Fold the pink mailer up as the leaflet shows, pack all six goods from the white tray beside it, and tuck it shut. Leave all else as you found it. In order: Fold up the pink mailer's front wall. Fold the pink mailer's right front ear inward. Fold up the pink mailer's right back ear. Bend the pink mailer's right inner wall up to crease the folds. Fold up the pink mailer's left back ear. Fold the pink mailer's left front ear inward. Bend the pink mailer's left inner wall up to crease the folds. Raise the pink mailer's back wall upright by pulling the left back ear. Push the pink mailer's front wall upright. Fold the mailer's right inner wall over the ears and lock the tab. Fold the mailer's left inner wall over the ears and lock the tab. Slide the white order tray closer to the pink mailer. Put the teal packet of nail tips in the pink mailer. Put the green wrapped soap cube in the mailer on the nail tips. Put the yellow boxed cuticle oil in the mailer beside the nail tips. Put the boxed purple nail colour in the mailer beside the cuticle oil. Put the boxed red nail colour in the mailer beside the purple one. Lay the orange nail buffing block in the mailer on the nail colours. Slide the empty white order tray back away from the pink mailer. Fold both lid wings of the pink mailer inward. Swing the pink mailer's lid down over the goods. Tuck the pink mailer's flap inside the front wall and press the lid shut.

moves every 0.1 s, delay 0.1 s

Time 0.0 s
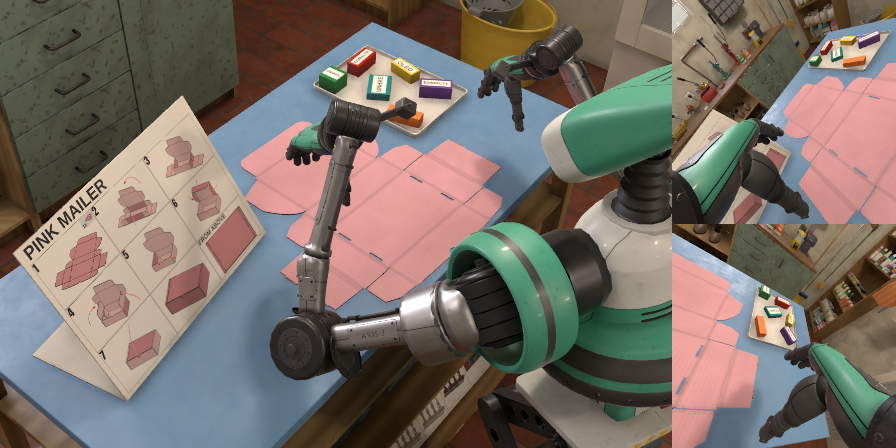C545 R581774598499600500454499589096t515488623i521606624m504606625r487607622l472604602e641788546 L501759531500600500545500411096t515512623i521394624m504394625r487393622l472396602e493774458

hold
B500498505
B499491518
B498483534
B498476548
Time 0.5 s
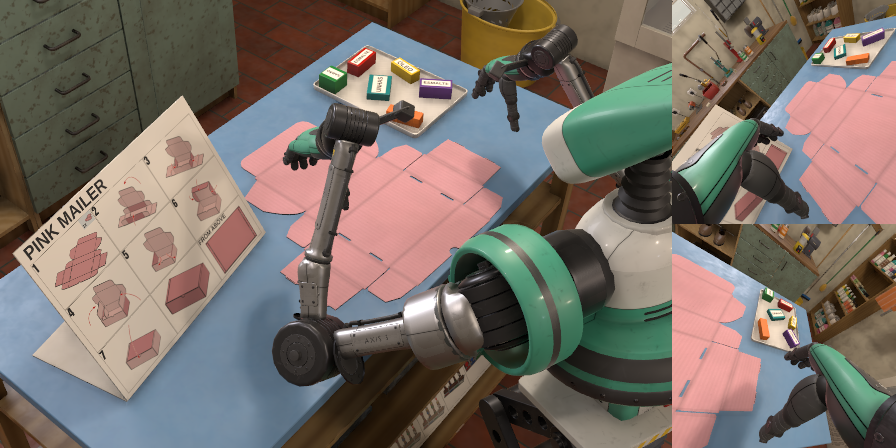C545 R577774598499600500450499587096t515488623i521606624m504606625r487607622l472604602e640788547 L500759528500600500549500413096t515512623i521394624m504394625r487393622l472396602e495774456

B498470559
B498467566
B498467567
B498469562
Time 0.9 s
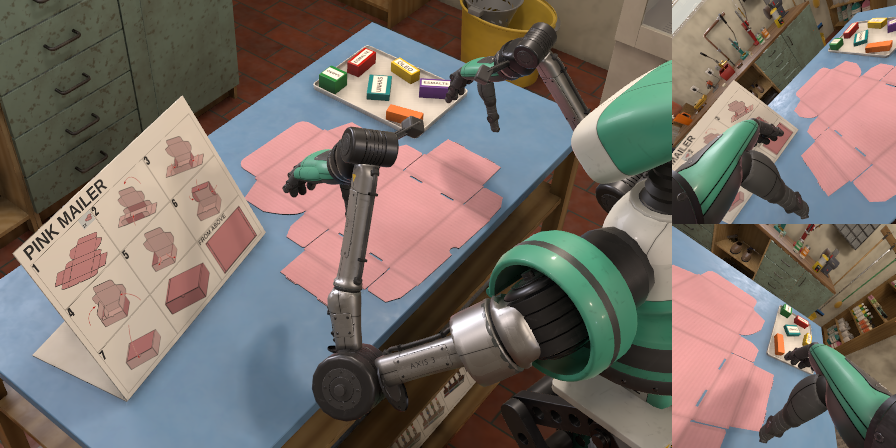C545 R565774596499600500436499576096t515488623i521606624m504606625r487607622l472604602e636788556 L502758513500600500564500423096t515512623i521394624m504394625r487393622l472396602e508774441

B498473554
B499480541
B499488525
hold
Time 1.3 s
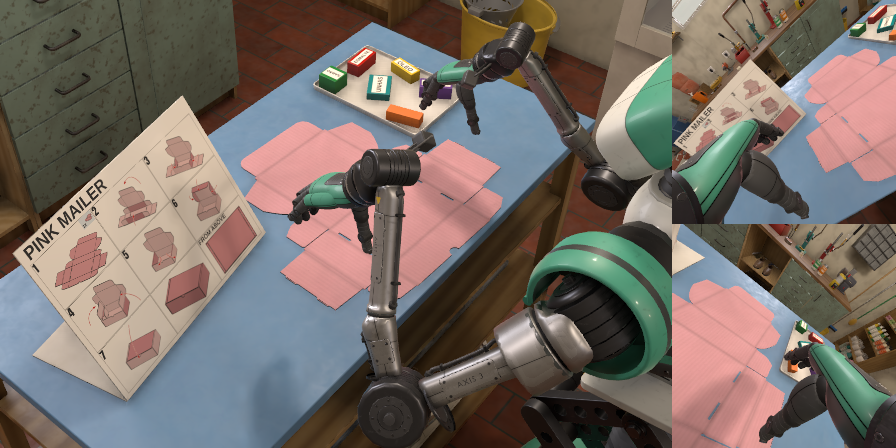C545 R556774592499600500425499566096t515488623i521606624m504606625r487607622l472604602e630788564 L504758501500600500574500433096t515512623i521394624m504394625r487393622l472396602e523774430

hold
hold
hold
hold
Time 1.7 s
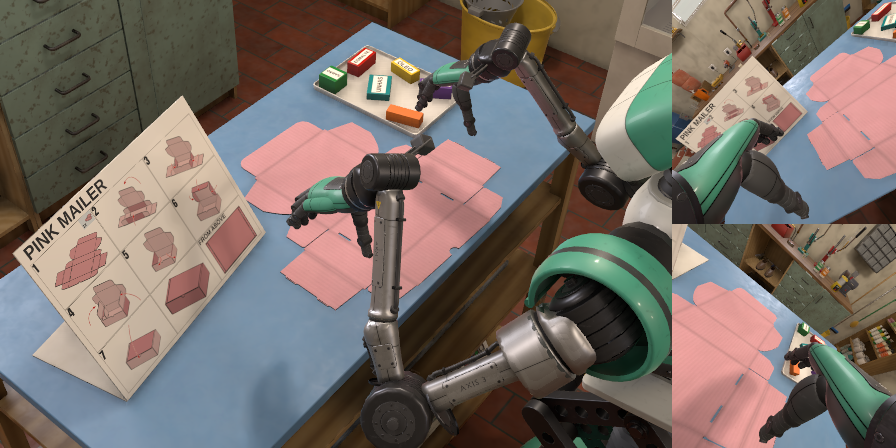C545 R554774591499600500425499566096t515488623i521606624m504606625r487607622l472604602e629788565 L504759500500600500575500433096t515512623i521394624m504394625r487393622l472396602e524774429

hold
Ri498500500m500487500r500495501
Ri496500500m500461491r500472499l501485506
Ri495500500m501443468r501440477l505454502
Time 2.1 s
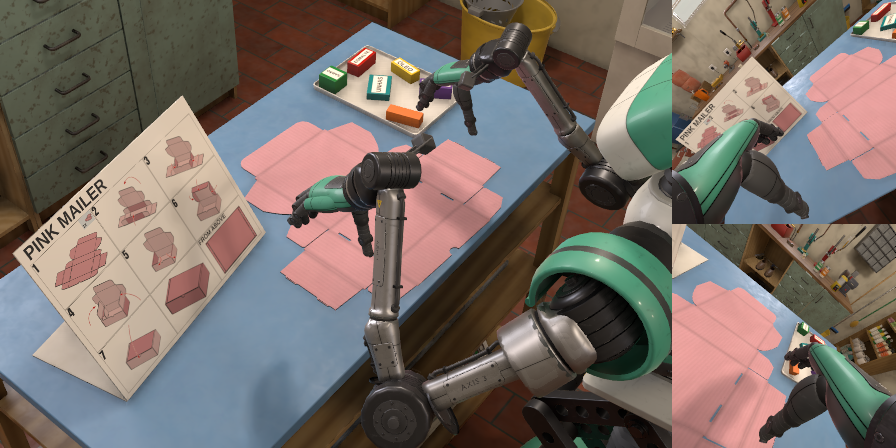C545 R555774592499600500425499566096t515488623i520606624m504599625r487604622l472604602e630788565 L504759500500600500575500433096t515512623i521394624m504394625r487393622l472396602e524774429

Rm502452453r502440452l507436478
Ri498500500m502475459r504464447l506451454
Rl504479458
Rm501499492r500500487l501499476
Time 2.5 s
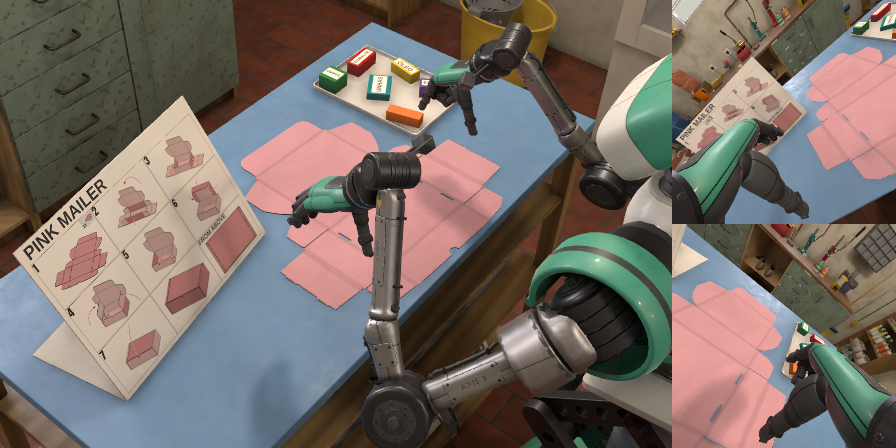C545 R555774592499600500425499566071t515488623i516604624m506544578r490540573l478537574e629788565 L504759500500600500575500433096t515512623i521394624m504394625r487393622l472396602e524774429

Rm500500498
Rr500500499
Rl501500498 Li499500500m500513500r500505501
Li497500500m500539491r500528499l501515506
Rl500500499 Li495500500m501557468r501560478l505546502
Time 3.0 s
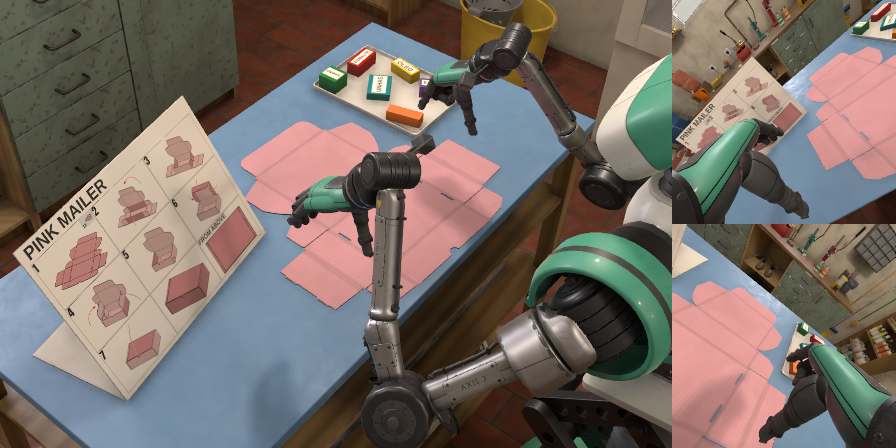C545 R555774592499600500425499566072t515488623i516605624m506544574r490540566l479539561e629788565 L504759500500600500575500433096t515512623i521394624m504396625r488394622l472396602e524774429

Li495500500m502548453r502560452l507564478
Lm502525459r504537447l506549454
Ll503521458
Lm501501492l500501478
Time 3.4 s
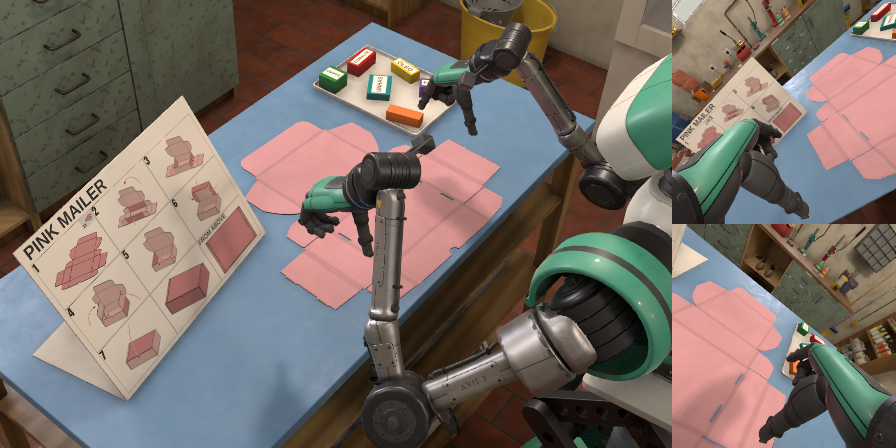C545 R555774592499600500425499566072t515488623i516605624m506544574r490540566l478539560e629788565 L504759500500600500575500433072t515512623i516395624m506456582r490460580l478460585e524774429

Lm500500498r500499497l500498494
R501500497t500503501i499498501 L501501502500502500500t500498501i500508502r500499499l501499496
R503502485501499501500t500508501i499492501e510503503 L504505513500512500500t500492502i500514502l501500497e499496494
R506504471502497502500t500511501i500488501e515507501 L508510524500522500500t500488501i500516497e497491490
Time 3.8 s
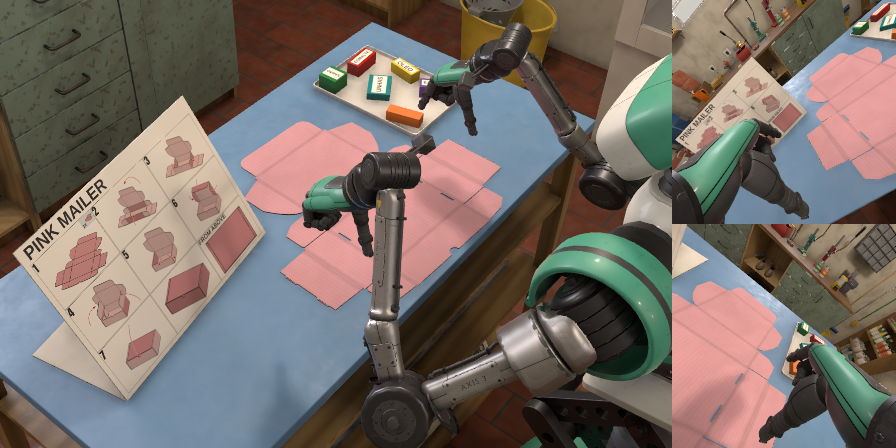C545 R555774591499600500425499566071t515488623i515605624m506544574r490540566l478539560e630788565 L504759501500600500574500433071t515512623i515396624m506457574r490460567l478461561e524774429

R507505464502496503500t500511500i500489500e513512494 L510513528500526500500t500486501i500512494e497492494
R507506462502496503500t500510498 L510514529501528500500t500490500i500510487e499499504
R507506463502497503500t500511492i500492491 L510514530501528500500i501511485
R507505463502497502500t500514484i500488484 L510514531501528500500t500499497i501507490
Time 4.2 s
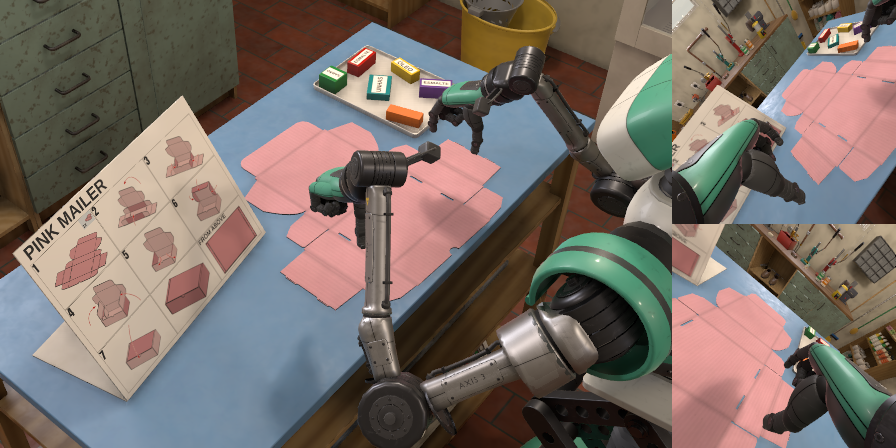C545 R557776577495600503422494562051t515501624i515591625m506544574r490540566l478539560e635793563 L508764512500600499545499411046t515497626i515415619m506457574r490460566l479461560e523772428

R507505463501496502500t501510485i501489484 L510514531501528500500t500496493i500503494
R507506464502496502500t500504491i500498492 L510513530501528500500t501490486i500501499
R507506464502496502500t500503495i501498496 L510513530501528500500t500489484i500501499
R507506463502496503500t499504499i500497500m500500499r500500499l501500499 L510514530501528500500t500491491i500502499
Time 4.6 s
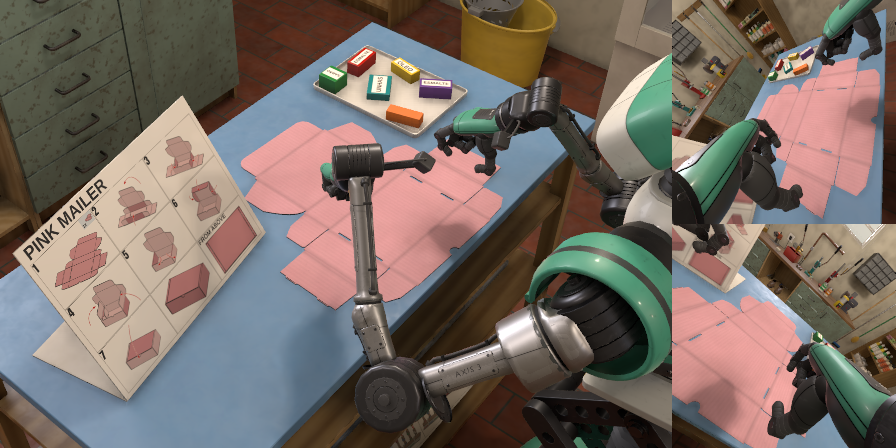C545 R560779561491599506419489558031t516515608i516578609m506544574r490540566l478539560e639797557 L512770525500600500504500400036t516491619i516423608m506457574r490460566l479461560e523773437

R505508463501497503500t500502499i500498498m500500499r500500499l501500500 L510514530500527500500t499495503i501508498m500500498r500500498l500500498
R502511466501497502500t500503499i500497498 L510513530500527500500t500500499i500501500m500500499r499500500l501500500
R497515473501497501500t501500499i500500499m500500501r500500501 L510513530501528500500t499499499i500503500r500500499l500500499
R491518480m500500501 L510515529501527500500t501493494i501505499m500500498r500500498l500500498
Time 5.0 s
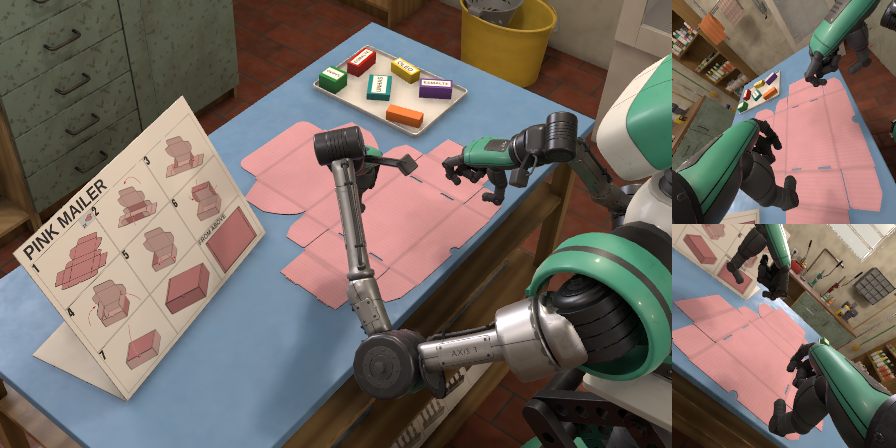C545 R562782546486599509417484553027t516518607i516576608m506544574r490540566l479539559e642801553 L517776538500600499463499407025t516482613i517428607m506456573r490460565l479461559e523773450

R486521487500499500500 L509520528501521500500t500500496i499497500m500500501r500500501l500500501
R484522491 L508527527501515500500r500500501
R484522492 L506534524500508500500t500504499i499494501l500500502
R485520492 L504535520
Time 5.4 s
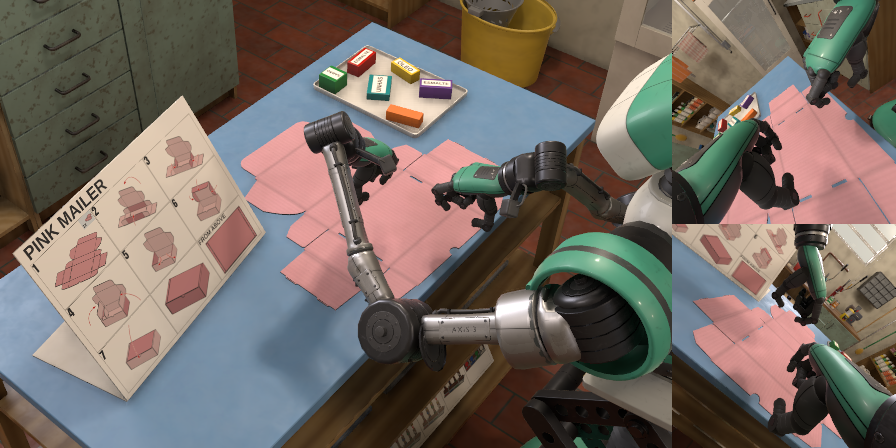C545 R557791539486599509416483552027t517518606i516576607m506544575r490540566l479539560e644802550 L521785550500600500435500424024t516481607i516426607m506457574r490460566l479461559e526771463

R491513495 L502522511
L501508503
L500500500
L500499500
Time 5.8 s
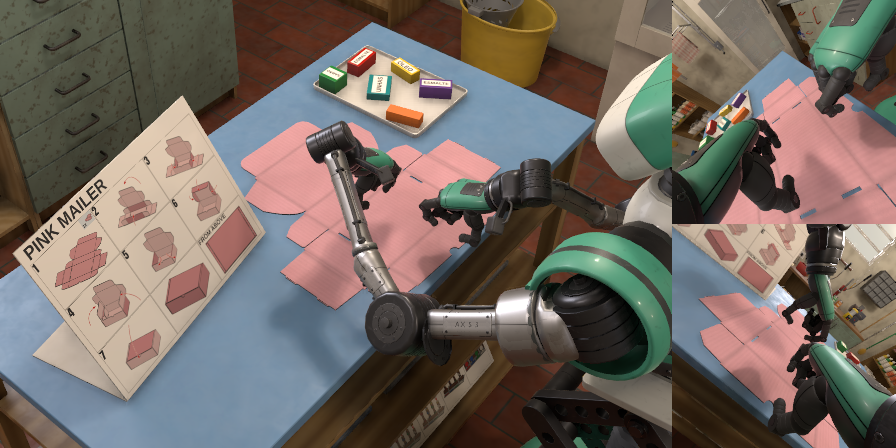C545 R552797537486599509416483552027t517518606i516576607m506544575r490540566l479539560e644803548 L522795556500600500433500425027t516482607i516424607m506457574r490460566l478461560e529773466

R499501499 L500501500
R495507497 L500511500
R492514494e500501500 L500523500
R491517493500501500500 L500527499
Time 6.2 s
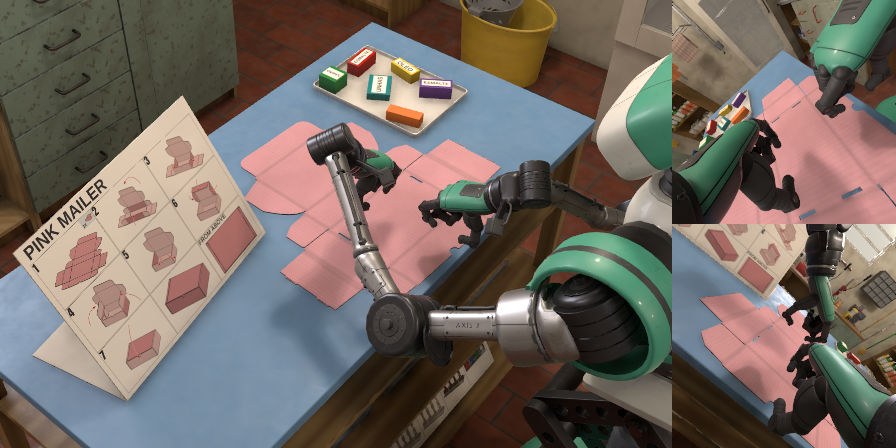C545 R552798537486599509416483552027t517518606i516576607m506544575r490540566l479539560e644803548 L522797556500600500434500425027t516482607i516424607m506457574r490460566l478461560e529774466

R491516494 L501525499500501500500
R494509496 L500519500
R498503498 L501515500
L501508500
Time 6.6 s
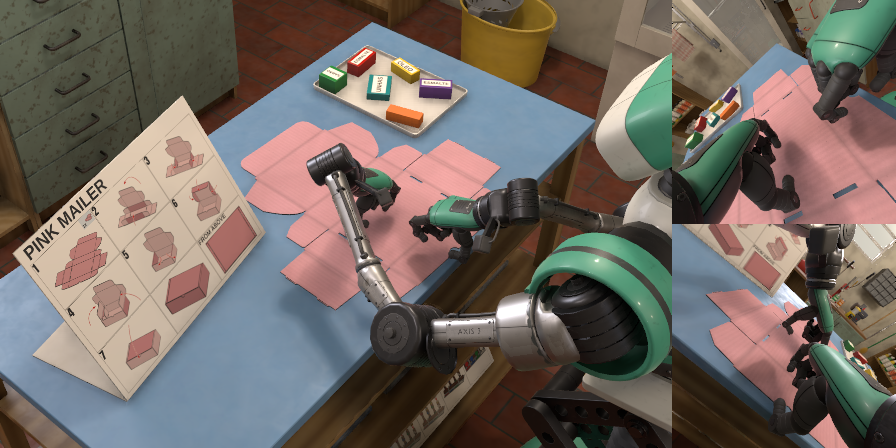C545 R548804534486599509416483552027t517518606i516576607m506544575r490540566l479539560e644804547 L522808556500600500433500426027t516482607i516424607m506457574r490460566l478461560e531777464

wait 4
L500499500
hold
L499499499
hold
L500499500
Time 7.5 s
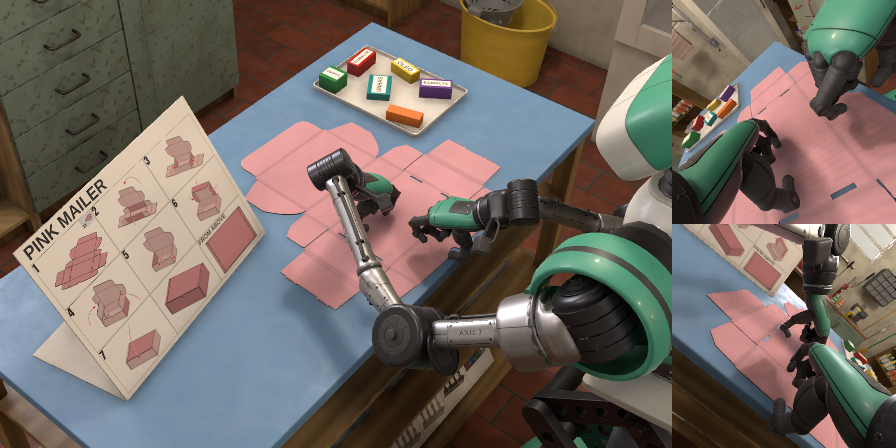C545 R548805534486599509416483552027t517518606i516576607m506544575r490540566l479539560e644804547 L522810556500600500433500426027t516482607i516424607m506457574r490460566l478461560e531778464

hold
L501501500
L500504500
L500506500
L500507500
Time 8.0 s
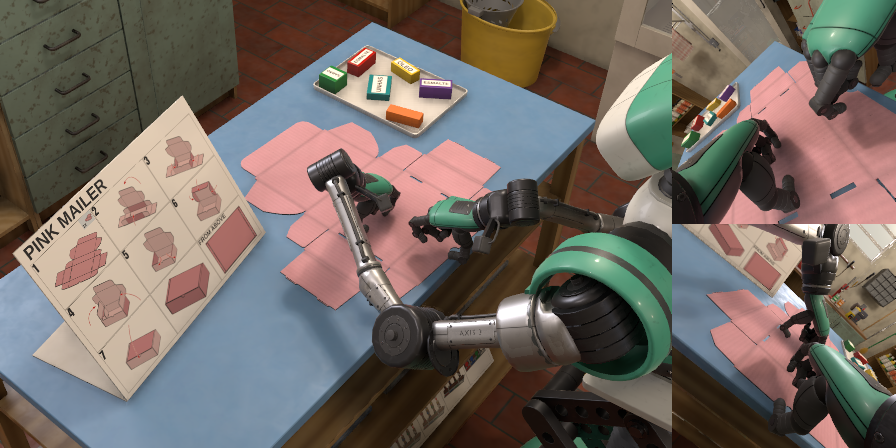C545 R548805534486599509416483552027t517518606i516576607m506544575r490540566l479539560e644804547 L522810556500600500433500426027t516482607i516424607m506457574r490460566l478461560e531778464

L500507500
L500509499
L500511500
hold
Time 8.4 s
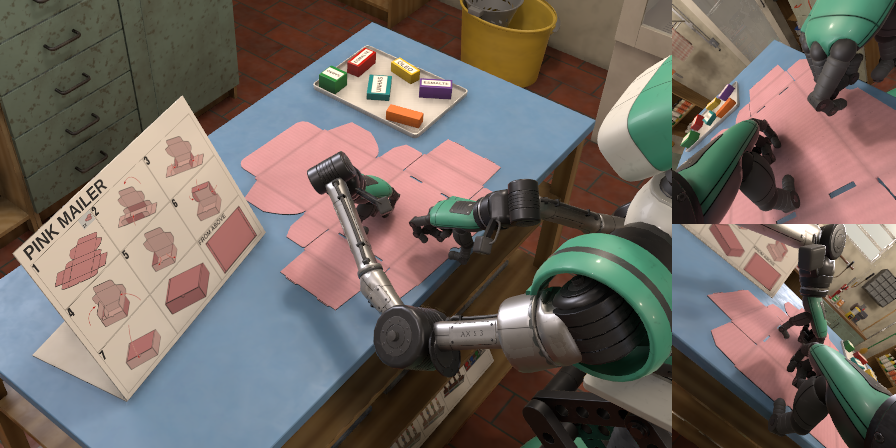C545 R548804534486599509416483552027t517518606i516576607m506544575r490540566l479539560e644804547 L522811556500600501433500426027t516482606i516424607m506457574r490460566l478461560e531778464

Li500500501
hold
hold
R499505501 L500512499t500501500i500499502
R499514501 L500514500
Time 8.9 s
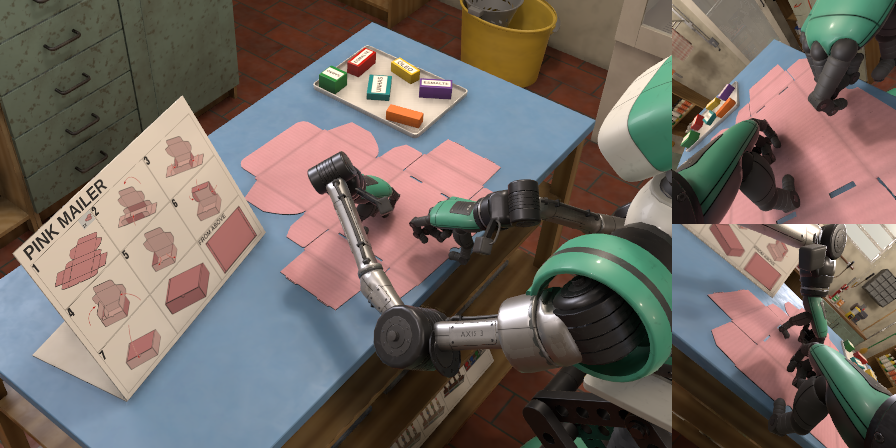C545 R548805534485599509416483552027t517518606i516576607m506544575r490540566l479539560e644804547 L522811556499600501433500426027t516482606i516424607m506457574r490460566l478461560e531778464

R500516501 L501515500
R500509502 L501517499i499499502
R499504502
L500518500
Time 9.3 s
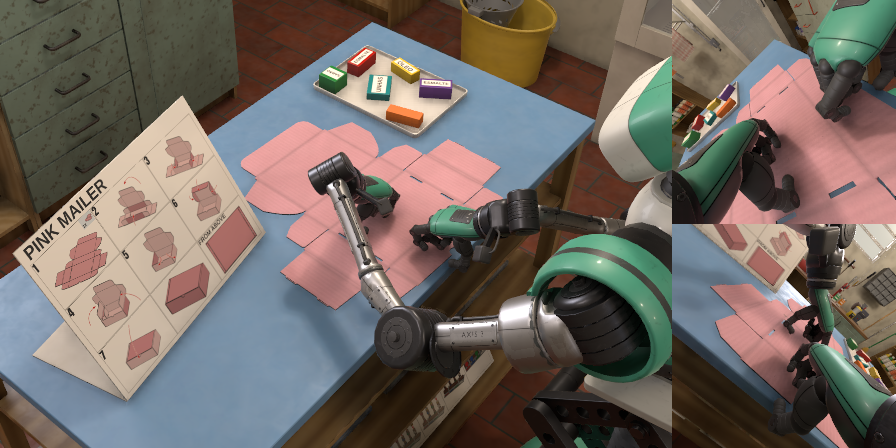C545 R548809534486599509416483552027t517518606i516576607m506544575r490540566l479539560e647804546 L522811556499600501433500426027t516482606i516424607m506457574r490460566l478461560e532779464

R498503502500500500500 L500518500499500499500
R498503502 Lt500502501i499499503
Rt500499501
hold
Rt500498501
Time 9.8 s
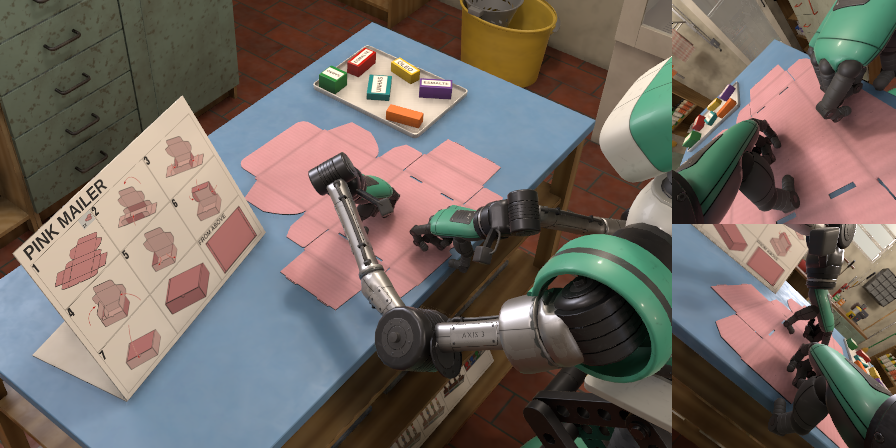C545 R548809533485598509417483552027t516518606i516576607m506544575r490540566l479539560e647805546 L522811556499600502433501426027t516483606i516425607m506457574r490460566l478461560e532779464

Li499498503
hold
R497503503 Lt501501501i499497503
R496502505t499498500
R494502507
R493503508
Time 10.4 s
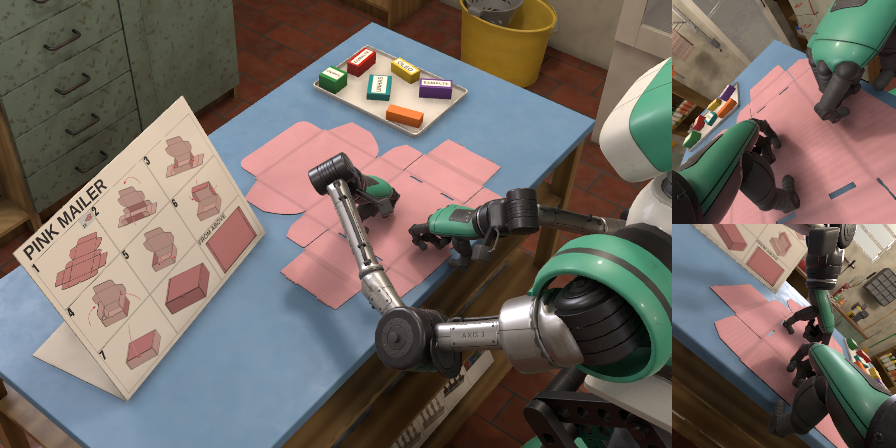C545 R548809534485599509416483552029t516516607i516576607m506544575r490540566l479539560e646804546 L522811556499600502433501426027t516483606i516424607m506457574r490460566l478461560e532779464

R494503507 Li499497503
R496503505
Li499496503
Rt500501500
hold
R497503504
R496503505
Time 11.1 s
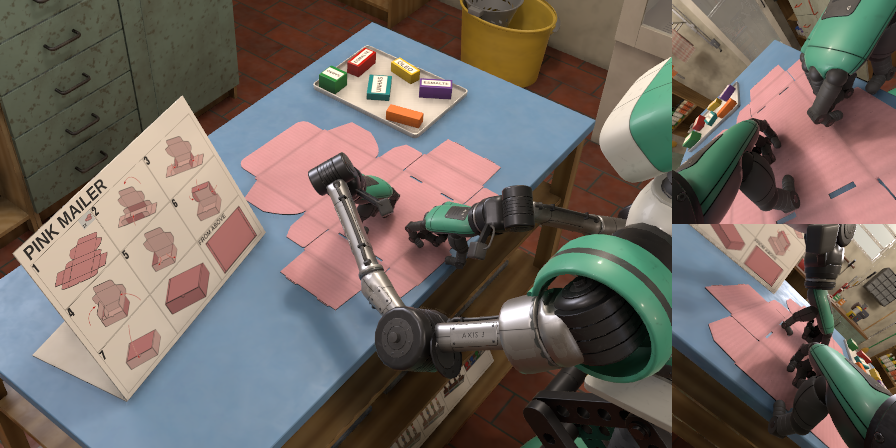C545 R547809535485599509416483552029t516516607i516576607m506544575r490540566l479539560e645804547 L522811556499600502433501426027t516482606i516424607m506457574r490460566l478461560e532779464

R495503505t500502499 L500519500
Lt501502501i499496503
hold
Rt500503499 Li499495503
L500520500
R496502505t500504499
R496501504
R495498504
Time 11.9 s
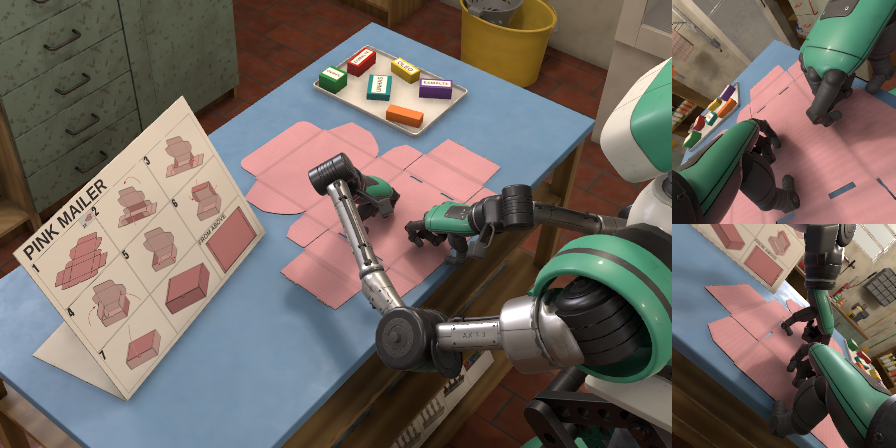C545 R546809536486599509416483552029t516516607i516576607m506544575r490540566l479539560e645804547 L522811556499600502433501426027t516482606i516424607m506457574r490460566l478461560e532779464

R495495505t500505498e495496507
R494492506e494493512
R493491506e492493511 Li499494503
R492490507t499506496e491494508 Lt502502500
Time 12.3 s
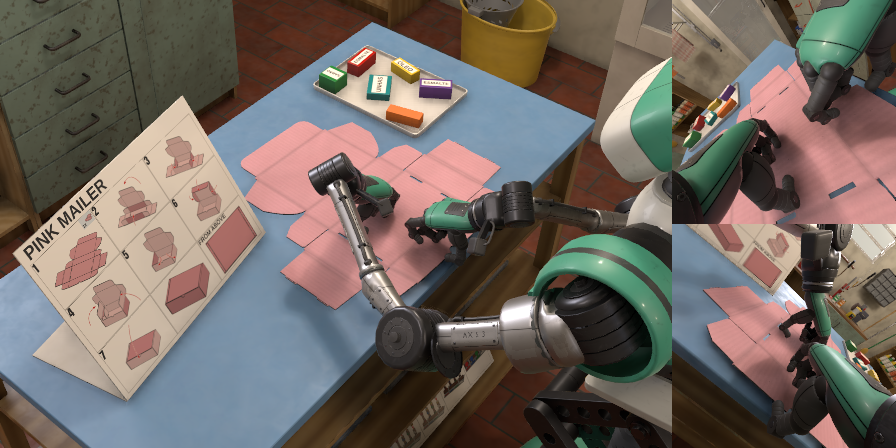C545 R546807536486599509416483552030t517515608i516576607m506544575r490540566l479539560e644803549 L522811556499600502433501426027t516482606i516424607m506457574r490460566l478461560e532779464

R491489508e491496505
R490489509t498507495e490496503
R489489509 Li499494504
R489490510
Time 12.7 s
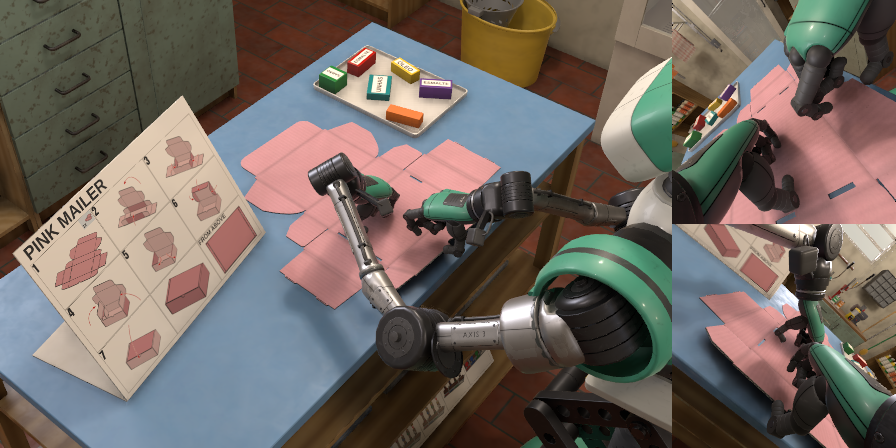C545 R545802537486599509416483552029t517516608i516576607m506544575r490540566l479539560e641801552 L522811556499600502433501425027t516482606i516424607m506457574r490460566l478461560e532779464

R488491511t498507495e490493508
R488494511e492493510 L501520499
Rt499504497e496496506 L501521499
Rt500501499 Lt503503501i499493504
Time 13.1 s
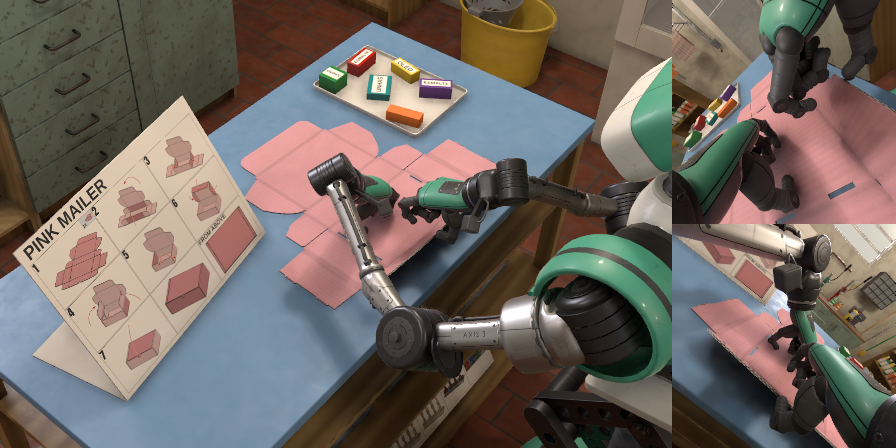C545 R543797539485598509416482552023t515522604i516576607m506544575r490540566l479539560e637798554 L522811556499600502433501426027t516482606i516424607m506457574r490460566l478461560e532779464

Rt500499500
Rt501497500
R499506502t501497501
R506507496t501497501
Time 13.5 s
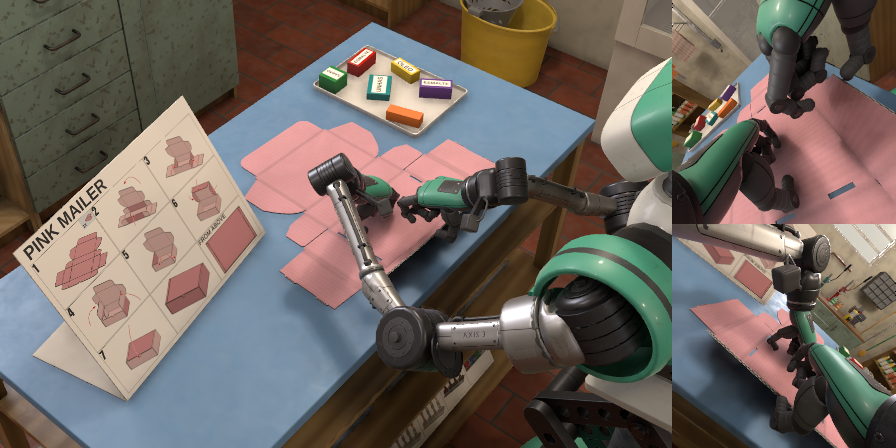C545 R543797539485598509416483552024t515521605i516576607m506544575r490540566l479539560e636798554 L522811556499600502433501426027t516482606i516424607m506457574r490460566l478461560e532779464

R510511491t500497500
R511519490t500498501 Lt503503501i498493504
R507524495t500498501
R501522501 L501520499
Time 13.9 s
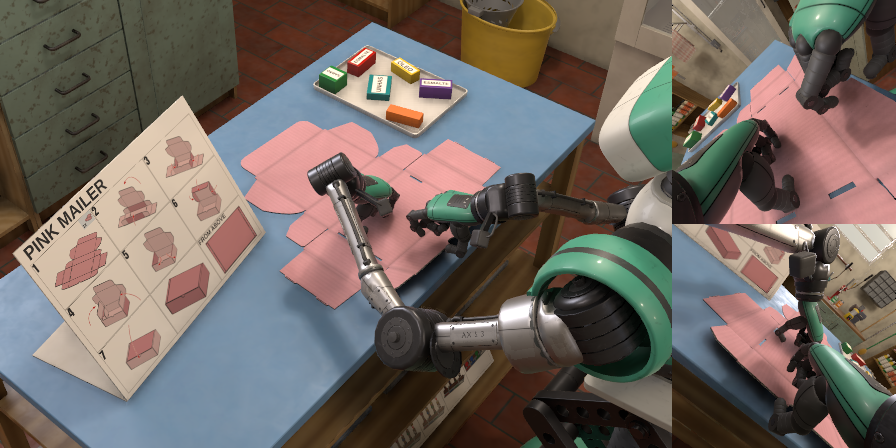C545 R547803535485598509416482552027t516518606i516576607m506544575r490540566l479539560e641800553 L522811556499600502433501426027t516482606i516424607m506457574r490460566l478461560e532779464

R494514506 Li498492504
R489503510
R490493516
R495485521
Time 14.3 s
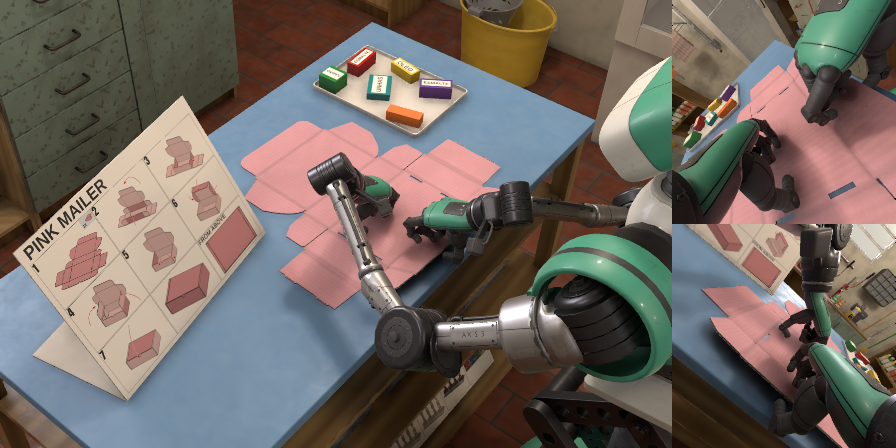C545 R545807537485598509416483552028t516517607i516576607m506544575r490540566l479539560e643801553 L522811556499600502433501426027t516482606i516424607m506457574r490460566l478461560e532779464

R499482527
R502483533e504492517 Lt504504502
R500486538e505491518
R494490540t498502499e502491516
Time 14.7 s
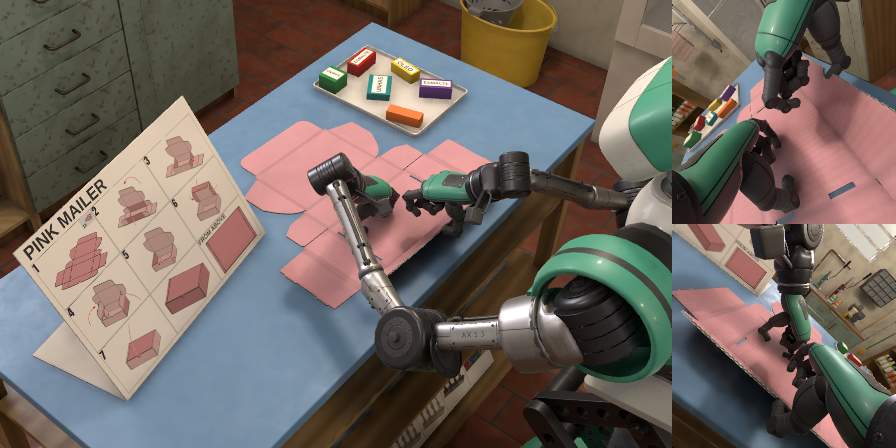C545 R546800548485598509416482552029t518516607i516576607m506544575r490540566l479539560e643798558 L522811556499600502433501426027t516482606i516424607m506457574r490460566l478461560e532779464

R486496538t497503498
R480504532 Li498491504
R482507522t496503498
R490505512t496503498
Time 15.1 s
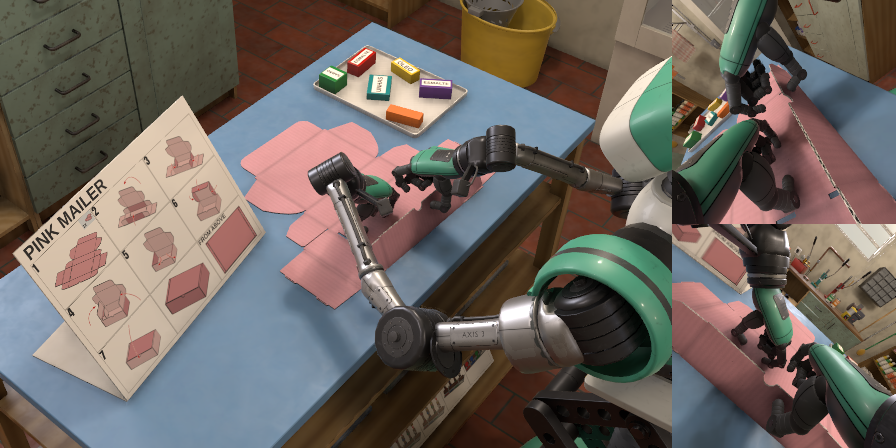C545 R540799561486599509416483552028t517517607i516576607m506544575r490540566l479539560e642795563 L522811556499600502433501426027t516482607i516424607m506457574r490460566l478461560e532779464

R500501502
R509497493 Lt503504501
R514497488
R514500488t499500500
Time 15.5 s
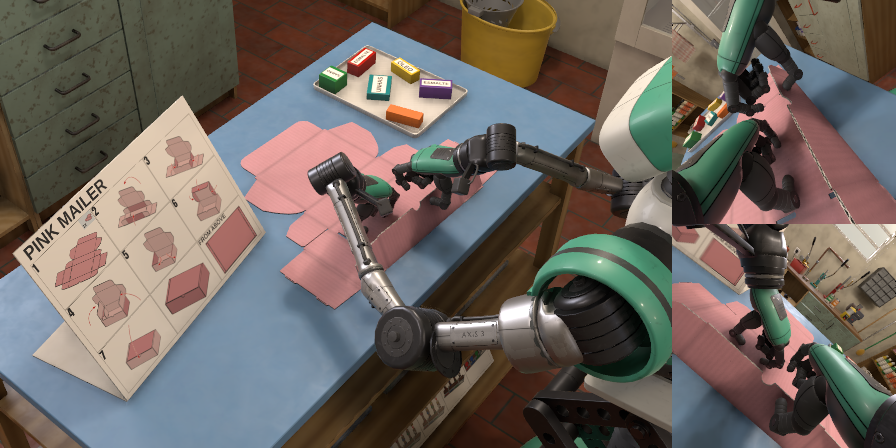C545 R542797560485598510416482552026t515519606i516576607m506544575r490540566l479539560e642795563 L522811556499600502433501426027t516482606i516424607m506457574r490460566l478461560e532779464

R512504489t500499500 Li498490505
R510506490
R510508491t501499500
R510512492t501499500
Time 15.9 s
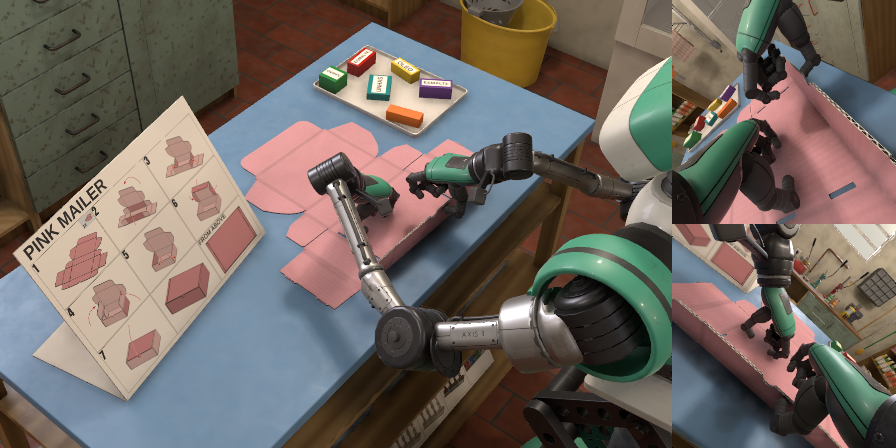C545 R548798555485598510417482552026t514519606i516576607m506544575r490540566l479539560e646797561 L522811556499600502433501426027t516483606i516425607m506457574r490460566l478461560e532779464

R508512493
Rt501499501 Li498489504
hold
R498502502
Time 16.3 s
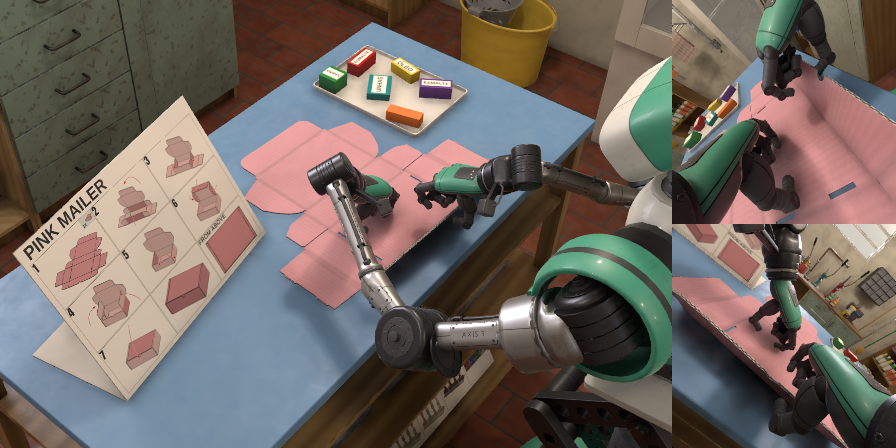C545 R551801552485598510416482552027t516518606i516576607m506544575r490540566l479539560e650798560 L522811556500600502433501426027t516483606i516425608m506457574r490460566l478461560e532779464

hold
R502502506499496500500 Lt503503502i498488504
R509503513499488500500
R514503517500483500500
R515503518500481500500
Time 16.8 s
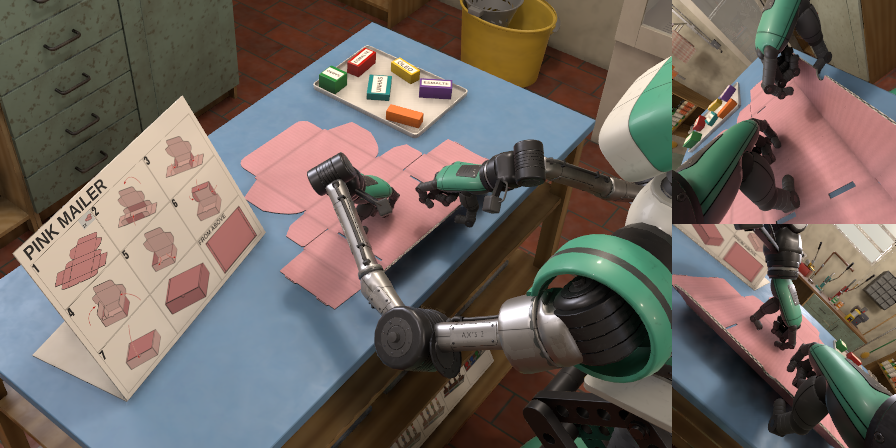C545 R553802554484598508412483545027t516518607i516576607m506544575r490540566l479539560e655797562 L522811556500600502433501426027t516482607i516424607m506457574r490460566l478461560e532779464

R514503519499481500500
R514503519499481500500
R514503519499481499500 Lt502504502
R514503519499481499500
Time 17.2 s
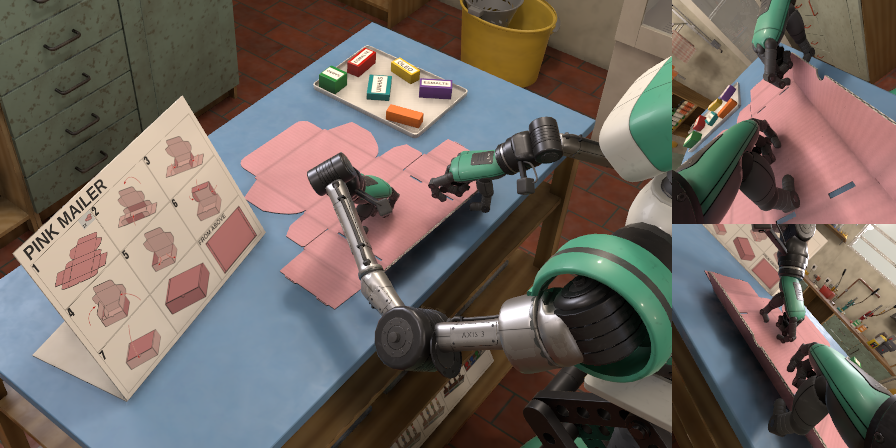C545 R560803561483598504403482518027t516518607i516576607m506544575r490540566l479539560e669791570 L522811556500600502433501426027t516482607i516424608m506457574r490460566l478461560e532779464

R513502519499482500500
R511501519499482500500 Li498488504
R502497519499481500500 Lt501504502
R487493517499481500500
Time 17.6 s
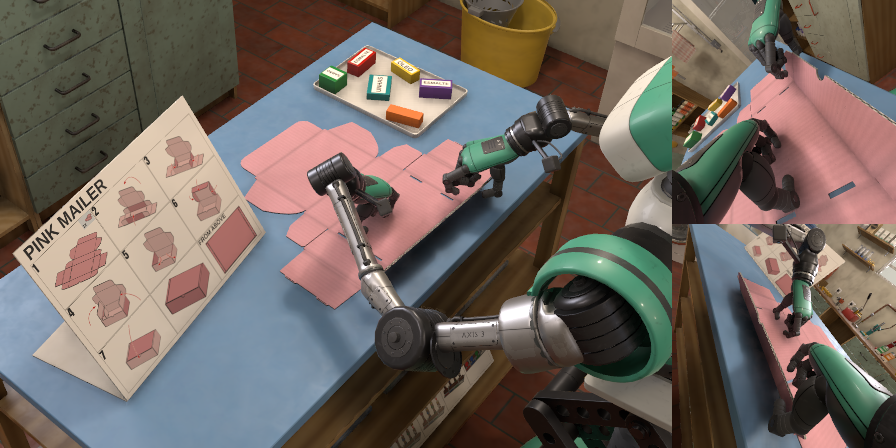C545 R566803568483598499402483491027t516518607i516576607m506544575r490540566l479539560e679782576 L522811556500600502433501426027t516482607i516424608m506457574r490460566l478461560e532779464

R477491511499481500500
R473492502499481500500
R473494493499481500500t499500499 Lt501504502
R475497486500481499500 Lt500504502
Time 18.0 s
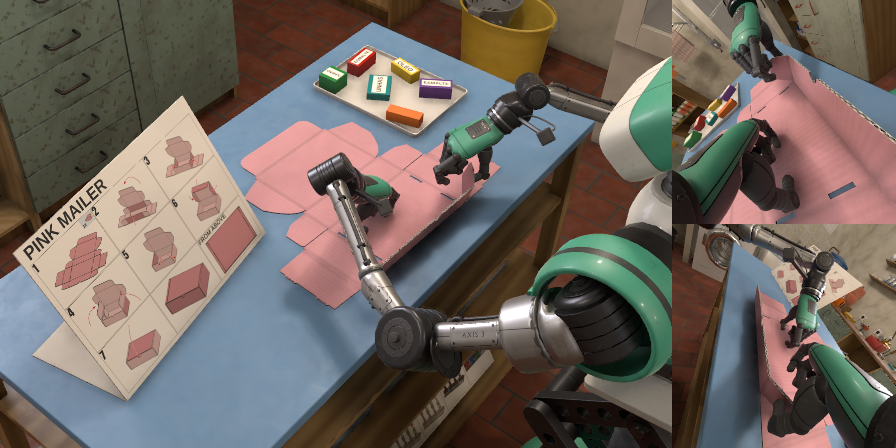C545 R559799572483598494409482463028t516517607i516576607m506544575r490540566l479539560e668780580 L522811556499600502433501426027t516482607i516424608m506457574r490460566l478461560e532779464

R479502480500482499500
R485506476500482500500t500501499
R492510475500485500500
R498512476
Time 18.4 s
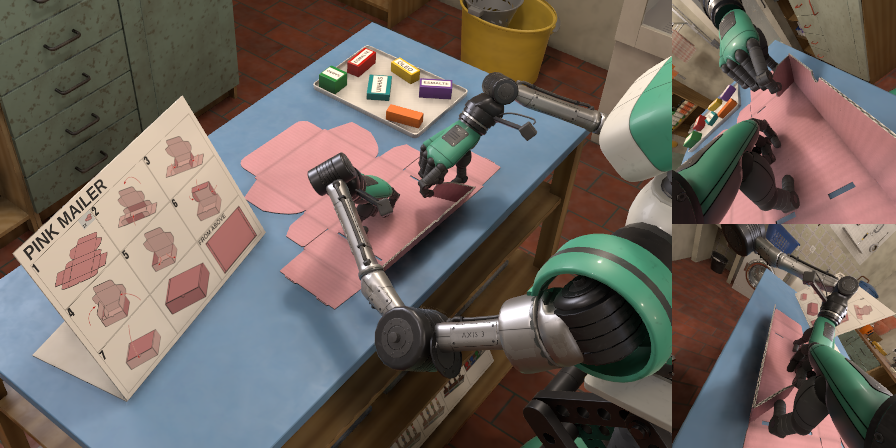C545 R551799563486598490423483439028t515517606i516576607m506544575r490540566l479539560e653781580 L522811556499600502433501426027t515482607i516423608m506457574r490460566l478461560e532779464

Lt500505502
R497499506499500500500 Li498489504
R498493521
R503492526
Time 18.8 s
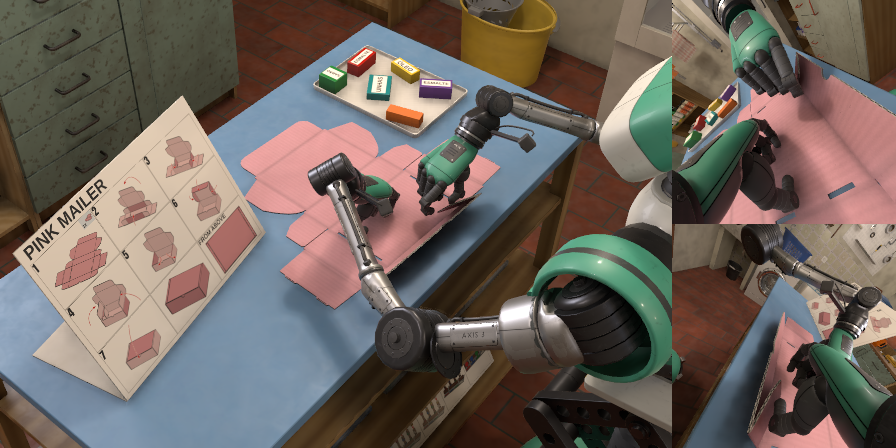C545 R551801558487598489427483434027t516518606i516576607m506544575r490540566l479539560e652782579 L522811556499600502433501426028t515482607i516423608m506457574r490460566l478461560e532779464

R508494525
R511496520 Li498490503
R513494515t500499500 Lt499505501
R513487513500501499500 Li498491504
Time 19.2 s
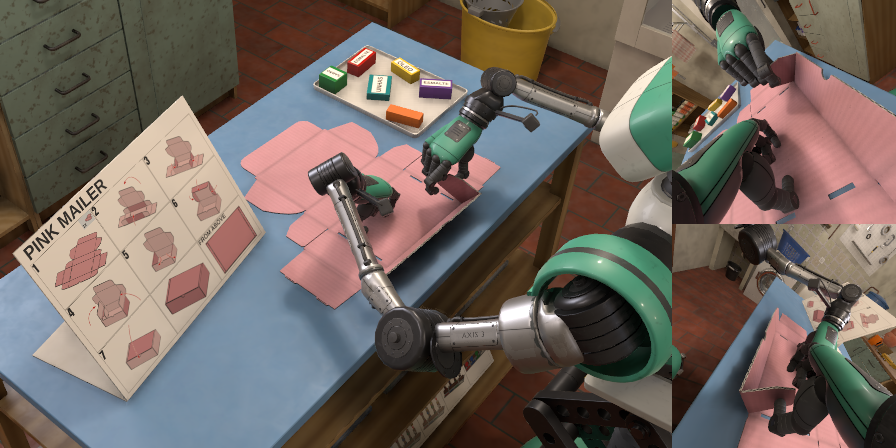C545 R554797567486598489427482434027t516518606i516576607m506544575r490540566l479539560e654780581 L522811556499600502433501426028t515483607i516423608m506457574r490460566l478461560e532779464

R506478515500502499500
R495471519500504498500 Lt500503501i499495502
R485478529501506498500 Lt501498500i500502500m500500499r500500499l500500499
R477497541501507499500 Lt502495499i501505499m500500497r500500497l501500497
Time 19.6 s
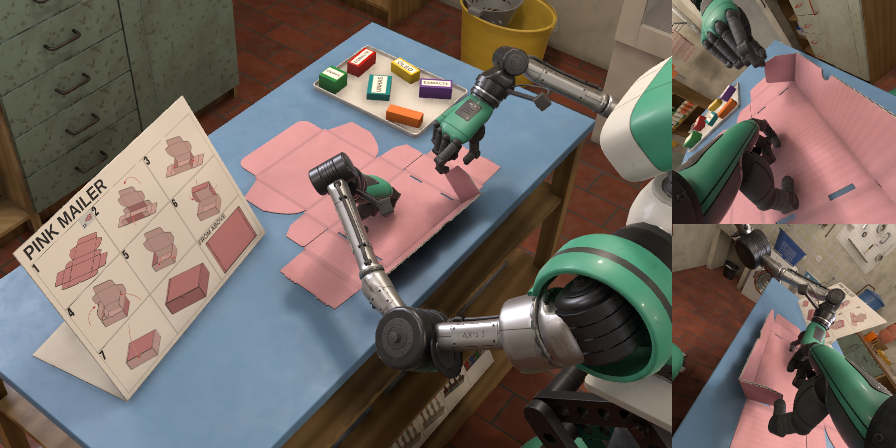C545 R558788573487599490425483436028t516518606i516576607m506544575r490540567l479539560e655776584 L522811556499600502433501425028t515483607i516422608m506457574r490460566l478461560e532779464

R474513549500508499500 Lt502494499i501507499
R473518552500509499500 Lm500500497r500500497
R473519552501509499500 Lt501497500i500503500m500500497r500500497l501499497
R474520552501509500500 Lt501499501i500500501m500500497
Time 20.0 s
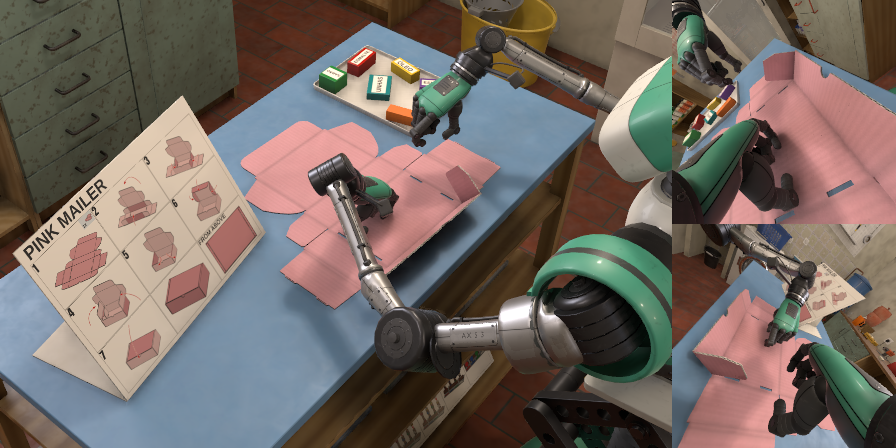C545 R548790592488599491418485445028t516518606i516576607m506544575r490540567l479539560e645772585 L522812556499600501433500425023t515480605i517428606m506456571r490460563l479461557e531779464

R480516541501507500500 Lt501500501i500498502m500500497r500500497
R490509521 Lr500499498l500499499
Lt500501501i499497502m500499500r500499500
Lm500500502r500499501l500500501
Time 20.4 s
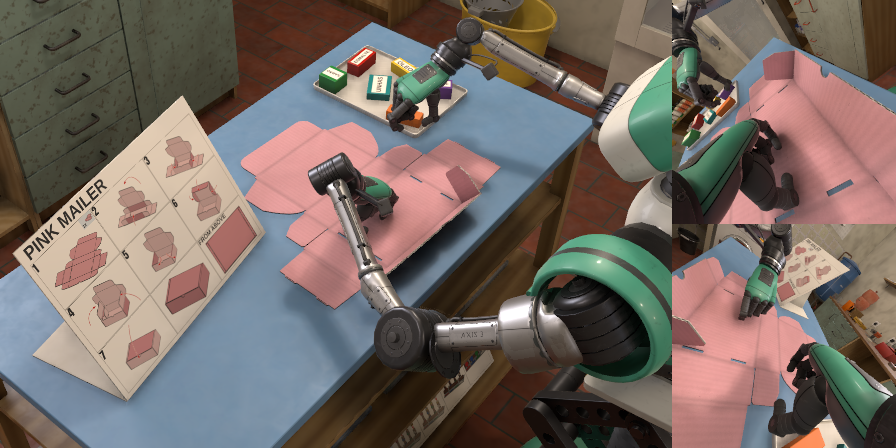C545 R540795607488599492413486453028t516518606i516576607m506544575r490540567l479539560e635767584 L522812556498600501433499425023t516480606i517428606m506456568r490460560l479460554e531779464

Lt500502501m500500503r500500502l500501502
Lr500500503l500501503
Lm500500502
R497504503 Lm500500502
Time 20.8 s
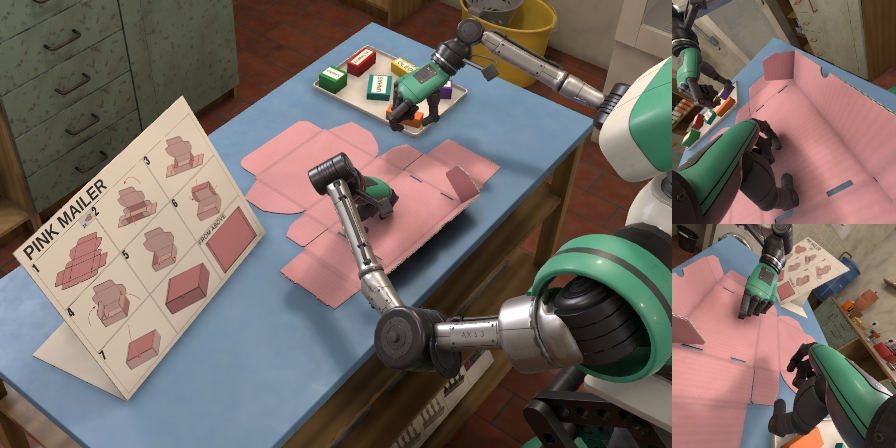C545 R540795607487599494413486453028t516518606i516576607m506544575r490540567l479539560e635767584 L522812556498600501433499425023t515480606i517428606m506456570r491459562l479460556e531778464

R496504504 Lr499500501l500500501
R496503504
Li499496502m500500501r500501501
R498503502 Ll500500501
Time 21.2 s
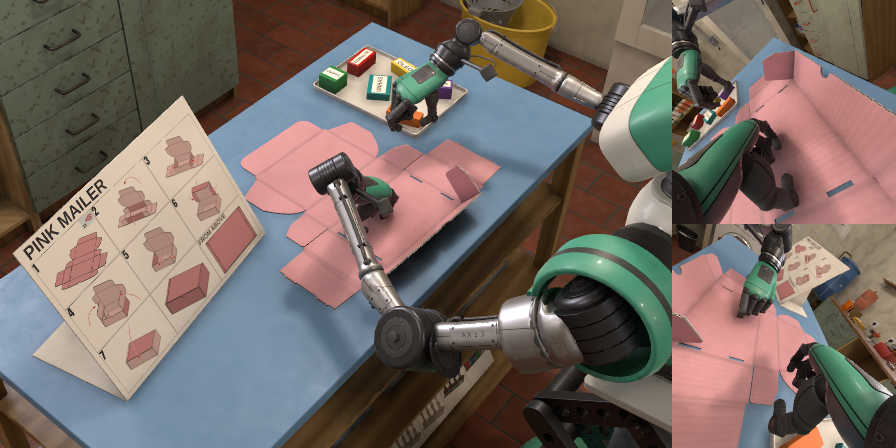C545 R539795608487599494413486453028t516518606i516576607m506544575r490540567l479539560e634767584 L522812556498600501433499425023t515480606i517428606m506456572r490459564l479460558e531778464

hold
R498506502
R498521503
R498537504
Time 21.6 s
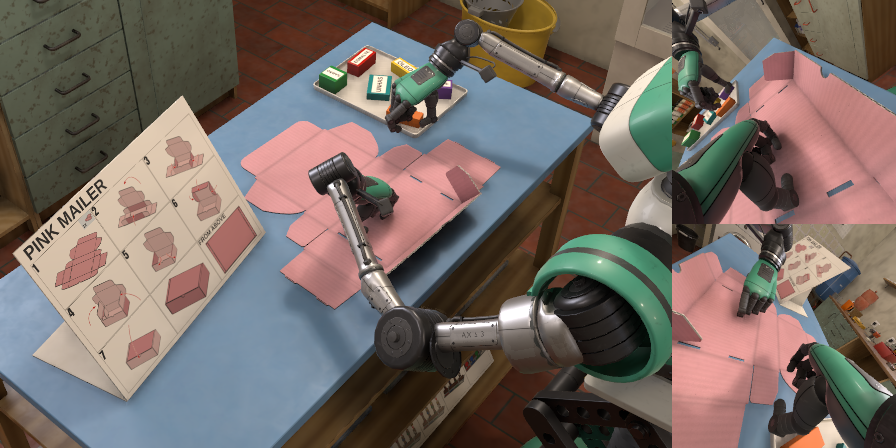C545 R539797608487599494413486453028t516518606i516576607m506544575r490540566l479539560e634767584 L522812556498600501433499425023t515480606i517428606m506456573r490460565l478460558e531778464

R497537503500499500500
R497526501
R497513500 Lr500500501
R498506501
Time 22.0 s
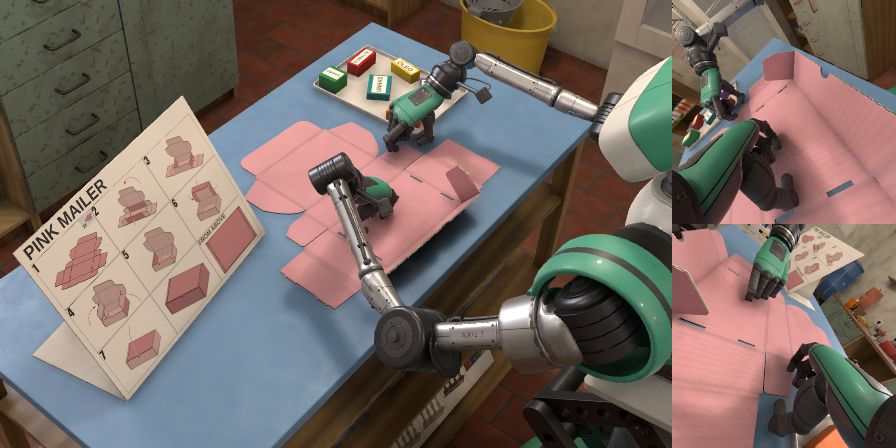C545 R539810608487599494413486452028t516518606i516576607m506544575r490540567l479539560e633771582 L522812556498600501433499425023t515480606i517428606m506456573r490460565l478460558e531779464

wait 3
R499503502
R499505502
hold
R499506502
hold
Rt501499501
hold
hold
R496506499
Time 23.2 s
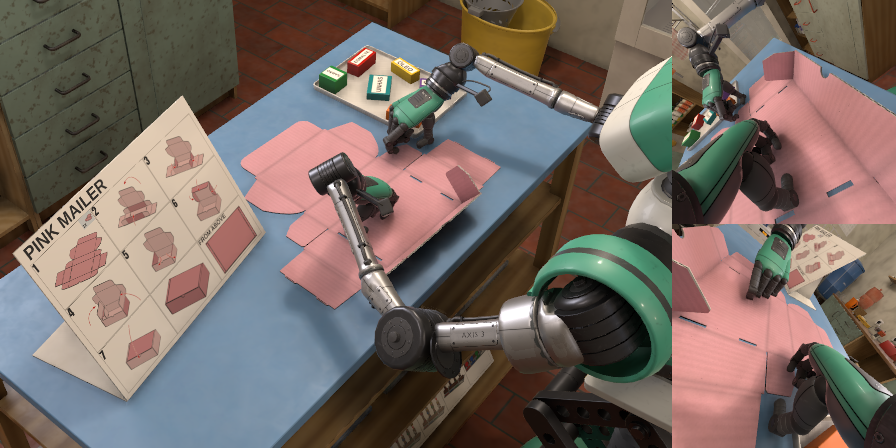C545 R539810608487599494413486452027t516518606i516576607m506544575r490540567l479539560e633771581 L522812556498600501433499425023t515480606i517427606m506456573r490460565l478460559e532778464

R493505496
R491505493
R492505494
R494506496
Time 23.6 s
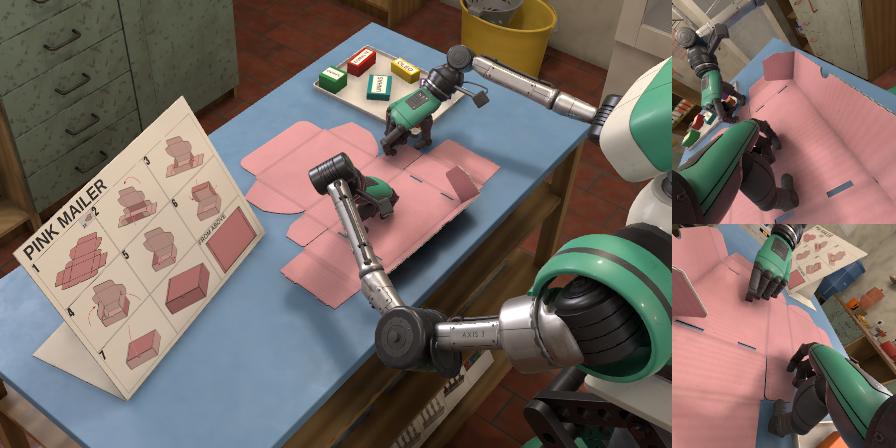C545 R537810607488599494413486452029t516516607i516576607m506544575r490540567l479539560e632771581 L522812556498600501433499425024t515481606i517427606m506456573r490460565l478460559e531778464

R494506497
Rt502502499
Rt502503499
R495506498t503504499
R495504498t503504498
R495502498t503505498
R495498497
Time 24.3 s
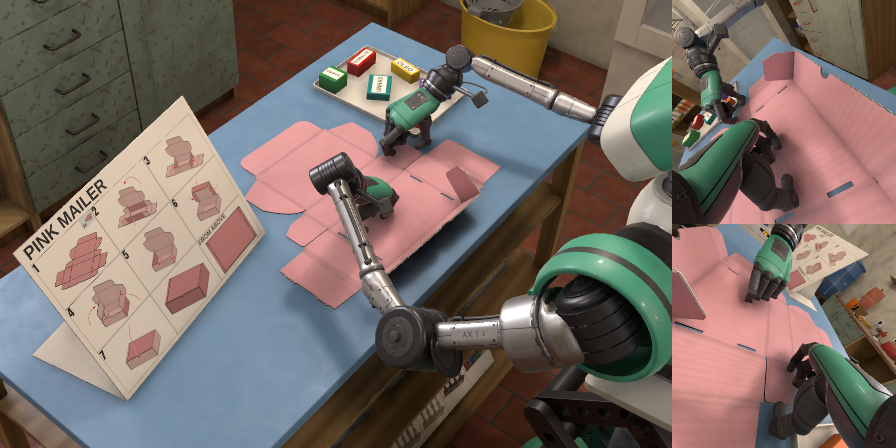C545 R537810606488599494413487452030t515515607i516576607m506544575r490540567l479539560e632771581 L522812556498600501433499425024t515481606i517427606m506456573r490460565l478460559e531779464

R494494496t503505498
R493490495t503505497
R492488494t504506497
R491487493
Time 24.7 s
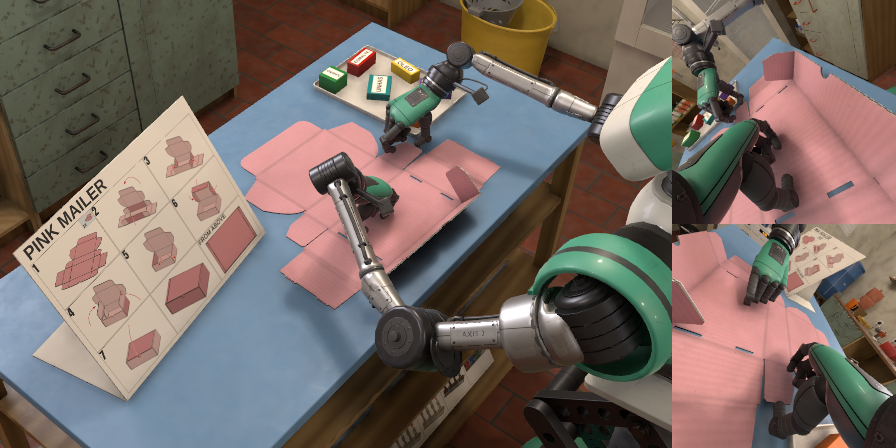C545 R537807606488599494413486452030t515516608i516576607m506544575r490540567l479539560e632771581 L522812556498600501433499426024t515481606i517427606m506456573r490460565l478460559e531779464

R489488491t504506497
R483491487t504505497
R477495482
R470501473t502504498
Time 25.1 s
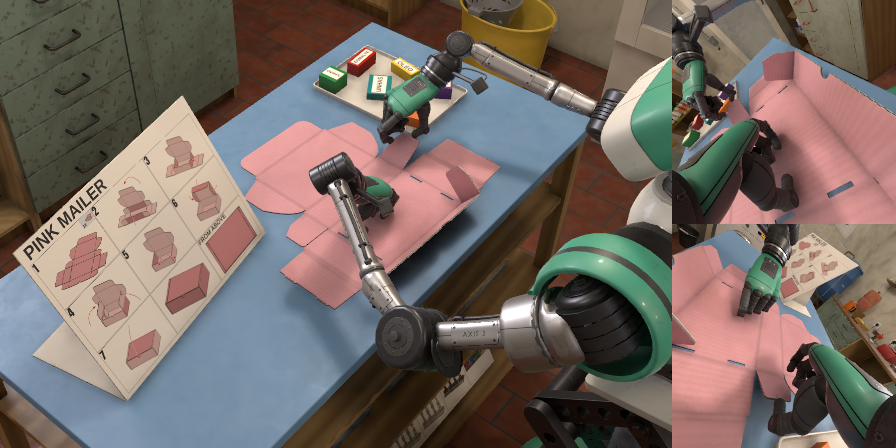C545 R535799604487599494413486452027t517518606i516576607m506544575r490540567l479539560e631768582 L522812556498600501433499425024t515481606i517427606m506456573r490460565l478460559e531778464

R464509465
R465524466t499498501 L500520501
R469523473t499497501
R479521481t498496501
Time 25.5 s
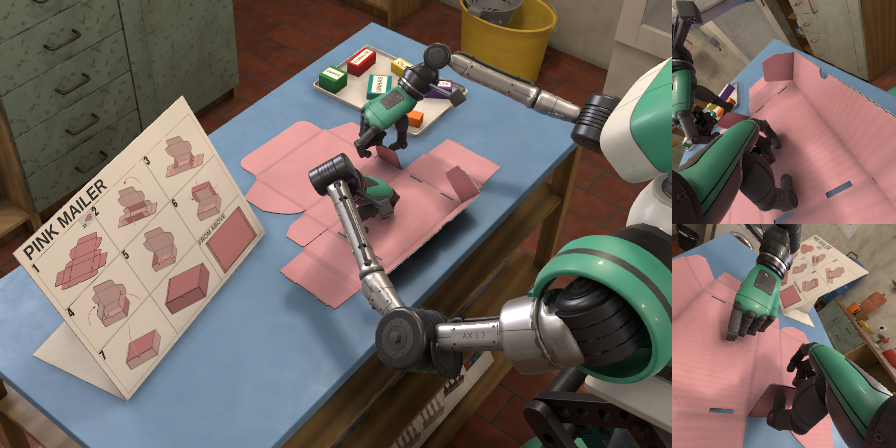C545 R522800591488599494413487452023t519522604i516576607m506544575r490540567l479539560e623769577 L522812556499600501433500426024t515480606i517426606m506456573r490460565l478460559e532779464

R488521488t498497501
R497505500t498497501
R505487511t499497501
R512481519t499497501
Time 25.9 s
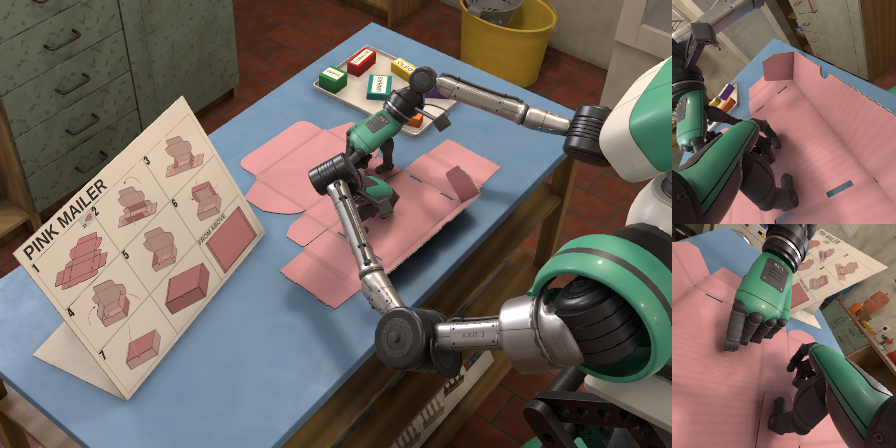C545 R517806585488599494413486452026t517519606i516576607m506544575r490540567l479539560e619770574 L522812556498600501433500426024t515480606i517426606m506456573r490460565l478460559e531779464

R516486522
R516493522t499500500e513495511
R514498519t500501500
R513497518
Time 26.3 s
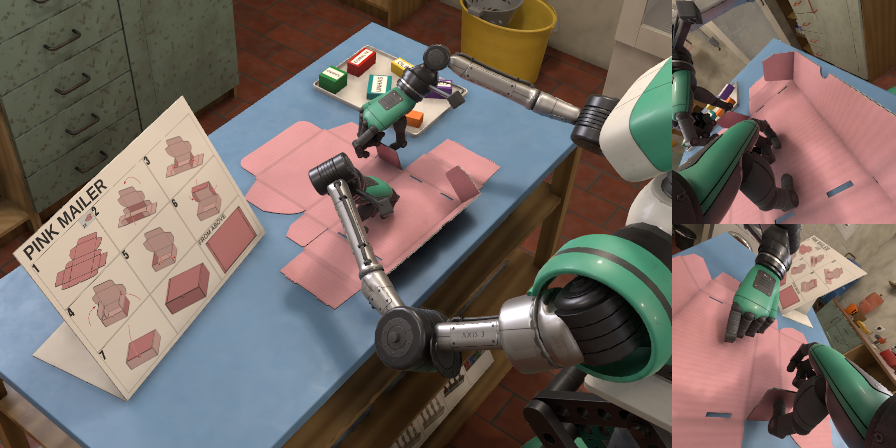C545 R524799593487599494413486452029t516516607i516576607m506544575r490540567l479539560e624768578 L522812556498600501433500426024t515481606i517426606m506456573r490460565l478460559e532779464

R513491517
R514480513499499499500
R518475509499496499500
R532487509500492500500
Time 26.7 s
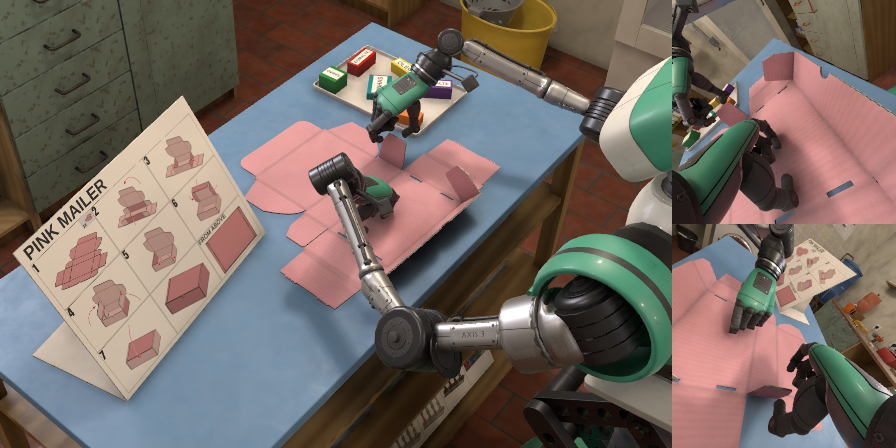C545 R531793599487599493413486452028t516517607i516576607m506544575r490540567l479539560e629767582 L522812556498600501433500426024t515481606i517426606m506456573r490460565l478460559e532778464

R546504510500488500500
R553515511499486499500
R554516512499485499500
R554516512499485499500
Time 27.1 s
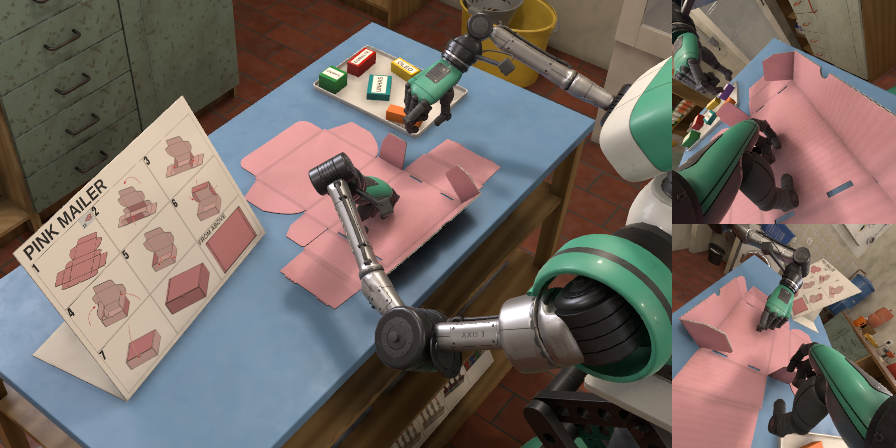C545 R549791602488599492422486439028t516517607i516576607m506544575r490540567l479539560e641769585 L522812556498600501433500426024t515481606i517426606m506456573r490460565l478460559e532778464

R550514510499487499500
R530510507499492499500
R509505504
R499503502
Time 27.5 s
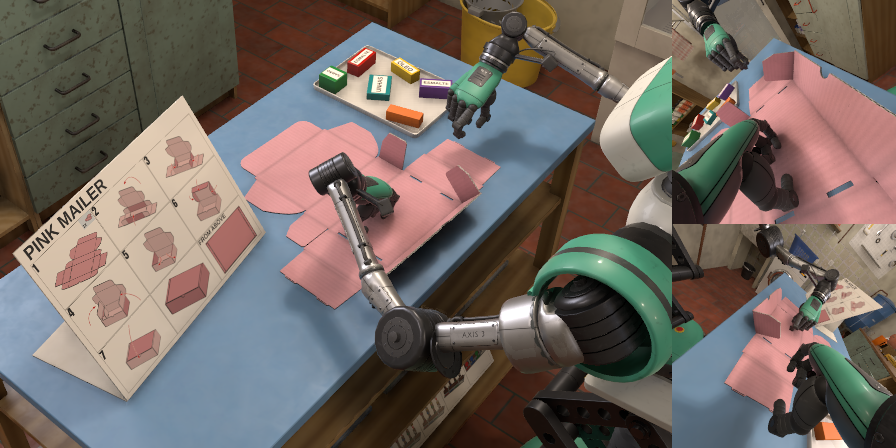C545 R569796605489599491434486426028t516517607i516576607m506544575r490540567l479539560e654771586 L522812556498600501433500426024t515481606i517426606m506456573r490460565l478460559e532778464

R498503502499499499500
hold
R498502502
hold
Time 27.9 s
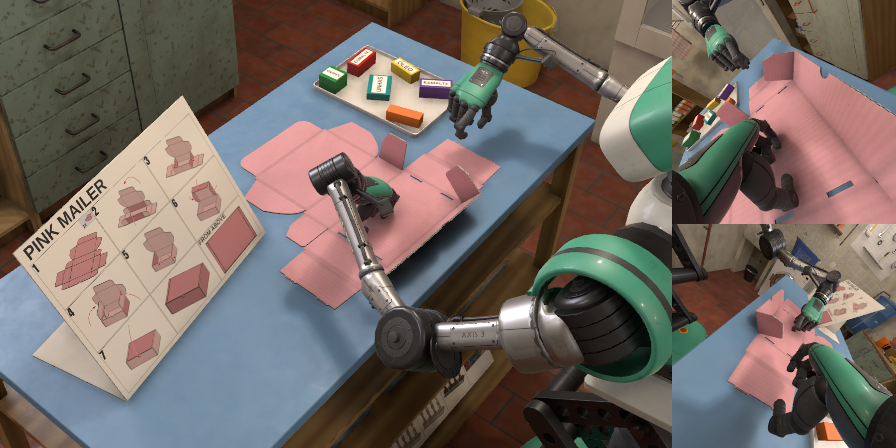C545 R570796605490599490435486426028t516517607i516576607m506544575r490540567l479539560e654771586 L522812556498600501433500426024t515481606i517426606m506456573r490460565l478460559e532778464

hold
R502522501
R505539500500501499500
R503538500
R499525501e504505498
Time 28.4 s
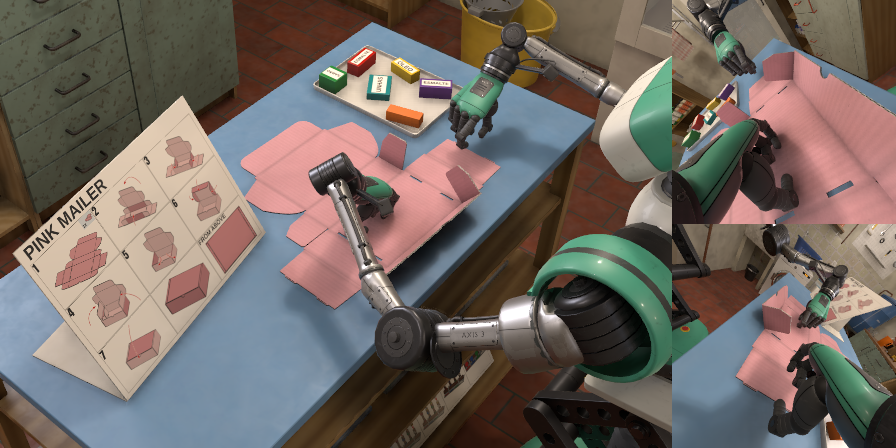C545 R571804605491599490434486426028t516517607i516576607m506544575r490540567l479539560e656774585 L522812556498600501433500426024t515481606i517426606m506456573r490460565l478460559e532778464

R497514501
hold
hold
R496504498
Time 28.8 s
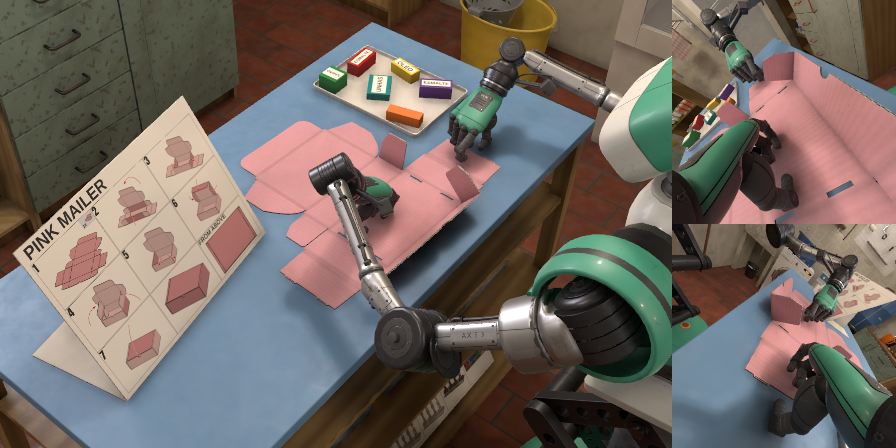C545 R571810604491599490434487426028t516517607i516576607m506544575r490540567l479539560e657775585 L522812556498600501433500426024t515481606i517426606m506456573r490460565l478460559e531779464

R493504495
R491504493
R491504494
R494504497499500500500
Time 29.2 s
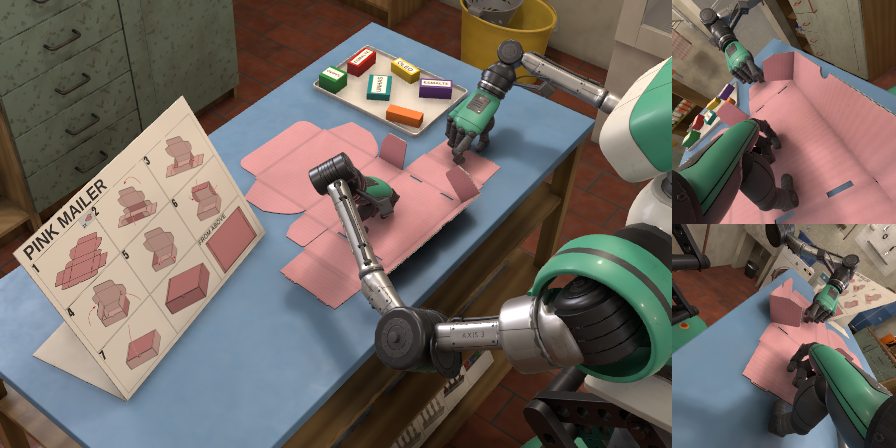C545 R569810602491599491434487426028t516517607i516576607m506544575r490540567l479539560e656776584 L522812556498600501433500426024t515481606i517426606m506456573r490460565l478460559e531779464

hold
Rt500501499
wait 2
R496504499
R495504497t500501499
Rt500502499
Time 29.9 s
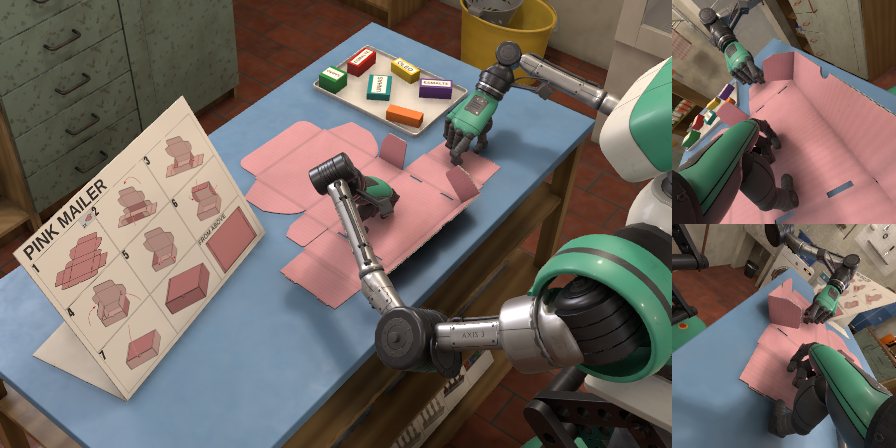C545 R569810601491599491434487426028t516517607i516576607m506544575r490540567l479539560e656776584 L522812556498600501433500426024t515481606i517426606m506456573r490460565l478460559e531779464

R495504498
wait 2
R496503498t500503499
R496501498
R496497498t501504499
R495494498
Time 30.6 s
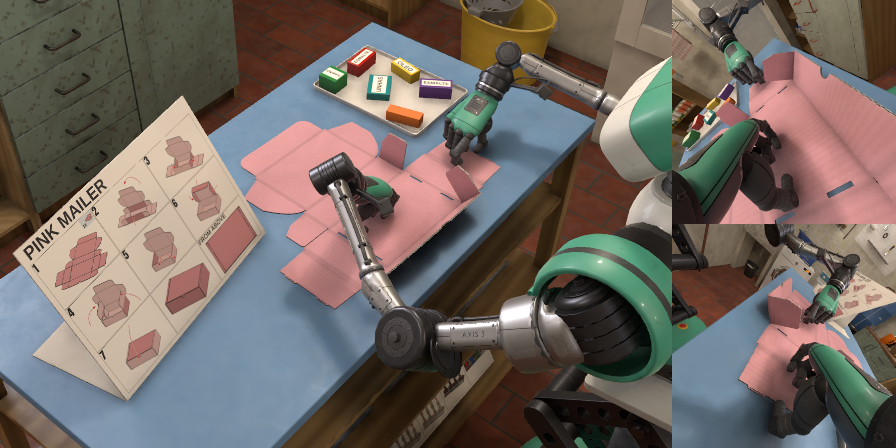C545 R568810601491599491434487426029t516516607i516576607m506544575r490540567l479539560e656776584 L522812556498600501433499426024t515481606i517426606m506456573r490460565l478460559e531779464

R494492497
R494491496t500505498
R493489494t500505497
R491489493
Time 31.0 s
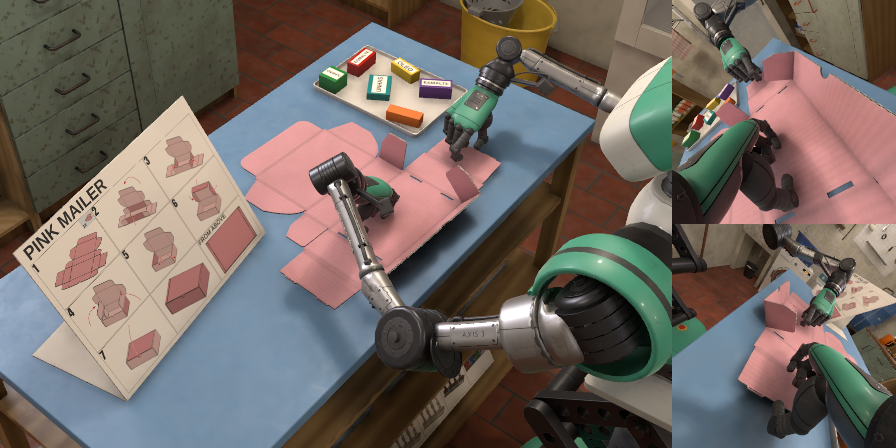C545 R568806601491599491434487426029t517516608i516576607m506544575r490540567l479539560e655775584 L522812556498600501433499426024t515481606i517426606m506456573r490460565l478460559e531779464

R489489491500499499500t500506497
R487489488501499498500t500506497
R485491486501500498500
R484493485502500497500
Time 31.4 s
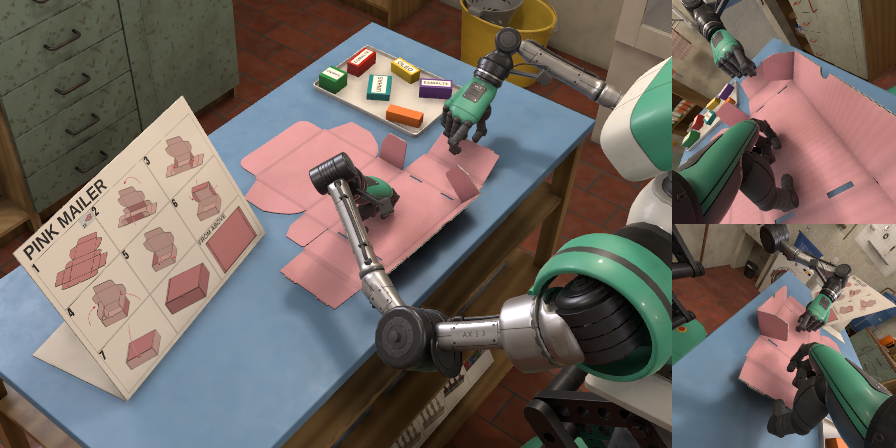C545 R566800599492599492434489426028t517517606i516576607m506544575r490540567l479539560e654774585 L522812556498600501433499426025t515481606i517426606m506456573r490460565l478460559e531779464

R487495488t499503498
R492496496498499500500t499501499
R505501512492499506500
R516508524487500511500t500497501
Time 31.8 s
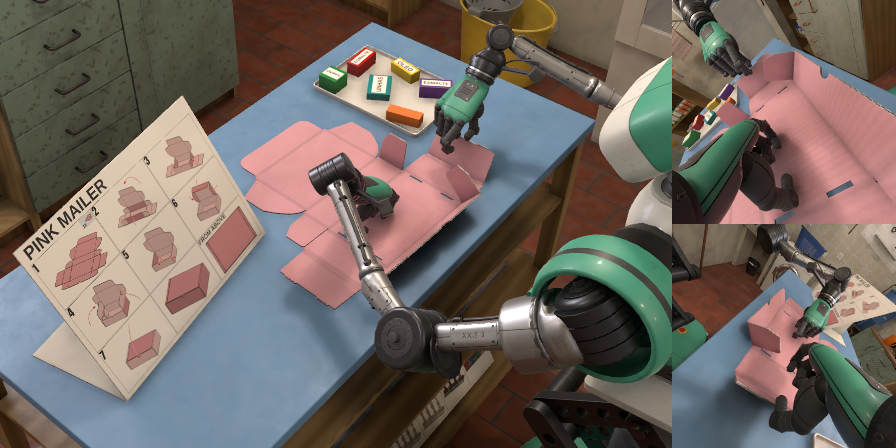C545 R562796595494600494434492426023t516522604i516576607m506544575r490540567l479539560e651773586 L522812556498600501433500426024t515480606i517426606m506456573r490460565l478460559e531779464

R518522525484501514500t500496502
R511532517483500515500t500496502
R498526502486500512500
R487512489489500508500
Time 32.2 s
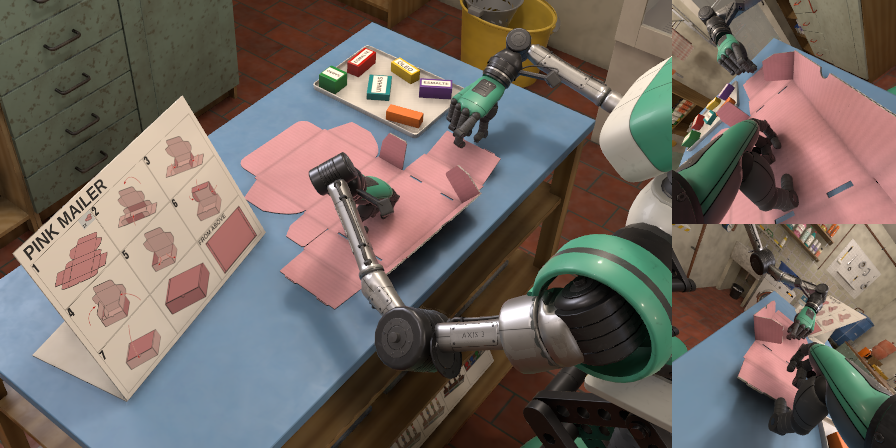C545 R568803602475593473438463431026t516519606i516576607m506544575r490540567l479539560e655777583 L522812556498600501433500426024t515481606i517426606m506456573r490460565l478460559e531779464

R482501484492500506500
R482496483495500504500
R484489486497500502500
R485484488
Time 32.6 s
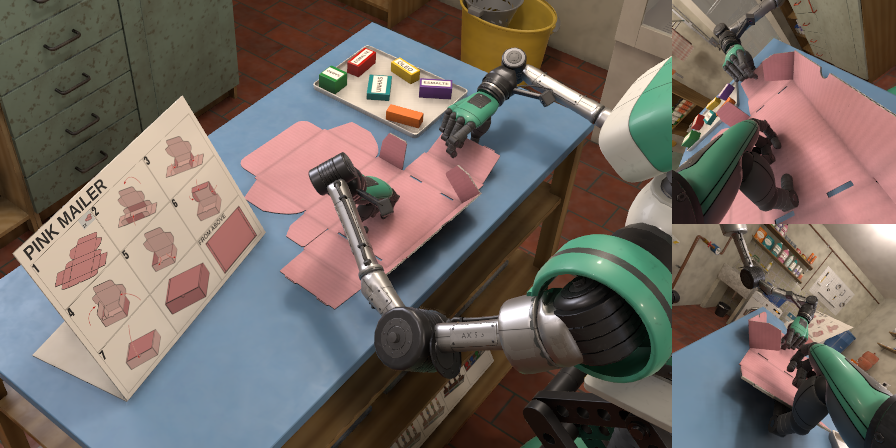C545 R562804595465586462443448436028t516518607i516576607m506544575r490540567l479539560e653782579 L522812556498600501433500426024t515481606i517426606m506456573r490460565l478460559e531779464

R484478487500500500500e497496503
R482473484502500499500
R478471479505500495500t500502499
R475473476508500492500
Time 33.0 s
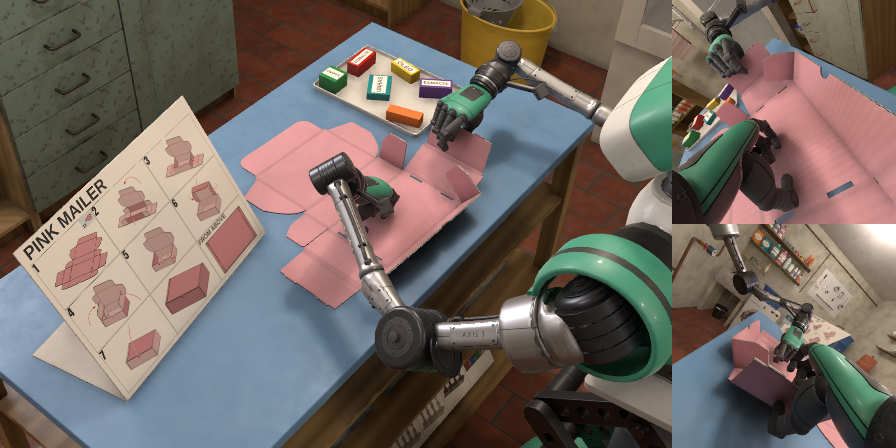C545 R557793589465586462443449436029t516516607i516576607m506544575r490540566l479539560e651780580 L522812556498600501433499426024t515481606i517426606m506456573r490460565l478460559e531779464

R477473479512500488500
R482472484516500485500t500502499r500500499
R482479487517500485500
R479492488516500486500
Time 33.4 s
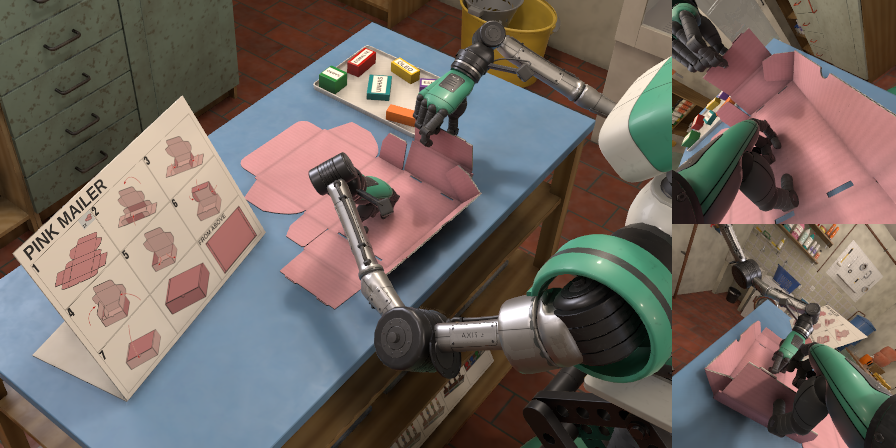C545 R549781580481596479436472428028t516518606i516576607m506544575r490540567l479539560e643773584 L522812556498600501433500426024t515481606i517426606m506456573r490460565l478460559e531779464

R475511488513500488500
R474525489509501491500
R483521493505500495500
R493509499t499500500
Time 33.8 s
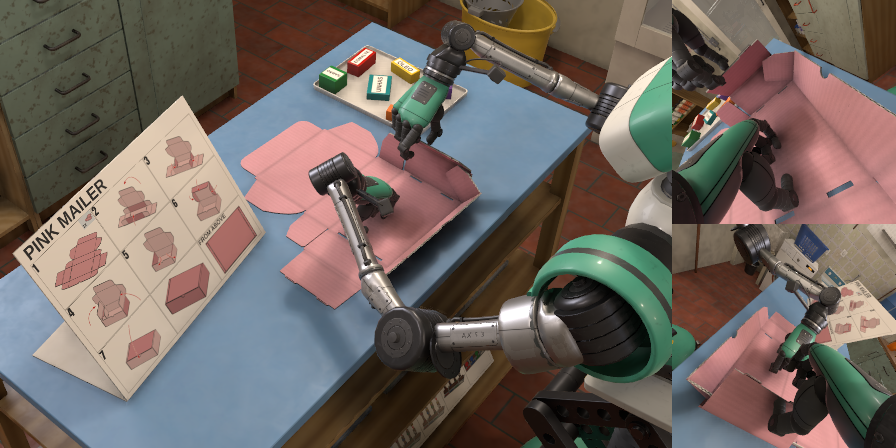C545 R540784575499600499433498425027t516518606i516576607m506544575r490540566l479539560e630766583 L522812556498600501433500426024t515481606i517426606m506456573r490460565l478460559e531779464

hold
hold
R514497517496501504500
R530492532493501506500
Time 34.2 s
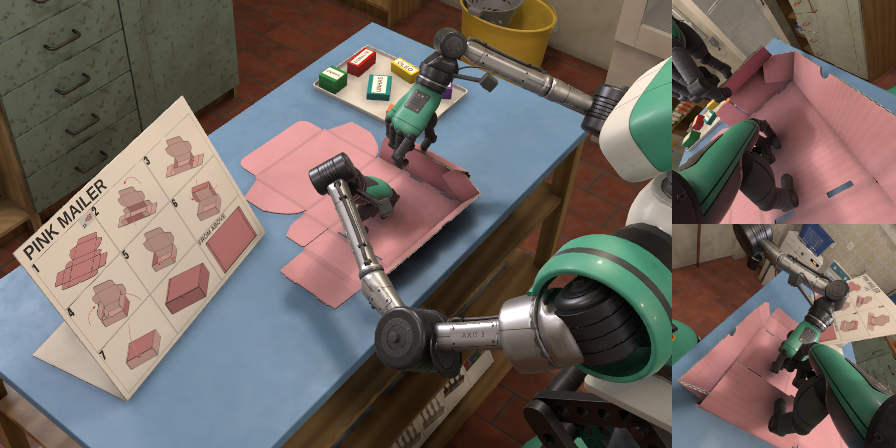C545 R539785574500600501434501425027t516518606i516576607m506544575r490540566l479539560e629766582 L522812556498600501433500426024t515481606i517426606m506456573r490460565l478460559e531779464

R538491539491500507500t500499500
R537491539491500507500
R536492538491500507500
R536496537491500507500e531499506
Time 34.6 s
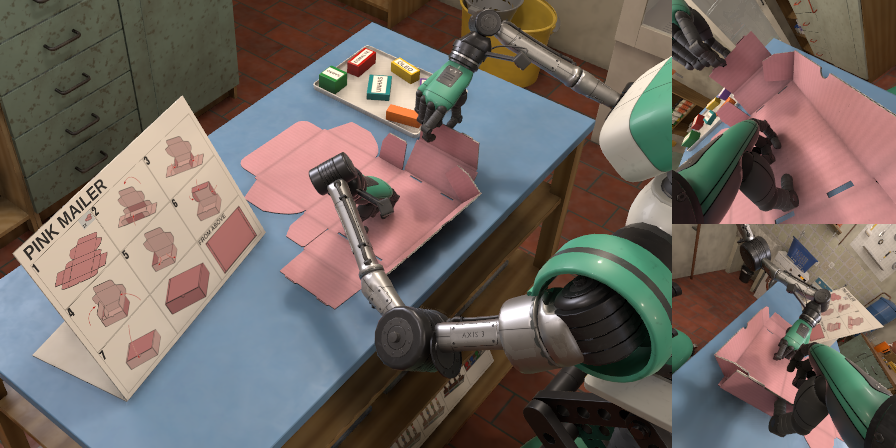C545 R554781587490599490434485426027t515518606i516576607m506544575r490540566l479539560e643768586 L522812556498600501433500426024t515481606i517426606m506456573r490460565l478460559e531779464

R532512534492500506500t501500500
R526529530493500505500
R518542522497500501500
R511547515502500497500
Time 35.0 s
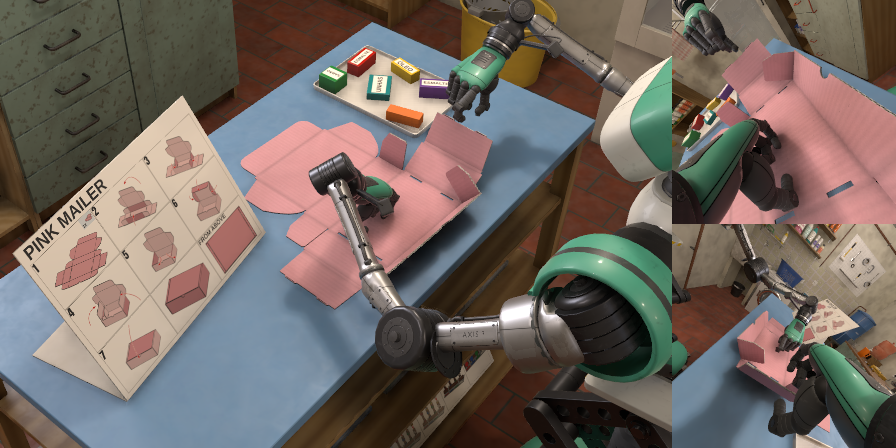C545 R568785600479595479436470429027t516518606i516576607m506544575r490540566l479539560e655770587 L522812556498600501433500426024t515481606i517426606m506456573r490460565l478460559e532778464

R505548508507500493500
R502546504510500490500
R499536501508500492500
R497525500
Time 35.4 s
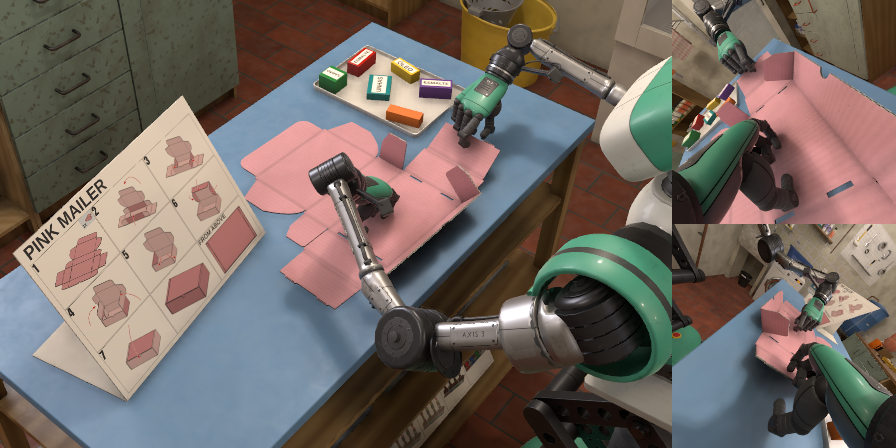C545 R572804604487598487434482427027t516518606i516576607m506544574r490540566l479539560e658774585 L522812556498600501433500426024t515481606i517426606m506456573r490460565l478460559e532778464

R496514501501500499500
R497506501
hold
Rt499500500
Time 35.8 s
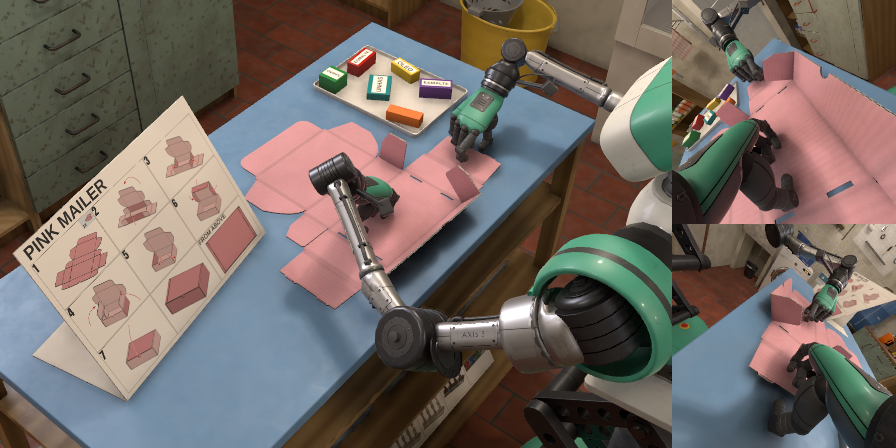C545 R571810604490599490433486427027t517518606i516576607m506544575r490540566l479539560e657775584 L522812556498600501433500426024t515481606i517426606m506456573r490460565l478460559e532778464

hold
R495504498
R491504494
R489505491i500501501
R490505492
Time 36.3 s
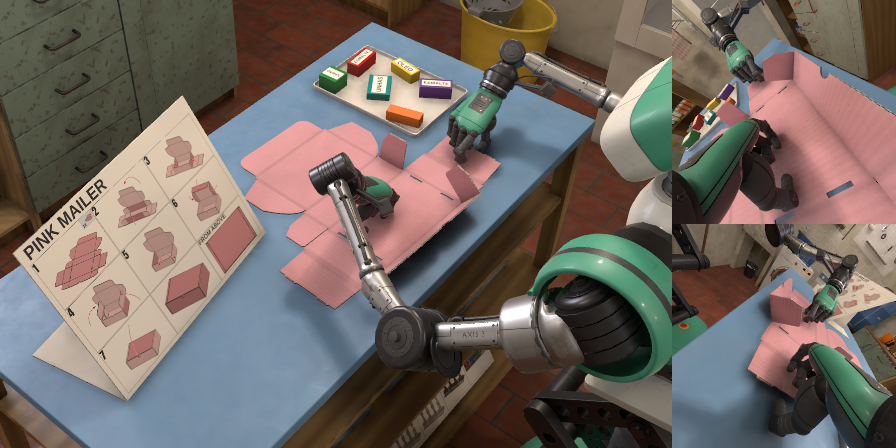C545 R570810603490599490434486427027t516518606i516576607m506544575r490540566l479539560e657776584 L522812556498600501433500426024t515481606i517426606m506456573r490460565l478460559e532778464

R493505496
Rt501499501
hold
hold
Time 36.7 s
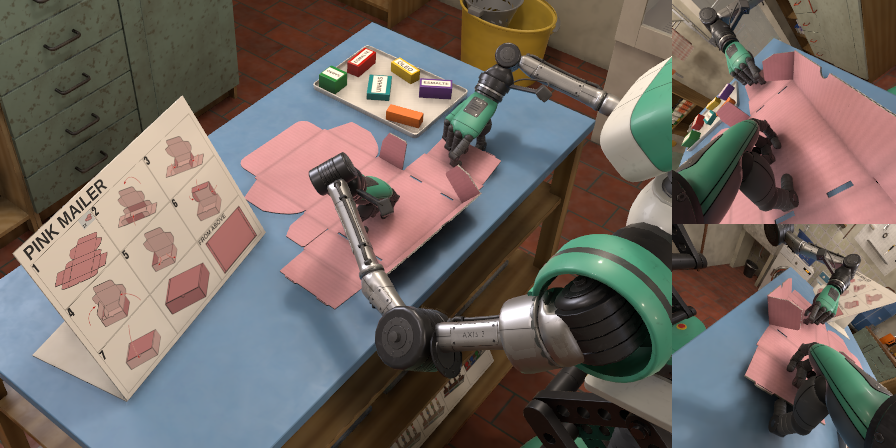C545 R568810600491599491433487427028t516518606i516577608m506544575r490540566l479539560e656776584 L522812556498600501433500426024t515481606i517426606m506456573r490460565l478460559e532778464

R496505499i500500499
R496505498
R496505499
hold
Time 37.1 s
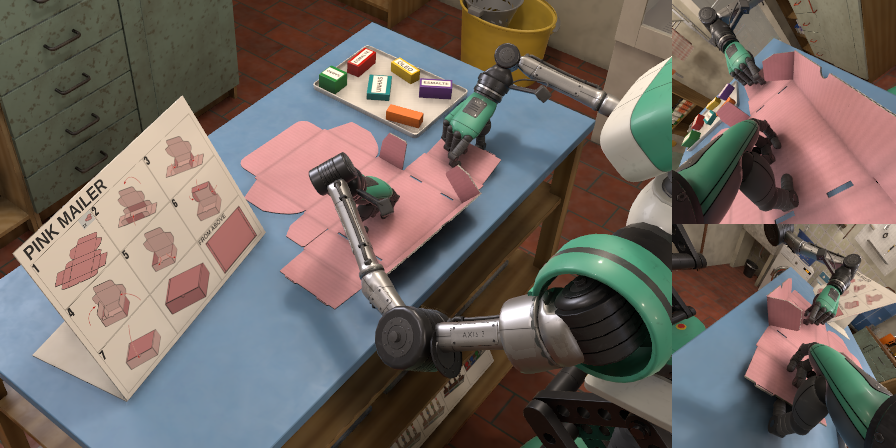C545 R567810600491599491433487427028t516517607i516577607m506544575r490540566l479539560e656776584 L522812556498600501433500426024t515481606i517426606m506456573r490460565l478460559e532778464

hold
R496505499
R496505498
R496506499
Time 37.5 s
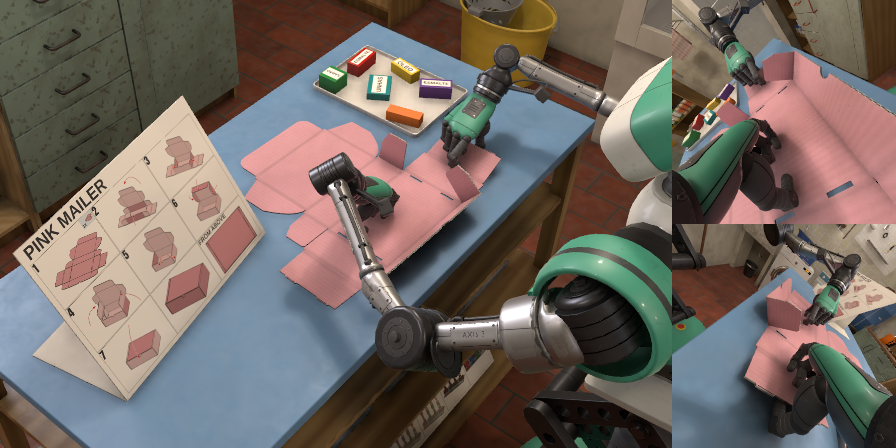C545 R567810599491599491433487427028t516517607i516577607m506544575r490540566l479539560e655776584 L522812556498600501433500426024t515481606i517426606m506456573r490460565l478460559e532778464

Rt501500500
Ri500500501
hold
Rt500501500
R497505499
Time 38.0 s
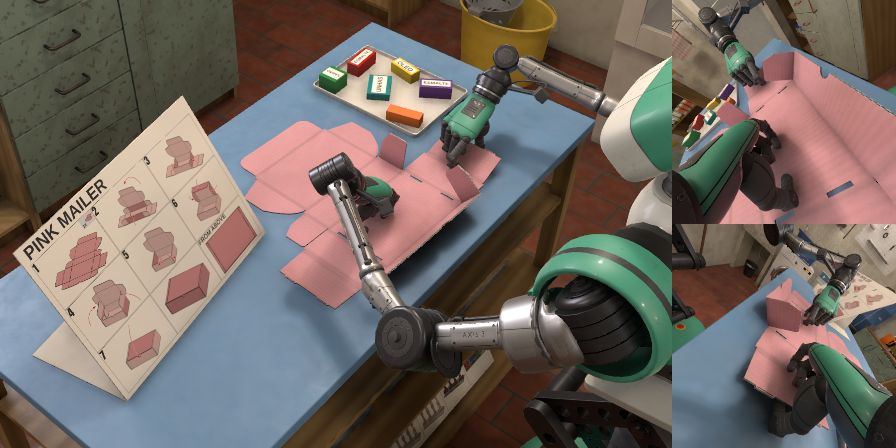C545 R567810599491599491433487427028t516517607i516576608m506544575r490540566l479539560e655776583 L522812556498600501433500426024t515481606i517426606m506456573r490460565l478460559e532778464

R496505498
R496505499
hold
hold
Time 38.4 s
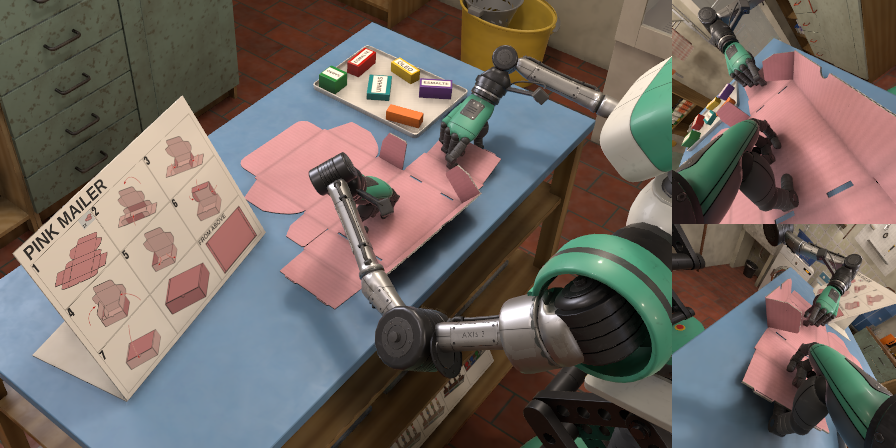C545 R566810598491599491433487427027t516518606i516576608m506544575r490540566l479539560e655777583 L522812556498600501433500426024t515481606i517426606m506456573r490460565l478460559e532778464

R499497503i499500500
R502490506
R511491517
R518500523i500500499
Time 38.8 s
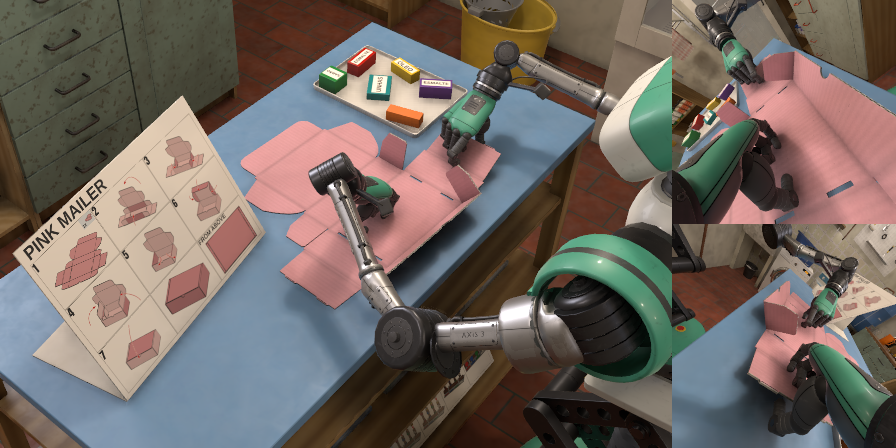C545 R567807600491599490434486426027t516518607i516576608m506544575r490540566l479539560e655776584 L522812556498600501433500426024t515481606i517426606m506456573r490460565l478460559e532778464

R513510517
R502514507
R497511502i500500501
Ri500500501
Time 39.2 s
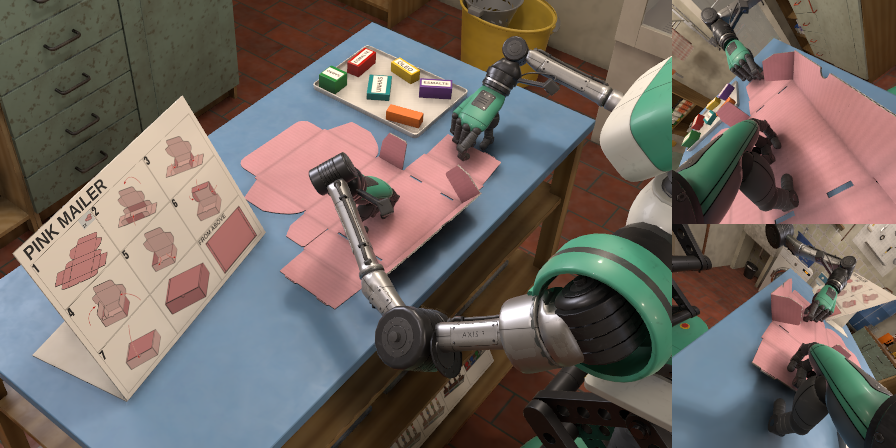C545 R572810605490599490434486427027t516518607i516576607m506544575r490540566l479539560e658775584 L522812556498600501433500426024t515481606i517426606m506456573r490460565l478460559e532778464

Rt500499500
hold
R498504500
R494505497
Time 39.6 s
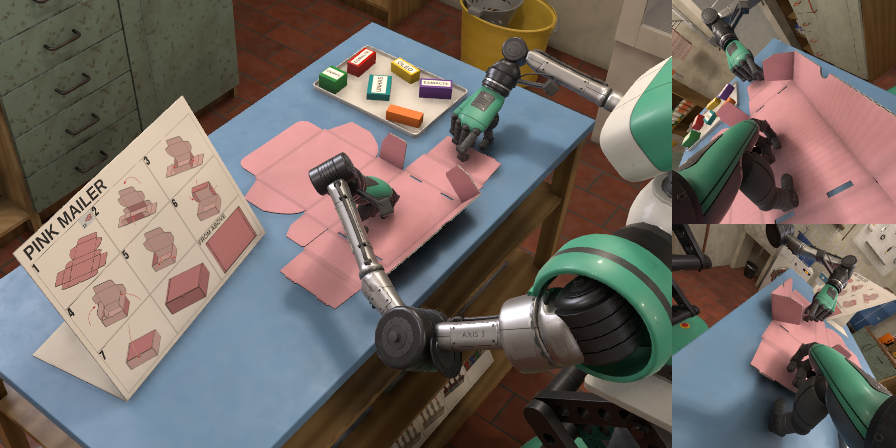C545 R572810605490599490434486427027t516518606i516576607m506544575r490540566l479539560e657775584 L522812556498600501433500426024t515481606i517426606m506456573r490460565l478460559e532778464

R490505493e498501500
R488505490
R489506491
R492506494
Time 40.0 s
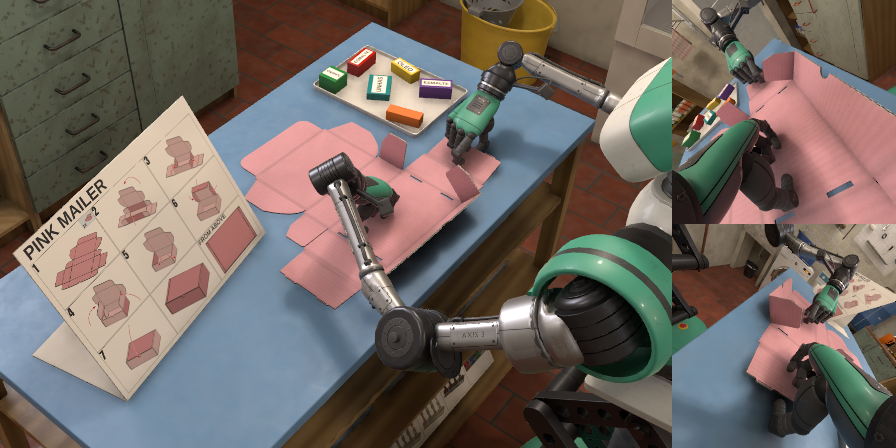C545 R569810601491599490433487427028t516517606i516576608m506544575r490540566l479539560e657775584 L522812556498600501433500426024t515481606i517426606m506456573r490460565l478460559e531779464

hold
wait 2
R497506500
R496506498
hold
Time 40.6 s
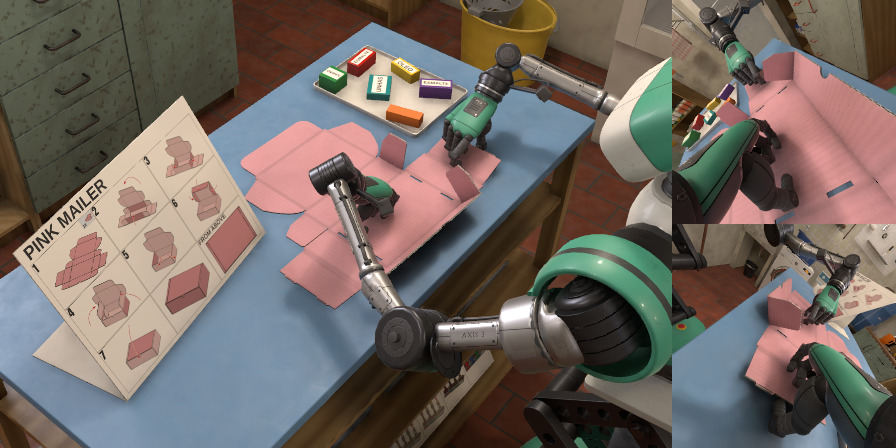C545 R568810600490599491433487427028t516517606i516576608m506544575r490540566l479539560e656776584 L522812556498600501433500426024t515481606i517426606m506456573r490460565l478460559e532779464

R497506500
Rt501501500
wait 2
R496506500
R496506498
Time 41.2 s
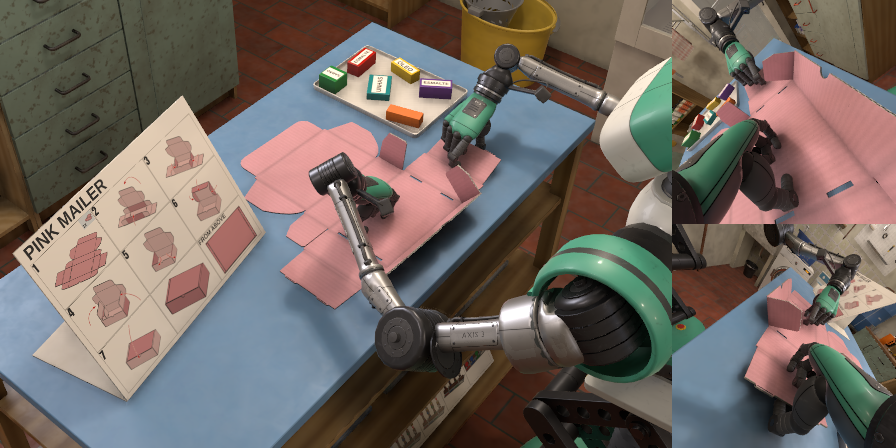C545 R567810599490599491433487427027t516518606i516576608m506544575r490540566l479539560e656776584 L522812556498600501433500426024t515481606i517426606m506456573r490460565l478460559e532779464

R496506499
Rt500499500
hold
hold
R497506499
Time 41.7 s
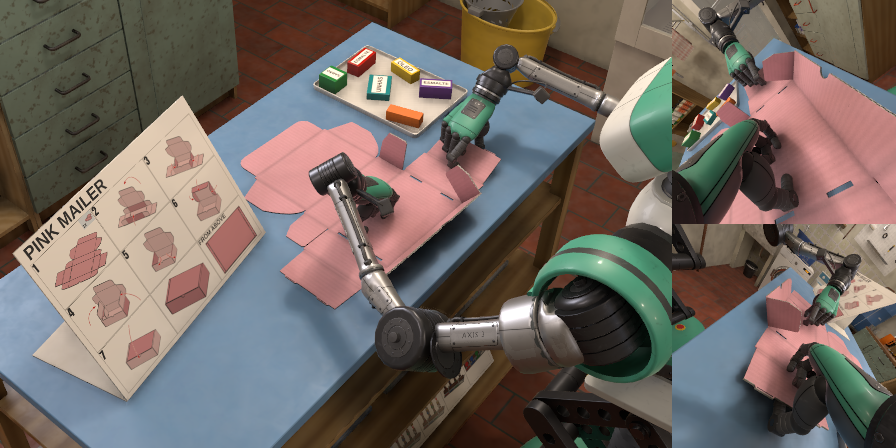C545 R567810599491599491433487427027t517518606i516576608m506544575r490540566l479539560e655776584 L522812556498600501433500426024t515481606i517426606m506456573r490460565l478460559e532779464

R496506498
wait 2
R497506500
hold
R497504501
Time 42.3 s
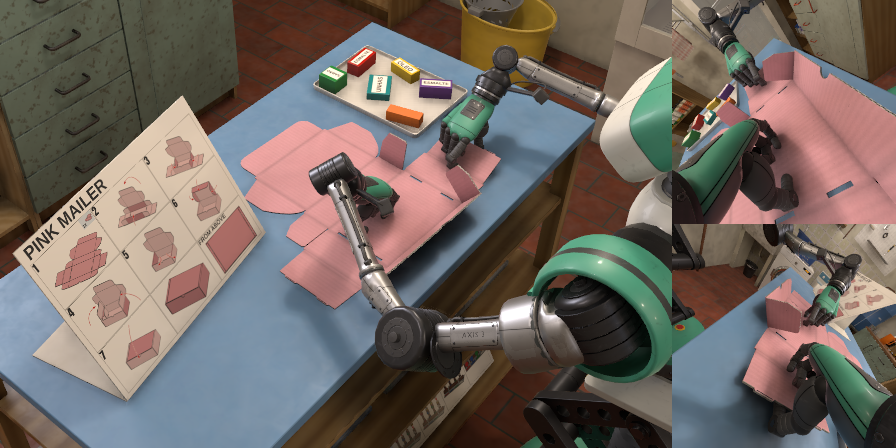C545 R566810598491599491433487427028t516517606i516576608m506544575r490540566l479539560e655776584 L522812556498600501433500426024t515481606i517426606m506456573r490460565l478460559e532779464

R499497503
R503490507
R513491518
R520500525
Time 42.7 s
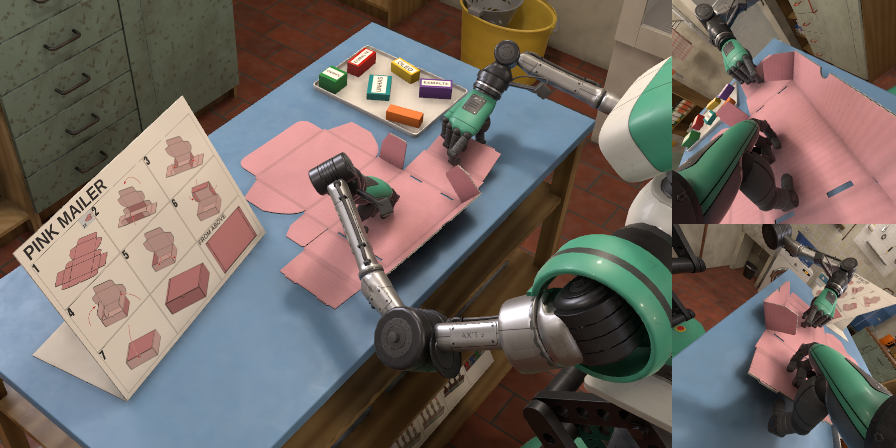C545 R568807600490599490434486426028t516517606i516576608m506544575r490540566l479539560e656776584 L522812556498600501433500426024t515481606i517426606m506456573r490460565l478460559e531779464

R514510518
R503515507
R497512502
hold
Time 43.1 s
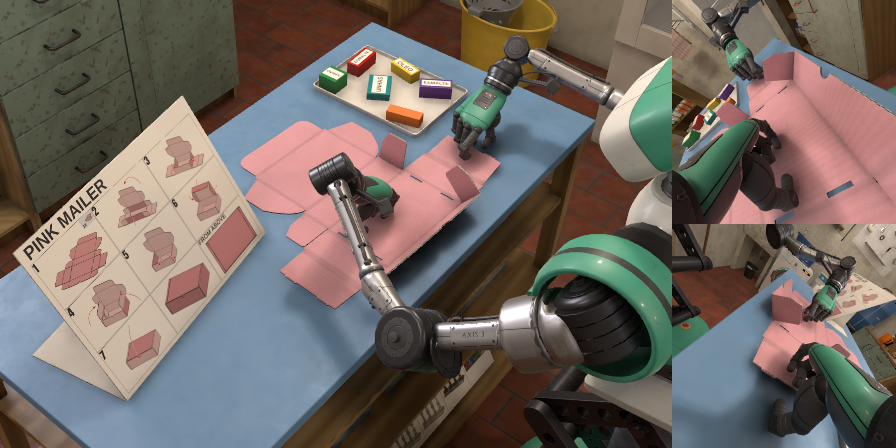C545 R573810605490599490434486427028t516517606i516576607m506544575r490540566l479539560e658775585 L522812556498600501433500426024t515481606i517426606m506456573r490460565l478460559e531779464

hold
R495504498
R492505494
R490505492t499500500
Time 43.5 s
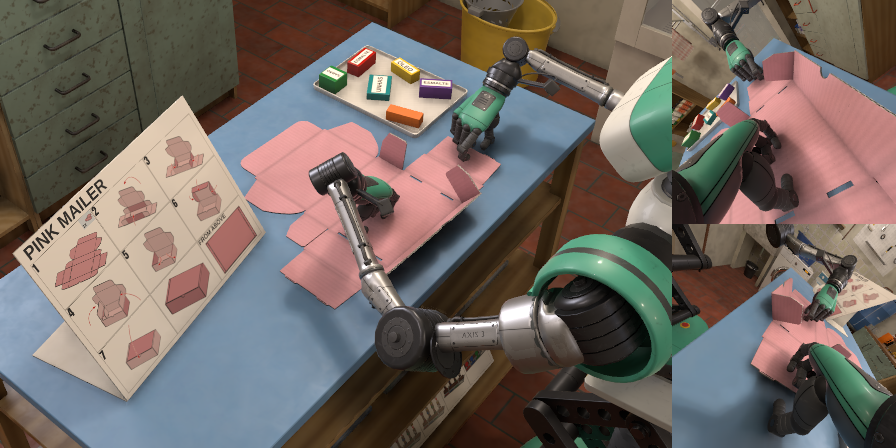C545 R572810605490599490433486427028t516517606i516576607m506544575r490540566l479539560e658775585 L522812556498600501433500426024t515481606i517426606m506456573r490460565l478460559e532779464

R490505492
R489506492
R490506493
R493506496
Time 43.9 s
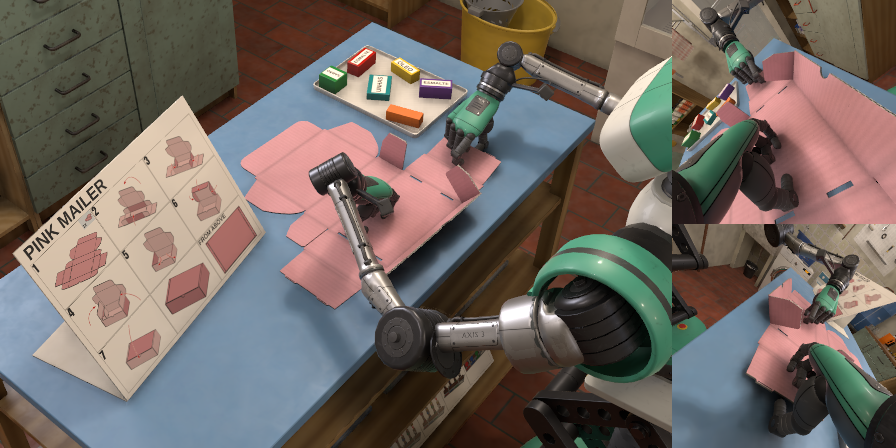C545 R569810601490599490433487427028t515517606i516576608m506544575r490540566l479539560e656776584 L522812556498600501433500426024t515481606i517426606m506456573r490460565l478460559e532779464

hold
Rt501500500
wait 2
R496506499
R495506498
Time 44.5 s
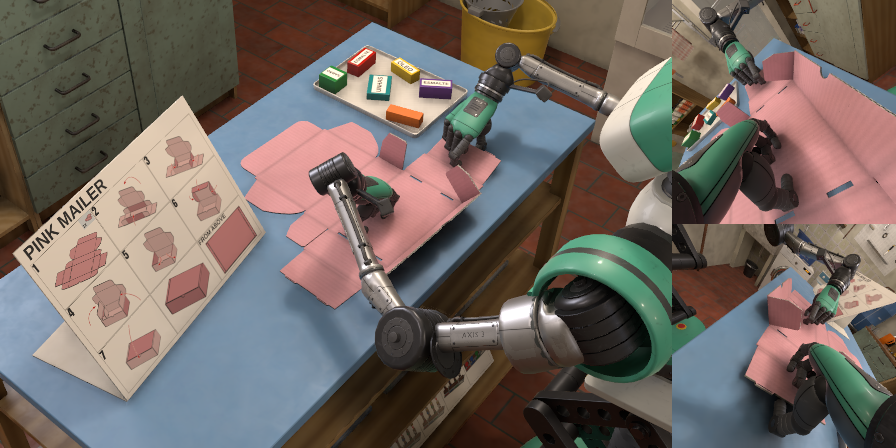C545 R568810600491599491433487427028t516517606i516576608m506544575r490540566l479539560e656776584 L522812556498600501433500426024t515481606i517426606m506456573r490460565l478460559e532779464

hold
R497506499
hold
hold
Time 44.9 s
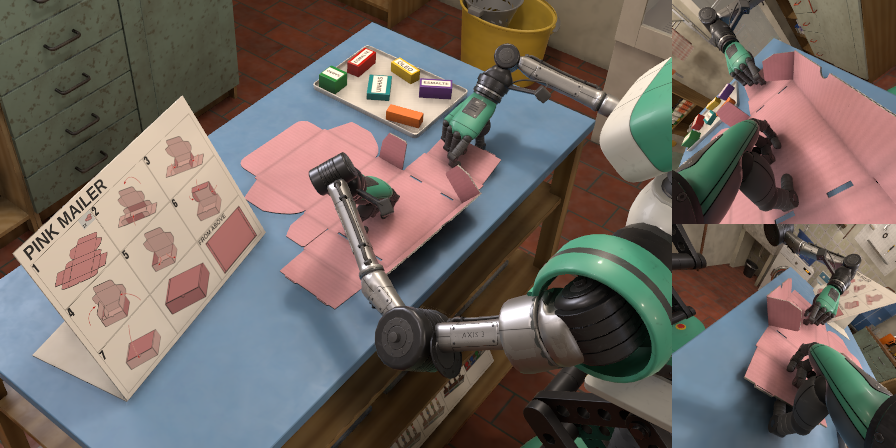C545 R567810599491599491433487427028t516517606i516576608m506544575r490540566l479539560e656776584 L522812556498600501433500426024t515481606i517426606m506456573r490460565l478460559e532779464

R496506499
R495506498t501500501
hold
hold
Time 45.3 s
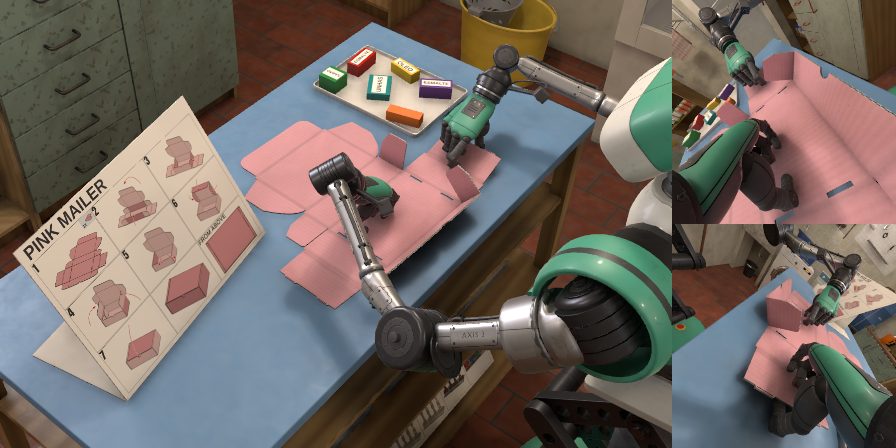C545 R567810599491599491433487427028t516517607i516576608m506544575r490540566l479539560e655776584 L522812556498600501433500426024t515481606i517426606m506456573r490460565l478460559e532779464

hold
R496506499
R495506498t501501500
R496506498
hold
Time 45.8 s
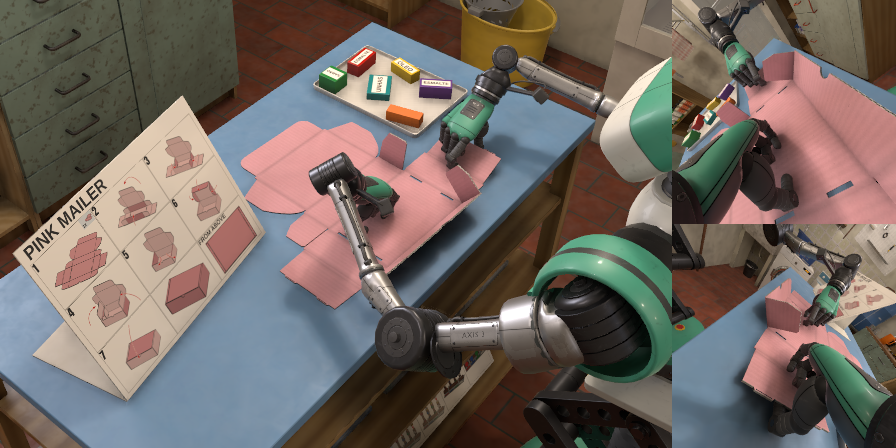C545 R566810598491599491433487427027t516518607i516576608m506544575r490540566l479539560e655777583 L522812556498600501433500426024t515481606i517426606m506456573r490460565l478460559e532779464

Rt501500500
hold
R497505500498500501500
R496500500492500506500
R494494499487500511500
R493490498485500512500t500499500
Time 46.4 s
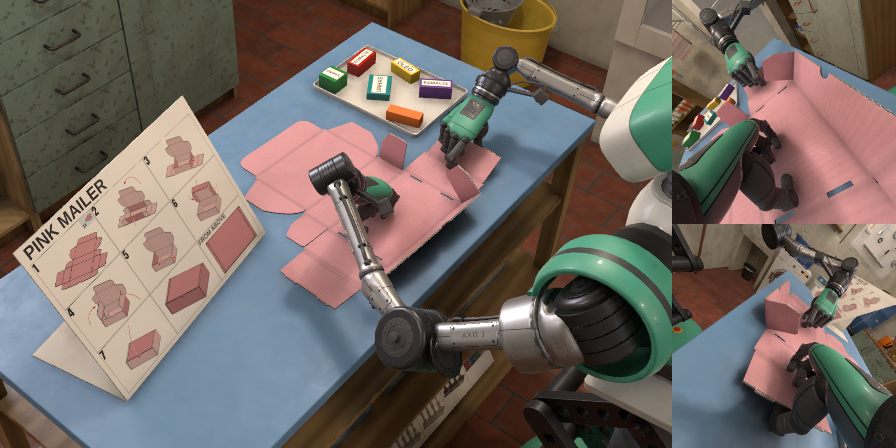C545 R565810598487598486434481427027t517518606i516576608m506544575r490540566l479539560e655777583 L522812556498600501433500426024t515481606i517426606m506456573r490460565l478460559e532779464

R492489497486500512500t499499500
R491490495487500511500
R491490494489500509500t499500500
R489487491492500506500e498502498
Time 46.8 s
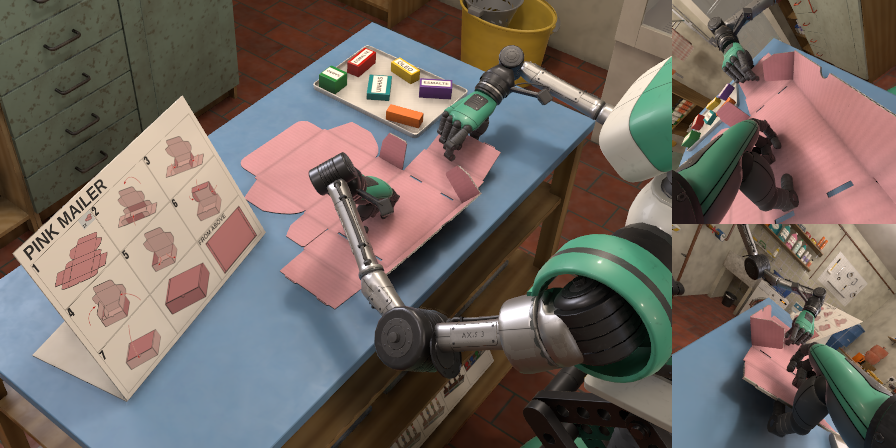C545 R562804595470590467440455434028t516517606i516576608m506544575r490540566l479539560e654781581 L522812556498600501433500426024t515481606i517426606m506456573r490460565l478460559e531779464

R487484489496500503500
R484479487
R482475484502500498500
R479474481505500495500
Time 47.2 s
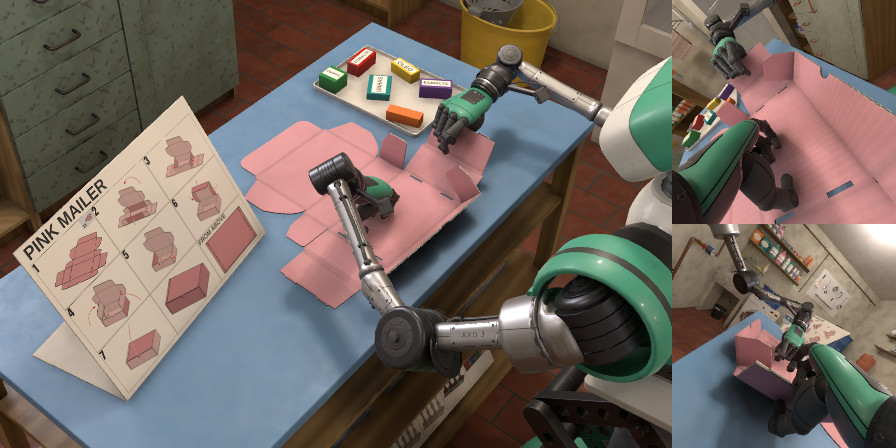C545 R557796589464585461443447437028t516517607i516576608m506544575r490540566l479539560e652781580 L522812556498600501433500426024t515481606i517426606m506456573r490460565l478460559e532779464

R478474480509500492500t500501500
R481472484513500488500
R484470487515500486500
R485470488515500486500t500502499
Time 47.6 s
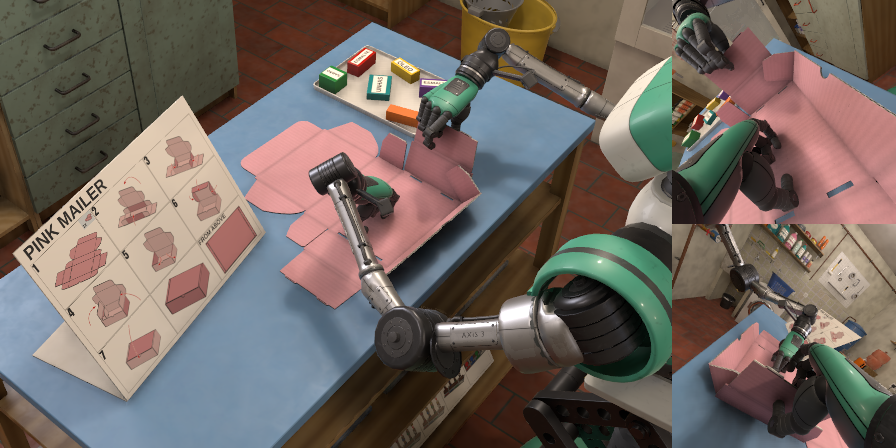C545 R550784581476593473438464431028t516517607i516576608m506544575r490540566l479539560e646775583 L522812556498600501433500426024t515481606i517426606m506456573r490460565l478460559e532779464

R486473489514500487500t500501499
R490484494509501492500
hold
Rt500499500
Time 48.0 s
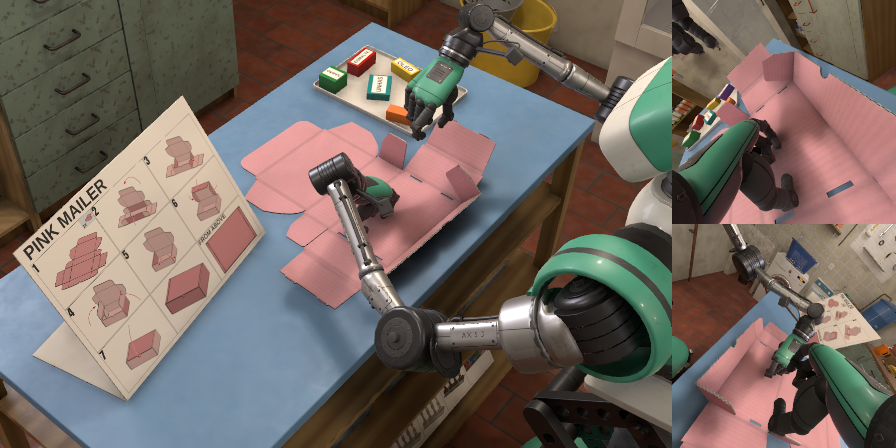C545 R546773576492599493433489426027t516518606i516576608m506544575r490540566l479539560e636764586 L522812556498600501433500426024t515481606i517426606m506456573r490460565l478460559e532779464

hold
R497505502 L500517500
R488518498502499497500 L498505496501500496500
R480532494505499494500 L495491491503500495500
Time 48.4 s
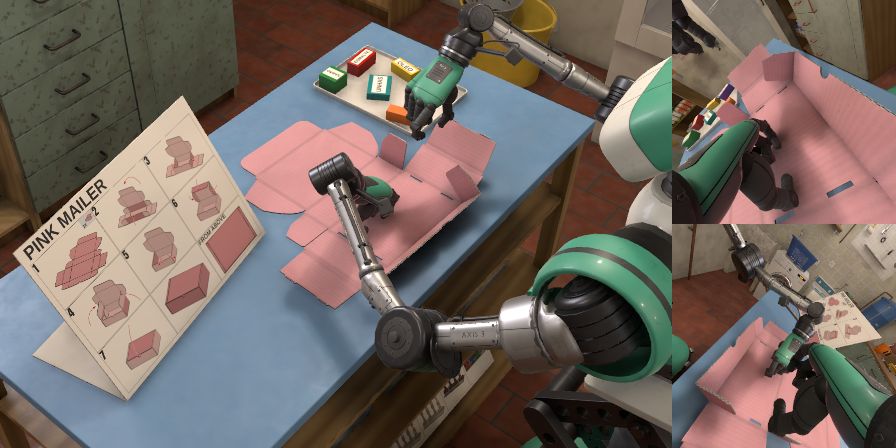C545 R546773576492599493433489426027t516518606i516576608m506544575r490540566l479539560e636764586 L522812556498600501433500426024t515481606i517426606m506456573r490460565l478460559e532779464

R480536492505500495500 L493477487504500495500
R486533492504500497500 L494466484505498496500t501501500m500500502r500500501l500501501
R493531494 L499464476503494498500
R498530497501500500500 L503465469501490499500
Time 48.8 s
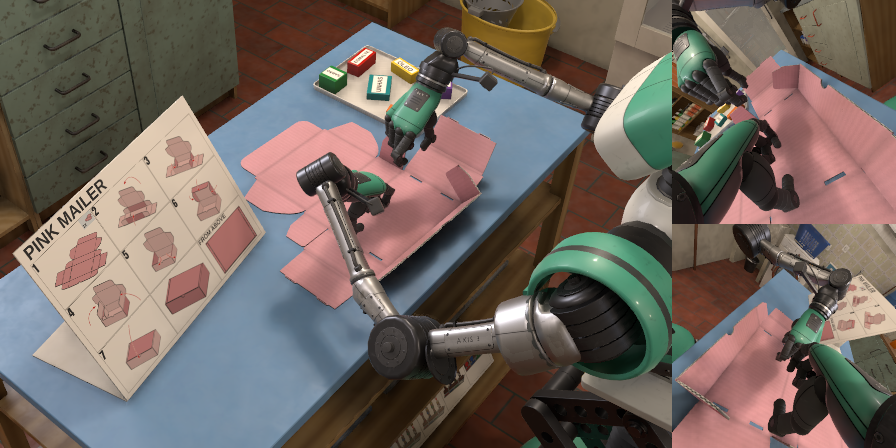C545 R538787574500600499433499426027t516518606i516576608m506544575r490540566l479539560e630766582 L520803551505600506434508425026t516482606i516424608m506456573r490460566l478461559e529779459

R500530499 L505470467500487499500l501500500
R500530500 L507476468499485499500
R500528500e505507498 L509487472499483499500
R500526500 L512496476499481500500
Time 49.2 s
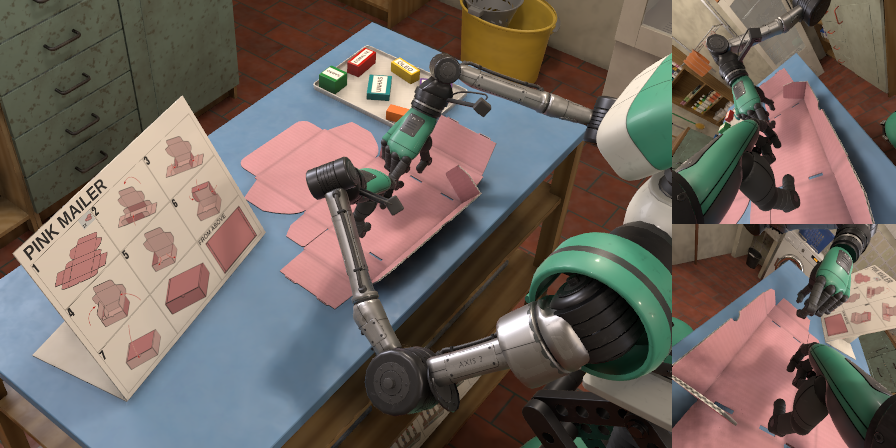C545 R537800573500600499433500426027t516518606i516576608m506544575r490540566l479539560e631771580 L521790538504600508449509414027t516482606i516424608m506456575r490460566l479461559e528780444

R501522500 L513501478499481500500
R501517500 L513502479500481499500
R500509500 L513504480500482499500
L511508482501483500500
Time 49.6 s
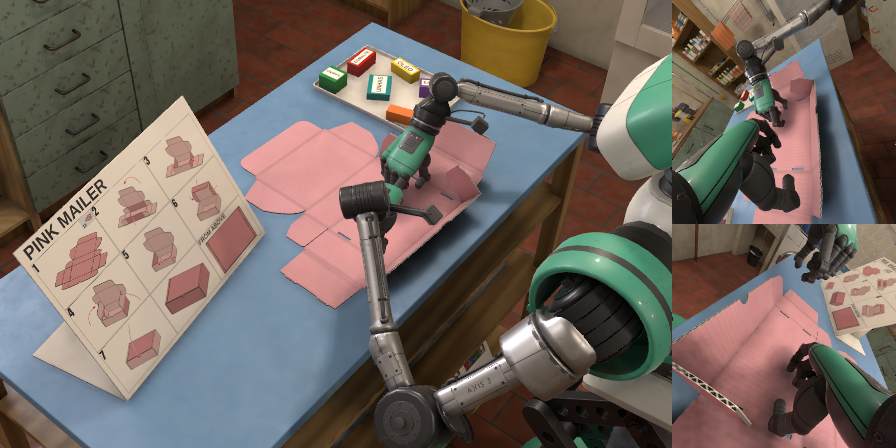C545 R537810573500600499433499426027t516518606i516576608m506544575r490540566l479539560e632774579 L526789528502600509476509403027t516482606i516424608m506456575r490460566l479461559e531784429

L505520490502488500500
L499532498504494500500
L496538503505497500500
L495536504505498500500
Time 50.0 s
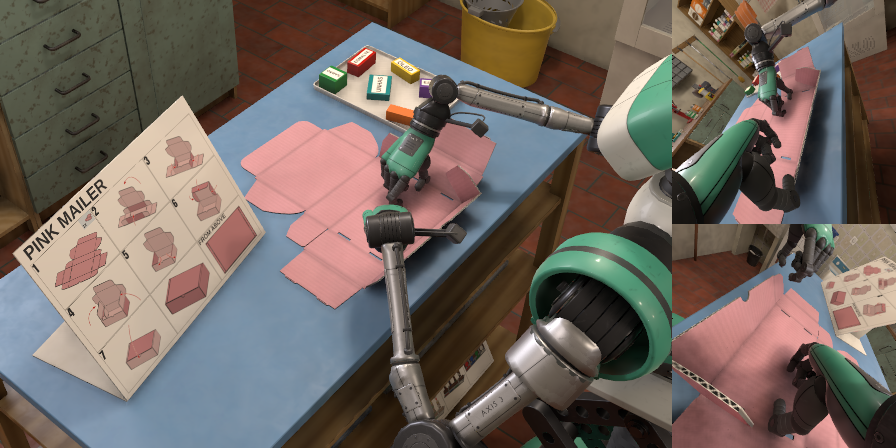C545 R537810573499600499433499426027t516518606i516576607m506544575r490540566l479539560e632774579 L529797523501599513494513401027t516482606i516424608m506456575r490460566l479461559e537787418

L497524502
hold
hold
Lt499501500
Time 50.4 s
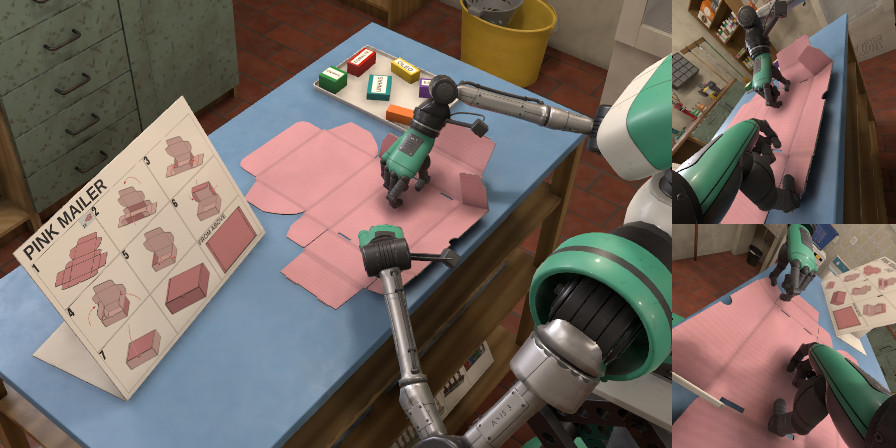C545 R537810573500600499433499426027t516518606i516576607m506544575r490540566l479539560e632774579 L528806524500599517496517402027t517482606i516424608m506456575r490460566l479461559e542789415

hold
R500504500
R500507500
R500510500
R500512500i500501501
Ri499501501
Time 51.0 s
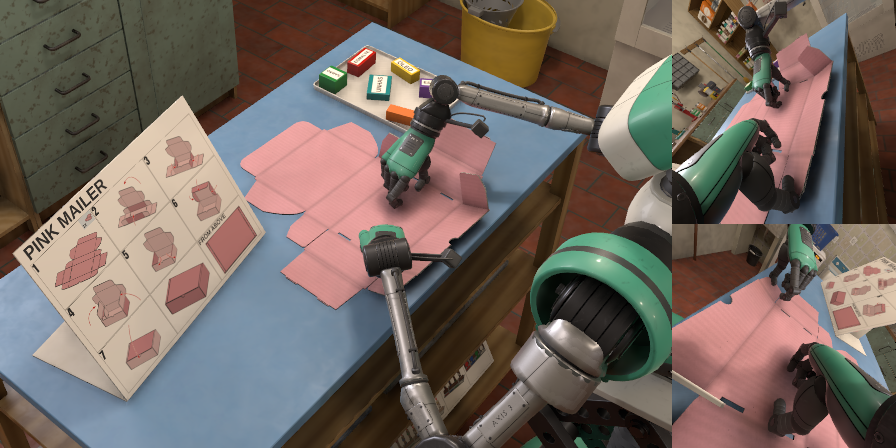C545 R537810573499600500433499426027t516518606i516576607m506544575r490540566l479539560e632774579 L528806524500599517496517402027t516483606i516424608m506456575r490460566l479461559e542789415

R500512500500500499500t500499501
Ri499501502 Lt501500500
hold
R500513500 L498500502
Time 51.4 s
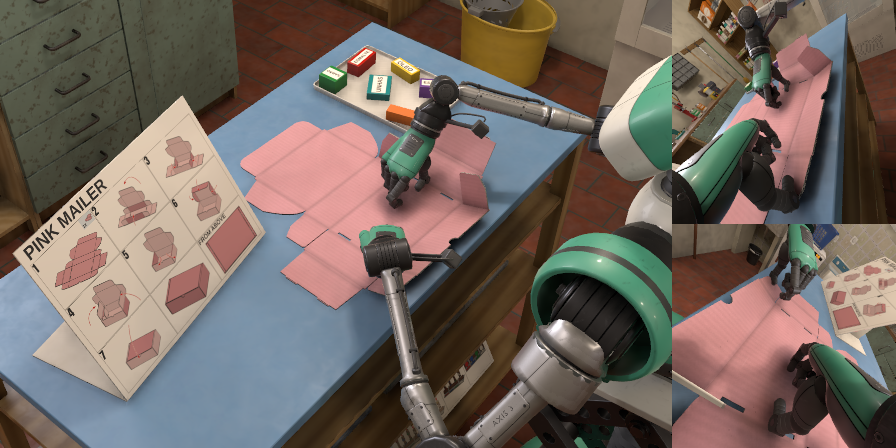C545 R537810573499600500433499426027t516518606i516576607m506544575r490540566l479539560e632774579 L528806524500599517496517402027t515483606i516424608m506456575r490460566l479461559e542789415

R500514500 L494495507500505499500
R500516500 L491490512500511499500
R500517500 L493487517500516500500
R500518500i499501503 L497488522500518500500
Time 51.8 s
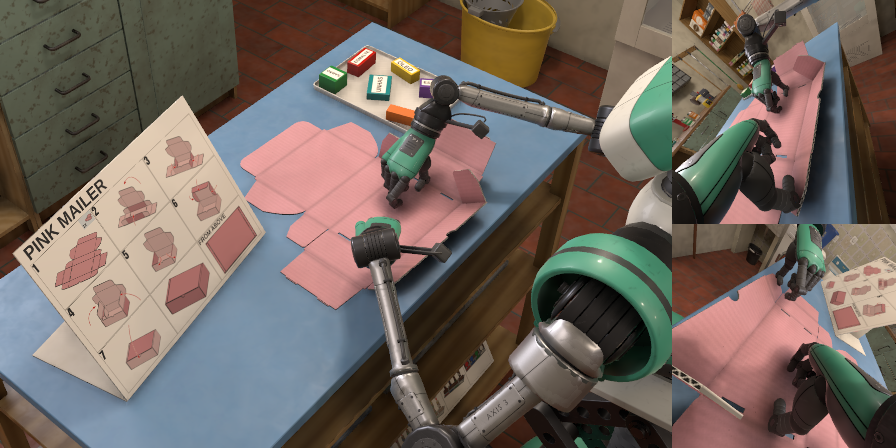C545 R537810573499600500433499426027t516518606i516576607m506544575r490540566l479539560e632774579 L526803527502599517485517403027t516483606i516424608m506456575r490460566l479461559e539788419

Rt499498501 L503491524500518499500
L509494525500518499500
L514499522500518500500
L519504519500517500500
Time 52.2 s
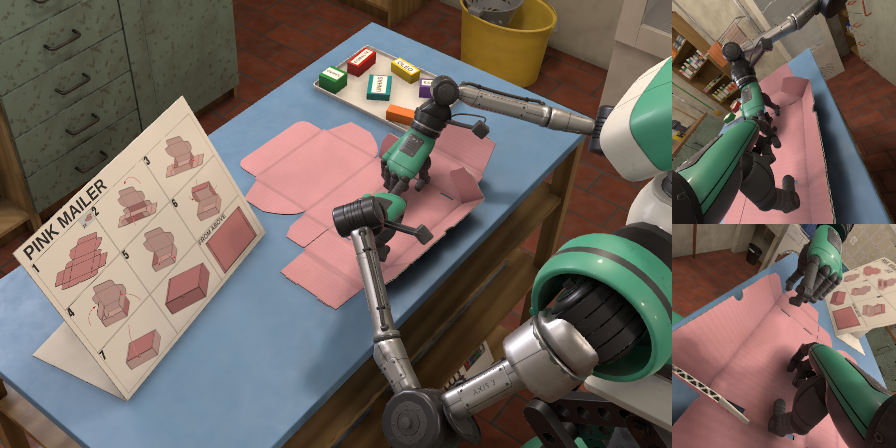C545 R537810573498600500433499426027t516517607i516576607m506544575r490540566l479539560e632774579 L530799537507599515459517410027t516483606i516424608m506456575r490460566l479461559e533787433

Ri499502503 L521509514501514500500
Rt500499500 L520512509500510499500
L513510505
L503505502
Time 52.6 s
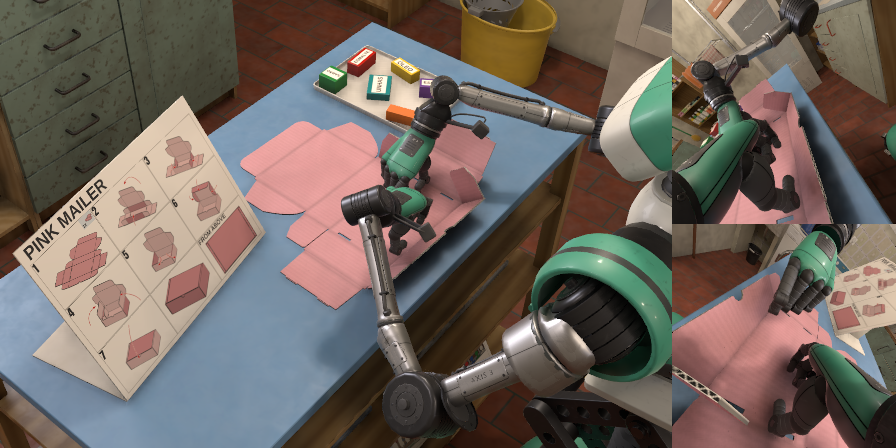C545 R537810573498600500433499426027t516517606i516576607m506544575r490540566l479539560e632774579 L539803541510599514443517420027t516483606i516424608m506456575r490460566l479461559e534787441

Ri499503503 L490497499
L479490496
Rt500499501 L477489492
L481493487500500500500
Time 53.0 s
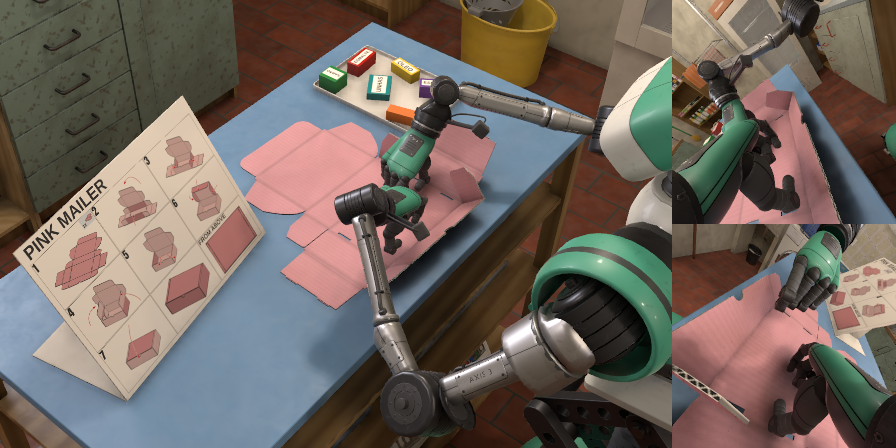C545 R537810573498600500433499426027t516517606i516576607m506544575r490540566l479539560e632774579 L535801540510599514443517419027t516483606i516424608m506456575r490460566l479461559e533787441

L486496484
L490496483
L488487490499499500500
Ri499504504 L483477499499498500500
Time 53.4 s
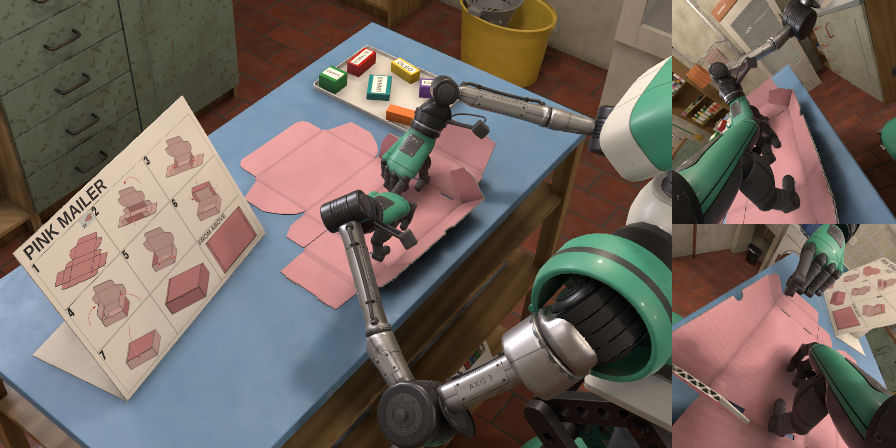C545 R537810573498600500433499426027t516518606i516576607m506544575r490540566l479539560e632774579 L530798532510599514443517419027t516483606i516424608m506456575r490460566l479461559e531785435

L475474508499497500500
L468480514498495500500
L459495517498493500500
L452509518499492500500
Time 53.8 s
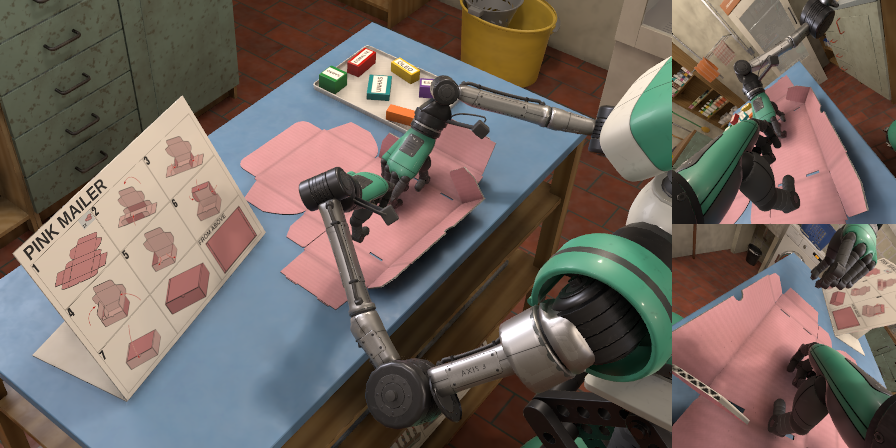C545 R537810573498600500433499426027t516518607i516576607m506544575r490540566l479539560e632774579 L518788536508599513448515416027t516483606i516424608m506456575r490460566l479461559e527779440

L448516518500492500500
L448517519500492501500
Ri499505503 L448518519500491501500
L451517518500492501500
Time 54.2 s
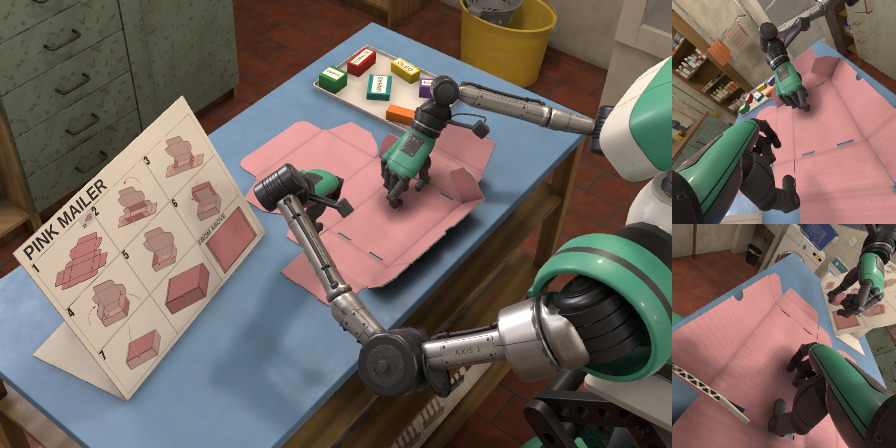C545 R537810573498600500433499426027t516517607i516576607m506544575r490540566l479539560e632774579 L497794543507599513459515410027t516483606i516424608m506456575r490460566l479461559e524774450

L469512512499495501500
hold
hold
hold
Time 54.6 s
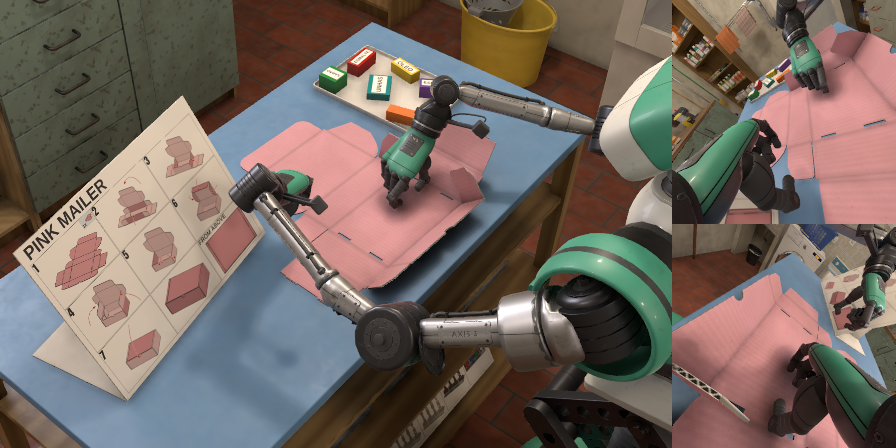C545 R537810573498600500433499426027t516518606i516576607m506544575r490540566l479539560e632774579 L487797547505599512464514408027t516483606i516424608m506456575r490460566l479461559e523769458

Ri499505504 L497502501
hold
Rt499498500 L497511502
L496526503
L497533504501501500500
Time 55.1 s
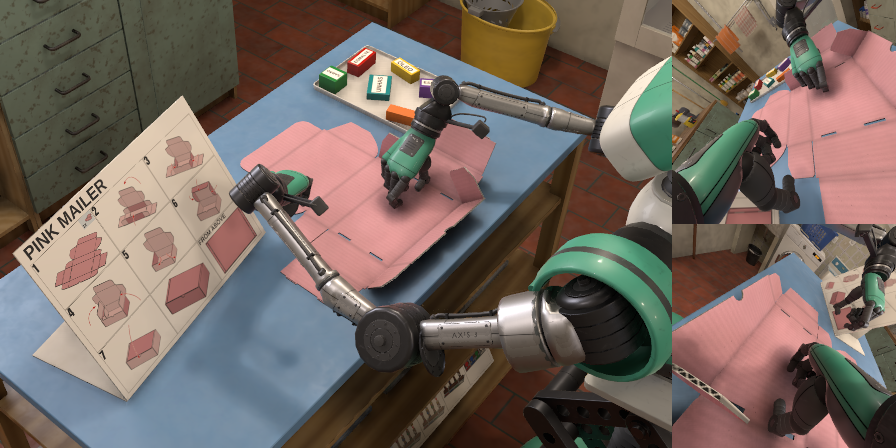C545 R537810573498600500433499426027t516518606i516576607m506544575r490540566l479539560e632774579 L486798547505599513464513408027t516483606i516424608m506456575r490460566l479461559e524770458

L499529504
R500519501 L499519504
Ri499506504 L499510503
Rt500498501
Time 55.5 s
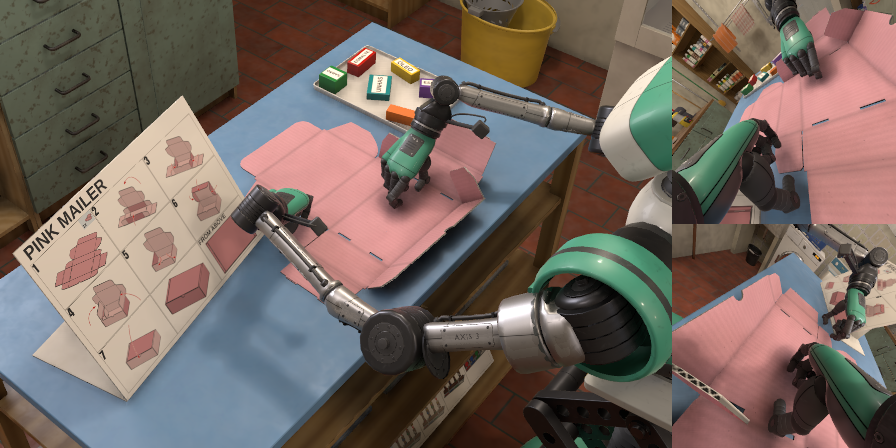C545 R537810573498600500433499426027t516518606i516576607m506544575r490540566l479539560e632774579 L486809548505599514463514408027t516483606i516424608m506456575r490460566l479461559e526773459

Ri498506504
hold
Ri498507504
hold
L497504502
L496505503
hold
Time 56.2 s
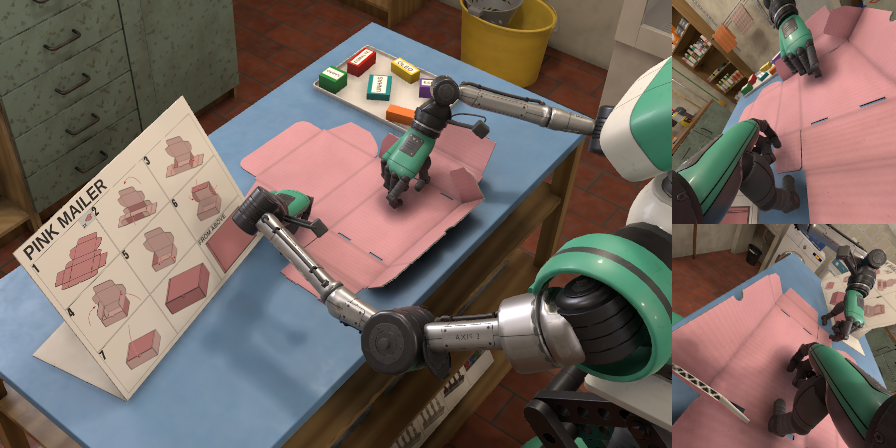C545 R537810573498600500433499426027t516518606i516576607m506544575r490540566l479539560e632774579 L486810548505599514463514408027t516483606i516424608m506456575r490460566l479461559e526773459

hold
hold
Ri498508504
L498504501
L498505502
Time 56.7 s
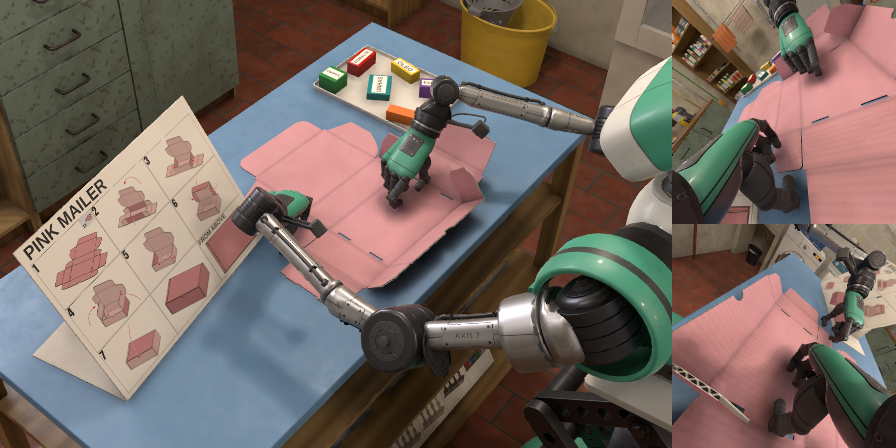C545 R537810573498600500433499426027t516518606i516576607m506544575r490540566l479539560e632774579 L486810549505599514463514408027t516483606i516424608m506456575r490460566l479461559e526772460

L498505502
L498504502
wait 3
L498504501
Ri498509505 L498505501
hold
hold
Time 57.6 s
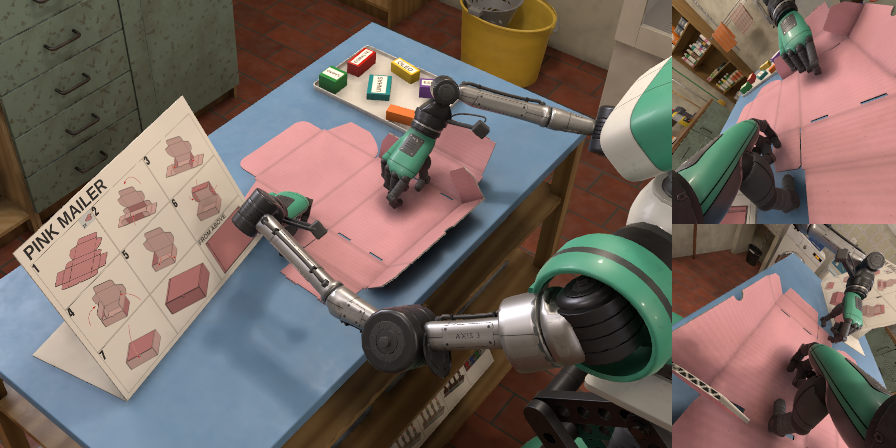C545 R537810573498600500433499426027t516518606i516576607m506544575r490540566l479539560e632774579 L486811548504599514463514408027t516482606i516424608m506456575r490460566l479461559e526773460

hold
L500505505
Rt499497501 L503505508
L505504510
L505504509
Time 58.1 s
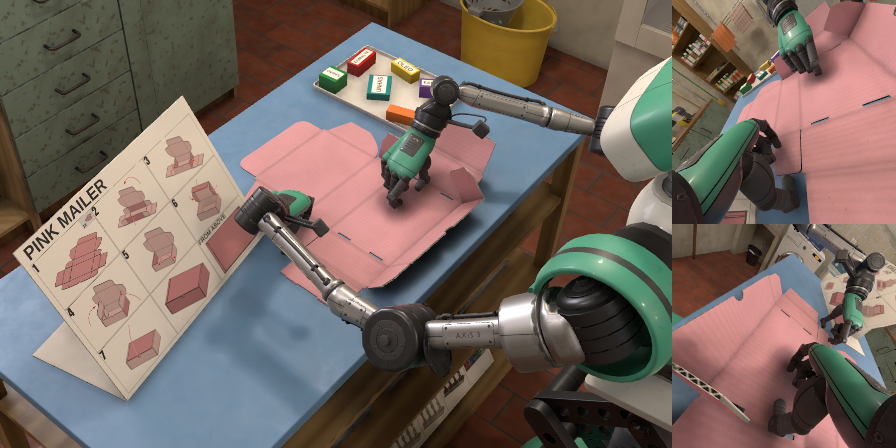C545 R537810573498600500433498426027t516518606i516576607m506544575r490540566l479539560e632774579 L487811550504599513463514408027t516482606i516424608m506456575r490460566l479461559e526773460

L503504507500500499500
Ri498510504 Lt501499500
Rt499498501
Ri498511504 L501505505500500499500t502498500
L501505505
Ri498511504 L502503505t502497499
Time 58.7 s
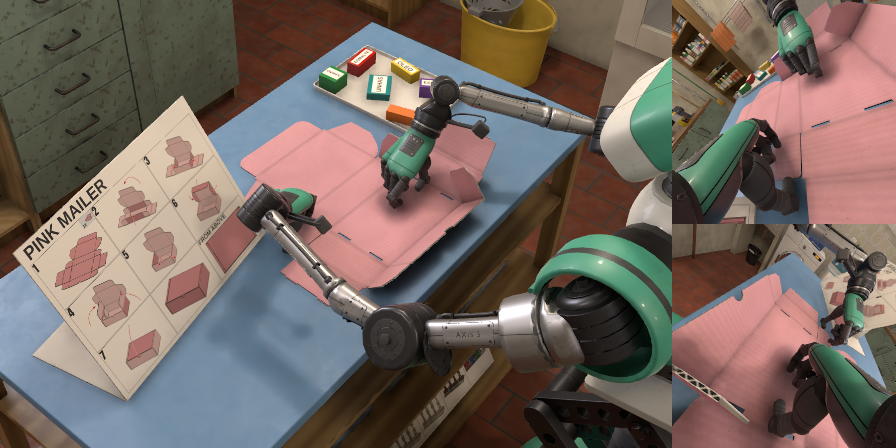C545 R537810573498600500433499426027t516517607i516576607m506544575r490540566l479539560e632774579 L488811551504599513463513408029t515484607i516424608m506456575r490460566l479461559e526773461

L502501505t503497499
L502497506t503496499
Rt499498501 L502493506t504496498
Ri498512504 L503490507
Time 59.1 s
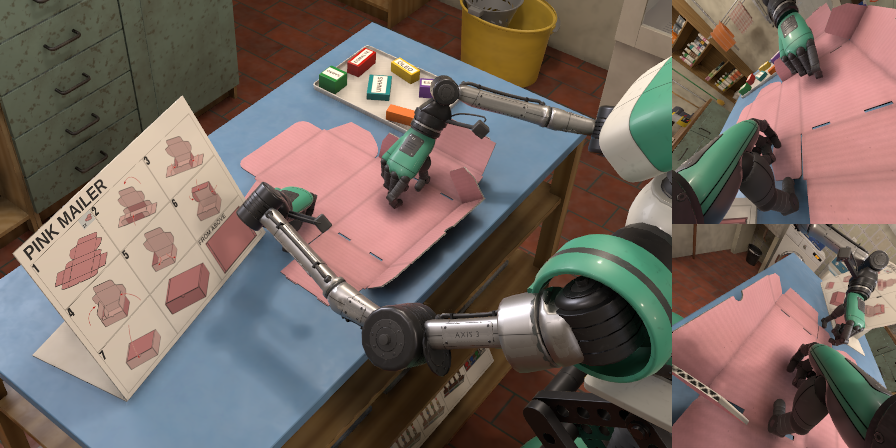C545 R537810573498600500433499426028t516517607i516576607m506544575r490540566l479539560e632774579 L488810551504599513463513408029t514485608i516424608m506456575r490460566l479461559e526773461

L504489508t504495498
Rt498498501 L505488510t504495497
L507487512
L511490518t504495497
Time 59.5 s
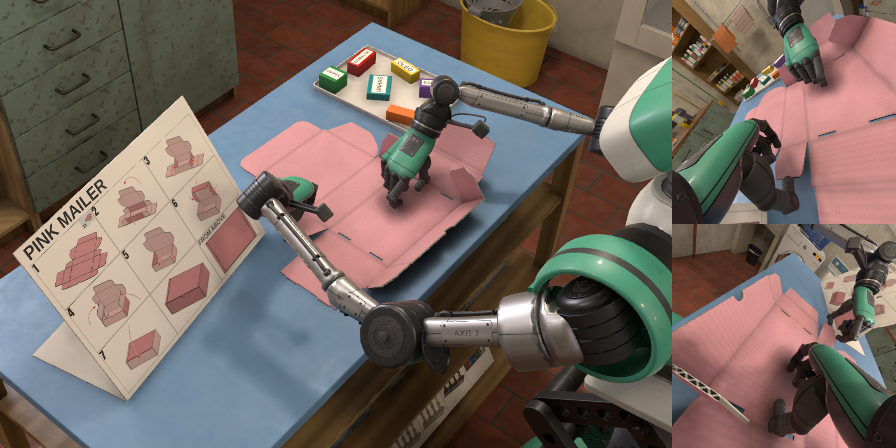C545 R537810573498600500433499426027t516517607i516576607m506544575r490540566l479539560e632774579 L489804552504599513463514408028t515483607i516424608m506456575r490460566l479461559e526771461

L515494525
Rt498499501i498512504 L523500533
Ri498512504 L529508540t502498499
R499520501t498499501 L529523540t500502501
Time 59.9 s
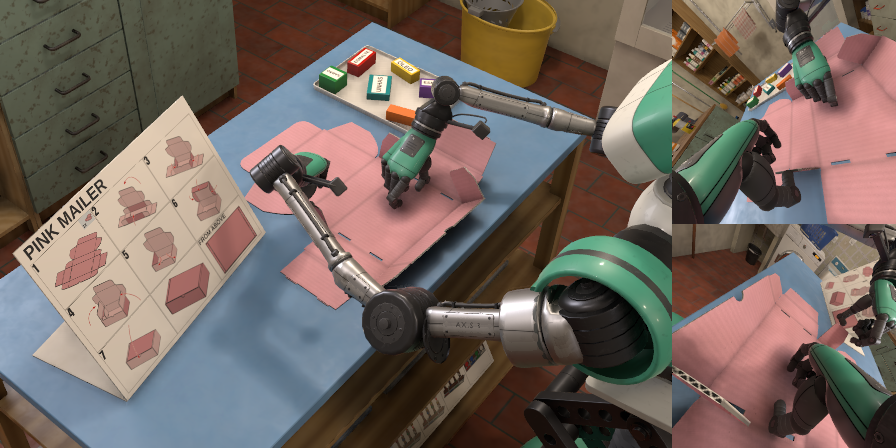C545 R538810573498600500433499426028t515517607i516577607m506544575r490540566l479539560e632774579 L496796560504599514463514408021t519476603i516424608m506456575r490460566l479461559e526769465

Rt498498501 L523525535t499504502
R500520501i498509504 L516522523
L509521514t498503501
Rt498497501i498508504 L499506503
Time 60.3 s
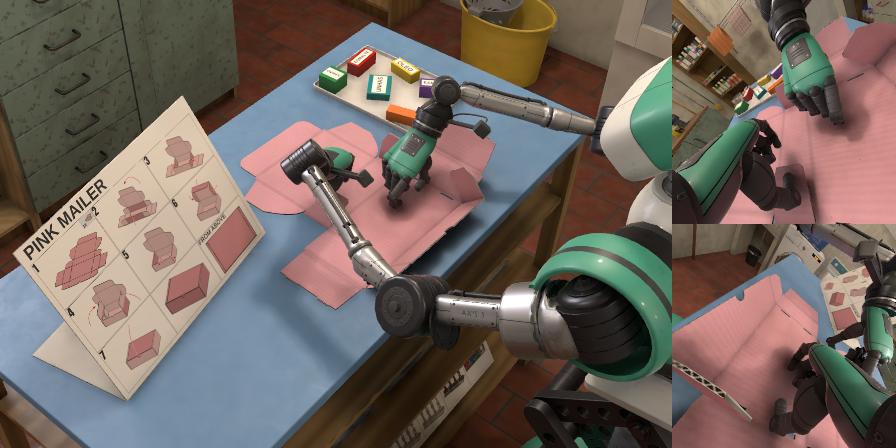C545 R538810573498600500433498426028t515519606i516579607m506544575r490540566l479539560e633775579 L507806572505599513463514408026t518481606i516424608m506456575r490460566l479461559e532771474

R499519501 L491487494t498502501
Ri498508504 L483481486
Rt498497501i498507504 L480486481
Rt498497501 L480493482
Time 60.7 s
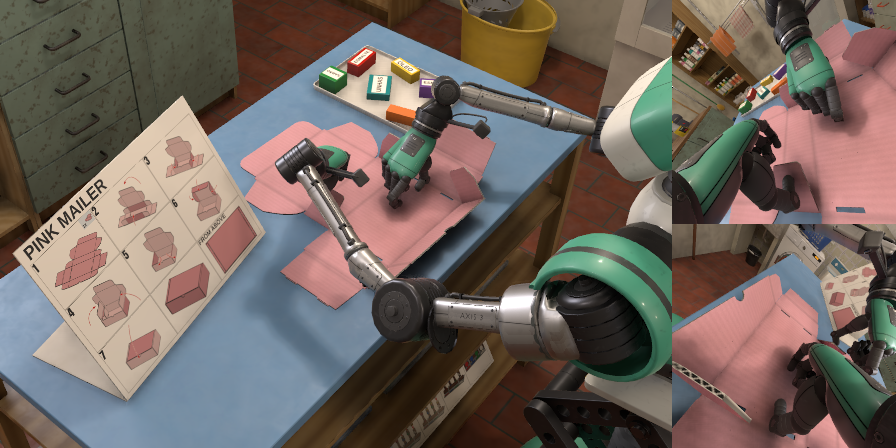C545 R538810573498600500433498426028t515518606i516578607m506544575r490540566l479539560e633774579 L503801568504599513464514408028t516483607i516424608m506456575r490460566l479461559e530771472

Rt498497501 L482498484
L483496485
Ri498507505 L485491485
L489481484500502500500
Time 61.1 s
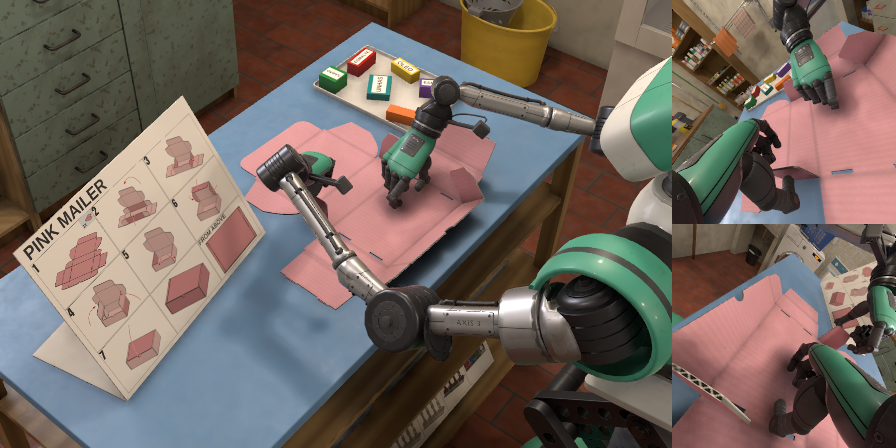C545 R538810573498600500433498426028t515518607i516577607m506544575r490540566l479539560e632774579 L496798560505599513464514408028t516483607i516424608m506456575r490460566l479461559e527770467

L493475480500504499500
Ri498507504 L495488467499508499500
L496505453499512500500e493507467
L496515446499514500500e495509462
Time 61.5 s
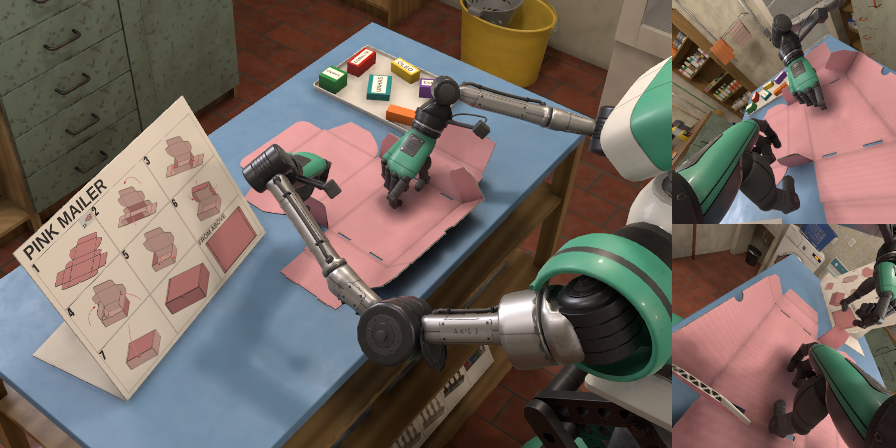C545 R537810573498600500433498426028t515517607i516577608m506544575r490540566l479539560e632774579 L494790548506599513456514412028t516483607i516424608m506456575r490460566l479461559e524769460

L496516445499515499500e498508464
L496516446499515498500
L496515450499514499500
L497510470499509499500
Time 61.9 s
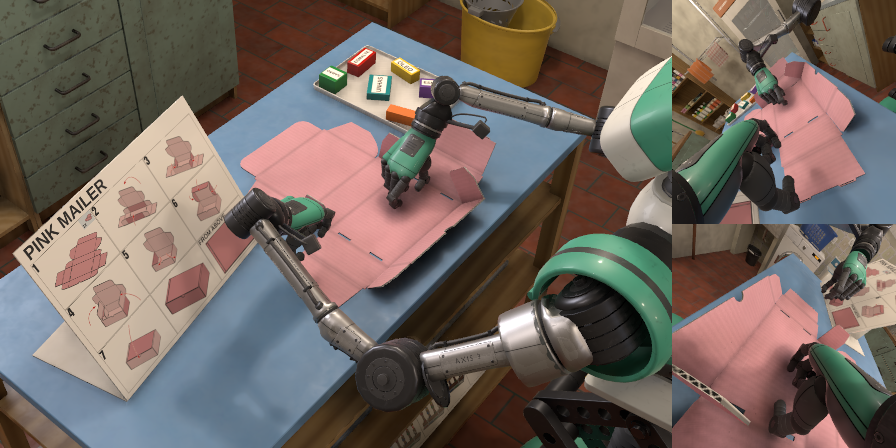C545 R537810573498600500433498426028t515517607i516577608m506544575r490540566l479539560e632774579 L493796523508599512438514423028t516483607i516424608m506456575r490460566l479461559e523773444

L497505490
Rt499499501
hold
hold
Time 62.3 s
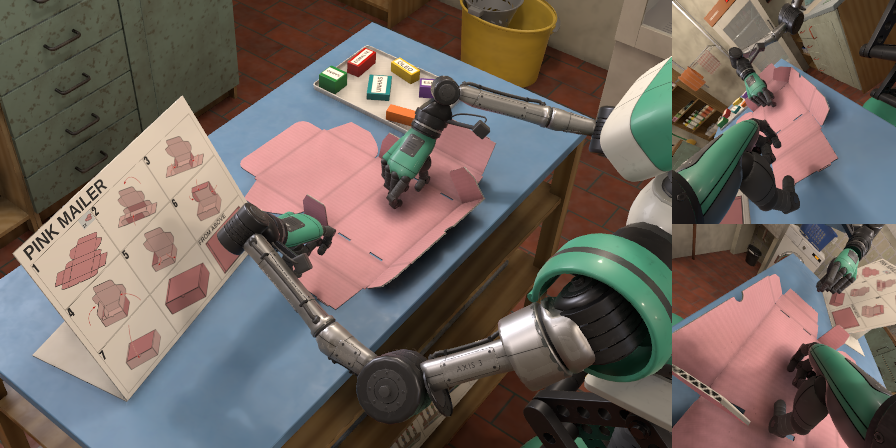C545 R537810573498600500433498426028t515517607i516577608m506544575r490540566l479539560e632774579 L493797518509599511434514426028t516483607i516424608m506456575r490460566l479461559e523773439

Ri499506504 L498503502
hold
L498504503
hold
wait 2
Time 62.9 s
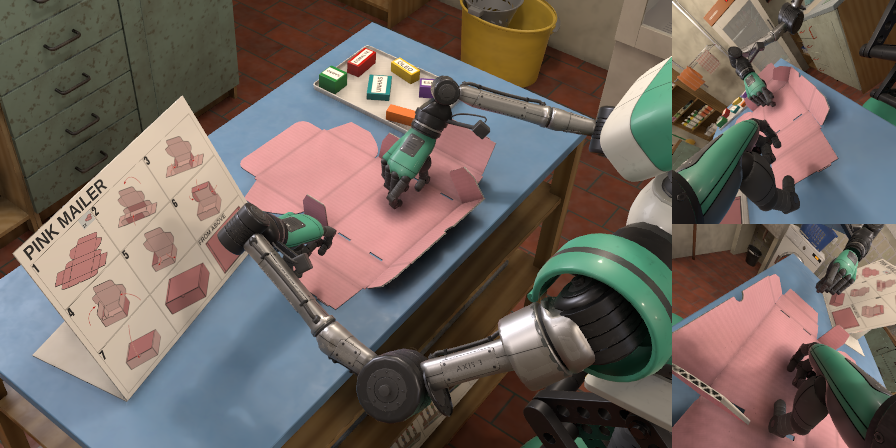C545 R537810573498600500433498426028t515517607i516577608m506544575r490540566l479539560e632774579 L493798518509599510434514426028t516483607i516424608m506456575r490460566l479461559e523774440

L513503497501491500500
L529504492501482499500
R500520501t498499500i498505503 L536504489501479499500
L536503490501479499500
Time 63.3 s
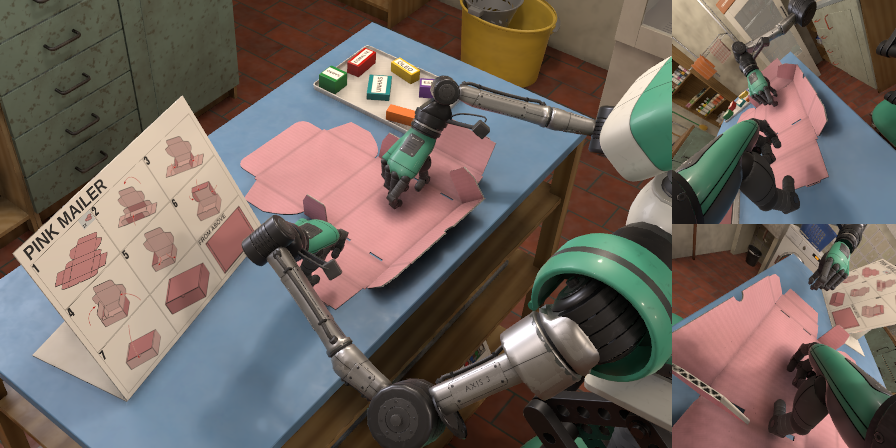C545 R537810573498600500433498426028t515517607i516577608m506544575r490540566l479539560e632774579 L501798515507599513448515416028t516483607i516424608m506456575r490460566l479461559e527778430

L536505493501479498500
Rt498500501 L537507497501479499500
L539510503501480499500
Rt499499501 L538513509500481499500
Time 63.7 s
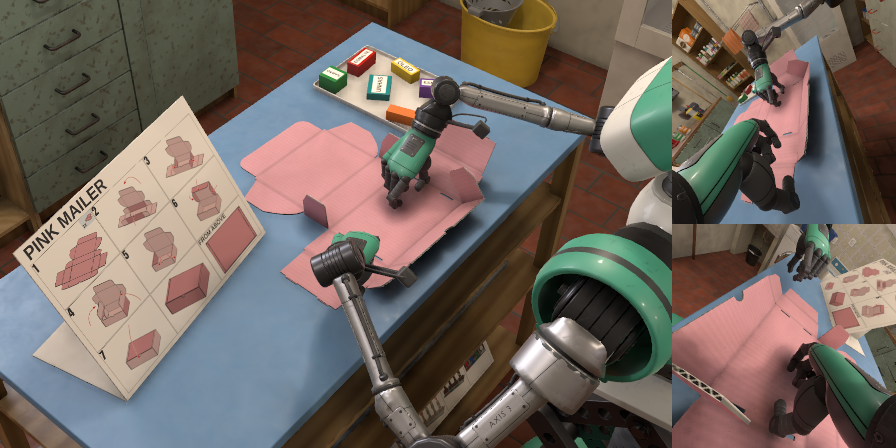C545 R537810573498600500433498426028t515517606i516577607m506544575r490540566l479539560e632774579 L518800512503599517477517404028t516483607i516424608m506456575r490460566l479461559e537783411

Rt499499501 L528516517500485499500
L516518524500490499500
Ri499504504 L499513526500497499500
L487505526500504500500
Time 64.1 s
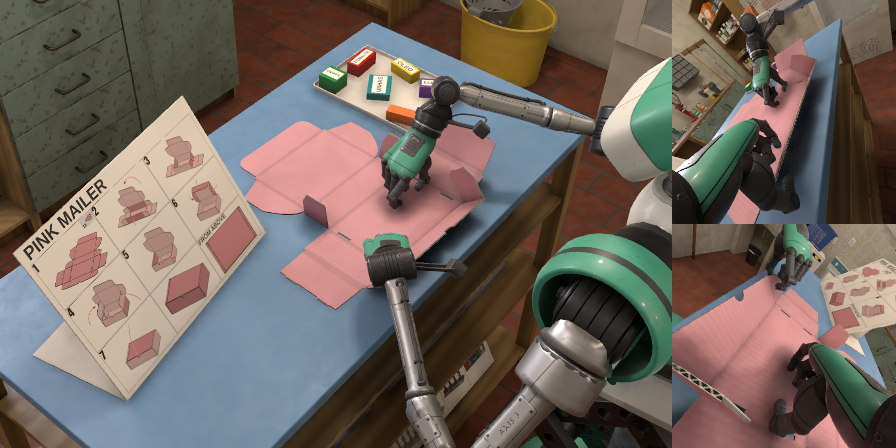C545 R538810573498600500433498426028t515518606i516577607m506544575r490540566l479539560e632774579 L530806519501598517496517402028t516483607i516424608m506456575r490460566l479461559e543787409

Ri499503504 L485495525500512500500
Rt499499501 L489487525500518500500t500499500
L497485526500521499500
L506488528500521499500t500499499
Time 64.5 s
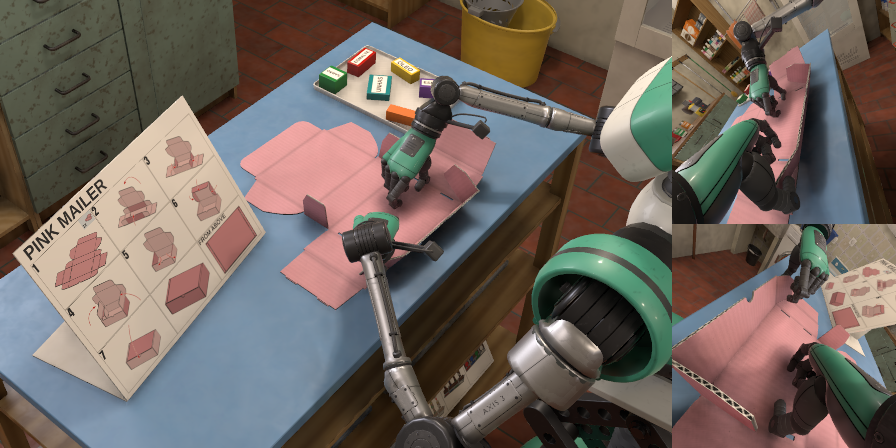C545 R537810573498600500433499426028t515517607i516577607m506544575r490540566l479539560e632774579 L526802529503599517476517404028t516483607i516424608m506456575r490460566l479461559e537788422

L515496527500521499500
L520503524500520500500t501499499
L523510518500516500500
Rt499500501 L524516513500511499500t501495498
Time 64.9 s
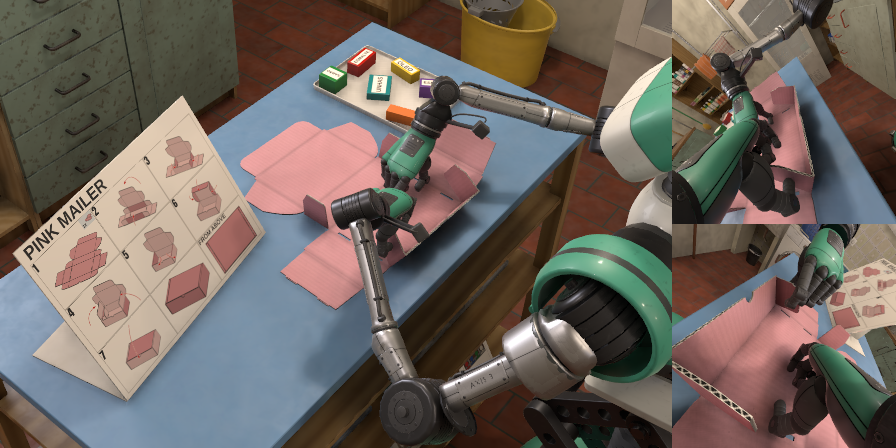C545 R537810573498600500433499426028t515517607i516577607m506544575r490540566l479539560e632774579 L532800539508599515448517416032t514487608i516424608m506455576r490460567l479461559e533786437

L519517509500506498500t505493498m500501498
L505509504t503496498m500501499
Rt499500501i499503504 L489497498t502498499
L479490494t502500500
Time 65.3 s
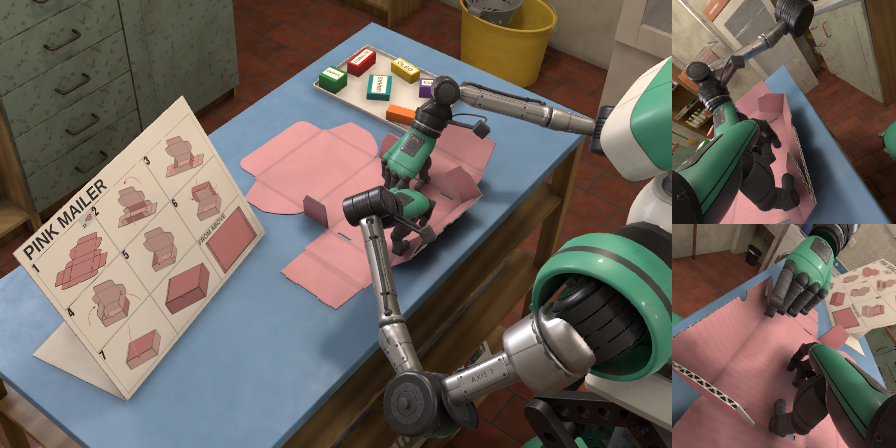C545 R538810573498600500433498426028t515518606i516577607m506544575r490540566l479539560e632774579 L539804541510599514441517421025t516480605i516424608m506456575r490460567l479461559e534788441

Ri499502504 L477490491500499499500t501501500
L481494487
L485497483t499502501
L489497482
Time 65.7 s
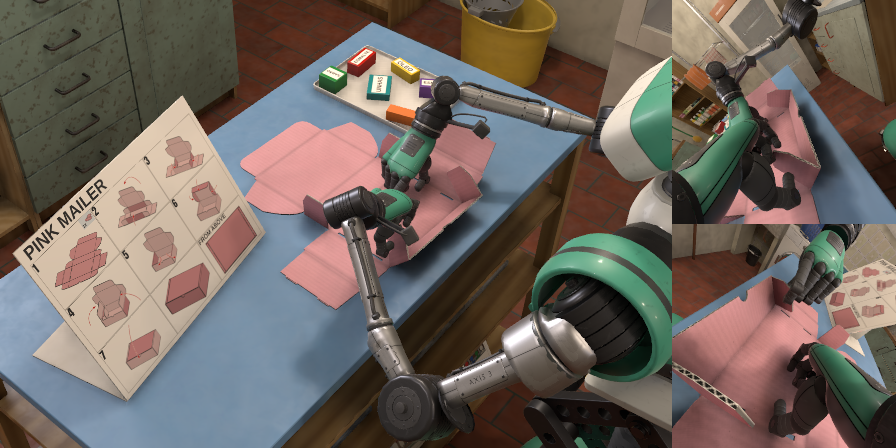C545 R537810573498600500433498426028t515517607i516577607m506544575r490540566l479539560e632774579 L531799536510598515442518420025t518480605i516424608m506457574r490460567l479461559e532785438

L482490487499501500500
L473483493499502500500
Ri499502504 L465481496499503500500t499501500
L460485494498503501500
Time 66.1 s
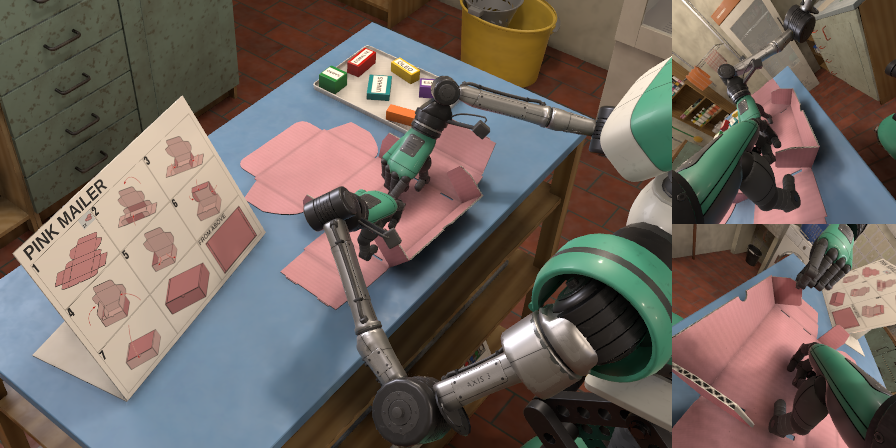C545 R537810573498600500433498426028t515517607i516577608m506544575r490540566l479539560e632774579 L523794530510599514441517421027t517482606i516424608m506457574r490460567l479461559e529782435

L455498487498503501500
L452513479499504500500
Ri499501503 L451520475499504500500
L454518477499504501500
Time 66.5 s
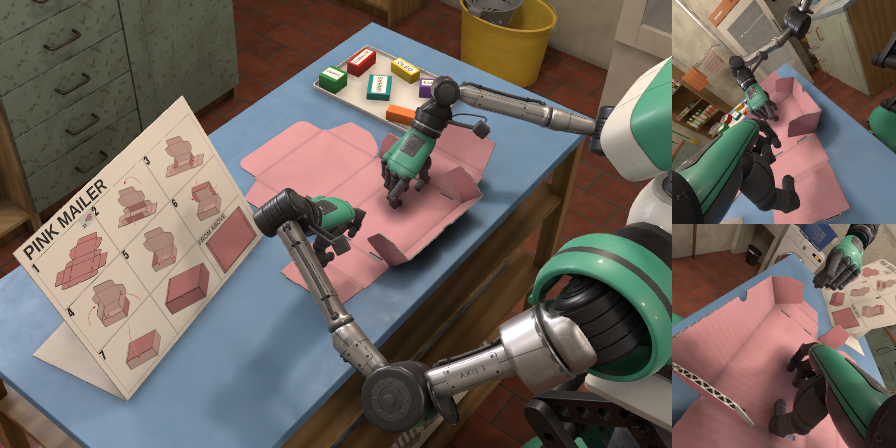C545 R537810573498600500433498426028t515517607i516577608m506544575r490540566l479539560e632774579 L503794522510599512436515424027t516483606i516424608m506457574r490460567l479461559e525776437

L471512487
hold
L498503502499500500500
L498502502
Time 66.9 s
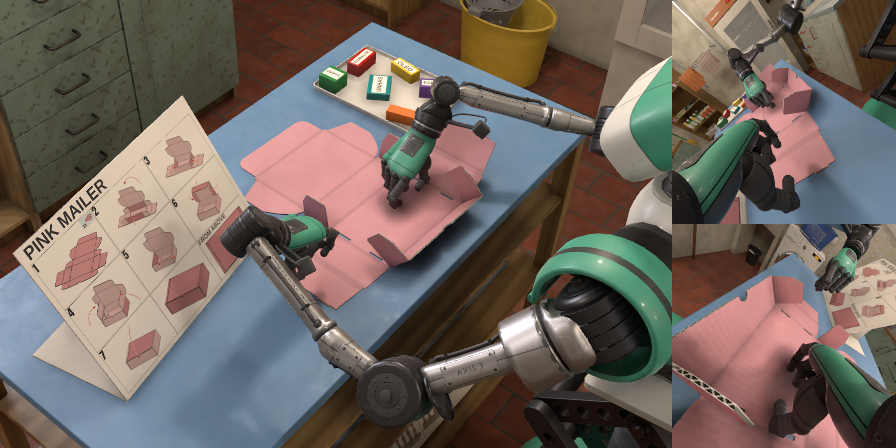C545 R537810573498600500433498426028t515517607i516577607m506544575r490540566l479539560e632774579 L494798517509599511434514426027t516483606i516424608m506457574r490460566l479461559e523774437

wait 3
Rt498501501
L497501502
hold
Ri499500503
hold
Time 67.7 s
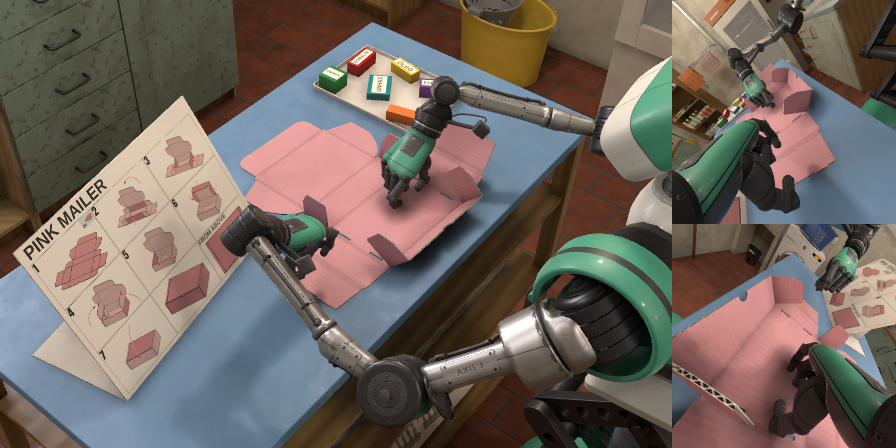C545 R537810573498600500433498426028t515517607i516577607m506544575r490540566l479539560e632774579 L494797517509599511434514426027t516483606i516424608m506457574r490460566l479461559e523773437

hold
L497522502
L496540501
L498538501
L499525503
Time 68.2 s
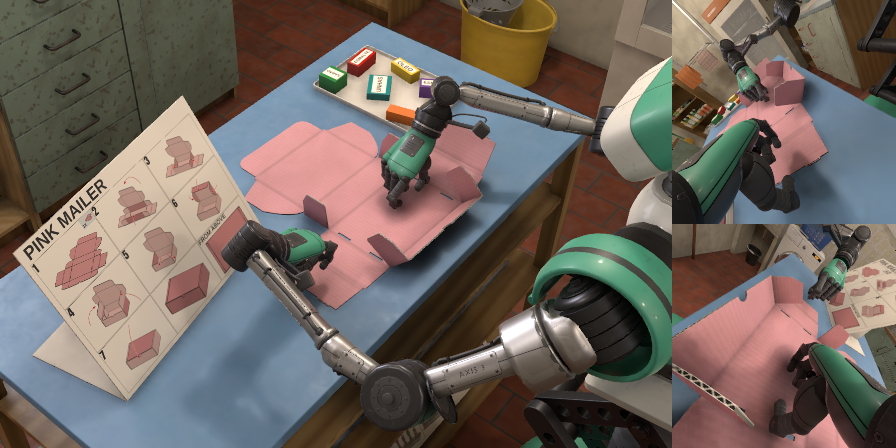C545 R537810573498600500433498426028t515517607i516577607m506544575r490540566l479539560e632774579 L494807517509599511434514426027t516483606i516424608m506457574r490460567l479461559e525776437

L499513503
hold
L498504502
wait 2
L501503505
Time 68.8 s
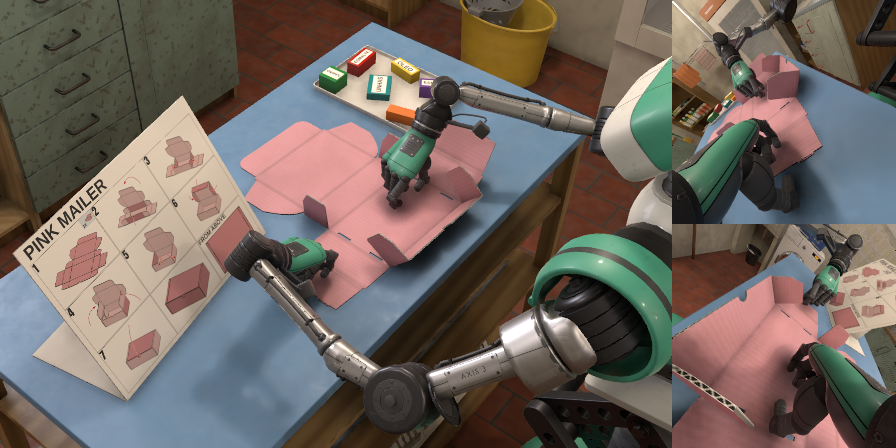C545 R537810573498600500433498426028t515517607i516576607m506544575r490540566l479539560e632774579 L494811517509599511434514426027t516483606i516424608m506457574r490460567l479461559e526778437

Rt499501501 L504504508
L505504510
L505504510t501500500
hold
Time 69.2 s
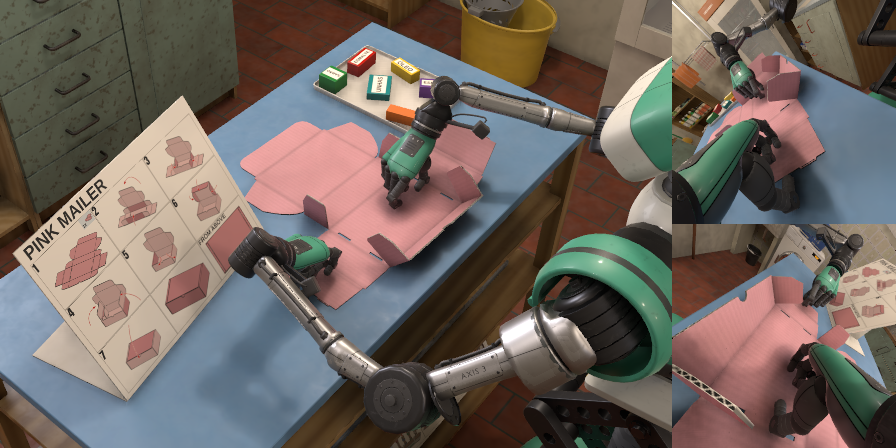C545 R537810573498600500433498426028t515517607i516577607m506544575r490540566l479539560e632774579 L496811519508599511434514426027t516483606i516424608m506457574r490460567l479461559e526778438

L500504505
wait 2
Lt500498500
L501504505
Ri499501503 L501503505
L501501505t500497499
L501498505
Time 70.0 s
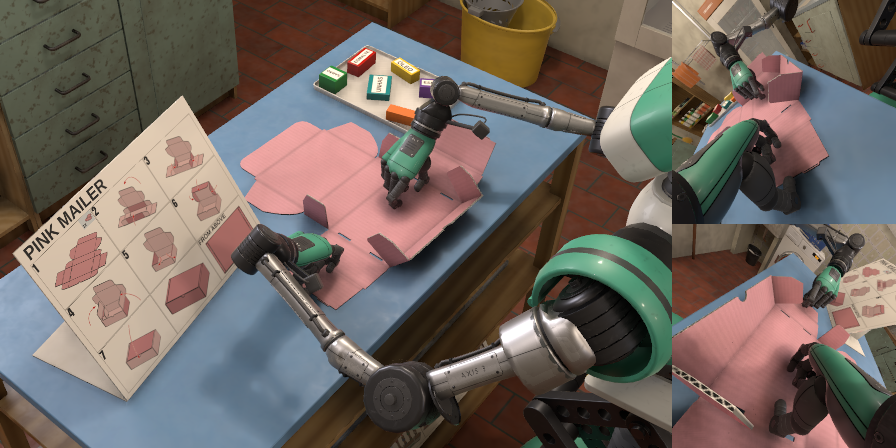C545 R537810573498600500433498426027t515518607i516576607m506544575r490540566l479539560e632774579 L496811520508599510434513426029t517484607i516424608m506457574r490460567l479461559e526778438

L501495505
Ri499502503 L502492506t499496498
L503490507
L504489508t499495498
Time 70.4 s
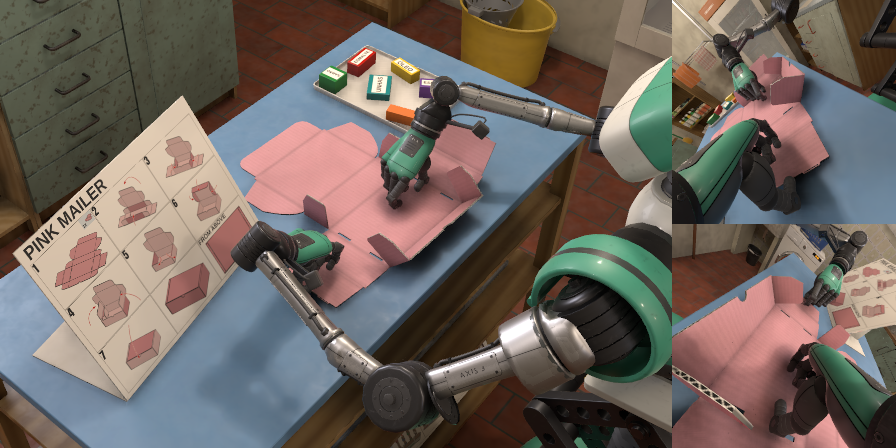C545 R537810573498600500433499426027t515518606i516576607m506544575r490540566l479539560e632774579 L496809520509599510434514426029t517484608i516424608m506457574r490460567l479461559e526778438

L505489510t499495497
L507489512499500500500t499494497
L509489514498501501500
L511491516498501501500t499494497
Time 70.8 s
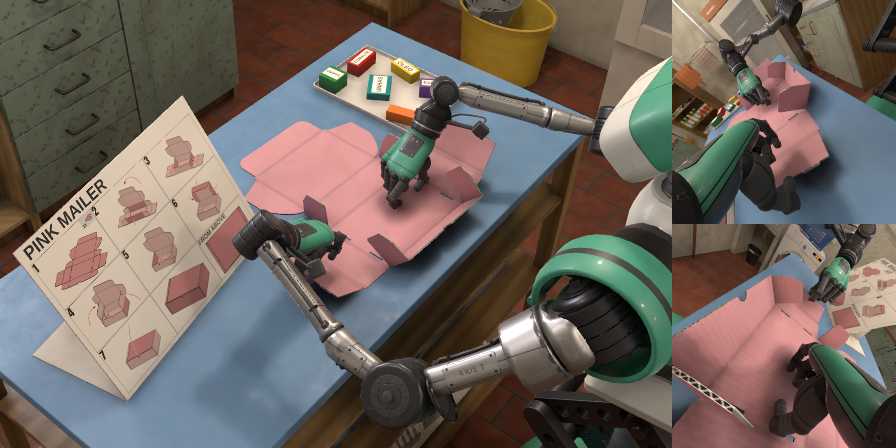C545 R537810573498600500433499426027t515518606i516576607m506544575r490540566l479539560e632774579 L498803521508599510435513425029t516484607i516424608m506457574r490460567l479461559e525776439

L512492518497500501500
Ri499503504 L511494517497500501500
Rt499500502 L506496513499501499500
L492500499505501495500t499500500
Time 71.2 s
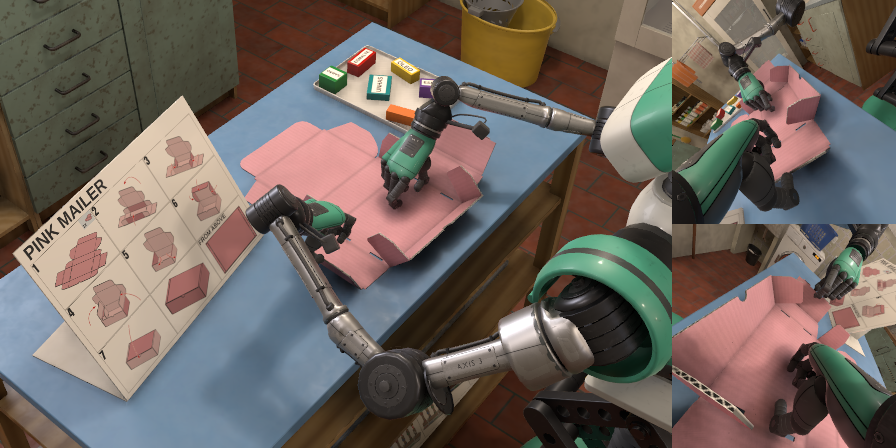C545 R537810573498600500433498426027t515518606i516576607m506544575r490540566l479539560e632774579 L502797526504600506434508425024t516479605i516424608m506457574r490460567l479461559e524775442

L480505484511500490500t500502501
L477517479515500486500t500504502
L482528484516500485500t501504502
L494526498514500487500
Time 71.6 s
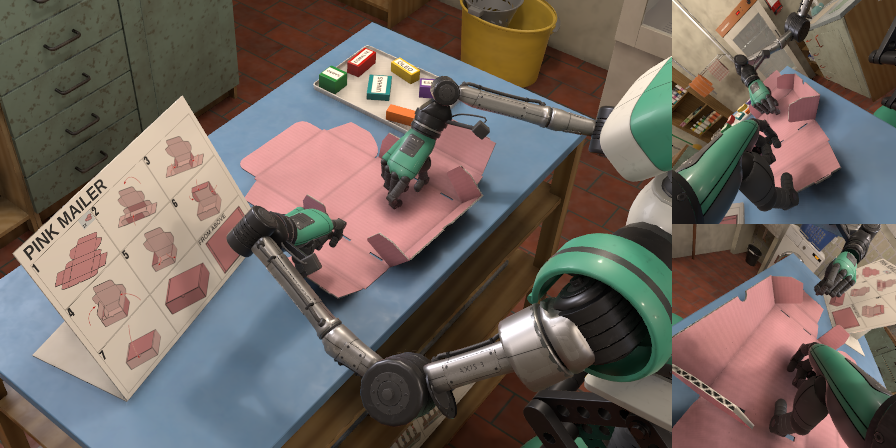C545 R537810573498600500433498426027t515518606i516576607m506544575r490540566l479539560e632774579 L497799522517596520436526428025t516480605i516424608m506457574r490460567l479461559e525777440

L505517511512500490500
Rt499499502 L512507519509500492500
L515500520506500494500
L512492518503500497500
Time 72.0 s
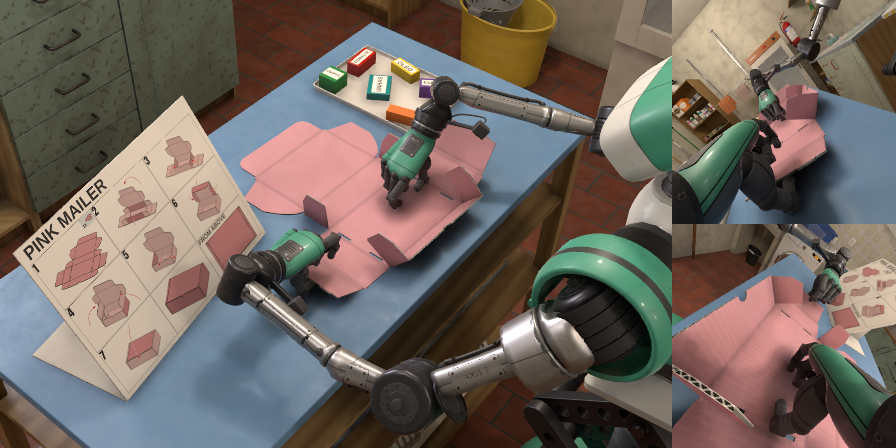C545 R537810573498600500433498426027t515518606i516576607m506544575r490540566l479539560e632774579 L499806524533587537442549435027t516483607i516424608m506457574r490460566l479461559e529782441

Ri499503504 L510486516
L510480516t499499500
L512476518499500500500
L515474522497500502500t499499499
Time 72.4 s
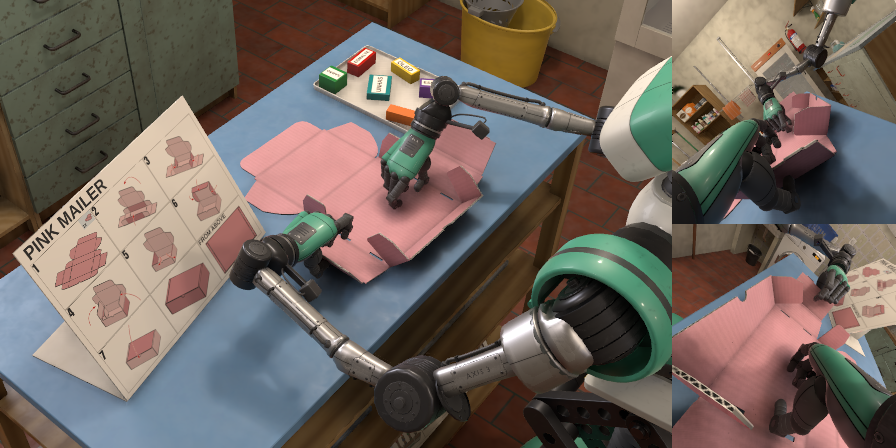C545 R537810573498600500433499426027t515518606i516576607m506544575r490540566l479539560e632774579 L505799531535585540443553436028t516483607i516424608m506457574r490460566l479461559e530783443

Ri499504504 L519473527494500504500
L520475527489500508500
L517474524484500513500t500498499
Ri499504504 L512466519483500515500t500497499r499500499
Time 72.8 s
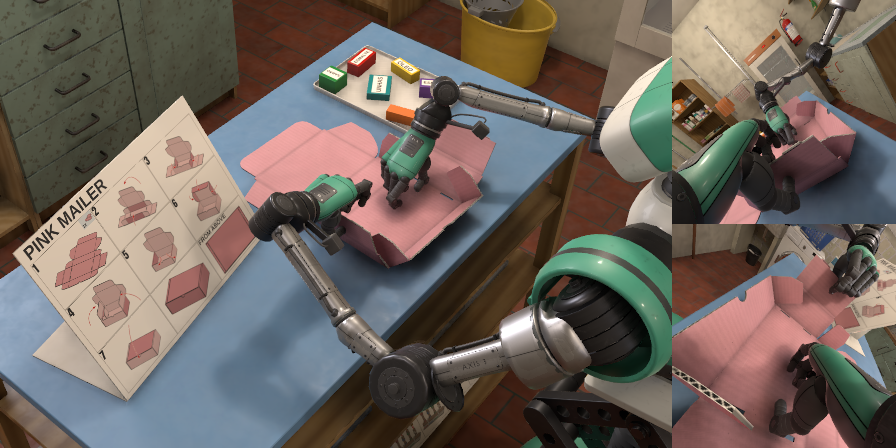C545 R537810573498600500433498426027t515518606i516576607m506544575r490540566l479539560e632774579 L513788539528591531439541432028t516484607i516424608m506457574r490460567l479461559e528780448

L508463514484500513500
L504477508490499508500
L499494504t500501500
Ri499504504
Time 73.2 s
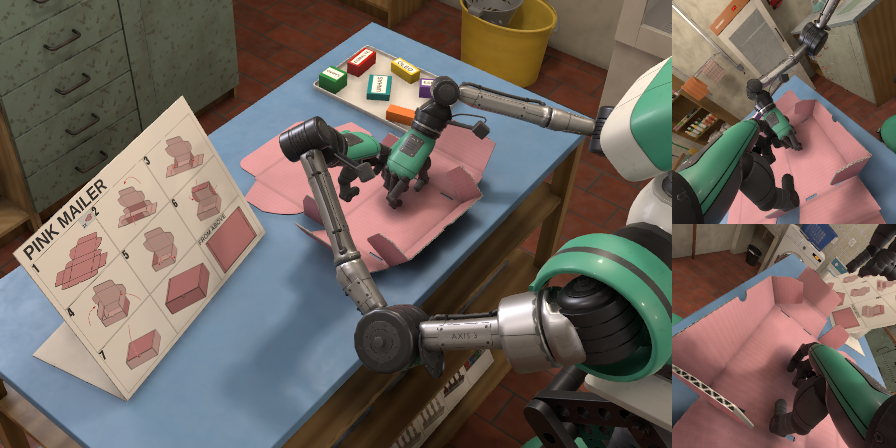C545 R537810573498600500433498426027t515518606i516576607m506544575r490540566l479539560e632774579 L517774544509599511434514426026t516481606i516424608m506457574r490460566l479461559e523769457

Rt499498502 Lr501500500
R500517502 L495503503
R500509502 L485508509499500502500
R500499501 L474513516498500505500
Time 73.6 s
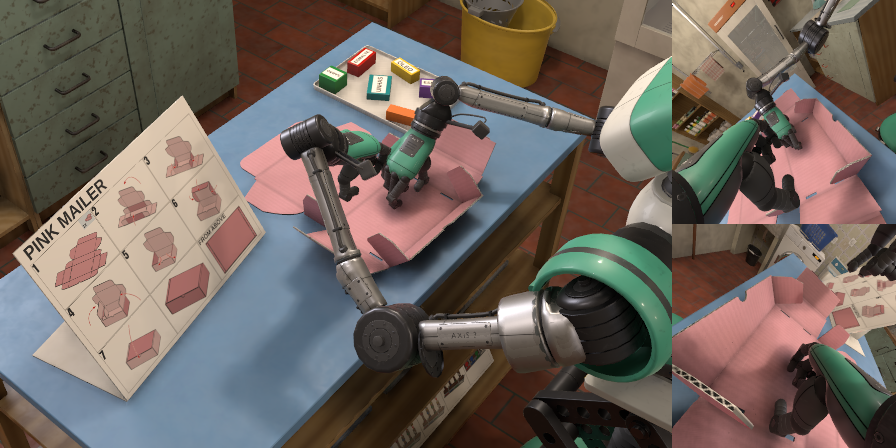C545 R537810573498600500433498426027t515518606i516576607m506544575r490540566l479539560e632774579 L516774544509599511435514426027t516482606i516424608m506457574r490460566l479461559e523768457

R499490497 L469515519498500507500
R498483493t501500500i499504502 L469514518498500507500
R498478489500499500500t502501499i500499498 L470513516498500507500
R498479488t502501498i501497497 L473513514498499507500
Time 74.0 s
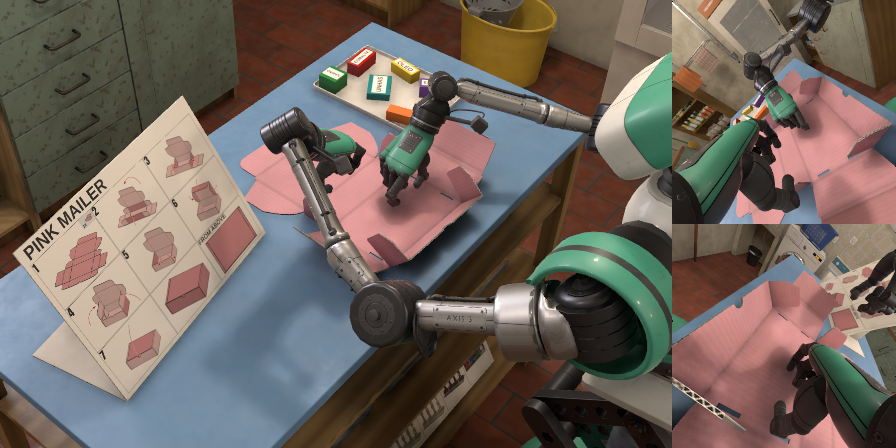C545 R537806572500600500433500426031t514516608i515580611m506544575r490540566l479539560e632773579 L503780551501600507434506425027t516482606i516424608m506457574r491460566l479461559e522762465

R499488492i501496497 L483509509499499505500
R499497498 L493504503500500503500
hold
hold
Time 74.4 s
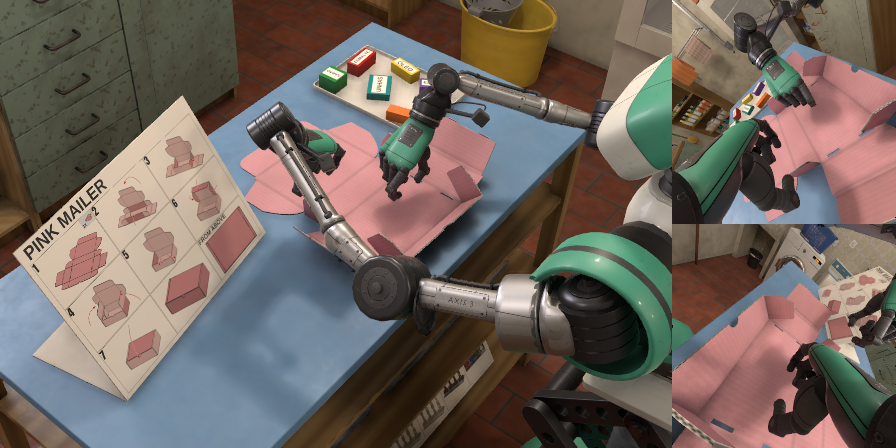C545 R536801569500600500434500425028t516517606i516576608m506544575r490540566l479539560e630772580 L495784555494600505434500425027t516482606i516424608m506457574r491460566l479461559e523757470

hold
hold
R501500499 L501500500
R502499498 L502499499
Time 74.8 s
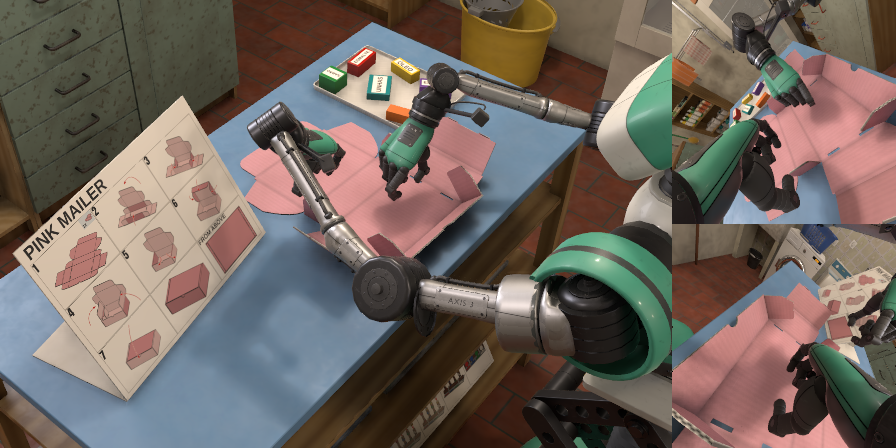C545 R536801569500600500434499425028t516517606i516576608m506544575r490540566l479539560e630772580 L495784555493600505434500425027t516482606i516424608m506457574r491460566l479461559e523757470

R502499498 L502499499
R501499498
hold
hold
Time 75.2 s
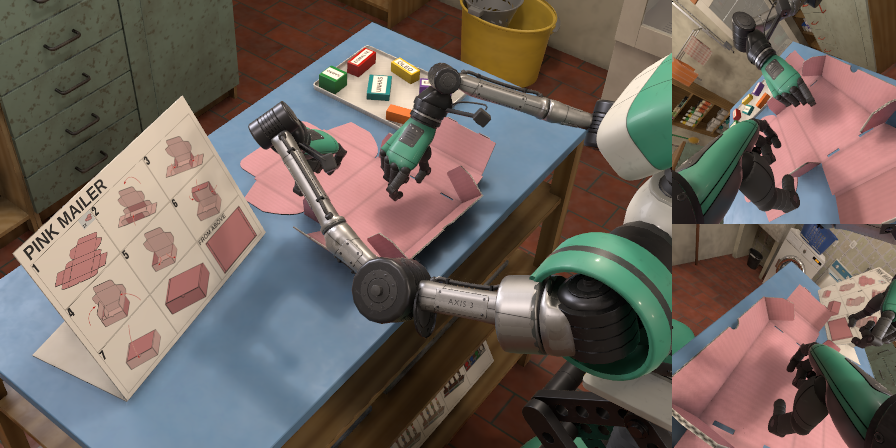C545 R537800568500600500434499425028t516517606i516576608m506544575r490540566l479539560e631772580 L496783555493600505434500425027t516482606i516424608m506457574r491460566l479461559e523758470

hold
Rt501498504i500503506m500500504r500500501
Rt502491512i500512514m499503520r500497512l500499504
Rt499481517i502523516m498525542r498512541l500501526
Rt496475512i503525509m498548544r496539554l497524546
Rt499480506i505516503m499558530r497565542l492558540
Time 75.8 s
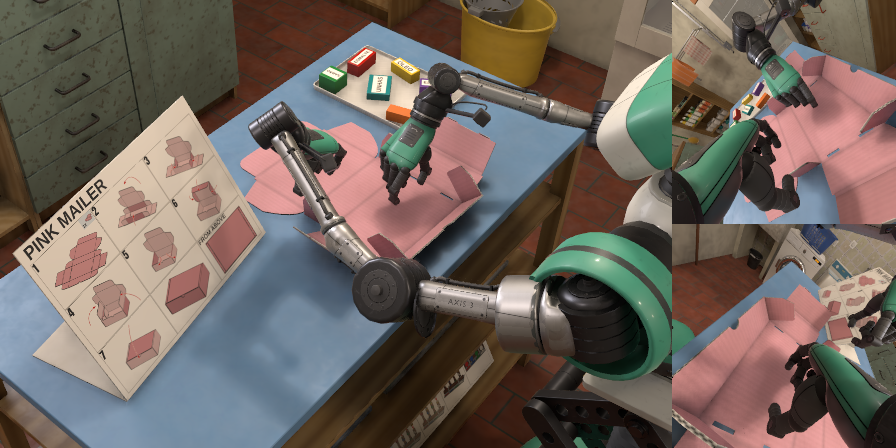C545 R537800568500600500434499425044t517509618i516589622m505547596r490538581l479537566e631772580 L496784555493600505434500425027t516482606i516424608m506457574r491460566l479461559e523758470

Rt501488500r499550519l492563518
Rt501495499i502501500m500520501r501528501
Ri501500500m500507499r501513498l500517494
Rl501506497
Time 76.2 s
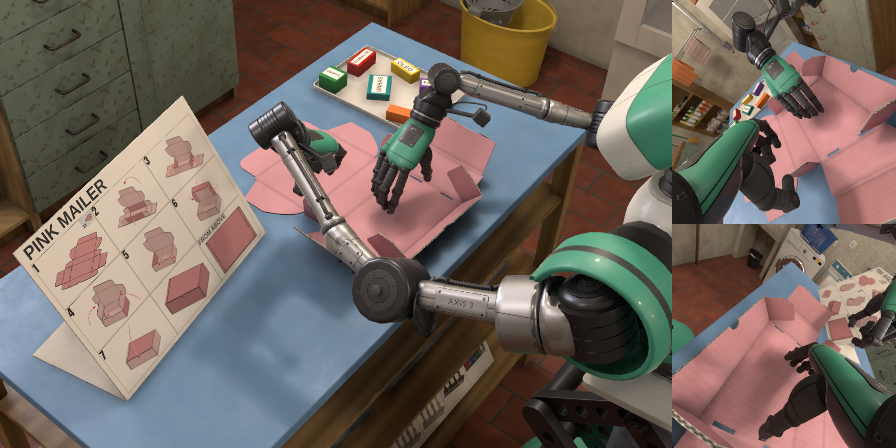C545 R537800568500600500434499425096t516489623i521605624m504604626r487598624l471599605e631772580 L496784555493600505434500425027t516482606i516424608m506457574r491460566l479461559e523758470

Rr500506499 Lt501502504i500497505m500500504r500500501
Lt502509512i500488514m499497520r500503512l500501504
Lt499519517i501477516m498476542r497489540l500499526
Lt496526513i503475510m498445545r495457554l497476546
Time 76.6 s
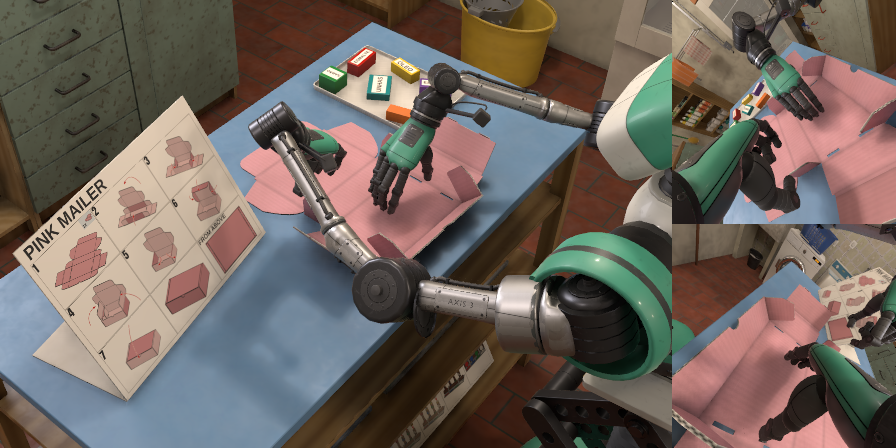C545 R537800568500600500434499425096t515488623i521606624m504606625r488607622l472604603e631772580 L496784555493600505434500425031t517485611i516419614m506457580r491461569l479461560e523758470

Lt499520506i505484503m499447530r497433541l492442541
Lt500512500i504497501m500463510r497443517l492437518
Lt501505499i503499500m500481500r502475501
Lr501490498l500484494
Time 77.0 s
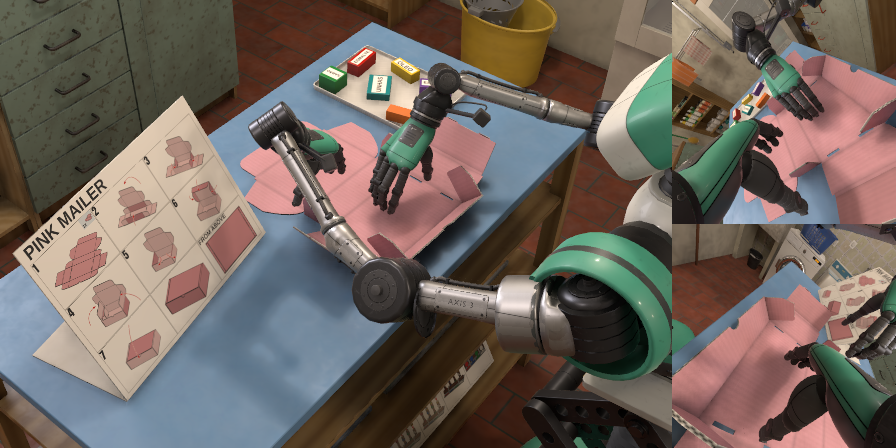C545 R537800568500600500434499425096t515488623i521606624m504606625r488607622l472604603e631772580 L496784555493600505434500425096t515510624i520395624m504403626r486403623l472413609e523758470

Rt500502501i500498501m500499500r500499500l500499501 Lt499500500i500501500m500499500r501498499l501501501
R500504500t500511501i500491501m500493500r500494500l500495503 L500505500t500496501i500505501m500505500r500503499l501503502
R500510500501500500500m500488500r500488500l500491504 L500515500i500505501r500505500l500502501
R501515500t500508501m500489500r500489500 L499521500m500505500r500505500l500504502
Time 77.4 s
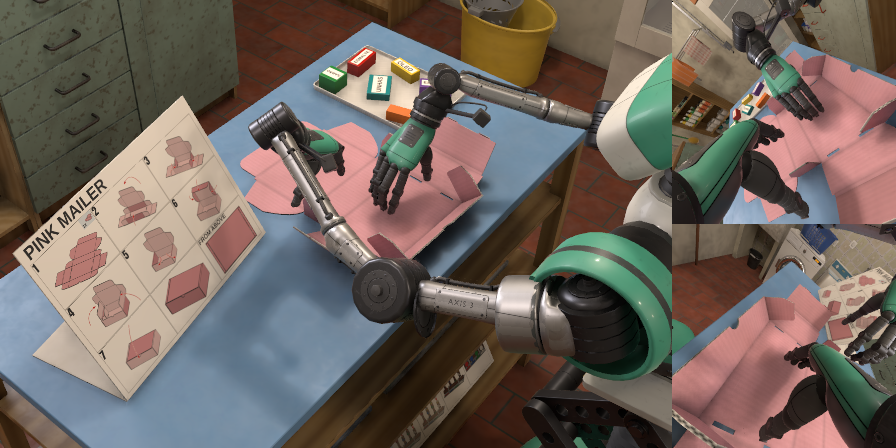C545 R537801568500600500434499425096t515490624i521603625m504605625r488605622l472602603e631772580 L496784555493600506434500425096t515511623i521400626m504397625r487396621l472401605e523758470

R501515500t500504500i500496500m500494500r500496500l500498501 L498522501t500494500m500505500r500506500l500504502
R500511500t500505500m500500501r500497500l500500501 L499522501t500494500i500496498m500505500l500505502
Rt500510501i500496501m500500501r500499500 L500521501t499494500i500496498m500505500r500506500l500504502
Rt499500500i500499500m500500501 L499516501t499494500i500496498m500505500r500506500l500504501
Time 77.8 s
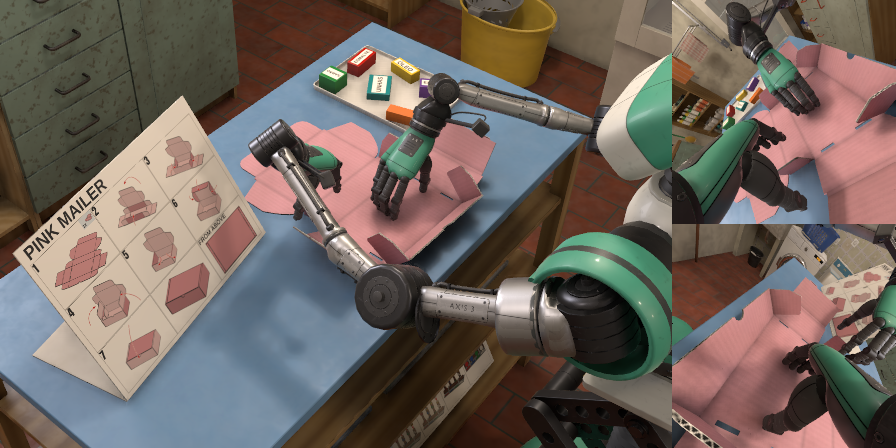C545 R537806568499600500434499425079t515500624i521594625m504594624r488596622l472597606e632774579 L496794555493600505434500425085t516504624i521405627m504404625r487404621l472405607e524762469

R501505500t500498500 Lt500494500i500491498m500505500r500506500l500506501
Rt500497500 Lt500494500m500505500r500506500l500505501
Rt500497500m500500501 Lt500495500m500505500r500506500l500502500
Rt500497500 Lt500495500m500505500r500505500l499499499
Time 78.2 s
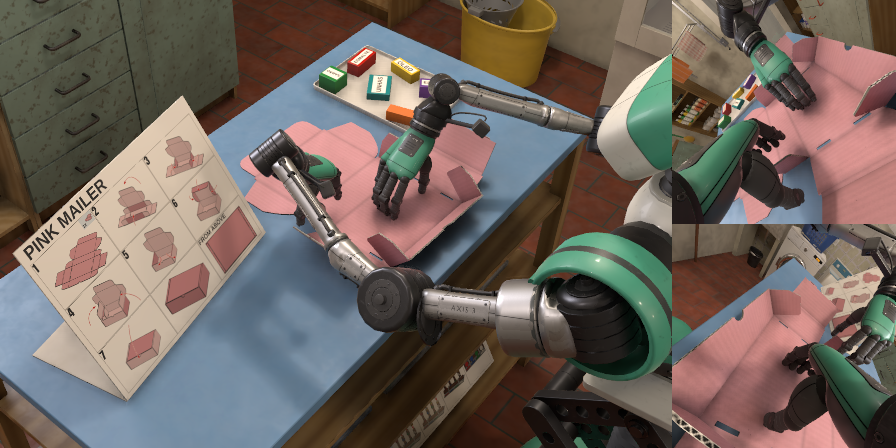C545 R537806568499600500434499425076t515502625i521593625m504593625r488594622l473593608e632774579 L495798556493600505434500425077t515497624i521400626m504409625r487411621l473415610e525763469

Rt500497500 L500500500t500495500m500505500r500505500l499498499
Lt500495500m500505500r500505500l499497498
R501507500 Lt500495500m500505500r500505500l499497498
R501510500 Lt500495500m500505500r500505500l499492498
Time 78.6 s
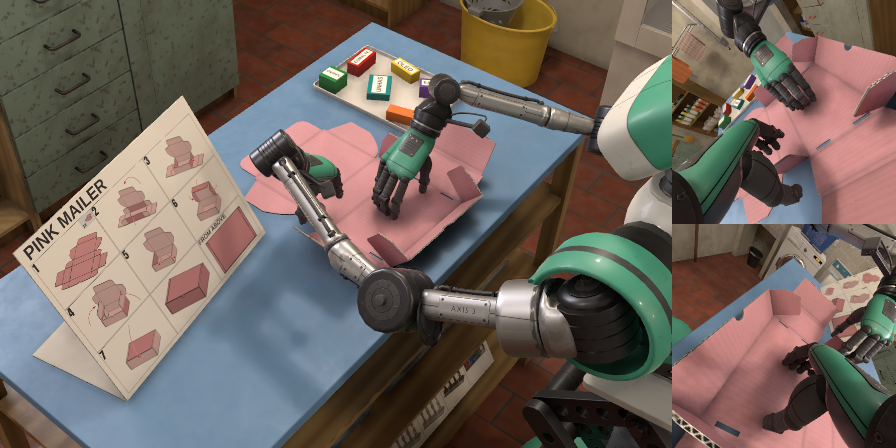C545 R537806568498600500434499425079t515500625i521593625m504593625r488594622l473594608e632774579 L495798555493600506434500425070t515491624i521398625m504416625r487417621l473418611e525763469

R501513501t500501500i500499500m500500501 Lt500496500m500505500r500505500
R501516501t500506500i500496500m500499500 Lt500496500m500505500r500505500
R502517501t500509501 Lt500496500m500505500r500505500l500497499
R502519502t500509501 Lm500505500r500505500
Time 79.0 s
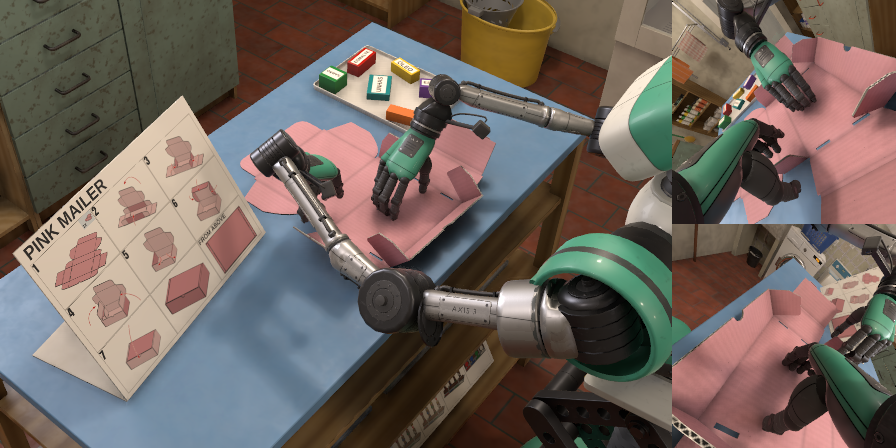C545 R536806567498600500434499425079t515498624i521593625m504592625r488594622l473594608e632774578 L496798555493600506434500425062t515486624i521398625m504422625r487423621l472410609e525763469

R502520502500499497500t500507501i500497501m500500501 Lt500497500m500505500r500505500
Rt500506501i500498501 Lt500497500m500505500r500505500
Rt500505500m500500501 Lt500497500m500505500r500505500
Rt500504500i500499500 Lt500497500m500505500r500505500
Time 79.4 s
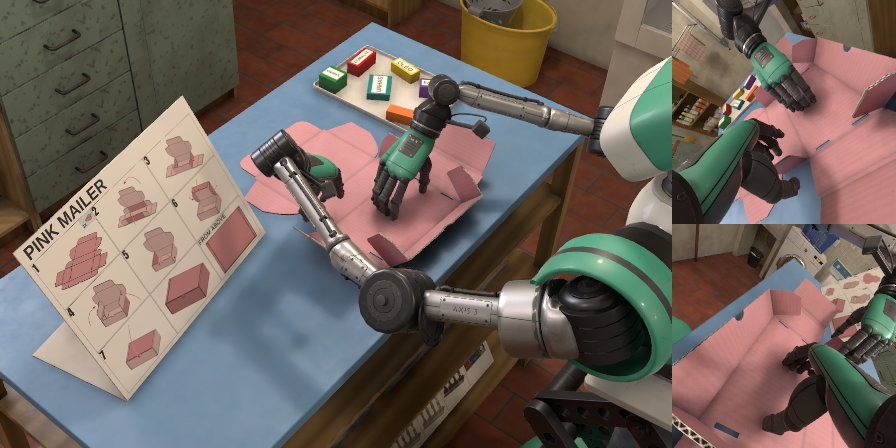C545 R537806567498600500434499425079t515498624i521593625m504592624r488594622l473594608e631774578 L496798555493600506434500425055t515483624i521398625m504428625r487430621l472410609e525763469

Rm500501501 Lt500497500m500505500r500505500
Lm500505500r500505500
Rt500504501 Lt500497500m500505500r500505500
Lm500505500r500505500
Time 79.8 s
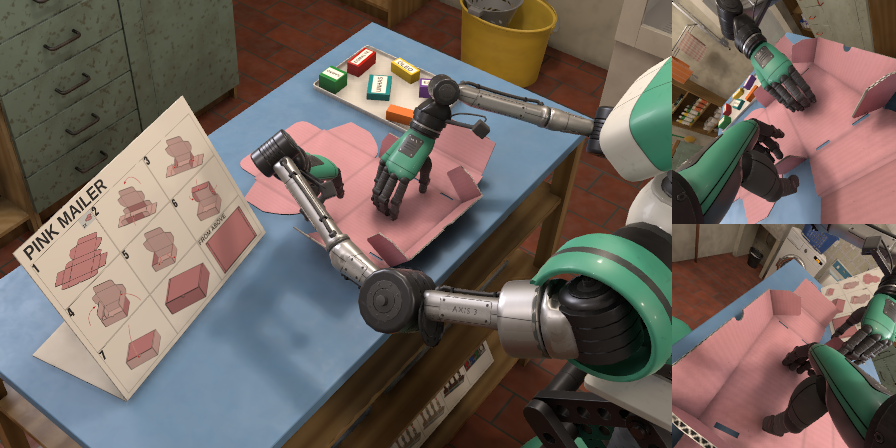C545 R537806567498600500434499425080t515498624i521593625m504592624r488594622l473594608e631774578 L496798555493600506434500425049t515479624i521398625m504434625r488436621l472410609e525763469

Lt500497500m500505500r500505500
Lt500497500m500505500r500505500
Rt500503500 Lm500505500r500505500
Lt500497500m500505500r500505500
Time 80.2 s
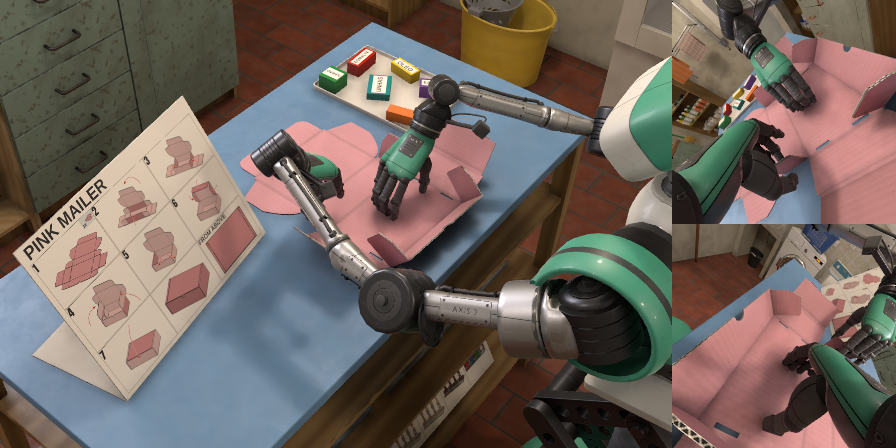C545 R536806567498600500434499425080t515498624i521593625m504592624r488594622l473594608e631774578 L496798555493600506434500425043t515477624i521398625m504440625r488441622l472410609e525763469

Lt500497500m500505500r500505500
Rt500503501 Lt500497500m500505500r500505500
Lt500497500m500505500
Lt500497500
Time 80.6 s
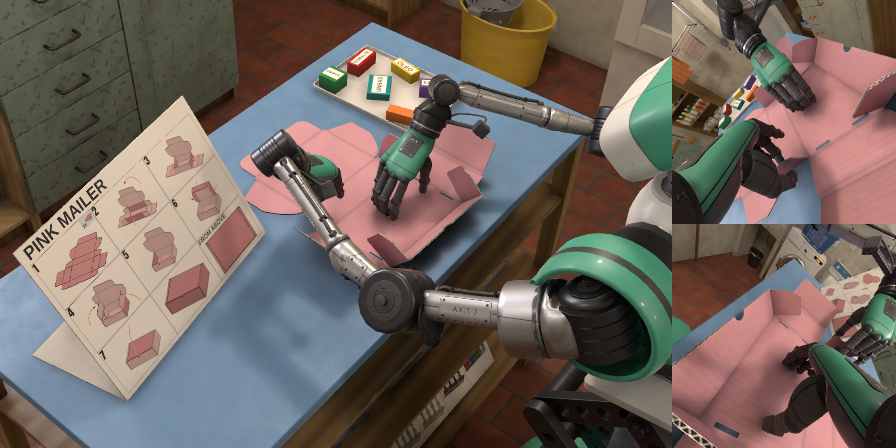C545 R537806567498600500434499425080t515498624i521593625m504592624r488594622l473594608e631774578 L496798555493600506434500425036t515473624i521398625m504446626r488447622l472410609e525763469

L497502503t499497500
R502521502 L496502503t499497500
Lt500497500
Lt500497500
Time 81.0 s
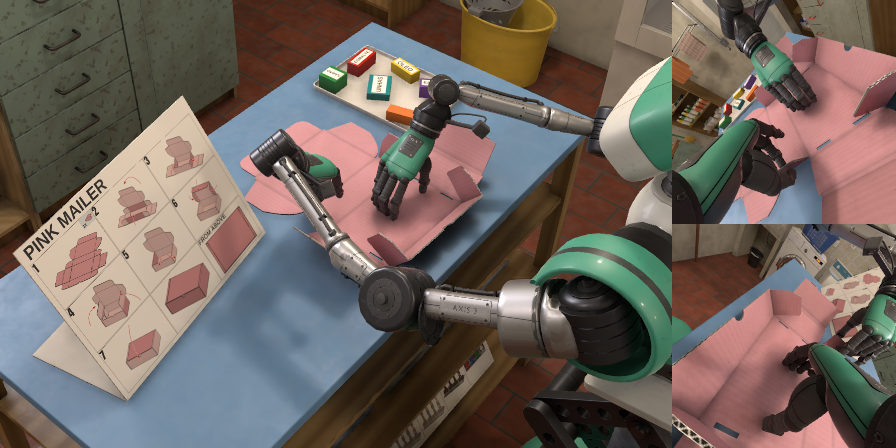C545 R536806567498600500434499425080t515498624i521593625m504592624r488594622l473594608e631774578 L495798555493600506434500425031t515470624i521398625m504449625r488449622l472410609e525763470

Lt500497500
Lt500497500
L501501500501499501500t500497500
L508499497504499504500t500496500e496514477
L515497493506500507500t501493497i500503501m500503498r500479500
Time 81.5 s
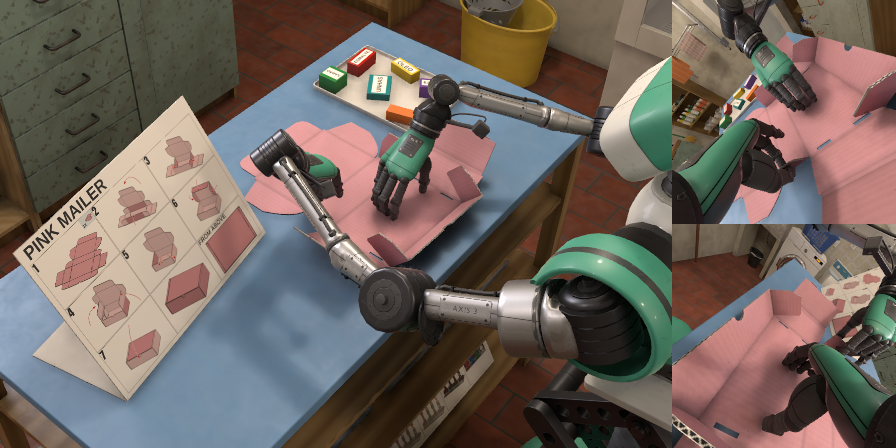C545 R536806567498600500434499425080t515498624i521593625m504592624r488594622l473594608e631774578 L496797555492599506434500425028t515466625i521398625m504449626r488449622l472410609e525764469

L518499492507500508500t502483493i500509502m500506497l500501500
L518503492507500508500t503475489i500514503m500509495
L518506492507500508500t503478490i500512502
L518510492506500508500t504481492m501512494
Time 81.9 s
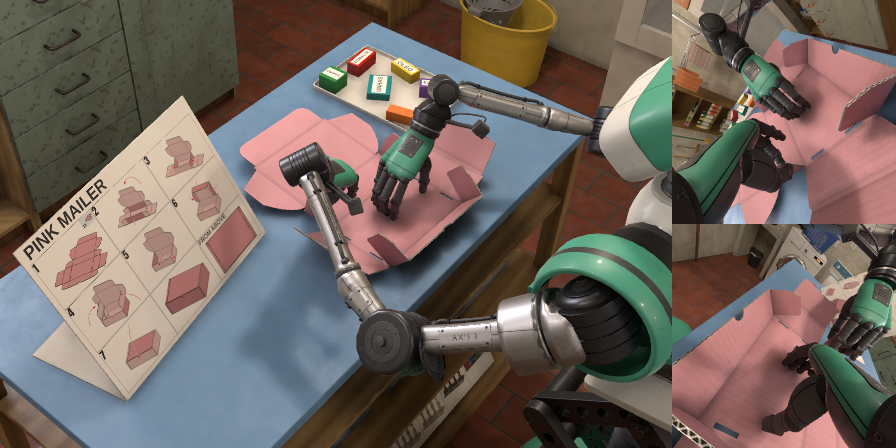C545 R536806567498600500434499425080t515498624i521593625m504592624r488594622l473594608e631774578 L503796552480597517434500425019t514461623i521406627m503448626r488430622l473413610e524772455

L517514491506500507500i500504501m503514493
L515517491505500506500t506484493m503515492r500501500
L511519492503500504500
L507519495502500502500t504486494m497516492
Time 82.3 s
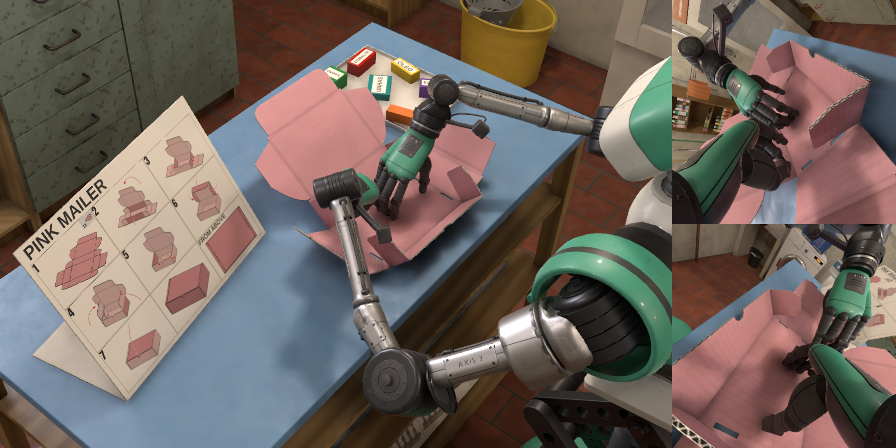C545 R536806567498600500434499425080t515498624i521593625m504592624r488594622l473594608e631774578 L510800548469591527434500425013t514458622i521413629m508446626r488428622l473414610e527779443

L504519498t503485494
L501514501t501488494i498498499m497504498
L499507502499500500500i499499500
Lt499494497i500500499m499498501
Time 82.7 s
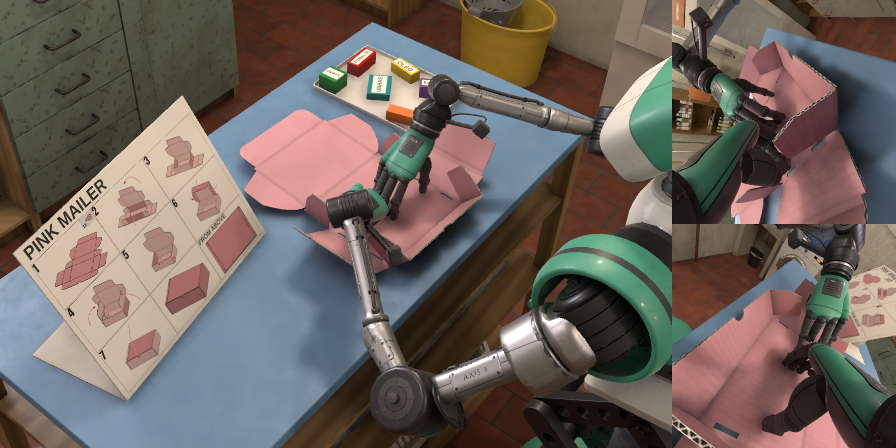C545 R536806567498600500434499425080t515498624i521593625m504592624r488594622l473594608e631774578 L513806546467590530434501425000t519447617i521414629m505459620r488429622l473414610e529782438

Lt499497499i500501500
Li501500500
Lt500499500i501501500r500501500
hold
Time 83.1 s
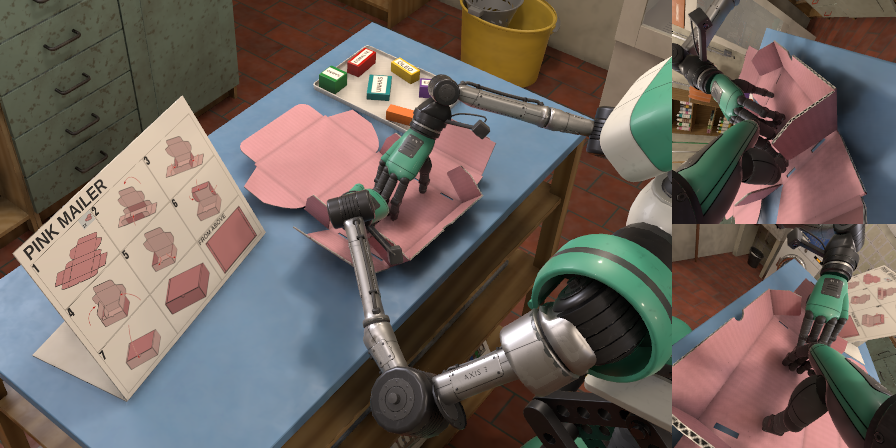C545 R536806567498600500434499425080t515498624i521593625m504592624r488594622l473594608e631774578 L513806546467590530434501425000t518442615i520414629m504457622r488429622l473414610e529782438

Lt500498499i500501500
Lr500501500
hold
hold
L497504502499500500500
Li501501500
hold
hold
Ll500497499
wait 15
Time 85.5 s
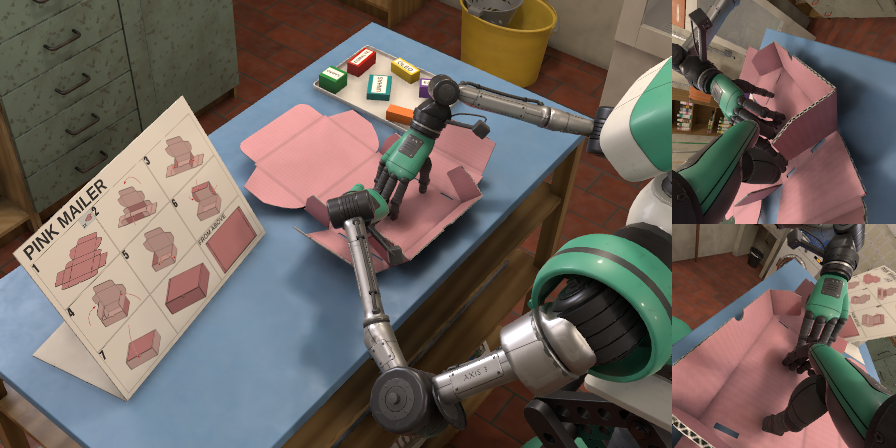C545 R536806567498600500434499425080t515498624i521593625m504592624r488594622l473594608e631774578 L513806546467590530434501425000t518440614i520415628m504457622r488431622l473413610e529782438

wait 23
L496493502497499498500t499500500
L494481502496499496500t499507504i501504500m500494502l499502500
L492471503495499494500t498523508i500509499m500488502r500499500l499508501
L489469504494499493500t498532509i500510498m499475504r500498500l500513500
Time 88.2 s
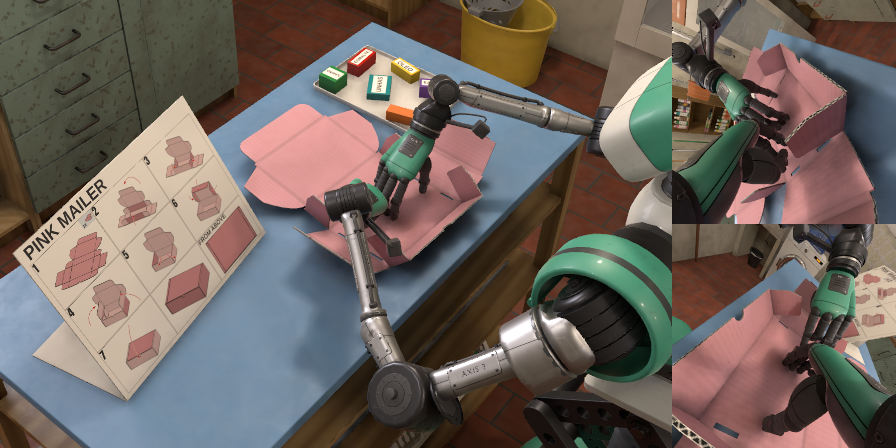C545 R536806567498600500434499425080t515498624i521593625m504592624r488594622l473594608e631774578 L513802546469591527435500424000t518441615i521416628m504456622r488431622l473413610e528780440

L483467507492500491500t498528507i500508498m499481503
L477469510491500489500t498519503i500506498m500486501l500504498
L472482516491500489500m501493500r500499500l499498499
L470498520492500491500l500500499
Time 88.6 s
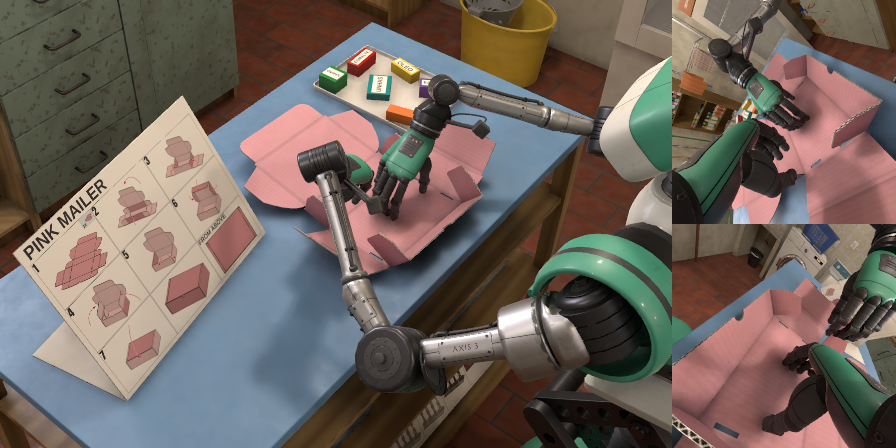C545 R536806567498600500434499425080t515498624i521593625m504592624r488594622l473594608e631774578 L507788548481597516435500424028t515473624i521427626m503433625r488429622l473426610e523771452

L479513516495500495500l500501499
L489522509t500501500
L493526504500500500500
L495525503
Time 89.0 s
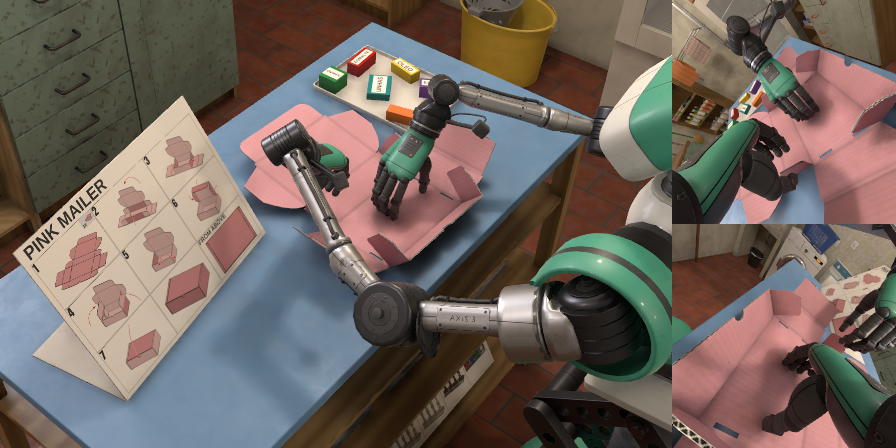C545 R536806567498600500434499425080t515498624i521593625m504592624r488594622l473594608e631774578 L499790553490599508435500424033t515477624i521429626m504429625r488428622l473427609e523764464

L497517503
hold
hold
hold
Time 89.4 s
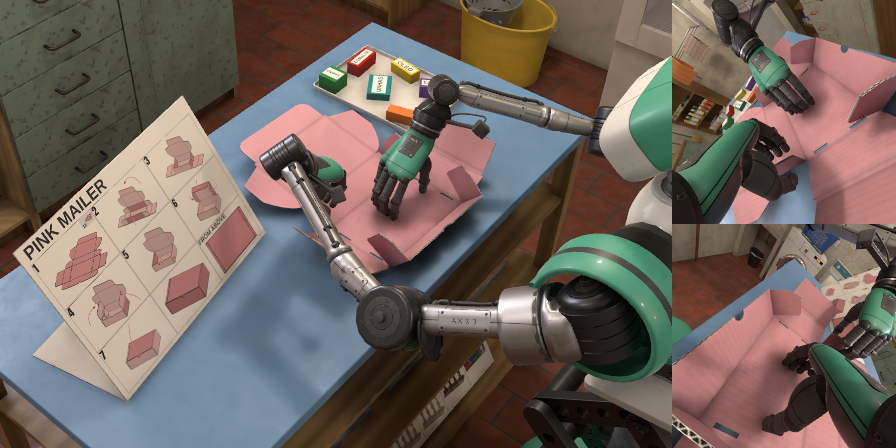C545 R536806567498600500434499425080t515498624i521593625m504592624r488594622l473594608e631774578 L498797554490599509435500424033t515477624i521429626m504429625r488428622l473427609e524766464

Lt500497500i500504500m500503500r500503500l500503500
Lt500495500i500506500m500505500r500505500l500505500
Lr500505500l500505500
Lt500495500i500506500m500505500r500505500l500505500
Lt500496500i500506500m500505500r500505500l500505500
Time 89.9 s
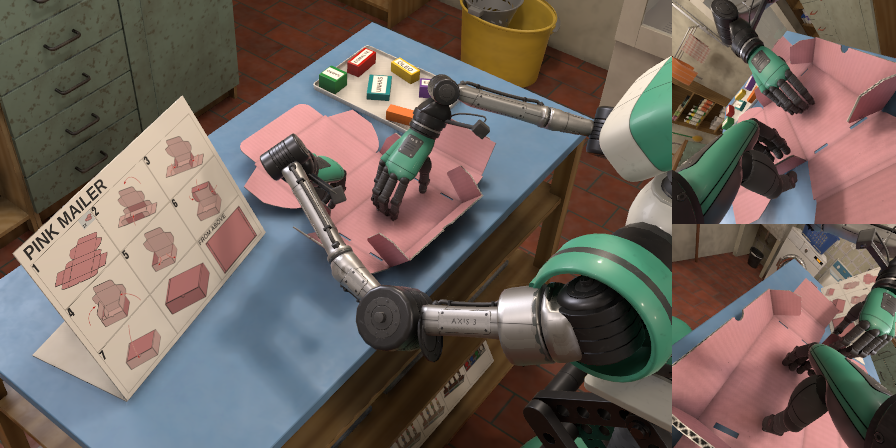C545 R536806567498600500434499425080t515498624i521593625m504592624r488594622l473594608e631774578 L498797554490599509435500424025t515473624i521434626m504433625r488433622l473431609e524766464

Lt500496500i500506500m500505500r500505500l500505500
Lt500496500i500506500m500505500r500505500l500505500
Lt500496500i501506500m500505500r500505500l500505500
Lt500496500i501506500m500505500r500505500l500505500
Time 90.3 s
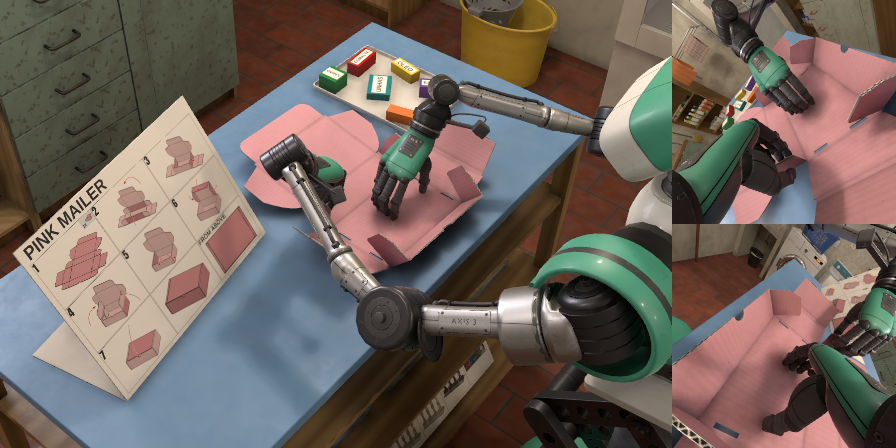C545 R536806567498600500434499425080t515498624i521593625m504592624r488594622l473594608e631774578 L498797554490599509435500424014t515469624i521441626m504439625r488438622l472437609e524766464

Lt500496500i500507500m500505500r500505500l500505500
Lt500495500m500505500r500505500l500505500
Lt500495500m500505500r500505500l500505500
Lt500499500i500504499m499500500r500506500l500505500
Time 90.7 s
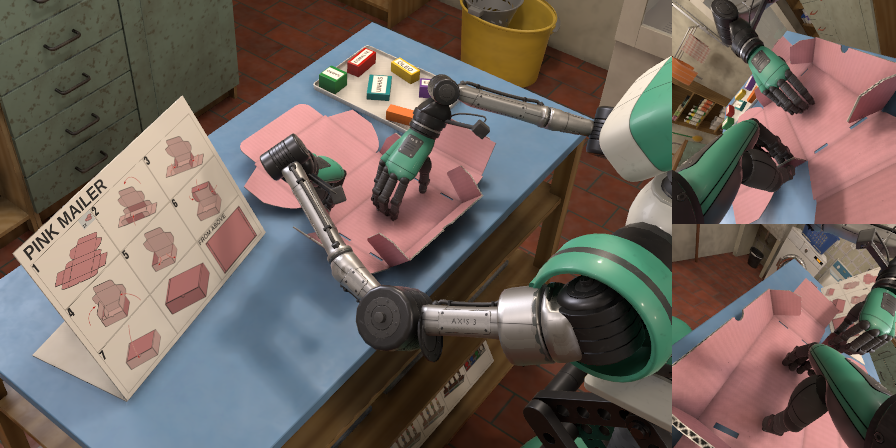C545 R536806567498600500434499425080t515498624i521593625m504592624r488594622l473594608e631774578 L498797554490599509435500424003t515464625i521447626m504445626r488444622l472443609e524766464

Lt501490496i499509497m500502498r500507500l500507500
Lt502479491i499514494m500504497r500506499
Lt504471487i498516493m501506497r501504498
Lr501506497l501501500
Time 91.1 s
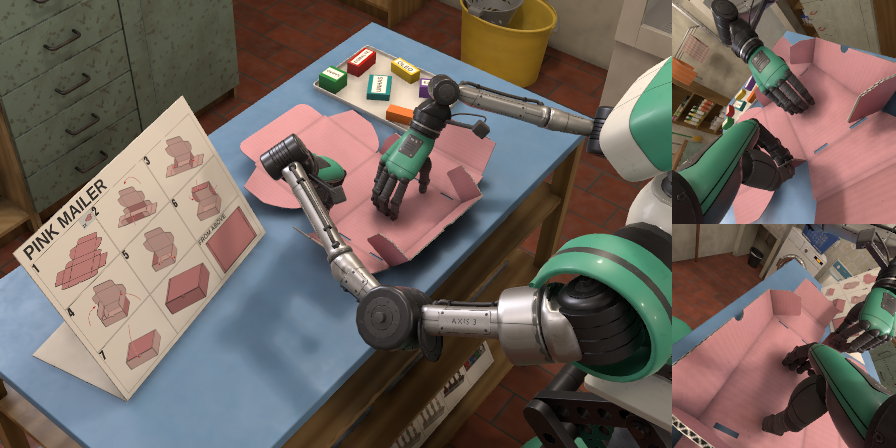C545 R536806567498600500434499425080t515498624i521593625m504592624r488594622l473594608e631774578 L498797554490599509435500424000t515464624i521450626m504448624r487449623l472450609e524766464

L499502501t503472487m500504498
L506501499502500503500r501504498
L514501495506501508500r501504498
L519504492508501509500t503471487i494515493
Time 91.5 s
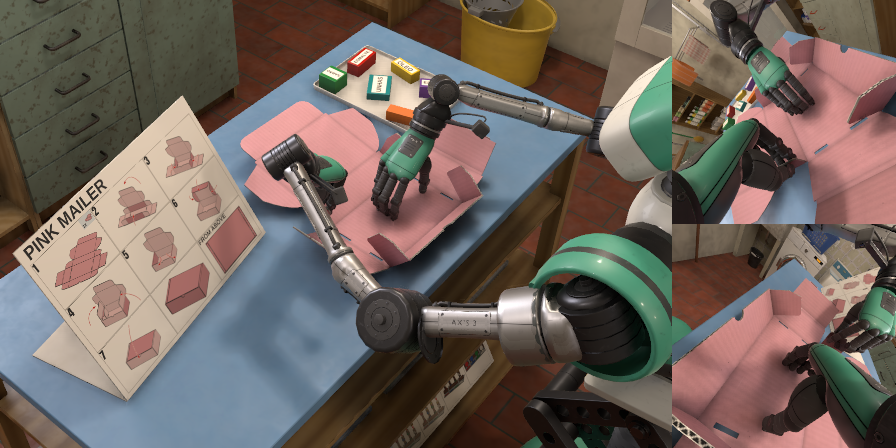C545 R536806567498600500434499425080t515498624i521593625m504592624r488594622l473594608e631774578 L499797554487599511435500424000t516463624i526451625m504449623r487450622l472451609e524768462

L520508490507500509500
L520512490507500508500
L518516490507500508500
L515519491505500506500t509473488l500501499
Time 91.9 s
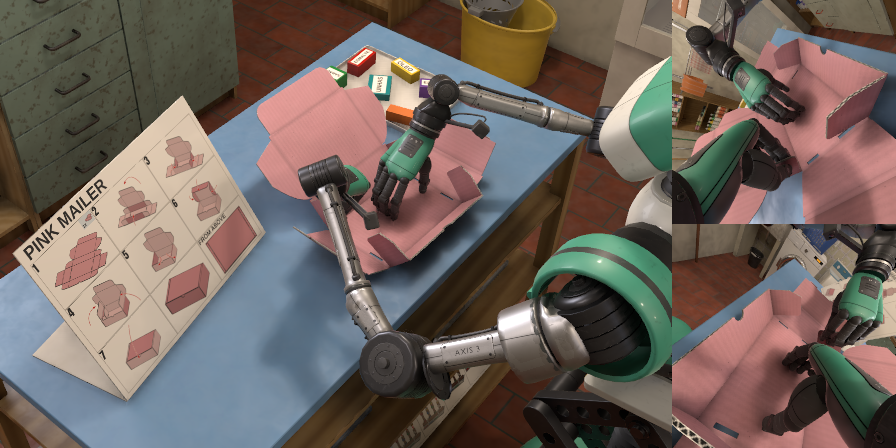C545 R536806567498600500434499425080t515498624i521593625m504592624r488594622l473594608e631774578 L507798550473593523434500425000t512461624i519449626m504449624r487449622l472451609e526777448

L512522492502500503500
L508523495500500500500
L504521498
L501515500
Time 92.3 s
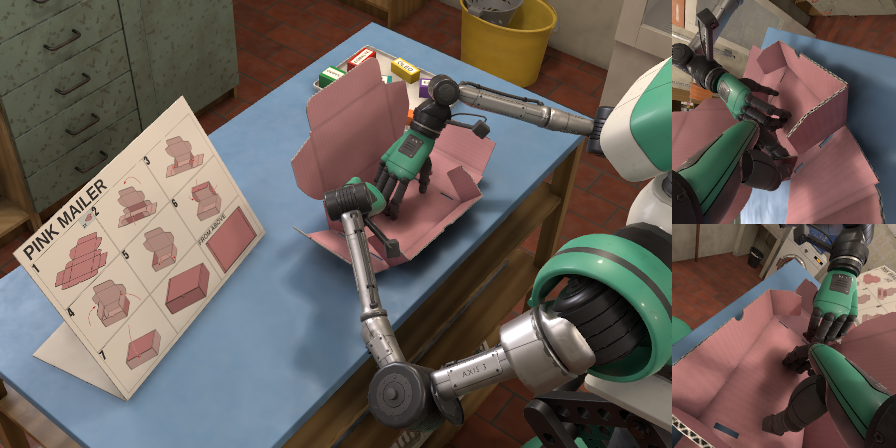C545 R536806567498600500434499425080t515498624i521593625m504592624r488594622l473594608e631774578 L512803547466589530434500425000t513461624i518449626m504449623r488451621l472451609e528781439

L499510501i501519491
hold
Ll499500501
hold
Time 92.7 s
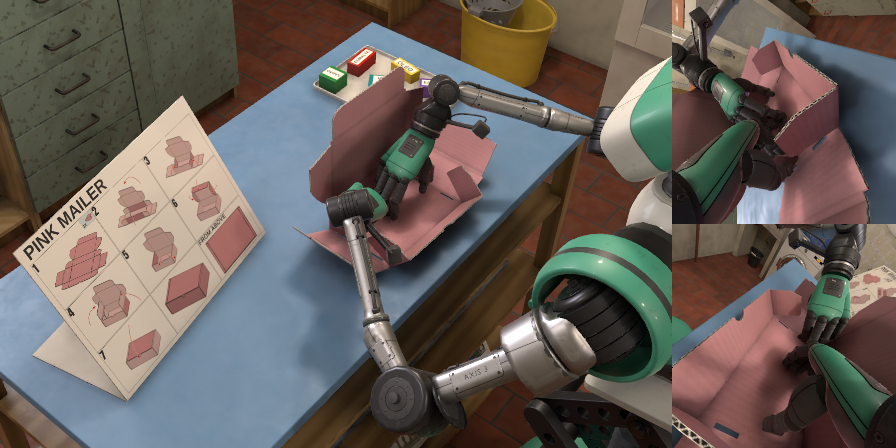C545 R536806567498600500434499425080t515498624i521593625m504592624r488594622l473594608e631774578 L513805547466589530434500425000t514461624i520448626m504449623r488451621l472452608e529782438

hold
Lt506475488l501501499
R502515502501500498500t500508501i500495501m500497501r500491500l500494502
R504501501502500500500t501518501i500490501m500494501
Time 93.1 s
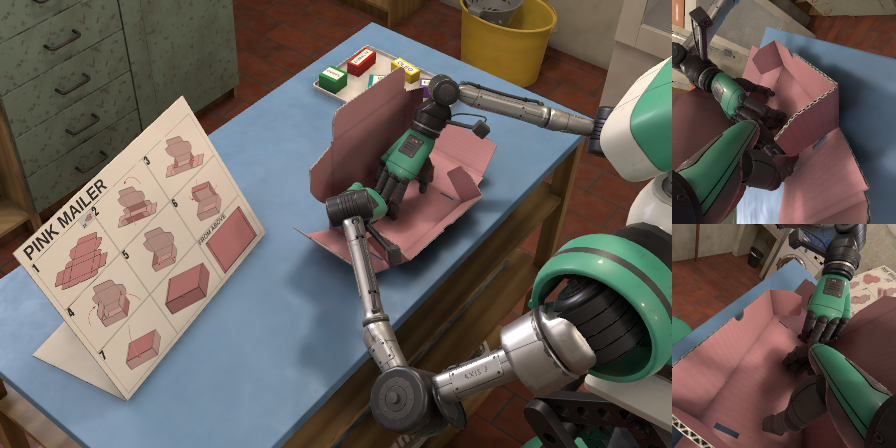C545 R537806567498600500434499425080t515498624i521593625m504592624r488594622l473594608e631774578 L512805547466589530434500425000t515461623i521448626m504449623r488451621l472452609e529782439

R506485500503499502500t501528499i500484500m500491500
R507470497504499504500t502530498i500484500m501491500 L500507500
R511462491506499507500t501525495i500485498m500489499r500494500l499497499
R518463482509500510500t499495500i500499500m500499501r500498500l499496499
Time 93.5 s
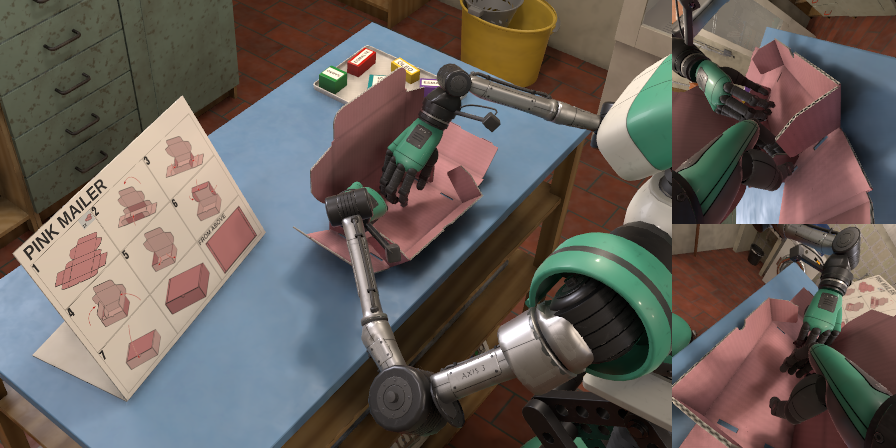C545 R539797567493600505435500424039t516527624i521577625m504583625r488585622l473585610e634774580 L512805547467589530434500425000t516460623i521448626m504449623r488451621l472452608e529782439

R515476484507500508500t499493501i500497500m500496500r500495500l499499499
R506491493t499494503i500497501m500493501r500491500l500496499
Rt500500501i500496500m500488500r500488500l500491500
Rt500502500i500495500m500489500r500488500l500489500
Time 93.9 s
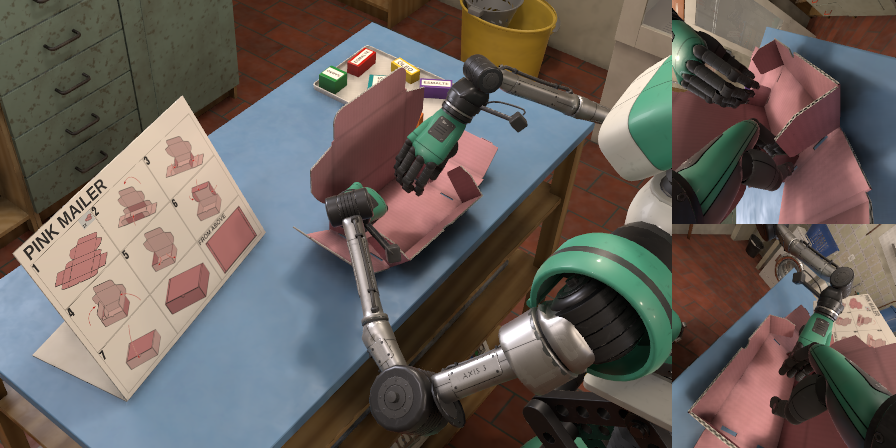C545 R544788562484598514435500424034t515524624i521572625m504576625r488577622l472581609e641773583 L512805547467589530434500425000t516460623i521448626m504449623r488451621l472452608e529782439

R500500500500500500500t500501500i500496500m500495500r500494500l500496500 L499501500500500500500
R500500500t500507498i500496499m500500499r500497500l500496500
Rt501518495i500491498m500498499l500497500
Rt502528490i500487496m500494498 Lt504476489i498521491m500505498
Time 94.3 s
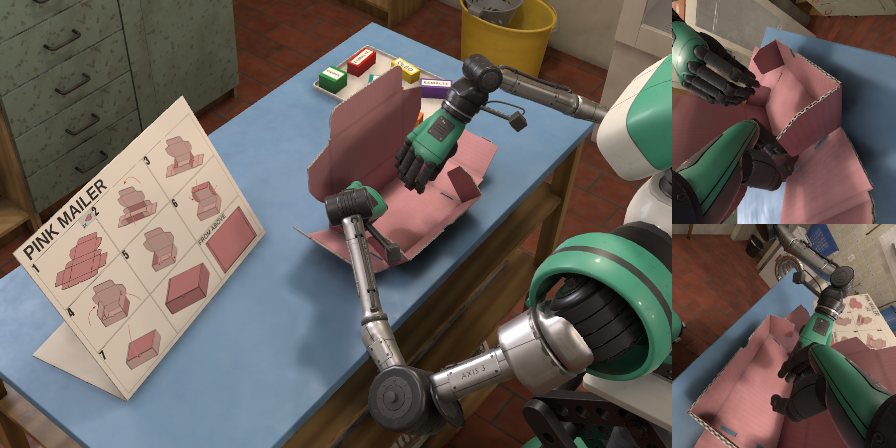C545 R544788562484598514435500424024t515529624i521567625m504569625r488569622l472572609e641773583 L512805547466589530434500425000t516460623i521448626m504449624r488451621l472452608e529782438

hold
R501499499t499485504i500506502m500501501
R503497497501500501500
R508492488505500505500
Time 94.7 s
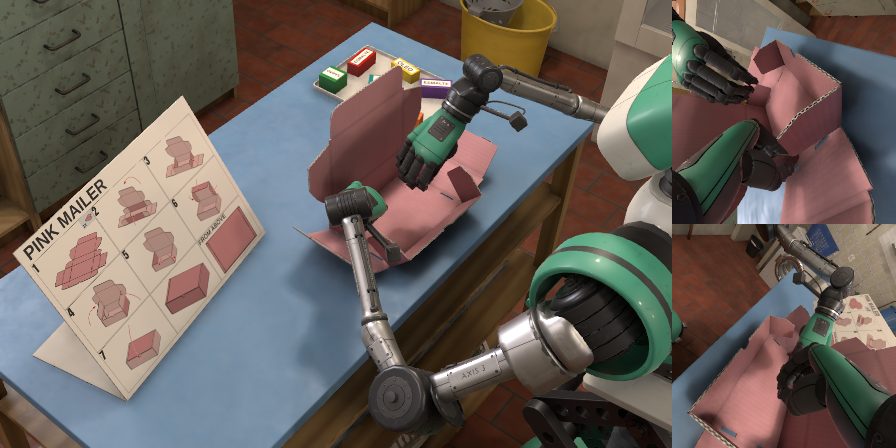C545 R544788561484598514435500424007t516541620i521561624m504565624r488568622l472570609e641773583 L512805547466589530434500425000t516461623i522448626m504449624r488451621l472452608e529782438

R517487474509500509500
R522489462511500512500
R522498455511500513500
R520506452510499512500
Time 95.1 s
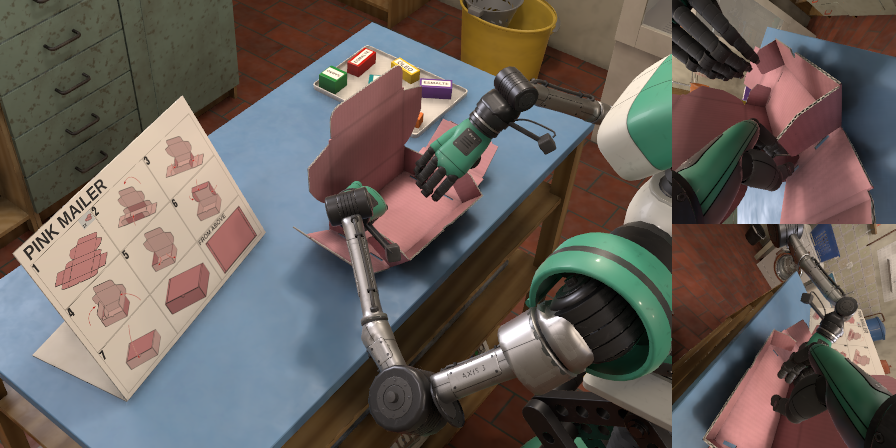C545 R551783549470591527435501424026t515526624i521567625m504567625r488568622l472570609e648774584 L512805547466589530434500425000t516461623i522448626m504449624r488451621l472452608e529782438

R518510452510499511500
R510516456508500509500
R497525464504500505500
R486532471502499502500
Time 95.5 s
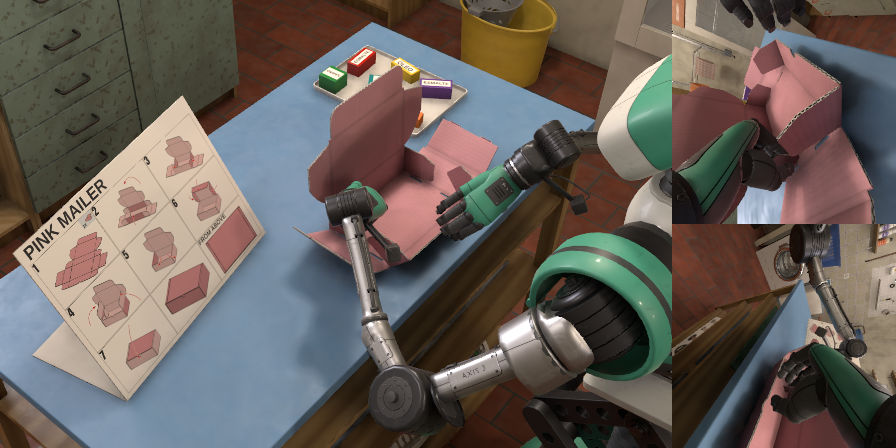C545 R557788530456582538435500424026t515526624i521567625m504567625r488568622l472570609e652781580 L512805547466589530434500425000t516461623i522448626m504449624r488451621l472452608e529782438

R482535475 Lt503476489m501504498l501500500
R486528482
R493514492
hold
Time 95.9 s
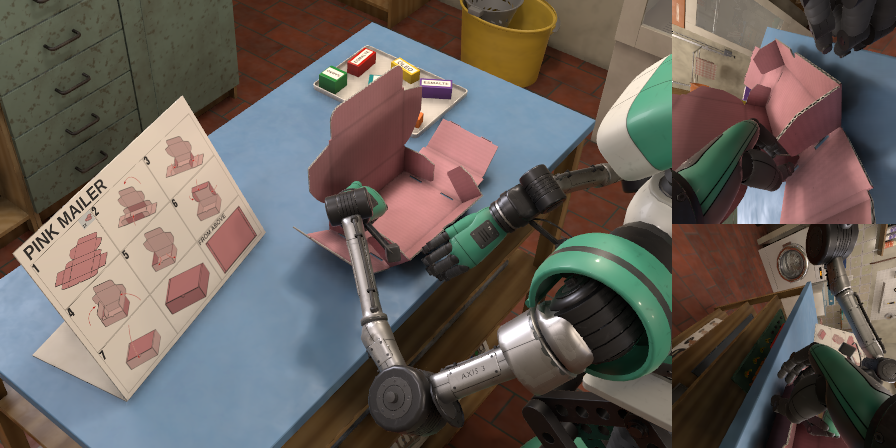C545 R550801521456581539435501424026t515526624i521567625m504567625r488568622l472570609e647788573 L512805547466589530434500425000t516461623i522449626m504449624r488451621l473452609e529782438

hold
hold
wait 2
R499500501
hold
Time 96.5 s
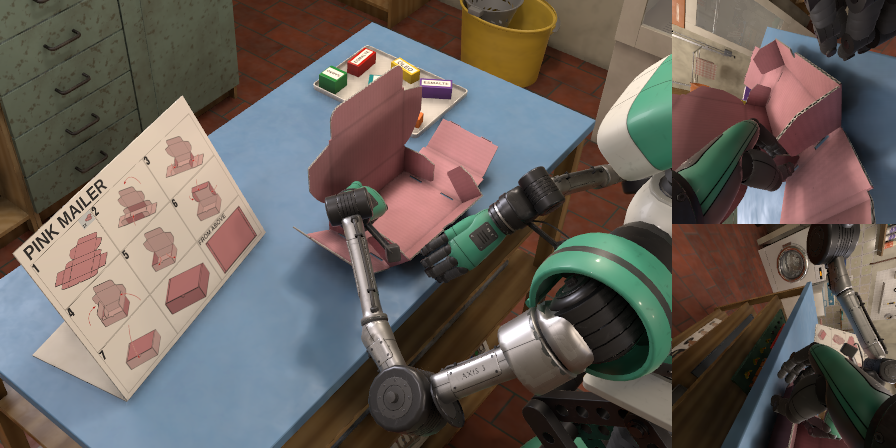C545 R550801521455581538435500424026t515526624i521567625m504567625r488568622l472570609e647788572 L512805547466589530434500425000t516461623i522449626m504449624r488451621l473452609e529782438

hold
hold
R493499504500501500500 L500504499501501501500
R485499508500502500500 L500505498502501502500
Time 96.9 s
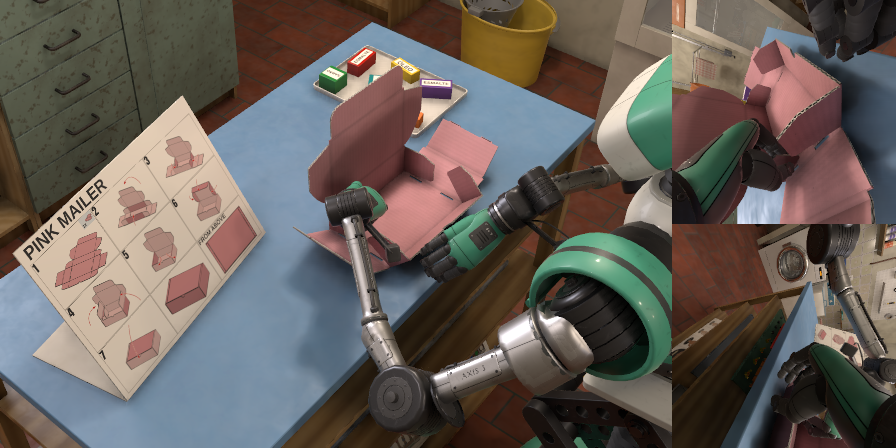C545 R550801521455581538435500424026t515526624i521567625m504567625r488568622l472570609e646788572 L512805547466589530434500425000t516461623i522449626m504449624r488451621l473452609e529782438

R482499510500502500500 L501506497502501503500t502476490
R482499510500502500500 L501507497502502503500
R482499510500502500500 L501507497502502503500
R483499509500502500500 L501508497502502502500
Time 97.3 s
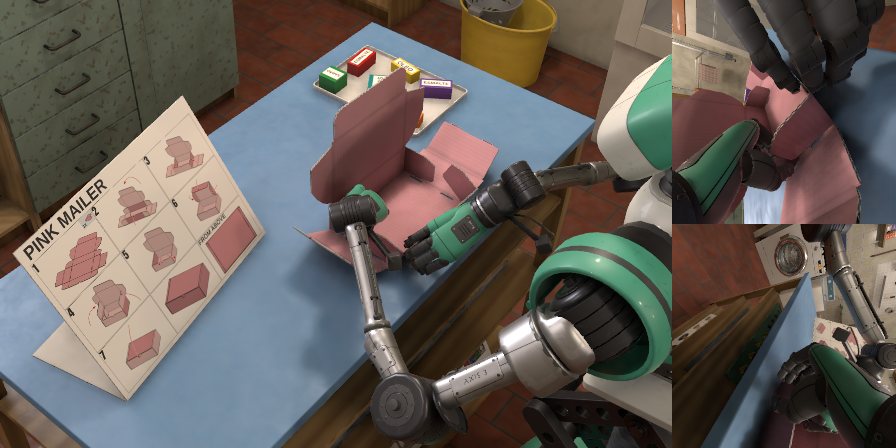C545 R542800525457581540433501426026t515526624i521567625m504567625r488568622l472570609e642787572 L512805546463586535432500426000t515462624i521450626m504450624r488451621l473452609e530783436

R489499506 L501508497
Li498517492
Rr499502500l502501500 L501506499499500500500
Rr499503501
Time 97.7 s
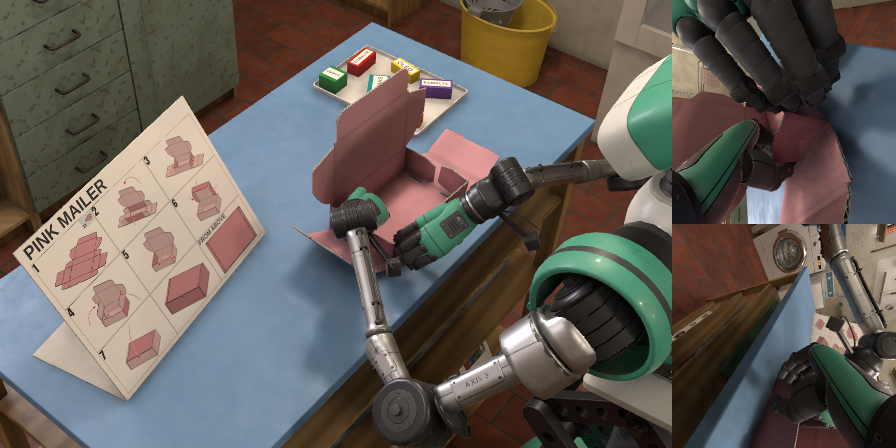C545 R539800527457581540432501427026t515526624i521567625m504567625r488566621l471569609e639787572 L512806546461584537432501427000t514462624i521450626m504449624r488451622l473451609e530783434

Rr498503501l503501499 L501506499
Rr498503501
Rr498504501l504501499 L501507498502500502500
L501508498505500506500
L500509497506500507500
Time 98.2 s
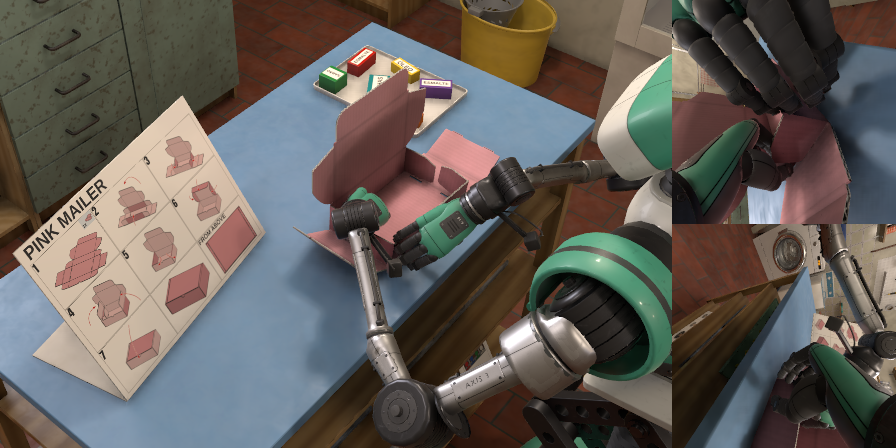C545 R539800527457581540432500427026t515526624i521567625m504567625r488566621l470570609e639787572 L512806546459583538432500427000t514462624i520449626m504449624r488451622l472451609e531783433

Rr498505502l505500500 L500510497507500507500t505475489i499518492m500505497l502501499
L500509498505500505500
L500509499501500502500
L499509499
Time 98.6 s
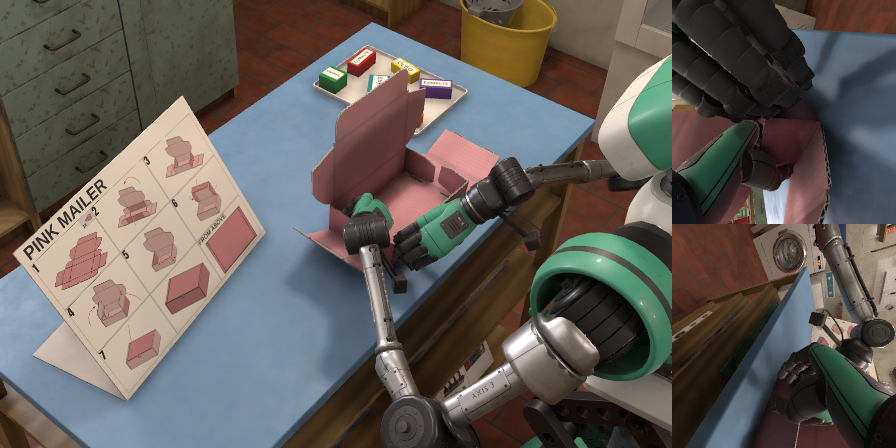C545 R539800527457581540432501427026t515526624i521567625m504567625r488567621l470570609e639787572 L512806545451574546432501427000t514462624i521450626m504449624r487450622l473451609e533785427

Rr498505502l506499500
L499509498499500500500
L500510498503500504500
Rr498506502l507499500 L500511498507500509500
Rl507499499 L499512499509500511500
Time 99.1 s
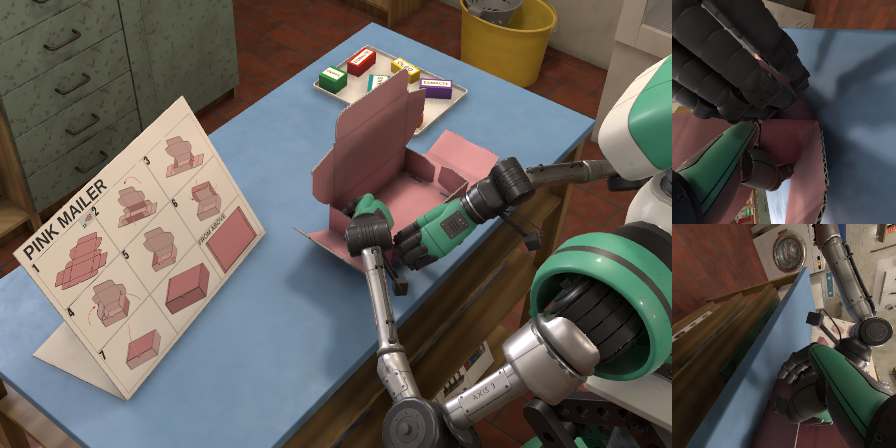C545 R539800527457581540432500427026t515526624i521567625m504567625r488567621l470570610e639787572 L512806545449571548432501427000t514462624i521450626m504449624r488450622l473451609e534786426

L497513500509500511500t504473488m501504498l499500500
Rl507499499 L496513501506500507500
Rr497506501l508498499
Rl509498499
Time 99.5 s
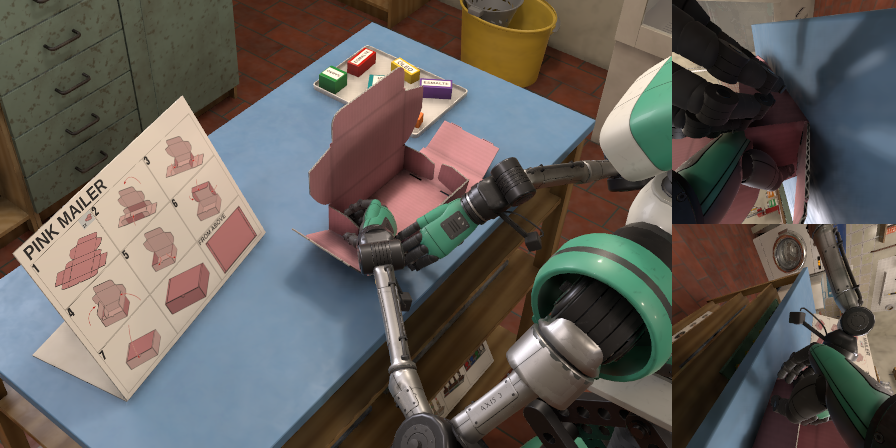C545 R539800526457581540432501427026t515526624i521567625m504567625r488567622l470571609e639787571 L512805545441559556432501427000t516462624i522450626m504449624r488451622l473451609e537787421

Rr497506501l509497499
Rl510497499
hold
Rl511496498
hold
Rl512496498
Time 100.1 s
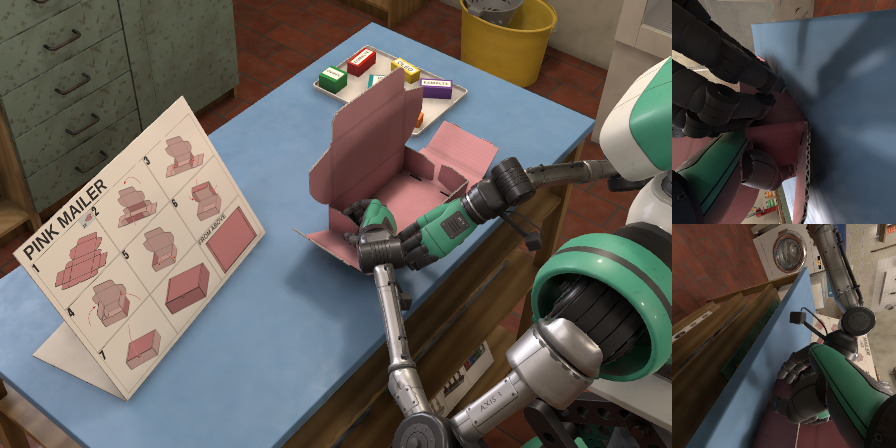C545 R539800527458581540432501427026t515526624i521567625m504567625r488568621l471571609e639787572 L512805545441559555432501427000t515462624i522450626m504449624r488451622l472451609e536787422

Rr497506502 L496515500503501504500
R498501501500500501500l511495498
Rr496506502l511494498
hold
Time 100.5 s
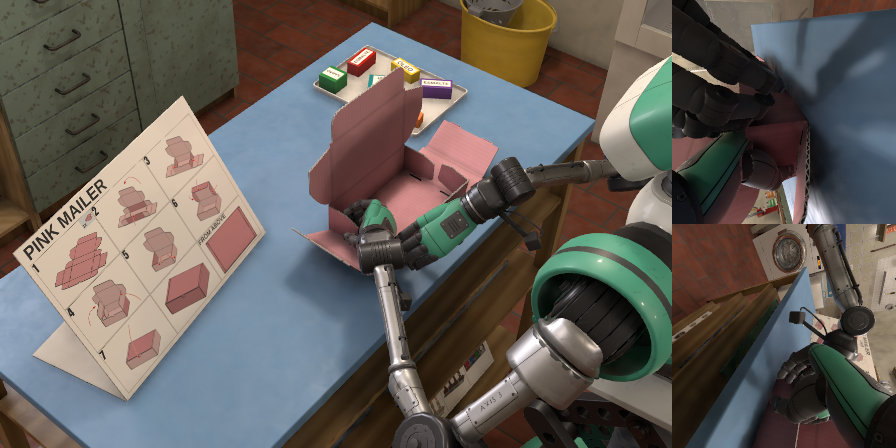C545 R539800527457581540432500427026t515526624i521567625m504567625r489568621l471572609e639787571 L512805545441559555432500427000t515462624i522450626m504449624r488451622l472451609e536787422

R509498501500499500500r495507502l510493498
R525492501499498500500
R537486511495497500500r497502500l507495498
R539483531491496499500r502496499l498504501
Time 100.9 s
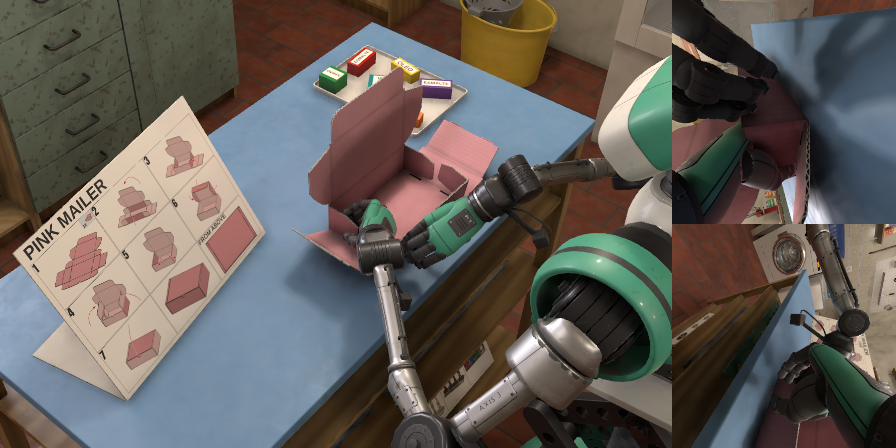C545 R544798527457581539432500426026t515526624i521567625m504567625r484574623l478565608e643787573 L512805545441559555432500427000t515462624i522450626m504450624r488451622l472450609e536787422

R539482544489496499500r503494499l496504501
R538481548488497499500r503495499l496504501
R538481548488497498500l497502501
R537481547488497498500l497502501
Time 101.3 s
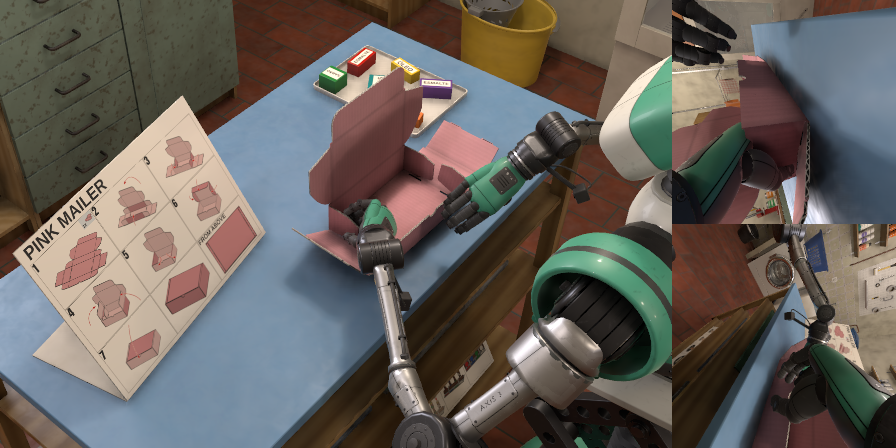C545 R562791542456586524437489424026t515526624i521567625m504567625r487569622l475568609e669775583 L512805546441559555432500427000t515462624i522450626m504450624r488451622l472450609e536787422

R537481548488497499500
R537481549488498499500l499500500
R531483551487499499500
R523486555485500499500
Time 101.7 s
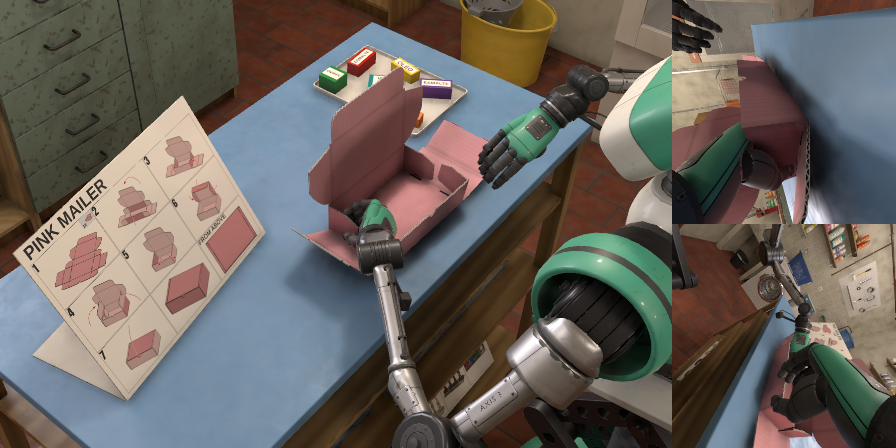C545 R580783561456590507440477424026t515526624i521567625m504567625r487568622l473570609e695751584 L512805545441559555432500427000t515462624i522450626m504450624r488451622l472450609e536787422

R511492557484503500500
R499499556484506501500
R492504555483507500500
R490506554483508500500
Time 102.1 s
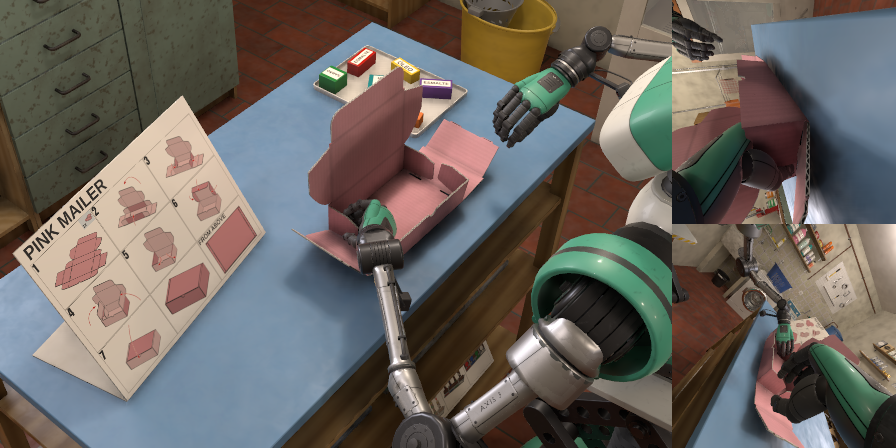C545 R586779583455589489437460433026t515526624i521567625m504567625r487568622l473570609e699746583 L512805545441559555432500427000t515462624i522450626m504450624r488451622l472451609e536787422

R488507552484508500500
R488507551484508500500
R490506538488506500500
R494504518
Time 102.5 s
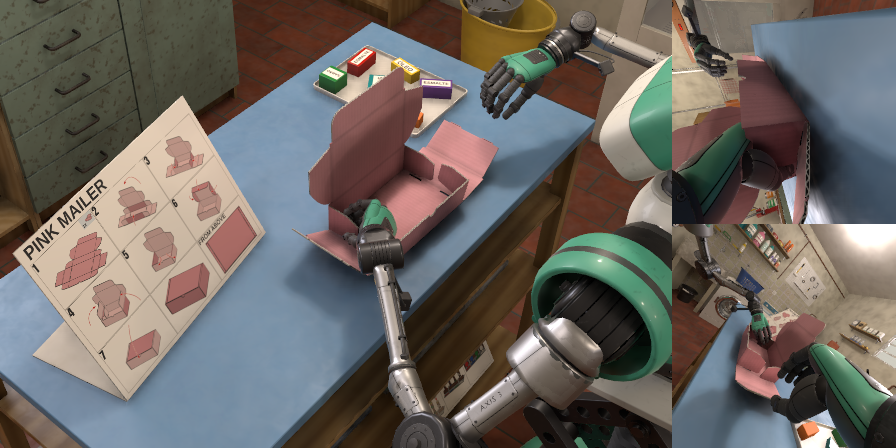C545 R582780605452583472432445452026t515526624i521567625m504567625r487568622l473570609e686762585 L512805545441559555432500427000t515462624i522450626m504450624r488451622l472451609e536787422

hold
hold
hold
hold
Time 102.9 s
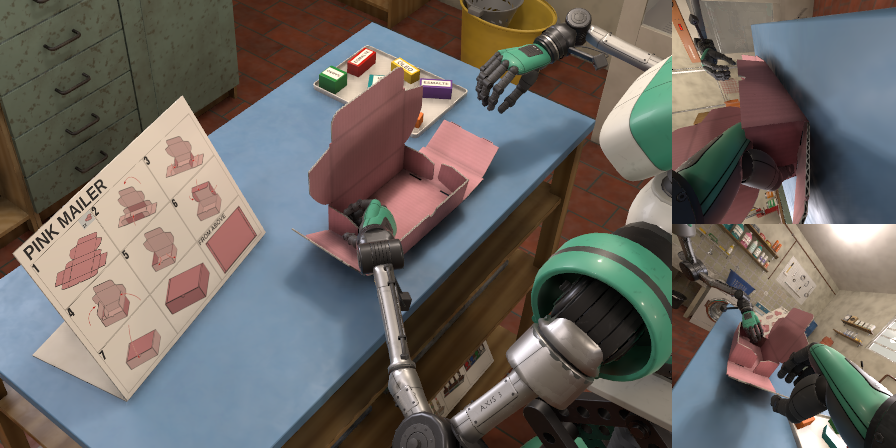C545 R581781609452582469431443456026t515526624i521567625m504567625r487568622l473570609e683764586 L512805545441559555432500427000t515462624i522450626m504450624r488451622l472451609e536787422

hold
R496501502
hold
R497502501
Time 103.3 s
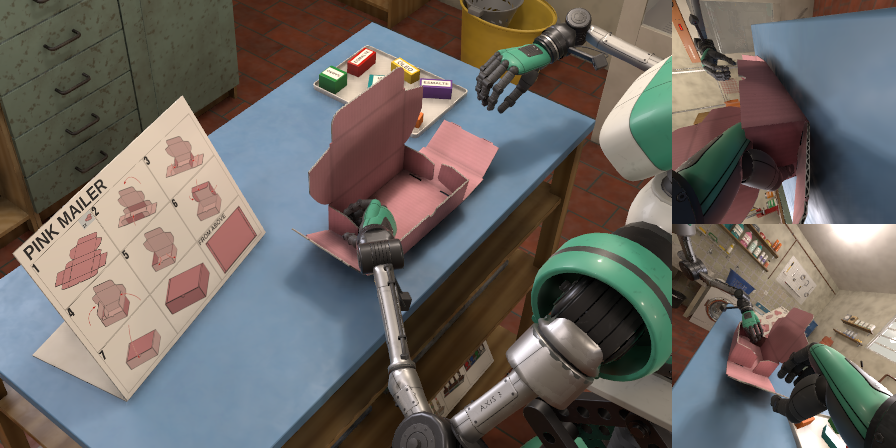C545 R581781609452582470431443456026t515526624i521567625m504567625r487568622l473570609e683764586 L512805545441559555432500427000t515462624i522450626m504450624r488451622l472451609e536787422

hold
hold
R496520501497500504500
R494540500495499508500e494521492
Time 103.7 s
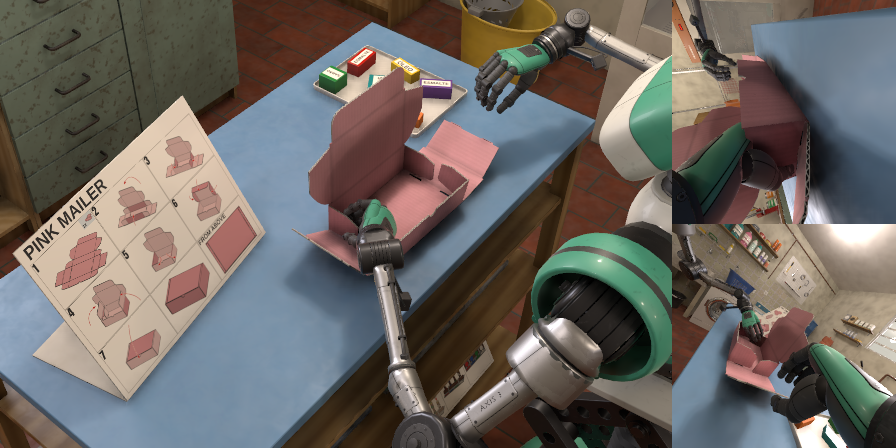C545 R581781609452582470431443456026t515526624i521567625m504567625r487568622l473570609e683764586 L512805545441559555432500427000t515462624i522450626m504450624r488451622l472451609e536787422

R493548497494499509500e490526490
R490544494494498508500e484525490
R483529488496495505500e479519494
R477513481498492502500e477511499
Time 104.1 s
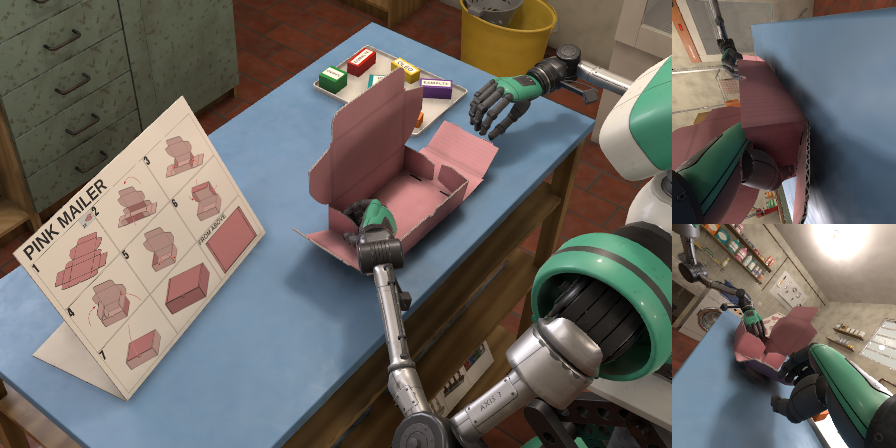C545 R578798608442572462439431461026t515526624i521567625m504567625r487568622l473570609e678774582 L512805545441559555432500427000t515462624i522450626m504450624r488451622l472450609e536787422

R475500478500490500500
R474492477500489499500 L496514500
R475488478500489498500
R476485479500490499500
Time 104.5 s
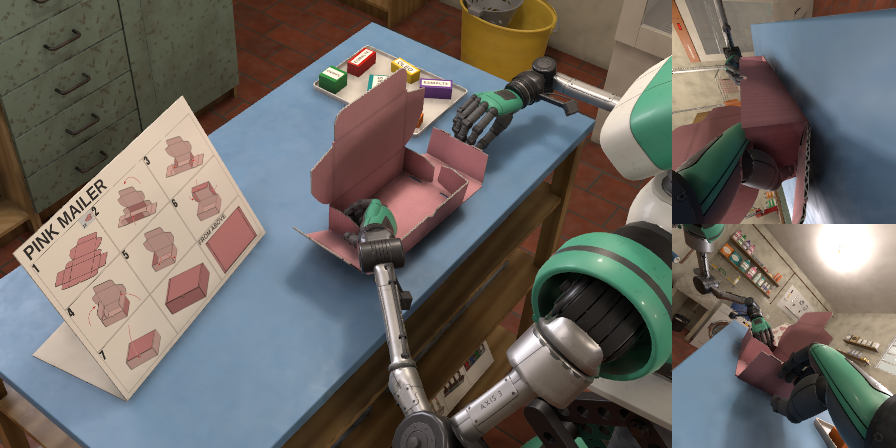C545 R569799599446570453447429454026t515526624i521567625m504568625r487568622l473570609e668777582 L512805546441559555432500427000t515462624i522450626m504450624r488451622l472450609e536787422

R478485480 L496515500
R479487480500498499500i501502500
R481489481i501503500
R482491483e496499501
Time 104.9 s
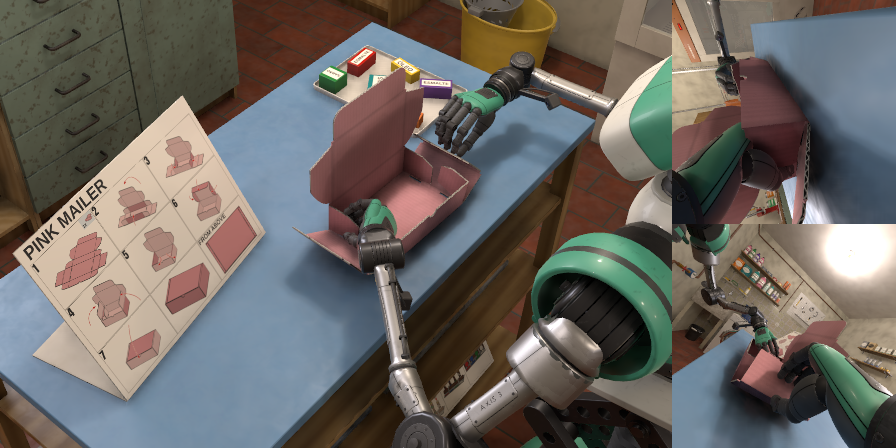C545 R561792590451571449451429449026t515526624i521566625m504568625r487568622l473570609e661777583 L512805546441559555432500427000t515462624i522450626m504449624r488450622l472450609e536787422

R483496484i500502501
R483502485
R485508487500500500500i500499500
R487511489501500499500t500501500m500498500
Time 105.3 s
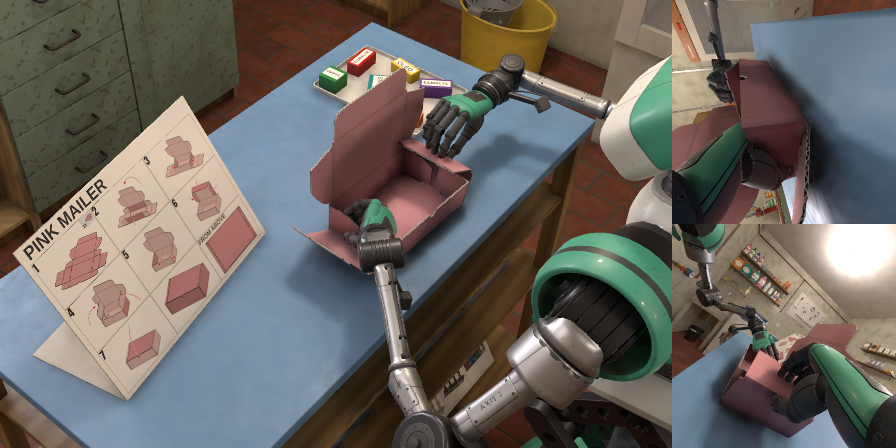C545 R554790582452571449451429449028t515526624i521569626m504569625r487568622l473570609e659778583 L512805546441559555432500427000t515462624i522450626m504449624r488450622l472450609e536787422

R490511492505500495500
R492509495509500491500
R493507497512500488500m500495499
R493507497514500487500
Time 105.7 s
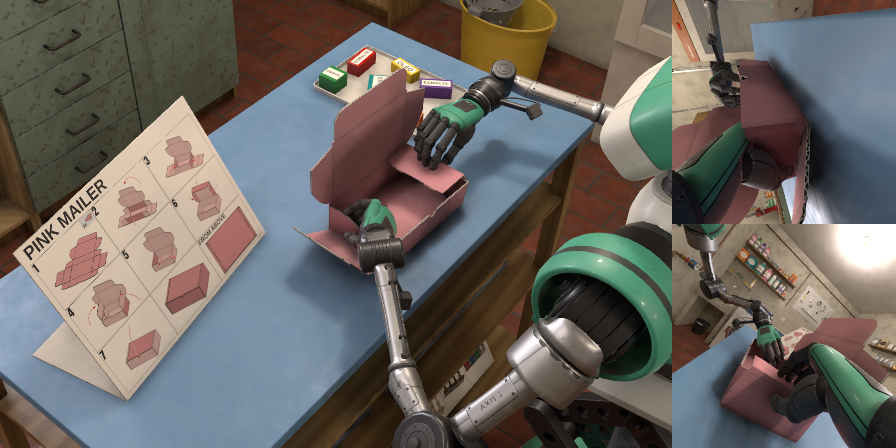C545 R551793579456577454447436444028t515526624i521568625m504569626r487568622l473570609e657777583 L512805546441559555432500427000t515462624i522450626m504449624r488451622l472450609e536787422

R493506497515501486500i499499500
R494506497515501486500e493482509
R494506497516500489500t500502500e493483508
R495506498517500491500
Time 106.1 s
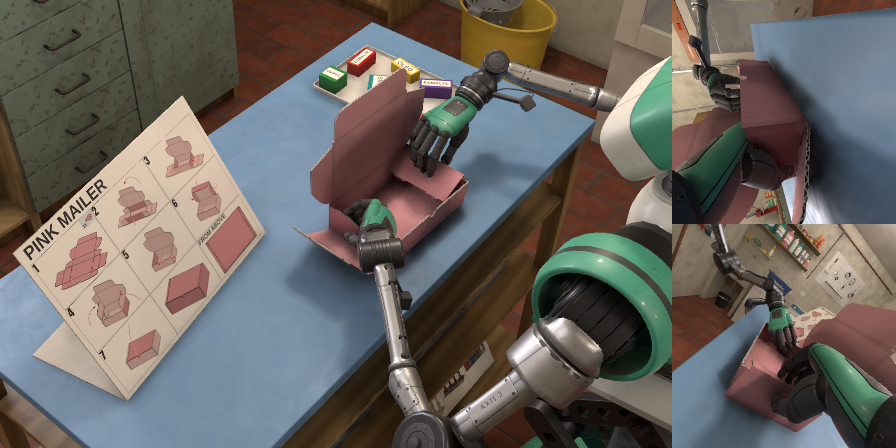C545 R550795578473592472437461433027t515525624i521567625m504567625r487568622l473570609e654770587 L512805546441559555432500427000t515462624i522450626m504449624r488451622l472450609e536787422

R495506499518501494500t500504500i501500500
R494506499518501497500
R494505501518501502500
R493505503517500507500t500504500m501500500
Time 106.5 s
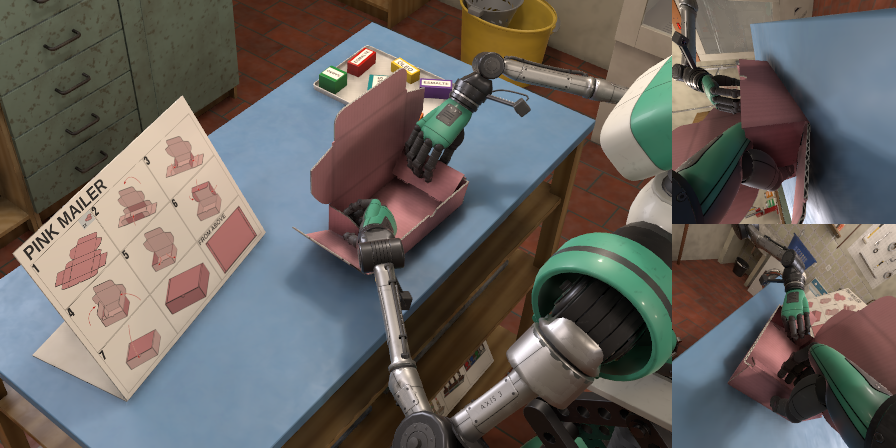C545 R549797577481598498434486426027t515525625i521567625m504566625r487568622l473570609e653766589 L512805546441559555432500427000t515462624i522450626m504449624r488451622l472450609e536787422

R493505504516500510500
R492505505515500512500t500504499
R492505506515499512500m500501500
R493506506515499512500m499501500
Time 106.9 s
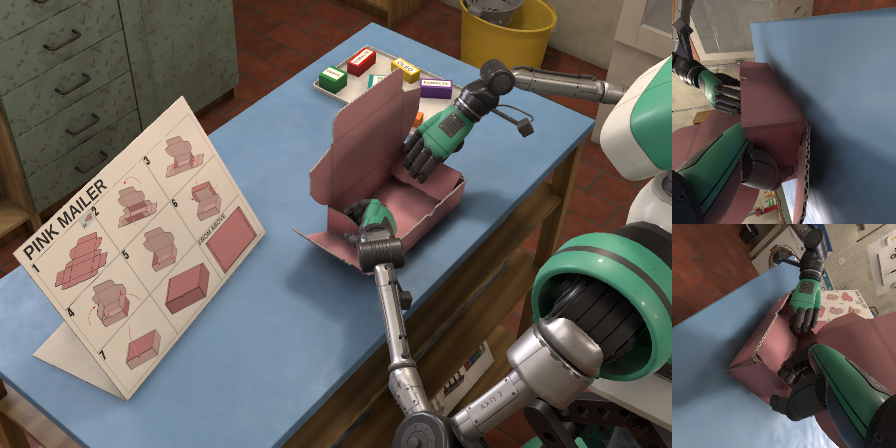C545 R546798579468592522434495425026t516526625i522569625m505566625r487568622l473570609e657766589 L512805546441559554432500426000t516462624i522450626m505450624r488451621l472450609e537787422

R493506506515500512500t499503499i499498500
R493507507515500512500i499497500
R492507508515500512500t498502499i499496500
R492507507514499511500i499494499
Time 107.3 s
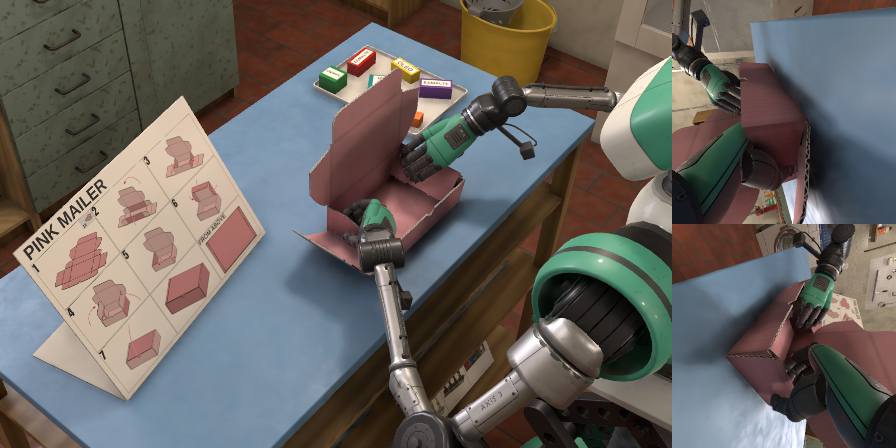C545 R543798582452578541436500424027t516527624i521571626m504567625r487568622l473570609e663767589 L512805545440559554433500426000t516462624i522450626m505450624r488451621l472451609e537787422

R494506506509500507500i500493499
Rt499502500i500493499
Ri500493499
R498503504500500499500i500493499
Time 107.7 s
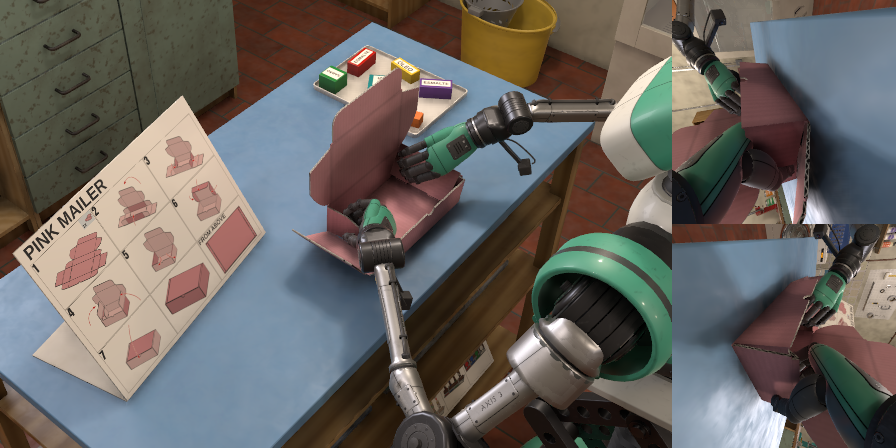C545 R542799583443565550436502423027t515527624i521570626m504567625r487568622l473570609e666769587 L512805545440559554433500426000t516462624i522450626m505450624r488451621l472451609e537787422

Ri500492498
hold
R498503505t500502500i500494499m500497500r500497500l500497500
R497505507t500501500i500497500m500495500r500495500l500495500
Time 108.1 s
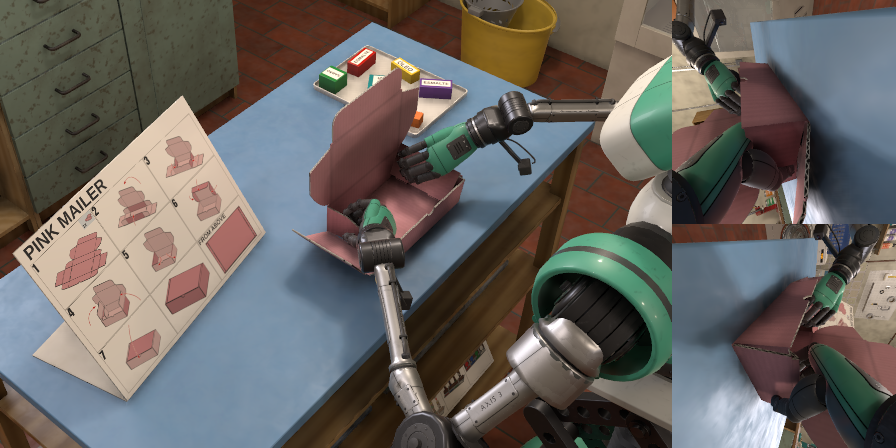C545 R541799583443565549436502423027t515526624i521569626m504567625r487568622l473570609e666769587 L512805545440559554433500426000t516462624i522450626m505450624r488451621l472451609e537787422

R497507509500500500500i500498500r500495500
R497508510501500501500m500495500r500495500l500495500
R497509511501500501500t501502500i500496499m500499500r500496500l500496500
R497510512t501514496i500489497m500496498
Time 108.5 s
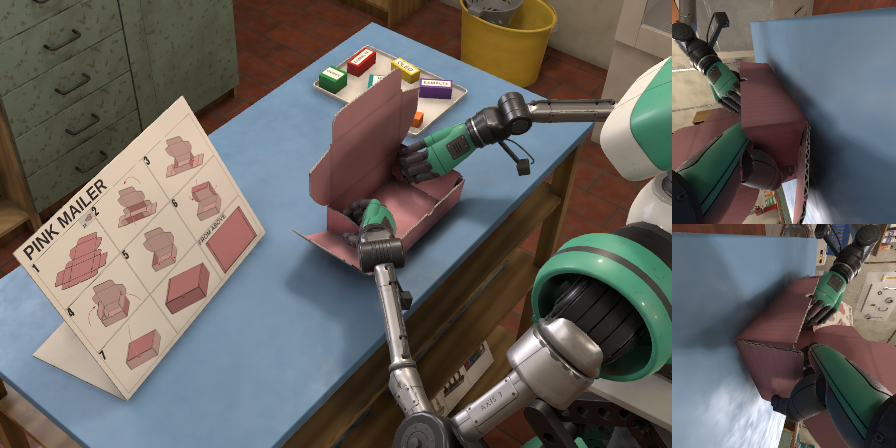C545 R541800584441564549437502423025t515527625i521571626m504564626r487563622l473565609e666769587 L512805545440559554433500426000t516462624i522450626m505450624r488451621l472451609e537787422

R497510512501501500500t503526491i500483495m501493497
Rt504532487i499479494m501490496
R498507509500501499500t504528488i499480494m501490496
Rt504526489i499480494m500489496
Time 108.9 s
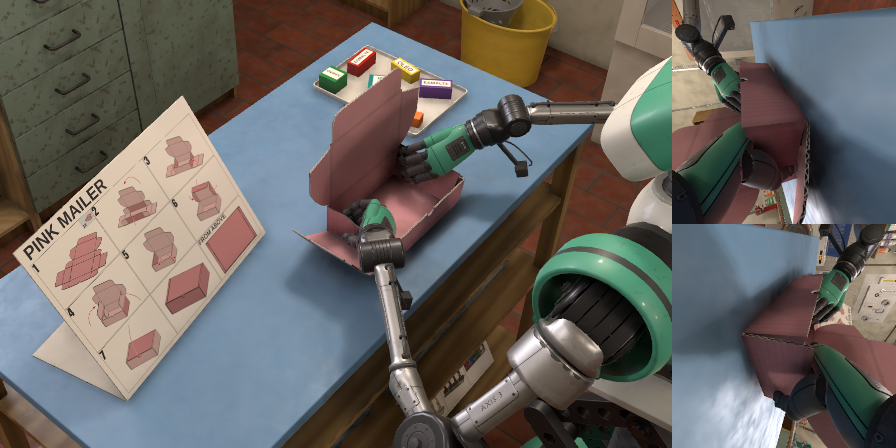C545 R540801586439562550437501422018t515534623i521569625m504564625r487560622l473562609e666770587 L512805545440559554433500426000t516462624i522450626m505450624r488451621l472451609e537787422

R497506507t504525489
hold
hold
R498505507498501501500
R498504507495501503500
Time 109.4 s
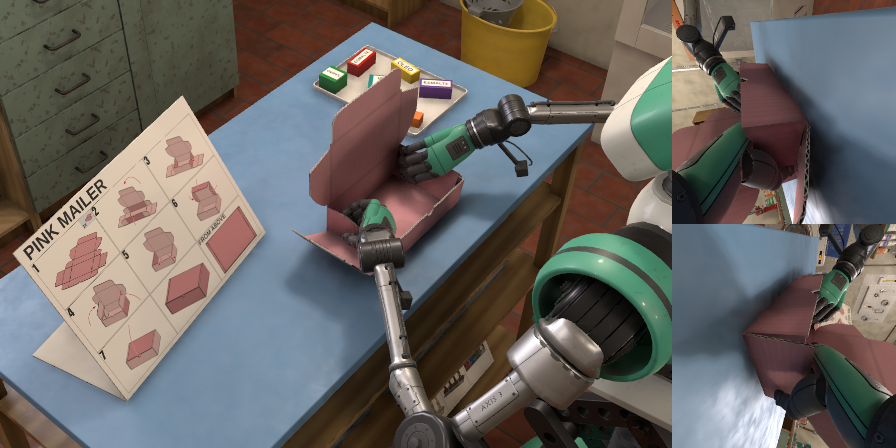C545 R540801586439562549438500422016t514535623i521568625m503564625r487560622l473562609e666770587 L512805545440559554433500426000t516462624i522450626m505450624r488451621l472451609e537787422

R498504507494501504500
R499503507494501504500t506524489m501488495r501495498
R499502506494501504500
R499501506494501504500
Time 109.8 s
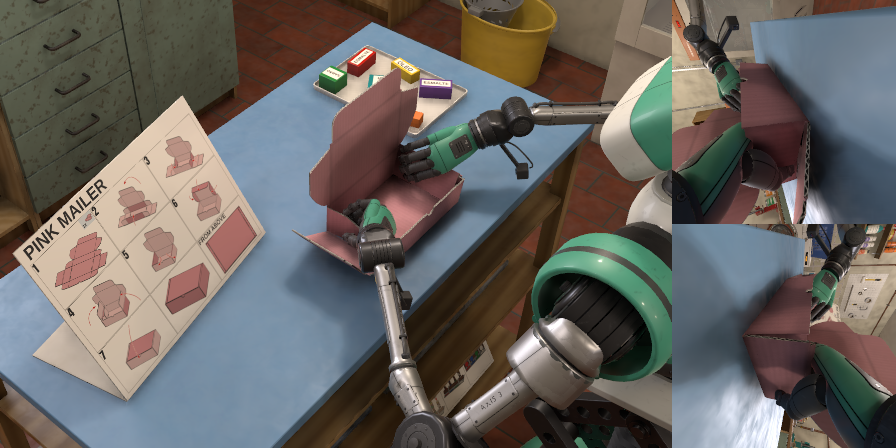C545 R541801586435562543438489422016t513536622i521568625m504564625r488561622l473562609e669769587 L512805546441559554433500426000t516462624i522450626m505450624r488451621l472451609e537787422

hold
hold
R498501506
Rt508523490r500493497
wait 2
R498503506501501499500t508519493i499484495m500488495r500494498
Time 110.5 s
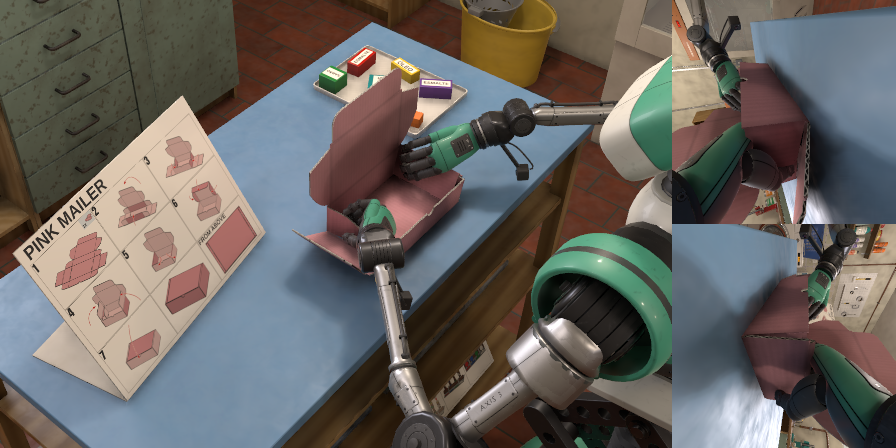C545 R541801586433562541439485423016t513535622i521567625m504564625r487561622l473562609e670769587 L512805545440559554433500426000t516462624i522450626m505450624r488451621l472451609e537787422

R497505506503501497500t508516495i499485496m500489496
R497506505503501496500t508514496i499486496m500490496r501495498
R497508506503502496500t507512496i499487496
R497510506504502496500t507512496i499488497m501492497
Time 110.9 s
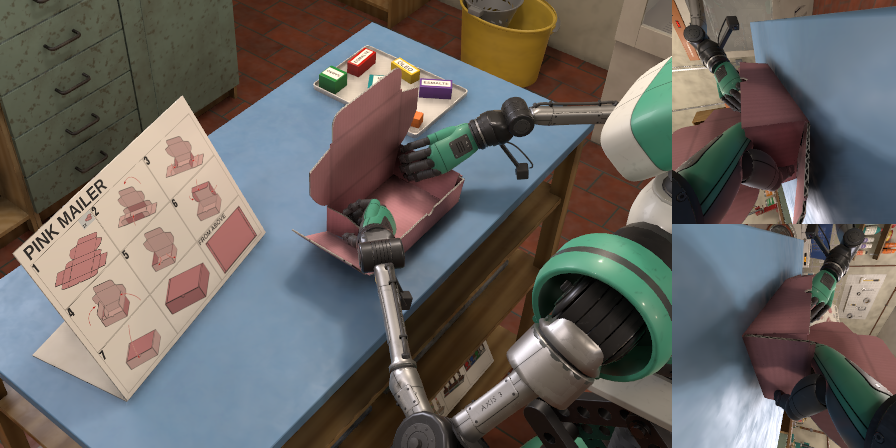C545 R541801586435562544438491422016t514534623i521567625m503564625r487560621l473562609e669769587 L512805545440559554433500426000t516462624i522450626m505450624r488451621l472451609e537787422

R497512506504501495500t507512496i499489497r500498499
R497513507503501495500t507511497
R497514507503501495500i500490498m500494498
R497514507502501495500t502512496i500491498m500496499
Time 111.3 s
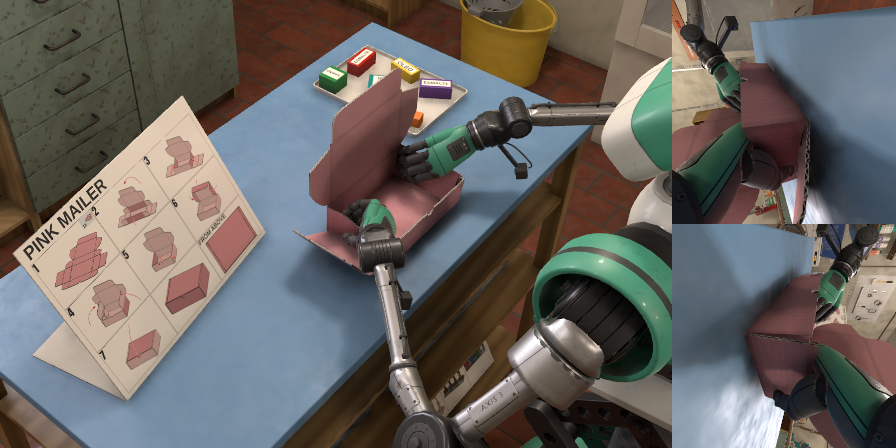C545 R540802586437561548438498422016t515534623i520566625m504562624r488559621l473562609e667770587 L512805545440559554433500426000t516462624i522450626m505450624r488451621l472451609e537787422

Rr500500501
Rt501512496
hold
Rt502510497i500492498
Rt502508498i500494499m501498500
Rt501506499
R498514507t501505499i501495499
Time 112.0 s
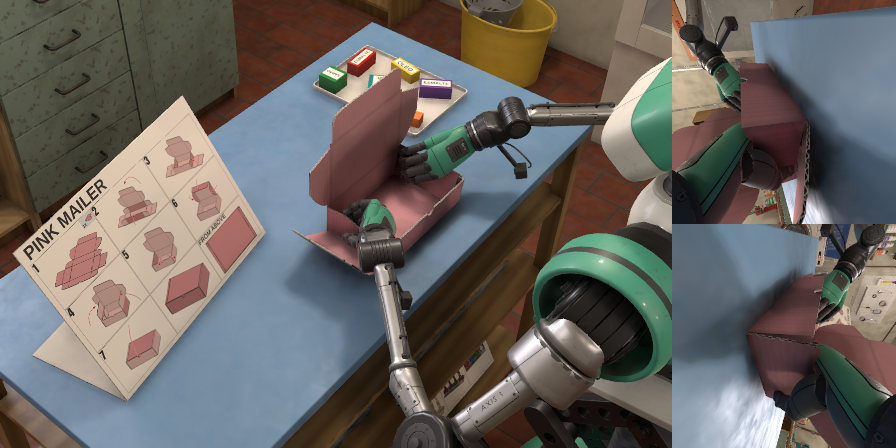C545 R540802586438562549438500422016t514533623i520566625m504562624r488559622l473562609e666770587 L512805545440559554433500426000t516462624i522450626m505450624r488451621l472451609e537787422

R498515507t501504499i501495499
R499515507m500498499
R499515507t502504499i500496499
R499516507
R499517507t502503499m500498500
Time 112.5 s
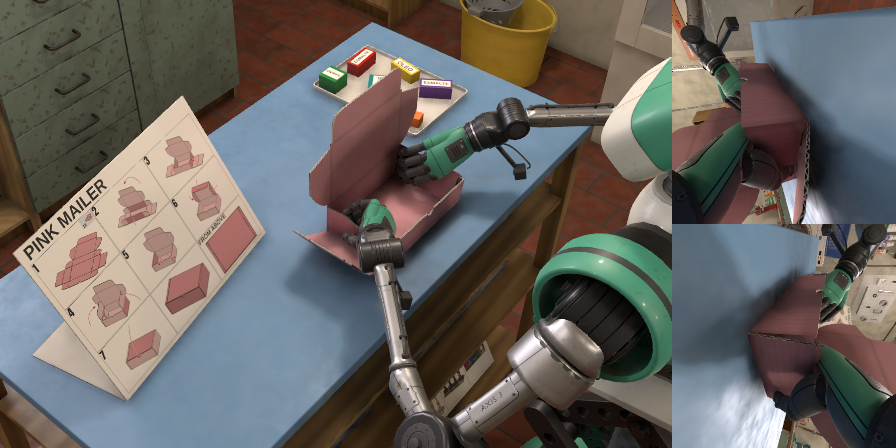C545 R540803586439562549438500422018t514532623i520567625m504563624r487559622l473562609e666770587 L512805545440559554433500426000t516462624i522450626m505450624r488451621l472451609e537787422

R499518507
R499519507i501496500
hold
L498516501
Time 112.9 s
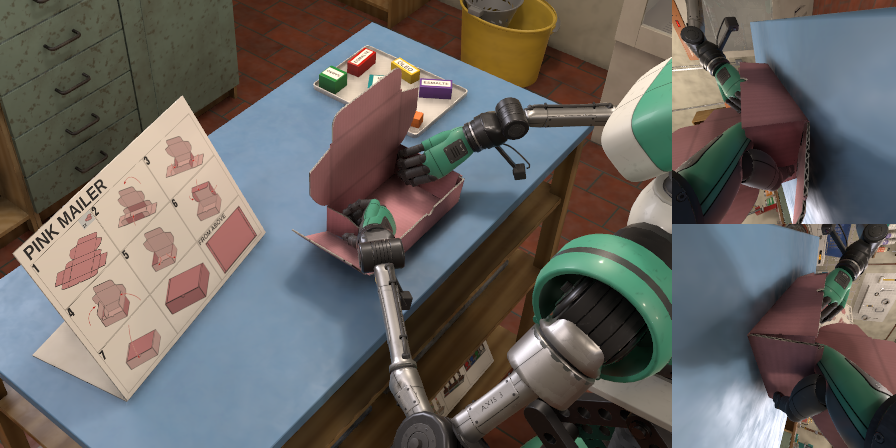C545 R540803586440563549437500422019t514532623i520567625m504564625r487559622l473562609e665770587 L512805545440559554433500426000t516462624i522450626m505450624r488451621l472451609e537787422

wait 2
R499518506t501503500i500497500m500498500
R498518504t500501500i500499500m500499500
R497517504t500499500i500501500m500501500r500501500l500501500
R497517503i500501500m500502500r500502500l500502500
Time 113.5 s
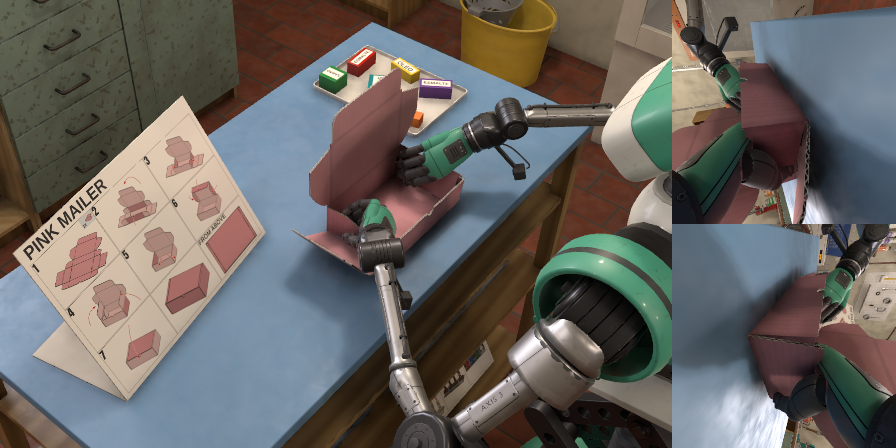C545 R540804585440564548437500422020t513531624i521568626m503564625r487559622l473562609e665770587 L512805546440559554433500426000t516462624i522450626m505450624r488451621l472451609e537787422

R496516502t501499500i500502500m500502500r500503500l500503500
R496516502t501498500i500502500m500503500r500503500l500503500
R496515501i500502500
R496515501
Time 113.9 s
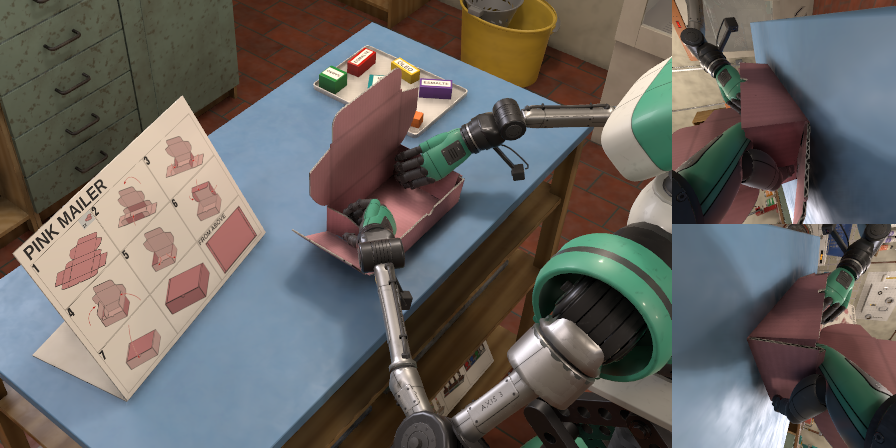C545 R539804585441565548437501422027t513527624i521571626m503567625r487562622l472565609e664771587 L512805546441559554433500426000t516462624i522450626m505450624r488451621l472451609e537787422

Rt501501499
Rt501502499
Rt501503499
Rt502504499
Rt502499501i500495500m501497500r500497500l500497500
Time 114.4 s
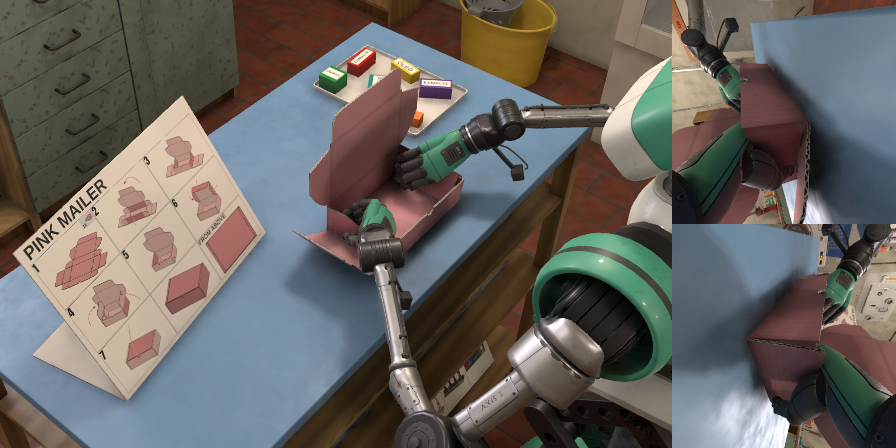C545 R539805584441565548438501422030t513525623i521571626m503568625r487563622l472565609e664771587 L512805546441559554432500426000t516462624i522450626m505450624r488451621l472451609e537787422

R497515502t502498501i500493500m501495500r500495500l500495500
R497517502i500498500r500495500l500495500
R497518503m500495500r500495500l500494500
R497519503m500495500r500495500l500494500
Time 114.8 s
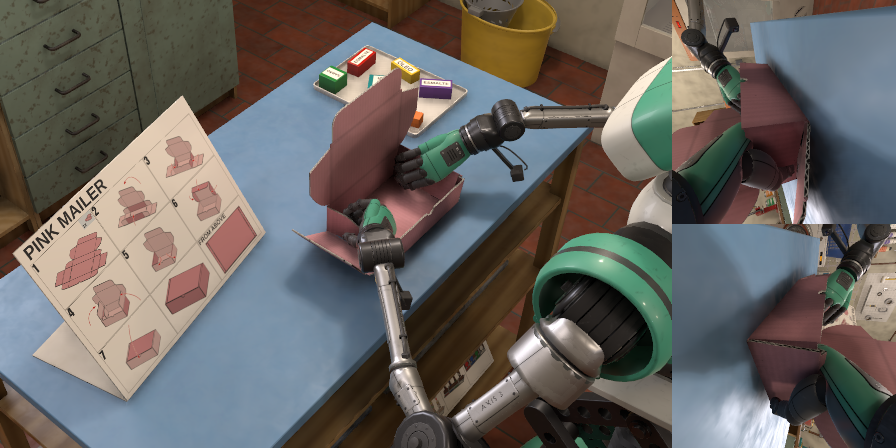C545 R539805584441565547438500422028t515523624i521568626m504563625r487558622l472561609e663771587 L512805546441559554432500426000t516462624i522450626m505450624r488451621l472451609e537787422

Rt500501500i500498499m499500500r500497500l500496500
Rt501506499i500495499m500500499r500503500l500503500
Rt501511498i500493499m500500499
Rt501513498i500493499m500498499
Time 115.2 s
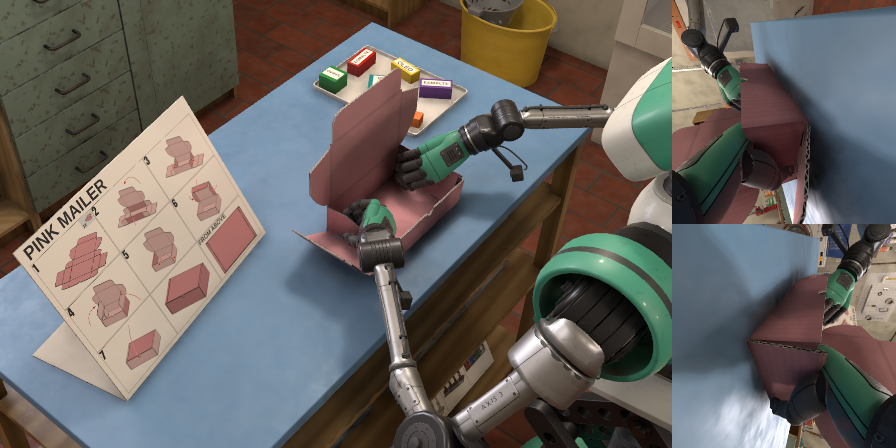C545 R539805584441566547438501422026t515523624i520566625m504562625r487557622l472558609e663771587 L512805546441559554433500426000t516462624i522450626m505450624r488451621l472451609e537787422

Rr500501500
Rr500499499
hold
hold
R497515503t501505499i500498500 Lt501486495i498509497m500502499r500501499
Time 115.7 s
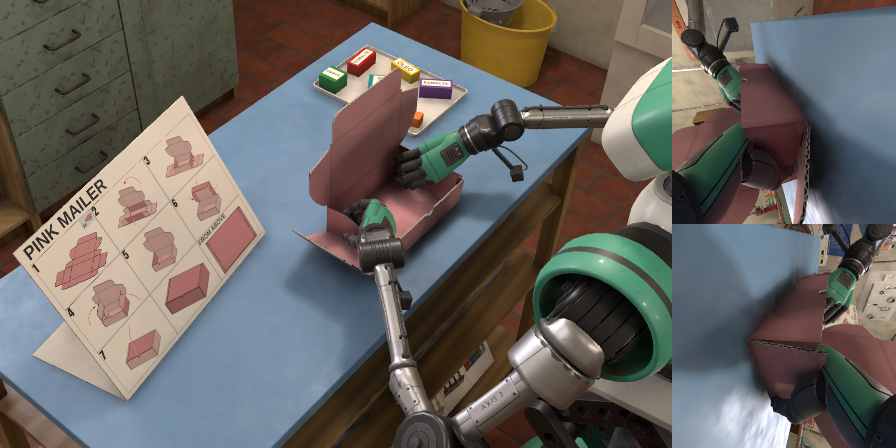C545 R539805584442566548437501422021t515525624i520563625m504560624r487558621l472561609e663771586 L512805546441559554432500426000t516462624i522450626m505450624r488451621l472451609e537787422

R497512503t500499500i500501500r500501501 Lt499500500i500501500m500501500r500501500
R498509504m500501500r500502501l500501500 Lt500501500i500499500m500499500r500499500l500499500
R498506504t500499500i500502500m500502500r500503501l500502500 Lt500501500i501499500m500498500r500498500l500498500
R498503504r500502500e504499501 Lt501501499i500497500m500497500r500497500l500497500
R498500504 Lt501501499i500497500m500496500r500496500l500496500
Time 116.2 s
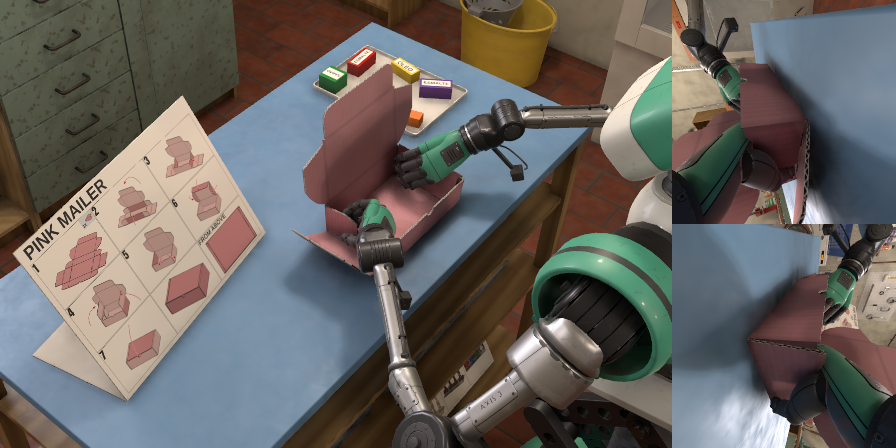C545 R539805584442565548437501422025t515524624i520565625m504561625r487560622l472561609e664771587 L512806546441560554432500426002t515465624i522448626m504449624r488451621l472450609e536787422

R498498504 Lt500505500i500492499m500493501r500492500l499491500
R498497504i500498499 Lt500505500i500488499m500493501r500492500
R499498503 Lt499505500i500487499r500492500l500492500
Ri500497499 Li499490500m500497501l501495501
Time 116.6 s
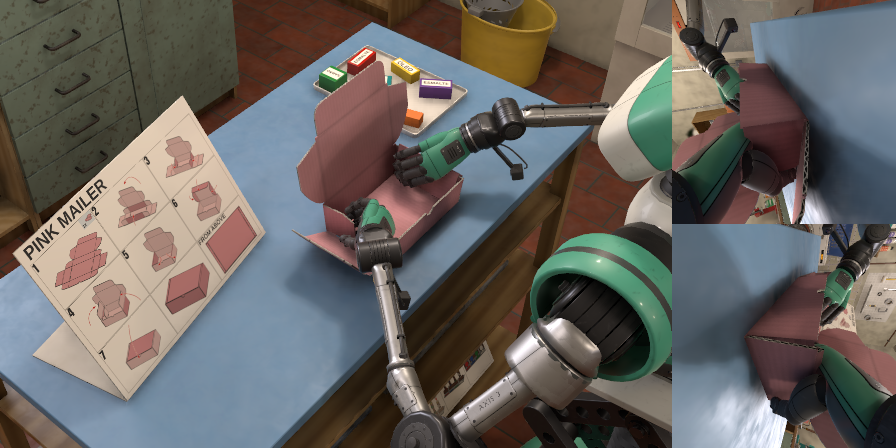C545 R539803585440564549437501422026t515524624i520567625m504562625r487561622l472563609e664770587 L511806546441560554432500427012t515470624i522442625m504442625r488443621l472442609e536787422

R499501502t500502500 Lt500499500i499497500r500499500l501498501
Lt501491499i499504500m500501500r500504500l500503500
Ri500497500 Lt502481495i500511498m500504498
Ri500496500 Lt503473491i500514497m500507497
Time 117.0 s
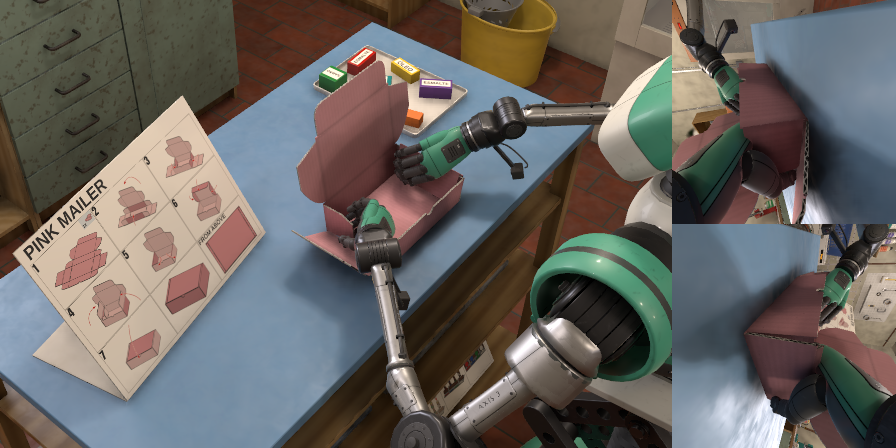C545 R539803585440563549437501422025t515525624i520566625m504562625r487561622l472563609e665770587 L512806546442560555432500427018t515470624i521435624m504440625r488440621l473438609e536787422

Lt502479492l500501500
Lt501488495m500503499
Ri499497499 L500514498504501504500t501493498i499504499m500501500l500501500
R499503502t500498500i499499499m500502500r500502500l500502500 Lt500499500i499500500m500499501
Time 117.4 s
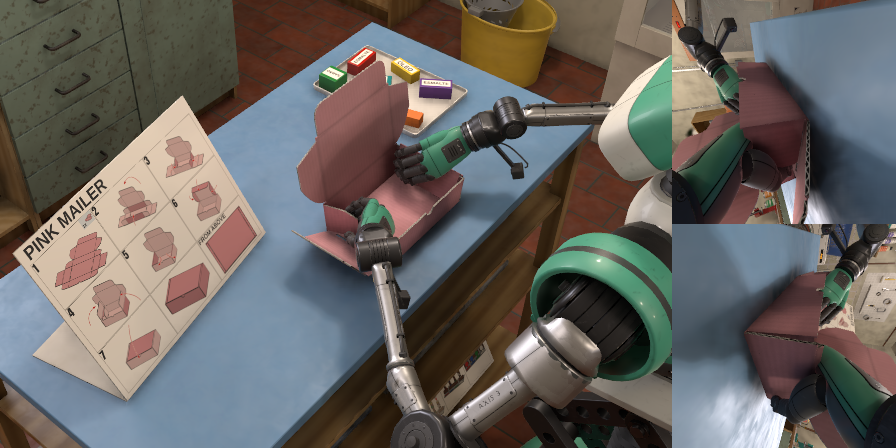C545 R539803586440563549437501422024t515525624i521565626m504562625r487561622l472563609e665770587 L511806546441560554432500427000t516457621i521443624m504444623r488443621l472441609e536787423

R499505503 Lt500502501i500499501
R499507503i500500499 Lt500504501i500498501m500498501
R499508502 L499514499t500504502i500497501
R499509501 Lt500507502i500498501m500496501r500495500l500495500
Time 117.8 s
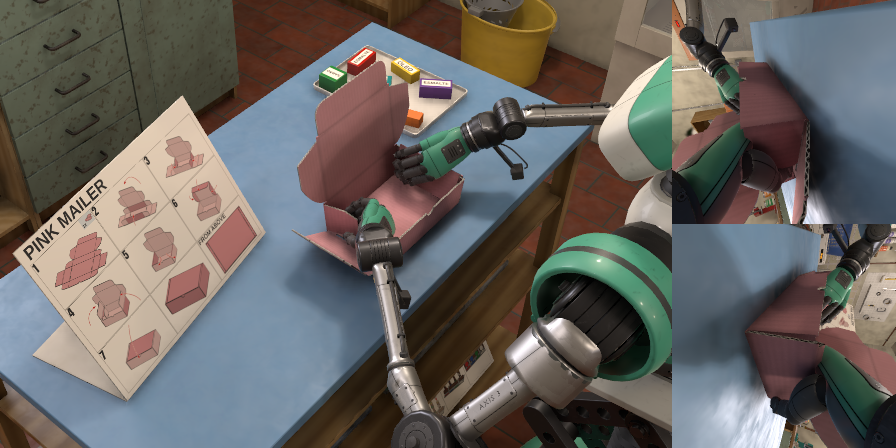C545 R539803586440563550437501422027t515524624i520566625m504564625r487562622l472564609e665770587 L512806546441560554432500426004t515461622i521441624m504443624r488443621l472442609e536787422

R498511501 Lt500506502
R498512501 Lt501505501l500495500
hold
R498502501500500500500 L498502501500500500500
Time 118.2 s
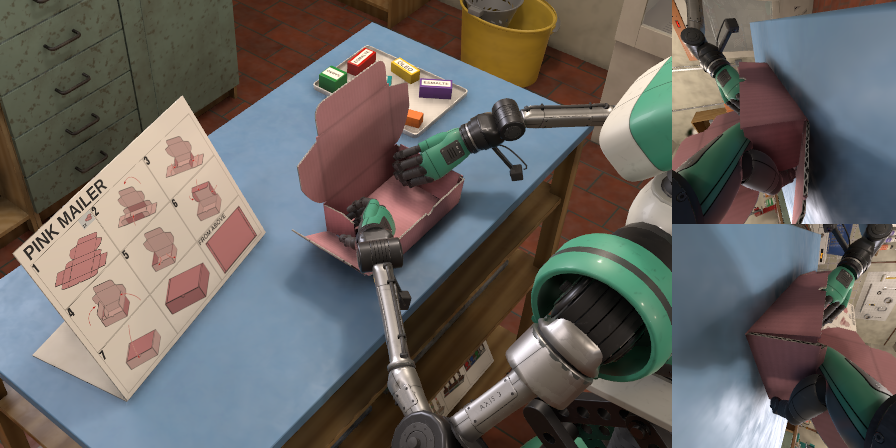C545 R539804586441564549437501423027t515524624i520566624m504564625r487563622l472564609e664770587 L512806546441560554432500426015t514469625i521439625m504440625r488439621l472437609e536787422

Ri501500500 Lt501499500
Lt501499500
Lt501498500
hold
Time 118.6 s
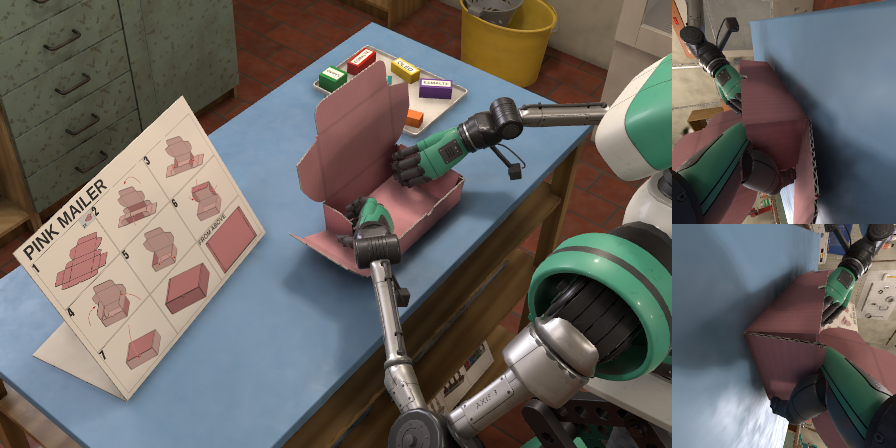C545 R538804586441565549437501423027t515524624i520567625m504564625r487563622l472564609e664770587 L511806546442562553433500426015t515470625i521440625m504439625r488438621l472436609e536787423

Ri500499501 Lt500498500
R500505501 Lt500498500
R501509501501500501500t500499500
R501511500i499499500 Lt500498500
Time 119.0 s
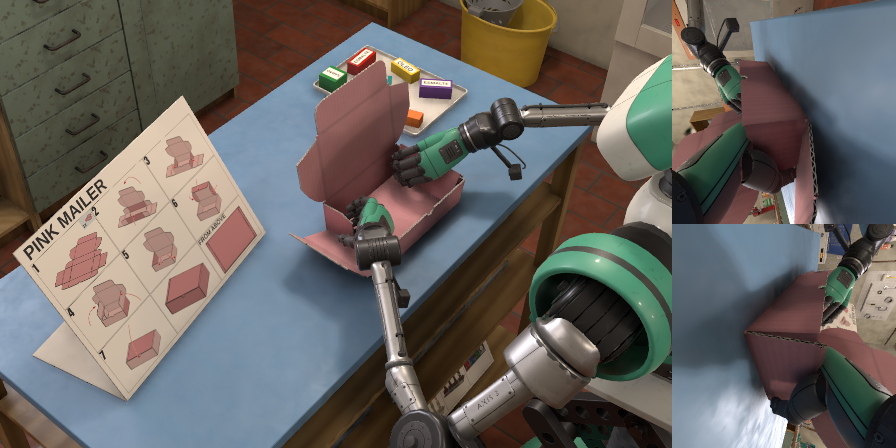C545 R538804586441564549437501423028t515523624i521568626m504564625r487563622l472564609e664770587 L511806546441561553433500426014t516468625i521439625m504439625r488438621l472436609e536787423

R501513500
R501515500i499499499 Lt499498499
R501517500i500499499
R500517501
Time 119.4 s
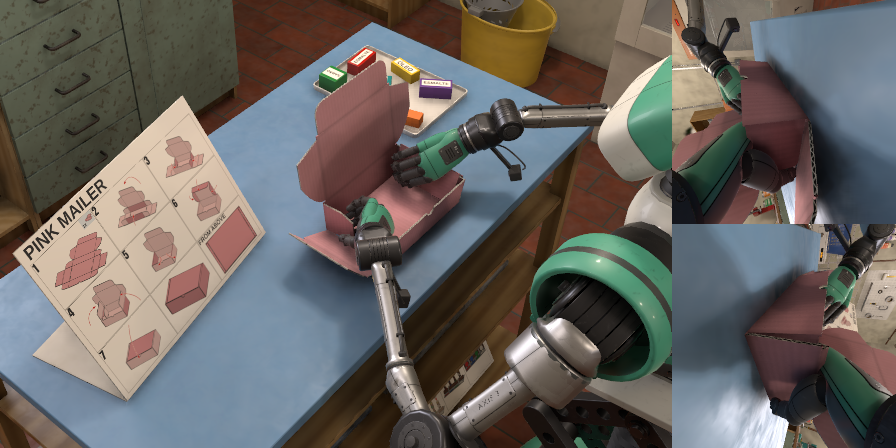C545 R538805586441565549437501423028t515522624i520567626m504564625r487563622l472564609e664771587 L511806546441561553433500426013t515468625i521439625m504439625r488438621l472436609e536787423

Rt500501500
R501516502
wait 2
R500513502503500504500
R500510502501501505500i501500500
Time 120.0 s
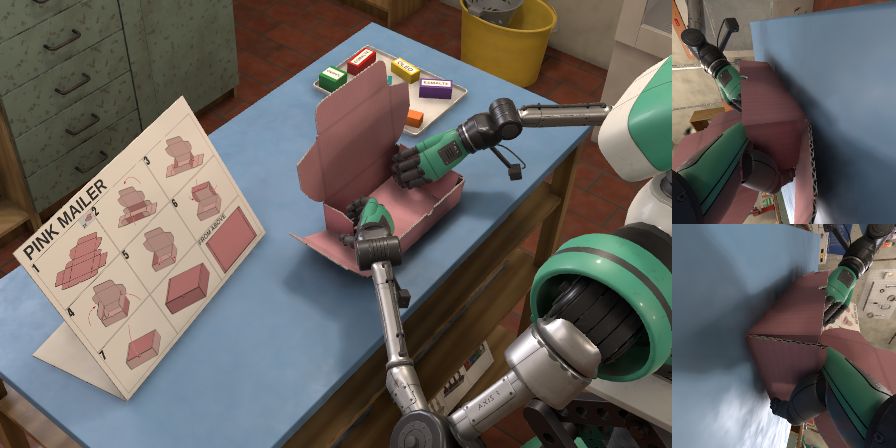C545 R538805585442566548437501423028t514523624i520567625m504564625r487563622l472564609e663770587 L511806546441561553433500426012t515467624i521439625m504439625r488438621l472436609e536787423

R501506501500501506500 Lt501500500
R501503501499501506500t501501500
R500500501499501506500i500499500
R501497501498501506500t501502500
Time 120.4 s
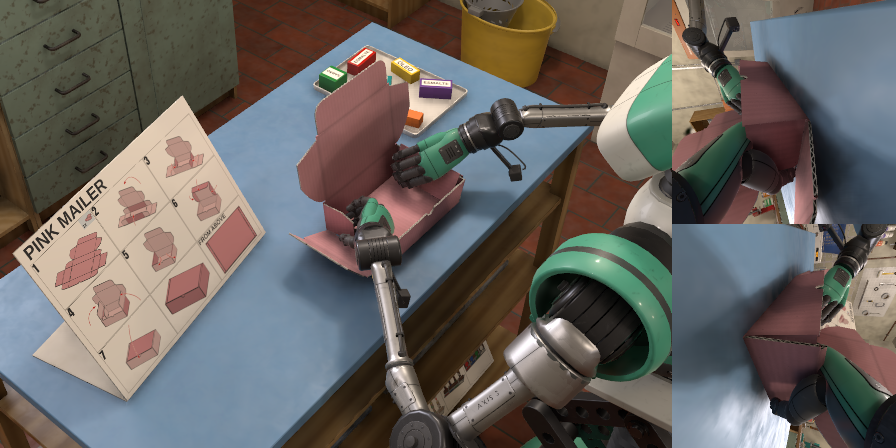C545 R538805585441566546436497423029t514523624i521568625m504564625r487563622l472564609e664771587 L511806546441561553433500426013t515467624i521439625m504439625r488438621l472436609e536787423

R501495500495500507500
R501494501492500507500i500497500
R501495501491500507500
R501497501490499508500t499502499
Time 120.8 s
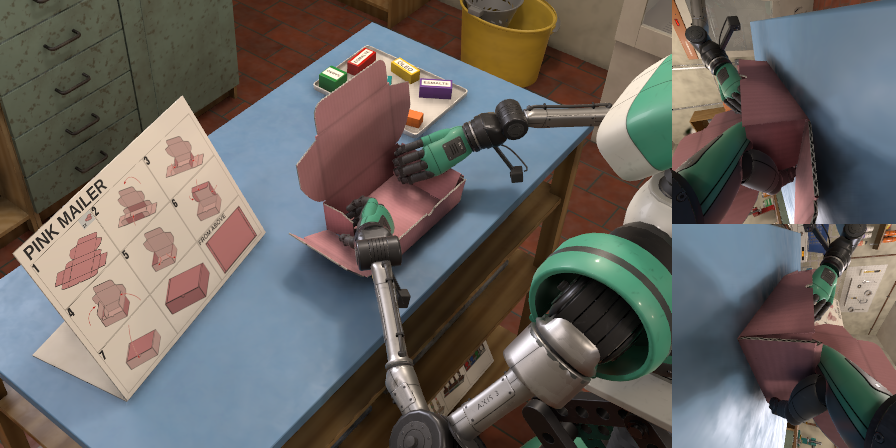C545 R538802585437565542436486425029t516523625i521568625m504565625r487563622l472564609e667770587 L511806546441561553433500426013t515467624i521439625m504439625r488438621l472436609e536787423

R502498501489499507500i499497499
R502498501489499506500t499503499
R501498501492500505500m500499500
Rt499503500 Lt499500500
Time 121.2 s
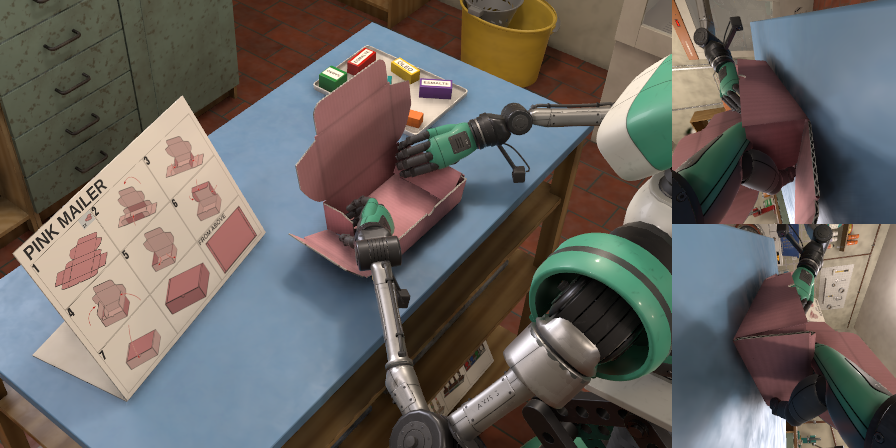C545 R539801585430564531439468428029t515522624i520567625m504565625r487563622l472564609e670771586 L511806546441561554432500426013t515467624i521439625m504439625r488438621l472436609e536787423

hold
R499500500m500498499
Ri500499499
R500501500
R500503500t500504499r500499499
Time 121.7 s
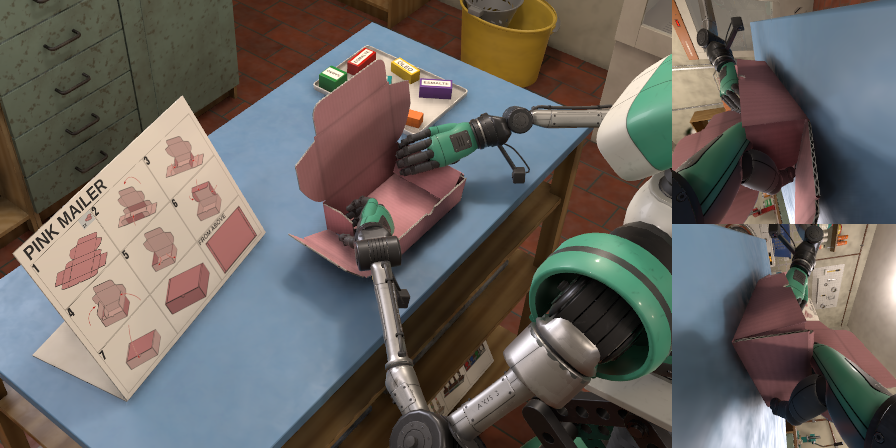C545 R539801585428563529439464429028t514522624i520566625m504565625r487563622l472564609e670772586 L511806546441561554432500426013t515467624i521439625m504439625r488438621l472436609e536787423

R499505499i501500500m500498499
R499505499
R499505499r500499500
R500506499i500500501 Lt500500501
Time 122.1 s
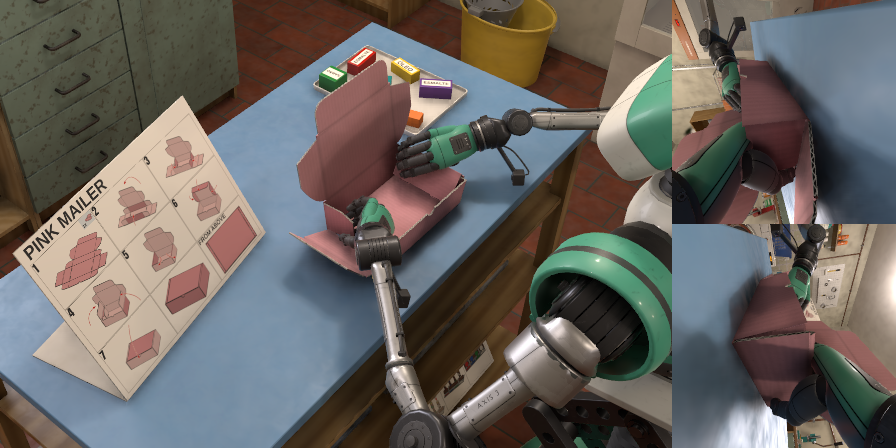C545 R539802585428563529439464429028t514522624i520566624m504564624r487563621l472564609e670772585 L511806546441561553432500426013t515467624i521439625m504439625r488438621l472436609e536787423

R499507499t501504500
R499509499 Lt501500500
R499510499t502504500
R499512499t503504500i500501500
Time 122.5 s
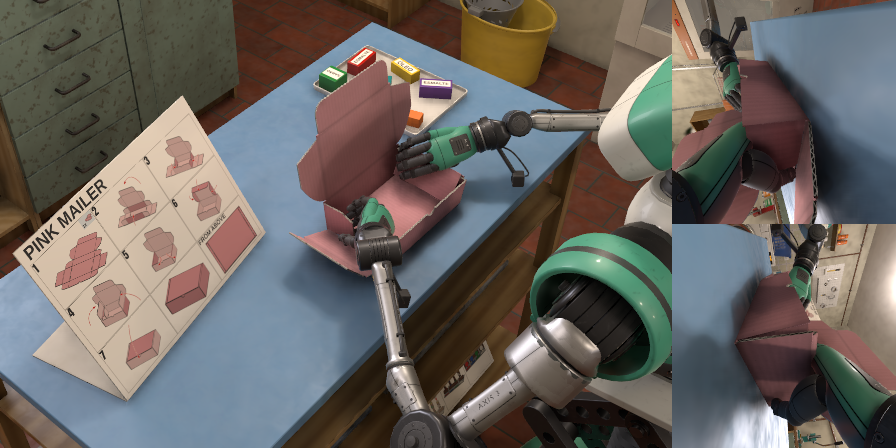C545 R539803585428563529439464430028t513523624i521566625m504564624r487563621l472564609e670773585 L511806546441561553433500426014t514468625i521439625m504439625r488438621l472436609e536787423

R499514498
R498515498t504504500
R498516498m501498500 Lt500499500
Rt505504499r501499500
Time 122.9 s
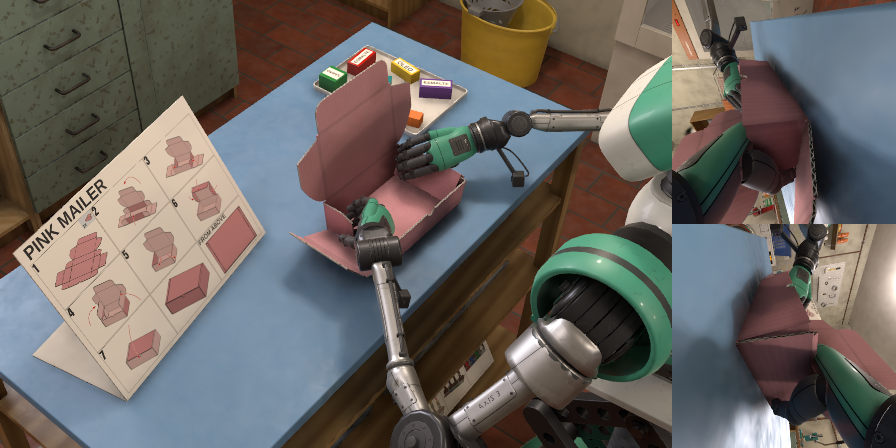C545 R539803585429564529438464430028t513523624i521567625m504564624r487563621l472564609e670773585 L511806546441561553433500426014t515468625i521439625m504439625r488438621l472436609e536787423

hold
Rt505505499
Rt505505499m500499500
R499513499 L498503502502500502500t500498499
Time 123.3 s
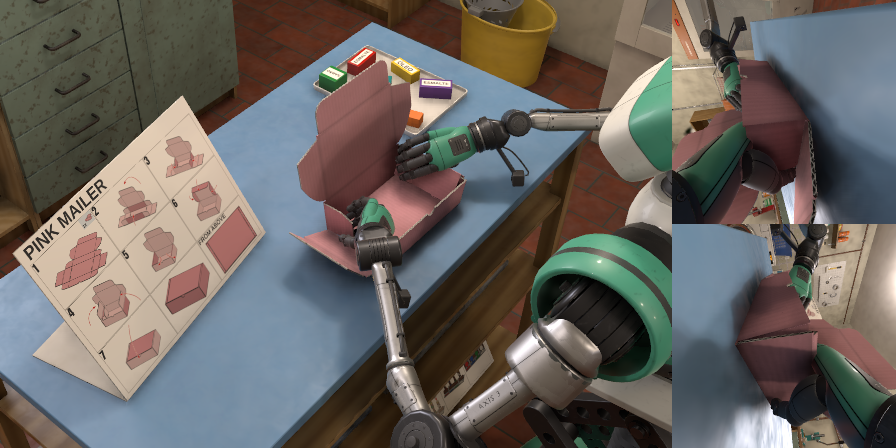C545 R539804585430565529438464430028t513523624i521567625m504564624r488563622l472564609e669773585 L511806546441561553433500426014t515468625i521439625m504439625r488438621l472436609e536787423

R499509499t505505500r500498500 L496502503505499505500
R498506499502499502500t505505500m499499500r499498500 L496504503506498506500
R498503500 L496507503505499506500
R498500500503499502500 L497510502
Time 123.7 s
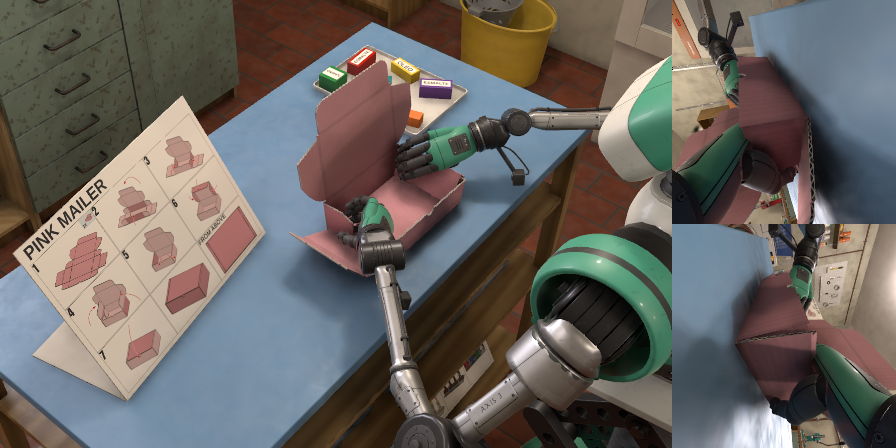C545 R539803585430565529438465430028t515523624i521567625m504564625r487563622l472564609e669772585 L510805546437555555434500425012t515467624i521439625m504439625r488438621l472436609e537788422

R498498501503500501500 L497512501502500503500
R499497501505500500500m500498499e500492504 L497513501t500500501
R499498500507500498500t501506499 L497513502
R498498500508500496500 L497513502
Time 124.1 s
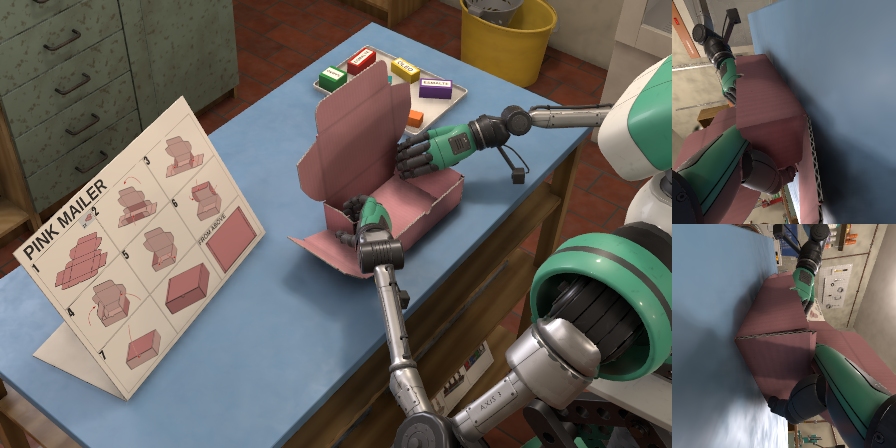C545 R539802586431564533438470427028t518524625i521568625m503565625r487563622l472564609e669771586 L509805547437555554435500424012t515467624i521439625m504439625r488438621l472436609e537789423

R498499500509501495500t499505499r501499499 L497512502
R498500500509501495500t498504499 L496512502
R499500500508500496500t497504499i500499500r500501500
R499499501508500495500t497503499m501498499 Lt499500499
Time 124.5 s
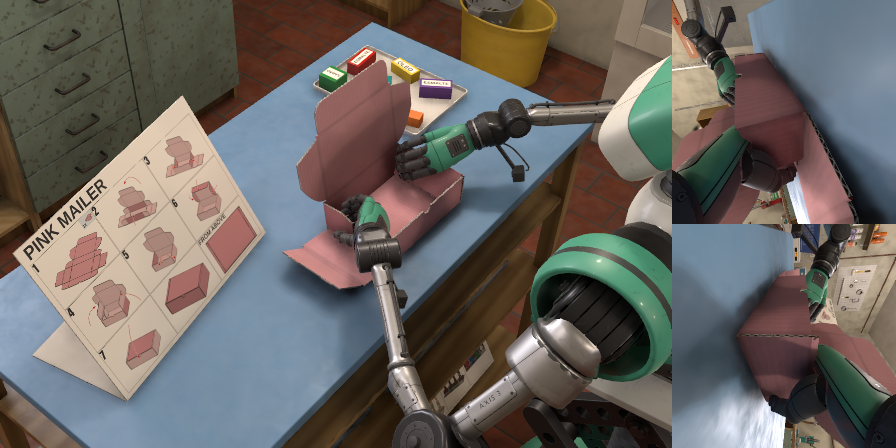C545 R539802586435564542436484425026t518525624i521568625m503564625r488561621l472564609e668768588 L509805548437556555434500425013t515467625i521439625m504439625r488438621l472436609e537788424

R498500501509501495500t497502499
R498500501507501496500i499498499
Rt498501499
Rt498500499i499497499
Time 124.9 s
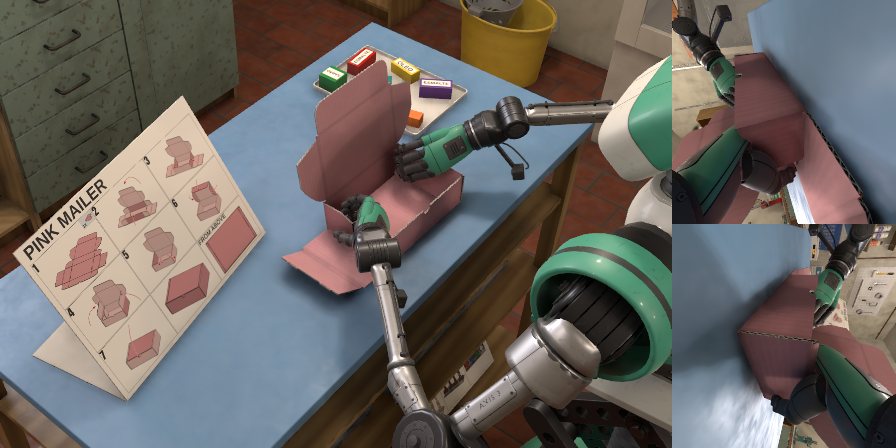C545 R539801586439563549435496424025t515526623i520568625m504564624r487562622l472564609e666768588 L509805548437556554434500425013t515468624i521439625m504439625r488438621l472436609e537788424

hold
Rt499499500 Lt500501500i500501500m500501500
Rt500498501 Li500505500m500505500r500504500l500505500
Rt501498501i501497499m499499499
Rt501498501 Li500506500m500505500
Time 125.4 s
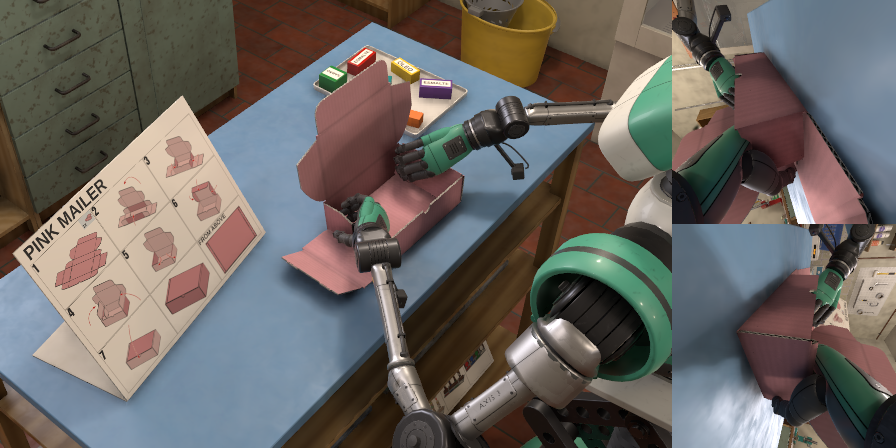C545 R539801586440563549435496424026t513525623i520568625m504563624r487562622l472564609e666768588 L509805548437556555434500425012t515469624i521442626m504442625r488440621l472438609e537788424

Rm499500500 Li500506500m500505500r500504500l500505500
Li500505500m500505500r500504500l500505500
Ri500497500m500501501 Lt501497500i500502499m500500499r500507500l500507500
Lt501488497i500505497m500501498r500506500
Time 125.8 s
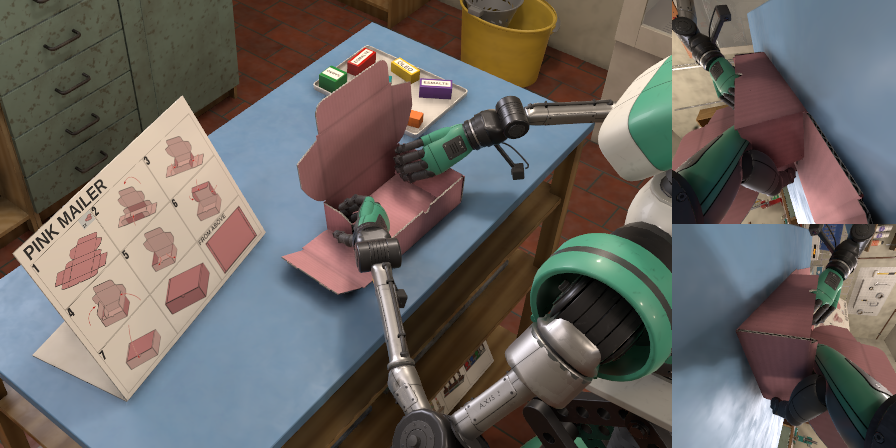C545 R539801586440563549435496424027t514523624i521567625m503563624r487562622l472564609e666768588 L509805548437556554434500425006t515469624i521448626m504448626r488445621l472445609e537788424

Lt502479492i499509495m500503497
Lt503475489i499511494m500505497
Lr501503498
Lt503478490i500513494m500505498r501504498l500502500
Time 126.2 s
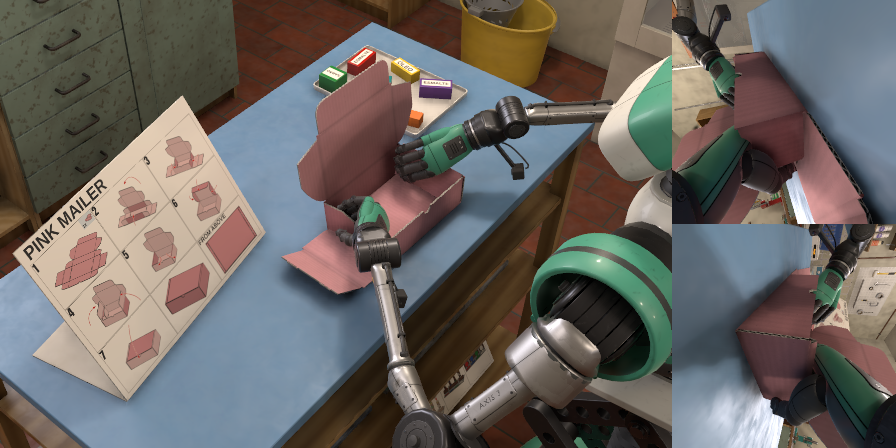C545 R539801586440563549435496424028t514523624i521567625m503564624r487562622l472564609e666768588 L509805548437556554434500424000t515462622i520449624m504448623r487449622l472448609e537788424

Ri499497499 L499511500t503478491
Li499513495r500503499
Li496512495
L499512500
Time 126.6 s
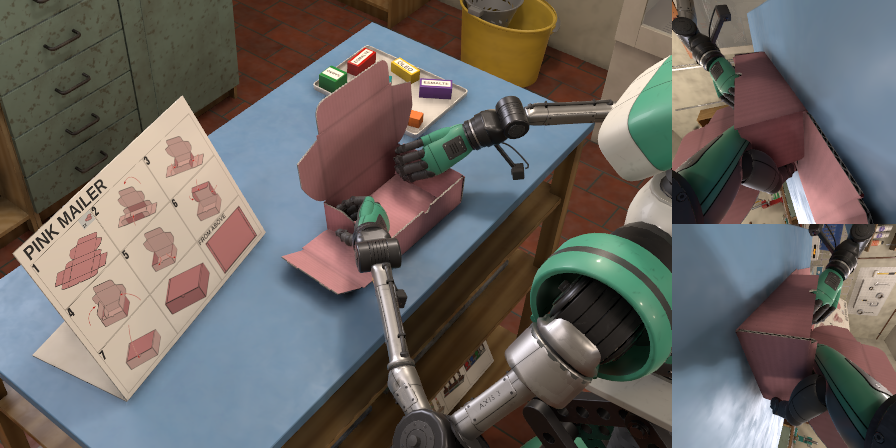C545 R539801586440563549435496424027t514523624i520567625m503564624r487562622l472564609e666768588 L509805548437555555434500425000t516462623i524450624m504449624r488449621l472450609e537788424

L499513500502500502500
L499514499501500502500
L500514499501500502500
L500515499501500501500
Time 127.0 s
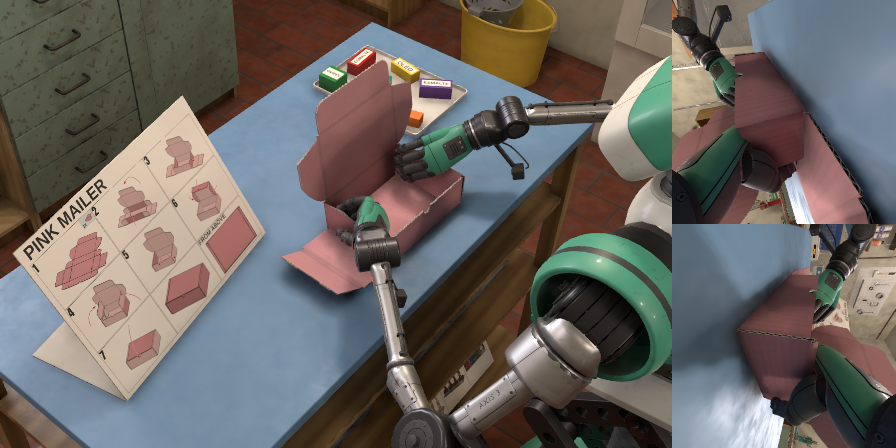C545 R539801586440563549435496424027t514523624i520567625m503564624r487562622l472564609e666768588 L509806548438556554434500425000t515462623i522449625m504449624r487449621l472450609e537788424

Ri501497500 L500515499501500500500
L500515499
Ri501498500
hold
R499501501
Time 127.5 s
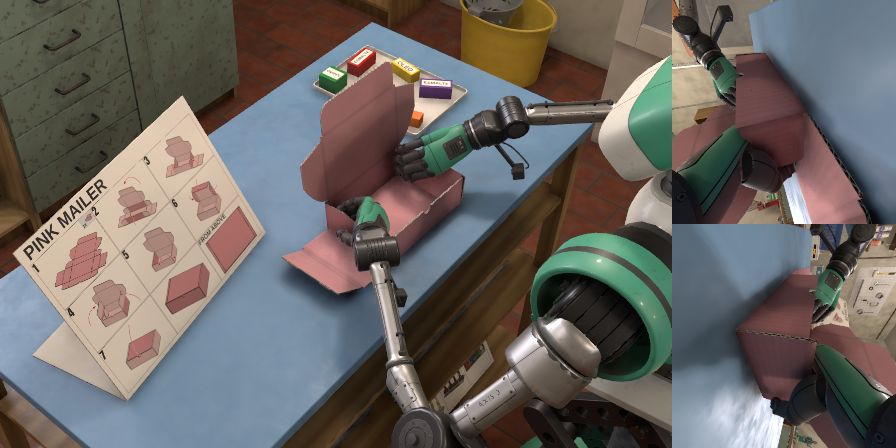C545 R539801586440563549435496424027t514523624i521566625m503564624r487562622l472564609e666768588 L509806548439558554434500425000t515462623i522450625m504449624r487449621l472450609e536788424

Rt501501500m501501501r500499500l501498500 L500515499501500502500
R500501501t501505500i501500500m501496501r500495500l501494500
R501502502501500499500i500501500
R501502503502500498500t500505500m500495500r500494500l500494500
R502502503502500498500t500504500m500500499r500494500l500494500
R502501504502500498500t500504500m500500499r500494500l500494500
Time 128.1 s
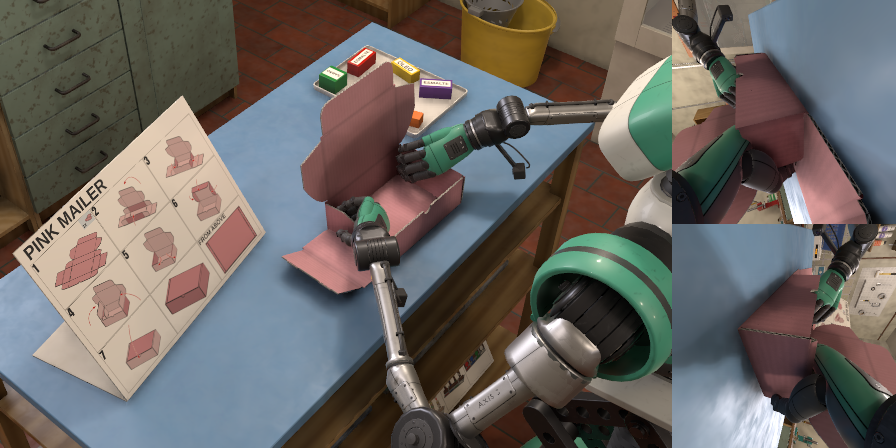C545 R540802587440563550435498424022t515528624i521568625m504562626r487558622l473559610e666768588 L509806548439558554434500425000t515462623i522450625m504449624r487449621l472450609e536788424

R502502504t500504500r501499499
R502502504501500499500t500504500
Rt500504500
R500501503500501499500t500504500
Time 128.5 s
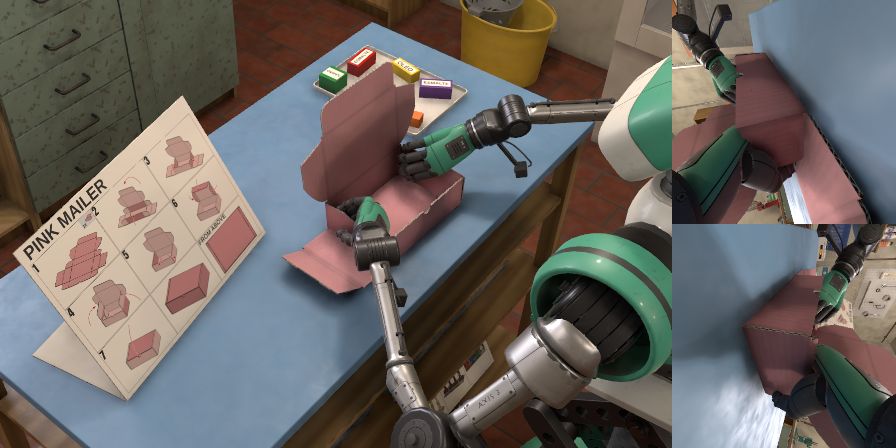C545 R541802587441562551435501424019t515532624i521568625m504564626r487559623l472553610e667768588 L509806548439558554434500425000t515462623i522450625m504449624r487449621l472450609e536788424

Rt500504500
Rt499500500r500501499l500503500
Rt501512496i500493498m500495498l500509499
Rt502524490i500486496m500492497
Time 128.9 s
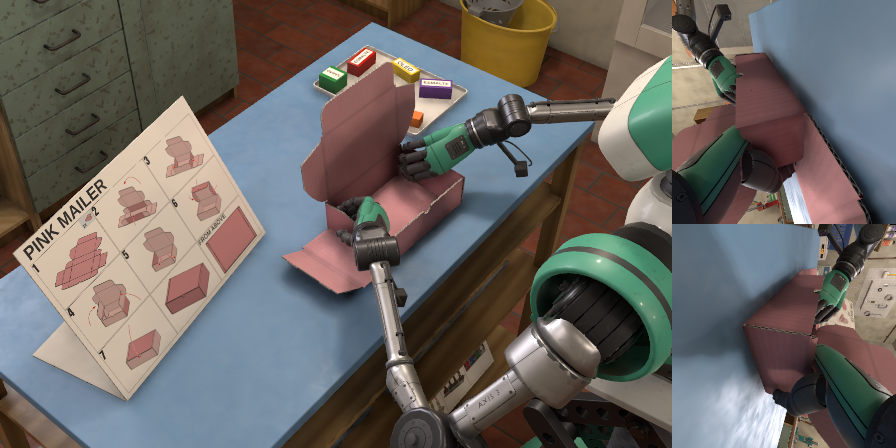C545 R541802587442563552435502424017t515535624i521568625m504564626r487560622l472554610e667768588 L509806548439558554434500425000t515462623i522450625m504449624r487449621l472450609e536788424

Rt504530485i499482494m500489495r501496498
Rt504527487r501493497l500502500
R499501500t504522490i499488496m501490496
R499500499t504524489i500487496l500499500
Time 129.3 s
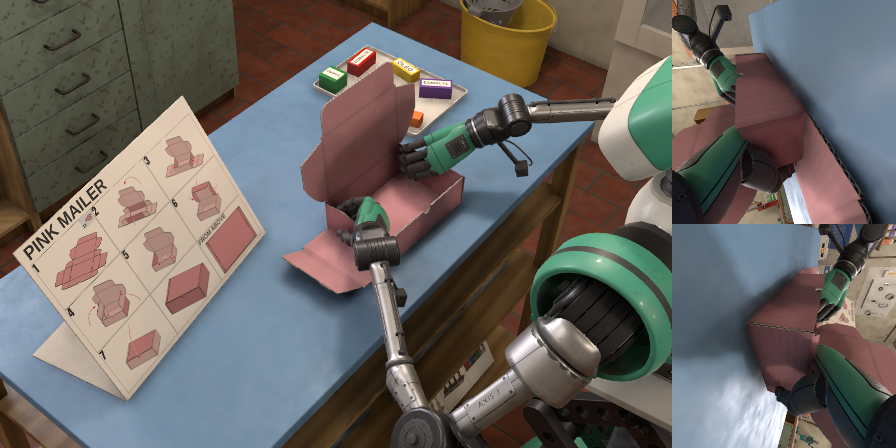C545 R541802588442563552434502425008t514540622i520564624m503562625r488560621l473562609e667767588 L509806548439558554434500425000t515462623i522450625m504449623r487450621l472450609e536788424

R500500498t505526487m501490496
hold
hold
hold
R499501500498499502500
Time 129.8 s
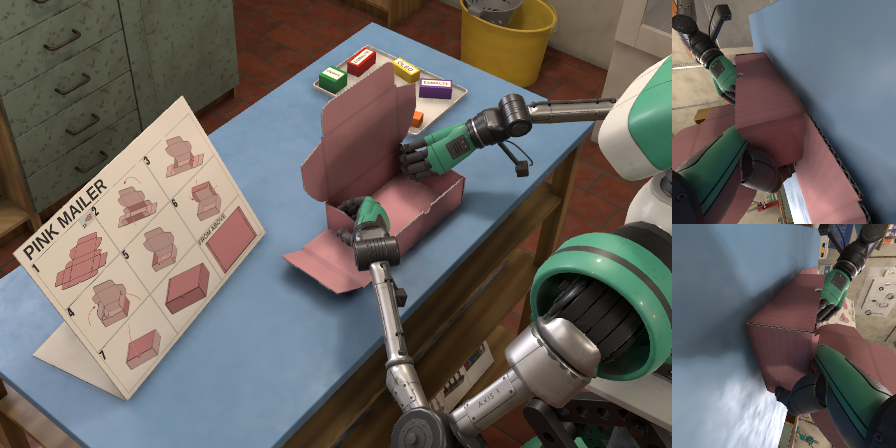C545 R541802588442563552434502425008t515540623i521563624m504562625r488560621l473561609e667767588 L509806548439558554434500425000t515462623i522450625m504449623r487450621l472450609e536788424

R500501500496499504500
R501500501495500504500
R501500501495500504500
R501500502496500505500
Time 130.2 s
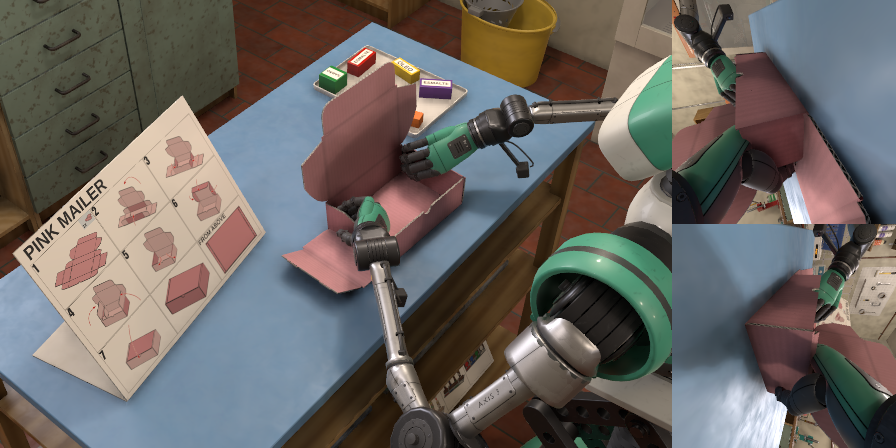C545 R542802588440563549435496425007t514540623i521563624m504562625r488560621l473561609e668767588 L509806548439558554434500425000t515462623i522450625m504449624r487450621l472450609e536788424

R501500503496500505500
R501500503495499505500
R501500504496499505500
R501500504497500504500t507526487m500489495l500498500
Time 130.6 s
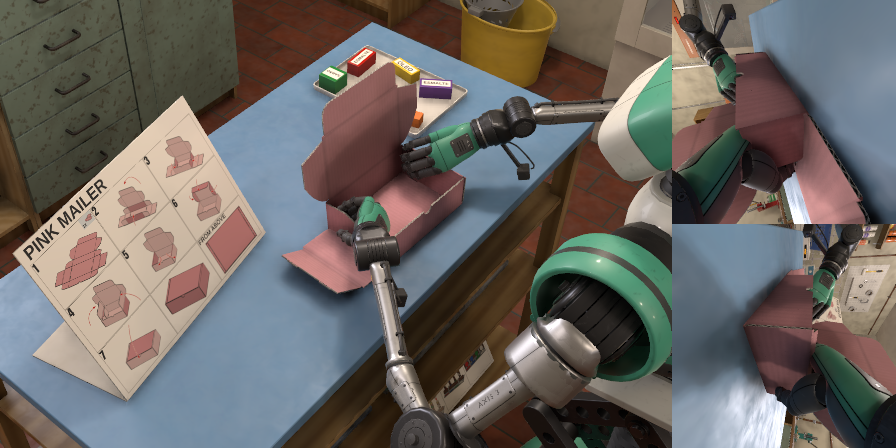C545 R542802588437563545435488425007t514540623i521562624m504562625r488562622l473562609e670767588 L509806548439558554434500425000t515462623i522450625m504449624r487449621l472450609e536788424

hold
hold
L499501501500500500500
hold
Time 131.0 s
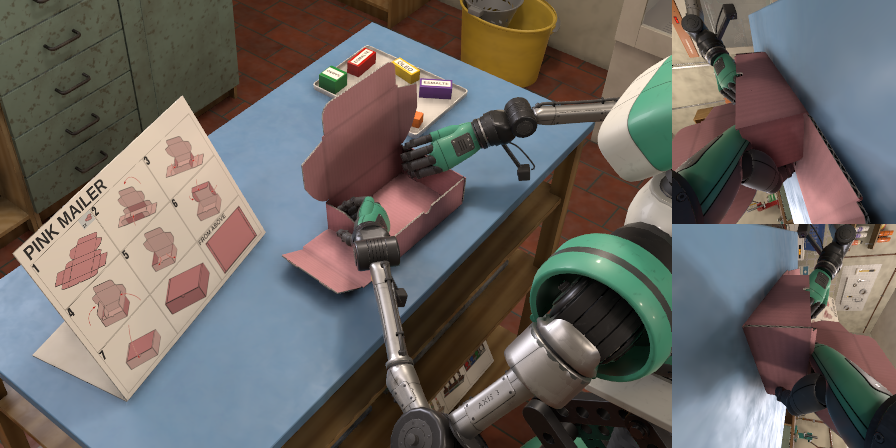C545 R542802588436563543435485425007t514540623i521562624m504562626r488563622l472563609e671767588 L509806548439558554434500425000t515462623i522449625m504449624r487449621l472450609e536788424

hold
hold
Rt508526487i499490496l501496499
L500500500500500500500
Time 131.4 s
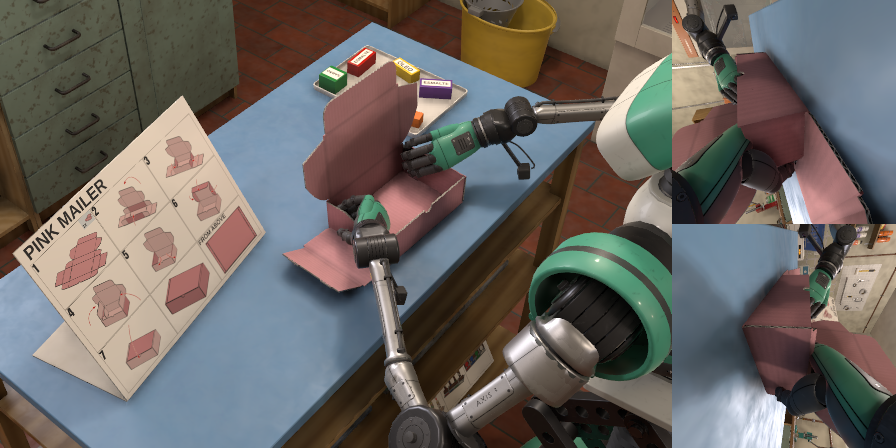C545 R542802589436563543435485425007t514540623i521562624m504562625r488562622l472563609e671767588 L509806548439559554434500425000t515462623i522449625m504449624r487449621l472449609e536788425

hold
hold
hold
L500500500500500500500
hold
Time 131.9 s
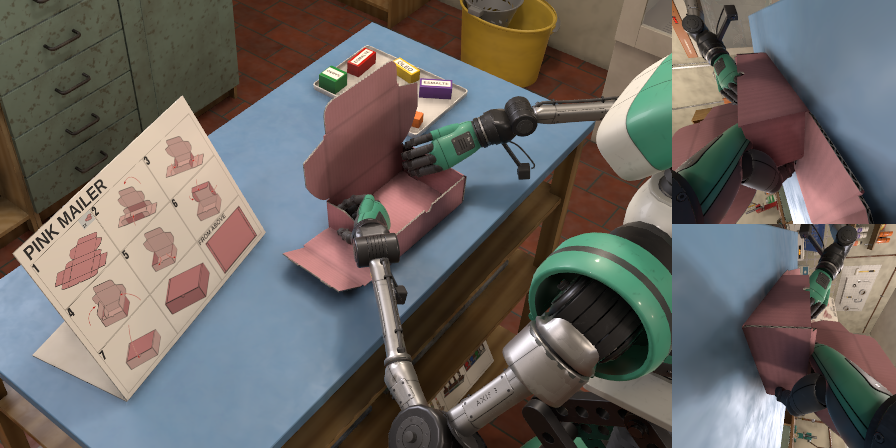C545 R542802589436563543435485425007t514540623i521561624m504562625r488562622l473562609e671767588 L509805548439559554434499425000t515462623i522449625m504449624r487449621l473449609e536788425

hold
L500500500
Rt507522490i500492497m500491496r500493497l500498499 Lt502481492i498511495
R500501499502500500500t503510497i500497499m500496499r500497499l500499500 Lt501492497i499505498m500502499r500501500
R499501498504500498500t500499500i500501500m500501500r500501500l500501500 Lt500501500i500499500m500499500r500499500l500499500
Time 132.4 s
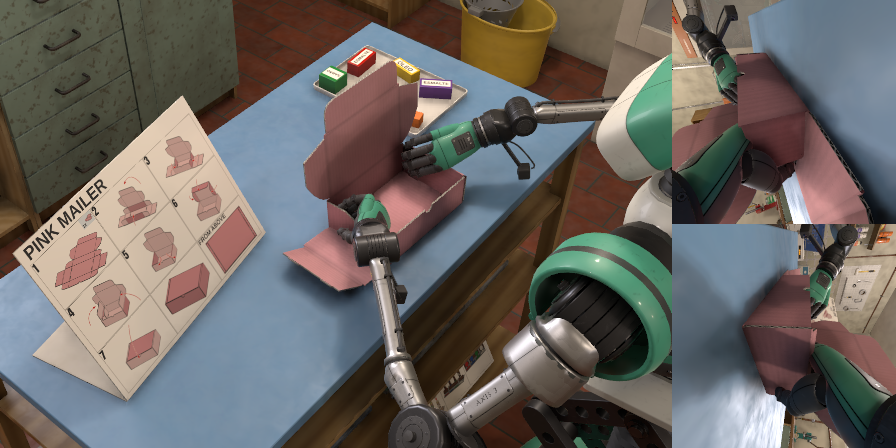C545 R542802589436563544435486425007t514540623i521562624m504562625r488562622l473562609e671767588 L509805549439559553433499425000t515462623i521449625m504449624r487449621l473449609e536788425

R498501497505500497500t500499500m500501500 L499505499502500501500t500501500
R498501496505500496500t500499500i500501500m500502500r500502500l500503500 L498510498503499503500t500501500i501498500m500498500r500498500l500498500
R498500496506500496500t500499500i500501500m500502500r500503500l500503500 L498508498503499503500t500501500i500498500m500497500r500497500l500497500
R497501497506500496500 L498506498t500501500i500498500
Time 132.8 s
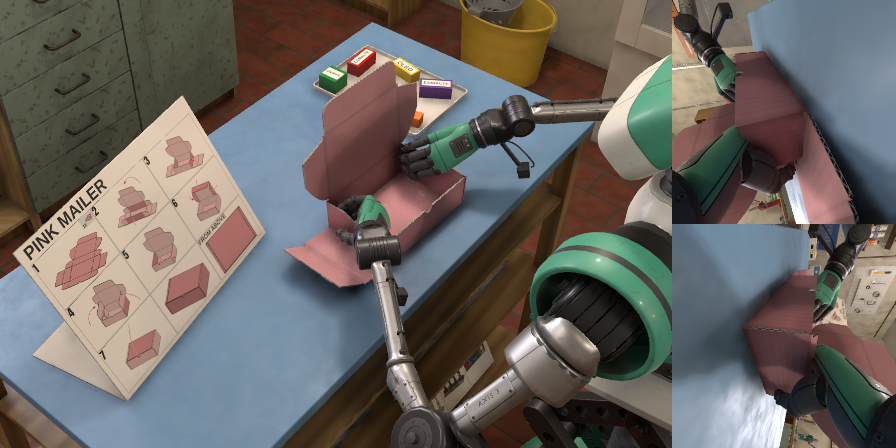C545 R542802588440563549435495425014t514535624i521565625m504564626r488564622l473564609e669767588 L509805549438557554434500424002t515464623i522447625m504447624r487447622l473448609e536788424

R497501498504500497500t501502499 L498504499503501503500
R498500499t501503498 L498502500
Ri500499499 L498501500503501503500
Rt502505498
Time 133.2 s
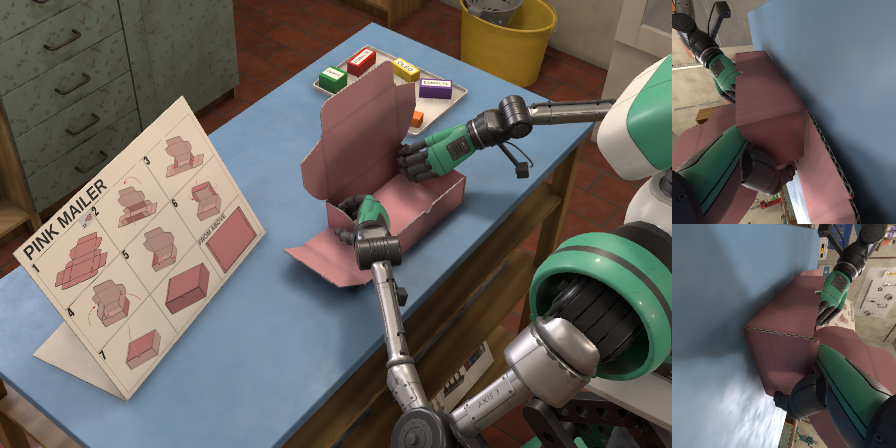C545 R541802587442563552434501424018t514533624i521566625m504565626r488566622l473566609e667768588 L509805549437556554434500425005t515465623i522446625m504445624r487445622l473446609e537788424

hold
Rt502499500i500504501m500499499r500499500l500501500
Rt501501500i500502501m500497499r500496500l500498500 Lt500501501i499500500m500499501r500502500l500501500
Rt501505499i500499500m500497499 L500503499t500497501i499504500m500502501r500504500
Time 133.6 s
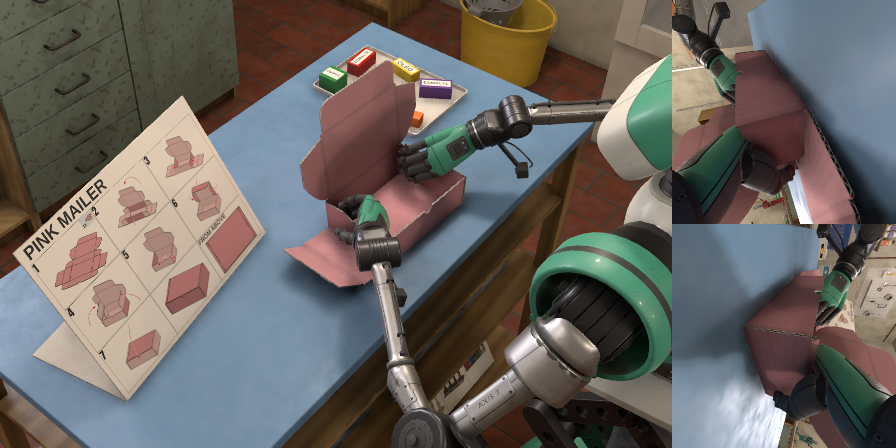C545 R541802587442563551435501424020t515532623i521568625m504565625r488565622l473566609e667768588 L509805549437555555434500425005t515465623i522446625m504445624r487445622l473446609e537788424

Rt500508498i500495499m500497499 L501502498
Rt500505499i500496499 L501502498t500501500m500504501
Ri500498500 L501502498t500497499i500501499m501500500l500503500
Rt501503500m500499500 L501502498t501485495i499506497m501501498r501503499
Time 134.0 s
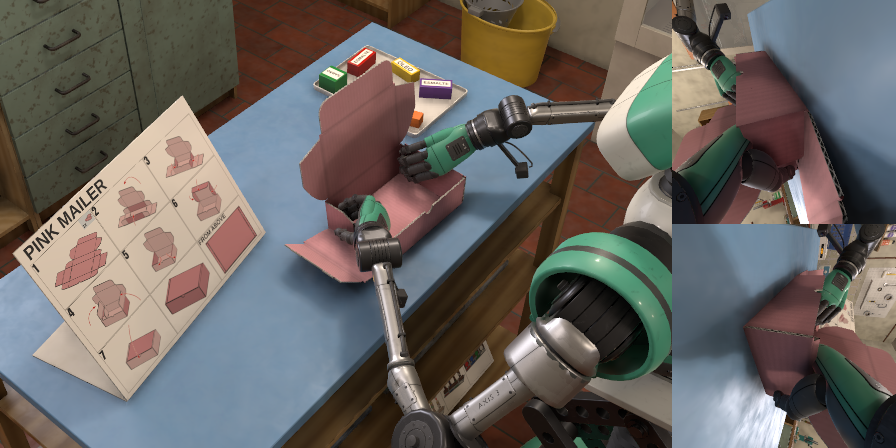C545 R541802587442563551435501424017t514533623i521567624m504563625r488562622l473564609e667768588 L509805548437555555434500425002t515466624i521449625m504448625r487449622l473447609e537788423

Lt502475490i499510495m501503497r501504498
Rt500502500r500499500 Lt503472488i499513494m500505497r501505498
Rt500501500i500499500m500498500l499499500 Lt503475489i499514494l500502499
hold
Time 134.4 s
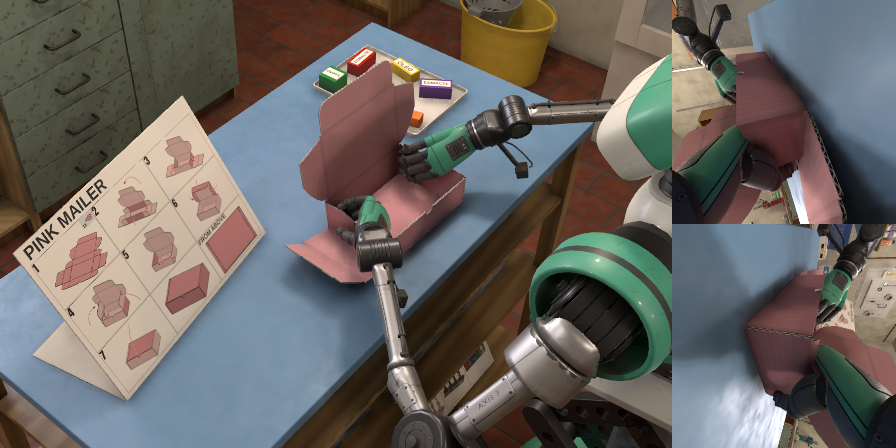C545 R541802587442563551435501424018t514533624i521568625m504564625r488561622l473564609e667768588 L509805548437555555434500425000t515462623i521449625m504448623r487449622l473449610e537788423

Rr500499500
Rt500501500i500499500l500499500 Li501514493r501505498l501502499
Rt500499500
Rm500499500
Ri500500499 L500502499501500500500
Rt501500500i500501500m500499499 L501503499500500499500
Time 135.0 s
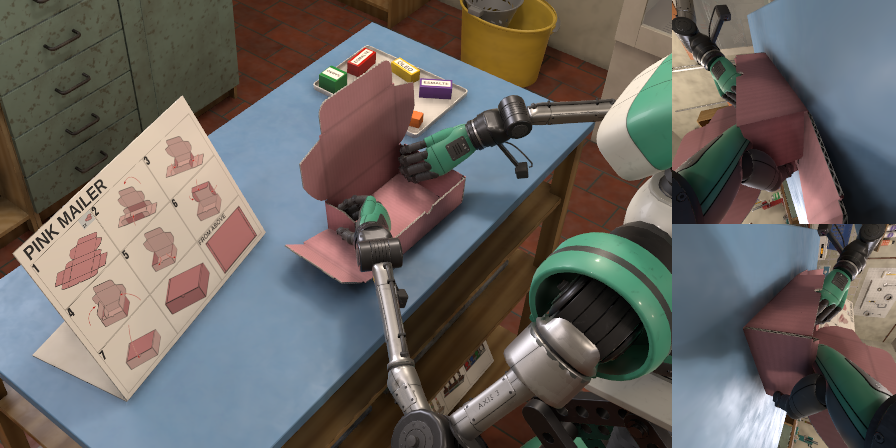C545 R541802587442563551435501424019t514532624i521568625m504564626r488560622l472562609e667768588 L509805548437555555434500425000t514462624i517450624m504449623r487449622l472450609e537788423

L501504499500500499500
L501504498499500499500
Ri500499500 L502505498499500498500
Rt500497500i500495500m500501500r500505500l500505500 L502506498499500498500
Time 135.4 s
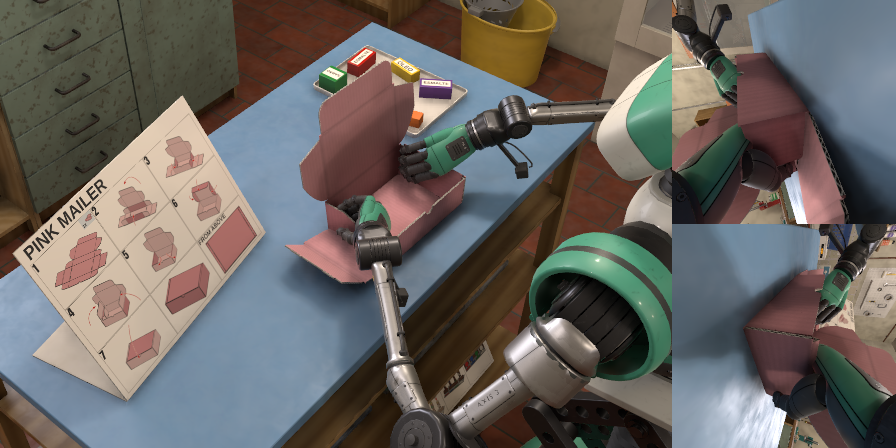C545 R541802587442563551435501424020t515532624i521569625m504564626r488560622l472562609e667768588 L509805548438557554434499425000t514462623i517449624m504448623r487449622l472450609e536788424

Ri500494500 L501508498499500498500
Ri500494500 L501509498i503515493
Ri500494499 L501510498
L501512498
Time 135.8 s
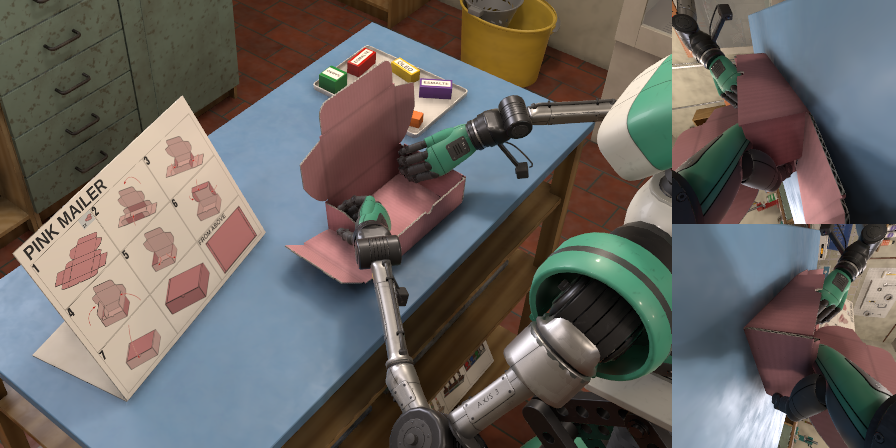C545 R541802587442563552435501424022t515529624i521566626m504565626r488565622l472567609e667768588 L509805547439558553434499425000t513462623i517449624m504448623r487449622l472450609e536788424

Ri500495499m500499500
Lt506475489i503513495r501504498l501501500
hold
hold
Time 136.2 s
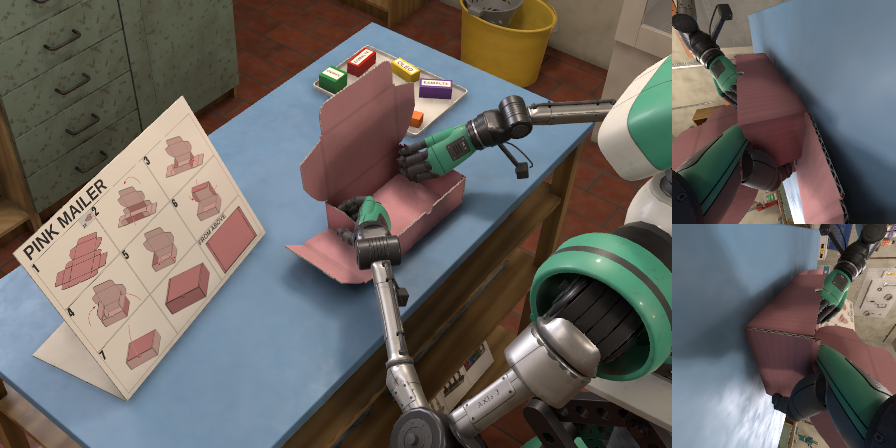C545 R541802587442563552435501424021t515529624i521565626m504565626r488565622l472567609e667768588 L509805547439558553434500425000t512461623i517449624m504448623r487449622l471450609e536788424

R500500501t500501500m500498499r500497500l500498500 L501512499
R501500502t500504501i500498500m500494500r500494500l500495500
hold
R501500502t500504500i500498499m501500500r500494500l500495500
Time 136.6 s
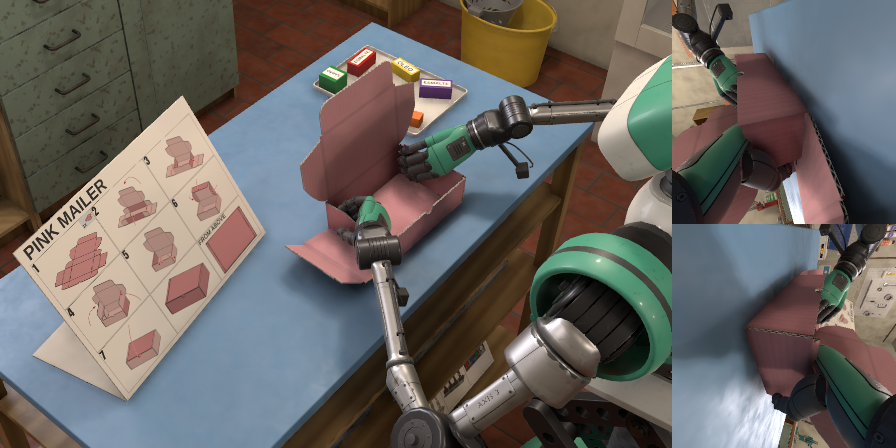C545 R542802587442563552435501424019t515530624i521565626m504563625r488563622l472565609e667768588 L510805547439558553434500425000t512461623i522449625m504449623r488449622l471449609e536788424

R501500502t500506499m500501499r500494500l500495500
R501501502t500506499r500499499l500495500
Rt500505500i500498500r500499499l500495500
Rt501504499i499496499m500498499l500501500
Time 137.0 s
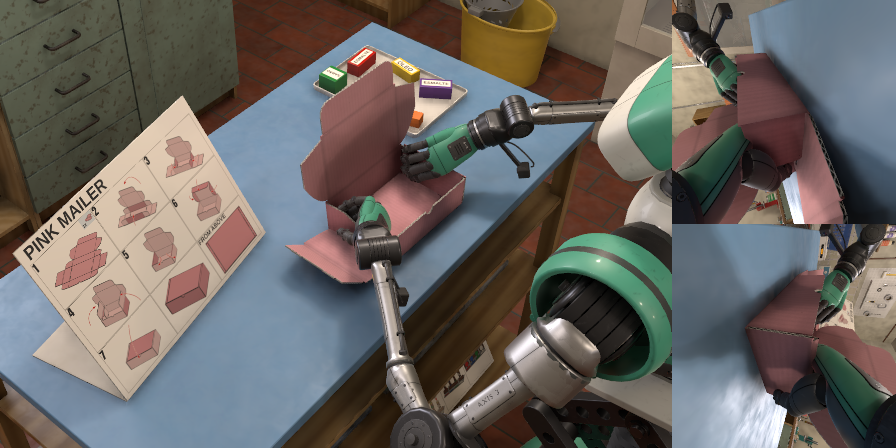C545 R542802587441563551435501424014t515536624i521565626m504564626r487559623l472559609e668767588 L510805547439558553434500425000t512462623i522449625m504448623r488449622l471449609e536788424

Rt502515494i499489497m501494498r501495498
Rt504526487i499482493m501490496r501494498
Rt504529485i499481493m501490496r501493497
Rm500491496l500499500
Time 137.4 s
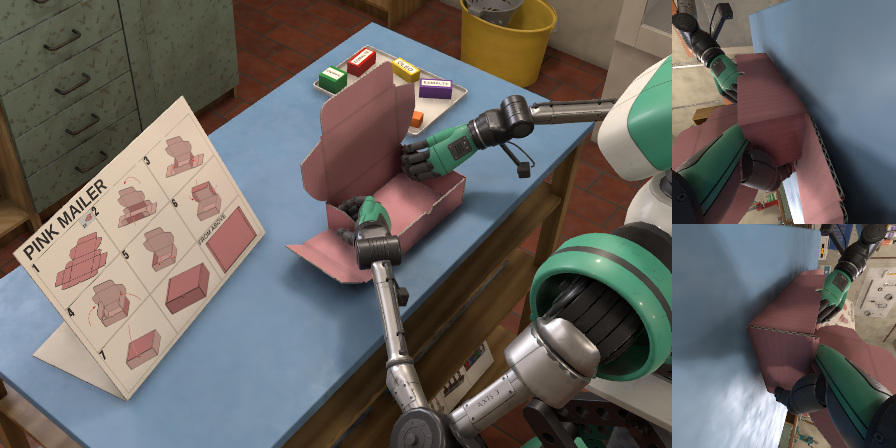C545 R542802588442563552434501425007t515540623i521562625m504562625r488560622l473560609e668767588 L510805548439558553434500425000t512462623i522449625m504449623r488449622l471449609e536788424

Rt504526487i499486495r501493497l500499500
hold
Rt504524488i500488495m500493497
R499501500t504520491i500490497m500494498r500494498
R499504500t503518492i500491497m500495498r500495498
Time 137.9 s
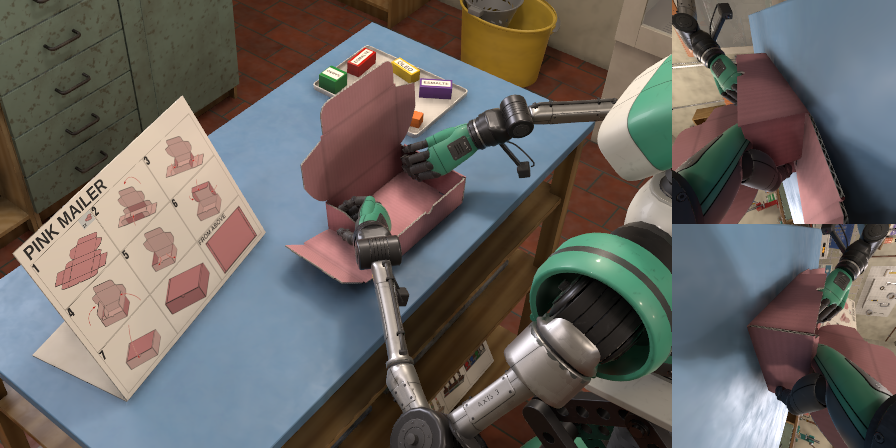C545 R542802588443563552434502425004t514541623i521560624m504560624r488559622l472559609e668767588 L510805548439558553434500425000t512462623i522449625m504449623r488449622l472449609e536788424

R500507500t503516493i500493497
R500509500t503515494i500494498m501496498
R500511500t504514495r500496499
R500514500500499500500t504514495i500495499m500497499
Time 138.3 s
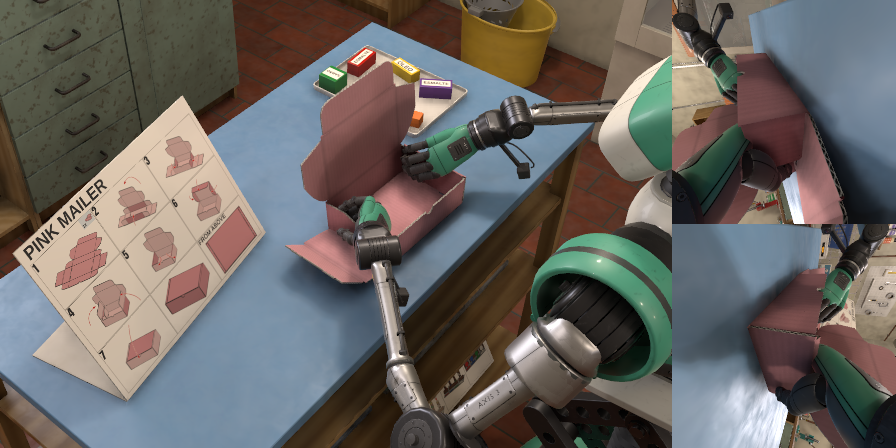C545 R542803588442563552434501425005t514540623i521560624m504560624r487559621l472559609e668768588 L510805547439558553434500425000t512462623i522449625m504449623r488449622l472449609e536788424

R500516501t503514495i500494498m500497499r500498499
R500518501r501497499
R500520501 L501512499
R500522501r501498499
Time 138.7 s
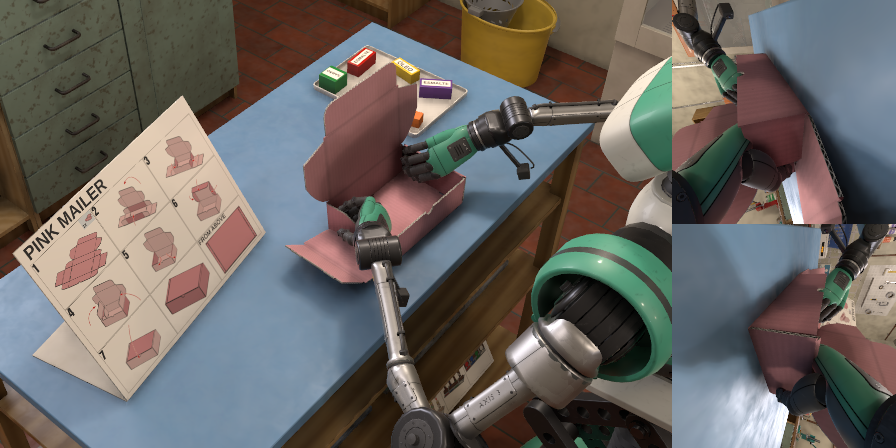C545 R542803587443564552434501425005t512539623i521559624m504559624r487559621l472559609e668768588 L510806547439559553434500425000t512462623i522449625m504448623r488449622l472449609e536788424

Rt505514495i499496498m500498499
R500521502
hold
Ri500496499r500499500
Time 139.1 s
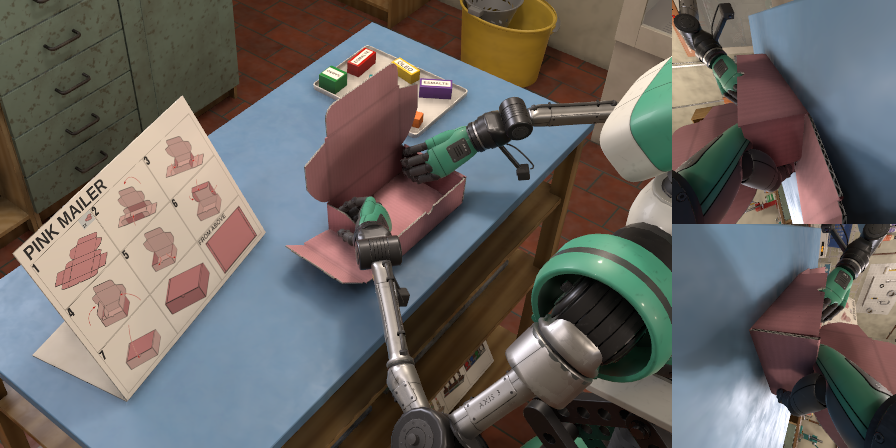C545 R542804587443565551433501425005t511539623i520558624m504559624r488559621l473559609e667768588 L510806547439559553434500425000t512462623i522449625m504449623r488449622l472449609e536788424

Rt506513496
R500521501t505511497i500498500m500499500
R499522501t505510497
Rt505509497i500499500
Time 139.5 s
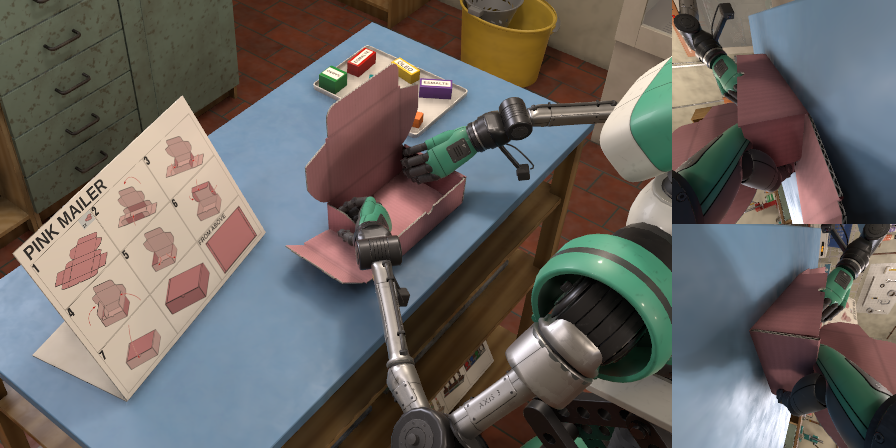C545 R542804587444565551433501425006t511538623i520558624m504559624r488559621l473559609e667768588 L510806547439559553434500425000t513462623i522449625m504449623r488449622l472450609e536788424

Rt505509498m501500500
Rt505508498
Rm500501500
Rt505511497m499500500 L500510500t504480492i498510495m500503499r500502499l500501500
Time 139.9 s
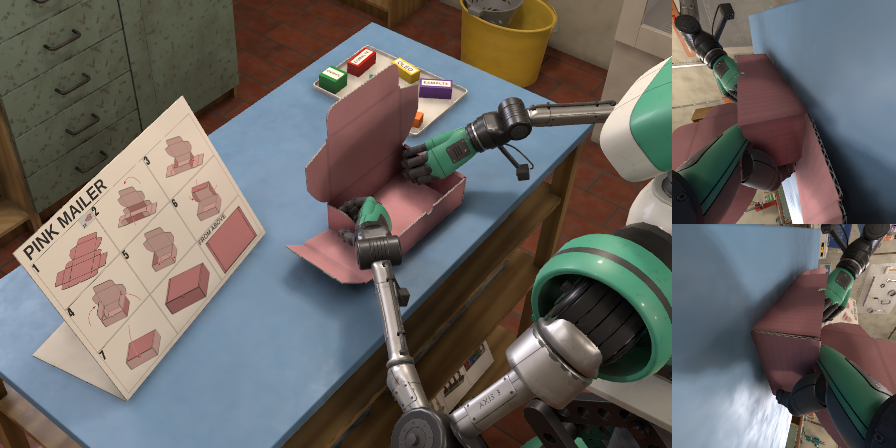C545 R542805587444566550434501425007t511537624i520558624m505559624r488558621l473559609e667768588 L510806547439559553434500425000t513462623i522449625m504449623r488449621l472450609e536788424

R499517501t506519493i500495498m500498499r500498499 L499506500t501493498i499503499m500501500r500501500l500501500
R499515500t507524490i500492497m500496498 L498503501t500501500i500499500m500499500r500499500l500499500
L497502501t500501500i501499500m500499500r500499500l500498500
Rt506524490i500492497m500496499l500499500 L498501501500500499500t500502500i501498500m500498500r500498500
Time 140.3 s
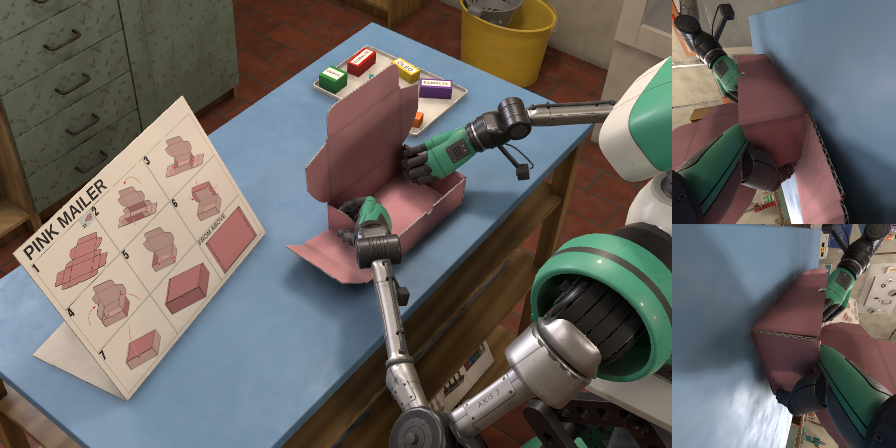C545 R542805587444566550434501425005t511538624i521557624m504558624r488558621l473559609e667768588 L510806547439560552434499425000t512463624i522448625m504448624r487449622l473449609e536788424

Rt506524490 L503497500496500494500t500502500i500498500m500497500r500497500l500497500
L508492500492500489500t501505500i500492500m500494500r500493500l500492500
R500515500 L510488500490500487500t502512500i500485500m500488501r500487500l500484500
L510487499489500486500i499488500m500489501r500489500l500489500
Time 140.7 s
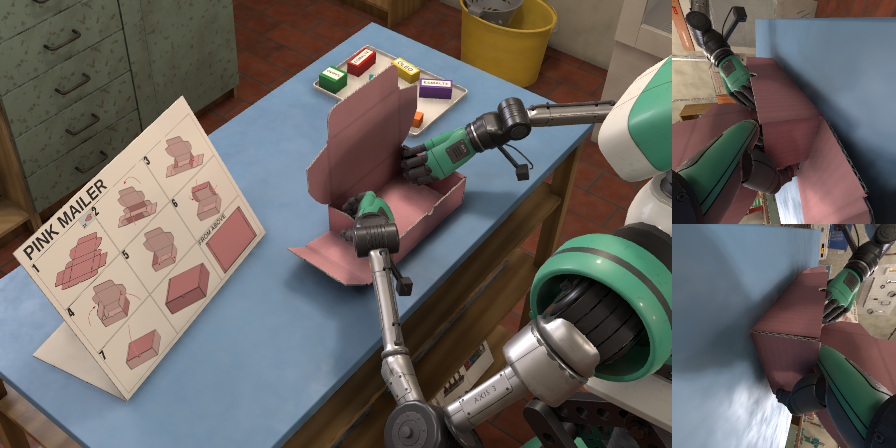C545 R542805587444566550434501425005t511538623i521557624m504558624r488558621l472558609e667768588 L512803546446570547434500425009t513467624i522443625m504443624r487444622l473443609e534786426

L508483498489500486500t501507500m500492501r500491500l501493500
L505477497489499486500t501501500i499498500l500495500
L501469495490499487500t501498501m500498501
L498464493491500488500
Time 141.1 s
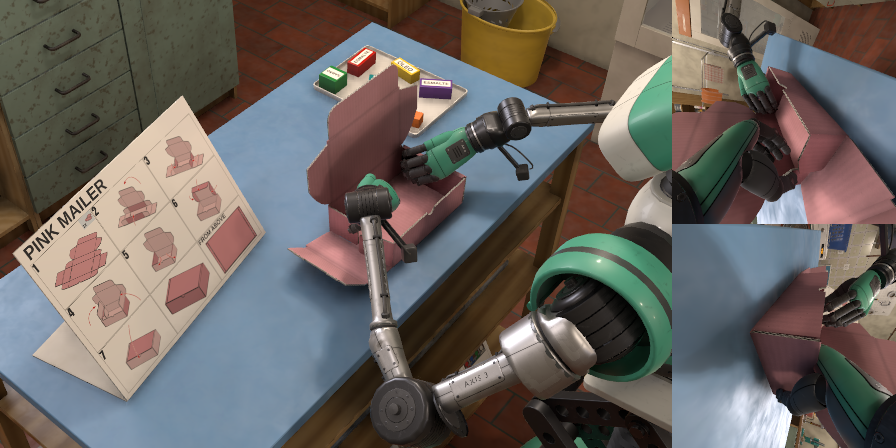C545 R542805587443566550434501425005t511538623i521557624m504558624r488558621l472558609e667768588 L516795544462586534435501424027t515476624i521433625m504434625r487433622l473432610e529782434

L493465489492501487500
L488470486494501485500t500499500
L483480482499502484500
L478490478503503483500
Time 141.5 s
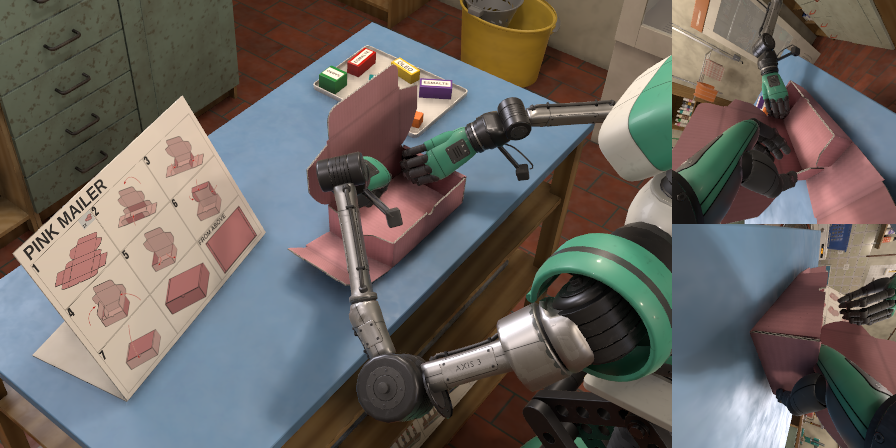C545 R542805587443566550434501425005t511538623i521557624m504558624r488558621l472558609e667768588 L514781538480595525434506425026t515474625i521433625m504433625r487432622l473430610e524775439

L476495476504503483500
L476497476504502483500
L476498477505502483500
L476498477505502483500
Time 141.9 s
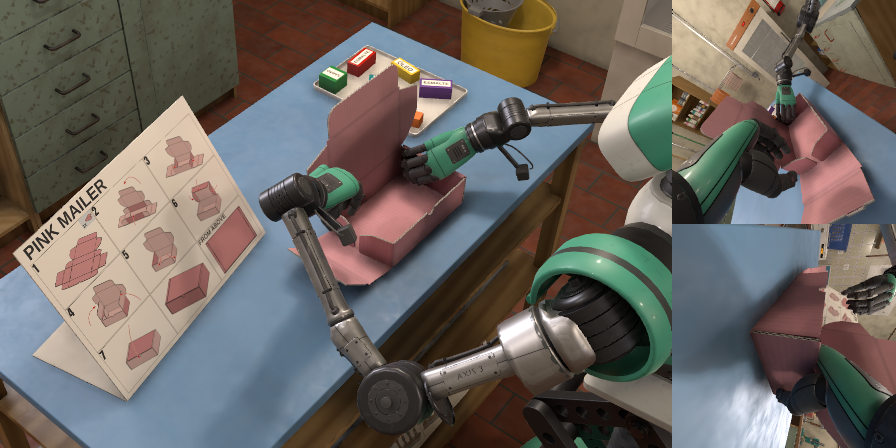C545 R542805587443566550434501425005t511538623i521557624m504558624r488558621l472558609e667768588 L505778528506595532436528428026t515474625i521433625m504433625r487432622l473430610e524774435

L476499475505502484500
L475500474505500485500
L476506474505494487500
L479511474505488491500
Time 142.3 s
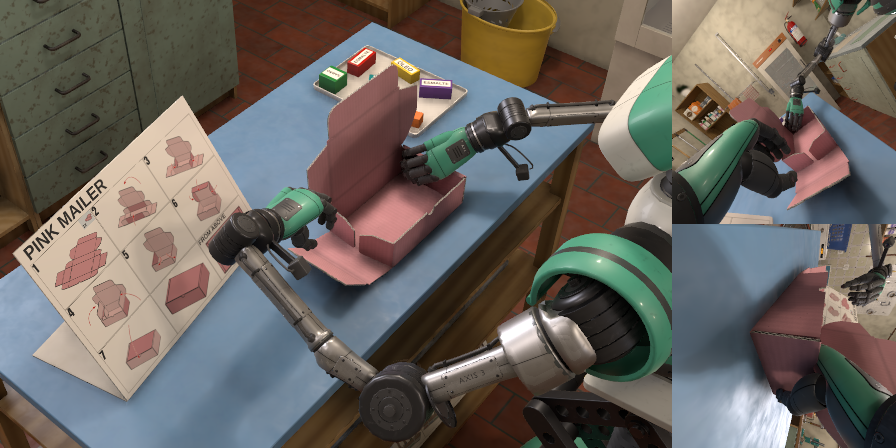C545 R542805587443566550434501425005t511538623i521557624m504558624r488558621l472558609e667768588 L495777516528588540445548432026t515474625i521433625m504433625r487432622l473430610e524774433

L482515475505485494500
L485515479504485496500
L490510488502491498500
hold
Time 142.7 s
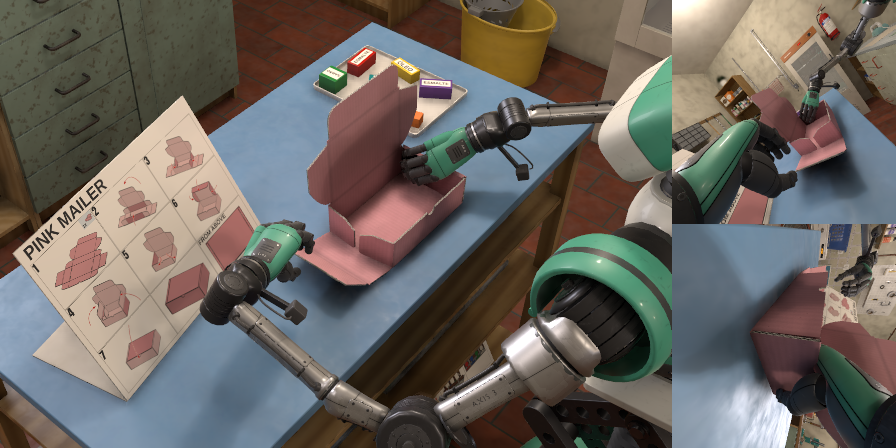C545 R542805587443566550434501425005t511538623i521557624m504558624r488558621l472558609e667768588 L488782506525582551464557426026t515474625i521433625m504433625r487432622l473430610e529779422

hold
hold
hold
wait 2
L500501502
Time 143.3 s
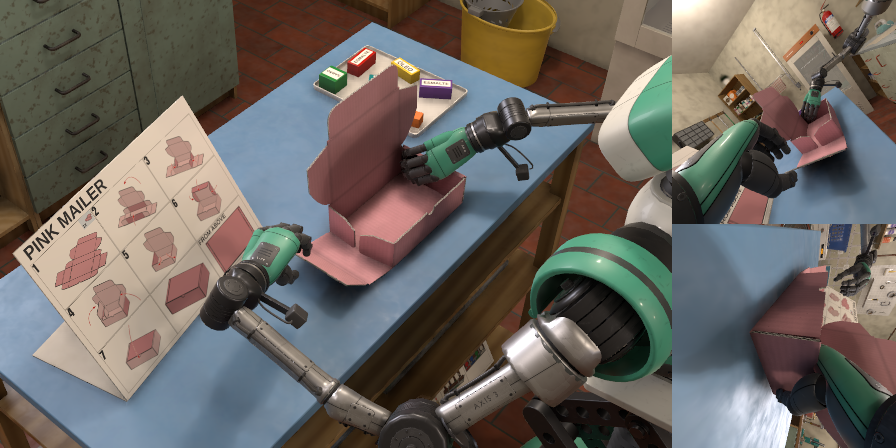C545 R542805587443566550434501424005t511538623i521557624m504558624r488558621l472558609e667768588 L488783506525582552464557426026t515474625i521433625m504433625r487432622l473430610e530779421

hold
hold
hold
L502520500504499498500
L505538500508498496500
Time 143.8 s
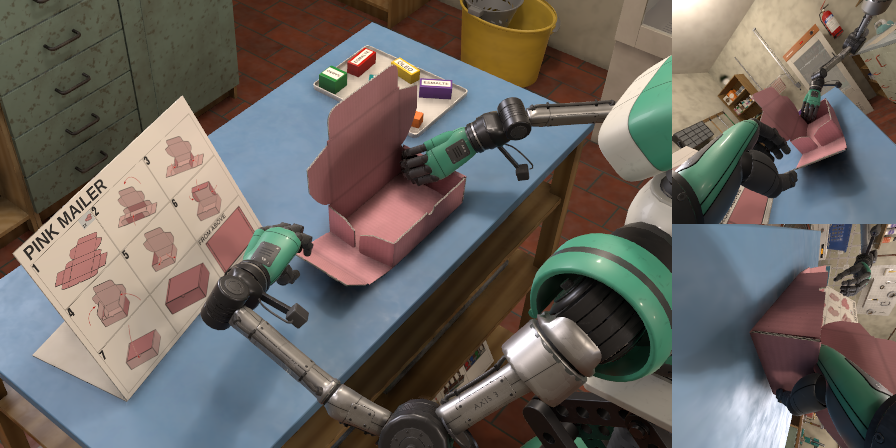C545 R542805587443566550434501424005t511538623i521557624m504558624r488558621l472558609e667768588 L488783506525582551464557426026t515474625i521433625m504433625r487432622l473430610e530779421

L506546501510498496500
L508543503509499496500
L512530512506502497500
L515515522503506498500
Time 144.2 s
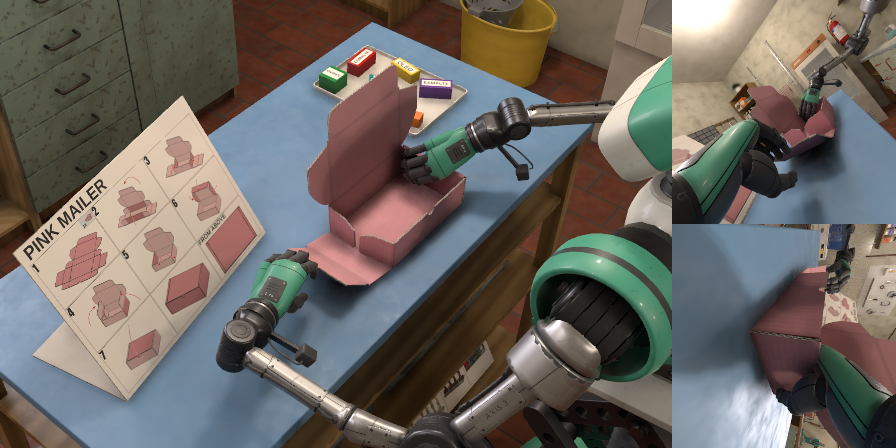C545 R542805587443566550434501424005t511538623i521557624m504558624r488558621l472558609e667768588 L492799507528573562470569434026t515474625i521433625m504433625r487432622l473430610e538789421

L516503526500509499500
L517496527499510500500
L516490527499510500500
L516488526499510500500
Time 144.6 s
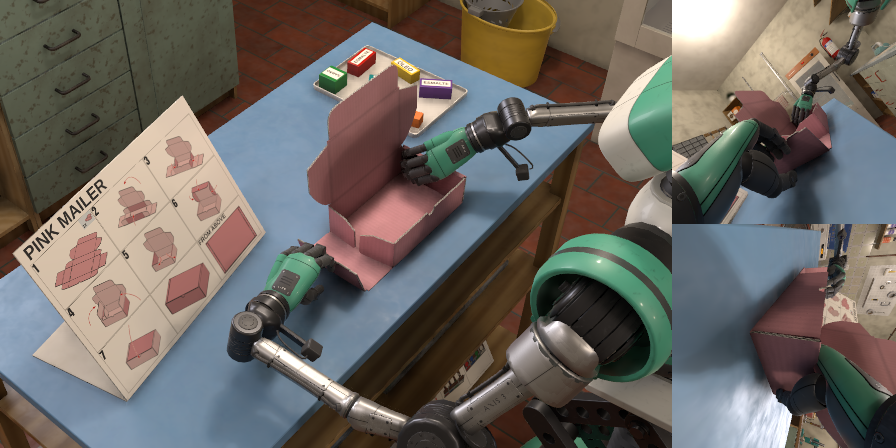C545 R542805587443566550434501424005t511538623i521557624m504558624r488558621l472558609e667768588 L499801516536570561464571440026t515474625i521433625m504432625r487432622l473430610e537790429

L515486524499507500500
L515486522499504500500
L515488521500502500500i500498501
L514490521e501501505
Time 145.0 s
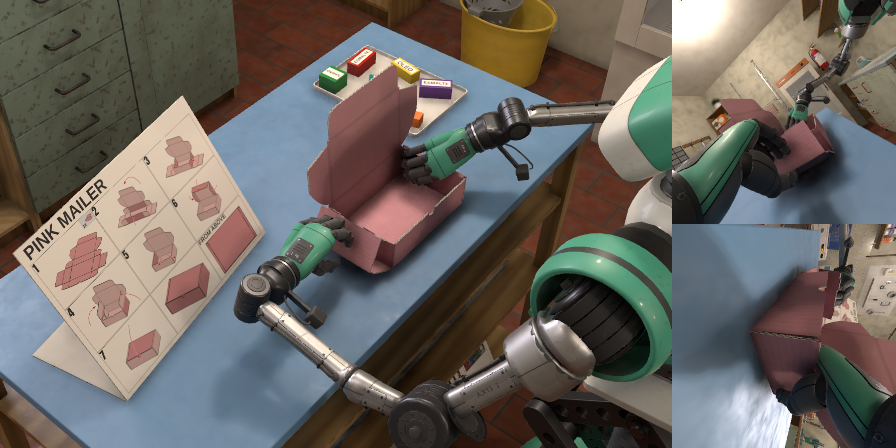C545 R542805587443566550434501424005t511538623i521557624m504558624r488558621l472558609e667768588 L506795526543571556457571444025t515474625i521434625m504432625r487432622l473430610e535789436

L513493520i500498501
L512496518i500498500
L511502516
L510506515
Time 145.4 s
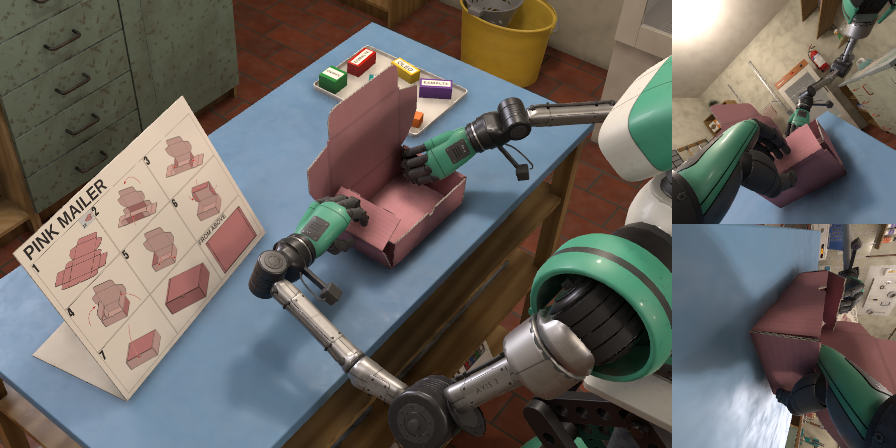C545 R542805587443566550434501424005t511538623i521557624m504558624r488558621l472558609e667768588 L513791533543571556457571444026t515473625i521433626m504432625r487432622l473430610e536790439

L508510513498500501500i500501500
L506512511495500503500i500501500
L503510508490499507500m500503500
L501507506486500510500
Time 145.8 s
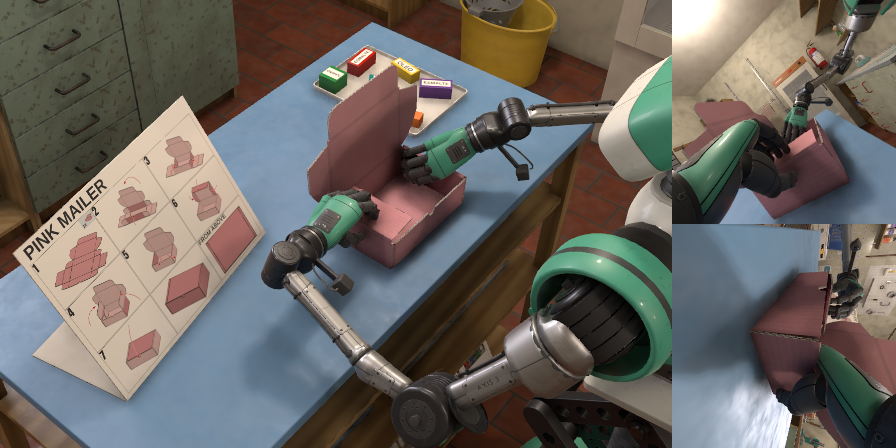C545 R542805587443566550434501424005t511538623i521557624m504558624r488558621l472558609e667768588 L517793539542573554455568442027t515473625i521432626m504431626r487432622l473430610e537791441

L501505505485500511500i500501500m500503500
L501505505485500511500m500503499
L501505505485499511500
L501505505486499513500
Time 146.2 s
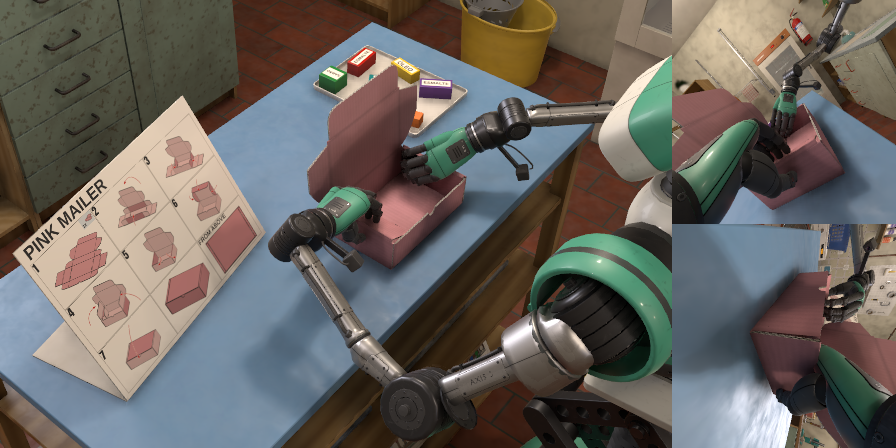C545 R542805587443566550434501424005t511538623i521557624m504558624r488558621l472558609e667768588 L518795540529588538446548431026t515474625i521433626m504433626r487432622l473430610e532786441

L501506504488499514500m501501500
L500506504490499515500
L500506504492499517500t500499499
L499505504496499518500
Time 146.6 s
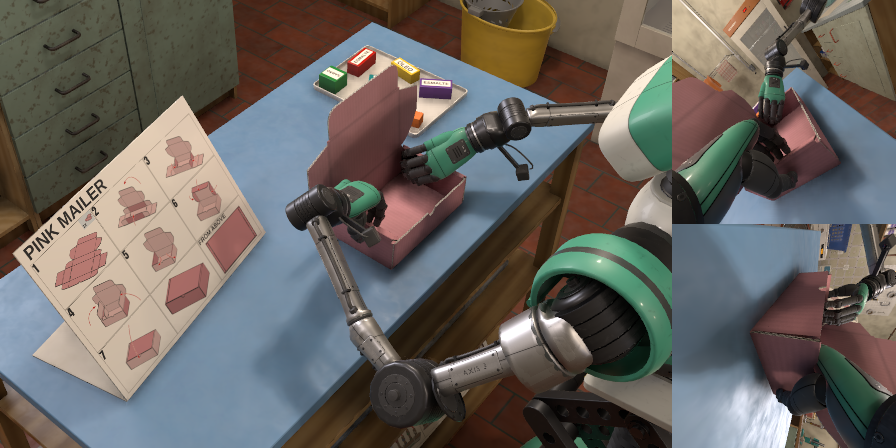C545 R542805587443566550434501424005t511538623i521557624m504558624r488558621l472558609e667768588 L518797541509597522440523424026t515474625i521433626m504433625r487432622l473430610e529782443

L497505505501500517500
L495505505506500516500m499500500
L494505505508500516500t499498500
L493505505509500516500t499497500m499499500
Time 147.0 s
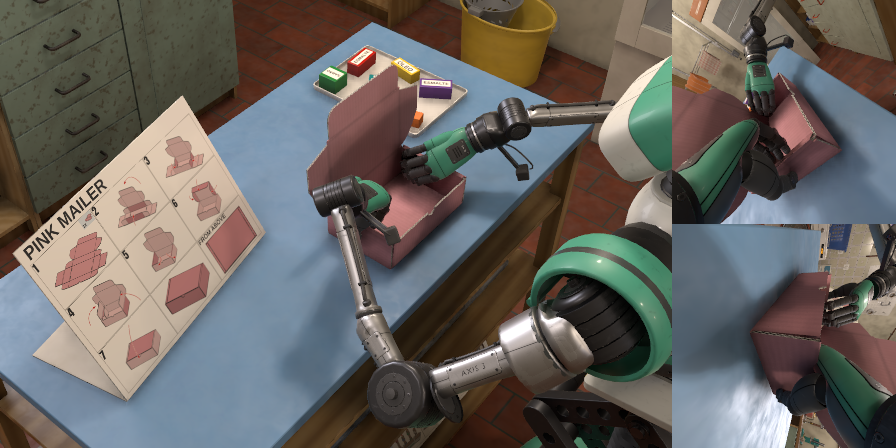C545 R542805587443566550434501425005t511538623i521557624m504558624r488558621l472558609e667768588 L517799542483596523436507423027t515475624i521432626m505434625r487432622l473430610e528781440

L493505506509500516500i500502499m500499500
L493505506509501516500
L493505505509501516500i500503499
L493505505509500516500
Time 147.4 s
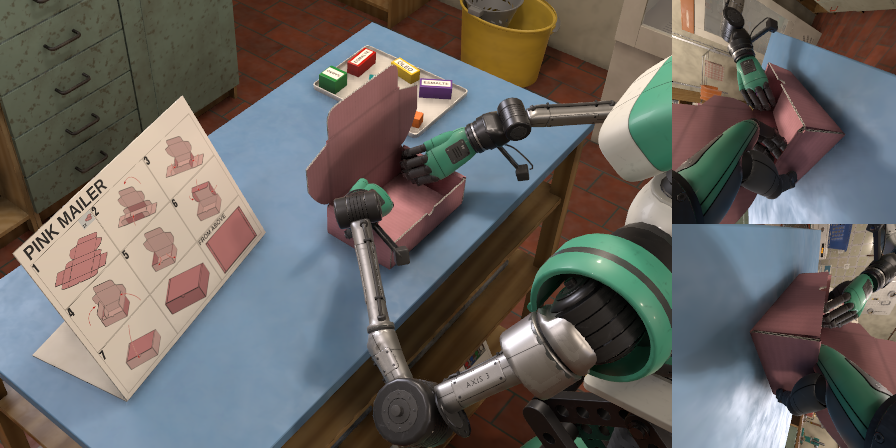C545 R542805586444566550434501425005t511538623i521557624m504558624r488558621l472558609e667768588 L514800544462585536435503424026t515474624i521432625m504433625r487432622l473430610e530784434

L493506506509500516500
L493506506508500515500t500501500i500503500
L495504504505500509500
Li500503500
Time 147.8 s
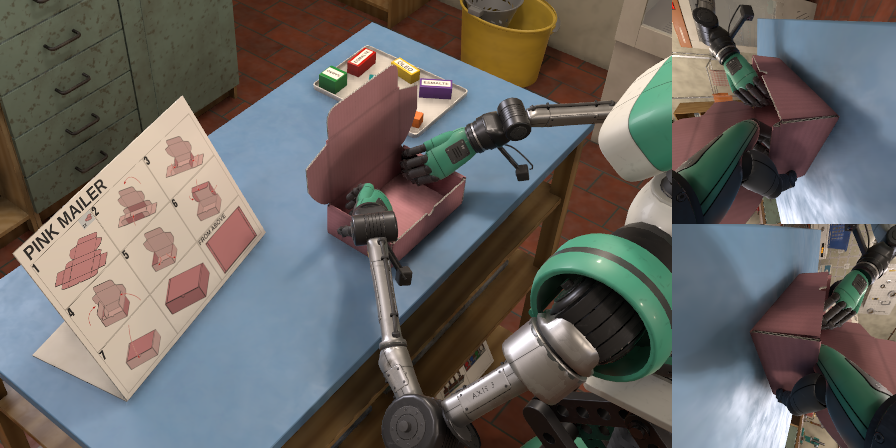C545 R542805586444566550434501425005t511538623i521557624m504558624r488558621l472558609e667768588 L511800547444568547435498424026t515473624i521432625m504433625r487432622l473430610e534786429

L498502501500500501500i500503500
hold
hold
L496504501500500500500t500498500m500502500r500503500l500503500
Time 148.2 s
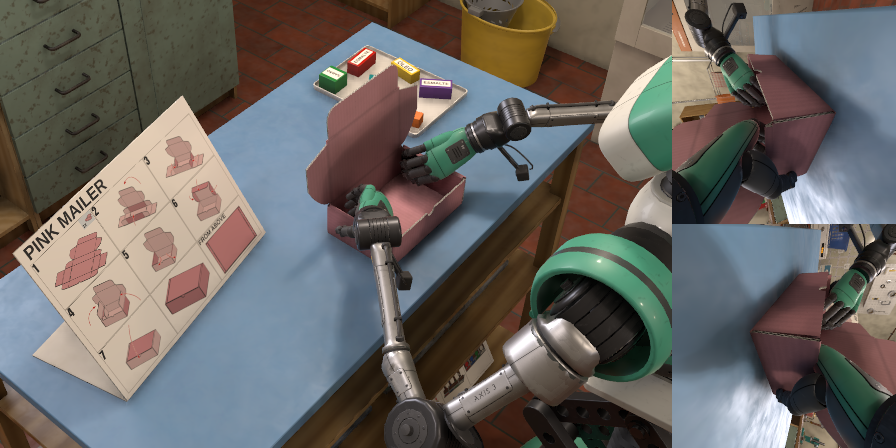C545 R542805586444566550434501425005t511538623i521557624m504558624r488558621l472558609e667768588 L511801547441565548435497424026t515474624i521432626m504433625r487432622l473430610e534787428

L494505500501501500500t500495500i500502499m500505500r500505500l500505500
L493506500501501500500i500501499r500505500l500505500
L492507500501500500500t500496500i500502500m500505500r500505500l500506500
L492508500501500501500t500496500i500501500m500499500r500505500l500506500
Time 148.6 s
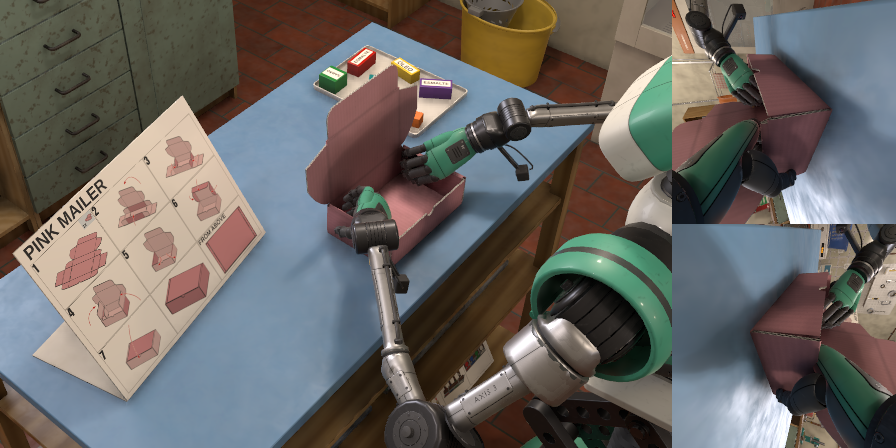C545 R542805586444566550434501425005t511538623i521557624m504558624r488558621l472558609e667768588 L510801547442564550434498425022t515470624i521431625m504436625r487437622l473434610e534786427

L492508500t500496500i500501500r500505500l500506500
Lt500496500r500505500l500506500
L495506501499500500500t500496500i500502500r500501500l500506500
Lt501495498i500505499m500502499r500497499l500497500
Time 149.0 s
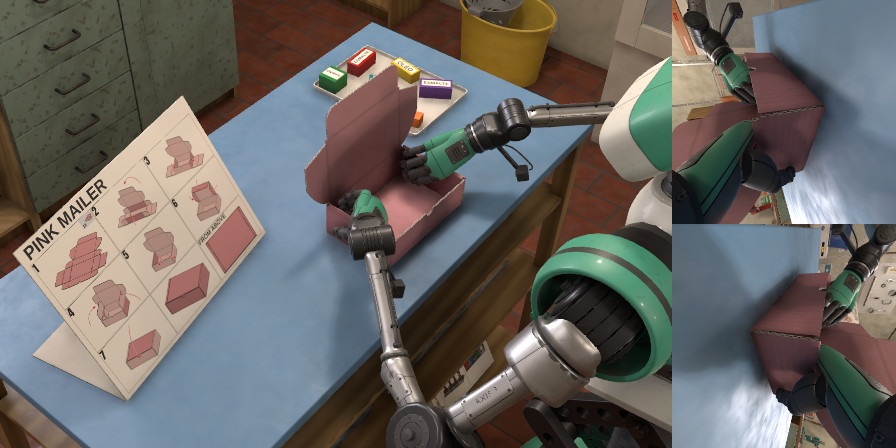C545 R542805586444566551434501425005t511538623i521557624m504558624r488558621l472558609e666769588 L508802547441562552433499425020t515467624i521428626m504434625r487441622l473441610e534786426

Lt502483494i499512497m500506498l500493499
Lt504472488i499519495m501509497r500498499
Lt504470486i499520494m501510496r501502499
Lm501510497r501503499l500499500
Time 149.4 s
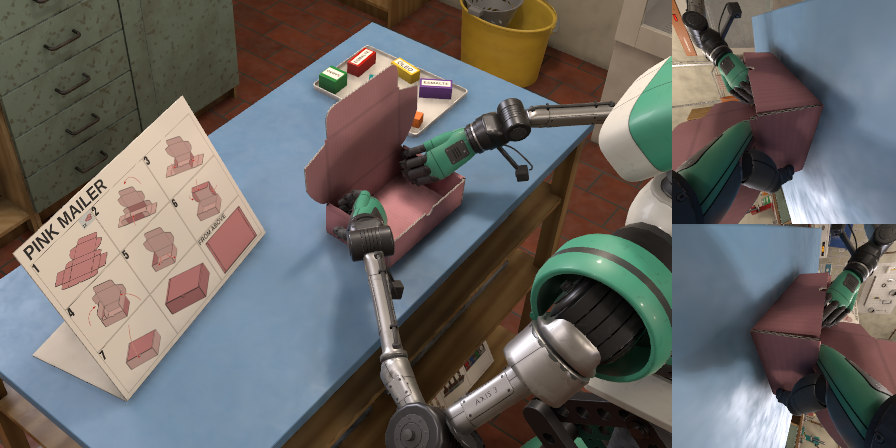C545 R542805586444566551434501425005t512538623i521557624m504558624r488558621l472558609e666769588 L508803547441562552433499426015t514463623i521430625m504435625r487438621l473437609e534786426

L498503502m500511497
Lr500503499
Lm500511496
hold
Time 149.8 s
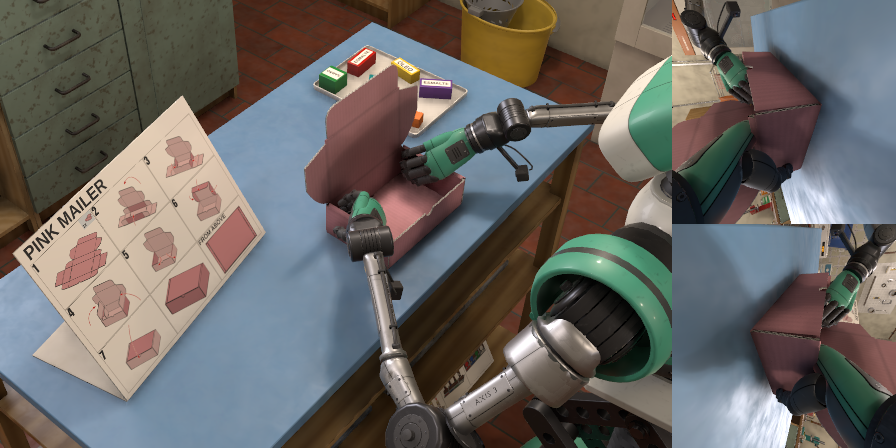C545 R542805586444566551434501425005t512538623i521557624m504558624r488558621l472558609e667769588 L507803546441562551433498425012t514461623i521432625m504436625r488439621l473436609e534786426

hold
L498504502498500500500
L498505502497500502500
L498507502496500503500
L499508502495500503500t507475488m501510496
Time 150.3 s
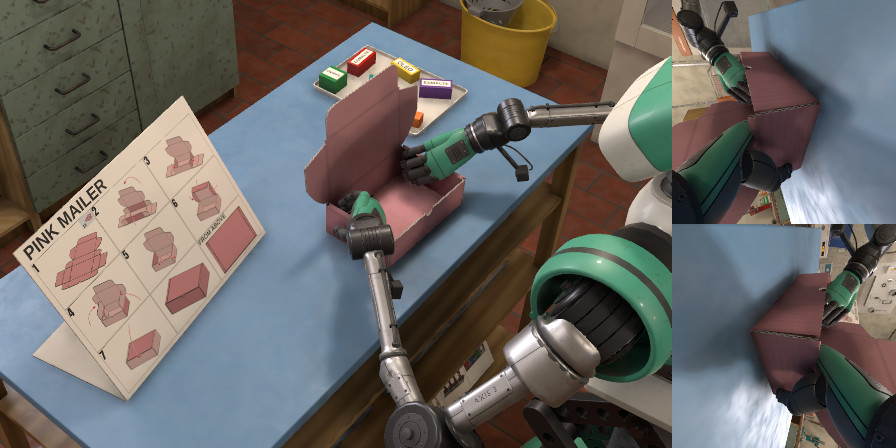C545 R542805586444566551433501425005t512538623i521557624m504558624r488558621l472558609e667769588 L507803546440562550433496425011t513461623i521433625m504436625r487439621l473436609e534786426

L499509502495500503500
L499510502495500502500
L499510502496500501500
hold
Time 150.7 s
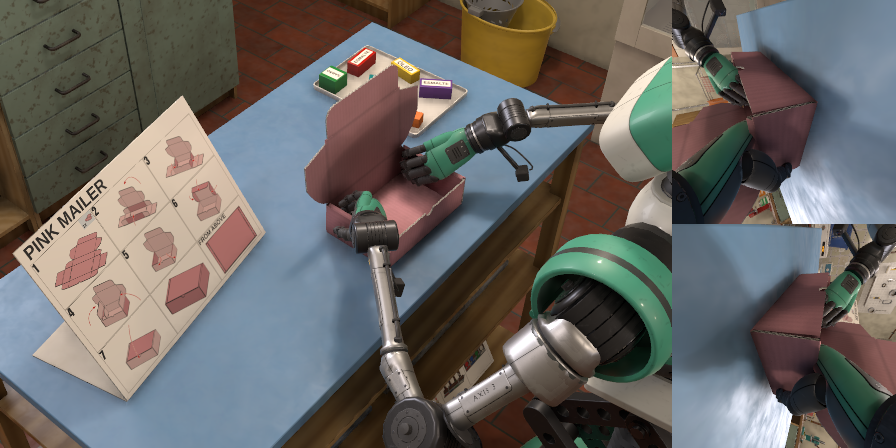C545 R542805586444566551433501425005t512538623i521557624m504558624r488558621l472558609e666769588 L507803546437562546434488426008t513460622i520435624m504438624r488440620l473436609e533786428

hold
L498510502498500500500
L498511502497500501500
L498512501497500502500
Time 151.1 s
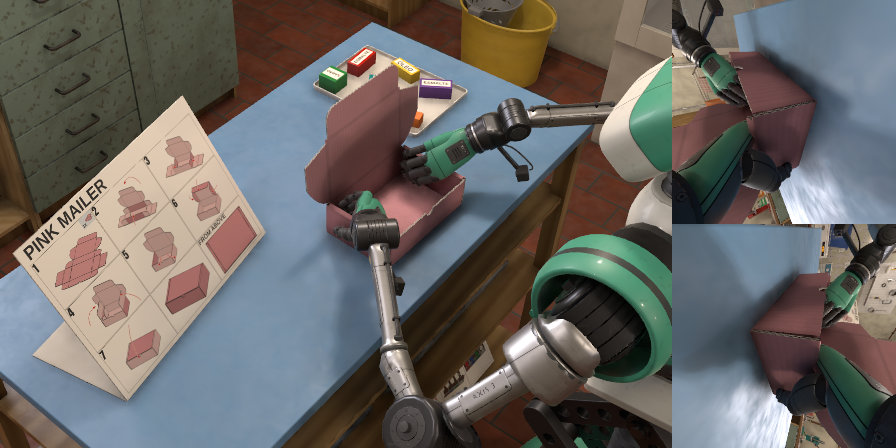C545 R542805586444566551433501425005t512538623i521557624m504558624r488558621l472558609e667769588 L507804546436562546434486426007t513459622i520435624m504438624r488441620l473436609e533786428

L498513501496500502500
L498513501496499501500t506475488i500514496m500507498l500501500
R500515502 L498514501497499501500
L498513501497500501500
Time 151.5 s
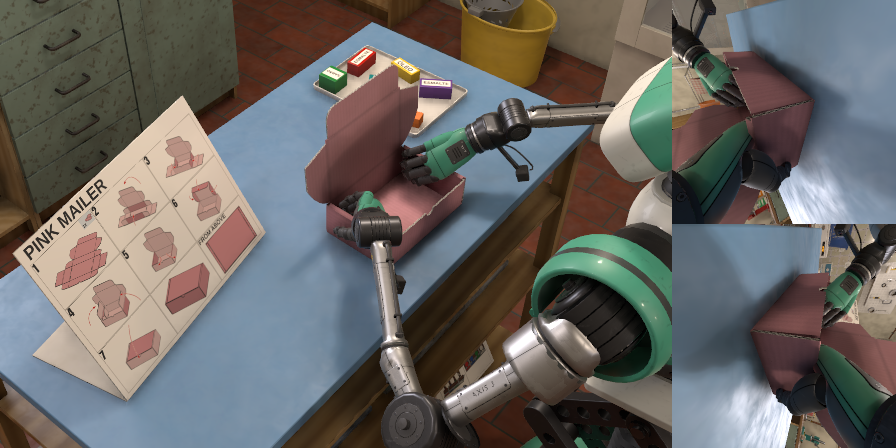C545 R542805586444566551433501425005t512538623i521557624m504558624r488558621l472558609e666769588 L507804546434561543435482426005t513458621i520437624m504439624r488441620l473436609e533785429

hold
hold
L499515502502500498500t506478489i500512496
L499517502504501496500t506481492i500510497m501504499
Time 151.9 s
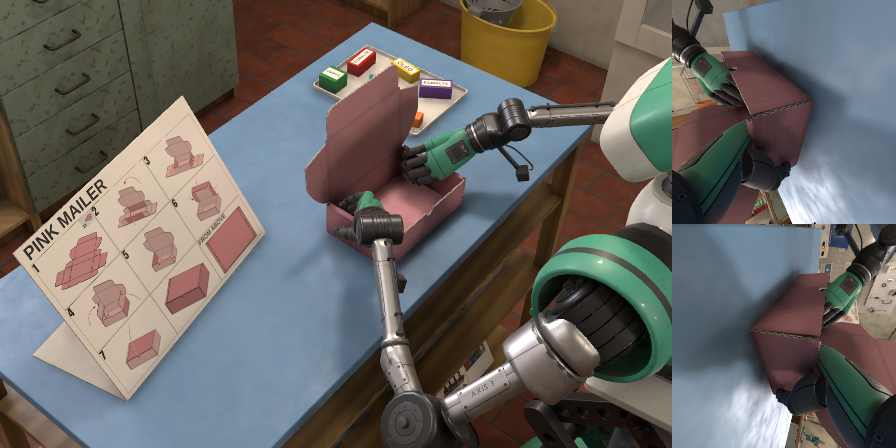C545 R542805586444566551433501425005t512538624i521557624m504558624r488558621l472558609e666769588 L507804546433561542435480426004t512458621i521437624m504439624r488441620l473437609e533785430

L499518502504501495500t505484493i500508497
L498520502504501495500t505485494i500506498m500503499r500500501
L498522502505502495500t506486495i500505499
L498522501506502496500t506486495i500503499m500502499
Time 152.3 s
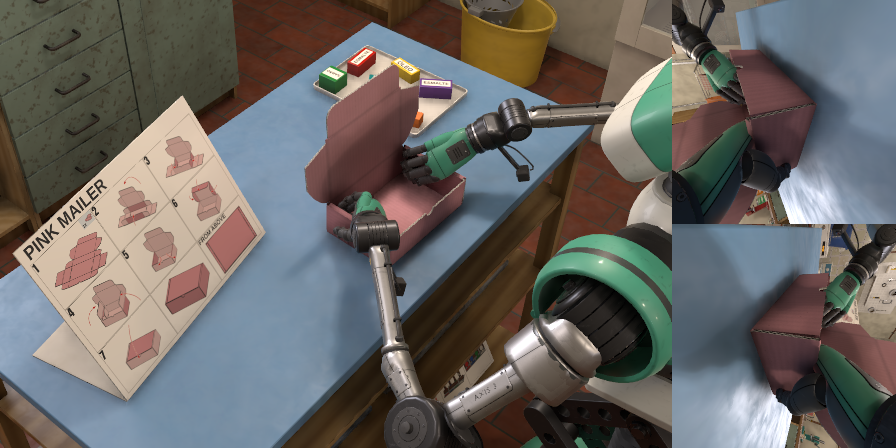C545 R542805586444566551433501426005t512538624i521557624m504558624r488558621l472558609e667769588 L507804547437563546435490425005t511460622i521439624m504440624r488441620l473437609e534786428

L498522500504502498500t506486495r500501500
L497522500502503500500t506486495m500501500
Li500501500
Lt506487496
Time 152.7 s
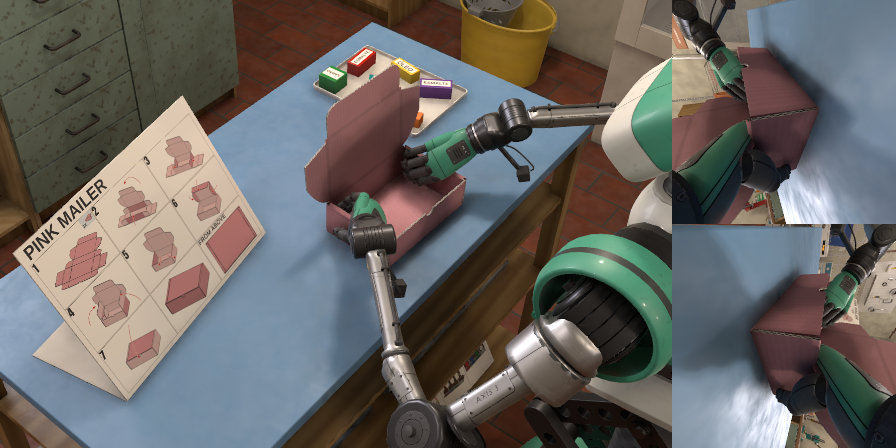C545 R542805586445566551433502426005t512538624i521557624m504558624r488558621l472558609e666769588 L508805547440565547436496423005t510461622i521440623m504440624r488441621l473437609e534787427

hold
L497522501503504501500t506489497i499500500m501500500
L497523501504504501500t506491497i500499500
L497524501t506492497i500498500
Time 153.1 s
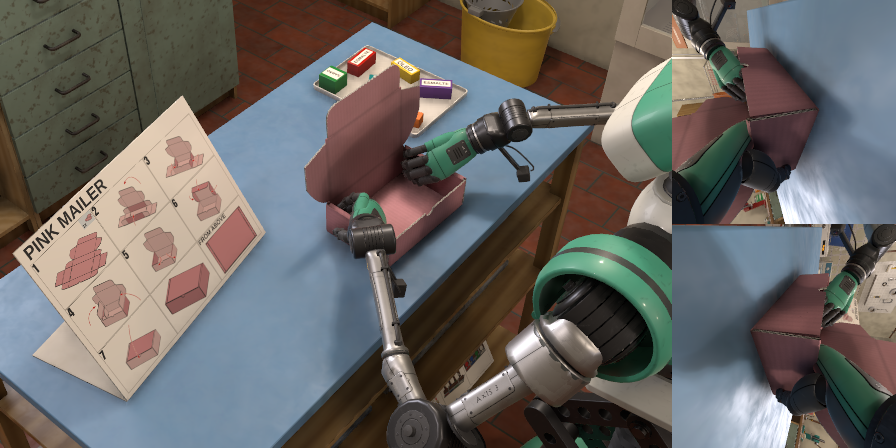C545 R542805586445566551433502426005t512538624i521557624m504558624r488558621l472558609e666769588 L508805547440565547436497423006t510461623i521440624m504440624r488441621l473437609e534787427

Lt506492498m500499500
L497523500503504502500t505493498
hold
Lt504493498i500499500r500499500
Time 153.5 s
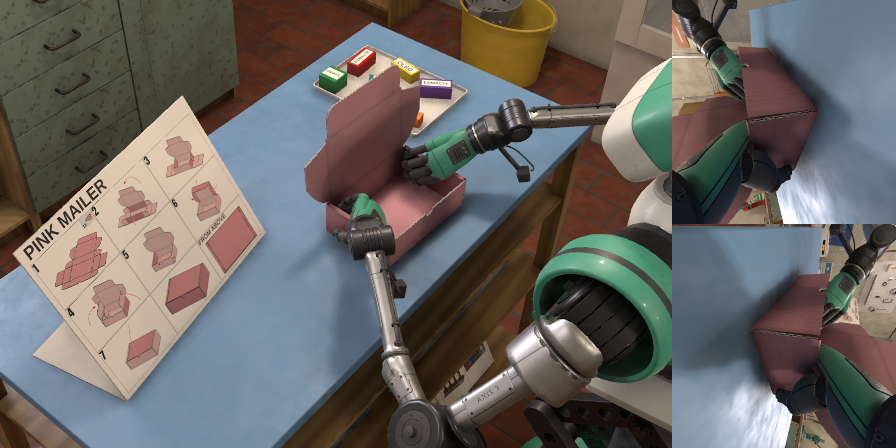C545 R542805586445566552433502426005t512538624i521557624m504558624r488558621l472558609e666769588 L508806547441566547436498423009t511463623i521438624m505439624r488441621l473437609e535787427

R499514503t504518493i500494498m500497499 L496520501
R499509502t501506498i500498499m500499499r500499500 L497512501t504498500i500497501m500498501r500497500l500498500
R499503500t500499500i500501500m500501500r500501500l500501500 L499504501t504507501i500495502m500494501r500493500l500494500
R499502500t500499500i500501500r500502500l500502500 L499502501t503513501i500493502m500492501r500490500l500491500
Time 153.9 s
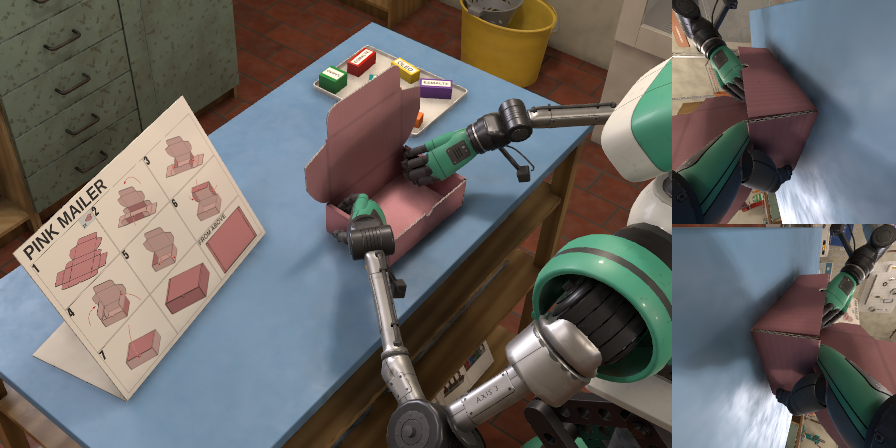C545 R542804586445566551433502426005t512538624i521558624m504558624r488558621l472558609e667769588 L508806547442566547436498423010t512463623i521437624m504439624r488440621l473437609e534787427

R500500500t500499500i500502500m500502500r500503500l500503500 L500500500t502513501m500493501
R505489496t500499499i500503500m500503500r500503500l500503500 L504489495i500497500
R509476492t500493499i500507500m500506500r500506500l500507500 L509475491t500503500
R512467489t501488500i500511501m500510501r500509500l500509500 L513466489
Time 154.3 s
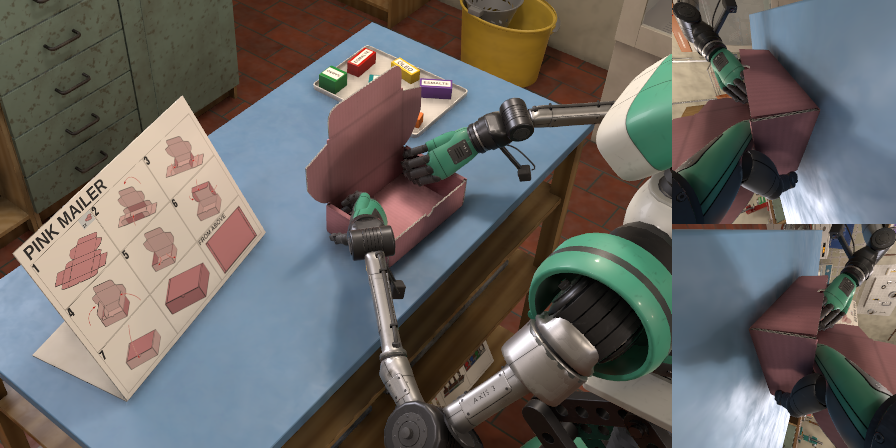C545 R543802585443564552434502425010t512535624i521560624m504560624r488561621l473561609e668768588 L508803546441564550434498425030t515476625i521431626m504431626r487430621l473428609e534786425

R514467490499501501500t502490501m500508501r500508500l500509500 L513466487501499499500
R519468494495507500500t502494501i500505501l500507500 L508468479501492494500
R525471500491513500500 L503471470500485488500
R531475505487519499500t501499500i500499500r500501500 L498475463500479484500
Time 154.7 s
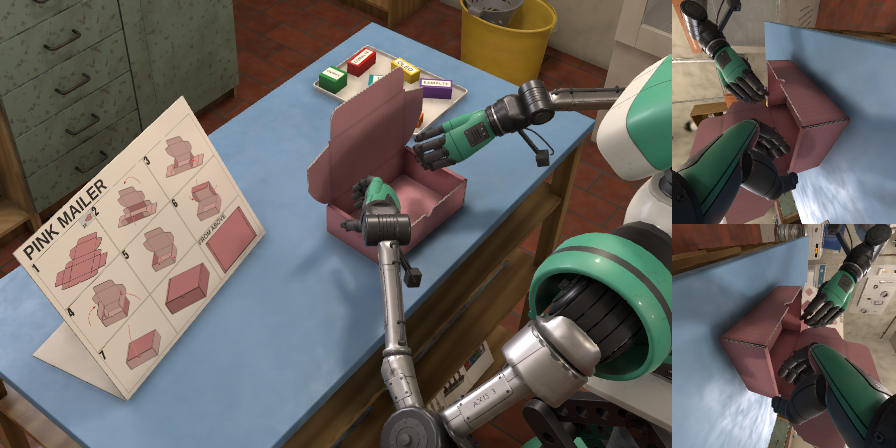C545 R550788582444565552431499428030t514524624i521570625m504569625r488569621l473571609e674762589 L513788539441565548438501422031t515476624i521430625m504430626r487430621l473428609e532782420

R534479510484524499500 L493478461500475482500e504496483
R533482516483526499500 L490483465500474481500
R530485520483526499500 L488487472500474480500
R526487526483525499500 L486490477499474480500
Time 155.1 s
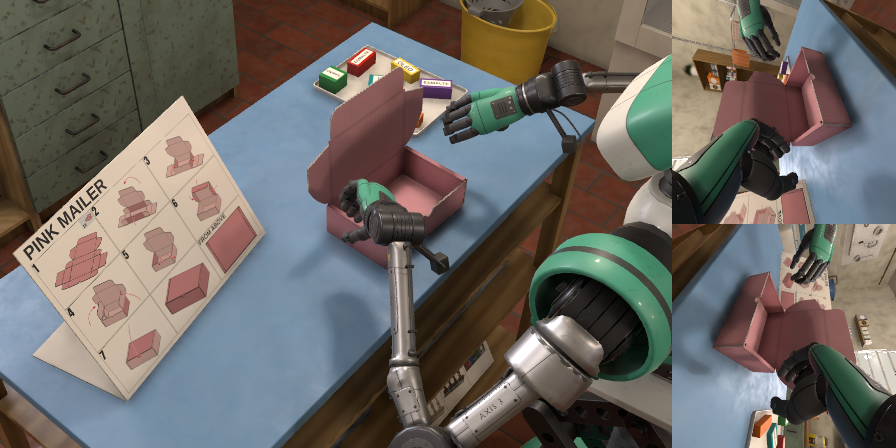C545 R565778586462577552412487455031t515524624i521570625m504569625r487570621l473573609e685755588 L511779523446579529469514406031t515476624i521430625m504430626r487430621l473428609e534780413

R522488532483525499500 L485491481499473481500
R519490537483526499500 L484493484500473481500
R516491541483526499500 L483494486500474481500
R514492542483525498500 L483495487500474480500
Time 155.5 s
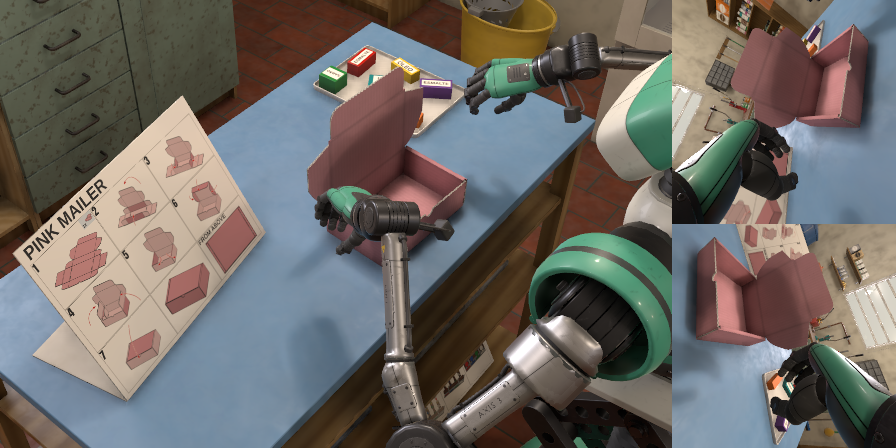C545 R575774599481589541402481496031t515524624i521570625m504569625r487570621l473573609e691748587 L505775514464593511512516402031t515476624i521430625m504430626r487430621l473428609e532780415

R514493543483525498500 L482496487499474480500
R515493543484526499500e491499504 L482497488499474481500
R515493543484526499500 L484497488500476483500
R515493543484525499500 L491497492500486490500
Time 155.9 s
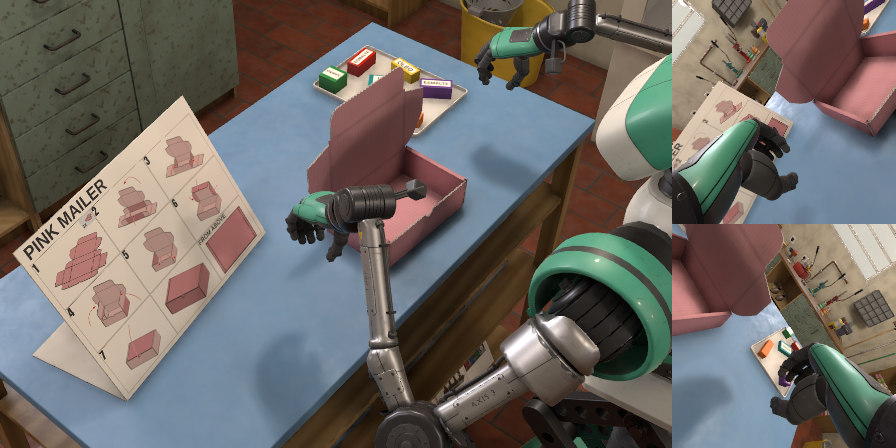C545 R582771617495598520408488537031t515524624i521570625m504569625r487570621l473573609e689748588 L498774508491600501552506415031t515476624i521430625m504430626r487430621l473428609e529779421

R514494539485523499500
R509496524491514499500 L500500500499499500500
R503499508497505499500
L500500500500500500500
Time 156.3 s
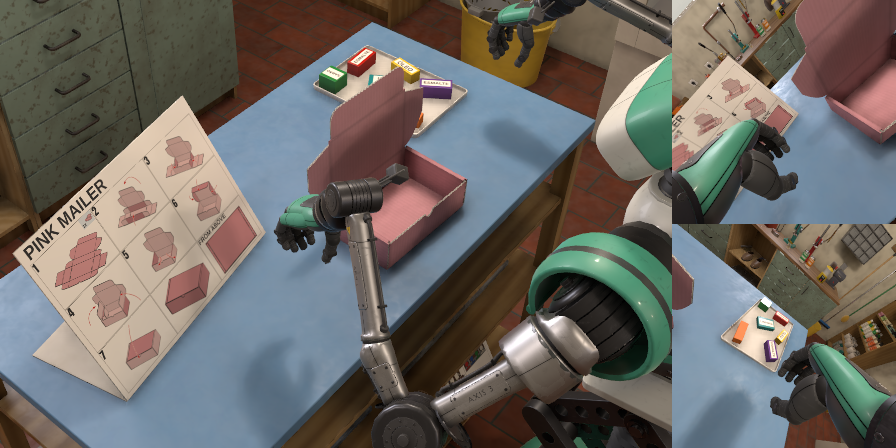C545 R588768631499600500424500565031t515524624i521570625m504569625r487570621l473573609e683749591 L496773506500600500563500422031t515476624i521430625m504430626r487430621l473428609e528778423

hold
hold
R500500500
R501499501 L501500499
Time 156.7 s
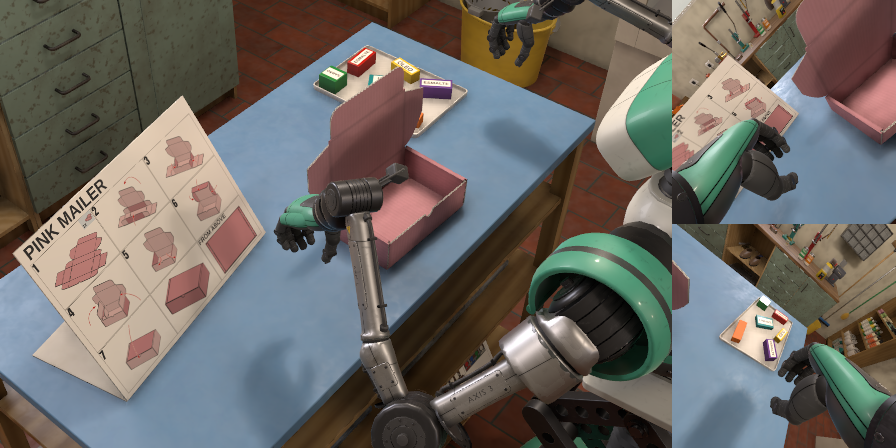C545 R588768631500600499425500566031t515524624i521570625m504569625r487570621l473573609e682750591 L496773506500600500563500422031t515476624i521430625m504430626r487430621l473428609e528778424

hold
L501499499
hold
hold
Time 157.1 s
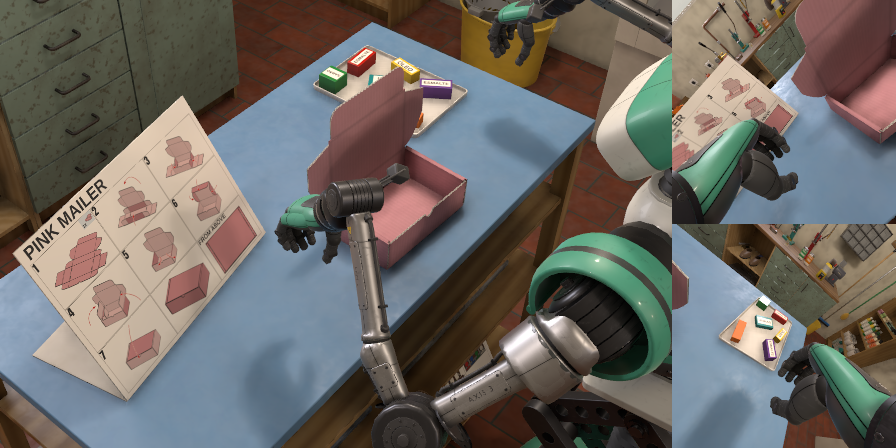C545 R588768632500600500425500566031t515524624i521570625m504569625r487570621l473573609e682749591 L496773505500600500563500422031t515476624i521430625m504430626r487430621l473428609e528778423

hold
Rt500499500i500502501m500501500
Rt500492501i500511502m500506501r500495498l500498500
Rt500479502i501520502m501518502r501482487l503485495
Rt501472500i502530499m502528501r502470467l506469480
Rt501472498i502526497m502529500r502477455l506469462
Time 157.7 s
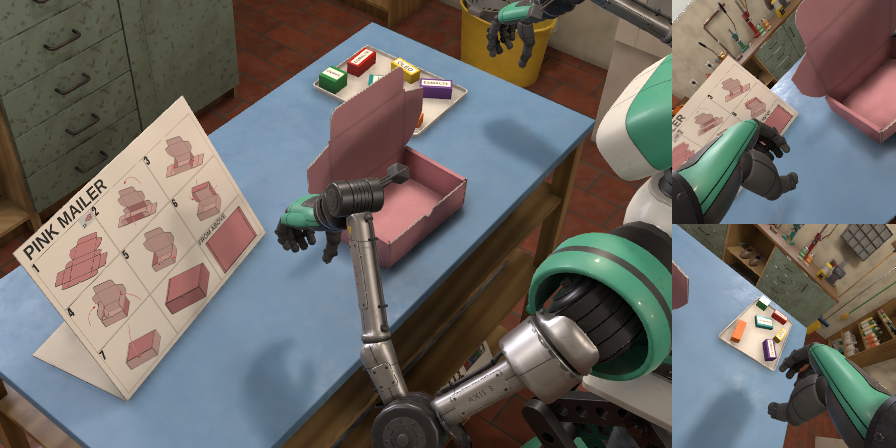C545 R588768632500600500425500566057t514511626i522584627m504580627r488558614l474564607e682749591 L496773505500600500563500422031t515476624i521430625m504430626r487430621l473428609e528778423

Rm501521498r501488463l502482461
Rr501498480l501496471
Rt500497499l500500487
Rr500500498l501500498
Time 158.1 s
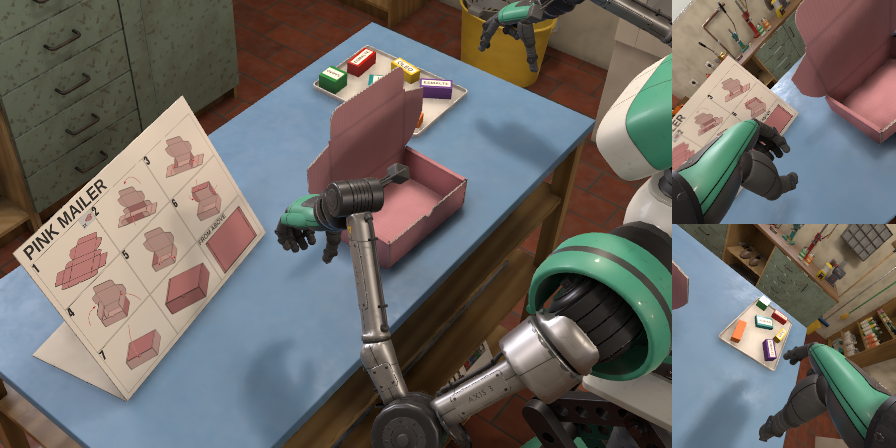C545 R588768632500600500425500566096t515489623i523606624m506606625r490540571l478539564e682750591 L496773505500600500563500422031t515476624i521430625m504430626r487430621l473428609e528778423

Rr500501496l500500497 Lt500501500i500499500
Lt500508502i501491502m500495501r500504499
Rl500500498 Lt500520502i501481502m500483502r501520487l502512497
Rl500500499 Lt500529500i502470500m501473501r502528470l505527483
Lt500528497i502473497m502470499r502526454l506531465
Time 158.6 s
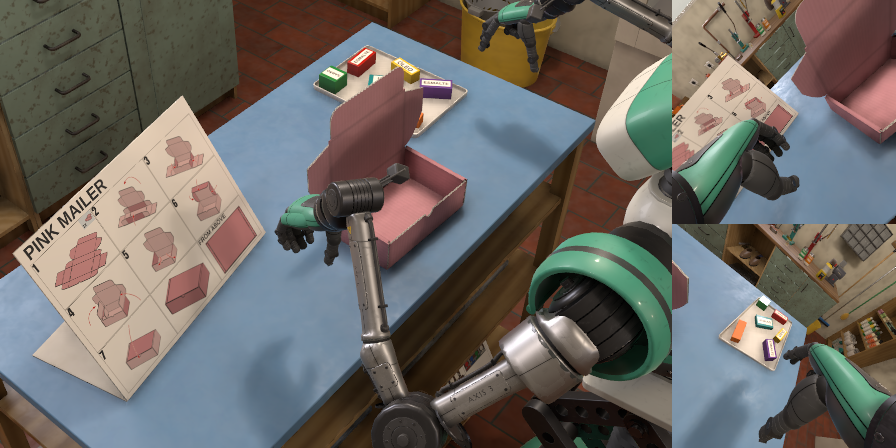C545 R588768632500600500425500566096t515488623i523606624m506607625r490540567l478539560e682750591 L496773505500600500563500422046t515484626i522421627m504425627r488436619l473430609e528778423

Lm502479497r502511459l505521458
Lm501489498r501503478l502508470
hold
Lr500500498l500500497
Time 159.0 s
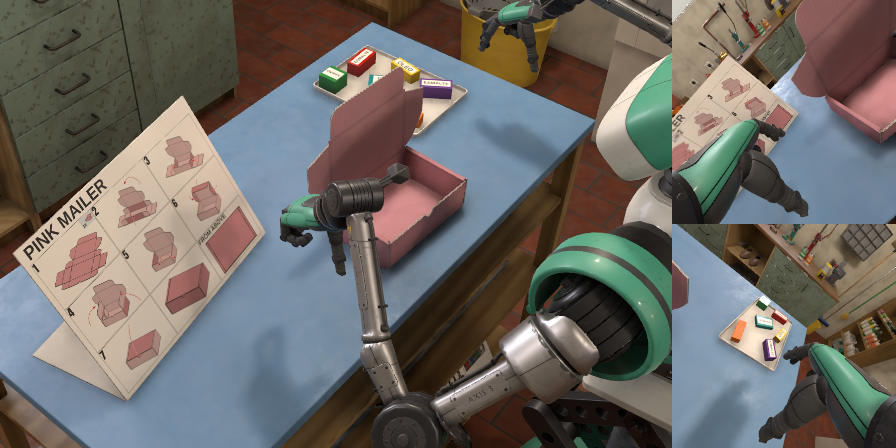C545 R588768632500600500425500566096t515488623i523606624m506607625r490540567l478539559e682750591 L496773505500600500563500422096t515511623i523397625m506395625r490460570l479462566e528778423

Lr500500498l500500498
hold
Lr500500498
Ll500500499
Lr500499499
Ll500499499
hold
Ll500499499
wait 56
R486509500502499502500t500506501i500496501m500498500
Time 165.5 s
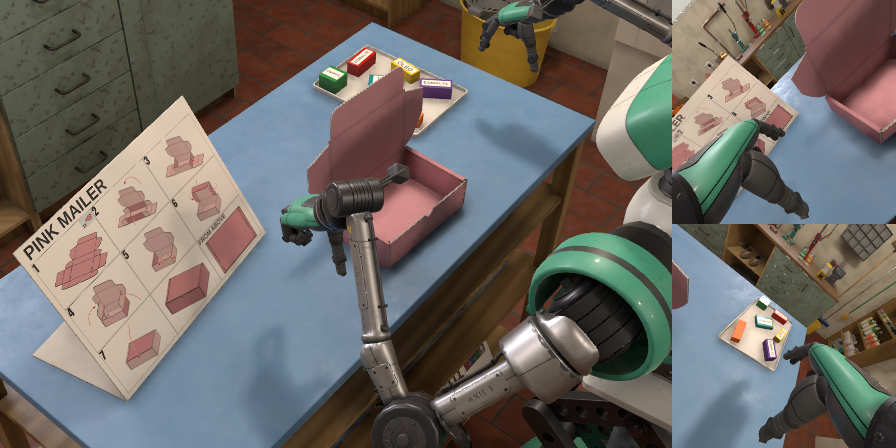C545 R588768632500600500425500566096t515488623i523606624m506607625r490540567l478539559e682750591 L496773505500600500563500422096t515512623i523396625m506394625r490460567l479461560e528778423

R472519500504499504500t500512501i500489501m500492500
R465523500504498504500t500516501i500485501m500488500
R465522500504498504500t500514500i500488500m500488500
R466522500504498505500t499513500i501489500m500488500
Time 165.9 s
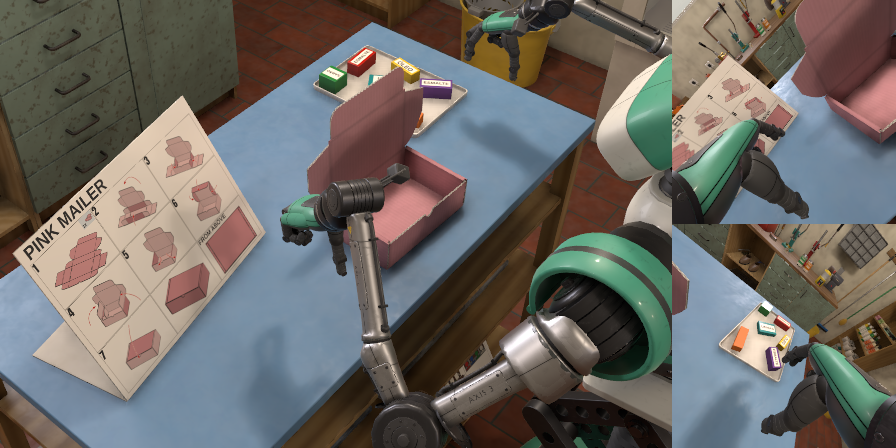C545 R578774632496600504424495564084t516499624i523595626m506600625r490540567l478539559e677754591 L496773505500600500563500422096t515512623i523396625m506394625r490460567l479461560e528778423

R468523501504499505500t499514500i500488500m500488500
R473522503503499504500t500514500i500488500m500488500
R479520506502499502500t500512500i500488500m500488500
R484519508t500510500i500488500m500488500
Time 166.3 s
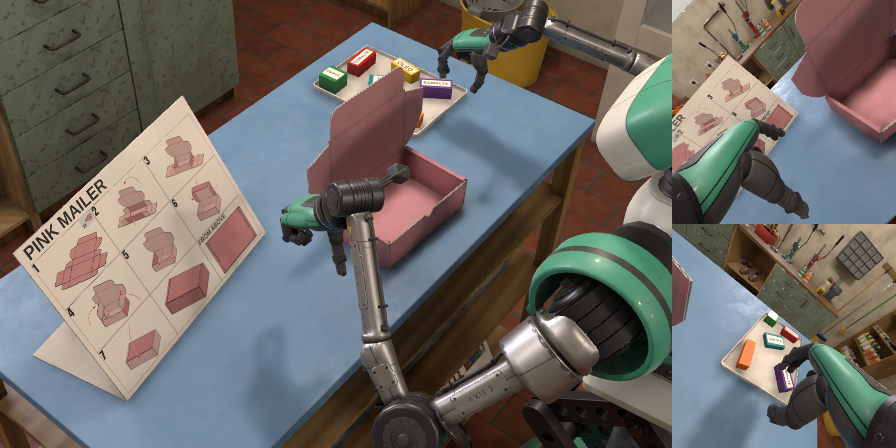C545 R564784633490599508423487562053t515515624i523580625m506585625r490540567l478539559e668760591 L496773505500600500563500422096t515512623i523396625m506394625r490460567l479461560e528778423

R488517508t500508500i500488500m500488500
R494511505t500508500i500489500m501488500
R498503502t500508500i500494500m501489500
Rt500503500i500496500m500495500
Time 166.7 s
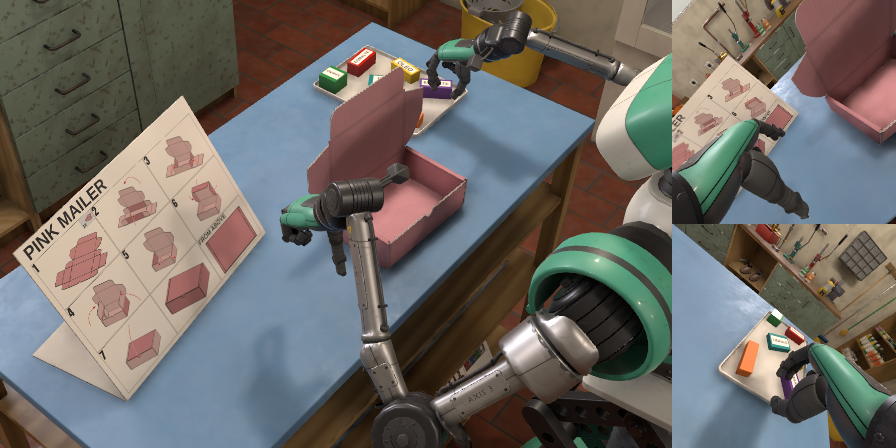C545 R559791636489599509422486562027t515526624i524566626m506570625r490540567l478539559e662763590 L496773506500600500563500422096t515512623i523396625m506394625r490460567l479461560e528778423

Rt500503500m500496500
Rt501504499i500496499m500498499r500500499
Rt500501500i500499500m500498500
R501505500t500503499i500498499m500498499
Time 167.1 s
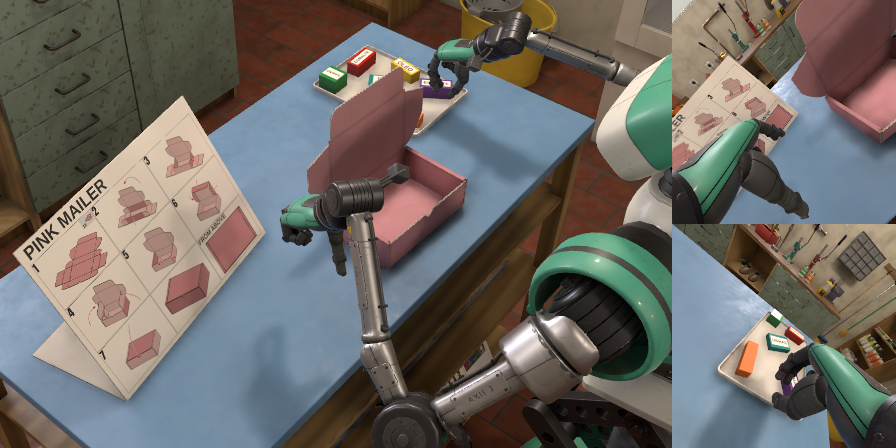C545 R559791636489599509423486562017t515531624i524562625m506563625r490540566l478539559e662763590 L496773505500600500563500422096t515512623i523396625m506394625r490460567l479461560e528778423

R501515499t501507498i499497499m500496499r500500497l501501498
R501521499t500499500i500501500m500500501r500500501l501500500
R500521500m500501501r500500501
R500518500
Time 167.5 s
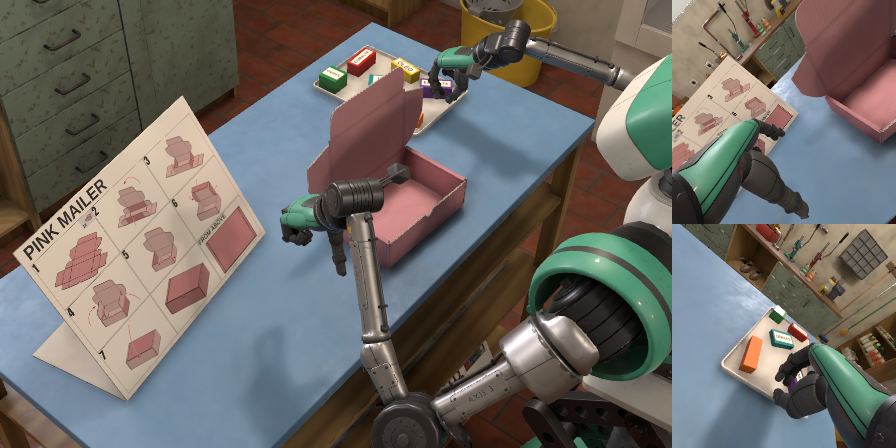C545 R559796636489599509423486562009t516536623i523559624m507560624r490540564l479539558e663765590 L496773505500600500563500422096t515512623i523396625m506394625r490460567l479461560e528778423

R500515500e502501499
R501512500
R501510500
R500508499
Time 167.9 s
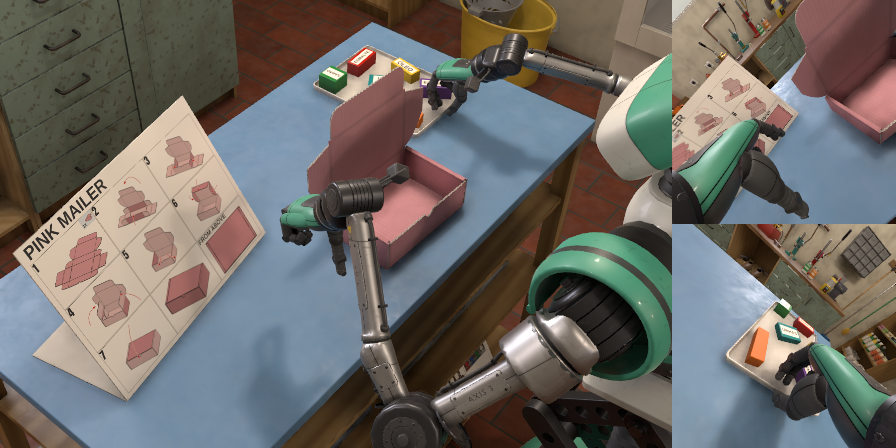C545 R559803636489599509423486562016t515531624i524562625m507562626r490540566l479539559e664766589 L496773505500600500563500422096t515512623i523396625m506394625r490460567l479461560e528778423

hold
hold
hold
hold
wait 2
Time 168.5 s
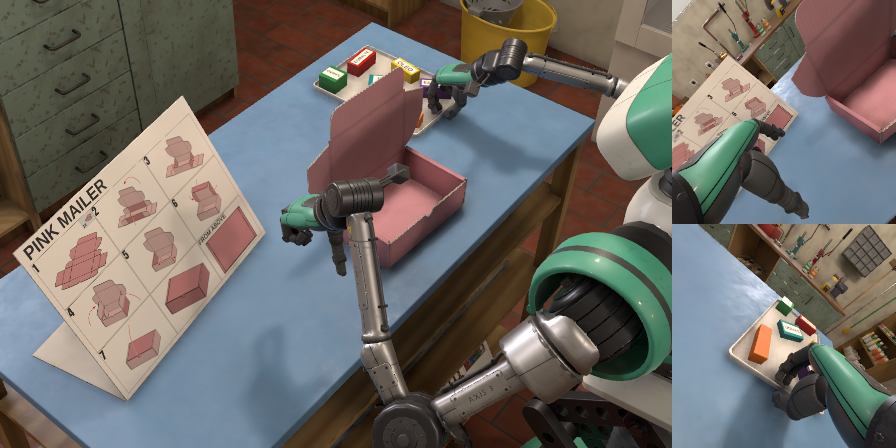C545 R559805636489599509423486562016t515531624i524562625m507562626r490540566l479539559e664767589 L496773505500600500563500422096t515512623i523396625m506394625r490460567l479461560e528778423

hold
Rt500504500i500496500m500494499
Rm500494499
Ri500496500m500495500
Rt500503500i500495500m500496500
Rt500503500m500496500
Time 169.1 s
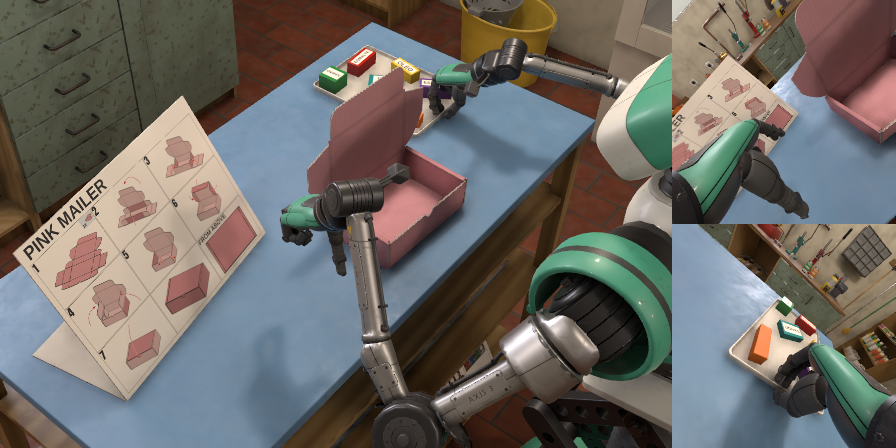C545 R559805636489599509423486562007t515535624i524558625m507556625r490540566l479539559e664767589 L496773505500600500563500422096t515512623i523396625m506394625r490460567l479461560e528778423

Ri500495500m500495500
Rt500503500i500495500m499500500
Rt500503501i500499500m500501500
Rt500502500
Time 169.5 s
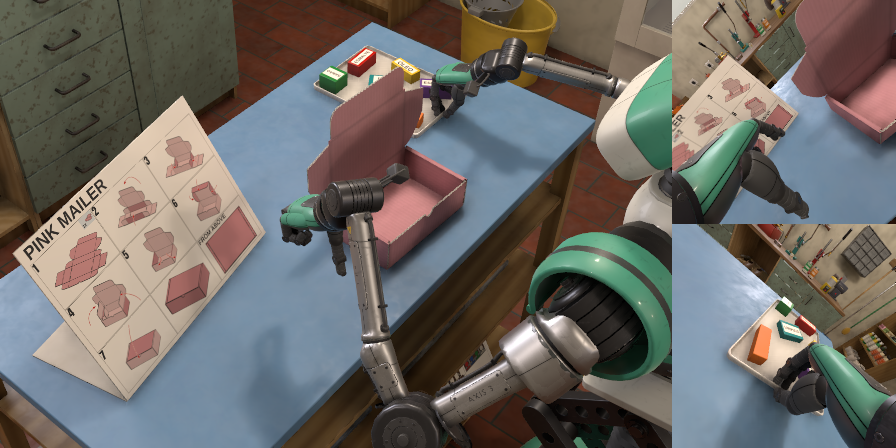C545 R559805636489599509423486562001t515538624i524554626m506554626r490540566l479539559e664767589 L496773505500600500563500422096t515512623i523396625m506394625r490460567l479461560e528778423

Rt501508497i498494498m500494498r500500499l500500499
Rt502516493i497489496m499489495r500500497l500500498
Rt502523489i496485493m499486493l501500497
Ri497486494r500500497
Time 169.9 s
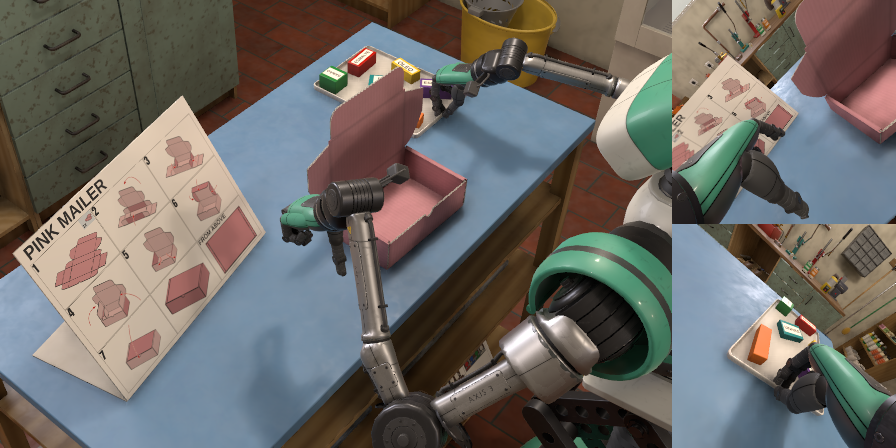C545 R559805636489599509423486562000t515540624i523553626m506553625r490540564l479539558e664767589 L496773505500600500563500422096t515512623i523396625m506394625r490460567l479461560e528778423

R505499497m498488494r500500497l501501497
R513499491500499500500r500500497
R522499486r500500497l500500498
R528499482500498500500r500500497l500500498
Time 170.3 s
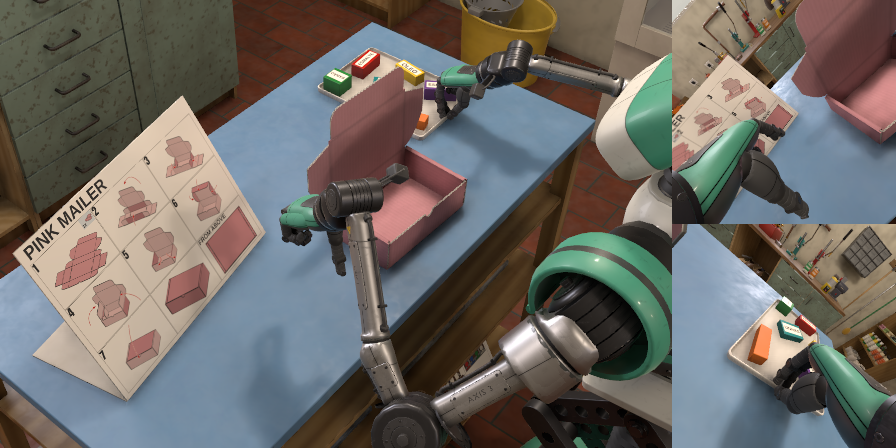C545 R563805633489599509422486561000t515540623i524552625m505552625r490540561l479540555e667767589 L496773506500600500563500422096t515512623i523396625m506394625r490460567l479461560e528778423

R532499480
R533499479500498500500t503523490r500501497l500501498
R533499479
R532499479
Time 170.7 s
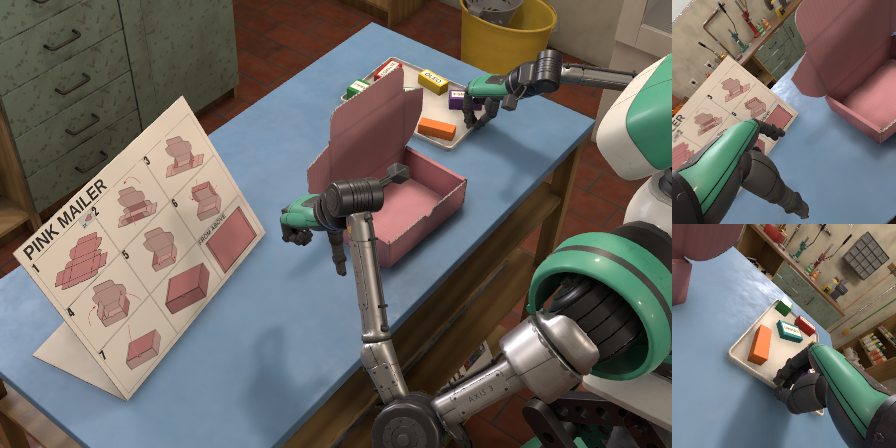C545 R576805625489599509421485559000t515540624i524552625m505552625r490541558l479540553e683762587 L496773506500600500563500422096t515512623i523396625m506394625r490460567l479461560e528778423

R532499479499499500500r499501499l500501499
R533499479500498500500
R533499479
R532499479r500501499l500501499
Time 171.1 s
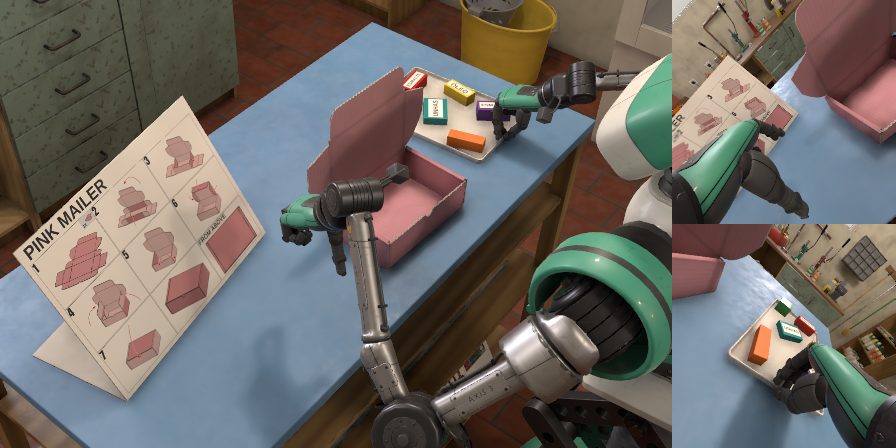C545 R591806615488599509420485558000t515540624i524552625m505552625r490542557l478541551e698748584 L496773506500600500563500422096t515512623i523396625m506394625r490460567l479461560e528778423

R529499481499499500500
R524499484
R521499486499499499500
R520499487
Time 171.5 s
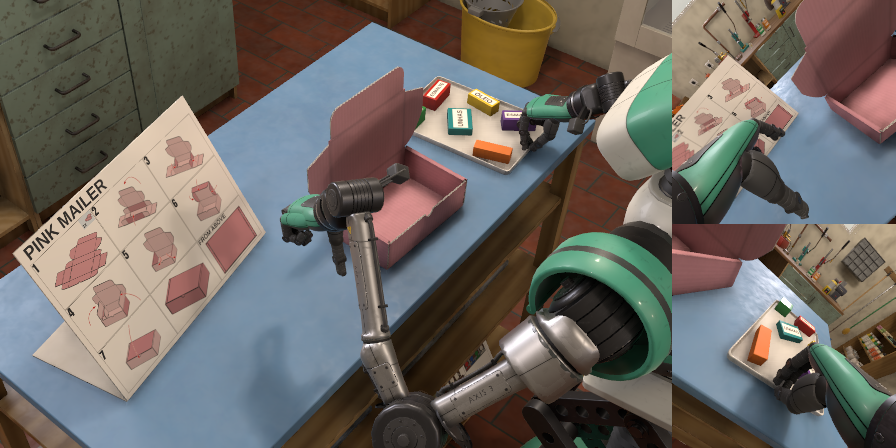C545 R602806607488599509419485557000t515540624i524552625m505552625r490542556l478542551e705729579 L496773505500600500563500422096t515512623i523396625m506394625r490460567l479461560e528778423

R515499491
R507499495
hold
hold
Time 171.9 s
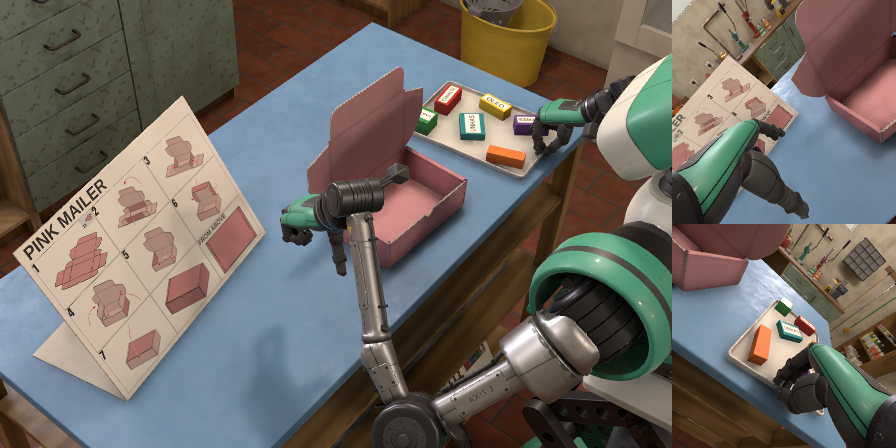C545 R607806604488599508419486557000t515540624i524552625m505552625r490542556l478542551e707721576 L496773505500600500563500422096t515512623i523396625m506394625r490460567l479461560e528778423

hold
Rt501512495i498493497m500494497 Lt500495501i500505500m500505500
Rt500501500i500501500m500500501 Lt500489501i500511500m500511500
Rt500499500m500501500 Lt500489501m500512500
Rt500499500i500502500m500502500 Lt500487500i500506499m500512500
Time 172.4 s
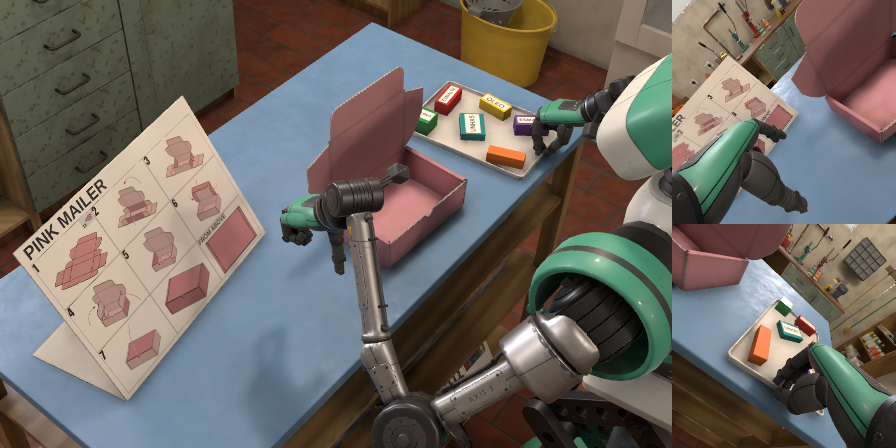C545 R607806604489599508419486557000t515538624i524553626m505553626r490542556l478542551e707721576 L496773505500600500563500422086t515505624i523405627m506401625r490460567l479461560e528778423

Rt500499499i500502500m500502499 Lt500488500i501506499m500512500
Rt500498500i500503500m500503500 Lt500488500i500511500m500512500
Rt500491500i500510500m500509500r500500503l500498503 Lt500487500i500511500m500512500
Rt500486500i500514500m501514500r500499504 Lt500489500i500512500m500512500
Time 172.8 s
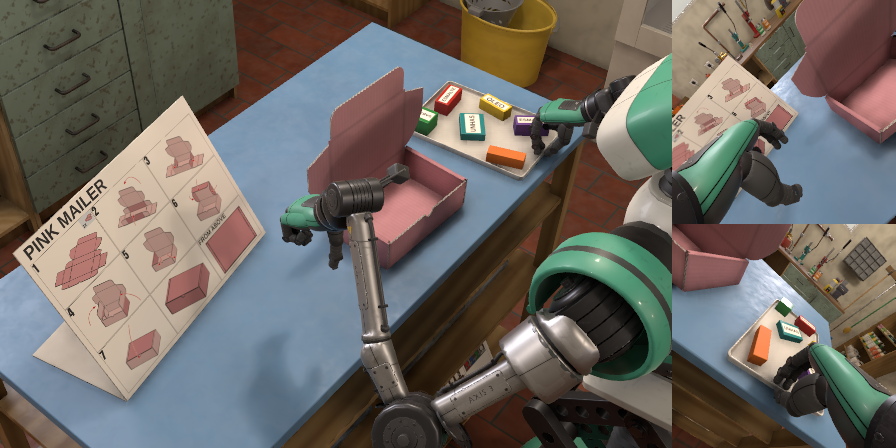C545 R607805604489599508419486557005t514536624i524555625m505556625r490542556l478542551e707721576 L496773505500600500563500422060t515490624i524415625m506416625r490460567l479461560e528778423

Rt501482500i500518500m501518500r500498507l501498506 Lt500490500i500512500m500512500
Rt501482500i500519500m501519500l500500504 Lt500492500i500510500m500505500
Rt500481501i500519500m501519500r500500504l501500503 Lt500498500m500505500
Rt500481501i500519500m501518500r500500502l500500502 Lt500497500
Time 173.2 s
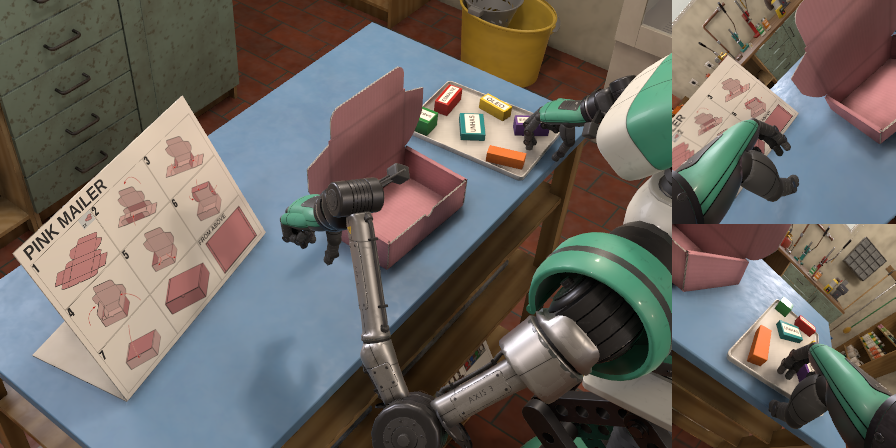C545 R607805604489599508419486557046t515516624i524576626m506577626r490540563l478540556e707721576 L496773505500600500563500422035t515479624i523428626m506428625r490460567l479461560e528778423

Rt500482500i500518500m501518500r500500502 Lt500499500i500502500r500500499
Rt500489500r500500502l500500502 Lt500493499i500504499m500504499r500500497l500500498
Rr500500502 Lt500499500i500501500m500501500r500500499l500500499
Rt500499500 Li500499500m500499500r500500501
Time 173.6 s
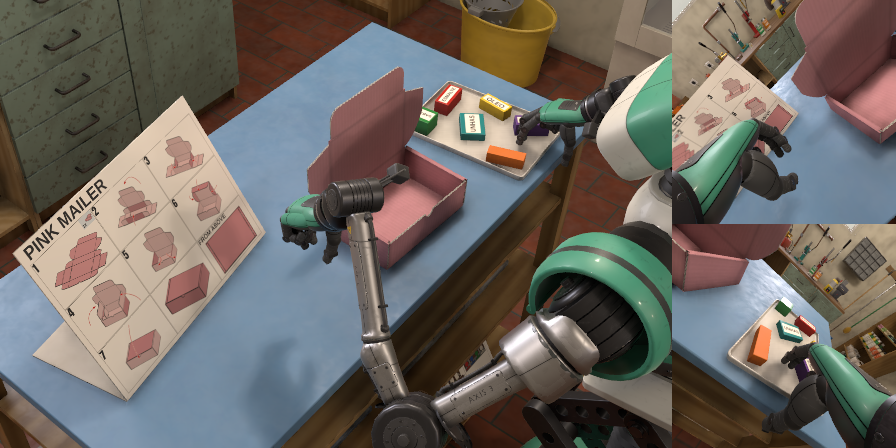C545 R607805604489599508419486557085t515496625i524597626m507596626r490541565l478540558e707721576 L496773505500600500563500422028t515475624i523432625m506431625r490460565l479461559e528778423

Rl501499501 Ll500500501
Lt500501500m500499500
R500491500
R500475500
R499464500e504478488
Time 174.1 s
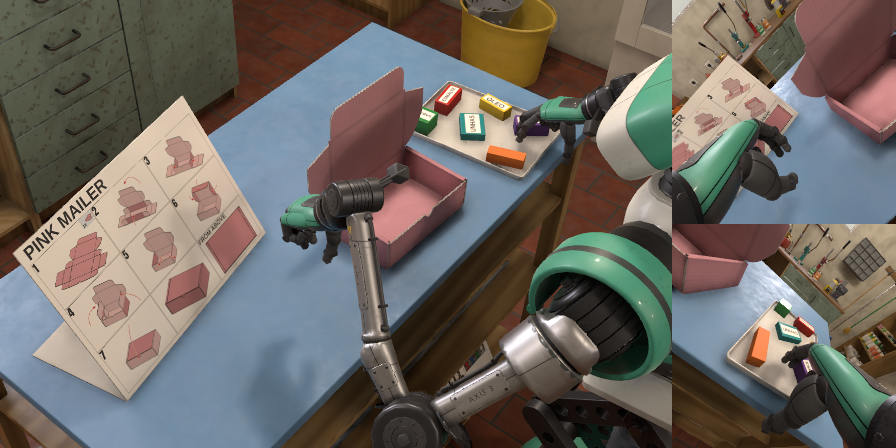C545 R607803604489599508419486557086t515496625i524597626m507597626r490540566l479539560e707720575 L496773506500600500563500422031t515476624i523430625m506430625r490460566l478461560e528778423

R497461501500502500500e503479488
R491468504499507500500
R482480510498513499500
R476488513497518498500
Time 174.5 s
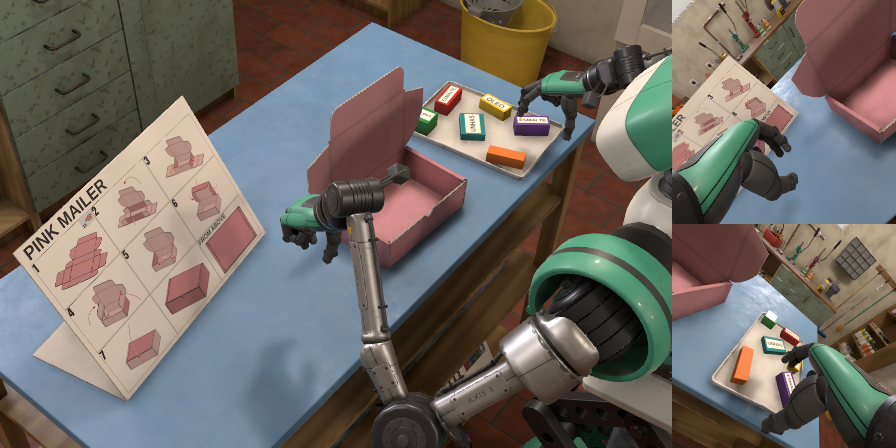C545 R604788605490599508423487563086t515496625i524597626m507597626r490540566l479539560e708712572 L496773505500600500563500422031t515476624i523430625m506430625r490460566l478461560e528778423

R476492514497519498500
R480494514498518499500
R482497512498517499500
R482498510498516499500
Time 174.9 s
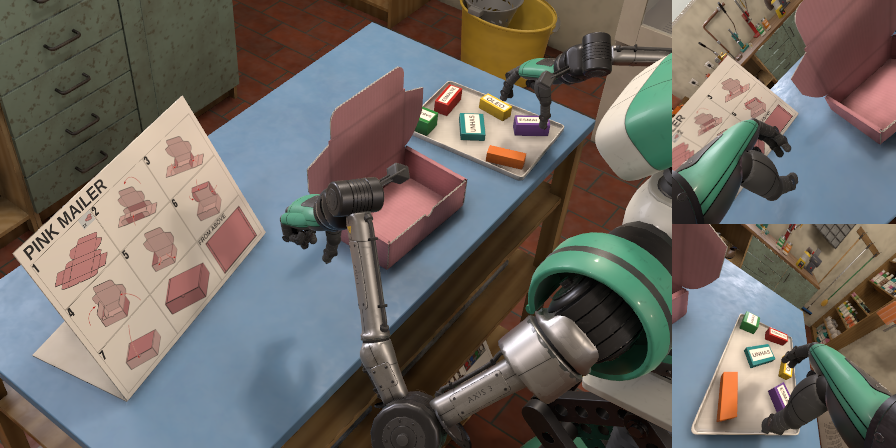C545 R595785612494600506443491582086t515496625i524597626m507597626r490540566l479539560e700742583 L496773506500600500563500422031t515476624i523430625m506430625r490460566l478461560e528778423

R480498509498515498500
R474498513498520498500e445527510
R464498520497528497500e427520511
R461503521497531497500
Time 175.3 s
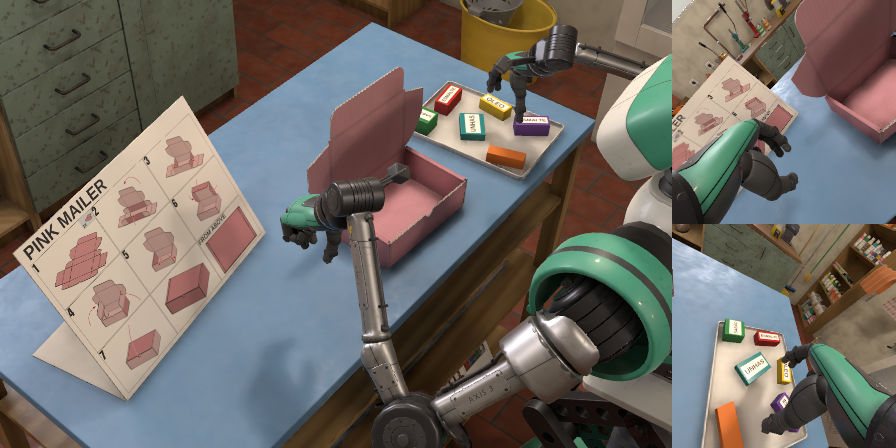C545 R585784617497600502468497595086t515496625i524597626m507597626r490540566l479539560e680763587 L496773505500600500563500422031t515476624i523430625m506430625r490460566l478461560e528778423

R464514518499529498500
R476515512501521499500
R490508505501510500500
hold
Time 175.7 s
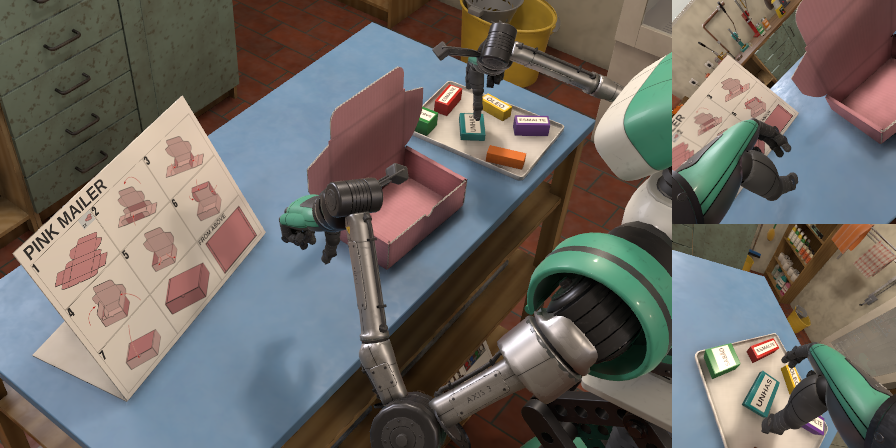C545 R572788624500600499504500600086t515496625i524597626m507597626r490540566l479539560e653768588 L496773506500600500563500422031t515476624i523430625m506430625r490460566l478461560e528778423

hold
hold
hold
hold
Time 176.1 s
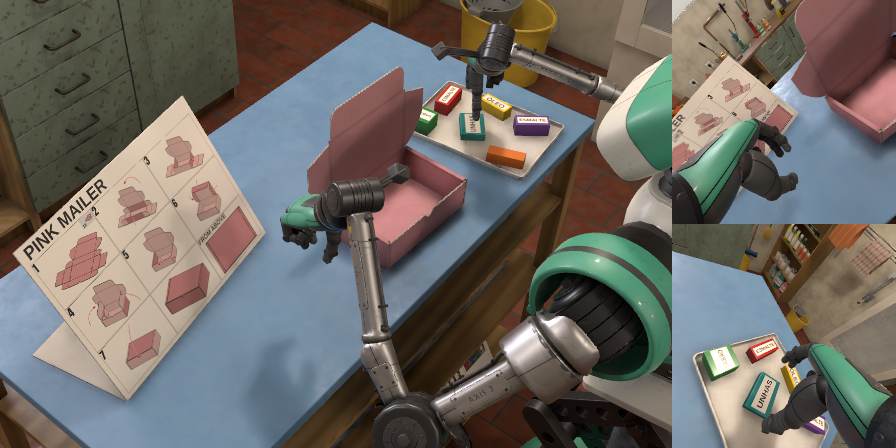C545 R573788624500600500505500600086t515496625i524597626m507597626r490540566l479539560e652769588 L496773505500600500563500422031t515476624i523430625m506430625r490460566l478461560e528778423

R500501500
hold
R500500500
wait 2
R500511501
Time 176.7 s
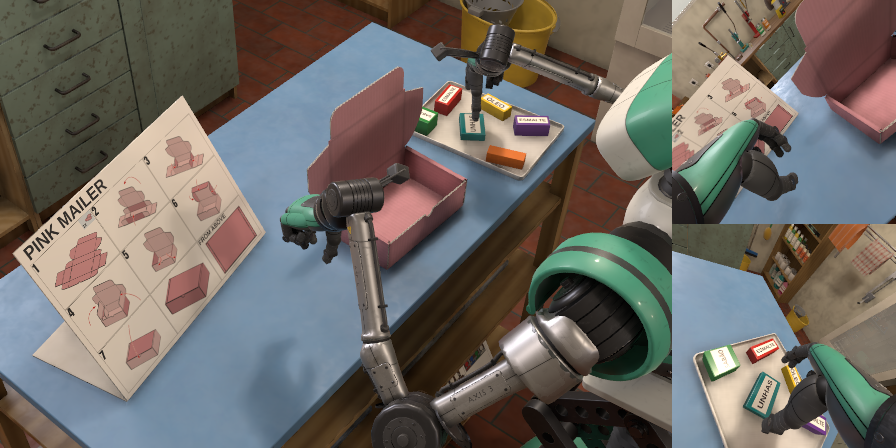C545 R572789624500600500505500600086t515496625i524597626m507597626r490540566l479539560e652769588 L496773505500600500563500422031t515476624i523430625m506430625r490460566l478461560e528778423

R501523501
R502528500
R501525501
R500522500
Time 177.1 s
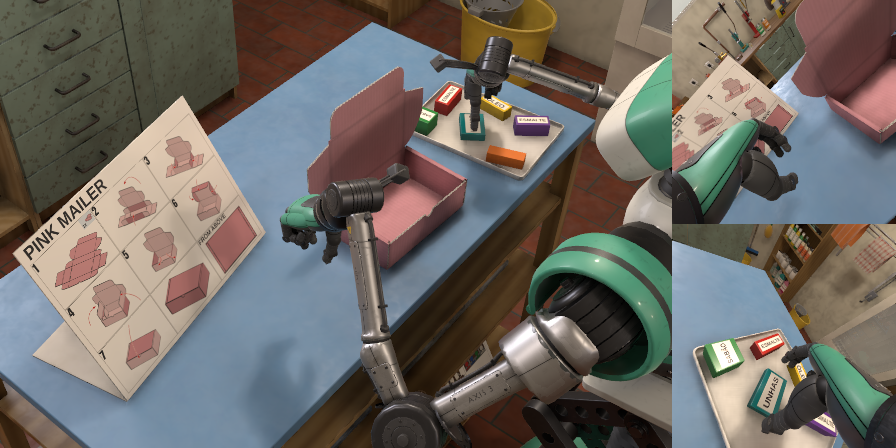C545 R573797624500600500505500600086t515496625i524597626m507597626r490540566l479539560e653772587 L496773505500600500563500422031t515476624i523430625m506430625r490460566l478461560e528778423

R500519500
R500511500
hold
hold
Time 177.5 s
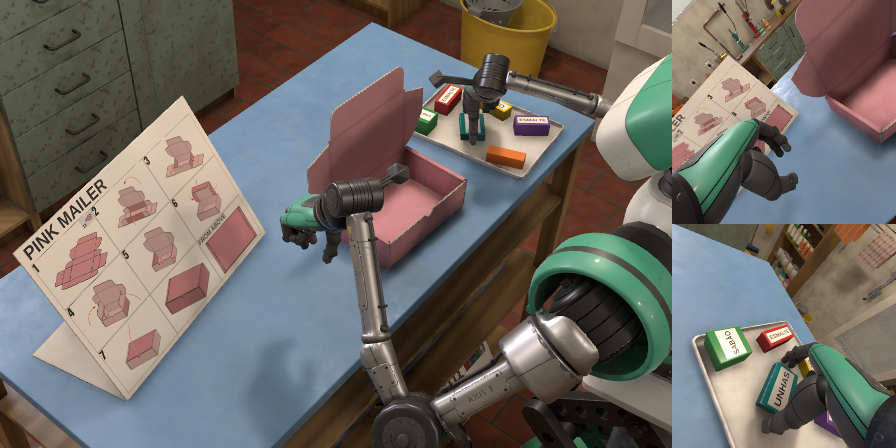C545 R573805624500600500505500600086t515496625i524597626m507597626r490540566l479539560e655774585 L496773505500600500563500422031t515476624i523430625m506430625r490460566l478461560e528778423

hold
hold
hold
R501499500
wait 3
Rt500504500i500495500m500495500
Rt500510500i500490500m500489500
Rt500510500i500489500m500489500
Rt500510500i500490500m500490500
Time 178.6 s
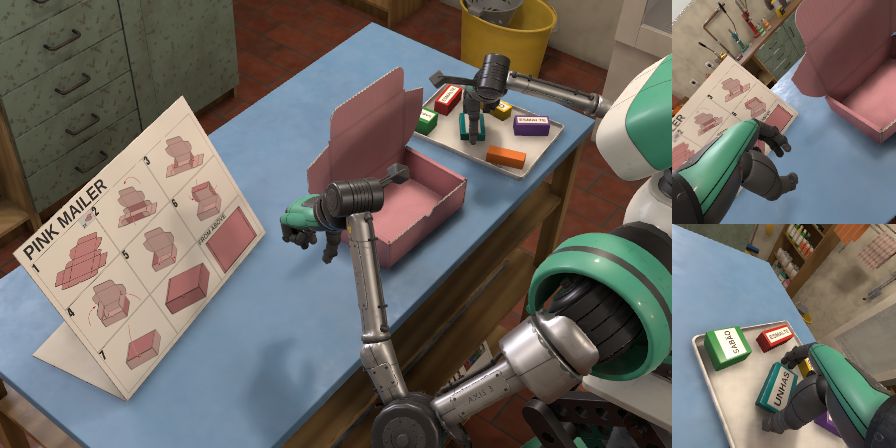C545 R573804624500600500505500600078t515500625i524593626m507593626r490540566l479539560e655774585 L496773505500600500563500422031t515476624i523430625m506430625r490460566l478461560e528778423

Rt500499500i500496500
Rt500502500i499500500m500499500
Rt500510500i499498500m500497499r500500498l500500498
Rt501519500i499495500m499495499r500500497
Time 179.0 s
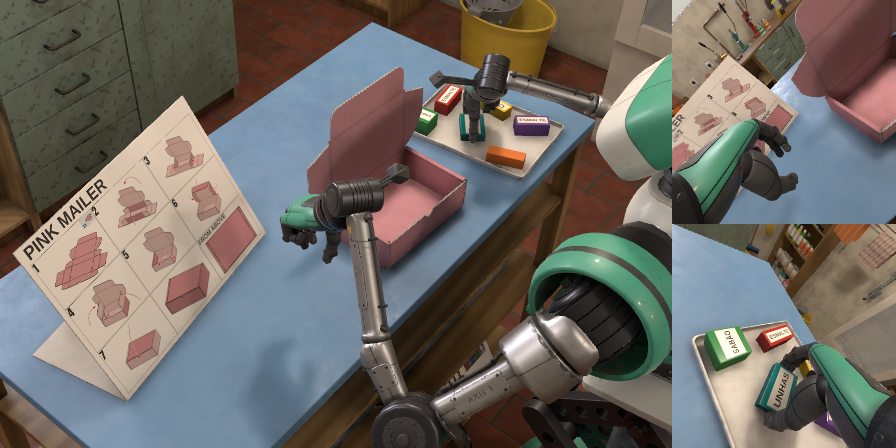C545 R573804624500600500505500600068t515503625i524586626m507586626r490540566l479539560e655774585 L496773505500600500563500422031t515476624i523430625m506430625r490460566l478461560e528778423

Ri500493500m499493499l501500497
Rt501517499i500491500m500490499r500500497
Rr500500497l501501497
Rt500516499
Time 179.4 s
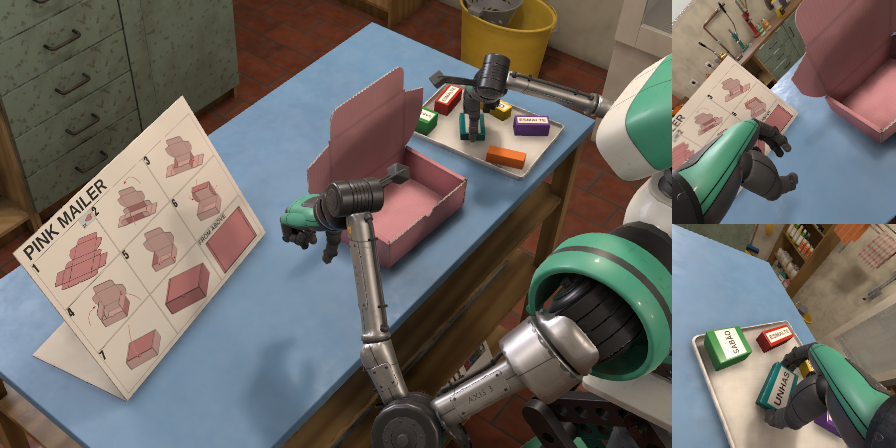C545 R573804624500600500505500600065t515507625i523587626m506587625r490540563l479539557e655774585 L496773505500600500563500422031t515476624i523430625m506430625r490460566l478461560e528778423

Rr500500497l500500498
R500491500t500517499r500500497l500500498
R500476499e497490505
R500465495500498500500r500501497l500501498
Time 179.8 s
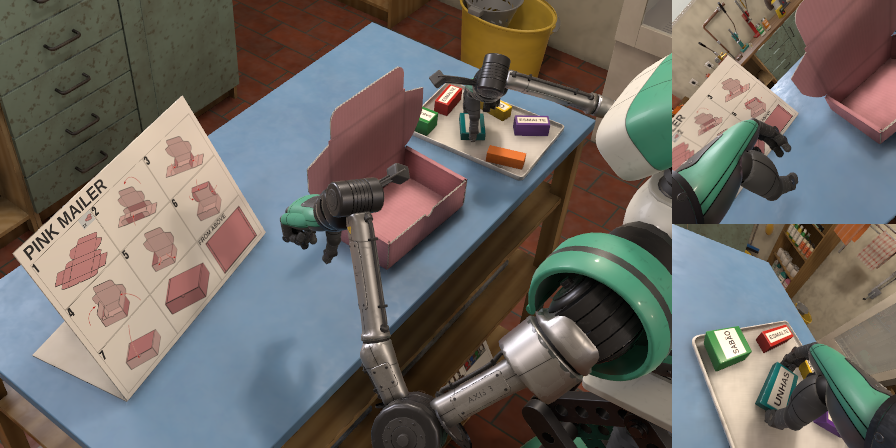C545 R573803624500600500505500600065t515506625i524586626m507586626r490540560l479539554e655774585 L496773506500600500563500422031t515476624i523430625m506430625r490460566l478461560e528778423

R500463489500493500500
R499468476500485500500
R498476459500474500500r499501499l500501499
R496484447500467500500
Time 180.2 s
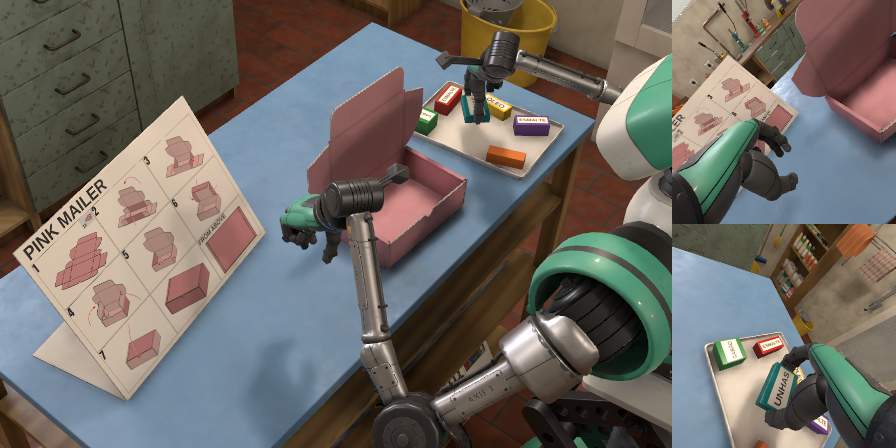C545 R572788619499600501493499600065t515506625i524586626m507586626r490541557l479540552e655769588 L496773505500600500563500422031t515476624i523430625m506430625r490460566l478461560e528778423

R494487442500465499500e513498501
R487489441499468499500r500501499l500501499e500499501
R477492444499475500500
R468497449499482500500
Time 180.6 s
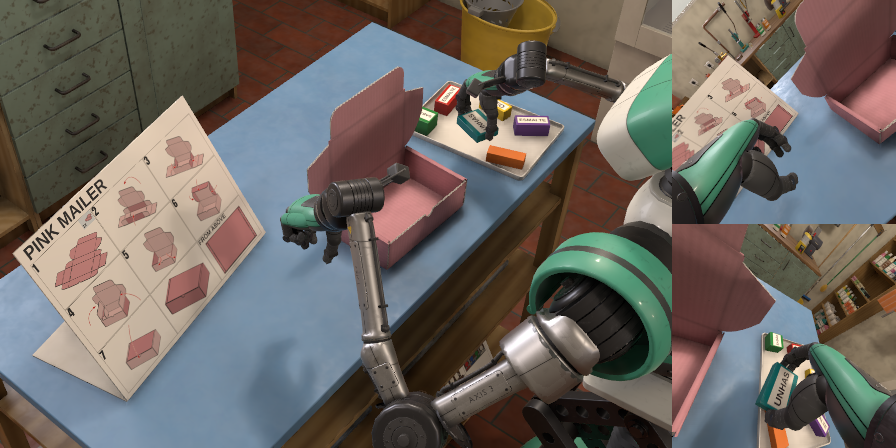C545 R570782595500600501447499585065t515506625i524586626m507586626r490542557l478541551e660769588 L496773505500600500563500422031t515476624i523430625m506430625r490460566l478461560e528778423

R462500455499490500500
R459501459499494500500
R459502461500496500500
R459502461500497501500e456498484
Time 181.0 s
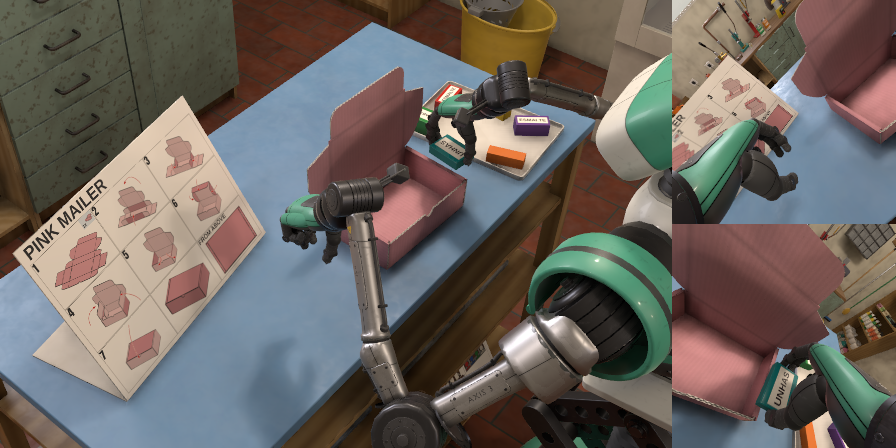C545 R554782575500600501432500573065t515506625i524586626m507586626r490542556l478542551e642772584 L496773505500600500563500422031t515476624i523430625m506430625r490460566l478461560e528778423

R459502461500497501500
R459502462500496500500
R459502462500496500500e460493477
R462505466500497501500e468485484
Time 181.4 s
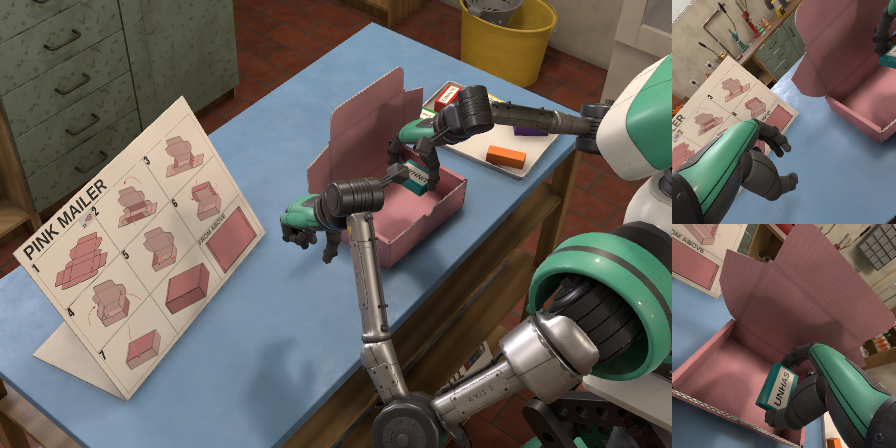C545 R536783558501600501428500570065t515506625i524586626m507586626r490542556l478542551e623770576 L496773505500600500563500422031t515476624i523430625m506430625r490460566l478461560e528778423

R469511474e477481491
R480511485e487486496
R491506494e496494499
hold
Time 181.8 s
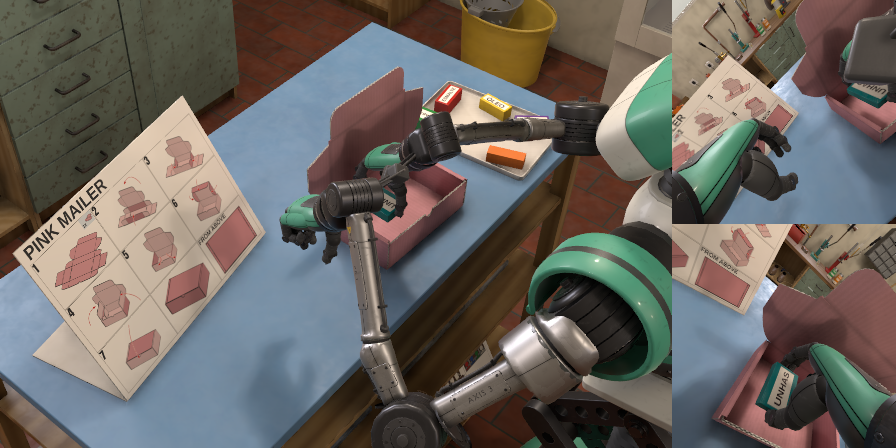C545 R522786546501600501427500568065t515506625i524586626m507586626r490542556l478542551e611764571 L496773505500600500563500422031t515476624i523430625m506430625r490460566l478461560e528778423

hold
hold
R499512499500499500500
R498525498
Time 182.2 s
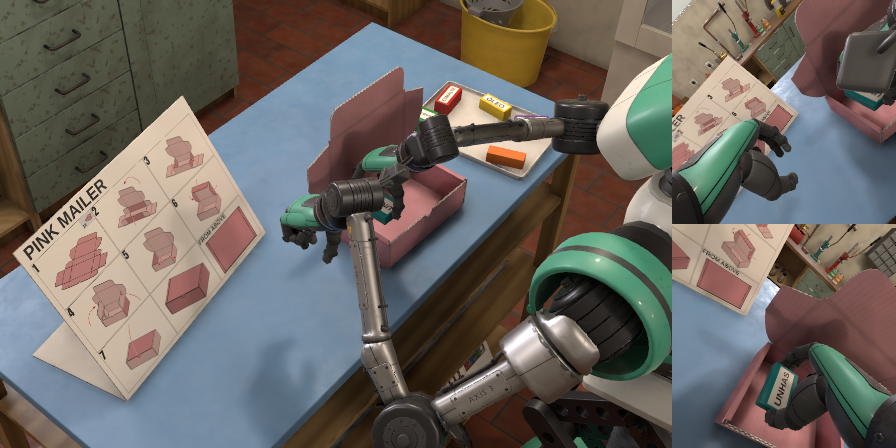C545 R522787546500600501427499568065t515506625i524586626m507586626r490542556l478542551e611763571 L496773505500600500563500422031t515476624i523430625m506430625r490460566l478461560e528778423

R499533499
R500533500
R501528500
R500519500
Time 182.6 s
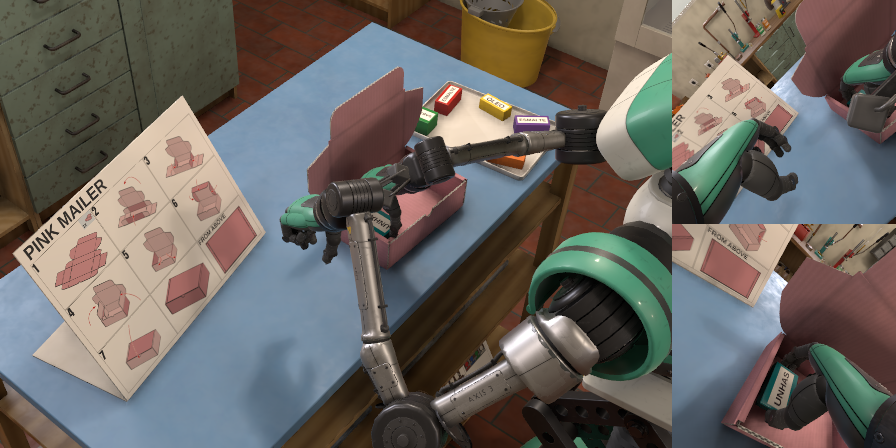C545 R521800546500600501426500567065t515506625i524586626m507586626r490542556l478542551e613769569 L496773505500600500563500422031t515476624i523430625m506430625r490460566l478461560e528778423

R500509500
hold
hold
Rt501509500i500496500m499495500
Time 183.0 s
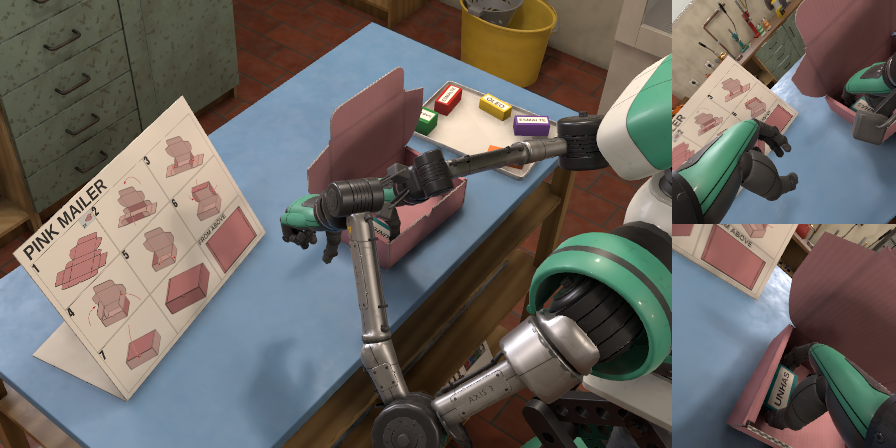C545 R521804546500600501426499567066t515506625i524586626m506586626r490542556l478542551e614771569 L496773505500600500563500422031t515476624i523430625m506430625r490460566l478461560e528778423

Rt500499500i500499500m500499500
Ri500501500m500501500
Rt500499500i500502500m500502500
Rt500499500i500502500m500502500
Rt500498500i500503500m500503500
R500500500t500496500i500504500m500504500
Rt500497500m500505500r500499502l500499501
Rr500499504l500498504
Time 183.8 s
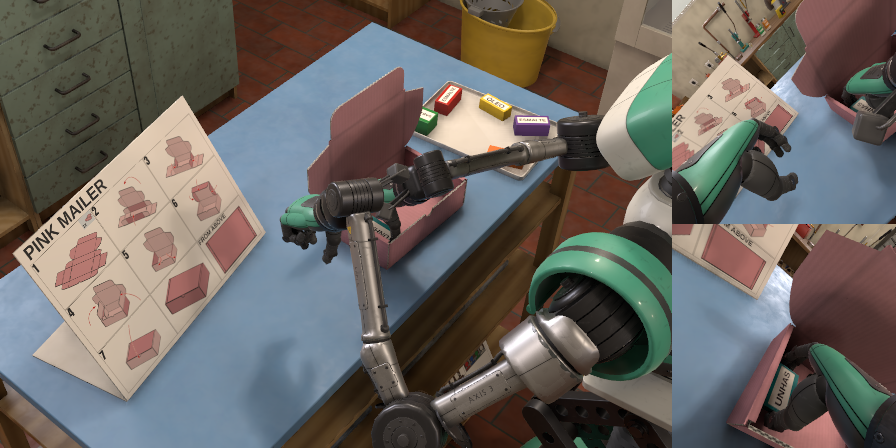C545 R521805546500600501426500567075t515502625i524591626m507591626r490542556l478542551e615771569 L496773505500600500563500422031t515476624i523430625m506430625r490460566l478461560e528778423

Ri500501500l501497504
Ri500501500r500499507l501498505
Rr500499505l500500503
R501490500r500499505l500500503
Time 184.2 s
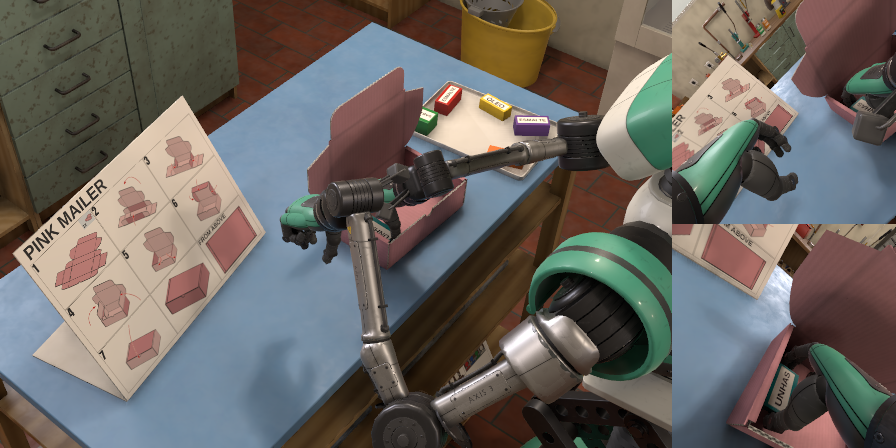C545 R521805546500600501426500567078t515501625i524593626m507594626r490541562l479539556e615771569 L496773505500600500563500422031t515476624i523430625m506430625r490460566l478461560e528778423

R501474499r500500502e496489505
R502462498r500500502l501499502e493484505
R502459498l501500502e492483503
R509463505
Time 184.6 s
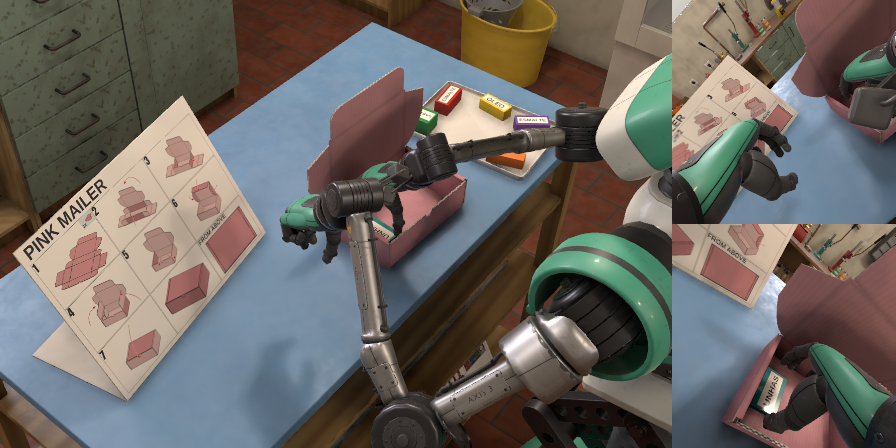C545 R522793545500600501426499567078t515501625i524593626m507594626r490540566l479539558e613767570 L496773505500600500563500422031t515476624i523430625m506430625r490460566l478461560e528778423

R523470518500499500500
R538479531
R548488540499499500500
R553493545e556501531
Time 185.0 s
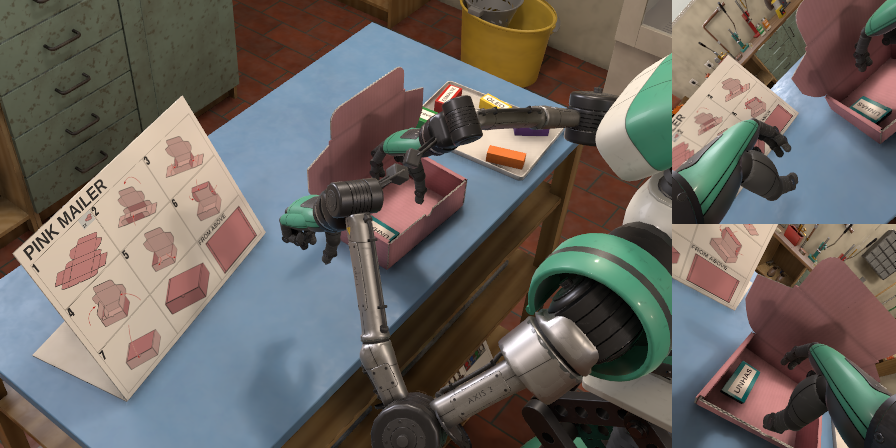C545 R533782554499600501425499566078t515501625i524593626m507594626r490540566l479539560e619764577 L496773505500600500563500422031t515476624i523430625m506430625r490460566l478461560e528778423

R554494546500499499500e561498528
R553494546500499499500e564495522
R552495548500499499500e566492517 Le501503502
R539497553
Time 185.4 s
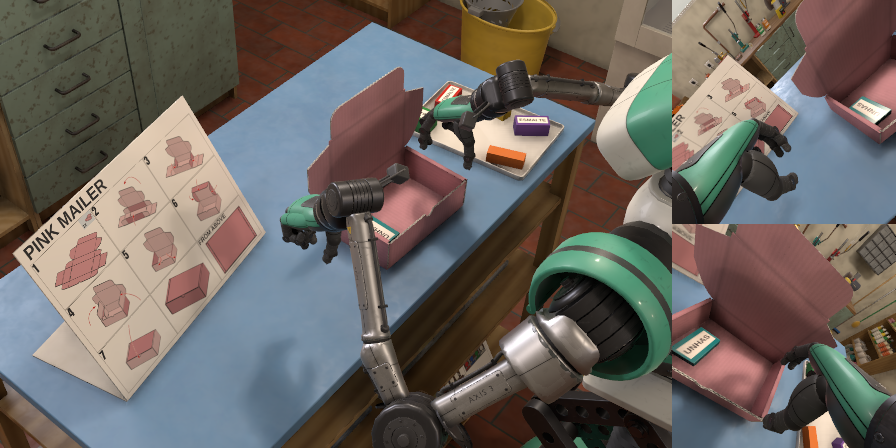C545 R556779574499600501424499565078t515501625i524593626m507594626r490540566l479539560e645764589 L496773505500600500563500422031t515476624i523430625m506430625r490460566l478461560e528778423

R517500560
R493502563
R473505561500501499500
R463508558
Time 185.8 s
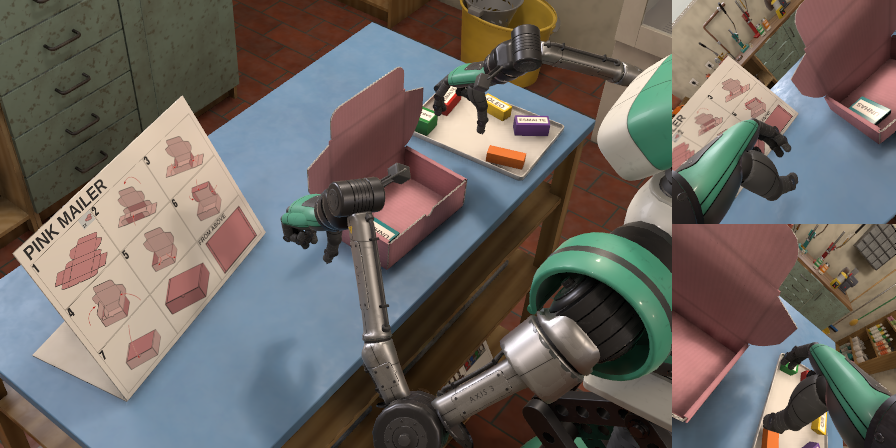C545 R561779600500600500424500565078t515501625i524593626m507594626r490540566l479539560e661760592 L496773505500600500563500422031t515476624i523430625m506430625r490460566l478461560e528778424

R462510556
R473514549501496501500
R489520538501490501500
R500518524501490501500
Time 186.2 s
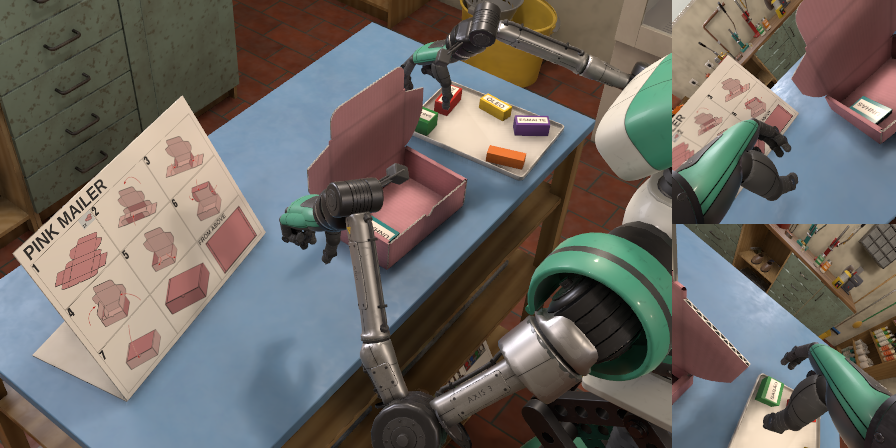C545 R547785623501600499421501562078t515501625i524593626m507594626r490540566l479539560e647760591 L496773506500600500563500422031t515476624i523430625m506430625r490460566l478461560e528778424

R502509510
R500502501501499501500
R499500499
hold
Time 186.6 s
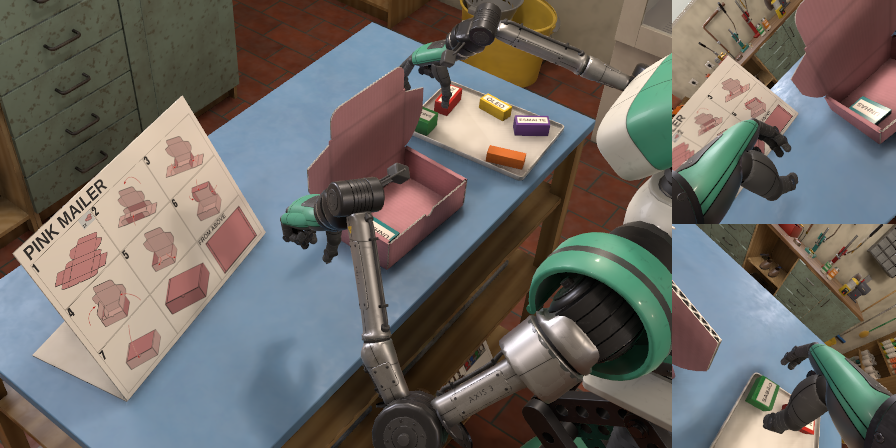C545 R548788627500600500417500556078t515501625i524593626m507594626r490540566l479539560e647761590 L496773505500600500563500422031t515476624i523430625m506430625r490460566l478461560e528778424

R500508500t500504500i500497500m500495500e503500500
R500522500e504504499
R501529500500499500500i500496500
R501529500t500504500i500496500m500495500
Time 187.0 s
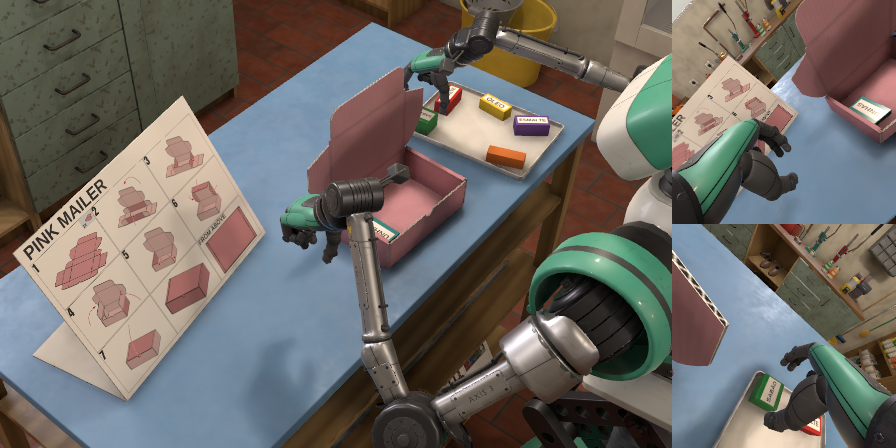C545 R548794627500600500417500556071t515504625i524590626m507590626r490540566l479539560e648761590 L496773505500600500563500422031t515476624i523430625m506430625r490460566l478461560e528778424

R500520500
R500509499t500503500i500497500
Rt500504500m500498499r500500499
Rt500501500i500499500m500500499r500500499
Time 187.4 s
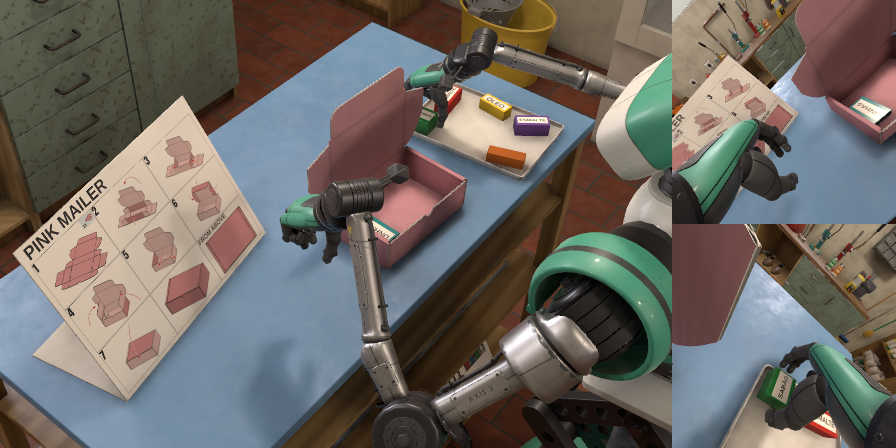C545 R548801627500600500417500556064t515507625i524586626m507586626r490540566l479539560e649764589 L496773506500600500563500422031t515476624i523430625m506430625r490460566l478461560e528778424

Rt500503500i500499500m500498500
Rt500501500r500500501
Rt500506500i500493500m500492501r500500501
Rt500511500i500489500m500488500
Rt500511500i500489500m500488500
Rt500509500i500495500m500494500
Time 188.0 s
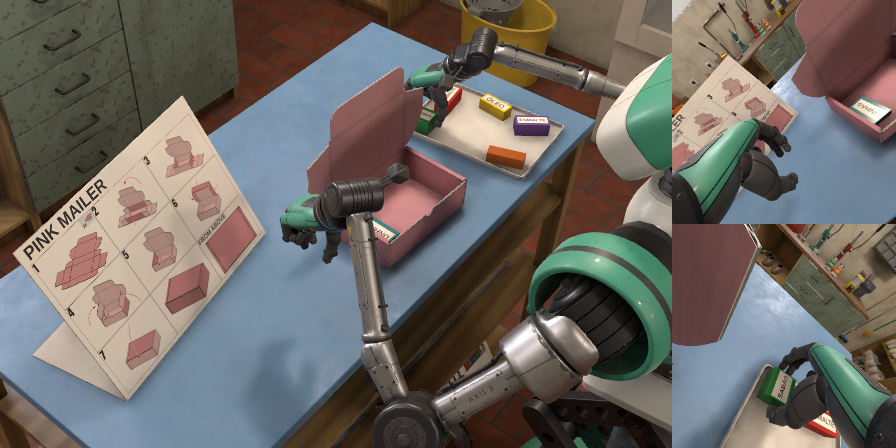C545 R548801627500600500417500556051t515513625i524580626m507578626r490540566l479539560e649764589 L496773505500600500563500422031t515476624i523430625m506430625r490460566l478461560e528778424

Rt500499500i500497500m500499500
Rt500505499i500497499m500496498r500500499l500500499
Rt501512497i499493498m499492497r500500497l500500497
Rt501518496i499492498m499491497
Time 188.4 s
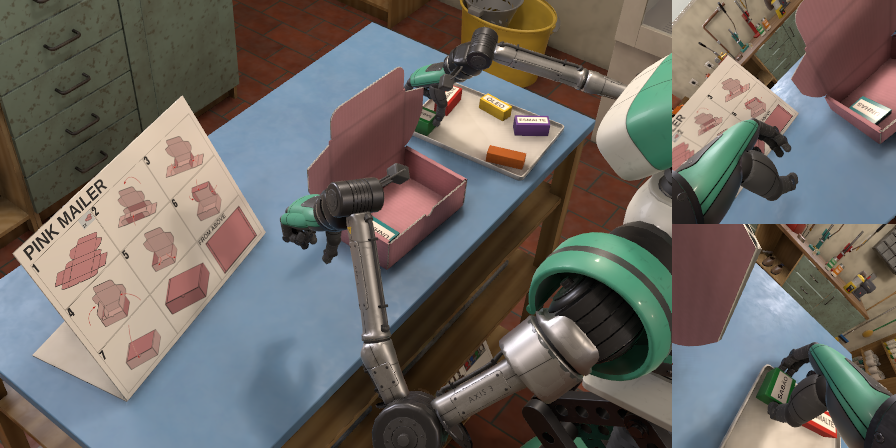C545 R548801627500600500417500556043t515516625i524574625m507574625r490540566l479539559e649764589 L496773505500600500563500422031t515476624i523430625m506430625r490460566l478461560e528778424

Ri499493499r500500497
Rt501518497i499492499m500491498r500500497l501501498
Rr500500497l501501498
Rr500500497l501501498
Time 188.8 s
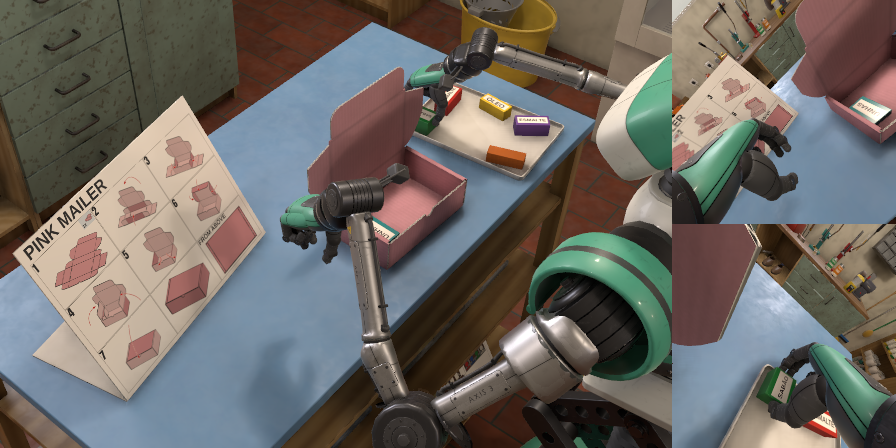C545 R548801627500600500417500556041t515518624i523574625m506574625r490540562l479540556e649764589 L496773505500600500563500422031t515476624i523430625m506430625r490460566l478461560e528778424

Rr500500497l500500498
hold
R500491500t500518497r500501497l500500498
R500476500
R502465496500501500500
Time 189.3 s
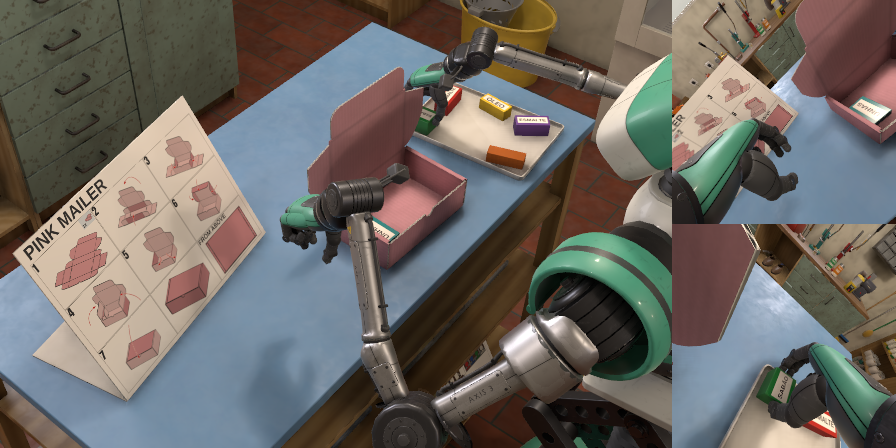C545 R548800627500600500417500556041t515518624i523574625m506573625r490540559l479540553e649764589 L496773506500600500563500422031t515476624i523430625m506430625r490460566l478461560e528778424

R506462489r499501499l500501498
R515467475500502500500
R527476456500504500500
R534484443500505500500m500490497r500501499e534498503
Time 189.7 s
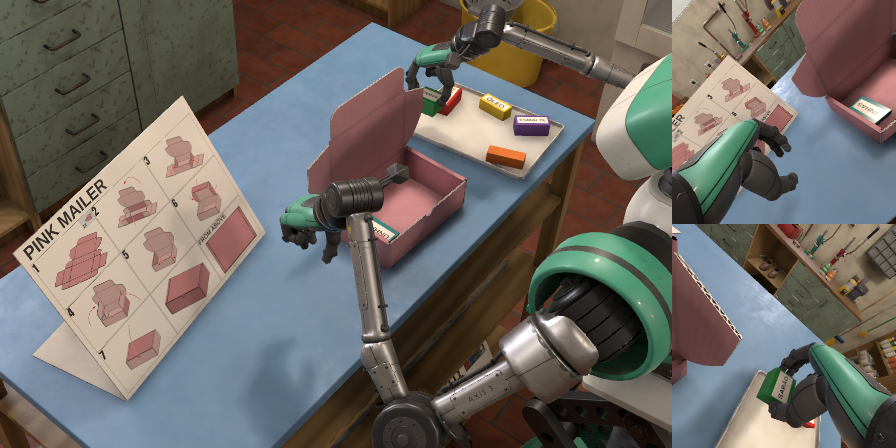C545 R551785622499600501418499557041t515518624i523574625m506574625r490541557l478541551e652760591 L496773506500600500563500422031t515476624i523430625m506430625r490460566l478461560e528778424

R535486438499506499500e530496502
R524489437499505499500
R505493439499504499500
R485497444499503499500
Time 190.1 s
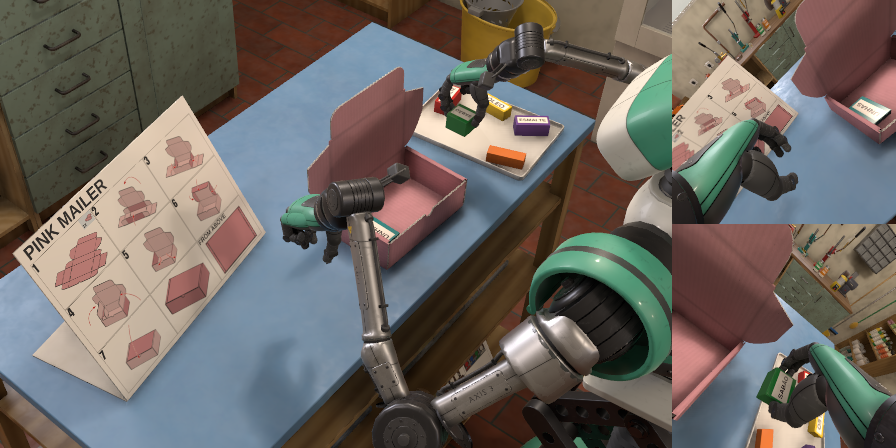C545 R564779596499600501423498564041t515518624i523574625m506574625r490542556l478541551e664760592 L496773505500600500563500422031t515476624i523430625m506430625r490460566l478461560e528778424

R469500451
R461502457499501499500
R459502460e446502487
R459501460e449499484
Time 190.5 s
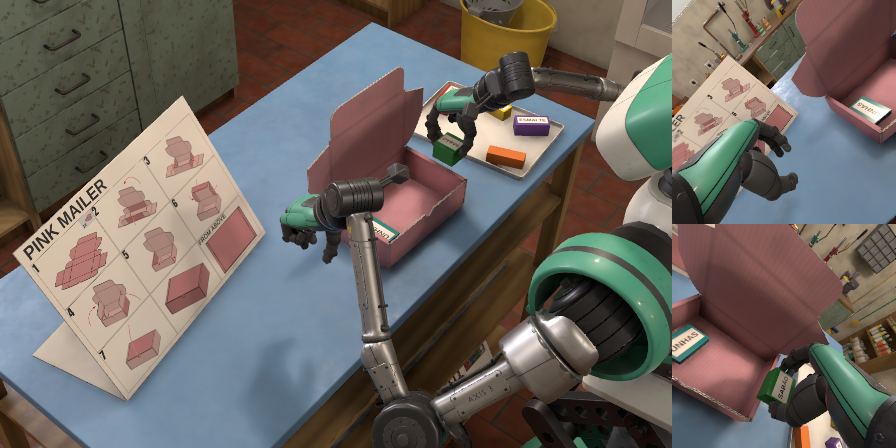C545 R553779575500600501425499566041t515518624i523574625m506574625r490542556l478541551e645764589 L496773506500600500563500422031t515476624i523430625m506430625r490460566l478461560e528778424

R459501460e451498480
R459502461e453497476
R459502461e456496473
R463505466500501501500e463492476
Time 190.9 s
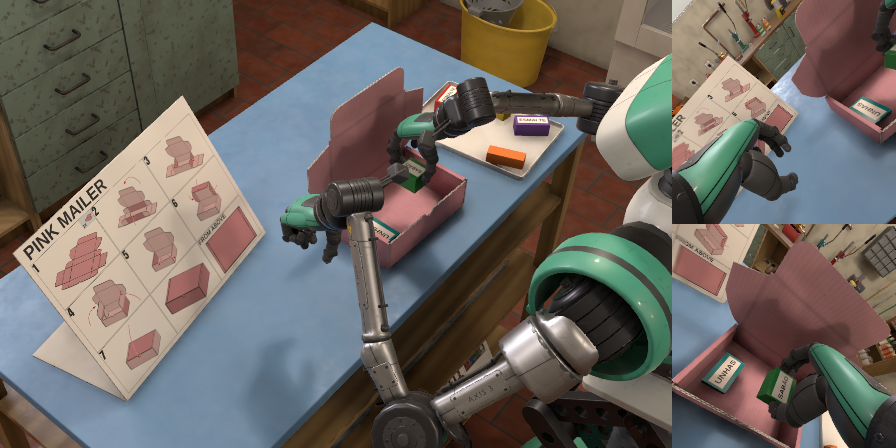C545 R535780557500600500425500566041t515518624i523574625m506574625r490542556l478541551e623763581 L496773505500600500563500422031t515476624i523430625m506430625r490460566l478461560e528778424

R469511474e474488483
R480512484e485493489
R492506494
hold
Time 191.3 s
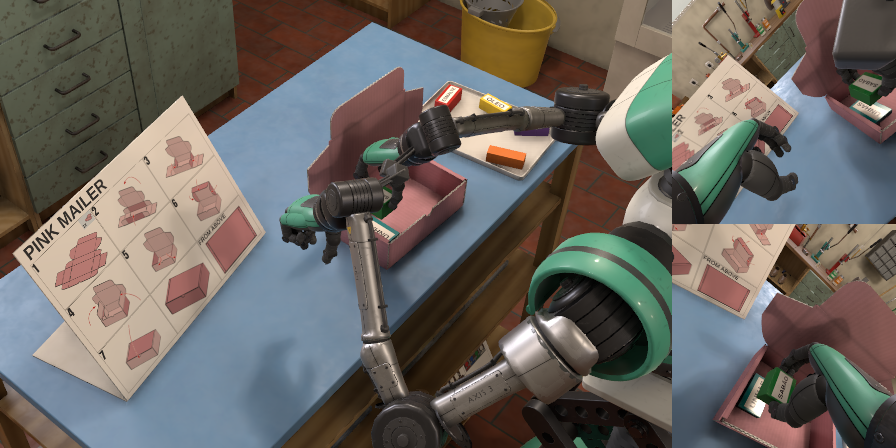C545 R521783546500600501426500567041t515518624i523574625m506574625r490542556l478541551e610759572 L496773505500600500563500422031t515476624i523430625m506430625r490460566l478461560e528778424

hold
hold
R501511501
R501522501
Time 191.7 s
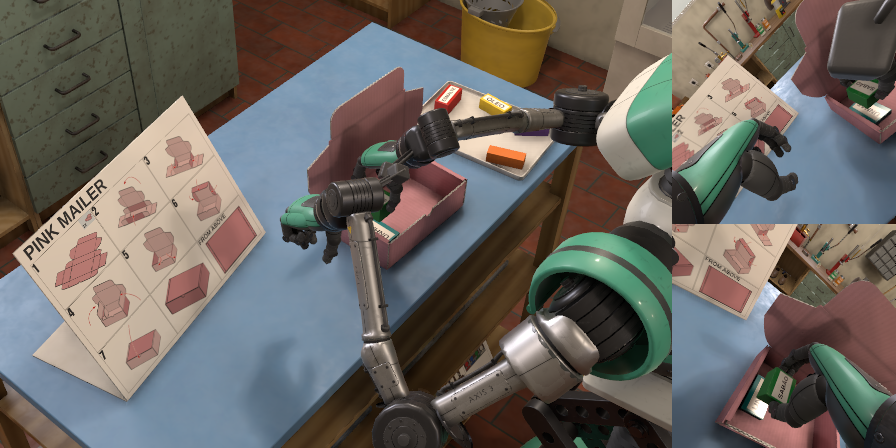C545 R521784545500600500426500567041t515518624i523574625m506574625r490542556l478541551e611759572 L496773505500600500563500422031t515476624i523430625m506430625r490460566l478461560e528778424

R501526501
R502524501
R501519501
R501512500
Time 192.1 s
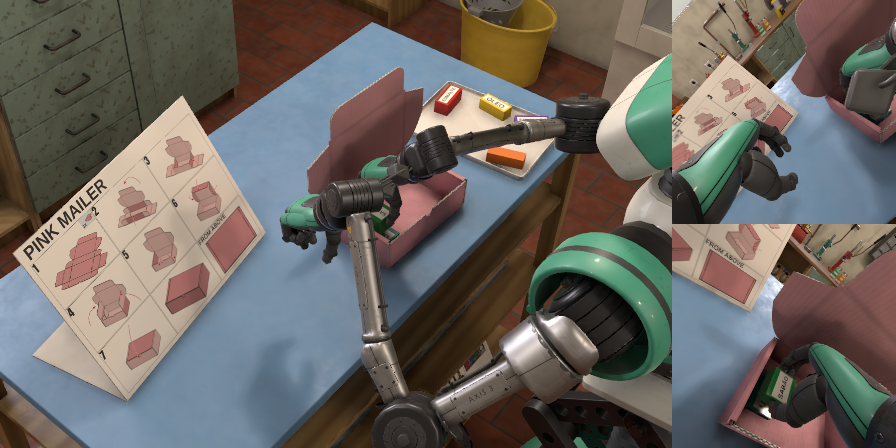C545 R522794546500600500426500567041t515518624i523574625m506574625r490542556l478541551e613764572 L496773505500600500563500422031t515476624i523430625m506430625r490460566l478461560e528778424

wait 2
R500500500
hold
Rt501513498i500494499m500493498r500501500
Rt500505500i500498500m500497500
Rt500499500i500501500m500501500r500499500
Rt500499500i500502500r500499500
Rt500499500i500502500m500502500
Rt500498500i500502500m500502500
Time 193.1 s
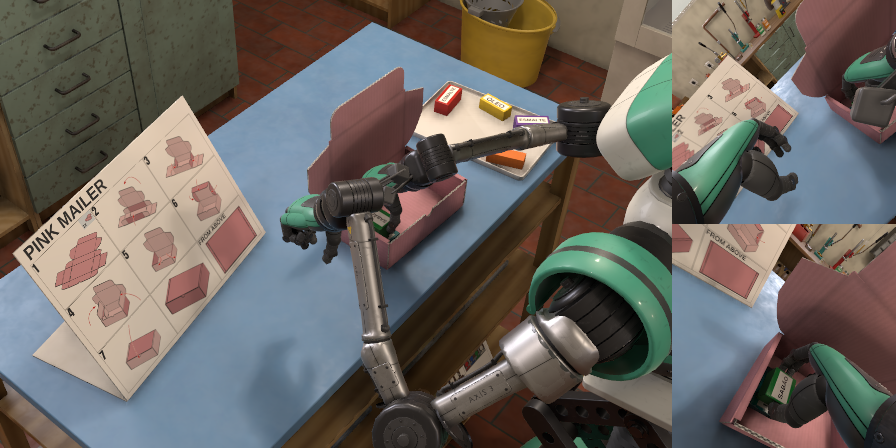C545 R522797546500600500426500567045t515516625i524575625m507575626r490542556l478541551e614765572 L496773505500600500563500422031t515476624i523430625m506430625r490460566l478461560e528778424

Rt500495500i500505500m500507500r500500501l500499501
Rt500490500i500511500m500512500r500498503l501498503
Rt500486500i500515500m500515500r500499506l500498505
Rt500487500i500515500m500514500
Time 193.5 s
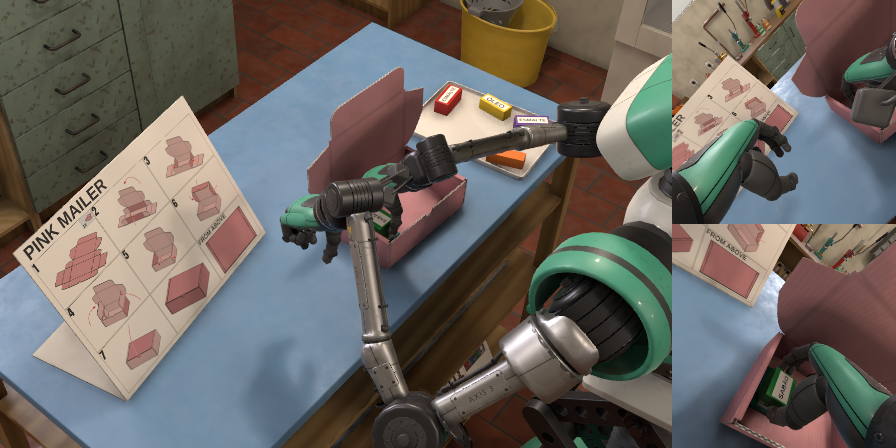C545 R522797546500600500426500567060t515509625i524583626m507584626r490541558l479540553e614765572 L496773505500600500563500422031t515476624i523430625m506430625r490460566l478461560e528778424

Rr500500503l500500502
Rr500500502l500501503
Rr500500502
Rr500500502
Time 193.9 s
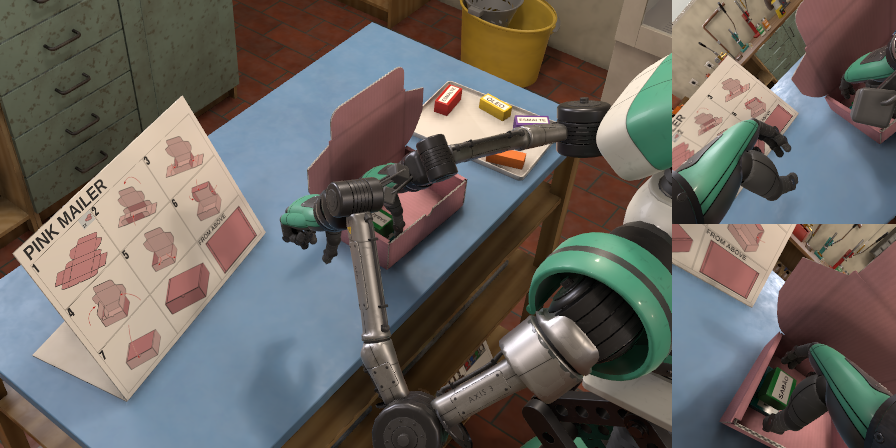C545 R522797546500600500426500567082t514498625i524595626m507595626r490540563l478540557e614765572 L496773505500600500563500422031t515476624i523430625m506430625r490460566l478461560e528778424

R500497500r500500502l500500502
R501483499r500500502
R504468499e496485505
R514465506l501499501
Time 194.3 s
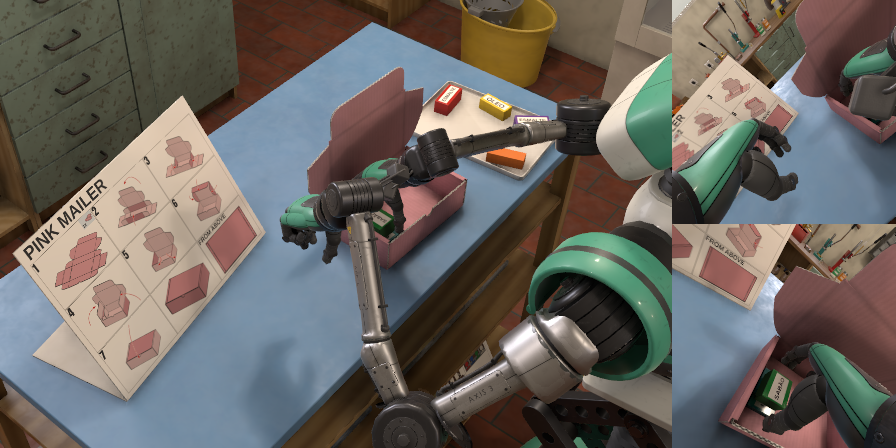C545 R522792546499600500426500567082t514498625i524595626m507595626r490540565l478540559e613764572 L496773506500600500563500422031t515476624i523430625m506430625r490460566l478461560e528778424

R525470518
R538481532
R548490541
R553494545500501499500e557500530
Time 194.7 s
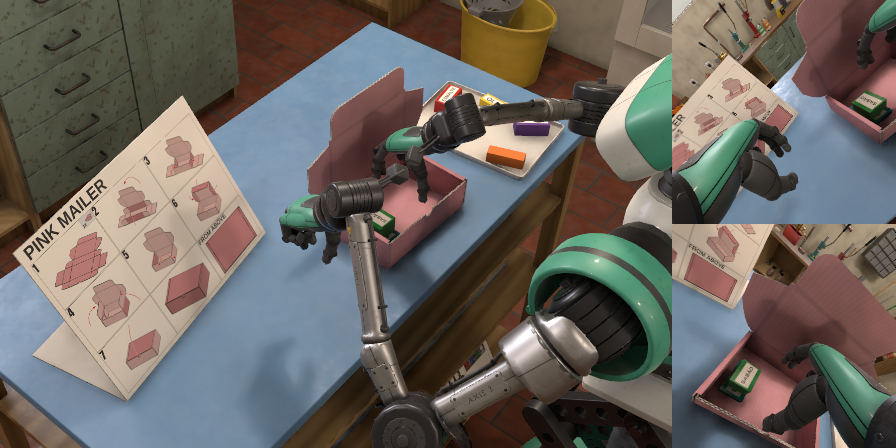C545 R535782555499600500426499567082t515498625i524595626m507595626r490540566l479539560e621761580 L496773505500600500563500422031t515476624i523430625m506430625r490460566l478461560e528778424

R554494546e561496526
R553494546500501499500e565494521
R552495547
R548497551
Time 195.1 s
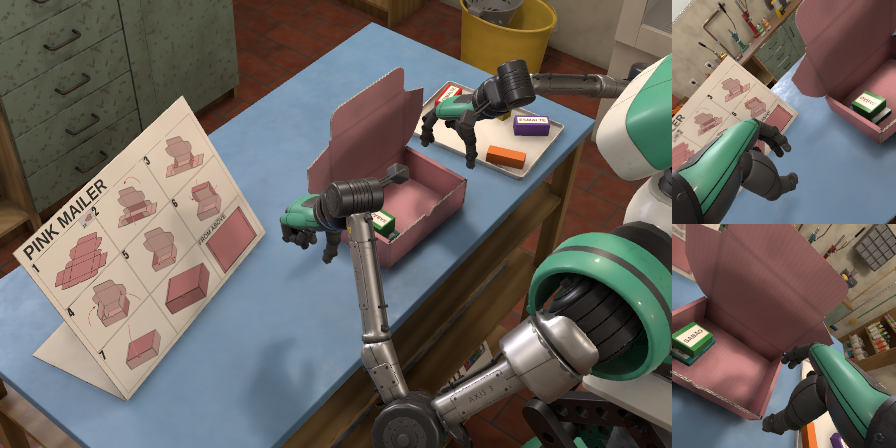C545 R557779575499600501427499568082t515498625i524595626m507595626r490540566l479539560e647760591 L496773505500600500563500422031t515476624i523430625m506430625r490460566l478461560e528778424

R542498556
R532501561
R523503565
R518505567500499500500
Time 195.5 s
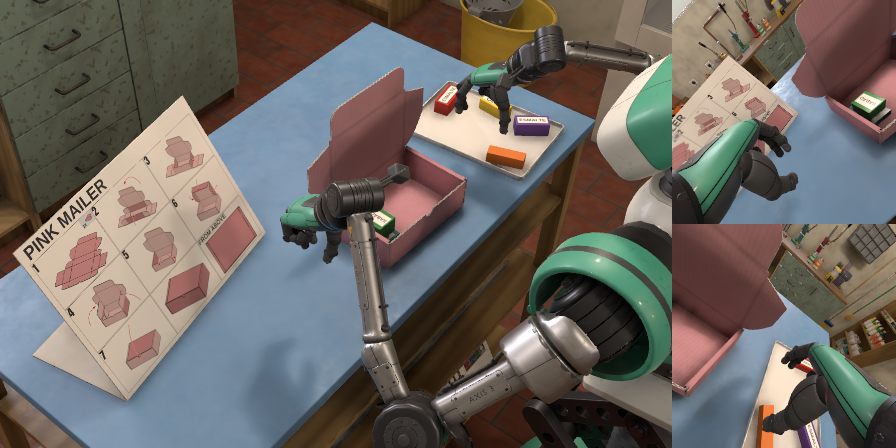C545 R574779600500600500427500568082t515498625i524595626m507595626r490540566l479539560e672754592 L496773505500600500563500422031t515476624i523430625m506430625r490460566l478461560e528778424

R516506567e516491498
R515508566e508493499
R515510562501502500500
R516515547501506500500
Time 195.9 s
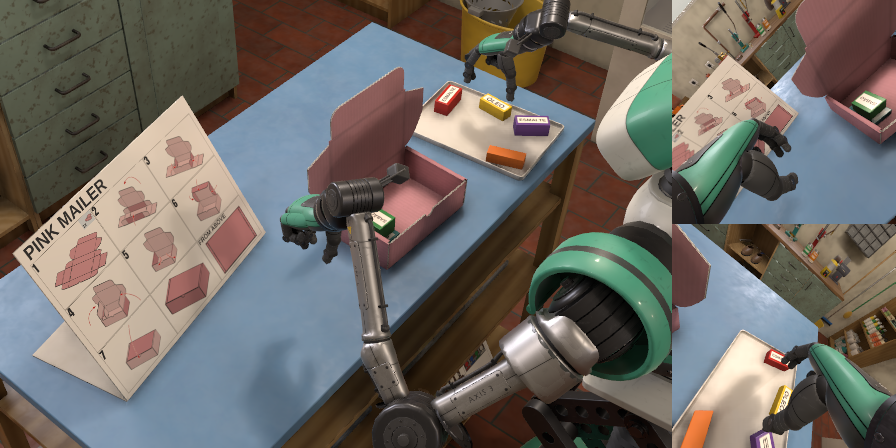C545 R580782629500600500426500567082t515498625i524595626m507595626r490540566l479539560e680751591 L496773505500600500563500422031t515476624i523430625m506430625r490460566l478461560e528778424

R514520530501508500500
R508514515501506500500
hold
R500500499
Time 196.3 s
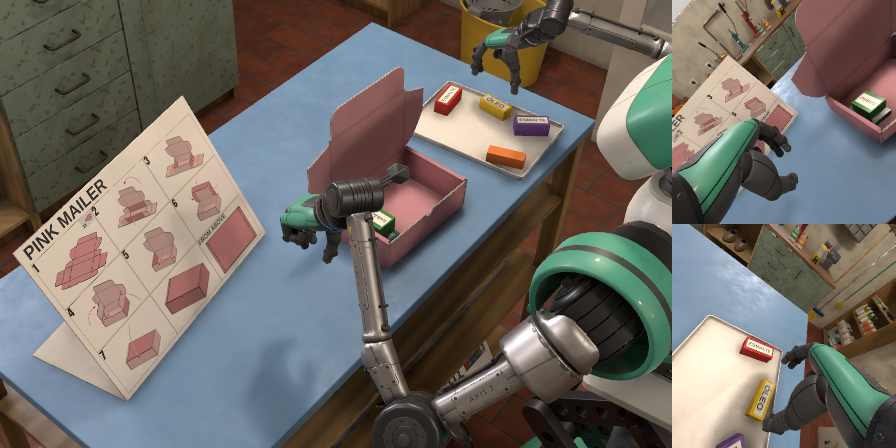C545 R585788641500600500432500573082t515498625i524595626m507595626r490540566l479539560e680752591 L496773506500600500563500422031t515476624i523430625m506430625r490460566l478461560e528778424

hold
hold
R500500500
R501506499
R502517498500498500500
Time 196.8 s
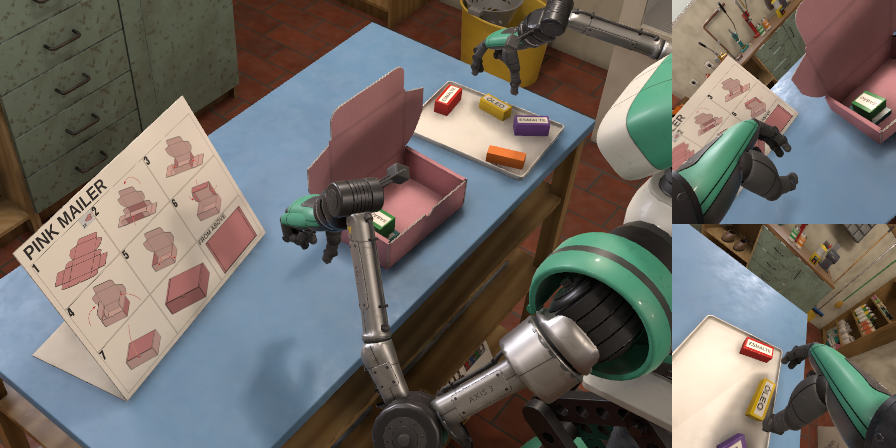C545 R585788640500600501432499573082t515498625i524595626m507595626r490540566l479539560e681752591 L496773505500600500563500422031t515476624i523430625m506430625r490460566l478461560e528778424

R502523497
R502524498500498500500
R501522498
R501520499
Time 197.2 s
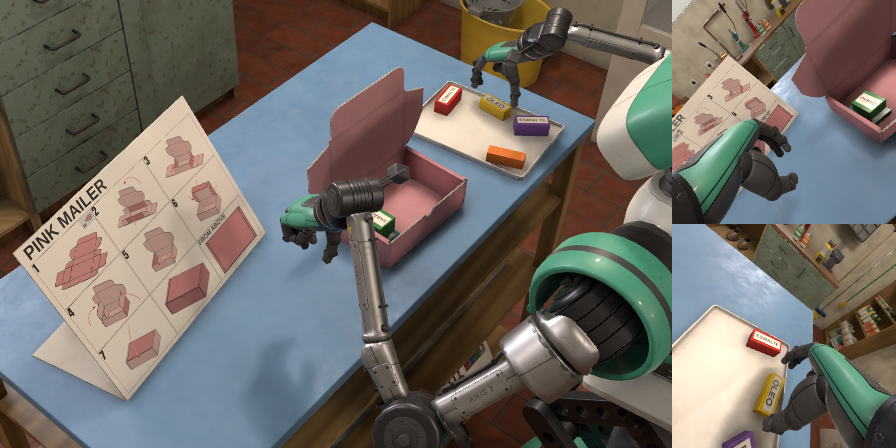C545 R586797640500600501430500572082t515498625i524595626m507595626r490540566l479539560e682753590 L496773505500600500563500422031t515476624i523430625m506430625r490460566l478461560e528778424

R500514500
R500507500
hold
hold
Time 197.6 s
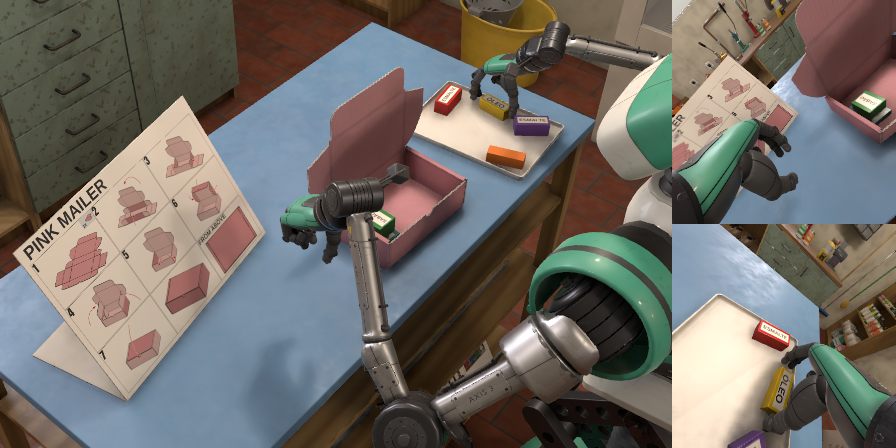C545 R586803639500600500430500571082t515498625i524595626m507595626r490540566l479539560e682755589 L496773505500600500563500422031t515476624i523430625m506430625r490460566l478461560e528778424

Rt500502500i500498500m500498500
Rt500507500i500492500m500492500
Rt500511500i500489500m500489500
Rt500510500i500489500m500488500
Rt500509500i500496500m500495500
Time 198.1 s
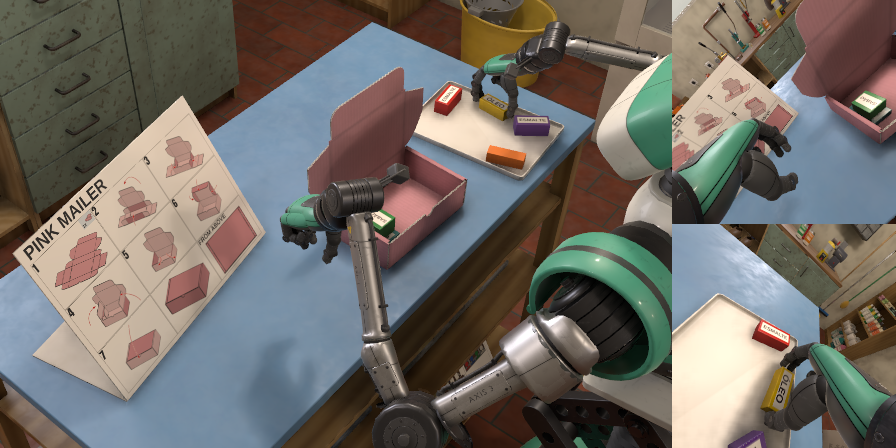C545 R586803639500600501430500571066t515506625i524587626m507587626r490540566l479539560e682755589 L496773505500600500563500422031t515476624i523430625m506430625r490460566l478461560e528778424

Rt500499500i500501500m500500499
Rt501506500i500498500m500497499r500500499l500500499
Rt501512500i500493500m500493499r500500497l500500497
Rt501518499i499491500m499491499l501500497
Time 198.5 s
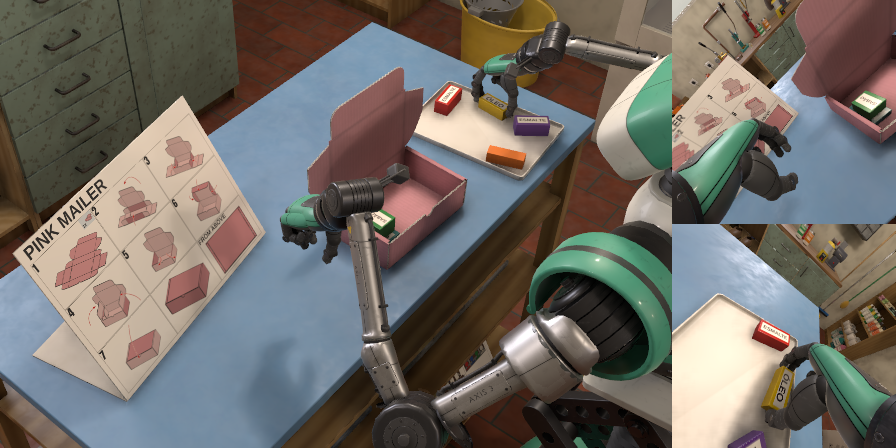C545 R586803639500600501430500571063t515507625i524585626m507585625r490540565l479539559e682755589 L496773505500600500563500422031t515476624i523430625m506430625r490460566l478461560e528778424

Rr500500497
Rt501518498i499491499m500491498r500500497l501501497
hold
Rr500500497
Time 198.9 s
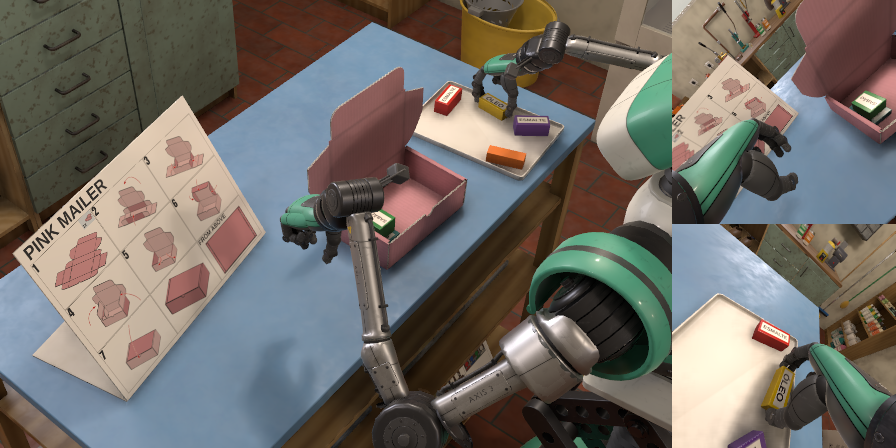C545 R586803639500600501430500571061t515508625i523584625m506584625r490540561l479539556e682755589 L496773505500600500563500422031t515476624i523430625m506430625r490460566l478461560e528778424

R500497500t500518499m500491499r500500497l500500498
R500484500
R500470498r500501497l500500498
R498464492
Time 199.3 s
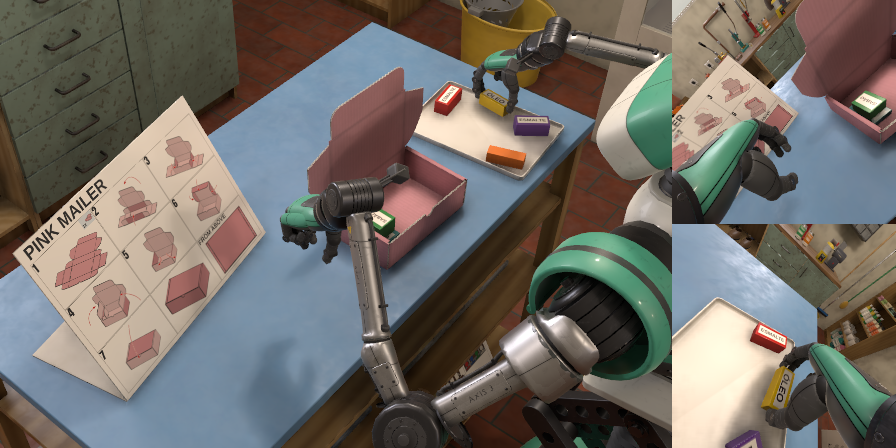C545 R586799640500600501430499571061t515508625i523584625m507584625r491540558l479540553e682754589 L496773506500600500563500422031t515476624i523430625m506430625r490460566l478461560e528778424

R495465483
R488473463500499500500i500492500r499501499l500501499
R481483443499498500500e496497502
R478488434499497500500
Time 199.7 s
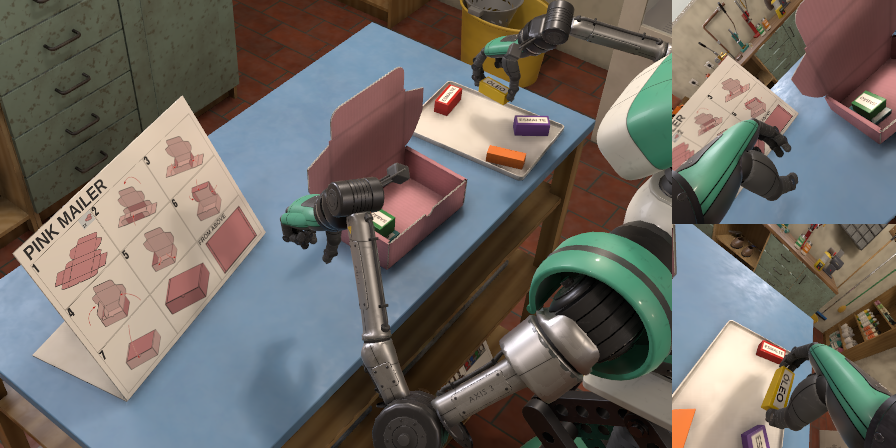C545 R582786628500600501429499571061t515508625i524584625m507584625r490541557l479540552e682752590 L496773506500600500563500422031t515476624i523430625m506430625r490460566l478461560e528778424

R477488433r500502499l500501499
R475491433499498500500
R472492436499498500500
R468495443500498499500
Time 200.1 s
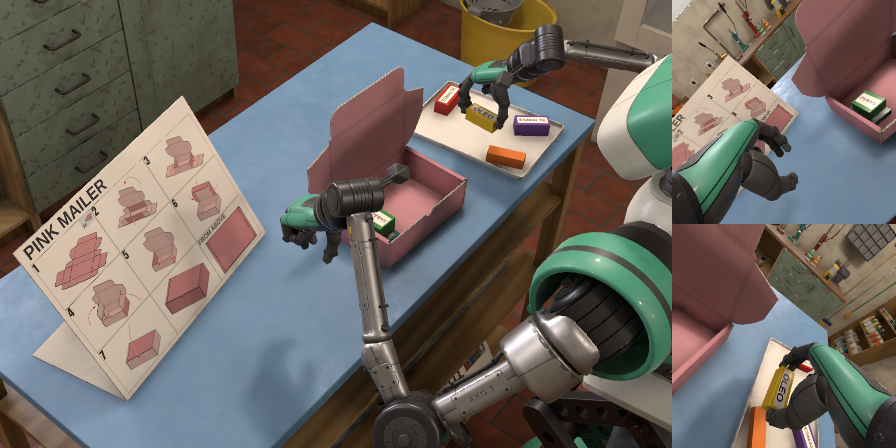C545 R572781599499600501427499569061t515508625i524584625m507584625r490543556l478542551e675754592 L496773505500600500563500422031t515476624i523430625m506430625r490460566l478461560e528778424

R465498451e449511501
R462501457
R460502461499499500500
R459502462
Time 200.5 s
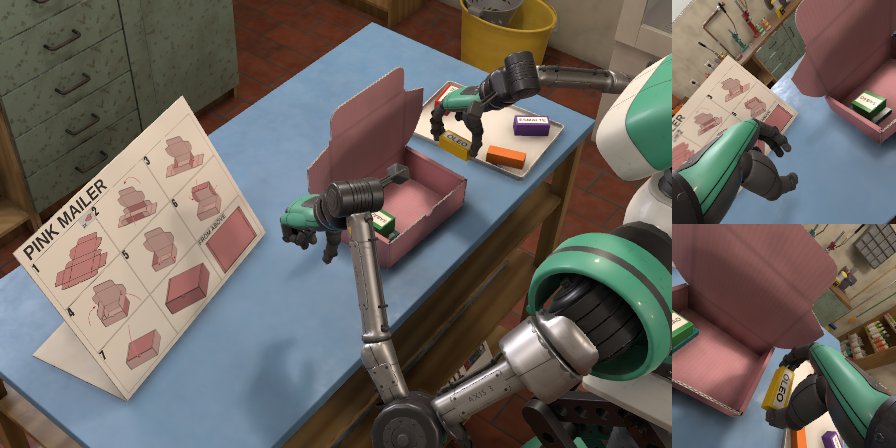C545 R557781578500600501426500567061t515508625i524584625m507584625r490543556l478542551e654759592 L496773505500600500563500422031t515476624i523430625m506430625r490460566l478461560e528778424

R459502462
R459502462e451499482
R460504463
R466508471
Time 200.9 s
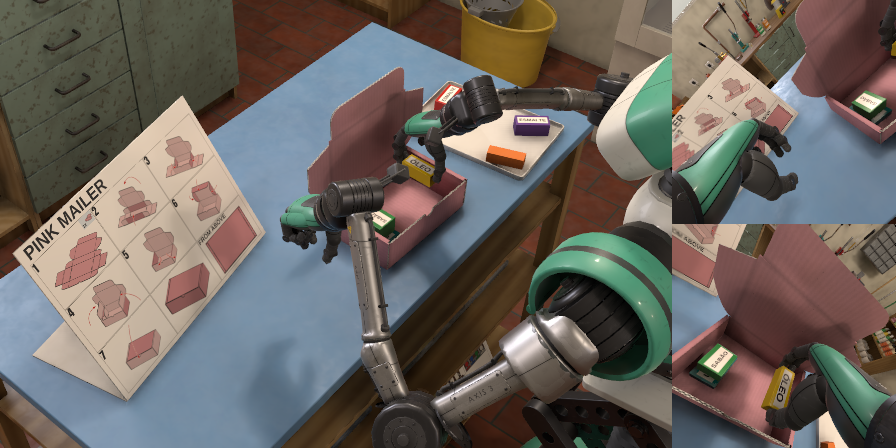C545 R539782562500600500426500567061t515508625i524584625m507584625r490543556l478542551e631761585 L496773505500600500563500422031t515476624i523430625m506430625r490460566l478461560e528778424

R474513480
R486509490
hold
R501500500
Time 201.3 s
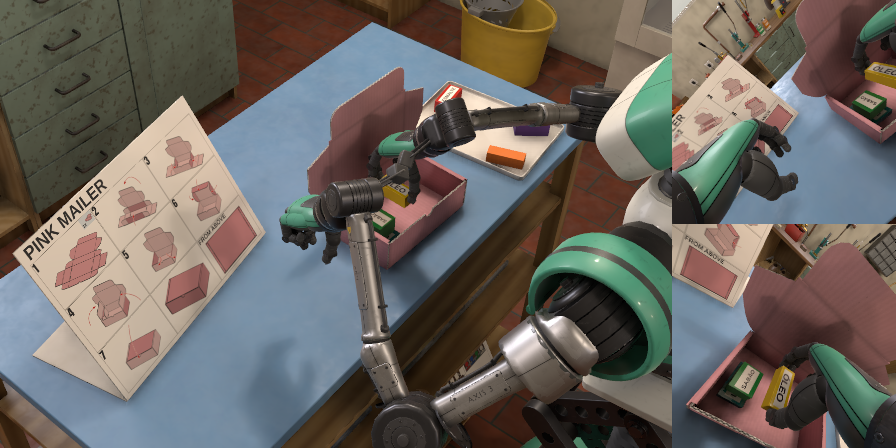C545 R529786554500600500426500567061t515508625i524584625m507584625r490543556l478542551e620762578 L496773505500600500563500422031t515476624i523430625m506430625r490460566l478461560e528778424

hold
hold
hold
R501514500
R501528501t502518499m499491499
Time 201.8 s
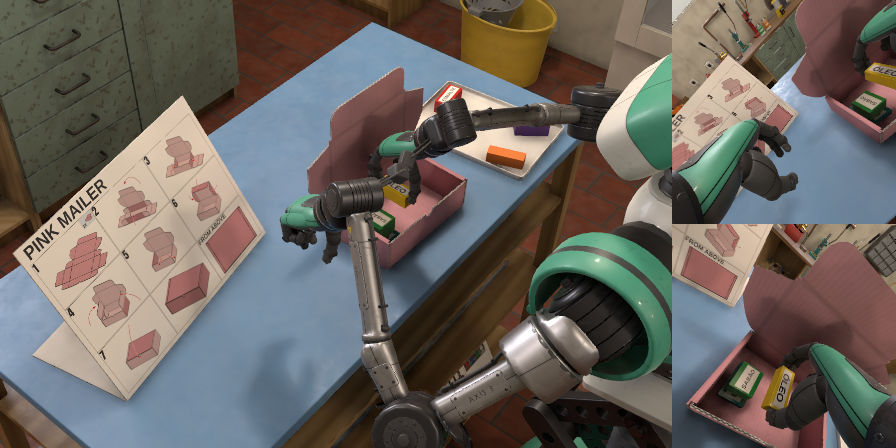C545 R529786554500600500426500567061t515508625i524584625m507584625r490543556l478542551e620762578 L496773505500600500563500422031t515476624i523430625m506430625r490460566l478461560e528778424

R501534501501499500500
R501532501e508510500
R502526500e506507500
R501517500
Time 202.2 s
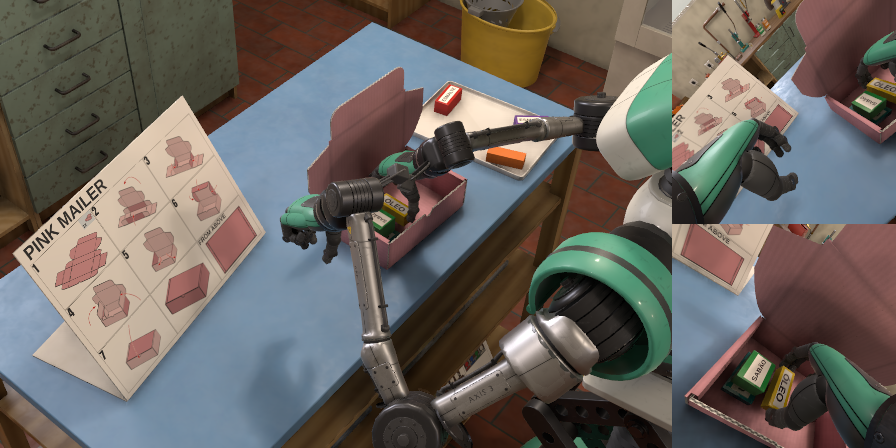C545 R530799555500600501425500566061t515508625i524584626m506584625r490543556l478542551e623767578 L496773505500600500563500422031t515476624i523430625m506430625r490460566l478461560e528778424

R501509500
R500502500
hold
hold
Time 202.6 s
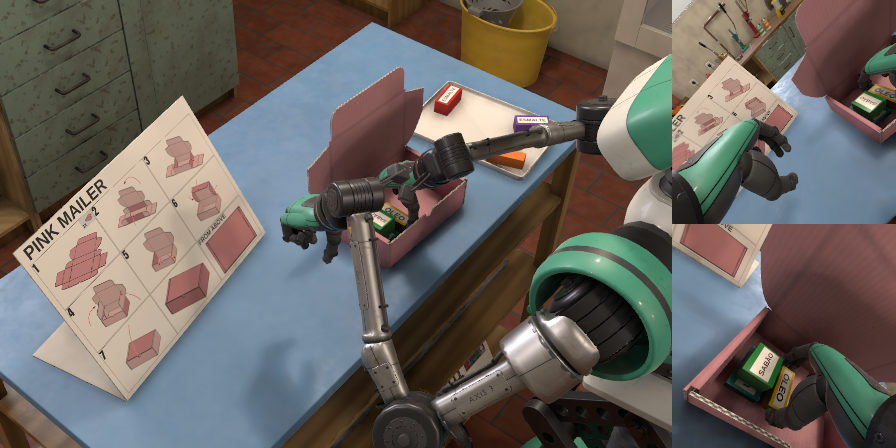C545 R530803555500600501425499566061t515508625i524584626m506584625r490543556l478542551e624769578 L496773505500600500563500422031t515476624i523430625m506430625r490460566l478461560e528778424

R500500500
hold
hold
Rt500518499
R500500500
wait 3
Rt500517499m500492499
Rt500508500i499496500m500496500
Rt500499500i500501500m500500501
Rm500501500
Rt500499500i500502500m500502500
Rt500498500i500502500m500502499
Rt500497500i500504500m500503500
Rt500491500i500509500m500510500r500499502l500499501
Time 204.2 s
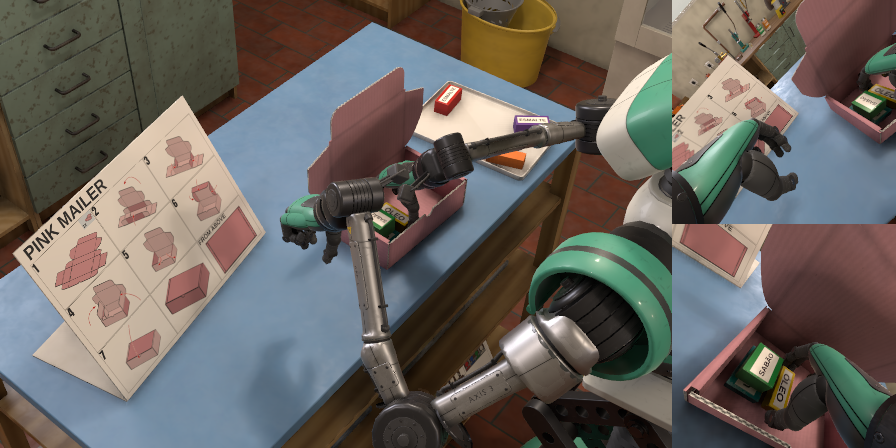C545 R530803555500600501425499566067t515505625i524587626m506586626r490543556l478542551e624769578 L496773505500600500563500422031t515476624i523430625m506430625r490460566l478461560e528778424

Ri500509500r500498506l501498505
Rt500495500r500498504l500499504
Rr500498507l500499503
Rl501498503
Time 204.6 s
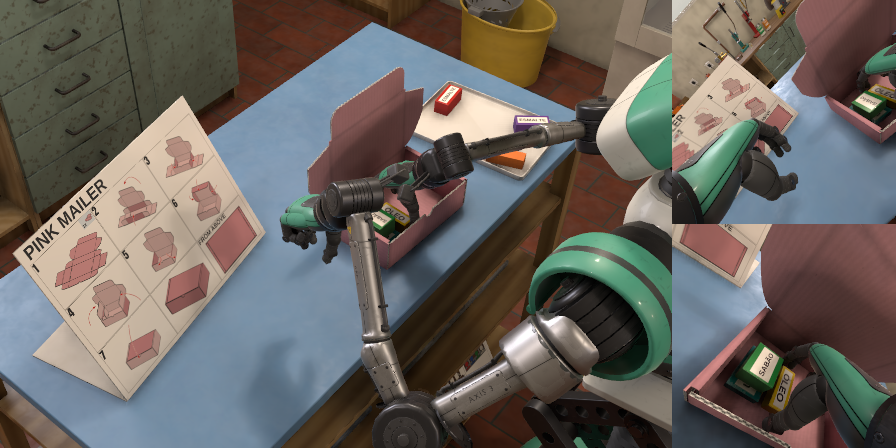C545 R530803555500600501425499566084t515497625i524596626m506596626r490541560l478540555e624769578 L496773505500600500563500422031t515476624i523430625m506430625r490460566l478461560e528778424

Rr500499505l501498503
R501489499
R502473499
R502462498l500501501
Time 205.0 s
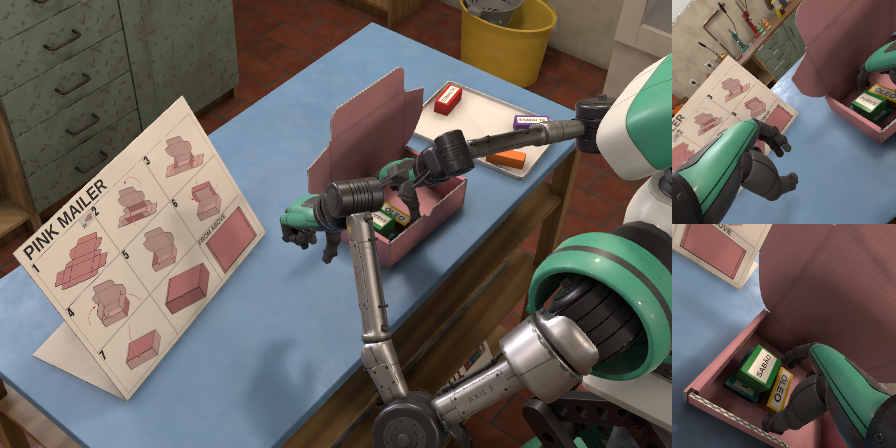C545 R530800555500600501425499566084t515497625i524596626m506596626r490540566l479538558e624768578 L496773505500600500563500422031t515476624i523430625m506430625r490460566l478461560e528778424

R503458498
R515464508
R532474525499498500500l500500501e529490522
R547483538499497500500e550493528
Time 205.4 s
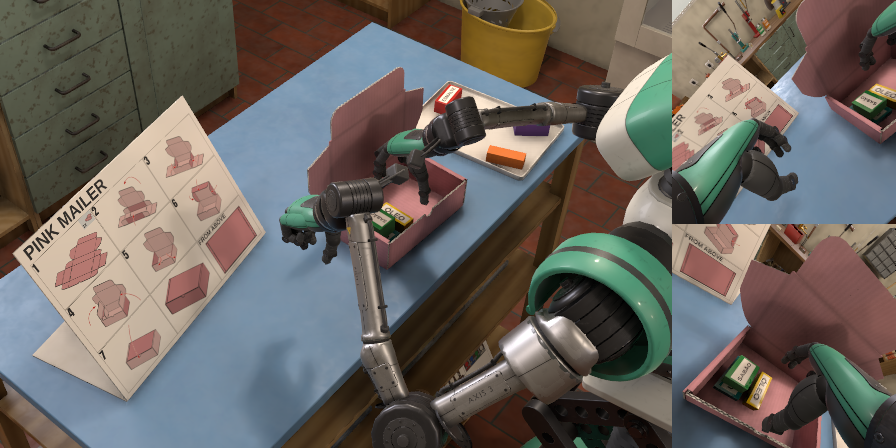C545 R535784557499600501425499566084t515497625i524596626m506596626r490540566l479539559e623763580 L496773505500600500563500422031t515476624i523430625m506430625r490460566l478461560e528778424

R555489545500497499500e563495526
R557492546500496499500e570493520
R557494545500496499500e575489515
R559500539500492499500
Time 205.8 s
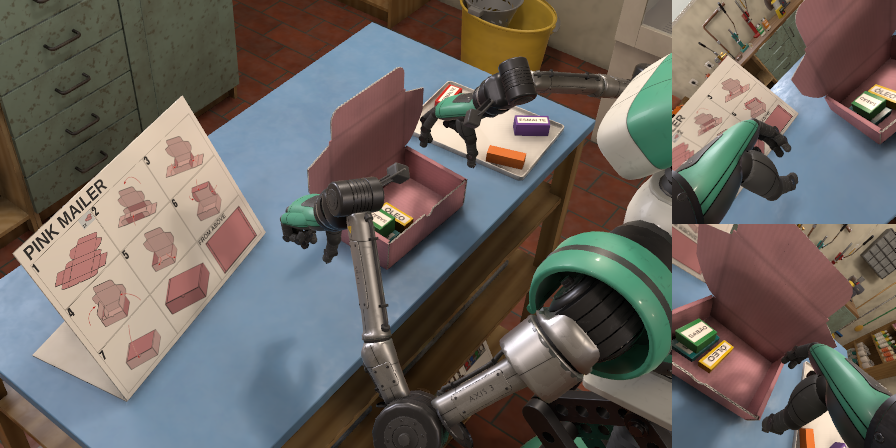C545 R558779576499600501421499562084t515497625i524596626m506596626r490540566l479539559e648760591 L496773506500600500563500422031t515476624i523430625m506430625r490460566l478461560e528778424

R561510530500487499500
R553518521500483500500
R539524515499480500500
R522519509499485499500
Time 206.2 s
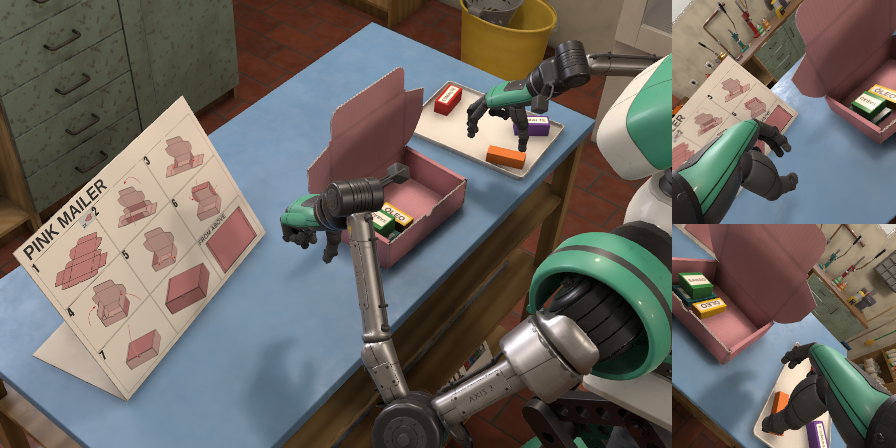C545 R581785587499600501410499544084t515497625i524596626m506596626r490540566l479539559e684751590 L496773506500600500563500422031t515476624i523430625m506430625r490460566l478461560e528778424

R508508505500493500500
hold
hold
R502499504t500499500i500501500m500501500
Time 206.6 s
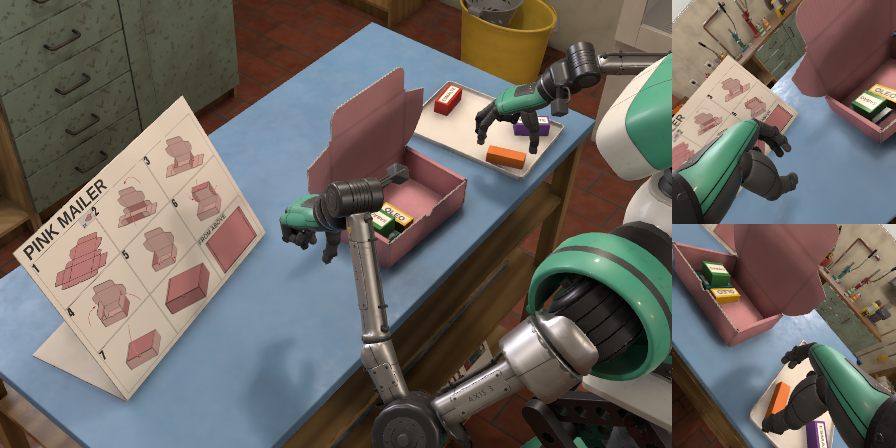C545 R585788589499600501406499534084t515497625i524596626m506596626r490540566l479539559e693746587 L496773505500600500563500422031t515476624i523430625m506430625r490460566l478461560e528778424

R515494526500497499500
R528489550500493499500
R535487562500491500500
R535490562500489501500
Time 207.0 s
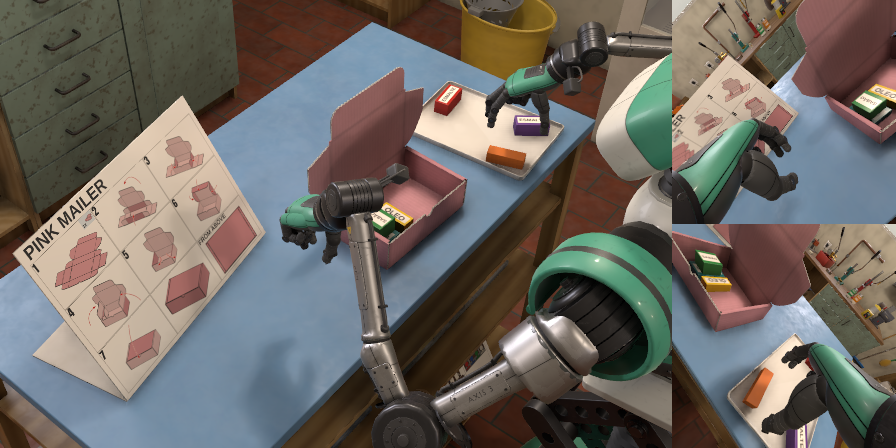C545 R593785603500600501404500528086t515496625i524597626m506597626r490540566l479539559e698740584 L496773505500600500563500422031t515476624i523430625m506430625r490460566l478461560e528778424

R527503549500485500500
R518515533500482500500
R509514516500488500500
R503505505
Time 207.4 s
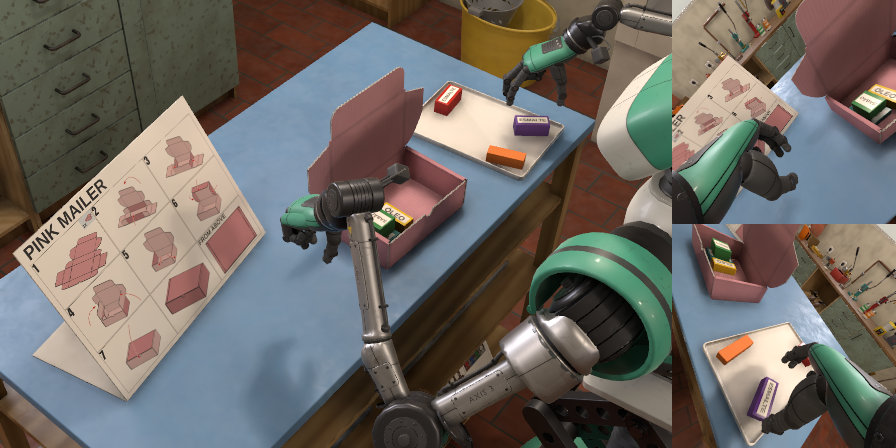C545 R603788622499600500400499506086t515496625i524597626m506597626r490540566l479539559e701737582 L496773506500600500563500422031t515476624i523430625m506430625r490460566l478461560e528778424

hold
hold
R502515501500497500500
R503531502500495500500
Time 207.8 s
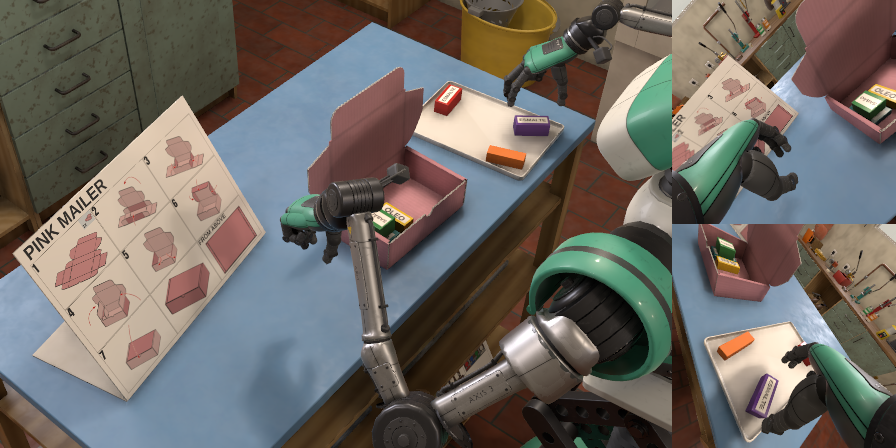C545 R603789623499600500400499505086t515496625i524597626m506597626r490540566l479539559e701738583 L496773505500600500563500422031t515476624i523430625m506430625r490460566l478461560e528778424

R503534502
R501527501500499500500
R501515500
hold
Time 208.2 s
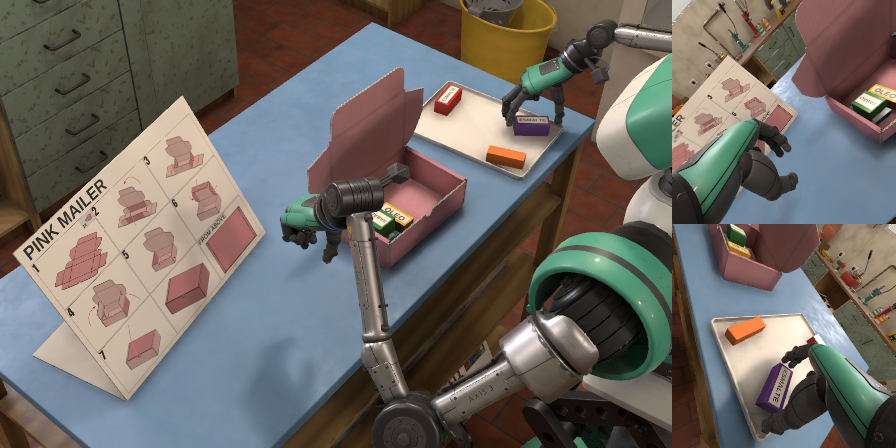C545 R604802623500600500400500500086t515496625i524597626m506597626r490540566l479539559e700741583 L496773506500600500563500422031t515476624i523430625m506430625r490460566l478461560e528778424

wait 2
Rt500502500i500498500m500498500
Rt500507500i500492500m500492500
Rt500511500i500489500m500489500
Rt500510500i500489500m500489500
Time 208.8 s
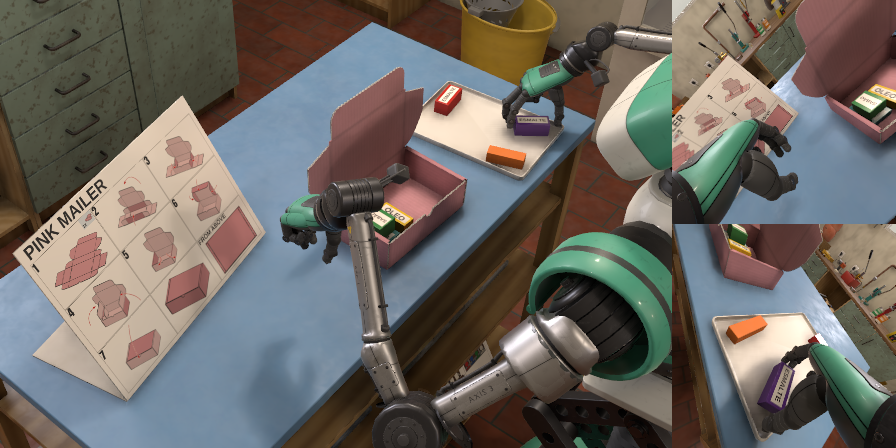C545 R604802623500600500400500501081t515499625i524594626m506595626r490540566l479539559e700741583 L496773505500600500563500422031t515476624i523430625m506430625r490460566l478461560e528778424

Rt500508500i500496500m500495500
Rt500501500i499500500m500499499
Rt500508500i500497500m500497499r500501498l500501499
Rt501514500i499493500m500493499r500500497l501500497
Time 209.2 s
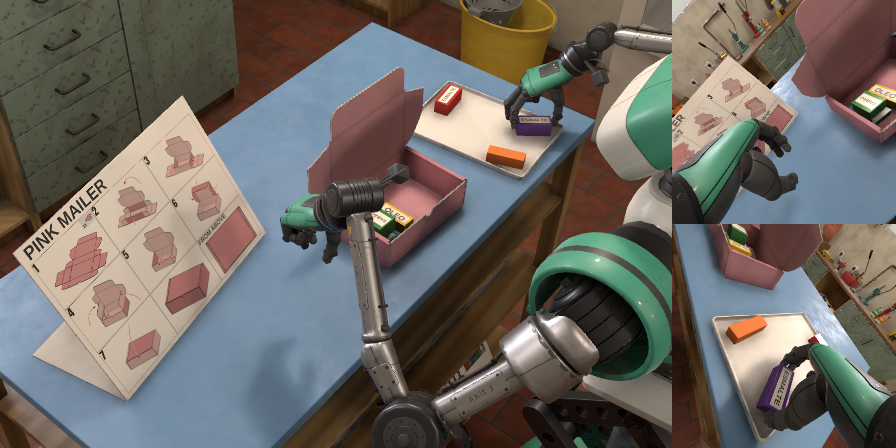C545 R604802623500600500400500501067t515505625i524587626m506587626r490540566l479539559e700741583 L496773505500600500563500422031t515476624i523430625m506430625r490460566l478461560e528778424

Rt501517499i500492500m500492499l501501497
Rt501518499i499491500m500490499r500500497
Ri500491500r500500497l501501498
Rt500517499l500500498
Rr500500497l500500498
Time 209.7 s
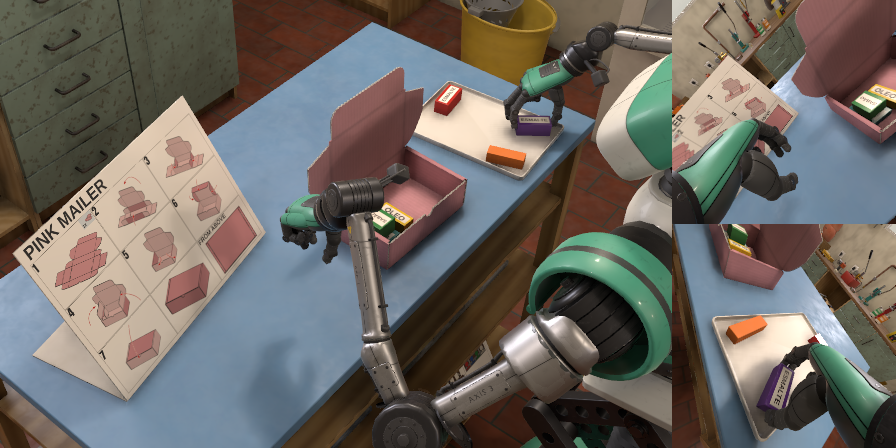C545 R604802623500600500400500501065t515507625i524587626m507587625r490540561l479540556e700741583 L496773505500600500563500422031t515476624i523430625m506430625r490460566l478461560e528778424

R500497500
R500484500r500501497l500501498
R499470499
R495464494500503500500
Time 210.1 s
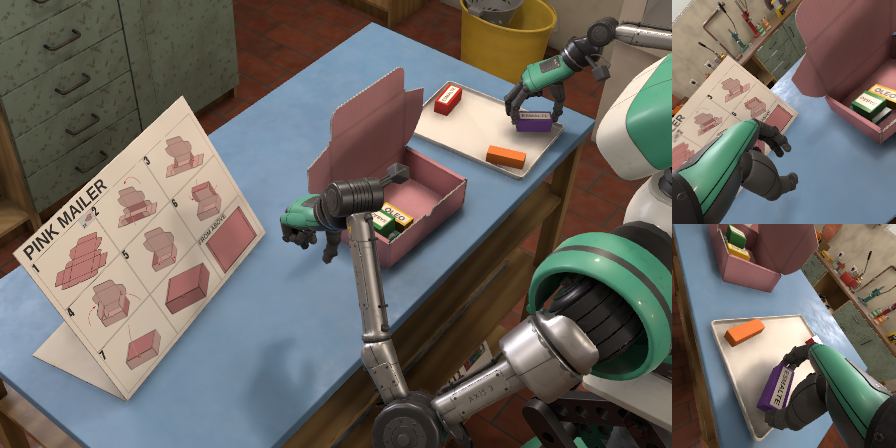C545 R604798623499600500400499500065t515507625i524587626m507586625r490541559l479540553e700740583 L496773506500600500563500422031t515476624i523430625m506430625r490460566l478461560e528778424

R487465487500507500500r499501498l500501498
R471473472500514499500
R457482458500522499500
R450487452500526500500e470522515
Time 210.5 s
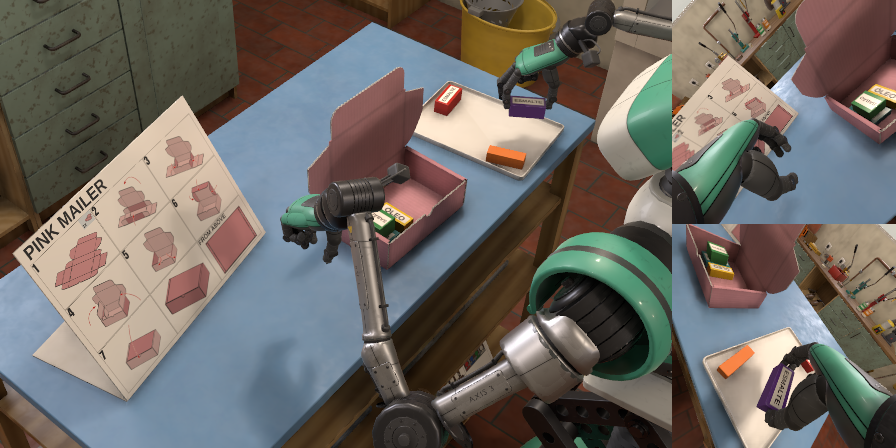C545 R596785615501600500401501516065t515506625i524586626m507586625r490542556l478542551e699739584 L496773505500600500563500422031t515476624i523430625m506430625r490460566l478461560e528778424

R448488451500526501500t501517499r500502499
R449489452500524501500
R451492454500520501500
R453496457500515500500
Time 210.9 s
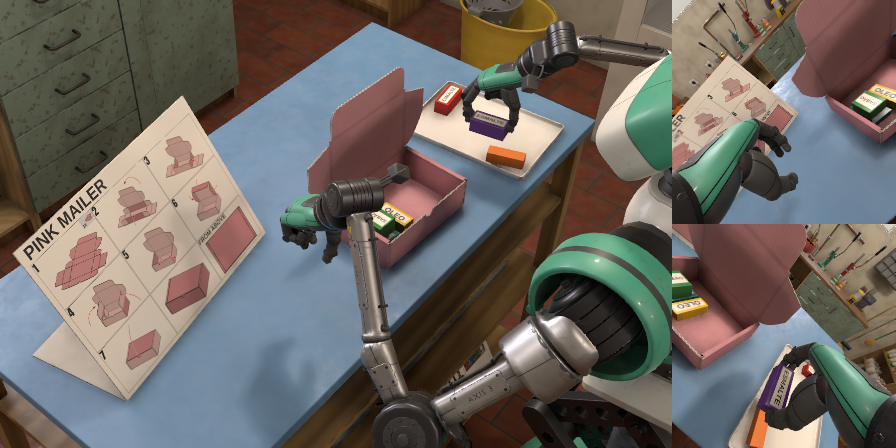C545 R574780594500600500414500551065t515506625i524586626m507586625r490543556l478542551e681751591 L496773506500600500563500422031t515476624i523430625m506430625r490460566l478461560e528778424

R456499460500510500500
R458502462500507500500
R458503463500505500500e443506491
R458503463500504500500
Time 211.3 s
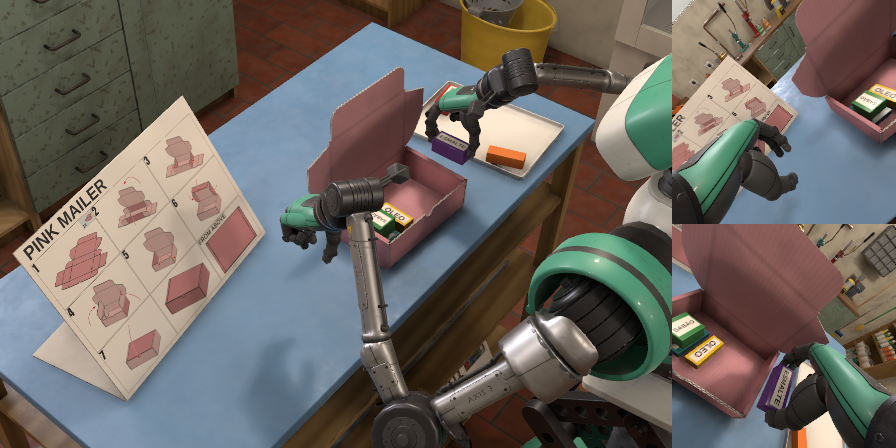C545 R554780577500600500422500563065t515506625i524586626m507586625r490543556l478542551e653760592 L496773506500600500563500422031t515476624i523430625m506430625r490460566l478461560e528778424

R459504464501503500500
R466510470501502500500
R474513479500502501500
R486509490
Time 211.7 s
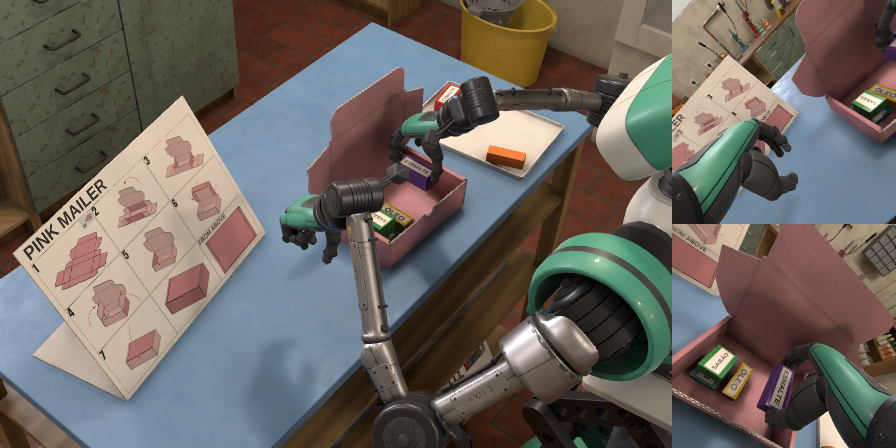C545 R538783563501600501425500566065t515506625i524586626m507586625r490543556l478542551e631761585 L496773505500600500563500422031t515476624i523430625m506430625r490460566l478461560e528778424

hold
R501500500
hold
hold
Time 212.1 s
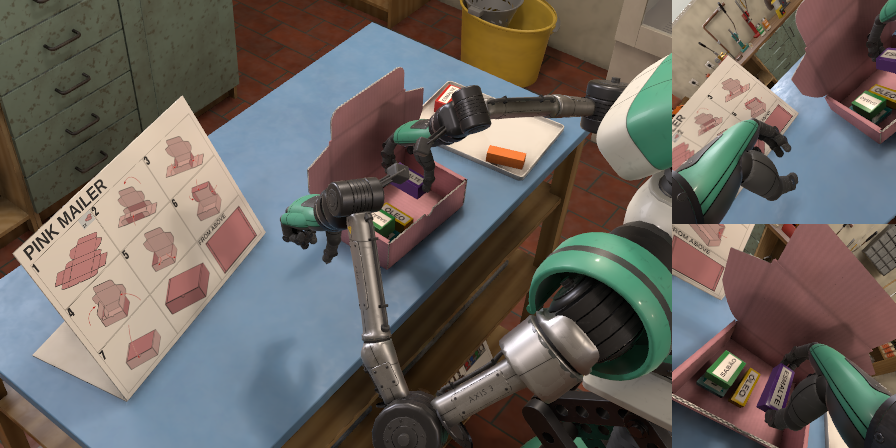C545 R536785561500600500426500567065t515506625i524586626m507586625r490543556l478542551e627762583 L496773506500600500563500422031t515476624i523430625m506430625r490460566l478461560e528778424

hold
R500514500
R501528500
R501534501e509511499
R501532501e508509499
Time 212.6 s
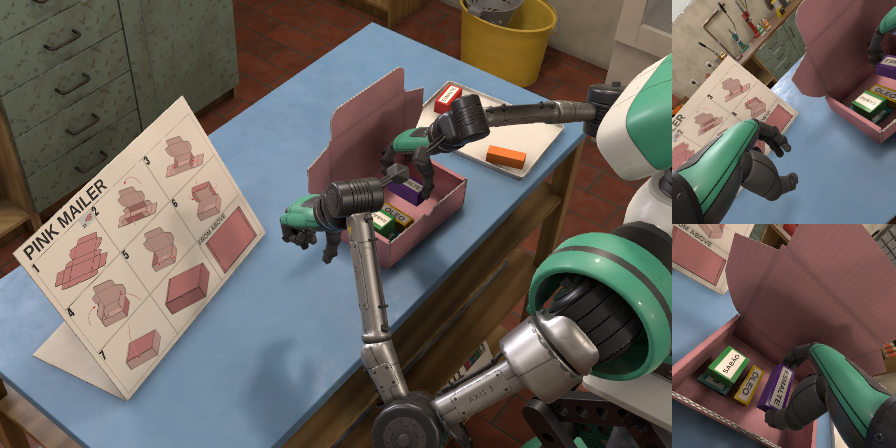C545 R536791561500600500425500567065t515506625i524586626m507586625r490543556l478542551e629765582 L496773505500600500563500422031t515476624i523430625m506430625r490460566l478461560e528778424

R501525500
R501517500
R500509500
Rt502517499
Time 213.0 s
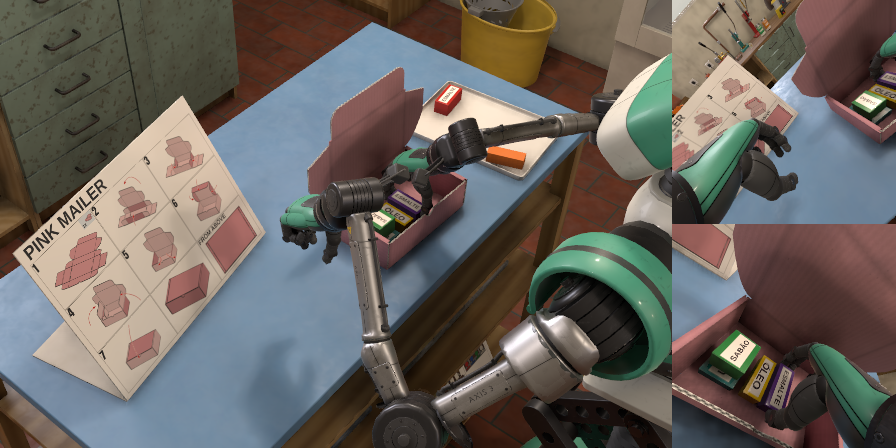C545 R536802561500600500425500567065t515506625i524586626m507586625r490543556l478542551e631769582 L496773505500600500563500422031t515476624i523430625m506430625r490460566l478461560e528778424

hold
hold
R500500500
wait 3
R500500500
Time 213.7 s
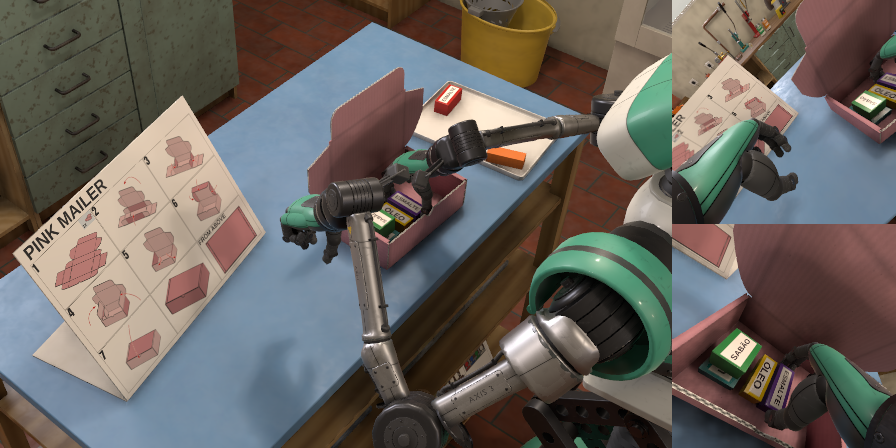C545 R536802562500600500425500567065t516506625i524586626m507586625r490543556l478542551e632769582 L496773505500600500563500422031t515476624i523430625m506430625r490460566l478461560e528778424

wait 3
Rm499492499
Rt501508500i499496500m500496500
Rt500499500i500501500m501500500
Rm500501500
Rt500499500i500502500m500502500
Rt500498500i500502500m500502500
Rt500497500i500503500m500503500
Rt500492500i500508500m500508500r500499502l500499501
Rt500494500r500498506l501498505
Rr500498504l500499504
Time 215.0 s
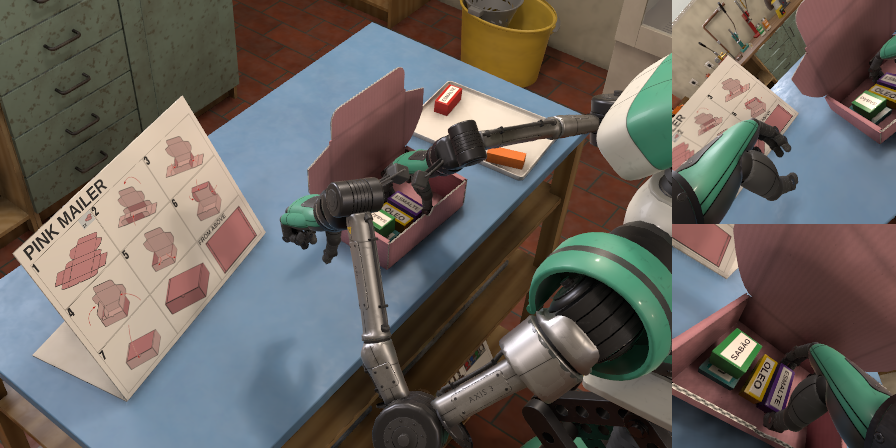C545 R536802562500600500425500567076t515501625i524591626m507591626r490543556l478541551e631769582 L496773505500600500563500422031t515476624i523430625m506430625r490460566l478461560e528778424

Rr500499507l500499503
Rr500499505l500500502
Rr500499505
R501489499r500500502
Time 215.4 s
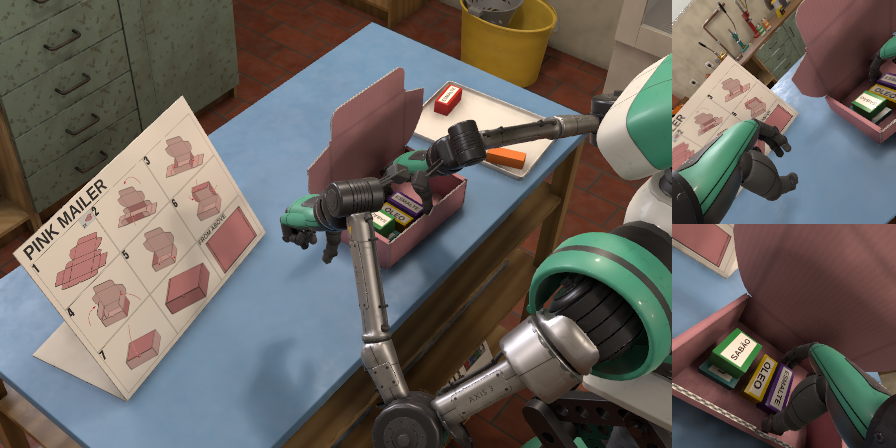C545 R536802562500600500425500567085t515497624i524596626m507596625r490541563l478540555e631769582 L496773505500600500563500422031t515476624i523430625m506430625r490460566l478461560e528778424

R502473498r500500501l500500502
R502461498
R503459499
R517465510500504500500l501500501
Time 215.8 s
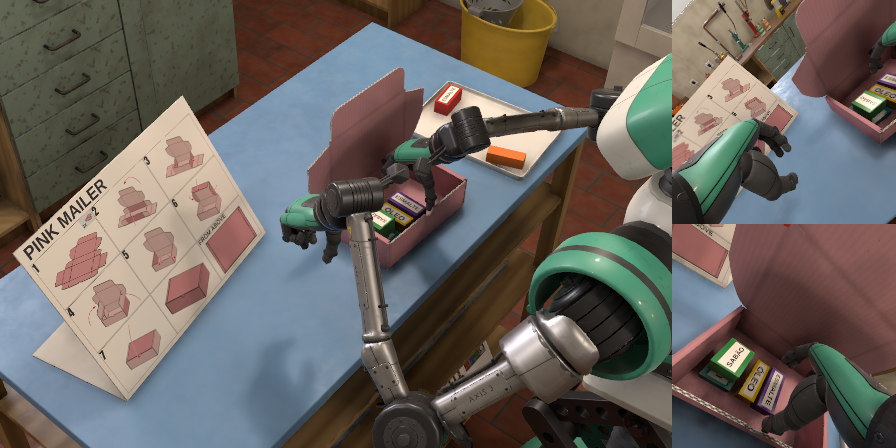C545 R537793561499600500426499567085t515497624i524596626m507596625r490540566l478540558e630766583 L496773505500600500563500422031t515476624i523430625m506430625r490460566l478461560e528778424

R537475526500510500500l501500501e526490516
R551484538500515499500e541492519
R557489543499517499500e549494517
R553492548499519499500l500499501e549492513
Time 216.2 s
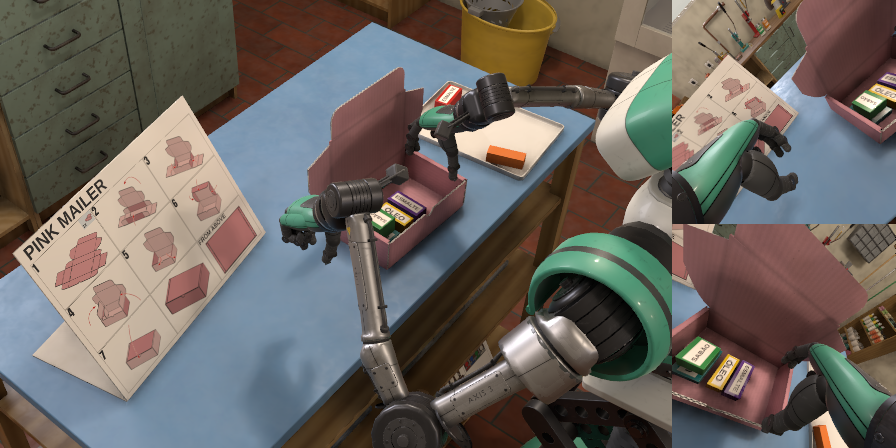C545 R550781571499600501435499576085t515497624i524596626m507596625r490540566l479540559e639761588 L496773505500600500563500422031t515476624i523430625m506430625r490460566l478461560e528778424

R544495555500523499500
R526498562500528499500
R506502569500532499500
R492505572500533499500
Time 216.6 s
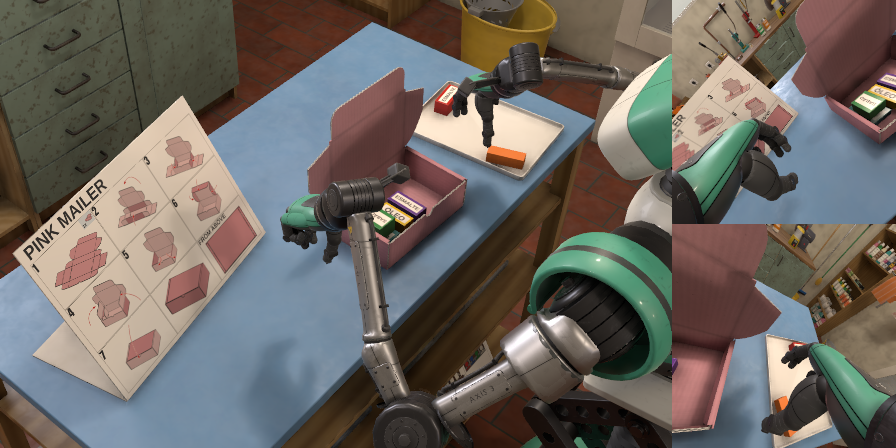C545 R568778594499600500464500593085t515497624i524596626m507596625r490540566l479539560e656759592 L496773505500600500563500422031t515476624i523430625m506430625r490460566l478461560e528778424

R486507572501534499500
R486508567501533500500
R488508561502531500500
R491510554502528500500
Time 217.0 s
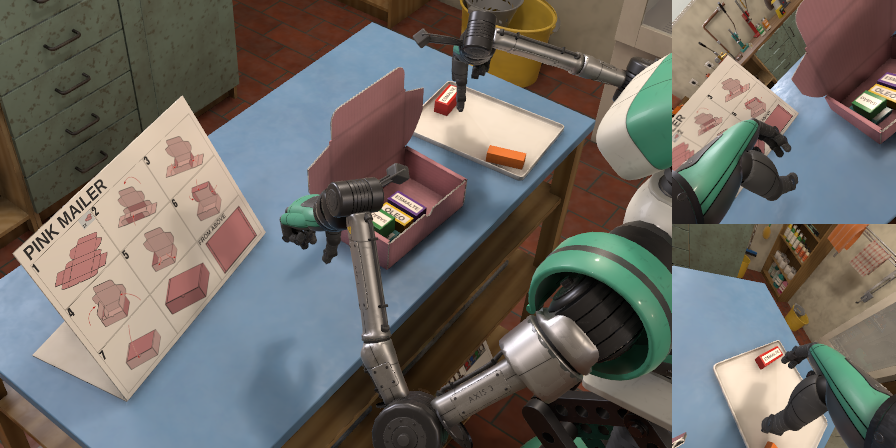C545 R563781624500600498513502599085t515497624i524596626m507596625r490540566l479539560e642757591 L496773506500600500563500422031t515476624i523430625m506430625r490460566l478461560e528778424

R498517543502526500500
R503520530502521500500
R503513515502511500500
hold
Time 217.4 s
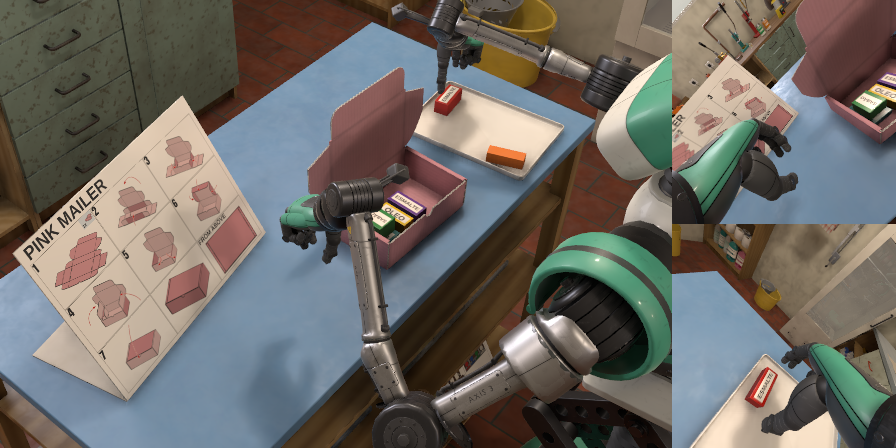C545 R562787643500600499549501587085t515497624i524596626m507596625r490540566l479539560e627752586 L496773506500600500563500422031t515476624i523430625m506430625r490460566l478461560e528778424

hold
hold
hold
hold
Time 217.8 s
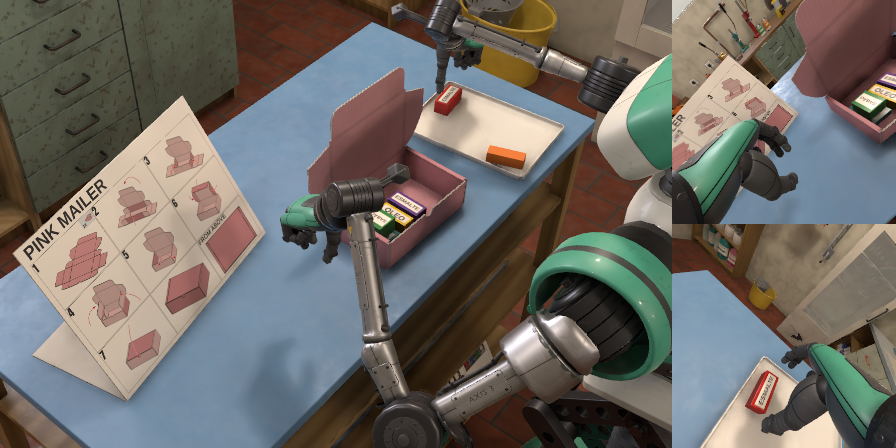C545 R562788644500600500551500586085t515497624i524596626m507596625r490540566l479539560e626753586 L496773505500600500563500422031t515476624i523430625m506430625r490460566l478461560e528778424

R500501500500501500500
hold
hold
R500515502i500501500m500501500e501502500
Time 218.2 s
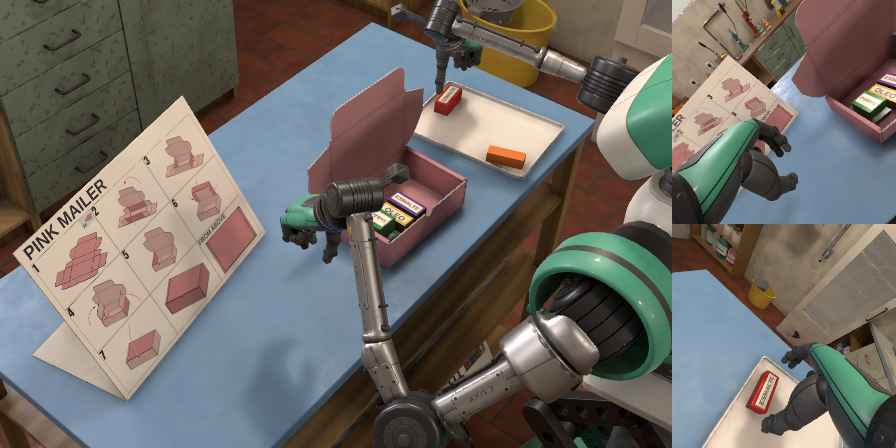C545 R562789644500600500552500586085t515497624i524596626m507596625r490540566l479539560e626753585 L496773505500600500563500422031t515476624i523430625m506430625r490460566l478461560e528778424

R500530503
R500533502500501500500 L500500500
R500527501
R500515500
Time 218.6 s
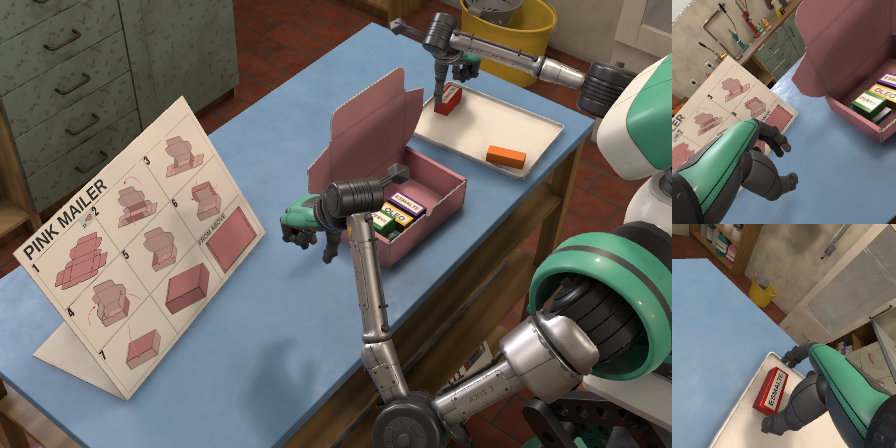C545 R562799645500600500552500585086t515497624i524597626m507597625r490540566l479539560e625755584 L496773506500600500563500422031t515476624i523430625m506430625r490460566l478461560e528778424

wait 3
R500500500
hold
Rt500505500i500495500m500495500
Rt500511500i500490500m500489500
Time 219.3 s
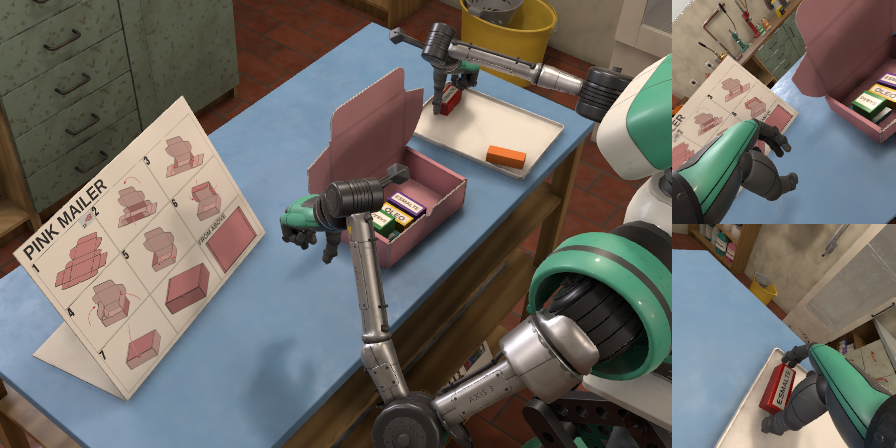C545 R562803645500600500552500585086t515497624i524597626m507597625r490540566l479539560e625757584 L496773505500600500563500422031t515476624i523430625m506430625r490460566l478461560e528778424

Rt500512500i500489500m500488500
Rt499507500i500495500m500494500
Rt500504500l500500499
Rt500511500i499497500m499496499r500500497l501500498
Rt501518499i499493500m499492499l501500497
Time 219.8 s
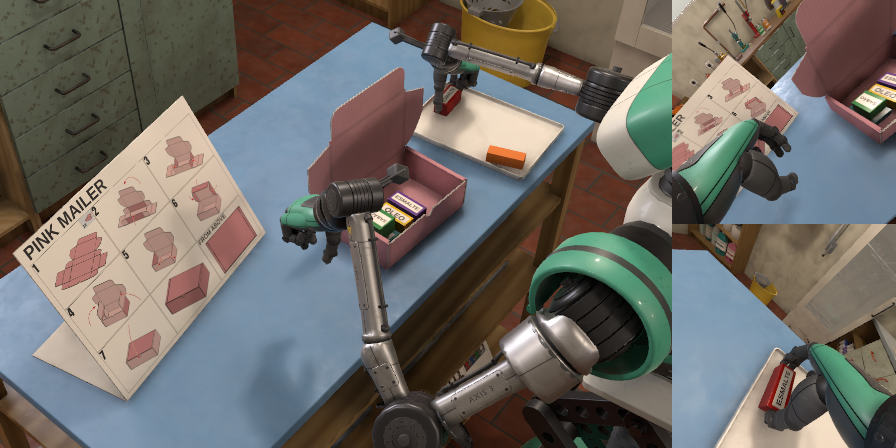C545 R562803645500600500552500585068t515505624i524588626m507588626r490540566l479539560e625757584 L496773505500600500563500422031t515476624i523430625m506430625r490460566l478461560e528778424

Rr500500497
Rt501518499i500490500m500490499r500500497l501500497
Rt500517499m500489499r500500497
Rl501501498
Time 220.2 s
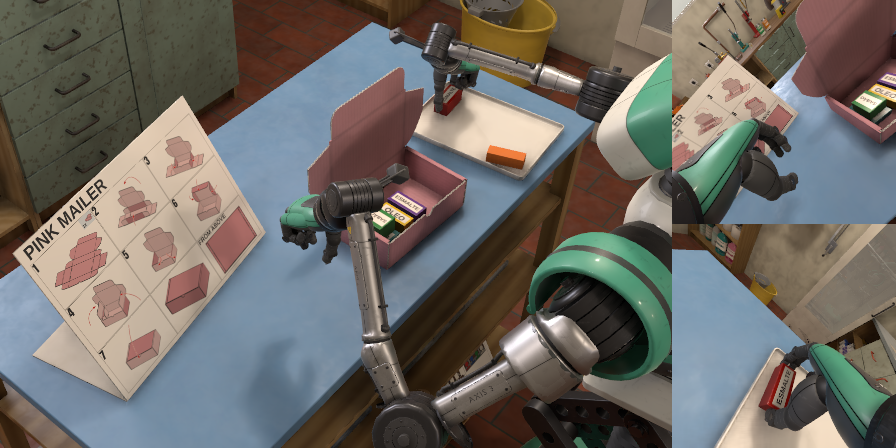C545 R562803645500600500552500585065t516508624i523588626m506588625r490540562l479539556e625757584 L496773505500600500563500422031t515476624i523430625m506430625r490460566l478461560e528778424

Rr500500497l500500498
hold
Rt500518499r500501497l500500498
hold
R501499500
Rr499501499l500501499
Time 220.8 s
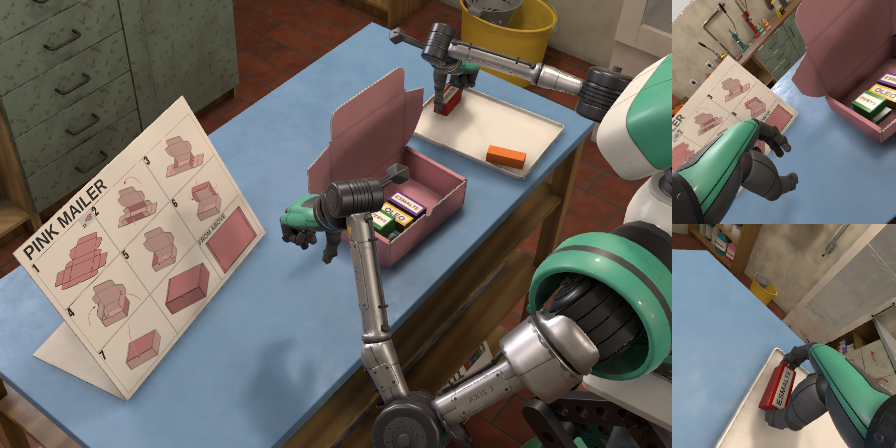C545 R562803645500600500552500585065t515507625i524587626m506587625r490541558l479539553e625757584 L496773505500600500563500422031t515476624i523430625m506430625r490460566l478461560e528778424

hold
hold
R500483499t501518499r500501499l500501499
R500467498500499500500
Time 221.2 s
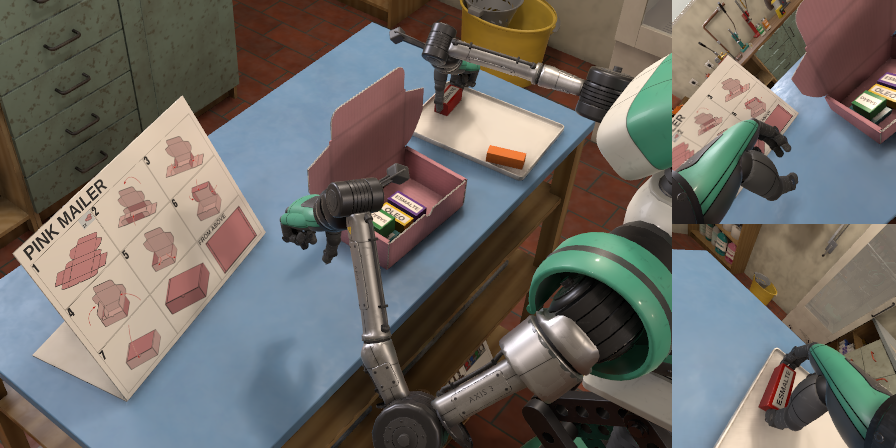C545 R562802645500600500552500585065t515507625i524587626m506587625r490541557l479540552e625757584 L496773505500600500563500422031t515476624i523430625m506430625r490460566l478461560e528778424

R501461492500494500500
R503466482500489500500
R506476468500480500500
R508486456499473500500e544509513
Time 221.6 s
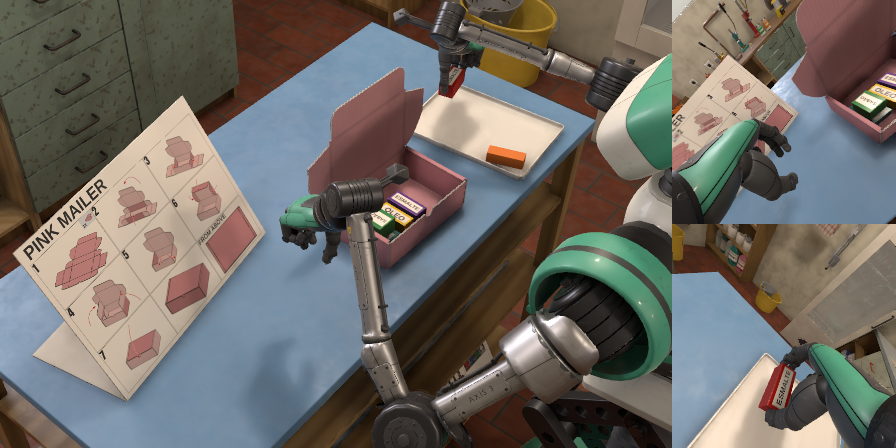C545 R563786640499600501541500591065t515507625i524587626m506587625r490542556l478541551e630754587 L496773505500600500563500422031t515476624i523430625m506430625r490460566l478461560e528778424

R510491448499468499500
R510492444499465499500
R509492442499464500500
R509492442499464500500
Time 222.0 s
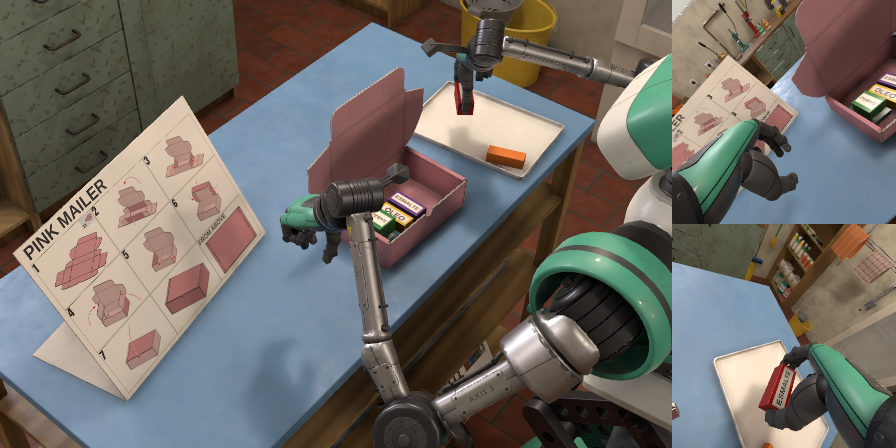C545 R567782617500600501494499600065t515507625i524587626m506587625r490542556l478541551e649758592 L496773505500600500563500422031t515476624i523430625m506430625r490460566l478461560e528778424

R503492441499465499500e524498502
R494494439499466499500e510498501
R481497443498471499500
R469501450498478499500
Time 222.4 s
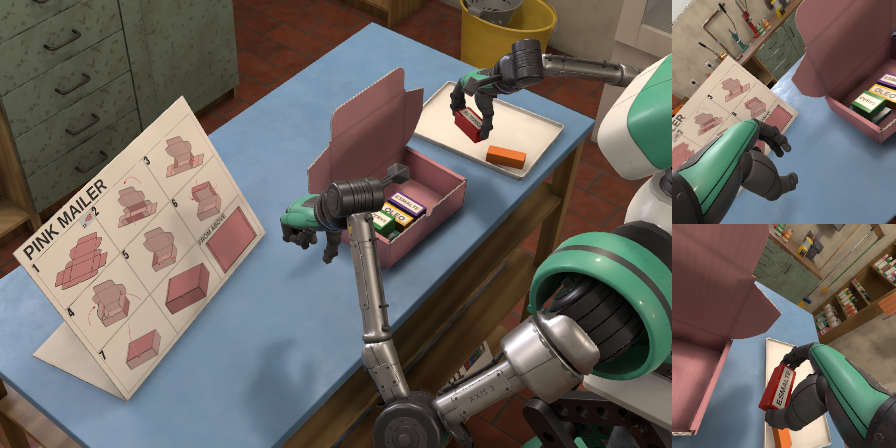C545 R567779591500600502446499584065t515507625i524587626m506587625r490542556l478541551e659758592 L496773505500600500563500422031t515476624i523430625m506430625r490460566l478461560e528778424

R460503457499484500500
R456504462499488501500
R461508469499491501500
R469513476500494500500e472503491
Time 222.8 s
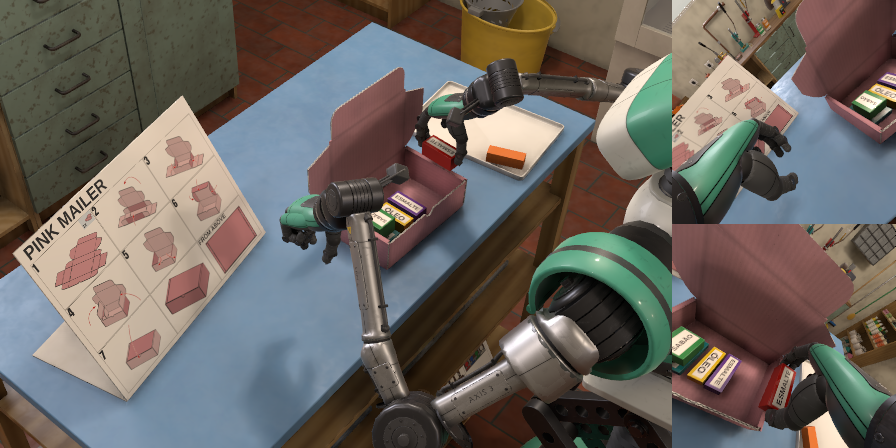C545 R549781573500600500428500570065t515507625i524587626m506587625r490542556l478541551e644761589 L496773505500600500563500422031t515476624i523430625m506430625r490460566l478461560e528778424

R481511486
R493504495
hold
hold
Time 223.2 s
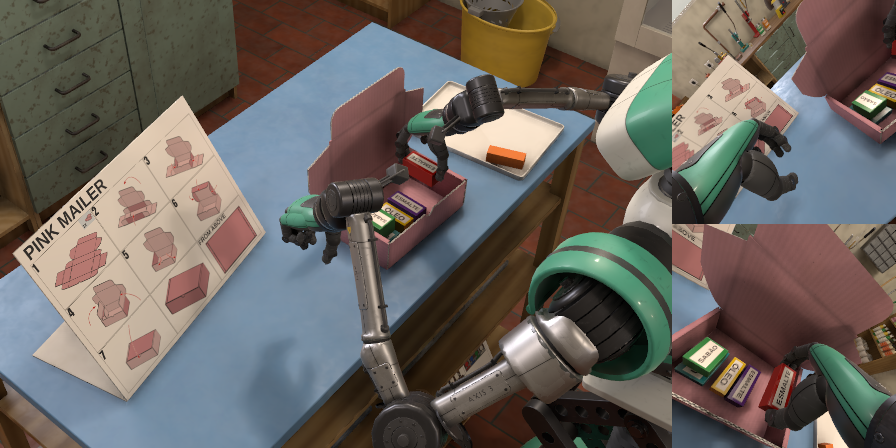C545 R543784568500600500426500567065t515507625i524587626m506587625r490542556l478541551e635762586 L496773505500600500563500422031t515476624i523430625m506430625r490460566l478461560e528778424

R500514501
R499529500
R499535500
R499532500
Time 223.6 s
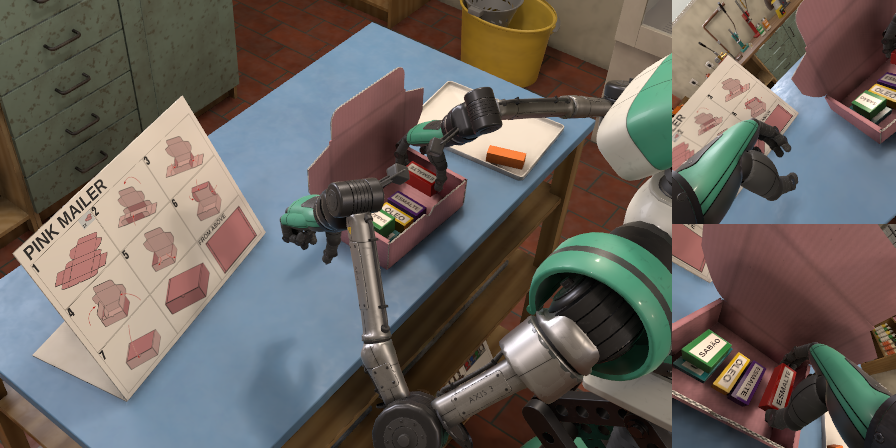C545 R542793568500600500426500567065t515507625i524587626m506587625r490542556l478541551e637765586 L496773505500600500563500422031t515476624i523430625m506430625r490460566l478461560e528778424

R500525500
R500517500
R500509500
hold
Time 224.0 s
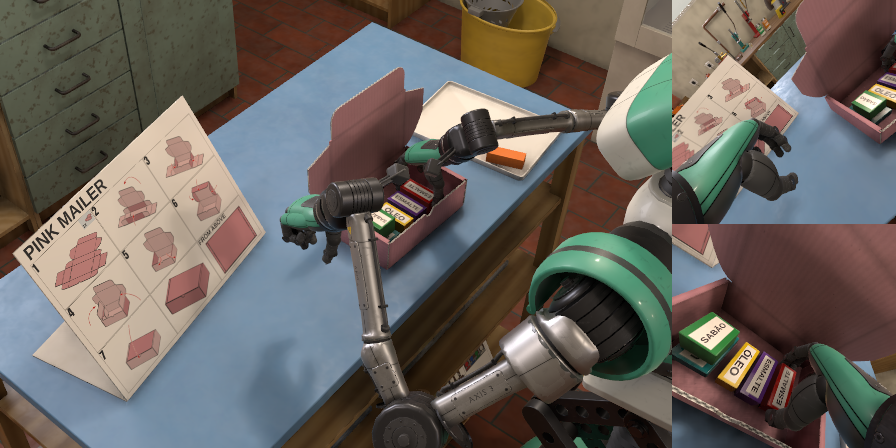C545 R542803569500600500426500567065t515507625i524587626m506587625r490542556l478541551e639769584 L496773505500600500563500422031t515476624i523430625m506430625r490460566l478461560e528778424

hold
Rt501514499i499494500m500493499r500501500
Rt500505500i500498500m500498500
Rt500499500i500501500m500501500r500499500
Rt500499500i500501500m500501500r500499500
Rt500498500i500502500m500502500
Rt500498500i500502500m500502500
Rt500495500i500505500m500505500r500500501l500499501
Rt500496500i500504500r500498503l501498503
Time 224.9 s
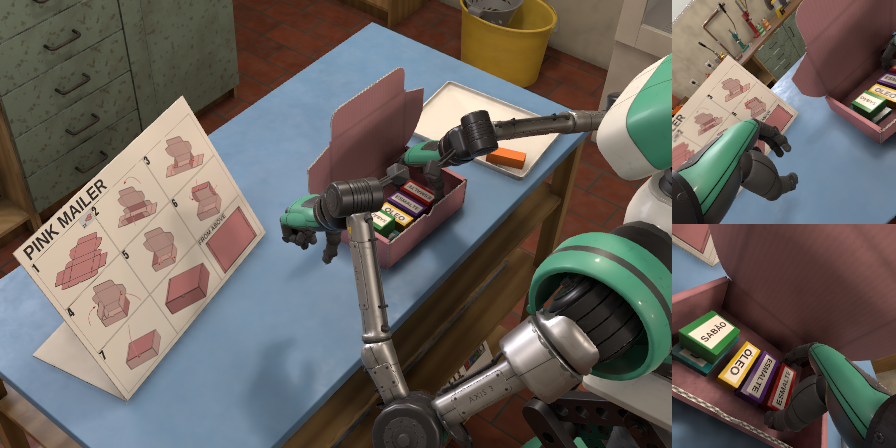C545 R542803569500600500426500567071t515504624i524590626m506590626r490542556l478541551e639770584 L496773505500600500563500422031t515476624i523430625m506430625r490460566l478461560e528778424

Rr500499506l500499505
hold
Rr500500503l500500502
Rr500500502l500500502
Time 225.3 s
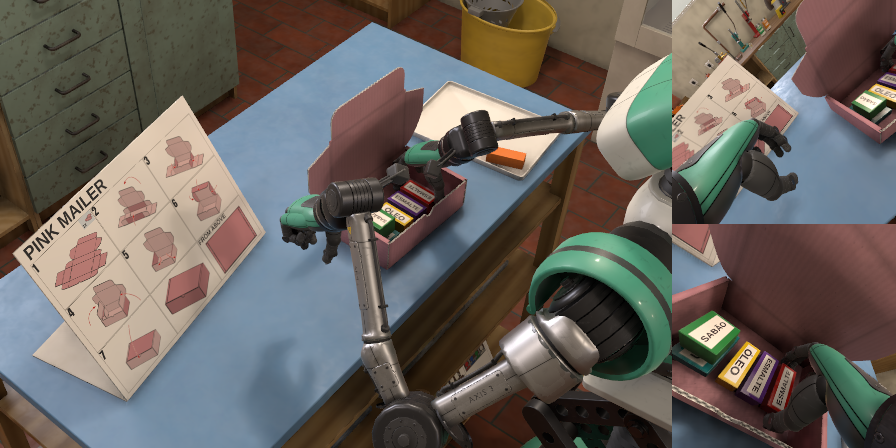C545 R542803568500600500426500567078t515500624i524593626m506594626r490541562l478540556e639770584 L496773505500600500563500422031t515476624i523430625m506430625r490460566l478461560e528778424

R501497500r500500502l501500502
R501482499r500500502l500500503
R502467498r500500502e494486505
R503459498500501500500r500500502l500500502
R507460501500503500500
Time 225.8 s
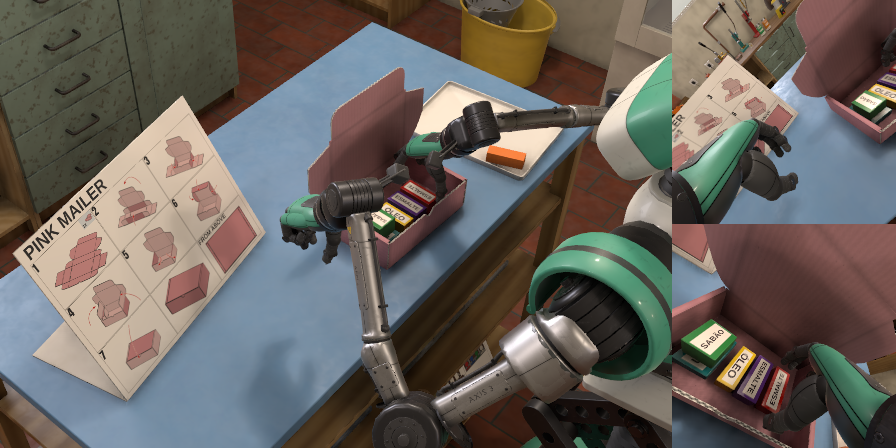C545 R542795568500600500426500567078t515500624i524593626m506594626r490540564l478539559e638767585 L496773505500600500563500422031t515476624i523430625m506430625r490460566l478461560e528778424

R523468513500512500500
R542477527500522500500
R553485535500528500500e533492511
R557490537500532499500e538482514
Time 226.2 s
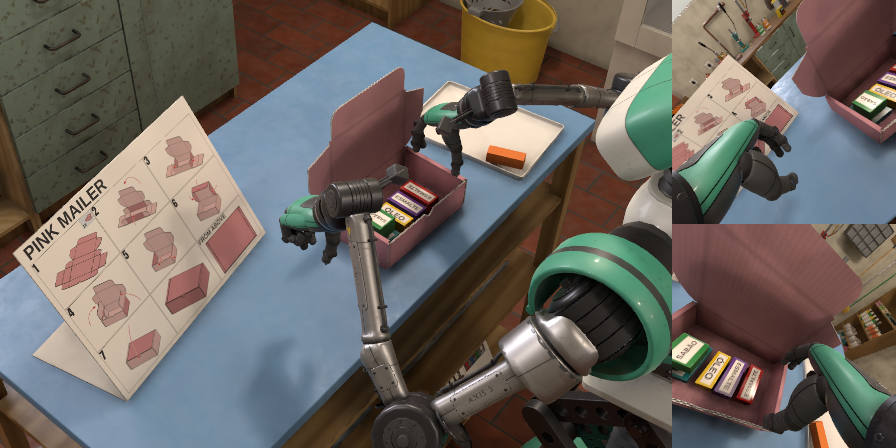C545 R552781574499600500439499579078t515500624i524593626m506594626r490540566l478539560e641762588 L496773505500600500563500422031t515476624i523430625m506430625r490460566l478461560e528778424

R554496535500534499500e535475513
R548502532500535499500e531475510
R541508528500535499500e525469508
R537512524500534499500e520465507
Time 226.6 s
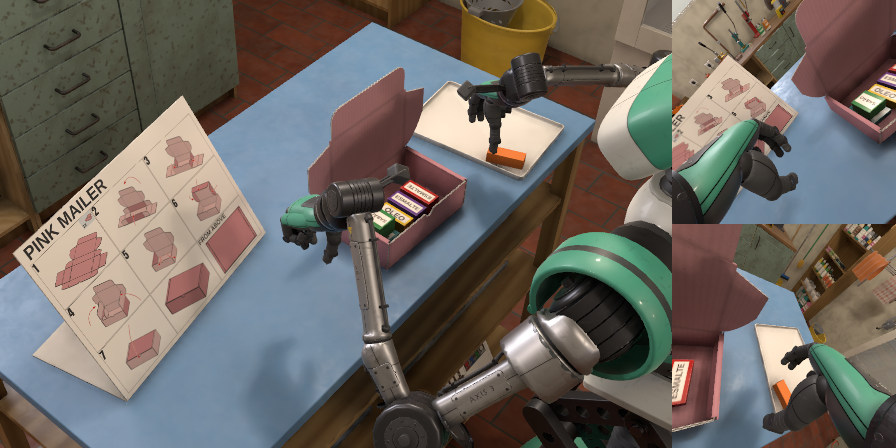C545 R575780588499600500483500599078t515500624i524593626m506594625r490540566l478539560e657754593 L496773505500600500563500422031t515476624i523430625m506430625r490460566l478461560e528778424

R532518521500531499500e515474504
R526521517500526499500e510487501
R515514510500515500500e505494500
R505505503500505500500
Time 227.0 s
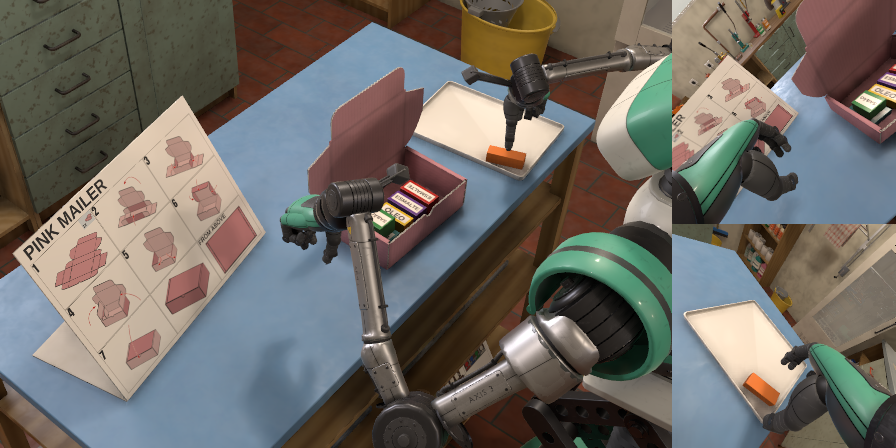C545 R589787597500600500529500596078t515500624i524593626m506594625r490540566l478539560e664743595 L496773505500600500563500422031t515476624i523430625m506430625r490460566l478461560e528778424

hold
hold
R499504500t500502500i500498500m500497500
R500508500500501500500t500508500i500493500m500492500e498498500
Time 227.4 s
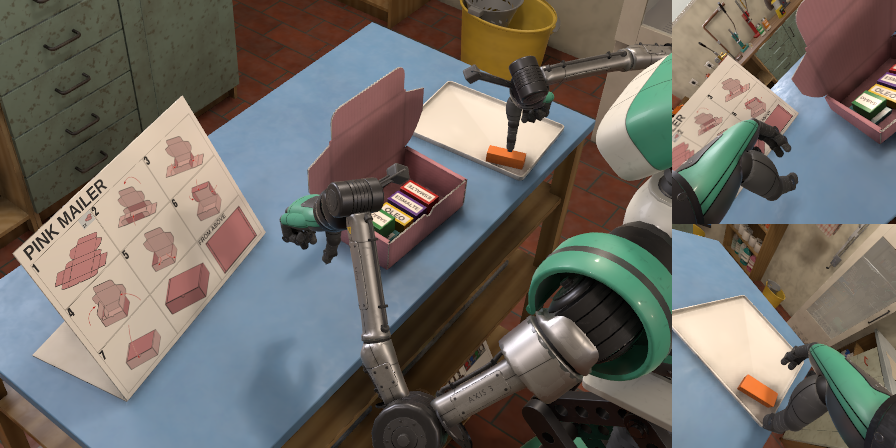C545 R590788598500600500533500594078t515500624i524593626m506594625r490540566l478539560e665742595 L496773505500600500563500422031t515476624i523430625m506430625r490460566l478461560e528778424

R500509501t500512500i500489500m500488500e498496500
R499508501500501500500t500511500i500489500m500488500e498497500
R499508501500501500500t500511500i500489500m500488500
R500508501500502500500t500510500i500490500m500495500
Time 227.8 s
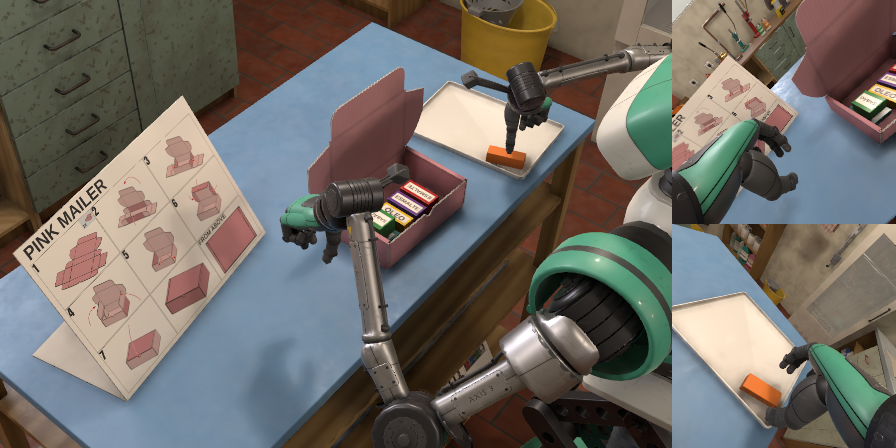C545 R590792599500600500534500594058t515510625i524583626m506583626r490540566l478540560e664742595 L496773505500600500563500422031t515476624i523430625m506430625r490460566l478461560e528778424

R500509501i500495500m500495500
R500509500500501500500t500502500i500496500m500497500
R500508500t500499500m500499500
R500508500t500504499i500496499m500497499r500500499l501500499
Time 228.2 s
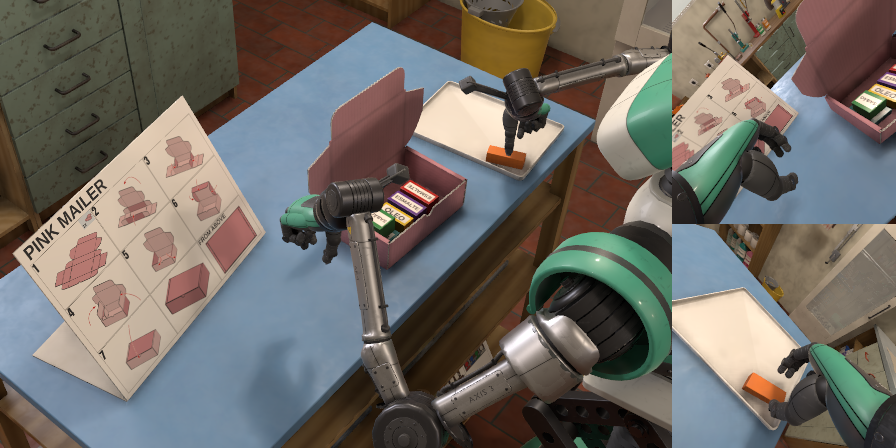C545 R590796599500600500536500593040t515520625i524575626m506575626r490540566l478539560e663743595 L496773505500600500563500422031t515476624i523430625m506430625r490460566l478461560e528778424

R500508500t500502500i500499500m500499500r500500501l501500500
R500509500t500504500i500498500m500497500r499500500
R500509500t500499500i500501500m500500501r500500501
R500509500i500501500
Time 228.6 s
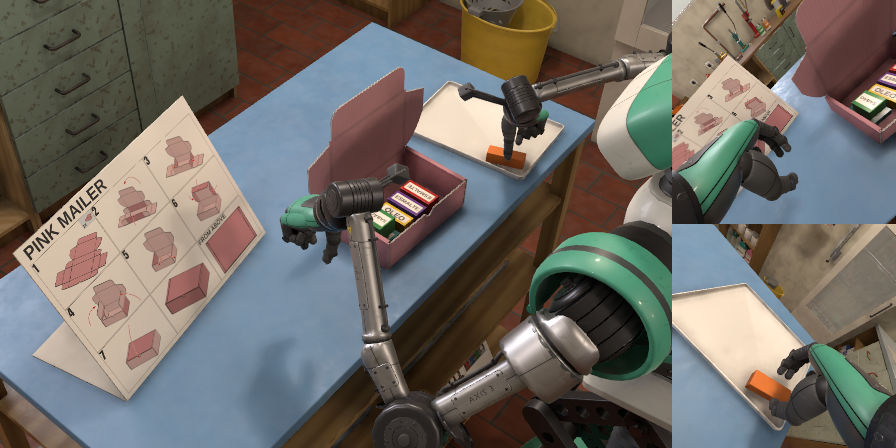C545 R590800599500600500536500593036t515521624i524572625m506573625r490540566l479539559e663744595 L496773505500600500563500422031t515476624i523430625m506430625r490460566l478461560e528778424

R500508500m500501500
R500508500
hold
R501501500
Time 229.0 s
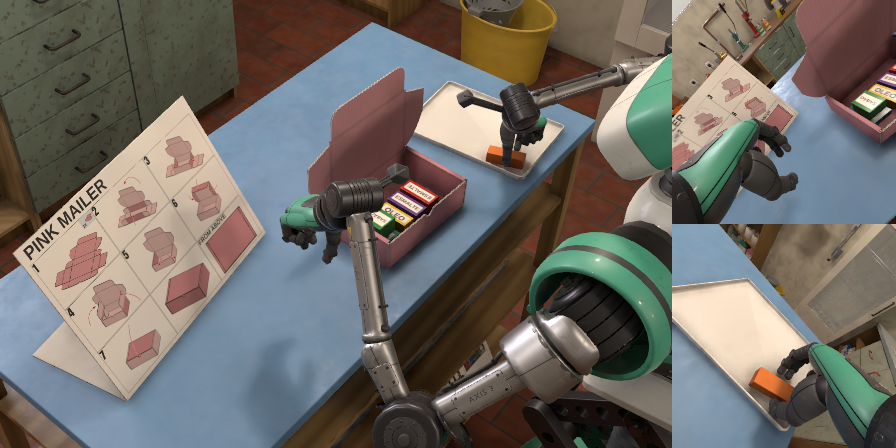C545 R589804599500600500536500593038t515520624i524573625m506573626r490540566l479539560e663746595 L496773505500600500563500422031t515476624i523430625m506430625r490460566l478461560e528778424

hold
hold
Rt500502500i500497500m500497500
Rt500508500i500491500m500491500
Rt500512500i500488500m500487500
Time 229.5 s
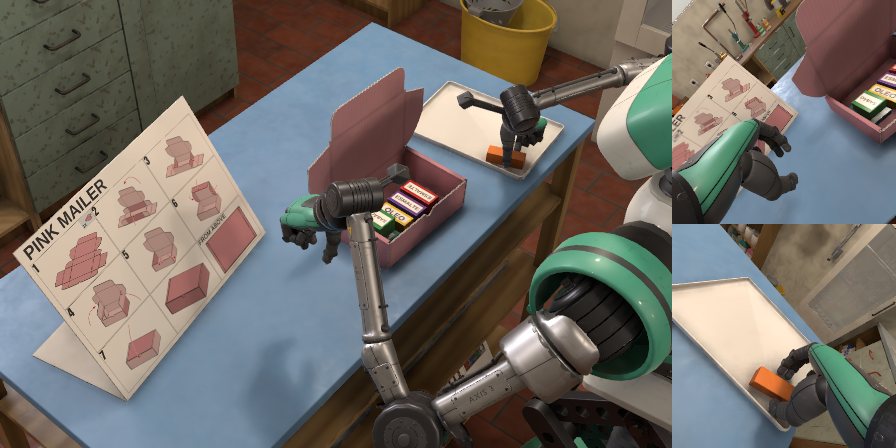C545 R590804599500600500536500593036t515521624i524572625m506572626r490540566l479539560e663746595 L496773505500600500563500422031t515476624i523430625m506430625r490460566l478461560e528778424

Rt500511500i500495500m500494500
Rt500498500i500495500m500497500
Rt500505498i499497499m500497498r500500499l500500499
Rt501511497i499493498m500493497r500500497l500500497
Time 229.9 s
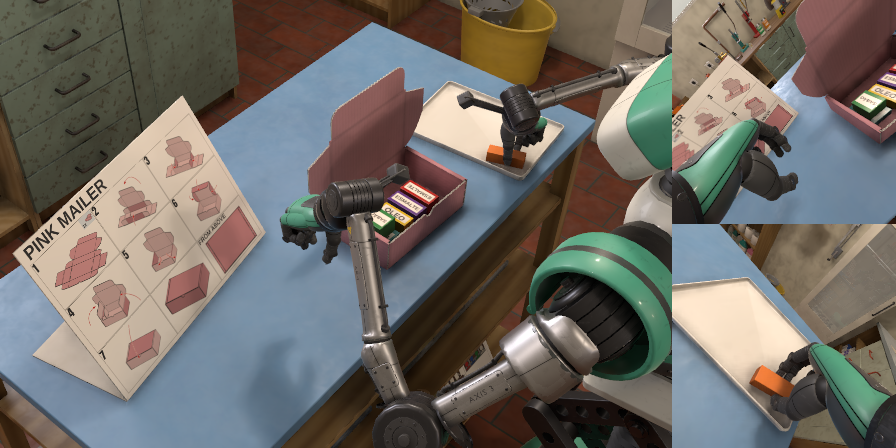C545 R590804599500600500536500593024t515526625i524564626m506565626r490540566l479539560e663746595 L496773505500600500563500422031t515476624i523430625m506430625r490460566l478461560e528778424

Rt502519494i499493497m500492496
Rt502518495r500500497
Rt501518495i499492498m499491497r500500497l501500498
Ri499491498l501501498
Rr500500497l501501498
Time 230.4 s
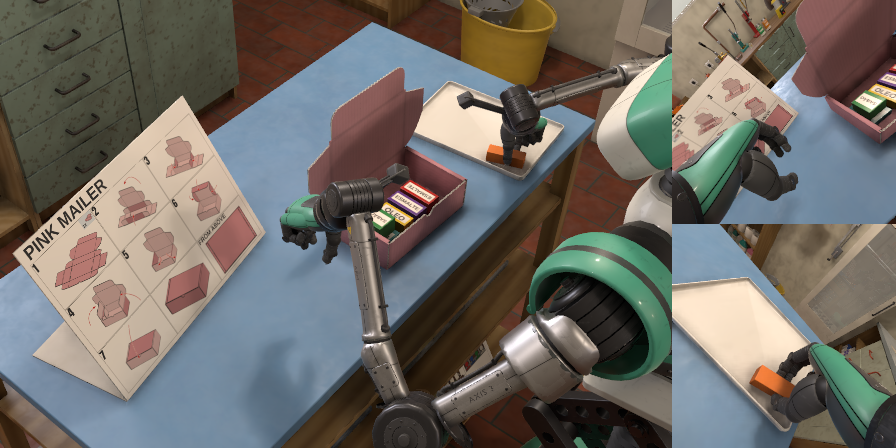C545 R590804599500600500536500593021t516528624i524564625m507564625r490540562l479540556e663746595 L496773505500600500563500422031t515476624i523430625m506430625r490460566l478461560e528778424

Rr500500497l500500498
R500497500
R500484500r500501497l500500498
R499470499500499500500
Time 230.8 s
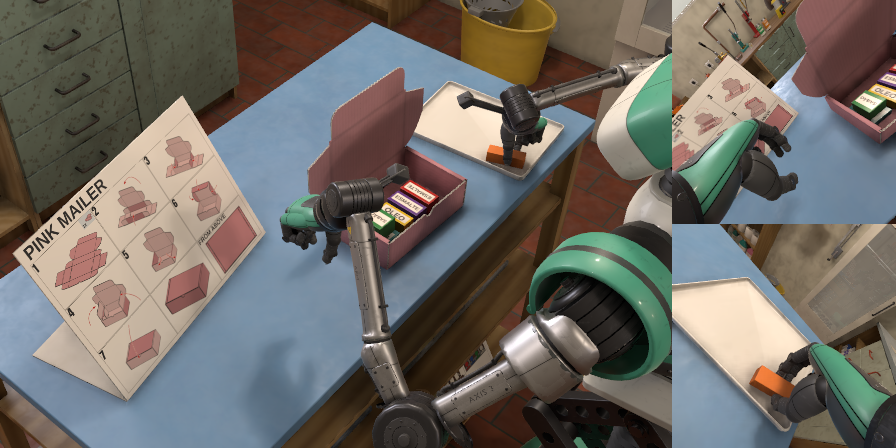C545 R590804599500600500536500593021t515528624i524563626m506564626r491540559l479540554e663746595 L496773505500600500563500422031t515476624i523430625m506430625r490460566l478461560e528778424

R495464497500494500500e499486501
R490465495500488500500r499501499l500501499e498485501
R483473492500478500500e500487501
R476481489500469500500
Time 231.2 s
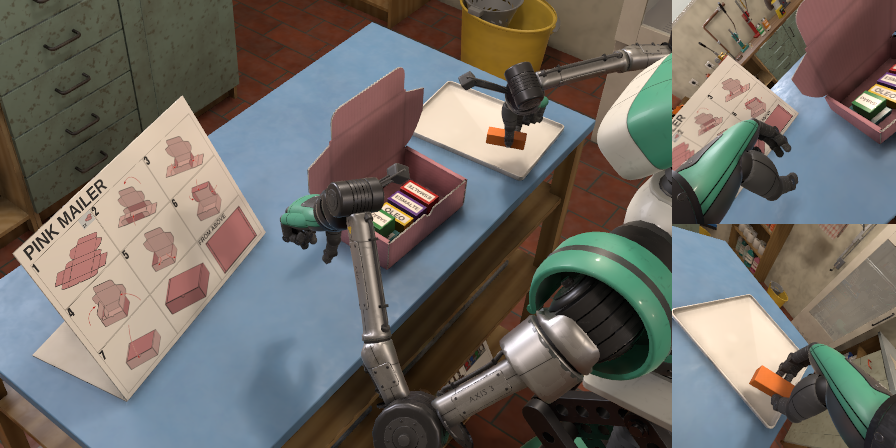C545 R587790598500600500528500596021t515528624i524563626m506564626r490541557l479540552e663741595 L496773505500600500563500422031t515476624i523430625m506430625r490460566l478461560e528778424

R472486487500465500500r500501499l500501499
R469488484500465500500
R465490479500465500500
R460493474500467501500e483496500
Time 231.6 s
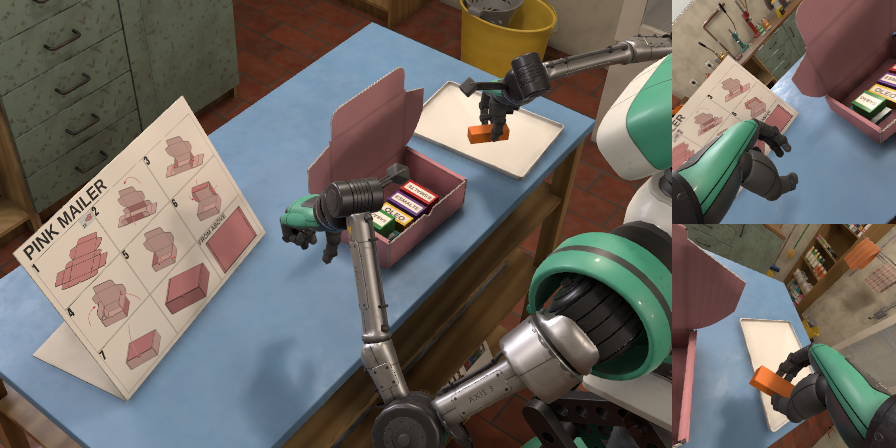C545 R576783592501600500479500598021t515528624i524563626m506564626r490542556l478542551e662738596 L496773505500600500563500422031t515476624i523430625m506430625r490460566l478461560e528778424

R456497469499472501500e473497499
R454501466499477501500e464500497
R455503464500481501500
R457505464500484501500
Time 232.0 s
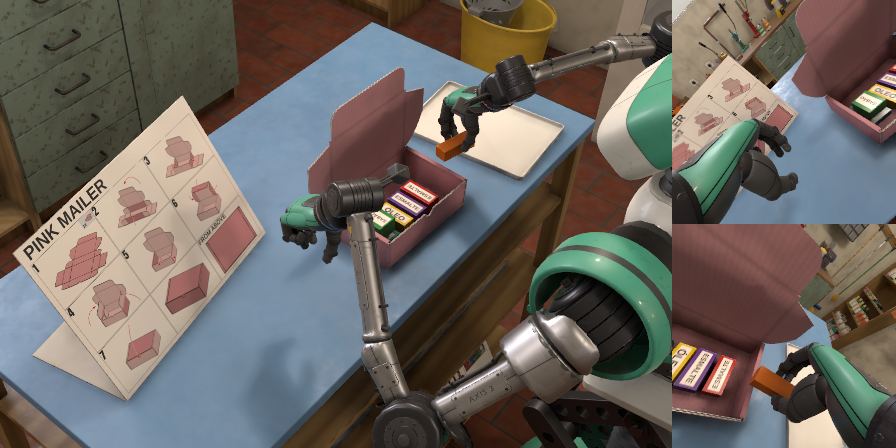C545 R557781580501600500440500580021t515528624i524563626m506564626r490542556l478542551e651737595 L496773505500600500563500422031t515476624i523430625m506430625r490460566l478461560e528778424

R463510470499488501500
R472514479499493501500
R484510489500497501500
hold
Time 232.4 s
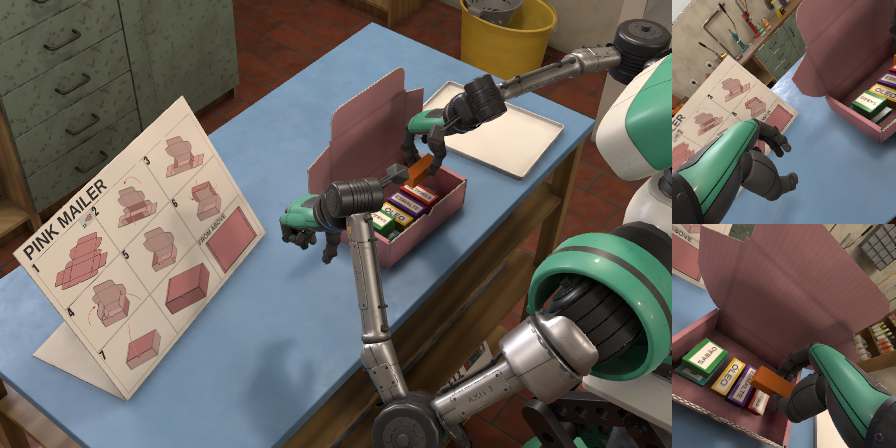C545 R542785567500600500426500568021t515528624i524563626m506564626r490542556l478542551e636739592 L496773505500600500563500422031t515476624i523430625m506430625r490460566l478461560e528778424

hold
hold
R500515499e501503500
R499528499500499500500
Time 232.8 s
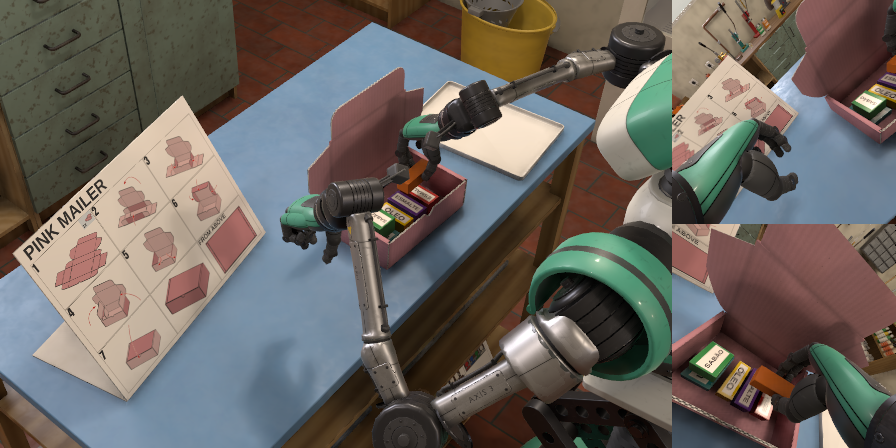C545 R540786566500600500426500567021t515528624i524563626m506564626r490542556l478542551e635740591 L496773505500600500563500422031t515476624i523430625m506430625r490460566l478461560e528778424

R499526499
R500518499t503517495i498491497r500501500
R501509499
hold
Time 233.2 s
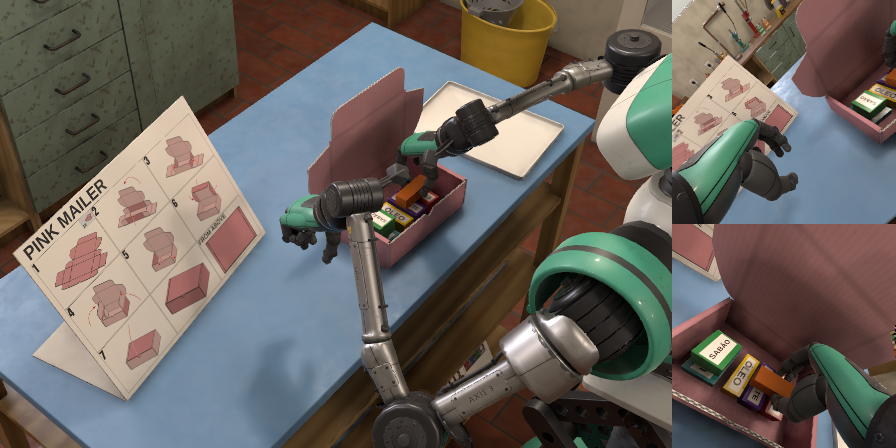C545 R540796566500600500425500567021t515528624i524563626m506564626r490543556l478542551e634744591 L496773505500600500563500422031t515476624i523430625m506430625r490460566l478461560e528778424

hold
R500501500
Rt501513497i499493498m500494498
Rt500505499i500498499m500498499
Rt500499500i500501500m500501500
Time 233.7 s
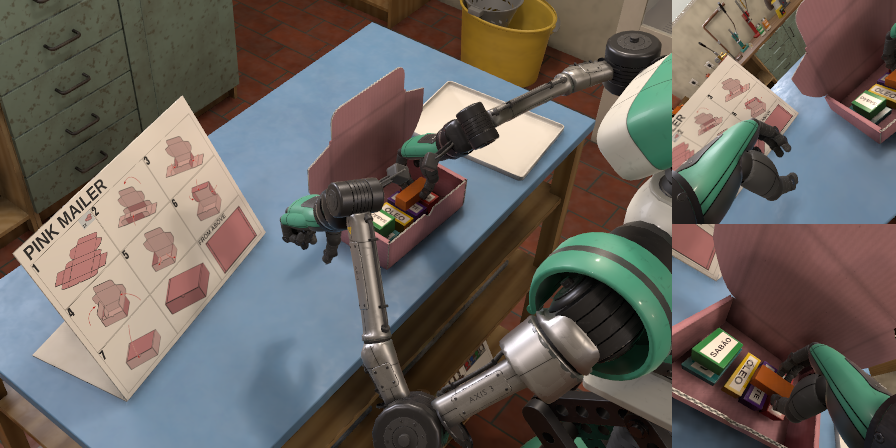C545 R540797566500600500425500567021t516527624i524563625m506563625r490543556l478542551e635744591 L496773505500600500563500422031t515476624i523430625m506430625r490460566l478461560e528778424

Rt500499500i500502500m500502500
Rt500498500i500502500m500502500
R500500500t500498500i500502500m500503500
Rt500495500i500506500m500506500r500499501l500499501
Rt500496500r500500503l500500503
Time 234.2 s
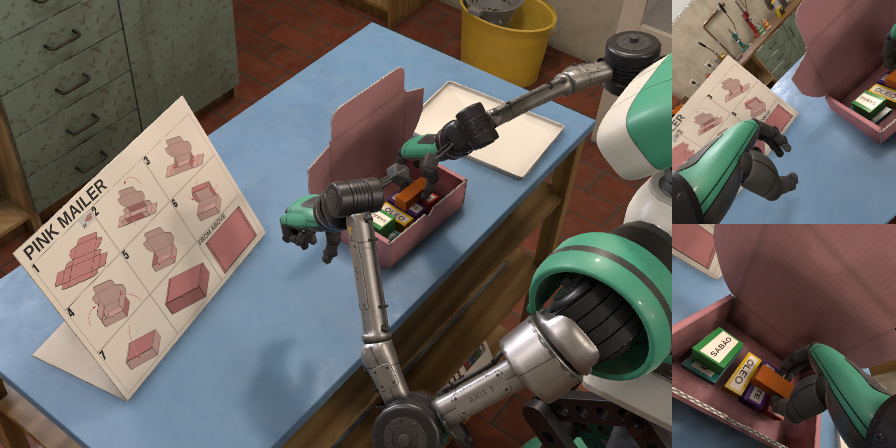C545 R540797566500600500425500567026t516525624i524566625m506566626r490543556l478542551e635744591 L496773505500600500563500422031t515476624i523430625m506430625r490460566l478461560e528778424

Rt500499500r500498506l500499504
Rr500499503l501497504
Rr500497504l501498505
Rr500498504
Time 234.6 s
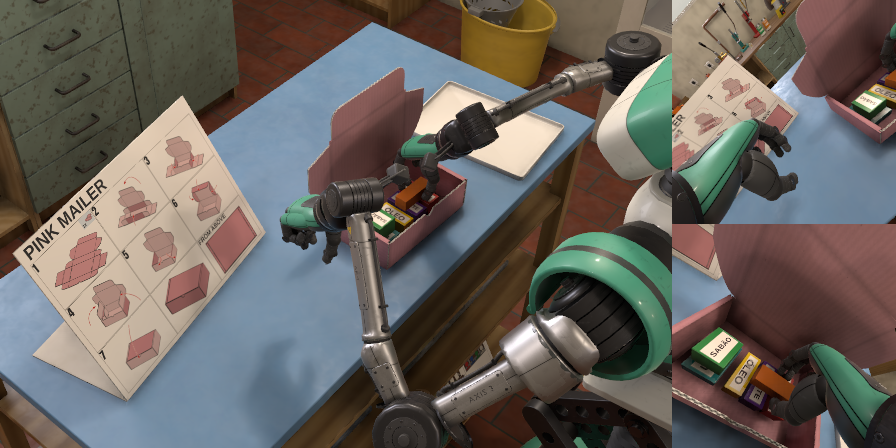C545 R540797566500600500425500567034t516522624i524571625m506571626r490541561l478541555e635744591 L496773505500600500563500422031t515476624i523430625m506430625r490460566l478461560e528778424

R500497500t499500500
R501482499l500500502
R504466500r500501501
R514462508r500501501e515482506
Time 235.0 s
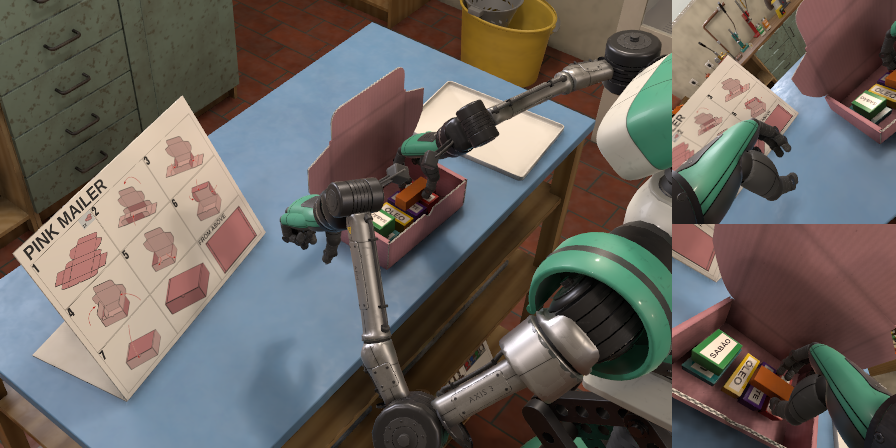C545 R540794566500600500425500566034t515522624i524571625m506571626r490539565l479539559e635743591 L496773505500600500563500422031t515476624i523430625m506430625r490460566l478461560e528778424

R527467517501499501500e531483510
R543477529502497502500e554490512
R555487538502497503500e572497509
R561493541502497503500e581499501
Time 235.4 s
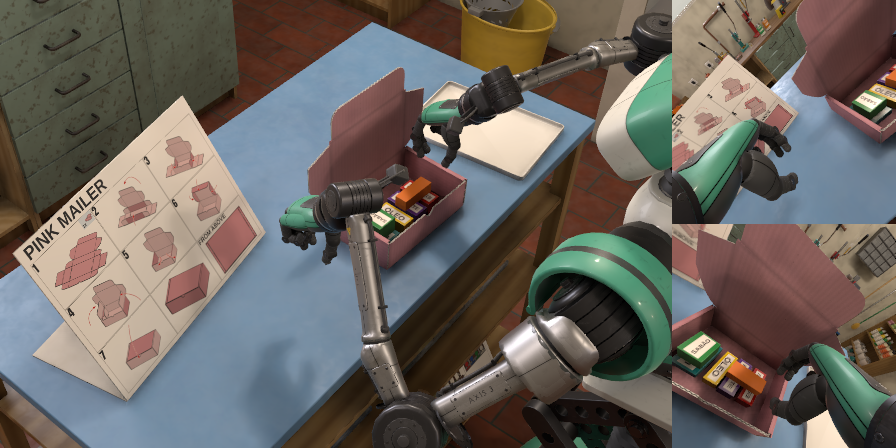C545 R551780573498600502424497565034t515522624i524571625m506571626r490540566l479539560e648737595 L496773505500600500563500422031t515476624i523430625m506430625r490460566l478461560e528778424

R563499539502496502500e585500491
R564505536502496502500
R565511533502497503500
R566517531502497503500
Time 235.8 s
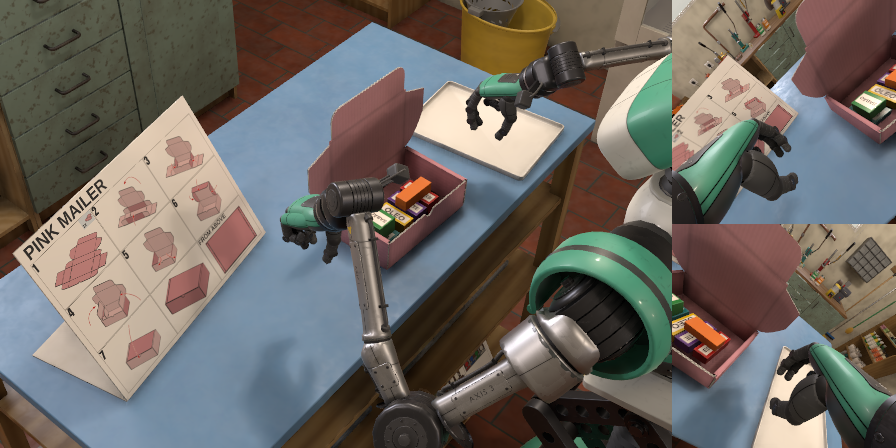C545 R578779590493600505421491561034t515522624i524571625m506571626r490540566l479539560e685737591 L496773505500600500563500422031t515476624i523430625m506430625r490460566l478461560e528778424

R563519529502497502500
R550523523502498501500
R534524516e526497474
R517516509
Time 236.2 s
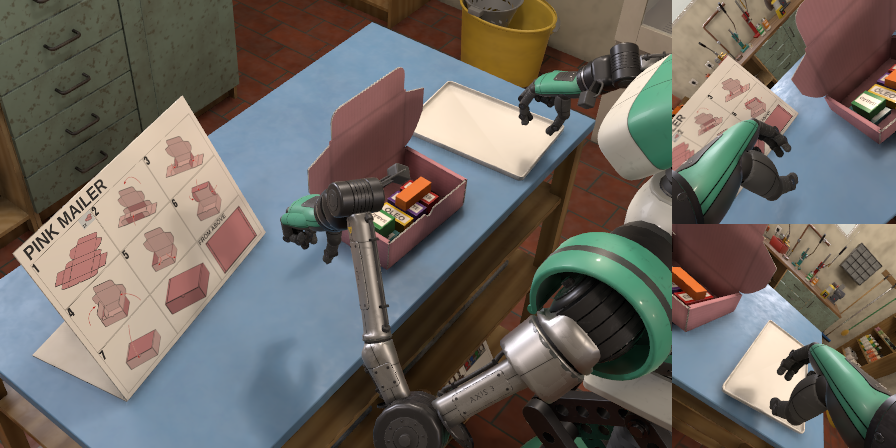C545 R603788602489599508419486557034t515522624i524571625m506571626r490540566l479539560e713734572 L496773505500600500563500422031t515476624i523430625m506430625r490460566l478461560e528778424

R505505503500500500500
R500501500
hold
R500502500t500503500i500497500m500497500
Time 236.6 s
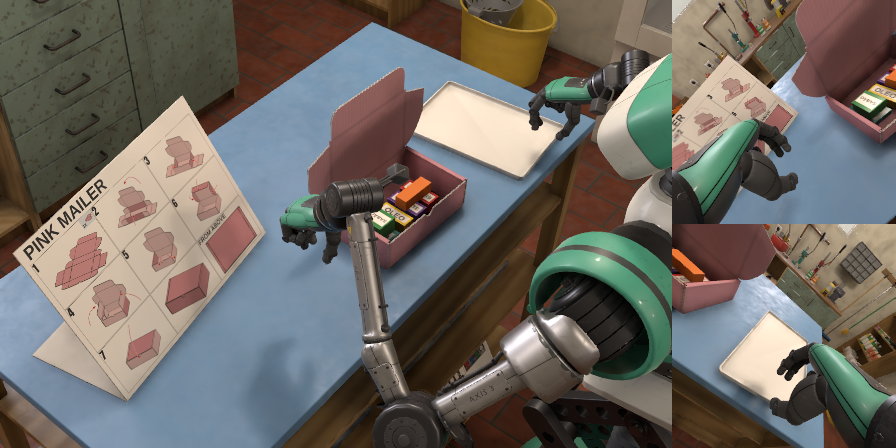C545 R607792604488599508419486557034t515522624i524571625m506571626r490540566l479539560e716734569 L496773505500600500563500422031t515476624i523430625m506430625r490460566l478461560e528778424

R501512499t500505500i500495500m500494500
R502522498i500495500
R501524499t500504500i500495500m500494500
R501521500t500504500i500495500
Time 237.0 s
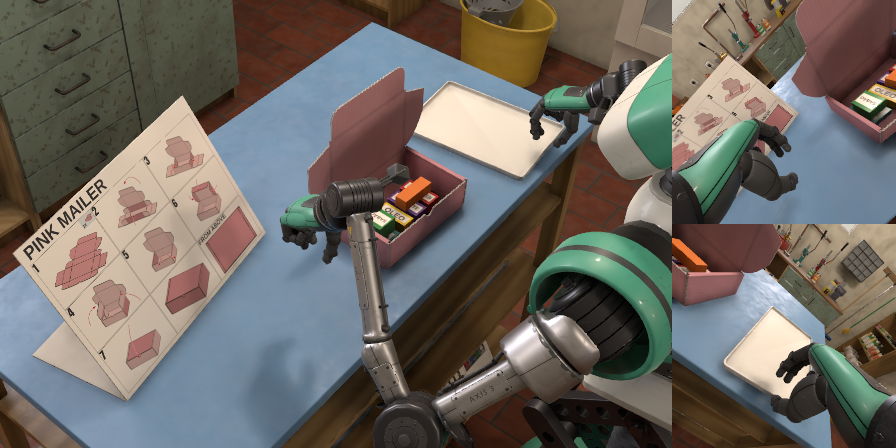C545 R608798603489599508419486557025t515527624i524567625m506566626r490540566l479539560e715734570 L496773505500600500563500422031t515476624i523430625m506430625r490460566l478461560e528778424

R500517500t500504500
R500513499t500502499i500498499m500498499
R500507500t501507498i499496499m500496498r500500499l500500499
Rt500501500i500499500m500499500r500500501l501500500
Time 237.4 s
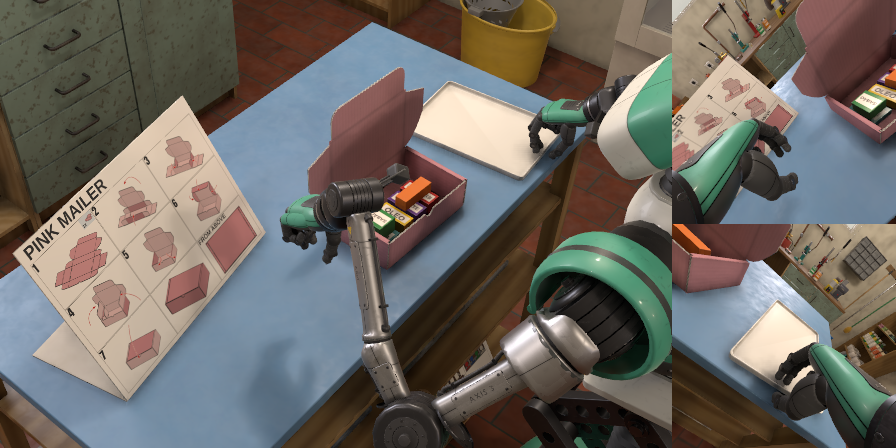C545 R608805603489599508419486557017t515531624i524562625m506562625r490540566l479539560e714735571 L496773505500600500563500422031t515476624i523430625m506430625r490460566l478461560e528778424

Rt500505499i500497499m500498499r500500499l500500499
Rt500508498i500496499m500496499r500500497l500500497
Rt500499501i500499501m500498501r500500501l500500501
Rt500500501i500499501m500497501l500500501
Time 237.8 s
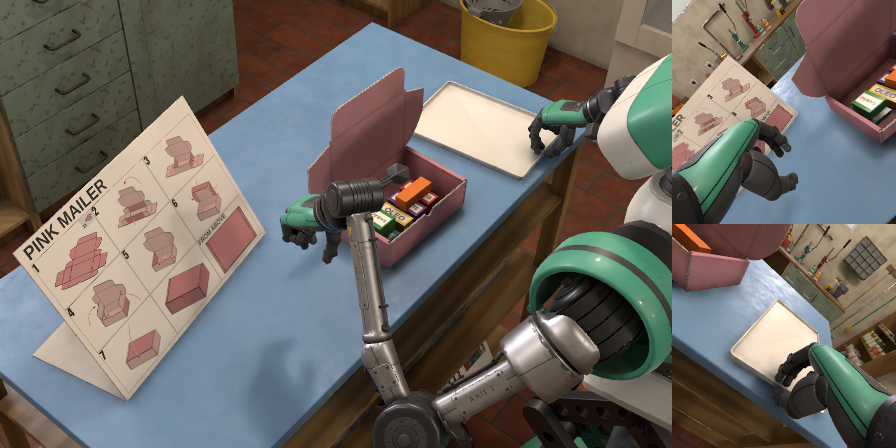C545 R608805603489599508419486557006t516537622i523558624m506558624r490540564l478539558e714735572 L496773505500600500563500422031t515476624i523430625m506430625r490460566l478461560e528778424

Rt499498502i500498501m500497501
Rt500502501i500495500m500495500
Rt500503501i500495500m500500499
Rt500505500i500494500m500501500
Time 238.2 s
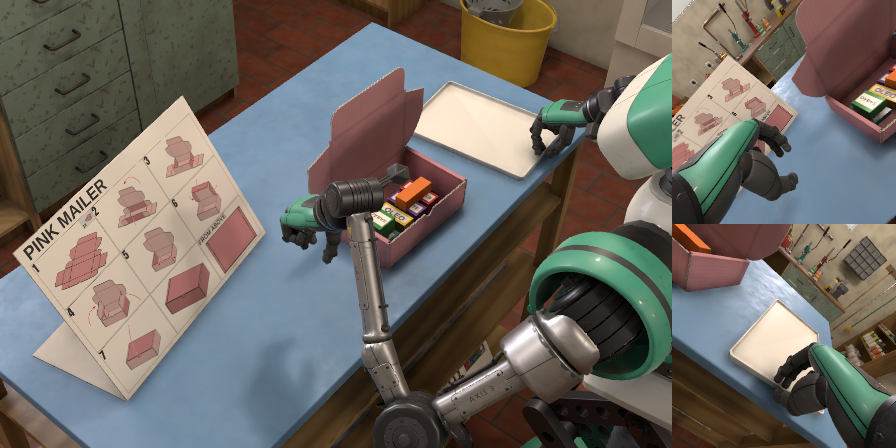C545 R608805603488599508419486557005t515536624i524556626m506556626r490540566l478539560e714735572 L496773505500600500563500422031t515476624i523430625m506430625r490460566l478461560e528778424

Rt500505500i500495500m500502500
Ri500498499m500500501
Rt501511496i498494497m500495498r500500498l501500499
Rt502521491i497489495m499490495r500500497l501500497
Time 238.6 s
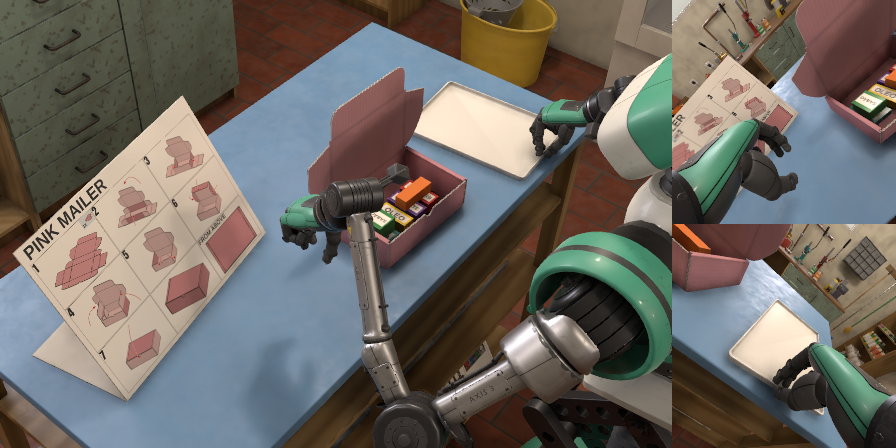C545 R608805603488599508419486557002t515539625i524554626m506557626r490540566l478539559e714735572 L496773505500600500563500422031t515476624i523430625m506430625r490460566l478461560e528778424

Rt503527486i496485493m499487493
R499500500t503525487m499489494r500500497
R492499505t503525488i496483493m500488494r500500497l500500498
R483499511i496484493l500500498
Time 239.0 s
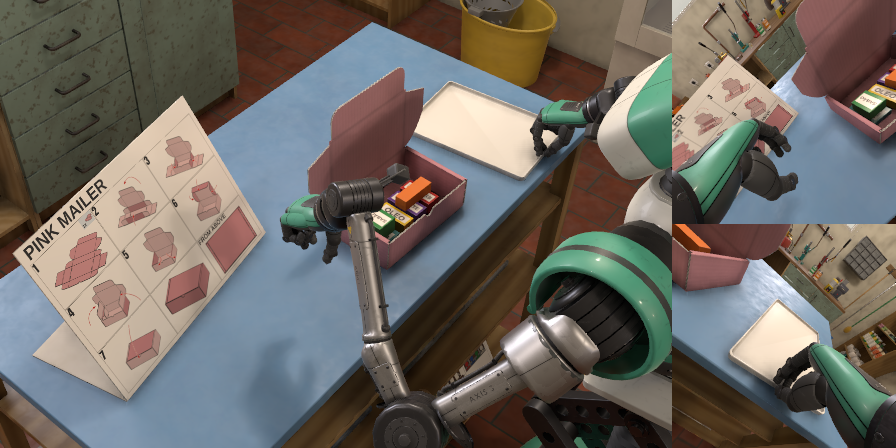C545 R607806604489599508419486557000t515541624i524553626m506554624r491540563l479539557e713735572 L496773505500600500563500422031t515476624i523430625m506430625r490460566l478461560e528778424

R474499517500501500500t503526488m499489495r500500497l500501498
R469499520m498490495r500500497l501501498
R467499521
R467499521501501500500t504527487m499489494r499501497l500501498
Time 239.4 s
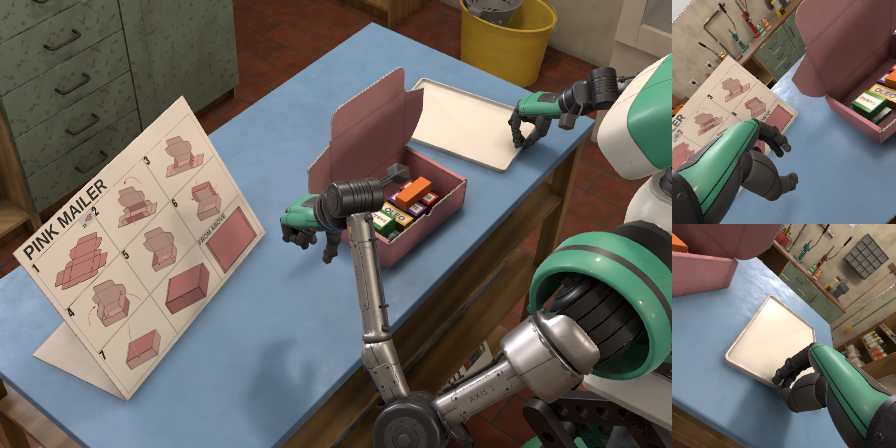C545 R596806611489599508419487558000t515541624i525552625m507554625r491540559l479540554e704738580 L496773505500600500563500422031t515476624i523430625m506430625r490460566l478461560e528778424

R467499521
R467499522500501501500
R467499522500502501500r500501499l500501498
R467499521e467502513
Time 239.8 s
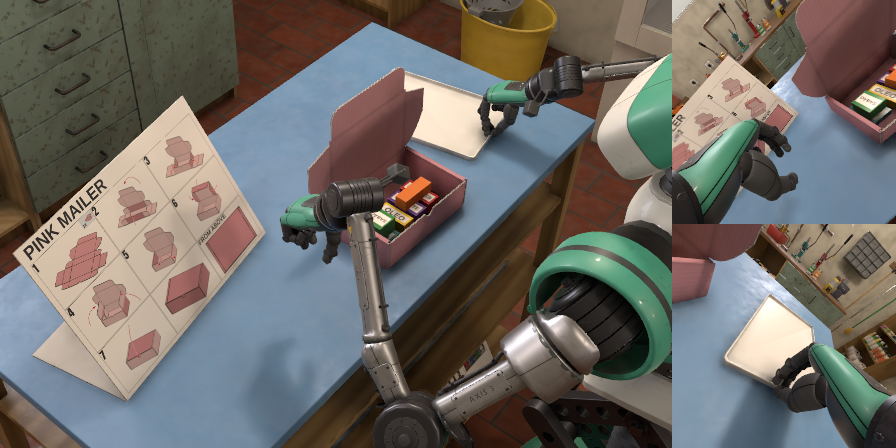C545 R581806621489599507420487559000t515541624i525552625m507554625r490541557l478541552e690741588 L496773505500600500563500422031t515476624i523430625m506430625r490460566l478461560e528778424

R467499521501501500500
R469499521501502500500r500501499
R473499517
R478499514
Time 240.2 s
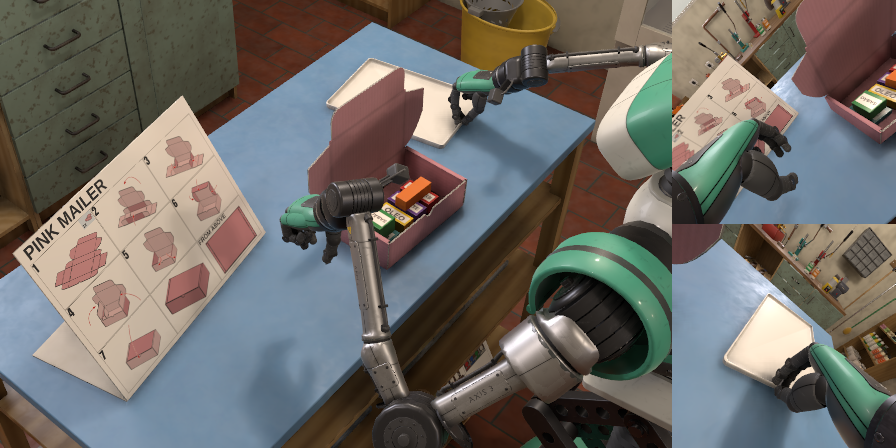C545 R567806630489599508422487561000t515541624i525552625m507554625r490542556l478542551e675742594 L496773505500600500563500422031t515476624i523430625m506430625r490460566l478461560e528778424

R481499513501501501500
R483499512500502501500
R490499507
Rt505527487r499501500
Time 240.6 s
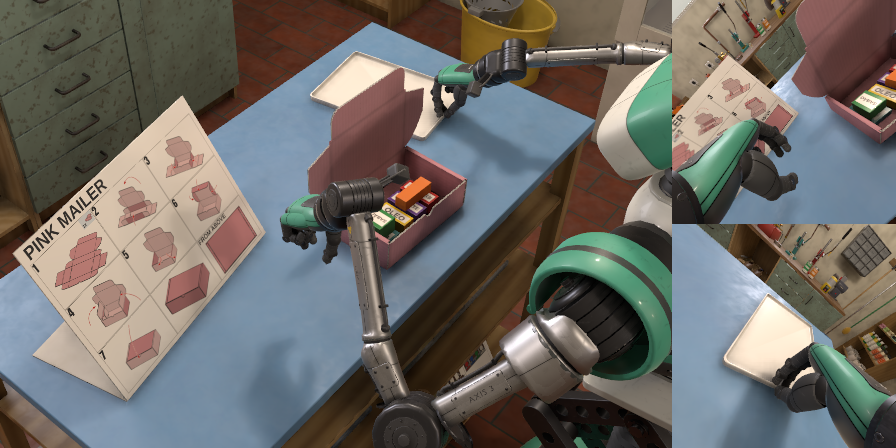C545 R559806635489599508423486562000t515541624i525552625m507554625r490542556l478542551e665744595 L496773505500600500563500422031t515476624i523430625m506430625r490460566l478461560e528778424

R500498500501500500500
hold
Rt504521491i496489495m498491495
Rt501507498i498496499m499497499
Rt500499500i500501500m500501500
Rt500499500i500501500m501501500
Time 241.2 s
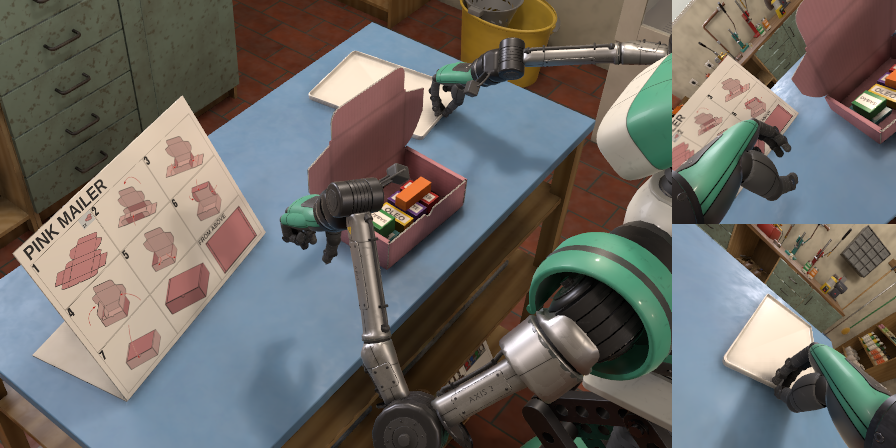C545 R559805636489599509423486562000t515540624i526552625m506555625r489543556l478542551e664744595 L496773505500600500563500422031t515476624i523430625m506430625r490460566l478461560e528778424

Rt500499500i500502500m501502500
Rt500499500i500502500m501502500
Rt500495500i500507500m500505500r500499501l500499501
Rt500488500i500512500m500511500r500500503
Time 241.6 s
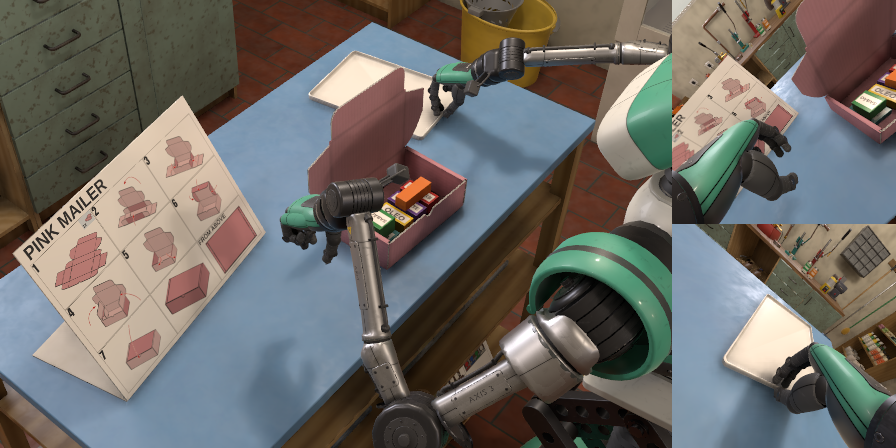C545 R559805636489599509423486562003t515538624i525554626m508557625r489543556l478542551e664744595 L496773505500600500563500422031t515476624i523430625m506430625r490460566l478461560e528778424

Rt500487500i499514500m499512500r500499504l501498505
Rl500499504
Rr501497504l501498506
Ri499502500r501498504
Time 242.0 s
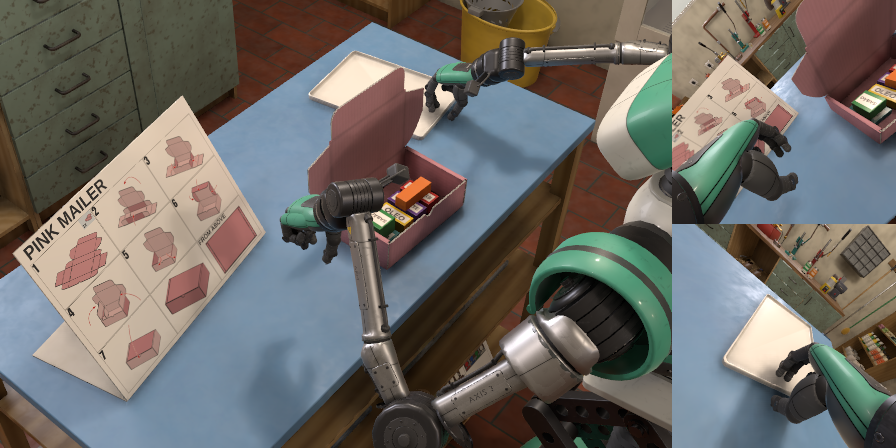C545 R559805636489599509423486562029t515525624i525569626m507569625r490542560l478540555e664744595 L496773505500600500563500422031t515476624i523430625m506430625r490460566l478461560e528778424

Rl501499504
Rr500500502
Rr500500502
hold
R501498500r500500502
R501485500
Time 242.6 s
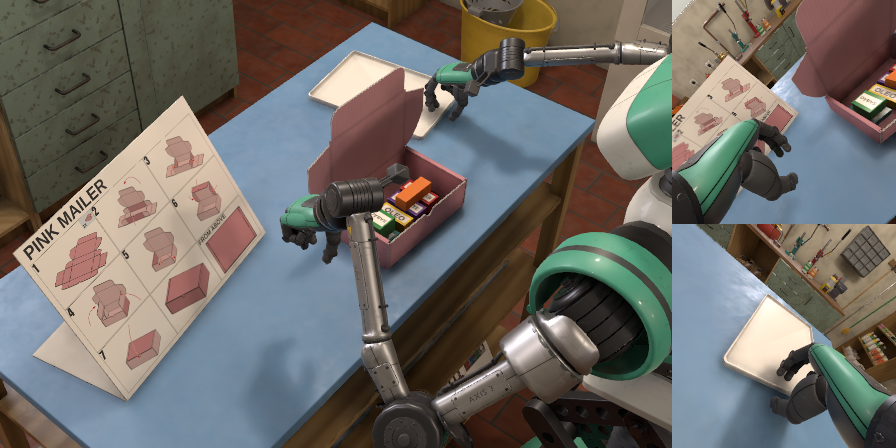C545 R559805636489599509423486562031t515524624i524570626m507570625r491540565l479539559e664744595 L496773505500600500563500422031t515476624i523430625m506430625r490460566l478461560e528778424

R500471499
R500465497499501501500e504486501
R502463494498501501500
R506459485495503503500
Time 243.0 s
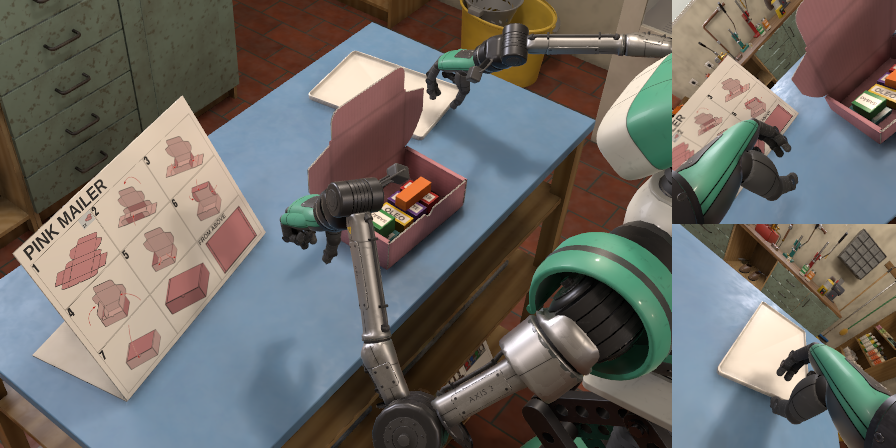C545 R559795635488599508423486562031t515524624i524570626m507570625r491540566l479539559e666740595 L496773505500600500563500422031t515476624i523430625m506430625r490460566l478461560e528778424

R510455475491505505500
R513453470490505506500
R513454468489505507500 L500497502501499499500
R509455467488506507500 L499484517507494495500
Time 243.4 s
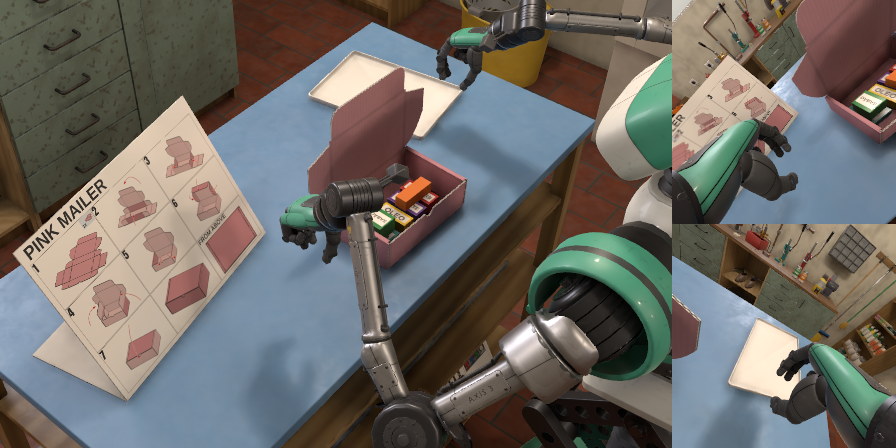C545 R563776626482598499428487568031t515524624i524570626m507570625r491540566l479539559e674736594 L496773505500600500563500422031t515476624i523430625m506430625r490460566l478461560e528778424

R504456466488506507500e510489497 L499470534513489490500
R494462465489506506500e501487499 L498464542515486488500
R484468465490506506500e489489502 L498465543515485487500
R473479469490505506500e477495505 L497473543515485488500
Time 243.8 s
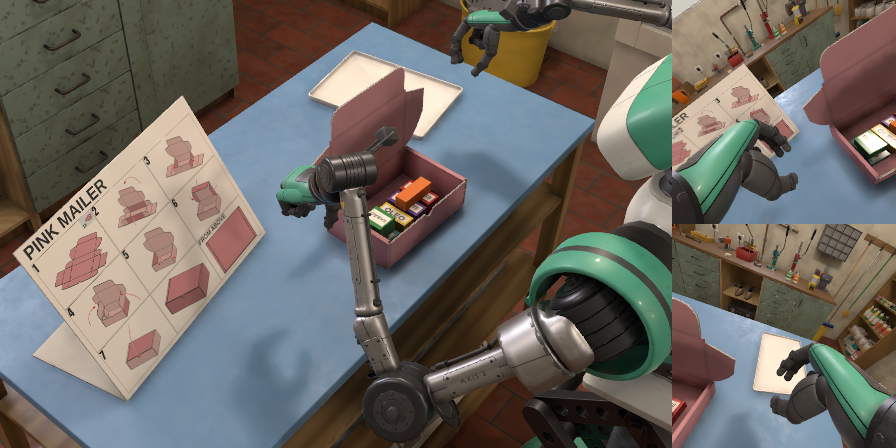C545 R564758610471595486436492576031t515524624i524570626m507570625r491540566l479539559e678731593 L496762518512598516573502432031t515476624i523430625m506430625r490460566l478461560e525776437

R466492476490505506500e473498505 L495484543515486489500
R464506489490505506500 L493501542513488491500
R469514498492504505500 L493513535509491493500
R482515501495503503500 L497515520505495496500
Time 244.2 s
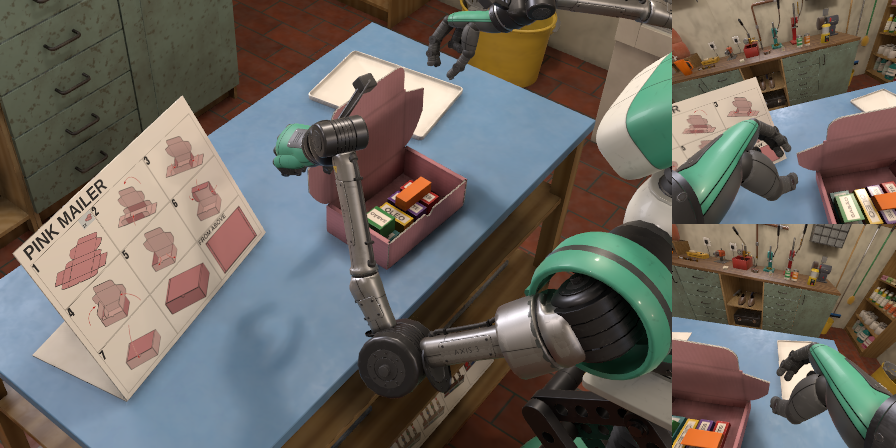C545 R550753600461589475443498582031t515524624i524570626m507570625r491540566l479539559e668730595 L494754538522589539586501449031t515476624i523430625m506430625r490460566l478461560e526774453

L499505506
hold
hold
hold
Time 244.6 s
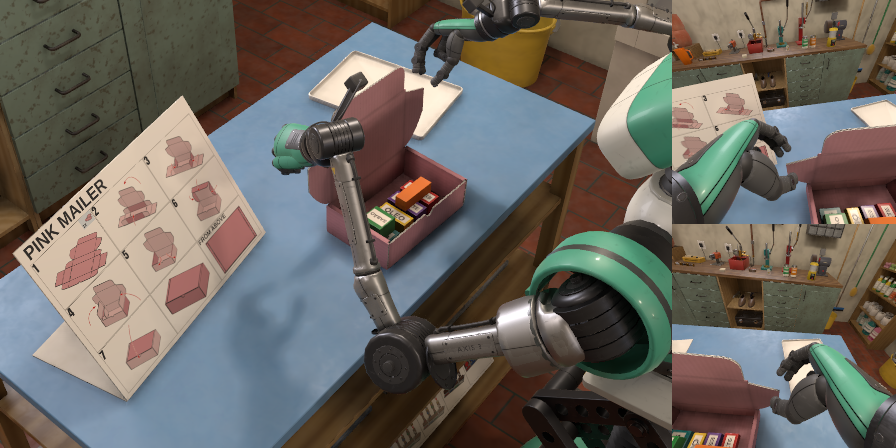C545 R545757600458586472445500583031t515524624i524570626m507570625r491540566l479539559e664731595 L494758543524586544588500453031t515476624i523430625m506430625r490460566l478461560e528777455

hold
R500501501
L500500500
hold
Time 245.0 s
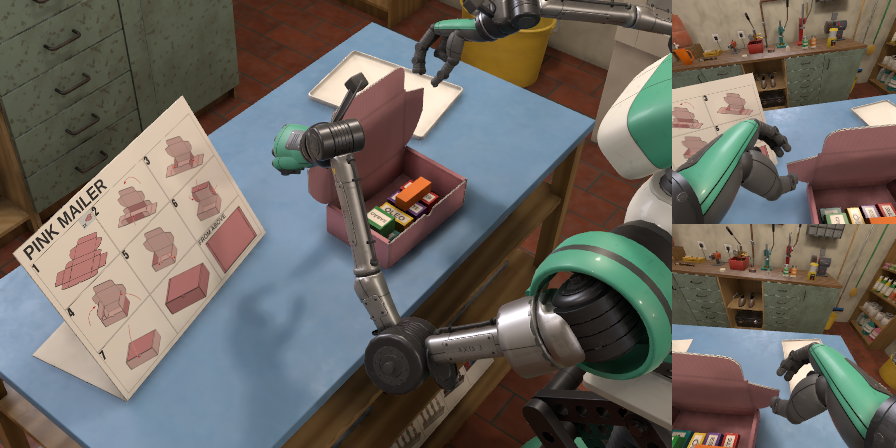C545 R545757600458587472445500583031t515524624i524570626m507570625r491540566l479539559e664731595 L494758543524587544588500453031t515476624i523430625m506430625r490460566l478461560e528777455

hold
R497509496t500505500i500494500m500495500 L502508504t500495500i500505500m500505500
R494518493 L504517508
R492521491t500505500i500494500m500495500 L505521510500501500500t500495500i500505500m500505500
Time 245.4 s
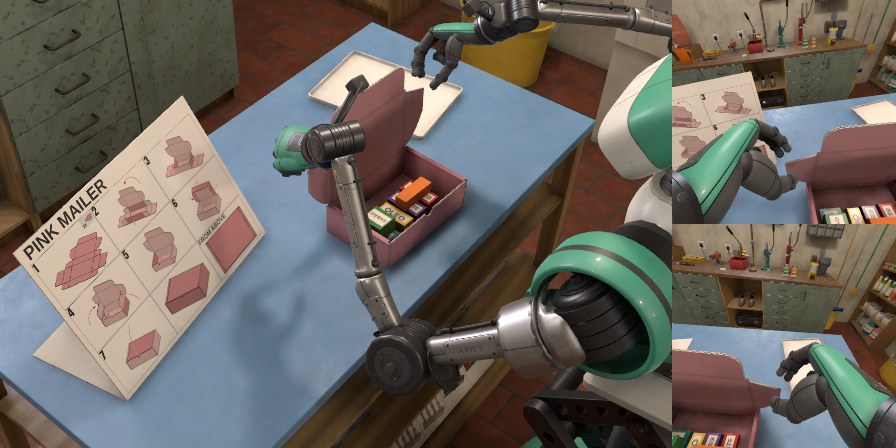C545 R545760599458587472445500583027t515526624i524567626m507568625r491540566l479539559e664732595 L494761544524587544588500453027t515474624i524432625m506432625r490460566l478461560e528777455

R493518491t500505500i500494500m500495500 L505520509t500496500i500505500m500505500
R496512494t500504500i500494500m500495500 L503512505t500496500i500505500m500505500
Rt500504500i500494500m500495500 Lt500496500i500505500m500505500
Rt500504500i500494500m500495500 L501499500t500496500i500505500m500505500
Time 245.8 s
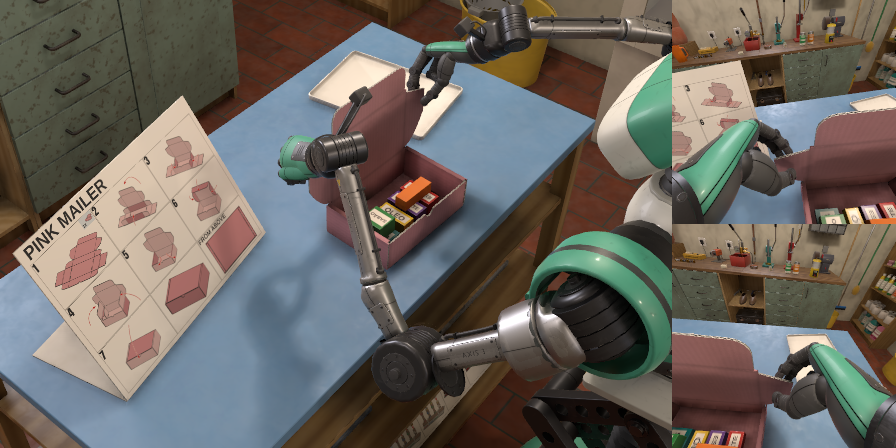C545 R542766597458586472445500583014t515532624i524560626m507562625r491540566l479539559e662734595 L496767547524587544588500452016t515469624i524438625m506439625r490460566l478461560e531781454

Rt500504500i500494500m500495500 Lt500496500i500505500m500505500
Rt500505500i500494500m500495500 Lt500496500i500505500m500505500
Rt500505500i500495500m500501500 Lt500496500i500506500m500505500
Rt500505500m500502500 Lt500496500i500506500m500505500
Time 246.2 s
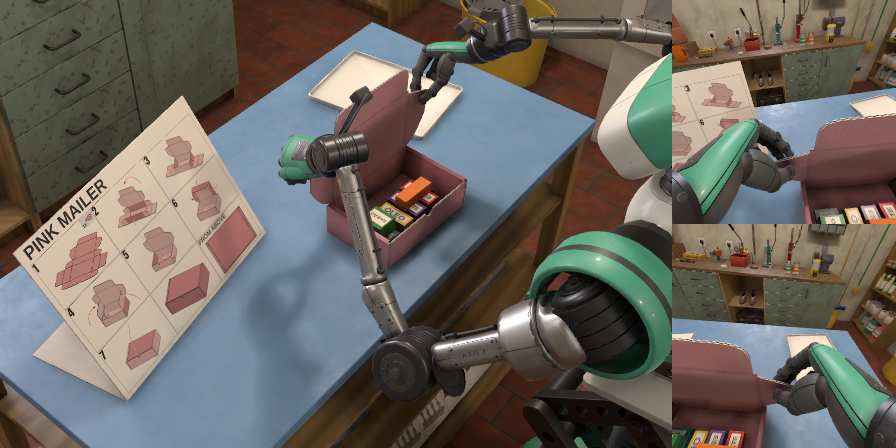C545 R542766597458586472445500583003t515537624i524553626m507557626r491540566l479539559e662734595 L496767547524587544588500452005t515465624i524444626m506444625r490460566l478461560e531781454

Rt500505500 Lm500501500
Rt501506498i498494498m499495499r500501499 Lt501490497i499504498m500505497r500500498l501500499
Rt502516493i497489495m499489496r500500498l500501498 Lt502479491i498508495m499510494r500500497l501500497
Rt503525487i495483492m499485493r500500497l501500497 Lt503472486i497512493m499514491
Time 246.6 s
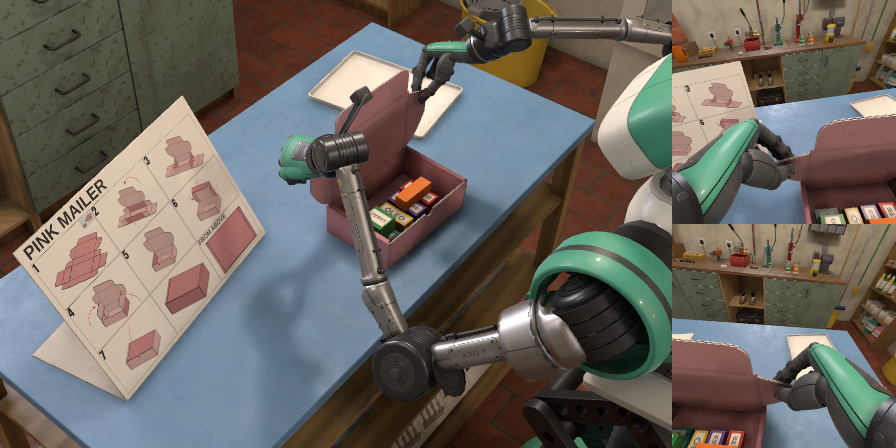C545 R542766597458586472445500583000t515539625i524552626m506557625r491540566l479539559e662734595 L496767547524587544588500452000t515462624i523449625m507446626r490460566l479461559e531781454

R500499499500503500500t504528486m499487493r500500497 L501499500500497500500i497511494r500500497
R501499497499511499500i495484493r500500497l501500497 L503499499500490499500i496512495m498515492r500500497l501500498
R502499495498517499500r500500497 L505499499499483498500t503474488l501499498
R502499494497518499500l500500498e489494500 L506499499499481497500r500500497l501499498
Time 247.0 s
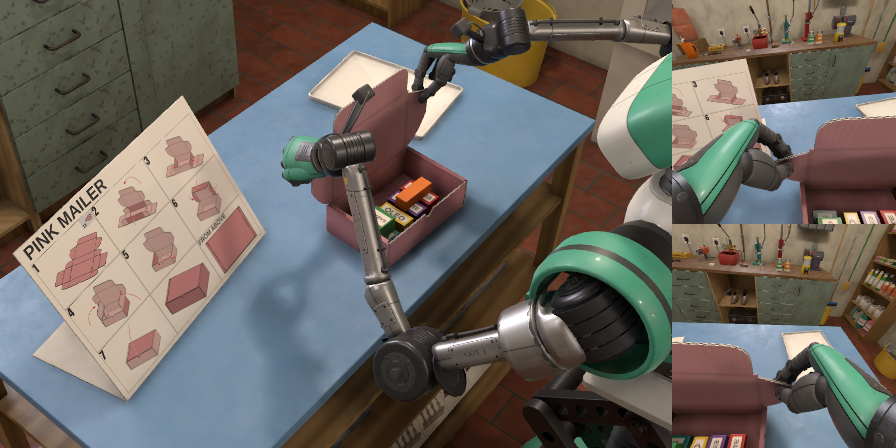C545 R542766596456587476454501589000t514540624i524550626m505555625r491540562l479539556e661734596 L497767547521586546592499461000t514460623i523449624m506446625r491460562l479461556e531782455

R501499494497518499500r499500497l500500498 L506499499498481496500t506474488r500500497l500500498
R500498493496519498500 L506500500498482495500
R499498493495519497500m500486493r500501497l500501498 L506499500498482495500r499500497l500500498
R499498492495518497500 L506499501497482495500
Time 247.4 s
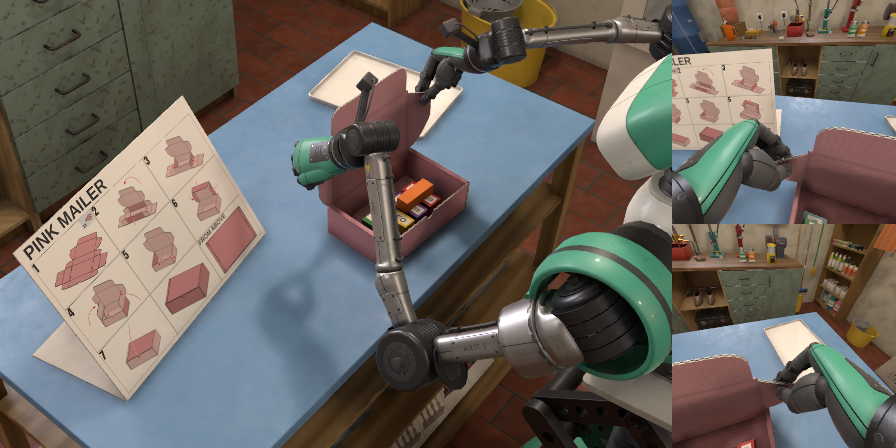C545 R543766595453587484481507598000t513541623i523550625m505556625r490540559l479539554e656732595 L498767547512586549599493488000t512461623i521450625m502446625r491460559l479461554e532782459

R498499492495517497500 L507499502497482494500
R497499492494517497500t507526487r499501499l500501499 L508499503497482493500r500499499l500499499
R497498492493517497500 L507499504497483493500e497486515
R497498492492517497500t508526488i496486494m497484492r499501499l500501499 L508497506497484493500e475466497
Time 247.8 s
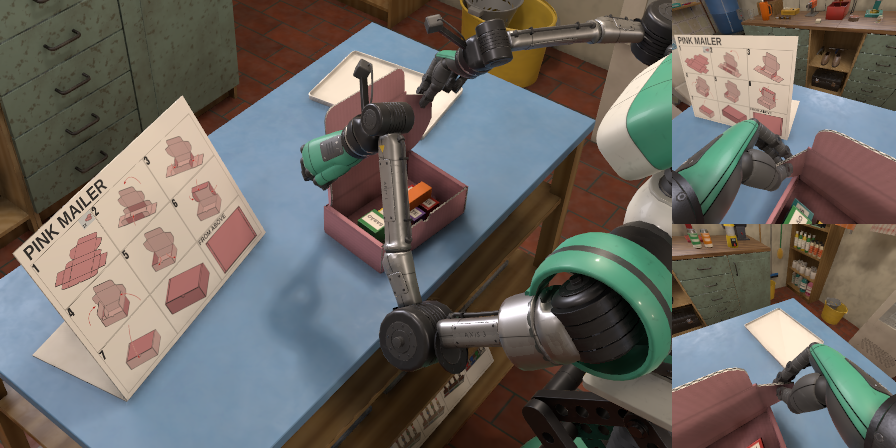C545 R543766593453588490508515599000t512541623i523549625m508557626r490541557l479541552e647731594 L500767547506588548598484516000t514461623i522449625m502448624r490460557l479460552e534780466

R496497492492517496500 L507497504497484492500i498514493m503512493r500498499l500499499e461448484
R495498491492516496500t509526488m498483491r500501499l500501499 L505499502497483491500t503473487i498516492m502510494e466443486
R495498492491516496500t511527487i494489495r500501499 L504498502497484490500e478449495
R496498493490516496500 L505497503497485489500e488456503
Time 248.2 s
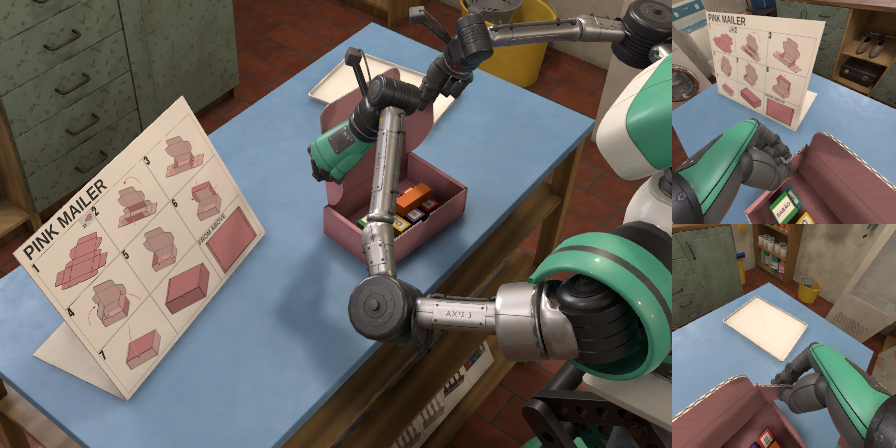C545 R542765590456589492533525591000t510540623i526546624m503556625r490542556l478542551e638729592 L503767549504589545588476540000t514461624i520448625m502450624r490458556l478458551e522761463

R496499493490515496500 L506497504497485488500e494462507
R495499493489515496500t513528487i496488494r500501500 L506497505497485488500e498467510
R494500493488515496500e481495491 L506497506497486487500e502474513
R492500492487513496500e483489490 L506498508498487486500t504472487i500514494m504513493r499499499e504478515
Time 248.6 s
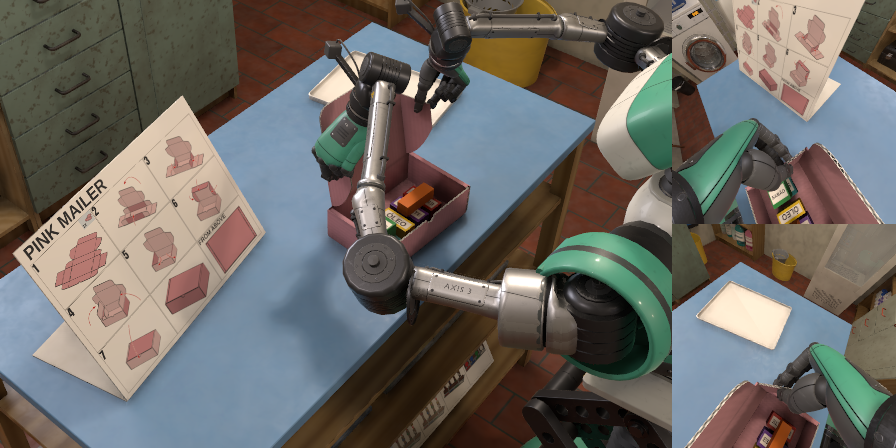C545 R541765588459591488555534576000t510539624i520549625m502556625r490543556l478542551e629729589 L504767550508591541571466561000t513462624i519448625m501448624r490458556l478458551e518744465

R492501490487510497500t514530486m503487493e487487491 L509498509499490486500e504482511
R495502486491506500500e494491495 L514500507502495490500e501489505
R499505481496502503500m502490494e503498501 L519503503505499496500e497496494
R507509477501499507500e514503508 L523506497508501502500e493501481
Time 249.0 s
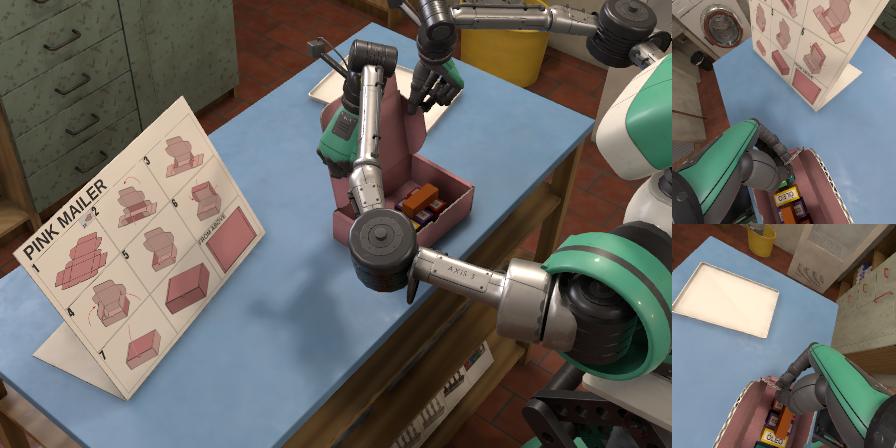C545 R539765585460590483566541563000t512536625i518550625m507552624r490543556l478542551e624724586 L507767551513590541557459571002t513463624i518445625m501447625r490457556l478458551e519737469

R513513477505498510500m498492496 L525510491510502506500t502472487m504515491e490502472
R515517479508498512500 L524515489512502509500e490504467
R514520481509498513500t507534485m499495498 L521518490513503510500t500472488i502518493m503513493e492509469
R510522484508498512500e516528509 L517519492513503510500t497473487i501520491m500512493
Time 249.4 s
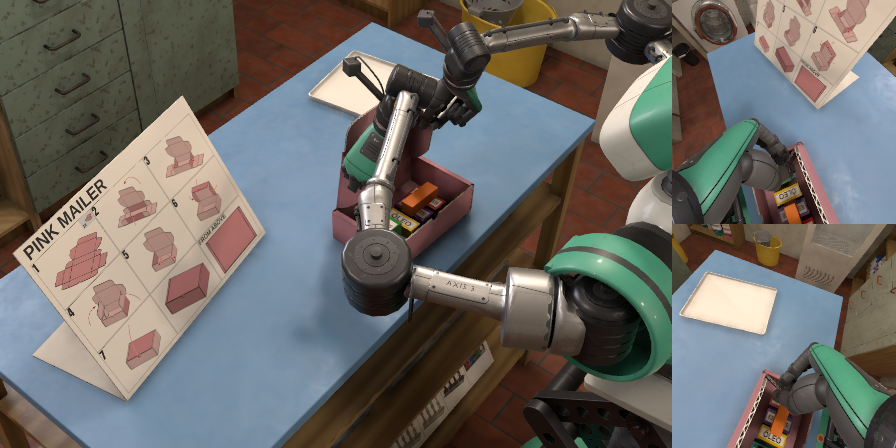C545 R546768577447585495560542568000t515535625i517550625m505549622r490543556l478542551e633725590 L516770545501585552563459566000t517462624i518445626m505448625r490457556l478458551e516736459

R508523486507498511500m500497499e510558506 L514519493512502509500t497473488i501518493
R505517491505498508500t505533485i502484493e506556502 L511513497509502506500t496474488i497517493
R502508497501499505500t502532485m500494497e505528500 L507504501
R500504498499499502500 Lt496474488i495518492
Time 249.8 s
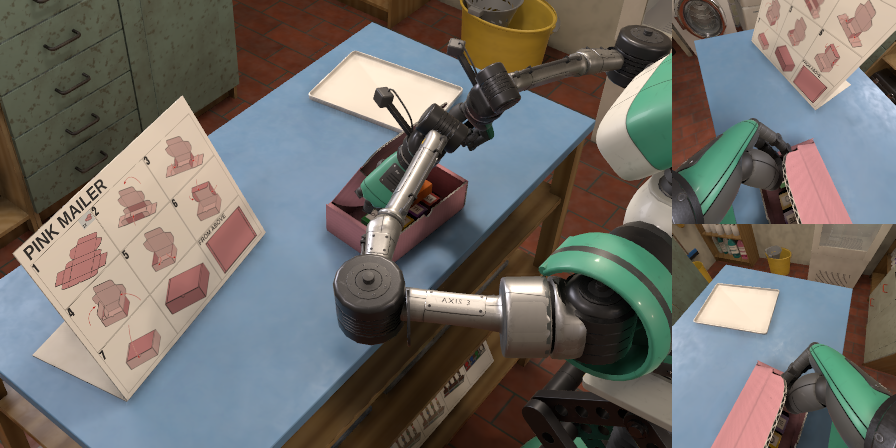C545 R549775573436577503554541574000t520537625i520551626m505547622r490543556l478542551e638742592 L520776542491577563568459561000t516461624i523445626m502450623r490457556l478458551e514740450

Rt498532485i499485494m500496497 Li497520491
L502500502502502499500
R499502497500498502500t495532485i497488495 L502502501503502501500
R502509494506496506500i493490496m499497498e507521499 L505509499506504506500t493473487i497517493m503507497
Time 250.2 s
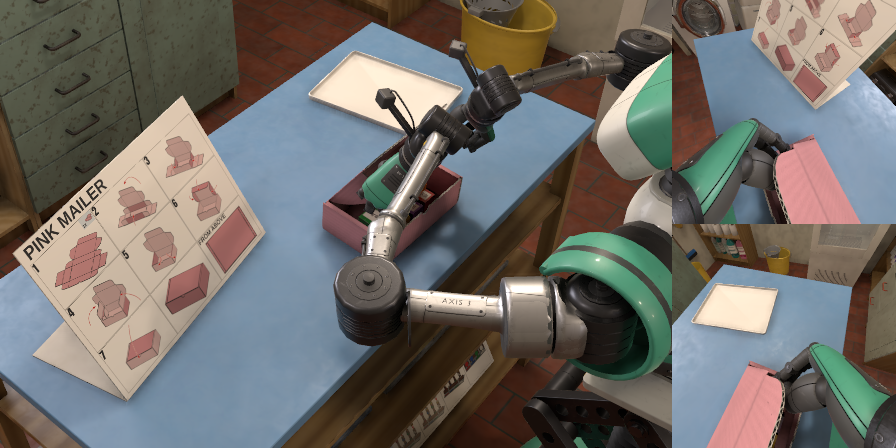C545 R550775573436577504554542573000t523536625i528550626m506547621r490543556l478542551e638744592 L520776542491577563568458560000t518462624i524445626m503453622r490457556l478458551e514740449

R506517491511494510500e513537497 L509517496509506512500e501526486
R509520491513494512500t492531485i494485494e518538496 L510519494511506515500e504541483
R509521491514494512500t493529486i494483493m500494497e520533496 L509520493511506515500t491472486i495518491m500505497e507542482
R509522493514494512500e522528495 L507520493511506516500e508536480
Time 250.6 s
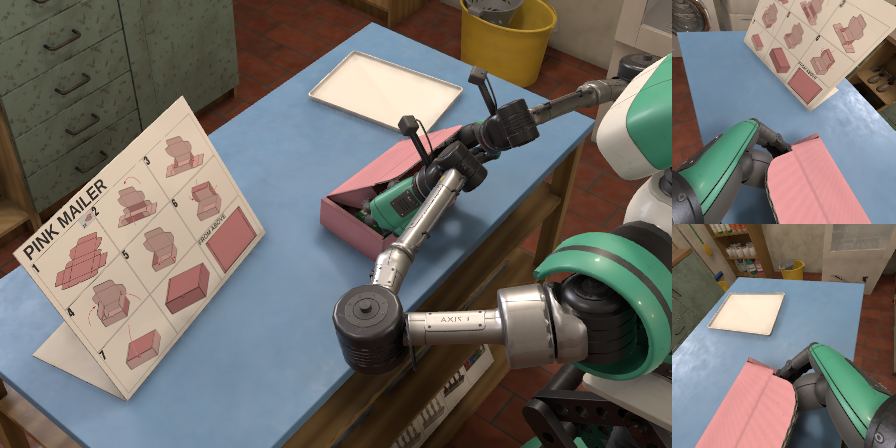C545 R552781571426566512545536582000t521539624i527554627m505548622r490543556l478542551e642755591 L522783540482567573578464552000t518462624i525446626m507451624r490457556l478458551e514750445

R507520494513494510500e521524495 L506519494509505514500e509529481
R504511496507496506500t494529486i497482493e514514497 L504511497506504509500t494473487i502518492e506517488
R502506497
Rt494529486i499481492
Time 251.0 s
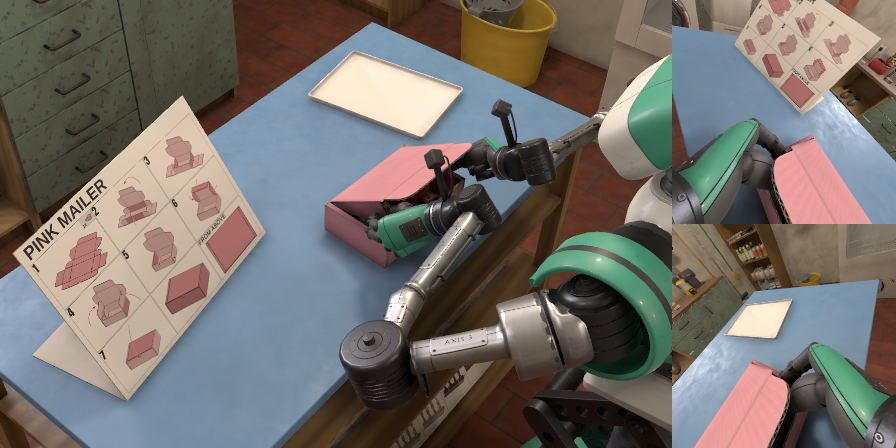C545 R554786570418555517537528589000t519538624i520553626m505549622r490543556l478542551e649764589 L524788538476555580585472544000t517462624i520447625m506450624r490457556l478458551e517761438

R499505498499498500500 Lt490472486i498515494m500505498
Rt493529485i500481492
Lt488471486m500503499
Rt493521491i500485494m500495498 Lt492479491i498511495m499502499
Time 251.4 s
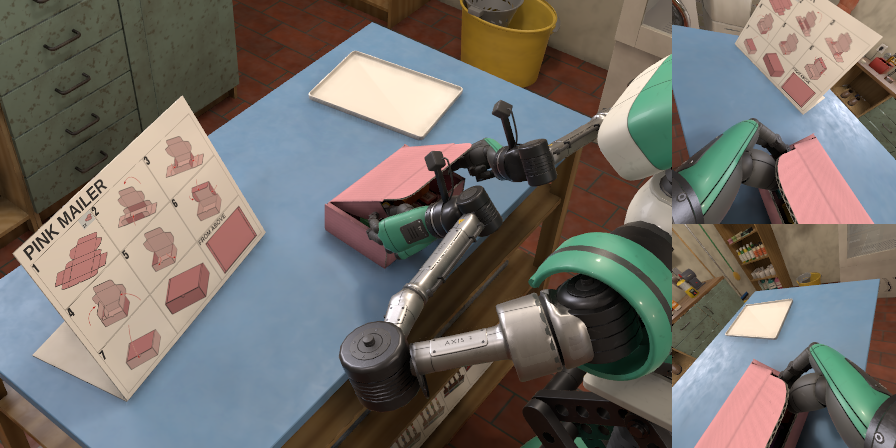C545 R555786570418555517537528589000t519538624i522553626m505549621r490543556l478542551e649765589 L524788538477555580585472544000t519463624i522447626m507451624r490457556l478458551e517761438

R499501497t497507498i498495498m500499499 L499501501t497494498i500503499m500501500
R498499497t499500500i495501500m500501500e502505498 L499500501t500501500i501500500m500499500e503507497
R498498497t499499500i496501500m500502500e502507497 Lt500502500i501499500e504510497
R499497498t499498500i497501500m500503500e502507497 L500498501t499502500i500498500m500497500
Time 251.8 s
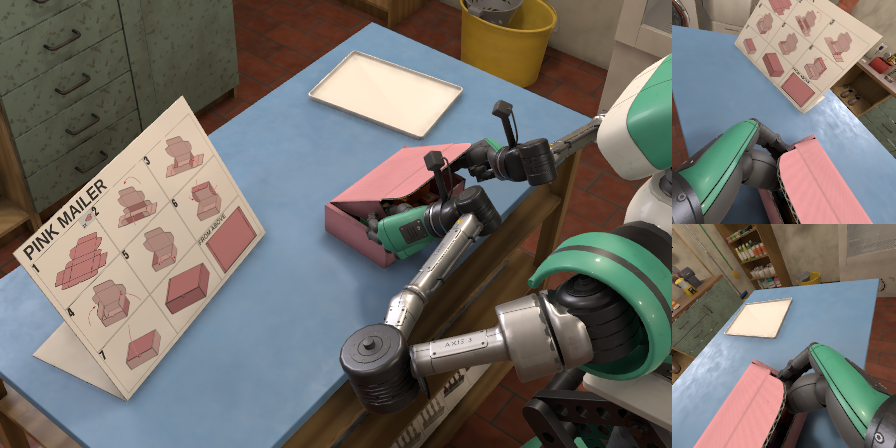C545 R555786570418555516537528589001t520537625i520555627m505550622r490543556l478542551e650766589 L524788538477556580585472544001t521464624i523446626m506451624r490457556l478458551e518762438

Rt499498500i499502500m500503500e502506497 Lt499502500i500497500m500497500e503507499
R503498501500499499500t498494500i500503498m500508502r500498502l500499501e505506497 L500497497500501501500t498506500i500491500m500491501r500501502l500501501e504508494
R515495506501497498500t497490500i501515499m501515503r500499504l501498505e521505499 L496494484497504501500t497511500i501484500m500485501r500501504l500501504e502501478
R528492512503495496500t497486500i503516500m501520503r500497505l500498503e537501502 L491490472494508503500t496515500i500484499m500482501r500502507l500501503e500488462
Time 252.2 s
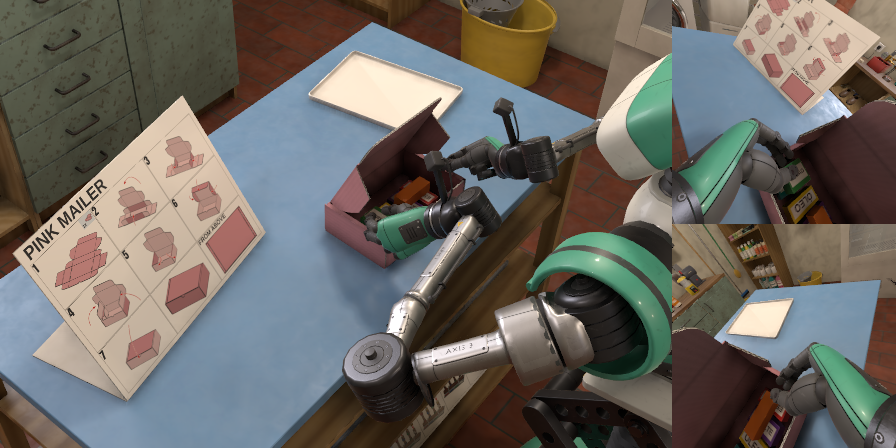C545 R556785570418556515535528589009t519533625i519557626m505556623r490542557l478542551e651768588 L524787536478556580586473543011t519468625i523440626m506444624r490458556l478459551e519765436

R533489514504493495500t497483500i503516500m501520502r500499506l501498506 L488489467492511504500t497517500i500484500m500481501l501502505e500477453
R530485517504490493500t498482500i503517500m501521501 L485488469489514505500t498518500i500485500m500480501r500500503l501500503e502471452
R521476523506484488500t499481499i502518499m501520500r500500504l501499504 L480490477485519506500i500488500m500485501r500500502l500500503e505469457
R512467528508478483500t500481500i502520500m500520500 L476493485482523507500t499507500m500491500r500501503l500500502
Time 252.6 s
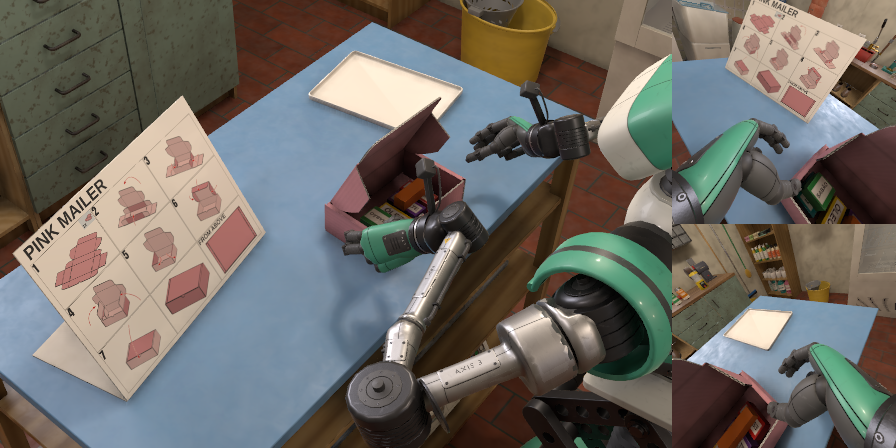C545 R569780576422563508525520595052t515513625i522579626m506581626r490540564l479539558e668764590 L518783523489566574594484529053t516488625i523419626m506420625r490459563l478460556e519757418

R506463528510475481500t500484500i501516500m500516500r500500502 L474494491480524508500l500500502
R501463526510475481500i501510500m500509500l500500501 L475495494480525508500r500500502
R492465523510475481500i500504499m500503499 L476495497481525508500l501500501
R480468519510475481500 L476496499481526508500
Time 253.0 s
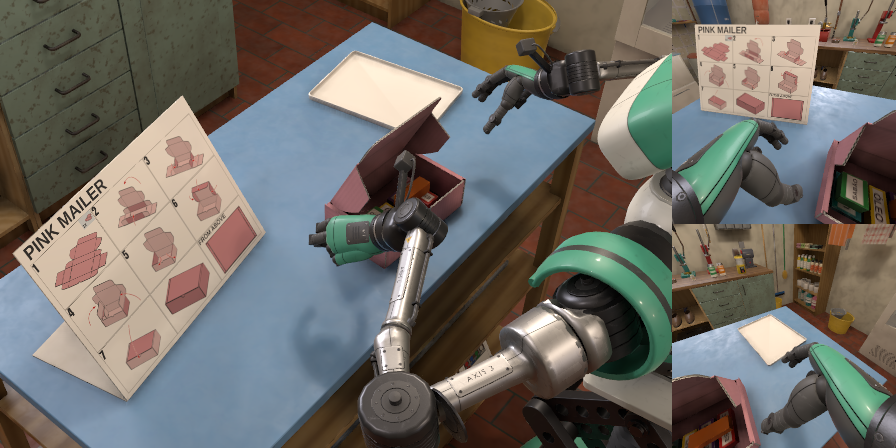C545 R571765588443582493492502600089t515495625i524598626m506599626r490540566l479539559e680749592 L508782519504584554600499495063t515493625i523415625m507415625r490460566l478460559e521747407

R462473514510474481500m500499500 L476499501482527509500
R447476510510474481500e433490507 L476500504483527509500l500501501
R439478505511475481500e427480501 L477502509485528509500
R439480500511477483500e428476493 L478504513487529508500
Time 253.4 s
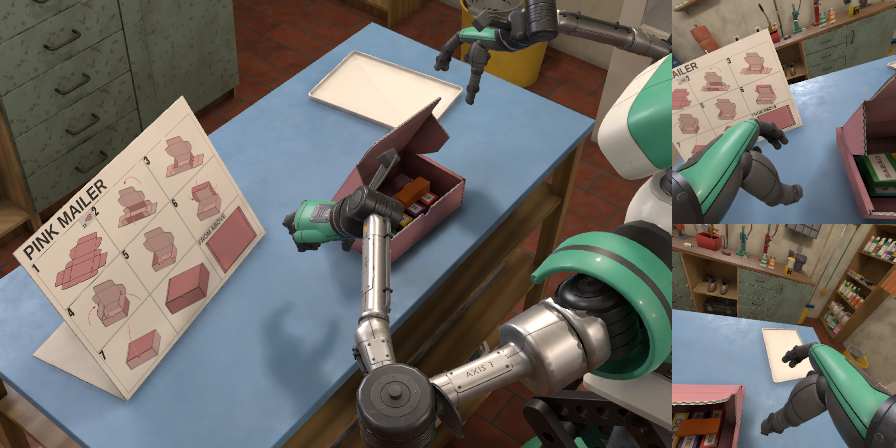C545 R554754593472596490454496589089t515495625i523599625m506598625r490540566l479539560e660745595 L498782519508596527589505455063t515493625i523415625m507415625r490460566l479461559e520745408

R447486488509482487500e439480488 L479506517489530508500
R457492477506487491500 L481507520490530507500
R466496470504492495500 L484508523492531507500e491500529
R471498467503495497500 L486508524494532506500e493501529
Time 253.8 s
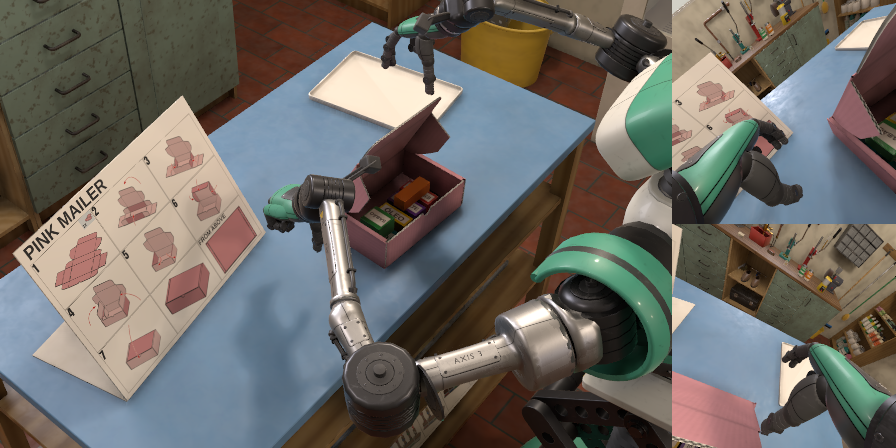C545 R534748587493600495433499574089t515495625i523599625m506598625r490540566l479539560e632736591 L489785527506600508560503420063t515493625i523415625m507415625r490460566l478461560e517746418

R473499465503496497500 L490509524496532505500e494504532
R473499464502496497500 L495511524497533504500
R472499465502496498500 L498510524499533503500
R475499469502496498500 L501510524500533502500
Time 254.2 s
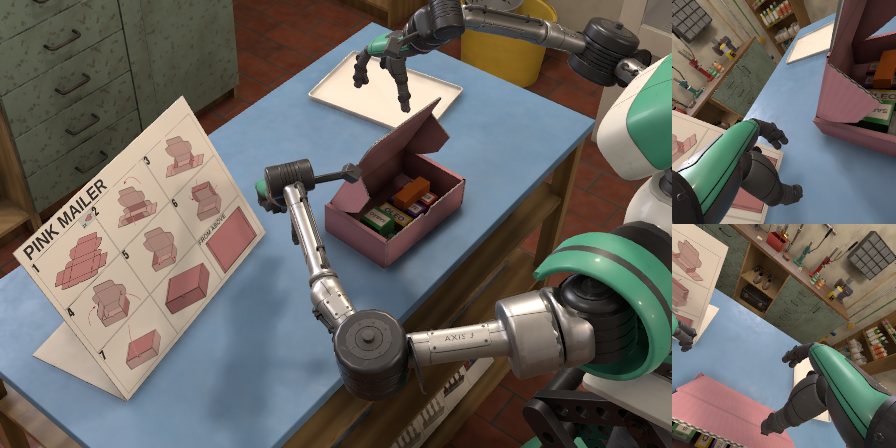C545 R522748572498600498428500569089t515495625i523599625m506598625r490540566l479539560e618732583 L485789537501600500514500401063t515493625i523415625m507415625r490460566l478461560e514747432

R486499481 L503511524500533501500
L504510525500533501500
R501500500 L504509525500532501500
L504509523500529501500
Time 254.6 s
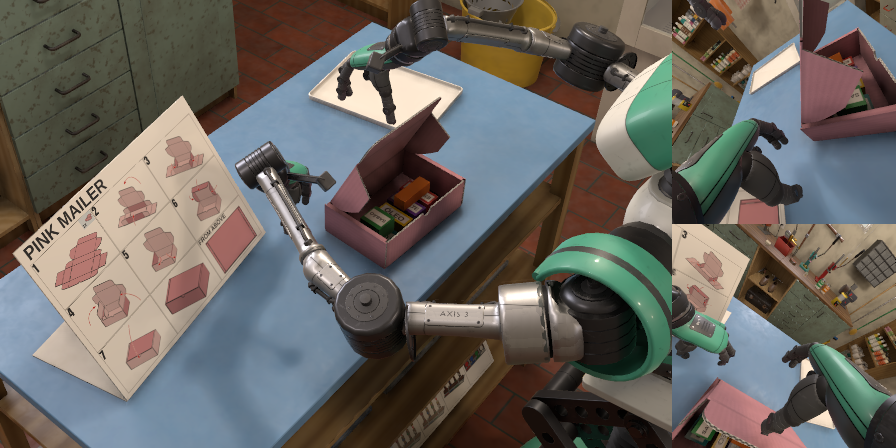C545 R516748565500600500426500567089t515495625i523599625m506598625r490540566l479539560e610730576 L486794548501600500466500406063t515493625i523415625m507415625r490460566l478461560e515750451

L503506513501518500500
hold
L498500498
L499499499500500501500
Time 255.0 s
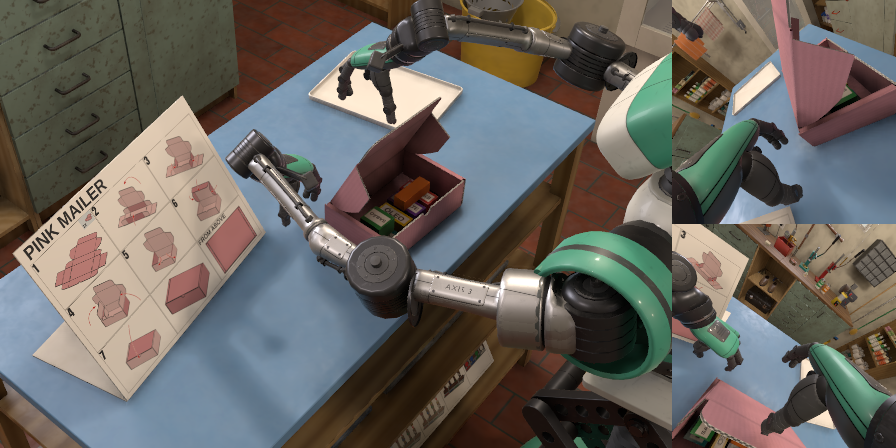C545 R516748566500600500426500567089t515495625i523599625m506598625r490540566l479539560e610730577 L487796553501600500446501416063t515492625i523415625m507415625r490460566l478461560e520749467

hold
hold
Ri500501500m500501500r500500501 L500500500
Rt500498499i499503500m500503500r500497512l501499504
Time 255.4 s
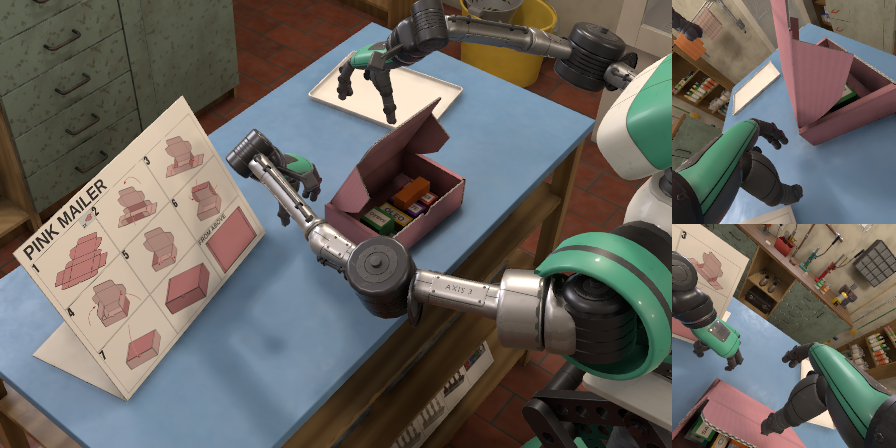C545 R516748566500600500426500567089t515495625i523599625m506598625r490540566l479539560e610730577 L487796553500600500446500416063t515492625i523415625m507415625r490460566l478461560e520749467

Rt500495499i498504500m499505500r498512541l501501526
Rt500494498i498504500m498507500r497546554l497524546
Rt500495499i498504499r497562542l492559540
Rr499551517l492561519
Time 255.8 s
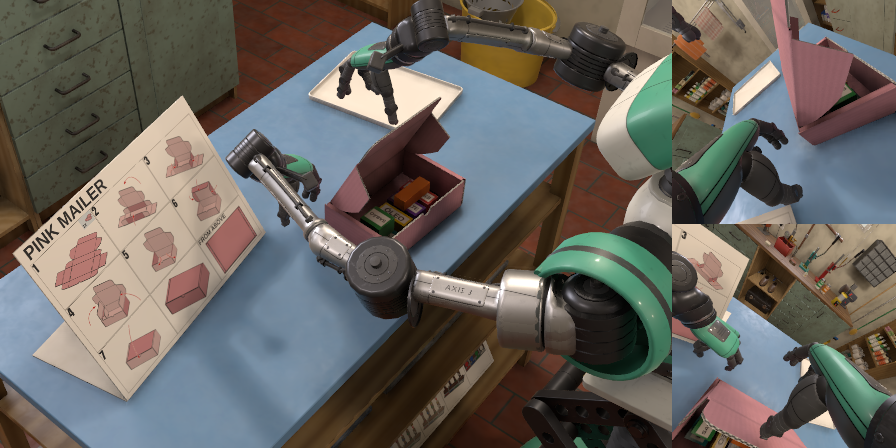C545 R516748565500600500426500567096t515490623i522604625m505604625r488563616l478547597e610730577 L487796553500600500446500416063t515492625i523415625m507415625r490460566l478461560e520749467

Rr500529500l496539500
Ri500501500r500513498l500515495
R501500499t500502501i500493501m500498500r500500499l501502499 L502500502
R505506494t500504501i500493501m500495500 L509502510500501500500
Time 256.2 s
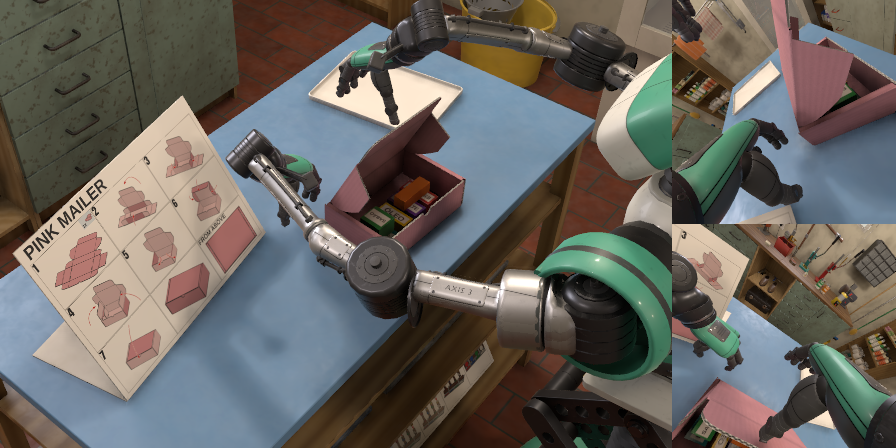C545 R516748565500600500426500567096t515488623i521606624m504606625r487605622l472600605e610730577 L487796553500600500446500416063t515492625i523415625m507415625r490460566l478461560e520749467

R510513488t500504501i500495501 L517505519500502500500
R517517484500501499500t500506501m500495500r500498500 L522506524500502500500
R521519481e509509508 L522506525500502500500
R521523480t500502500 L522506524500502500500
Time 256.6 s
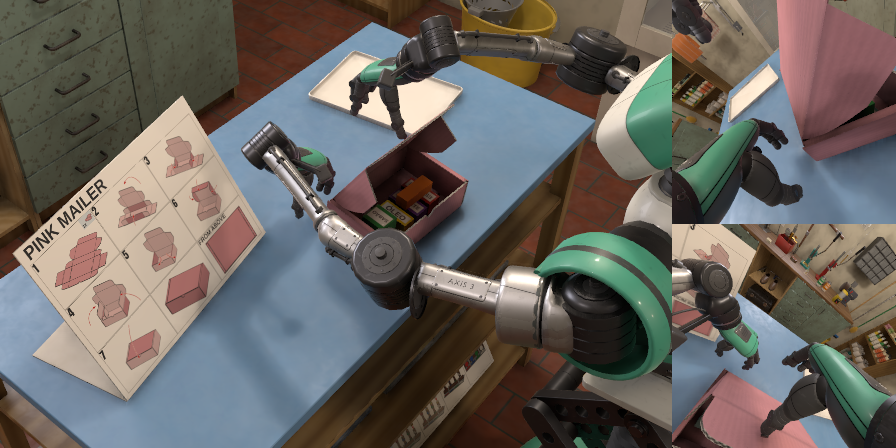C545 R522753560500600500427500568089t515494624i520595627m504600625r487600622l473599605e612734578 L494798561500600500444500417063t515492625i523415625m507415625r490460566l478461560e522749472

R520527481m500499500 L520505522500502500500
R519531483t500497499l500502499 L512503513
R517533484t500497499i501508498r500498500 L504500505
R516532484t500504501i500504499m500498500r500499500
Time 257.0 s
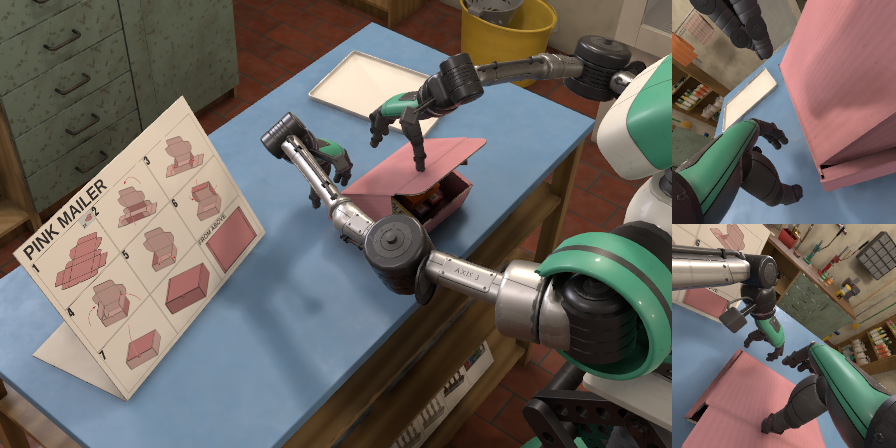C545 R530765552500600500427500568087t515495625i520596627m504599625r487599622l472600605e616740582 L501800568500600500442500419063t515492625i523415625m507415625r490460566l478461560e526750479

R516532485t500508502i500501500m500497500
R513533488t501510502m500497500r500501500e508514503
R509532492t501508501i500497501m500498500e506512502
R505521495t500506500i500497500m500498500
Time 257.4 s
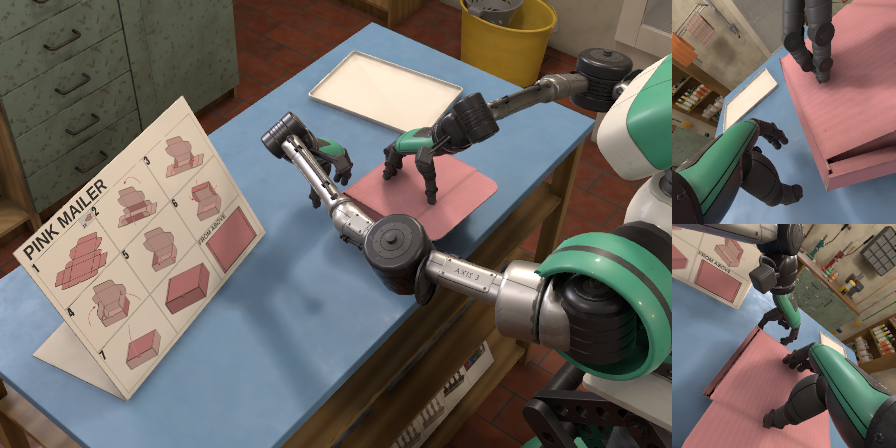C545 R536779547500600500427500568079t515503626i521598627m504596625r487599622l472601604e620747583 L501799568500600500442500419063t515492625i523415625m507415625r490460566l478461560e526750479

Rt500504500
Rt500488498i500503498m500503500l500498501
Rt500485498i500504499
Rt500484497
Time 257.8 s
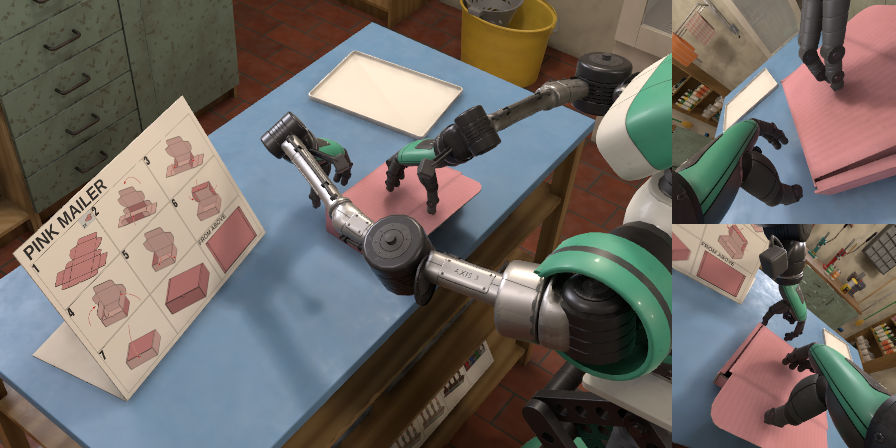C545 R537783546500600500427501568079t515502626i521597626m504596625r487599622l472600605e621749583 L501800568500600500442500419063t515492625i523415625m507415625r490460566l478461560e526750479

Rt500490497
R501505499501500501500 L504500502
R504515497502500502500 L511501505e499499499
R506521496505500504500t500499500 L516501507
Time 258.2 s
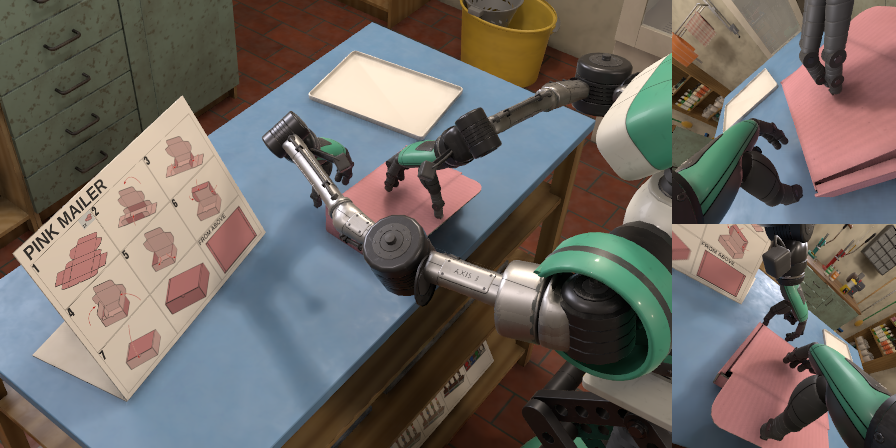C545 R537785545500600500427499568094t515490623i521599626m504598625r487599622l472599605e621750583 L502800569501600500442500418063t515492625i523415625m507415625r490460566l478461560e526750479

R505519496508500508500t500501500 L517501508500501501500
R507515494510500511500t500502501 L515502506
R510512491511500512500t500503501 L513501503
R513510488509500509500t500504501 L510501499
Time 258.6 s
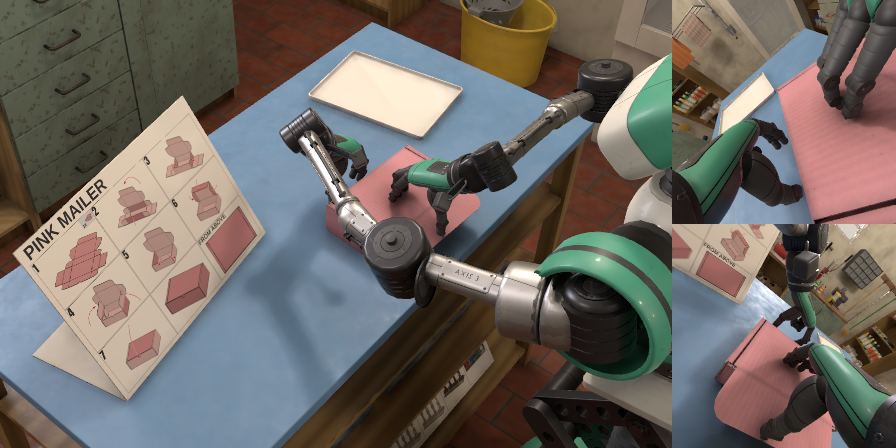C545 R540791544486598512428482567094t515491623i521599626m504600625r487599622l472599605e623753584 L509800572500600500441500419063t515492625i523415625m507415625r490460566l478461560e526750479

R514507487505500505500 L508501496
R512506489t500501500i500498500m499494501 L505500496
Rm499493501
Ri501497500m500493501
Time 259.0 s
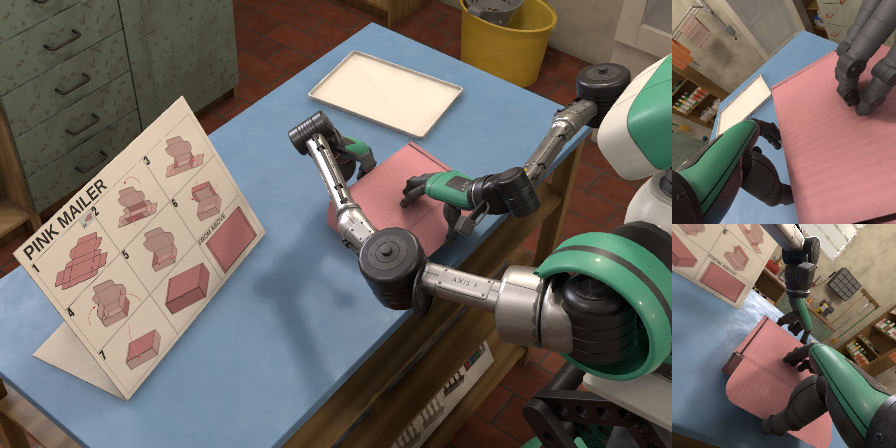C545 R544793539479596519430472565090t515495624i521599626m504600625r487599622l472599605e623756583 L512801570499600500441500419063t515492625i523415625m507415625r490460566l478461560e524752475

R500500500
Ri501500500
Ri500501500
hold
hold
L501499500
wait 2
R495498505501500501500e500495502 Lt501499500
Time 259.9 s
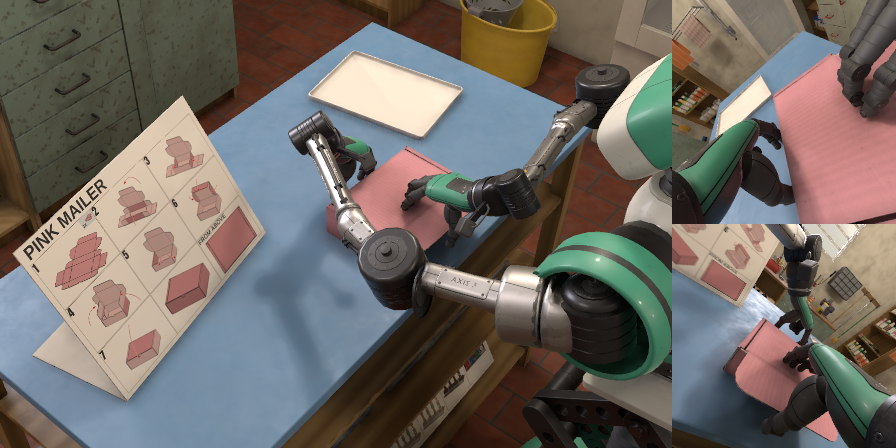C545 R544793539480596519430472566088t515495624i521599625m504598625r487599622l472599605e623756583 L512801570500600500441500419063t514493625i523415625m507415625r490460566l478461560e524752475

R490495510503500503500
R490490509504500504500
R492485507504500505500m500501500
R490481509503500504500m500502500
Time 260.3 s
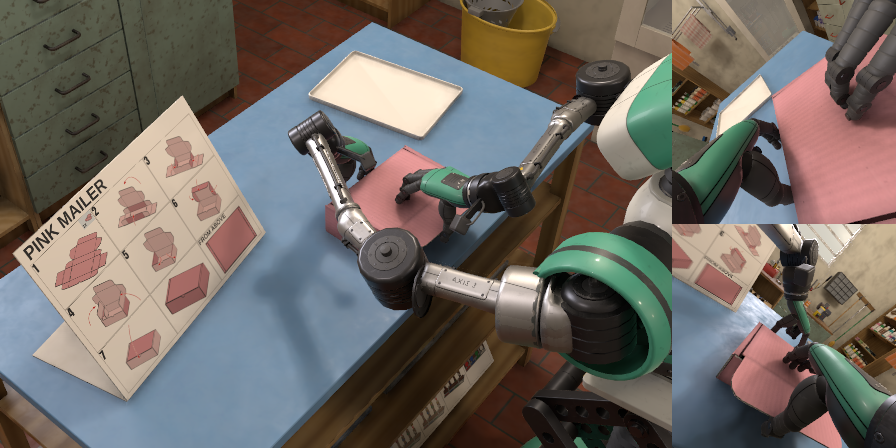C545 R541791542477595522431468564090t514492623i521599625m504596626r487599622l472599605e623754583 L512801570500600500441500419062t513492625i523415625m507415625r490460566l478461560e524752475

R486482513502500502500t501506502 Lt504500500i501500500
R482488518500500500500t501509503m500502500 L502500499t506500500
R479495522498501498500t501513504e501493502 Lt509501500
R479501524497502497500t501518505e500494501 Lt511502500
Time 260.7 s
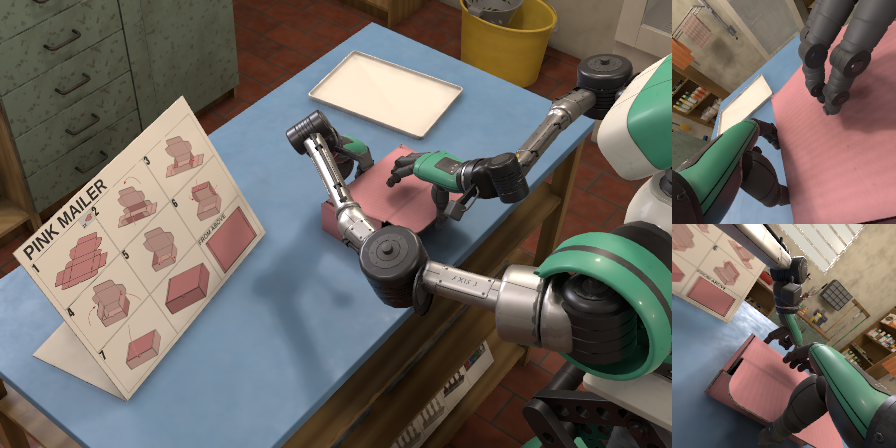C545 R537784545474594524430465563096t515483621i521599625m504598626r487599622l472599605e622751584 L511800571500600500442500419061t508490624i521414625m507415625r490460566l478461560e525752476

R483503518496501497500t501518504 Lt510502500i503500500
R490502509498500498500t501514502 Lt508501500
Li502500500
hold
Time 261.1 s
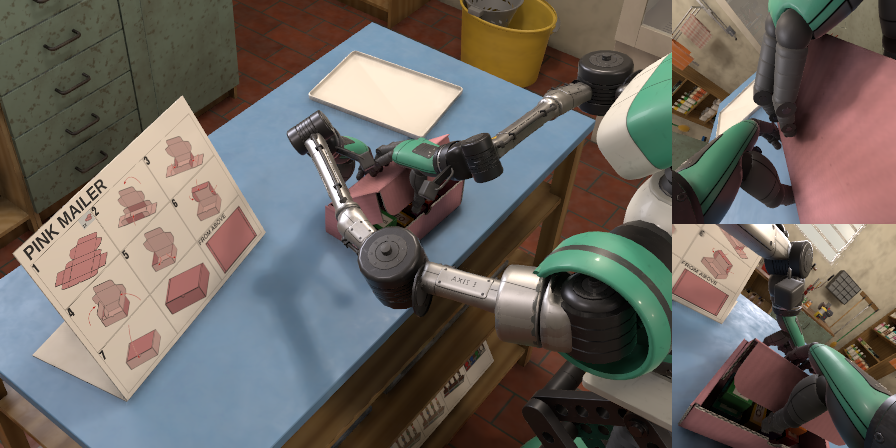C545 R530785553479596520430471565085t515499625i521599625m504599626r487599622l472599605e622749584 L512801570500600500441500419062t516492624i524415625m507415625r490460566l478461560e524752475

Rt501503500
Rt501501500
R500500501499500499500t501499500 Lt502500501i500499500
R499502501496500496500t501498500 Li499499500
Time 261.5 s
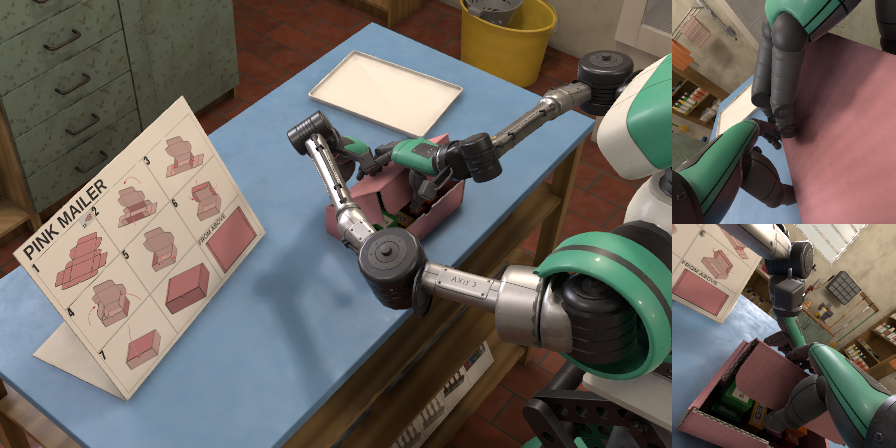C545 R530785553479596520430471565083t515501625i521599625m504599626r487599622l472599605e622749584 L512801570500600500441500419062t518492624i525415625m507415625r490460566l478461560e524752475

R498503501494500494500t501498500 Lt501500501
R498504501494500494500t500498500
R499504501494500494500m500499500 Lt501499500
R500505501494500493500t501500500 Lt499498500i499501500m500501500
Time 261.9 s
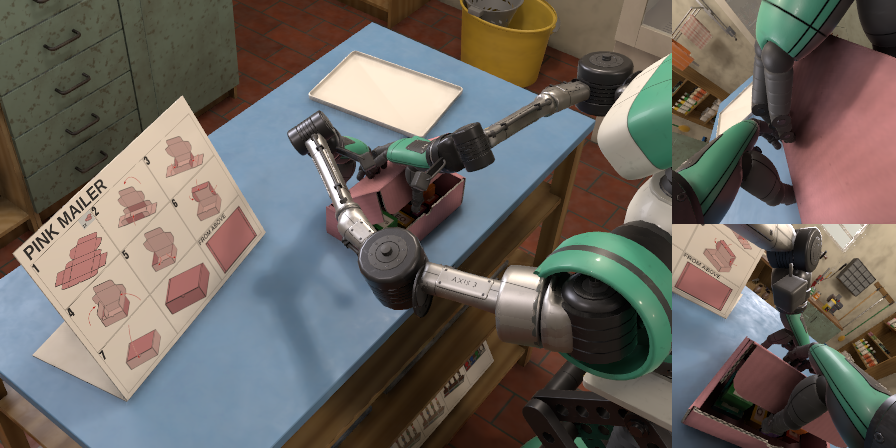C545 R529786553486598513428481567090t515496624i521600625m504601625r487599622l472599605e622750584 L512800570500600500441500419064t517493625i524414625m507415625r490460566l478461560e524752475

R500507501493500492500i499497500m500497500 Lt499494500i499504500m500503500r500500499l501500498
R500509500493501492500m500496501 Lt500489499i499506500m500505499r500500497
R502509499493501492500t500504501i500495501m500495501 Lt500491499i500504500l501499497
R505510496493500493500r500498500 Lt501496500i500501500m500501500r500500497
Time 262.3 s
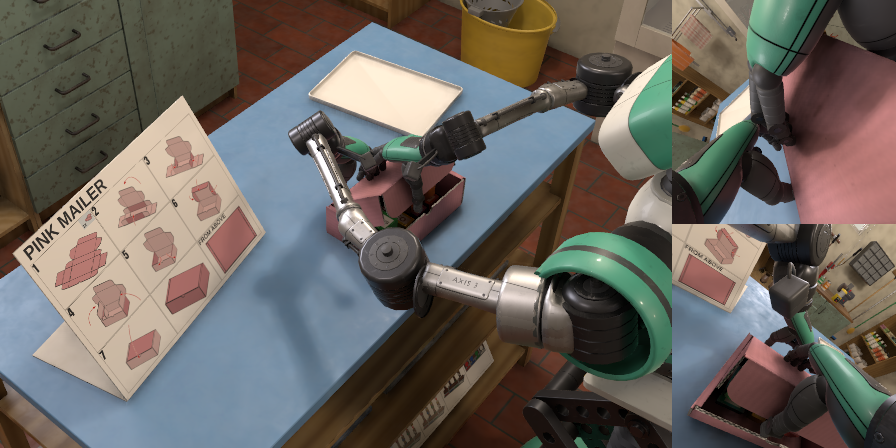C545 R529786553494600506427492568095t515492624i521601624m504602624r487600621l472599605e621749583 L512800570500600500441500419053t515486624i523418625m506418625r490460564l479461558e524752475

R506509496494500494500t500506501i500495501m500494501 Lt500501500i501499500m500498500r500500497l501500497
R506508495494500494500t500507502i500495502m500492502 Lt500504500i501498500l500500498
R506509494493500492500t500507502i500493502m500490502r501500500e498500499 Lt500504500m500497500r500499498l500499498
R506512495492500491500t500506501m500487502 Lt500506500i500497500r500500502l500500502
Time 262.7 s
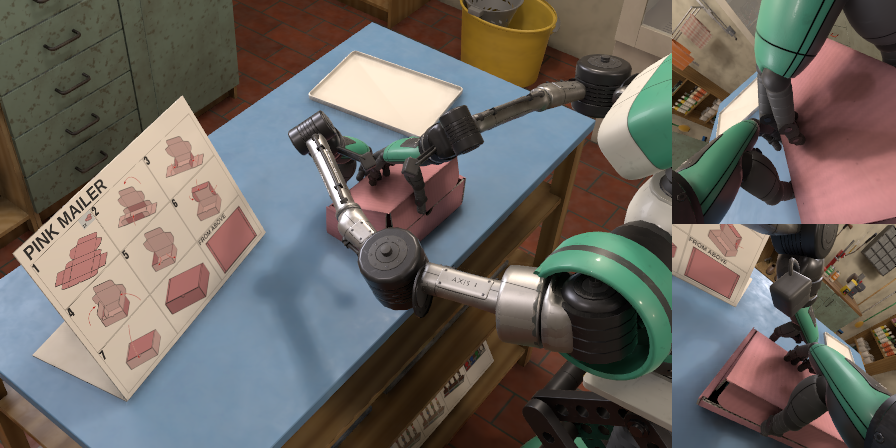C545 R531787551500600500427500568096t515494624i521603624m504606624r487600621l472599605e620750583 L512800570500600500441500419054t515486624i524418625m507417625r490460561l479461555e524752475

R505515496492500491500i500489502m500484502r500499501 Lm500497501
R505516496493500492500i500488503m500482503r500498501
Ri500486503m500480503r500497501 Li500499500r500500502l500500502
Rt499503501i499485503m500478503 Lr500500502
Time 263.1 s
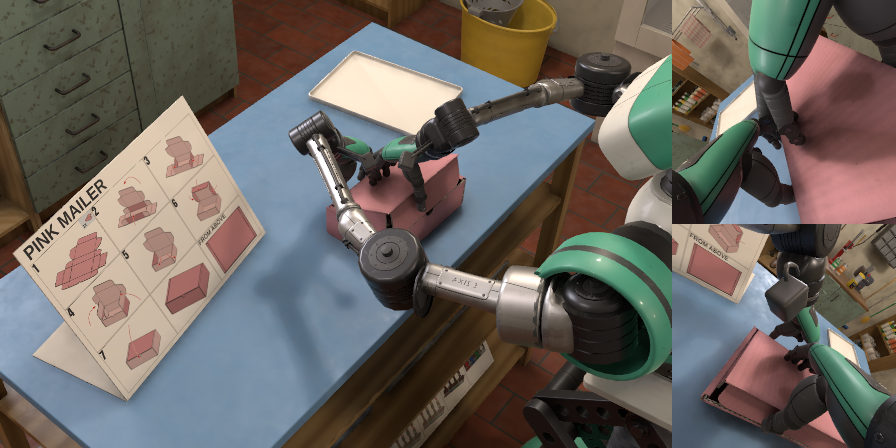C545 R531786551504600496427505568095t515496625i521604624m504608623r488601621l472599605e619749582 L512800570500600500441500419061t515491624i524415625m507414626r490460563l479461557e524752475

Ri499484503m501476503r500496501 Lr500500502l500500502
R506516495497500496500i500484503m501475503 Lr500500502
R507512494501500501500i500483503m501473503r500496501
R508508495505500505500i500484502m501474502
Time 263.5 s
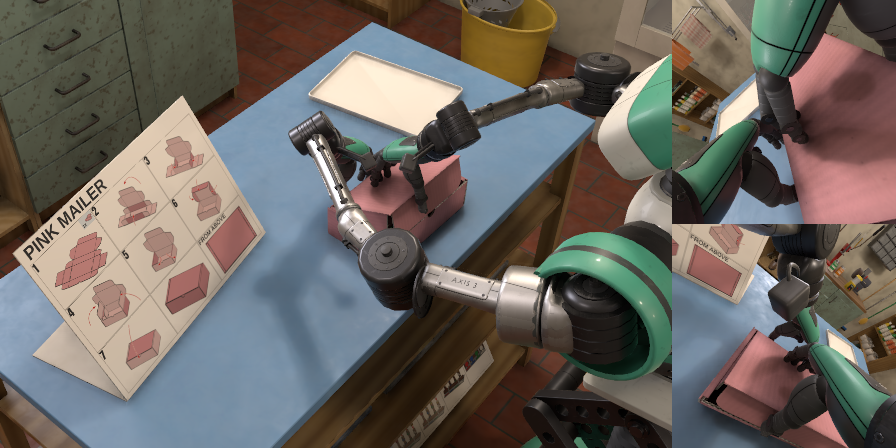C545 R532786551501600499427502568095t515492624i521600625m504604625r488598622l472599605e619749583 L512801570500600500441500419062t515491624i524415625m507414626r490460566l478461559e524752475

R506504495508500508500t500508501m500475500r500500499
R506502495510500510500t500510501r500502499
R506499495511500511500t500510501i500497500m500487499
R504498497510500510500t500510501i500503500m500493499e503498502
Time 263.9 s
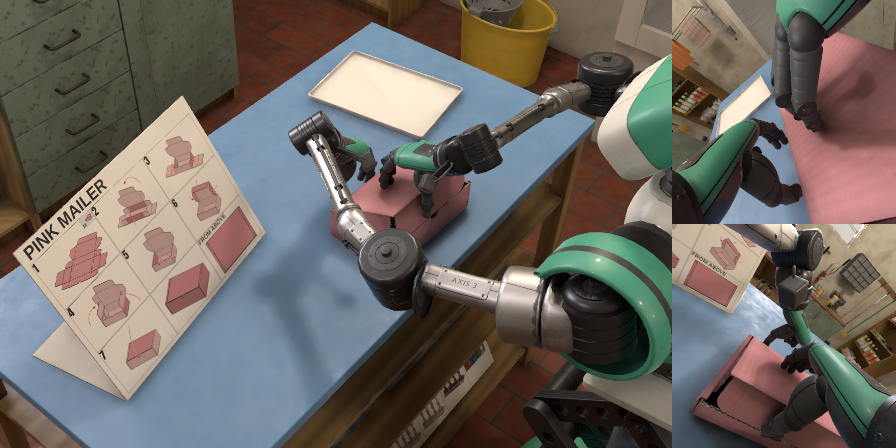C545 R533785549486598513428480567077t515493624i521586627m504584626r488598621l472599605e622750584 L512800570500600500441500419062t515491624i524415625m507414626r490460566l478461559e524752475

R499498502507500508500t500508501i500510499e502497502
R493499507504500505500t500505501i500511499m500502500
R489501511500500500500t501502501m500514500
R488502511498500498500i500504499m500517500
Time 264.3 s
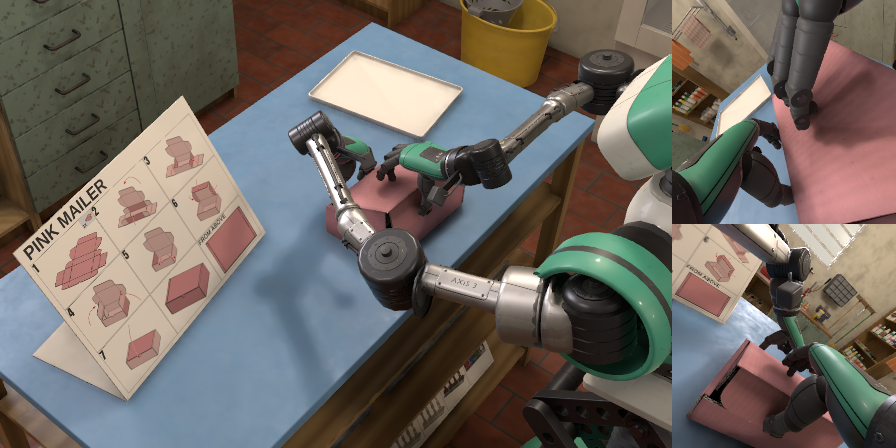C545 R532784551477595522430468564077t514496624i521596626m504581626r488599621l472599605e622749584 L512800570500600500441500419062t514492624i523415625m507414626r490460566l478461559e524752475

R492502507m500515500
Lt502501501
hold
Rt502507502 Lt503500501
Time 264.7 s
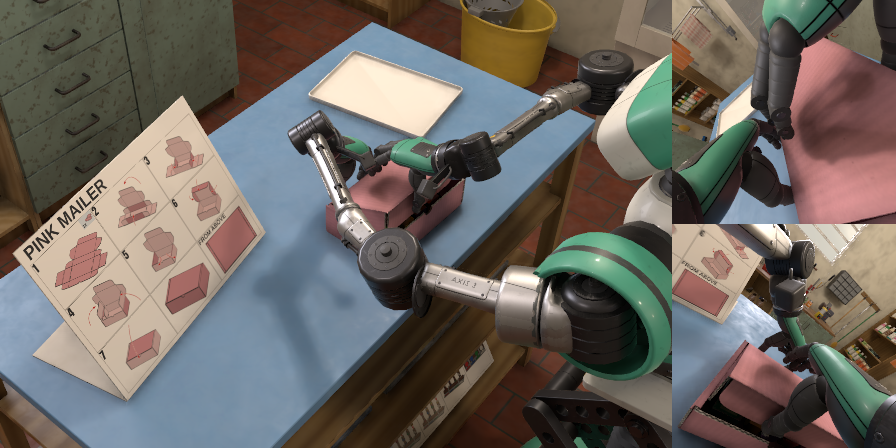C545 R530785553479596520430471565089t514494624i521598625m504598626r488599621l472599605e622749584 L512800570500600500441500419063t513493625i523415625m507414626r490460566l478461559e524752475

R499501501499500499500 Li501499500
R499502502497500496500 Lt503499500
R498504502495500494500 Lt503499500
R498504502494501494500
R498504502494501494500 Lt504499500
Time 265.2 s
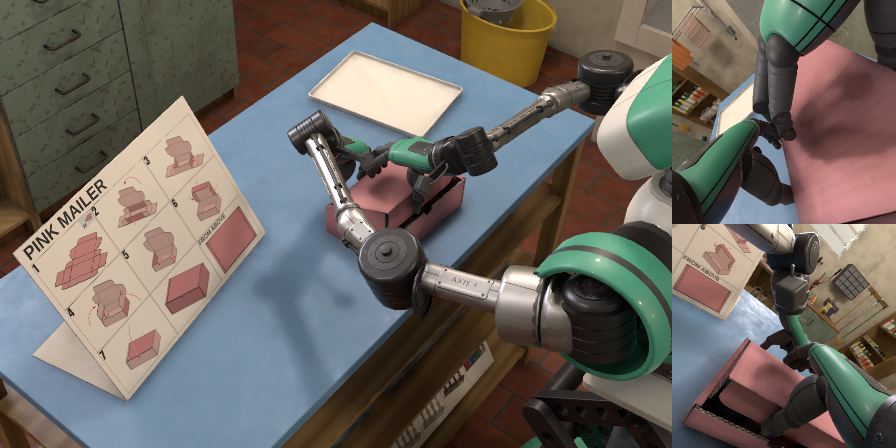C545 R529786553484598515428478566089t515494624i521598625m504598626r488599621l472599605e622749584 L512800570500600500441500419063t514492625i524414625m507414626r490460566l478461559e524752475

R497504503494500494500t502508501 Lt504499499
R498505503494500493500e498498499
R499505502494501494500e497498499
R500504500494501495500t502510502 Lt504501500
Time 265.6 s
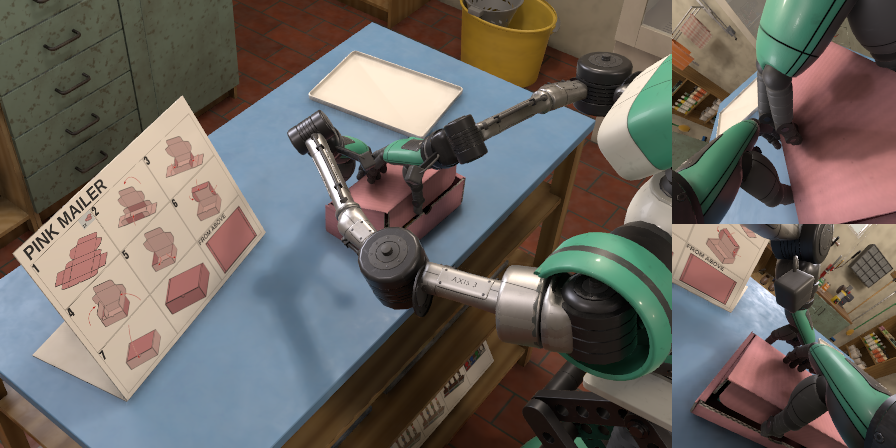C545 R530787553494600506427491567090t515493624i521598625m504599626r488599621l472599605e621749583 L512800570500600500441500419061t514491624i524414625m507414626r490460566l478461559e524752475

R503505498495500495500
R506507496496500495500m500497501 Lt505502501i501500500
R507508494495500494500i500497501m500494501
R506509494493500492500m499492501
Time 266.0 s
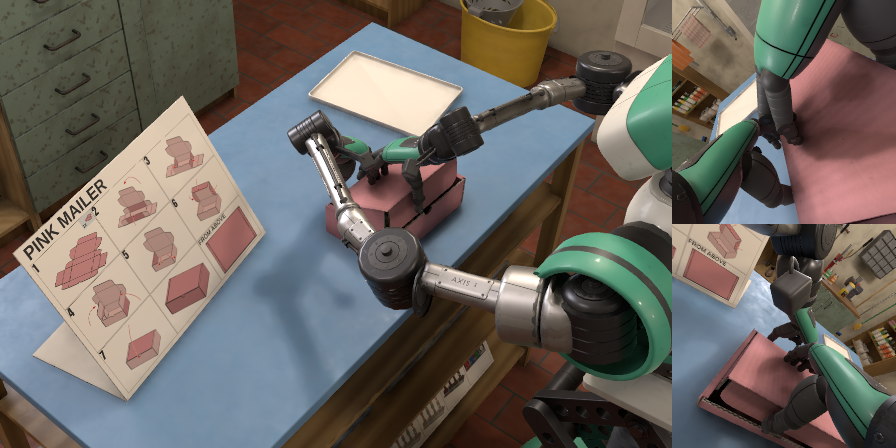C545 R531787552498600502426497568092t516497625i521602624m504605624r488599621l472599605e620749583 L512800570500600500441500419062t515491624i524414625m507414626r490460566l478461559e524752475

R505511496492500491500t500506501i500493502m499488502
R504511497492500491500i500492502m500486502
R503510498t499504501i501492502m500483503 Li499500500
R502507498t499499500m500485502
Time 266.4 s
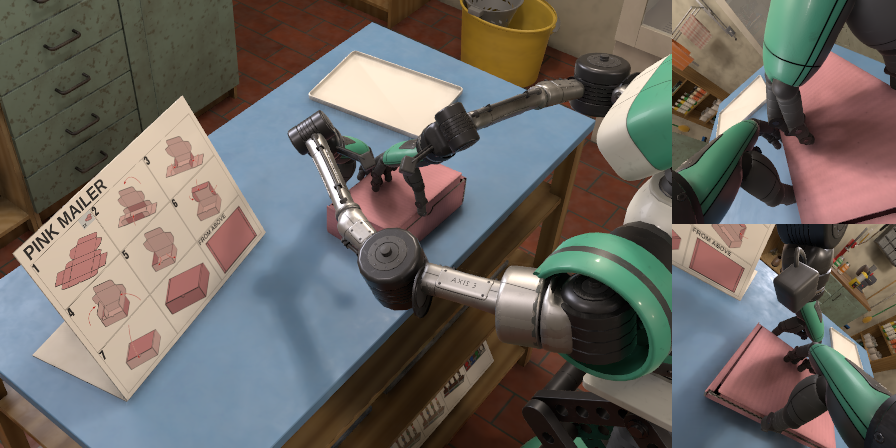C545 R532789550506600495427508567087t516500625i521599625m504604624r488599621l472599605e619750583 L512800570500600500441500419063t517493625i524414625m507414626r490460566l478461559e524752475

Rt499494499i501500500 Lt500499500
Ri500501500
R503501498500500500500i500502500 Lt499499500
R503491498505500505500t500498499m500496501 Lt499499500
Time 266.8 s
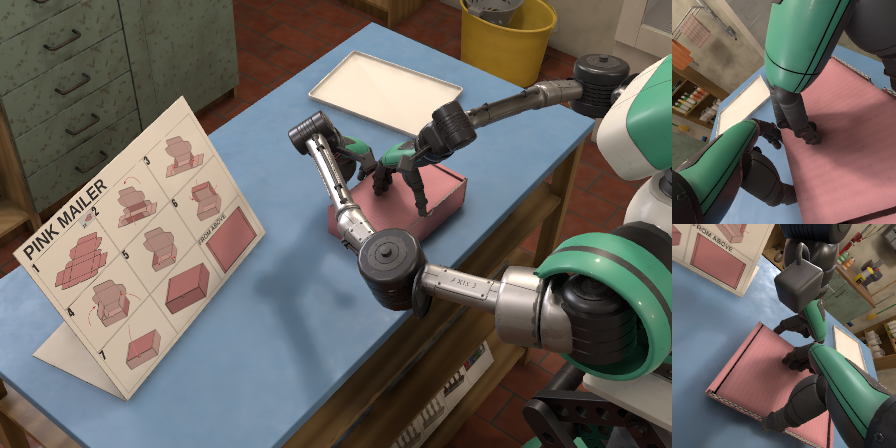C545 R532789550507600494427510567083t515497625i521597626m504594625r488599621l472599605e619750582 L512800570500600500441500419063t518493625i523414625m507414626r490460566l478461559e524753475

R501481499509500510500m500499501 Lt499499500
R497477502511500513500m500506500 Lt498500500
R493483506510500512500i500500499m500508499e503490503
R490494510508500509500
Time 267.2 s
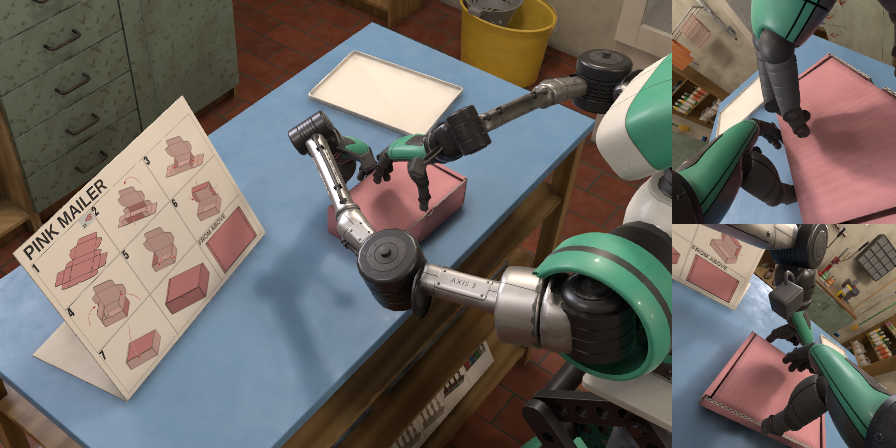C545 R532783551494600506427492568085t515495624i521598626m504592626r488599621l472599605e621748584 L512800570500600500441500419063t516492625i523414625m507414626r490460566l478461559e524753475

R490505510506500506500
R494514505
R499517501
R501514500
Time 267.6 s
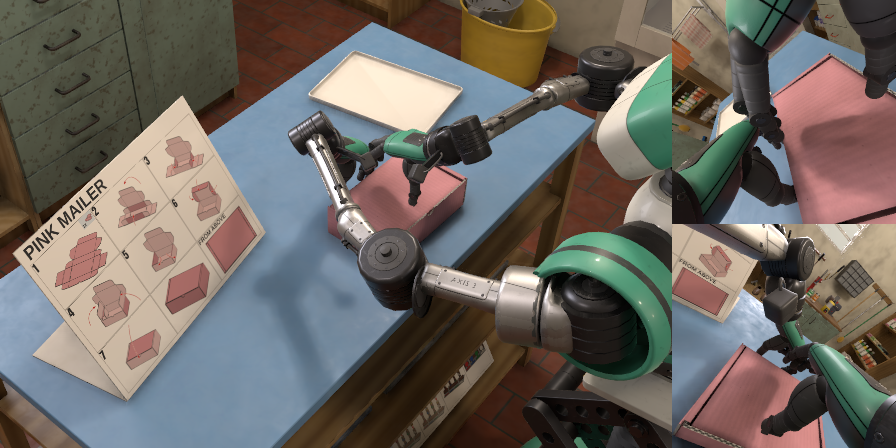C545 R528784554485598514428479566088t515495624i521598625m504598625r488599621l472599605e621747584 L512801570500600500441500419063t515492625i523414625m507414626r490460566l478461559e524752475

R501510500
hold
hold
hold
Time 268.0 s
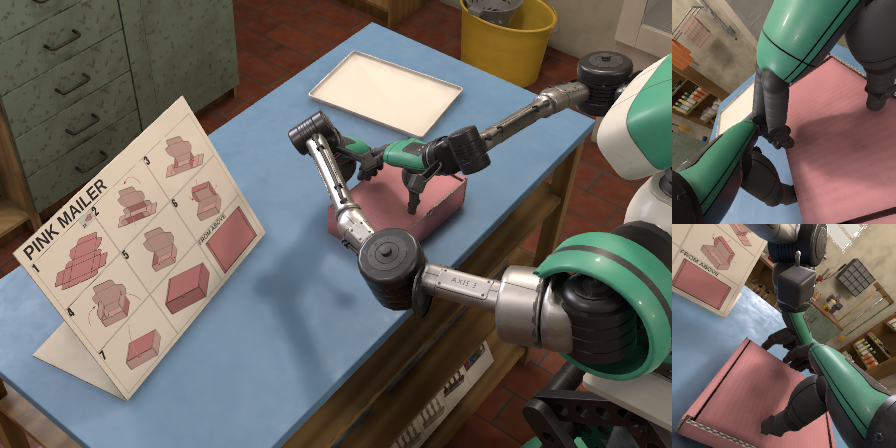C545 R528788555484598514428479566088t515495624i521598625m504598625r488599621l472599605e622750584 L512800570500600500441500419063t515492625i523414625m507414626r490460566l478461559e524752475

hold
hold
R500500499
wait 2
R501485500 L489492502500499500500
R503471500 L478483502500497500500
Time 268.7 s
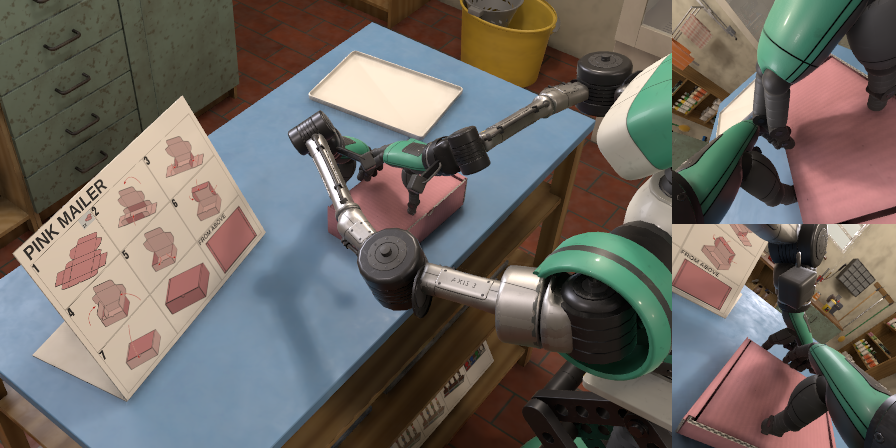C545 R528788554484598514428479566088t515495624i521598625m504598625r488599621l472599605e622750584 L512801570500600500441500419063t515492625i523414625m507414626r490460566l478461559e524752475

R513467503499499499500e508484508 L473474489500492500500
R525471506498497497500e519485513 L473471473500486500500
R536474510497496496500e531488517 L473467465500482500500
R544479512496496495500e539491518 L476467462500481500500
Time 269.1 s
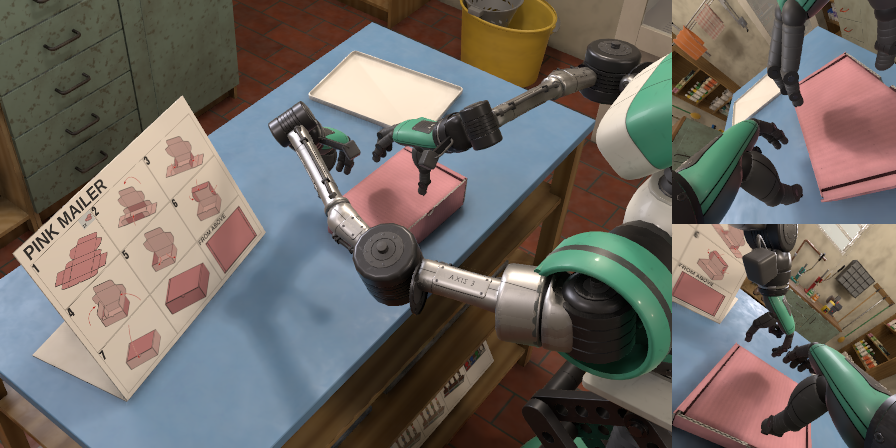C545 R533776556486598512427481565088t515495624i521598625m504598625r488599621l472599605e625744587 L501791566500600500452500412063t515492625i523414625m507414626r490460566l478461559e521748470

R549482514496495495500e545493517 L478469462500481500500
R550482514496495495500e548493514 L481469462500482499500
R549482514496495495500e549492510 L488472461499482499500
R549482514496495494500 L495475459499481500500
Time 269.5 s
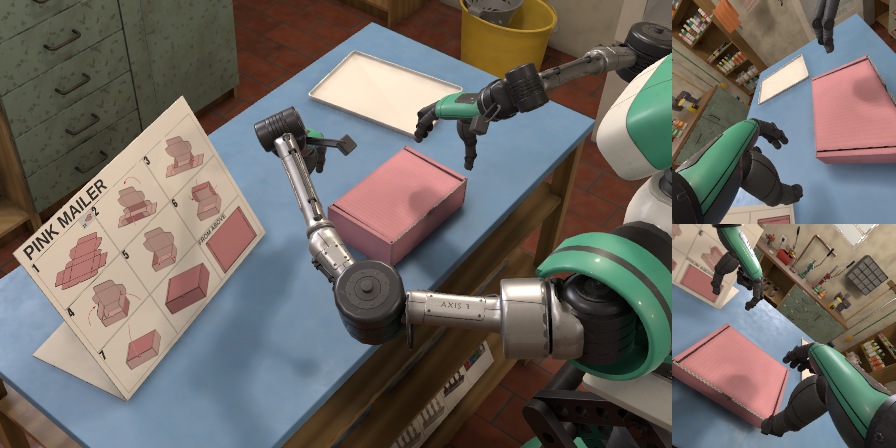C545 R554767561491599506421489561088t515495624i521598625m504598625r488599621l472599605e644741594 L491777550500600500478500402063t515492625i523414625m507414626r490460566l478461559e514744450

R549482514496495494500 L504480457500481500500e499490449
R546482513496495495500 L510481456500481499500
R529489507 L514483456499481499500
R510496502 L516483456499481500500
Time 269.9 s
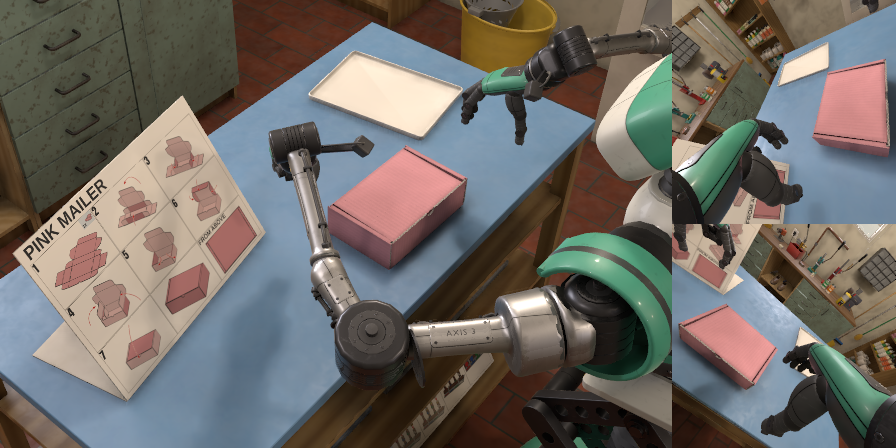C545 R574760567498600501417498555088t515495624i521598625m504598625r488599621l472599605e667738595 L492768531500600500507500400063t515492625i523414625m507414626r490460566l478461559e514740428

L515485456499481499500
R499500500500500499500 L514486459500482499500
L509490475500489499500
hold
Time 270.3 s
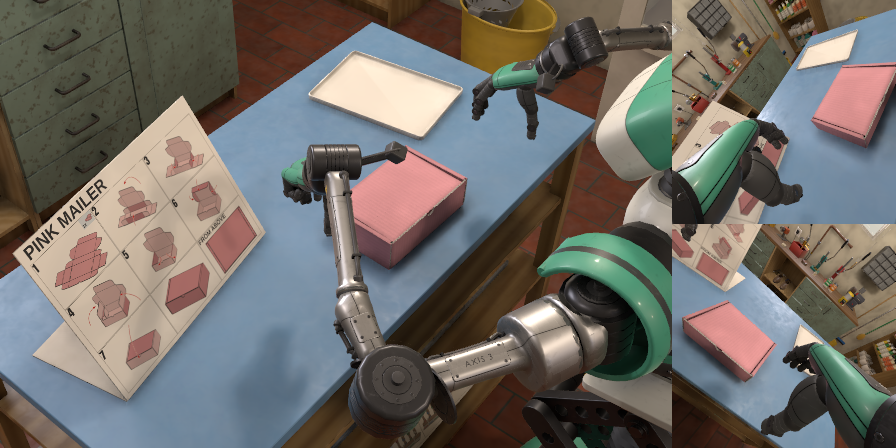C545 R577759567499600500416500554088t515495624i521598625m504598625r488599621l472599605e669737595 L498761512500600501535501406063t515492625i523414625m507414626r490460566l478461559e519737409

L500500500
hold
hold
hold
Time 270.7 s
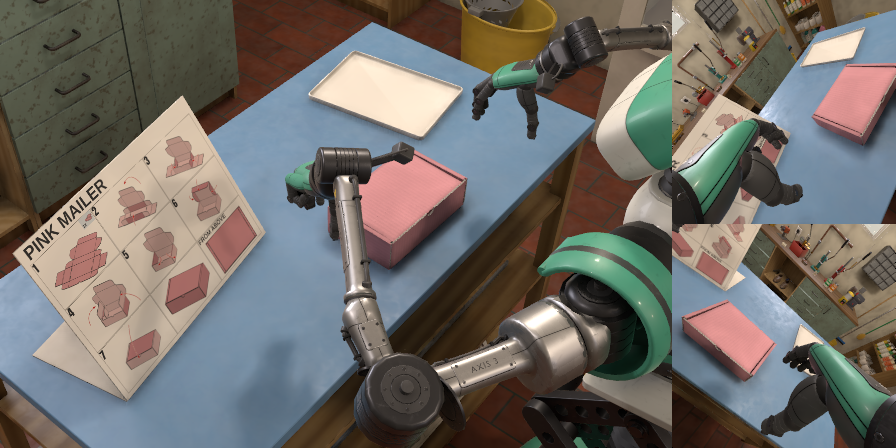C545 R577759567500600500416500554088t515495624i521598625m504598625r488599621l472599605e669737595 L499760510501600500538500407063t515492625i523414625m507414626r490460566l478461559e520736407

hold
hold
hold
hold
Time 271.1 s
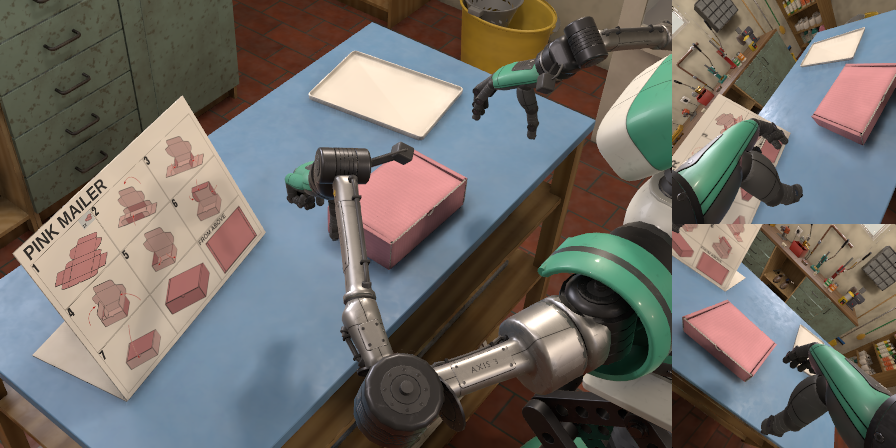C545 R577759567500600500416500554088t515495624i521598625m504598625r488599621l472599605e669737595 L499760510501600500538500407063t515492625i523414625m507414626r490460566l478461559e520736407

hold
hold
hold
hold
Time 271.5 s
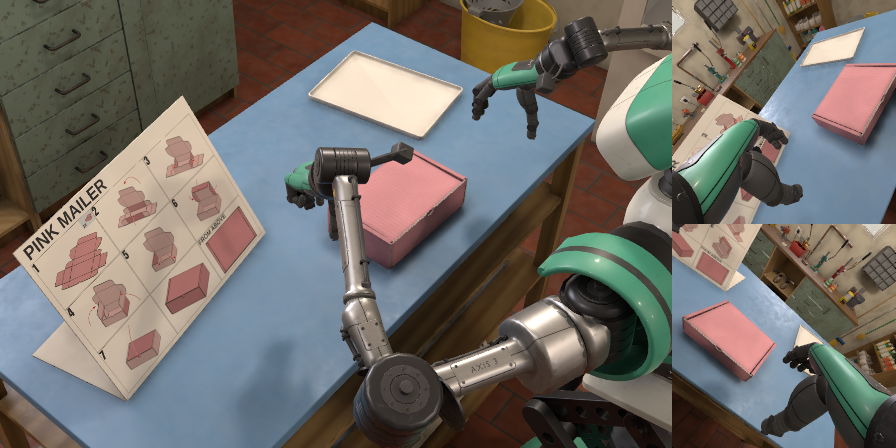C545 R577759567500600500416500554088t515495624i521598625m504598625r488599621l472599605e669737595 L499760510501600500538500407063t515492625i523414625m507414626r490460566l478461559e520736407

hold
hold
hold
hold
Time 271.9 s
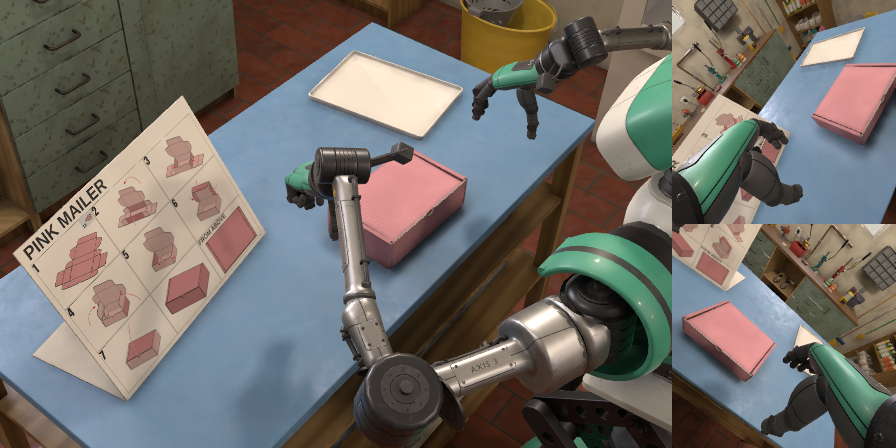C545 R577759567500600500416500554088t515495624i521598625m504598625r488599621l472599605e669737595 L499760510501600500538500407063t515492625i523414625m507414626r490460566l478461559e520736407

done
